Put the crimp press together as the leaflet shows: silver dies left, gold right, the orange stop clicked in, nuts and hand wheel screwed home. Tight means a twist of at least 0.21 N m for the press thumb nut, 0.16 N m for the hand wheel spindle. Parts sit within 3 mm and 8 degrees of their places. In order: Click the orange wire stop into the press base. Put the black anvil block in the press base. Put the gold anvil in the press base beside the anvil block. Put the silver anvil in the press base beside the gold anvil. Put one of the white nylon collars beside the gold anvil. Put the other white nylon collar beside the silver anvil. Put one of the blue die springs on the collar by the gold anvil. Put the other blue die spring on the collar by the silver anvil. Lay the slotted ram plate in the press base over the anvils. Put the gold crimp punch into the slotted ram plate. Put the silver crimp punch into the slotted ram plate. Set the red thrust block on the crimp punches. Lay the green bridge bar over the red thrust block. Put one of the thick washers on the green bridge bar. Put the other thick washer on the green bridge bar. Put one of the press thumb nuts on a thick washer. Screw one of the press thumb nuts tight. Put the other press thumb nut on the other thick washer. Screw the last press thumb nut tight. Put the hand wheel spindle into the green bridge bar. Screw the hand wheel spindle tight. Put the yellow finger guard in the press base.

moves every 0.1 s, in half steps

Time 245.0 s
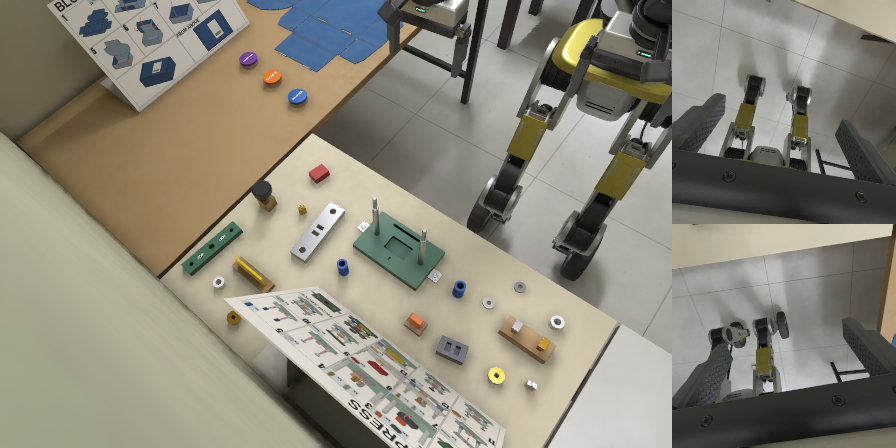C561 R520642408500600500418500558110e519582480 L586638371500600500418500558110e649594337

hold
B500500497
B501500489
B502500478
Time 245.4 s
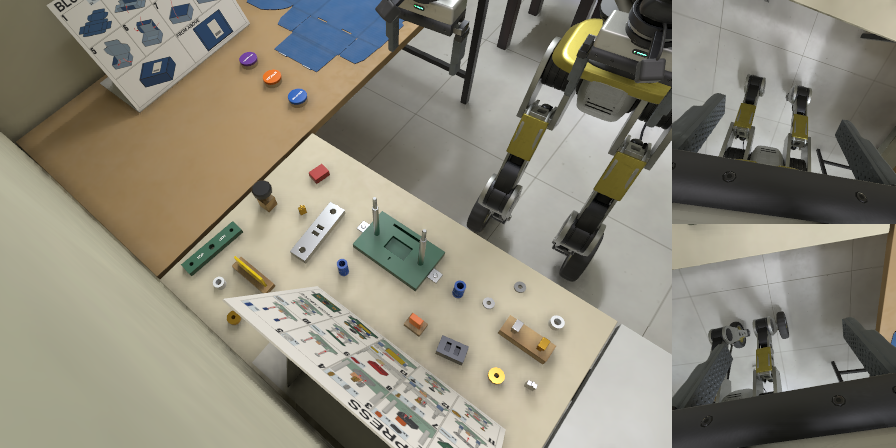C561 R520642411500600500420500559110e519582482 L585638372500600500420500559110e647594336

R499500501 B503500467
L499500501 B504500457
B504500448
B505500440
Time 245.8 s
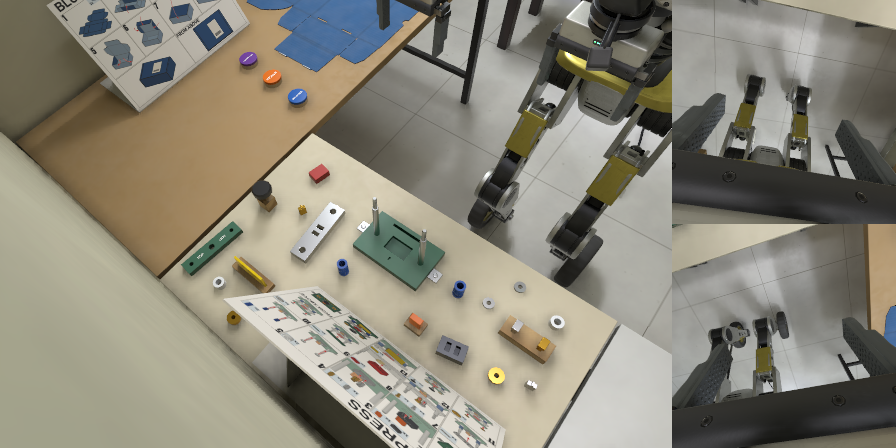C561 R515642426500600500429500570110e524583495 L574638378500600500429500570110e632594334

R500500503 B506499434
B506499429
L497500501 B506500425
B506500423
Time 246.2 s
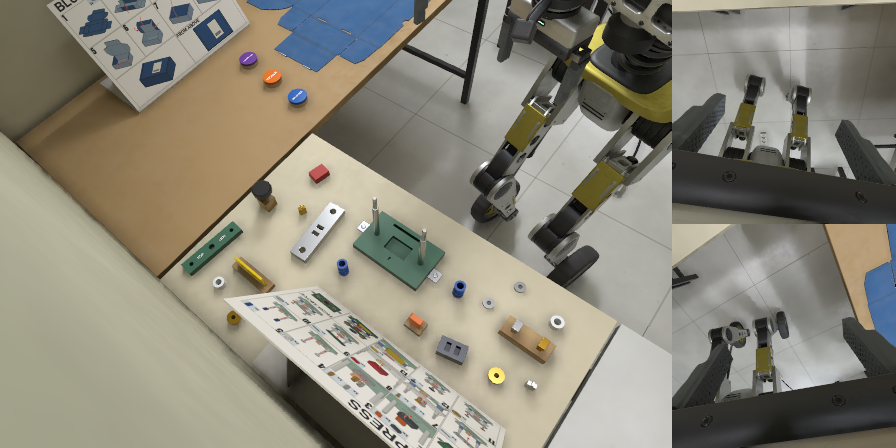C561 R512642451500600500446500584110e536583515 L558638391500600500446500584110e606594335

B506499423
B507499425
B506500428
B506500433
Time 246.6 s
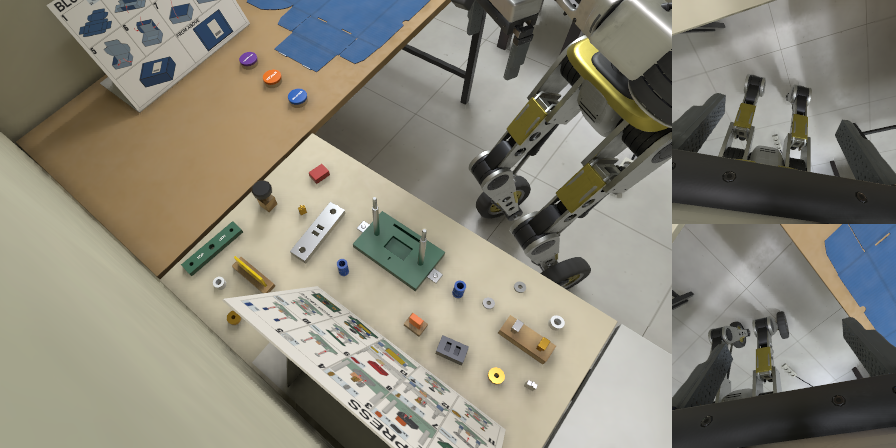C561 R515642476500600500467500594110e553583533 L546638407500600500467500594110e580594342

B505500439
B504500446
B504500455
R500500498 L502500498 B503500465
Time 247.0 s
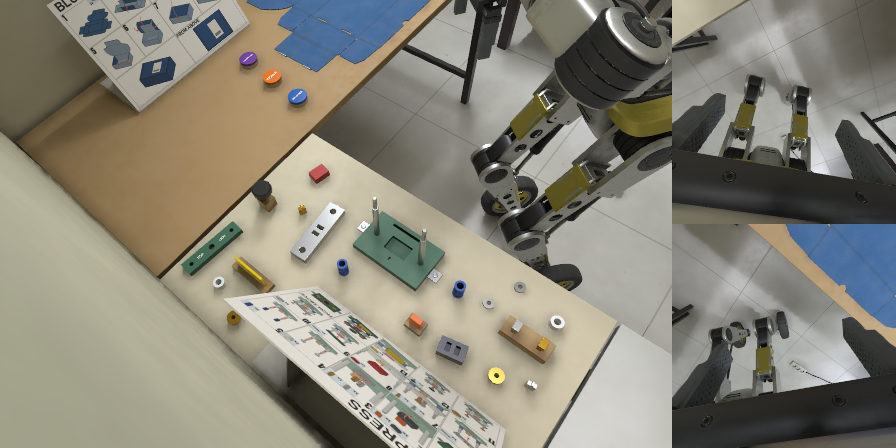C561 R520642492500600500482500598110e569583544 L541638419500600500482500598110e562594350

B502500475
B501500486
R500500498 B503500495
L500500498 B510500500
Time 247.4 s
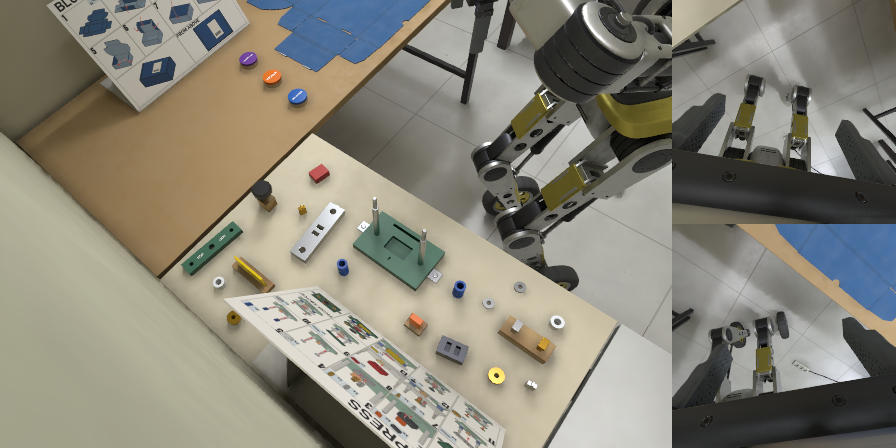C561 R521642495500600500486500599110e573583546 L539638422500600500486500599110e557594353

B522500501
B535500501
B546500500
B554500500
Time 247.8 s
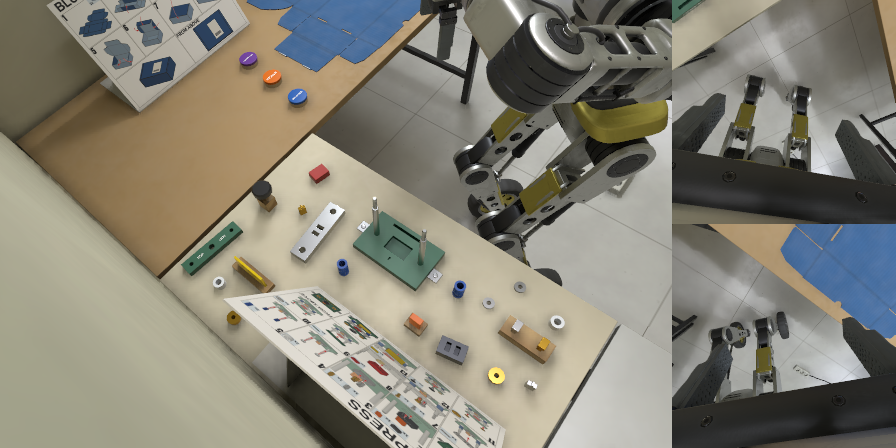C561 R504642493500600500486500599110e558582544 L522638419500600500486500599110e543594351

R498500500 B559500500
B561500501
B560500501
B557500500
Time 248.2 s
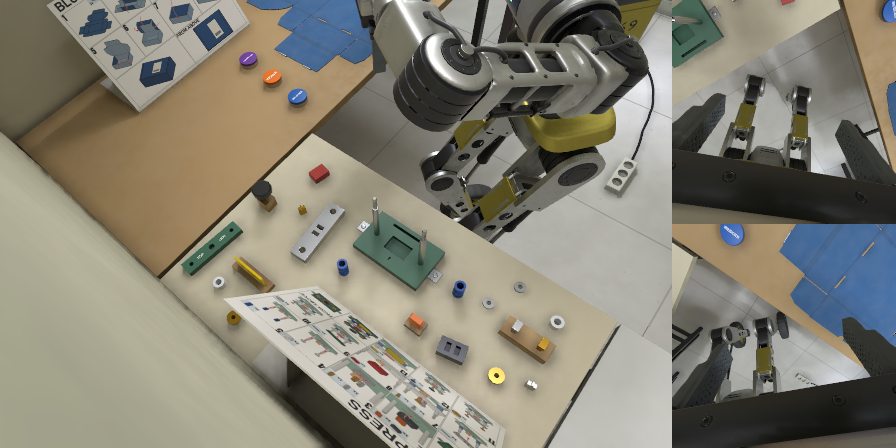C561 R477642489500600500486500599110e532582540 L495638415500600500485500599110e517594347

B551500500
B542500500
B531500500
B519500500
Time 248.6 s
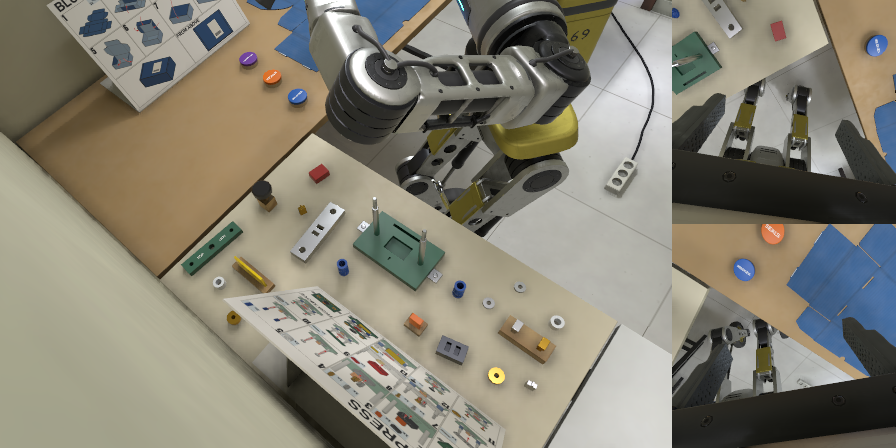C561 R460642486500600500486500599110e512582537 L478638413500600500485500599110e497594344

B507500501
B500500506
B500500515
B502500525
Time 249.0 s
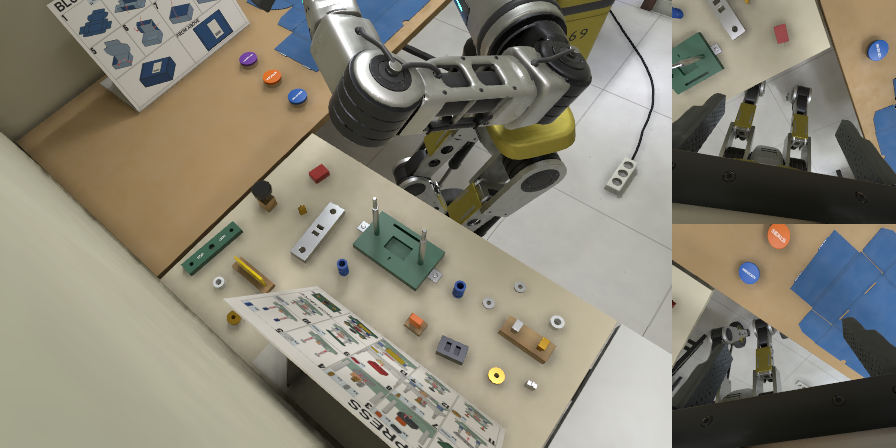C561 R458642483500600500482500598110e508582536 L479638410500600500482500598110e497594342

R496502498 B503500535
L500500498 B503500543
B504500551
R500500498 B505500559
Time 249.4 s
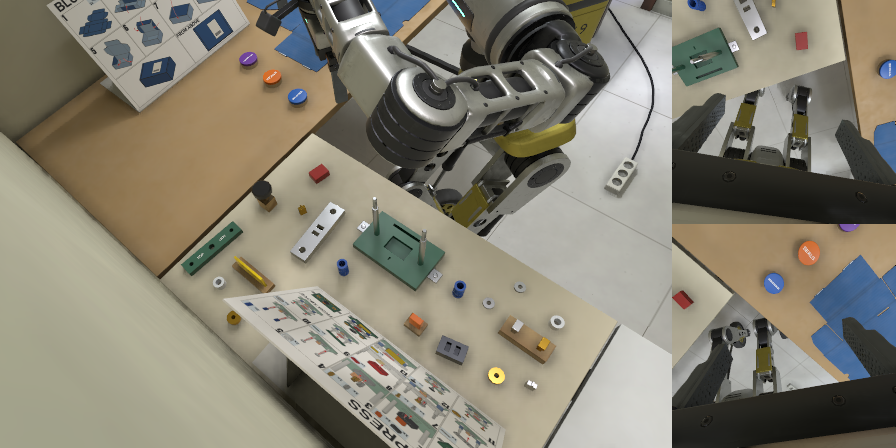C561 R450642467500600500469500595110e494582527 L481638398500600500469500595110e508594334

B505500565
L500500498 B505500570
B505500573
B506501576
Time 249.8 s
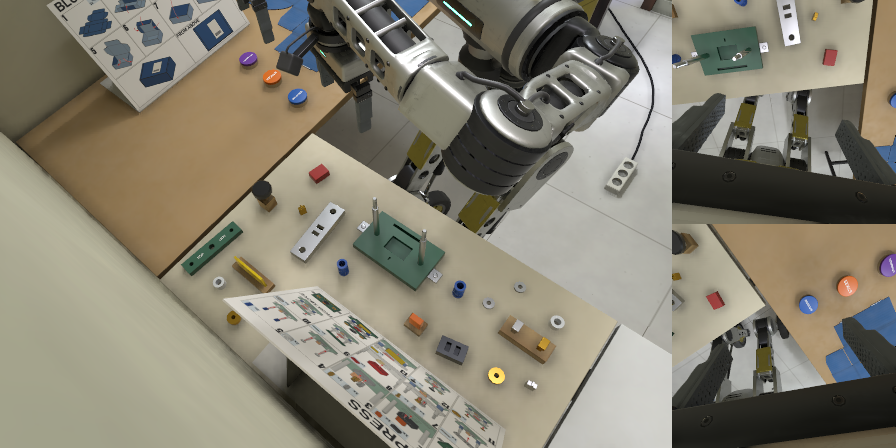C561 R442642441500600500449500586110e472582510 L487638380500600500448500586110e527594324

B506501578
R501498498 B506500579
B505500578
R500500500 B505500575
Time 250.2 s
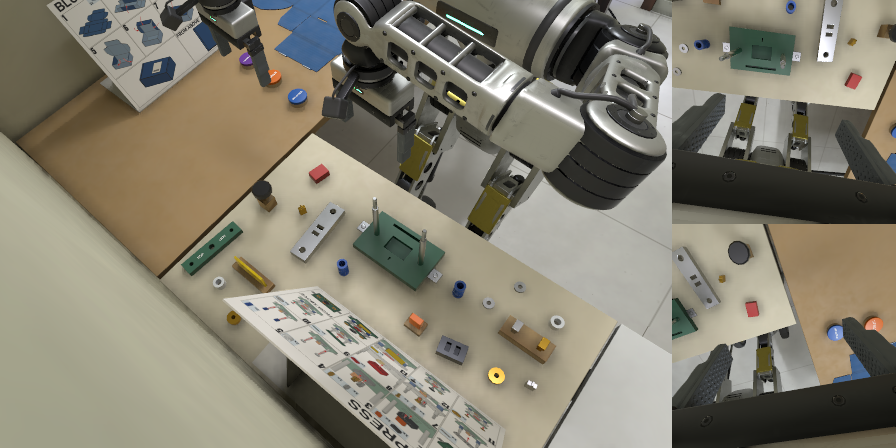C561 R440642411500600500429500571110e453582485 L499638363500600500429500571110e552594319

B505501571
B505501567
B504500561
B504500555
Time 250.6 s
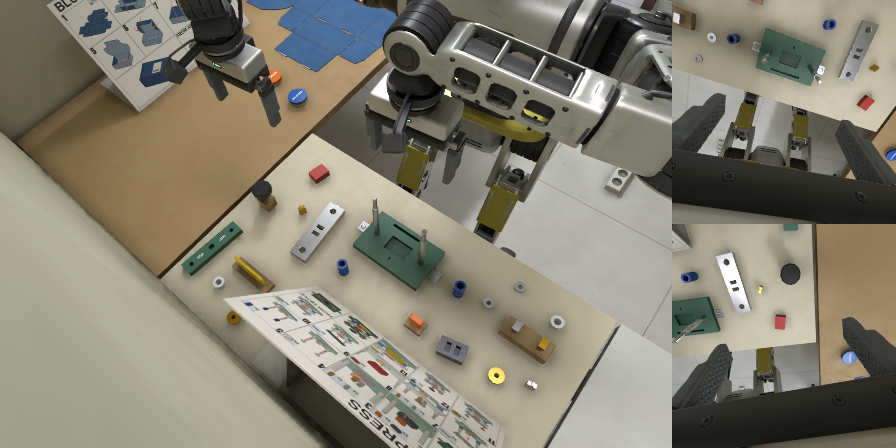C561 R445642386500600500417500555110e442582461 L512638351500600500417500555110e573594318

R500500503 L499500501 B503500547
R499500501 B503500538
B502500529
L498500501 B501500520
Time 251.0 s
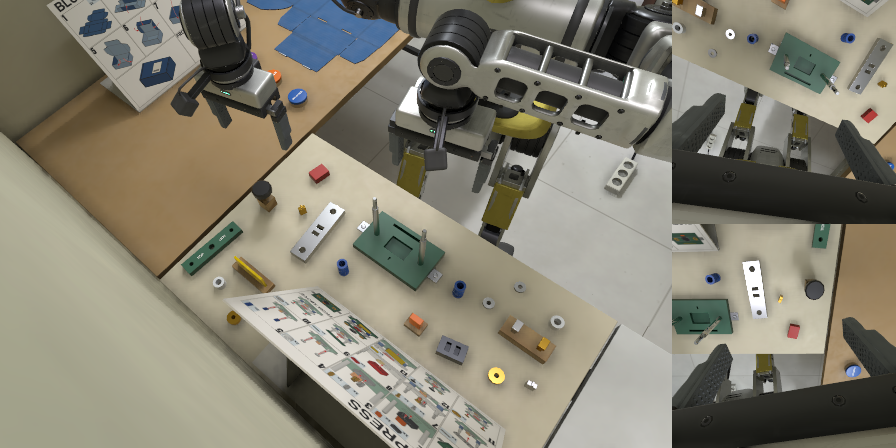C561 R449642374500600500411500546110e438582446 L519638346500600500411500546110e585594320

B501500510
R500500503 L498500501
hold
hold
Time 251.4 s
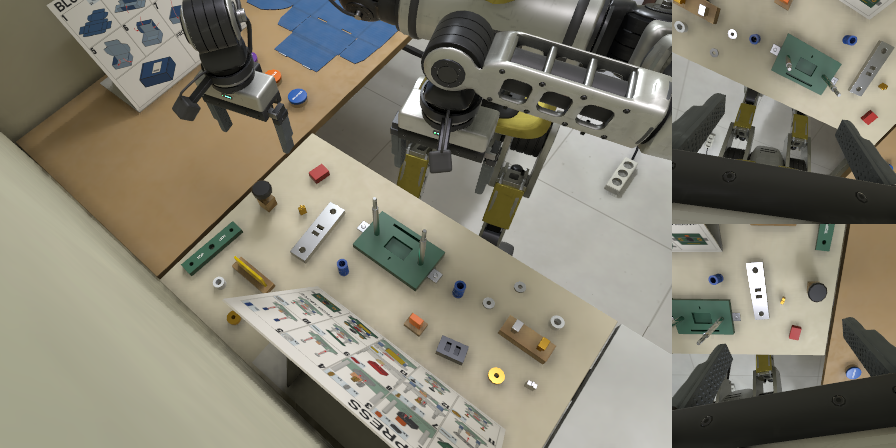C561 R449642373500600500411500545110e437582444 L520638346500600500411500545110e587594321

hold
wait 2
E501502
E503512
E507525
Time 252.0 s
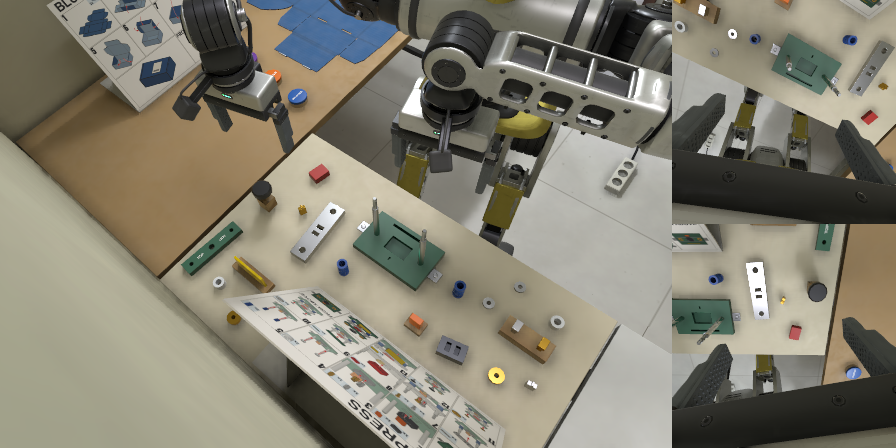C561 R449642373500600500411500545110e437582444 L520638346500600500411500545110e587594321

E508529
hold
hold
hold
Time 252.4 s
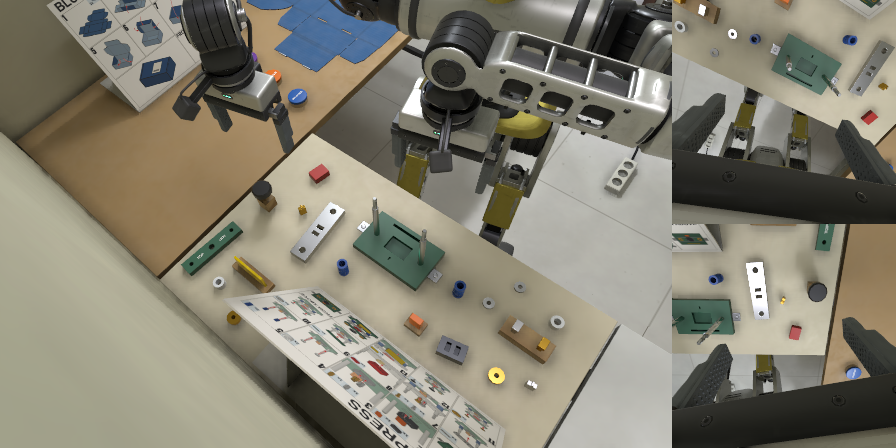C561 R449642373500600500411500545110e437582444 L520638346500600500411500545110e587594321

hold
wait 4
R500500500499502498500
R501500502498506497500
R503498501497512495500
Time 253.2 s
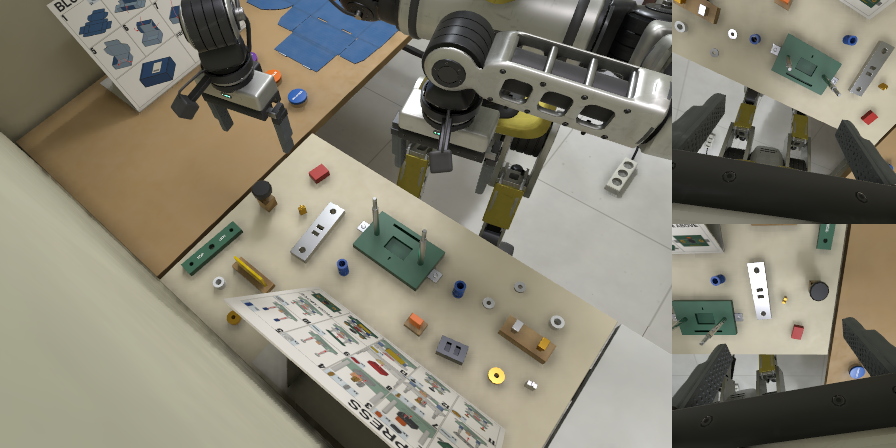C561 R449642373502600499412502548110e437583444 L520638346500600500411500545110e587594321

R503498501494520492500
R504498502494524487500e501502519
R506496501493528486500
R509494499493534483500
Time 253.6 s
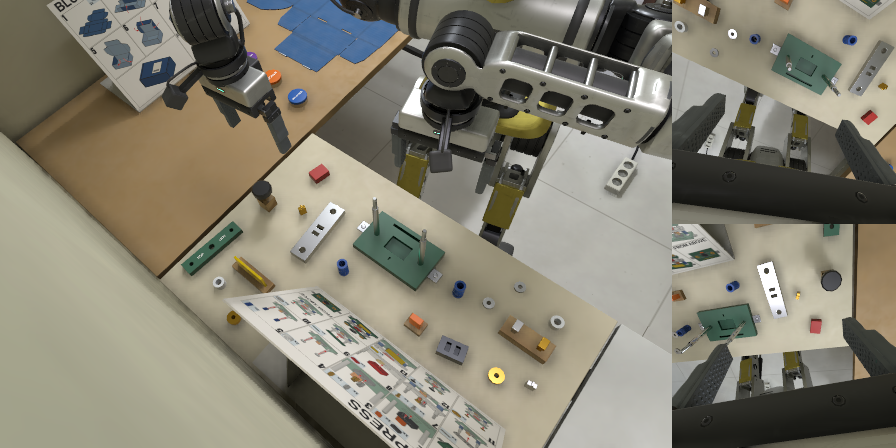C561 R451641373510599492424513564110e437584448 L520638346500600500411500545110e587594321

R509494499492540478500e498512528
R509490499490546475500e501512533
R512488497490548471500e499516534
R514486493491552465500e497520534
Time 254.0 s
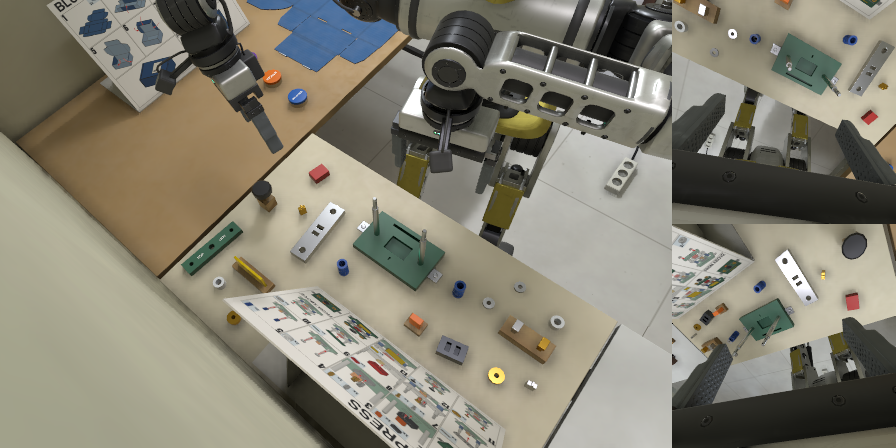C561 R453639372526594479456531584110e436587455 L520638346500600500411500545110e587594321

R515482490493556458500e497524534
R516478489495558455500e497530534
R516474484497558449500e495534535
R516470481498558443500e494536533
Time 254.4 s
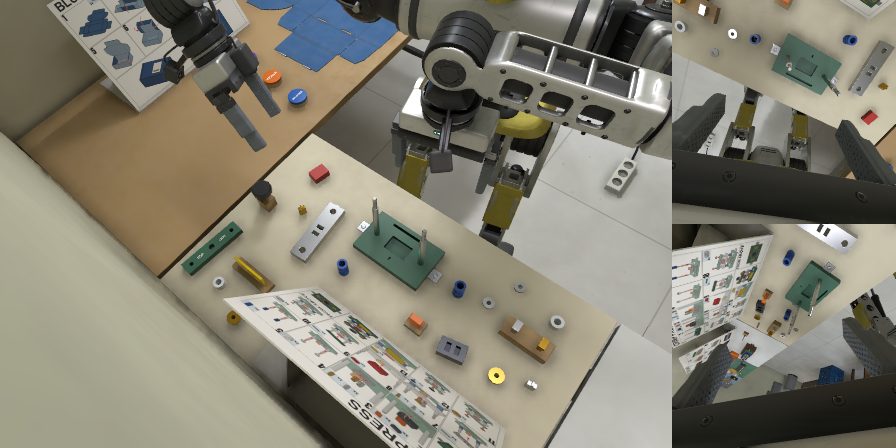C561 R457634369545580459511540591110e435593463 L520638346500600500411500545110e587594321

R515464480500560437500e495540532
R514458478505558429500e494546526
R513454477507554422500e492550520
R509450474511550417500e491550516
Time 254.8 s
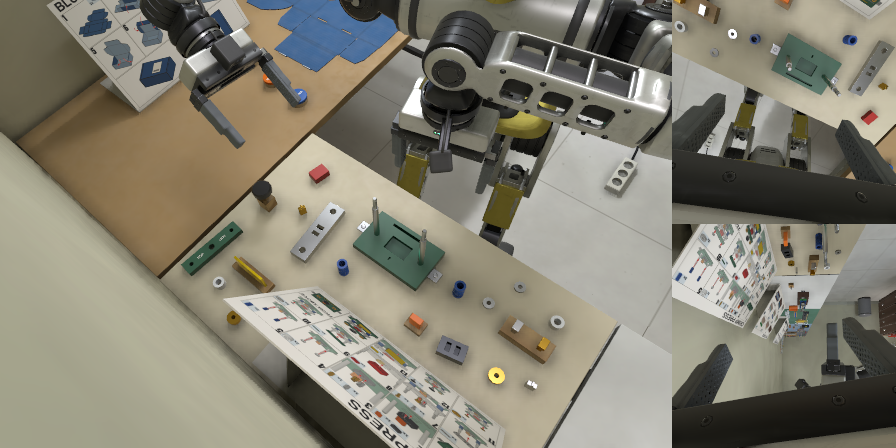C561 R460624364560551439565514575110e434603469 L520638346500600500411500545110e587594321

R509448474515544412500e491552511
R506444474518538405500e490556507
R505444472523532402500e489556498
R502444472526524400500e487556487
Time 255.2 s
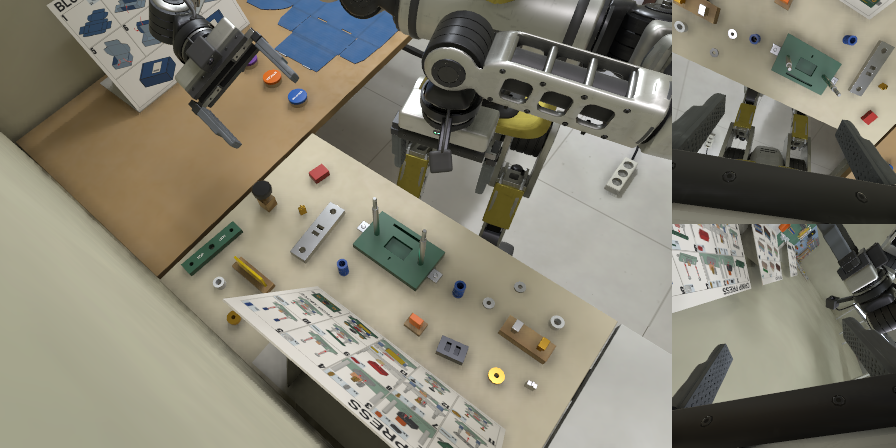C561 R461612358565515426570451552110e432615470 L520638346500600500411500545110e587594321

R501446470528514396500e488554482
R502450467530506392500e485554471
R503460459534496394500e482560456
R514476449531486408500e480554436
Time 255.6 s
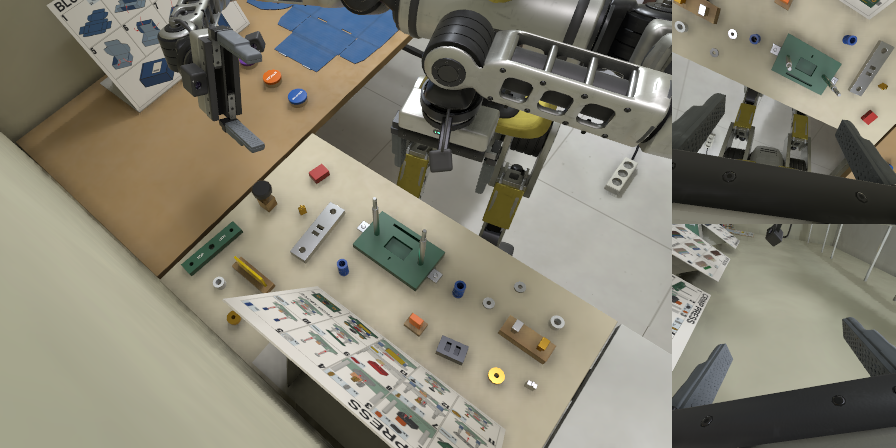C561 R462602350562481424509406532110e429628464 L520638346500600500411500545110e587594321

R531500440522478436500e481550423
R551528433507478475500e485550408
R573554433489478512500e491542399
R591574438472478541500e499528392
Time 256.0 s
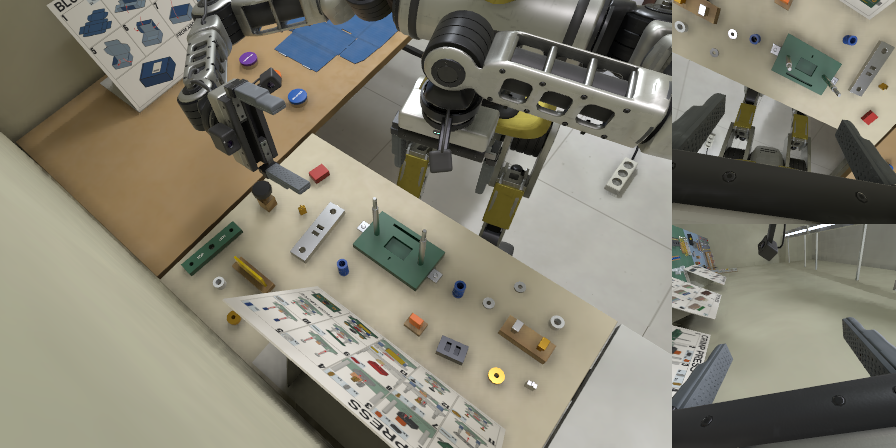C561 R475610335573475436494405531110e425638443 L520638346500600500411500545110e587594321

R604588443460478559500e505518395
R614600454454476568500e514512393
R617608466451470570500e521506396
R613612478450464568500e526494400
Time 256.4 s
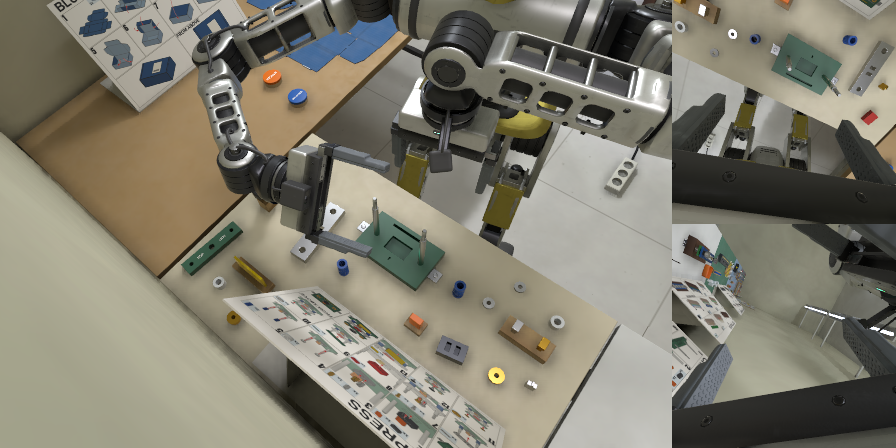C561 R500633326592498460527429565110e428641419 L520638346500600500411500545110e587594321

R606614488449458567500e531484404
R594614496450454566500e537482409
R580614503451452563500e540476417
R562612509453448562500e543468422
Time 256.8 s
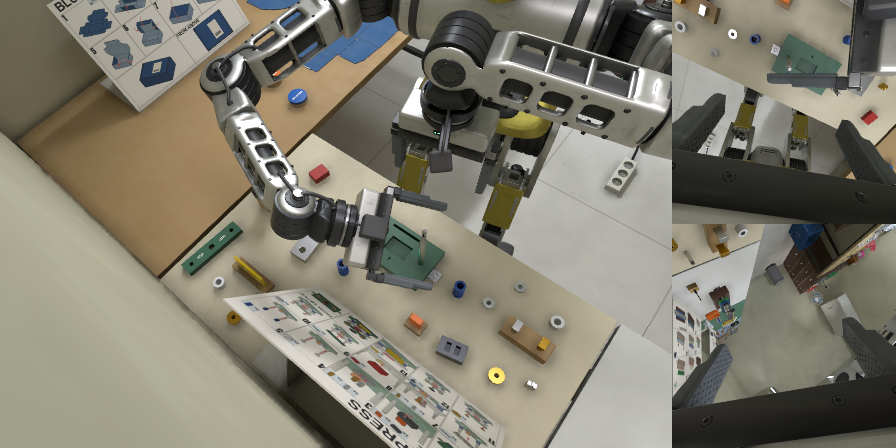C561 R520658326593535488522474594110e436638399 L520638346500600500411500545110e587594321

R543606509456446559500e547466427
R526598509460444554500e548468436
R510590508465444551500e550468442
R496580505468446549500e548466450
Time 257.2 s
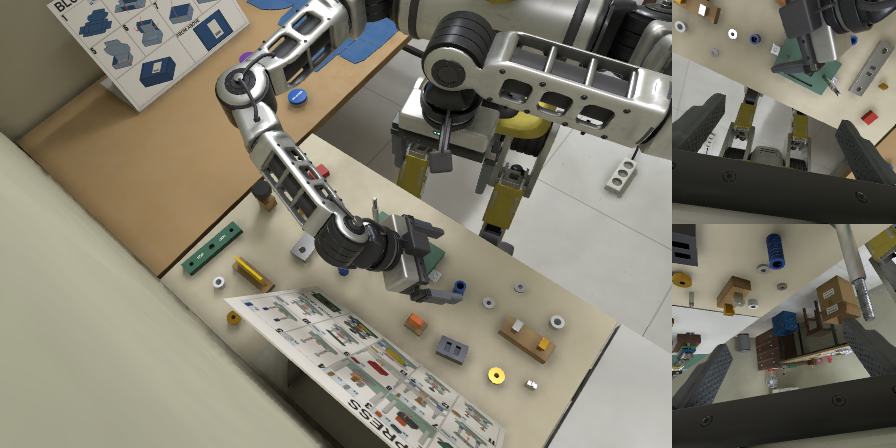C561 R525680327571570509482505598110e447631384 L520638346500600500411500545110e587594321

R484568501471448546500e543466461
R474560498476452543500e544468462
R472558495480454538500e540480470
R465542495483458536500e536480475
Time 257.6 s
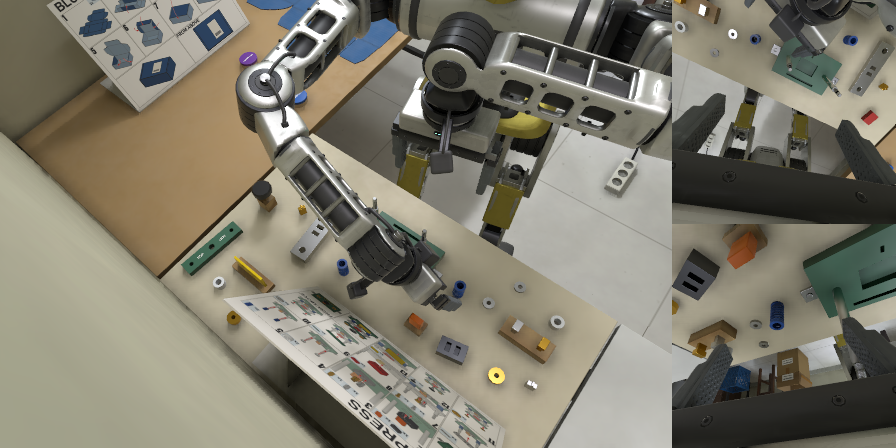C561 R519692327541590517445510583110e457624376 L520638346500600500411500545110e587594321

R468524493487466531500e532474480
R472518490489470527500e529480482
R475514488492474520500e524484489
R480510492494480516500
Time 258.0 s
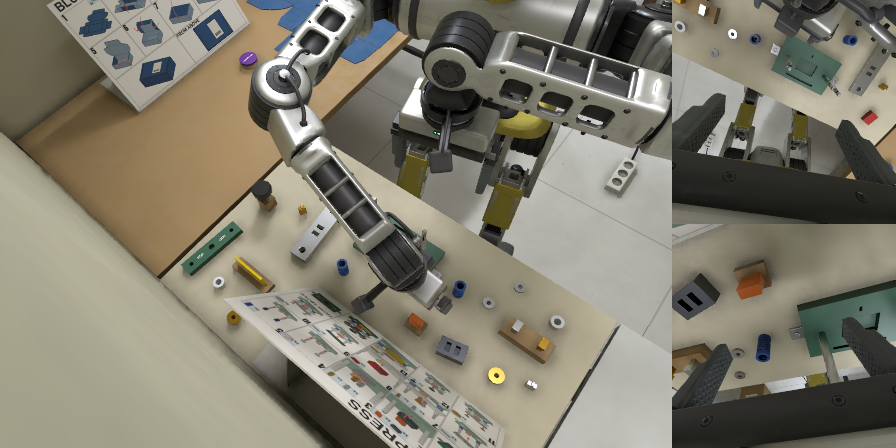C561 R513696324520597516427503568110e463620372 L520638346500600500411500545110e587594321

R485502493497486514500
R491500497498492508500
R496502498
hold
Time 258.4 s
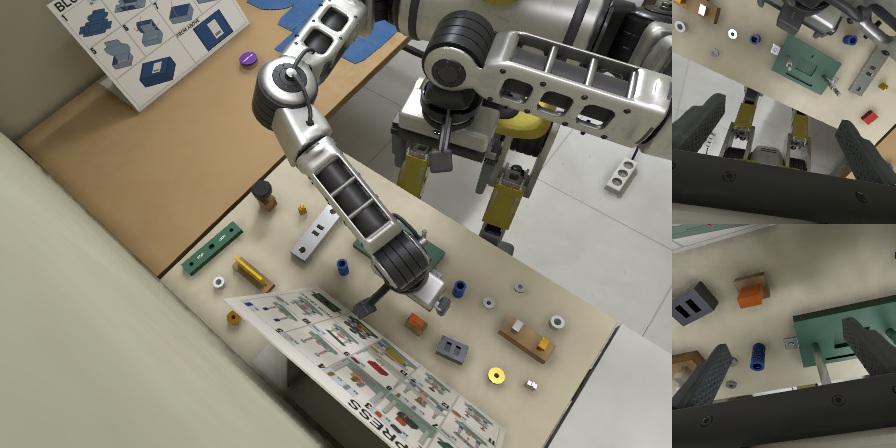C561 R511696324514598516423500564110e465619371 L520638346500600500411500545110e587595321

hold
R504510478500500500460
R505522455500500500460
R507528454500500500460
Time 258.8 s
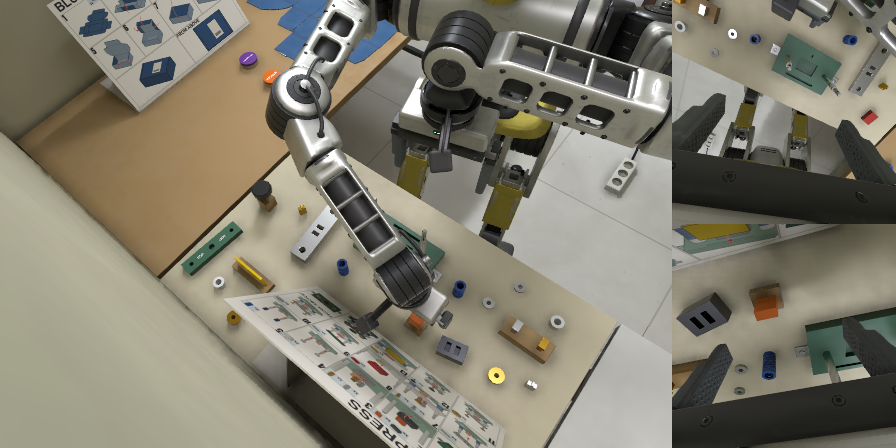C561 R512699317514598516423500564110e470622369 L520638346500600500411500545110e587595321

R505528465
R502518482
hold
R499500498498500501460
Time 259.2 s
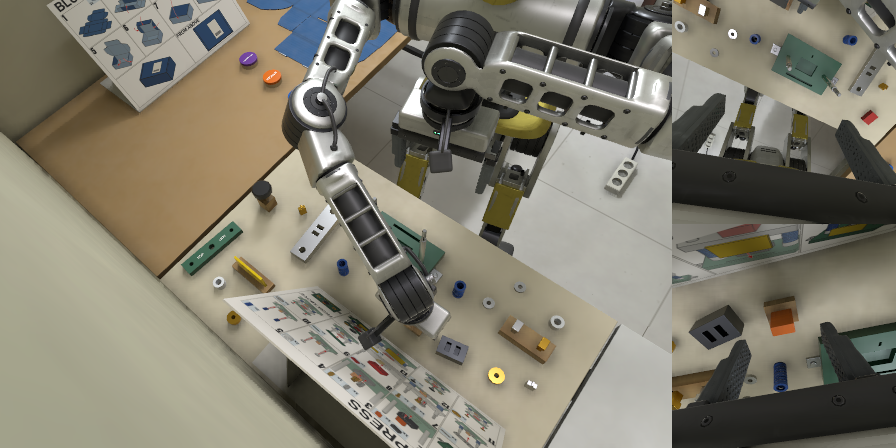C561 R512702314513598516423500564055e475627367 L520638346500600500411500545110e587595321

R500500500498500501468
R500500500500500500500
R500500500
hold
hold
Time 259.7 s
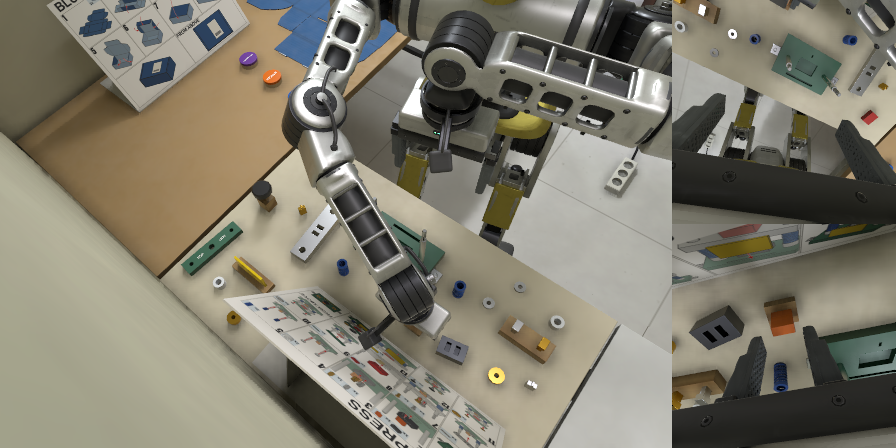C561 R513702314513598516423500564038e475626367 L520638346500600500411500545110e587595321

hold
R499512498500502500500
R499524498
R499530498
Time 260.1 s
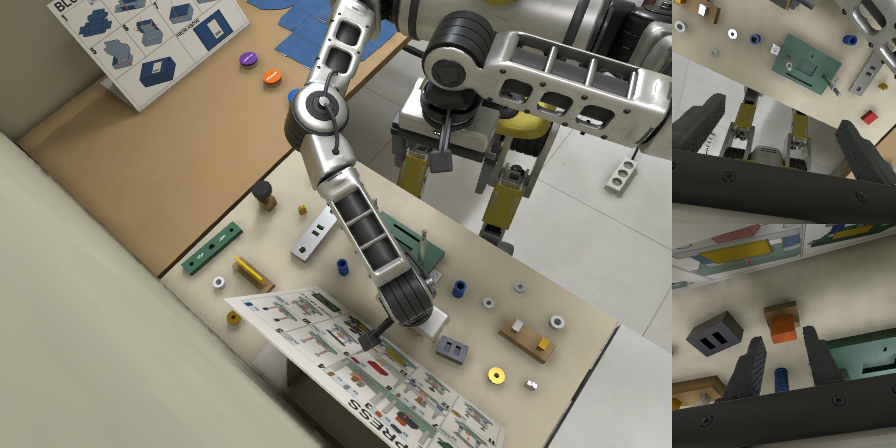C561 R512705314513598516424500565038e476628367 L520638346500600500411500545110e587595321

R499528498
R500518500
hold
hold
R500500500500500500462
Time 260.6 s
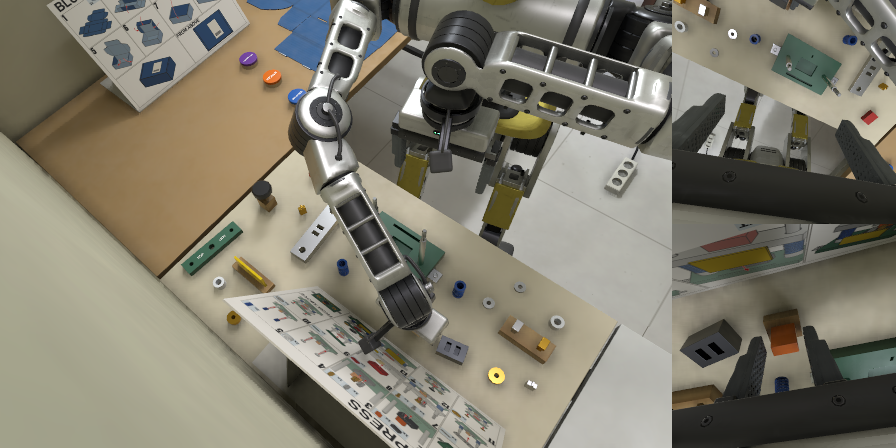C561 R512709314513598516424500565038e477631367 L520638346500600500411500545110e587595321

hold
hold
hold
R500498500
R500484500
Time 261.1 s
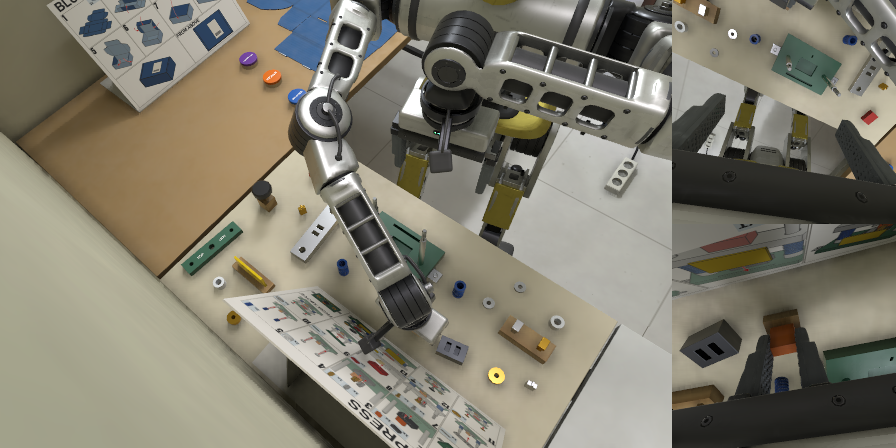C561 R512709314513598516424500565023e477631367 L520638346500600500411500545110e587595321

R499466506
R494446523
R486438546
R474464576
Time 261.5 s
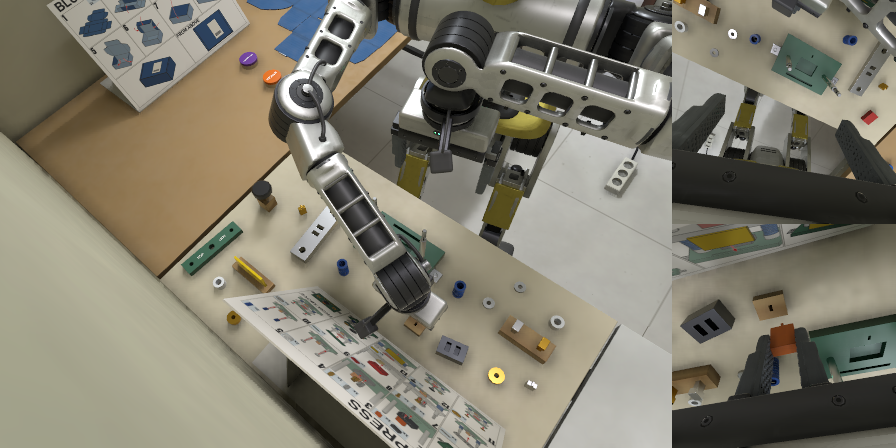C561 R511698319513598515424500565023e469622370 L520638346500600500411500545110e587595321

R467502600e418460547
R465522609e423474550
R469526604
R478530578
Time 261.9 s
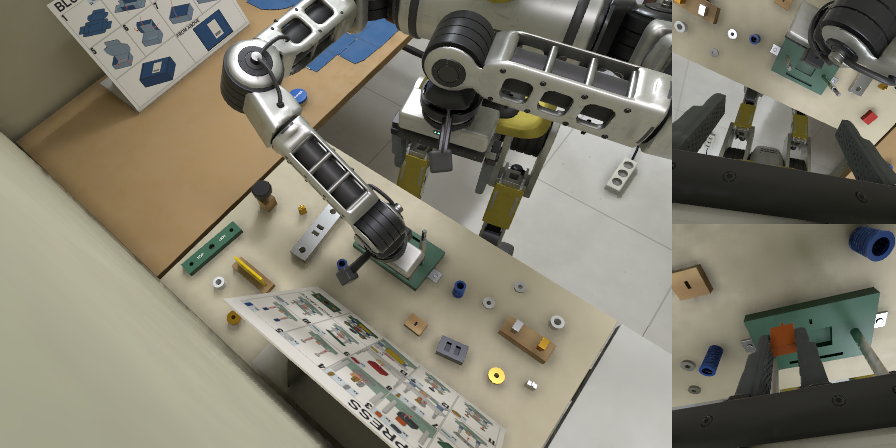C561 R504701341513598515424500565023e452616380 L520638346500600500411500545110e587594321

R486528546
R493518522
hold
hold
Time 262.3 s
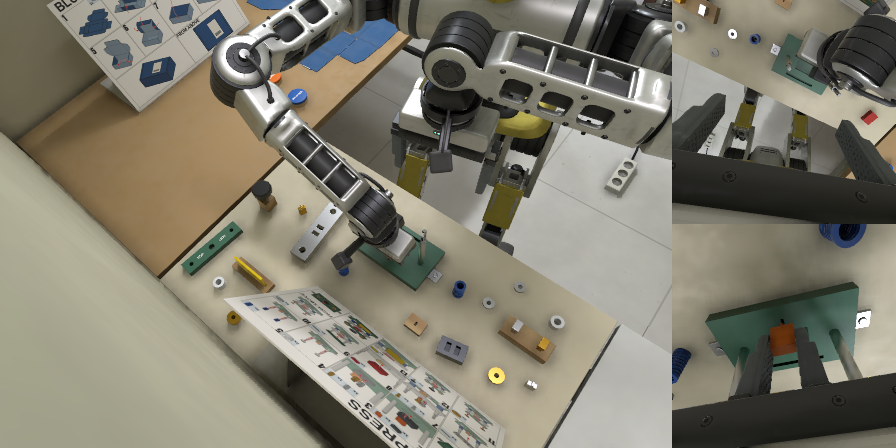C561 R502705348513598516424500565023e448617383 L520638346500600500411500545110e587594321

hold
R499502498
hold
R499504498
R499504498
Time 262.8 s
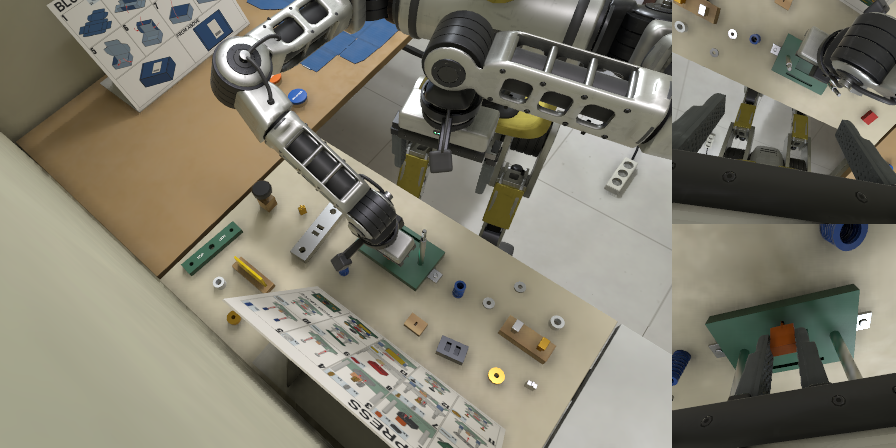C561 R502705347513598516424500565023e449617383 L520638346500600500411500545110e587594321

R500506500
R500508500
R500510500
R500510500
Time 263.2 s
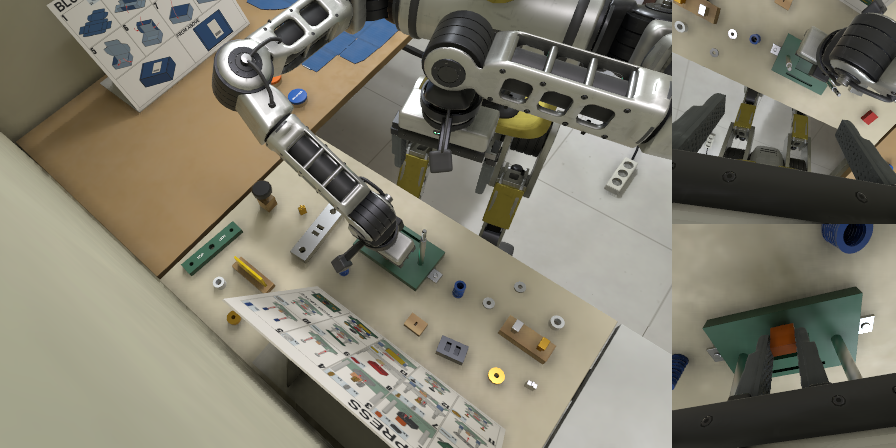C561 R502707347513598516424500565023e449618383 L520638346500600500411500545110e587594321

R500510500
R500510500
R500512500
R500500500
hold
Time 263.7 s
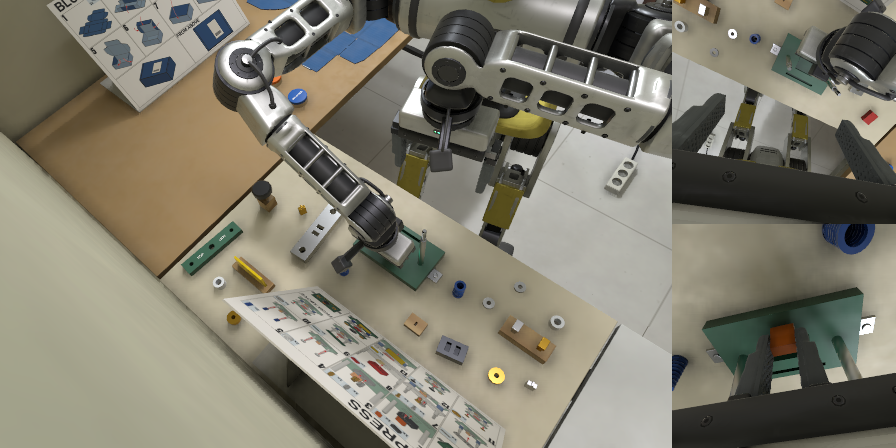C561 R502707347513598516424500565023e449619383 L520638346500600500411500545110e587594321

hold
hold
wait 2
R500506500
R500512500
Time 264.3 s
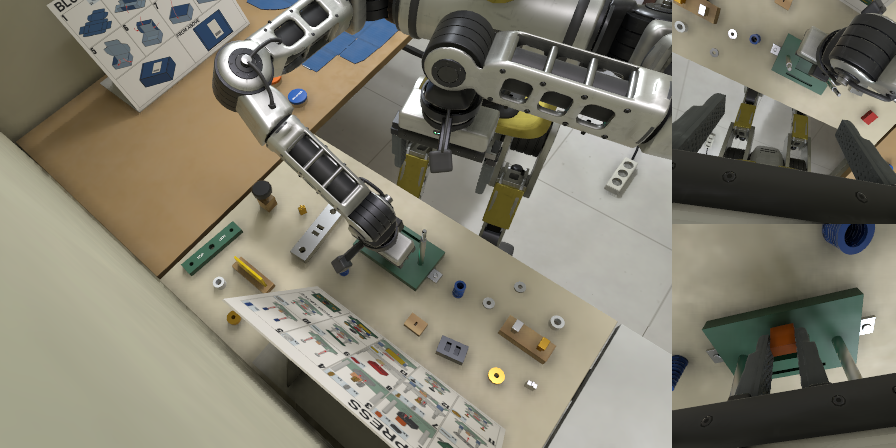C561 R502707347513598516424500565023e449619383 L520638346500600500411500545110e587594321

R500516500
R500520500
hold
hold
R500508500
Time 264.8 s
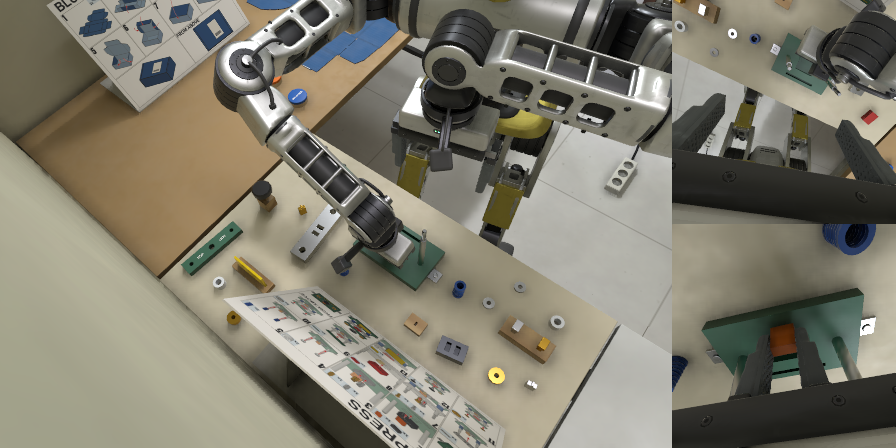C561 R502708347514598516424500565023e449619383 L520638346500600500411500545110e587594321

R500500500
R500498500
hold
hold
hold
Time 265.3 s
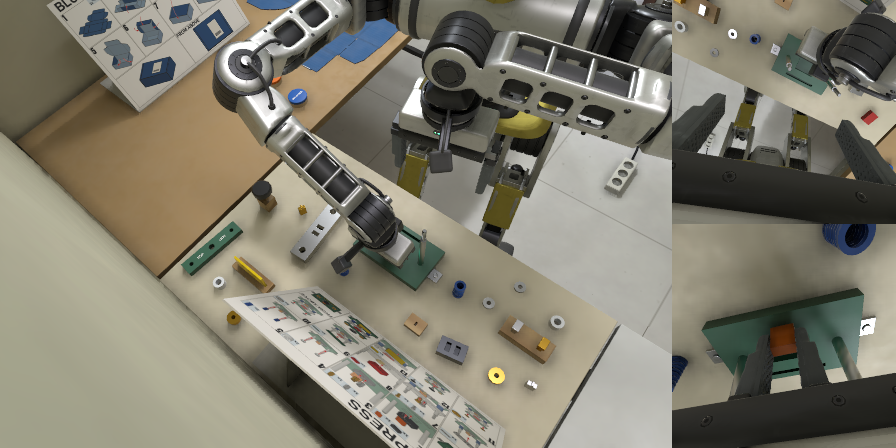C561 R502708347514598516424500565023e449619383 L520638346500600500411500545110e587594321

R500496500500502500510
R500496500500502500509
R500498500
hold
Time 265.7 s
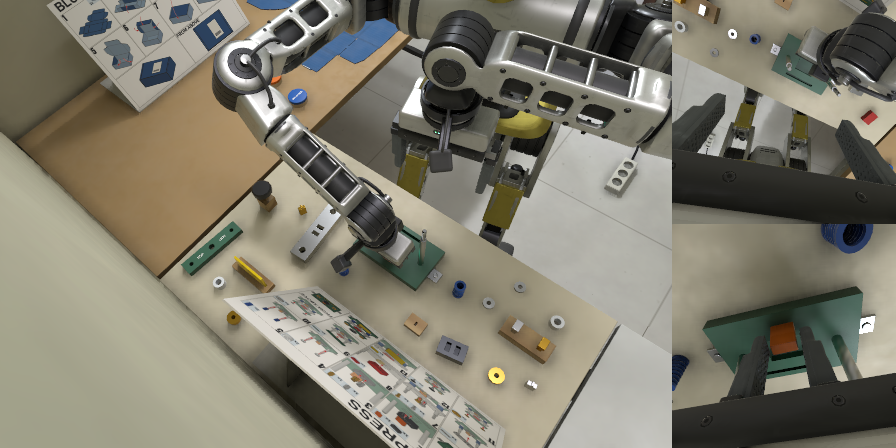C561 R502707347514598516424500565032e448619383 L520638346500600500411500545110e587594321

R499496498 L501502497500496500497
R494470495 L502504489502480499500
R485440493498506501500 L502512479506458498494
R465420492498522504500 L506532469509438499500
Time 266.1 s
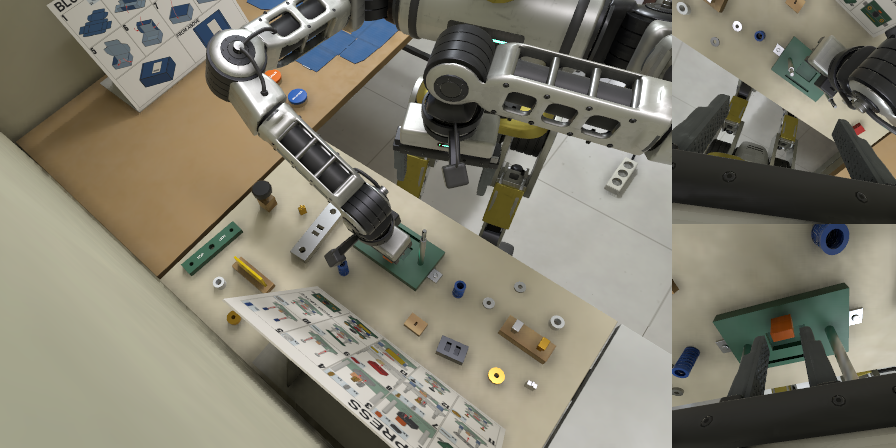C561 R499698346514598514427500568032e447615385 L520640343501600503403500523103e588595320

R446416496496542505500e466442550 L506552462512424499495
R431434502494560509500e461446563 L506562459512420499500
R424458509495570511500e464460564 L506562459511418502495
R424476516495574511500e468470563 L508562458511418505500
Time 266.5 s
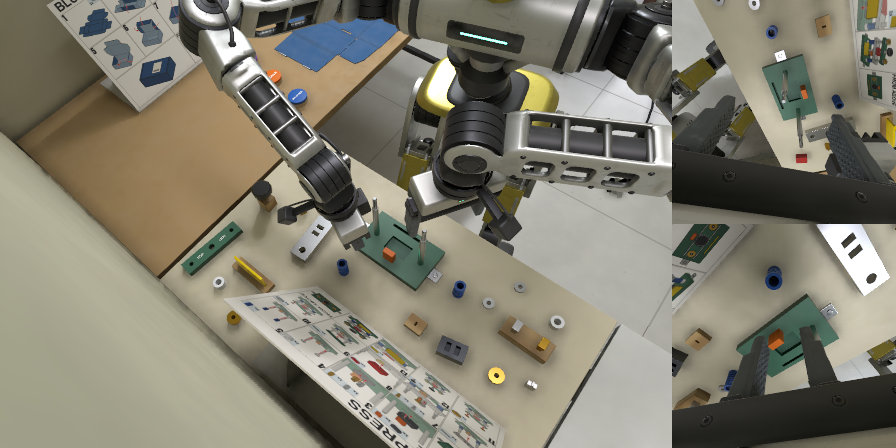C561 R483685347512599504467500594032e439604398 L522654333495599511408500462093e594601317

R427488521496576512500e475474556 L508562458509418506496
R434500531499576513500e474490554 L506560459509418506500
R440510539501574512500e473510550 L506560459508418509495
R445522547503574512500e471528549 L506562459507418510500
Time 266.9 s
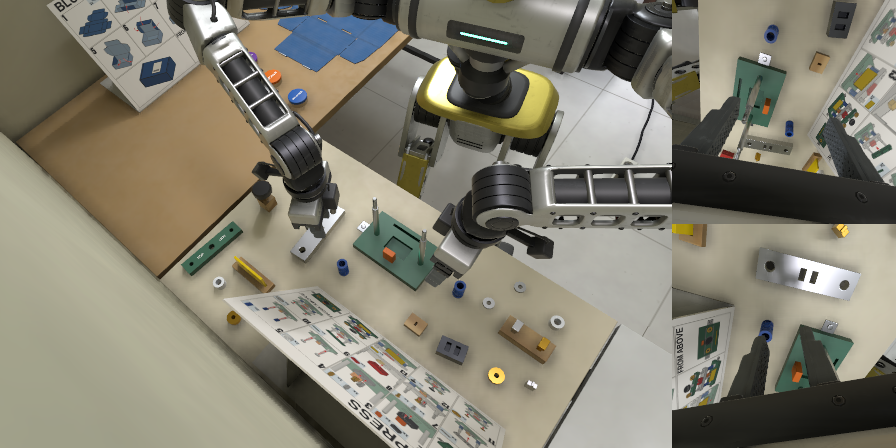C561 R469686355503600499524500597032e433602410 L523667324482598511448500414084e604607316

R451532556506576513500e471536549 L508562458504418509496
R458542565506576513500e474540550 L508562458502418511500
R462550572507576510497e478544549 L506560459501418512495
R465554573508574509497e481548550 L506560459499418513500
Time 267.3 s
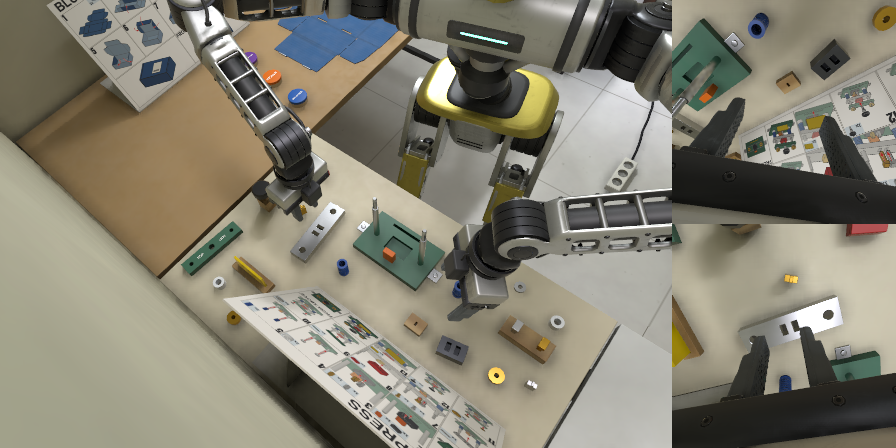C561 R460696370496600505573500568032e427611422 L525681315471596497509500400075e610612316

R468554570510568508500e483548550 L508562458498418511495
R479550551508550504497 L506562459495418511500
R488542528505528504497 L506560459494416509496
R494524512501512502500 L506560459494418509500
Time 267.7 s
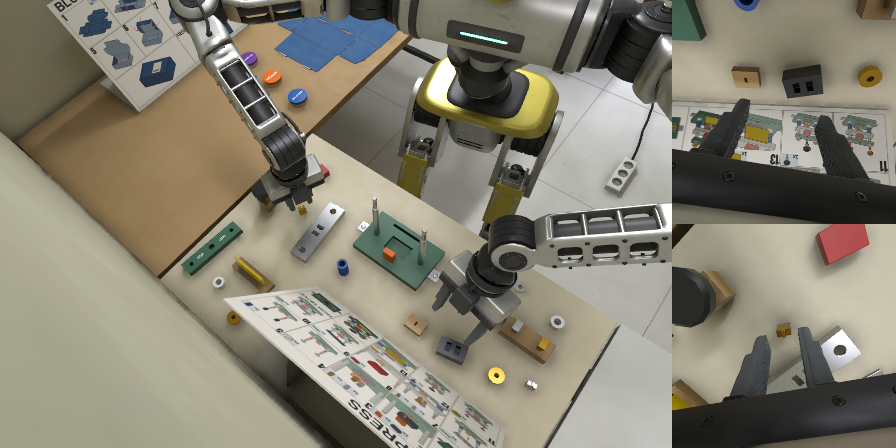C561 R456706379495599511591500541029e425619429 L526695306473593476566500425066e610618315

L507560461491422508500e467538494
R500500500500500500500e499504503 L505554472492442506500e468534495
Re501496494 L503544483495464503500e479530498
L502526492497482502500e487514499
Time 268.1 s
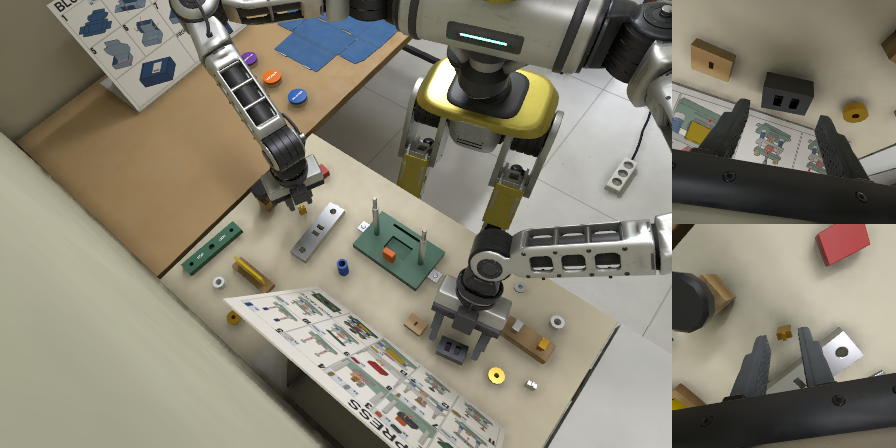C561 R455706379495599511591500540029e425620429 L527706301481591462589500455066e603626314

Le493506500
R500500500
hold
L500500500
L499508498
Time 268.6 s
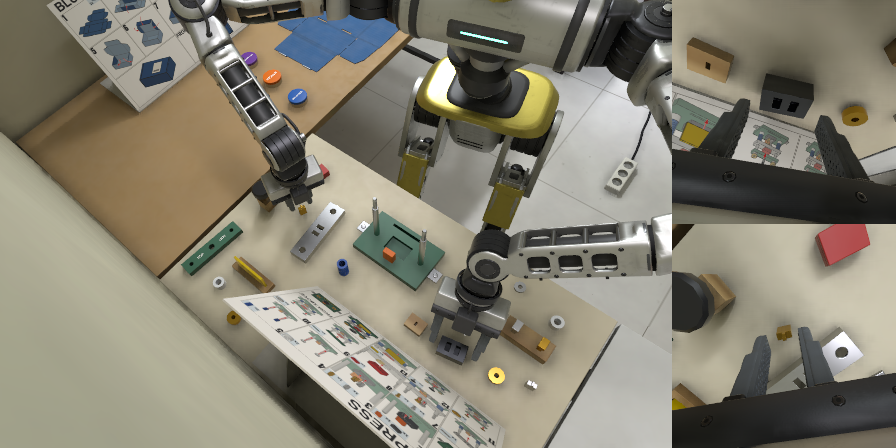C561 R455706379495599511591500540029e425619429 L527706300481590462590500456066e603627314

L499516498502500499500
L500522500
L500522500
L500514500
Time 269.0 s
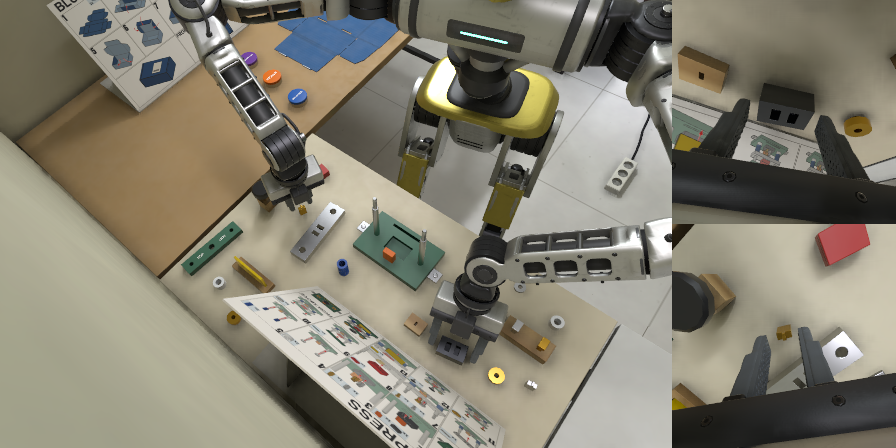C561 R455706379495599511591500541029e425619429 L527711300482591462590500456066e602629314

hold
hold
hold
L500500500500500500460
L500500500500500500460
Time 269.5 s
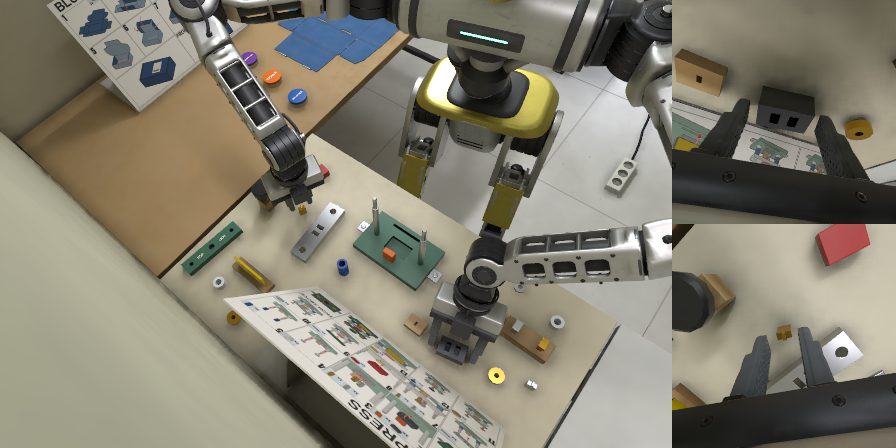C561 R455706379495599511591500541029e425619429 L527711300482591462590500456064e602630314

L500500500500500500460
L500500500500500500490
L489488505500502500490
L470464516500504500490
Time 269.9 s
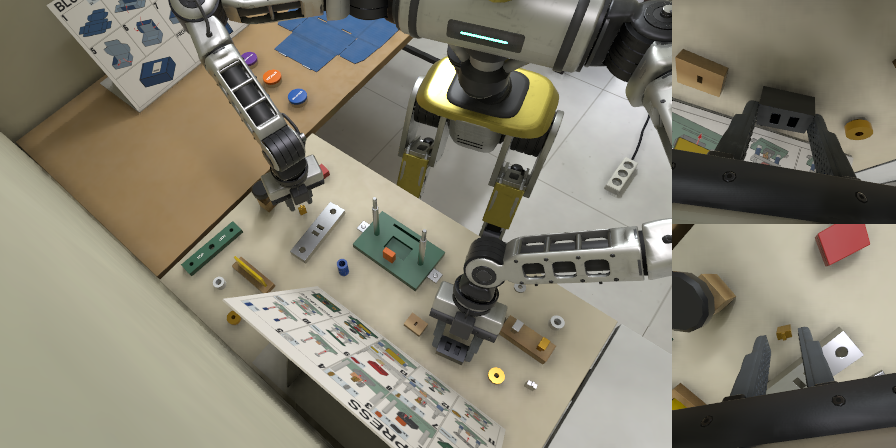C561 R456706379495599511591500541029e425619429 L526711301481591463589500455050e601629314

L443442527498506501500
L421436540498508501500e437468500
L413436550500510500500e420470507
L415434556500510500500e425470510
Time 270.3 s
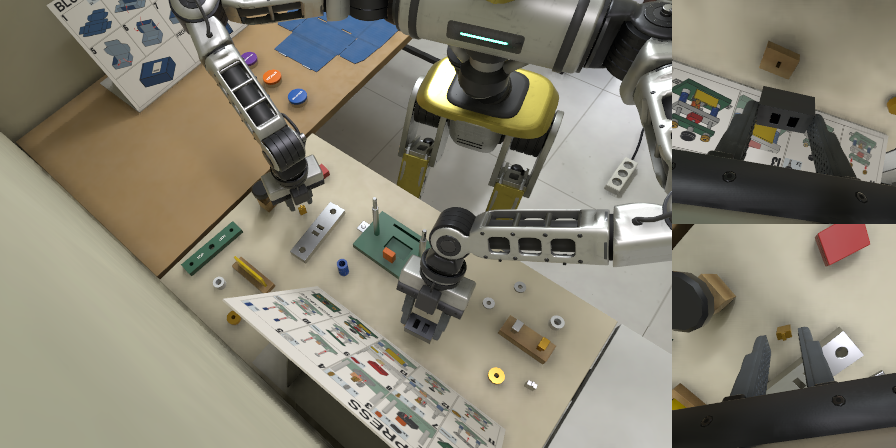C561 R455706379495599511591500541029e425620429 L511698309479591464587500450050e588623314

L429432566500512500500e434466514
L448428579500512500500
L472428590500512500500
L498432596500510500500
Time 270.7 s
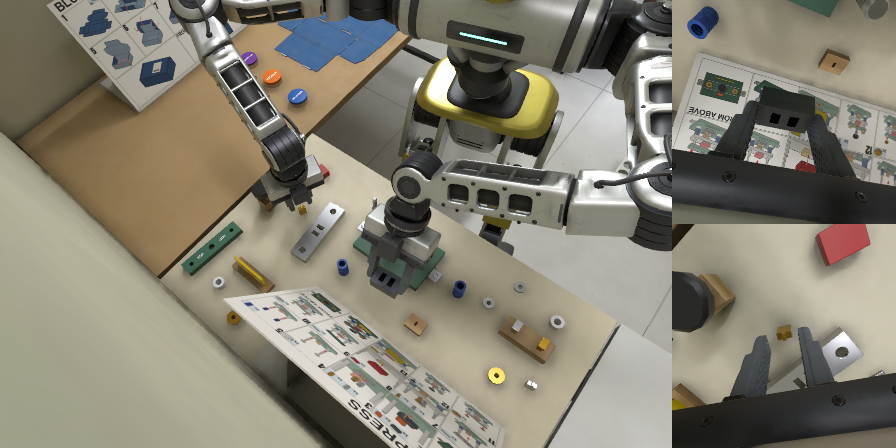C561 R455706379495599511591500541029e425620429 L499682326476591466582499442050e576615317

L519440598501510502500
L530450601501512502500
L531484588500510500500e482480510
L524534563e472506509
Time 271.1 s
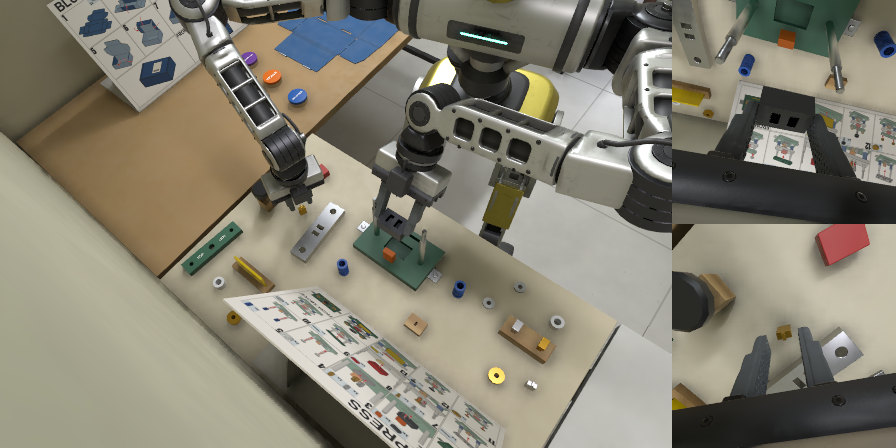C561 R456706379495599511591500541029e425619429 L504673347473591468577500436050e573609319

L514570539500502500500
L507586517
L502588503
L500588500
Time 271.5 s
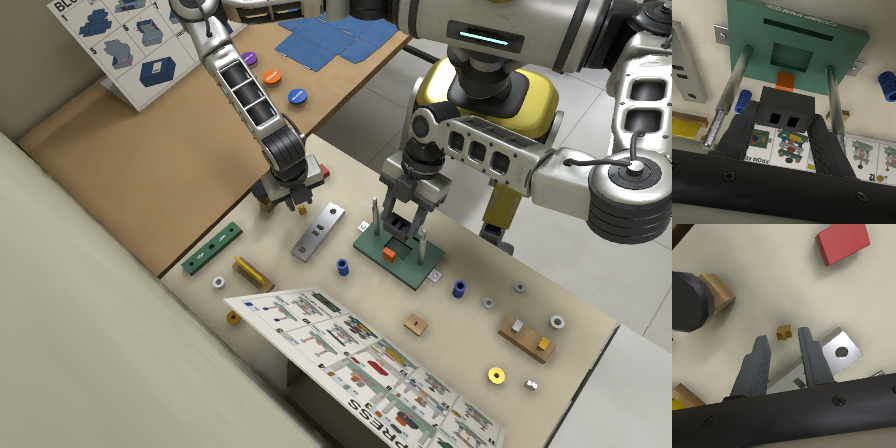C561 R455706379495599511591500541029e425620429 L506691352473591468576500435050e568619320

L500580500e486546505
L501568502
L501544502500502500500
L500518500
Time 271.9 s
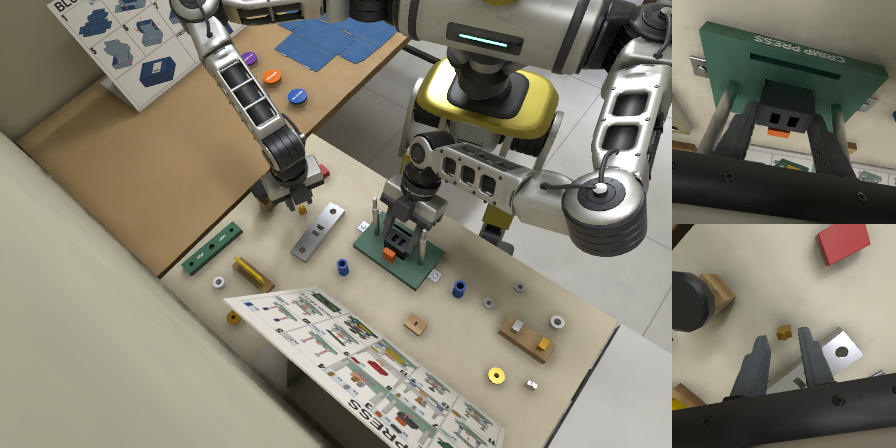C561 R455706379495599511591500541029e425620429 L506706353473591468576500435050e566628321

hold
hold
hold
R500504500 L502500499
R500510500500498500500
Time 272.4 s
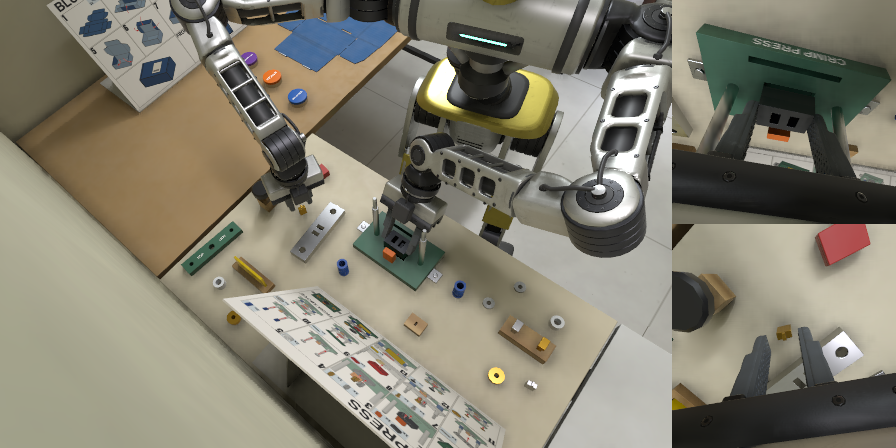C561 R455706379495599511591500541029e425620429 L506706352472591468576500435050e566629321

R500512500 L502504499
R500512500500498500500 L500506500
R500510500500498500500 L500506500
R500510500e501514497 L501506502
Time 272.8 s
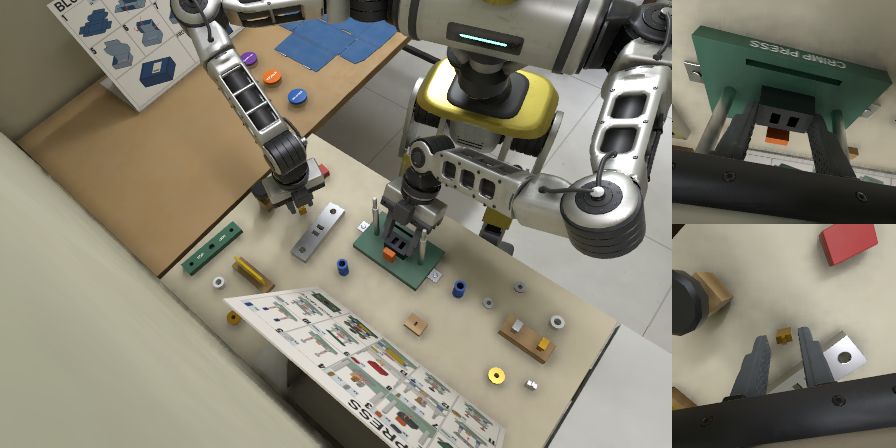C561 R455709379495599511591500542029e425621428 L506707352472591468576500435050e566629321

R500512500e498516504 L501506502
R500512500 L500506500
R500510500 L500506500
R500506500 L500504500
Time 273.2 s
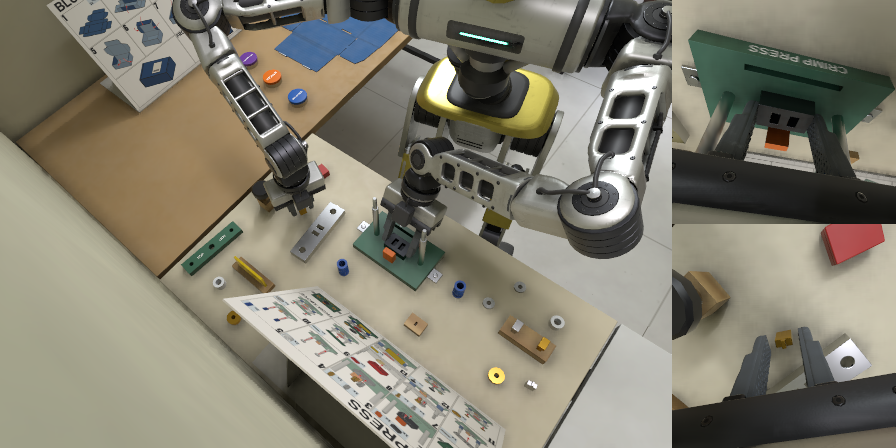C561 R455711379495599511591500542029e425624428 L506709352472591468576500435050e566630321

R500504500
hold
hold
R500500500500500500471 L500500500500500500510
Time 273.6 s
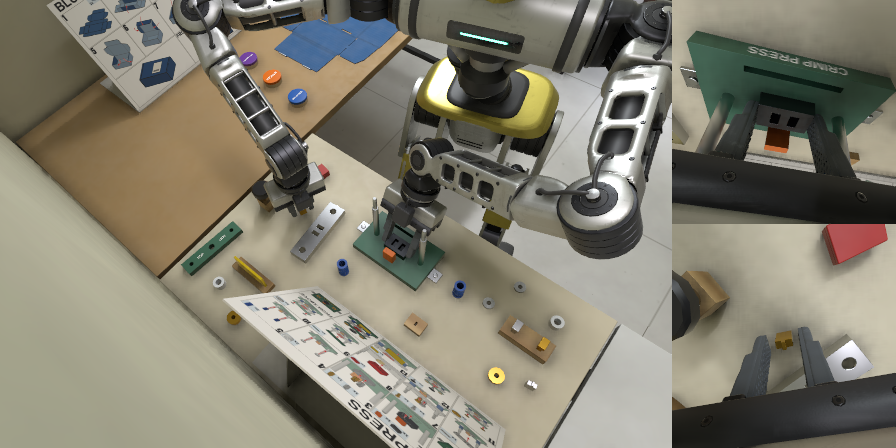C561 R455712379495599511591500542029e425624428 L506709352472591468576500435050e566630321

L500500500500500500508
hold
hold
R500496500 L503498501
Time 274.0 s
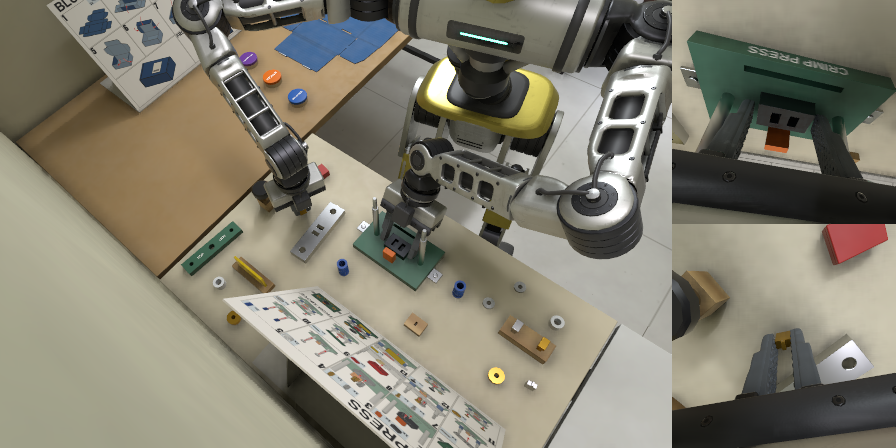C561 R455712379495599511591500542015e425624428 L506709352472591468576500435058e566630321

R505472494500496500500 L507472507498498501500
R513440484500492500500 L513440515497498502492
R535428459500484500500 L537428526495496503500
R557436434501472502500 L568434528493492505496
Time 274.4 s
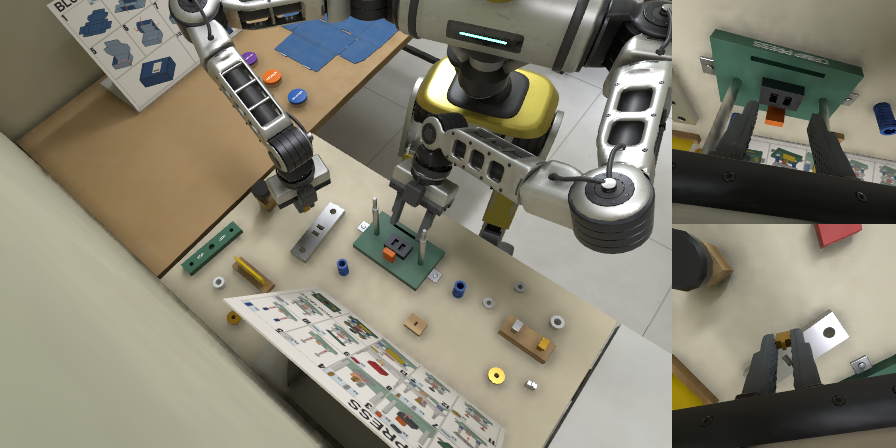C561 R461699373494599510586500551015e425620425 L512697357471589465577500437046e567625320

R572446421503468501500 L583458489e555462477
R580454418502470499500 L583482438502496499500e607460465
R587462421500480500500 L579500410507498495500
R594470428501490502500 L573508401509500492496
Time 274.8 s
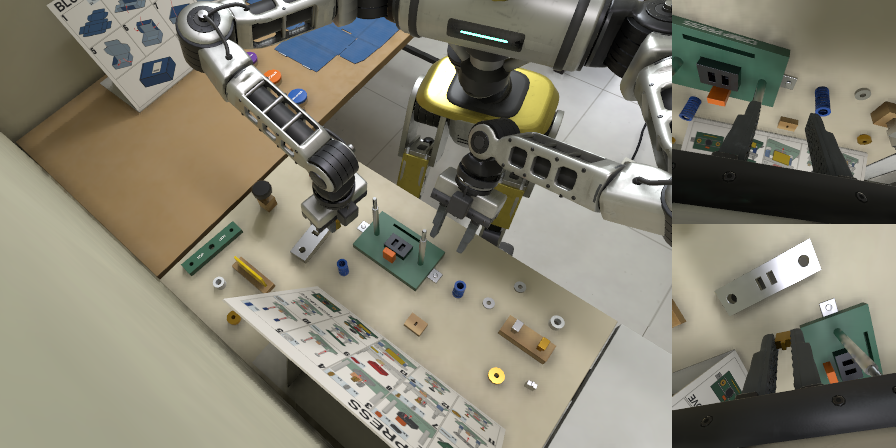C561 R479690355491599510575500566015e434615402 L530694343473590466579500438042e588618314

R603484449 L568510398509500492500
R612498472e568496419 L566510394509498492500e627480515
R596526502499490498500 L563512394512498489500e607480521
R571554529498478497500 L560512393515498487494e581486522
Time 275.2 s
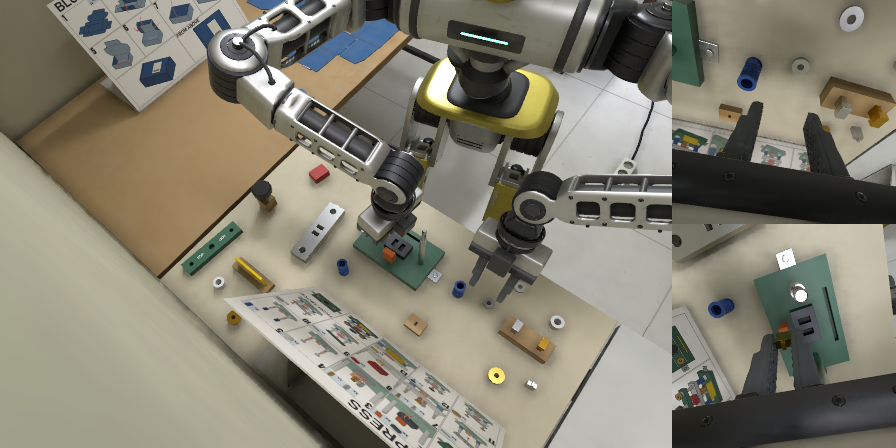C561 R501693351490599510571500571015e448615384 L545696319480595474580500439036e616614317

R539566529498480497500 L556514391522496483500
R515560514499490498500 L552518392527496479496
R502538503 L544520397530496477500
R498514501 L535518406533494475500
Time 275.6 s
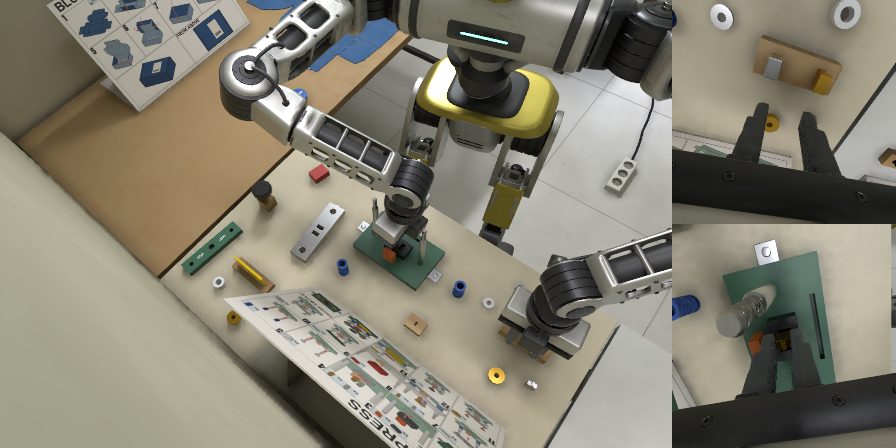C561 R505703354491599509565500576015e451621381 L555700296497600495582500443032e621614318

L527520419531494478500
L519528443524496486500
L512530468513498491500
L504516485
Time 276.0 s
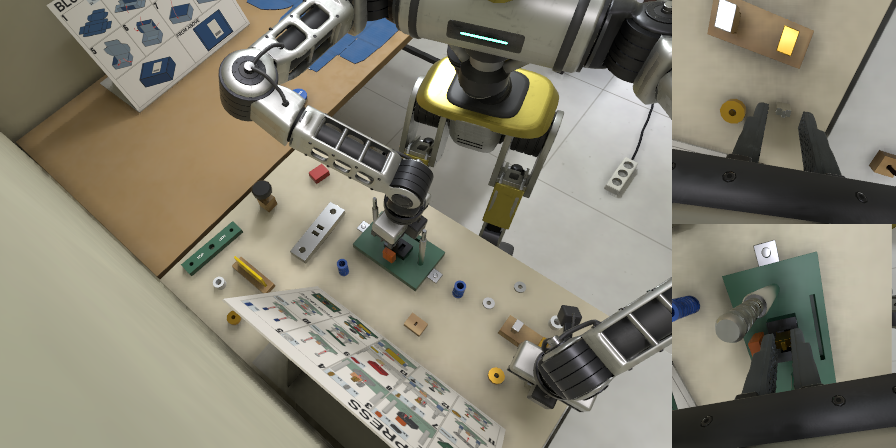C561 R505703354491599508565500576015e450622381 L559706285507599511583501445032e611620315

hold
hold
hold
R501502497 L500504500500498500500
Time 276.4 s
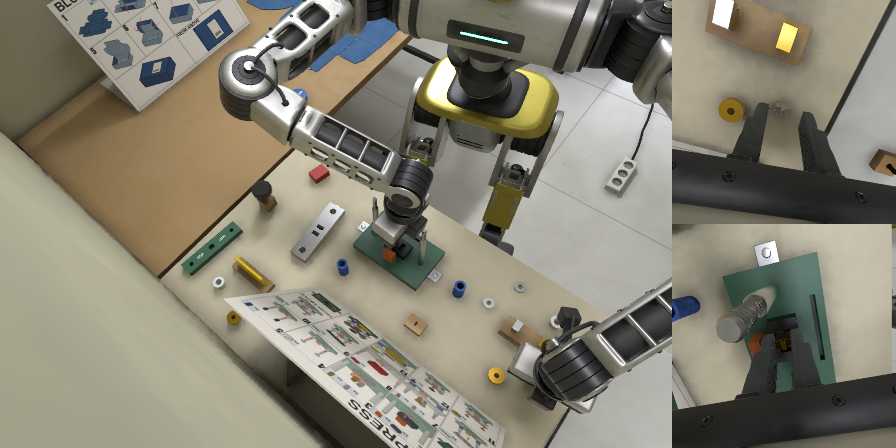C561 R505703354491599508565500576015e450622381 L559706285507599510583500445032e610620315

L500508500
R502504499 L500512500500498500500
R500504500 L499512498500496500500
R500506500 L497510499
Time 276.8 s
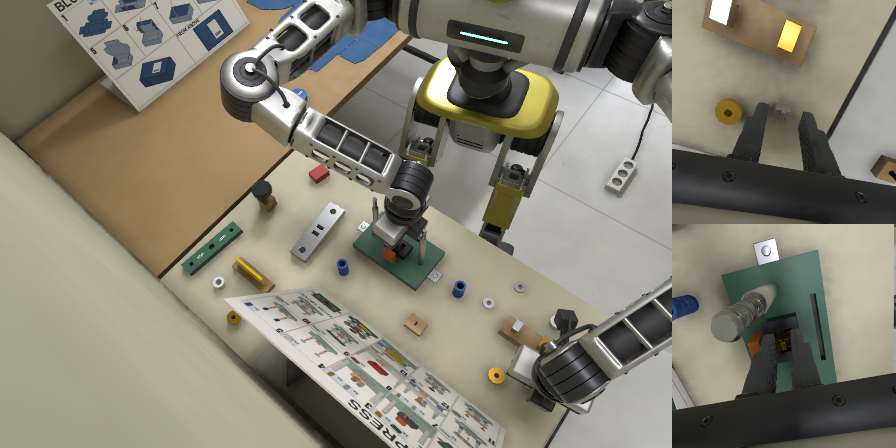C561 R505704354491599508565500576015e451622381 L559708285506599511585500447032e609622315

R500508500 L498510501
R500510500 L500510500
R500510500 L500510500
R500512500 L500510500
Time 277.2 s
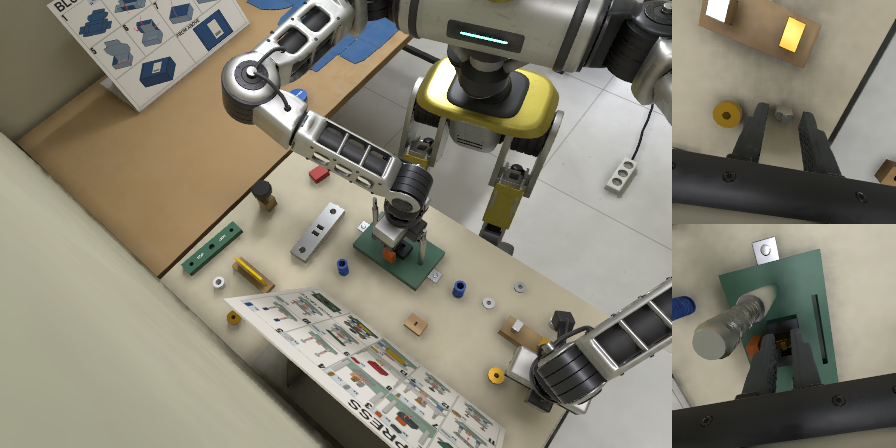C561 R505706354491599508565500576015e451623381 L559710285506599511585500447032e609623314

R500510500 L500510500
R500506500 L500508500
hold
hold
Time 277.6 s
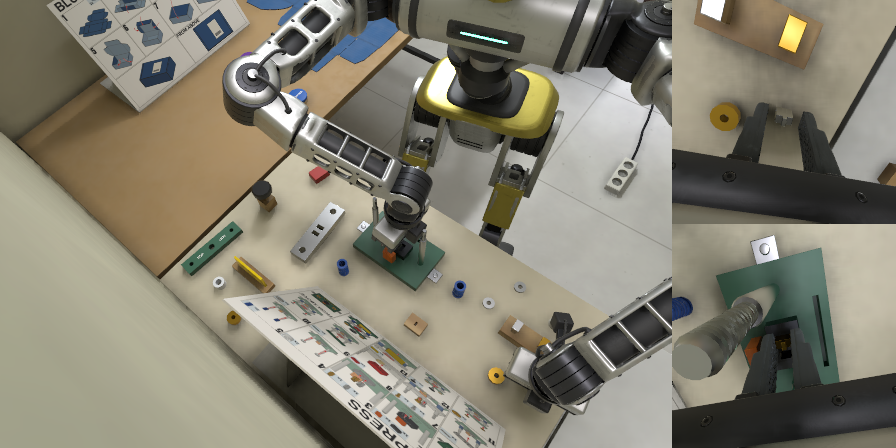C561 R505707354491599508565500576015e451624380 L559712285506599511585500447032e608624314

R500500500500500500510 L500500500500498500468
R500500500500500500506
hold
hold
R500498500 L500498500
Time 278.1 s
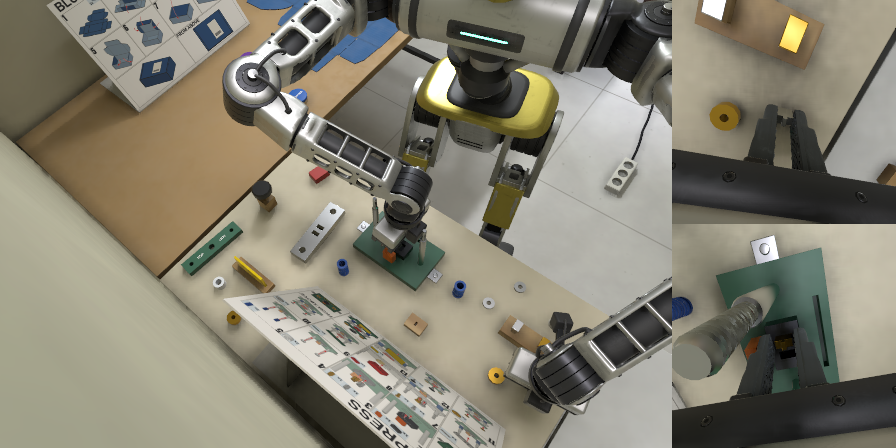C561 R505707354491599508565500576021e451624380 L559712285506599511585500448015e608624314

R498474497 L492476506498506501500
R491442494497500499500 L479452515497512502500
R470424484495502496503 L455446533492524506500
R444422471494504492504 L431458555487538509500e486466500
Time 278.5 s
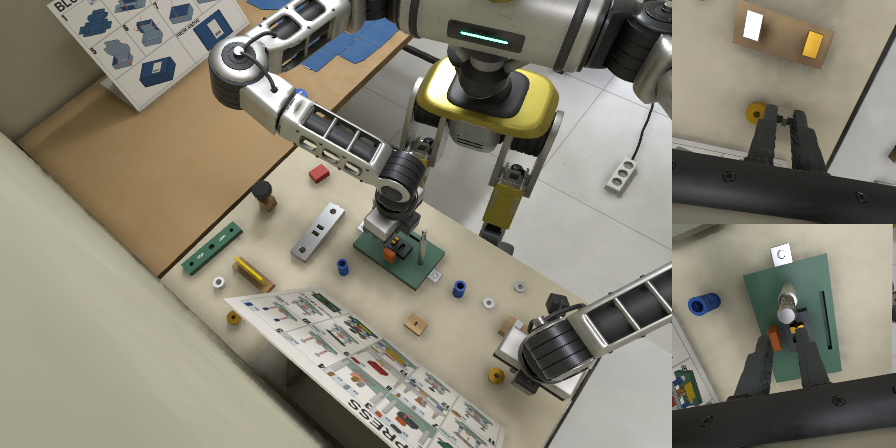C561 R500694351493600506566500575025e447618384 L551702290504600505577500436015e609619315

R421440459491504487500 L416466565488546511500e473470499
R408460451488504486500 L414466566489546512500e466474499
R402474449487506487500 L413466564494548512500
R398480451487506487505 L416468565496550508500
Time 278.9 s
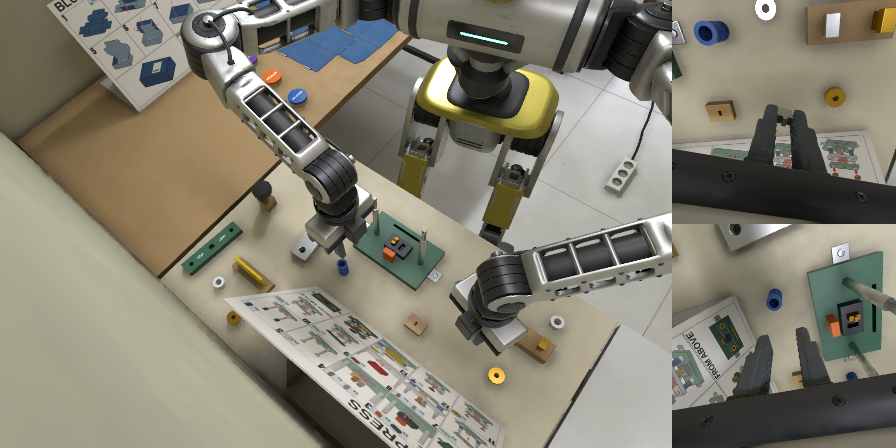C561 R479686341503600497569500572030e436615398 L532695305496600498548500412015e602613315

R394488459485506486500 L414466566499554503500
R391496465485506486500 L415466563502558496500
R387508476485506486500 L416468565503560486500
R388518485485506486504e480518548 L419472570502564479500
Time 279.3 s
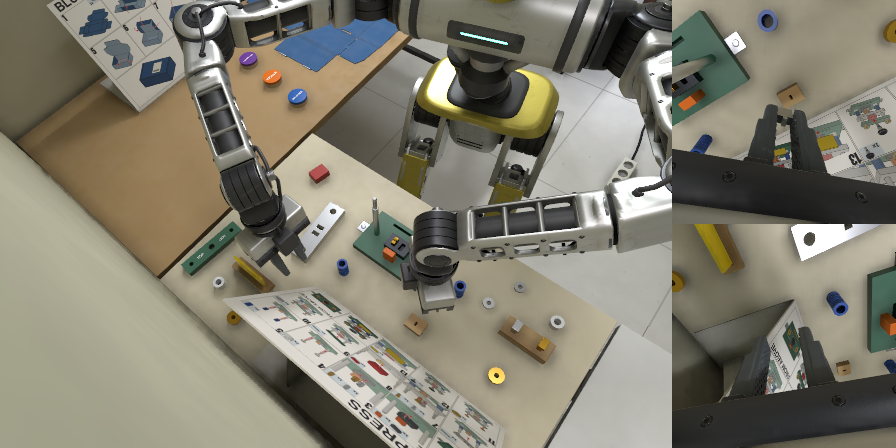C561 R455686334515598486572499569034e430620410 L513688320502600500505499400015e584611316

R388526497485506489500 L435478581500570478500e392488533
R391532504485506489500 L456486591498572482500
R393538510487506487500 L484502596498568489500
R394544512487504487504 L506524598501562497500
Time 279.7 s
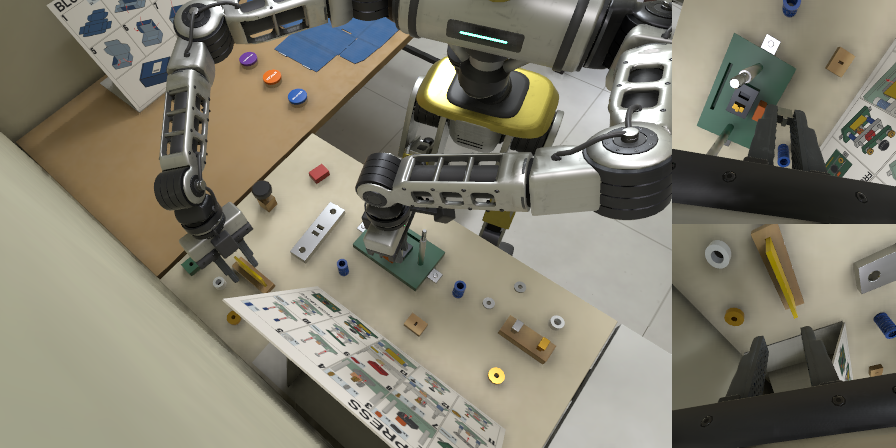C561 R430693335523594475575499566038e427625419 L506687340512599494453500412015e565609323

R401548512486504490500 L514546580501548502500
R410554513487504492500 L512566557501532502500
R438556509491504494500 L507568532503518501500
R473552504 L503558512
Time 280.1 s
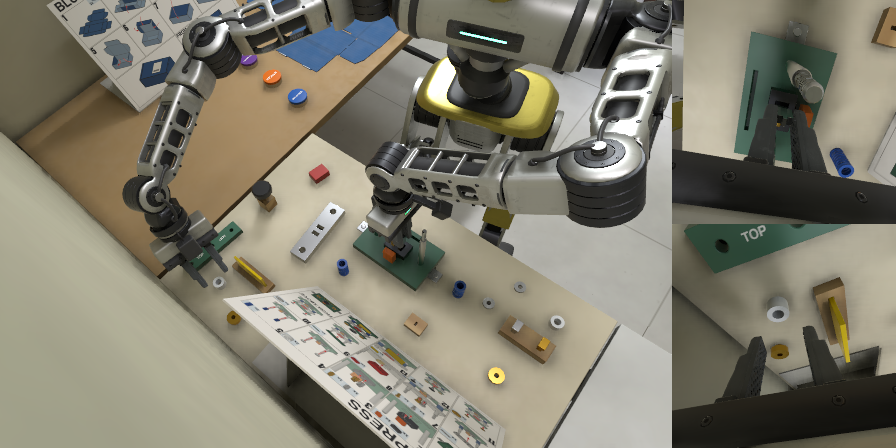C561 R414705338528590466577499563038e427634419 L508700351510599493435501424015e561615324

R494532499 L502534503
R499512498 L500512500
L499500498498500501500
L500500500
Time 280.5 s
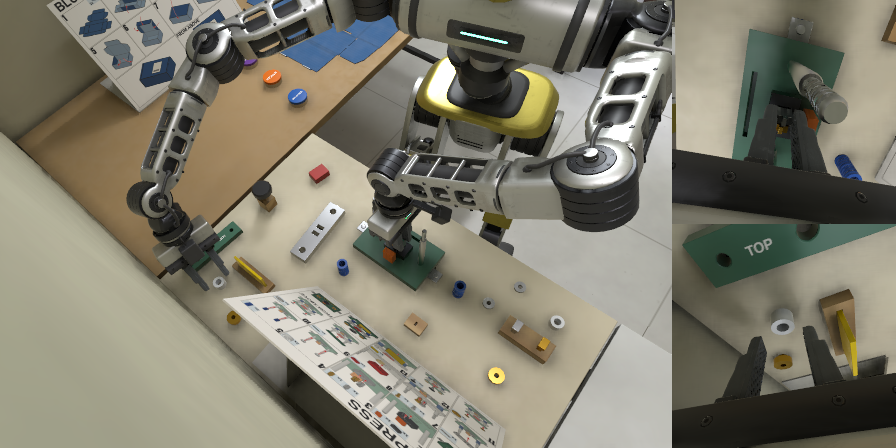C561 R413708338528590466577500564038e428636418 L508703351509599492435500424015e560617324

hold
hold
L500502500
L500504500
L499508498
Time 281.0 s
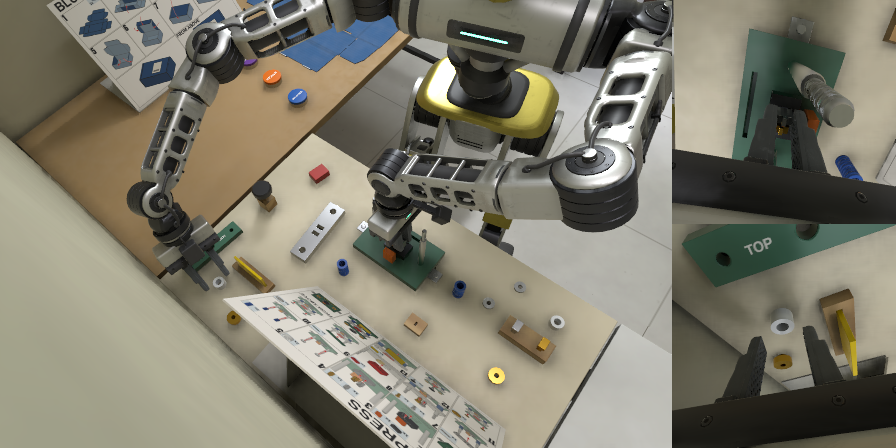C561 R414708338528590466577500564038e428636418 L508704351509599492435500424015e560617324

L497510499
L500510500
L500510500
L500510500
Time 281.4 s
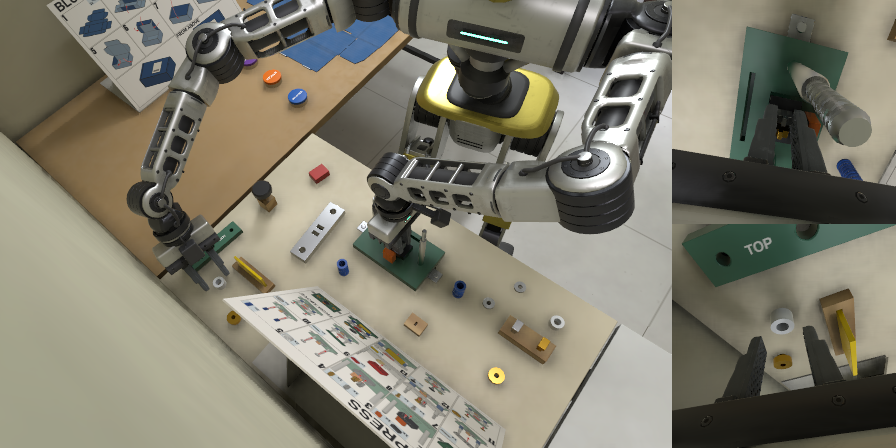C561 R414708338528590466577500564038e428636418 L508706351509599492435500424015e559619324

L500510500
L500506500
L500502500
hold
hold
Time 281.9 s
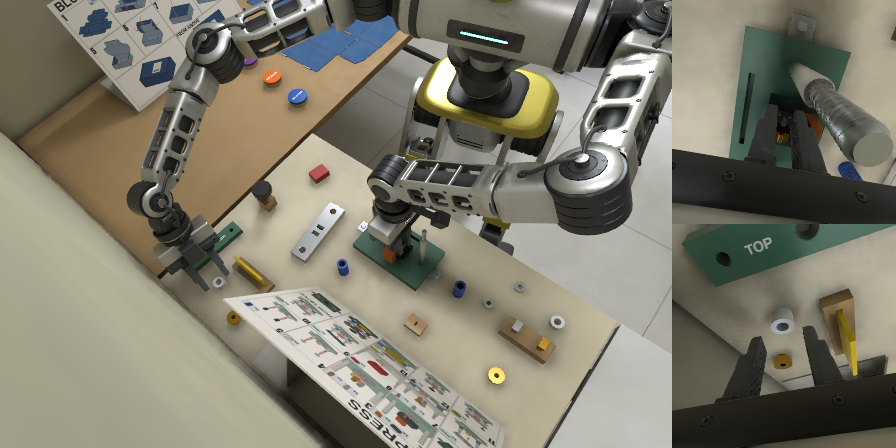C561 R414708338528590466577500564038e428636418 L508707351509599492435500424015e559620325

R501510502
R499520503
R498524501
R500524500
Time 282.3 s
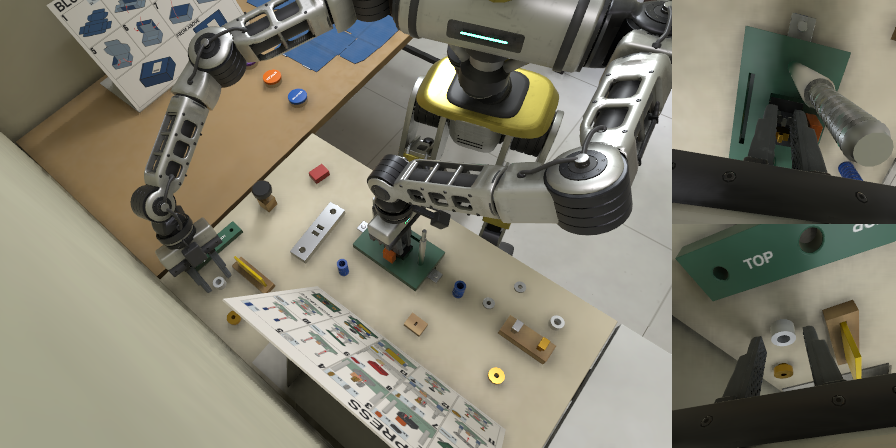C561 R413712338528590467577500564038e428638417 L508707351509599492435500424015e559620325

R502516499
hold
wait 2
R498500501500500500462 L500500500500500500510
L500500500500500500506
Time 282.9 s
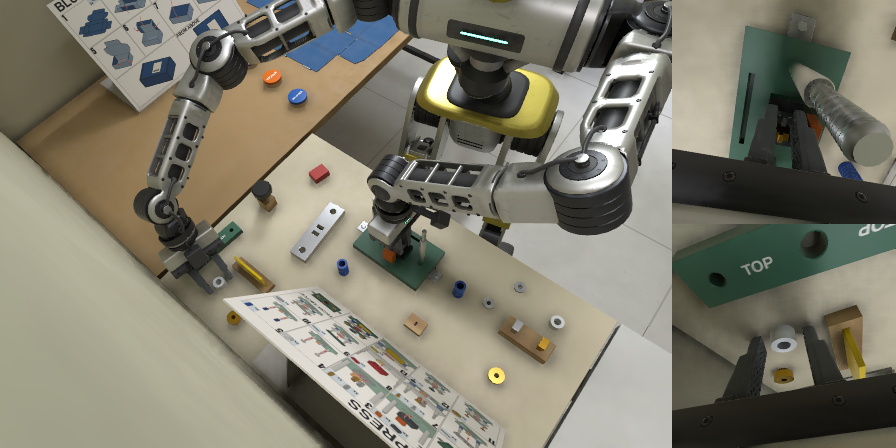C561 R414714338528590466577500564036e429639417 L508707351509599492435500424023e559620325

hold
hold
R500480500 L503484501
R500446500 L507454503
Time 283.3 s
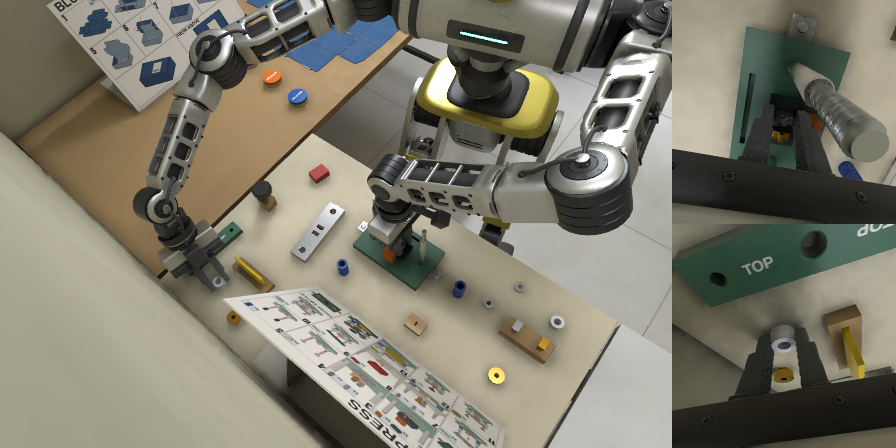C561 R413712338528590466577500564023e428638417 L508706351509599492435500424021e560619324

R511414502500498500500 L525432512499500498503
R530398508500494500500 L553428527e532442493
R552400515500490500500 L576444526502498503504
R578416522499486498500 L596470512510496510500
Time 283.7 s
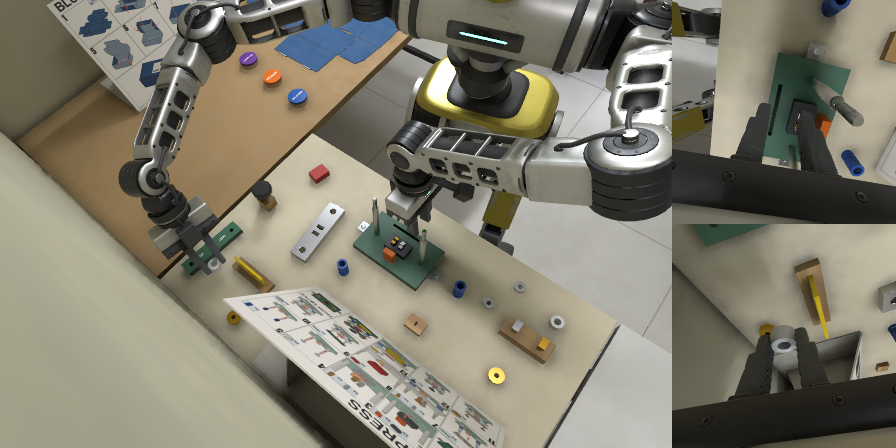C561 R420691340528590467575501567023e425628425 L519692356508599492435499424028e568608322

R592436524501484497500 L599492488517496518500e634484462
R590452525502484499500 L587508467524496525500e663504468
R589460527502484499500 L576514452526494531504e688528485
R596464526500482500500 L574520442526494531500e697544508
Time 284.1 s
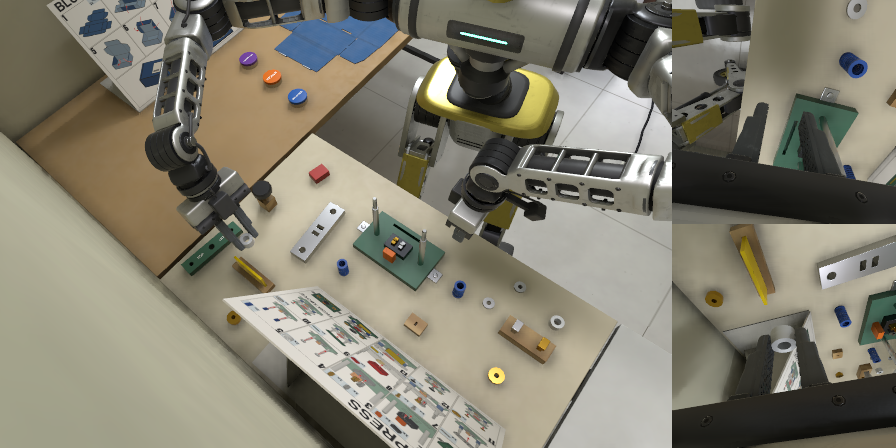C561 R440679345532590471566500575023e424624433 L538692349490599508438500422032e603609315

R604464528500480500500 L576522433523496530500e680548536
R609470532501480497500 L577526428519496524500
R614478531501478497500 L578528422514496517504
R616486532502478499500e502486482 L577528421509498513500
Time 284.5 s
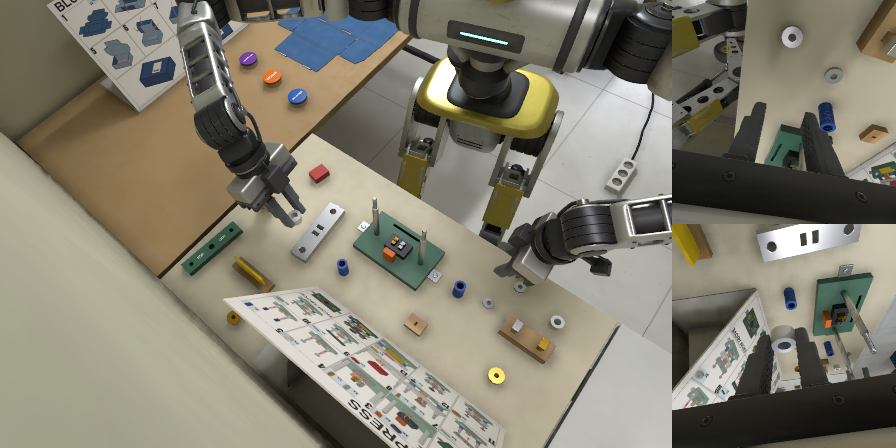C561 R464673352536590476554501584023e424622435 L555697334471593522441500419036e638619325

R616490532502478499500 L577528421506498508500
R615496533500478500500 L575528422503498505500
R611500531499480498500 L568526426503500505500
R586508523501484497500 L550530446
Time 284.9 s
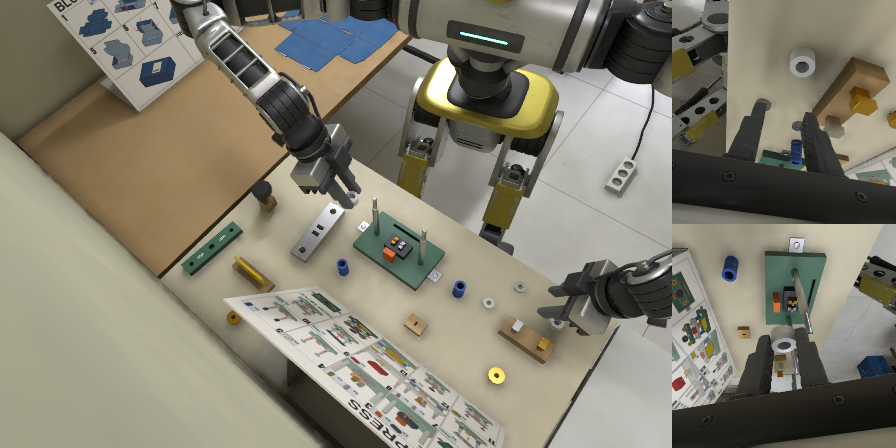C561 R489672359540590482540501592023e425620427 L571703316465590525442500419036e648623333

R555516516501490497500 L528534471500500500503
R526514509 L511522488
R507506503500498500500
L500500500
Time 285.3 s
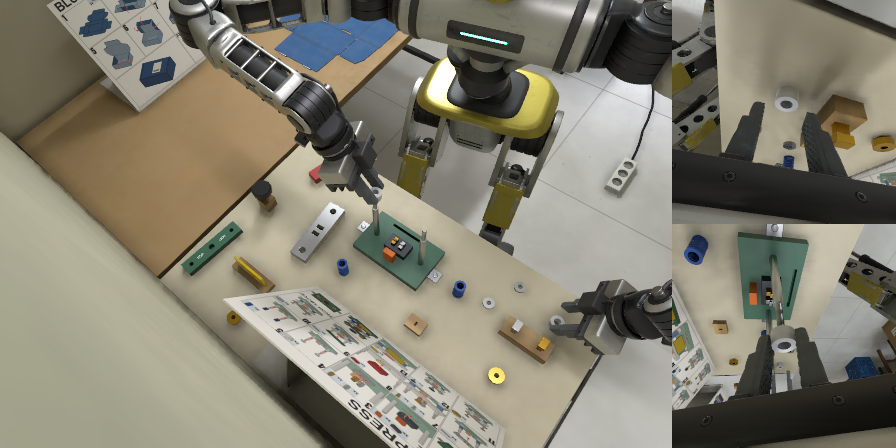C561 R497674362541590485535500594023e425620423 L575708312465590526442500419039e648625333

hold
hold
L500500500
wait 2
R500518500
R498534501
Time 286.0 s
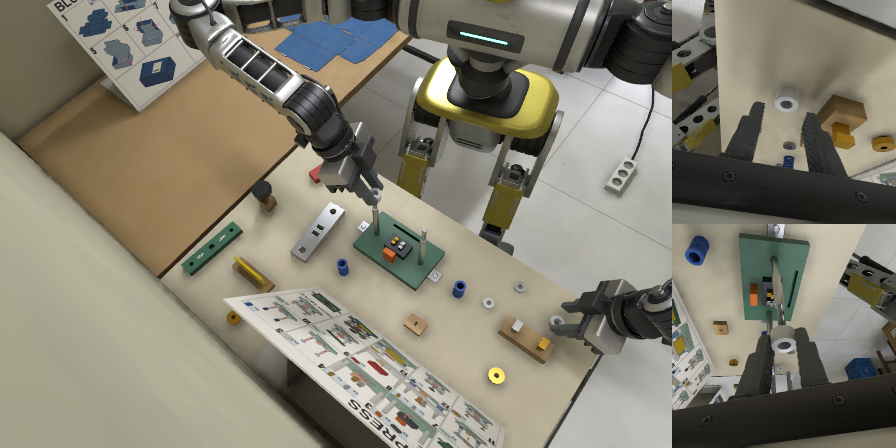C561 R497676362541590485535500594023e425621423 L575708312465590525442500419039e648625333

R497540499
R499536498e501508497
R500522500 Le498498497
hold
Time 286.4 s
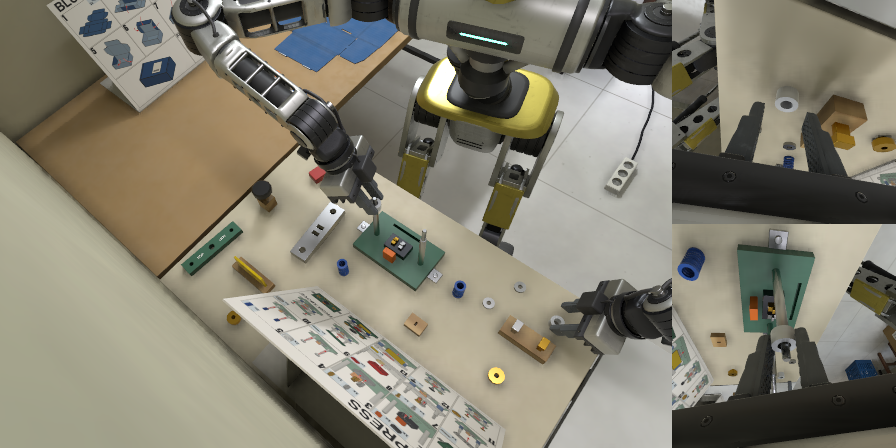C561 R496683361541590485535500594023e426623423 L575708313465590526442500419039e648625333

hold
R501500502
hold
hold
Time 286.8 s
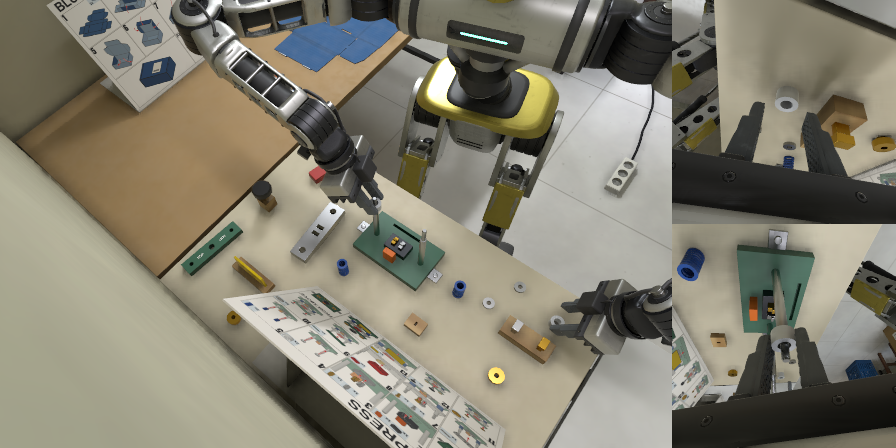C561 R496683362541590485535500594023e426623423 L575708312465590525442500419039e648624333

R500504500
R500506500
R500506500
R500508500
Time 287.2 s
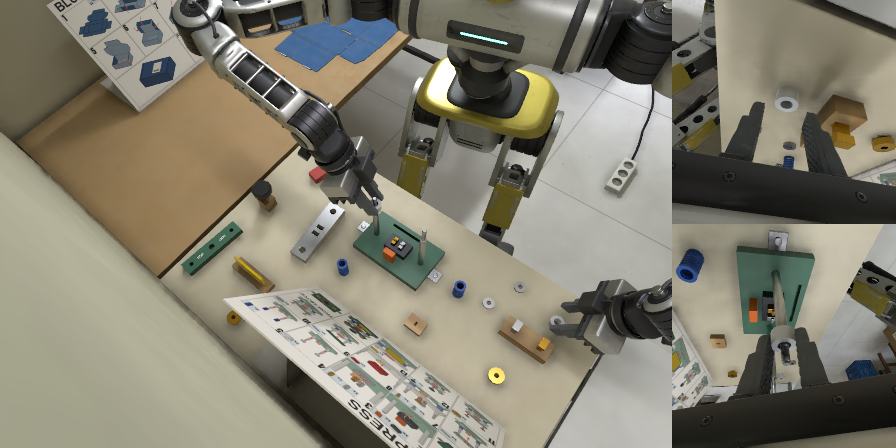C561 R496684362541590485535500594023e426624423 L575708312465590525442500419039e648624333

R500508500
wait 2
R500500500
hold
R500504500 L500502500
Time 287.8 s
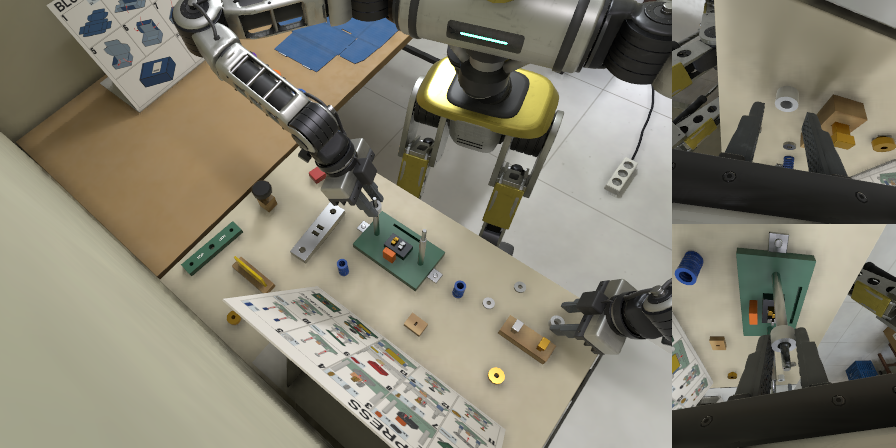C561 R496685362541590485535500594023e426624423 L575708312465590525442500419039e648624333

R500524500 L500508500
R500548500 L497514499
R500562500 L497516499
R499566498 L500516500
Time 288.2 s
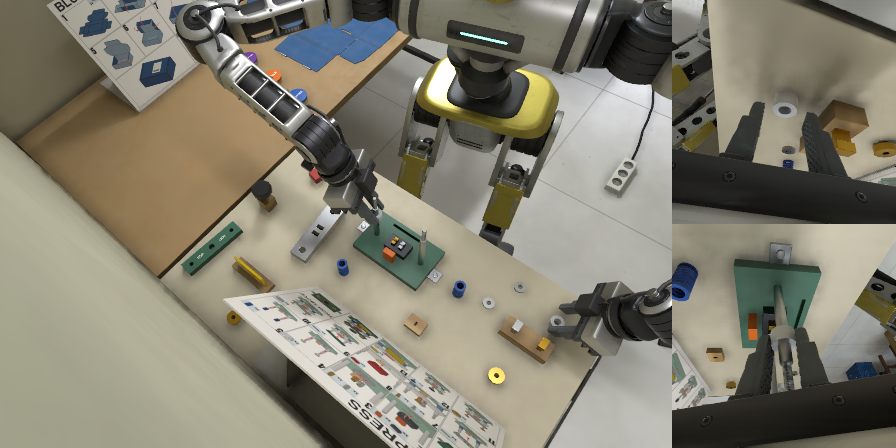C561 R496694362541590485535500594023e426628421 L575711312465590526442500419039e647625332

R499566498 L500516500
R500564500 L500516500
R500550500 L500510500
R500534500
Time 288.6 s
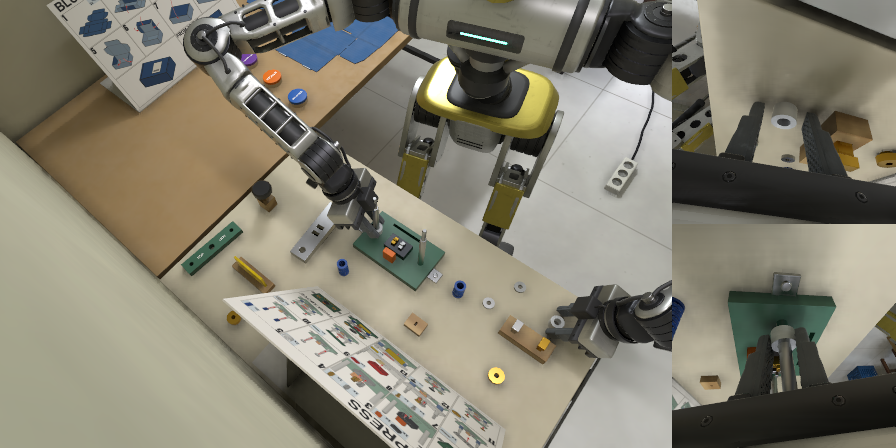C561 R496707361541590485535500594023e427635420 L575714312465590526442500419039e646626331

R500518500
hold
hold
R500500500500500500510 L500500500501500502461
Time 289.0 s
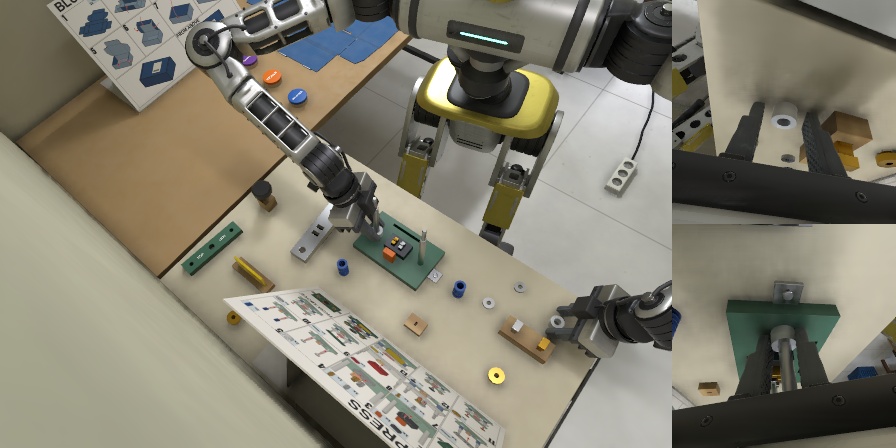C561 R496710362541590485535500594023e427636419 L575714312465590525442500419039e646626331

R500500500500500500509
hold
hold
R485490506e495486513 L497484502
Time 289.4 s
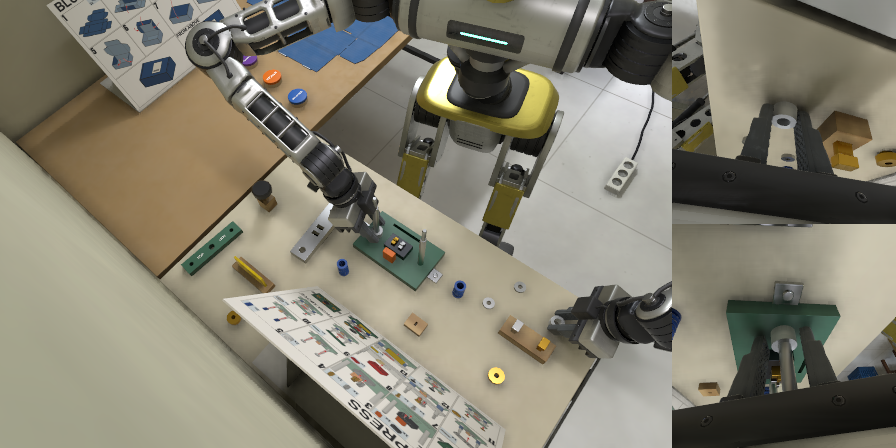C561 R496709362541590485535500594032e427636419 L575713313464590526442500419023e646626331

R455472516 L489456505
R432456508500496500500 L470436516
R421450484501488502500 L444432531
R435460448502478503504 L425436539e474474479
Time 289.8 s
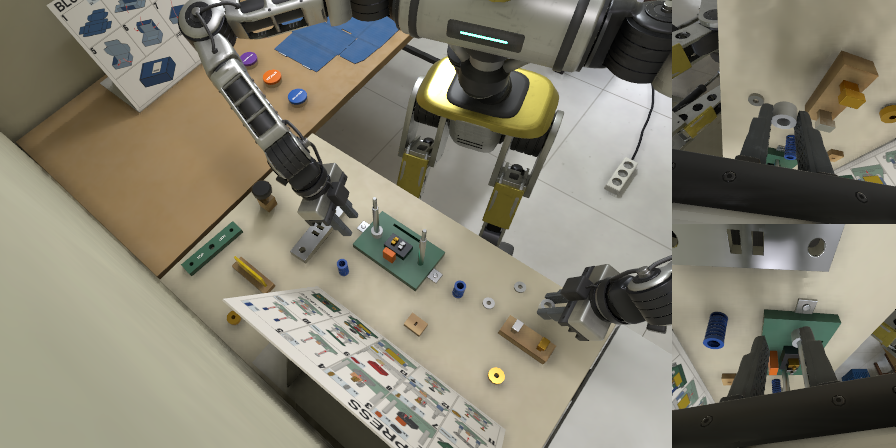C561 R481700360541590487529500596032e425630428 L566700317464590525442500419023e647623332

R468482411501468504500 L417442545500500500500e460468469
R493502405501470504500 L415444546
R502520433501480502500 L417446545
R502522464501490502500 L415444546
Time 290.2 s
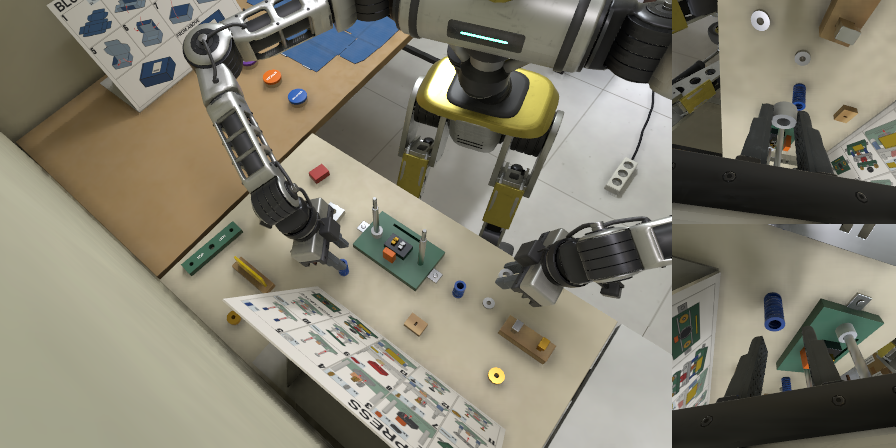C561 R479701344541591496510499599036e429631411 L547687327465590525442500419023e636616325

R500510486498496501500 L415442546
L415444546e426460473
L415444546e418456479
L415448546e417460485
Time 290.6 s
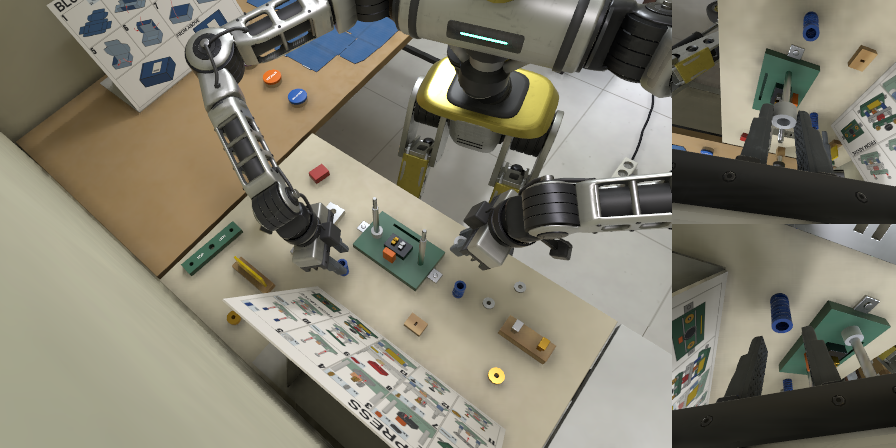C561 R479702343541591496509500600036e430632409 L528675338465590525442500419023e620608319

L417454545e416462490
L434478535e428478494
L463514520
L487528506
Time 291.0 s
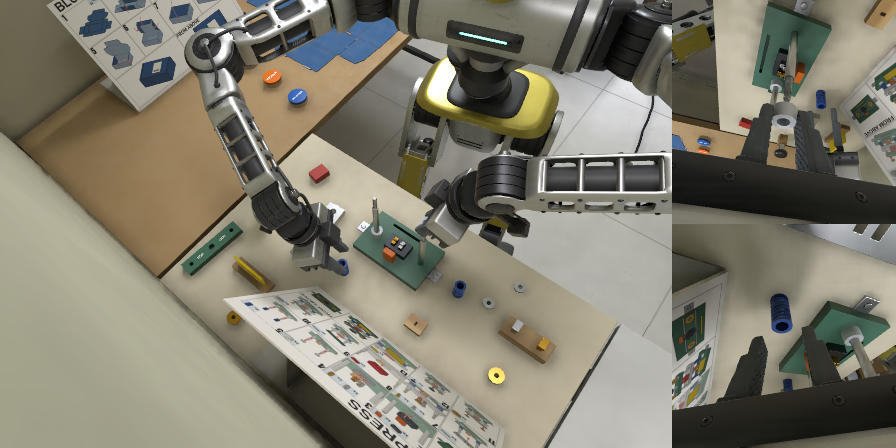C561 R479702343541591496510500600036e430632409 L516673344465590526442500419023e604603317

L497516499
L500504500
hold
hold
L500518500
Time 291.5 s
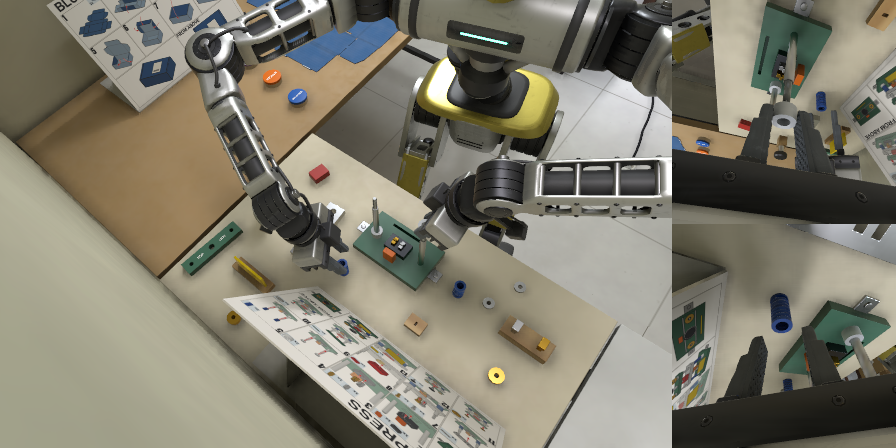C561 R479702343541591496510500600036e430632409 L516674344464590526442500419023e604604317

L500536500
L500540500
L500536500
L500520500
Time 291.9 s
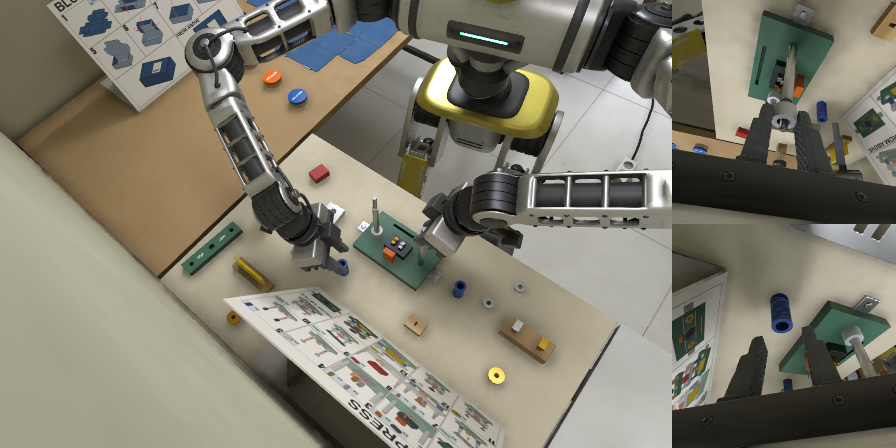C561 R479702343541591496510500600036e430632409 L516682344464590526442500419023e602608315

hold
hold
R498512501 L500508500
R498522501 L500518500
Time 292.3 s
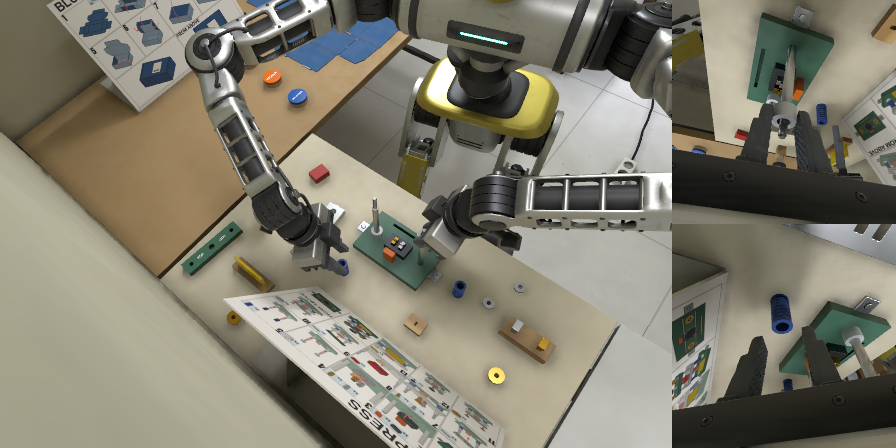C561 R479703343541591496510500600036e430632409 L516683344464590525442500419023e602609315

R500526500 L499534498
R499524498 L499550498
R499524498 L502560499
R500522500 L500566500
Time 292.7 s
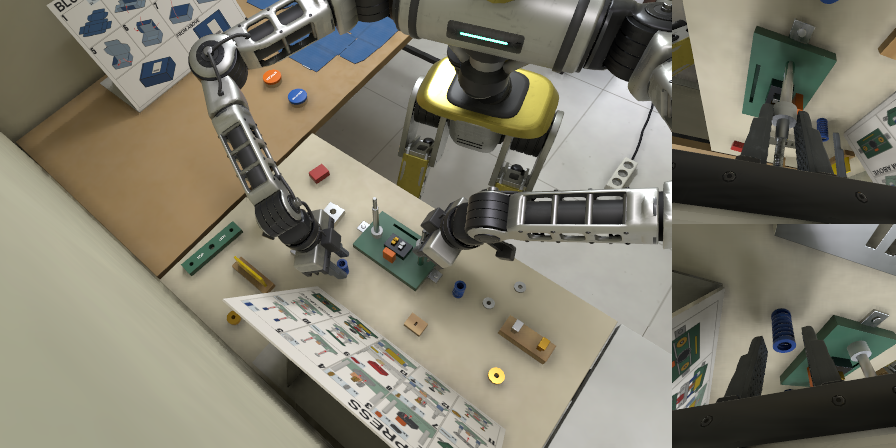C561 R479708343541591496510500600036e431635408 L516694344464590526442500419023e600614314

R500512500 L500568500e481530496
R500504500 L500566500e479526498
L502552499e484524499
L502536499e490520500
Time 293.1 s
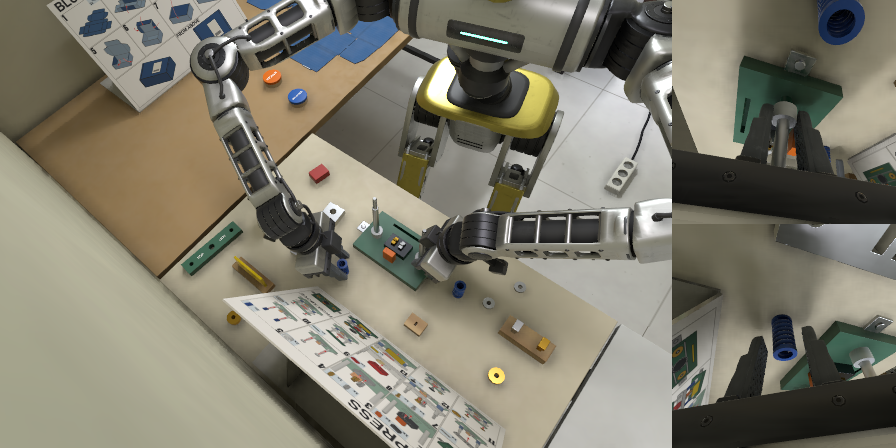C561 R479710343541591496509500600036e431636408 L516708344464590526442500419023e595621314

L500518500e497510499
Le500506500
hold
hold
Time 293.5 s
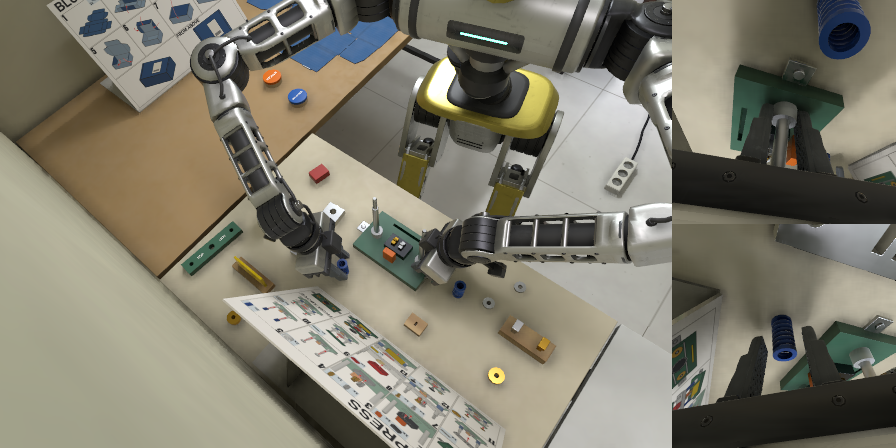C561 R479710343541591496510500600036e431636408 L516710344464590526442500419023e595622314

R500500500501500502464 L500500500500500500510
L500500500500500500507
R500500500500500500500
L500500500
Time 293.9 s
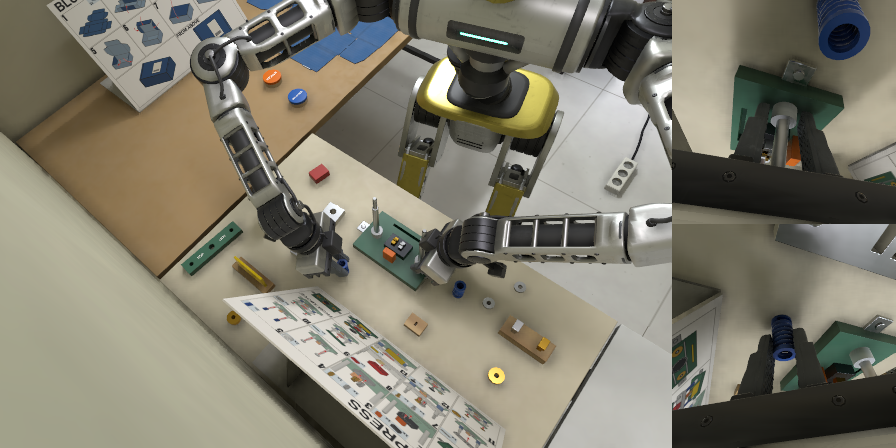C561 R479710343540592496510500600020e431636408 L516710344464590526442500419030e595622314

R500496500 L503496498
R500468500e497480499 L517478486499500498500
R500436500e493466505 L535458469499500498505
R501410502e491458511 L557456449498500497500
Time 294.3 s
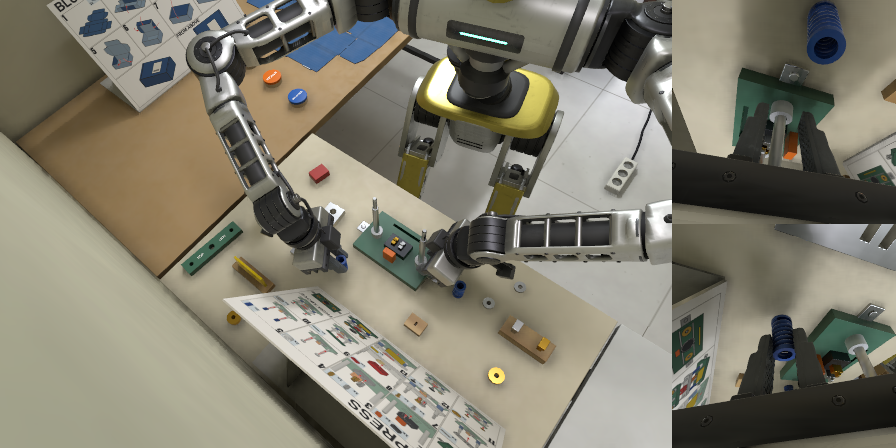C561 R479703343540592496510500600020e430632409 L520705341465590525442500419035e601619314

R505398504e492454510 L571468437498500497500
R515394514 L558488450499500498500
R526400528 L536506468499500498500
R539412543 L517510486
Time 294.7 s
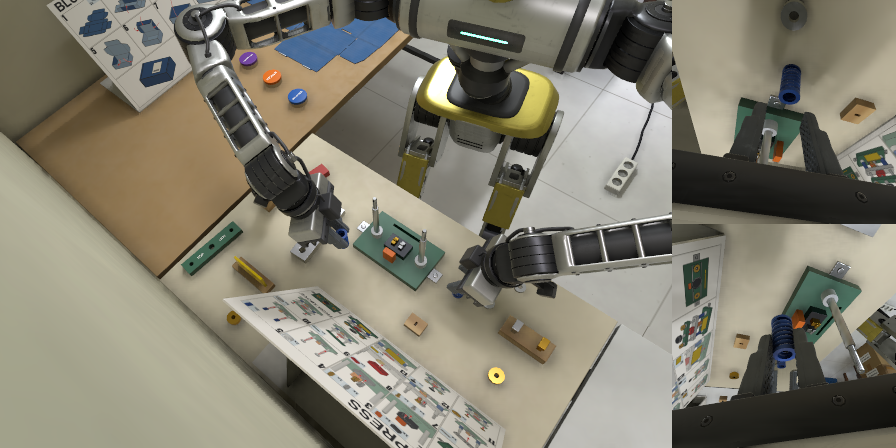C561 R482680346540592496510501600020e428622413 L532702330466591524442500418035e615618316

R553426556
R560440563 L500500500
R557458562
R539494543e498490511
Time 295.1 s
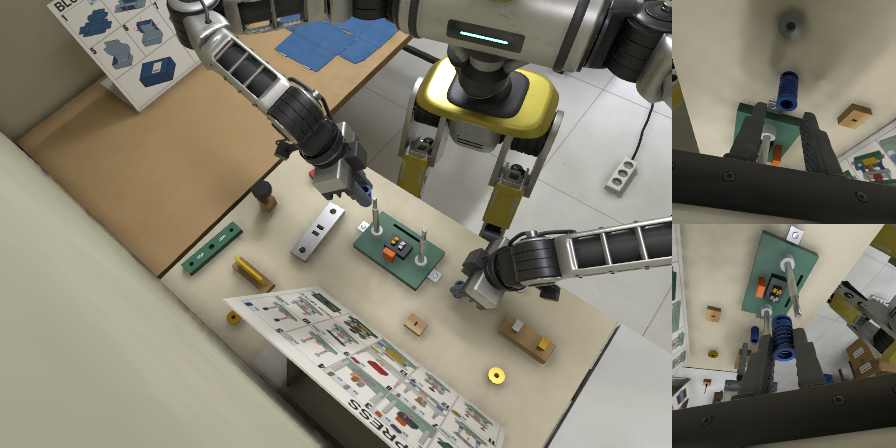C561 R494667359540592496510501600020e427616418 L533702329466591524442500418035e615618316

R518526519e499500503
R506526505e498506501
Re498504501
hold
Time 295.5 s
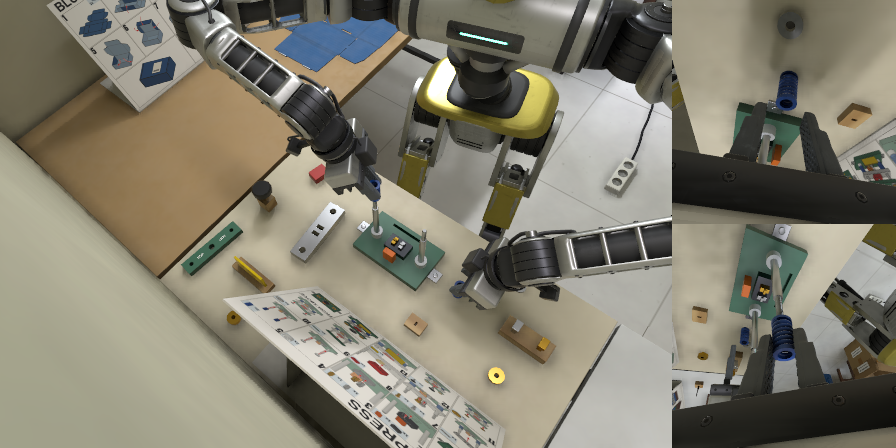C561 R497670362540591496510500600020e427616418 L533702329466591523442500418035e615618316

hold
R499518498
R499536498
R499540498
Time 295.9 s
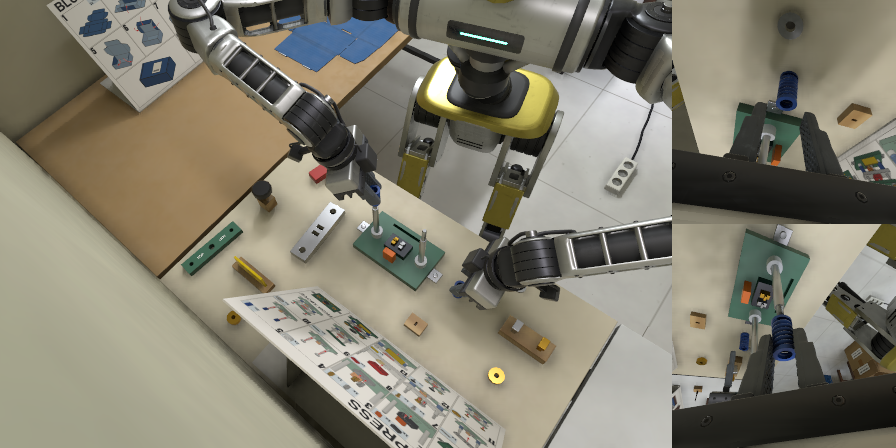C561 R497676362540591496510500600020e427618418 L533702329467591524442500418035e615618316

R499534498
R500520500
hold
R500500500
R500500500
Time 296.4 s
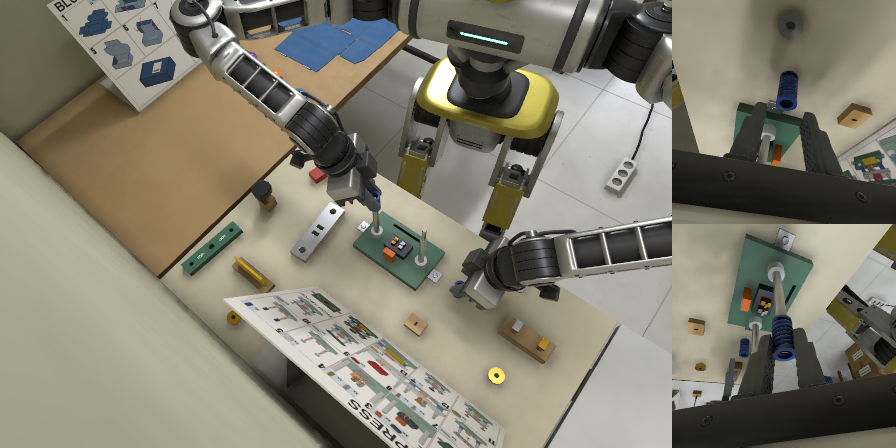C561 R497679362540591496510500600020e427620417 L533702329467591524442500418035e615618316

R500502500 L500502500
R500508500 L500510500
R500520500 L500520500
R500542500 L500524500
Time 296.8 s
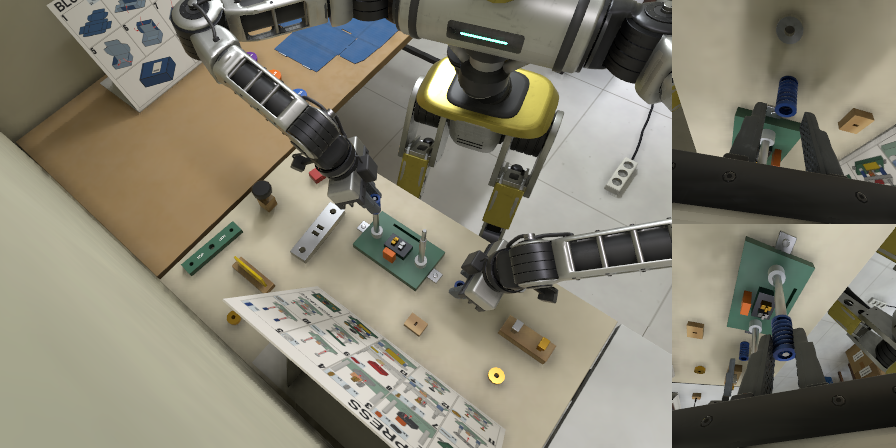C561 R497683362540591496510500600020e427621417 L533705329466591524442500418035e615619316

R500560500 L500524500
R500572500 L499524498
R500572500 L500522500
R500560500e505520489 L500514500
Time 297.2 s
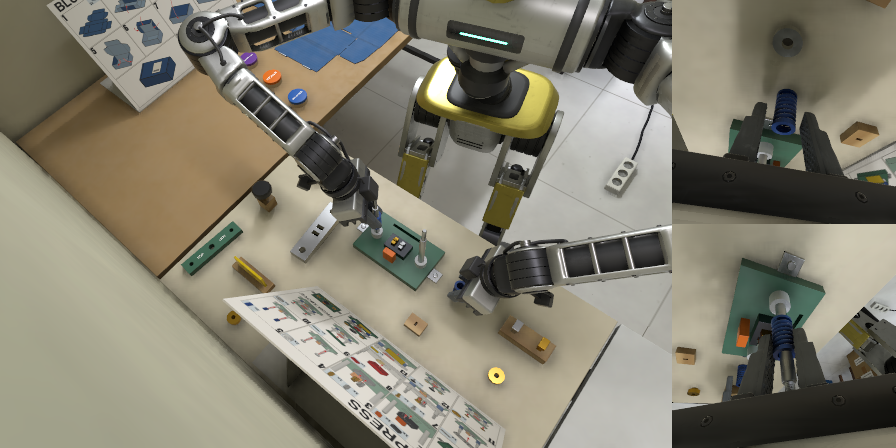C561 R497698362540591496509500600020e428628416 L533710329467591524442500418035e613622315

R500544500
R500522500
R500506500
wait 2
R500500500500500500510 L500500500500500500466
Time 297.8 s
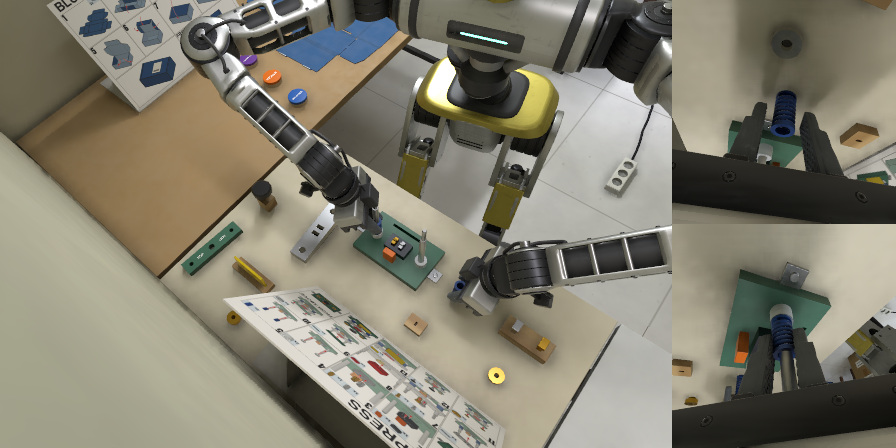C561 R497702362540591496510500600020e428630414 L533710329466591524442500418035e613622315

hold
hold
hold
R493484500500502500500 L500484500
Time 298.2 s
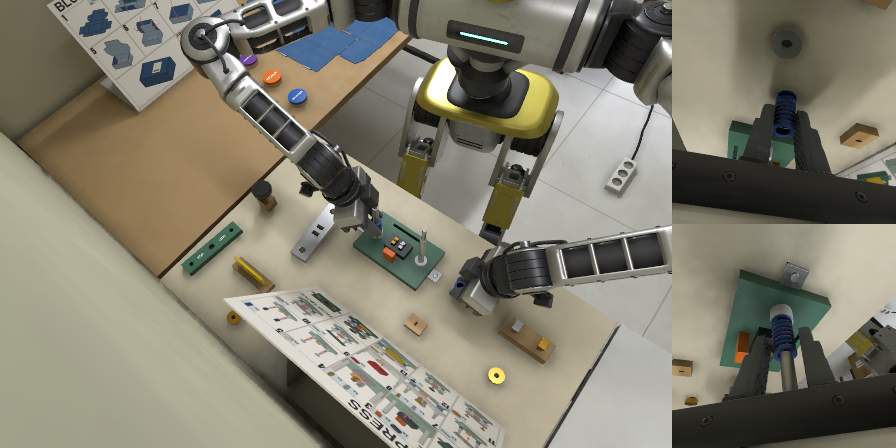C561 R497702361540591496510500600030e428630414 L533710329466591524442500418020e613622315

R479456505 L500454500
R465432512499516503503 L500424500e515456507
R454422524501540509500 L499402503
R454432536503560512504 L496392505
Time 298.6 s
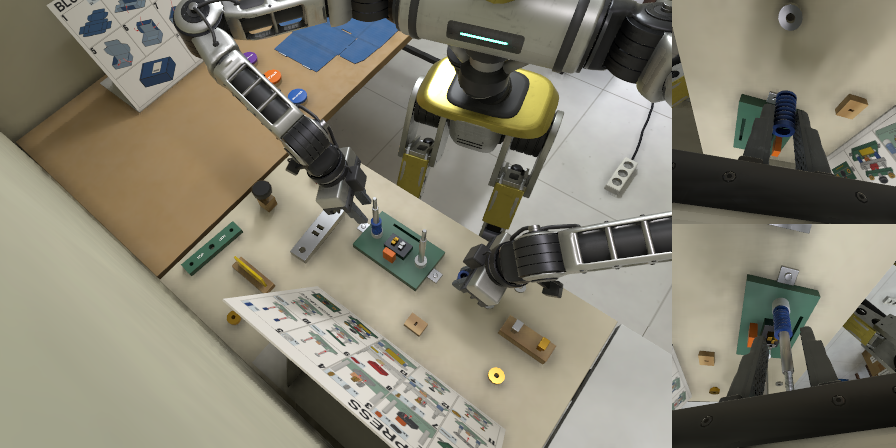C561 R489689364536593490525501597033e425624425 L533695329466591523442499418020e617614317

R462456540506570513500 L490392510
R467480537509574513503 L479398519
R471494532511576512500 L465406531
R471504525511578509503e499490513 L450428544e451454502
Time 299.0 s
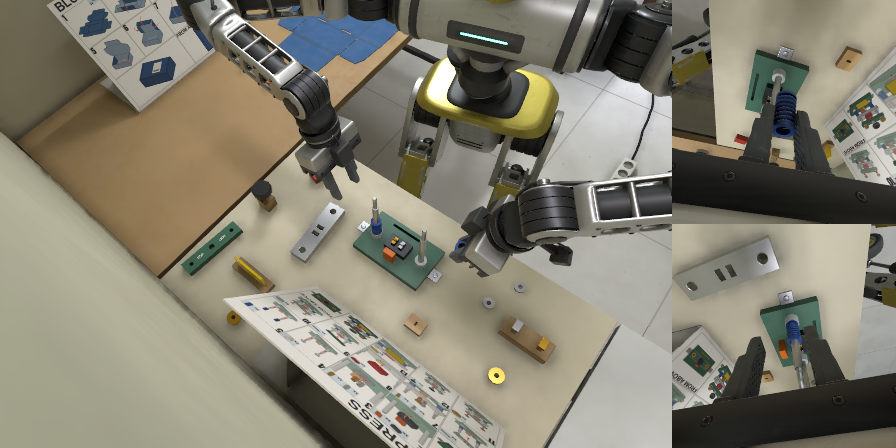C561 R482683373518596480572500569040e424621437 L528672334467591523442500418020e617604319

R470514516513578508500 L438462555e431460499
R469526504515578507504 L443496551
R469538494515578504500 L461520534
R467546484516578501503 L480522516
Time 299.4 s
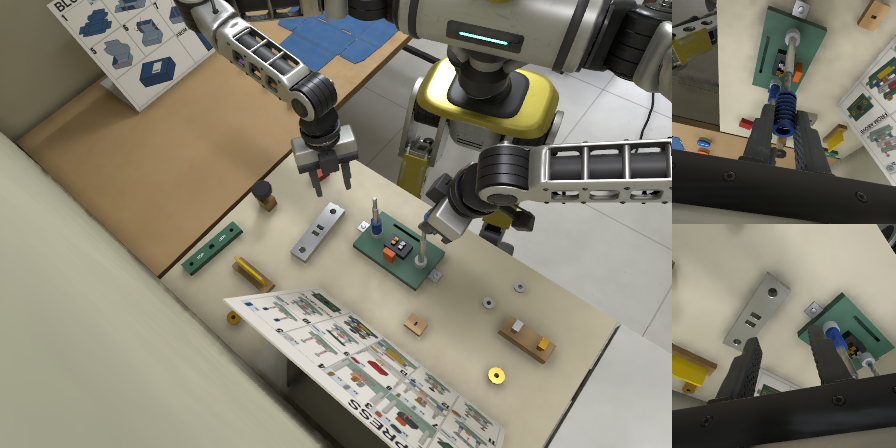C561 R475688374502599484599500516047e424621434 L517669344467591523442500419020e603599318

R466554475516576499500 L493510505500500500500
R465560471515576497503
R466562468514574495500e506518459
R472558473511562498500
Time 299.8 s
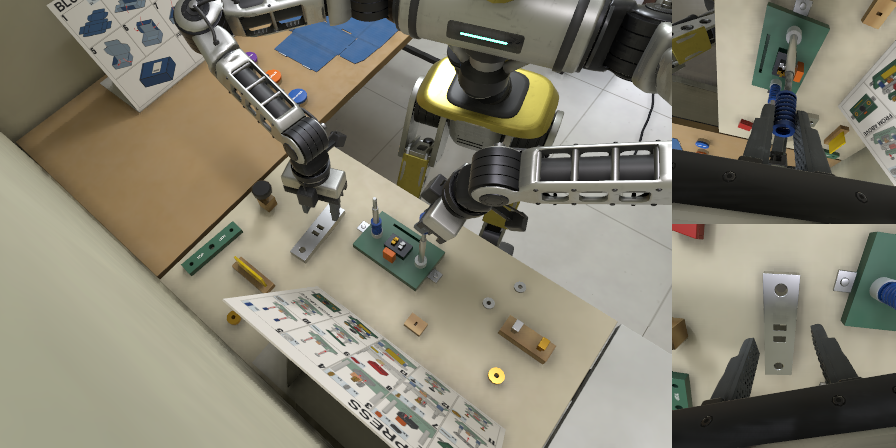C561 R467701368499600497591499459053e425626424 L516670345467592523442500418020e602599318

R481550484506540498500 L500500500
R492536491503520498500
hold
R500502500
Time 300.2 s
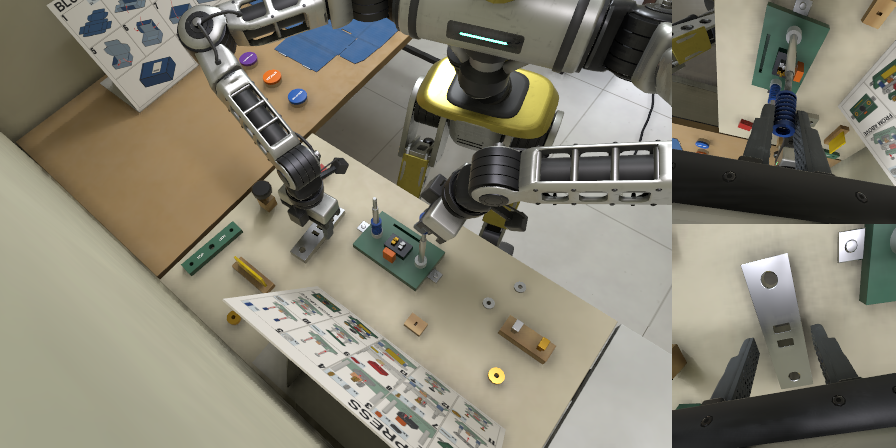C561 R464709365500600501581500441053e426629421 L516670345467591523442500419020e602599318

hold
hold
L500518500
L500536500
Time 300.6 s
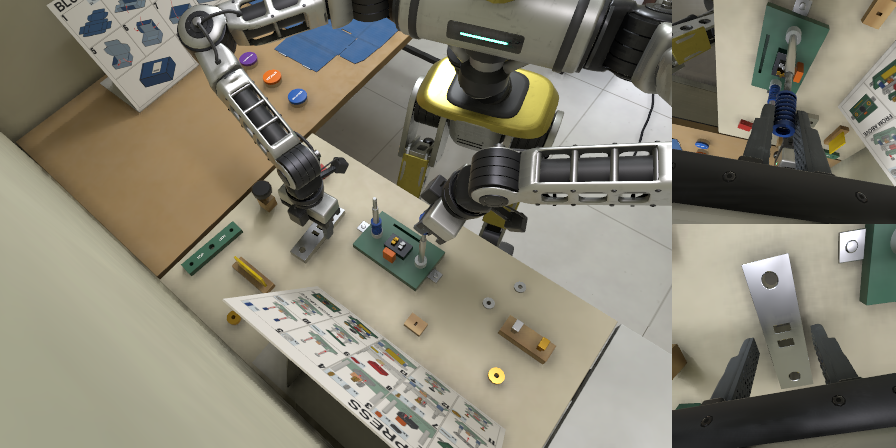C561 R464709366500600500581500442053e426629421 L516672345467592523442500419020e602600318

L500540500
L500534500
L500522500
hold
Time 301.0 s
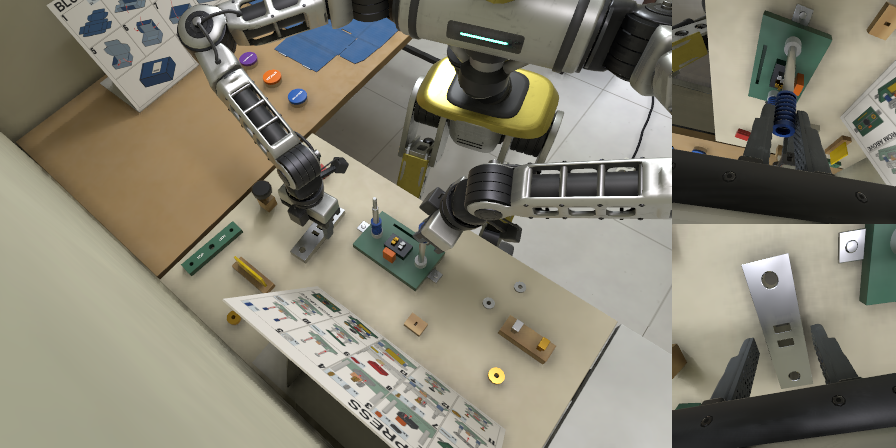C561 R464709365500600500581500442053e426629421 L516679345467591523442500419020e600604317

hold
hold
R500508500500502500500 L500508500
R500514500 L500520500
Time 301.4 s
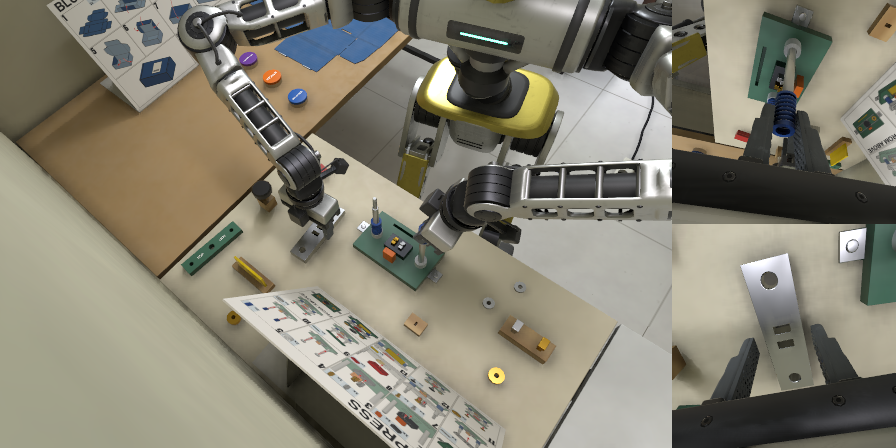C561 R464710366500600500581500441053e426629421 L516681345467592523442500419020e600604316

R500518500 L499542498e489514495
R500518500 L501560497e479524495
R500516500 L500572500e478530493
R500514500 L501572502
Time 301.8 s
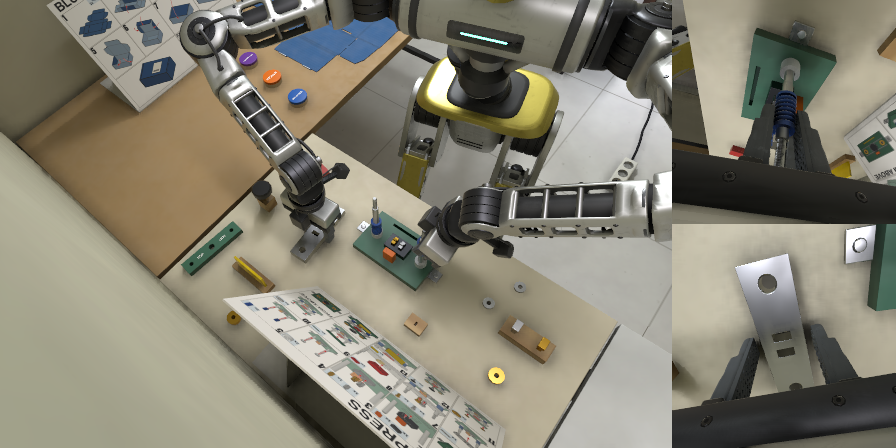C561 R464714365500600500581500441053e426631420 L516695345467591524442500419020e596609315

R500510500 L502560499
L500544500
L500522500
hold
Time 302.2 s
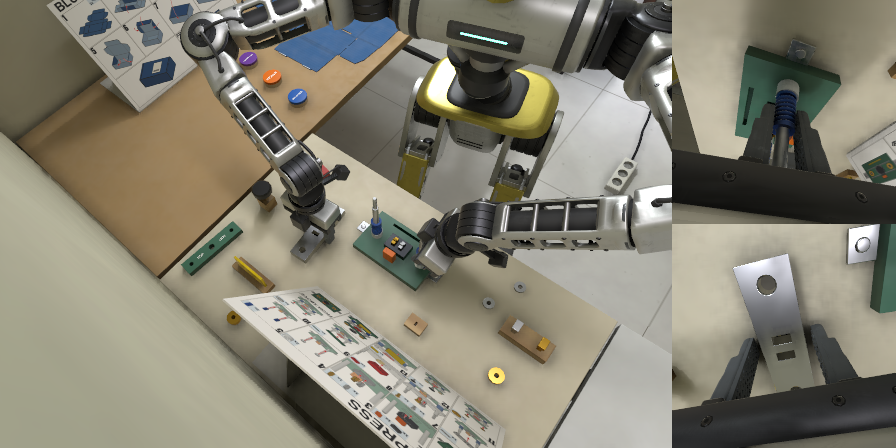C561 R464715366500600500581500441053e427631420 L516702344467591523442500419020e593614314

hold
R500500500500500500460 L500500500500500500510
R500500500500500500460
R500500500500500500461
hold
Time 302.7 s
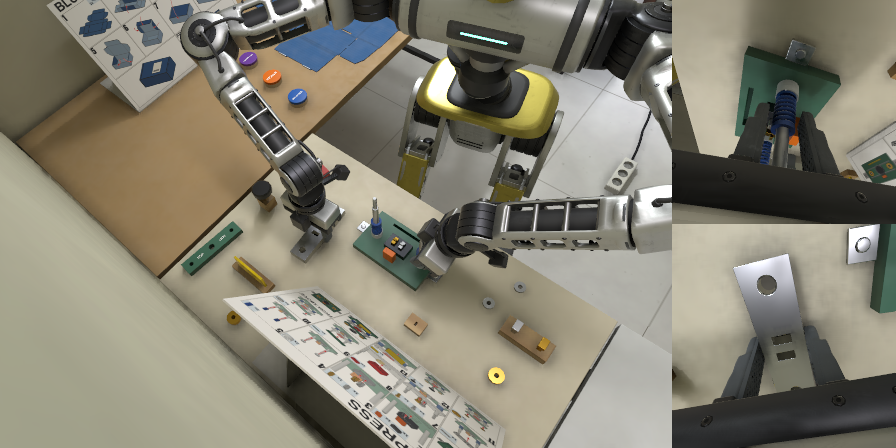C561 R464715366500600500581500441040e427631420 L516702344467591523442500419030e593614314

R500482500 L503482498
R500452500 L509452492499500498500
R507418495498494501500 L527436476497502495500
R514396495500486500500 L554442455492504488500
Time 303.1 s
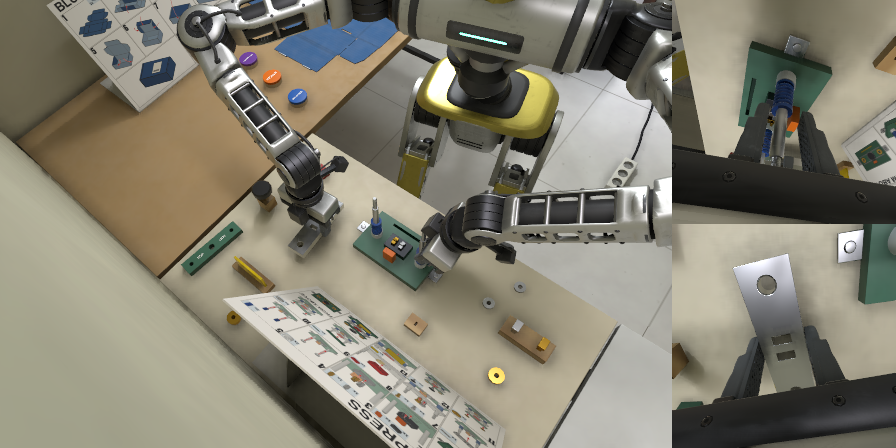C561 R465706365500600500582500442040e426628422 L519694342469592522442500419030e599610315

R528390491500472500500 L572458436490504485500
R543396485500456500500e507452475 L582476429489504484500e562476513
R558406482500442500500e514452457 L587494426488504482503e558484514
R567416478500432500500e518456449 L586506424488504482500
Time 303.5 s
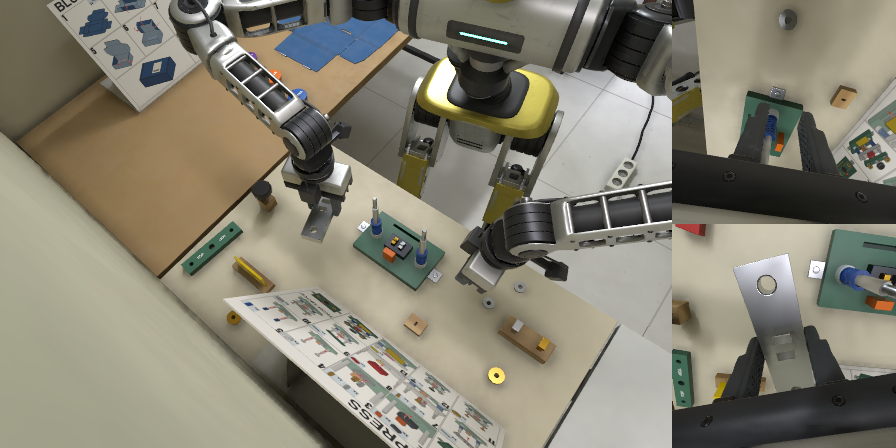C561 R474683363500600500596500471040e427618417 L536688327480597515439500421032e613605318

R572430477500428500500e527464440 L586516424486504483500e550514509
R575442478500426500500e530472438 L584528425486504483500e551532507
R575454478500426500500e535478437 L582538429489504484500e542536505
R573468476500426500500e537484438 L579542431487504485500e535538505
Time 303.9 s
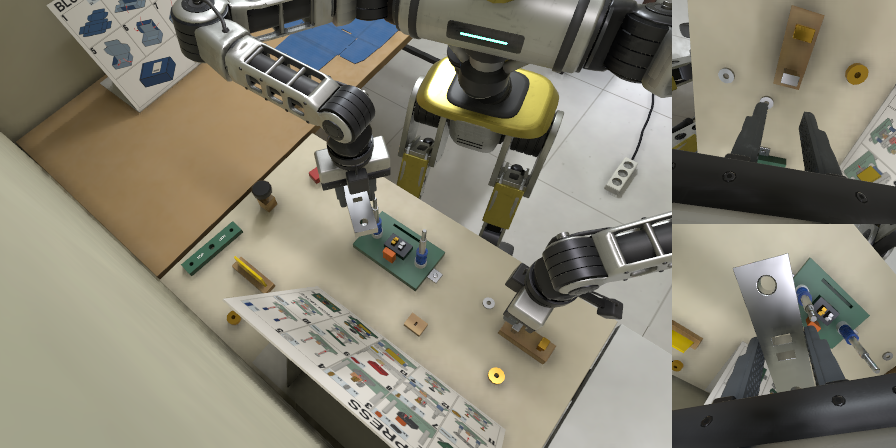C561 R490671358499600500596500527040e434612403 L555693310493600506437500423033e624610320

R572482477499426498500e540490438 L565542443488502486500e523532506
R570496479499428498500e542498442 L541540464492502491500
R555514484499442498500e536508453 L520530484
R530532491500468500500 L507514493499500498500
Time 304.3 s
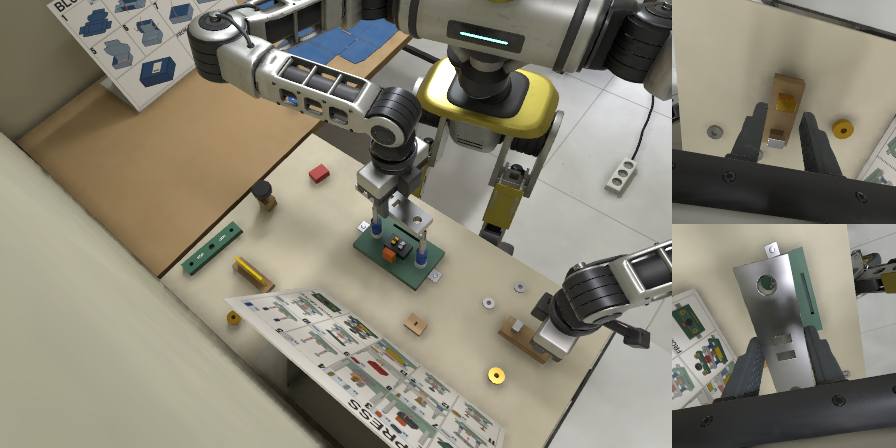C561 R505671353500600500569500572040e443611390 L565702301500600500435500424033e627615320

R511532498500488500500
R502512499
hold
R501496502
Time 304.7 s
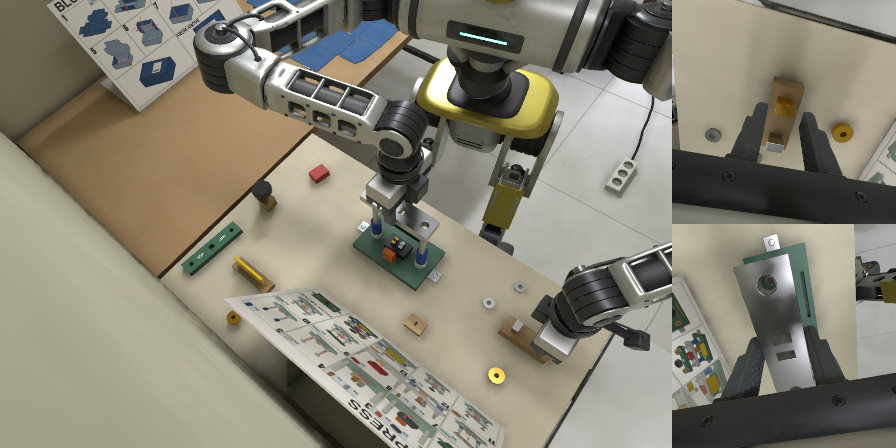C561 R506675353500600500565500576040e444614388 L565702301500600500436500424033e627615320

hold
R500506500
R500522500
R500534500
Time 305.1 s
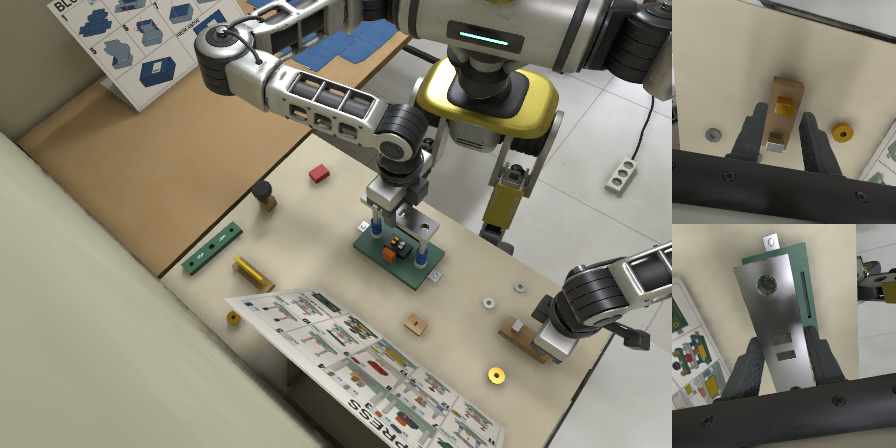C561 R506678353500600500565500576040e444615388 L565702301500600500436500424033e627615320

R500534500
R500524500
R500508500
hold
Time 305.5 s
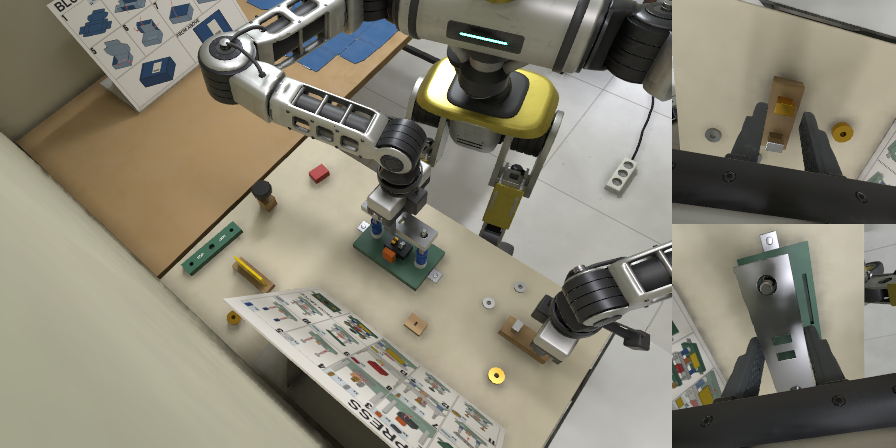C561 R506684353500600500565500576040e444619388 L565702301500600500436500424033e627615320

hold
R500504500 L500506500
R500514500 L498512501
R501534502 L498514501500502500500
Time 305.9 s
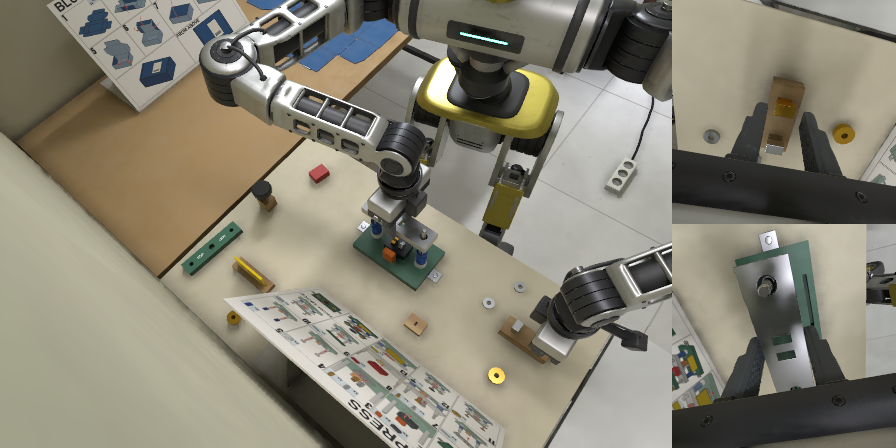C561 R506687353500600500565500576040e444620387 L565703301500600500435500424033e627616320

R500550500 L500514500e502514499
R500548500 L500514500e502520499
R502534499 L500512500e506516501
R500516500
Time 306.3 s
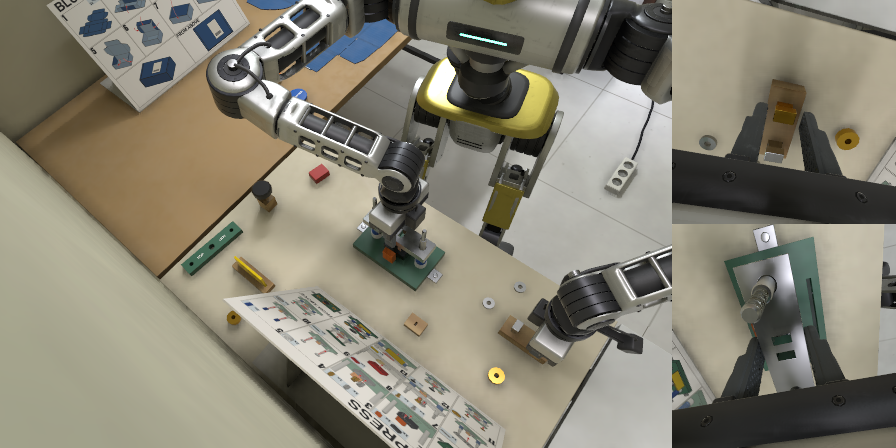C561 R506697353500600500565500576040e444626387 L565706301500600500435500424033e627619320

hold
hold
hold
R500500500500500500510 L500502500500500500467
R500500500500500500508
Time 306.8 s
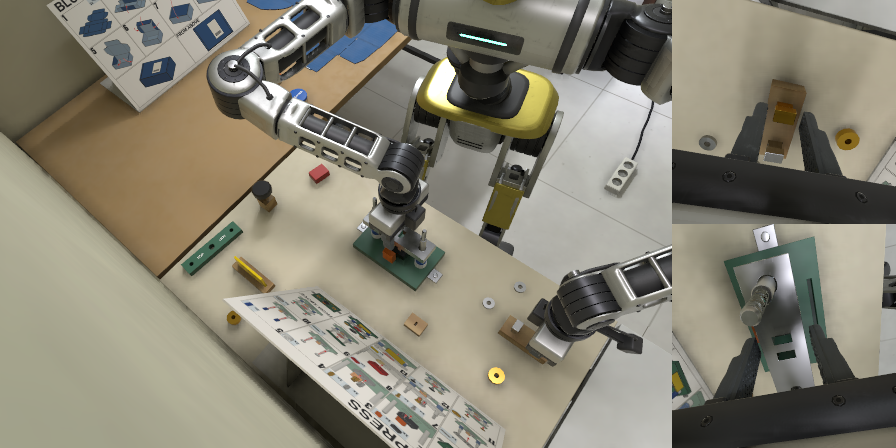C561 R506697353500600500565500576050e444626387 L565706301500600500435500424020e627619320

hold
L500500500
R501496502 L500498500
R501468502 L500486500
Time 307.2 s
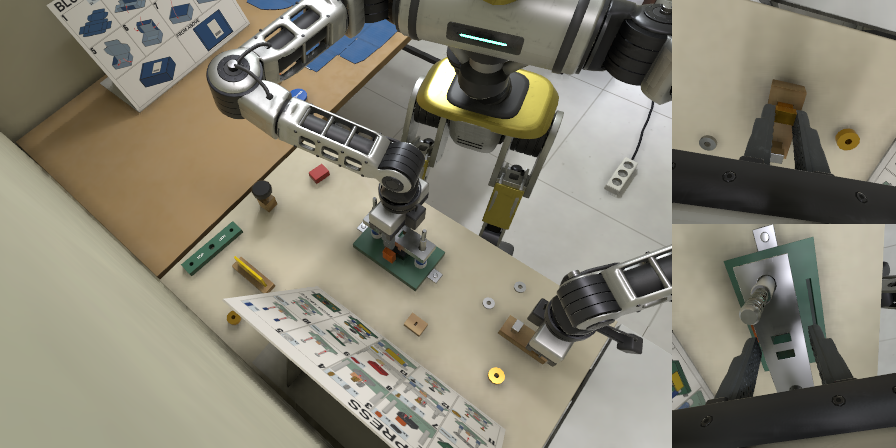C561 R506696353500600500565500576048e444626387 L565706301500600500435500424019e627619320

R498436501e493456507 L499472503
R491412511499492498500e485446520 L497454507
R479404526498480497500 L495440518502500503500
R461420549497464495500 L485438549508500509500
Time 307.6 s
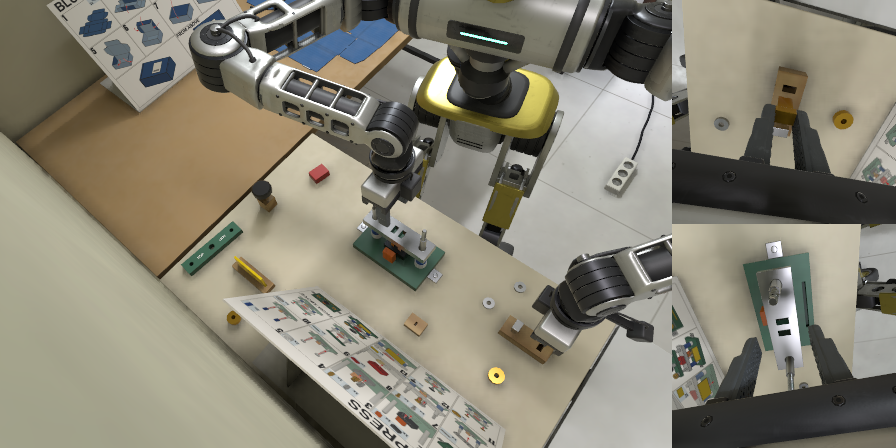C561 R503677357502600498557501582048e441616391 L564695305498600501435500424019e629616321

R444442567495448493497 L474444579512500514500
R433470580498438489500 L465458594513500515500
R430496585498436487500 L457466600513500515500
R431522584499436488500 L449472598513500513500
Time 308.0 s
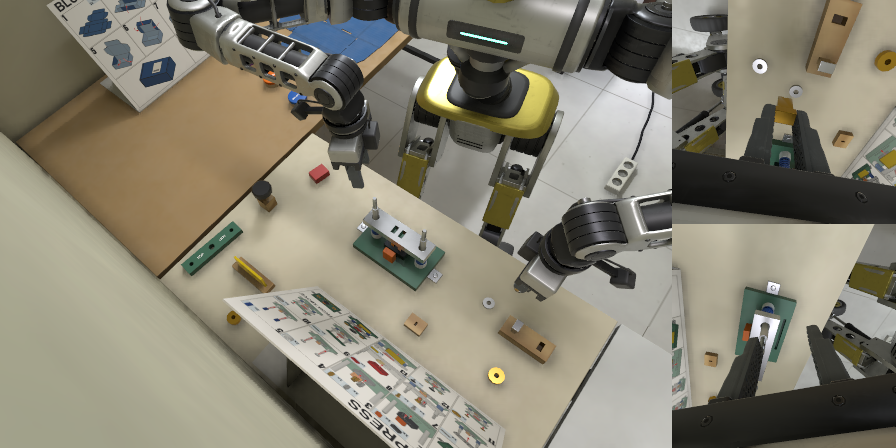C561 R488672374511599497514501599045e427616417 L555686325487599511435499424019e633614323

R436542583500438490500 L442474596512500511500
R440558575502442489500 L435478589508500509500e444482478
R444570567503446491500 L426480583506500508500e424476474
R448580562504450492500 L418484575e403478475
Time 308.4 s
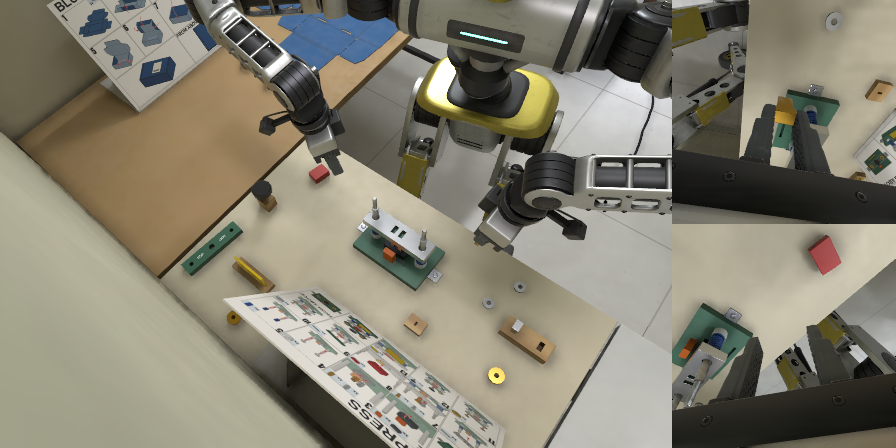C561 R476685390519598505471501596045e424624444 L540681345481597516435500424019e621610319

R453584559504454492500 L414486569e383480481
R454582556503456493500 L405490556497500495500e362478490
R456578552504460495500 L396496540489500488500e345476504
R470566538503472498500 L393502518484500480500e337482524
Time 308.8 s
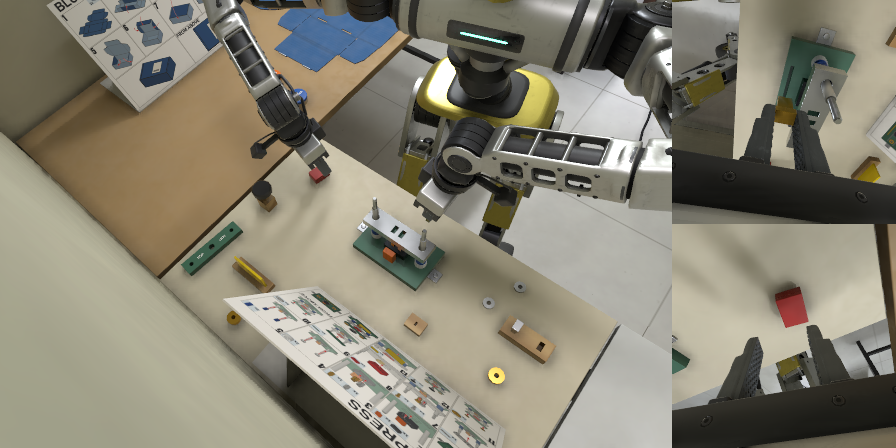C561 R466703402521597514443500582045e426628457 L518680356488599511435500424019e590605316

R485548520502484499500 L398510500480500478500e349488541
R493526507 L426520495483500482500
R498508501500498500500 L458526495489500491500
L484518494495500496500
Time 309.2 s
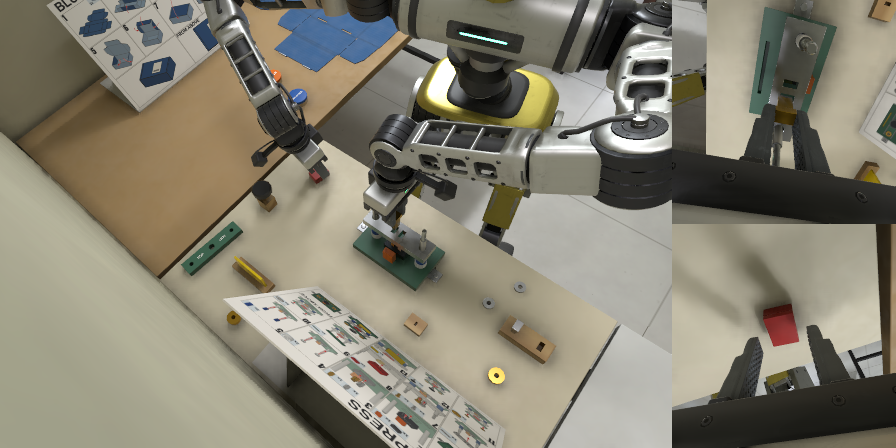C561 R465708404520597516439500579045e427629457 L504684355500600500435500424019e566605324

hold
R500498500
hold
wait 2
L498500501
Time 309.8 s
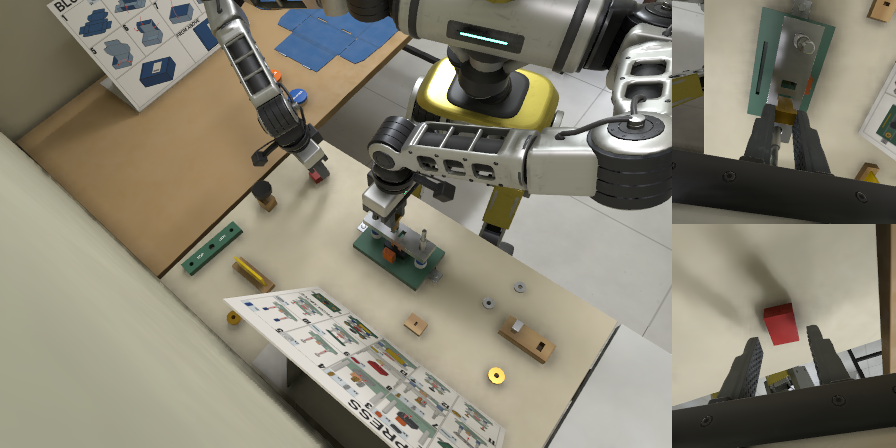C561 R465708404520597516439500579045e427629457 L504684355500600500435500424019e565605324

L497502499
hold
L500504500
L500506500
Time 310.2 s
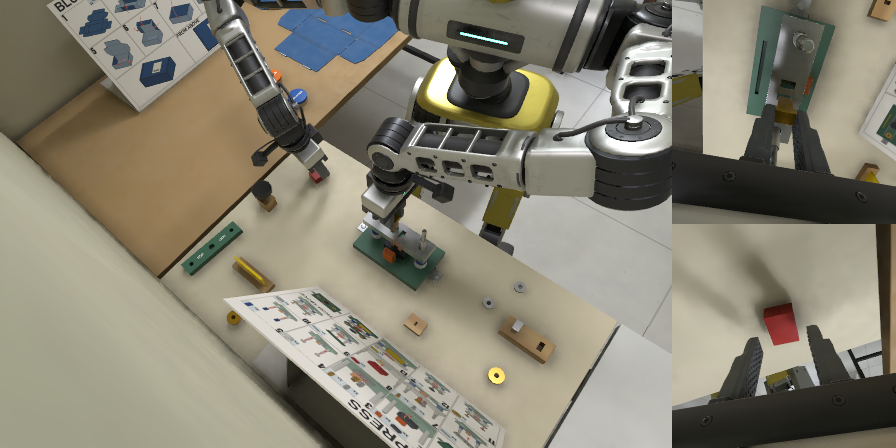C561 R465708404520597516439500579045e427629457 L504685355500600500435500424019e565606324

L500508500
L500510500
L500512500
L500512500
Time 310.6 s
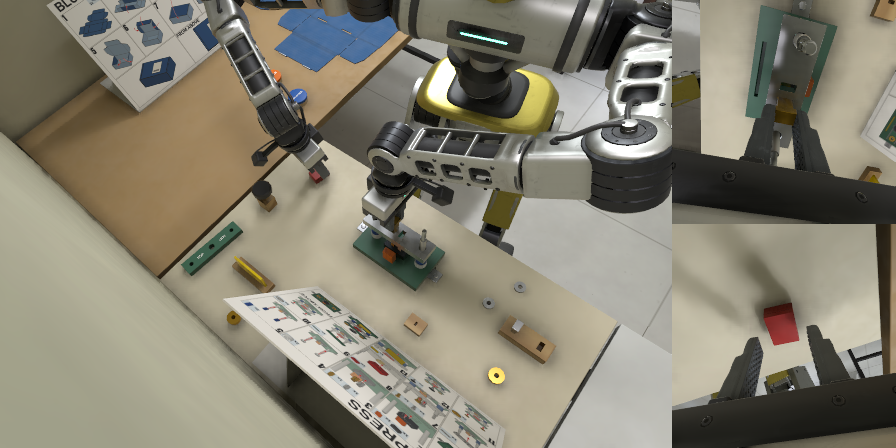C561 R465708404520597516439500579045e427629457 L504687355500600500435500424019e564607324

L500510500
L500510500
L500510500
L500510500
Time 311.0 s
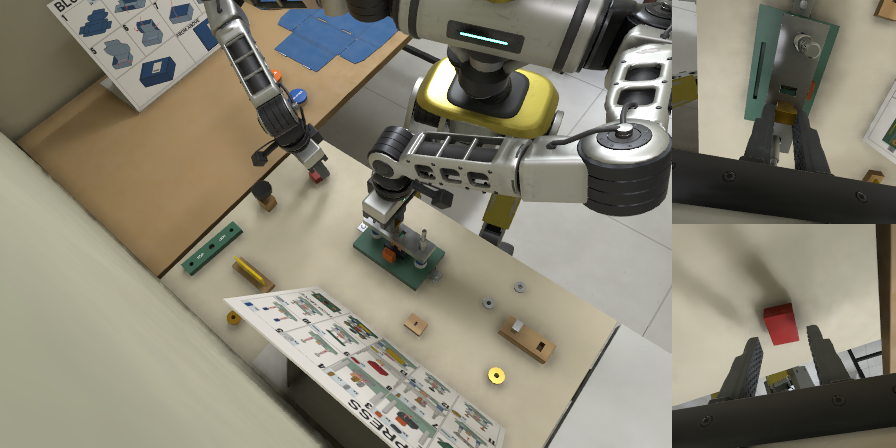C561 R465708404520597516439500579045e427629457 L504690355500600500435500424019e564608324

L500510500
L500510500
L500510500
L500510500
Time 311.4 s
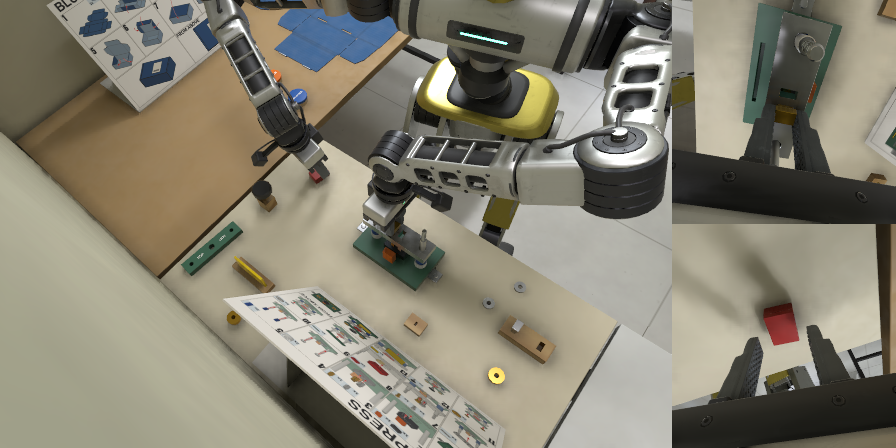C561 R465708404520597516439500579045e427629457 L504692355500600500435500424019e563609324

L500510500
L500508500
hold
hold
hold
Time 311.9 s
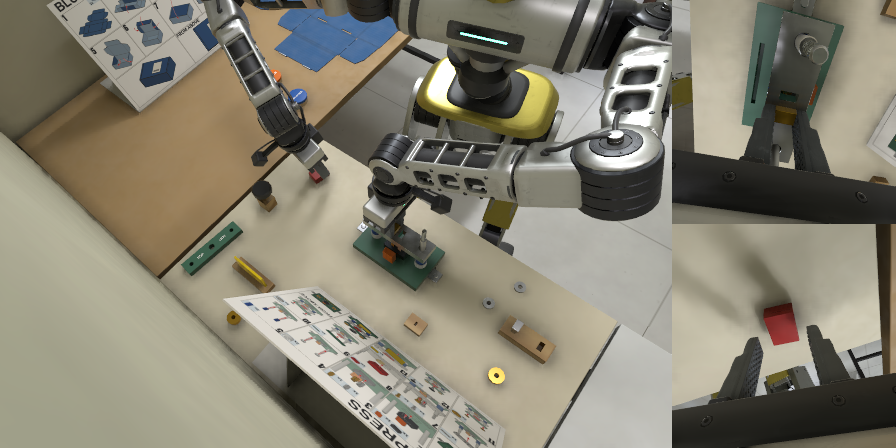C561 R465708404520597516439500579045e427629457 L504693355500600500435500424019e563610324

L500500500500500500510
L500500500500500500506
hold
hold
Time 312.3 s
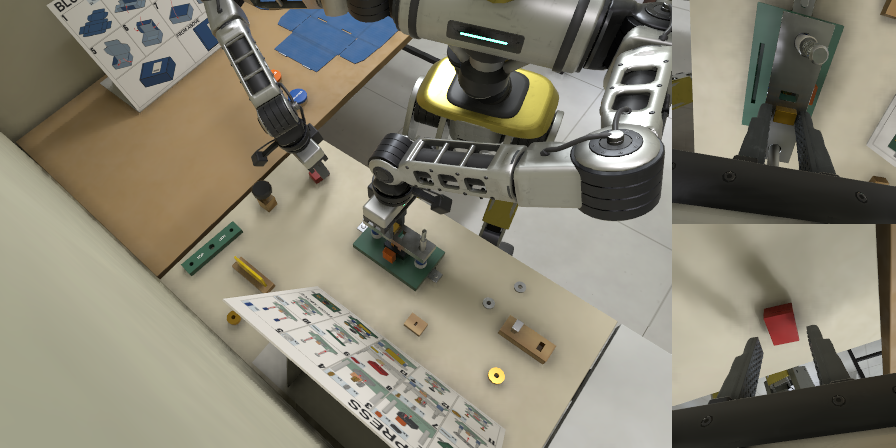C561 R465708404520597516439500579045e427629457 L504693355500600500435500424025e563610324

L500482500
L500450500
L510424493
L524408479
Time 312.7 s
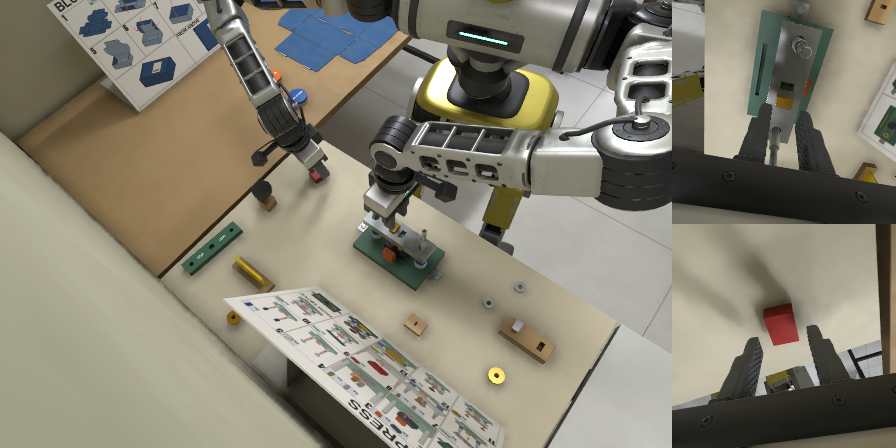C561 R465708404520597516439500579045e427629457 L505681353500600500435500424025e566605324

L543418461500500500503
L567448442
L581478430
L584498425e601498481
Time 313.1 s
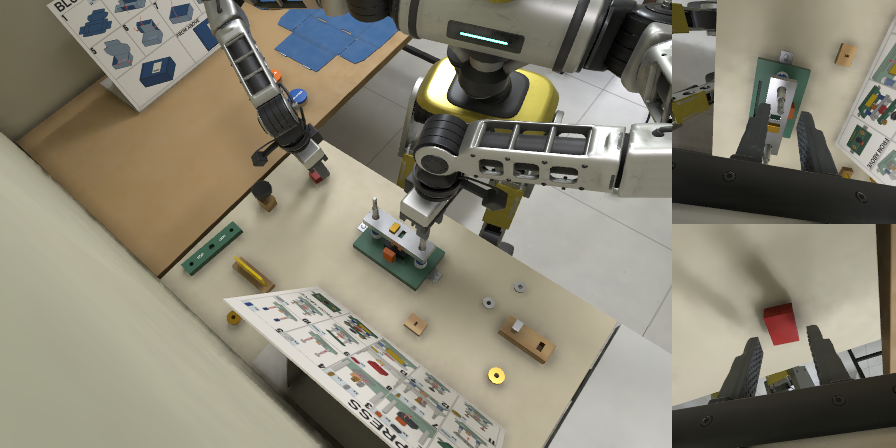C561 R465708404520597516439500579045e427629457 L520671340499600500435500424028e585600319

L584510425
L584520425499498498500
L584532428499498498504
L581540430
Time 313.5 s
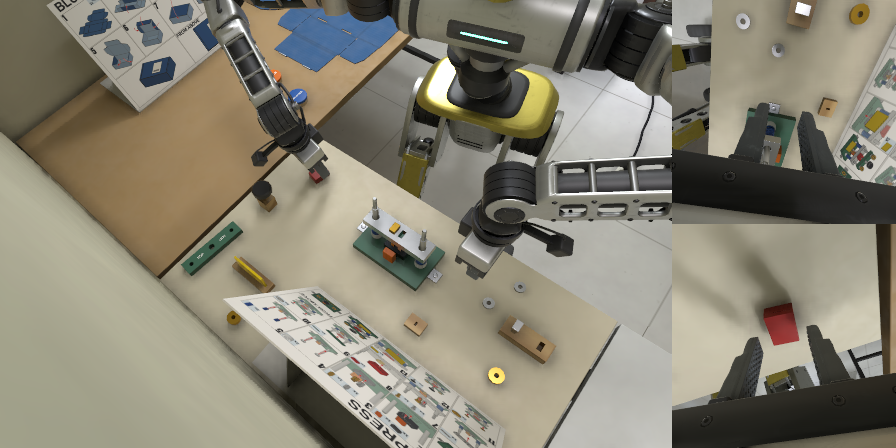C561 R465708404520597516439500579045e427629457 L539676324500600500436500423032e607603317

L576548434500500500504
L572556436e564530509
L562566445499498498500
L546576461
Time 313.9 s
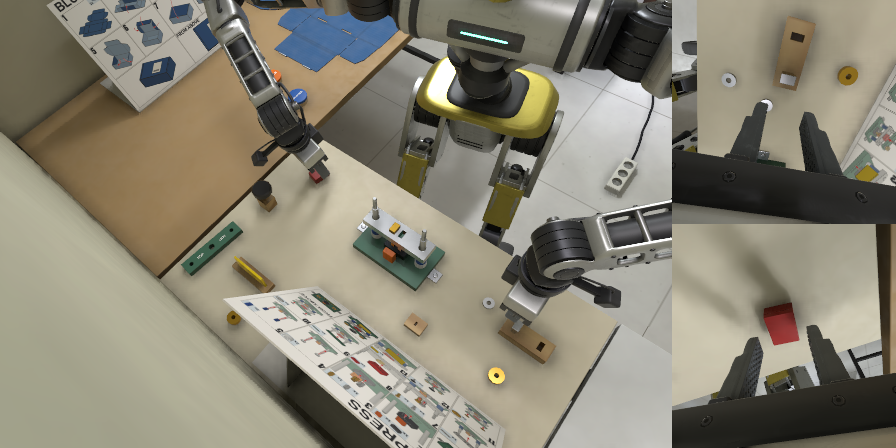C561 R465708404520597516439500579045e427629457 L554690311500600500436500423034e621611319

L527576476
L512564489
L504542495
hold
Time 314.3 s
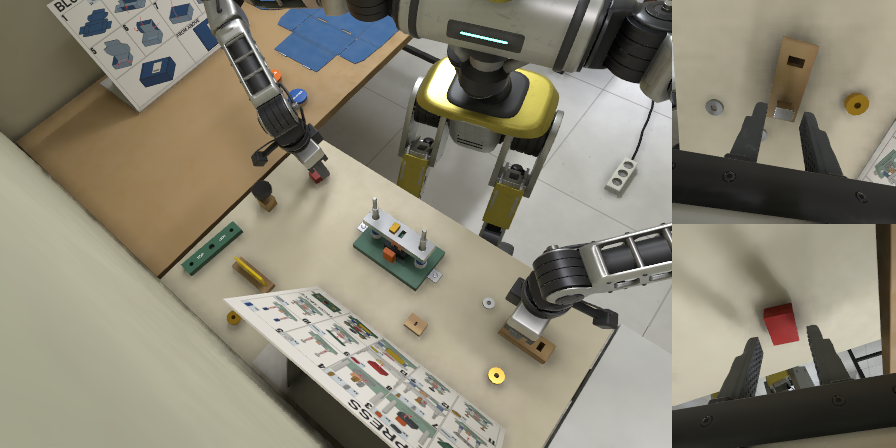C561 R465708404520597516439500579045e427629457 L557702308500600500436500423034e622617318

L500502500
hold
hold
L498508501500502500500
L497516499500504500500
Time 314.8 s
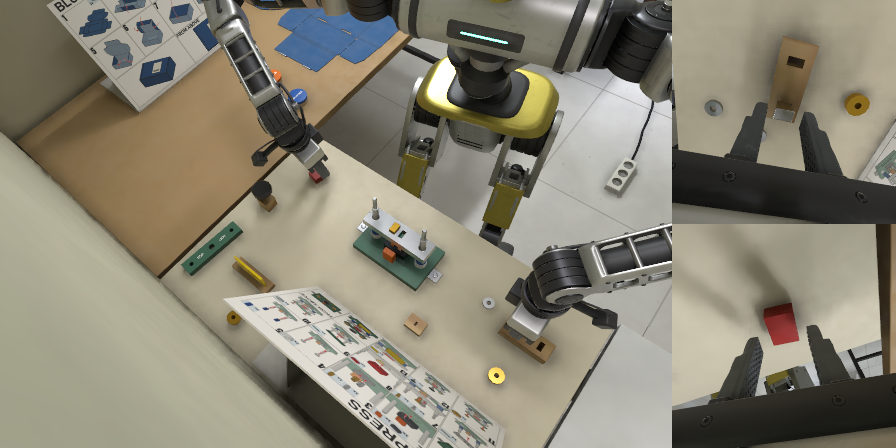C561 R465708404520597516439500579045e427629457 L556703309500600500436500423034e621618318

L497520499
L500520500
hold
L500504500
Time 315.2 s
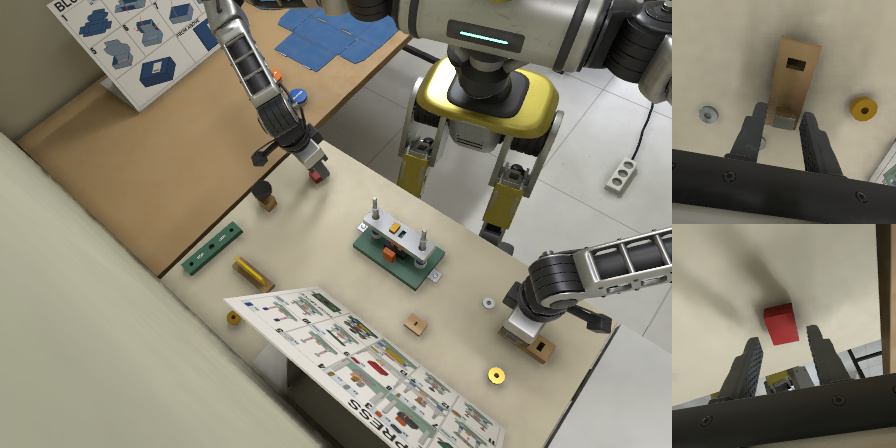C561 R465708404520597516439500579045e427629457 L556706308500600500435500424034e620619317

hold
hold
L500500500500500500466
hold
hold
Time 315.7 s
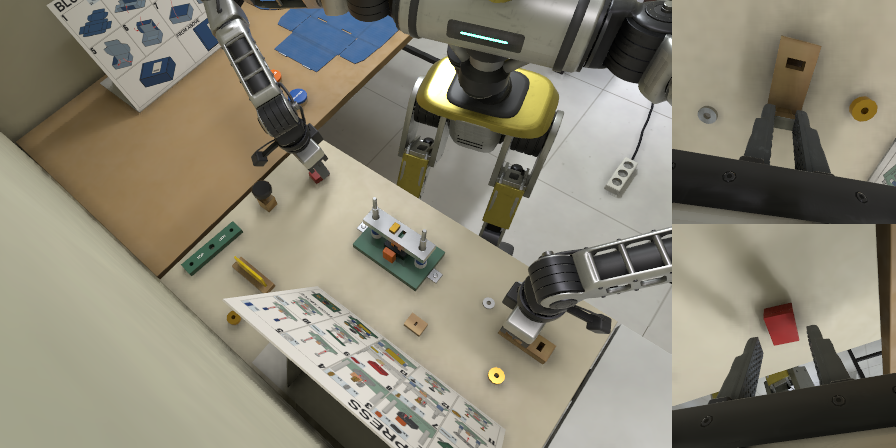C561 R465708404520597516439500579045e427629457 L556706308500600500435500424019e620620317

hold
L500496500
L500486500
L498472501
L495456511e505474504
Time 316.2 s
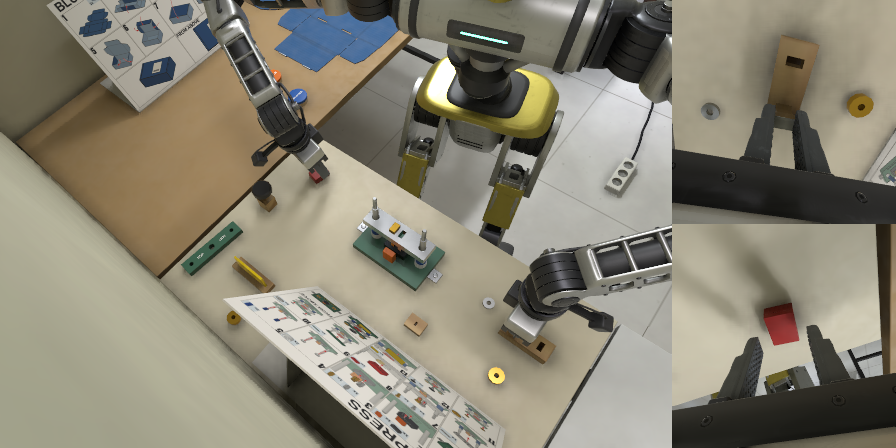C561 R465708404520597516439500579045e427629457 L556703309500600500435500424019e621618318

L487444523e498466504
L471448554498500497500
L456458581497500495500
L450464593497500495500
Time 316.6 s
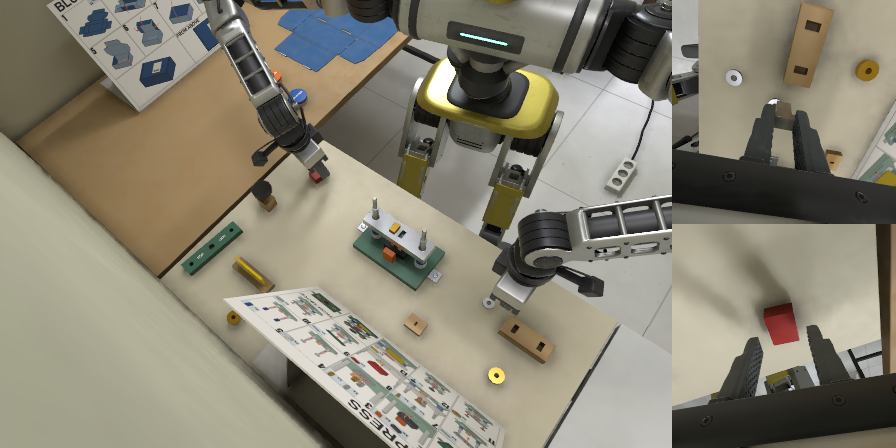C561 R465708404520597516439500579045e427629457 L550692320502600498435500424019e616611317

L449468596
L446468595
L444470595504500502500
L441472594510500510500e433484502
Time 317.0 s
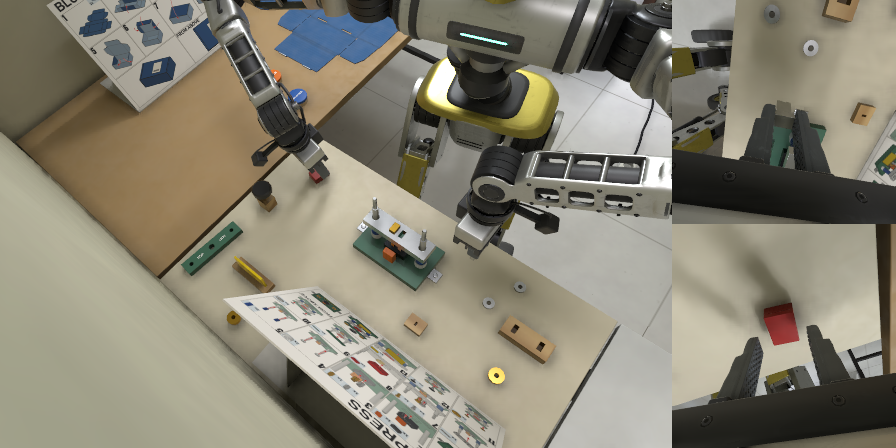C561 R465708404520597516439500579045e427629457 L538685341503600497435500424019e600607316

L437472589516500516500e446490503
L426476575519500521500e451506502
L414482554516500520500e446514503
L410492506501500502500e423504512
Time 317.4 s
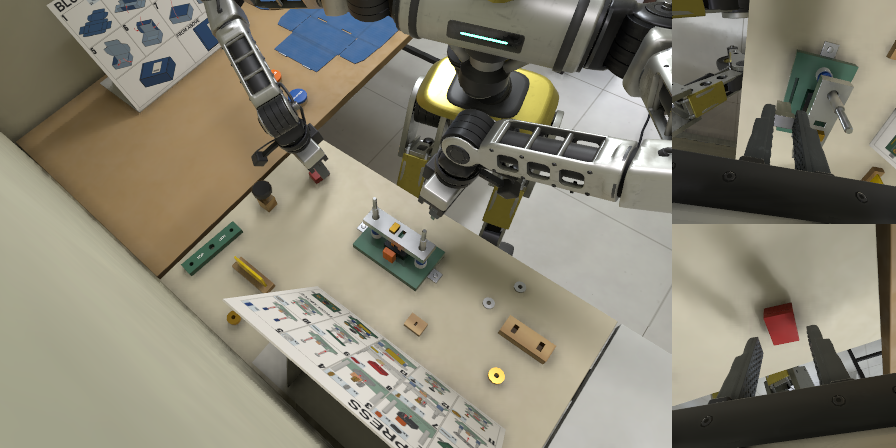C561 R465708404520597516439500579045e427629457 L522680358490599509435500424019e587607316

L415502464487500485500e403494525
L440518461486500483500
L471530476489500491500
L491522487
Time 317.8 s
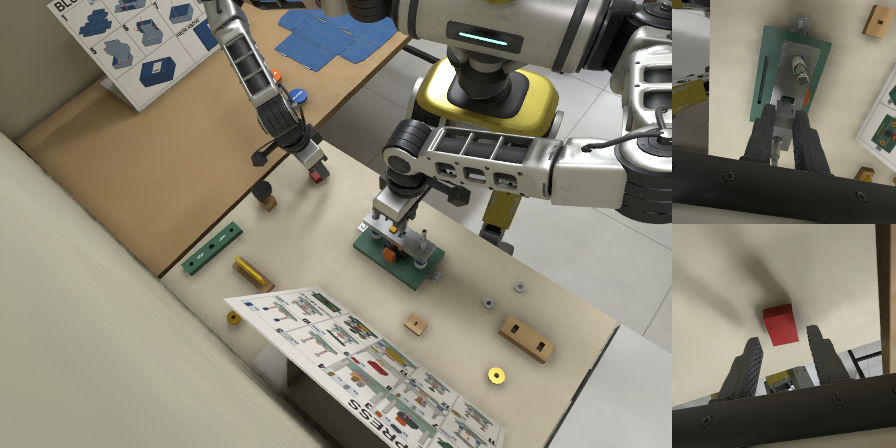C561 R465708404520597516439500579045e427629457 L509684351500600501435501424019e571607321

L497508495
L499500498500500500500
hold
hold
R500502500 L502502499
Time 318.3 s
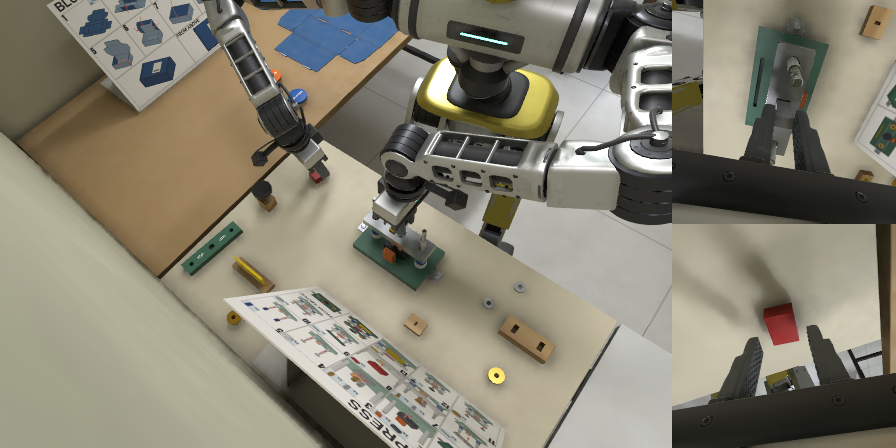C561 R465708404520597516439500579045e427629457 L508685351500600500435500424019e570608321

R500506500
R500506500 L502504499
R499506498 L500504500
R499506498 L501506502
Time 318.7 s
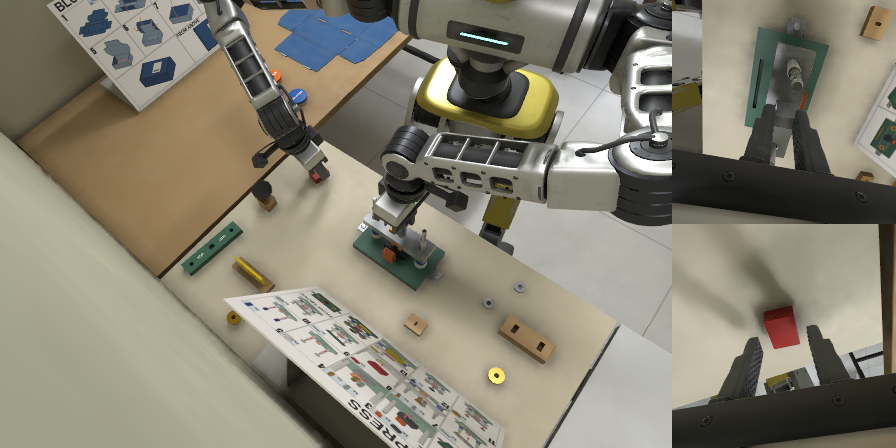C561 R465710404520597516439500579045e426629456 L509685351500600500435500424019e570608321

R500506500 L500510500
R500506500 L500512500
R500506500 L500510500
R500506500 L500510500
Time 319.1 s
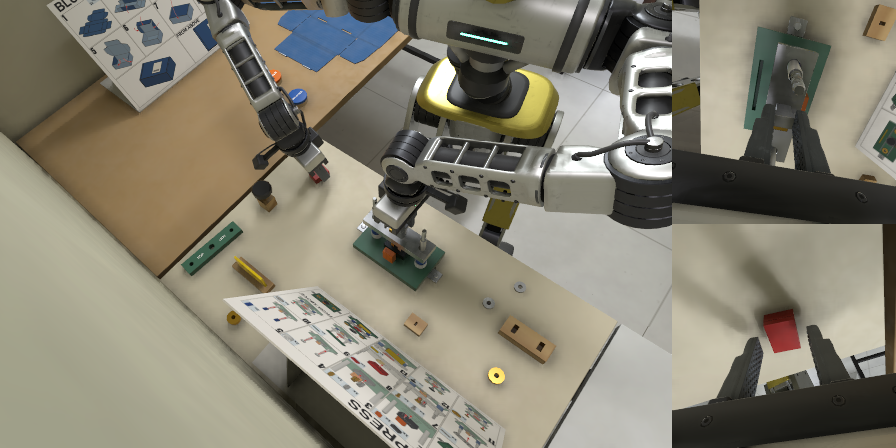C561 R465711404520597516439500579045e426630456 L509688351500600500435500424019e570610321

R500506500 L502510499
R500506500 L502510499
R500506500 L502510499
R500506500 L500510500
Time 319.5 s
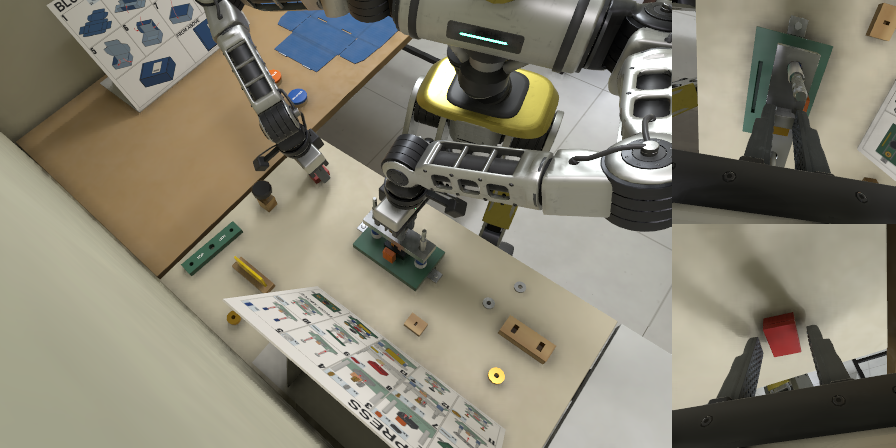C561 R465712404520597516439500579045e426630455 L509690351500600500435500424019e570611320

R500506500 L500512500
R500504500 L502512499
R502504499 L502510499
R502506499 L502510499
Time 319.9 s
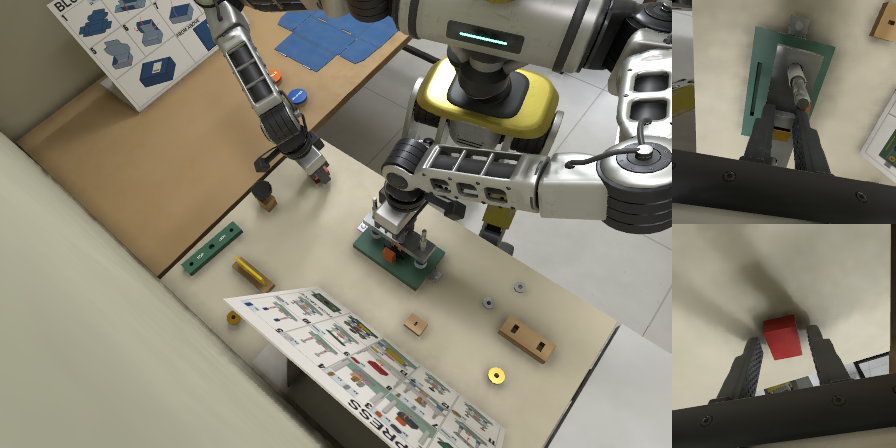C561 R465713404520597516439500579045e426630455 L509692351500600500435500424019e569612320

R500506500 L500510500
hold
hold
L502506499
hold
hold
L502510499
L502512499
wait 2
L502506499
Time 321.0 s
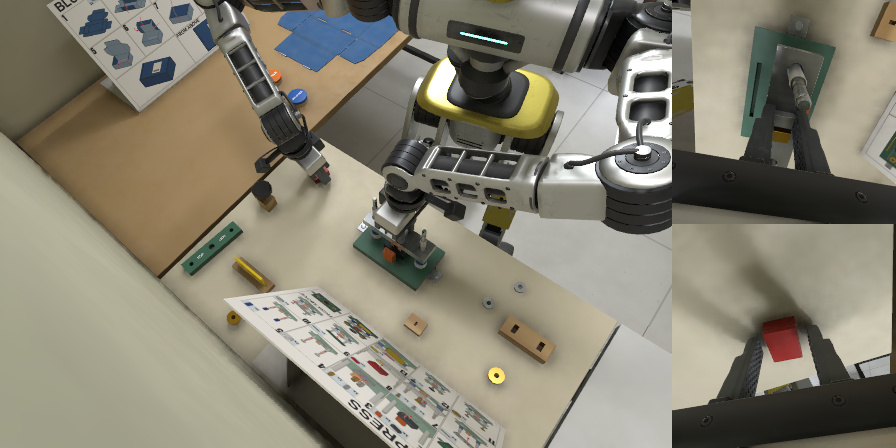C561 R465714404520597516439500579045e426631455 L509693351500600500435500424019e569613320

L502502499500500500510
R499500498 L502500499500500500509
hold
R500500500 L498498501
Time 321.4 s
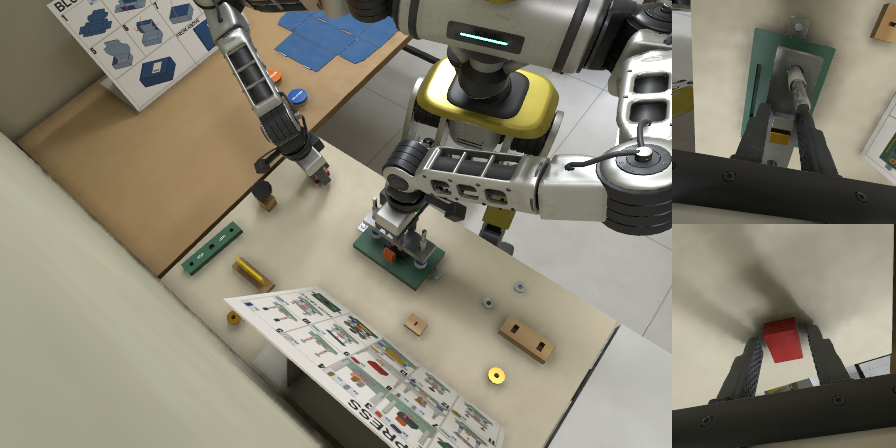C561 R465714404520597516439500579045e426631455 L509693351500600500435500424028e569613320

hold
hold
hold
R500500500500500500460
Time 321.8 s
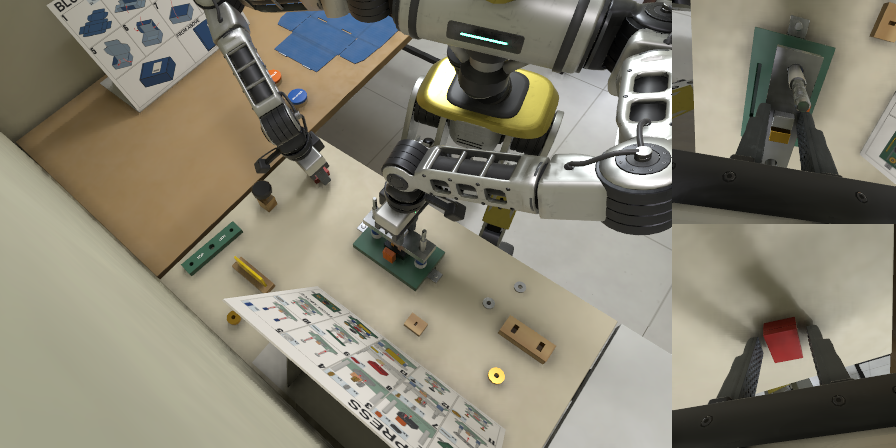C561 R465714404520597516439500579044e426631455 L509693351500600500435500424028e569613320

R500500500500500500460
R500500500500500500470
hold
R509488496498504501500 L500482500
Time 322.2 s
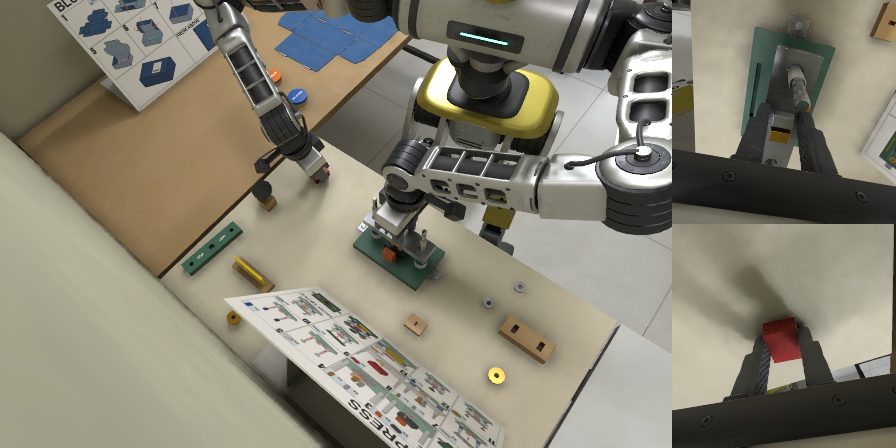C561 R465714404520597515440500580029e426631455 L509692351500600500435500424028e569613320

R524466489498514504500 L500448500
R545450477496528508500 L502414499
R569448462494540512500e490494454 L508394497
R582452453494546512500 L531408488500498500503
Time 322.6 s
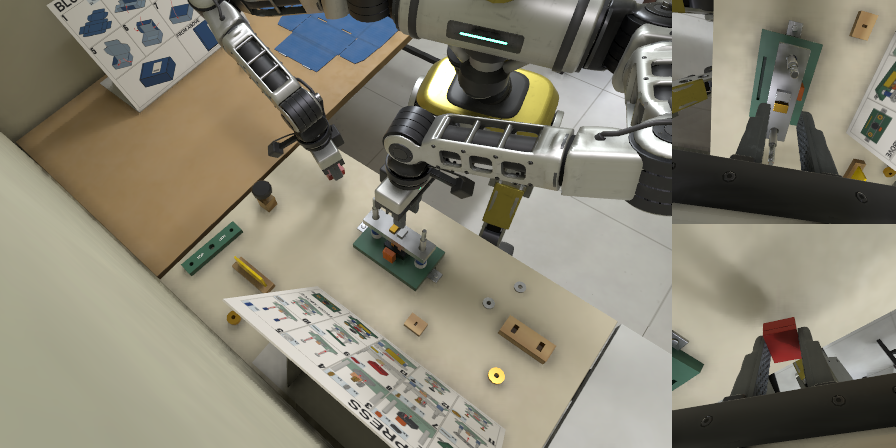C561 R477703397516598507460500592029e425630450 L510673350499600500435499424028e573604321

R586452448496548508500 L568448475
R587454447499548506500 L593494465501496497500
R585456444499546503500 L601528460501494497500e600508483
R582458439499546498500 L602548461500496500505e603522487
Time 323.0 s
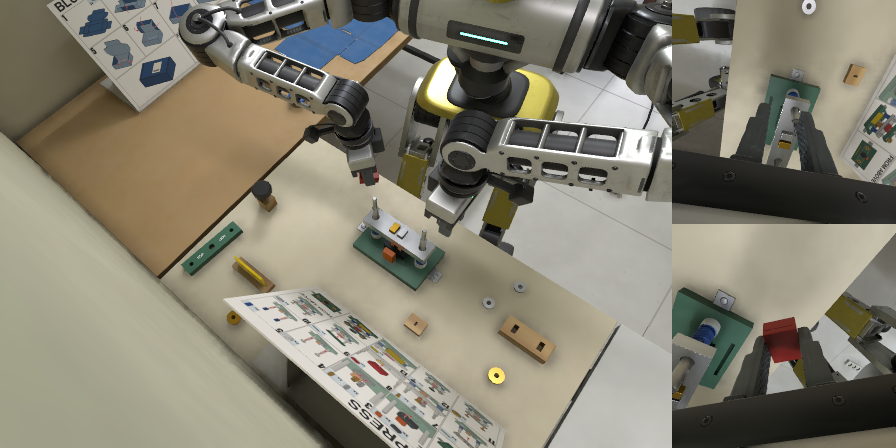C561 R496693385513599501494500600029e426631424 L530673342500600500438500422033e593601317

R580460436498544494500 L603552463500496500500e608528494
R572464429498546489500 L603554463502494499500e607532504
R559470416497554488500 L600554463
R531478408497560488500 L589560468499496498503
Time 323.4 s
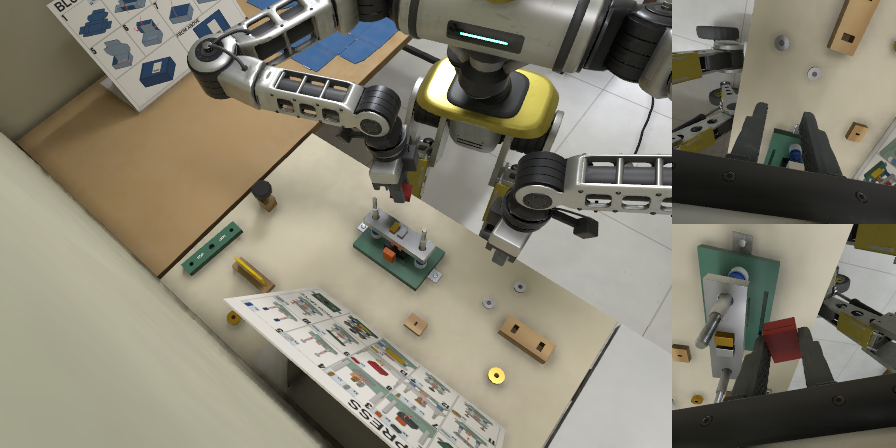C561 R510686368519598493532500595029e433630403 L553685334500600501440500420036e618609318

R498490405495566489500 L576570472
R479506420494558492500 L554580480499498498500
R478518447497536495500 L533588487
R487520475497518499500 L515584494e495532493
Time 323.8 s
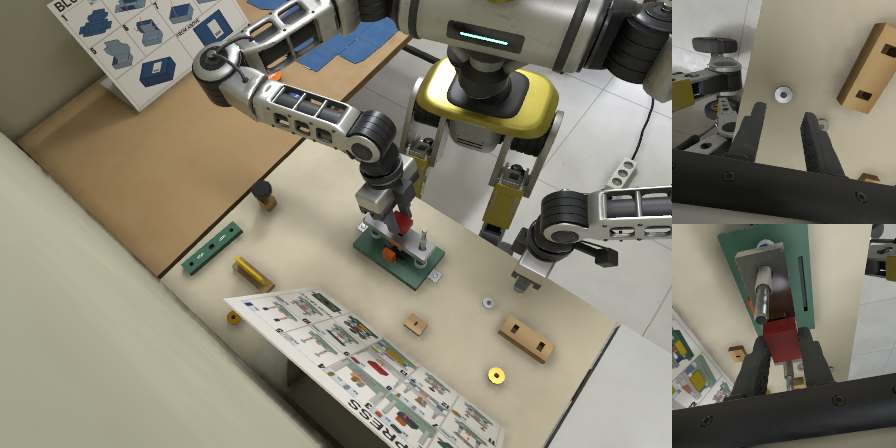C561 R507688353520597484564500577029e435633400 L563704330501600500442500419036e628619320

R494512492 L504568499
L500544500
L500520500
hold
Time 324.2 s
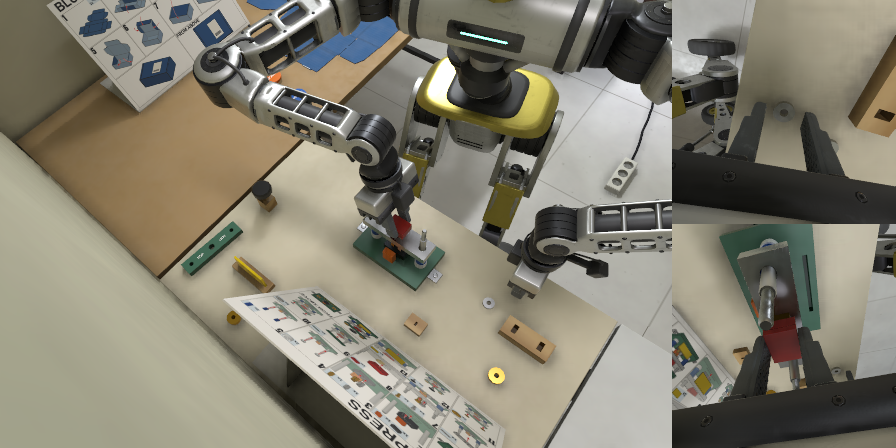C561 R507689352519597482565501576029e435633400 L563712330501600500442500419036e626623319

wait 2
R500502500
R500504500
R500508500
R500508500
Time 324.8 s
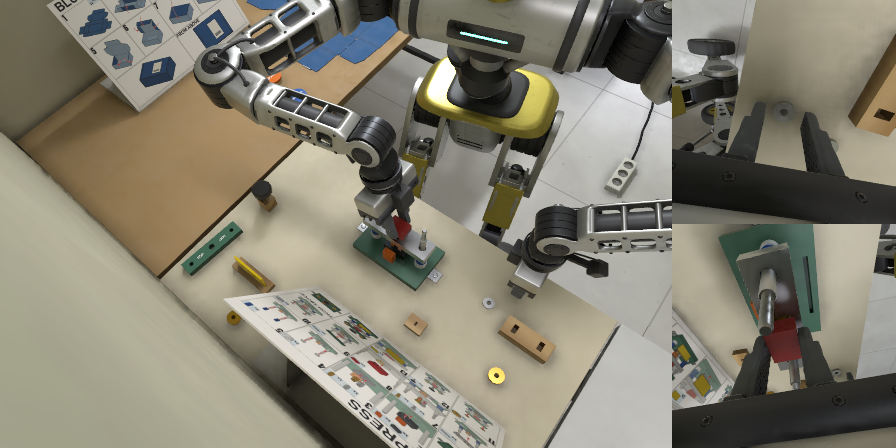C561 R507690352519597482565501576029e435634400 L563712330501600500442500419036e626623319

R500508500
R500510500
R500510500
R500508500
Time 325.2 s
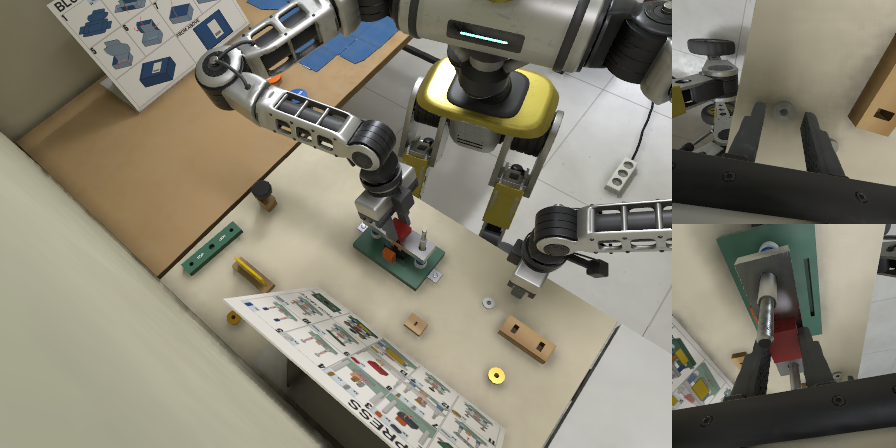C561 R507692352519597483565501576029e435635400 L563712330500600500442500419036e626623319

hold
hold
R500502500500500500510
R500502500500500500509
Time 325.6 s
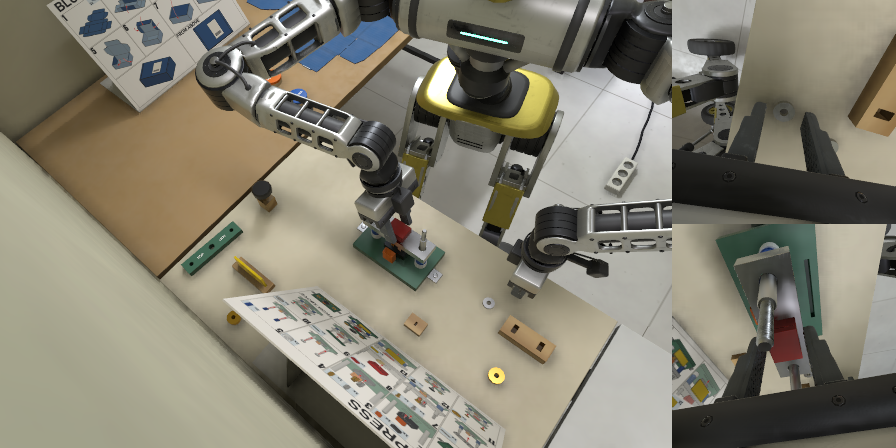C561 R507693352519597483565501576039e435635400 L563712330500600500442500419036e626623319

hold
hold
R500494500500502500500
R494464499500504500500
R481432496500508500500
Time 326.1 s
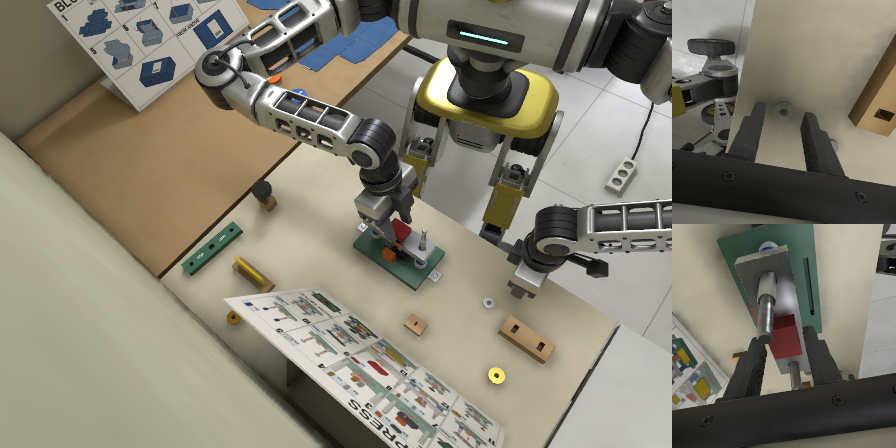C561 R506689352519597482566501575038e435634401 L563712330501600500442500419036e626623319

R448426487504524502500e483452521
R416438480505540504503e477458537
R394462476508550504500e476472546
R383484474508554504500
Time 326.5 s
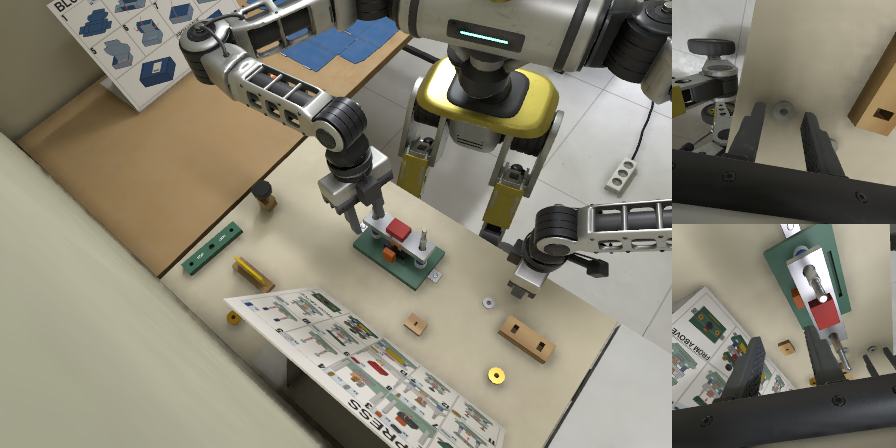C561 R489676348512598481584500555041e430625408 L563712330500600500442500419036e626623319

R378498474508556504500
R379502479508558504500
R378510489509558503500
R380520498509556503500
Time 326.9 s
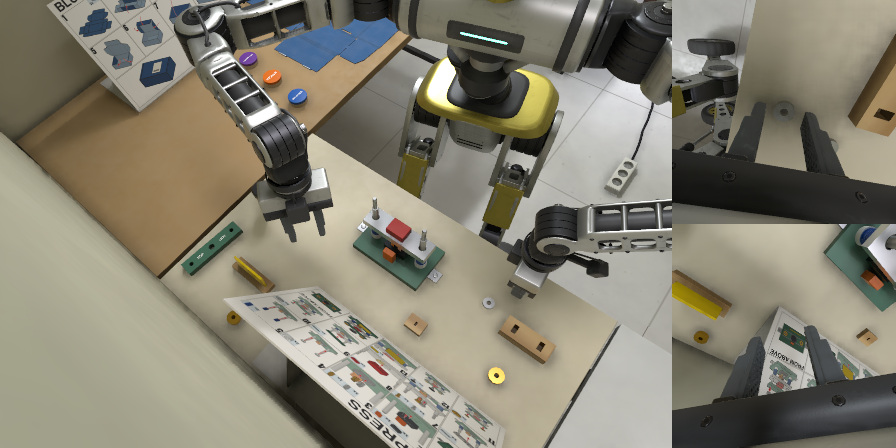C561 R462676344502599485599500514041e427625416 L563712330500600500442500419036e626623319

R382532508510556500503
R386540518509554499500
R390548527507552500500
R395552534507552500500e494508533
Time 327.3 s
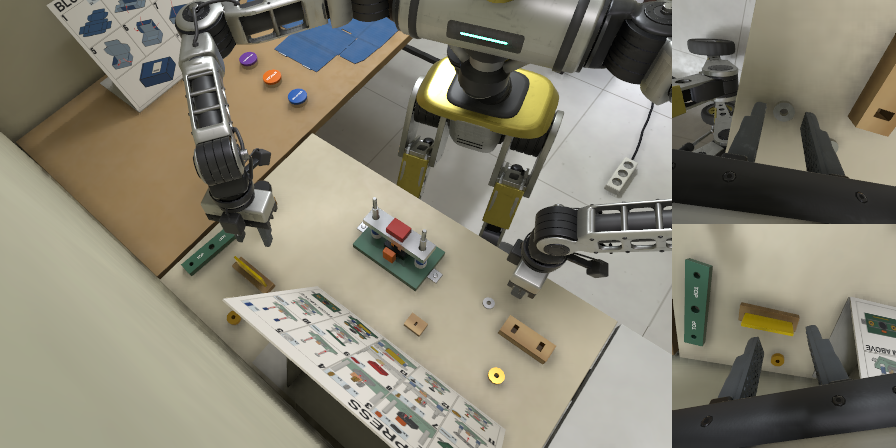C561 R437685348498600492596500472044e426628423 L563712330500600500442500419036e626623319

R397556537508550497500
R400558537508548497500
R406562536506546498503
R415564532503542498500
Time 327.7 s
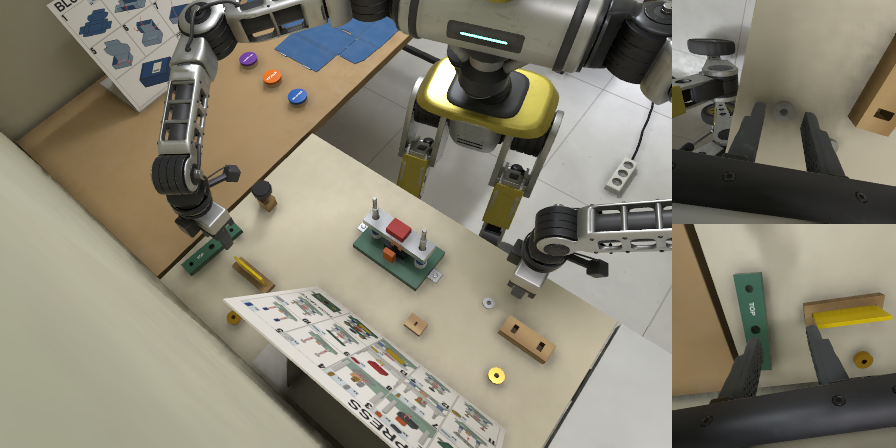C561 R414698356499600499579500438046e425631427 L563712330500600500442500419036e626623319

R446564520502526499500
R477556509502512499500
R494532499
hold
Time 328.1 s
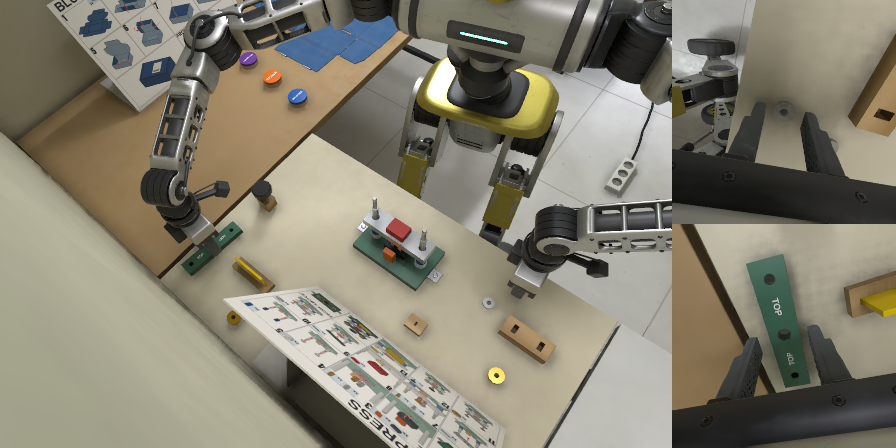C561 R406710359501600500570500428047e426635425 L563712330501600500442500419036e626623319

R500500500
hold
R500502500
R501508502
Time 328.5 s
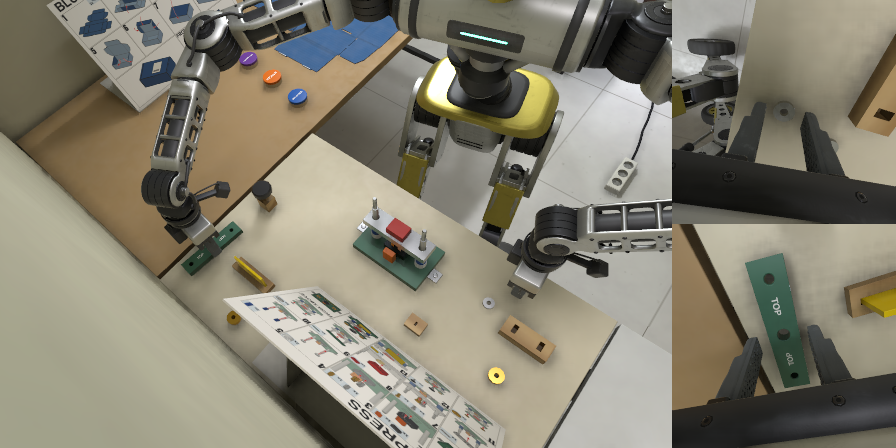C561 R406710359500600500570500429047e426635426 L563712330500600500442500419036e626623319

R501518502
R500524500
R502522499
R500514500
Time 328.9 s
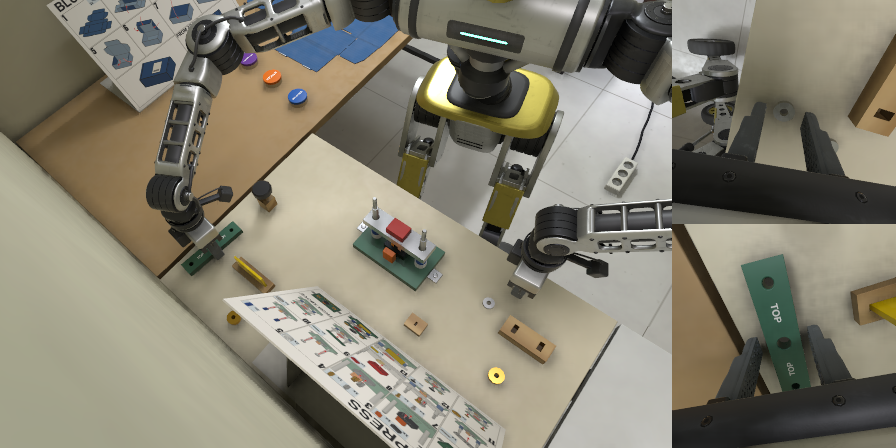C561 R407714359500600500570500429047e426637425 L563712330501600500442500419036e626623319

hold
hold
hold
R502500499500498500460
R500500500500498500460
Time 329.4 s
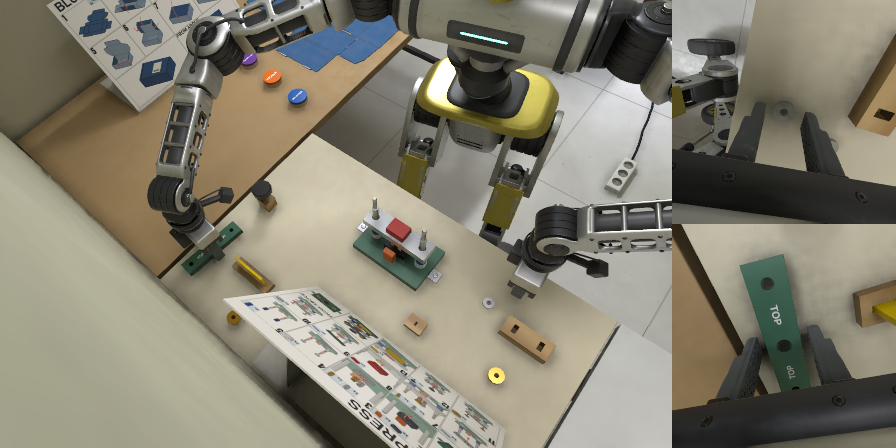C561 R407715359500600500570500429035e426637425 L563712330500600500442500419036e626623319

R500500500500500500465
hold
R503482501
R510448500500496500500
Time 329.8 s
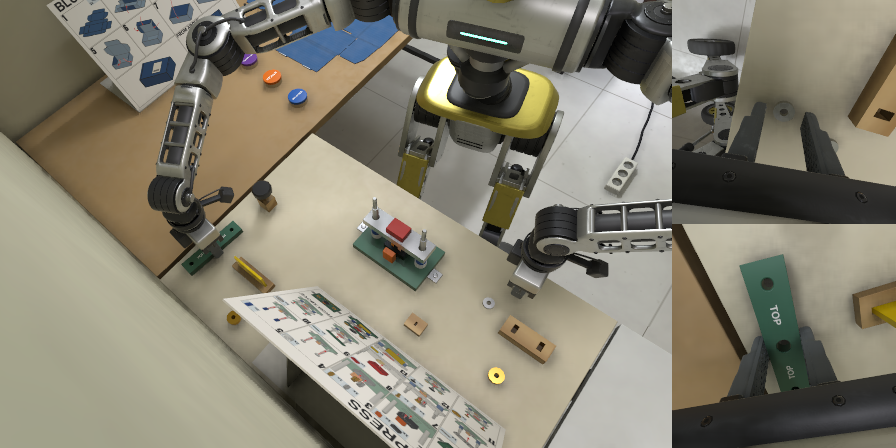C561 R407714359500600501570500429032e426637425 L563712330501600500442500419036e626623319

R528420495498486501500
R557412495498472501500
R584424496500460500500
R603444495502452499500e497476507
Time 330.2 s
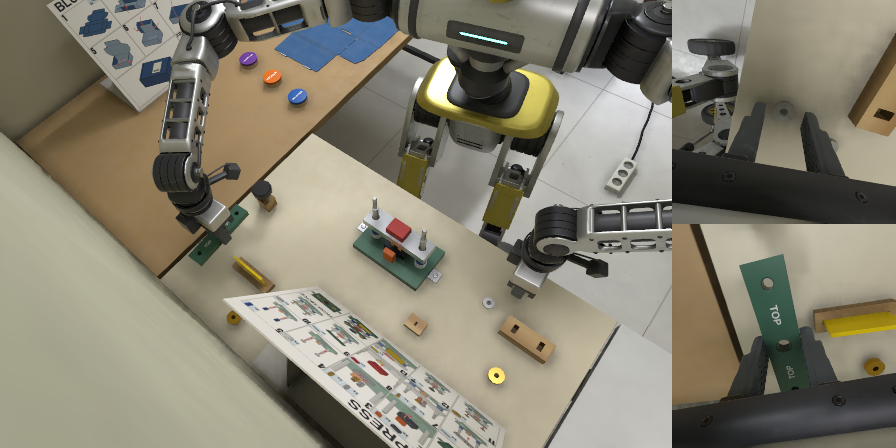C561 R419697358500600499583500444032e425631430 L563712330501600500442500419036e626623319

R611458492502448499500e500484493
R614460492500446500500e502488482
R614460492500446500500e504488471
R614462492502446499500e506488459
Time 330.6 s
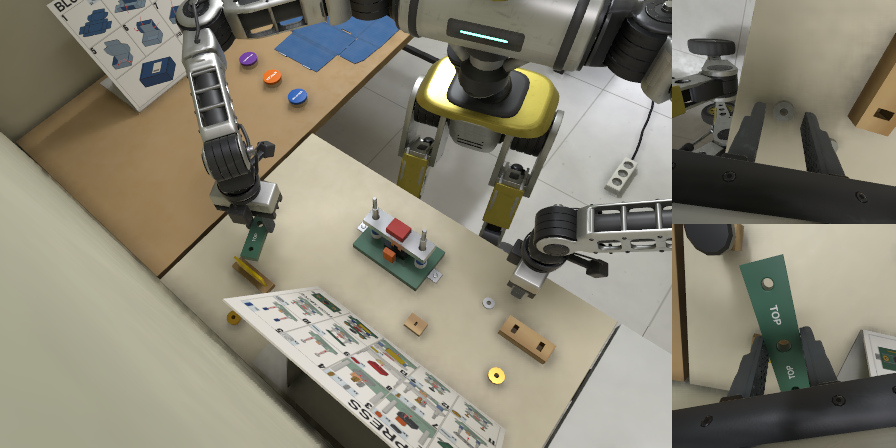C561 R443688357499600500598501482032e425628426 L563712330501600500442500419036e625623319

R614462492502446499500e507486457
R615460494500446500500
R612460493500446500500
R614462492502446499500
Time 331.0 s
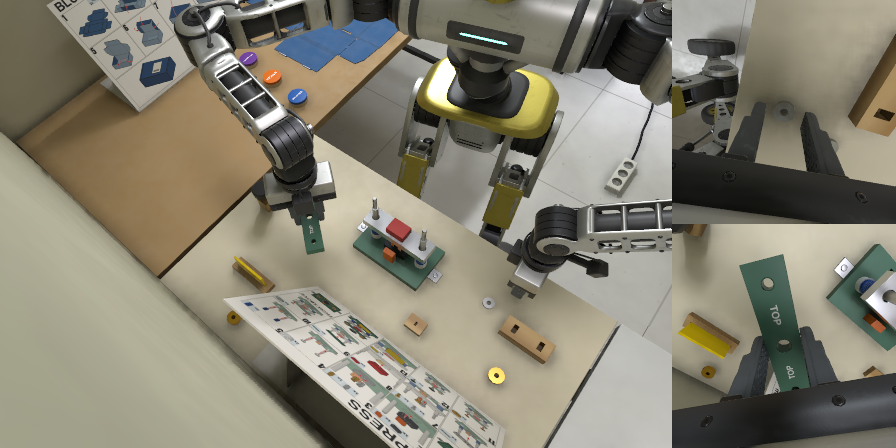C561 R468680355499600500597501523032e428625414 L563712330501600500442500419036e626623319

R614460492502448499500
R612460493499448498500
R612464493499446498500
R609468493500448500500
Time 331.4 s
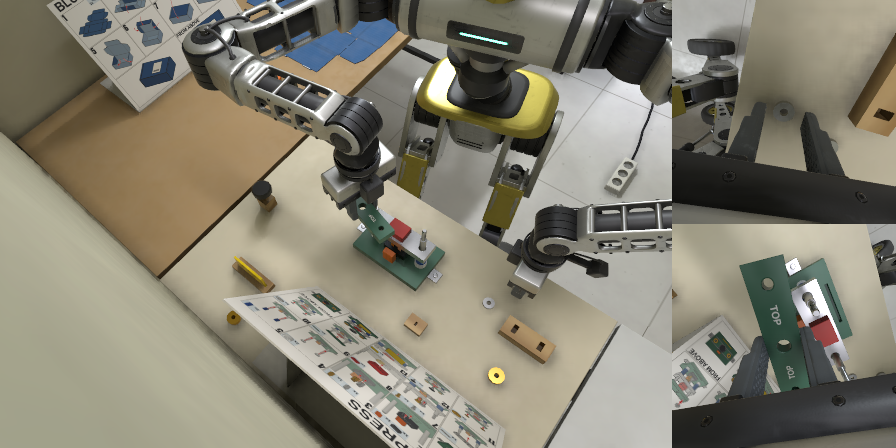C561 R493672354500600500579500561032e436622397 L563712330501600500442500419036e626623319

R589490495500458500500
R551522497499476498500
R519532499499492498500
R503516501
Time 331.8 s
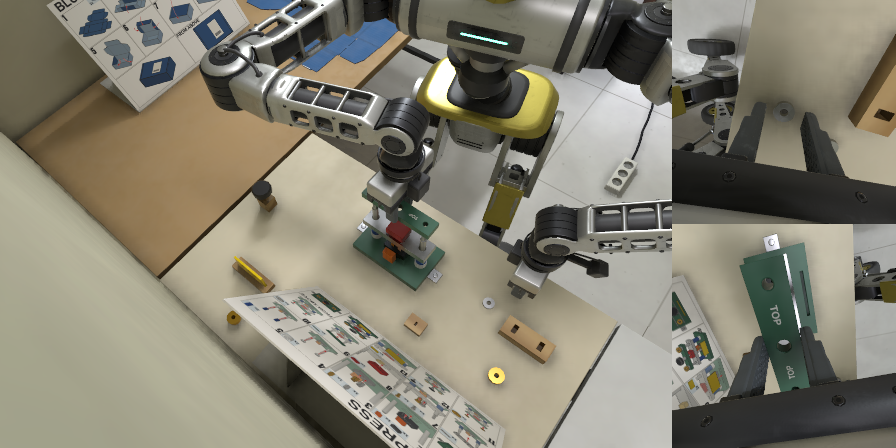C561 R506675353500600500565501576032e443623388 L563712330501600500442500419036e626623319

R500500500500500500500
hold
hold
R500504500e498496501 L500504500
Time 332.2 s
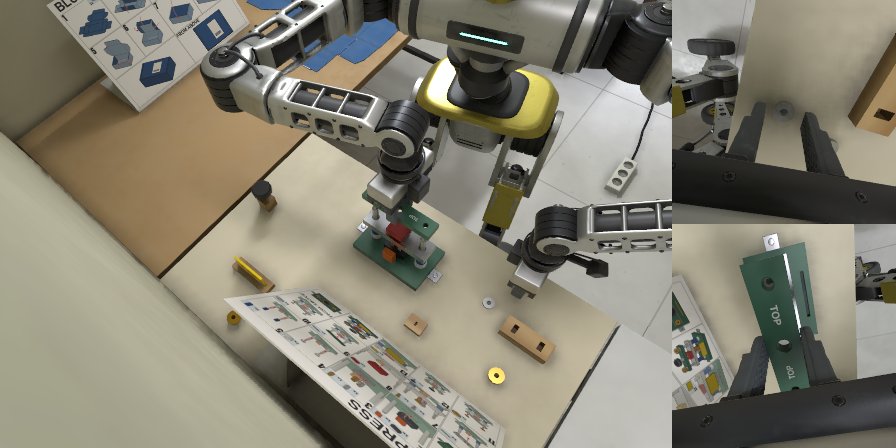C561 R506675353500600500565501576032e443623388 L563712330500600500442500419036e626623319

R500512500e498500501 L500508500500498500500
R498520501e498508501 L498510501
R498530501e498516501 L500510500e496504498
R500534500e500516500 L500510500e498502497
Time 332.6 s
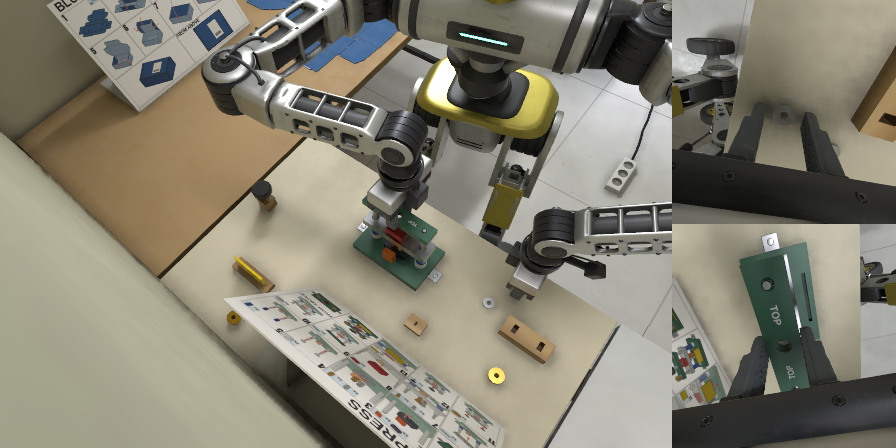C561 R506681353500600500565501576032e443625388 L563714330501600500442500418036e625624319

R500530500 L500508500
R500516500 L501506502
R500504500
L500500500
hold
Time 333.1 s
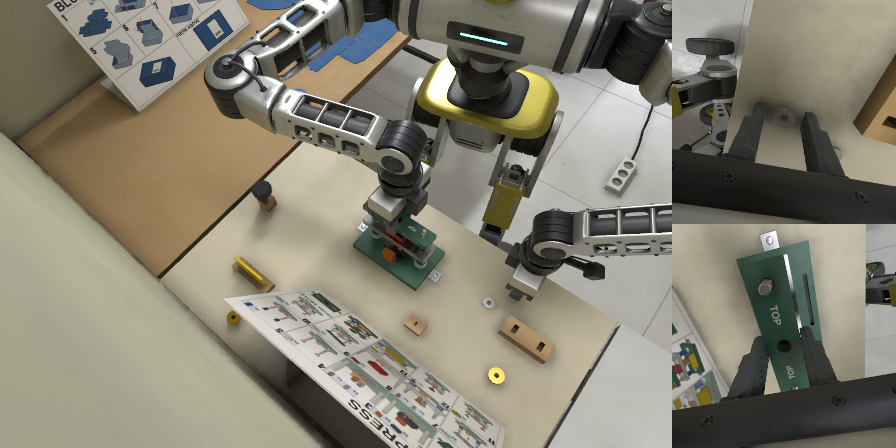C561 R506685353500600500565501576032e443627388 L563715330501600500442500418036e625624319

R500500500500500500510 L500500500500500500464
R500500500500500500508
hold
hold
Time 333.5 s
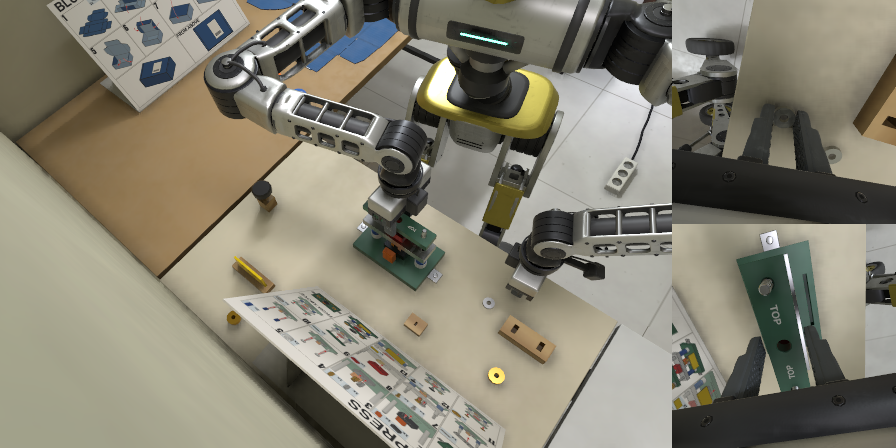C561 R506685353500600499565501576040e443627388 L563715331501600500442500418021e625624318

R500496500 L500494500
R496470501500498500500 L496468501
R483442500499494498500 L489440502
R452436497498484497500 L474420508
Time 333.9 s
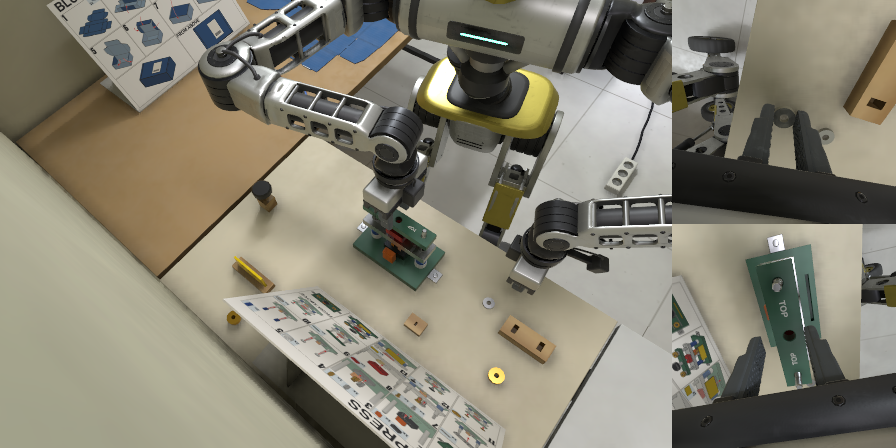C561 R503676353500600499562501578040e442624389 L562706331500600500442500418021e626621319

R419446495497474495500 L454412514e470454492
R399470491497464492500 L433420519e441454485
R391496490498458494500 L421432523e423464483
R391516483499452498500 L415438524e418464486
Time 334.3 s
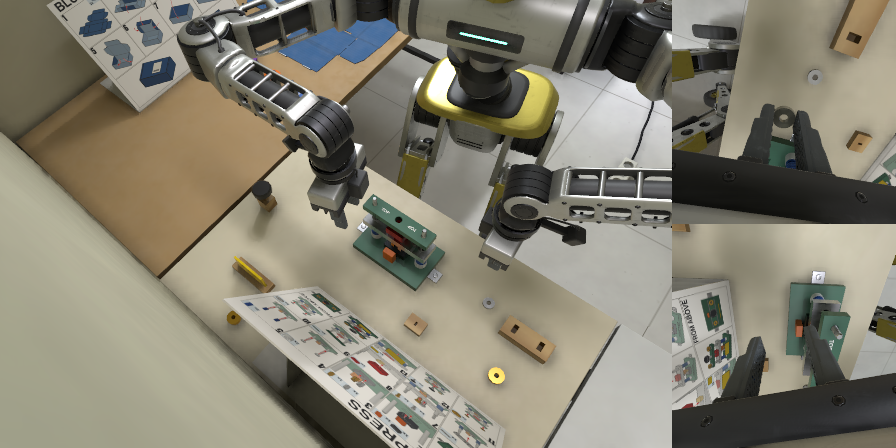C561 R481672350506600497537500593040e432622405 L546689335501600500442500418021e614612316

R395528478499446503500 L412438524501500502500e413466494
R398538475502440506500 L412440524e420468499
R400542471502438511500 L413440526e417468506
R404548466499438513500 L413444526
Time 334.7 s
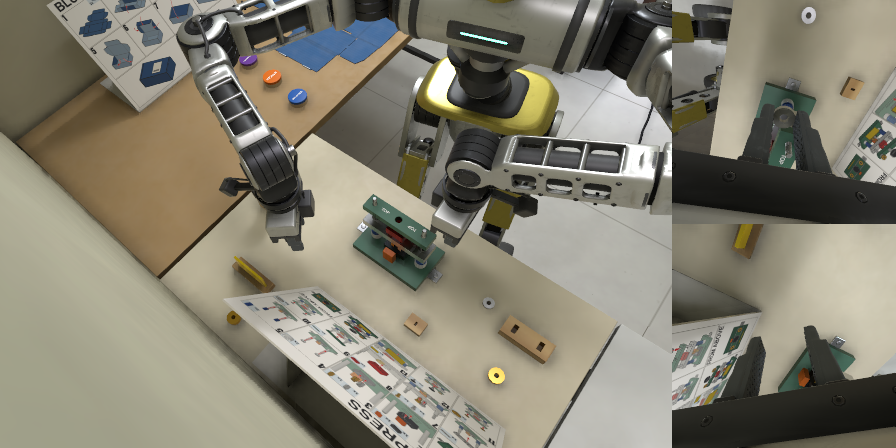C561 R458680345501600500493500600040e429625411 L527675341500600500442500418021e595605316

R407552464497438514500 L420458521
R410554460494440516500 L447494515
R414556452492444517500 L476526507
R421556445491452518500 L494526502
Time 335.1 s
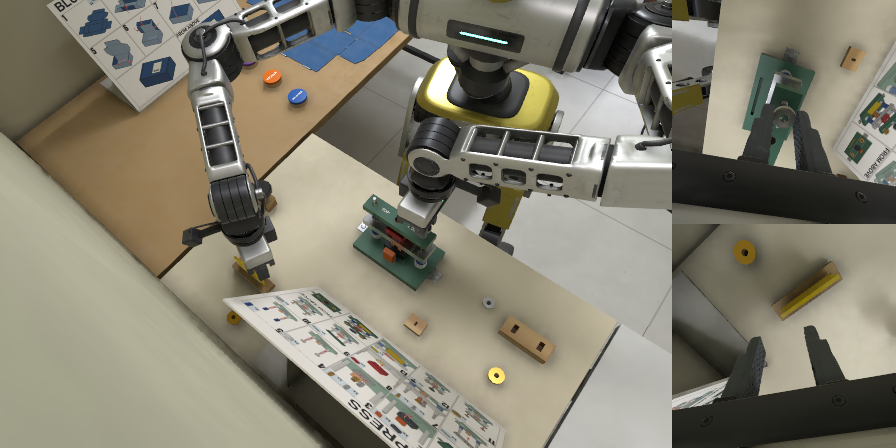C561 R438692335491599495452500588040e430629409 L517675344500600500442500418021e582604318

R426556439489462520500
R434554432486474522500 L500500500
R445554431483484521500
R465550449486492515500
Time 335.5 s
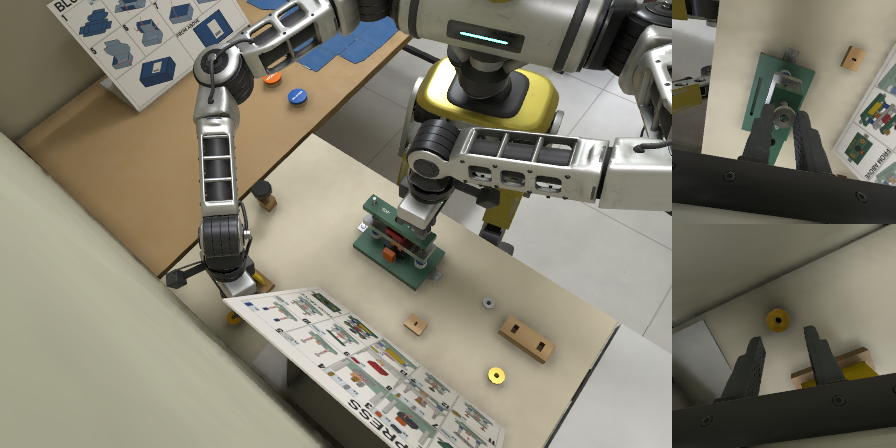C561 R424704322478596483437500578040e434635402 L517675344500600500442500418021e582605318

R482542471491496508500
R494524485 L500500500
hold
hold
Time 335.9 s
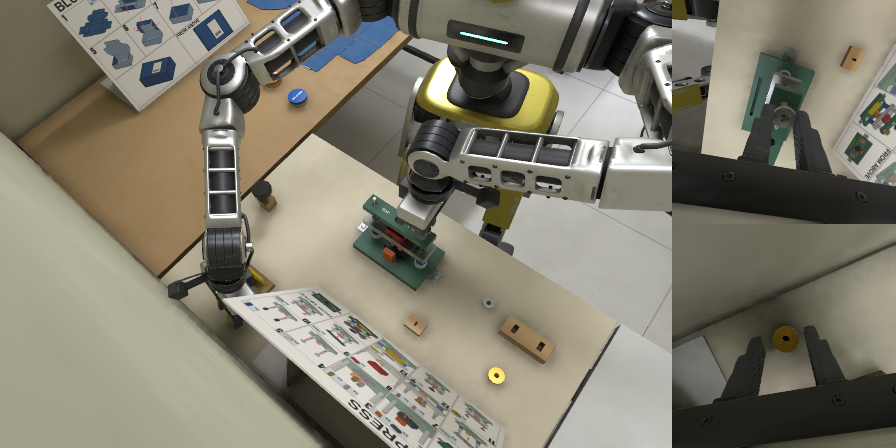C561 R423709319476595480436500577040e436638400 L517675344500600500442500418021e582605318

hold
hold
L500502500
L500506500
L500508500
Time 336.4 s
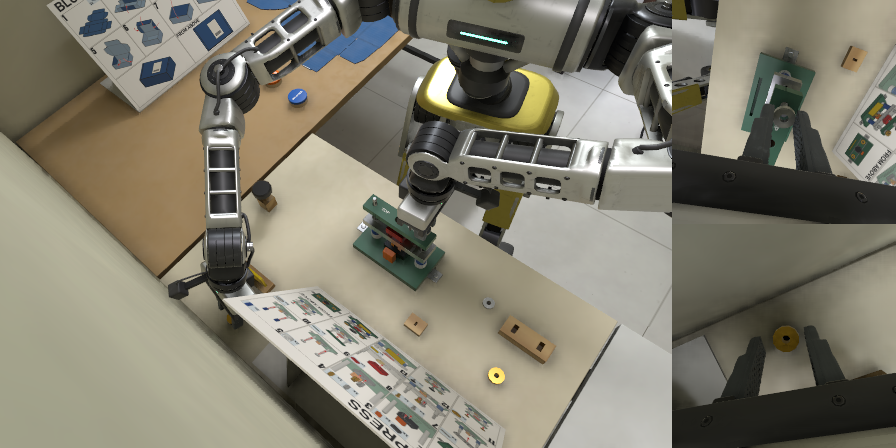C561 R423709319476595480437500577040e436638400 L517676344500600500442500418021e582605318

L500510500
L500510500
L500510500
L500510500
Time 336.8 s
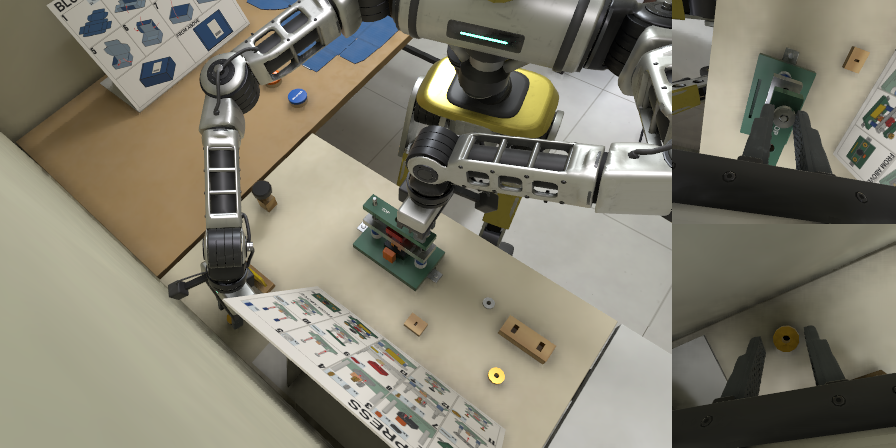C561 R423709319476595480437500577040e436638400 L517679344500600500442500418021e582606318

L500510500
L500510500
L500510500
L500510500
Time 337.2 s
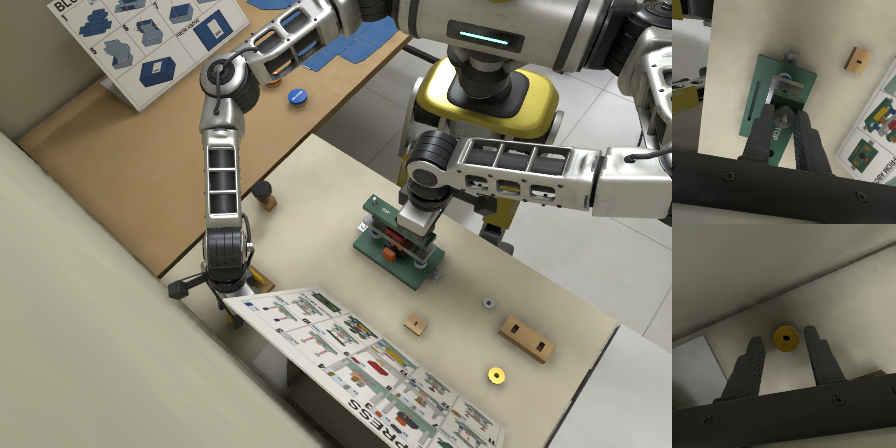C561 R423709319476595480437500577040e436638400 L517681344500600500442500418021e581607317

L500508500
L500504500
hold
hold
L500500500500500500510
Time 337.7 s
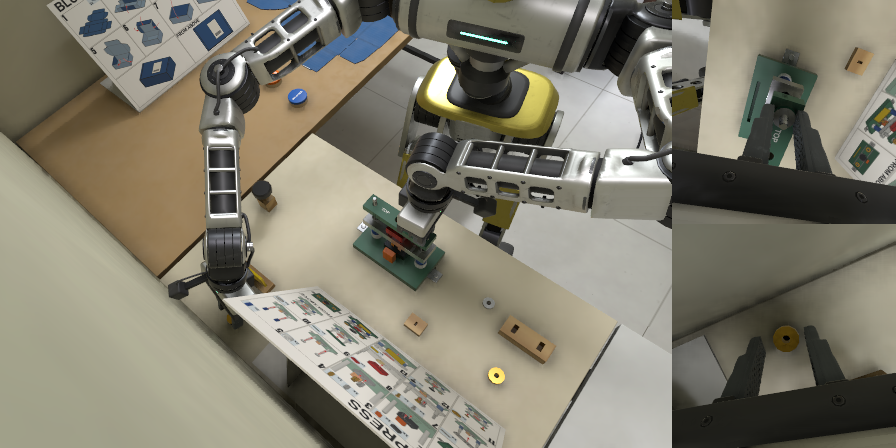C561 R423709319476595480437500577040e436638400 L517682344500600500442500418021e581608317

L500500500500500500506
hold
hold
L508490494
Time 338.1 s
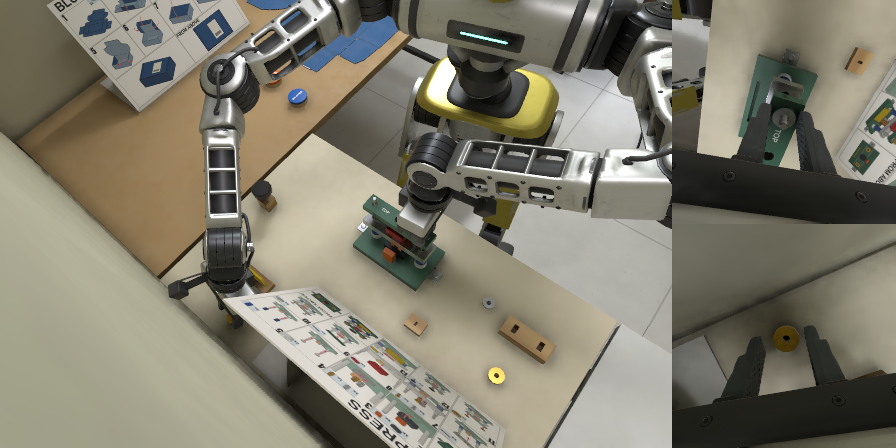C561 R423709319476595480437500577040e436638400 L517681344500600500442500418027e581608317

L521470485
L545476469500500500504
L572512453e581502491
L586540441500500500504
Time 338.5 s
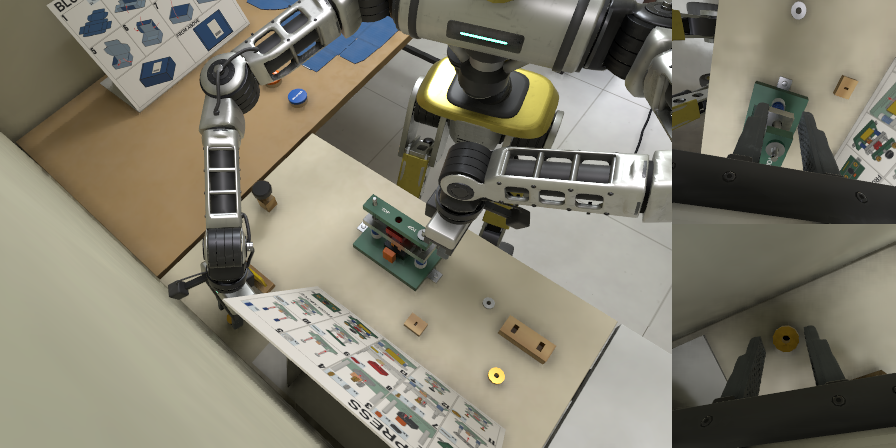C561 R423709319476595480436500577040e436638400 L529681335500600500442500418034e593606316

L587548440
L579556448
L565570458
L546580468
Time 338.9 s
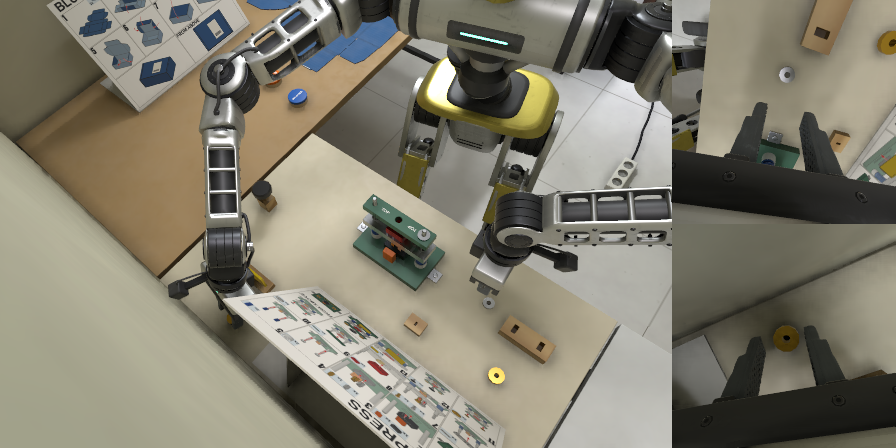C561 R423709319476595480437500577040e436638400 L545695325500600500442500418034e611614316

L526586482e508536497
L512580492
L503566498
L500544500
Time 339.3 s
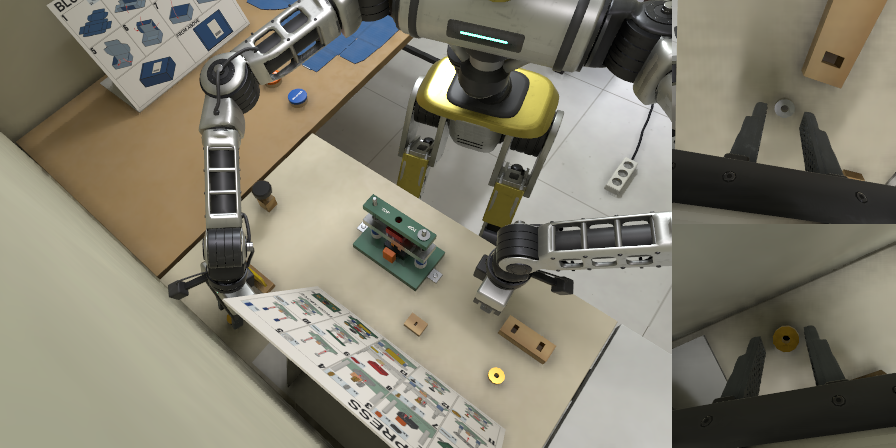C561 R423709319476595480437500577040e436638400 L548711323500600500442500418034e611622315

L500518500
L500502500
hold
hold
L499504498
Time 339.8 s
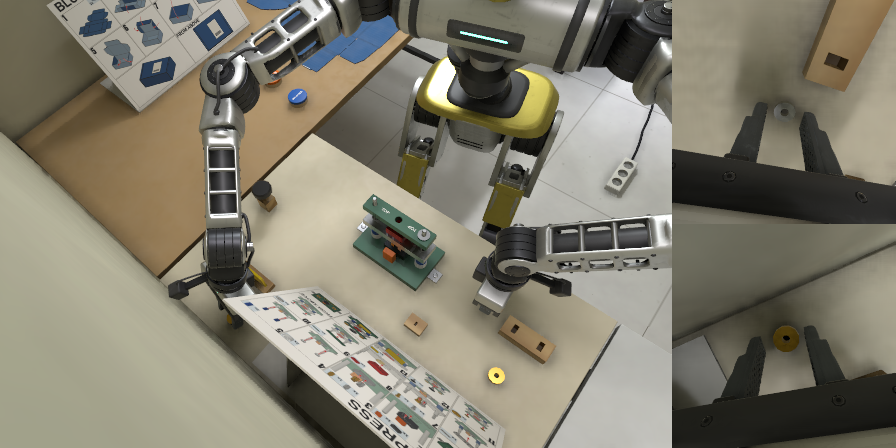C561 R423709319476595480437500577040e436638400 L547712323500600500442500418034e611623315

L499510498
L498516501
L498516501
L500508500
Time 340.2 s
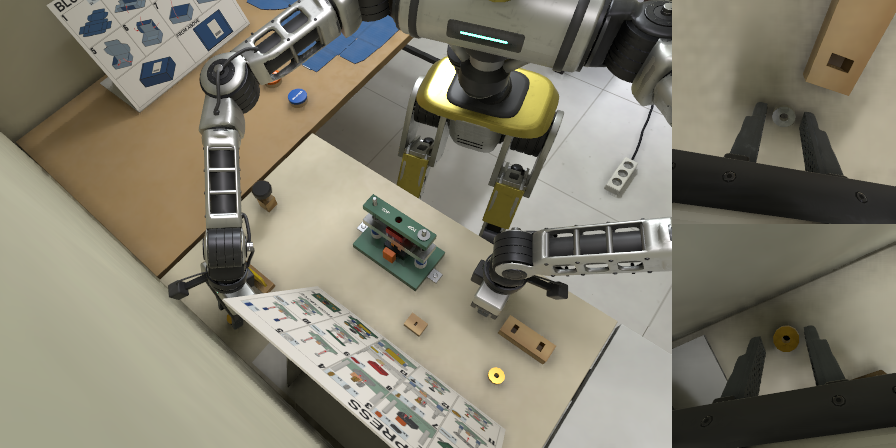C561 R423709319476595480437500577040e436638400 L547715323500600500442500418034e610625315

hold
hold
L500500500500502500466
hold
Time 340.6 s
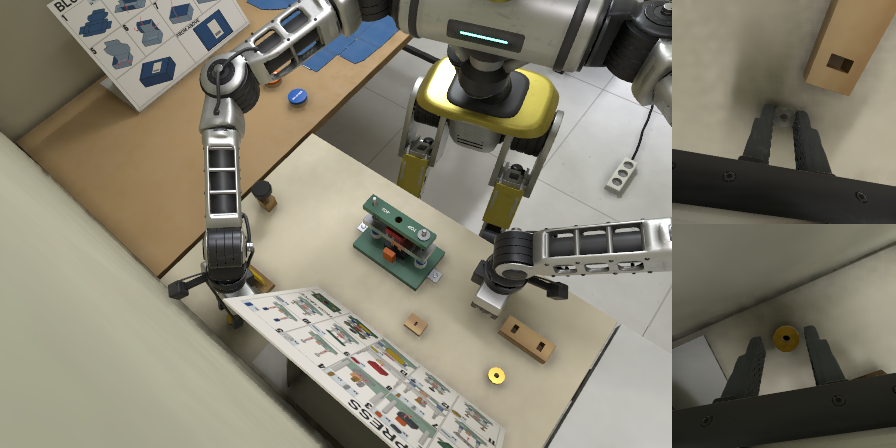C561 R423709319476595480437500577040e436638400 L547715323500600500442500419020e610625315

hold
hold
L500480500
L500446500
L498414501
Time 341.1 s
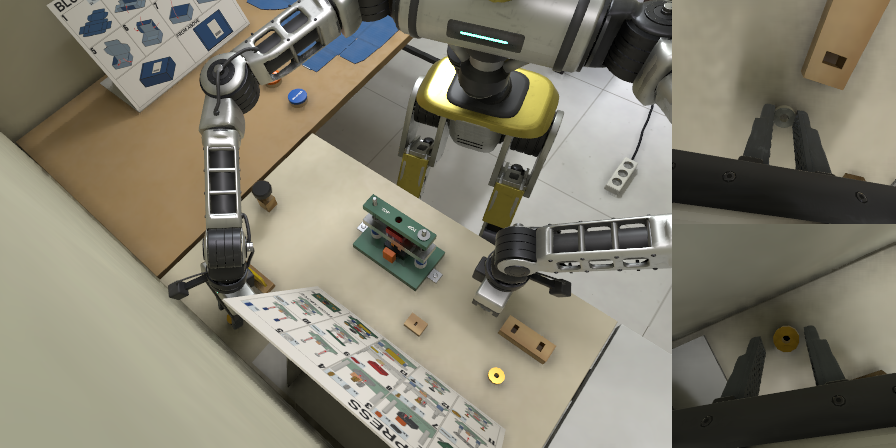C561 R423709319476595480437500577040e436638400 L547709323500600500442500419020e611622315

L495392503e517442508
L482388512e500438507
L463394528
L443410544
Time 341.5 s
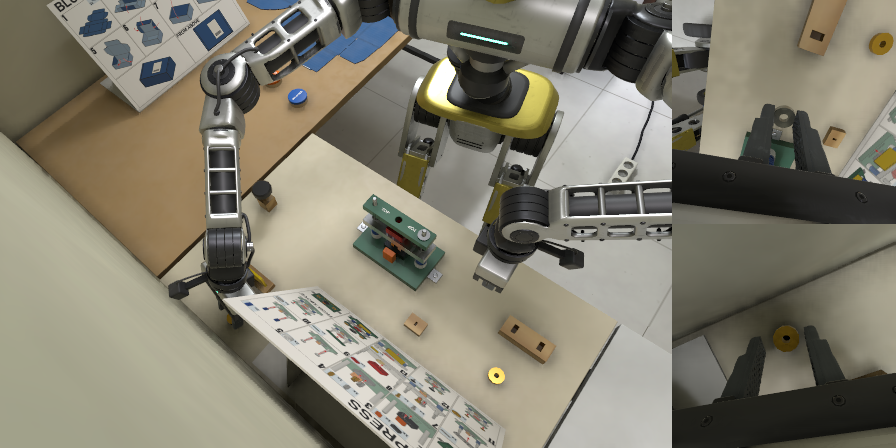C561 R423709319476595480437500577040e436638400 L543686326500600500442500419020e612610316

L425430557
L413448564
L408460568e396466511
L406472572e392474519
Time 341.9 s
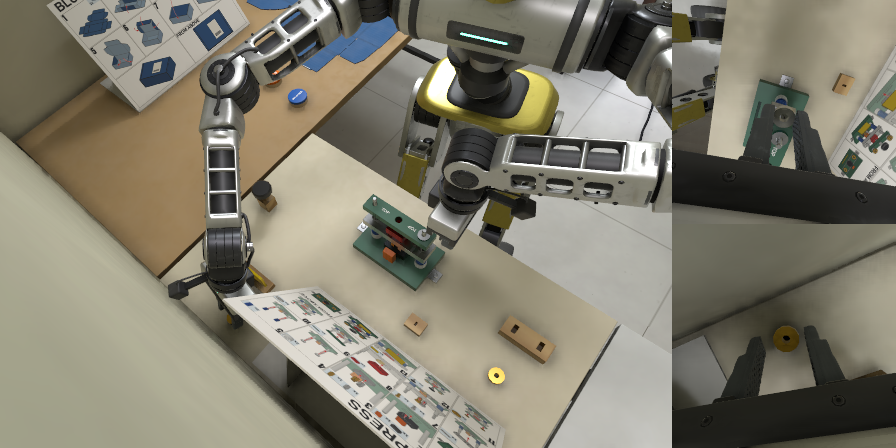C561 R423709319476595480437500577040e436638400 L525673340501600500442500419020e591602317

L404484573
L404498573
L405510570
L420518560
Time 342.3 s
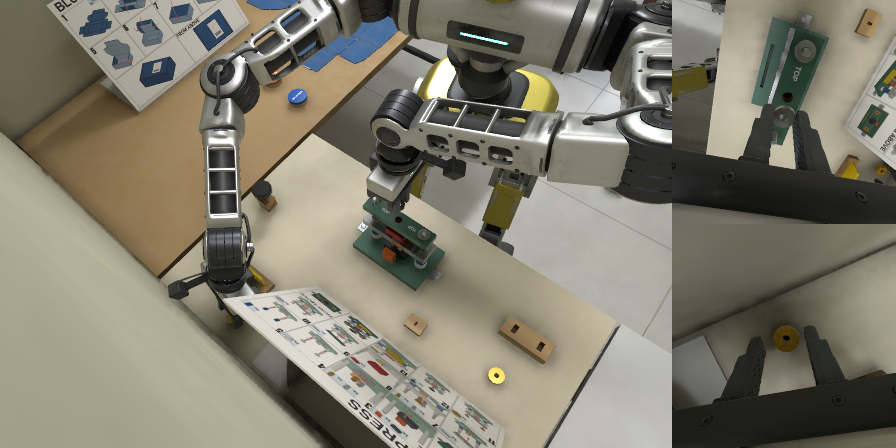C561 R423709319476595480437500577040e436638400 L504672356501600500442500419020e566602324

L446524542
L470520520
L489510505
hold
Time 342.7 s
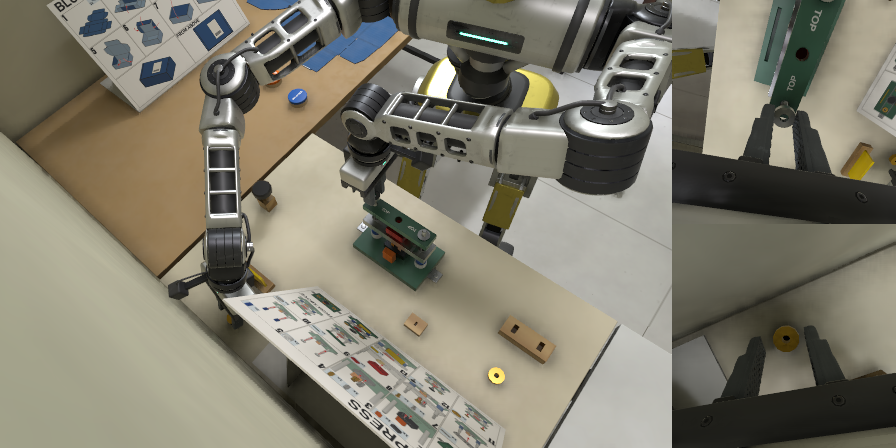C561 R423709319476595480437500577040e436638400 L496675362500600500442500419020e558604329

hold
hold
R500502500 L500502500
R500506500 L500504500
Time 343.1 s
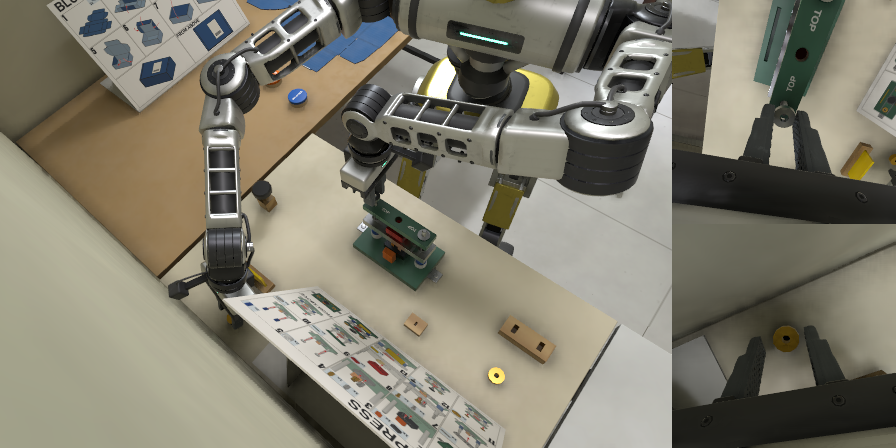C561 R423709319476595480437500577040e436638400 L496676362500600500442500419020e558605328

R501508502 L500508500
R501508502 L500510500
R500506500 L500510500
R500506500 L502510499
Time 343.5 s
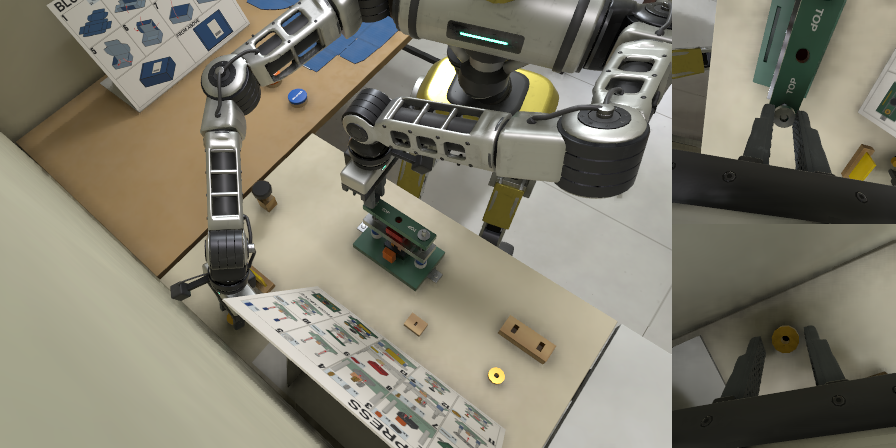C561 R423711319476595480436500577040e436639400 L496678362500600500442500419020e557606328

R500508500 L502510499
R498508501 L500510500
R500508500 L500510500
R500508500 L500510500
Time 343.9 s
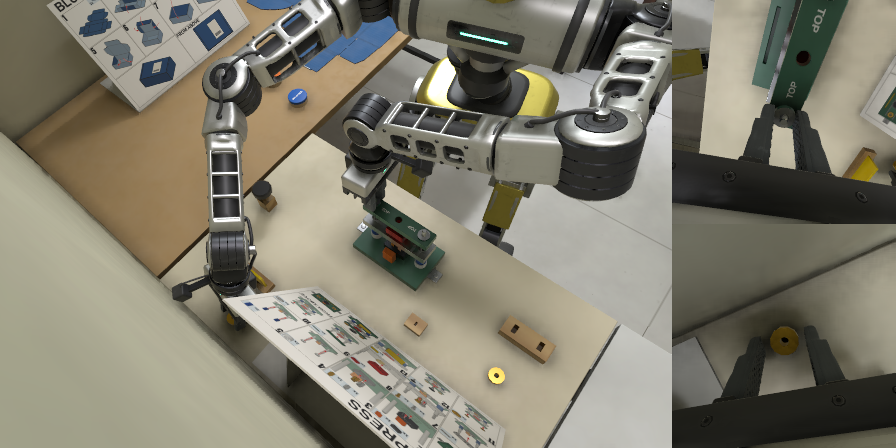C561 R423712319476595480437500577040e437640399 L496680362500600500442500419020e557607328

R500506500 L500510500
R500506500 L500510500
R500506500 L500506500
L500502500
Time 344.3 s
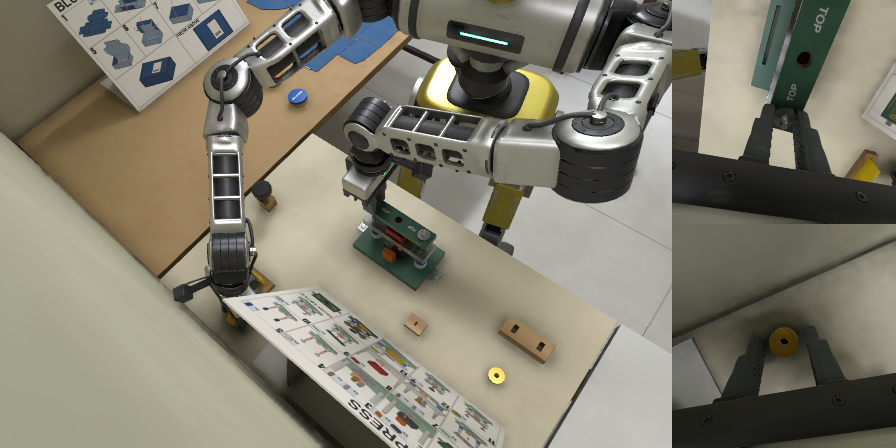C561 R423714319476595480437500577040e437640399 L496681362500600500442500419020e557608328

hold
hold
R502500499500500500460 L500502500500500500510
L500502500500500500507
R500500500
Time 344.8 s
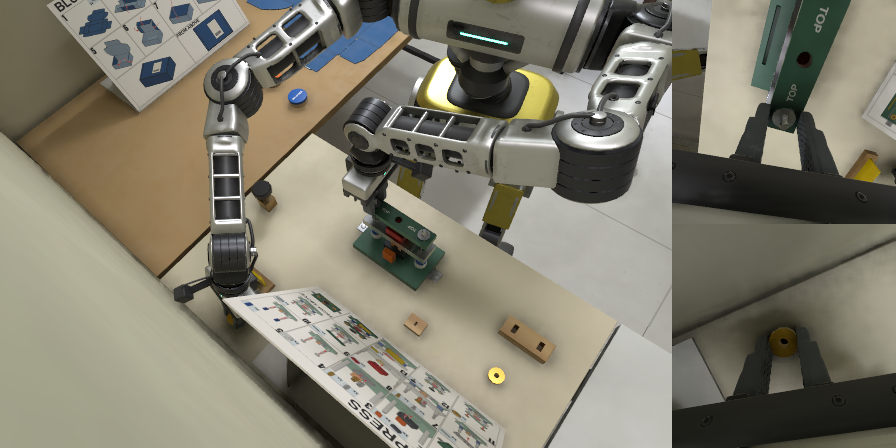C561 R423714319476595480437500577025e437640399 L496682362500600500442500419027e557608328

hold
R503482505500498500500 L502482499500496500500
R511452512500494500500 L505452494500492500500
R528434530500486500500 L518440473500476500500
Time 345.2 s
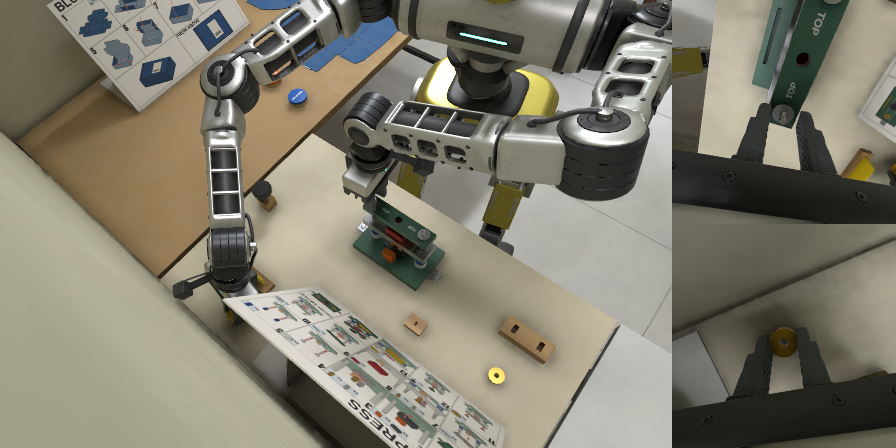C561 R424709320476595480435500576025e435638401 L496677361500600500444500417027e558605328

R551438553500474500500 L538452445500448500503e557462480
R565446570502468499500 L550476424500430500504e570470474
R572452577502464499500 L555500418500426500500
R576454576502462499500 L557516417500424500500
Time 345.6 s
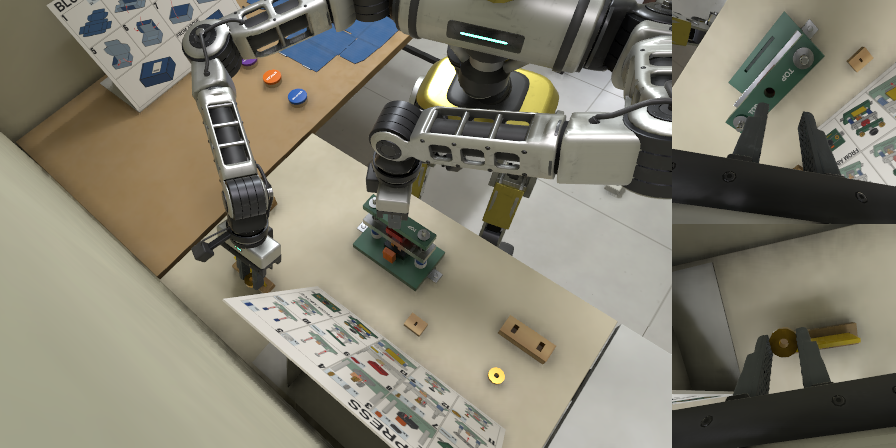C561 R437696334482595474419500559025e427631417 L506671346500600500488500401031e573599322

R580454571503462501500 L557522417500422500500
R585452563503462501500e490474538 L555524418500422500504
R588452558502462499500 L555530418499424498500
R592452553502462499500 L556536415499424498500
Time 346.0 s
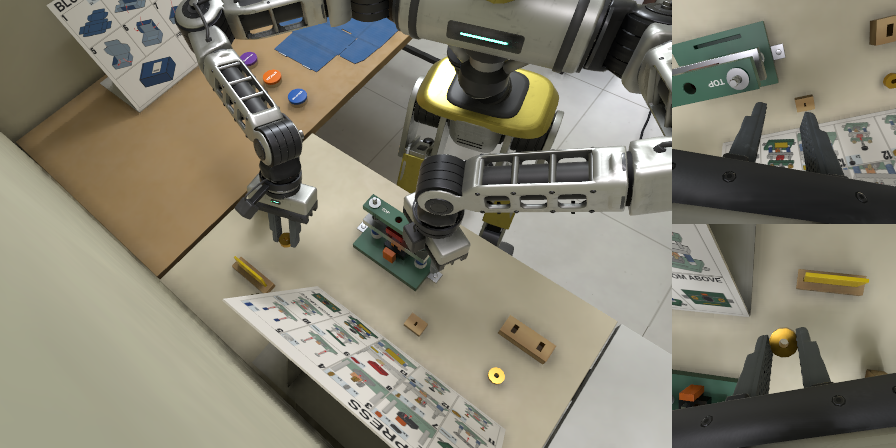C561 R456686349489595471406500533025e425626426 L519677328500600500546500411035e587601318

R597452543500462500500 L556540415500422500500
R601452535500464500500 L555546418500422500503e546514493
R604452528502464499500 L555552418500424500500
R603456526502462499500 L554556419500426500500
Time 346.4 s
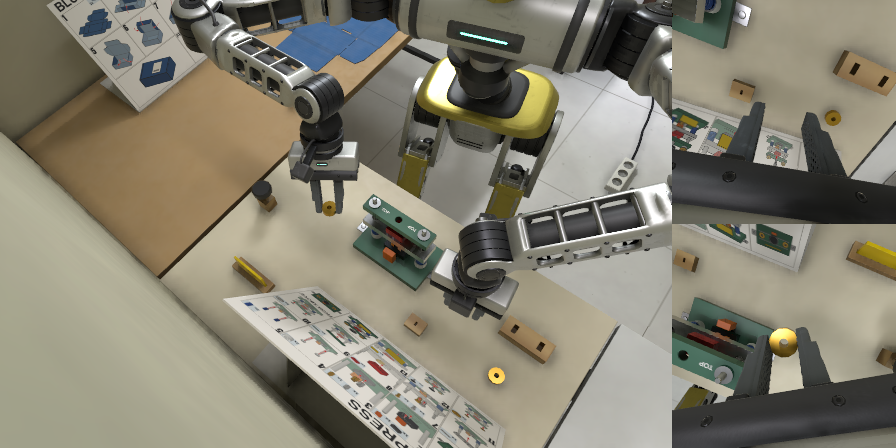C561 R478675357498595469400499506025e426622422 L531687309500600500588500453038e598605316

R604462524502462499500 L554558419499426498500
R584484520500470500500 L552560423499430498503
R548520510500484500500 L547566431498436501500
R519532504502492499500 L534566450498454501500e511544495
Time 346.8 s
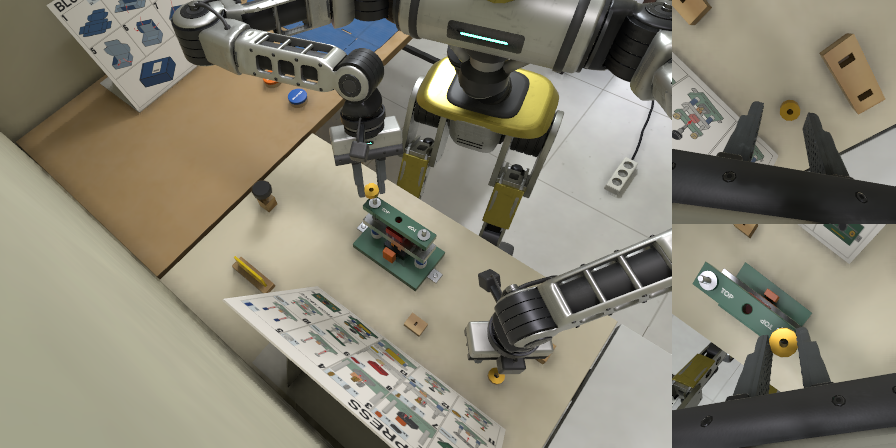C561 R495672361504595469401499485025e429621411 L543701293500600500600500506041e603613315

Re501502497 L516558474500476500500e501548494
R500502500 L506540491
R500500500 L502518499
L498502501497500499500
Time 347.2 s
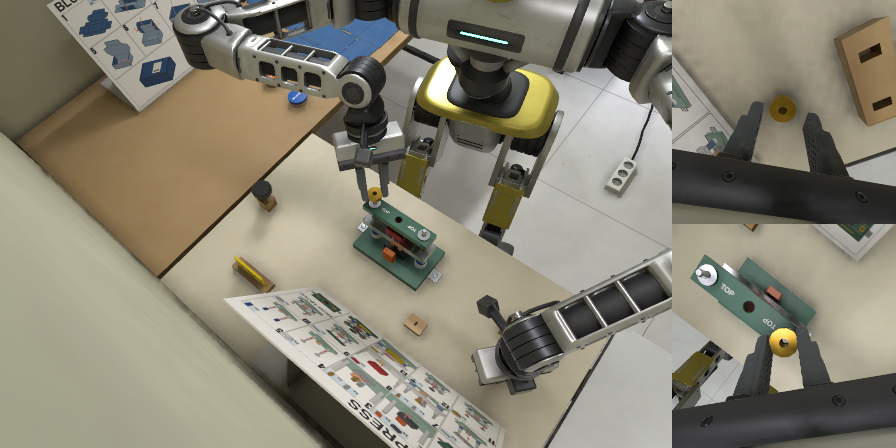C561 R496674361505595470401500483025e429621411 L545710289500600500599500516041e603620314

hold
L500500500500500500500
R500500500
R500502500
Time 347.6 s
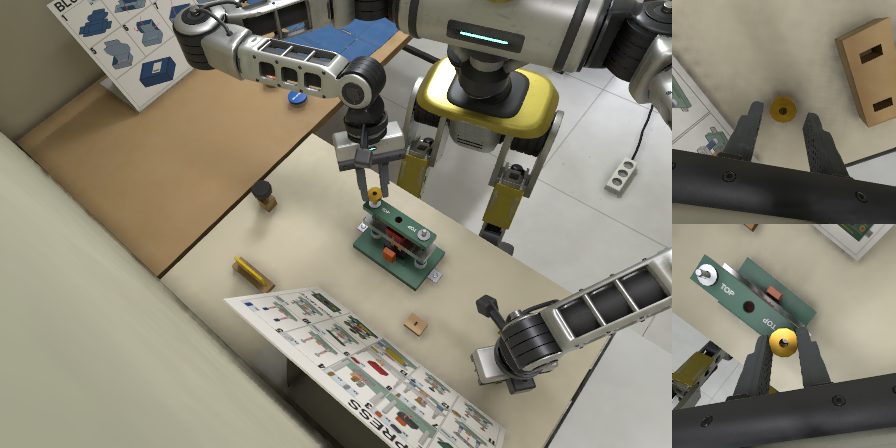C561 R496674361505595470401500483025e429621411 L545710289500600500599500517041e603620314

R499504503
hold
R500504500
R500508500
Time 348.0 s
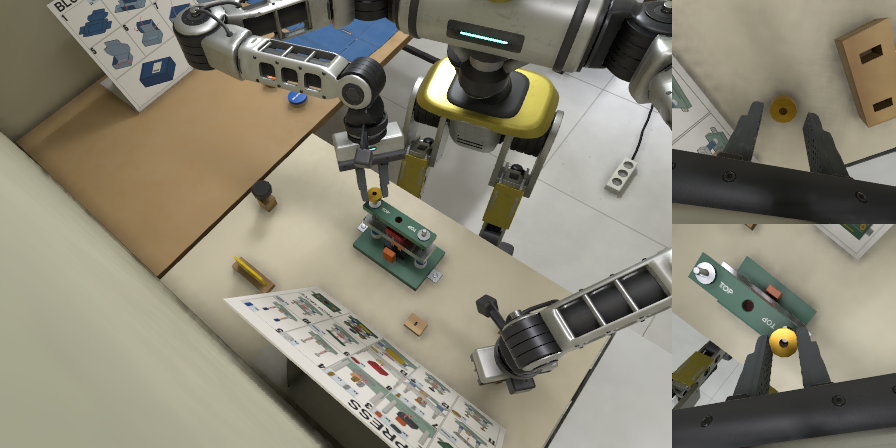C561 R496675362505595470401500483025e429622411 L545710289500600500599500517041e603620314

R500512500
R500512500
R500510500
R500510500
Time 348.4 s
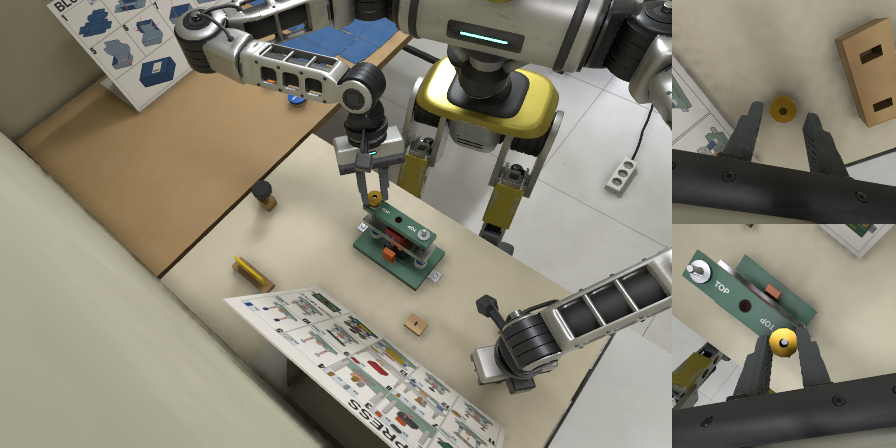C561 R496678362505595470401500483025e429623411 L545710289500600500599500517041e603620314

R500510500
R500500500
hold
hold
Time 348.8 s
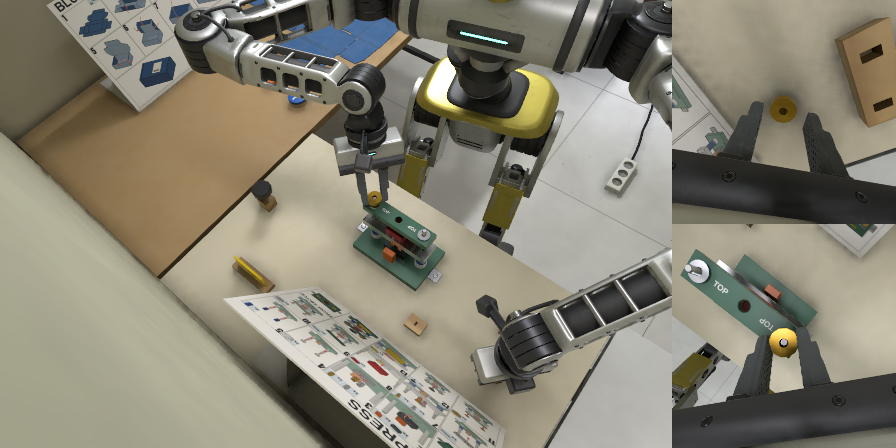C561 R496678362505595470401500483025e429623411 L545710289500600500599500517041e603620314

hold
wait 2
R500500500500500500511
hold
hold
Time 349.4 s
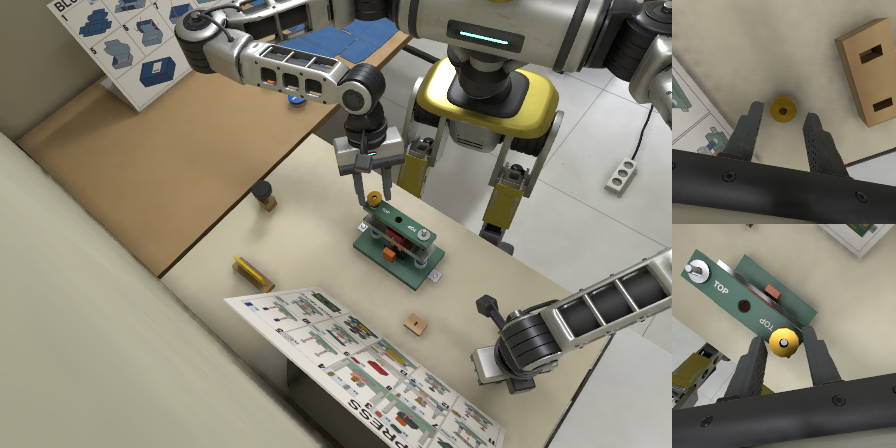C561 R496678362505595470401500483036e429623411 L545710289500600500599500517041e603620314

hold
R500500500506500501500
R500502500525500505500
R500502500539500507500
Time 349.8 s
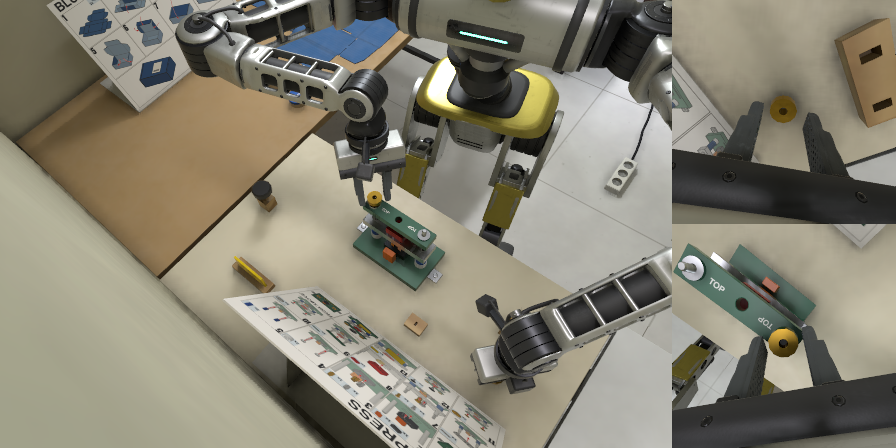C561 R496678362503598482401500483036e430622408 L545710289500600500599500517041e603620314

R501502502541500506500
R499502503529500504464
R498500501514500503500
hold
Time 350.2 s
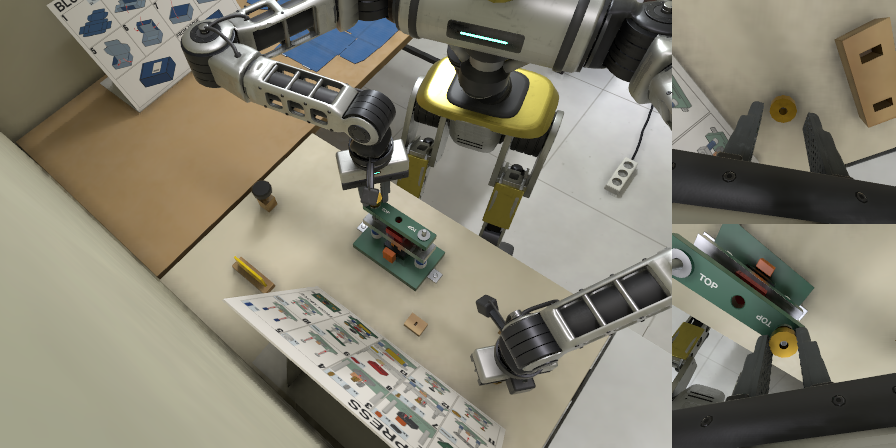C561 R496678362500600500401500483025e434621400 L545710289500600500599500517041e603620314

hold
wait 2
R500500500500548500500
R500500500500596500500
R500500500500610500500e500492500
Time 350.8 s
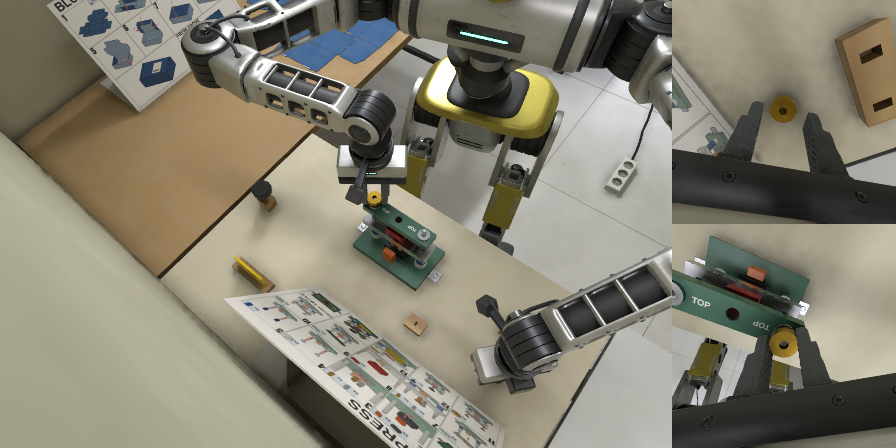C561 R496678362500600500402500519025e434621400 L545710289500600500599500517041e603620314

R500500500500610500500
R500500500500610500500
R500500500500612500500
R500500500500612500500
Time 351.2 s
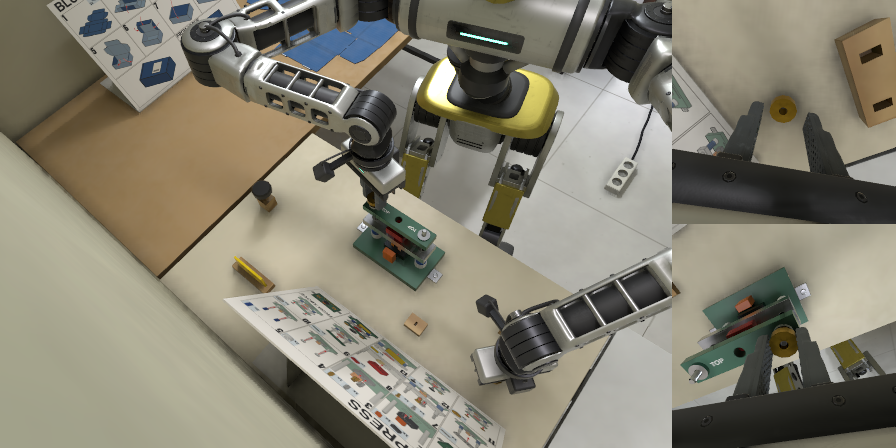C561 R496678362500600500450500586025e435621400 L545710289500600500599500517041e603620314

R500500500500612500500
R500500500500612500500e500494500
R500500500499610498500
R500500500500610500500
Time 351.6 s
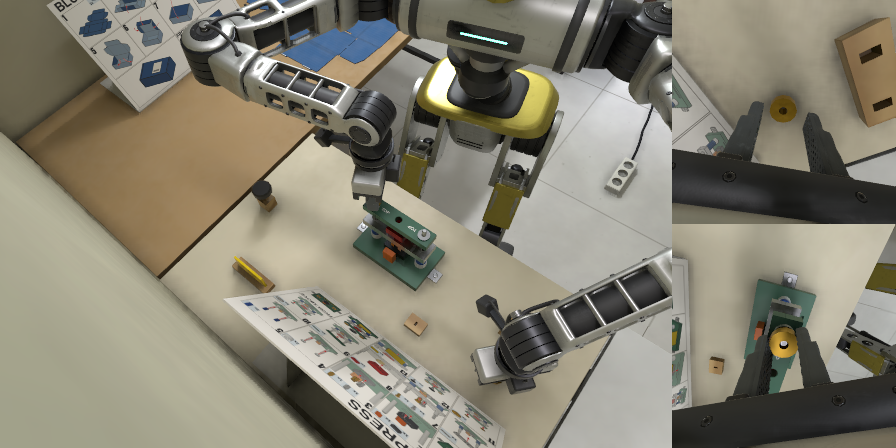C561 R496678362500600500532500595025e435620400 L545710289500600500599500517041e603620314

R500500500500612500500
R500500500500612500500
R500500500500612500500e502496499
R500500500500612500500
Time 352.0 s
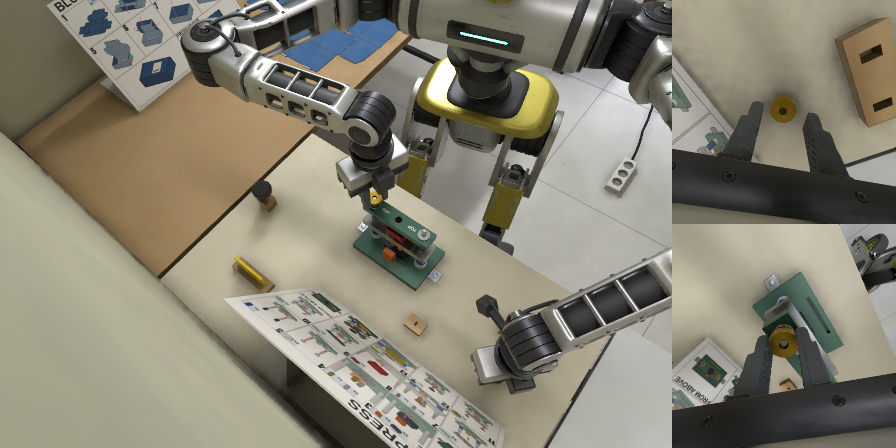C561 R496678362500600500592500538025e435620400 L545710289500600500599500517041e603620314

R500500500500610500500
R500500500500610500500e502496499
R500500500500612500500
R500500500498612501500
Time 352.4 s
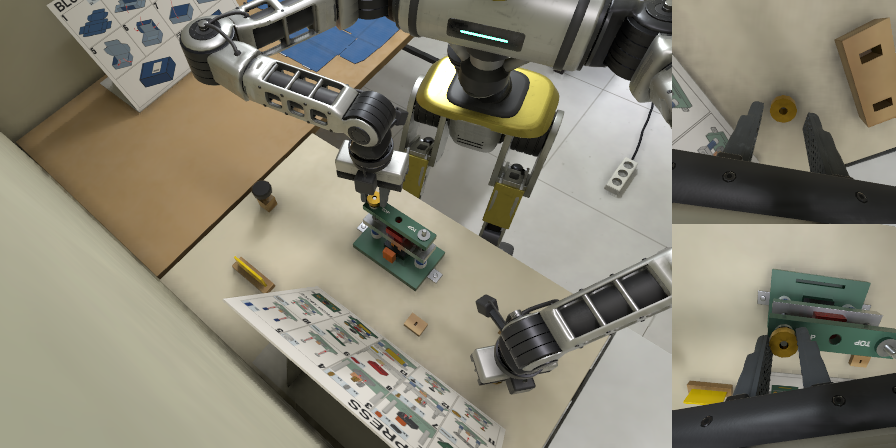C561 R496679362500600500590500456025e434620400 L545710289500600500599500517041e603620314

R500500500500612500500e501492502
R500500500500612500500
R500500500500612500500
R500500500500610500500
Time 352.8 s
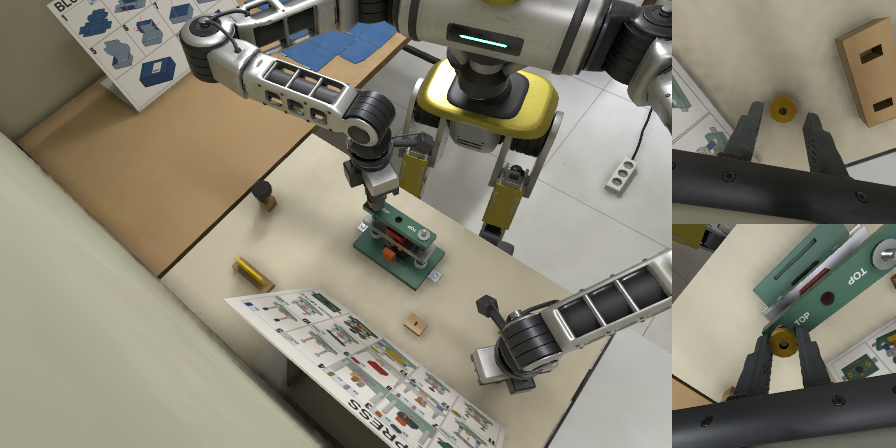C561 R496679362500600500525500403025e435619400 L545710289500600500599500517041e604621314

R500500500500602500500
R500500500500564500500
R500500500500522500500
R500500500500504500500
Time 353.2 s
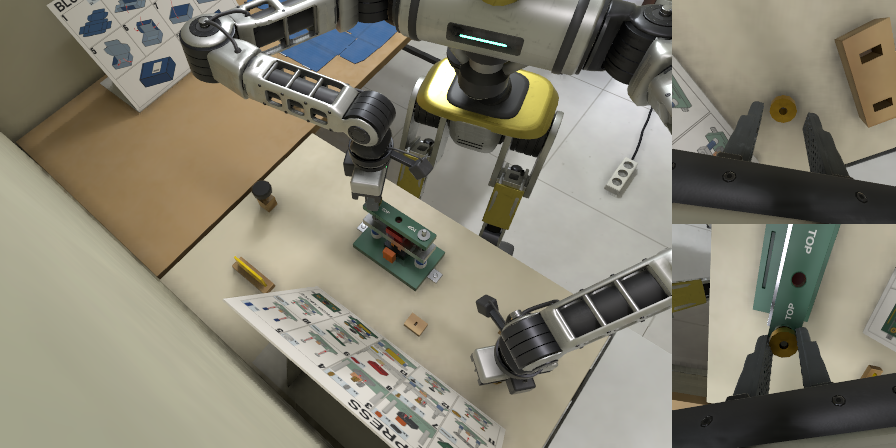C561 R496679362500600500476500403025e435619400 L545710289500600500599500517041e604621314

hold
R500500500500500500511
hold
hold
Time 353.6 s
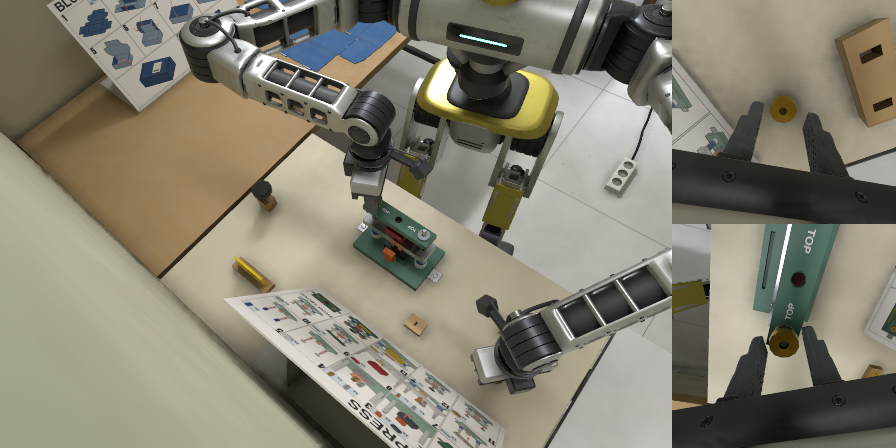C561 R496679362500600500476500403036e435619400 L545710289500600500599500517041e604621314

hold
R500500500500492500500
R500500500500452500500
R500500500500412500500
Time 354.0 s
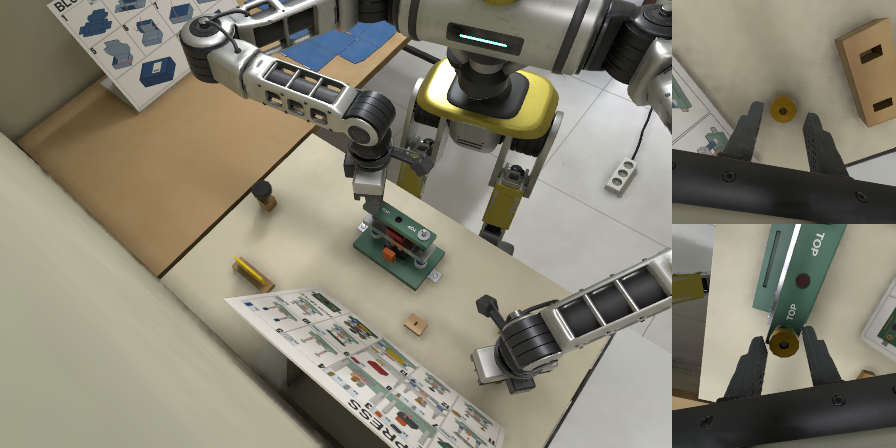C561 R496679362500600500491500400036e435619400 L545710289500600500599500517041e604621314

R500500500500394500500
R500500500500390500500
R500500500500390500500e500498500
R500500500500390500500
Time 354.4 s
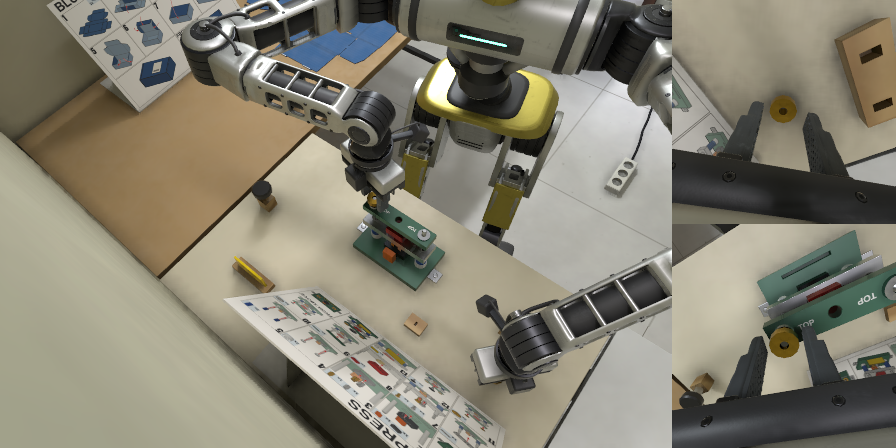C561 R496679362500600500567500426036e435620400 L545710289500600500599500517041e604621314

R500500500500390500500
R500500500500390500500
R500500500500390500500
R500500500500390500500e500498500
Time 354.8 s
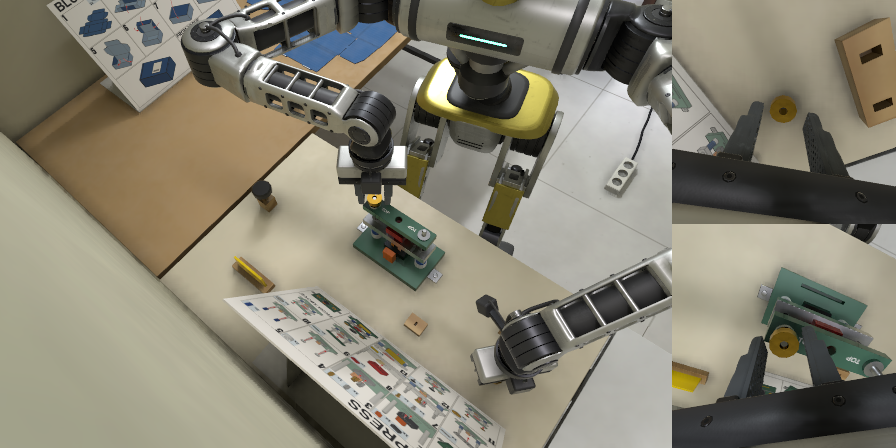C561 R496679362500600500600500501036e435621400 L545710289500600500599500517041e604621314

R500500500500390500500
R500500500500390500500
R500500500500390500500
R500500500500390500500
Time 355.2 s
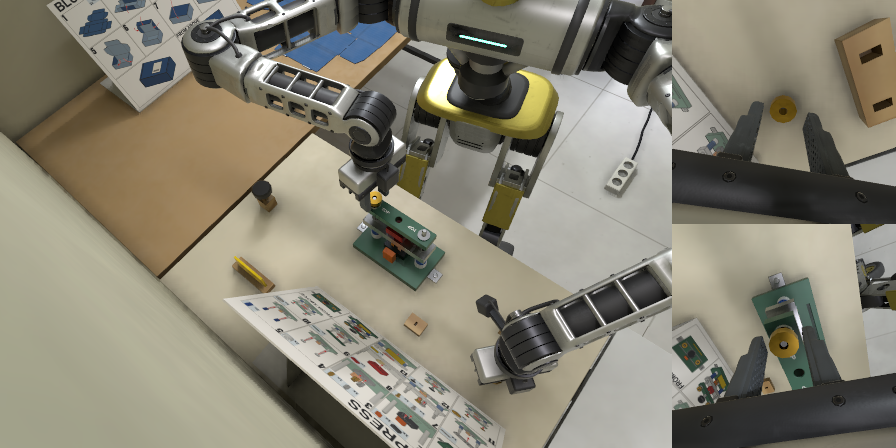C561 R496679362500600500565500576036e435621400 L545710289500600500599500517041e604621314

R500500500500390500500e500500500
R500500500500390500500
R500500500500390500500
R500500500502390499500
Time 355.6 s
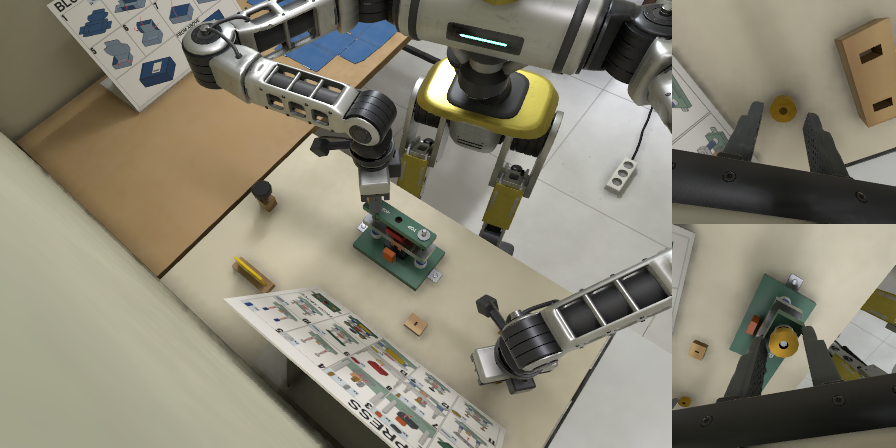C561 R496679362500600500487500599036e435622400 L545710289500600500599500517041e604621314

R500500500502390499500e500500500
R500500500500390500500
R500500500500388500500
R500500500500390500500
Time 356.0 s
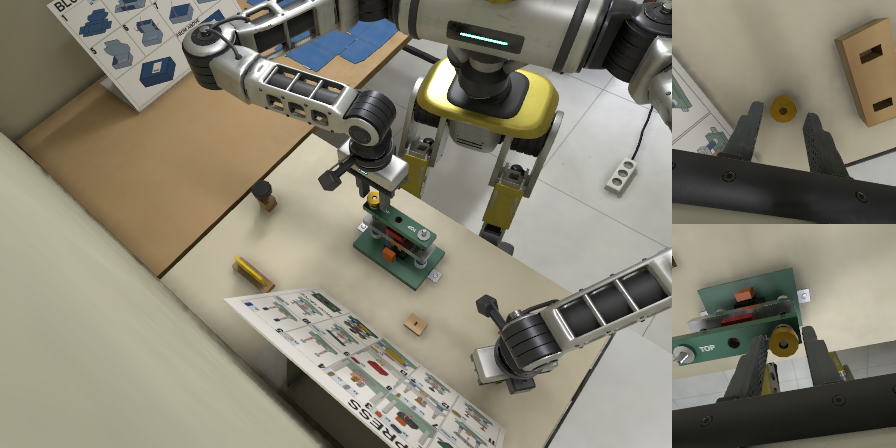C561 R496678362500600500417500555036e434622400 L545710289500600500599500517041e603620314

R500500500500390500500
R500500500500390500500e502498499
R499500498500390500500
R499500498500398500464
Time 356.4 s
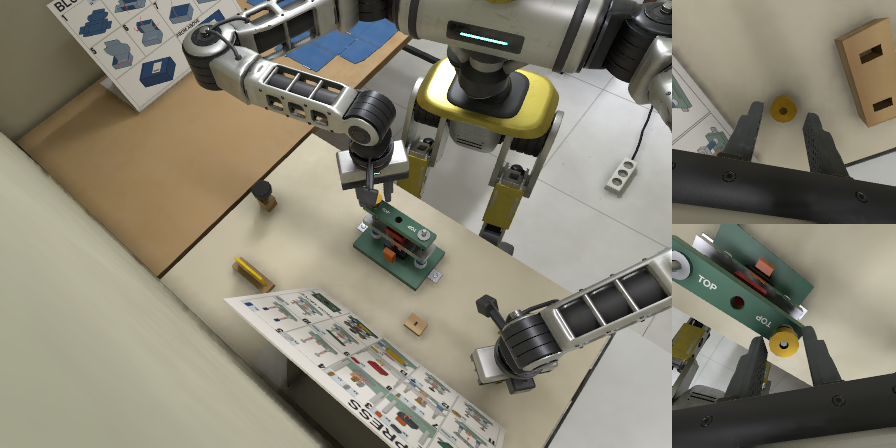C561 R496678362500600500403500475036e434623400 L545710289500600500599500517041e603620314

R500500500500436500500
hold
hold
R500500500500508500500
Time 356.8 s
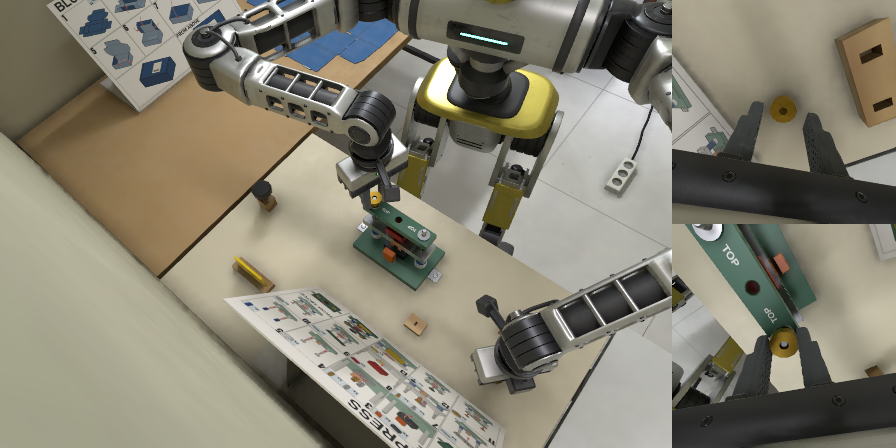C561 R496678362500600500414500449026e434623400 L545710289500600500599500517041e603620314

R500500500500546500500
R500500500500588500500e502496499
R500500500500608500500
R500500500500610500500
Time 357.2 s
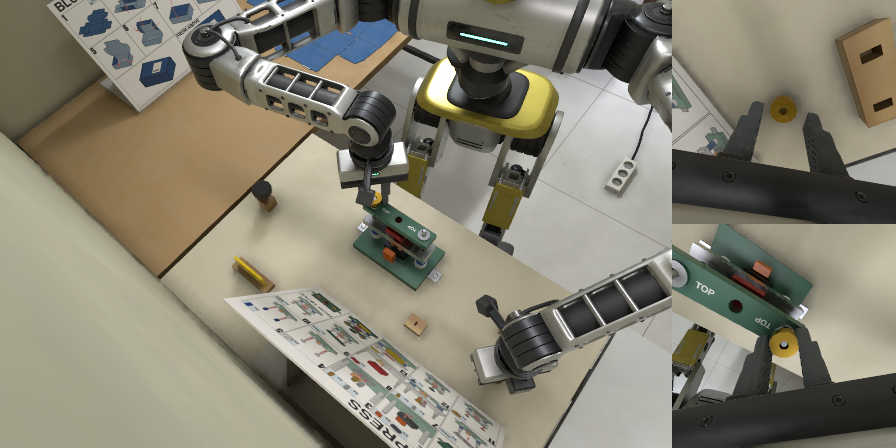C561 R496679362500600500400500502026e434623400 L545710289500600500599500517041e603620314

R500500500500610500500e502496499
R500500500500610500500
R500500500500610500500
R500500500500610500500e502496499
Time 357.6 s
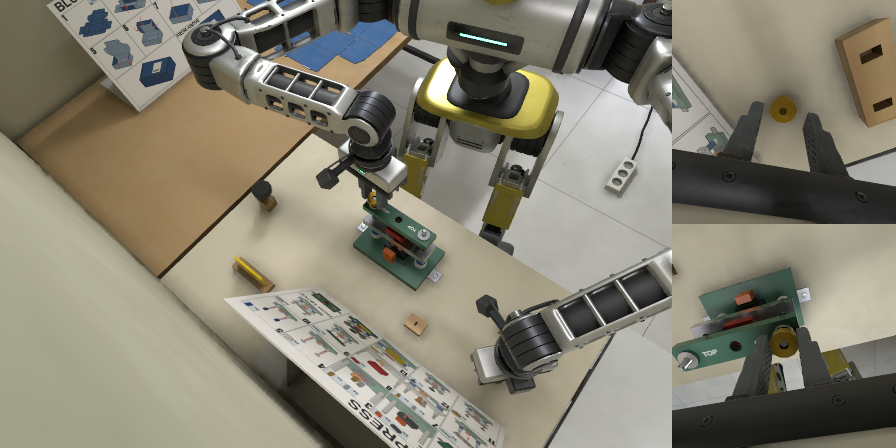C561 R496679362500600500435500576026e434622400 L545710289500600500599500517041e604620314

R500500500500612500500
R500500500500612500500
R500500500500610500500
R500500500500610500500e502494499
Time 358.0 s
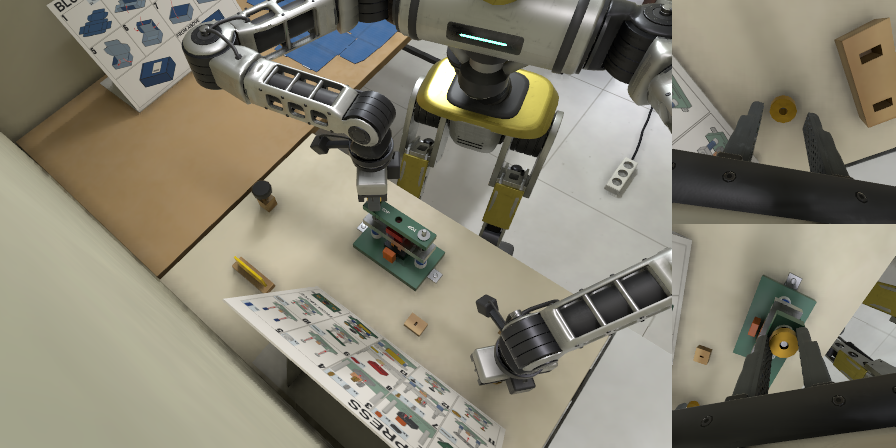C561 R496679362500600500514500599026e434622400 L545710289500600500599500517041e604620314

R500500500500610500500
R500500500500610500500
R500500500500610500500e502496499
R500500500500610500500
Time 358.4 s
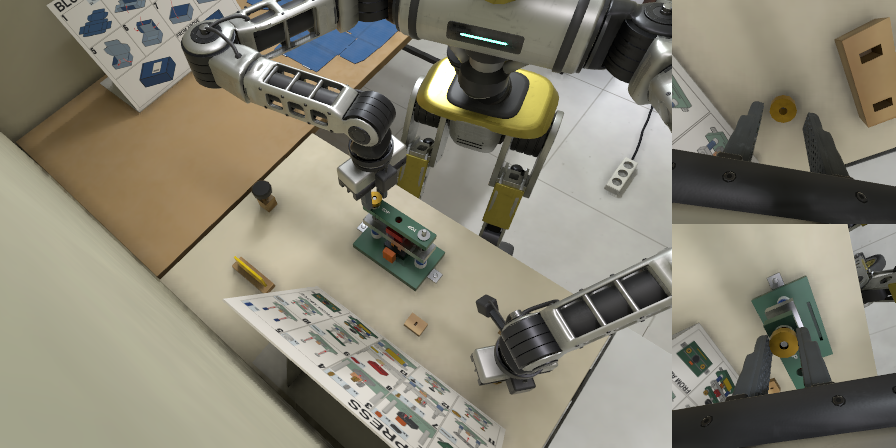C561 R496679362500600500583500555026e434621400 L545710289500600500599500517041e603620314

R500500500500610500500
R500500500500612500500
R500500500500612500500e501490502
R500500500500610500500
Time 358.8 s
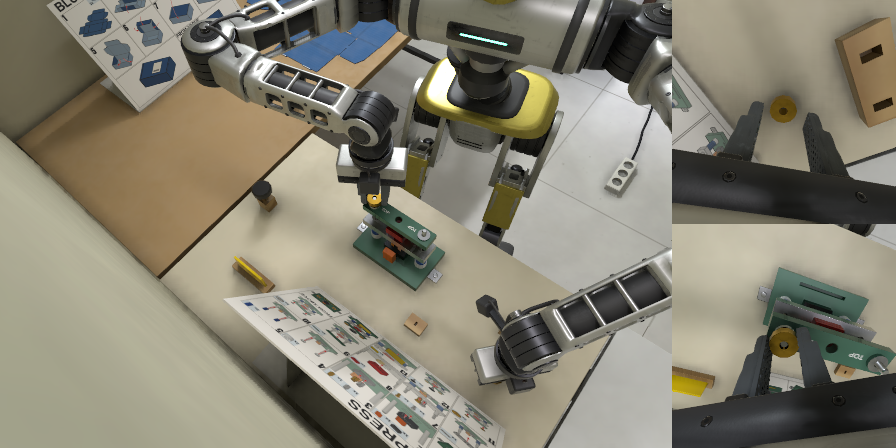C561 R496679362500600500596500474026e435620400 L545710289500600500599500517041e604621314

R500500500500610500500
R500500500500610500500
R500500500500610500500
R500500500500610500500
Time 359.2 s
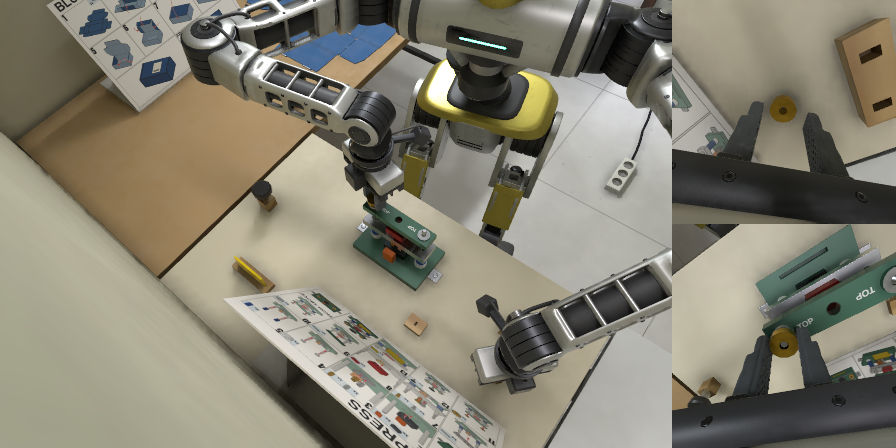C561 R496679362500600500544500410026e435620400 L545710289500600500599500517041e604621314

R500500500500610500500
R500500500500604500500
R500500500500564500500
R500500500500522500500
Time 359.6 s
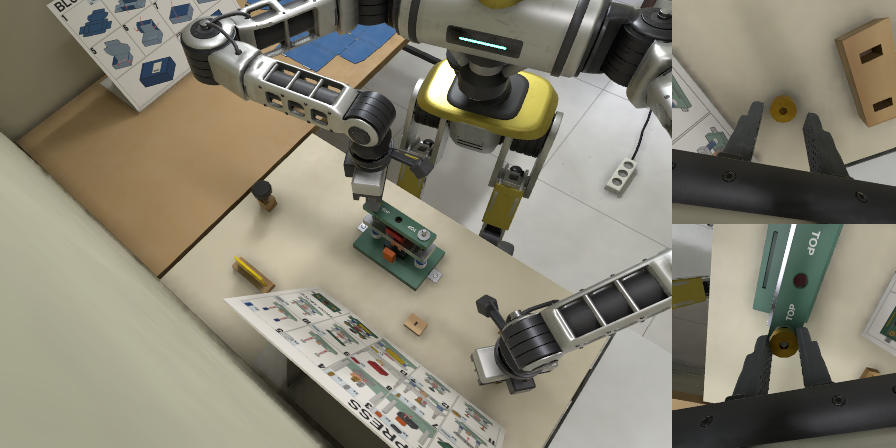C561 R496679362500600500477500403026e435620400 L545710289500600500599500517041e604621314

hold
hold
R500500500500500500510
hold
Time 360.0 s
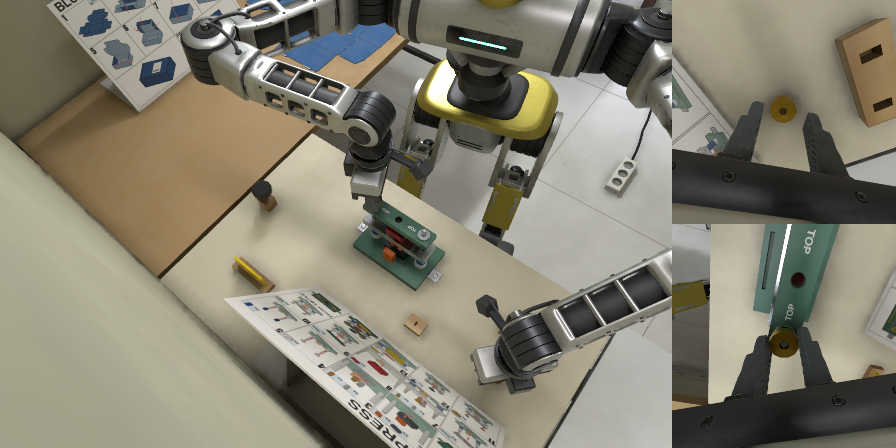C561 R496679362500600500475500403036e435620400 L545710289500600500599500517041e604621314

hold
hold
R500500500500492500500
R500500500500452500500
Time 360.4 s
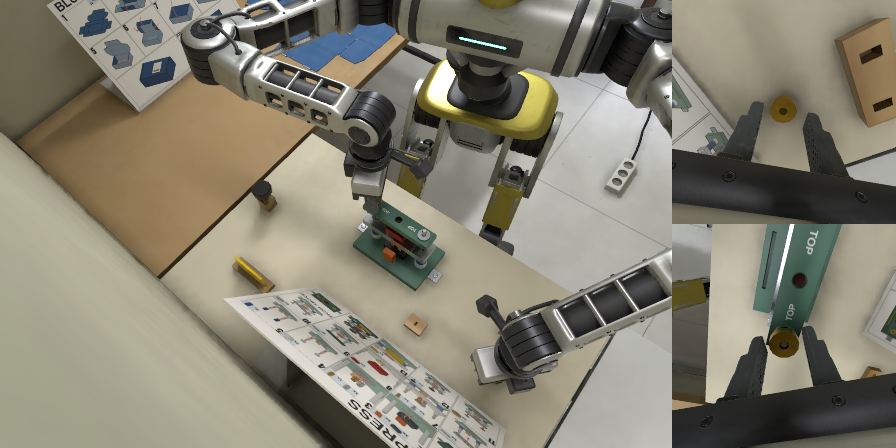C561 R496679362500600500483500402036e435620400 L545710289500600500599500517041e604621314

R500500500500410500500
R500500500500394500500
R500500500500392500500
R500500500500390500500e500500500
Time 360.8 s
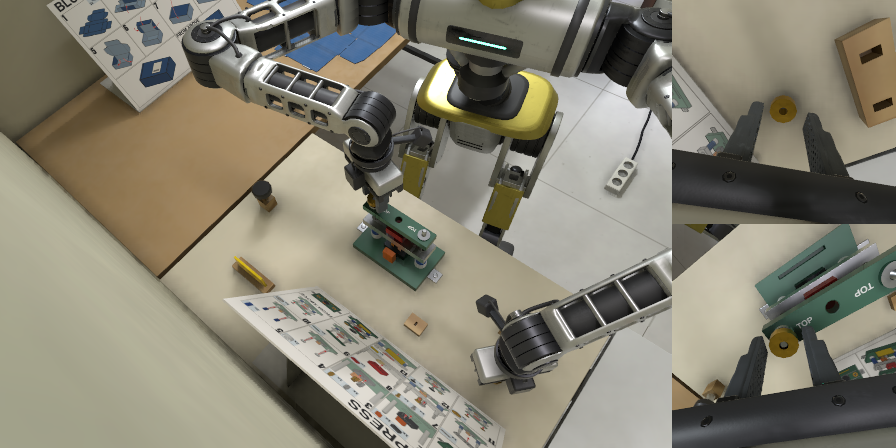C561 R496679362500600500559500419036e435621400 L545710289500600500599500517041e604621314

R500500500500388500500
R500500500500390500500
R500500500500390500500
R500500500500390500500e497498502
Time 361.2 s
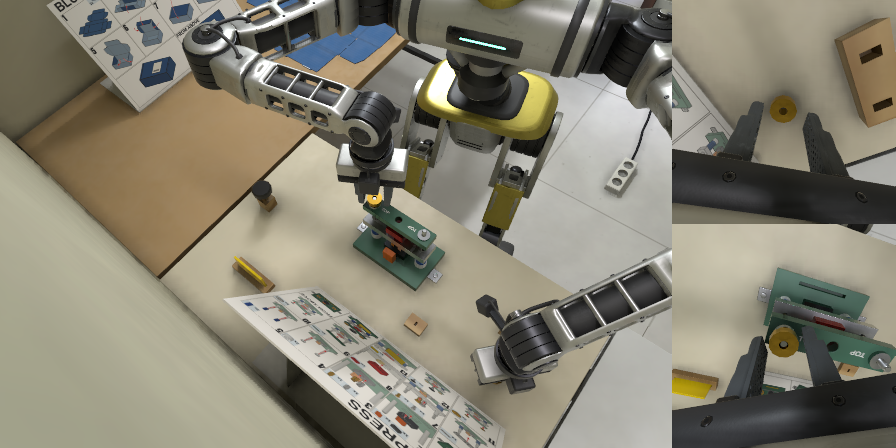C561 R496679362500600500600500491036e435622400 L545710289500600500599500517041e604621314

R500500500500390500500
R500500500500390500500
R500500500500390500500
R500500500500390500500
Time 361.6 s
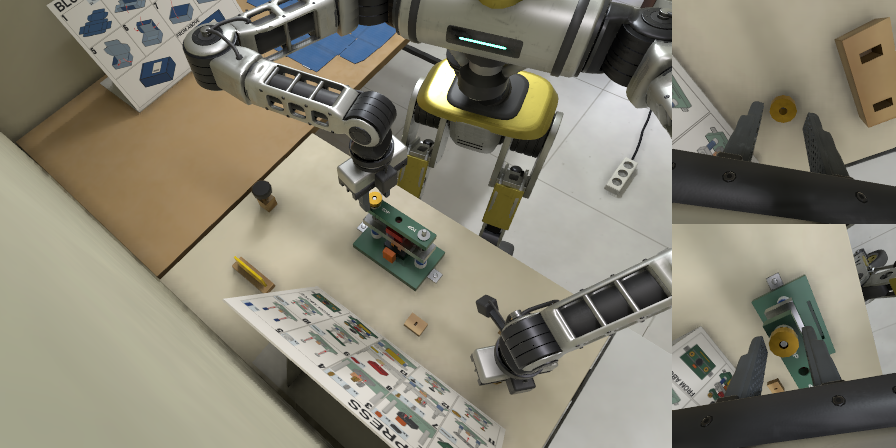C561 R496679362500600500573500568036e435622400 L545710289500600500599500517041e604621314

R500500500500390500500
R500500500500390500500e500498500
R500500500500390500500
R500500500500390500500
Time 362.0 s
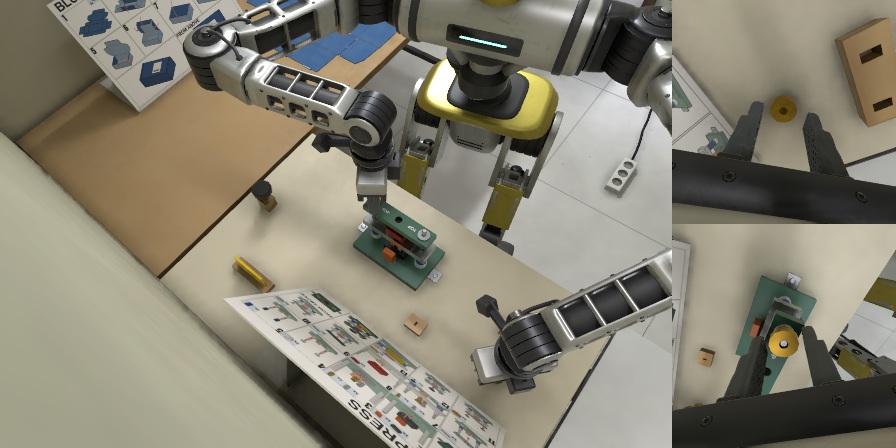C561 R496679362500600500497500600036e435623400 L545710289500600500599500517041e604621314

R500500500500390500500
R500500500500390500500
R500500500502390499500
R500500500502390499500e502500499
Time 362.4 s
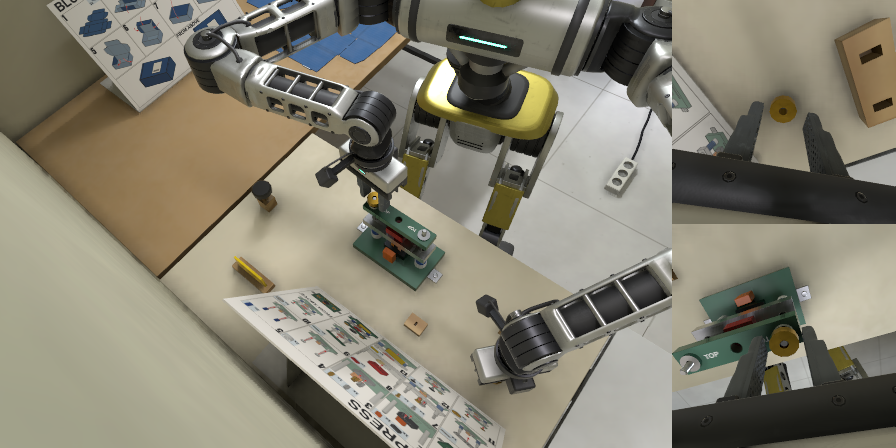C561 R496679362500600500424500564036e434624400 L545710289500600500599500517041e604621314

R500500500500390500500
R500500500498390501500
R498500501500390500500
R499500498500390500500
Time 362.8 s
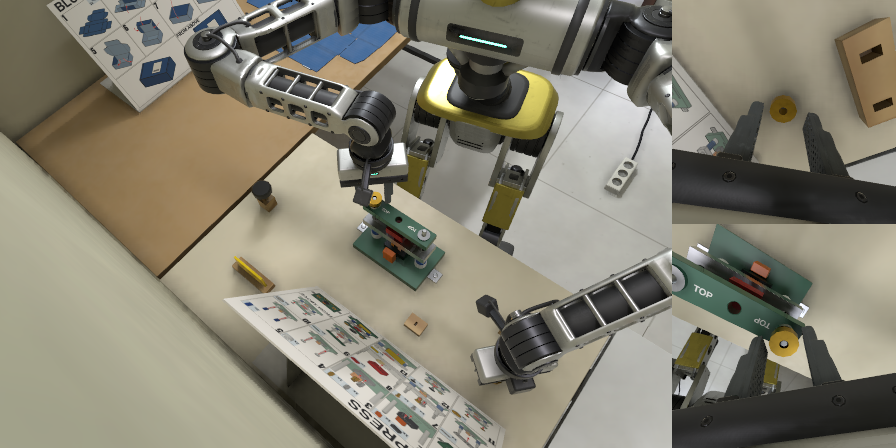C561 R496679362500600500401500486036e434625400 L545710289500600500599500517041e604621314

R499500498500396500464e500496500 Le500502500
R500500500500436500500
R500500500500478500500
hold
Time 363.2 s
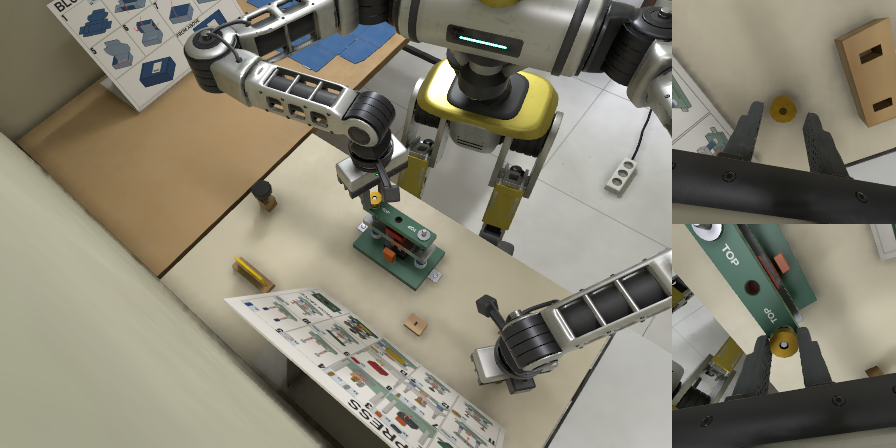C561 R496679362500600500414500448026e434624400 L545710289500600500599500517041e604621314

R500500500500508500500
R500500500500548500500
R500500500500590500500
R500500500500608500500
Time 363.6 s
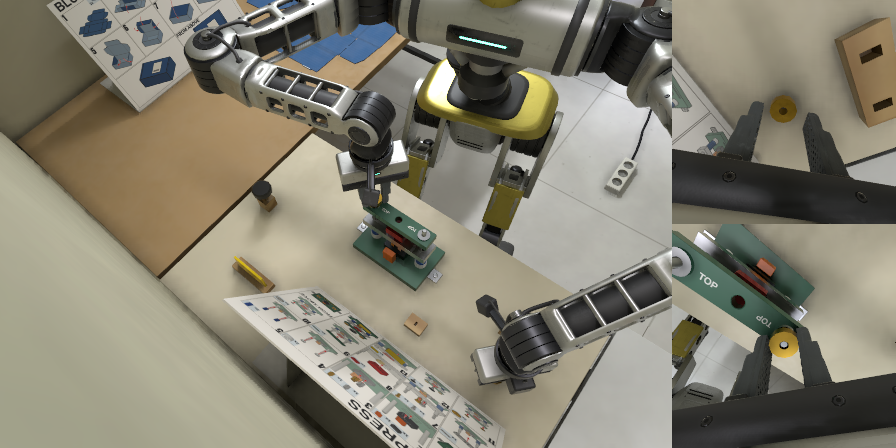C561 R496679362500600500400500492026e434624400 L545710289500600500599500517041e604621314

R500500500500610500500e502496499
R500500500500610500500
R500500500500610500500
R500500500500610500500
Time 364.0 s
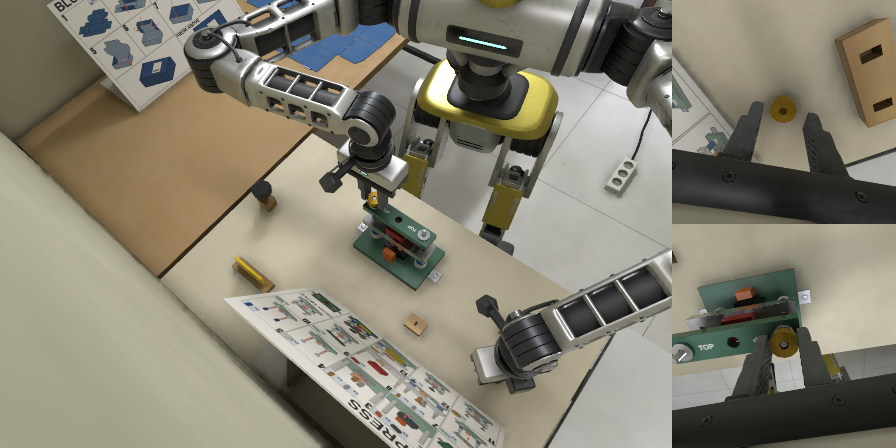C561 R496679362500600500428500569026e434624400 L545710289500600500599500517041e604621314

R500500500500610500500e502494499
R500500500500610500500
R500500500500610500500
R500500500500610500500
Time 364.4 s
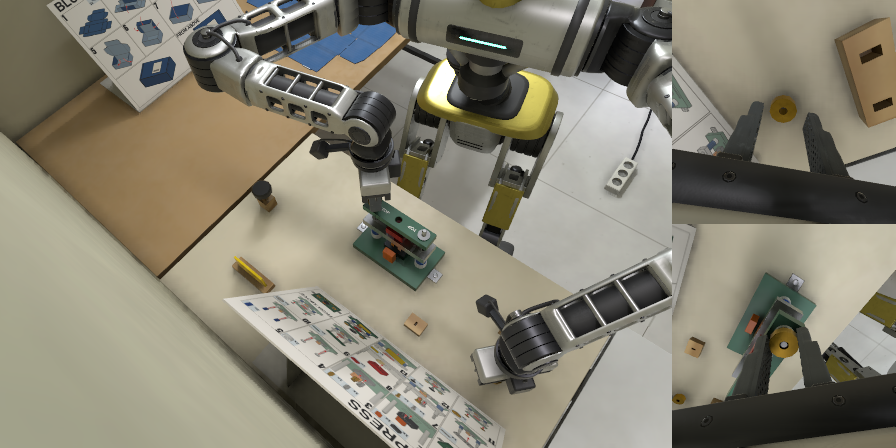C561 R496679362500600500504500600026e434624400 L545710289500600500599500517041e604621314

R500500500500610500500e502494499
R500500500500610500500
R500500500500610500500
R500500500500612500500e502496499
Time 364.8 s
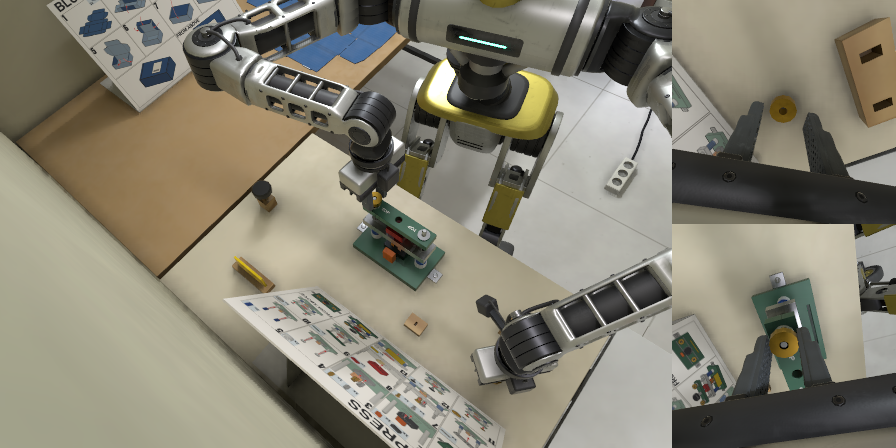C561 R496679362500600500577500564026e434623400 L545710289500600500599500517041e604621314

R500500500500612500500
R500500500500610500500
R500500500500610500500e502496499
R500500500500610500500
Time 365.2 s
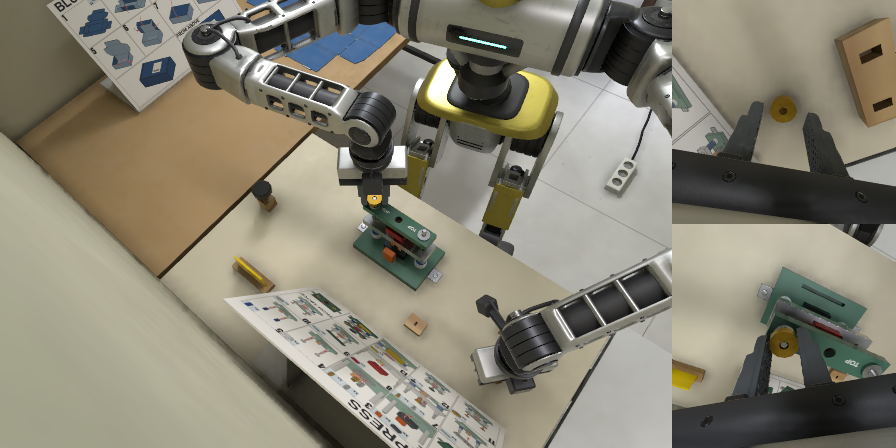C561 R496679362500600500599500484026e435622400 L545710289500600500599500517041e604621314

R500500500500610500500
R500500500500610500500e500496500
R500500500500610500500
R500500500500610500500
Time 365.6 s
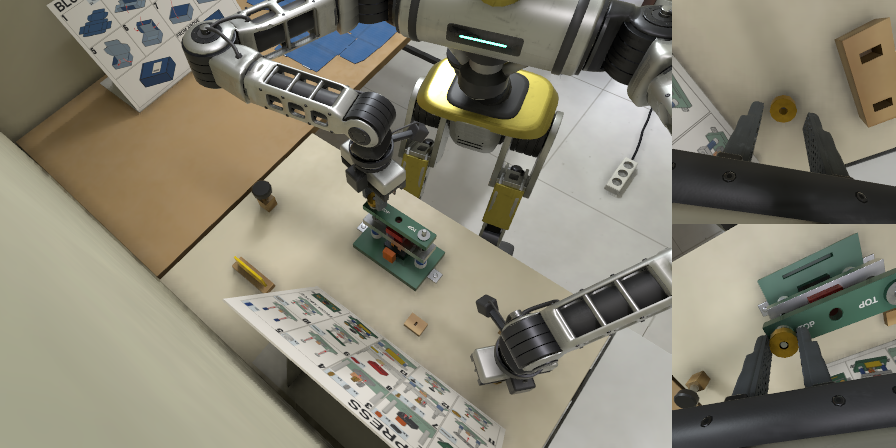C561 R496679362500600500554500416026e435621400 L545710289500600500599500517041e604621314

R500500500500610500500e501490502
R500500500500610500500
R500500500500604500500
R500500500500564500500
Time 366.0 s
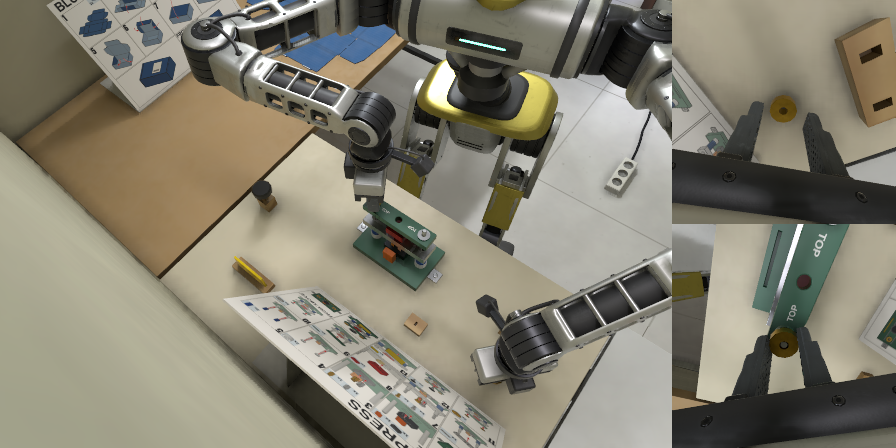C561 R496679362500600500479500402026e435620400 L545710289500600500599500517041e604621314

R500500500500522500500
hold
hold
R500500500500500500510
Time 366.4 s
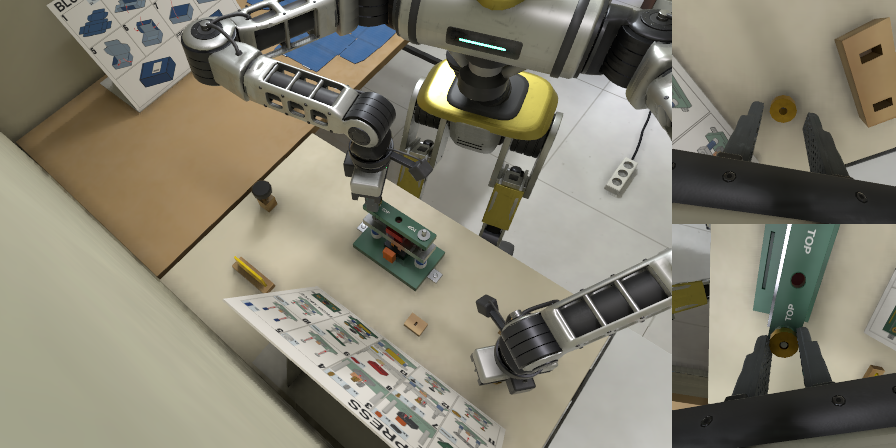C561 R496679362500600500475500403026e435620400 L545710289500600500599500517041e604621314

hold
hold
hold
R500500500500492500500
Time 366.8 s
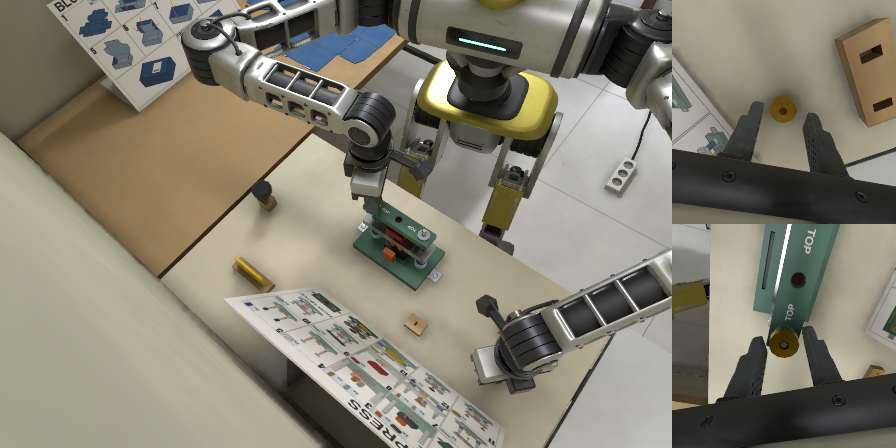C561 R496679362500600500476500403036e435620400 L545710289500600500599500517041e604621314

R500500500500452500500
R500500500500410500500
R500500500500394500500
R500500500500390500500e498498501
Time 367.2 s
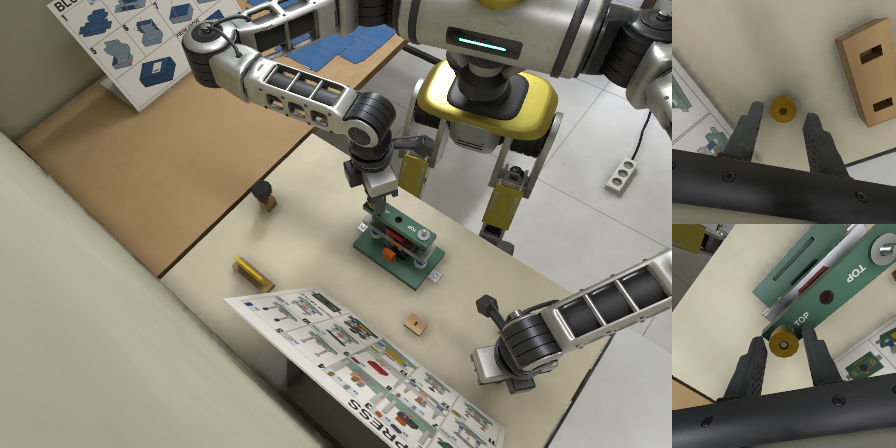C561 R496679362500600500541500409036e435621400 L545710289500600500599500517041e604621314

R500500500500390500500
R500500500500390500500
R500500500500390500500
R500500500500390500500
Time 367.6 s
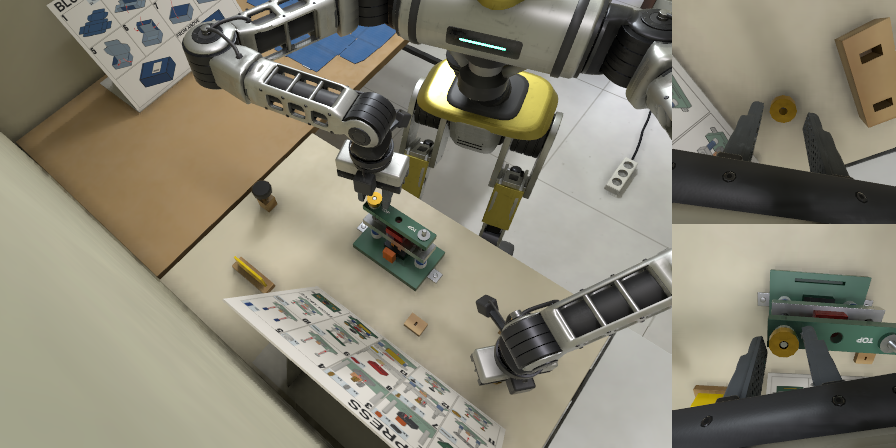C561 R496679362500600500595500470036e435622400 L545710289500600500599500517041e604621314

R500500500500390500500
R500500500500390500500e498498501
R500500500500390500500
R500500500500390500500
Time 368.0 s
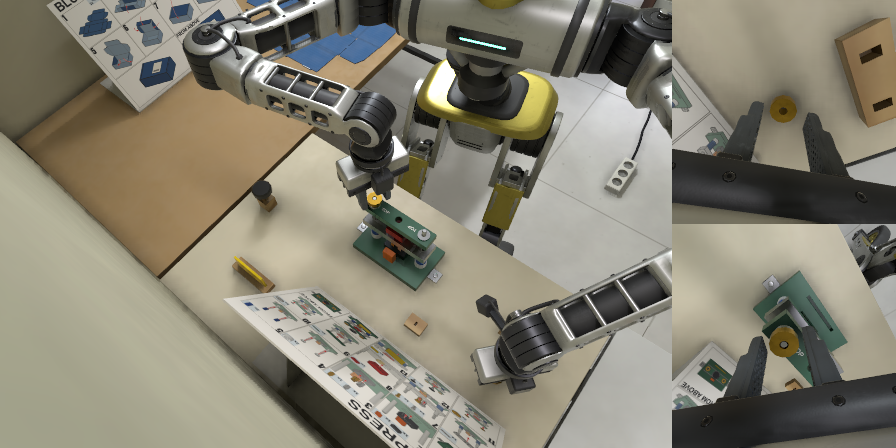C561 R496679362500600500586500551036e435622400 L545710289500600500599500517041e604621314

R500500500500390500500
R500500500500390500500
R500500500500390500500e500500500
R500500500500390500500
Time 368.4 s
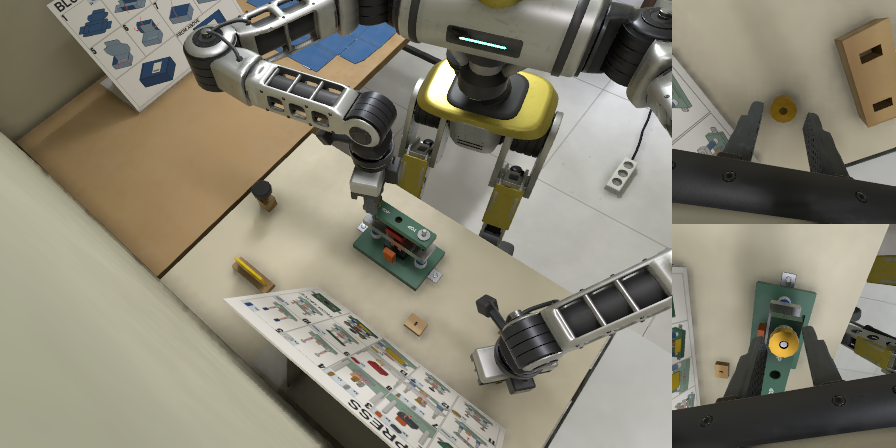C561 R496679362500600500518500598036e435623400 L545710289500600500599500517041e604621314

R500500500500390500500
R500500500502390499500
R500500500502390499500e500500500
R500500500500390500500
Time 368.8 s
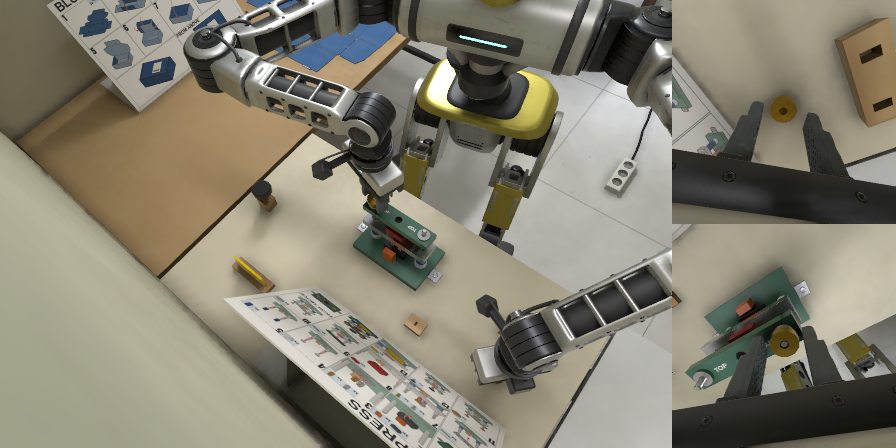C561 R496679362500600500439500579036e434624400 L545710289500600500599500517041e604621314

R500500500500390500500
R500500500500390500500
R500500500500390500500
R500500500500388500500e502498499
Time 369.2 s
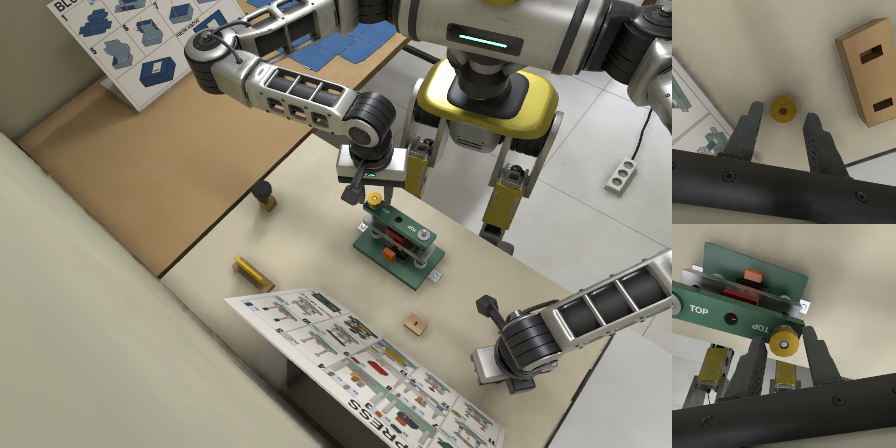C561 R496679362500600500400500506036e434625400 L545710289500600500599500517041e604621314

R500500500500388500500
R500500500500398500464
R500500500500438500500
R500500500500478500500
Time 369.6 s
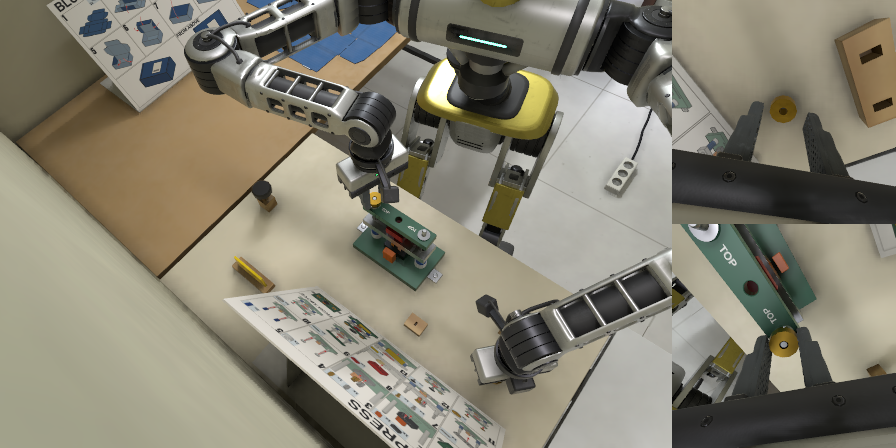C561 R496679362500600500414500449027e434625400 L545710289500600500599500517041e604621314

hold
R500500500500508500500
R500500500500548500500
R500500500500590500500e502496499
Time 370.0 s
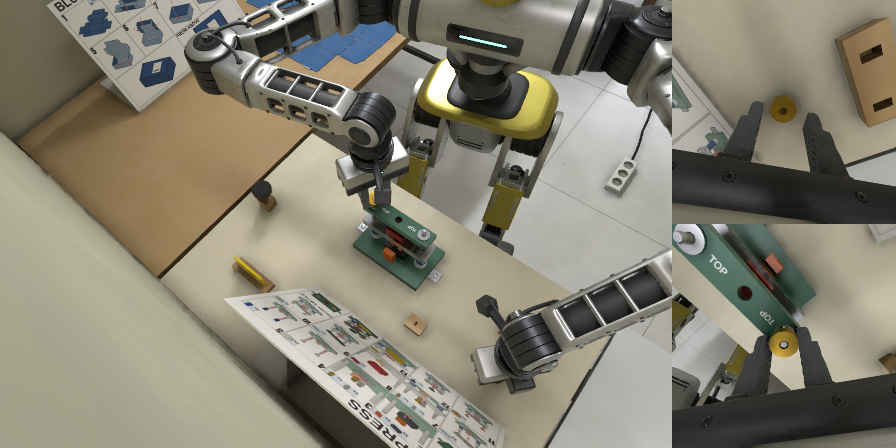C561 R496679362500600500404500471027e434625400 L545710289500600500599500517041e604621314

R500500500500608500500
R500500500500610500500
R500500500500610500500e501494502
R500500500500610500500
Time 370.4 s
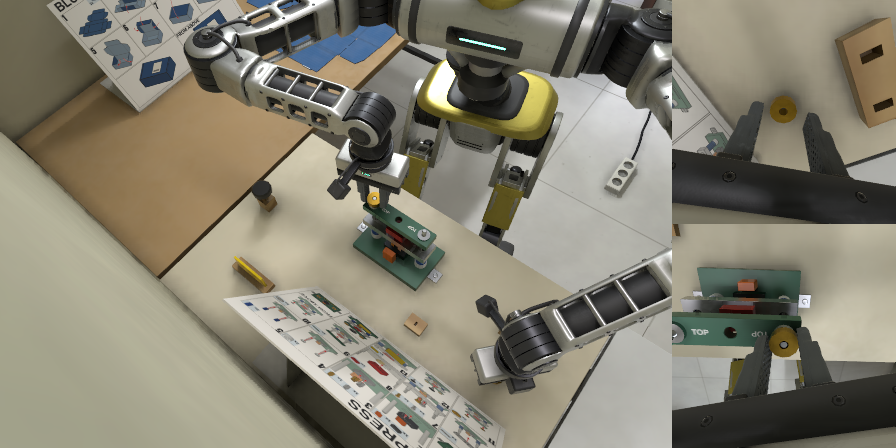C561 R496679362500600500415500552027e434624400 L545710289500600500599500517041e604621314

R500500500500610500500
R500500500500610500500
R500500500500610500500
R500500500500610500500
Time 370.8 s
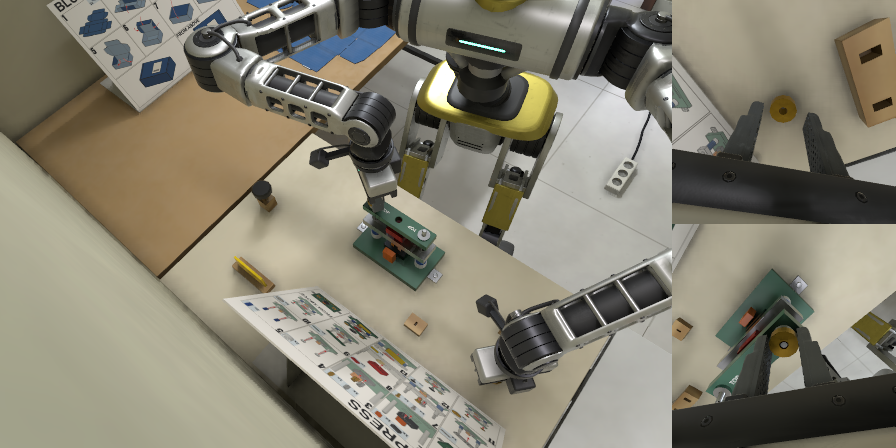C561 R496679362500600500482500598027e434624400 L545710289500600500599500517041e604622314

R500500500500610500500
R500500500500610500500e498492501
R500500500500610500500
R500500500500612500500
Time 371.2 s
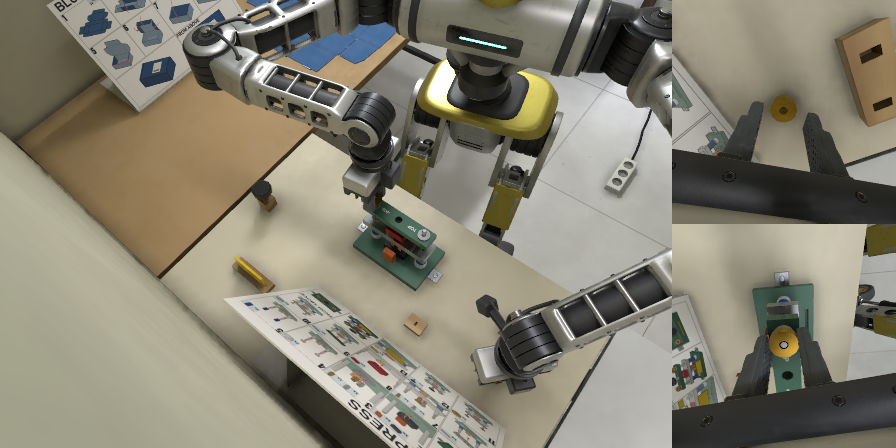C561 R496679362500600500562500578027e434623400 L545710289500600500599500517041e604621314

R500500500500612500500
R500500500500610500500
R500500500500610500500e503492498
R500500500500610500500
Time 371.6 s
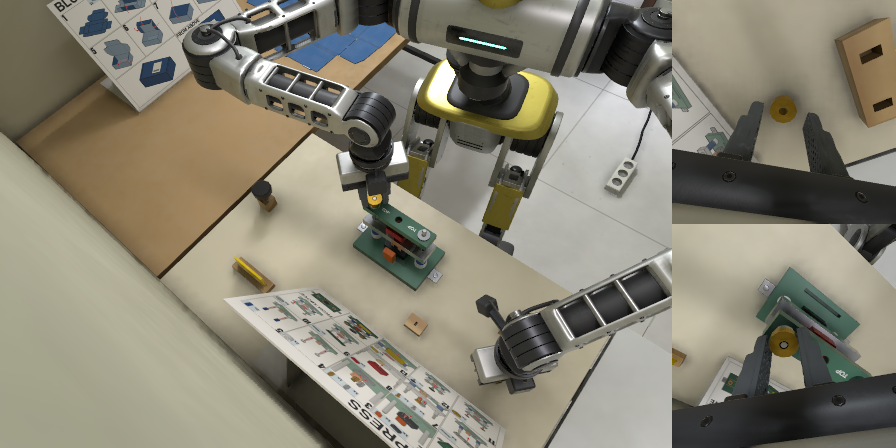C561 R496679362500600500600500505027e434622400 L545710289500600500599500517041e604621314

R500500500500610500500
R500500500500610500500
R500500500500610500500
R500500500500610500500e502494499
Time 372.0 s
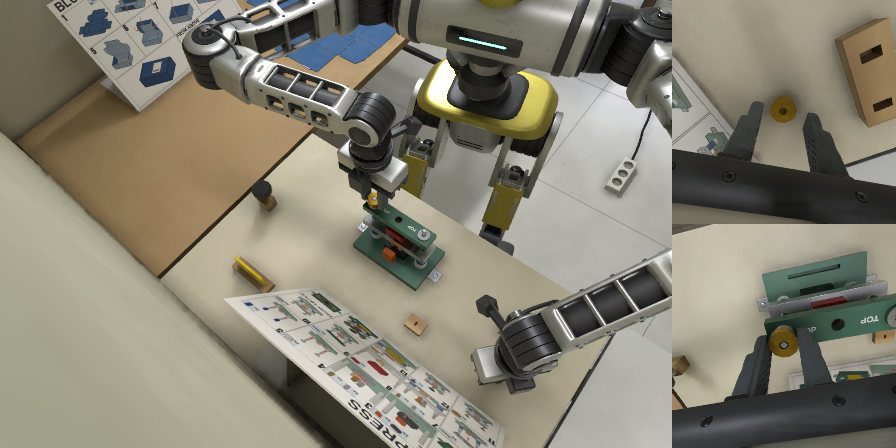C561 R496679362500600500570500429027e434622400 L545710289500600500599500517041e604621314

R500500500500610500500
R500500500500610500500
R500500500500610500500
R500500500500604500500e502494499
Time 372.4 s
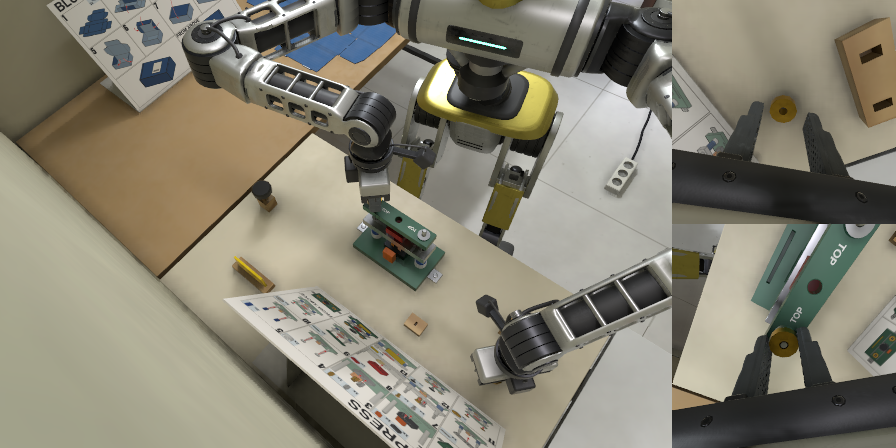C561 R496679362500600500494500400027e435621400 L545710289500600500599500517041e604621314

R500500500500564500500
R500500500500522500500
hold
hold
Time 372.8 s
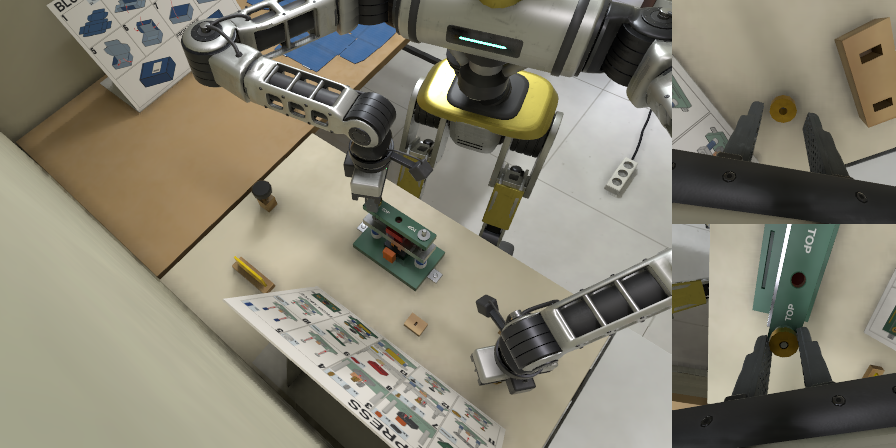C561 R496679362500600500475500403027e435621400 L545710289500600500599500517041e604621314

R500500500500500500510
R500500500500500500509
hold
hold
R500500500500492500500
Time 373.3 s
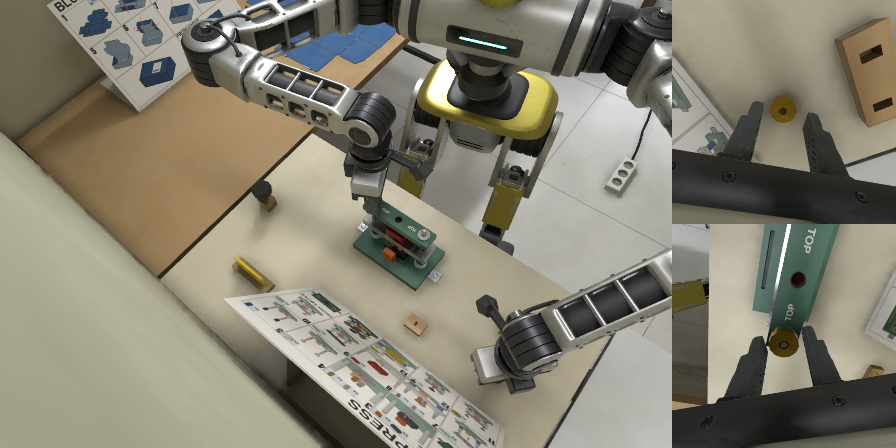C561 R496679362500600500475500403036e435621400 L545710289500600500599500517041e604621314

R500500500500452500500
R500500500500410500500
R500500500500394500500
R500500500500390500500e502500499
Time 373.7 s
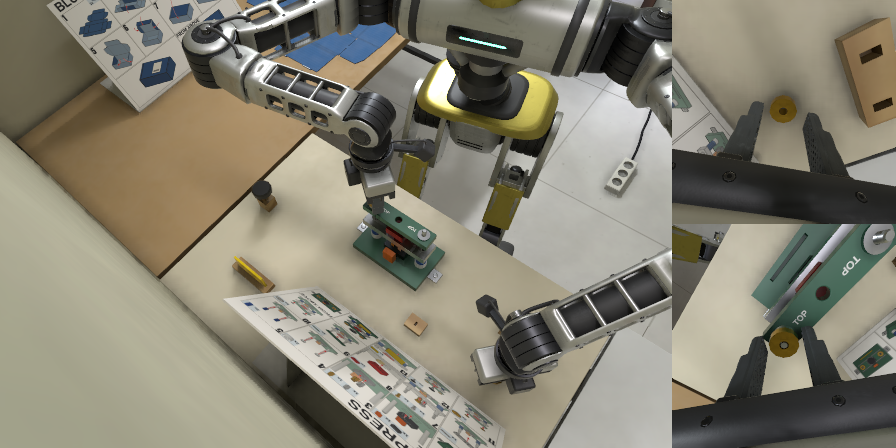C561 R496679362500600500531500405036e435622400 L545710289500600500599500517041e604621314

R500500500500390500500
R500500500500390500500
R500500500500390500500
R500500500500390500500e502500499
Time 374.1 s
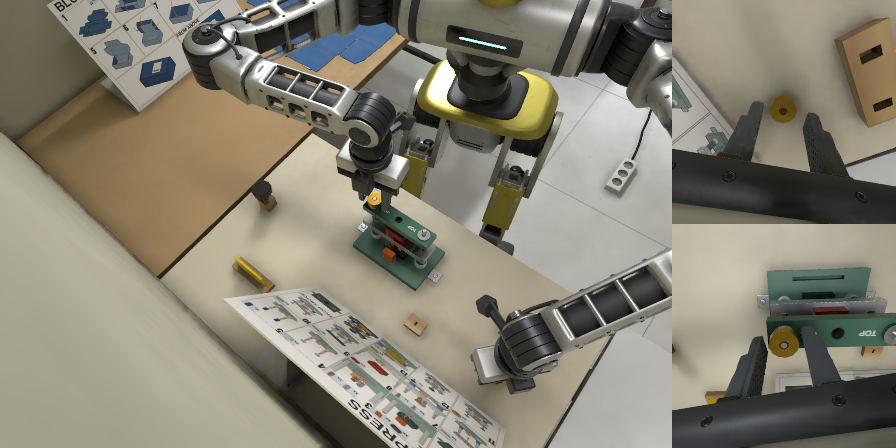C561 R496679362500600500592500460036e435622400 L545710289500600500599500517041e604621314

R500500500500390500500
R500500500500390500500
R500500500500390500500
R500500500500390500500e502500499
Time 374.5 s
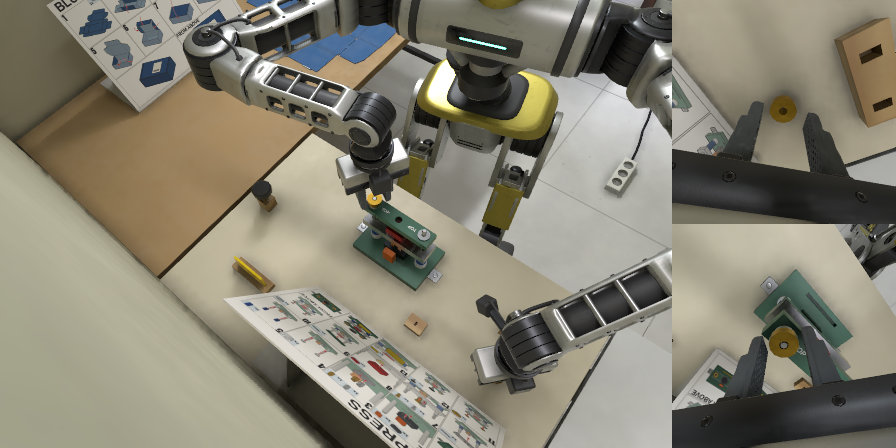C561 R496679362500600500591500542036e435623400 L545710289500600500599500517041e604621314

R500500500500390500500
R500500500500390500500
R500500500500390500500
R500500500500390500500e502500499
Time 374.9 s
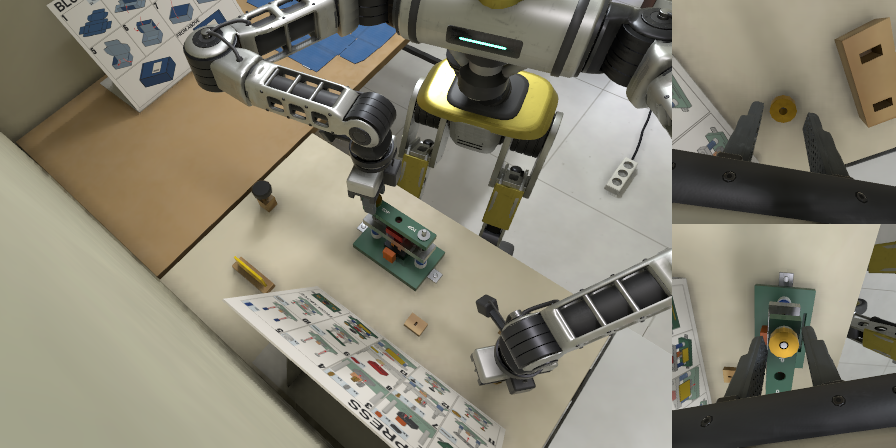C561 R496679362500600500528500596036e434624400 L545710289500600500599500517041e604621314

R500500500500390500500
R500500500500390500500
R500500500500390500500
R500500500500390500500
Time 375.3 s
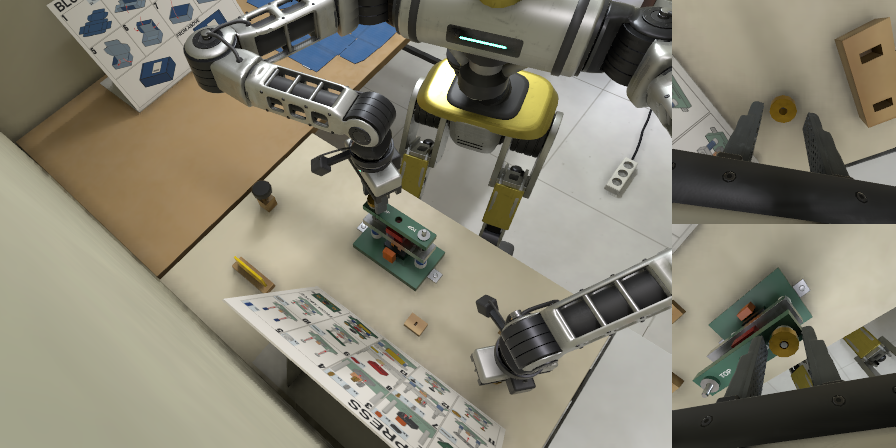C561 R496679362500600499447501585036e434624400 L545710289500600500599500517041e604621314

R500500500501390502500e498494501
R500500500501390502500
R500498500500390500500
R500498500500390500500
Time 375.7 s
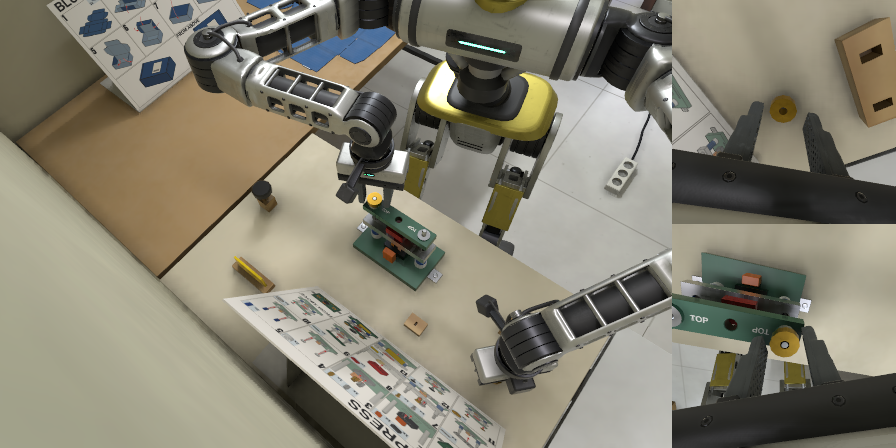C561 R496679362500600500401500517036e434624400 L545710289500600500599500517041e604622314

R498502501501390502500e499500498
R500502500500396500464
R500502500500436500500
R500502500500478500500
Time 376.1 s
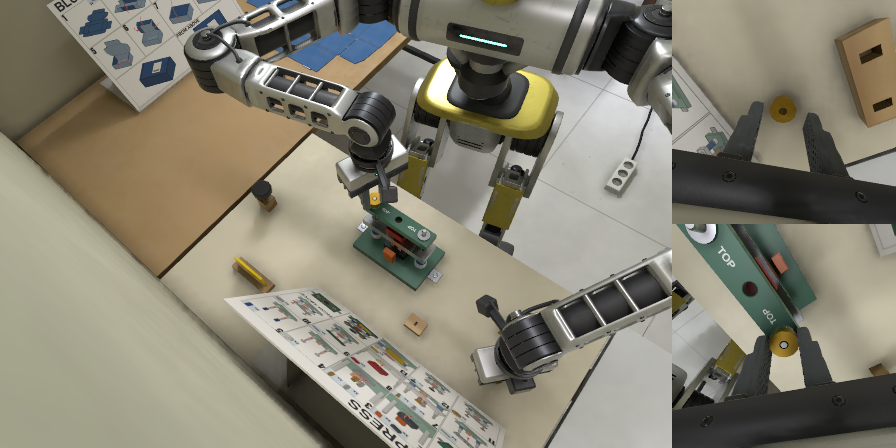C561 R496679362500600500414500450027e434624400 L545710289500600500599500517041e604621314

R500500500
R500500500500510500500
R500500500500550500500
R500500500500592500500
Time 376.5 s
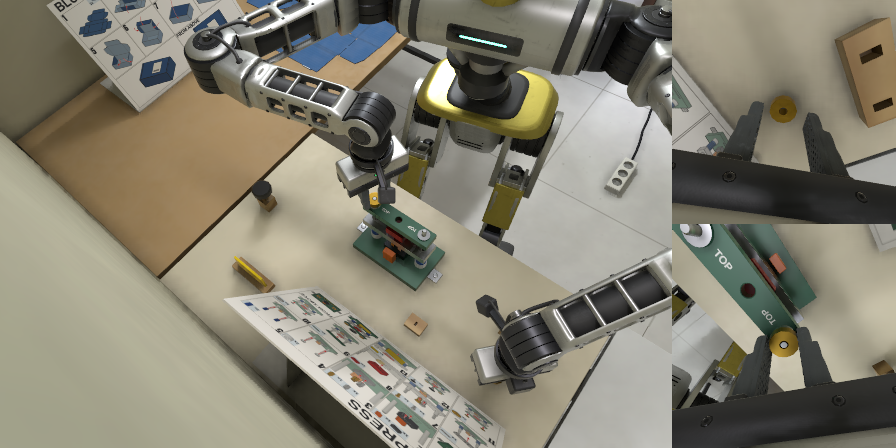C561 R496679362500600500407500463027e434625400 L545710289500600500599500517041e604621314

R500500500500612500500e502496499
R500500500500614500500
R500500500500614500500
R500500500500616500500
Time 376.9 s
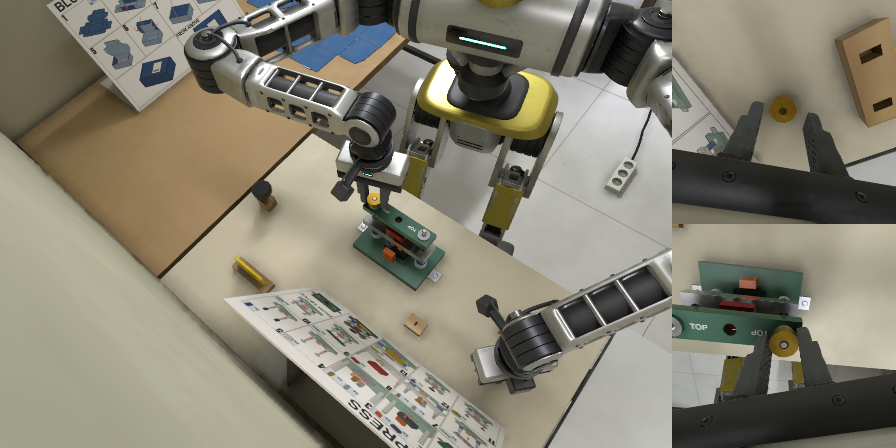C561 R496679362500600500411500546027e434624400 L545710289500600500599500517041e604621314

R500500500500616500500e502492499
R500500500500614500500
R500500500500614500500
R500500500500616500500
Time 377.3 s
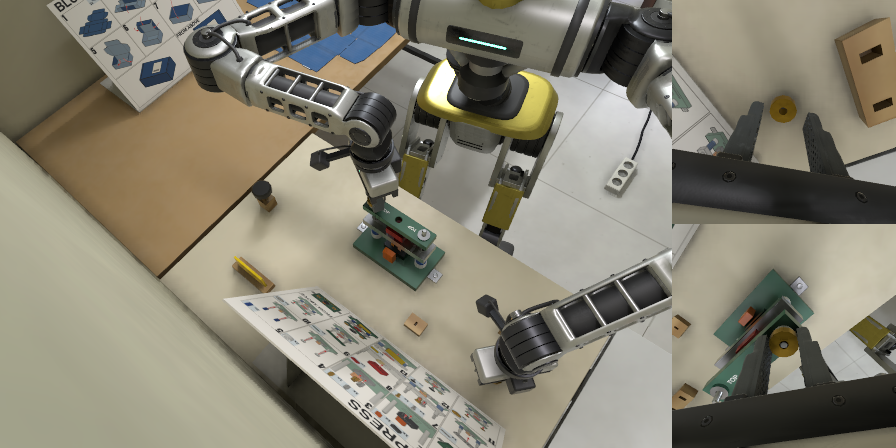C561 R496679362500600500479500598027e435624400 L545710289500600500599500517041e604621314

R500500500500616500500
R500500500500614500500e500496500
R500500500500614500500
R500500500500614500500
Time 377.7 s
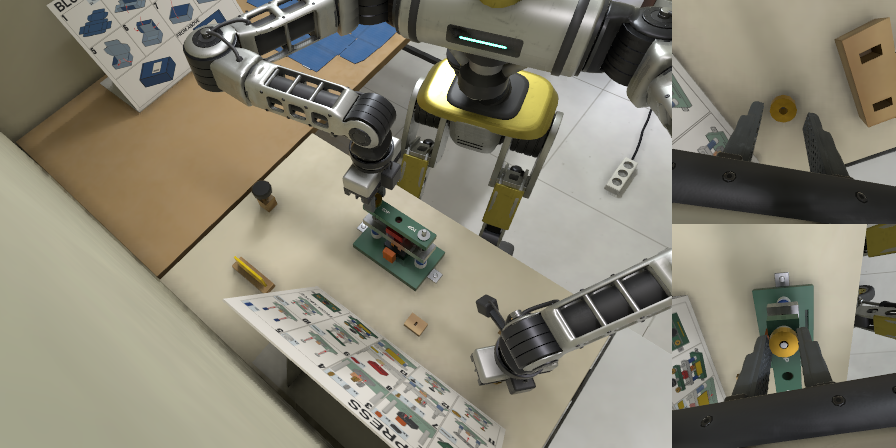C561 R496679362500600500562500578027e435623400 L545710289500600500599500517041e604621314

R500500500500616500500e500492500
R500500500500612500500
R500500500500596500500
R500500500500578500500
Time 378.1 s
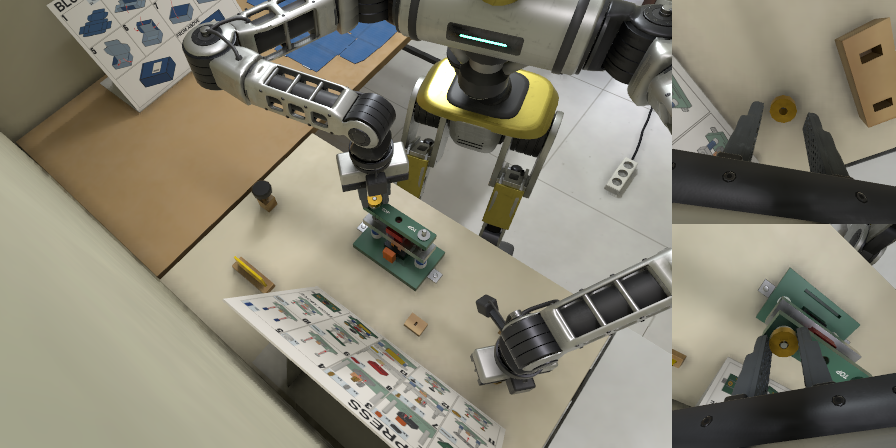C561 R496679362500600500600500508027e434622400 L545710289500600500599500517041e604621314

R500500500500570500500
R500500500500570500500
R500500500500570500500
R500500500500570500500e501490502
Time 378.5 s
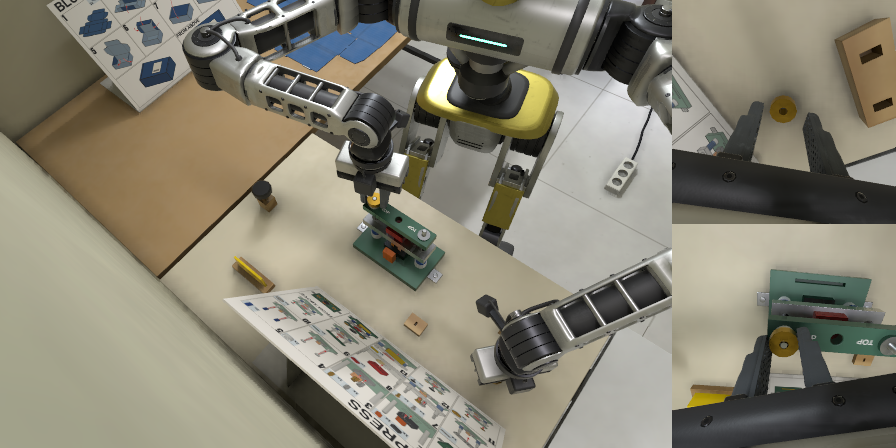C561 R496679362500600500590500456027e434623400 L545710289500600500599500517041e604621314

R500500500500570500500
R500500500500572500500
R500500500500572500500
R500500500500570500500
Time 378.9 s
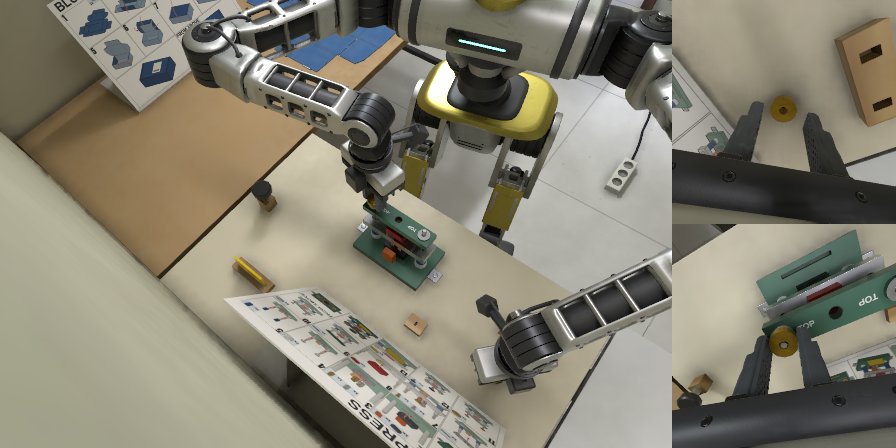C561 R496679362500600500554500416026e434621400 L545709289500600500599500517041e604622314

R500500500500570500500
R500500500500566500500
R500500500500542500500
hold
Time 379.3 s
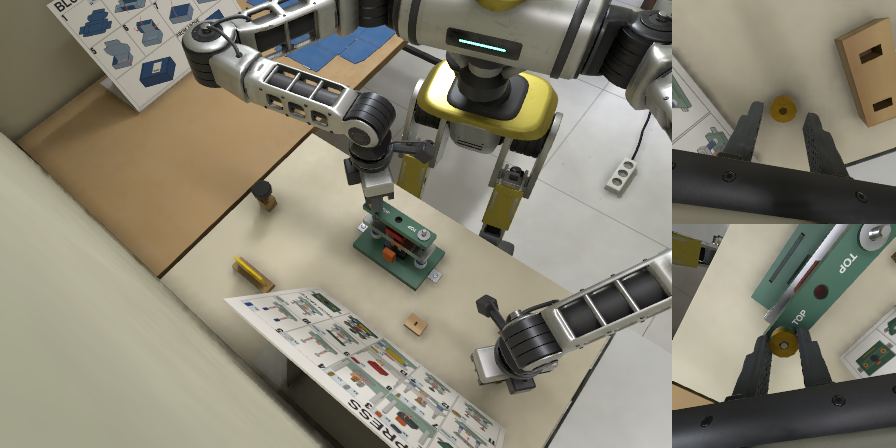C561 R496679362500600500516500401026e434621400 L545710289500600500599500517041e604622314

R500500500500506500500
hold
hold
L500508500
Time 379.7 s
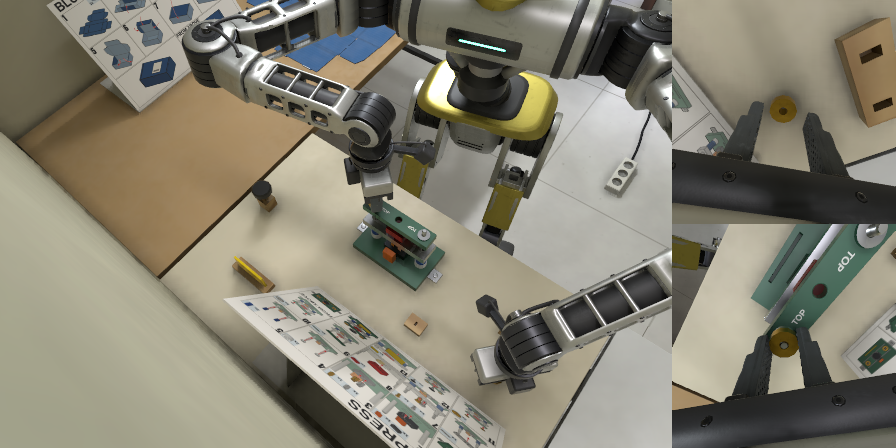C561 R496679362500600500514500401026e435621400 L545710289500600500599500517041e604622314

L497516499
L497522499
L500520500
L503512501
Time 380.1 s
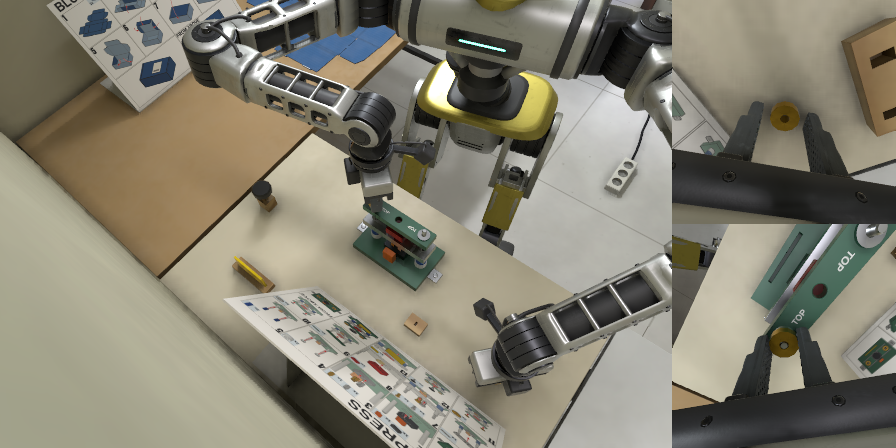C561 R496679362500600500514500401026e435621400 L545714289500600500599500517041e603624314

hold
L500500500
hold
R500500500500502500510 L500500500500500500460
hold
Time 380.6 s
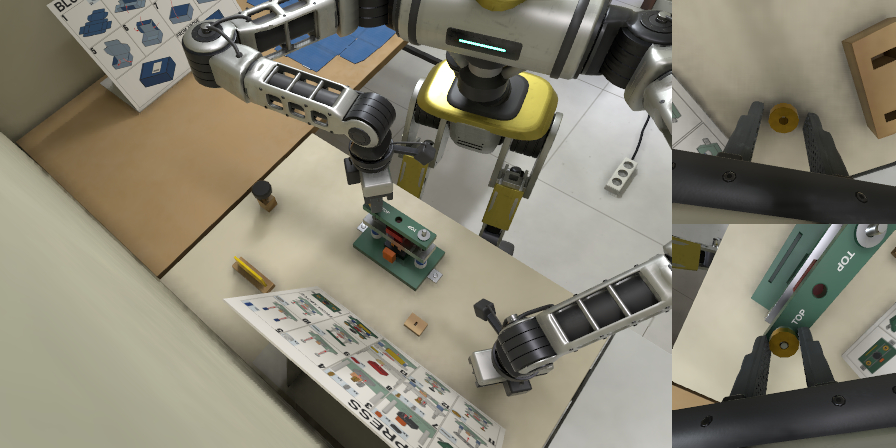C561 R496679362500600500514500401036e435621400 L545714289500600500599500517041e603624314

hold
hold
R497496499500498500500 L497496502
R490472500500488500500 L490474517
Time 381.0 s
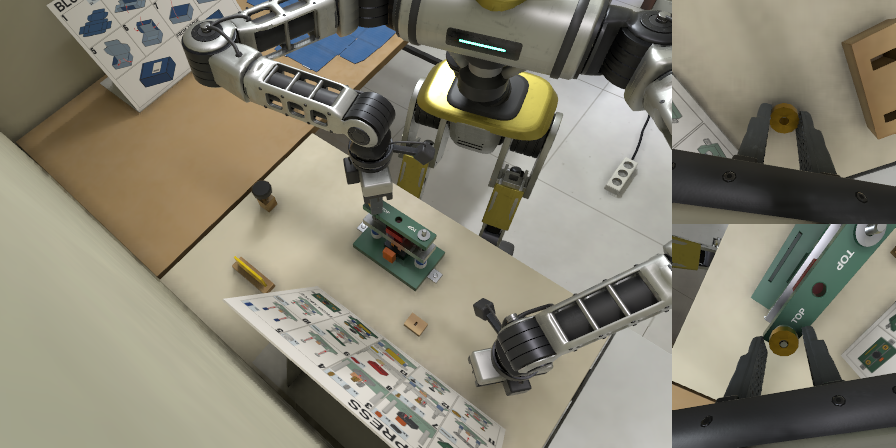C561 R495678362500600500515500401036e434621400 L544713290500600500599500517026e603624314

R477448499500474500503 L480448538
R457454498500450500500 L470434562
R440474497500430500500 L459432579
R433486498500424500500 L455432587
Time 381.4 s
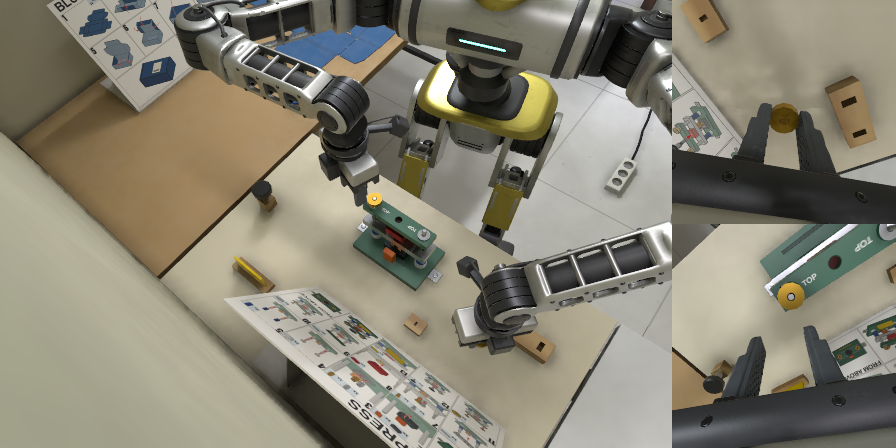C561 R485670361501600500554500416039e431619407 L537699304500600499599500517026e603616315

R434492499501422502504 L455430587
R438498501501420502500 L455430587e466452511
R437502504500420500500 L455432587e463452513
R438504509500420500500 L455432587e461456514
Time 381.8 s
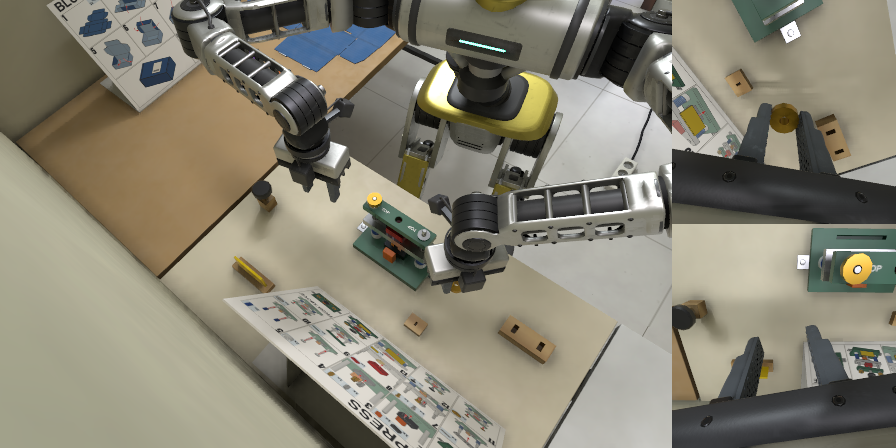C561 R471670362501600500592500462043e427621417 L527684324500600499599500517026e596605317

R439508510498422501504 L455432587e456456518
R441514514498422501500 L455434587
R443518520500420500500 L458446580
R445522526500420500500 L471486556
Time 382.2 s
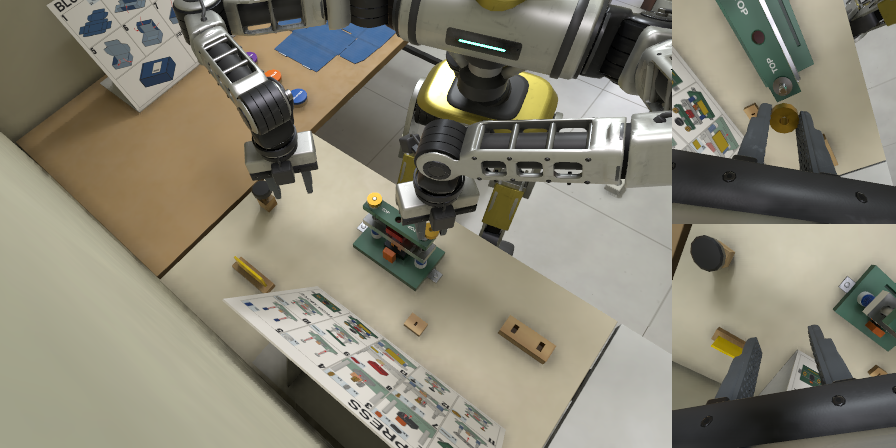C561 R458673366500600500598500521047e425624428 L518671342500600499599500517026e585596322

R448528531500420500504e496506554 L484522530
R451534534500420500500 L495524511
R452538540498422501500 L498510501
R454544546498422501500
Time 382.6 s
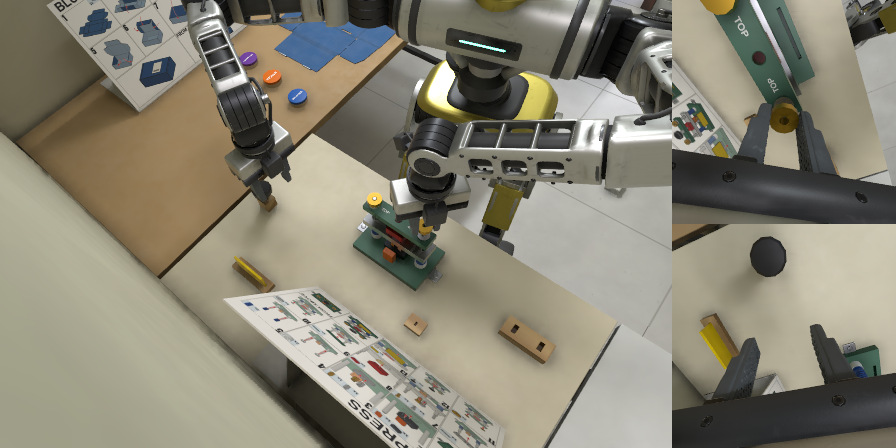C561 R447681374500600500569500573051e424627441 L517675344500600500599500517026e581597322

R455546548501420502505 L500500500
R454546546501422502500
R457546544500428500500
R469544533500446500500
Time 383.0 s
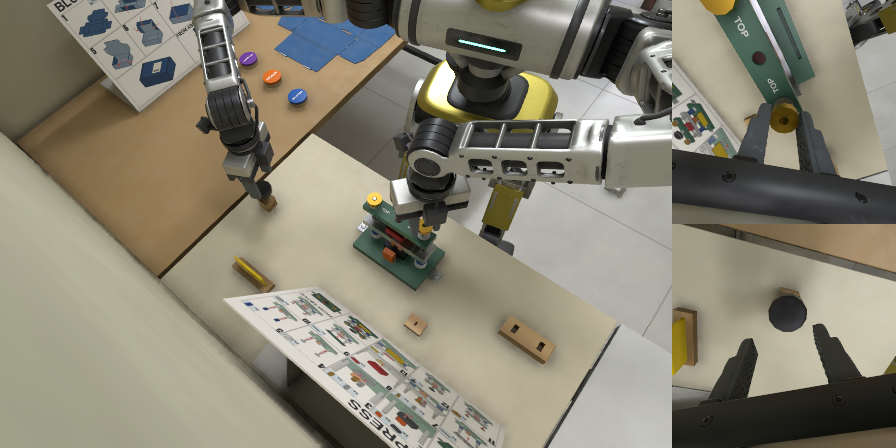C561 R437691384500600500520500598056e426629454 L517675344500600500599500517026e581598322

R484538519500468500500
R493522507500486500500
hold
R500500500
R500500500
hold
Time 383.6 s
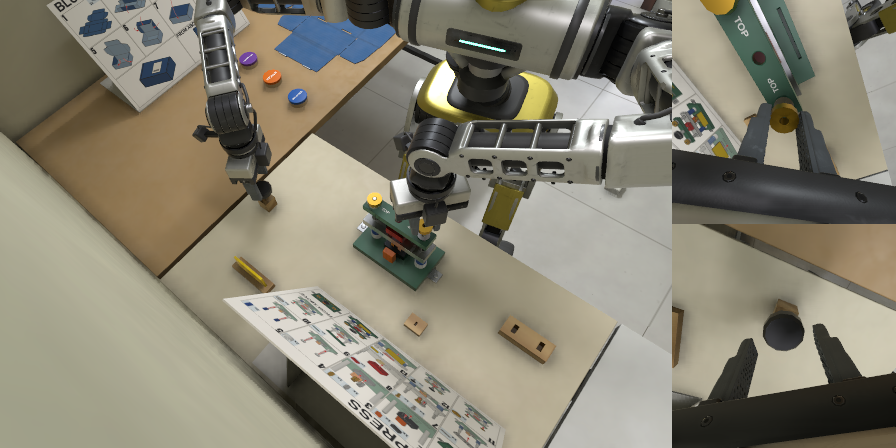C561 R436695386500600500510500600056e426630457 L517675344500600500599500517026e582597322

L500502500
L501504497
L502508499
L500508500
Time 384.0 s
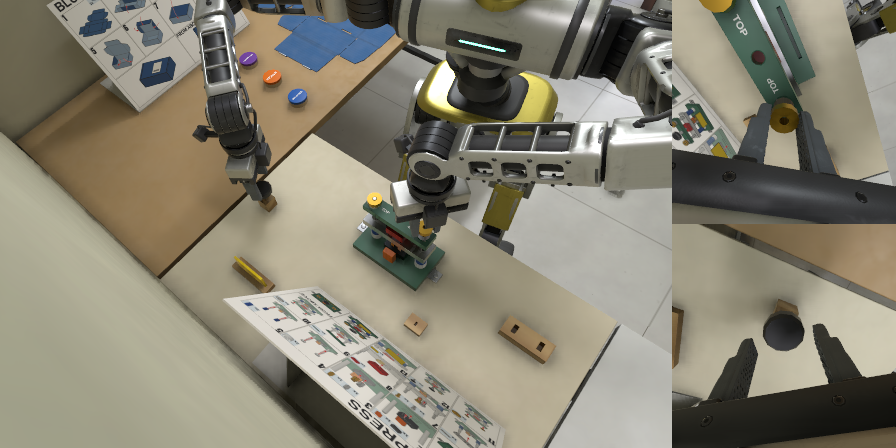C561 R436695386500600500510500600056e426630457 L517676344500600500599500517026e581598322

L500508500
L500508500
L500510500
L500508500
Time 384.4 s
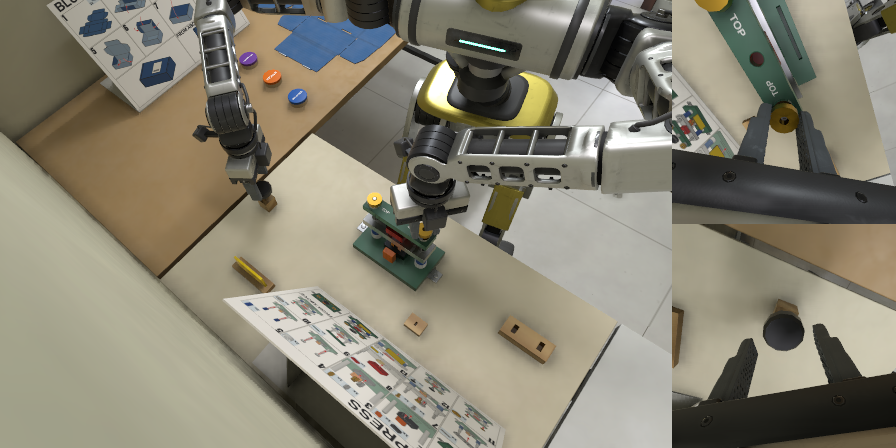C561 R436695386500600500510500600056e426630457 L517678344500600500599500517026e581599321

L500508500
L500508500
hold
L500500500
hold
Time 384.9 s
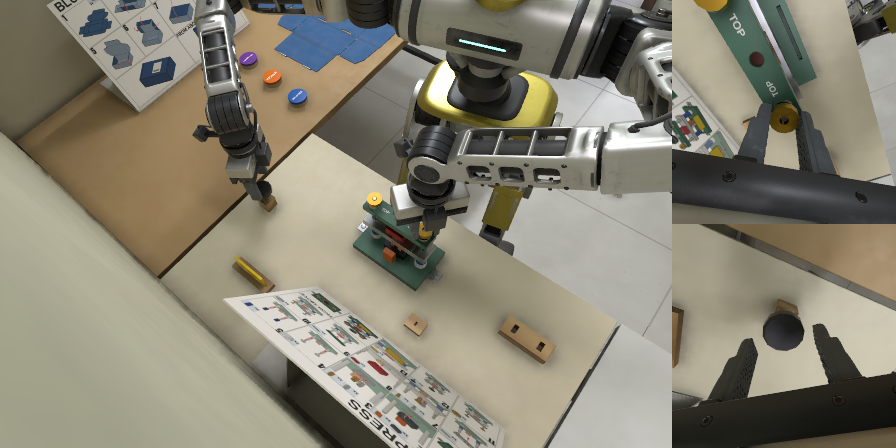C561 R436695386500600500510500600056e426630457 L517678344500600500599500517026e581599321

hold
hold
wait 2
L500500500500546500500
L500500500500594500500
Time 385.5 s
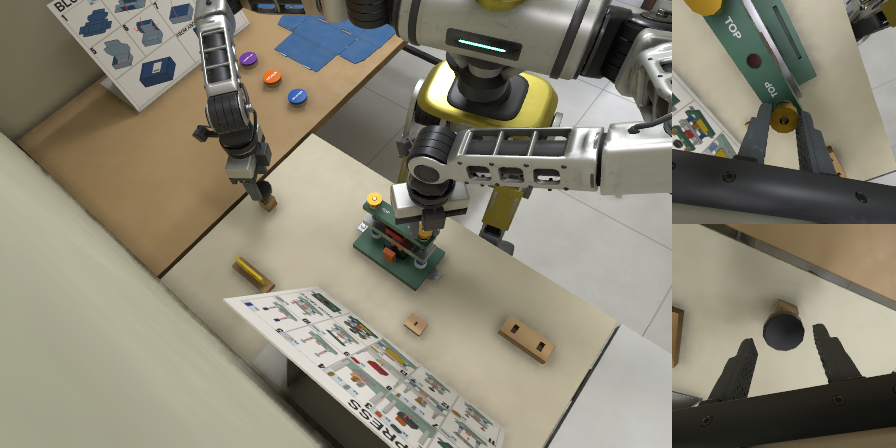C561 R436695386500600500510500600056e426630457 L517678344500600500600500502025e581600321

L500500500500608500500
L500500500500608500500
L500500500500610500500
L500500500500610500500e504512495
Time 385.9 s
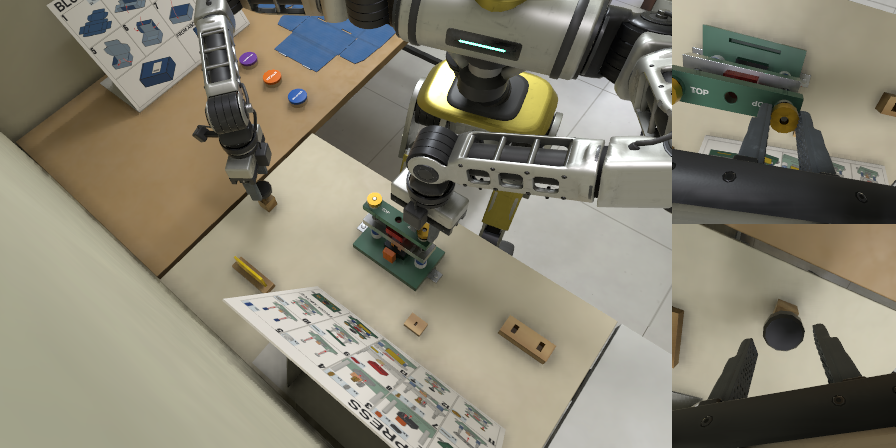C561 R436695386500600500510500600056e426630457 L517678344500600500569500427025e582605319

L500500500500610500500
L502500499500610500500
L502500499500608500500
L502500499500608500500
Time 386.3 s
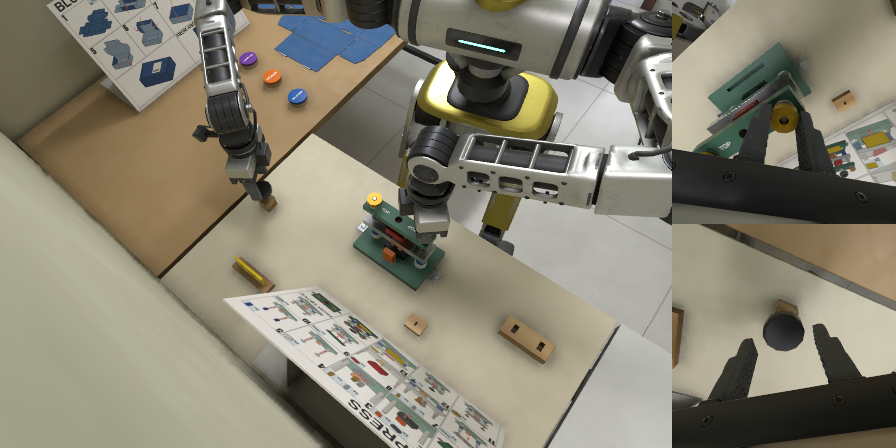C561 R436695386500600500510500600056e426630457 L517678344500600500492500400025e582609318

L502500499500610500500
L502500499500610500500e501510497
L501500497500610500500
L501500497500610500500
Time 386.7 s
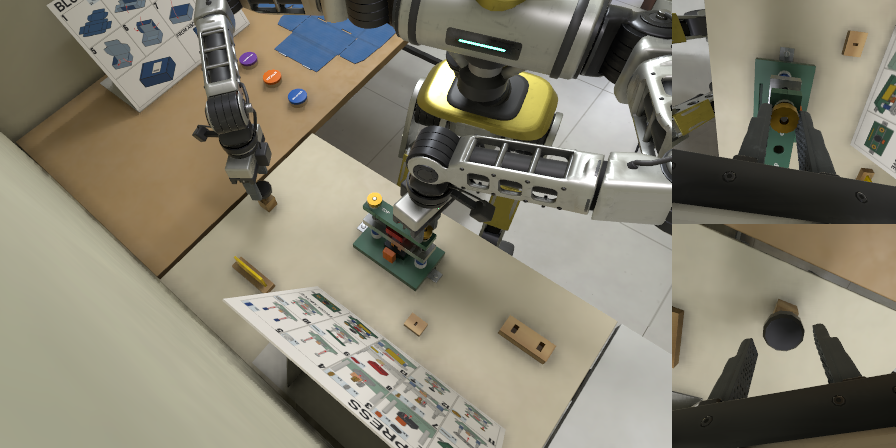C561 R436695386500600500510500600056e426630457 L517678344500600500420500440025e583612317

L501500497500610500500
L501500497500608500500
L501500497500608500500e502506499
L501500497498610501500
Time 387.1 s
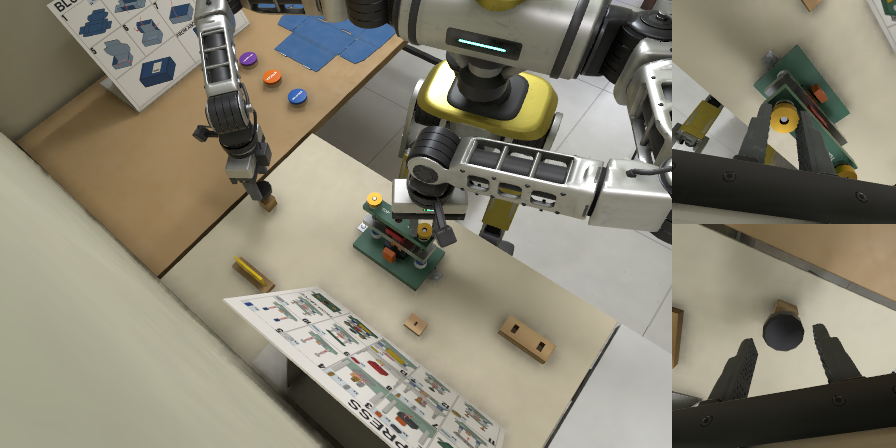C561 R436695386500600500510500600056e426630457 L517678344500600501402500519025e583614316

L501500497498610501500
L501500497500610500500
L498500497500610500500
L498500497498610501500e502502499
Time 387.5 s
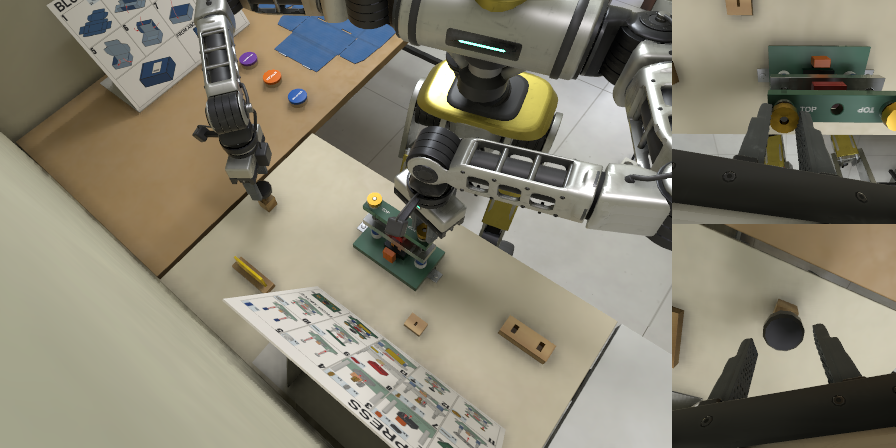C561 R436695386500600500510500600056e426630457 L517679344500600500449500586025e583617316

L499500498498610501500
L499500498500602500500
L499500498500562500500
hold
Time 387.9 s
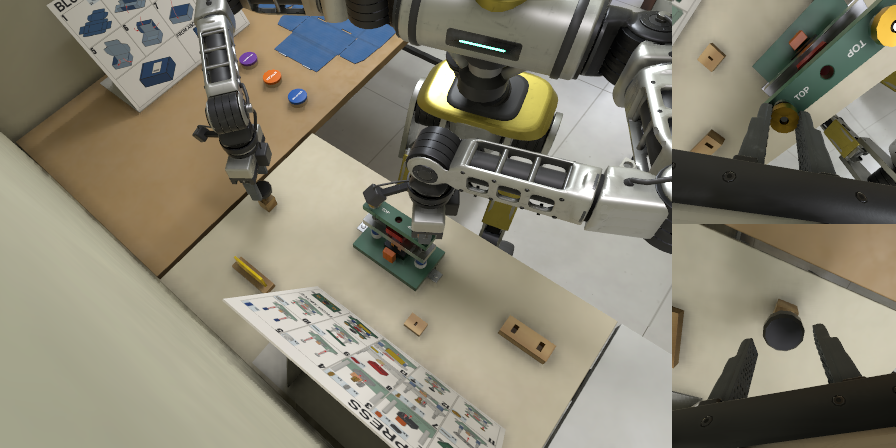C561 R436695386500600500510500600056e426630457 L517679344500600500515500599025e583618316

L499500498500504500500
hold
hold
L499500498500498500511
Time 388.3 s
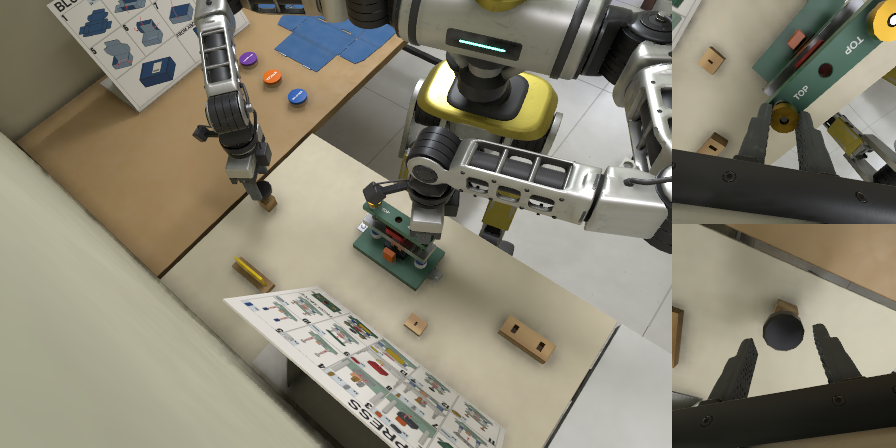C561 R436695386500600500510500600056e426630457 L517679344500600500517500599025e583618316

hold
hold
hold
L498500501500492500500
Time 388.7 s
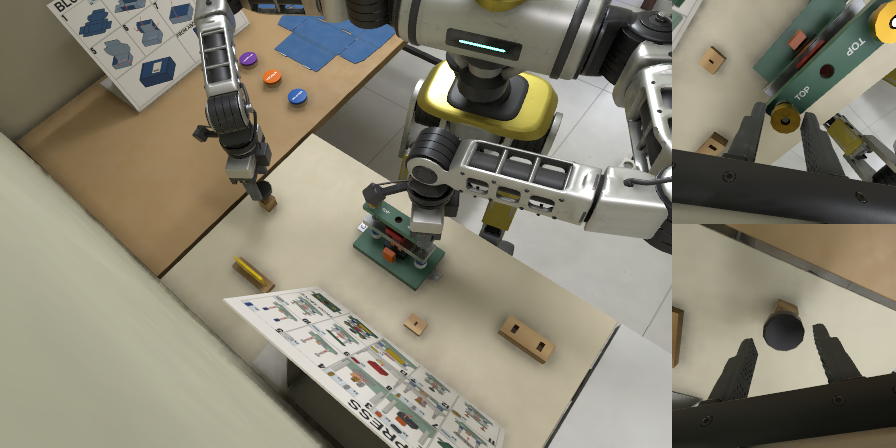C561 R436695386500600500510500600056e426630457 L517679344500600500516500599036e583618316

L498500501500454500500
L501500502500412500500
L501500502498394501500e501486502
L500500500500390500500
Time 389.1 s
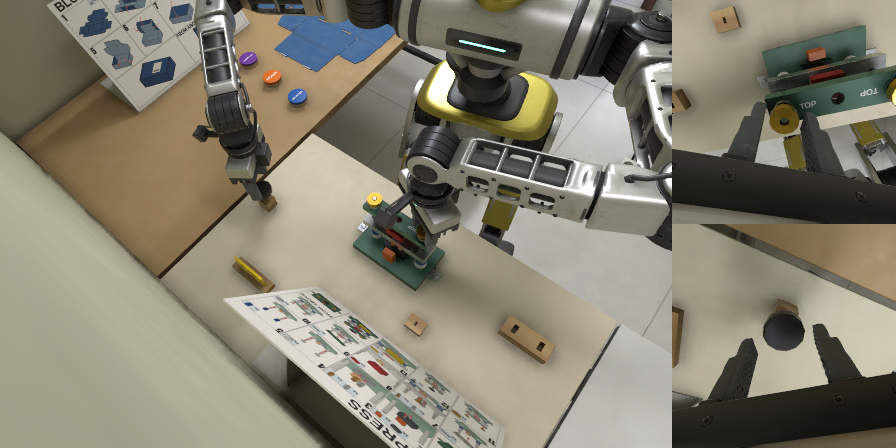C561 R436695386500600500510500600056e426630457 L517679344500600500452500588036e583617316

L500500500500390500500
L500500500500390500500
L500500500500390500500e501486502
L500500500500390500500
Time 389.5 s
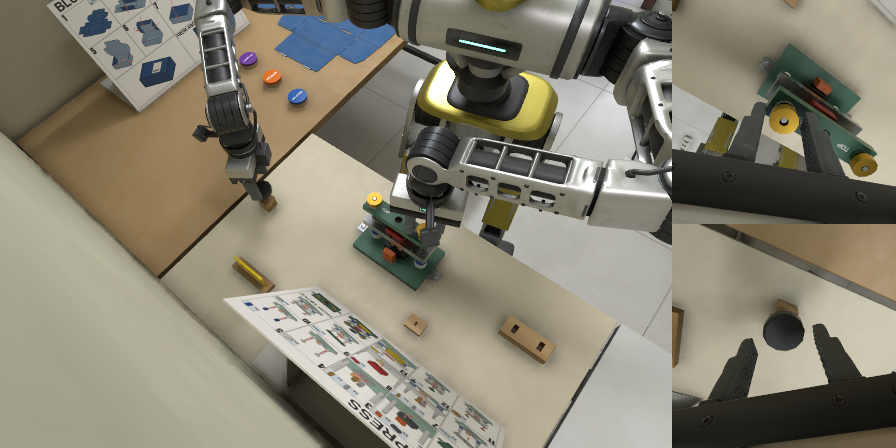C561 R436695386500600500510500600056e426630457 L517679344500600500402500522036e583614316

L500500500500390500500
L500500500501390502500
L500500500500390500500
L500500500500390500500e496484505
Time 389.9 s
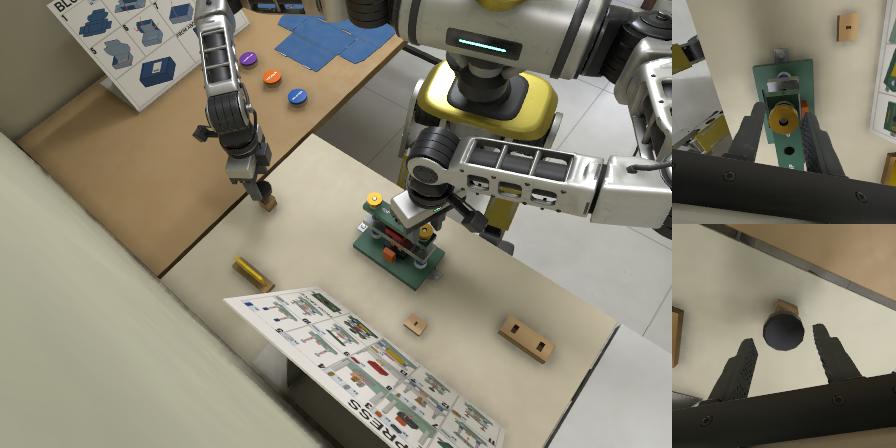C561 R436695386500600500510500600056e426630457 L517679344500600500419500442036e583613317

L500498500500390500500
L500498500500390500500
L500500500500390500500
L500500500500390500500e501480504
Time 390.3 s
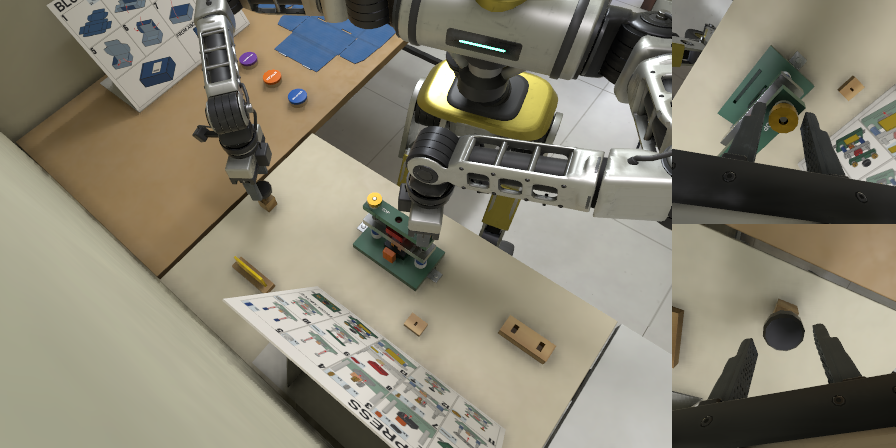C561 R436695386500600500510500600056e426630457 L517679344500600500490500401036e582609318

L500500500500390500500
L500500500500390500500
L500500500500388500500
L500500500500390500500
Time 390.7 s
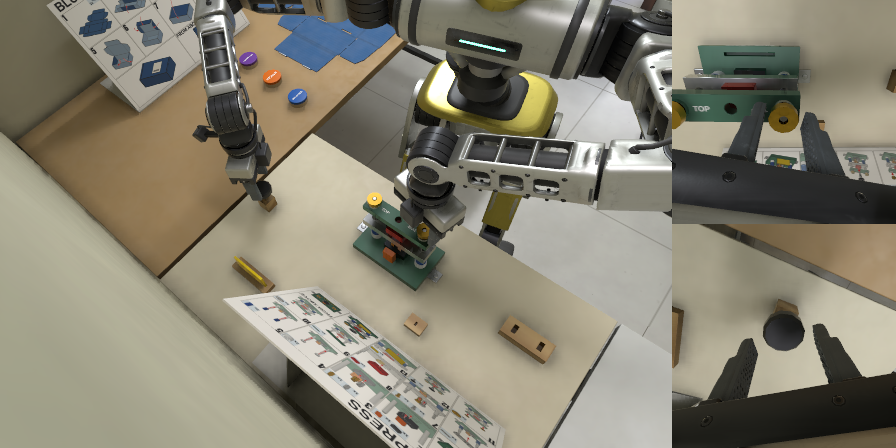C561 R436695386500600500510500600056e426630457 L517678344500600500568500427036e582606319

L500500500500390500500e494480509
L500500500500390500500
L500500500500390500500
L501500502500390500500
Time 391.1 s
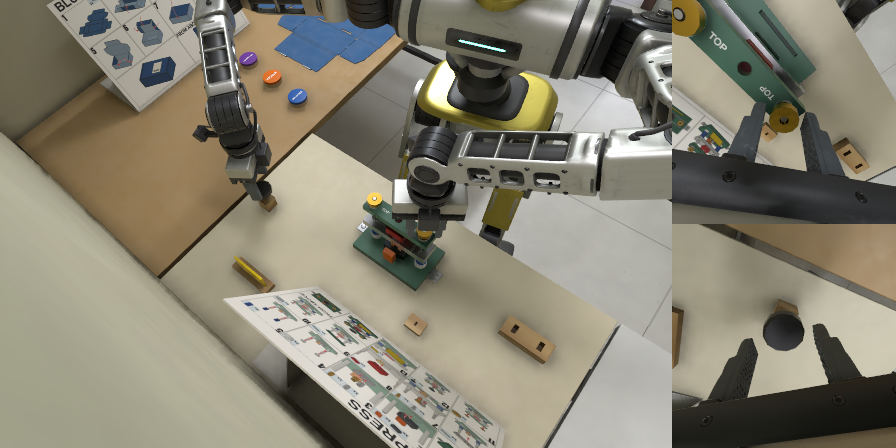C561 R436695386500600500510500600056e426630457 L517679344500600500600500502036e581601320

L500500500500390500500
L500500500500398500464e494476512
L500500500500436500500
hold
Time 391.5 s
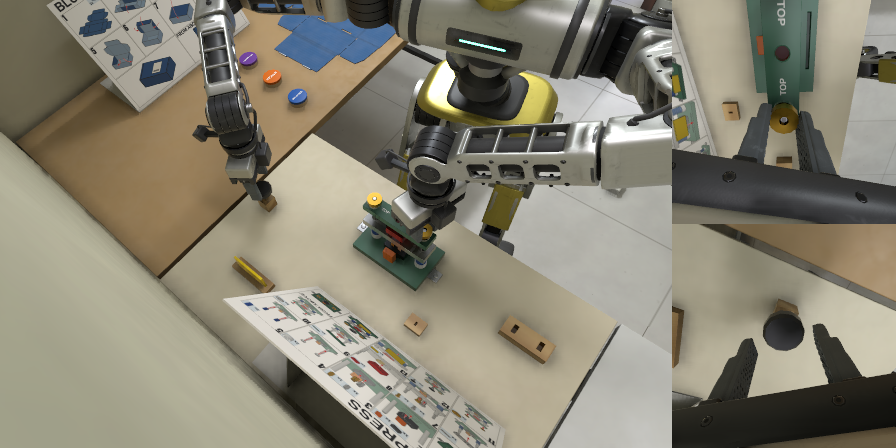C561 R436695386500600500510500600056e426630457 L517679344500600500581500558026e580597322

hold
L500500500500508500500
L500500500500548500500
L500500500500590500500
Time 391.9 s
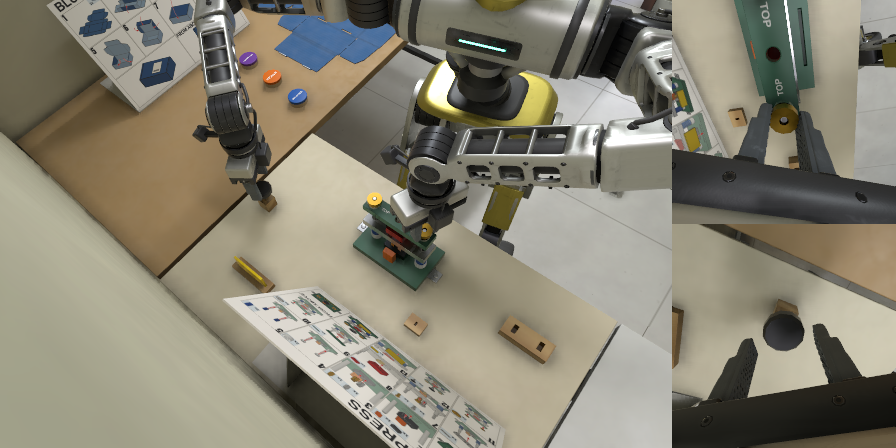C561 R436695386500600500510500600056e426630457 L517679344500600500593500536025e581598322

L500500500500608500500
L500500500500610500500
L500500500500610500500
L500500500500612500500
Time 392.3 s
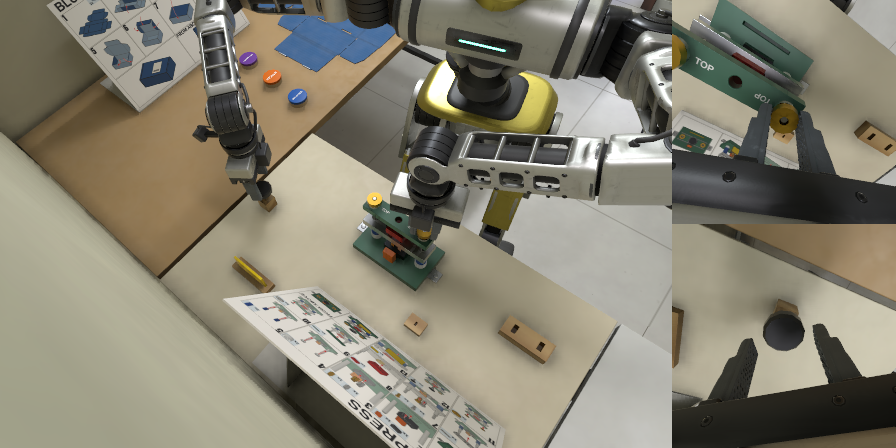C561 R436695386500600500510500600056e426630457 L517679344500600500589500454025e582603319

L500500500500612500500e502512496
L500500500500612500500
L500500500500612500500
L500500500500610500500
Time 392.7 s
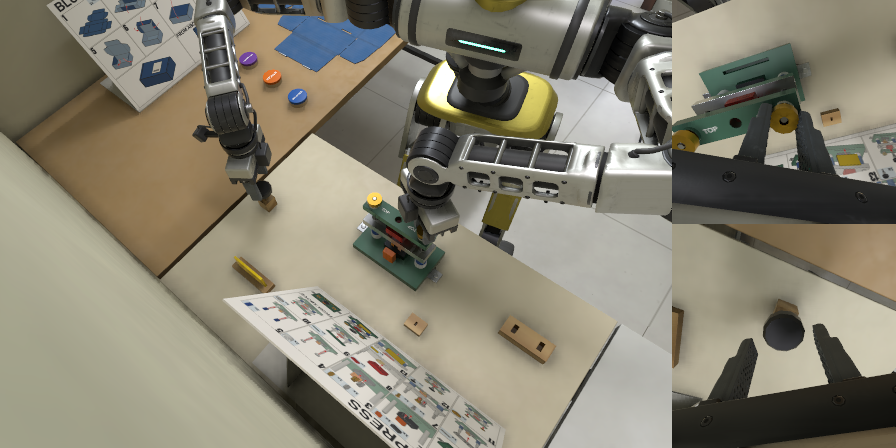C561 R436695386500600500510500600056e426630457 L517679344500600500523500403025e582607318

L502500499500610500500
L502500499500612500500
L502500499500612500500e501508497
L500500500500612500500
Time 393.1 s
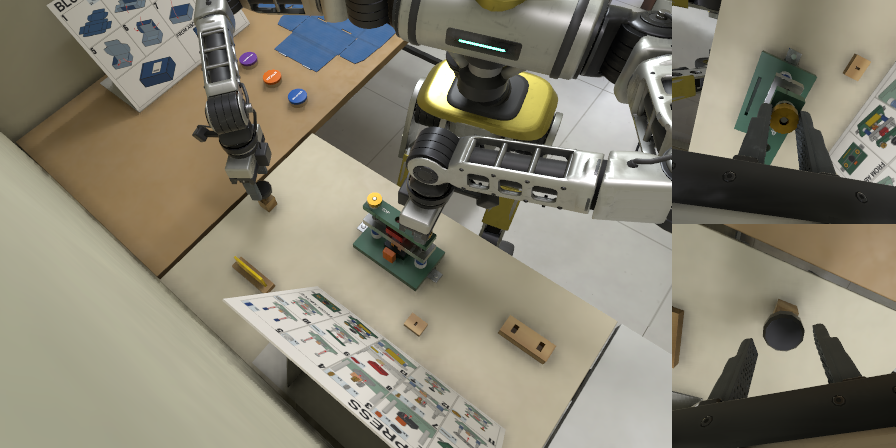C561 R436695386500600500510500600056e426630457 L517679344500600500442500419025e582610317

L500500500498612501500
L502500499500610500500
L502500499500610500500
L502500499500612500500
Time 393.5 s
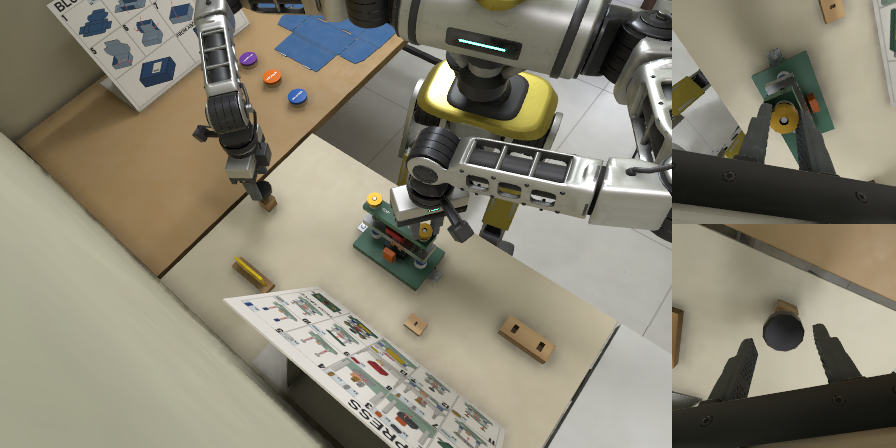C561 R436695386500600500510500600056e426630457 L517679344500600500400500490025e583614316

L500500500500612500500e502506499
L500500500500612500500
L500500500500612500500
L500500500500612500500
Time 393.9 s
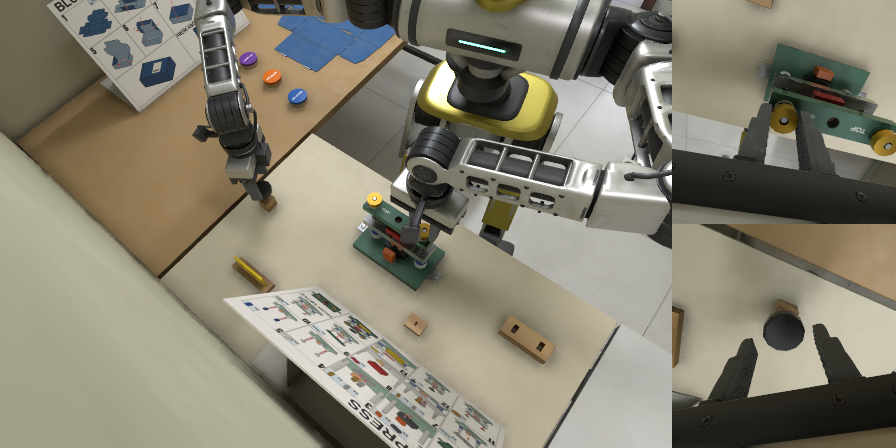C561 R436695386500600500510500600056e426630457 L517679344500600500427500569025e583616316

L500500500500610500500
L500500500500610500500e503504498
L500500500500612500500
L500500500500604500500
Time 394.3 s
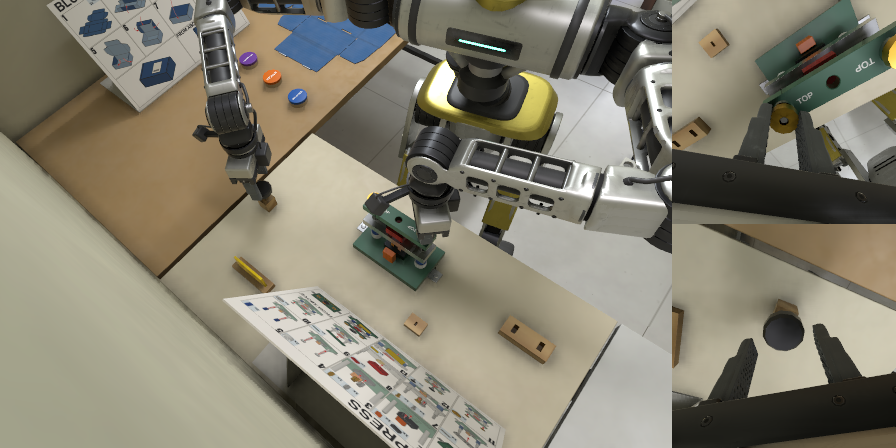C561 R436695386500600500510500600056e426630457 L517679344500600500503500600025e583618316

L500500500500564500500
L500500500500522500500
hold
hold
L500500500500500500511
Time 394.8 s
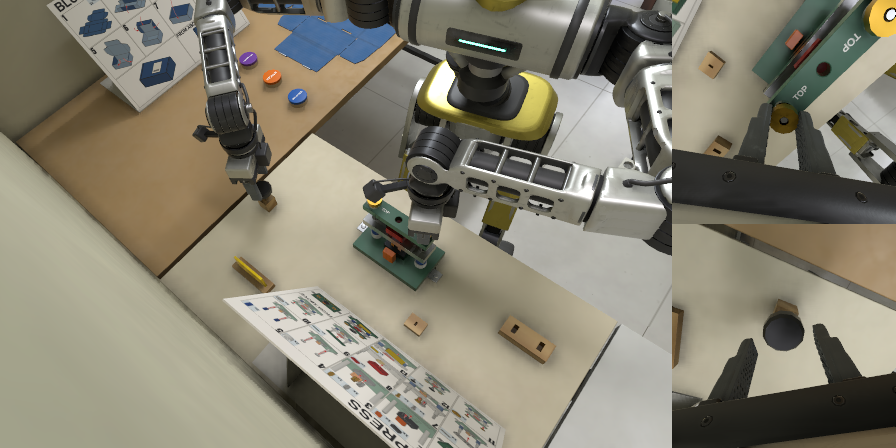C561 R436695386500600500510500600056e426630457 L517679344500600500522500598025e583619316

hold
hold
hold
L500500500500492500500
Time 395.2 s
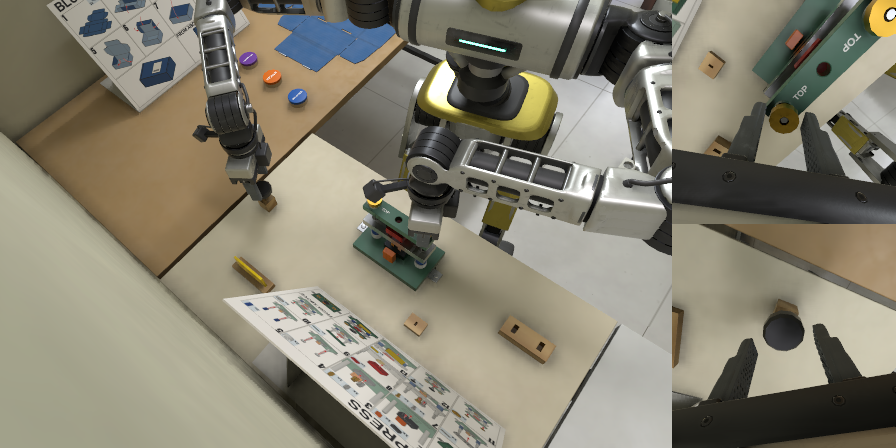C561 R436695386500600500510500600056e426630457 L517679344500600500522500598036e583619316

L500500500500452500500
L500500500500412500500e503488501
L500500500500394500500
L500500500500390500500
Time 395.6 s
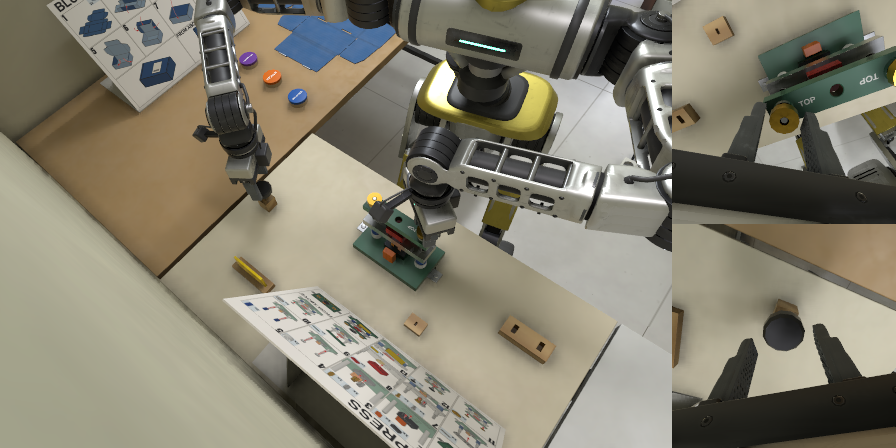C561 R436695386500600500510500600056e426630457 L517679344500600500467500594036e583617316

L500500500501390502500
L500500500500390500500
L500500500500390500500e501486502
L500500500500390500500
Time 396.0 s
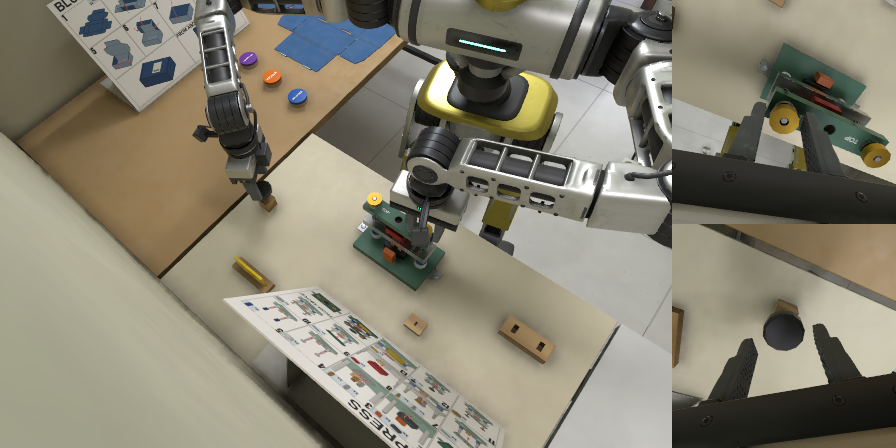C561 R436695386500600500510500600056e426630457 L517679344500600500407500537036e583615316

L500498500500390500500
L500500500500390500500
L500500500500390500500e499486503
L500500500500390500500
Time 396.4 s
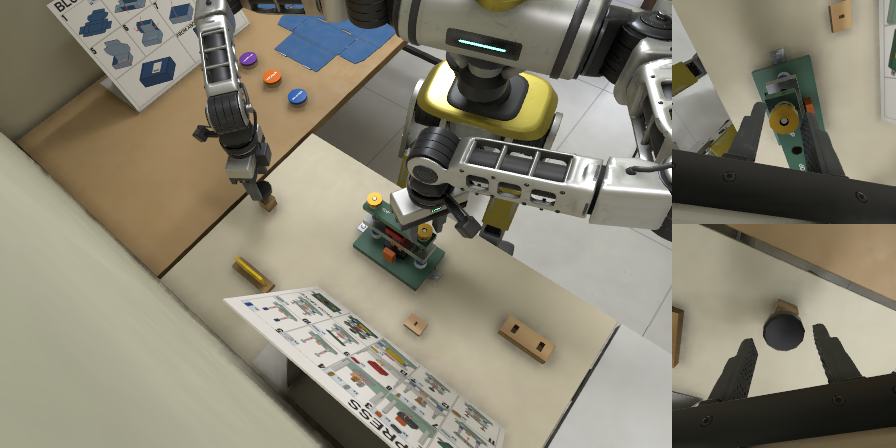C561 R436695386500600500510500600056e426630457 L517679344500600500410500456036e583613317

L500500500500390500500
L500500500500390500500
L500500500500390500500e501482504
L500500500500390500500
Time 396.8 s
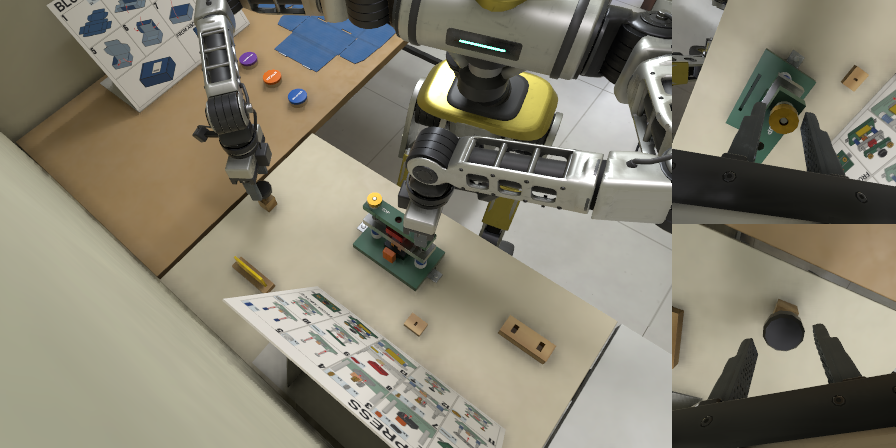C561 R436695386500600500510500600056e426630457 L517679344500600500474500403036e582610317

L500500500500390500500
L500498500500390500500
L500500500500390500500
L500500500500390500500e497478507
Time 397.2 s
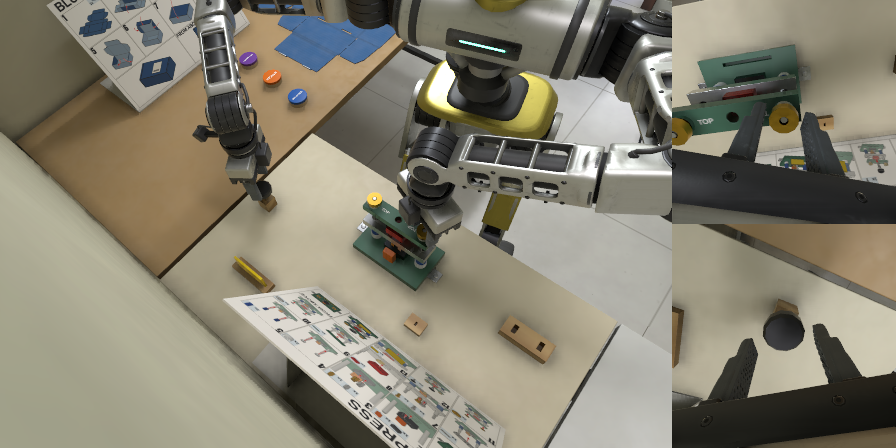C561 R436695386500600500510500600056e426630457 L517679344500600500555500416036e582607318

L500500500500390500500
L500500500500390500500
L500500500500390500500
L500500500500390500500
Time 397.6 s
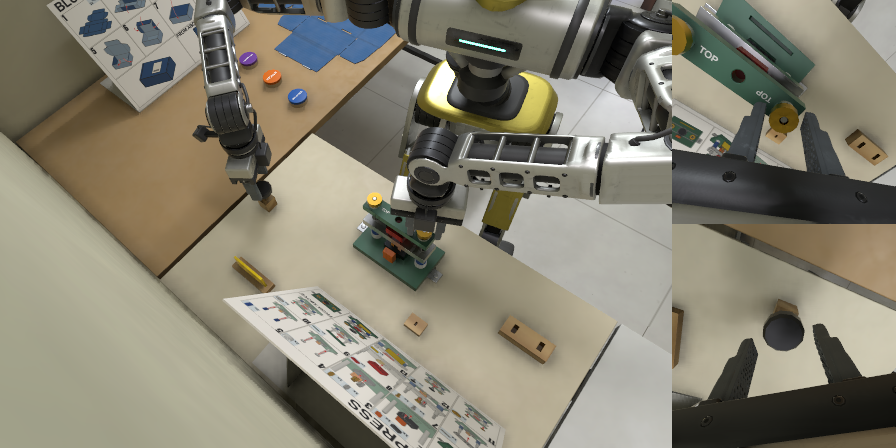C561 R436695386500600500510500600056e426630457 L517679344500600500599500486036e582602320

L500500500500390500500
L500500500500396500464e494476512
L500500500500436500500
hold
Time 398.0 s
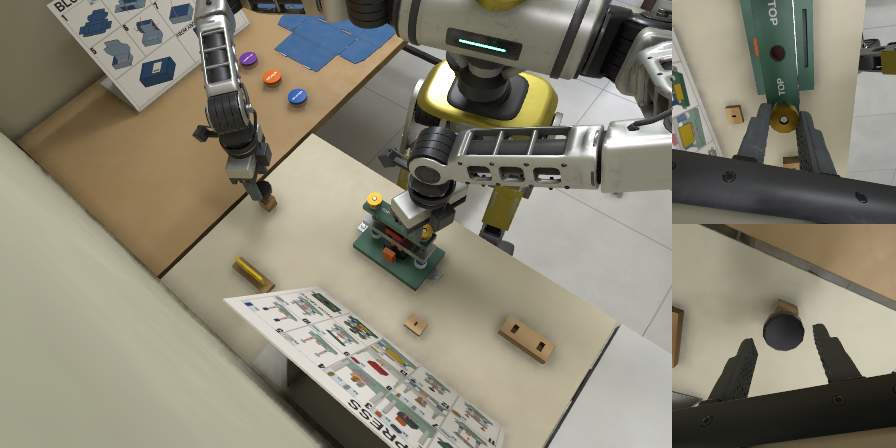C561 R436695386500600500510500600056e426630457 L517679344500600500585500553026e581598322

L500500500500498500500
L500500500500508500500
L500500500500548500500
L500500500500588500500
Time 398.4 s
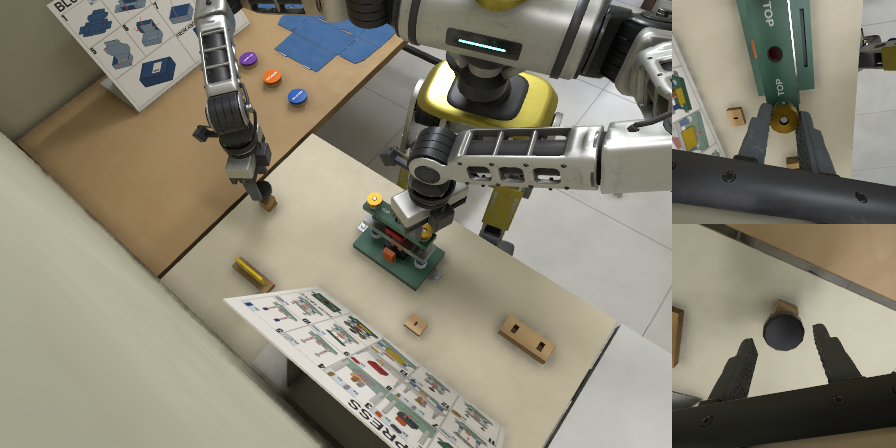C561 R436695386500600500510500600056e426630457 L517679344500600500592500540025e581599321

L500500500500606500500
L500500500500610500500
L500500500500610500500
L500500500500610500500e504512495
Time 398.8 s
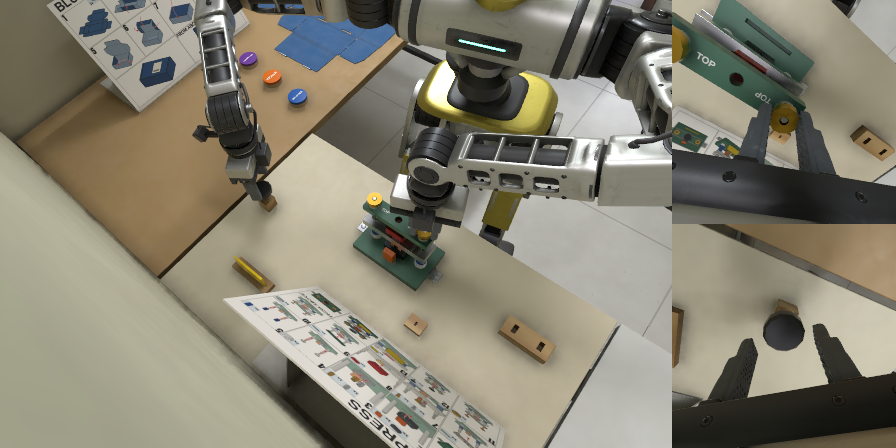C561 R436695386500600500510500600056e426630457 L517679344500600500591500459025e582604319

L500500500500610500500
L500500500500612500500
L500500500500612500500
L502500499498610501500
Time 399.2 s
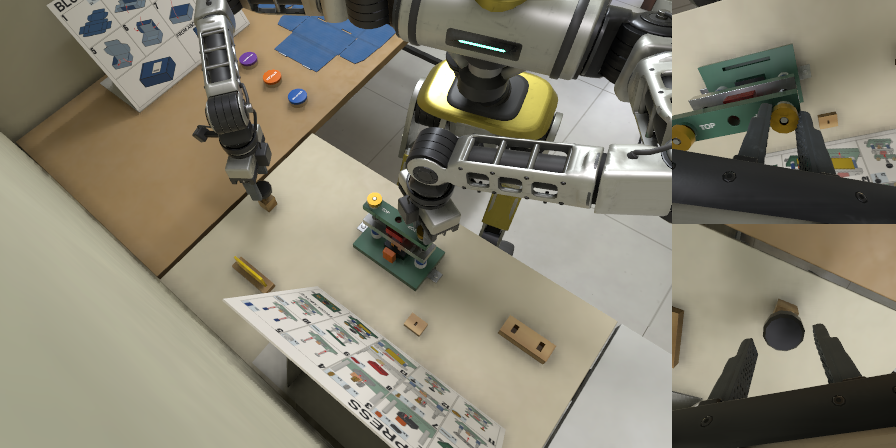C561 R436695386500600500510500600056e426630457 L517679344500600500529500404025e582608318

L502500499500610500500
L502500499500610500500e501510497
L502500499500610500500
L502500499500610500500
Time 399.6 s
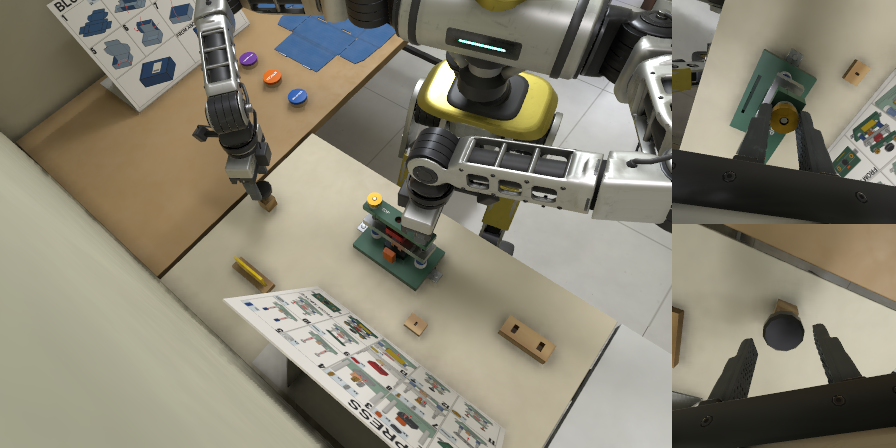C561 R436695386500600500510500600056e426630457 L517679344500600500448500415025e582611317

L502500499500610500500
L502500499498610501500
L502500499500610500500e502506499
L502500499500612500500
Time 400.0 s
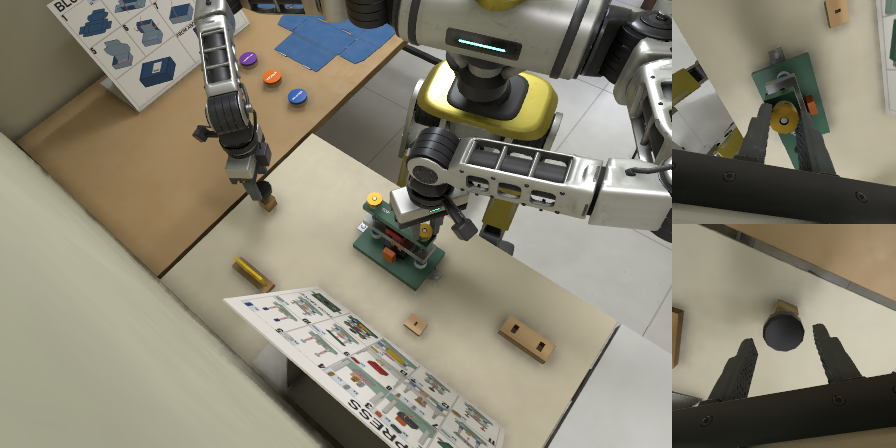C561 R436695386500600500510500600056e426630457 L517679344500600500402500482025e583614316

L502500499500612500500
L502500499500610500500
L500500500500610500500
L499500498500610500500e503504498
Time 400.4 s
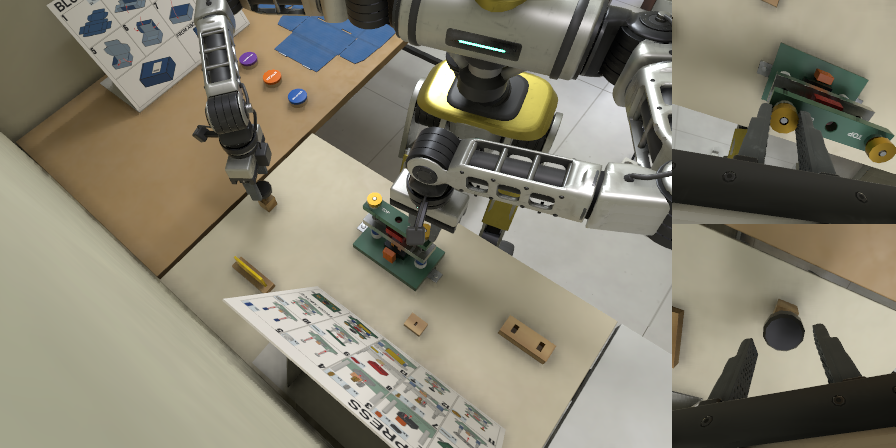C561 R436695386500600500510500600056e426630457 L517679344500600500422500562025e583617316

L499500498500610500500
L500500500500610500500
L500500500500610500500
L500500500500604500500
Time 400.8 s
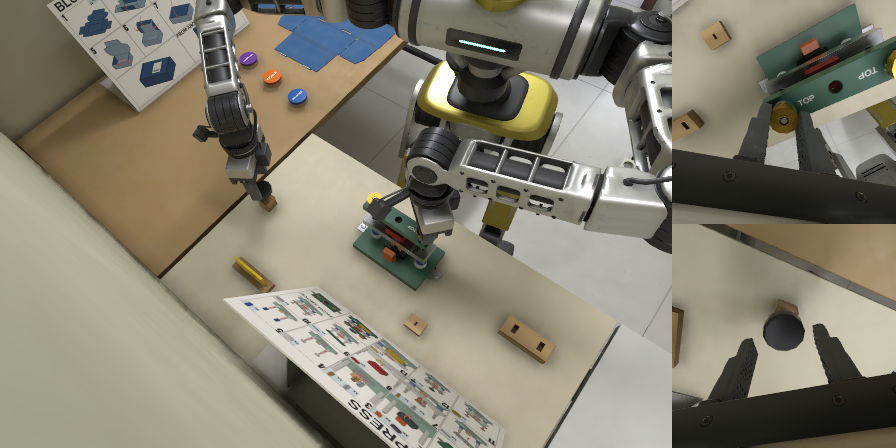C561 R436695386500600500510500600056e426630457 L517679344500600500494500600025e583618316

L500500500500564500500
L500500500500522500500
hold
hold
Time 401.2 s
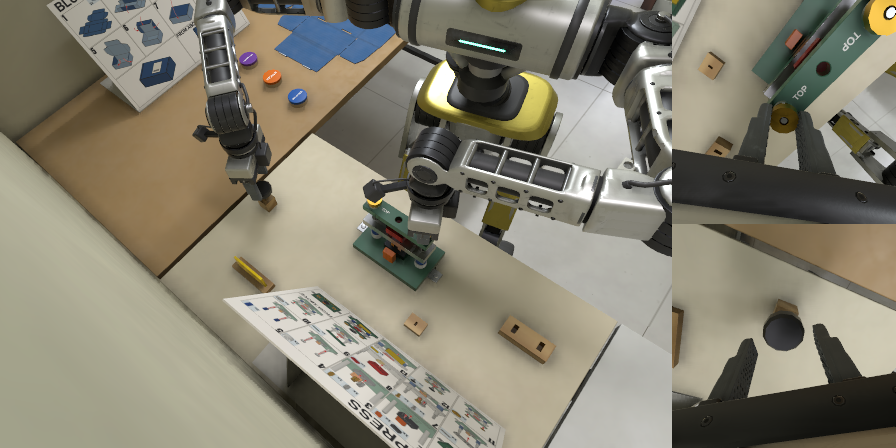C561 R436695386500600500510500600056e426630457 L517679344500600500523500597025e583619316

L500500500500500500511
hold
hold
hold
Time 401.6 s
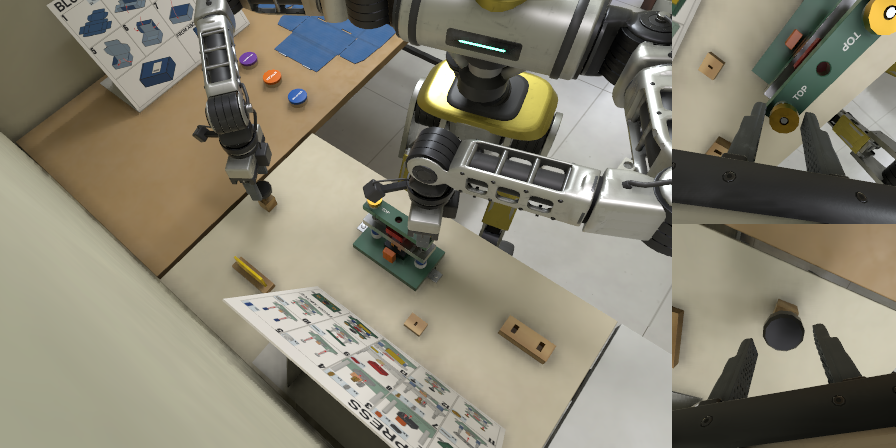C561 R436695386500600500510500600056e426630457 L517679344500600500523500597036e583619316

L500500500500492500500
L500500500500452500500e503488501
L500500500500412500500
L500500500500394500500
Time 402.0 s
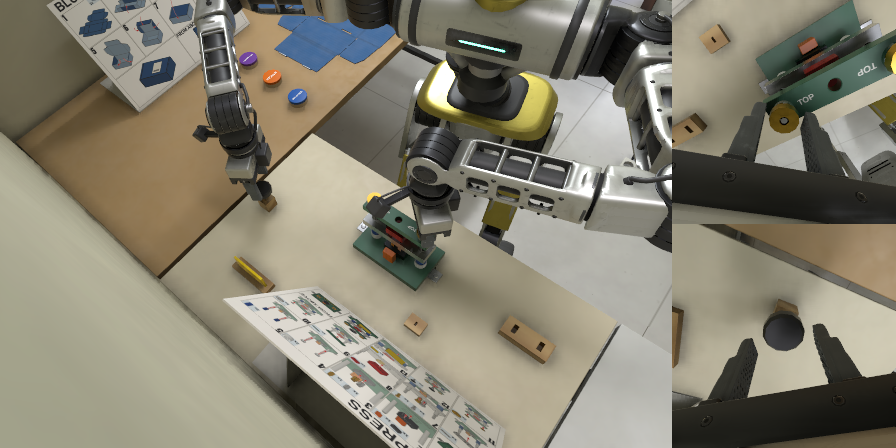C561 R436695386500600500510500600056e426630457 L517679344500600500478500598036e583617316

L500500500500390500500
L500500500500390500500
L500500500500390500500
L500500500500390500500e501486502
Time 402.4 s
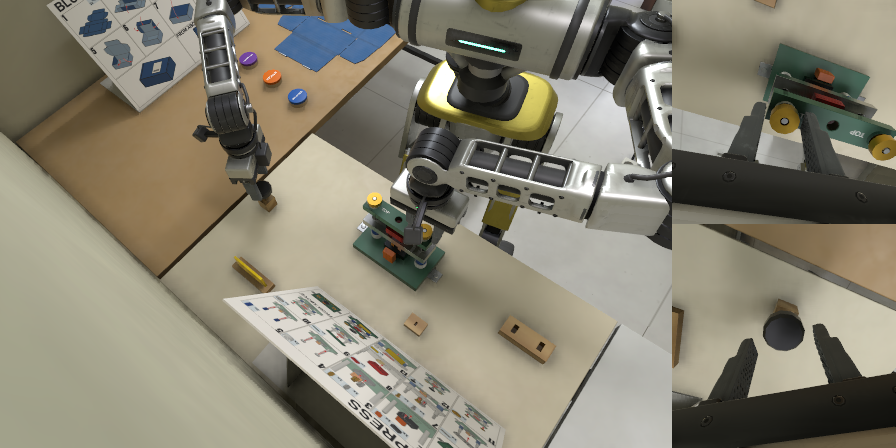C561 R436695386500600500510500600056e426630457 L517679344500600500412500548036e583616316

L500500500500390500500
L500500500500390500500
L500500500500390500500
L500500500500390500500
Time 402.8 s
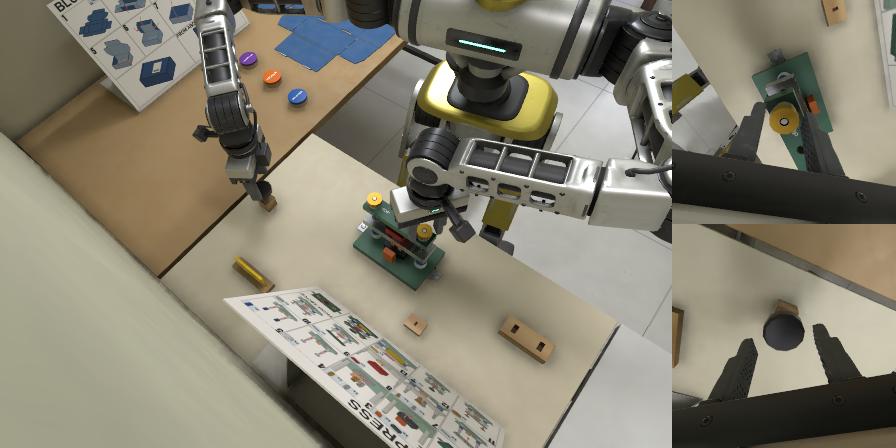C561 R436695386500600500510500600056e426630457 L517679344500600500406500466036e583614316

L500500500500390500500e499484503
L500500500500390500500
L500498500498390501500
L500500500500390500500
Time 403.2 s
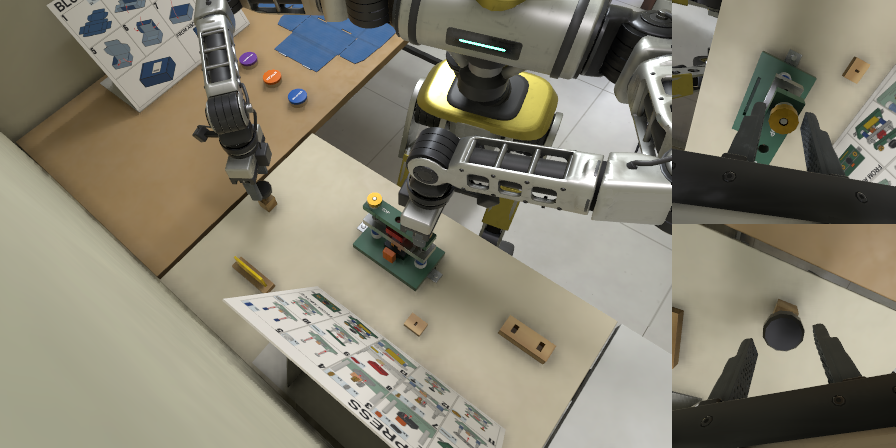C561 R436695386500600500510500600056e426630457 L517679344500600500463500407036e582611317

L500500500500390500500e501482504
L500500500500390500500
L500500500500390500500
L500500500500390500500
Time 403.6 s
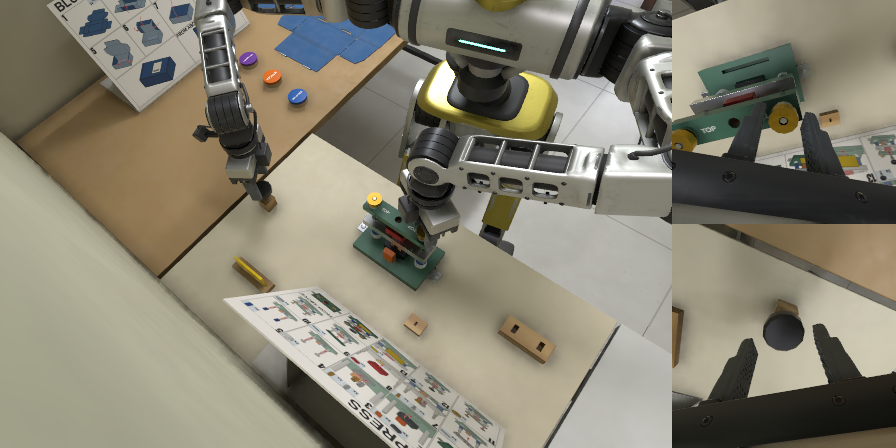C561 R436695386500600500510500600056e426630457 L517679344500600500545500411036e582608318

L500500500500388500500
L500500500500390500500e497480507
L500500500500390500500
L500500500500390500500
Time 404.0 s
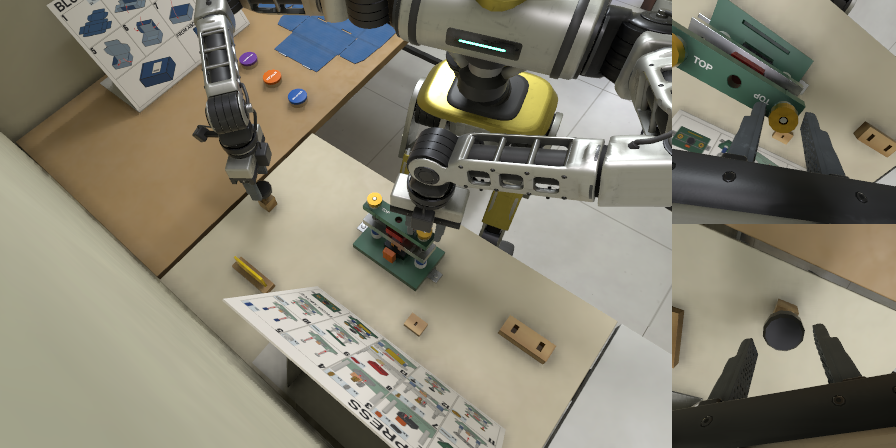C561 R436695386500600500510500600056e426630457 L517679344500600500597500475036e582604319

L500500500500390500500
L500500500500390500500
L500498500500398500464e495476511
L500500500502436499500
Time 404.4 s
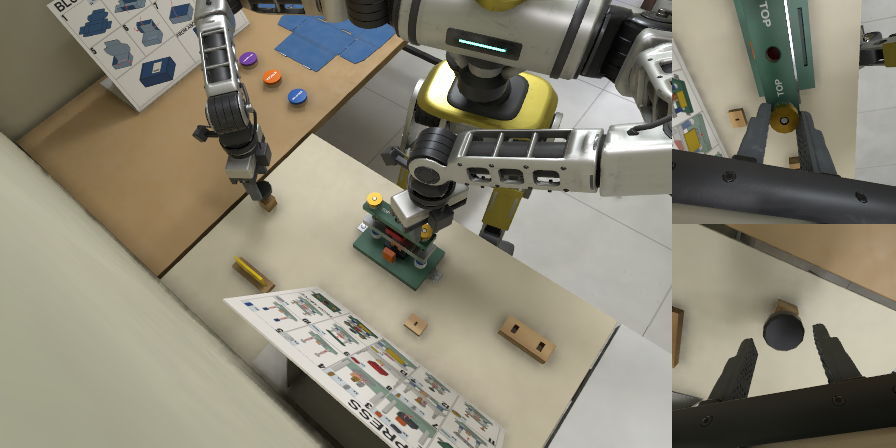C561 R436695386500600500510500600056e426630457 L517679344500600500587500549026e581600321

hold
L500500500
L500500500500508500500
L500500500500546500500
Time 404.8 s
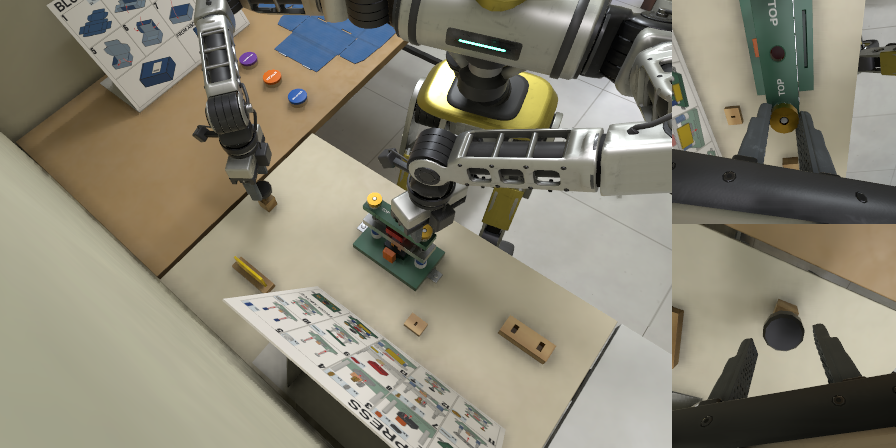C561 R436695386500600500510500600056e426630457 L517679344500600500589500546026e581599321

L500500500500588500500
L500500500500608500500
L500500500498610501500
L500500500498610501500
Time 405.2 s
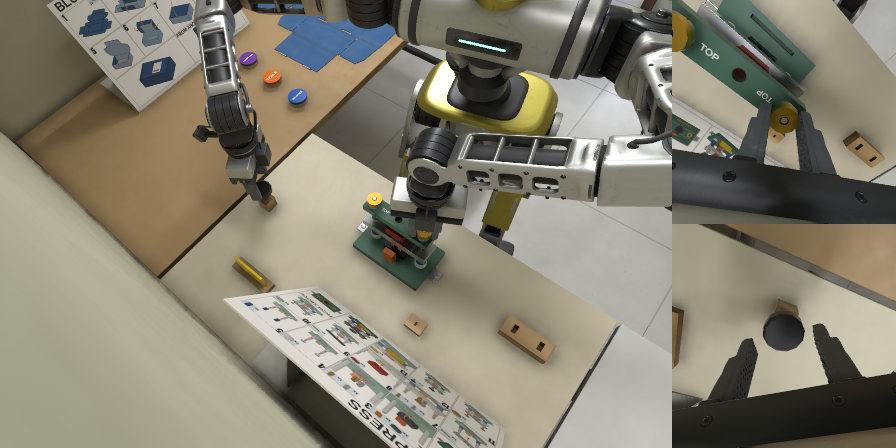C561 R436695386500600500510500600056e426630457 L517679344500600500595500468026e582604319

L500500500500610500500e502512496
L500500500500610500500
L500500500500610500500
L502500499500610500500
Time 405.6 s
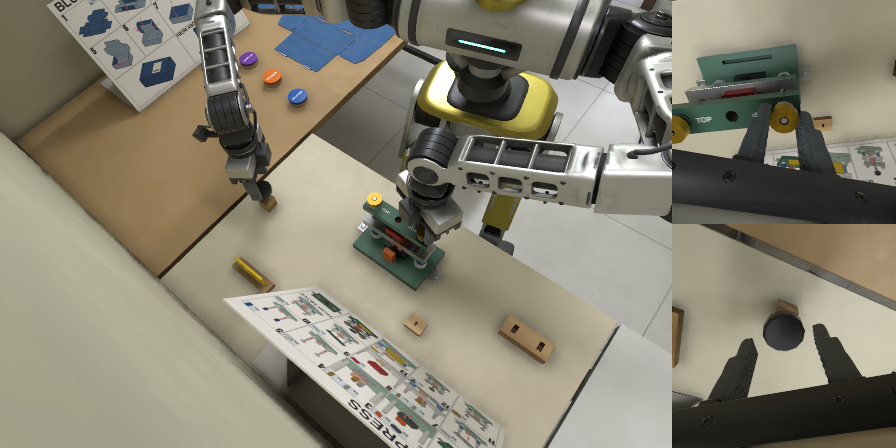C561 R436695386500600500510500600056e426630457 L517679344500600500539500408026e582607318

L502500499500610500500
L502500499500610500500
L502500499500610500500e499508498
L502500499500610500500
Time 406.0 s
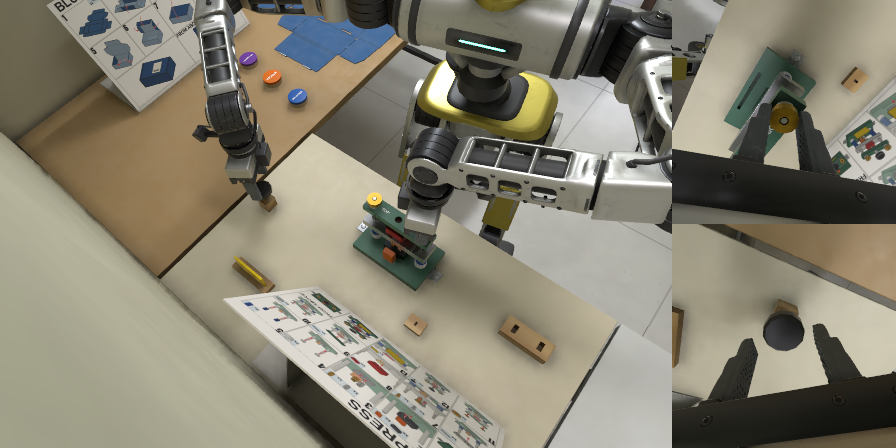C561 R436695386500600500510500600056e426630457 L517679344500600500457500410026e582611317

L502500499500612500500
L502500499500610500500
L502500499500610500500
L502500499498610501500
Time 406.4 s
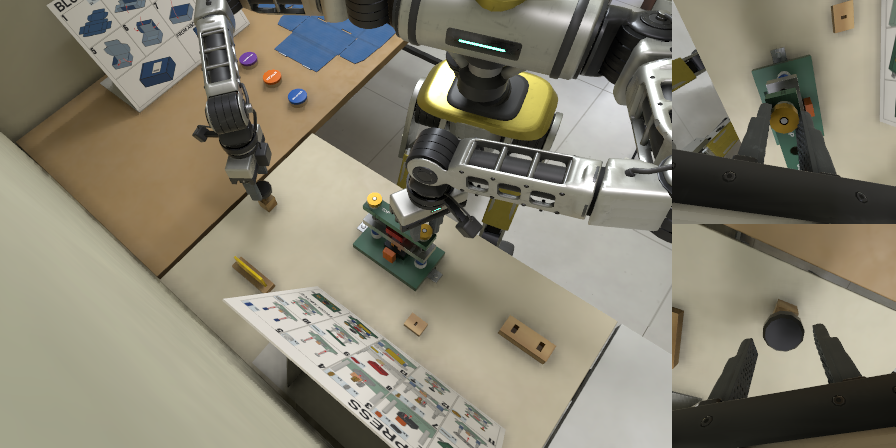C561 R436695386500600500510500600056e426630457 L517679344500600500404500472026e583614316

L502500499498610501500e502504499
L502500499500610500500
L501500497500610500500
L501500497500610500500
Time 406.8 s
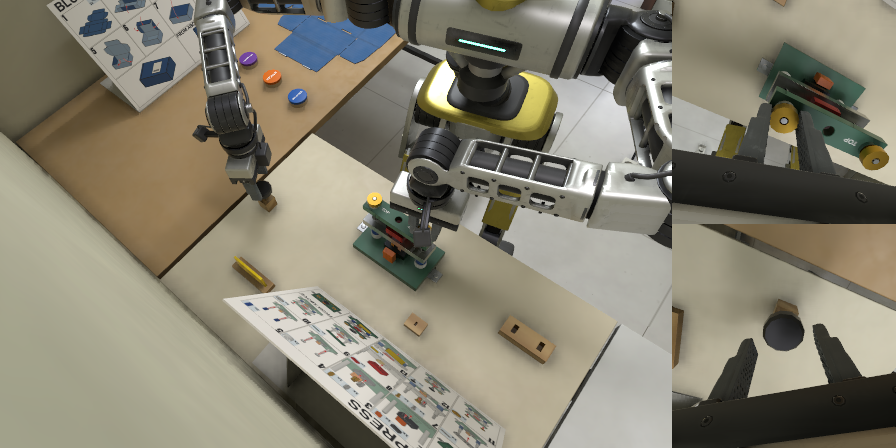C561 R436695386500600500510500600056e426630457 L517679344500600500416500554026e583616316

L499500498500610500500
L499500498500610500500
L499500498498610501500e500502500
L499500498498610501500
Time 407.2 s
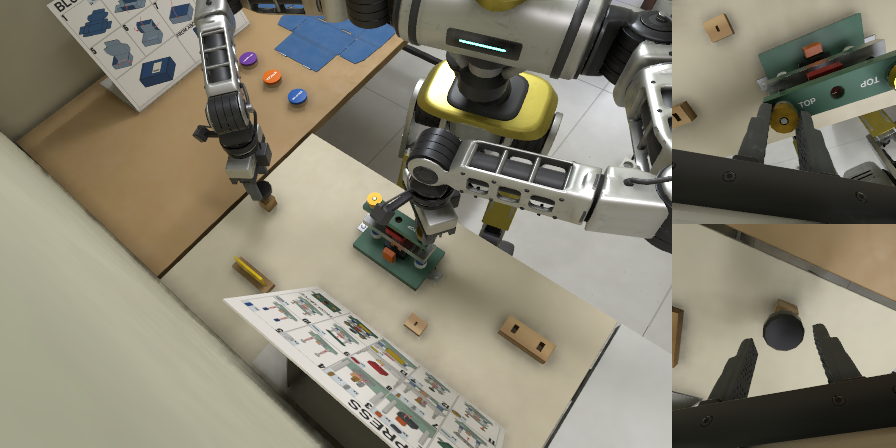C561 R436695386500600500510500600056e426630457 L517679344500600500484500599026e583618316

L500500500500604500500
L500500500500564500500
L500500500500522500500
hold
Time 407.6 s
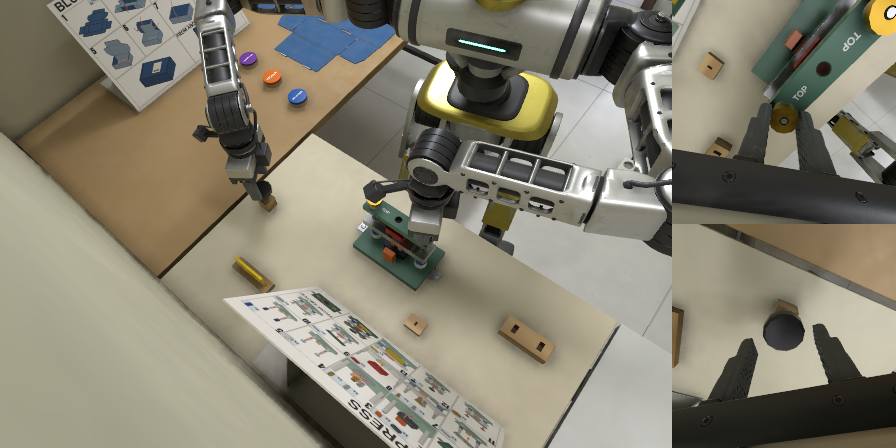C561 R436695386500600500510500600056e426630457 L517679344500600500523500597026e583619316

hold
L500500500500500500510
hold
hold
hold
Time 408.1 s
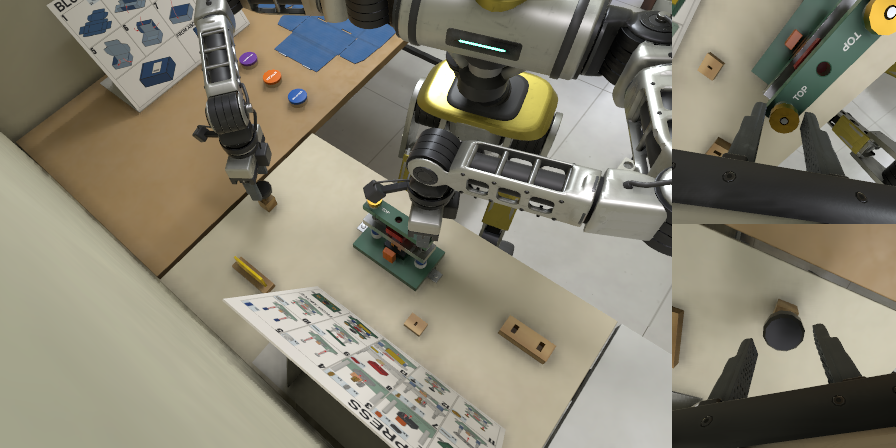C561 R436695386500600500510500600056e426630457 L517679344500600500523500597036e583619316

L500500500500492500500
L500500500500452500500
L500500500500410500500
L500500500500394500500e501484502
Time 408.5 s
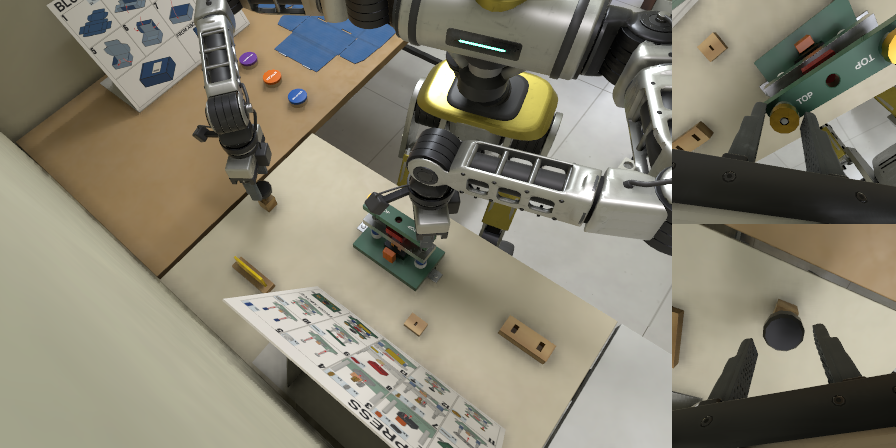C561 R436695386500600500510500600056e426630457 L517679344500600500487500599036e583619316

L500500500500392500500
L500500500500390500500
L500500500500390500500
L500500500500390500500
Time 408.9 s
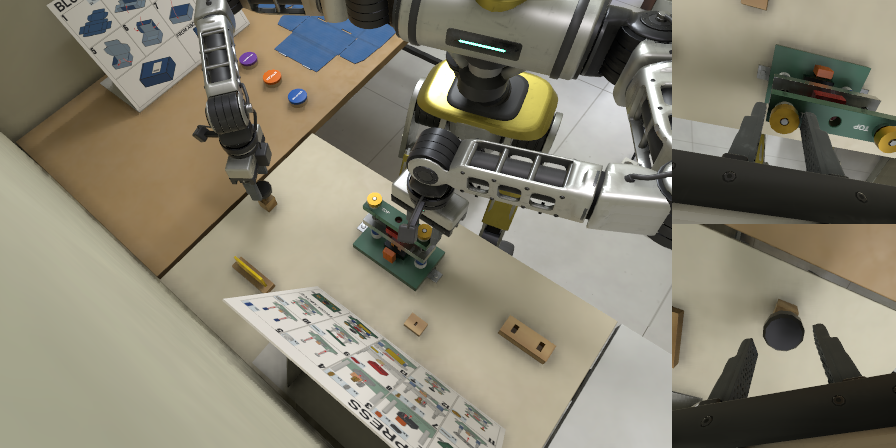C561 R436695386500600500510500600056e426630457 L517679344500600500418500557036e583616316

L500500500500390500500
L500500500500390500500e501486502
L500500500500390500500
L500500500500390500500
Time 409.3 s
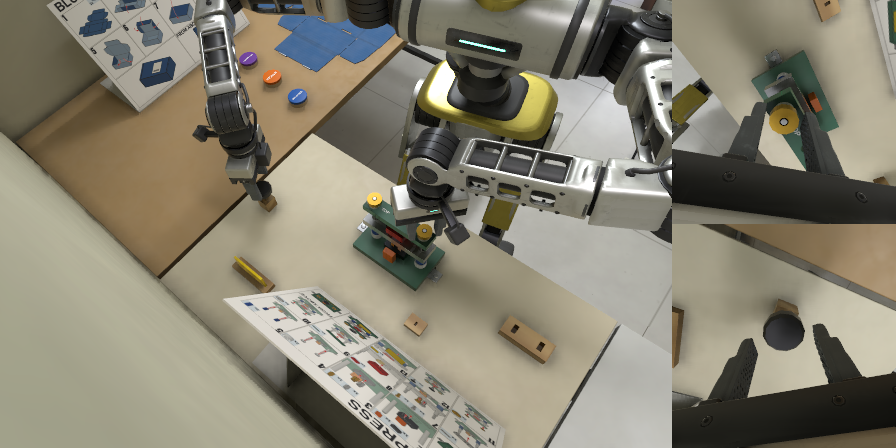C561 R436695386500600500510500600056e426630457 L517679344500600500403500476036e583614317

L500500500500390500500
L500498500501390502500e498488504
L500500500501388502500
L500500500500388500500
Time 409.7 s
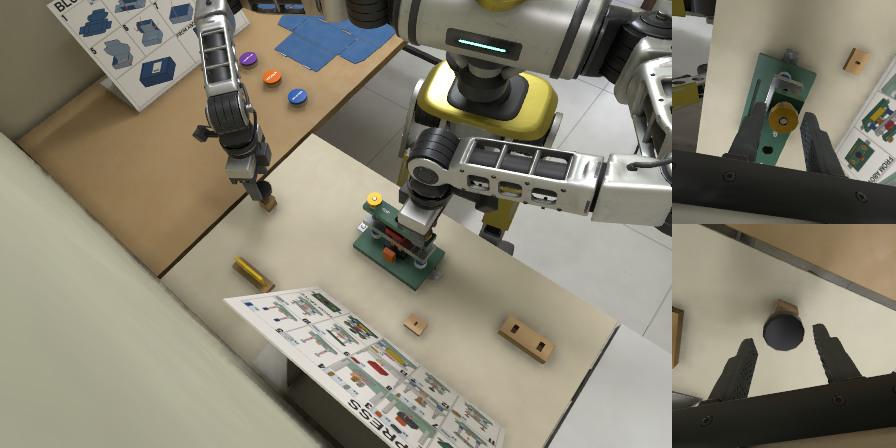C561 R436695386500600500510500600056e426630457 L517679344500600500454500411036e583612317

L500500500500390500500e496482505
L500500500500390500500
L500500500500390500500
L500500500500390500500
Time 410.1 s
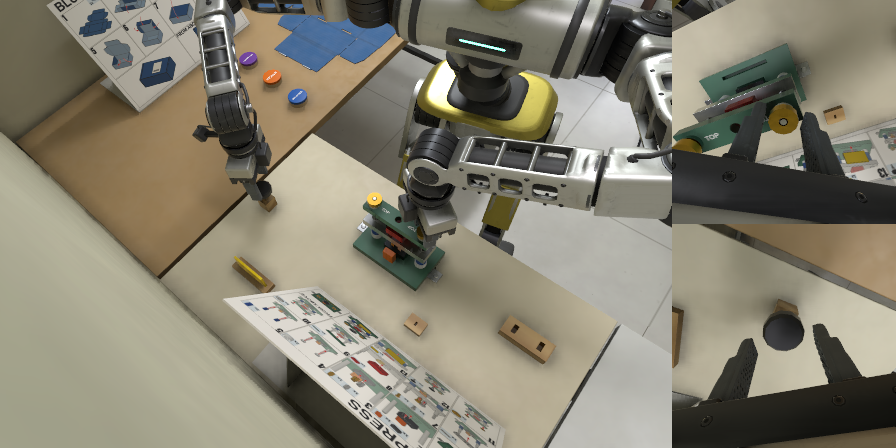C561 R436695386500600500510500600056e426630457 L517679344500600500536500407036e582608318

L500500500500390500500
L500500500500390500500e497480507
L500500500500390500500
L500500500500390500500
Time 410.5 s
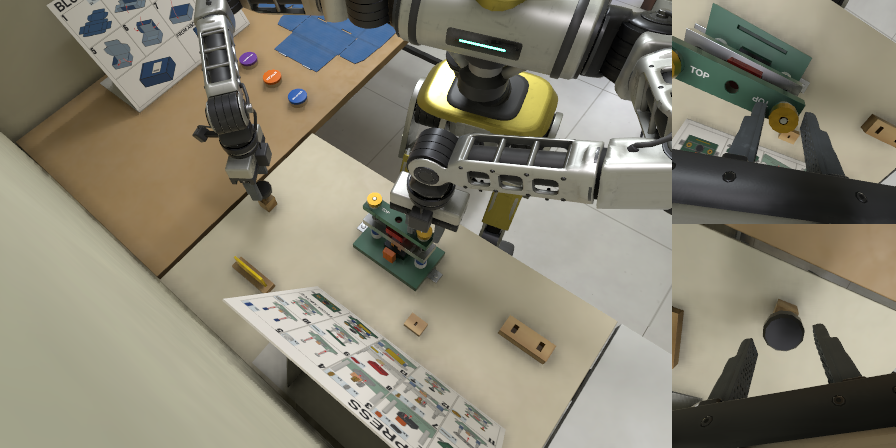C561 R436695386500600500510500600056e426630457 L517679344500600500594500465036e582604319

L500500500500390500500
L501500502500390500500
L500498500500398500464e495476511
L500500500500438500500
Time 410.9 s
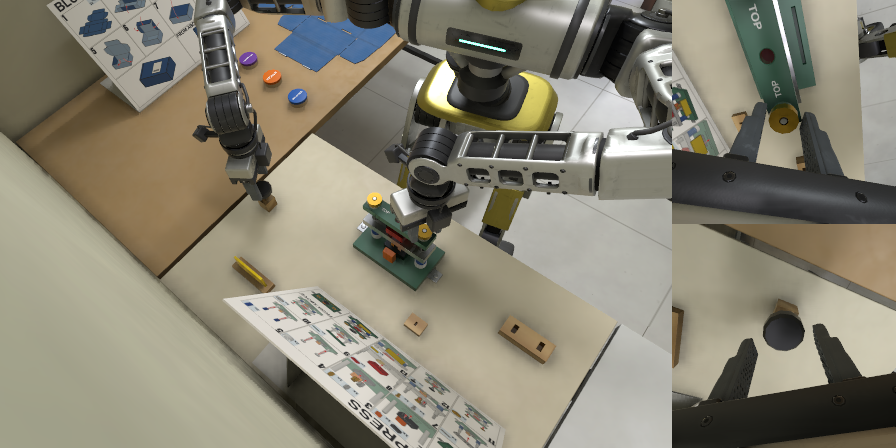C561 R436695386500600500510500600056e426630457 L517679344500600500590500544027e581600321

L500500500500478500500
hold
L500500500500508500500
L500500500500550500500
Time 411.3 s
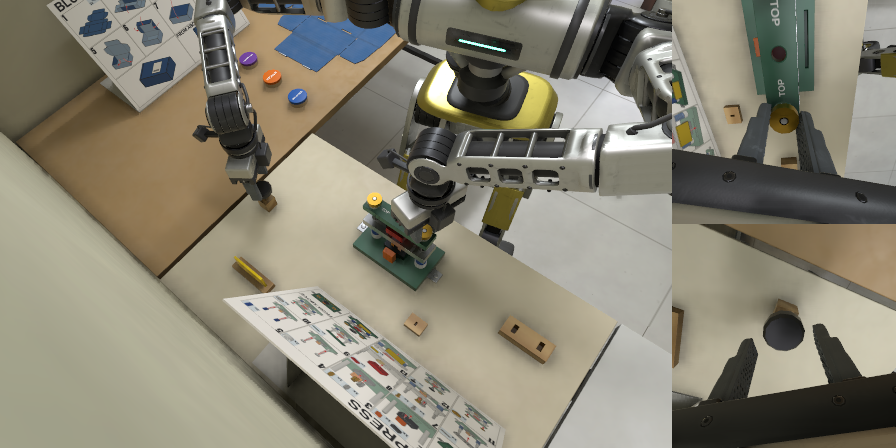C561 R436695386500600500510500600056e426630457 L517679344500600500586500551027e581600321

L500500500500594500500
L500500500500612500500
L500500500500614500500
L500500500500616500500
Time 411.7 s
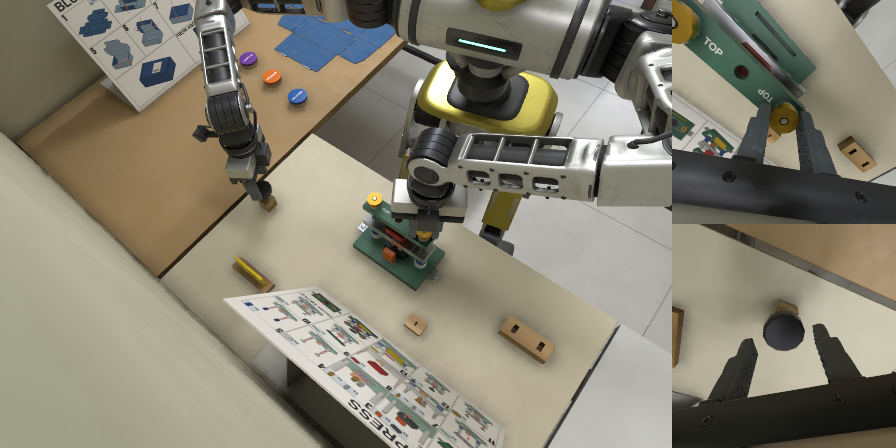C561 R436695386500600500510500600056e426630457 L517679344500600500597500475027e582604319

L500500500500616500500
L500500500500616500500e502512496
L500500500500614500500
L500500500500614500500
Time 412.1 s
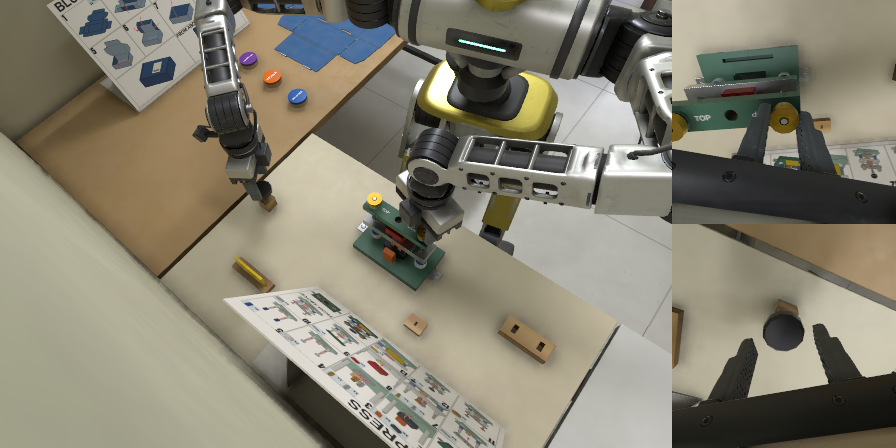C561 R436695386500600500510500600056e426630457 L517679344500600500542500409027e582608318

L502500499500616500500
L502500499500616500500
L502500499500616500500e499510498
L502500499498616501500
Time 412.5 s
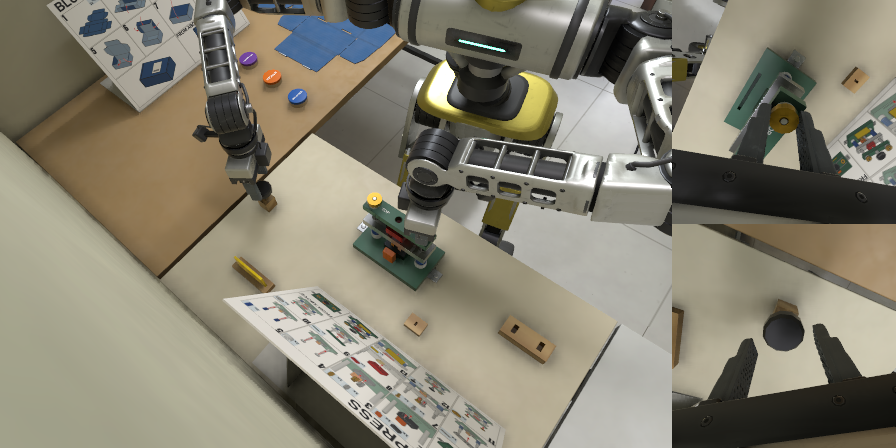C561 R436695386500600500510500600056e426630457 L517679344500600500456500410027e582611317

L502500499498614501500
L502500499500614500500
L502500499500612500500
L502500499500596500500
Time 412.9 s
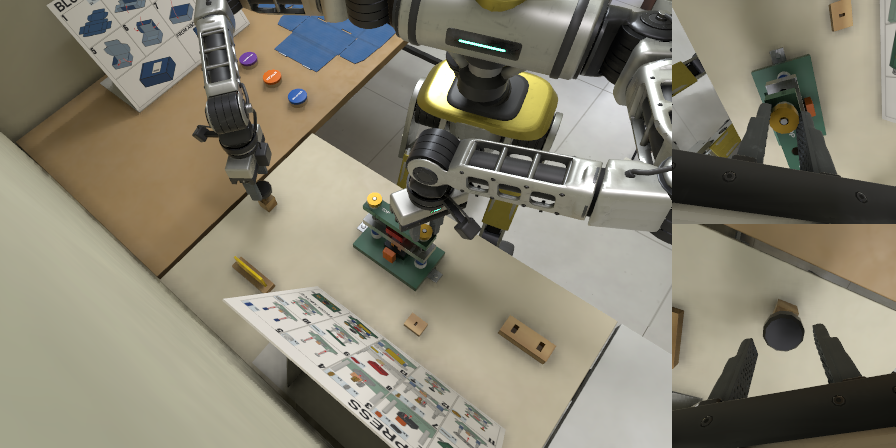C561 R436695386500600500510500600056e426630457 L517680344500600500403500476027e583615316

L502500499500578500500e500500500
L500500500500572500500
L500500500498570501500
L500500500498570501500
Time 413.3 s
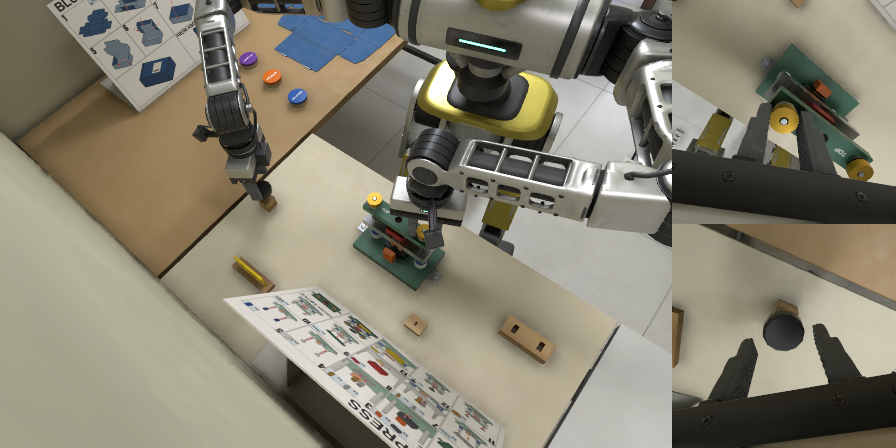C561 R436695386500600500510500600056e426630457 L517680344500600500405500532027e583616316

L502500499500570500500
L502500499500570500500
L500500500500572500500
L500500500500574500500
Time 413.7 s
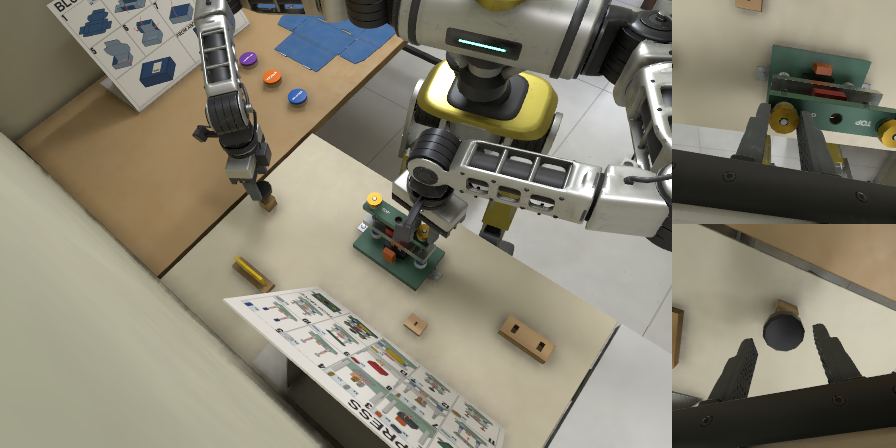C561 R436695386500600500510500600056e426630457 L517680344500600500434500575028e583617316

L500500500500572500500
L500500500500570500500
L502500499500564500500e498500501
L502500499500540500500
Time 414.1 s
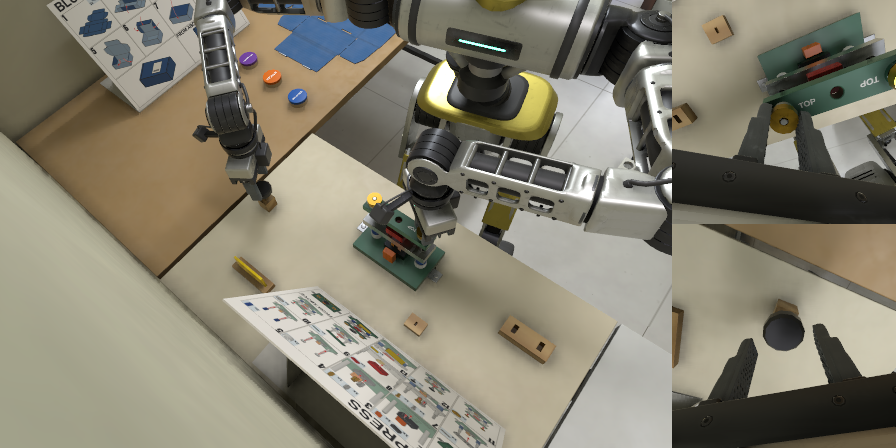C561 R436695386500600500510500600056e426630457 L517680344500600500480500598026e583618316

L502500499500516500500
hold
hold
R500510500
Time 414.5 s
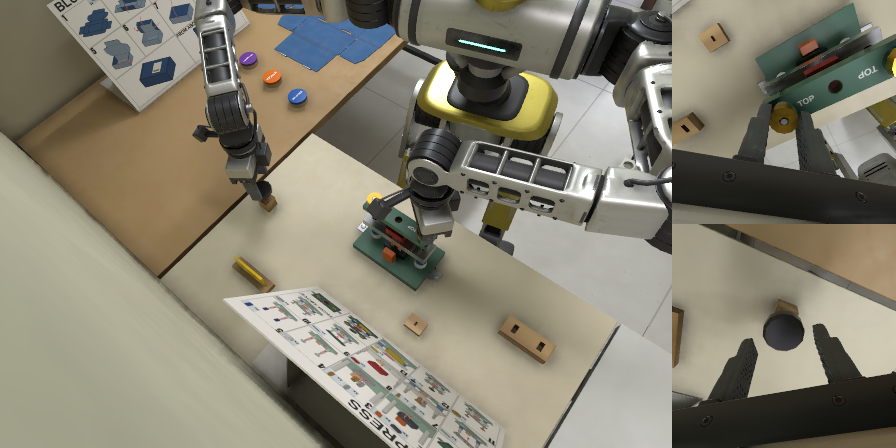C561 R436695386500600500510500600056e426630457 L517680344500600500486499599026e583618316

R500520500
R499526498
R499526498
R500518500
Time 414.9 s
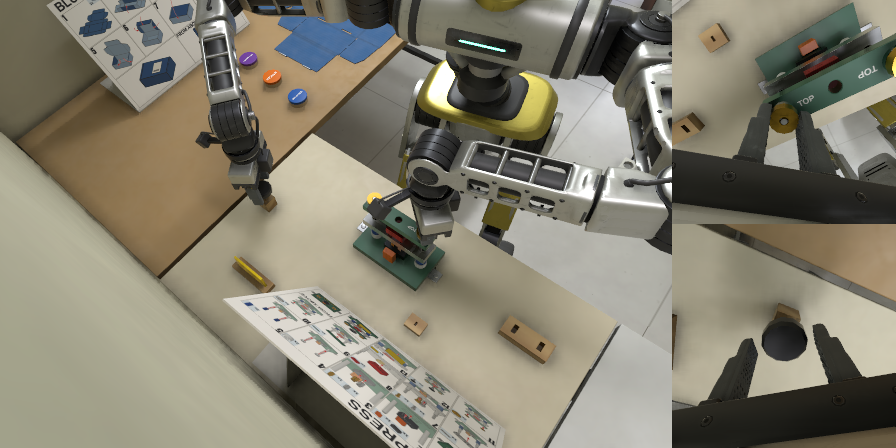C561 R435700385500600500510500600056e426631456 L517680344500600500486500599026e583618316

hold
hold
hold
R500498500500500500460 L500500500499502498510
R500498500500500500460
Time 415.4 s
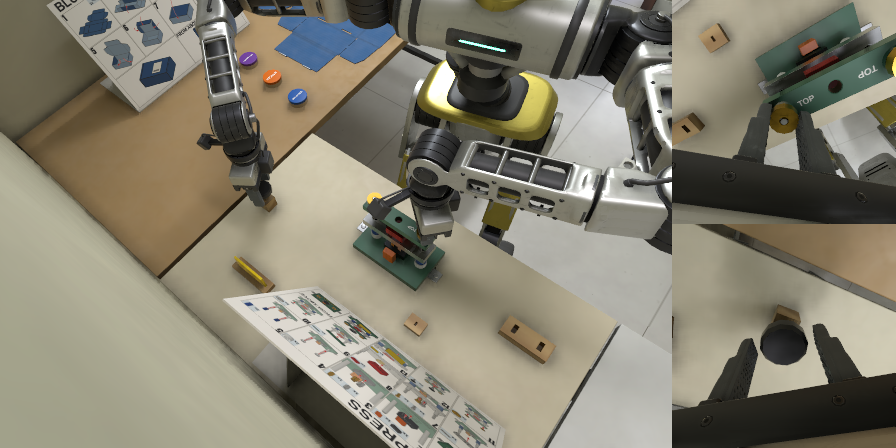C561 R435701386500600500510500600056e426631456 L517680344500600500486500599035e583618316

R500500500500500500460 L500500500500502500500
hold
hold
hold
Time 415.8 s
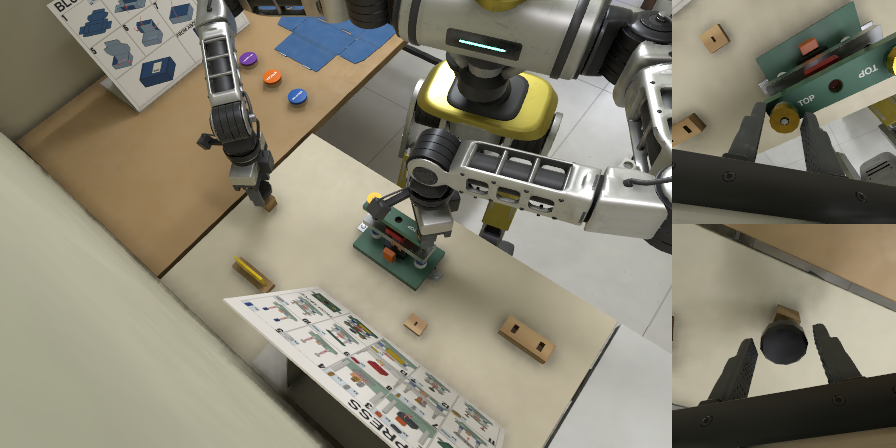C561 R435701386500600500510500600047e426631456 L517679344500600500487500599036e583618316

R500500500500500500460
R500500500500500500490
R500492500500500500490 L502484499500498500500
R500480500500500500490 L508456497500494500500
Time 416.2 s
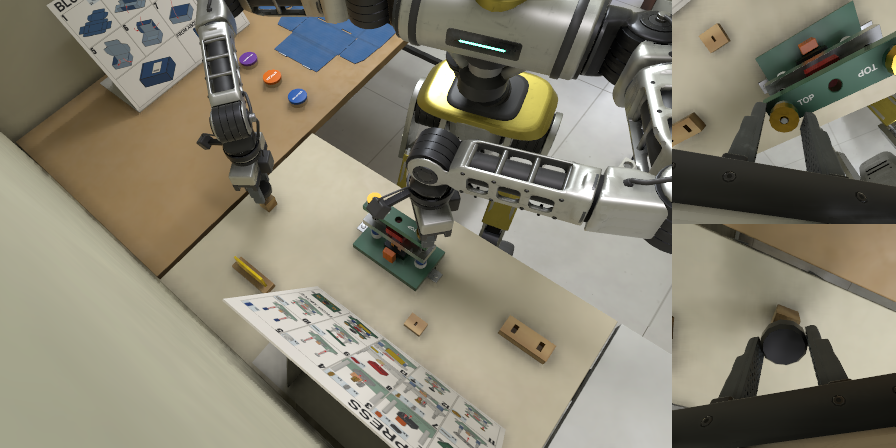C561 R435701386500600500510500600043e426631456 L517678344500600500486500599036e583618316

R500470500 L527440486500480500506
R500466500 L556442471500458500500
R503456498500498500500 L578462461500440500506
R507442495500496500500 L590490455500430500500e603490502
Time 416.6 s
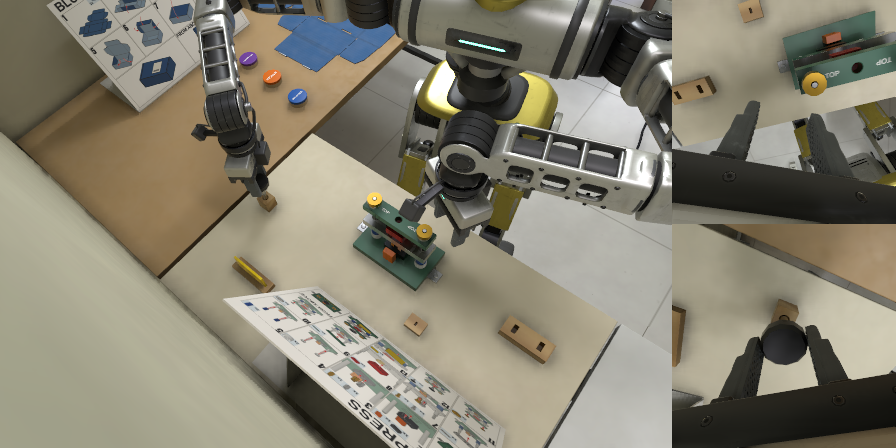C561 R436693385500600499509501600043e426630457 L528667338500600500458500591048e597612315

R521432481500484500500 L595508454500428500507
R545426457500466500500 L593512455500430500500
R569436438503450501500 L576516462502442499500
R586454427503438501500e491486392 L548524474502464499500
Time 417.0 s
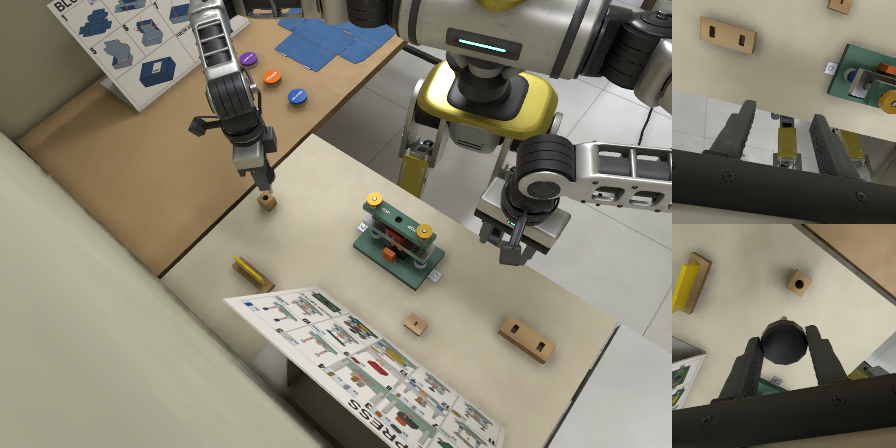C561 R445678377500600500485500599043e424628446 L547669329499600500419499558055e619614318

R592468425500434500500e500484384 L523522487499482498500
R595470430500432500500e507484391 L508510497
R602468440499432498500
R609468450499432498500
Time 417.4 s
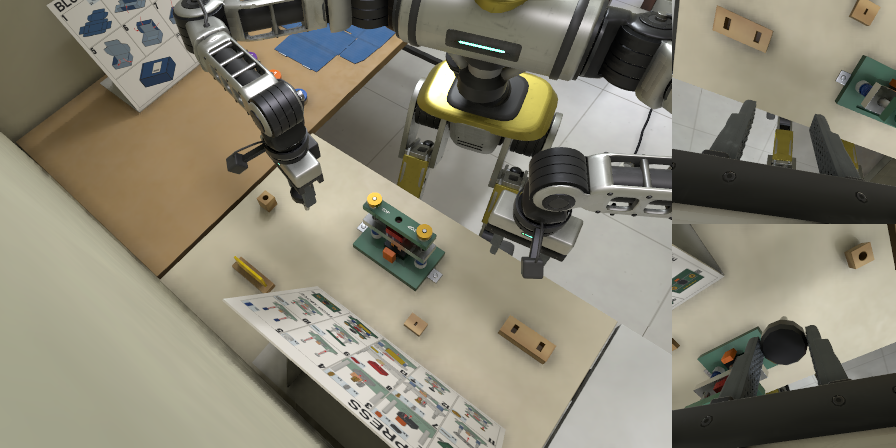C561 R467670362500600500438500578043e426624420 L550672327500600500414500552055e622616319

R614468461500432500500
R616468471500432500500
R617472480499434498500
R616476486499434498500e561480412
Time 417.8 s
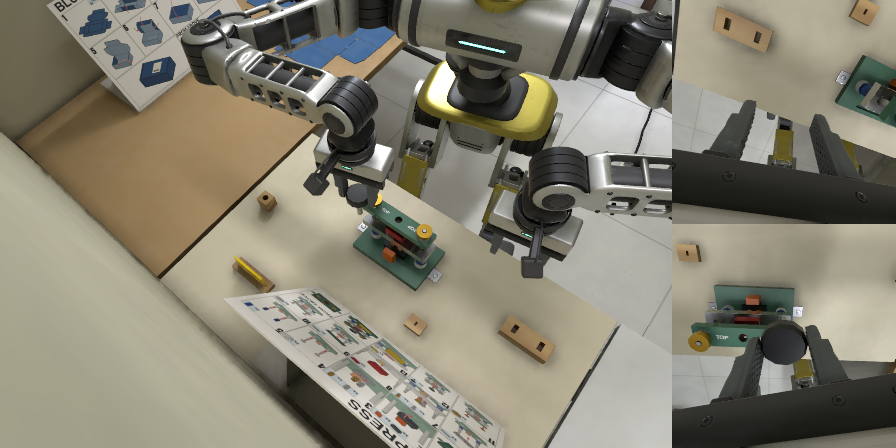C561 R492664355500600500407500536043e436620398 L550672327500600500414500552055e622616319

R594496489500448500500e553484432
R554526494500470500500e530506462
R520536498499488498500
R504520499499496498500
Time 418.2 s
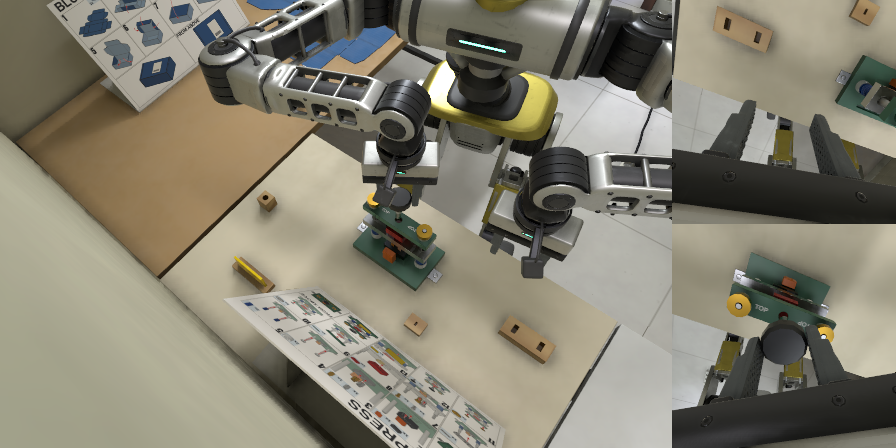C561 R506667353500600500400500510043e444620388 L550672327500600500414500552055e622616319

hold
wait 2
R500500500
hold
R501502497
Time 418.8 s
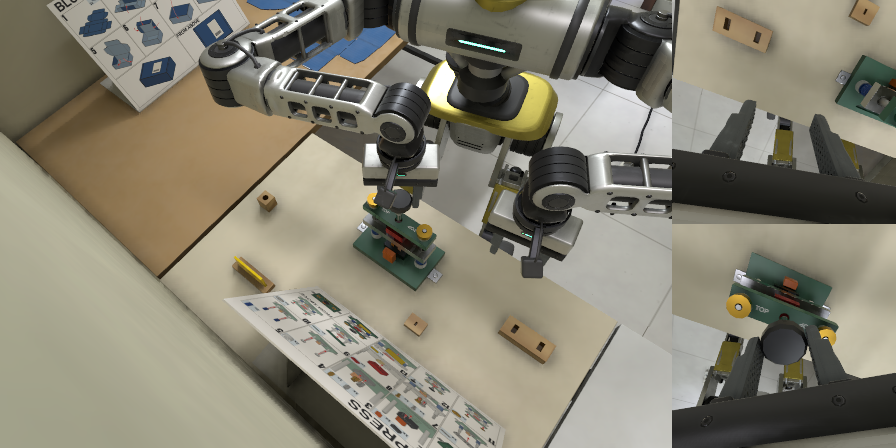C561 R506668353500600500400500509043e444621388 L550672327500600500414500552055e622616319

R499504498
R500506500
R500508500
R500508500
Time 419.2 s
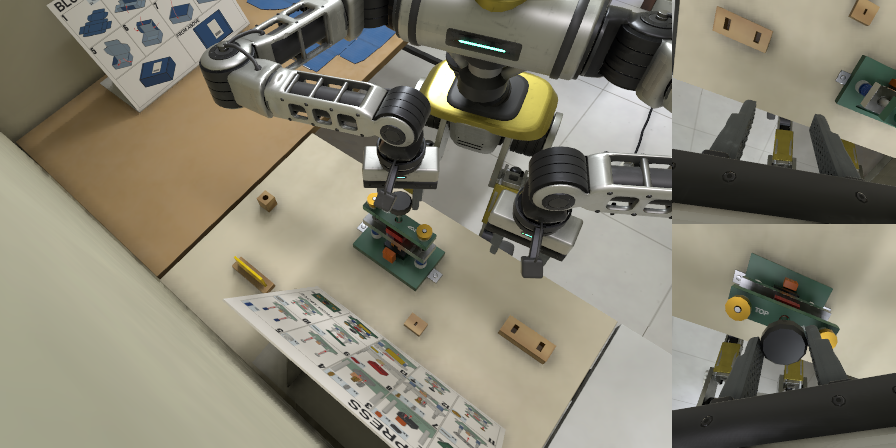C561 R506669353500600500400500509043e444622388 L550672327500600500414500552055e622616319

R500508500
R500510500
R500510500
R500510500
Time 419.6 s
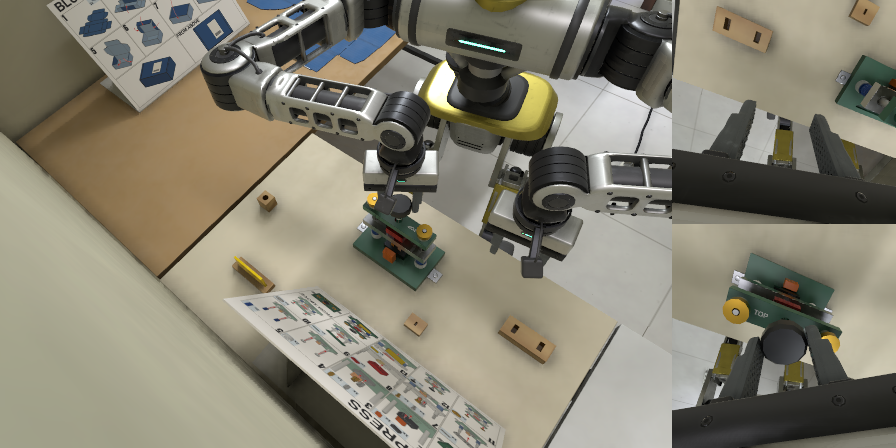C561 R506671353500600500400500509043e444623388 L550672327500600500414500552055e622616319

R500510500
R500508500
R500508500
R500510500
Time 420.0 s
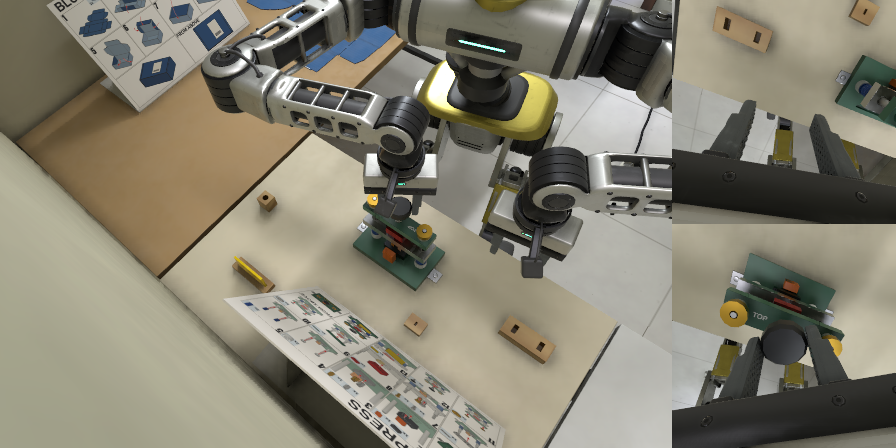C561 R506673353500600500400500509043e444624388 L550672327500600500414500552055e622616319

R500510500
R502506499
R500500500
hold
hold
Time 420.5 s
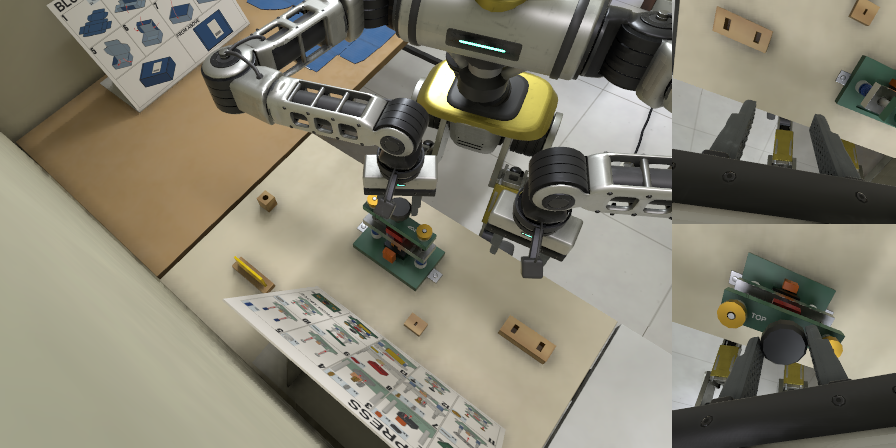C561 R506674353500600500400500509043e443624388 L550672327500600500414500552055e622616319

R502500499
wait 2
R502500499500548500500
R502500499500598500500
R501500497500614500500
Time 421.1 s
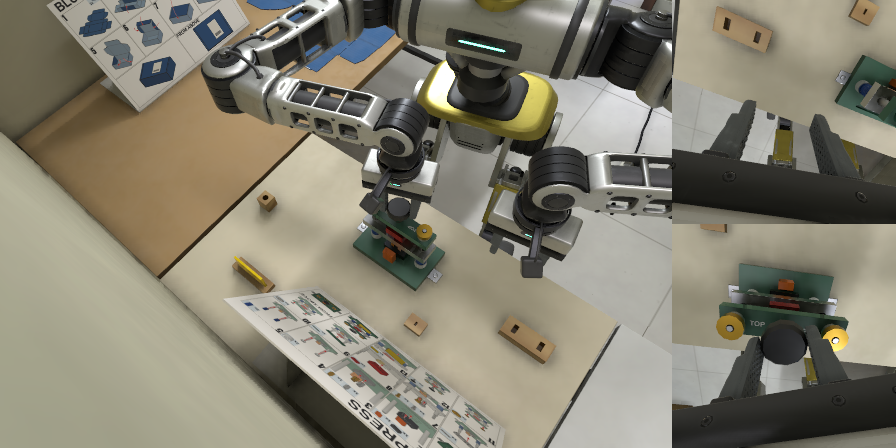C561 R506674353500600500410500544043e444624388 L550672327500600500414500552055e622616319

R501500497500614500500
R501500497500614500500
R499500498500616500500
R499500498500616500500e499486503
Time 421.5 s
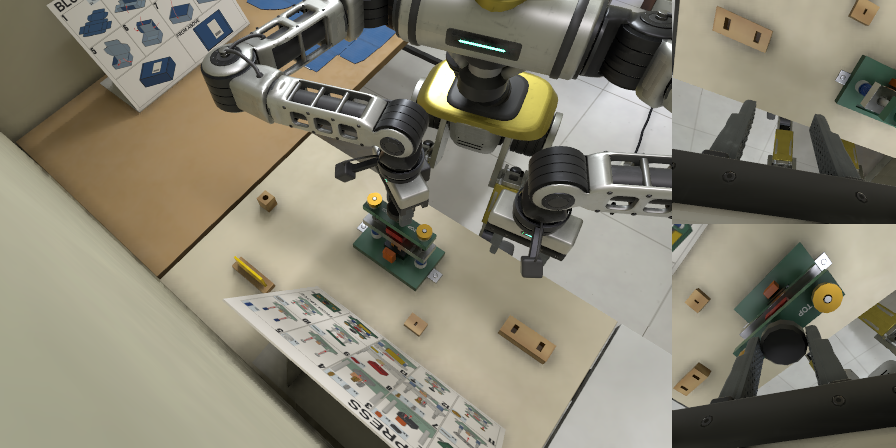C561 R506674353500600501476499597043e443623388 L550672327500600500414500552055e622616319

R499500498500614500500
R499500498498614501500
R499500498498616501500
R499500498500616500500
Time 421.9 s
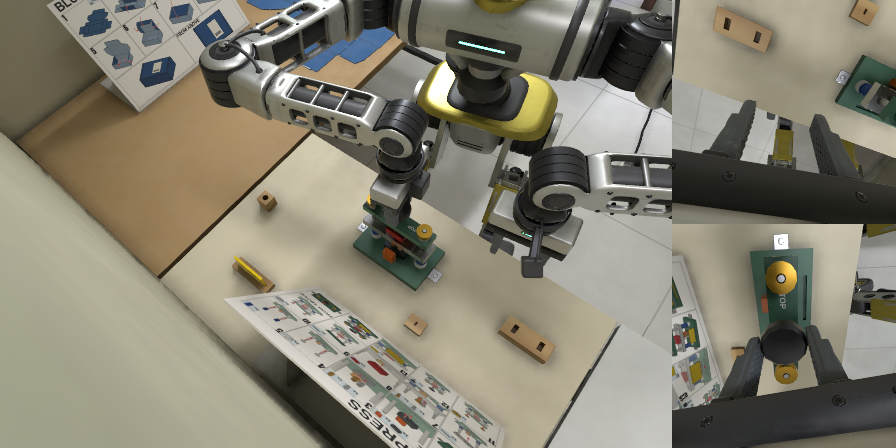C561 R506674353500600501560499580043e443621388 L550672327500600500414500552055e622616319

R497500499500614500500
R497500499498614501500
R497500499500614500500
R497500499500614500500
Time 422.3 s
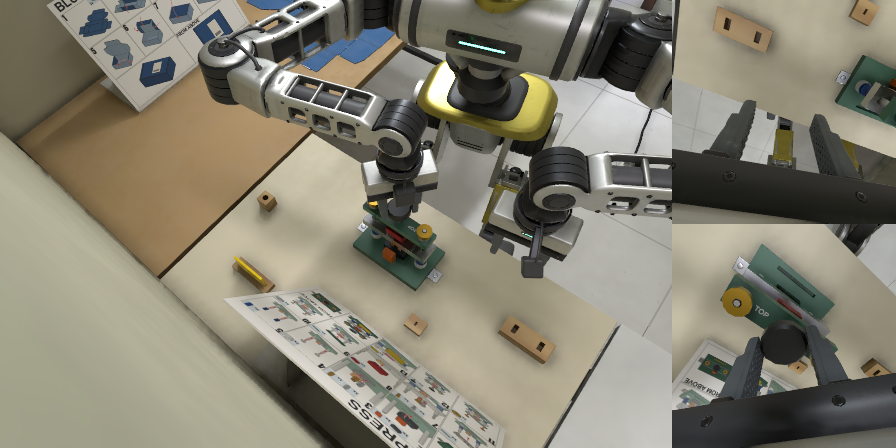C561 R506674353501600500600499506043e443620389 L550672327500600500414500552055e622616319

R498500501500614500500
R498500501500614500500e501484502
R498500501500614500500
R498500501500614500500
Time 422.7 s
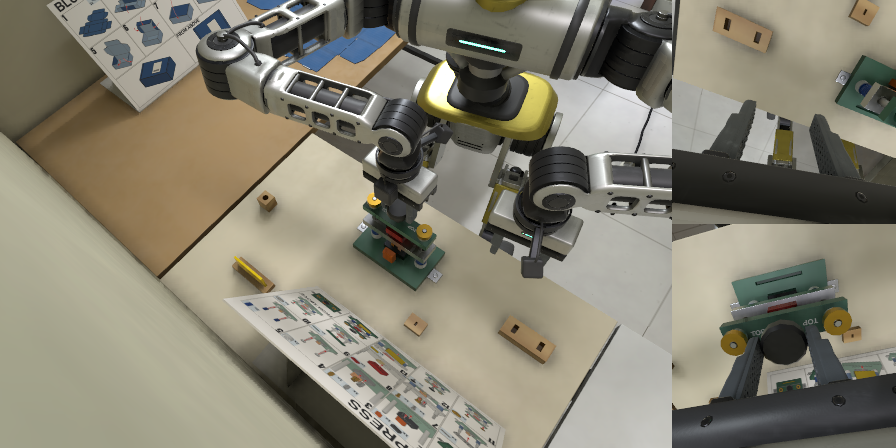C561 R506674353501600500568499427043e443617389 L550672327500600500414500552055e622616319

R498500501500614500500
R498500501500614500500
R501500502500606500500
R501500502500566500500
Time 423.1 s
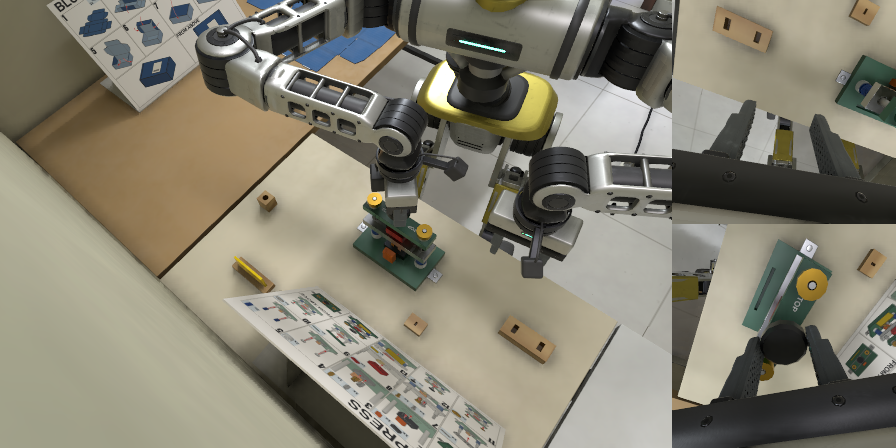C561 R506674353500600499490499400043e444616389 L550672327500600500414500552055e622616319

R501500502500522500500
hold
hold
R501500502500500500510
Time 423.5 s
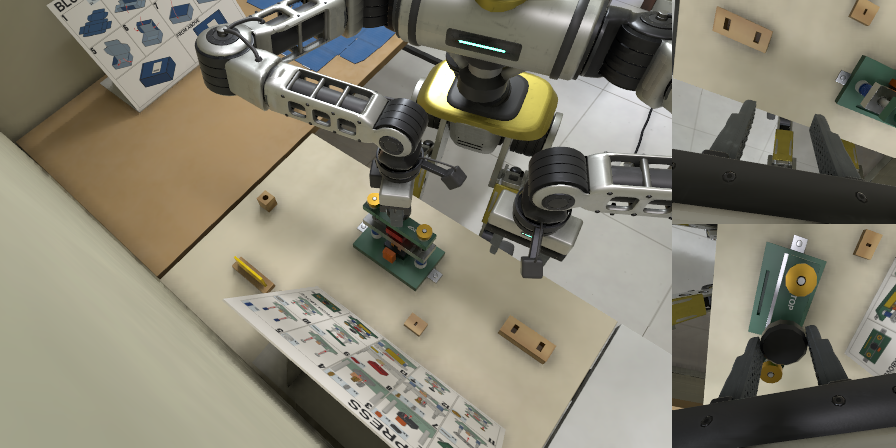C561 R506674353500600499480499402043e444615389 L550672327500600500414500552055e622616319

R501500502500500500508
hold
hold
R499500498500472500500
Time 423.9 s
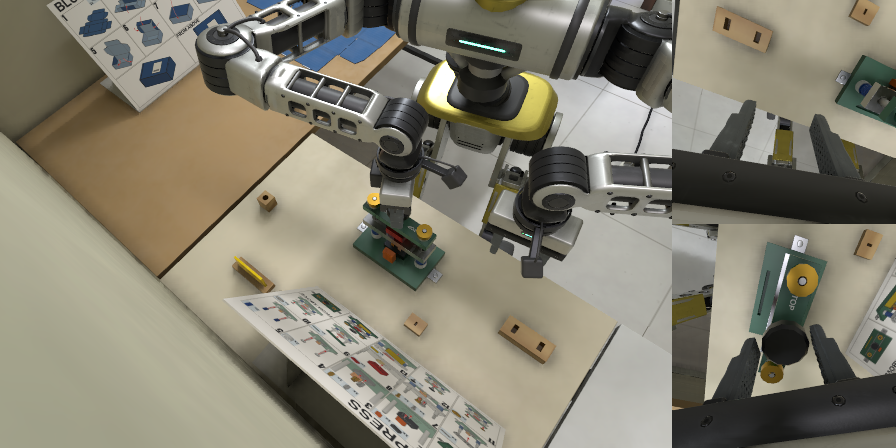C561 R506674353500600499483500401051e444615389 L550672327500600500414500552055e622616319

R499500498501426502500
R499500498501396502500e501506497
R499500498500386500500
R499500498500384500500
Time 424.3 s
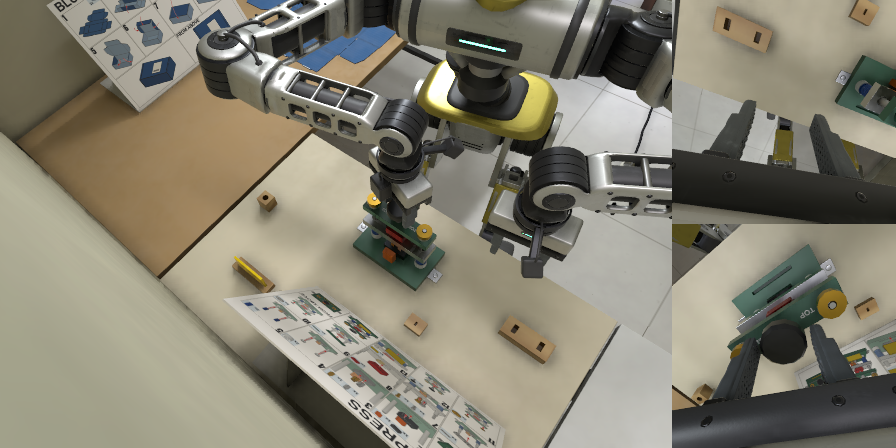C561 R506674353500600500558500418051e444617389 L550672327500600500414500552055e622615319

R500500500500384500500
R500500500500384500500
R500500500500384500500
R500500500500386500500e500502500
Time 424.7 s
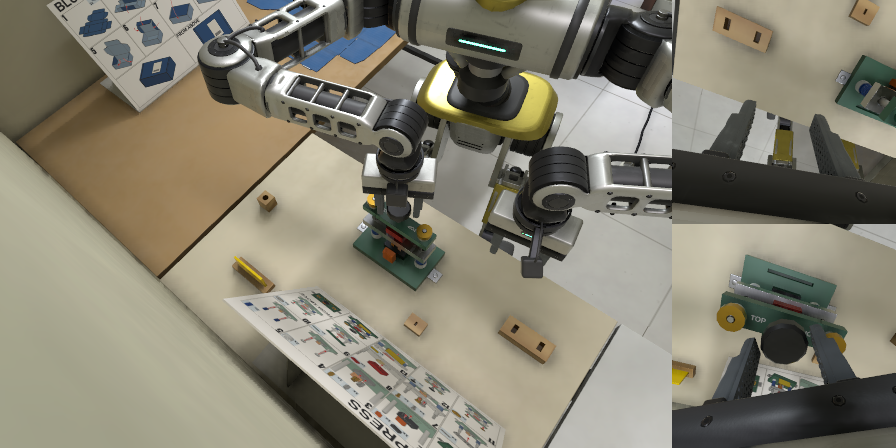C561 R506674353500600500600500493051e443620388 L550672327500600500414500552055e622615319

R500500500500386500500
R500500500500384500500
R500500500500384500500
R500500500500384500500
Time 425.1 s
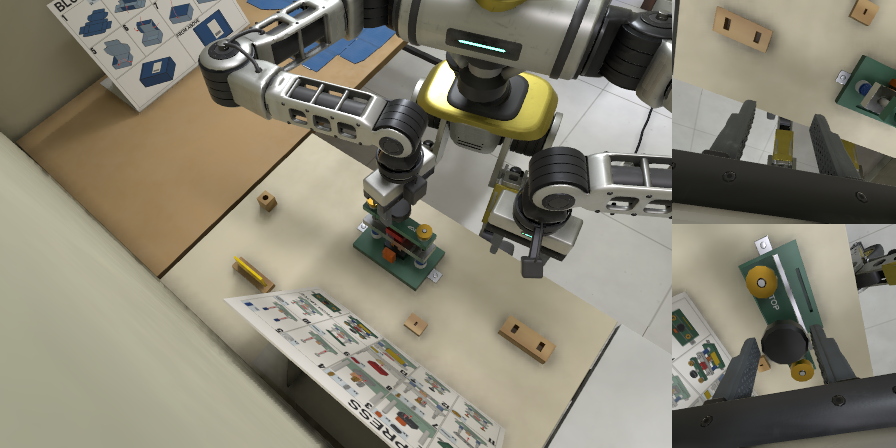C561 R506674353500600500568500573051e443621388 L550672327500600500414500552055e622616319

R500500500500384500500
R500500500500386500500
R500500500500386500500
R500500500500384500500e502502499
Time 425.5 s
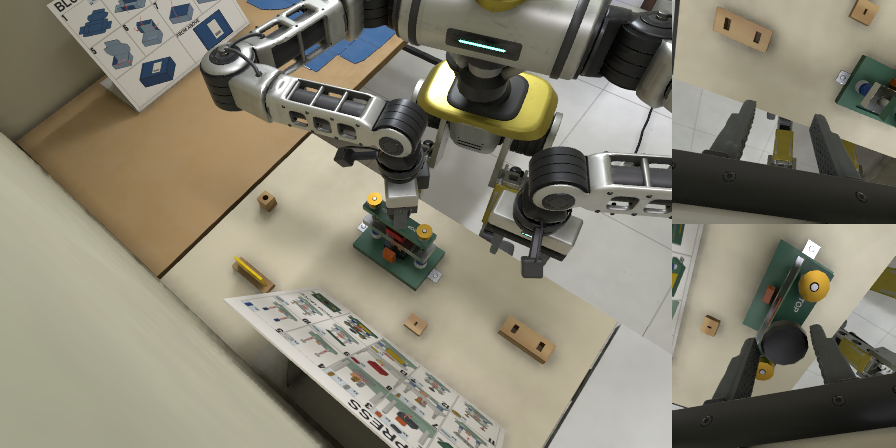C561 R506674353500600500487500599051e443623388 L550672327500600500414500552055e622616319

R500500500500384500500
R500500500500384500500
R500500500500384500500
R500500500500386500500
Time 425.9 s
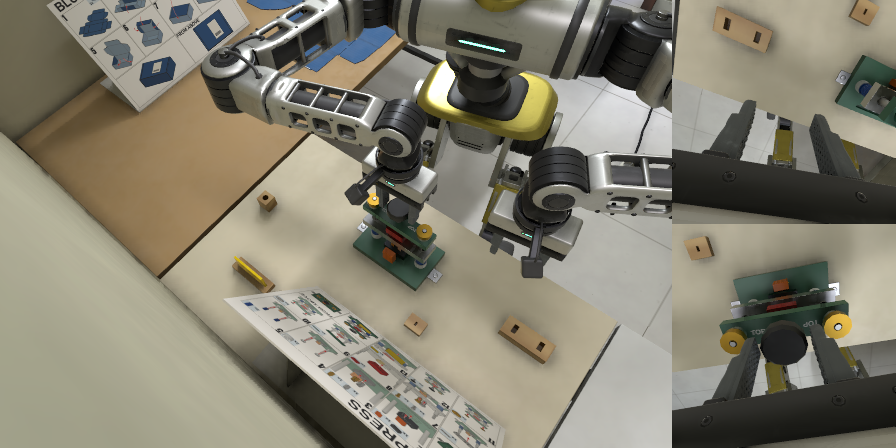C561 R506674353500600500415500552051e443624388 L550672327500600500414500552055e622616319

R500500500501386502500
R500500500501384502500
R500500500500384500500e498500501
R500500500500384500500
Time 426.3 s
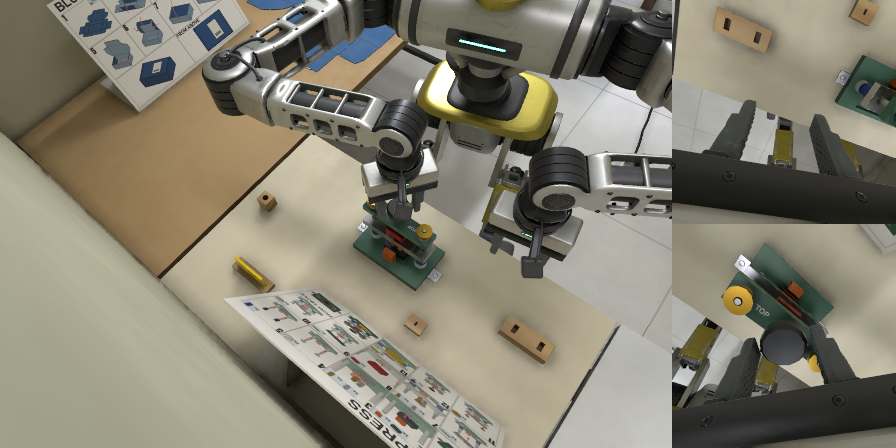C561 R506674353500600500405500467051e443625388 L550672327500600500414500552055e622615319

R500500500500384500500
R500500500500412500460
R500500500500458500460
R499500498500490500460
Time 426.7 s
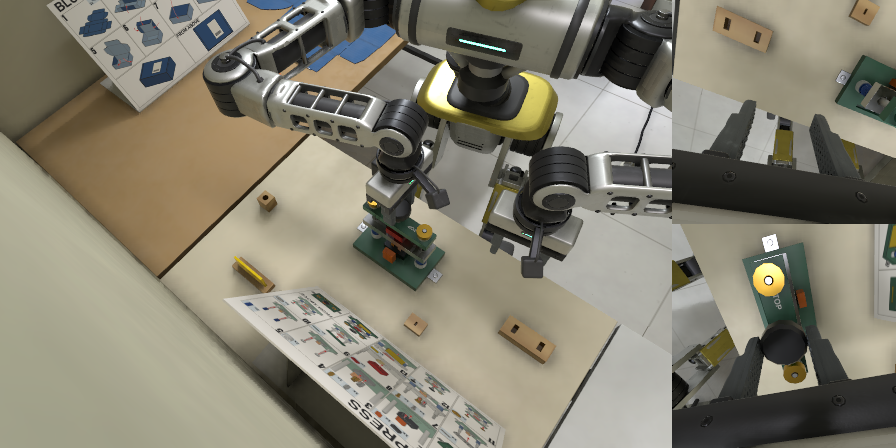C561 R506674353500600500435500424043e443626388 L550672327500600500414500552055e622615319

R500500500500500500490
R500500500500528500490
R500500500500574500490
R500500500500606500500
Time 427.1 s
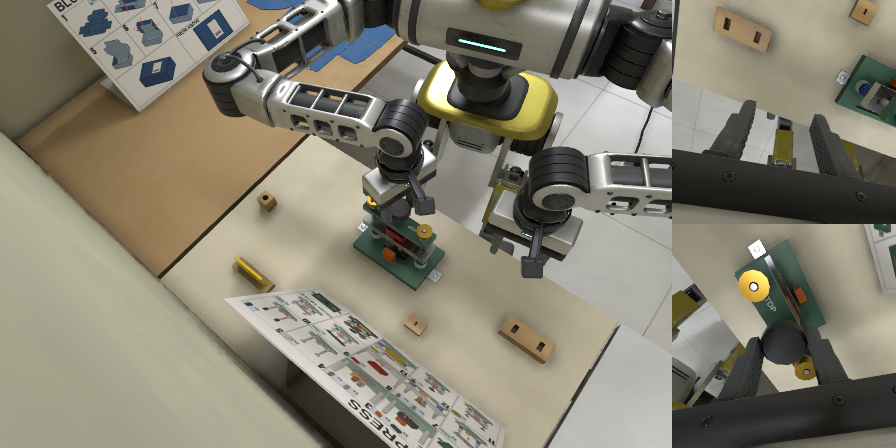C561 R506674353500600500411500454043e443626388 L550672327500600500414500552055e622615319

R499500498500614500500e497492502
R500500500500616500500
R500500500500616500500
R500500500500616500500
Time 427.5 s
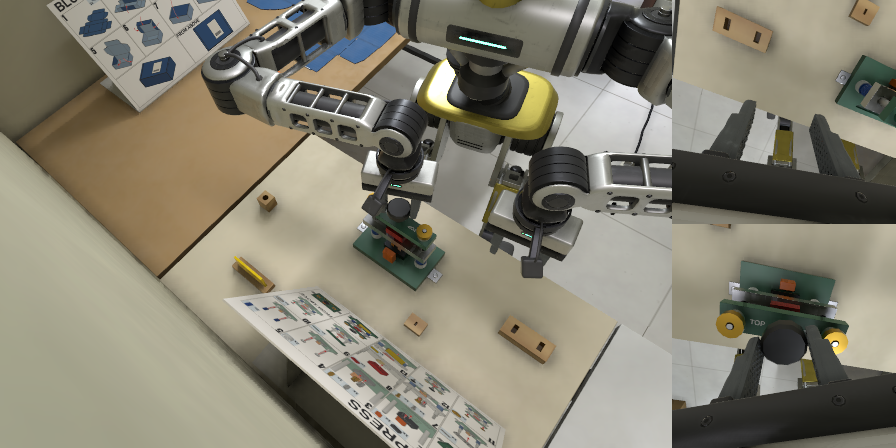C561 R506674353500600500408500539043e443625388 L550672327500600500414500552055e622615319

R500500500500616500500e501488502
R500500500500616500500
R500500500500616500500
R500500500500616500500
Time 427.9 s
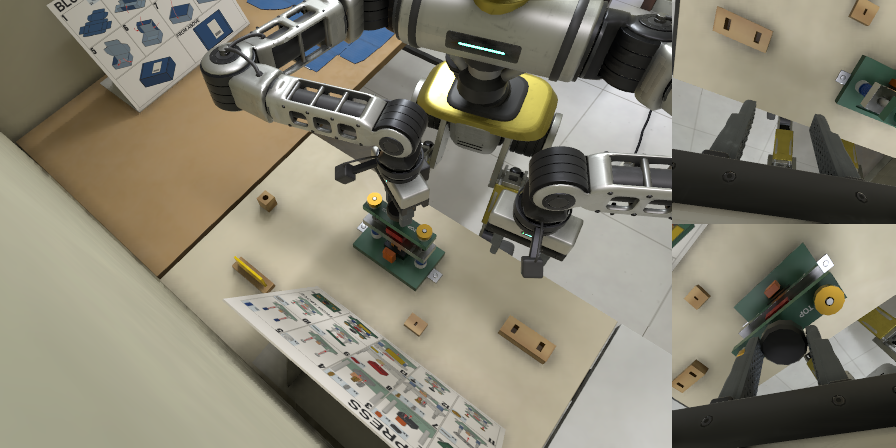C561 R506674353500600500473500596043e443623388 L550672327500600500414500552055e622616319

R500500500500616500500
R500500500500616500500
R500500500500616500500
R500500500500616500500
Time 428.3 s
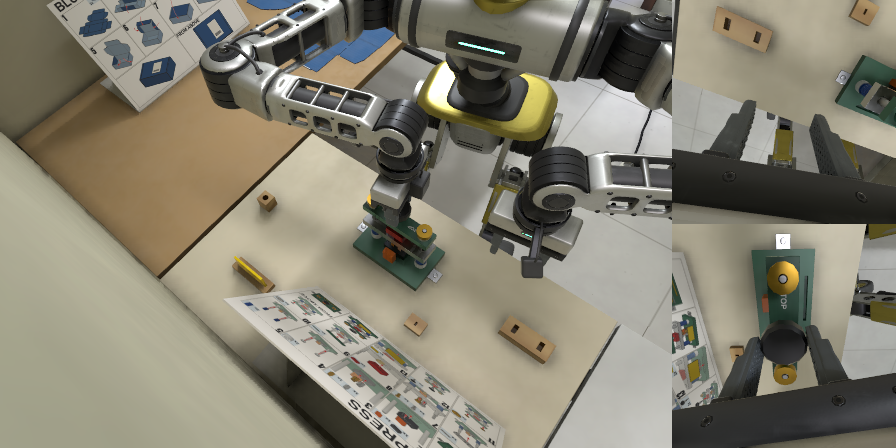C561 R506675353500600500557500582043e443622388 L550672327500600500414500552055e622616319

R500500500500616500500
R499500498500616500500
R499500498500616500500e500488500
R499500498500616500500
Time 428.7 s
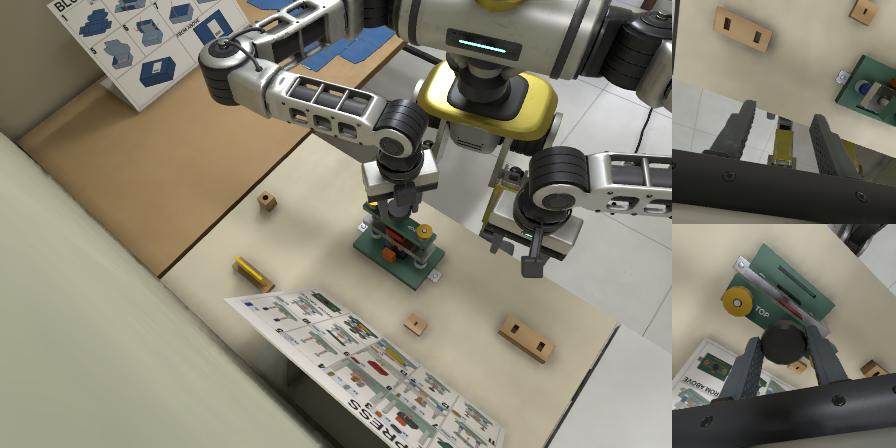C561 R506675353500600500600500507043e443620388 L550672327500600500414500552055e622616319

R499500498500616500500
R499500498500616500500
R499500498500616500500e501488502
R499500498500616500500
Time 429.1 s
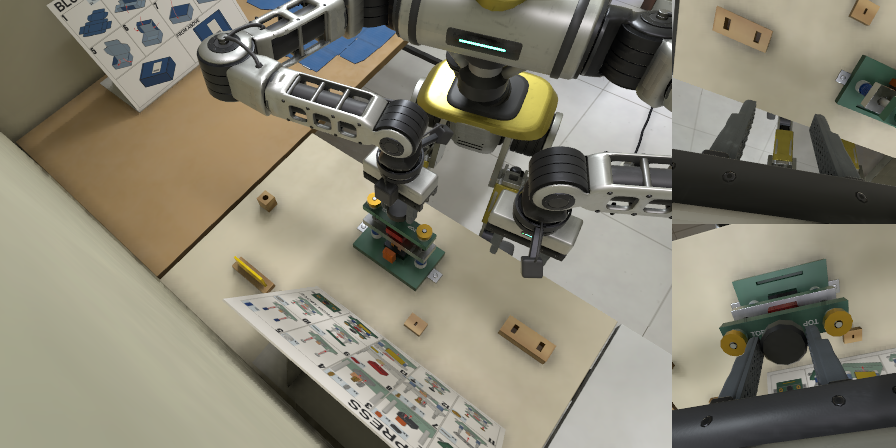C561 R506675353500600500569500427043e443618388 L550672327500600500414500552055e622615319

R499500498500616500500
R499500498500616500500
R499500498500616500500
R499500498500590500500
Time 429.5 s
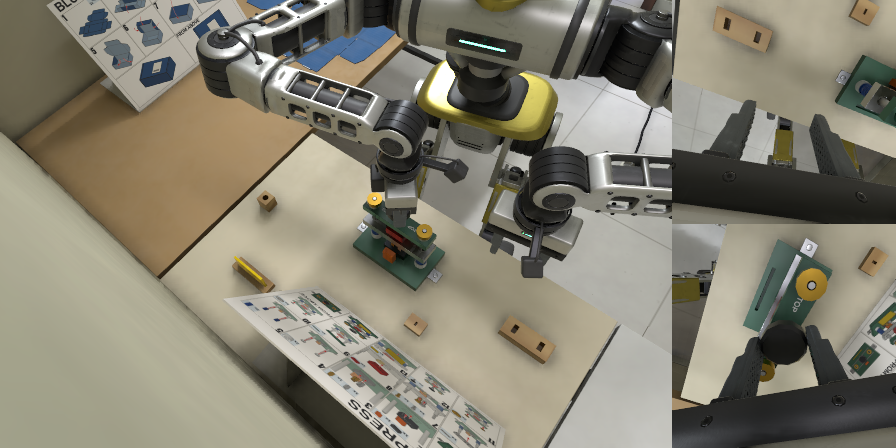C561 R506675353500600500490500401043e444617389 L550672327500600500414500552055e622616319

R499500498500542500500
hold
hold
R499500498500500500510
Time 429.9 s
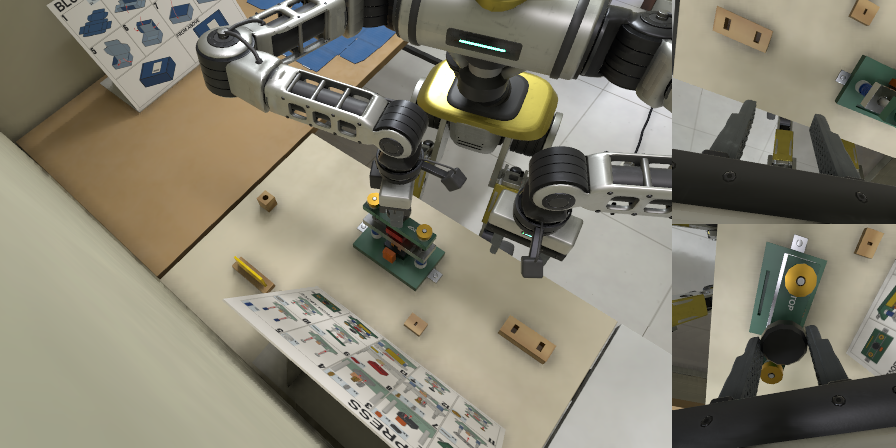C561 R506675353500600500479500402043e444616389 L550672327500600500414500552055e622616319

R499500498500500500508
hold
hold
R501500502500492500500
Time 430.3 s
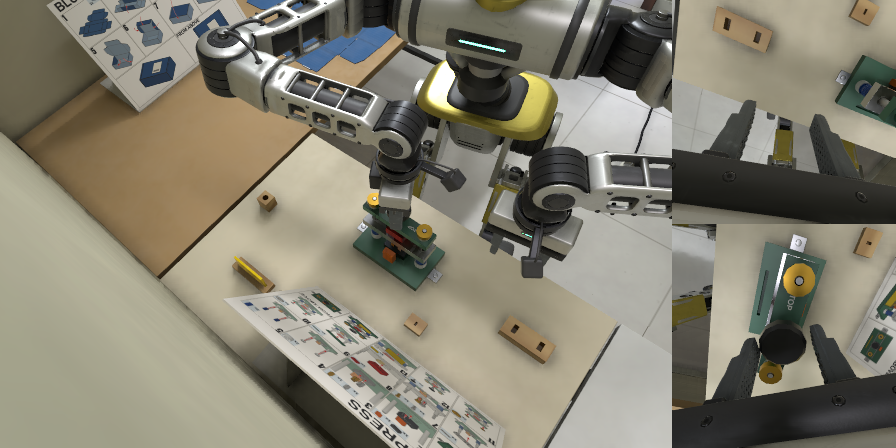C561 R506675353500600500480500402051e444616389 L550672327500600500414500552055e622616319

R501500502500450500500e500498500
R500500500500406500500
R500500500500388500500
R500500500500386500500
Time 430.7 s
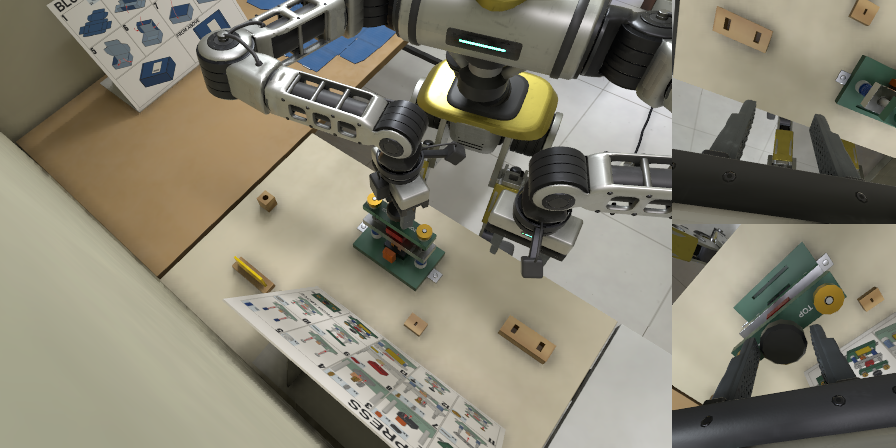C561 R506675353500600500547500412051e444617389 L550672327500600500414500552055e622615319

R500500500500384500500
R500500500500384500500
R500500500500384500500
R500500500500384500500e498502501
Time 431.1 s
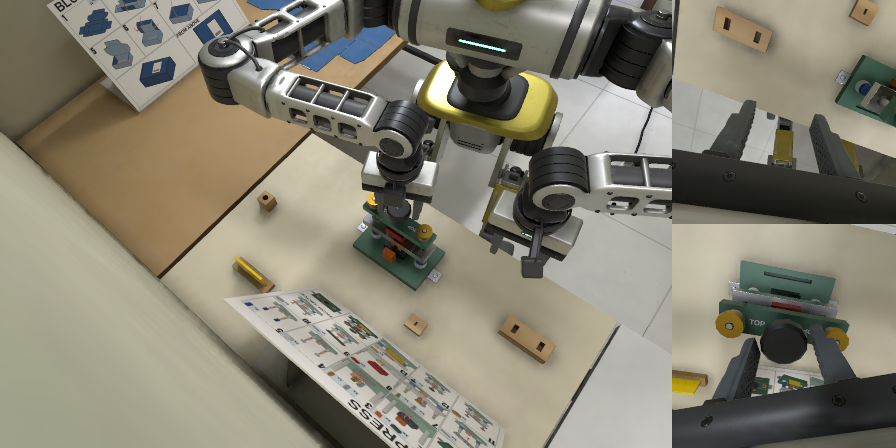C561 R506675353500600500598500481051e443620388 L550672327500600500414500552055e622615319

R500500500500386500500
R500500500500386500500
R500500500500384500500
R500500500500384500500
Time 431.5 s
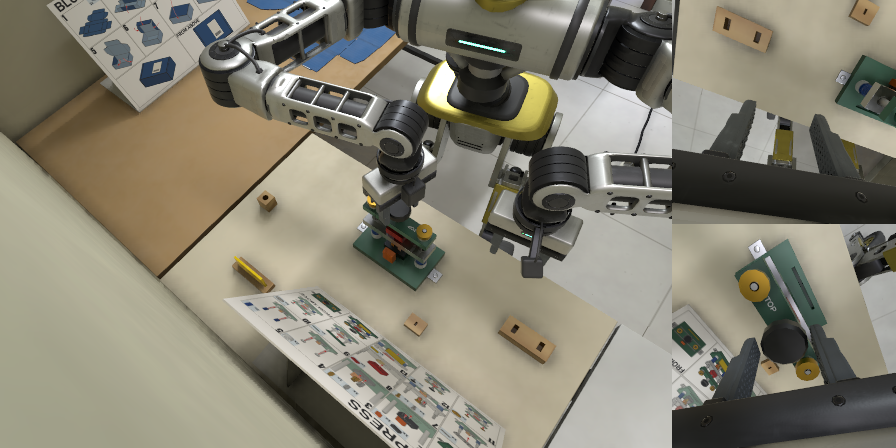C561 R506675353500600500577500564051e443621388 L550672327500600500414500552055e622616319

R500500500500384500500
R500502500500384500500
R500500500500386500500e498502501
R500500500500386500500
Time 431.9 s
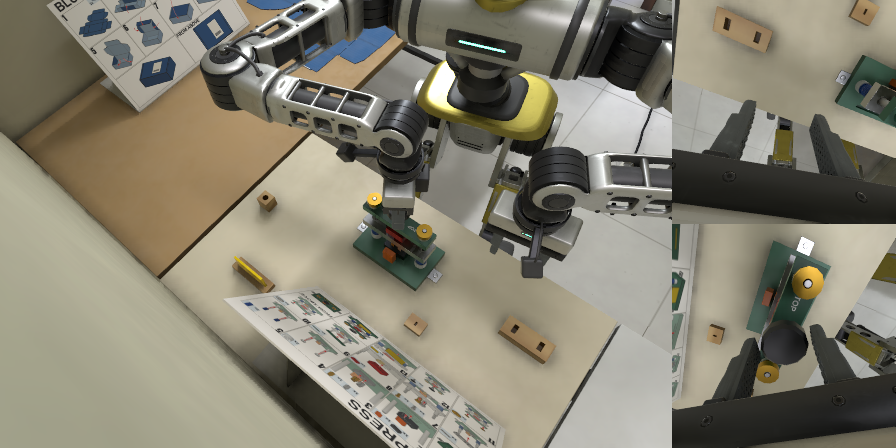C561 R506675353500600500500500600051e443623388 L550672327500600500414500552055e622616319

R500500500500384500500
R500500500502384499500
R500500500500384500500
R500500500500384500500
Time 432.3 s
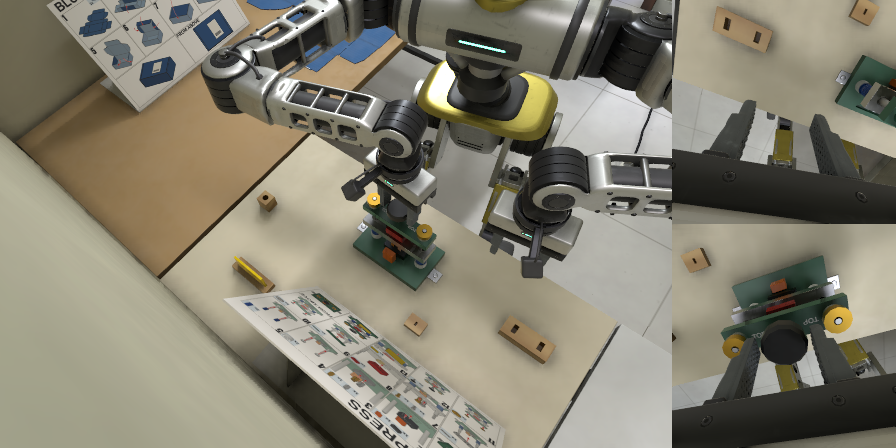C561 R506675353500600500422500562051e443625388 L550672327500600500414500552055e622616319

R500500500500386500500e500500500
R500500500500386500500
R500500500500384500500
R500500500500384500500
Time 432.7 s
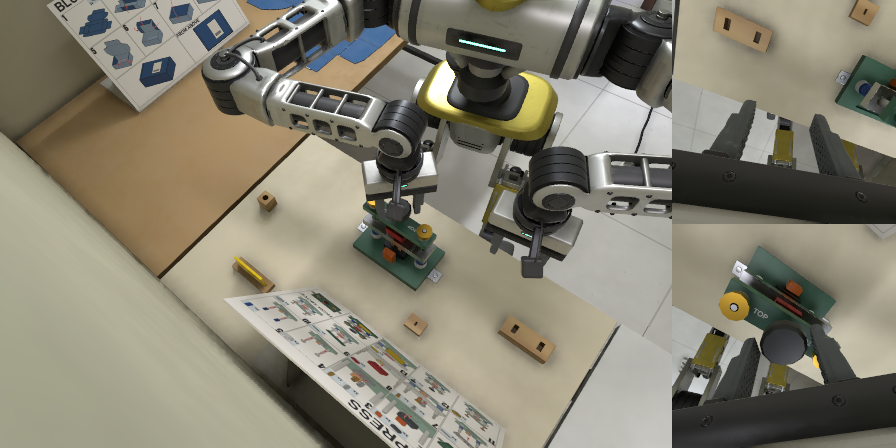C561 R506675353500600500402500479051e443625388 L550672327500600500414500552055e622615319

R500500500500384500500
R500500500500392500460
R500500500498434501460
R499500498498478501460
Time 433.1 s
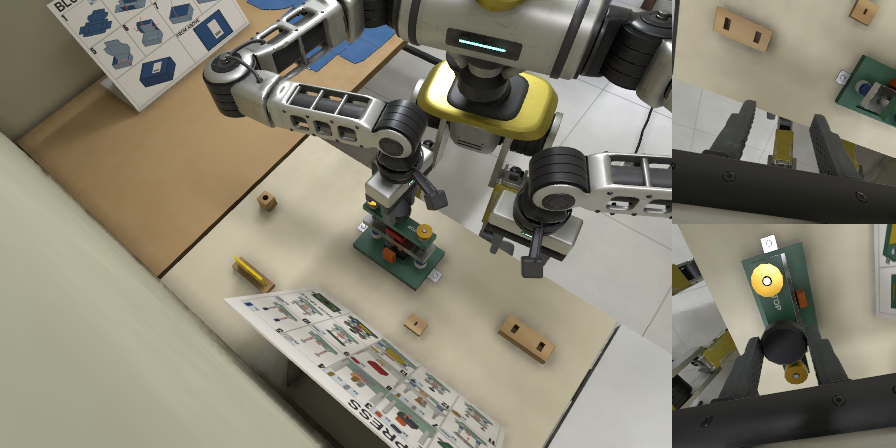C561 R506675353501600500433500426043e443627388 L550672327500600500414500552055e622615319

R499500498500496500490
R499500498498508501490
R499500498499550503490
R499500498501594502500e502488499
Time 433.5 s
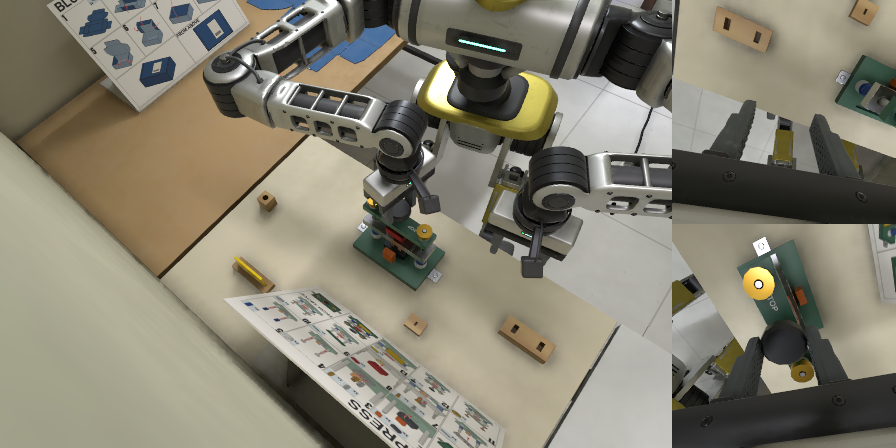C561 R506675353500600500417500445043e443627388 L550672327500600500414500552055e622615319

R499500498500614500500
R499500498498618501500
R499500498498616501500
R499500498500616500500
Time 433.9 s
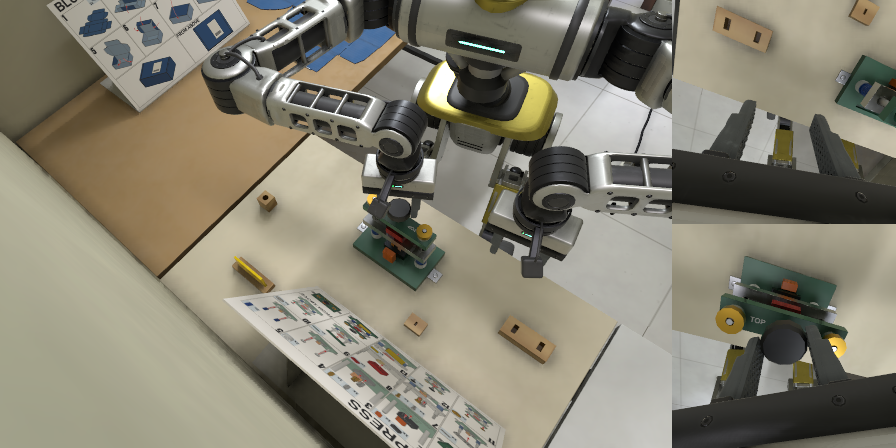C561 R506675353500600500405500530043e443625388 L550672327500600500414500552055e622616319

R499500498500616500500
R500500500500616500500
R500500500500616500500
R500500500500616500500
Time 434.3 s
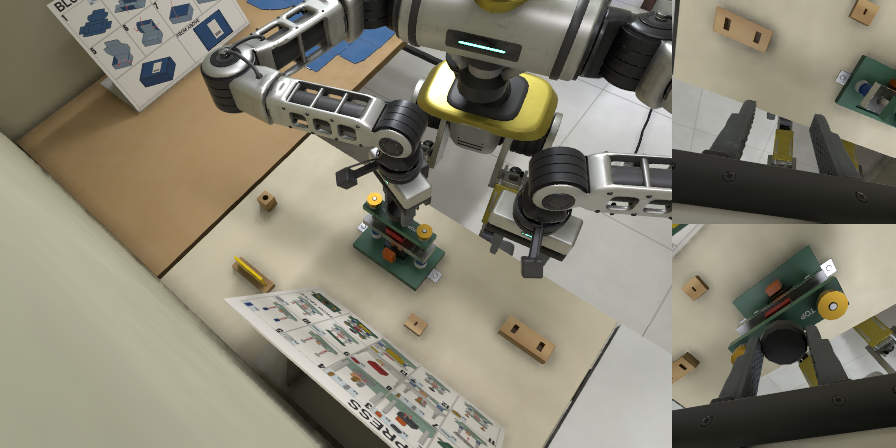C561 R506675353500600500463500593043e443624388 L550672327500600500414500552055e622616319

R499500498500616500500e498490501
R499500498500616500500
R499502498500616500500
R499500498500616500500e501488502
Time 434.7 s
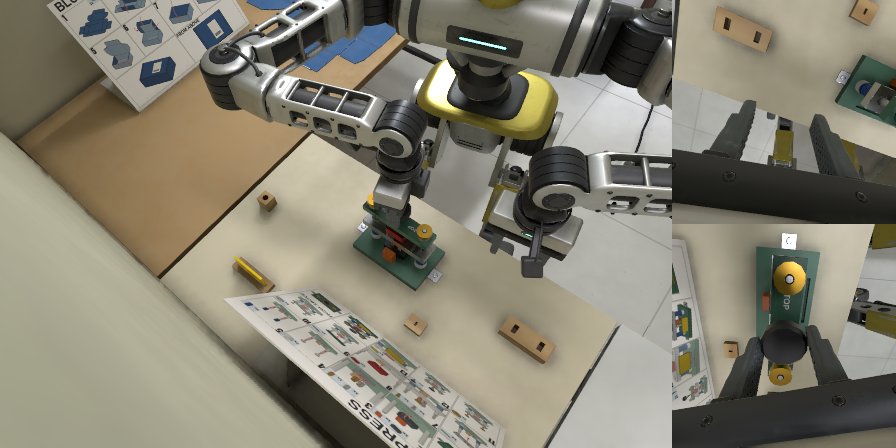C561 R506675353500600500549500587043e443623388 L550672327500600500414500552055e622615319

R499500498500616500500
R499500498500616500500
R499500498500616500500
R499500498500616500500
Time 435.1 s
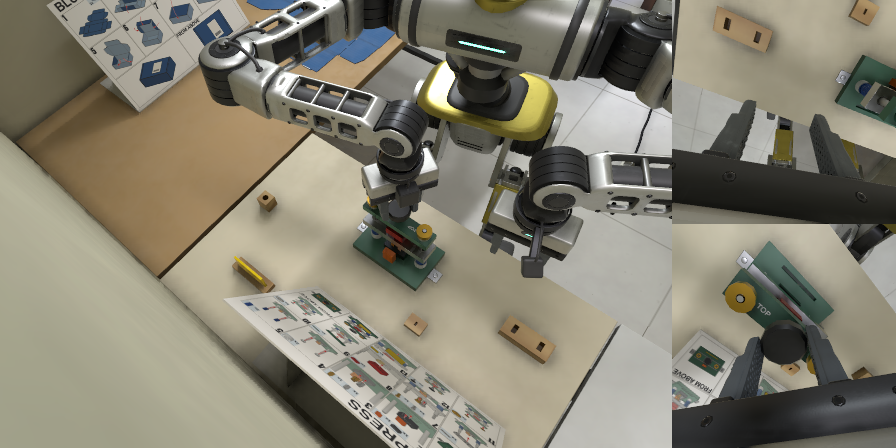C561 R506675353500600500598500517043e443621388 L550672327500600500414500552055e622616319

R499500498500616500500
R499502498500616500500
R499502498500616500500
R499500498500616500500
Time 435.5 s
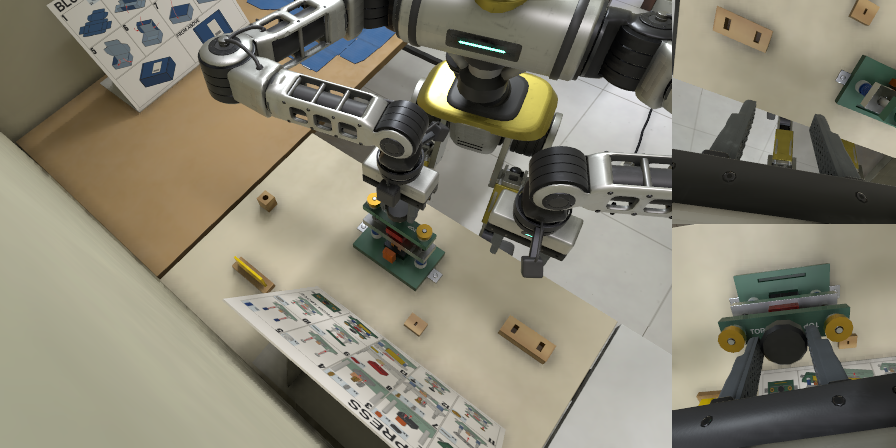C561 R506675353500600500576500435043e443619388 L550672327500600500414500552055e622616319

R499500498500616500500e501484502
R499500498500616500500
R499500498500616500500
R499500498500606500500
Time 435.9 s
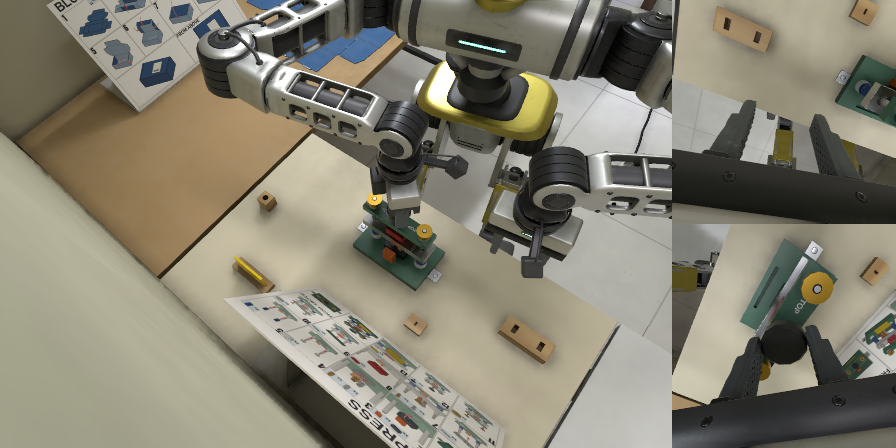C561 R506675353500600500498500400043e444617389 L550672327500600500414500552055e622616319

R499500498500566500500
R499500498500524500500
hold
hold
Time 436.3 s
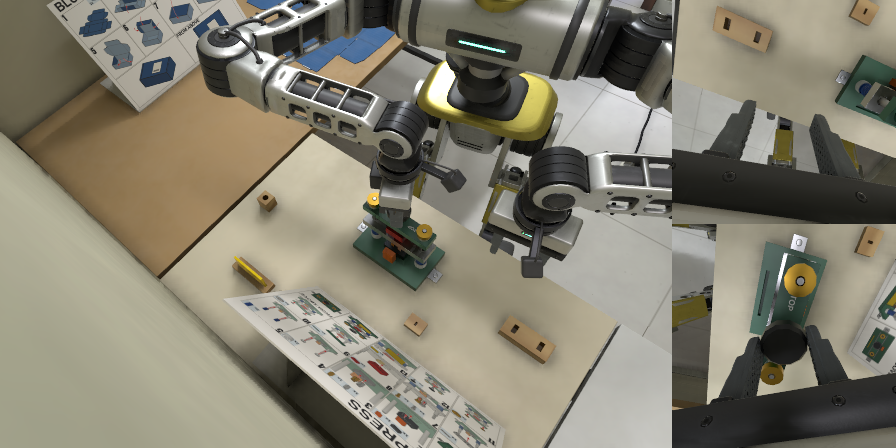C561 R506675353500600500478500402043e444616389 L550672327500600500414500552055e622616319

R499500498500498500510
R499500498500498500508
R500500500500492500500
R501500502500450500500
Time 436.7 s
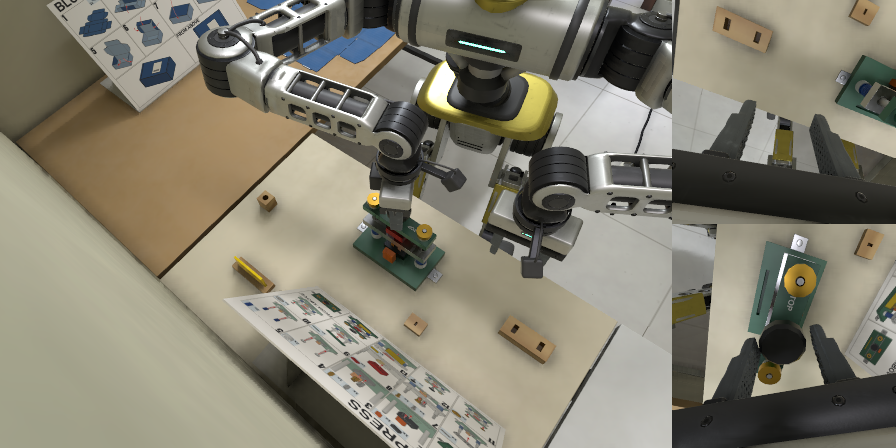C561 R506675353500600500486500401051e444616389 L550672327500600500414500552055e622616319

R501500502500406500500
R500502500500388500500
R500502500500386500500
R500500500500384500500
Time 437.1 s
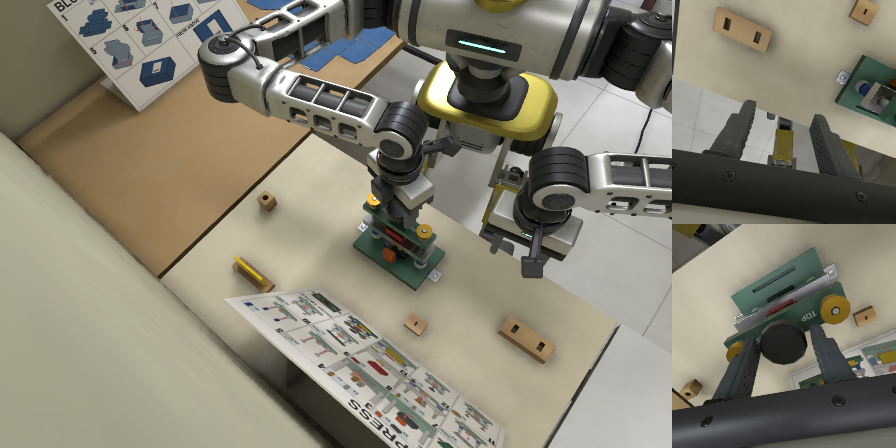C561 R506675353500600500565500424051e444619388 L550672327500600500414500552055e622616319

R500500500500384500500e500500500
R500500500500384500500
R500500500500384500500
R500500500500386500500
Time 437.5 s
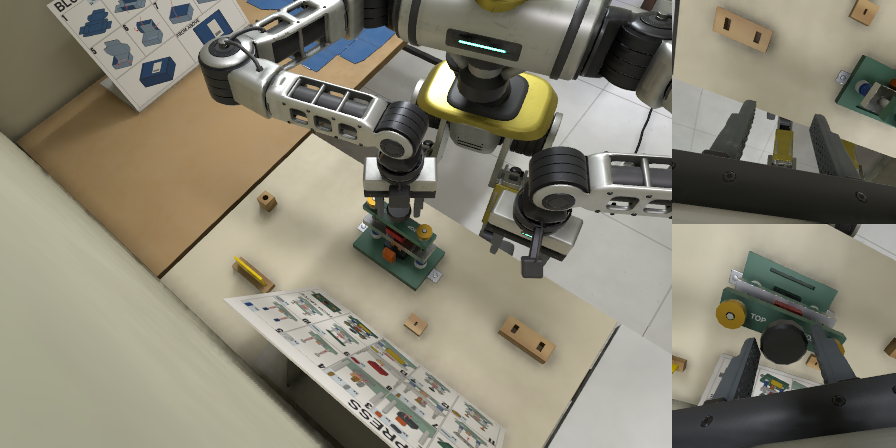C561 R506675353500600500600500502051e444620388 L550672327500600500414500552055e622616319

R500500500500386500500
R500500500500384500500
R500500500500384500500
R500500500500384500500
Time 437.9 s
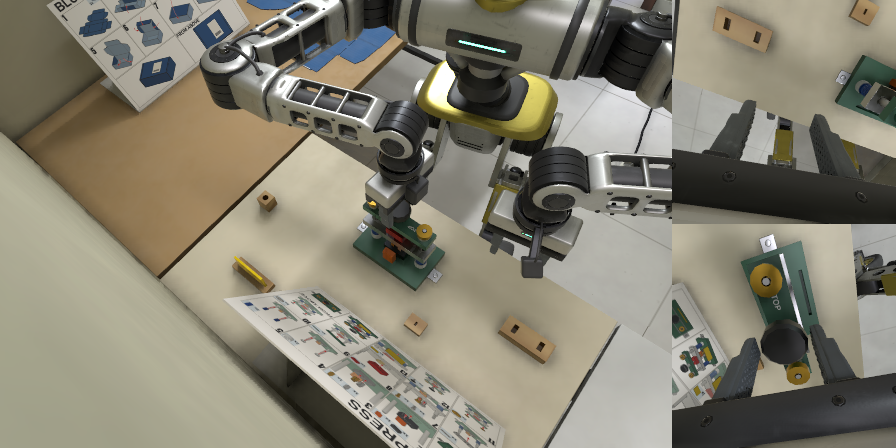C561 R506675353500600500561500579051e443622388 L550672327500600500414500552055e622616319

R500500500500384500500
R500500500500384500500e500502500
R500500500500386500500
R500500500500386500500
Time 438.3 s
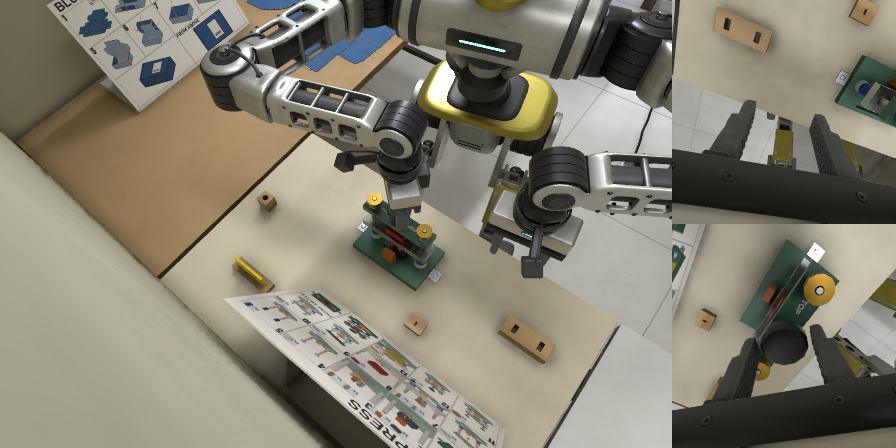C561 R506675353500600500478500598051e443623388 L550672327500600500414500552055e622616319

R500500500500384500500
R500500500501384502500
R500500500501384502500
R500500500500384500500
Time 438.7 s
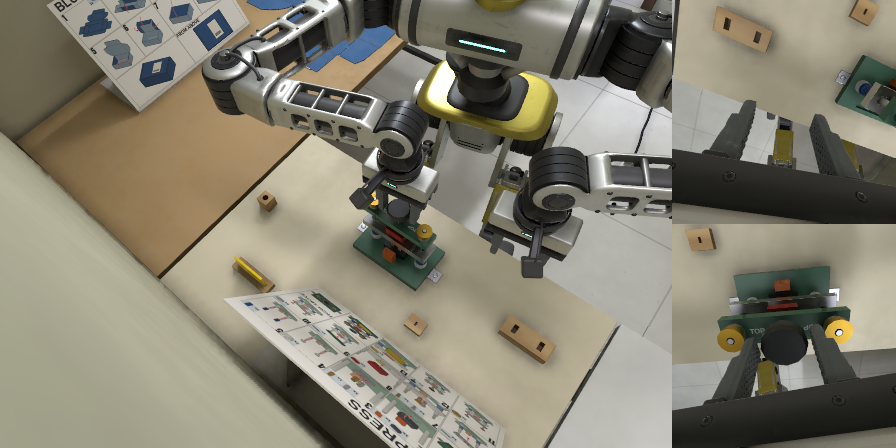C561 R506675353500600500410500544051e443625388 L550672327500600500414500552055e622616319

R500500500500386500500e497502502
R500500500500386500500
R500500500500384500500
R500500500501384502500
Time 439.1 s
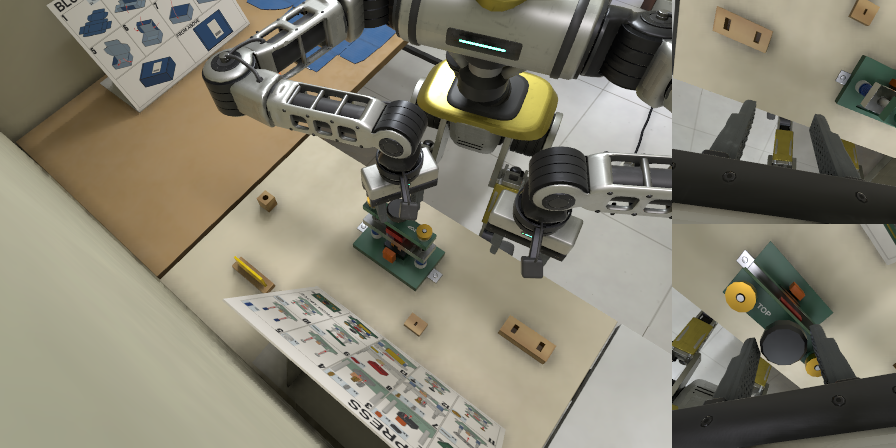C561 R506675353500600500409500459051e443626388 L550672327500600500414500552055e622615319

R500500500501392502460
R500500500500434500460
R499500498500478500490
R499500498500496500490
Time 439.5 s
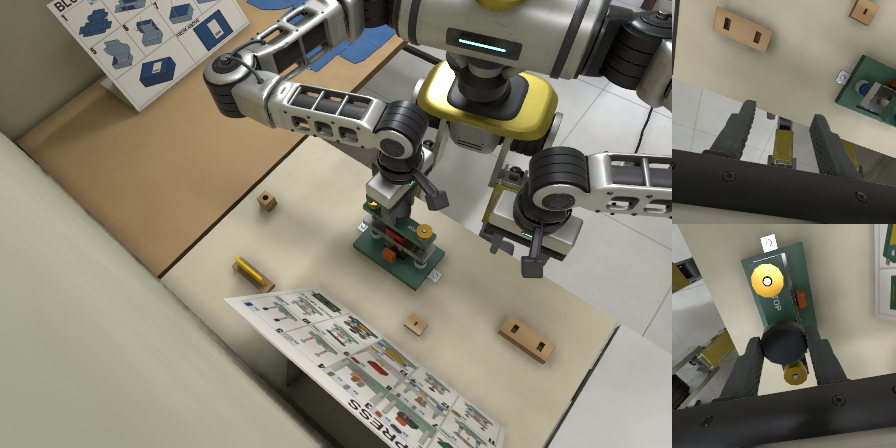C561 R506675353500600500433500426042e443627388 L550672327500600500414500552055e622615319

R499500498500508500490
R499500498500550500500
R499500498500594500500e497492502
R499500498500614500500
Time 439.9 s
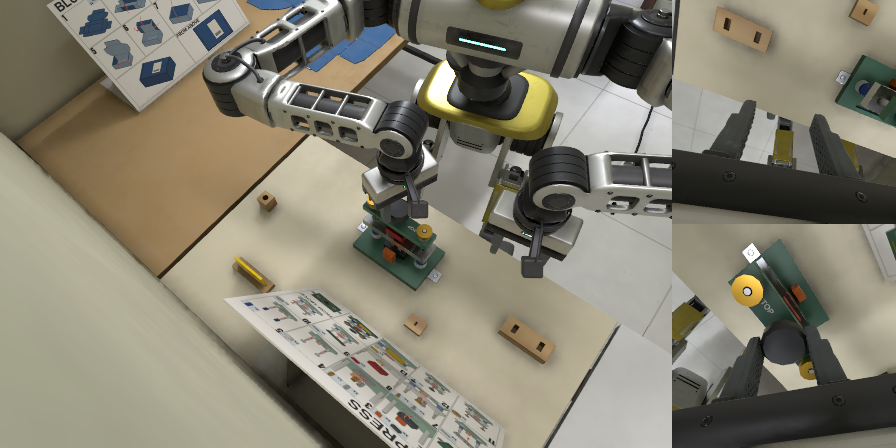C561 R506675353500600500407500464042e443626388 L550672327500600500414500552055e622615319

R500500500500618500500
R500500500500618500500
R500500500500616500500e499490503
R500500500500614500500
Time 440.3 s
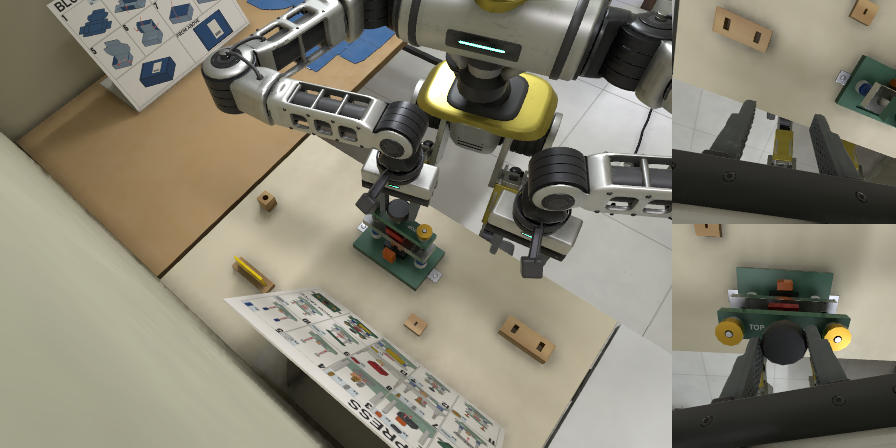C561 R506675353500600500414500551042e443625388 L550672327500600500414500552055e622616319

R500500500500614500500
R500500500500616500500
R500500500500616500500
R500500500500616500500
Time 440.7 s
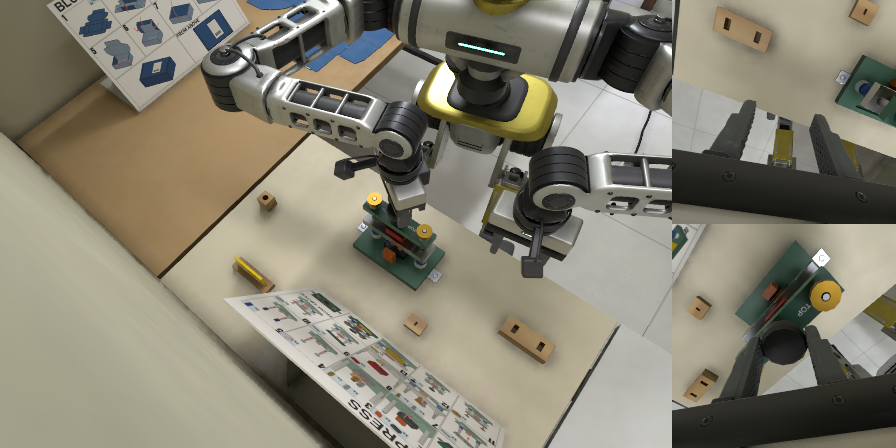C561 R506675353500600500484500599042e443624388 L550672327500600500414500552055e622616319

R500500500500616500500
R499500498498616501500
R499500498500616500500
R499500498500616500500
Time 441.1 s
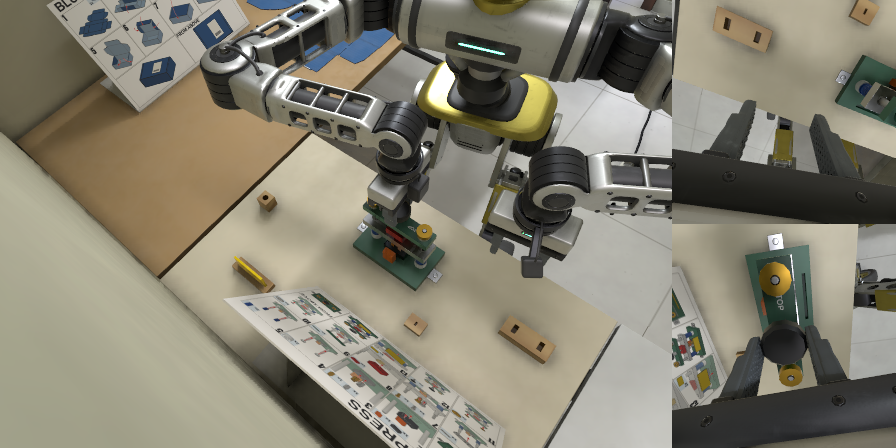C561 R506675353500600500567500574042e443623388 L550672327500600500414500552055e622616319

R499500498500616500500
R499500498500616500500
R499500498500614500500
R499500498500614500500e502488499
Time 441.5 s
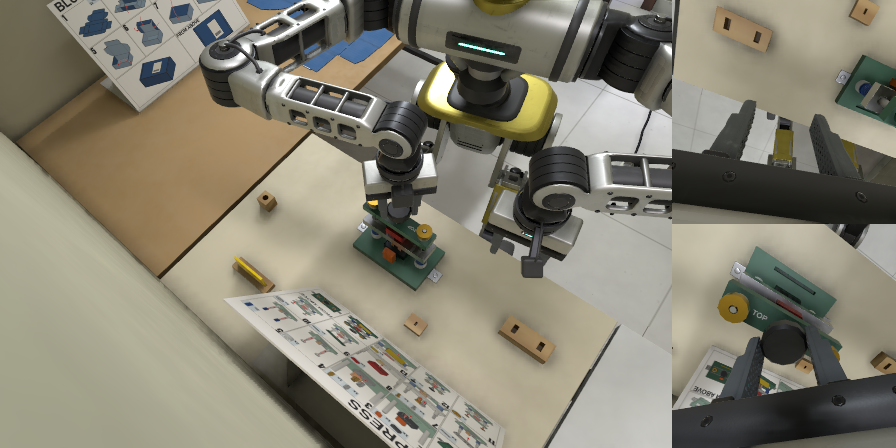C561 R506675353500600500600500496042e443621389 L550672327500600500414500552055e622616319

R499500498500616500500
R499502498500616500500
R499500498500616500500
R499500498500616500500e503486501
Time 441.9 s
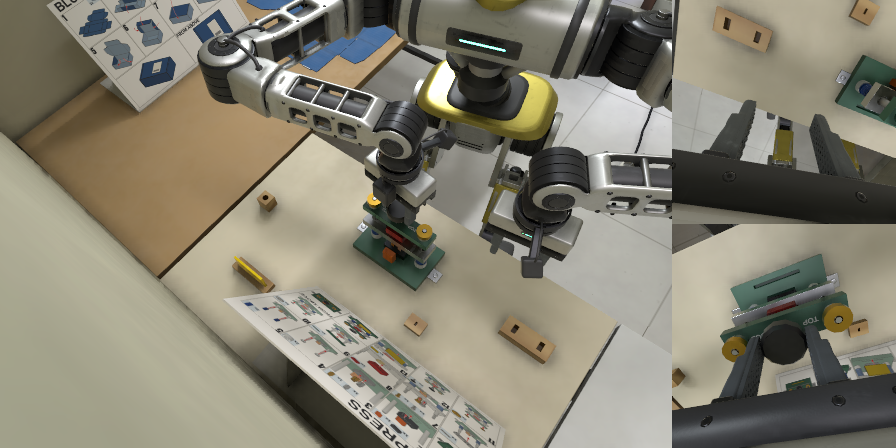C561 R506675353500600500560500420042e443620389 L550672327500600500414500552055e622615319

R499500498500616500500
R499500498500616500500
R499500498500608500500
R499500498500566500500
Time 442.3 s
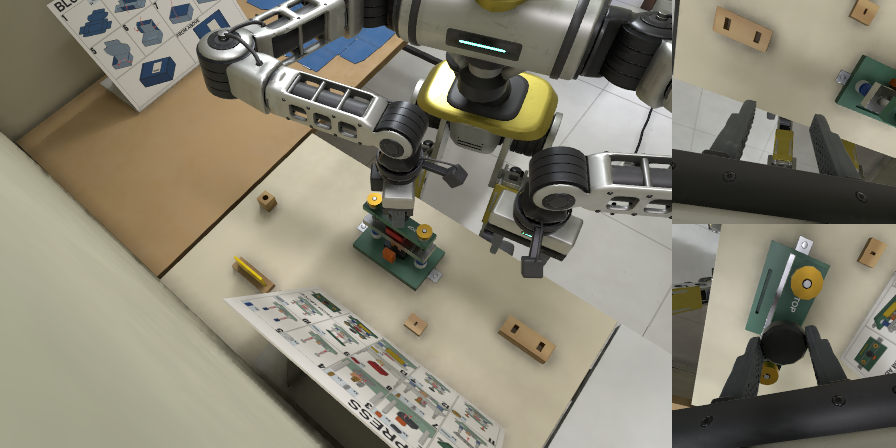C561 R506675353500600500483500401042e444617389 L550672327500600500414500552055e622616319

R499500498500522500500
R499500498500504500500
hold
R499500498500500500510
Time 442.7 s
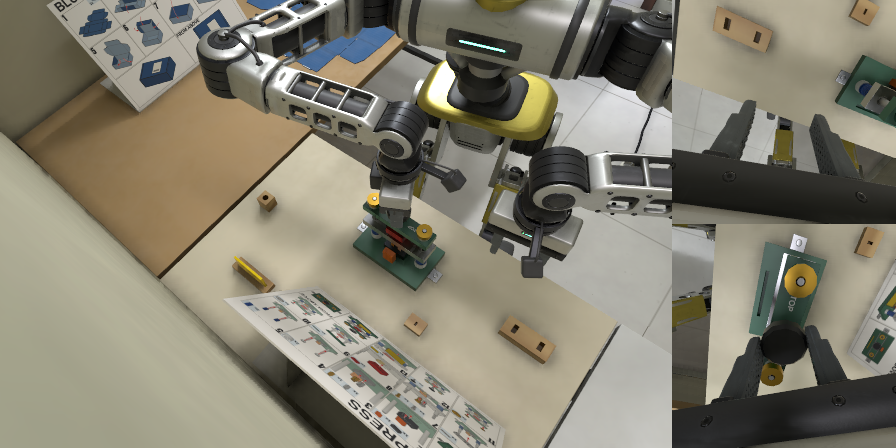C561 R506675353500600500479500402045e444617389 L550672327500600500414500552055e622616319

hold
R500500500500492500500
R501500502500452500500
R501502502500410500500
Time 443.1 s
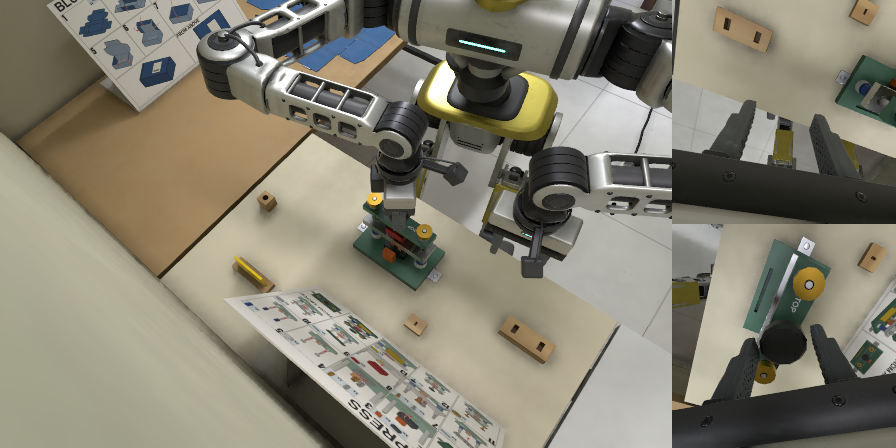C561 R506676353500600500504500400052e444617389 L550672327500600500414500552055e622616319

R500502500500394500500
R500500500500392500500
R500500500500392500500
R500500500500390500500e500502500
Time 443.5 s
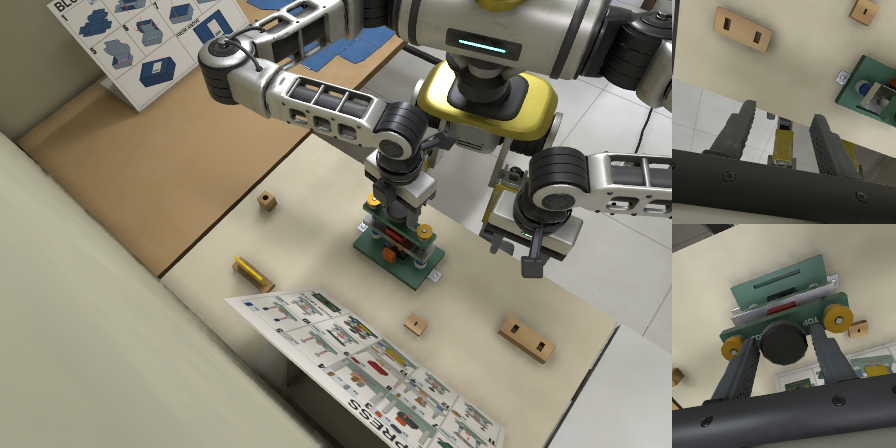C561 R506676353500600500576500435052e443620388 L550672327500600500414500552055e622616319

R499500498500390500500
R500498500500392500500
R500500500500392500500
R500500500500390500500
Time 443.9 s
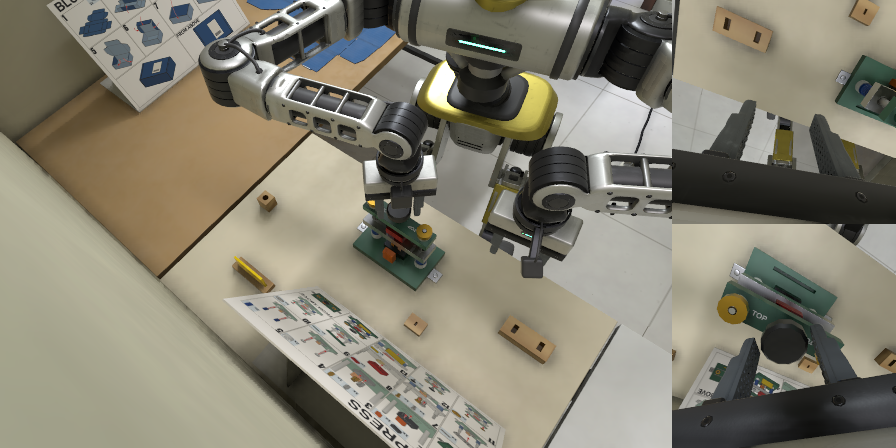C561 R506676353500600500599500513052e443621388 L550672327500600500414500552055e622616319

R500500500500390500500
R500500500500390500500
R500500500500390500500e500498500
R500500500500392500500
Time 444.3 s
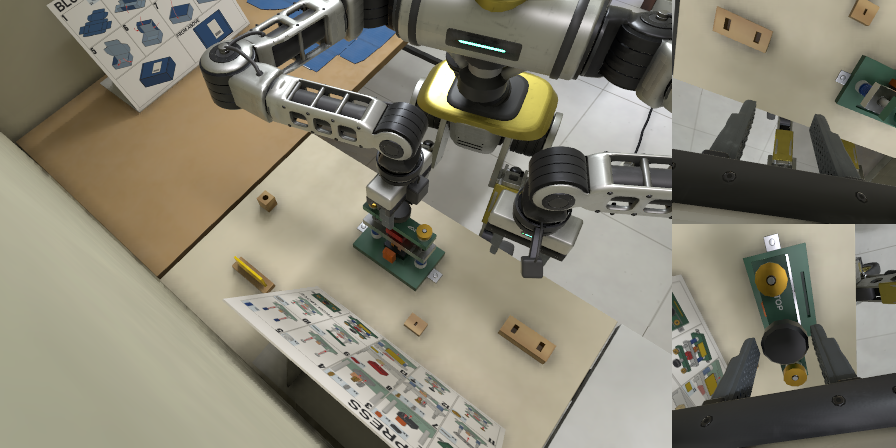C561 R506675353500600500556500583052e443622388 L550672327500600500414500552055e622616319

R500500500500392500500
R500500500500390500500
R500500500500390500500
R500500500500392500500
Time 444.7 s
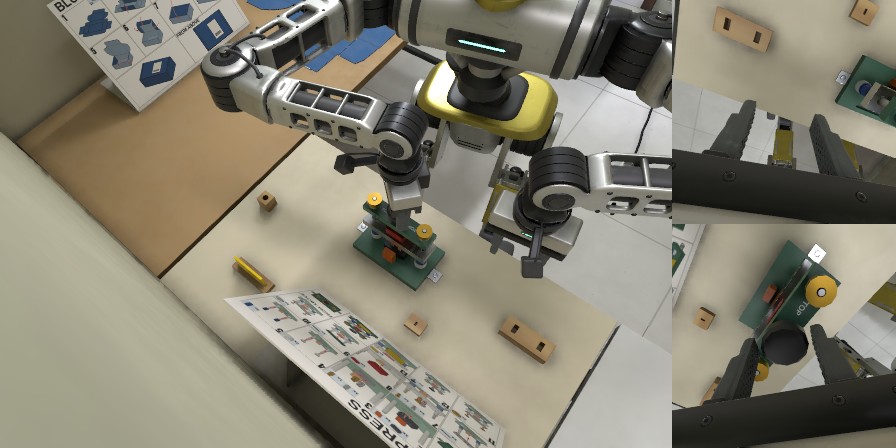C561 R506676353500600500476500597052e443624388 L550672327500600500414500552055e622616319

R500500500500392500500
R500500500500398500460
R500500500500438500460
R500500500500480500460
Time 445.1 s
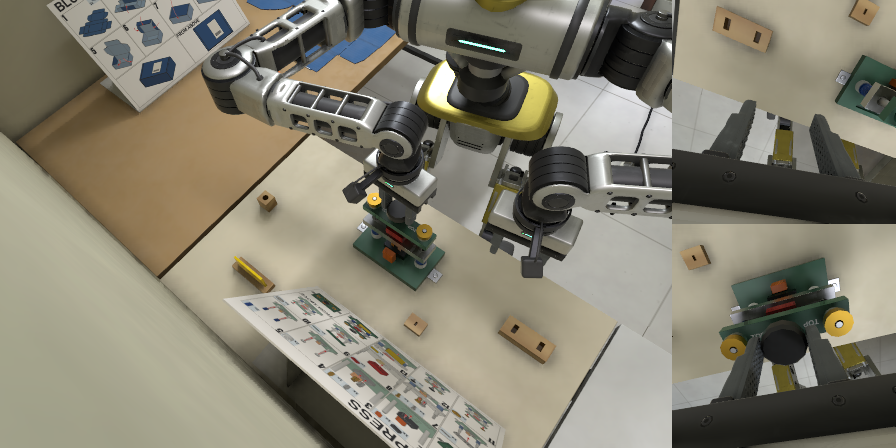C561 R506675353500600500426500567042e443625388 L550672327500600500414500552055e622616319

R500500500500496500490
R500500500500506500490
R500500500500546500490
R500502500500586500500e500492500
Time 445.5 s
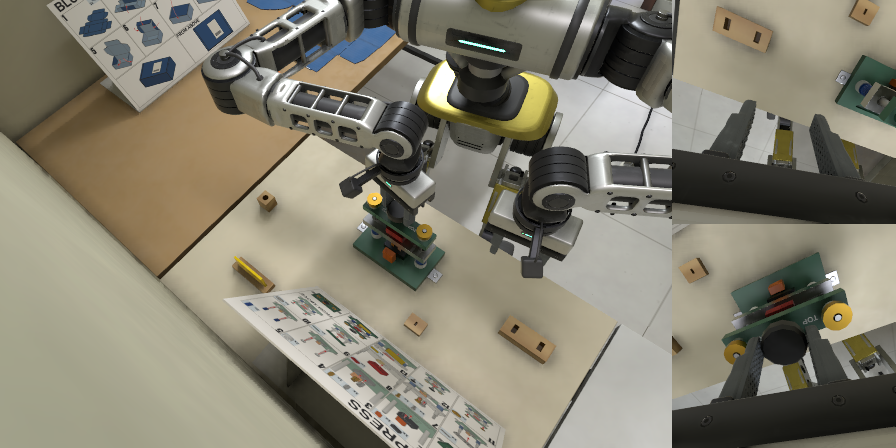C561 R506675353500600500444500583042e443625388 L550672327500600500414500552055e622616319

R500502500500600500500
R500502500500604500500
R500502500500604500500
R500502500500604500500
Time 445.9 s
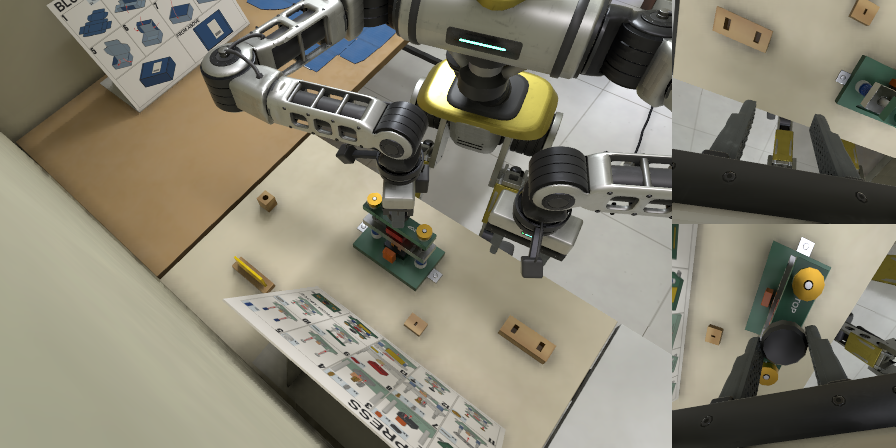C561 R506676353500600500519500598042e443624388 L550672327500600500414500552055e622615319

R500502500500604500500e501488502
R502502499500604500500
R501502497500604500500
R501502497500604500500
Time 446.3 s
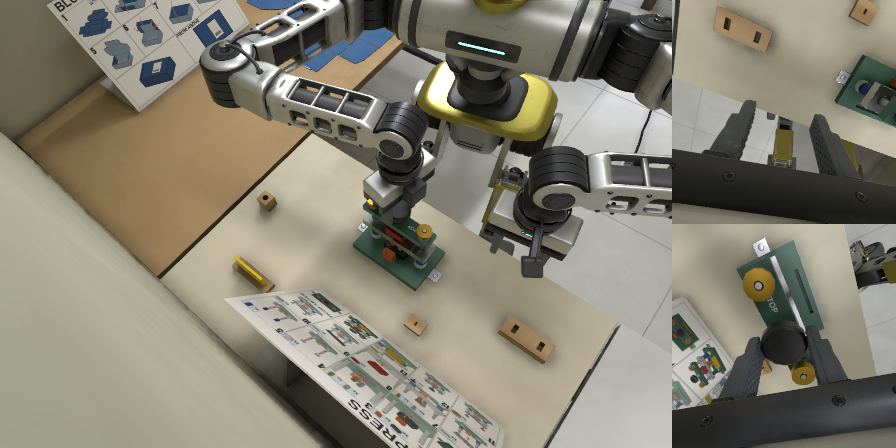C561 R506676353500600500584500555042e443622388 L550672327500600499414500552055e622616319

R501502497500606500500
R499502498498606501500
R499502498498604501500
R499502498500600500500
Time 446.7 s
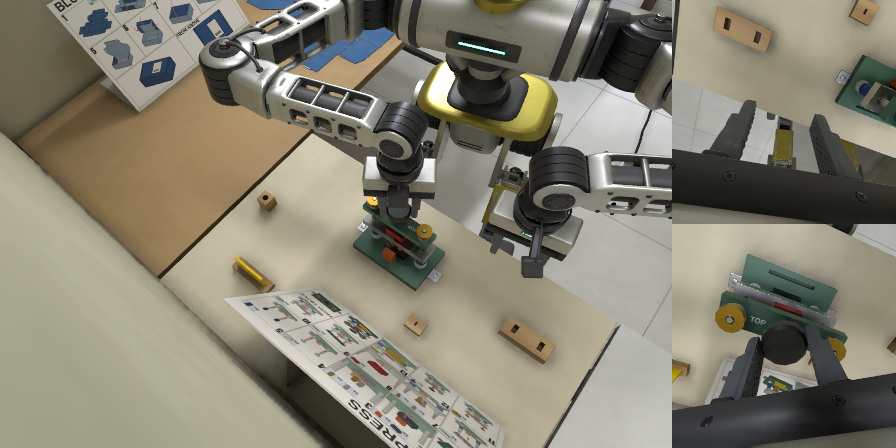C561 R506676353500600500598500478042e443621388 L550672327500600500414500552055e622616319

R499502498498586501500
R499500498498570501500
R499500498500560500500
R499500498500560500500
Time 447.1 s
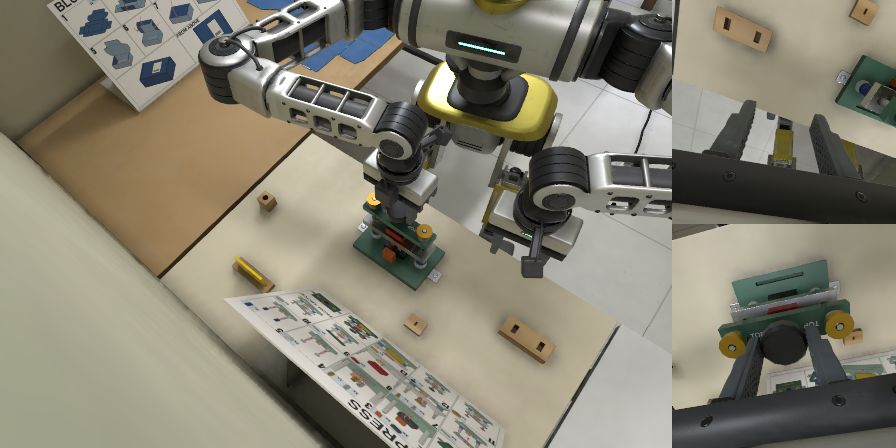C561 R506676353500600500573500432042e443620389 L550672327500600500414500552055e622616319

R499500498500560500500
R499500498500560500500
R499500498500562500500
R499500498500562500500
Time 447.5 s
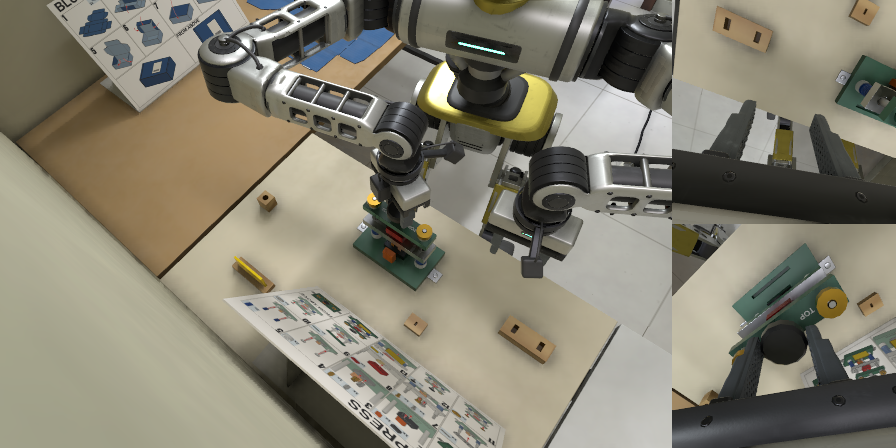C561 R506676353500600500537500407044e443619389 L550672327500600500414500552055e622616319

R499500498500564500490
R499500498500562500490
R500500500500548500490
R500500500500532500500
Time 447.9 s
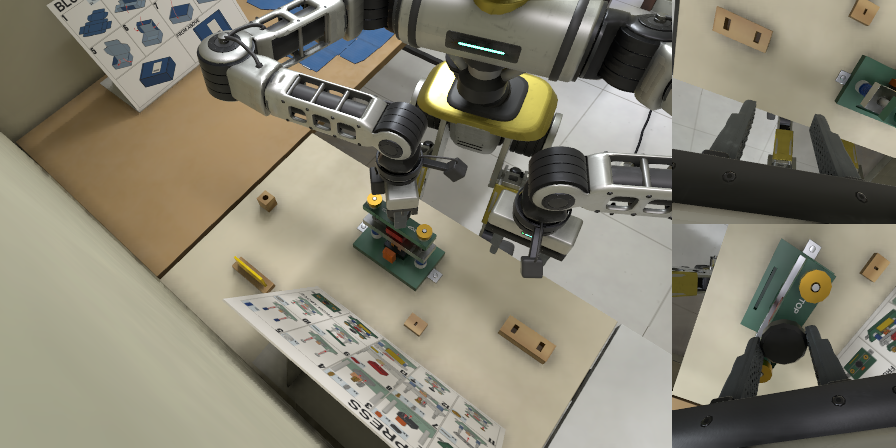C561 R506676353500600500502500400043e443618389 L550672327500600500414500552055e622616319

R500500500500528500500
R499500498500528500500
R499500498500528500500
R500500500500526500500
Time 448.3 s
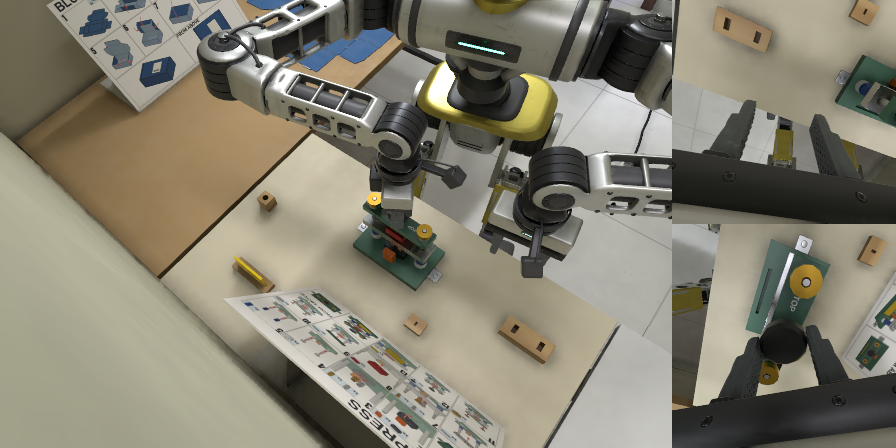C561 R506676353500600500486500401043e443618389 L550672327500600500414500552055e622616319

R502500499500518500500
hold
hold
R500500500500506500510
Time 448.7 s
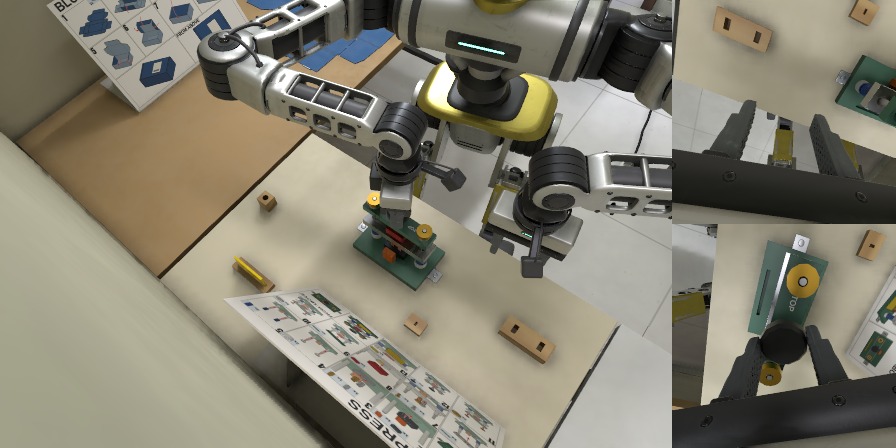C561 R506676353500600500482500402043e444618389 L550672327500600500414500552055e622616319

R500500500500506500508
hold
hold
R499496498500500500500
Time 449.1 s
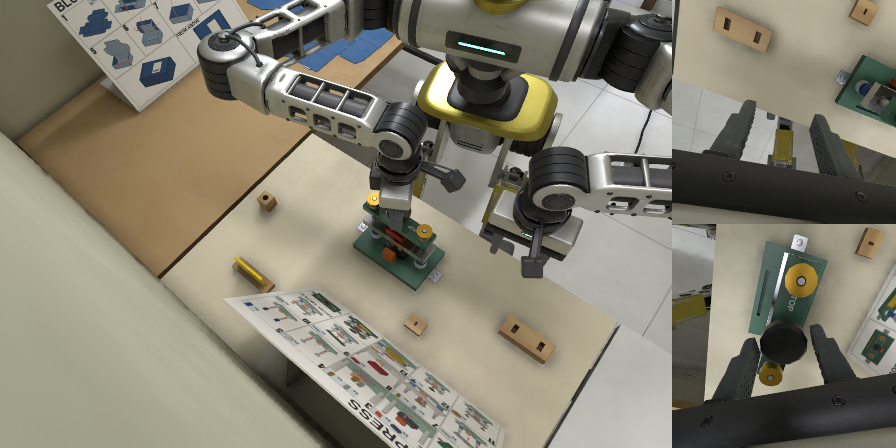C561 R506676353500600500480500402051e444618389 L550672327500600500414500552055e622616319

R494468499500498500500
R484442499501494504507
R451448492501480512500
R418468486501466516507
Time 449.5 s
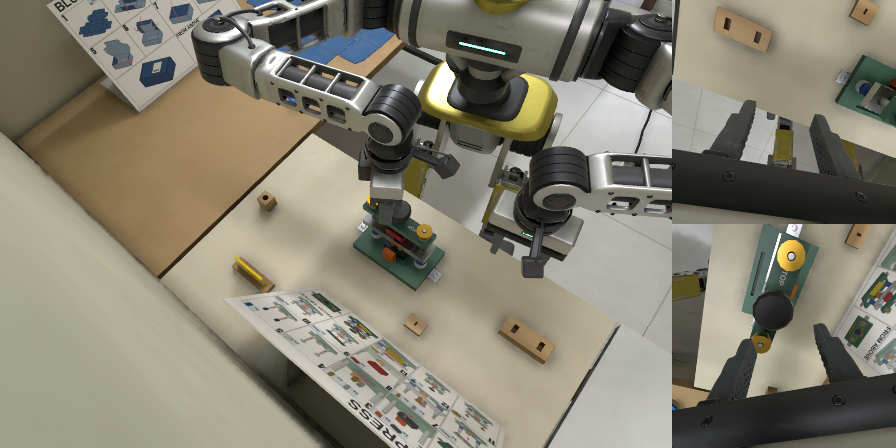C561 R498666351495600500491499400065e443613391 L550672327500600500414500552055e622616319

R399498484501460519500
R395522485500458522506
R395534485499458523500
R394536483496458522507
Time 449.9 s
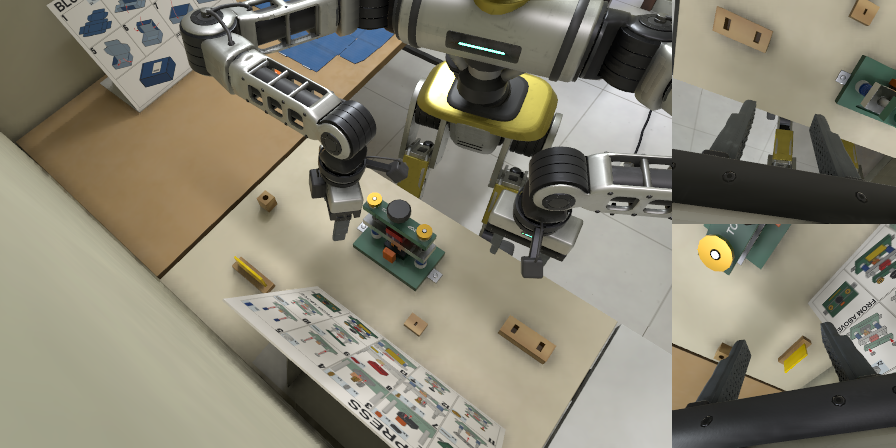C561 R475670348479598495523500403078e436615400 L550672327500600500414500552055e622616319

R394536483492456520500
R395536482492456520507
R397536484489458520500e471516564
R397536484488458518506
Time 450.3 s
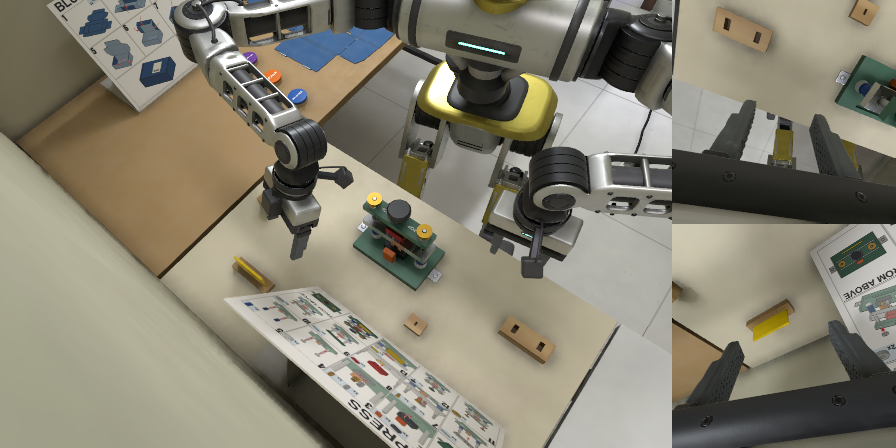C561 R452678344469593480553500415091e429620413 L550672327500600500414500552055e622616319

R399538484488458518500
R405546485487460516503
R425560486489468512500
R447572490491478508500
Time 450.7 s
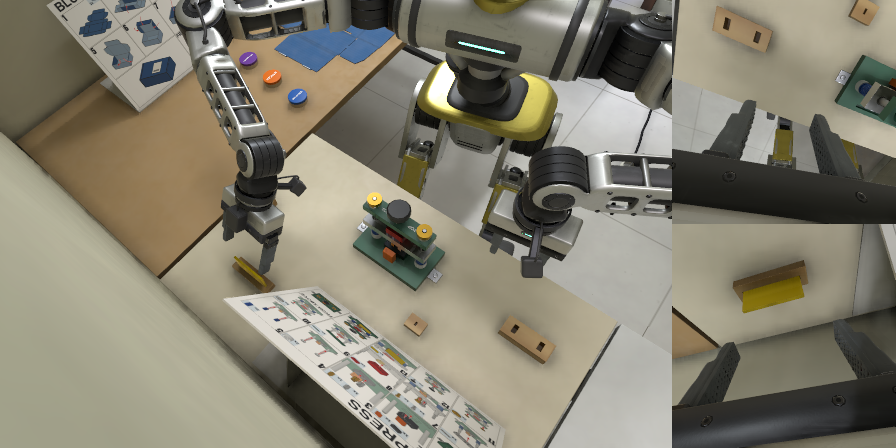C561 R433690341467588465574501432094e425626426 L550672327500600500414500552055e622616319

R472568495495488503500
R492554498
R499530498497498499500
R502510499e501498497
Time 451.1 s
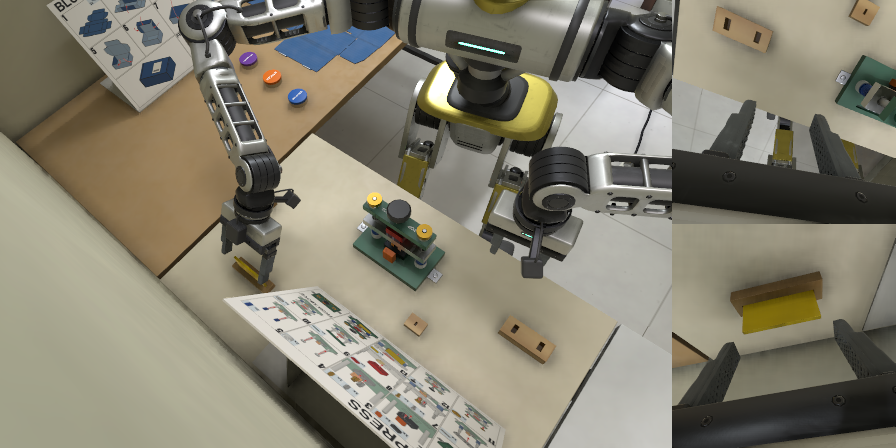C561 R430699341468587462576500435094e425631427 L550672327500600500414500552055e622616319

hold
R502500499
R500504500
R500514500
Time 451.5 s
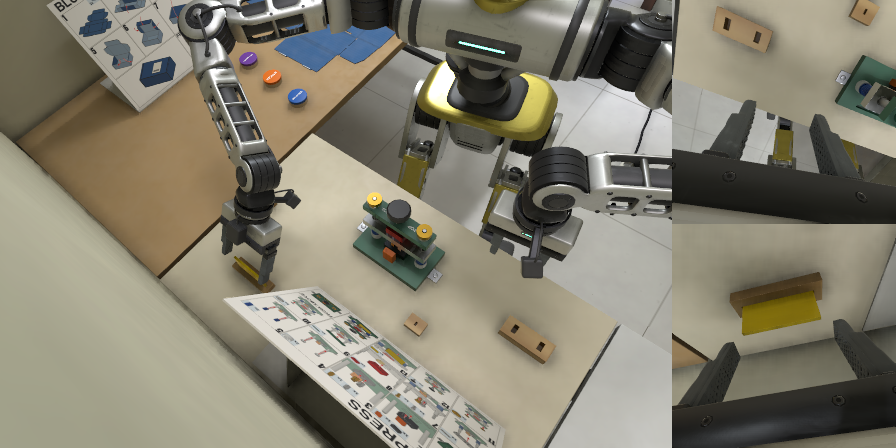C561 R430700341468587462576500435094e425630427 L550672327500600500414500552055e622616319

R500524500
R500530500
R500532500
R500520500
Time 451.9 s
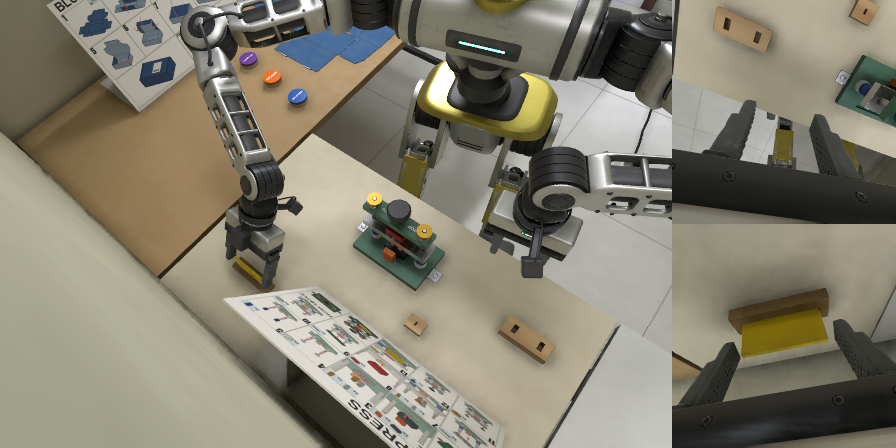C561 R430706341468587462576500435094e425633425 L550672327500600500414500552055e622616319

R500506500
hold
hold
R500500500500502500460
R500500500500502500460
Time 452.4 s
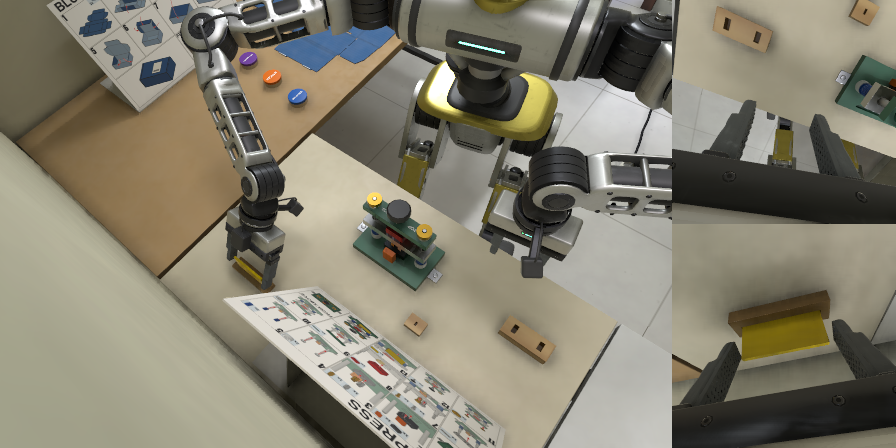C561 R430707341468587462576500435079e425633425 L550672327500600500414500552055e622616319

R500500500500500500460
R500500500500500500490
R500492500500500500490
R500478500500500500490
R507456503
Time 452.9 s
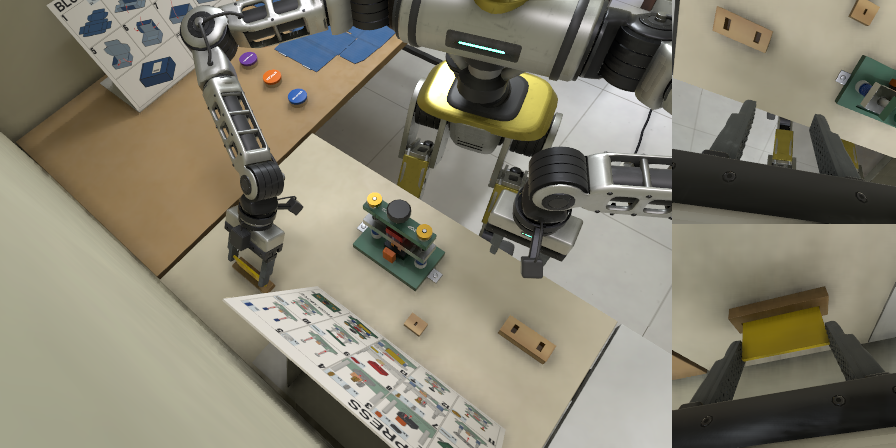C561 R430704341468587462576500435079e425632426 L550672327500600500414500552055e622616319

R519432506
R540420516e498468511 Le500502500
R567426527499500503500e498468508
R587432535498500504500e502474496
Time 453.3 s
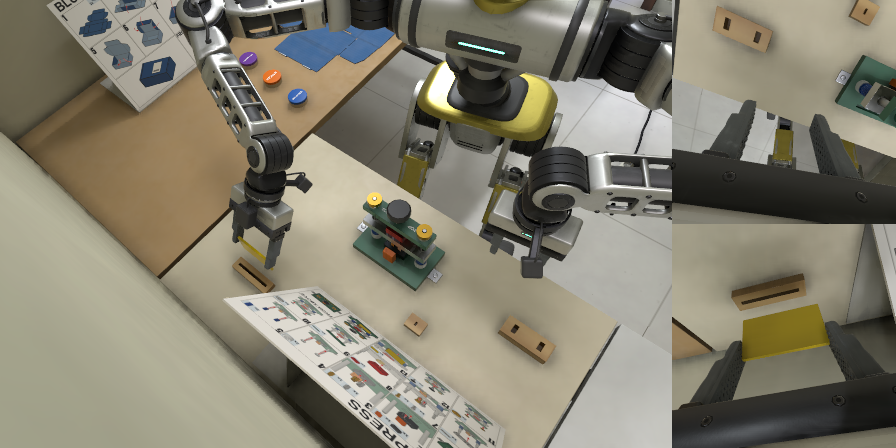C561 R439689344467586461576500435079e425626428 L550672327500600500414500552055e622617319

R595436536
R595436536498500501500
R595438536498500501500
R597438535498500501500
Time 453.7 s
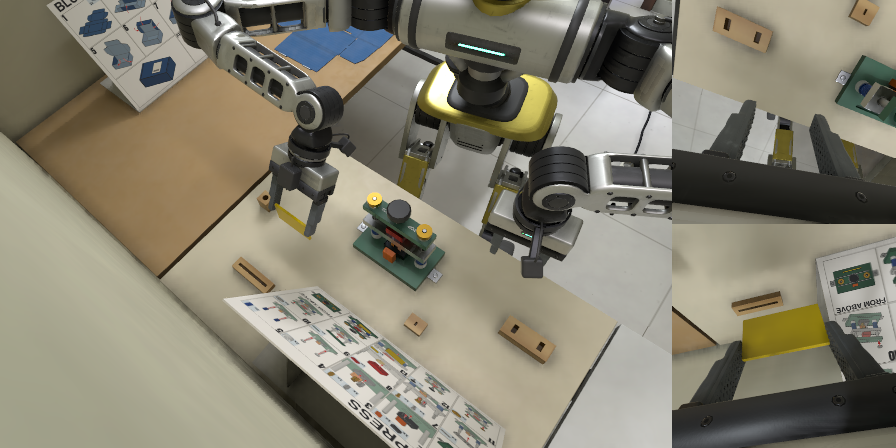C561 R460674353466585460576500435079e426621423 L550672327500600500414500552055e622617319

R597438535498500501500
R598440537500500500500e534444426
R601444537505500497500e548436421
R606456534512500492500
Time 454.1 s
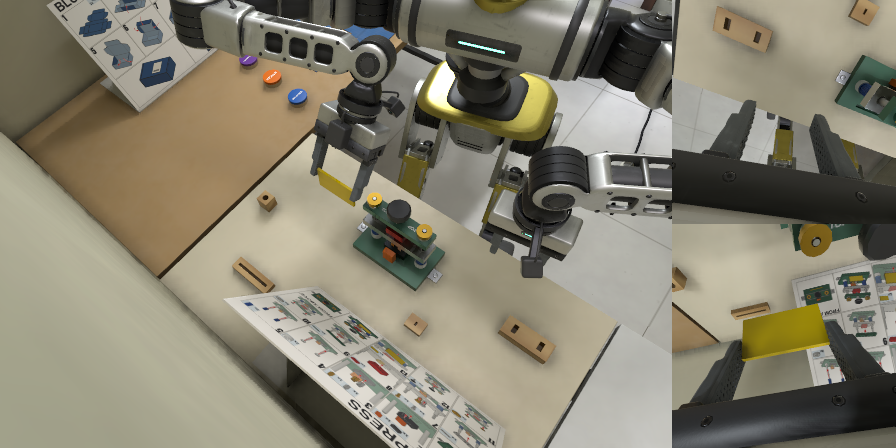C561 R482661361466585460576500435079e433609408 L550672327500600500414500552055e622616319

R612470532520500484500
R610496522522500480500
R604534506521500481500
R581568488509500492500
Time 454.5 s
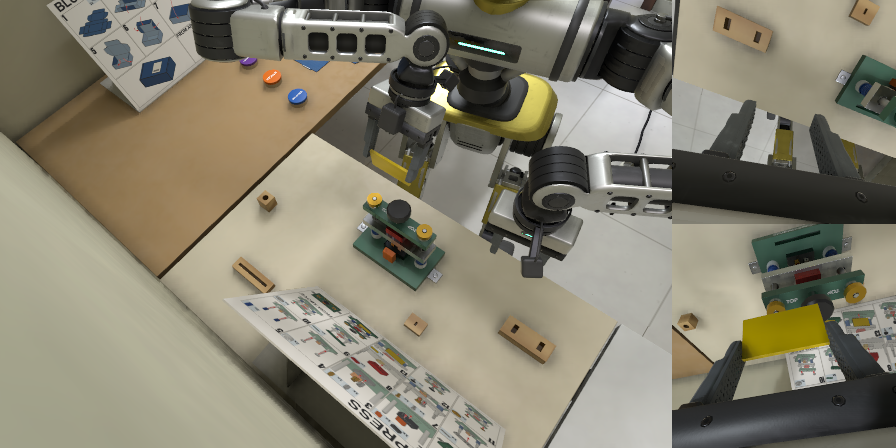C561 R505660365476593473576500435079e447605390 L550672327500600500414500552055e622616319

R546592471490500510500
R520602469480500516500
R510602479482500512500e549542452
R504598488490498507500e535544466
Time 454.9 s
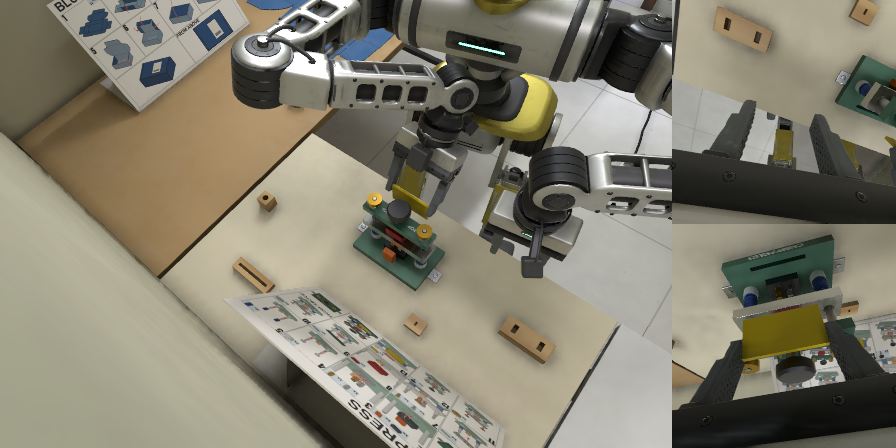C561 R512681360468588464576501435079e460613376 L550672327500600500414500552055e622616319

R503594493495498503500
R502584499
R501568502499500498500
R501544502
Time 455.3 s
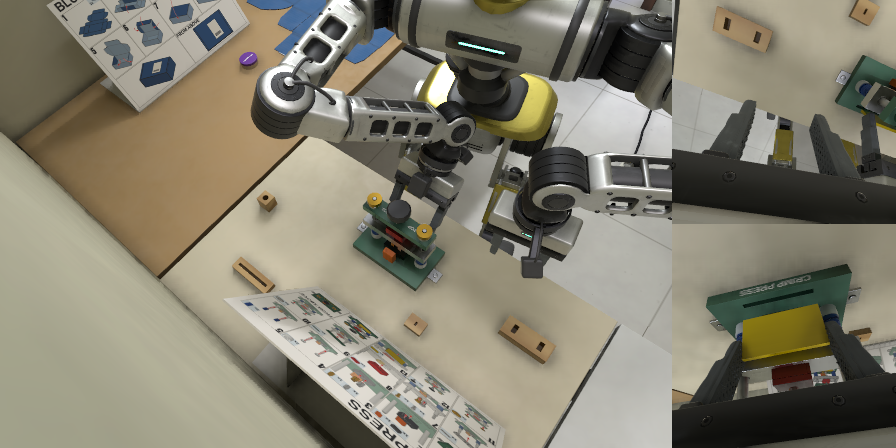C561 R512700359467587462576500435079e464624372 L550672327500600500414500552055e622616319

R500520500
hold
hold
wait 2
R500502500
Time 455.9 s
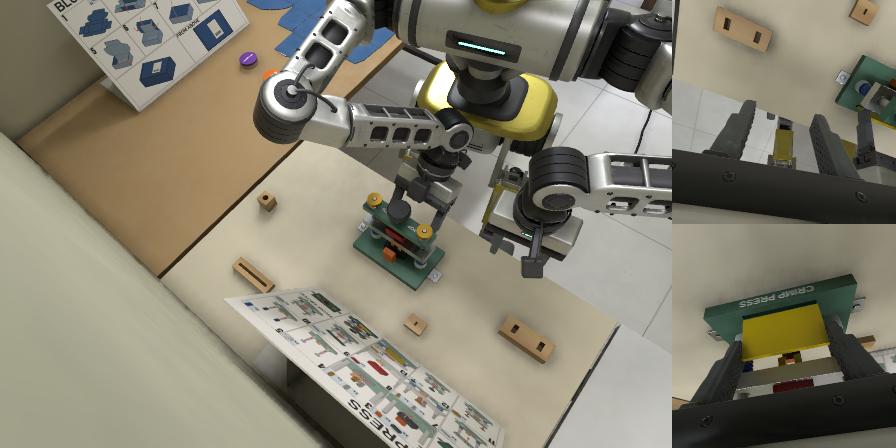C561 R512702359468587462576500435079e464626372 L550672327500600500414500552055e622616319

R500506500
R500510500
R500510500
R500510500
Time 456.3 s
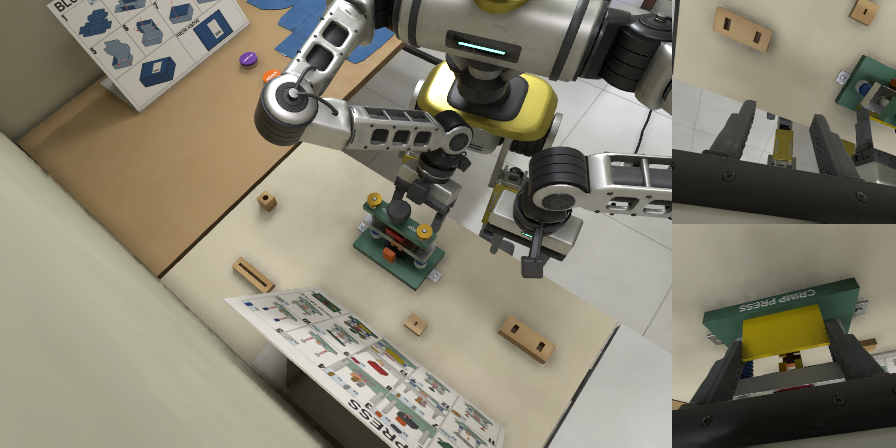C561 R512704359468587462576500435079e464627372 L550672327500600500414500552055e622616319

R500512500
R500512500
R500508500
hold
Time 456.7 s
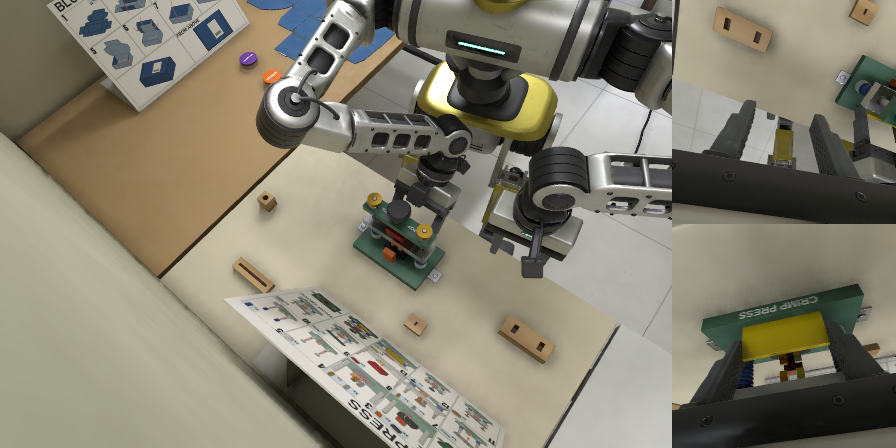C561 R512707359468587462576500435079e465629371 L550672327500600500414500552055e622616319

hold
hold
R500500500500500500510
R500500500500500500509
hold
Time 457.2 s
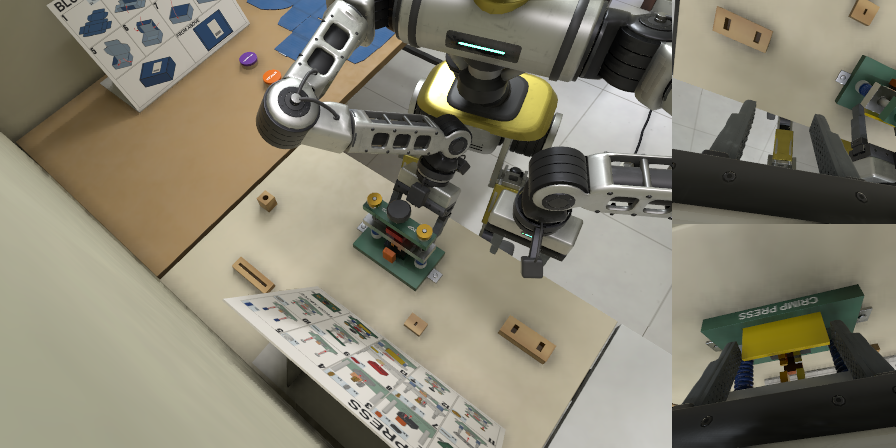C561 R512707359468587462576500435088e465629371 L550672327500600500414500552055e622616319

hold
R500482500
R500450500
R500420500e490444510
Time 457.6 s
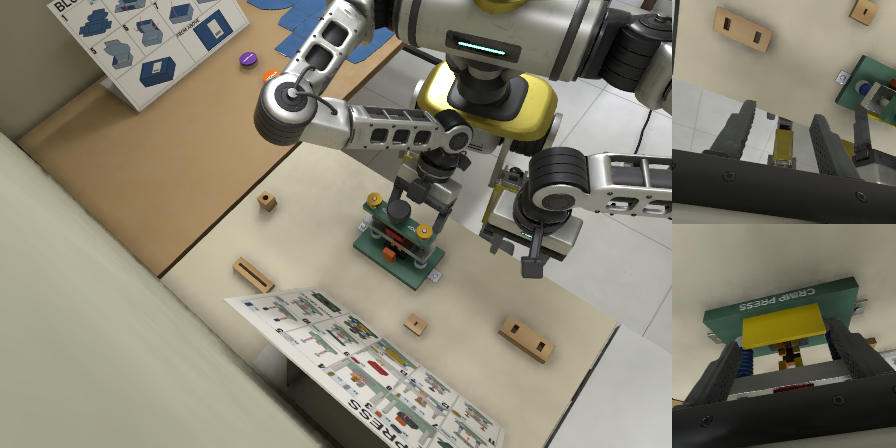C561 R512701359468587462576500435088e464626372 L550672327500600500414500552055e622616319

R500398500e491430516
R498388501e484428523
R496386501
R481392508505502497504
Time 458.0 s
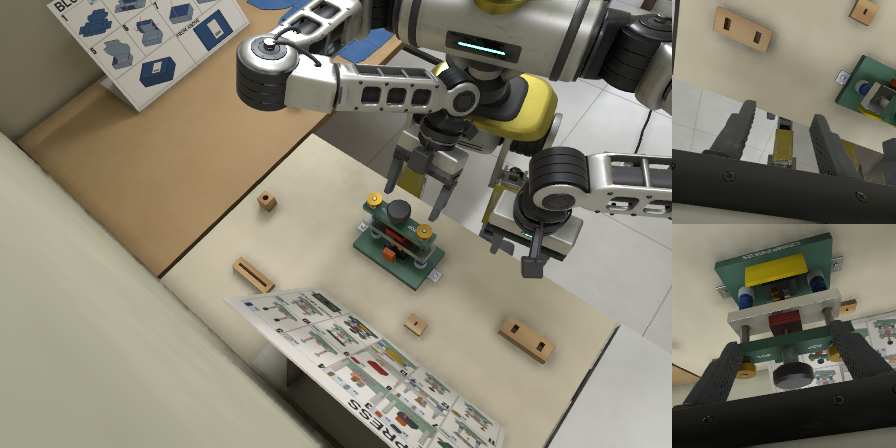C561 R511677359468587462576500435088e460610377 L550672327500600500414500552055e622616319

R459404521513502491500
R431432533520500484508
R411470544526500477500
R402506548527500476505
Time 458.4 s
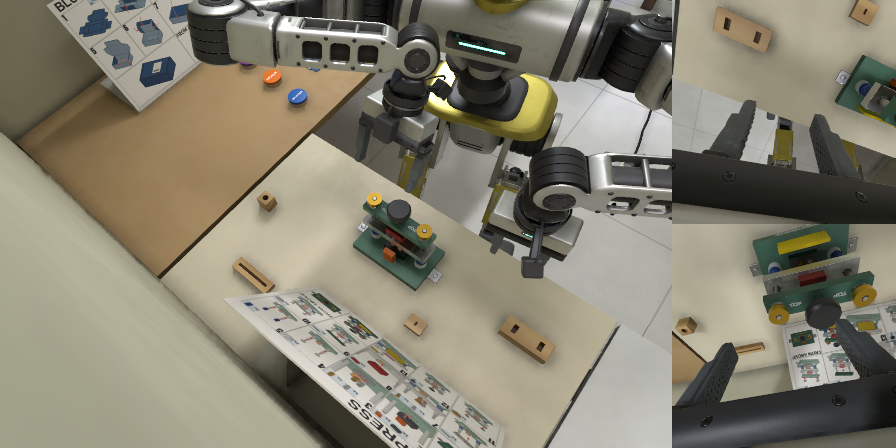C561 R498662366479594475576500435098e440607398 L550672327500600500414500552055e622616319

R404532547527500476500
R408550546527500479505
R416560543524500481500
R433560534519500485500
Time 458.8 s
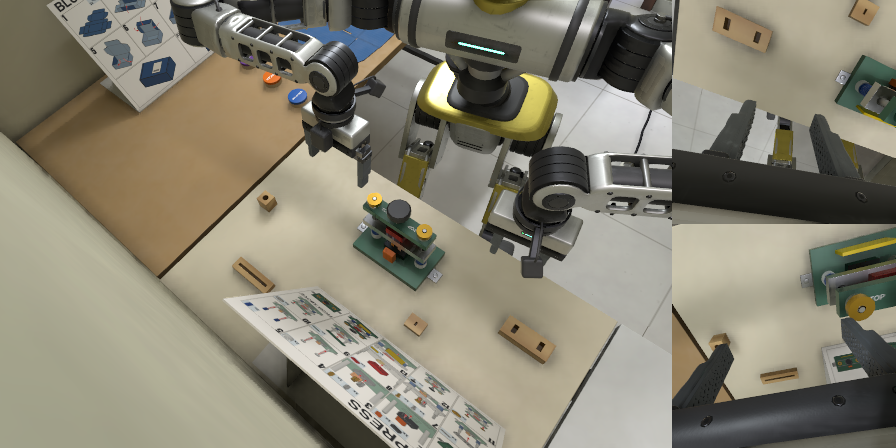C561 R477672377496600494576500435108e425622427 L550672327500600500414500552055e622616319

R459552521513500491500
R481534511
R492514503
R498502501500502500500
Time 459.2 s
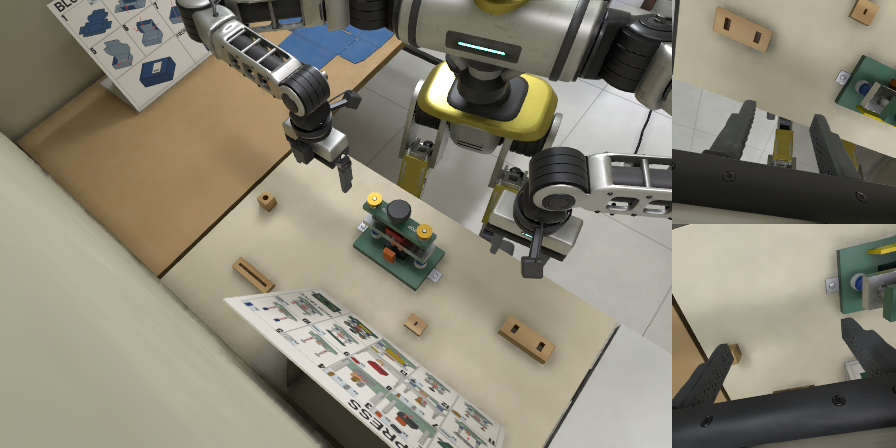C561 R472680380500600500576500435108e424626434 L550672327500600500414500552055e622616319

R500500500
R502500499500500500500
hold
R500500500
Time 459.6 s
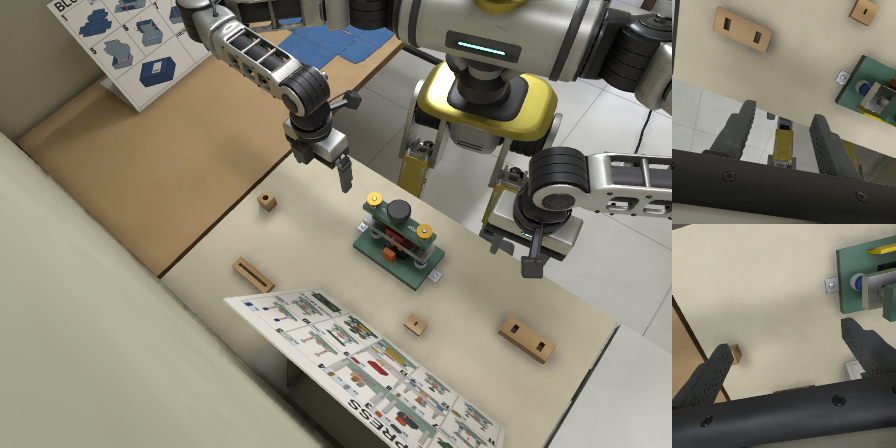C561 R472680380500600500576500435108e424626434 L550672327500600500414500552055e622616319

hold
hold
hold
hold
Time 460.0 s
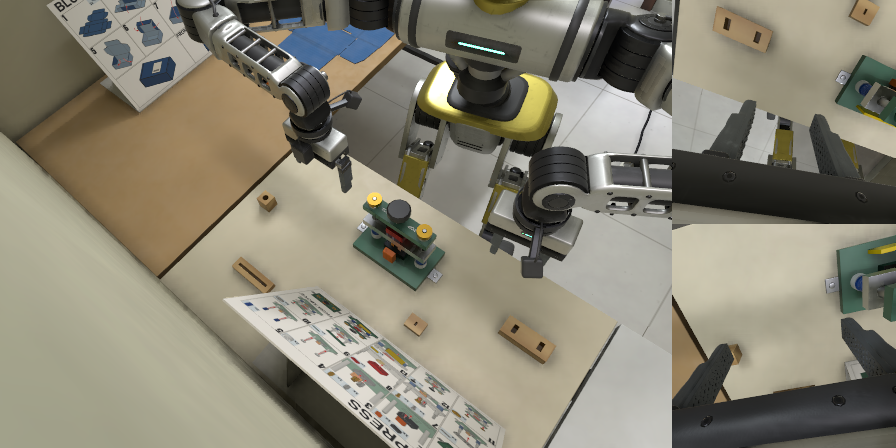C561 R472680380500600500576500435108e424626434 L550672327500600500414500552055e622616319

hold
hold
hold
hold
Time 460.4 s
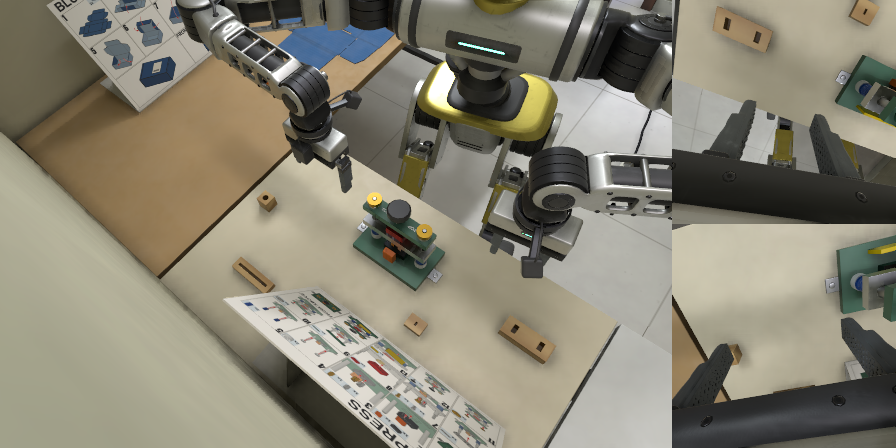C561 R472680380500600500576500435108e424626434 L550672327500600500414500552055e622616319

done
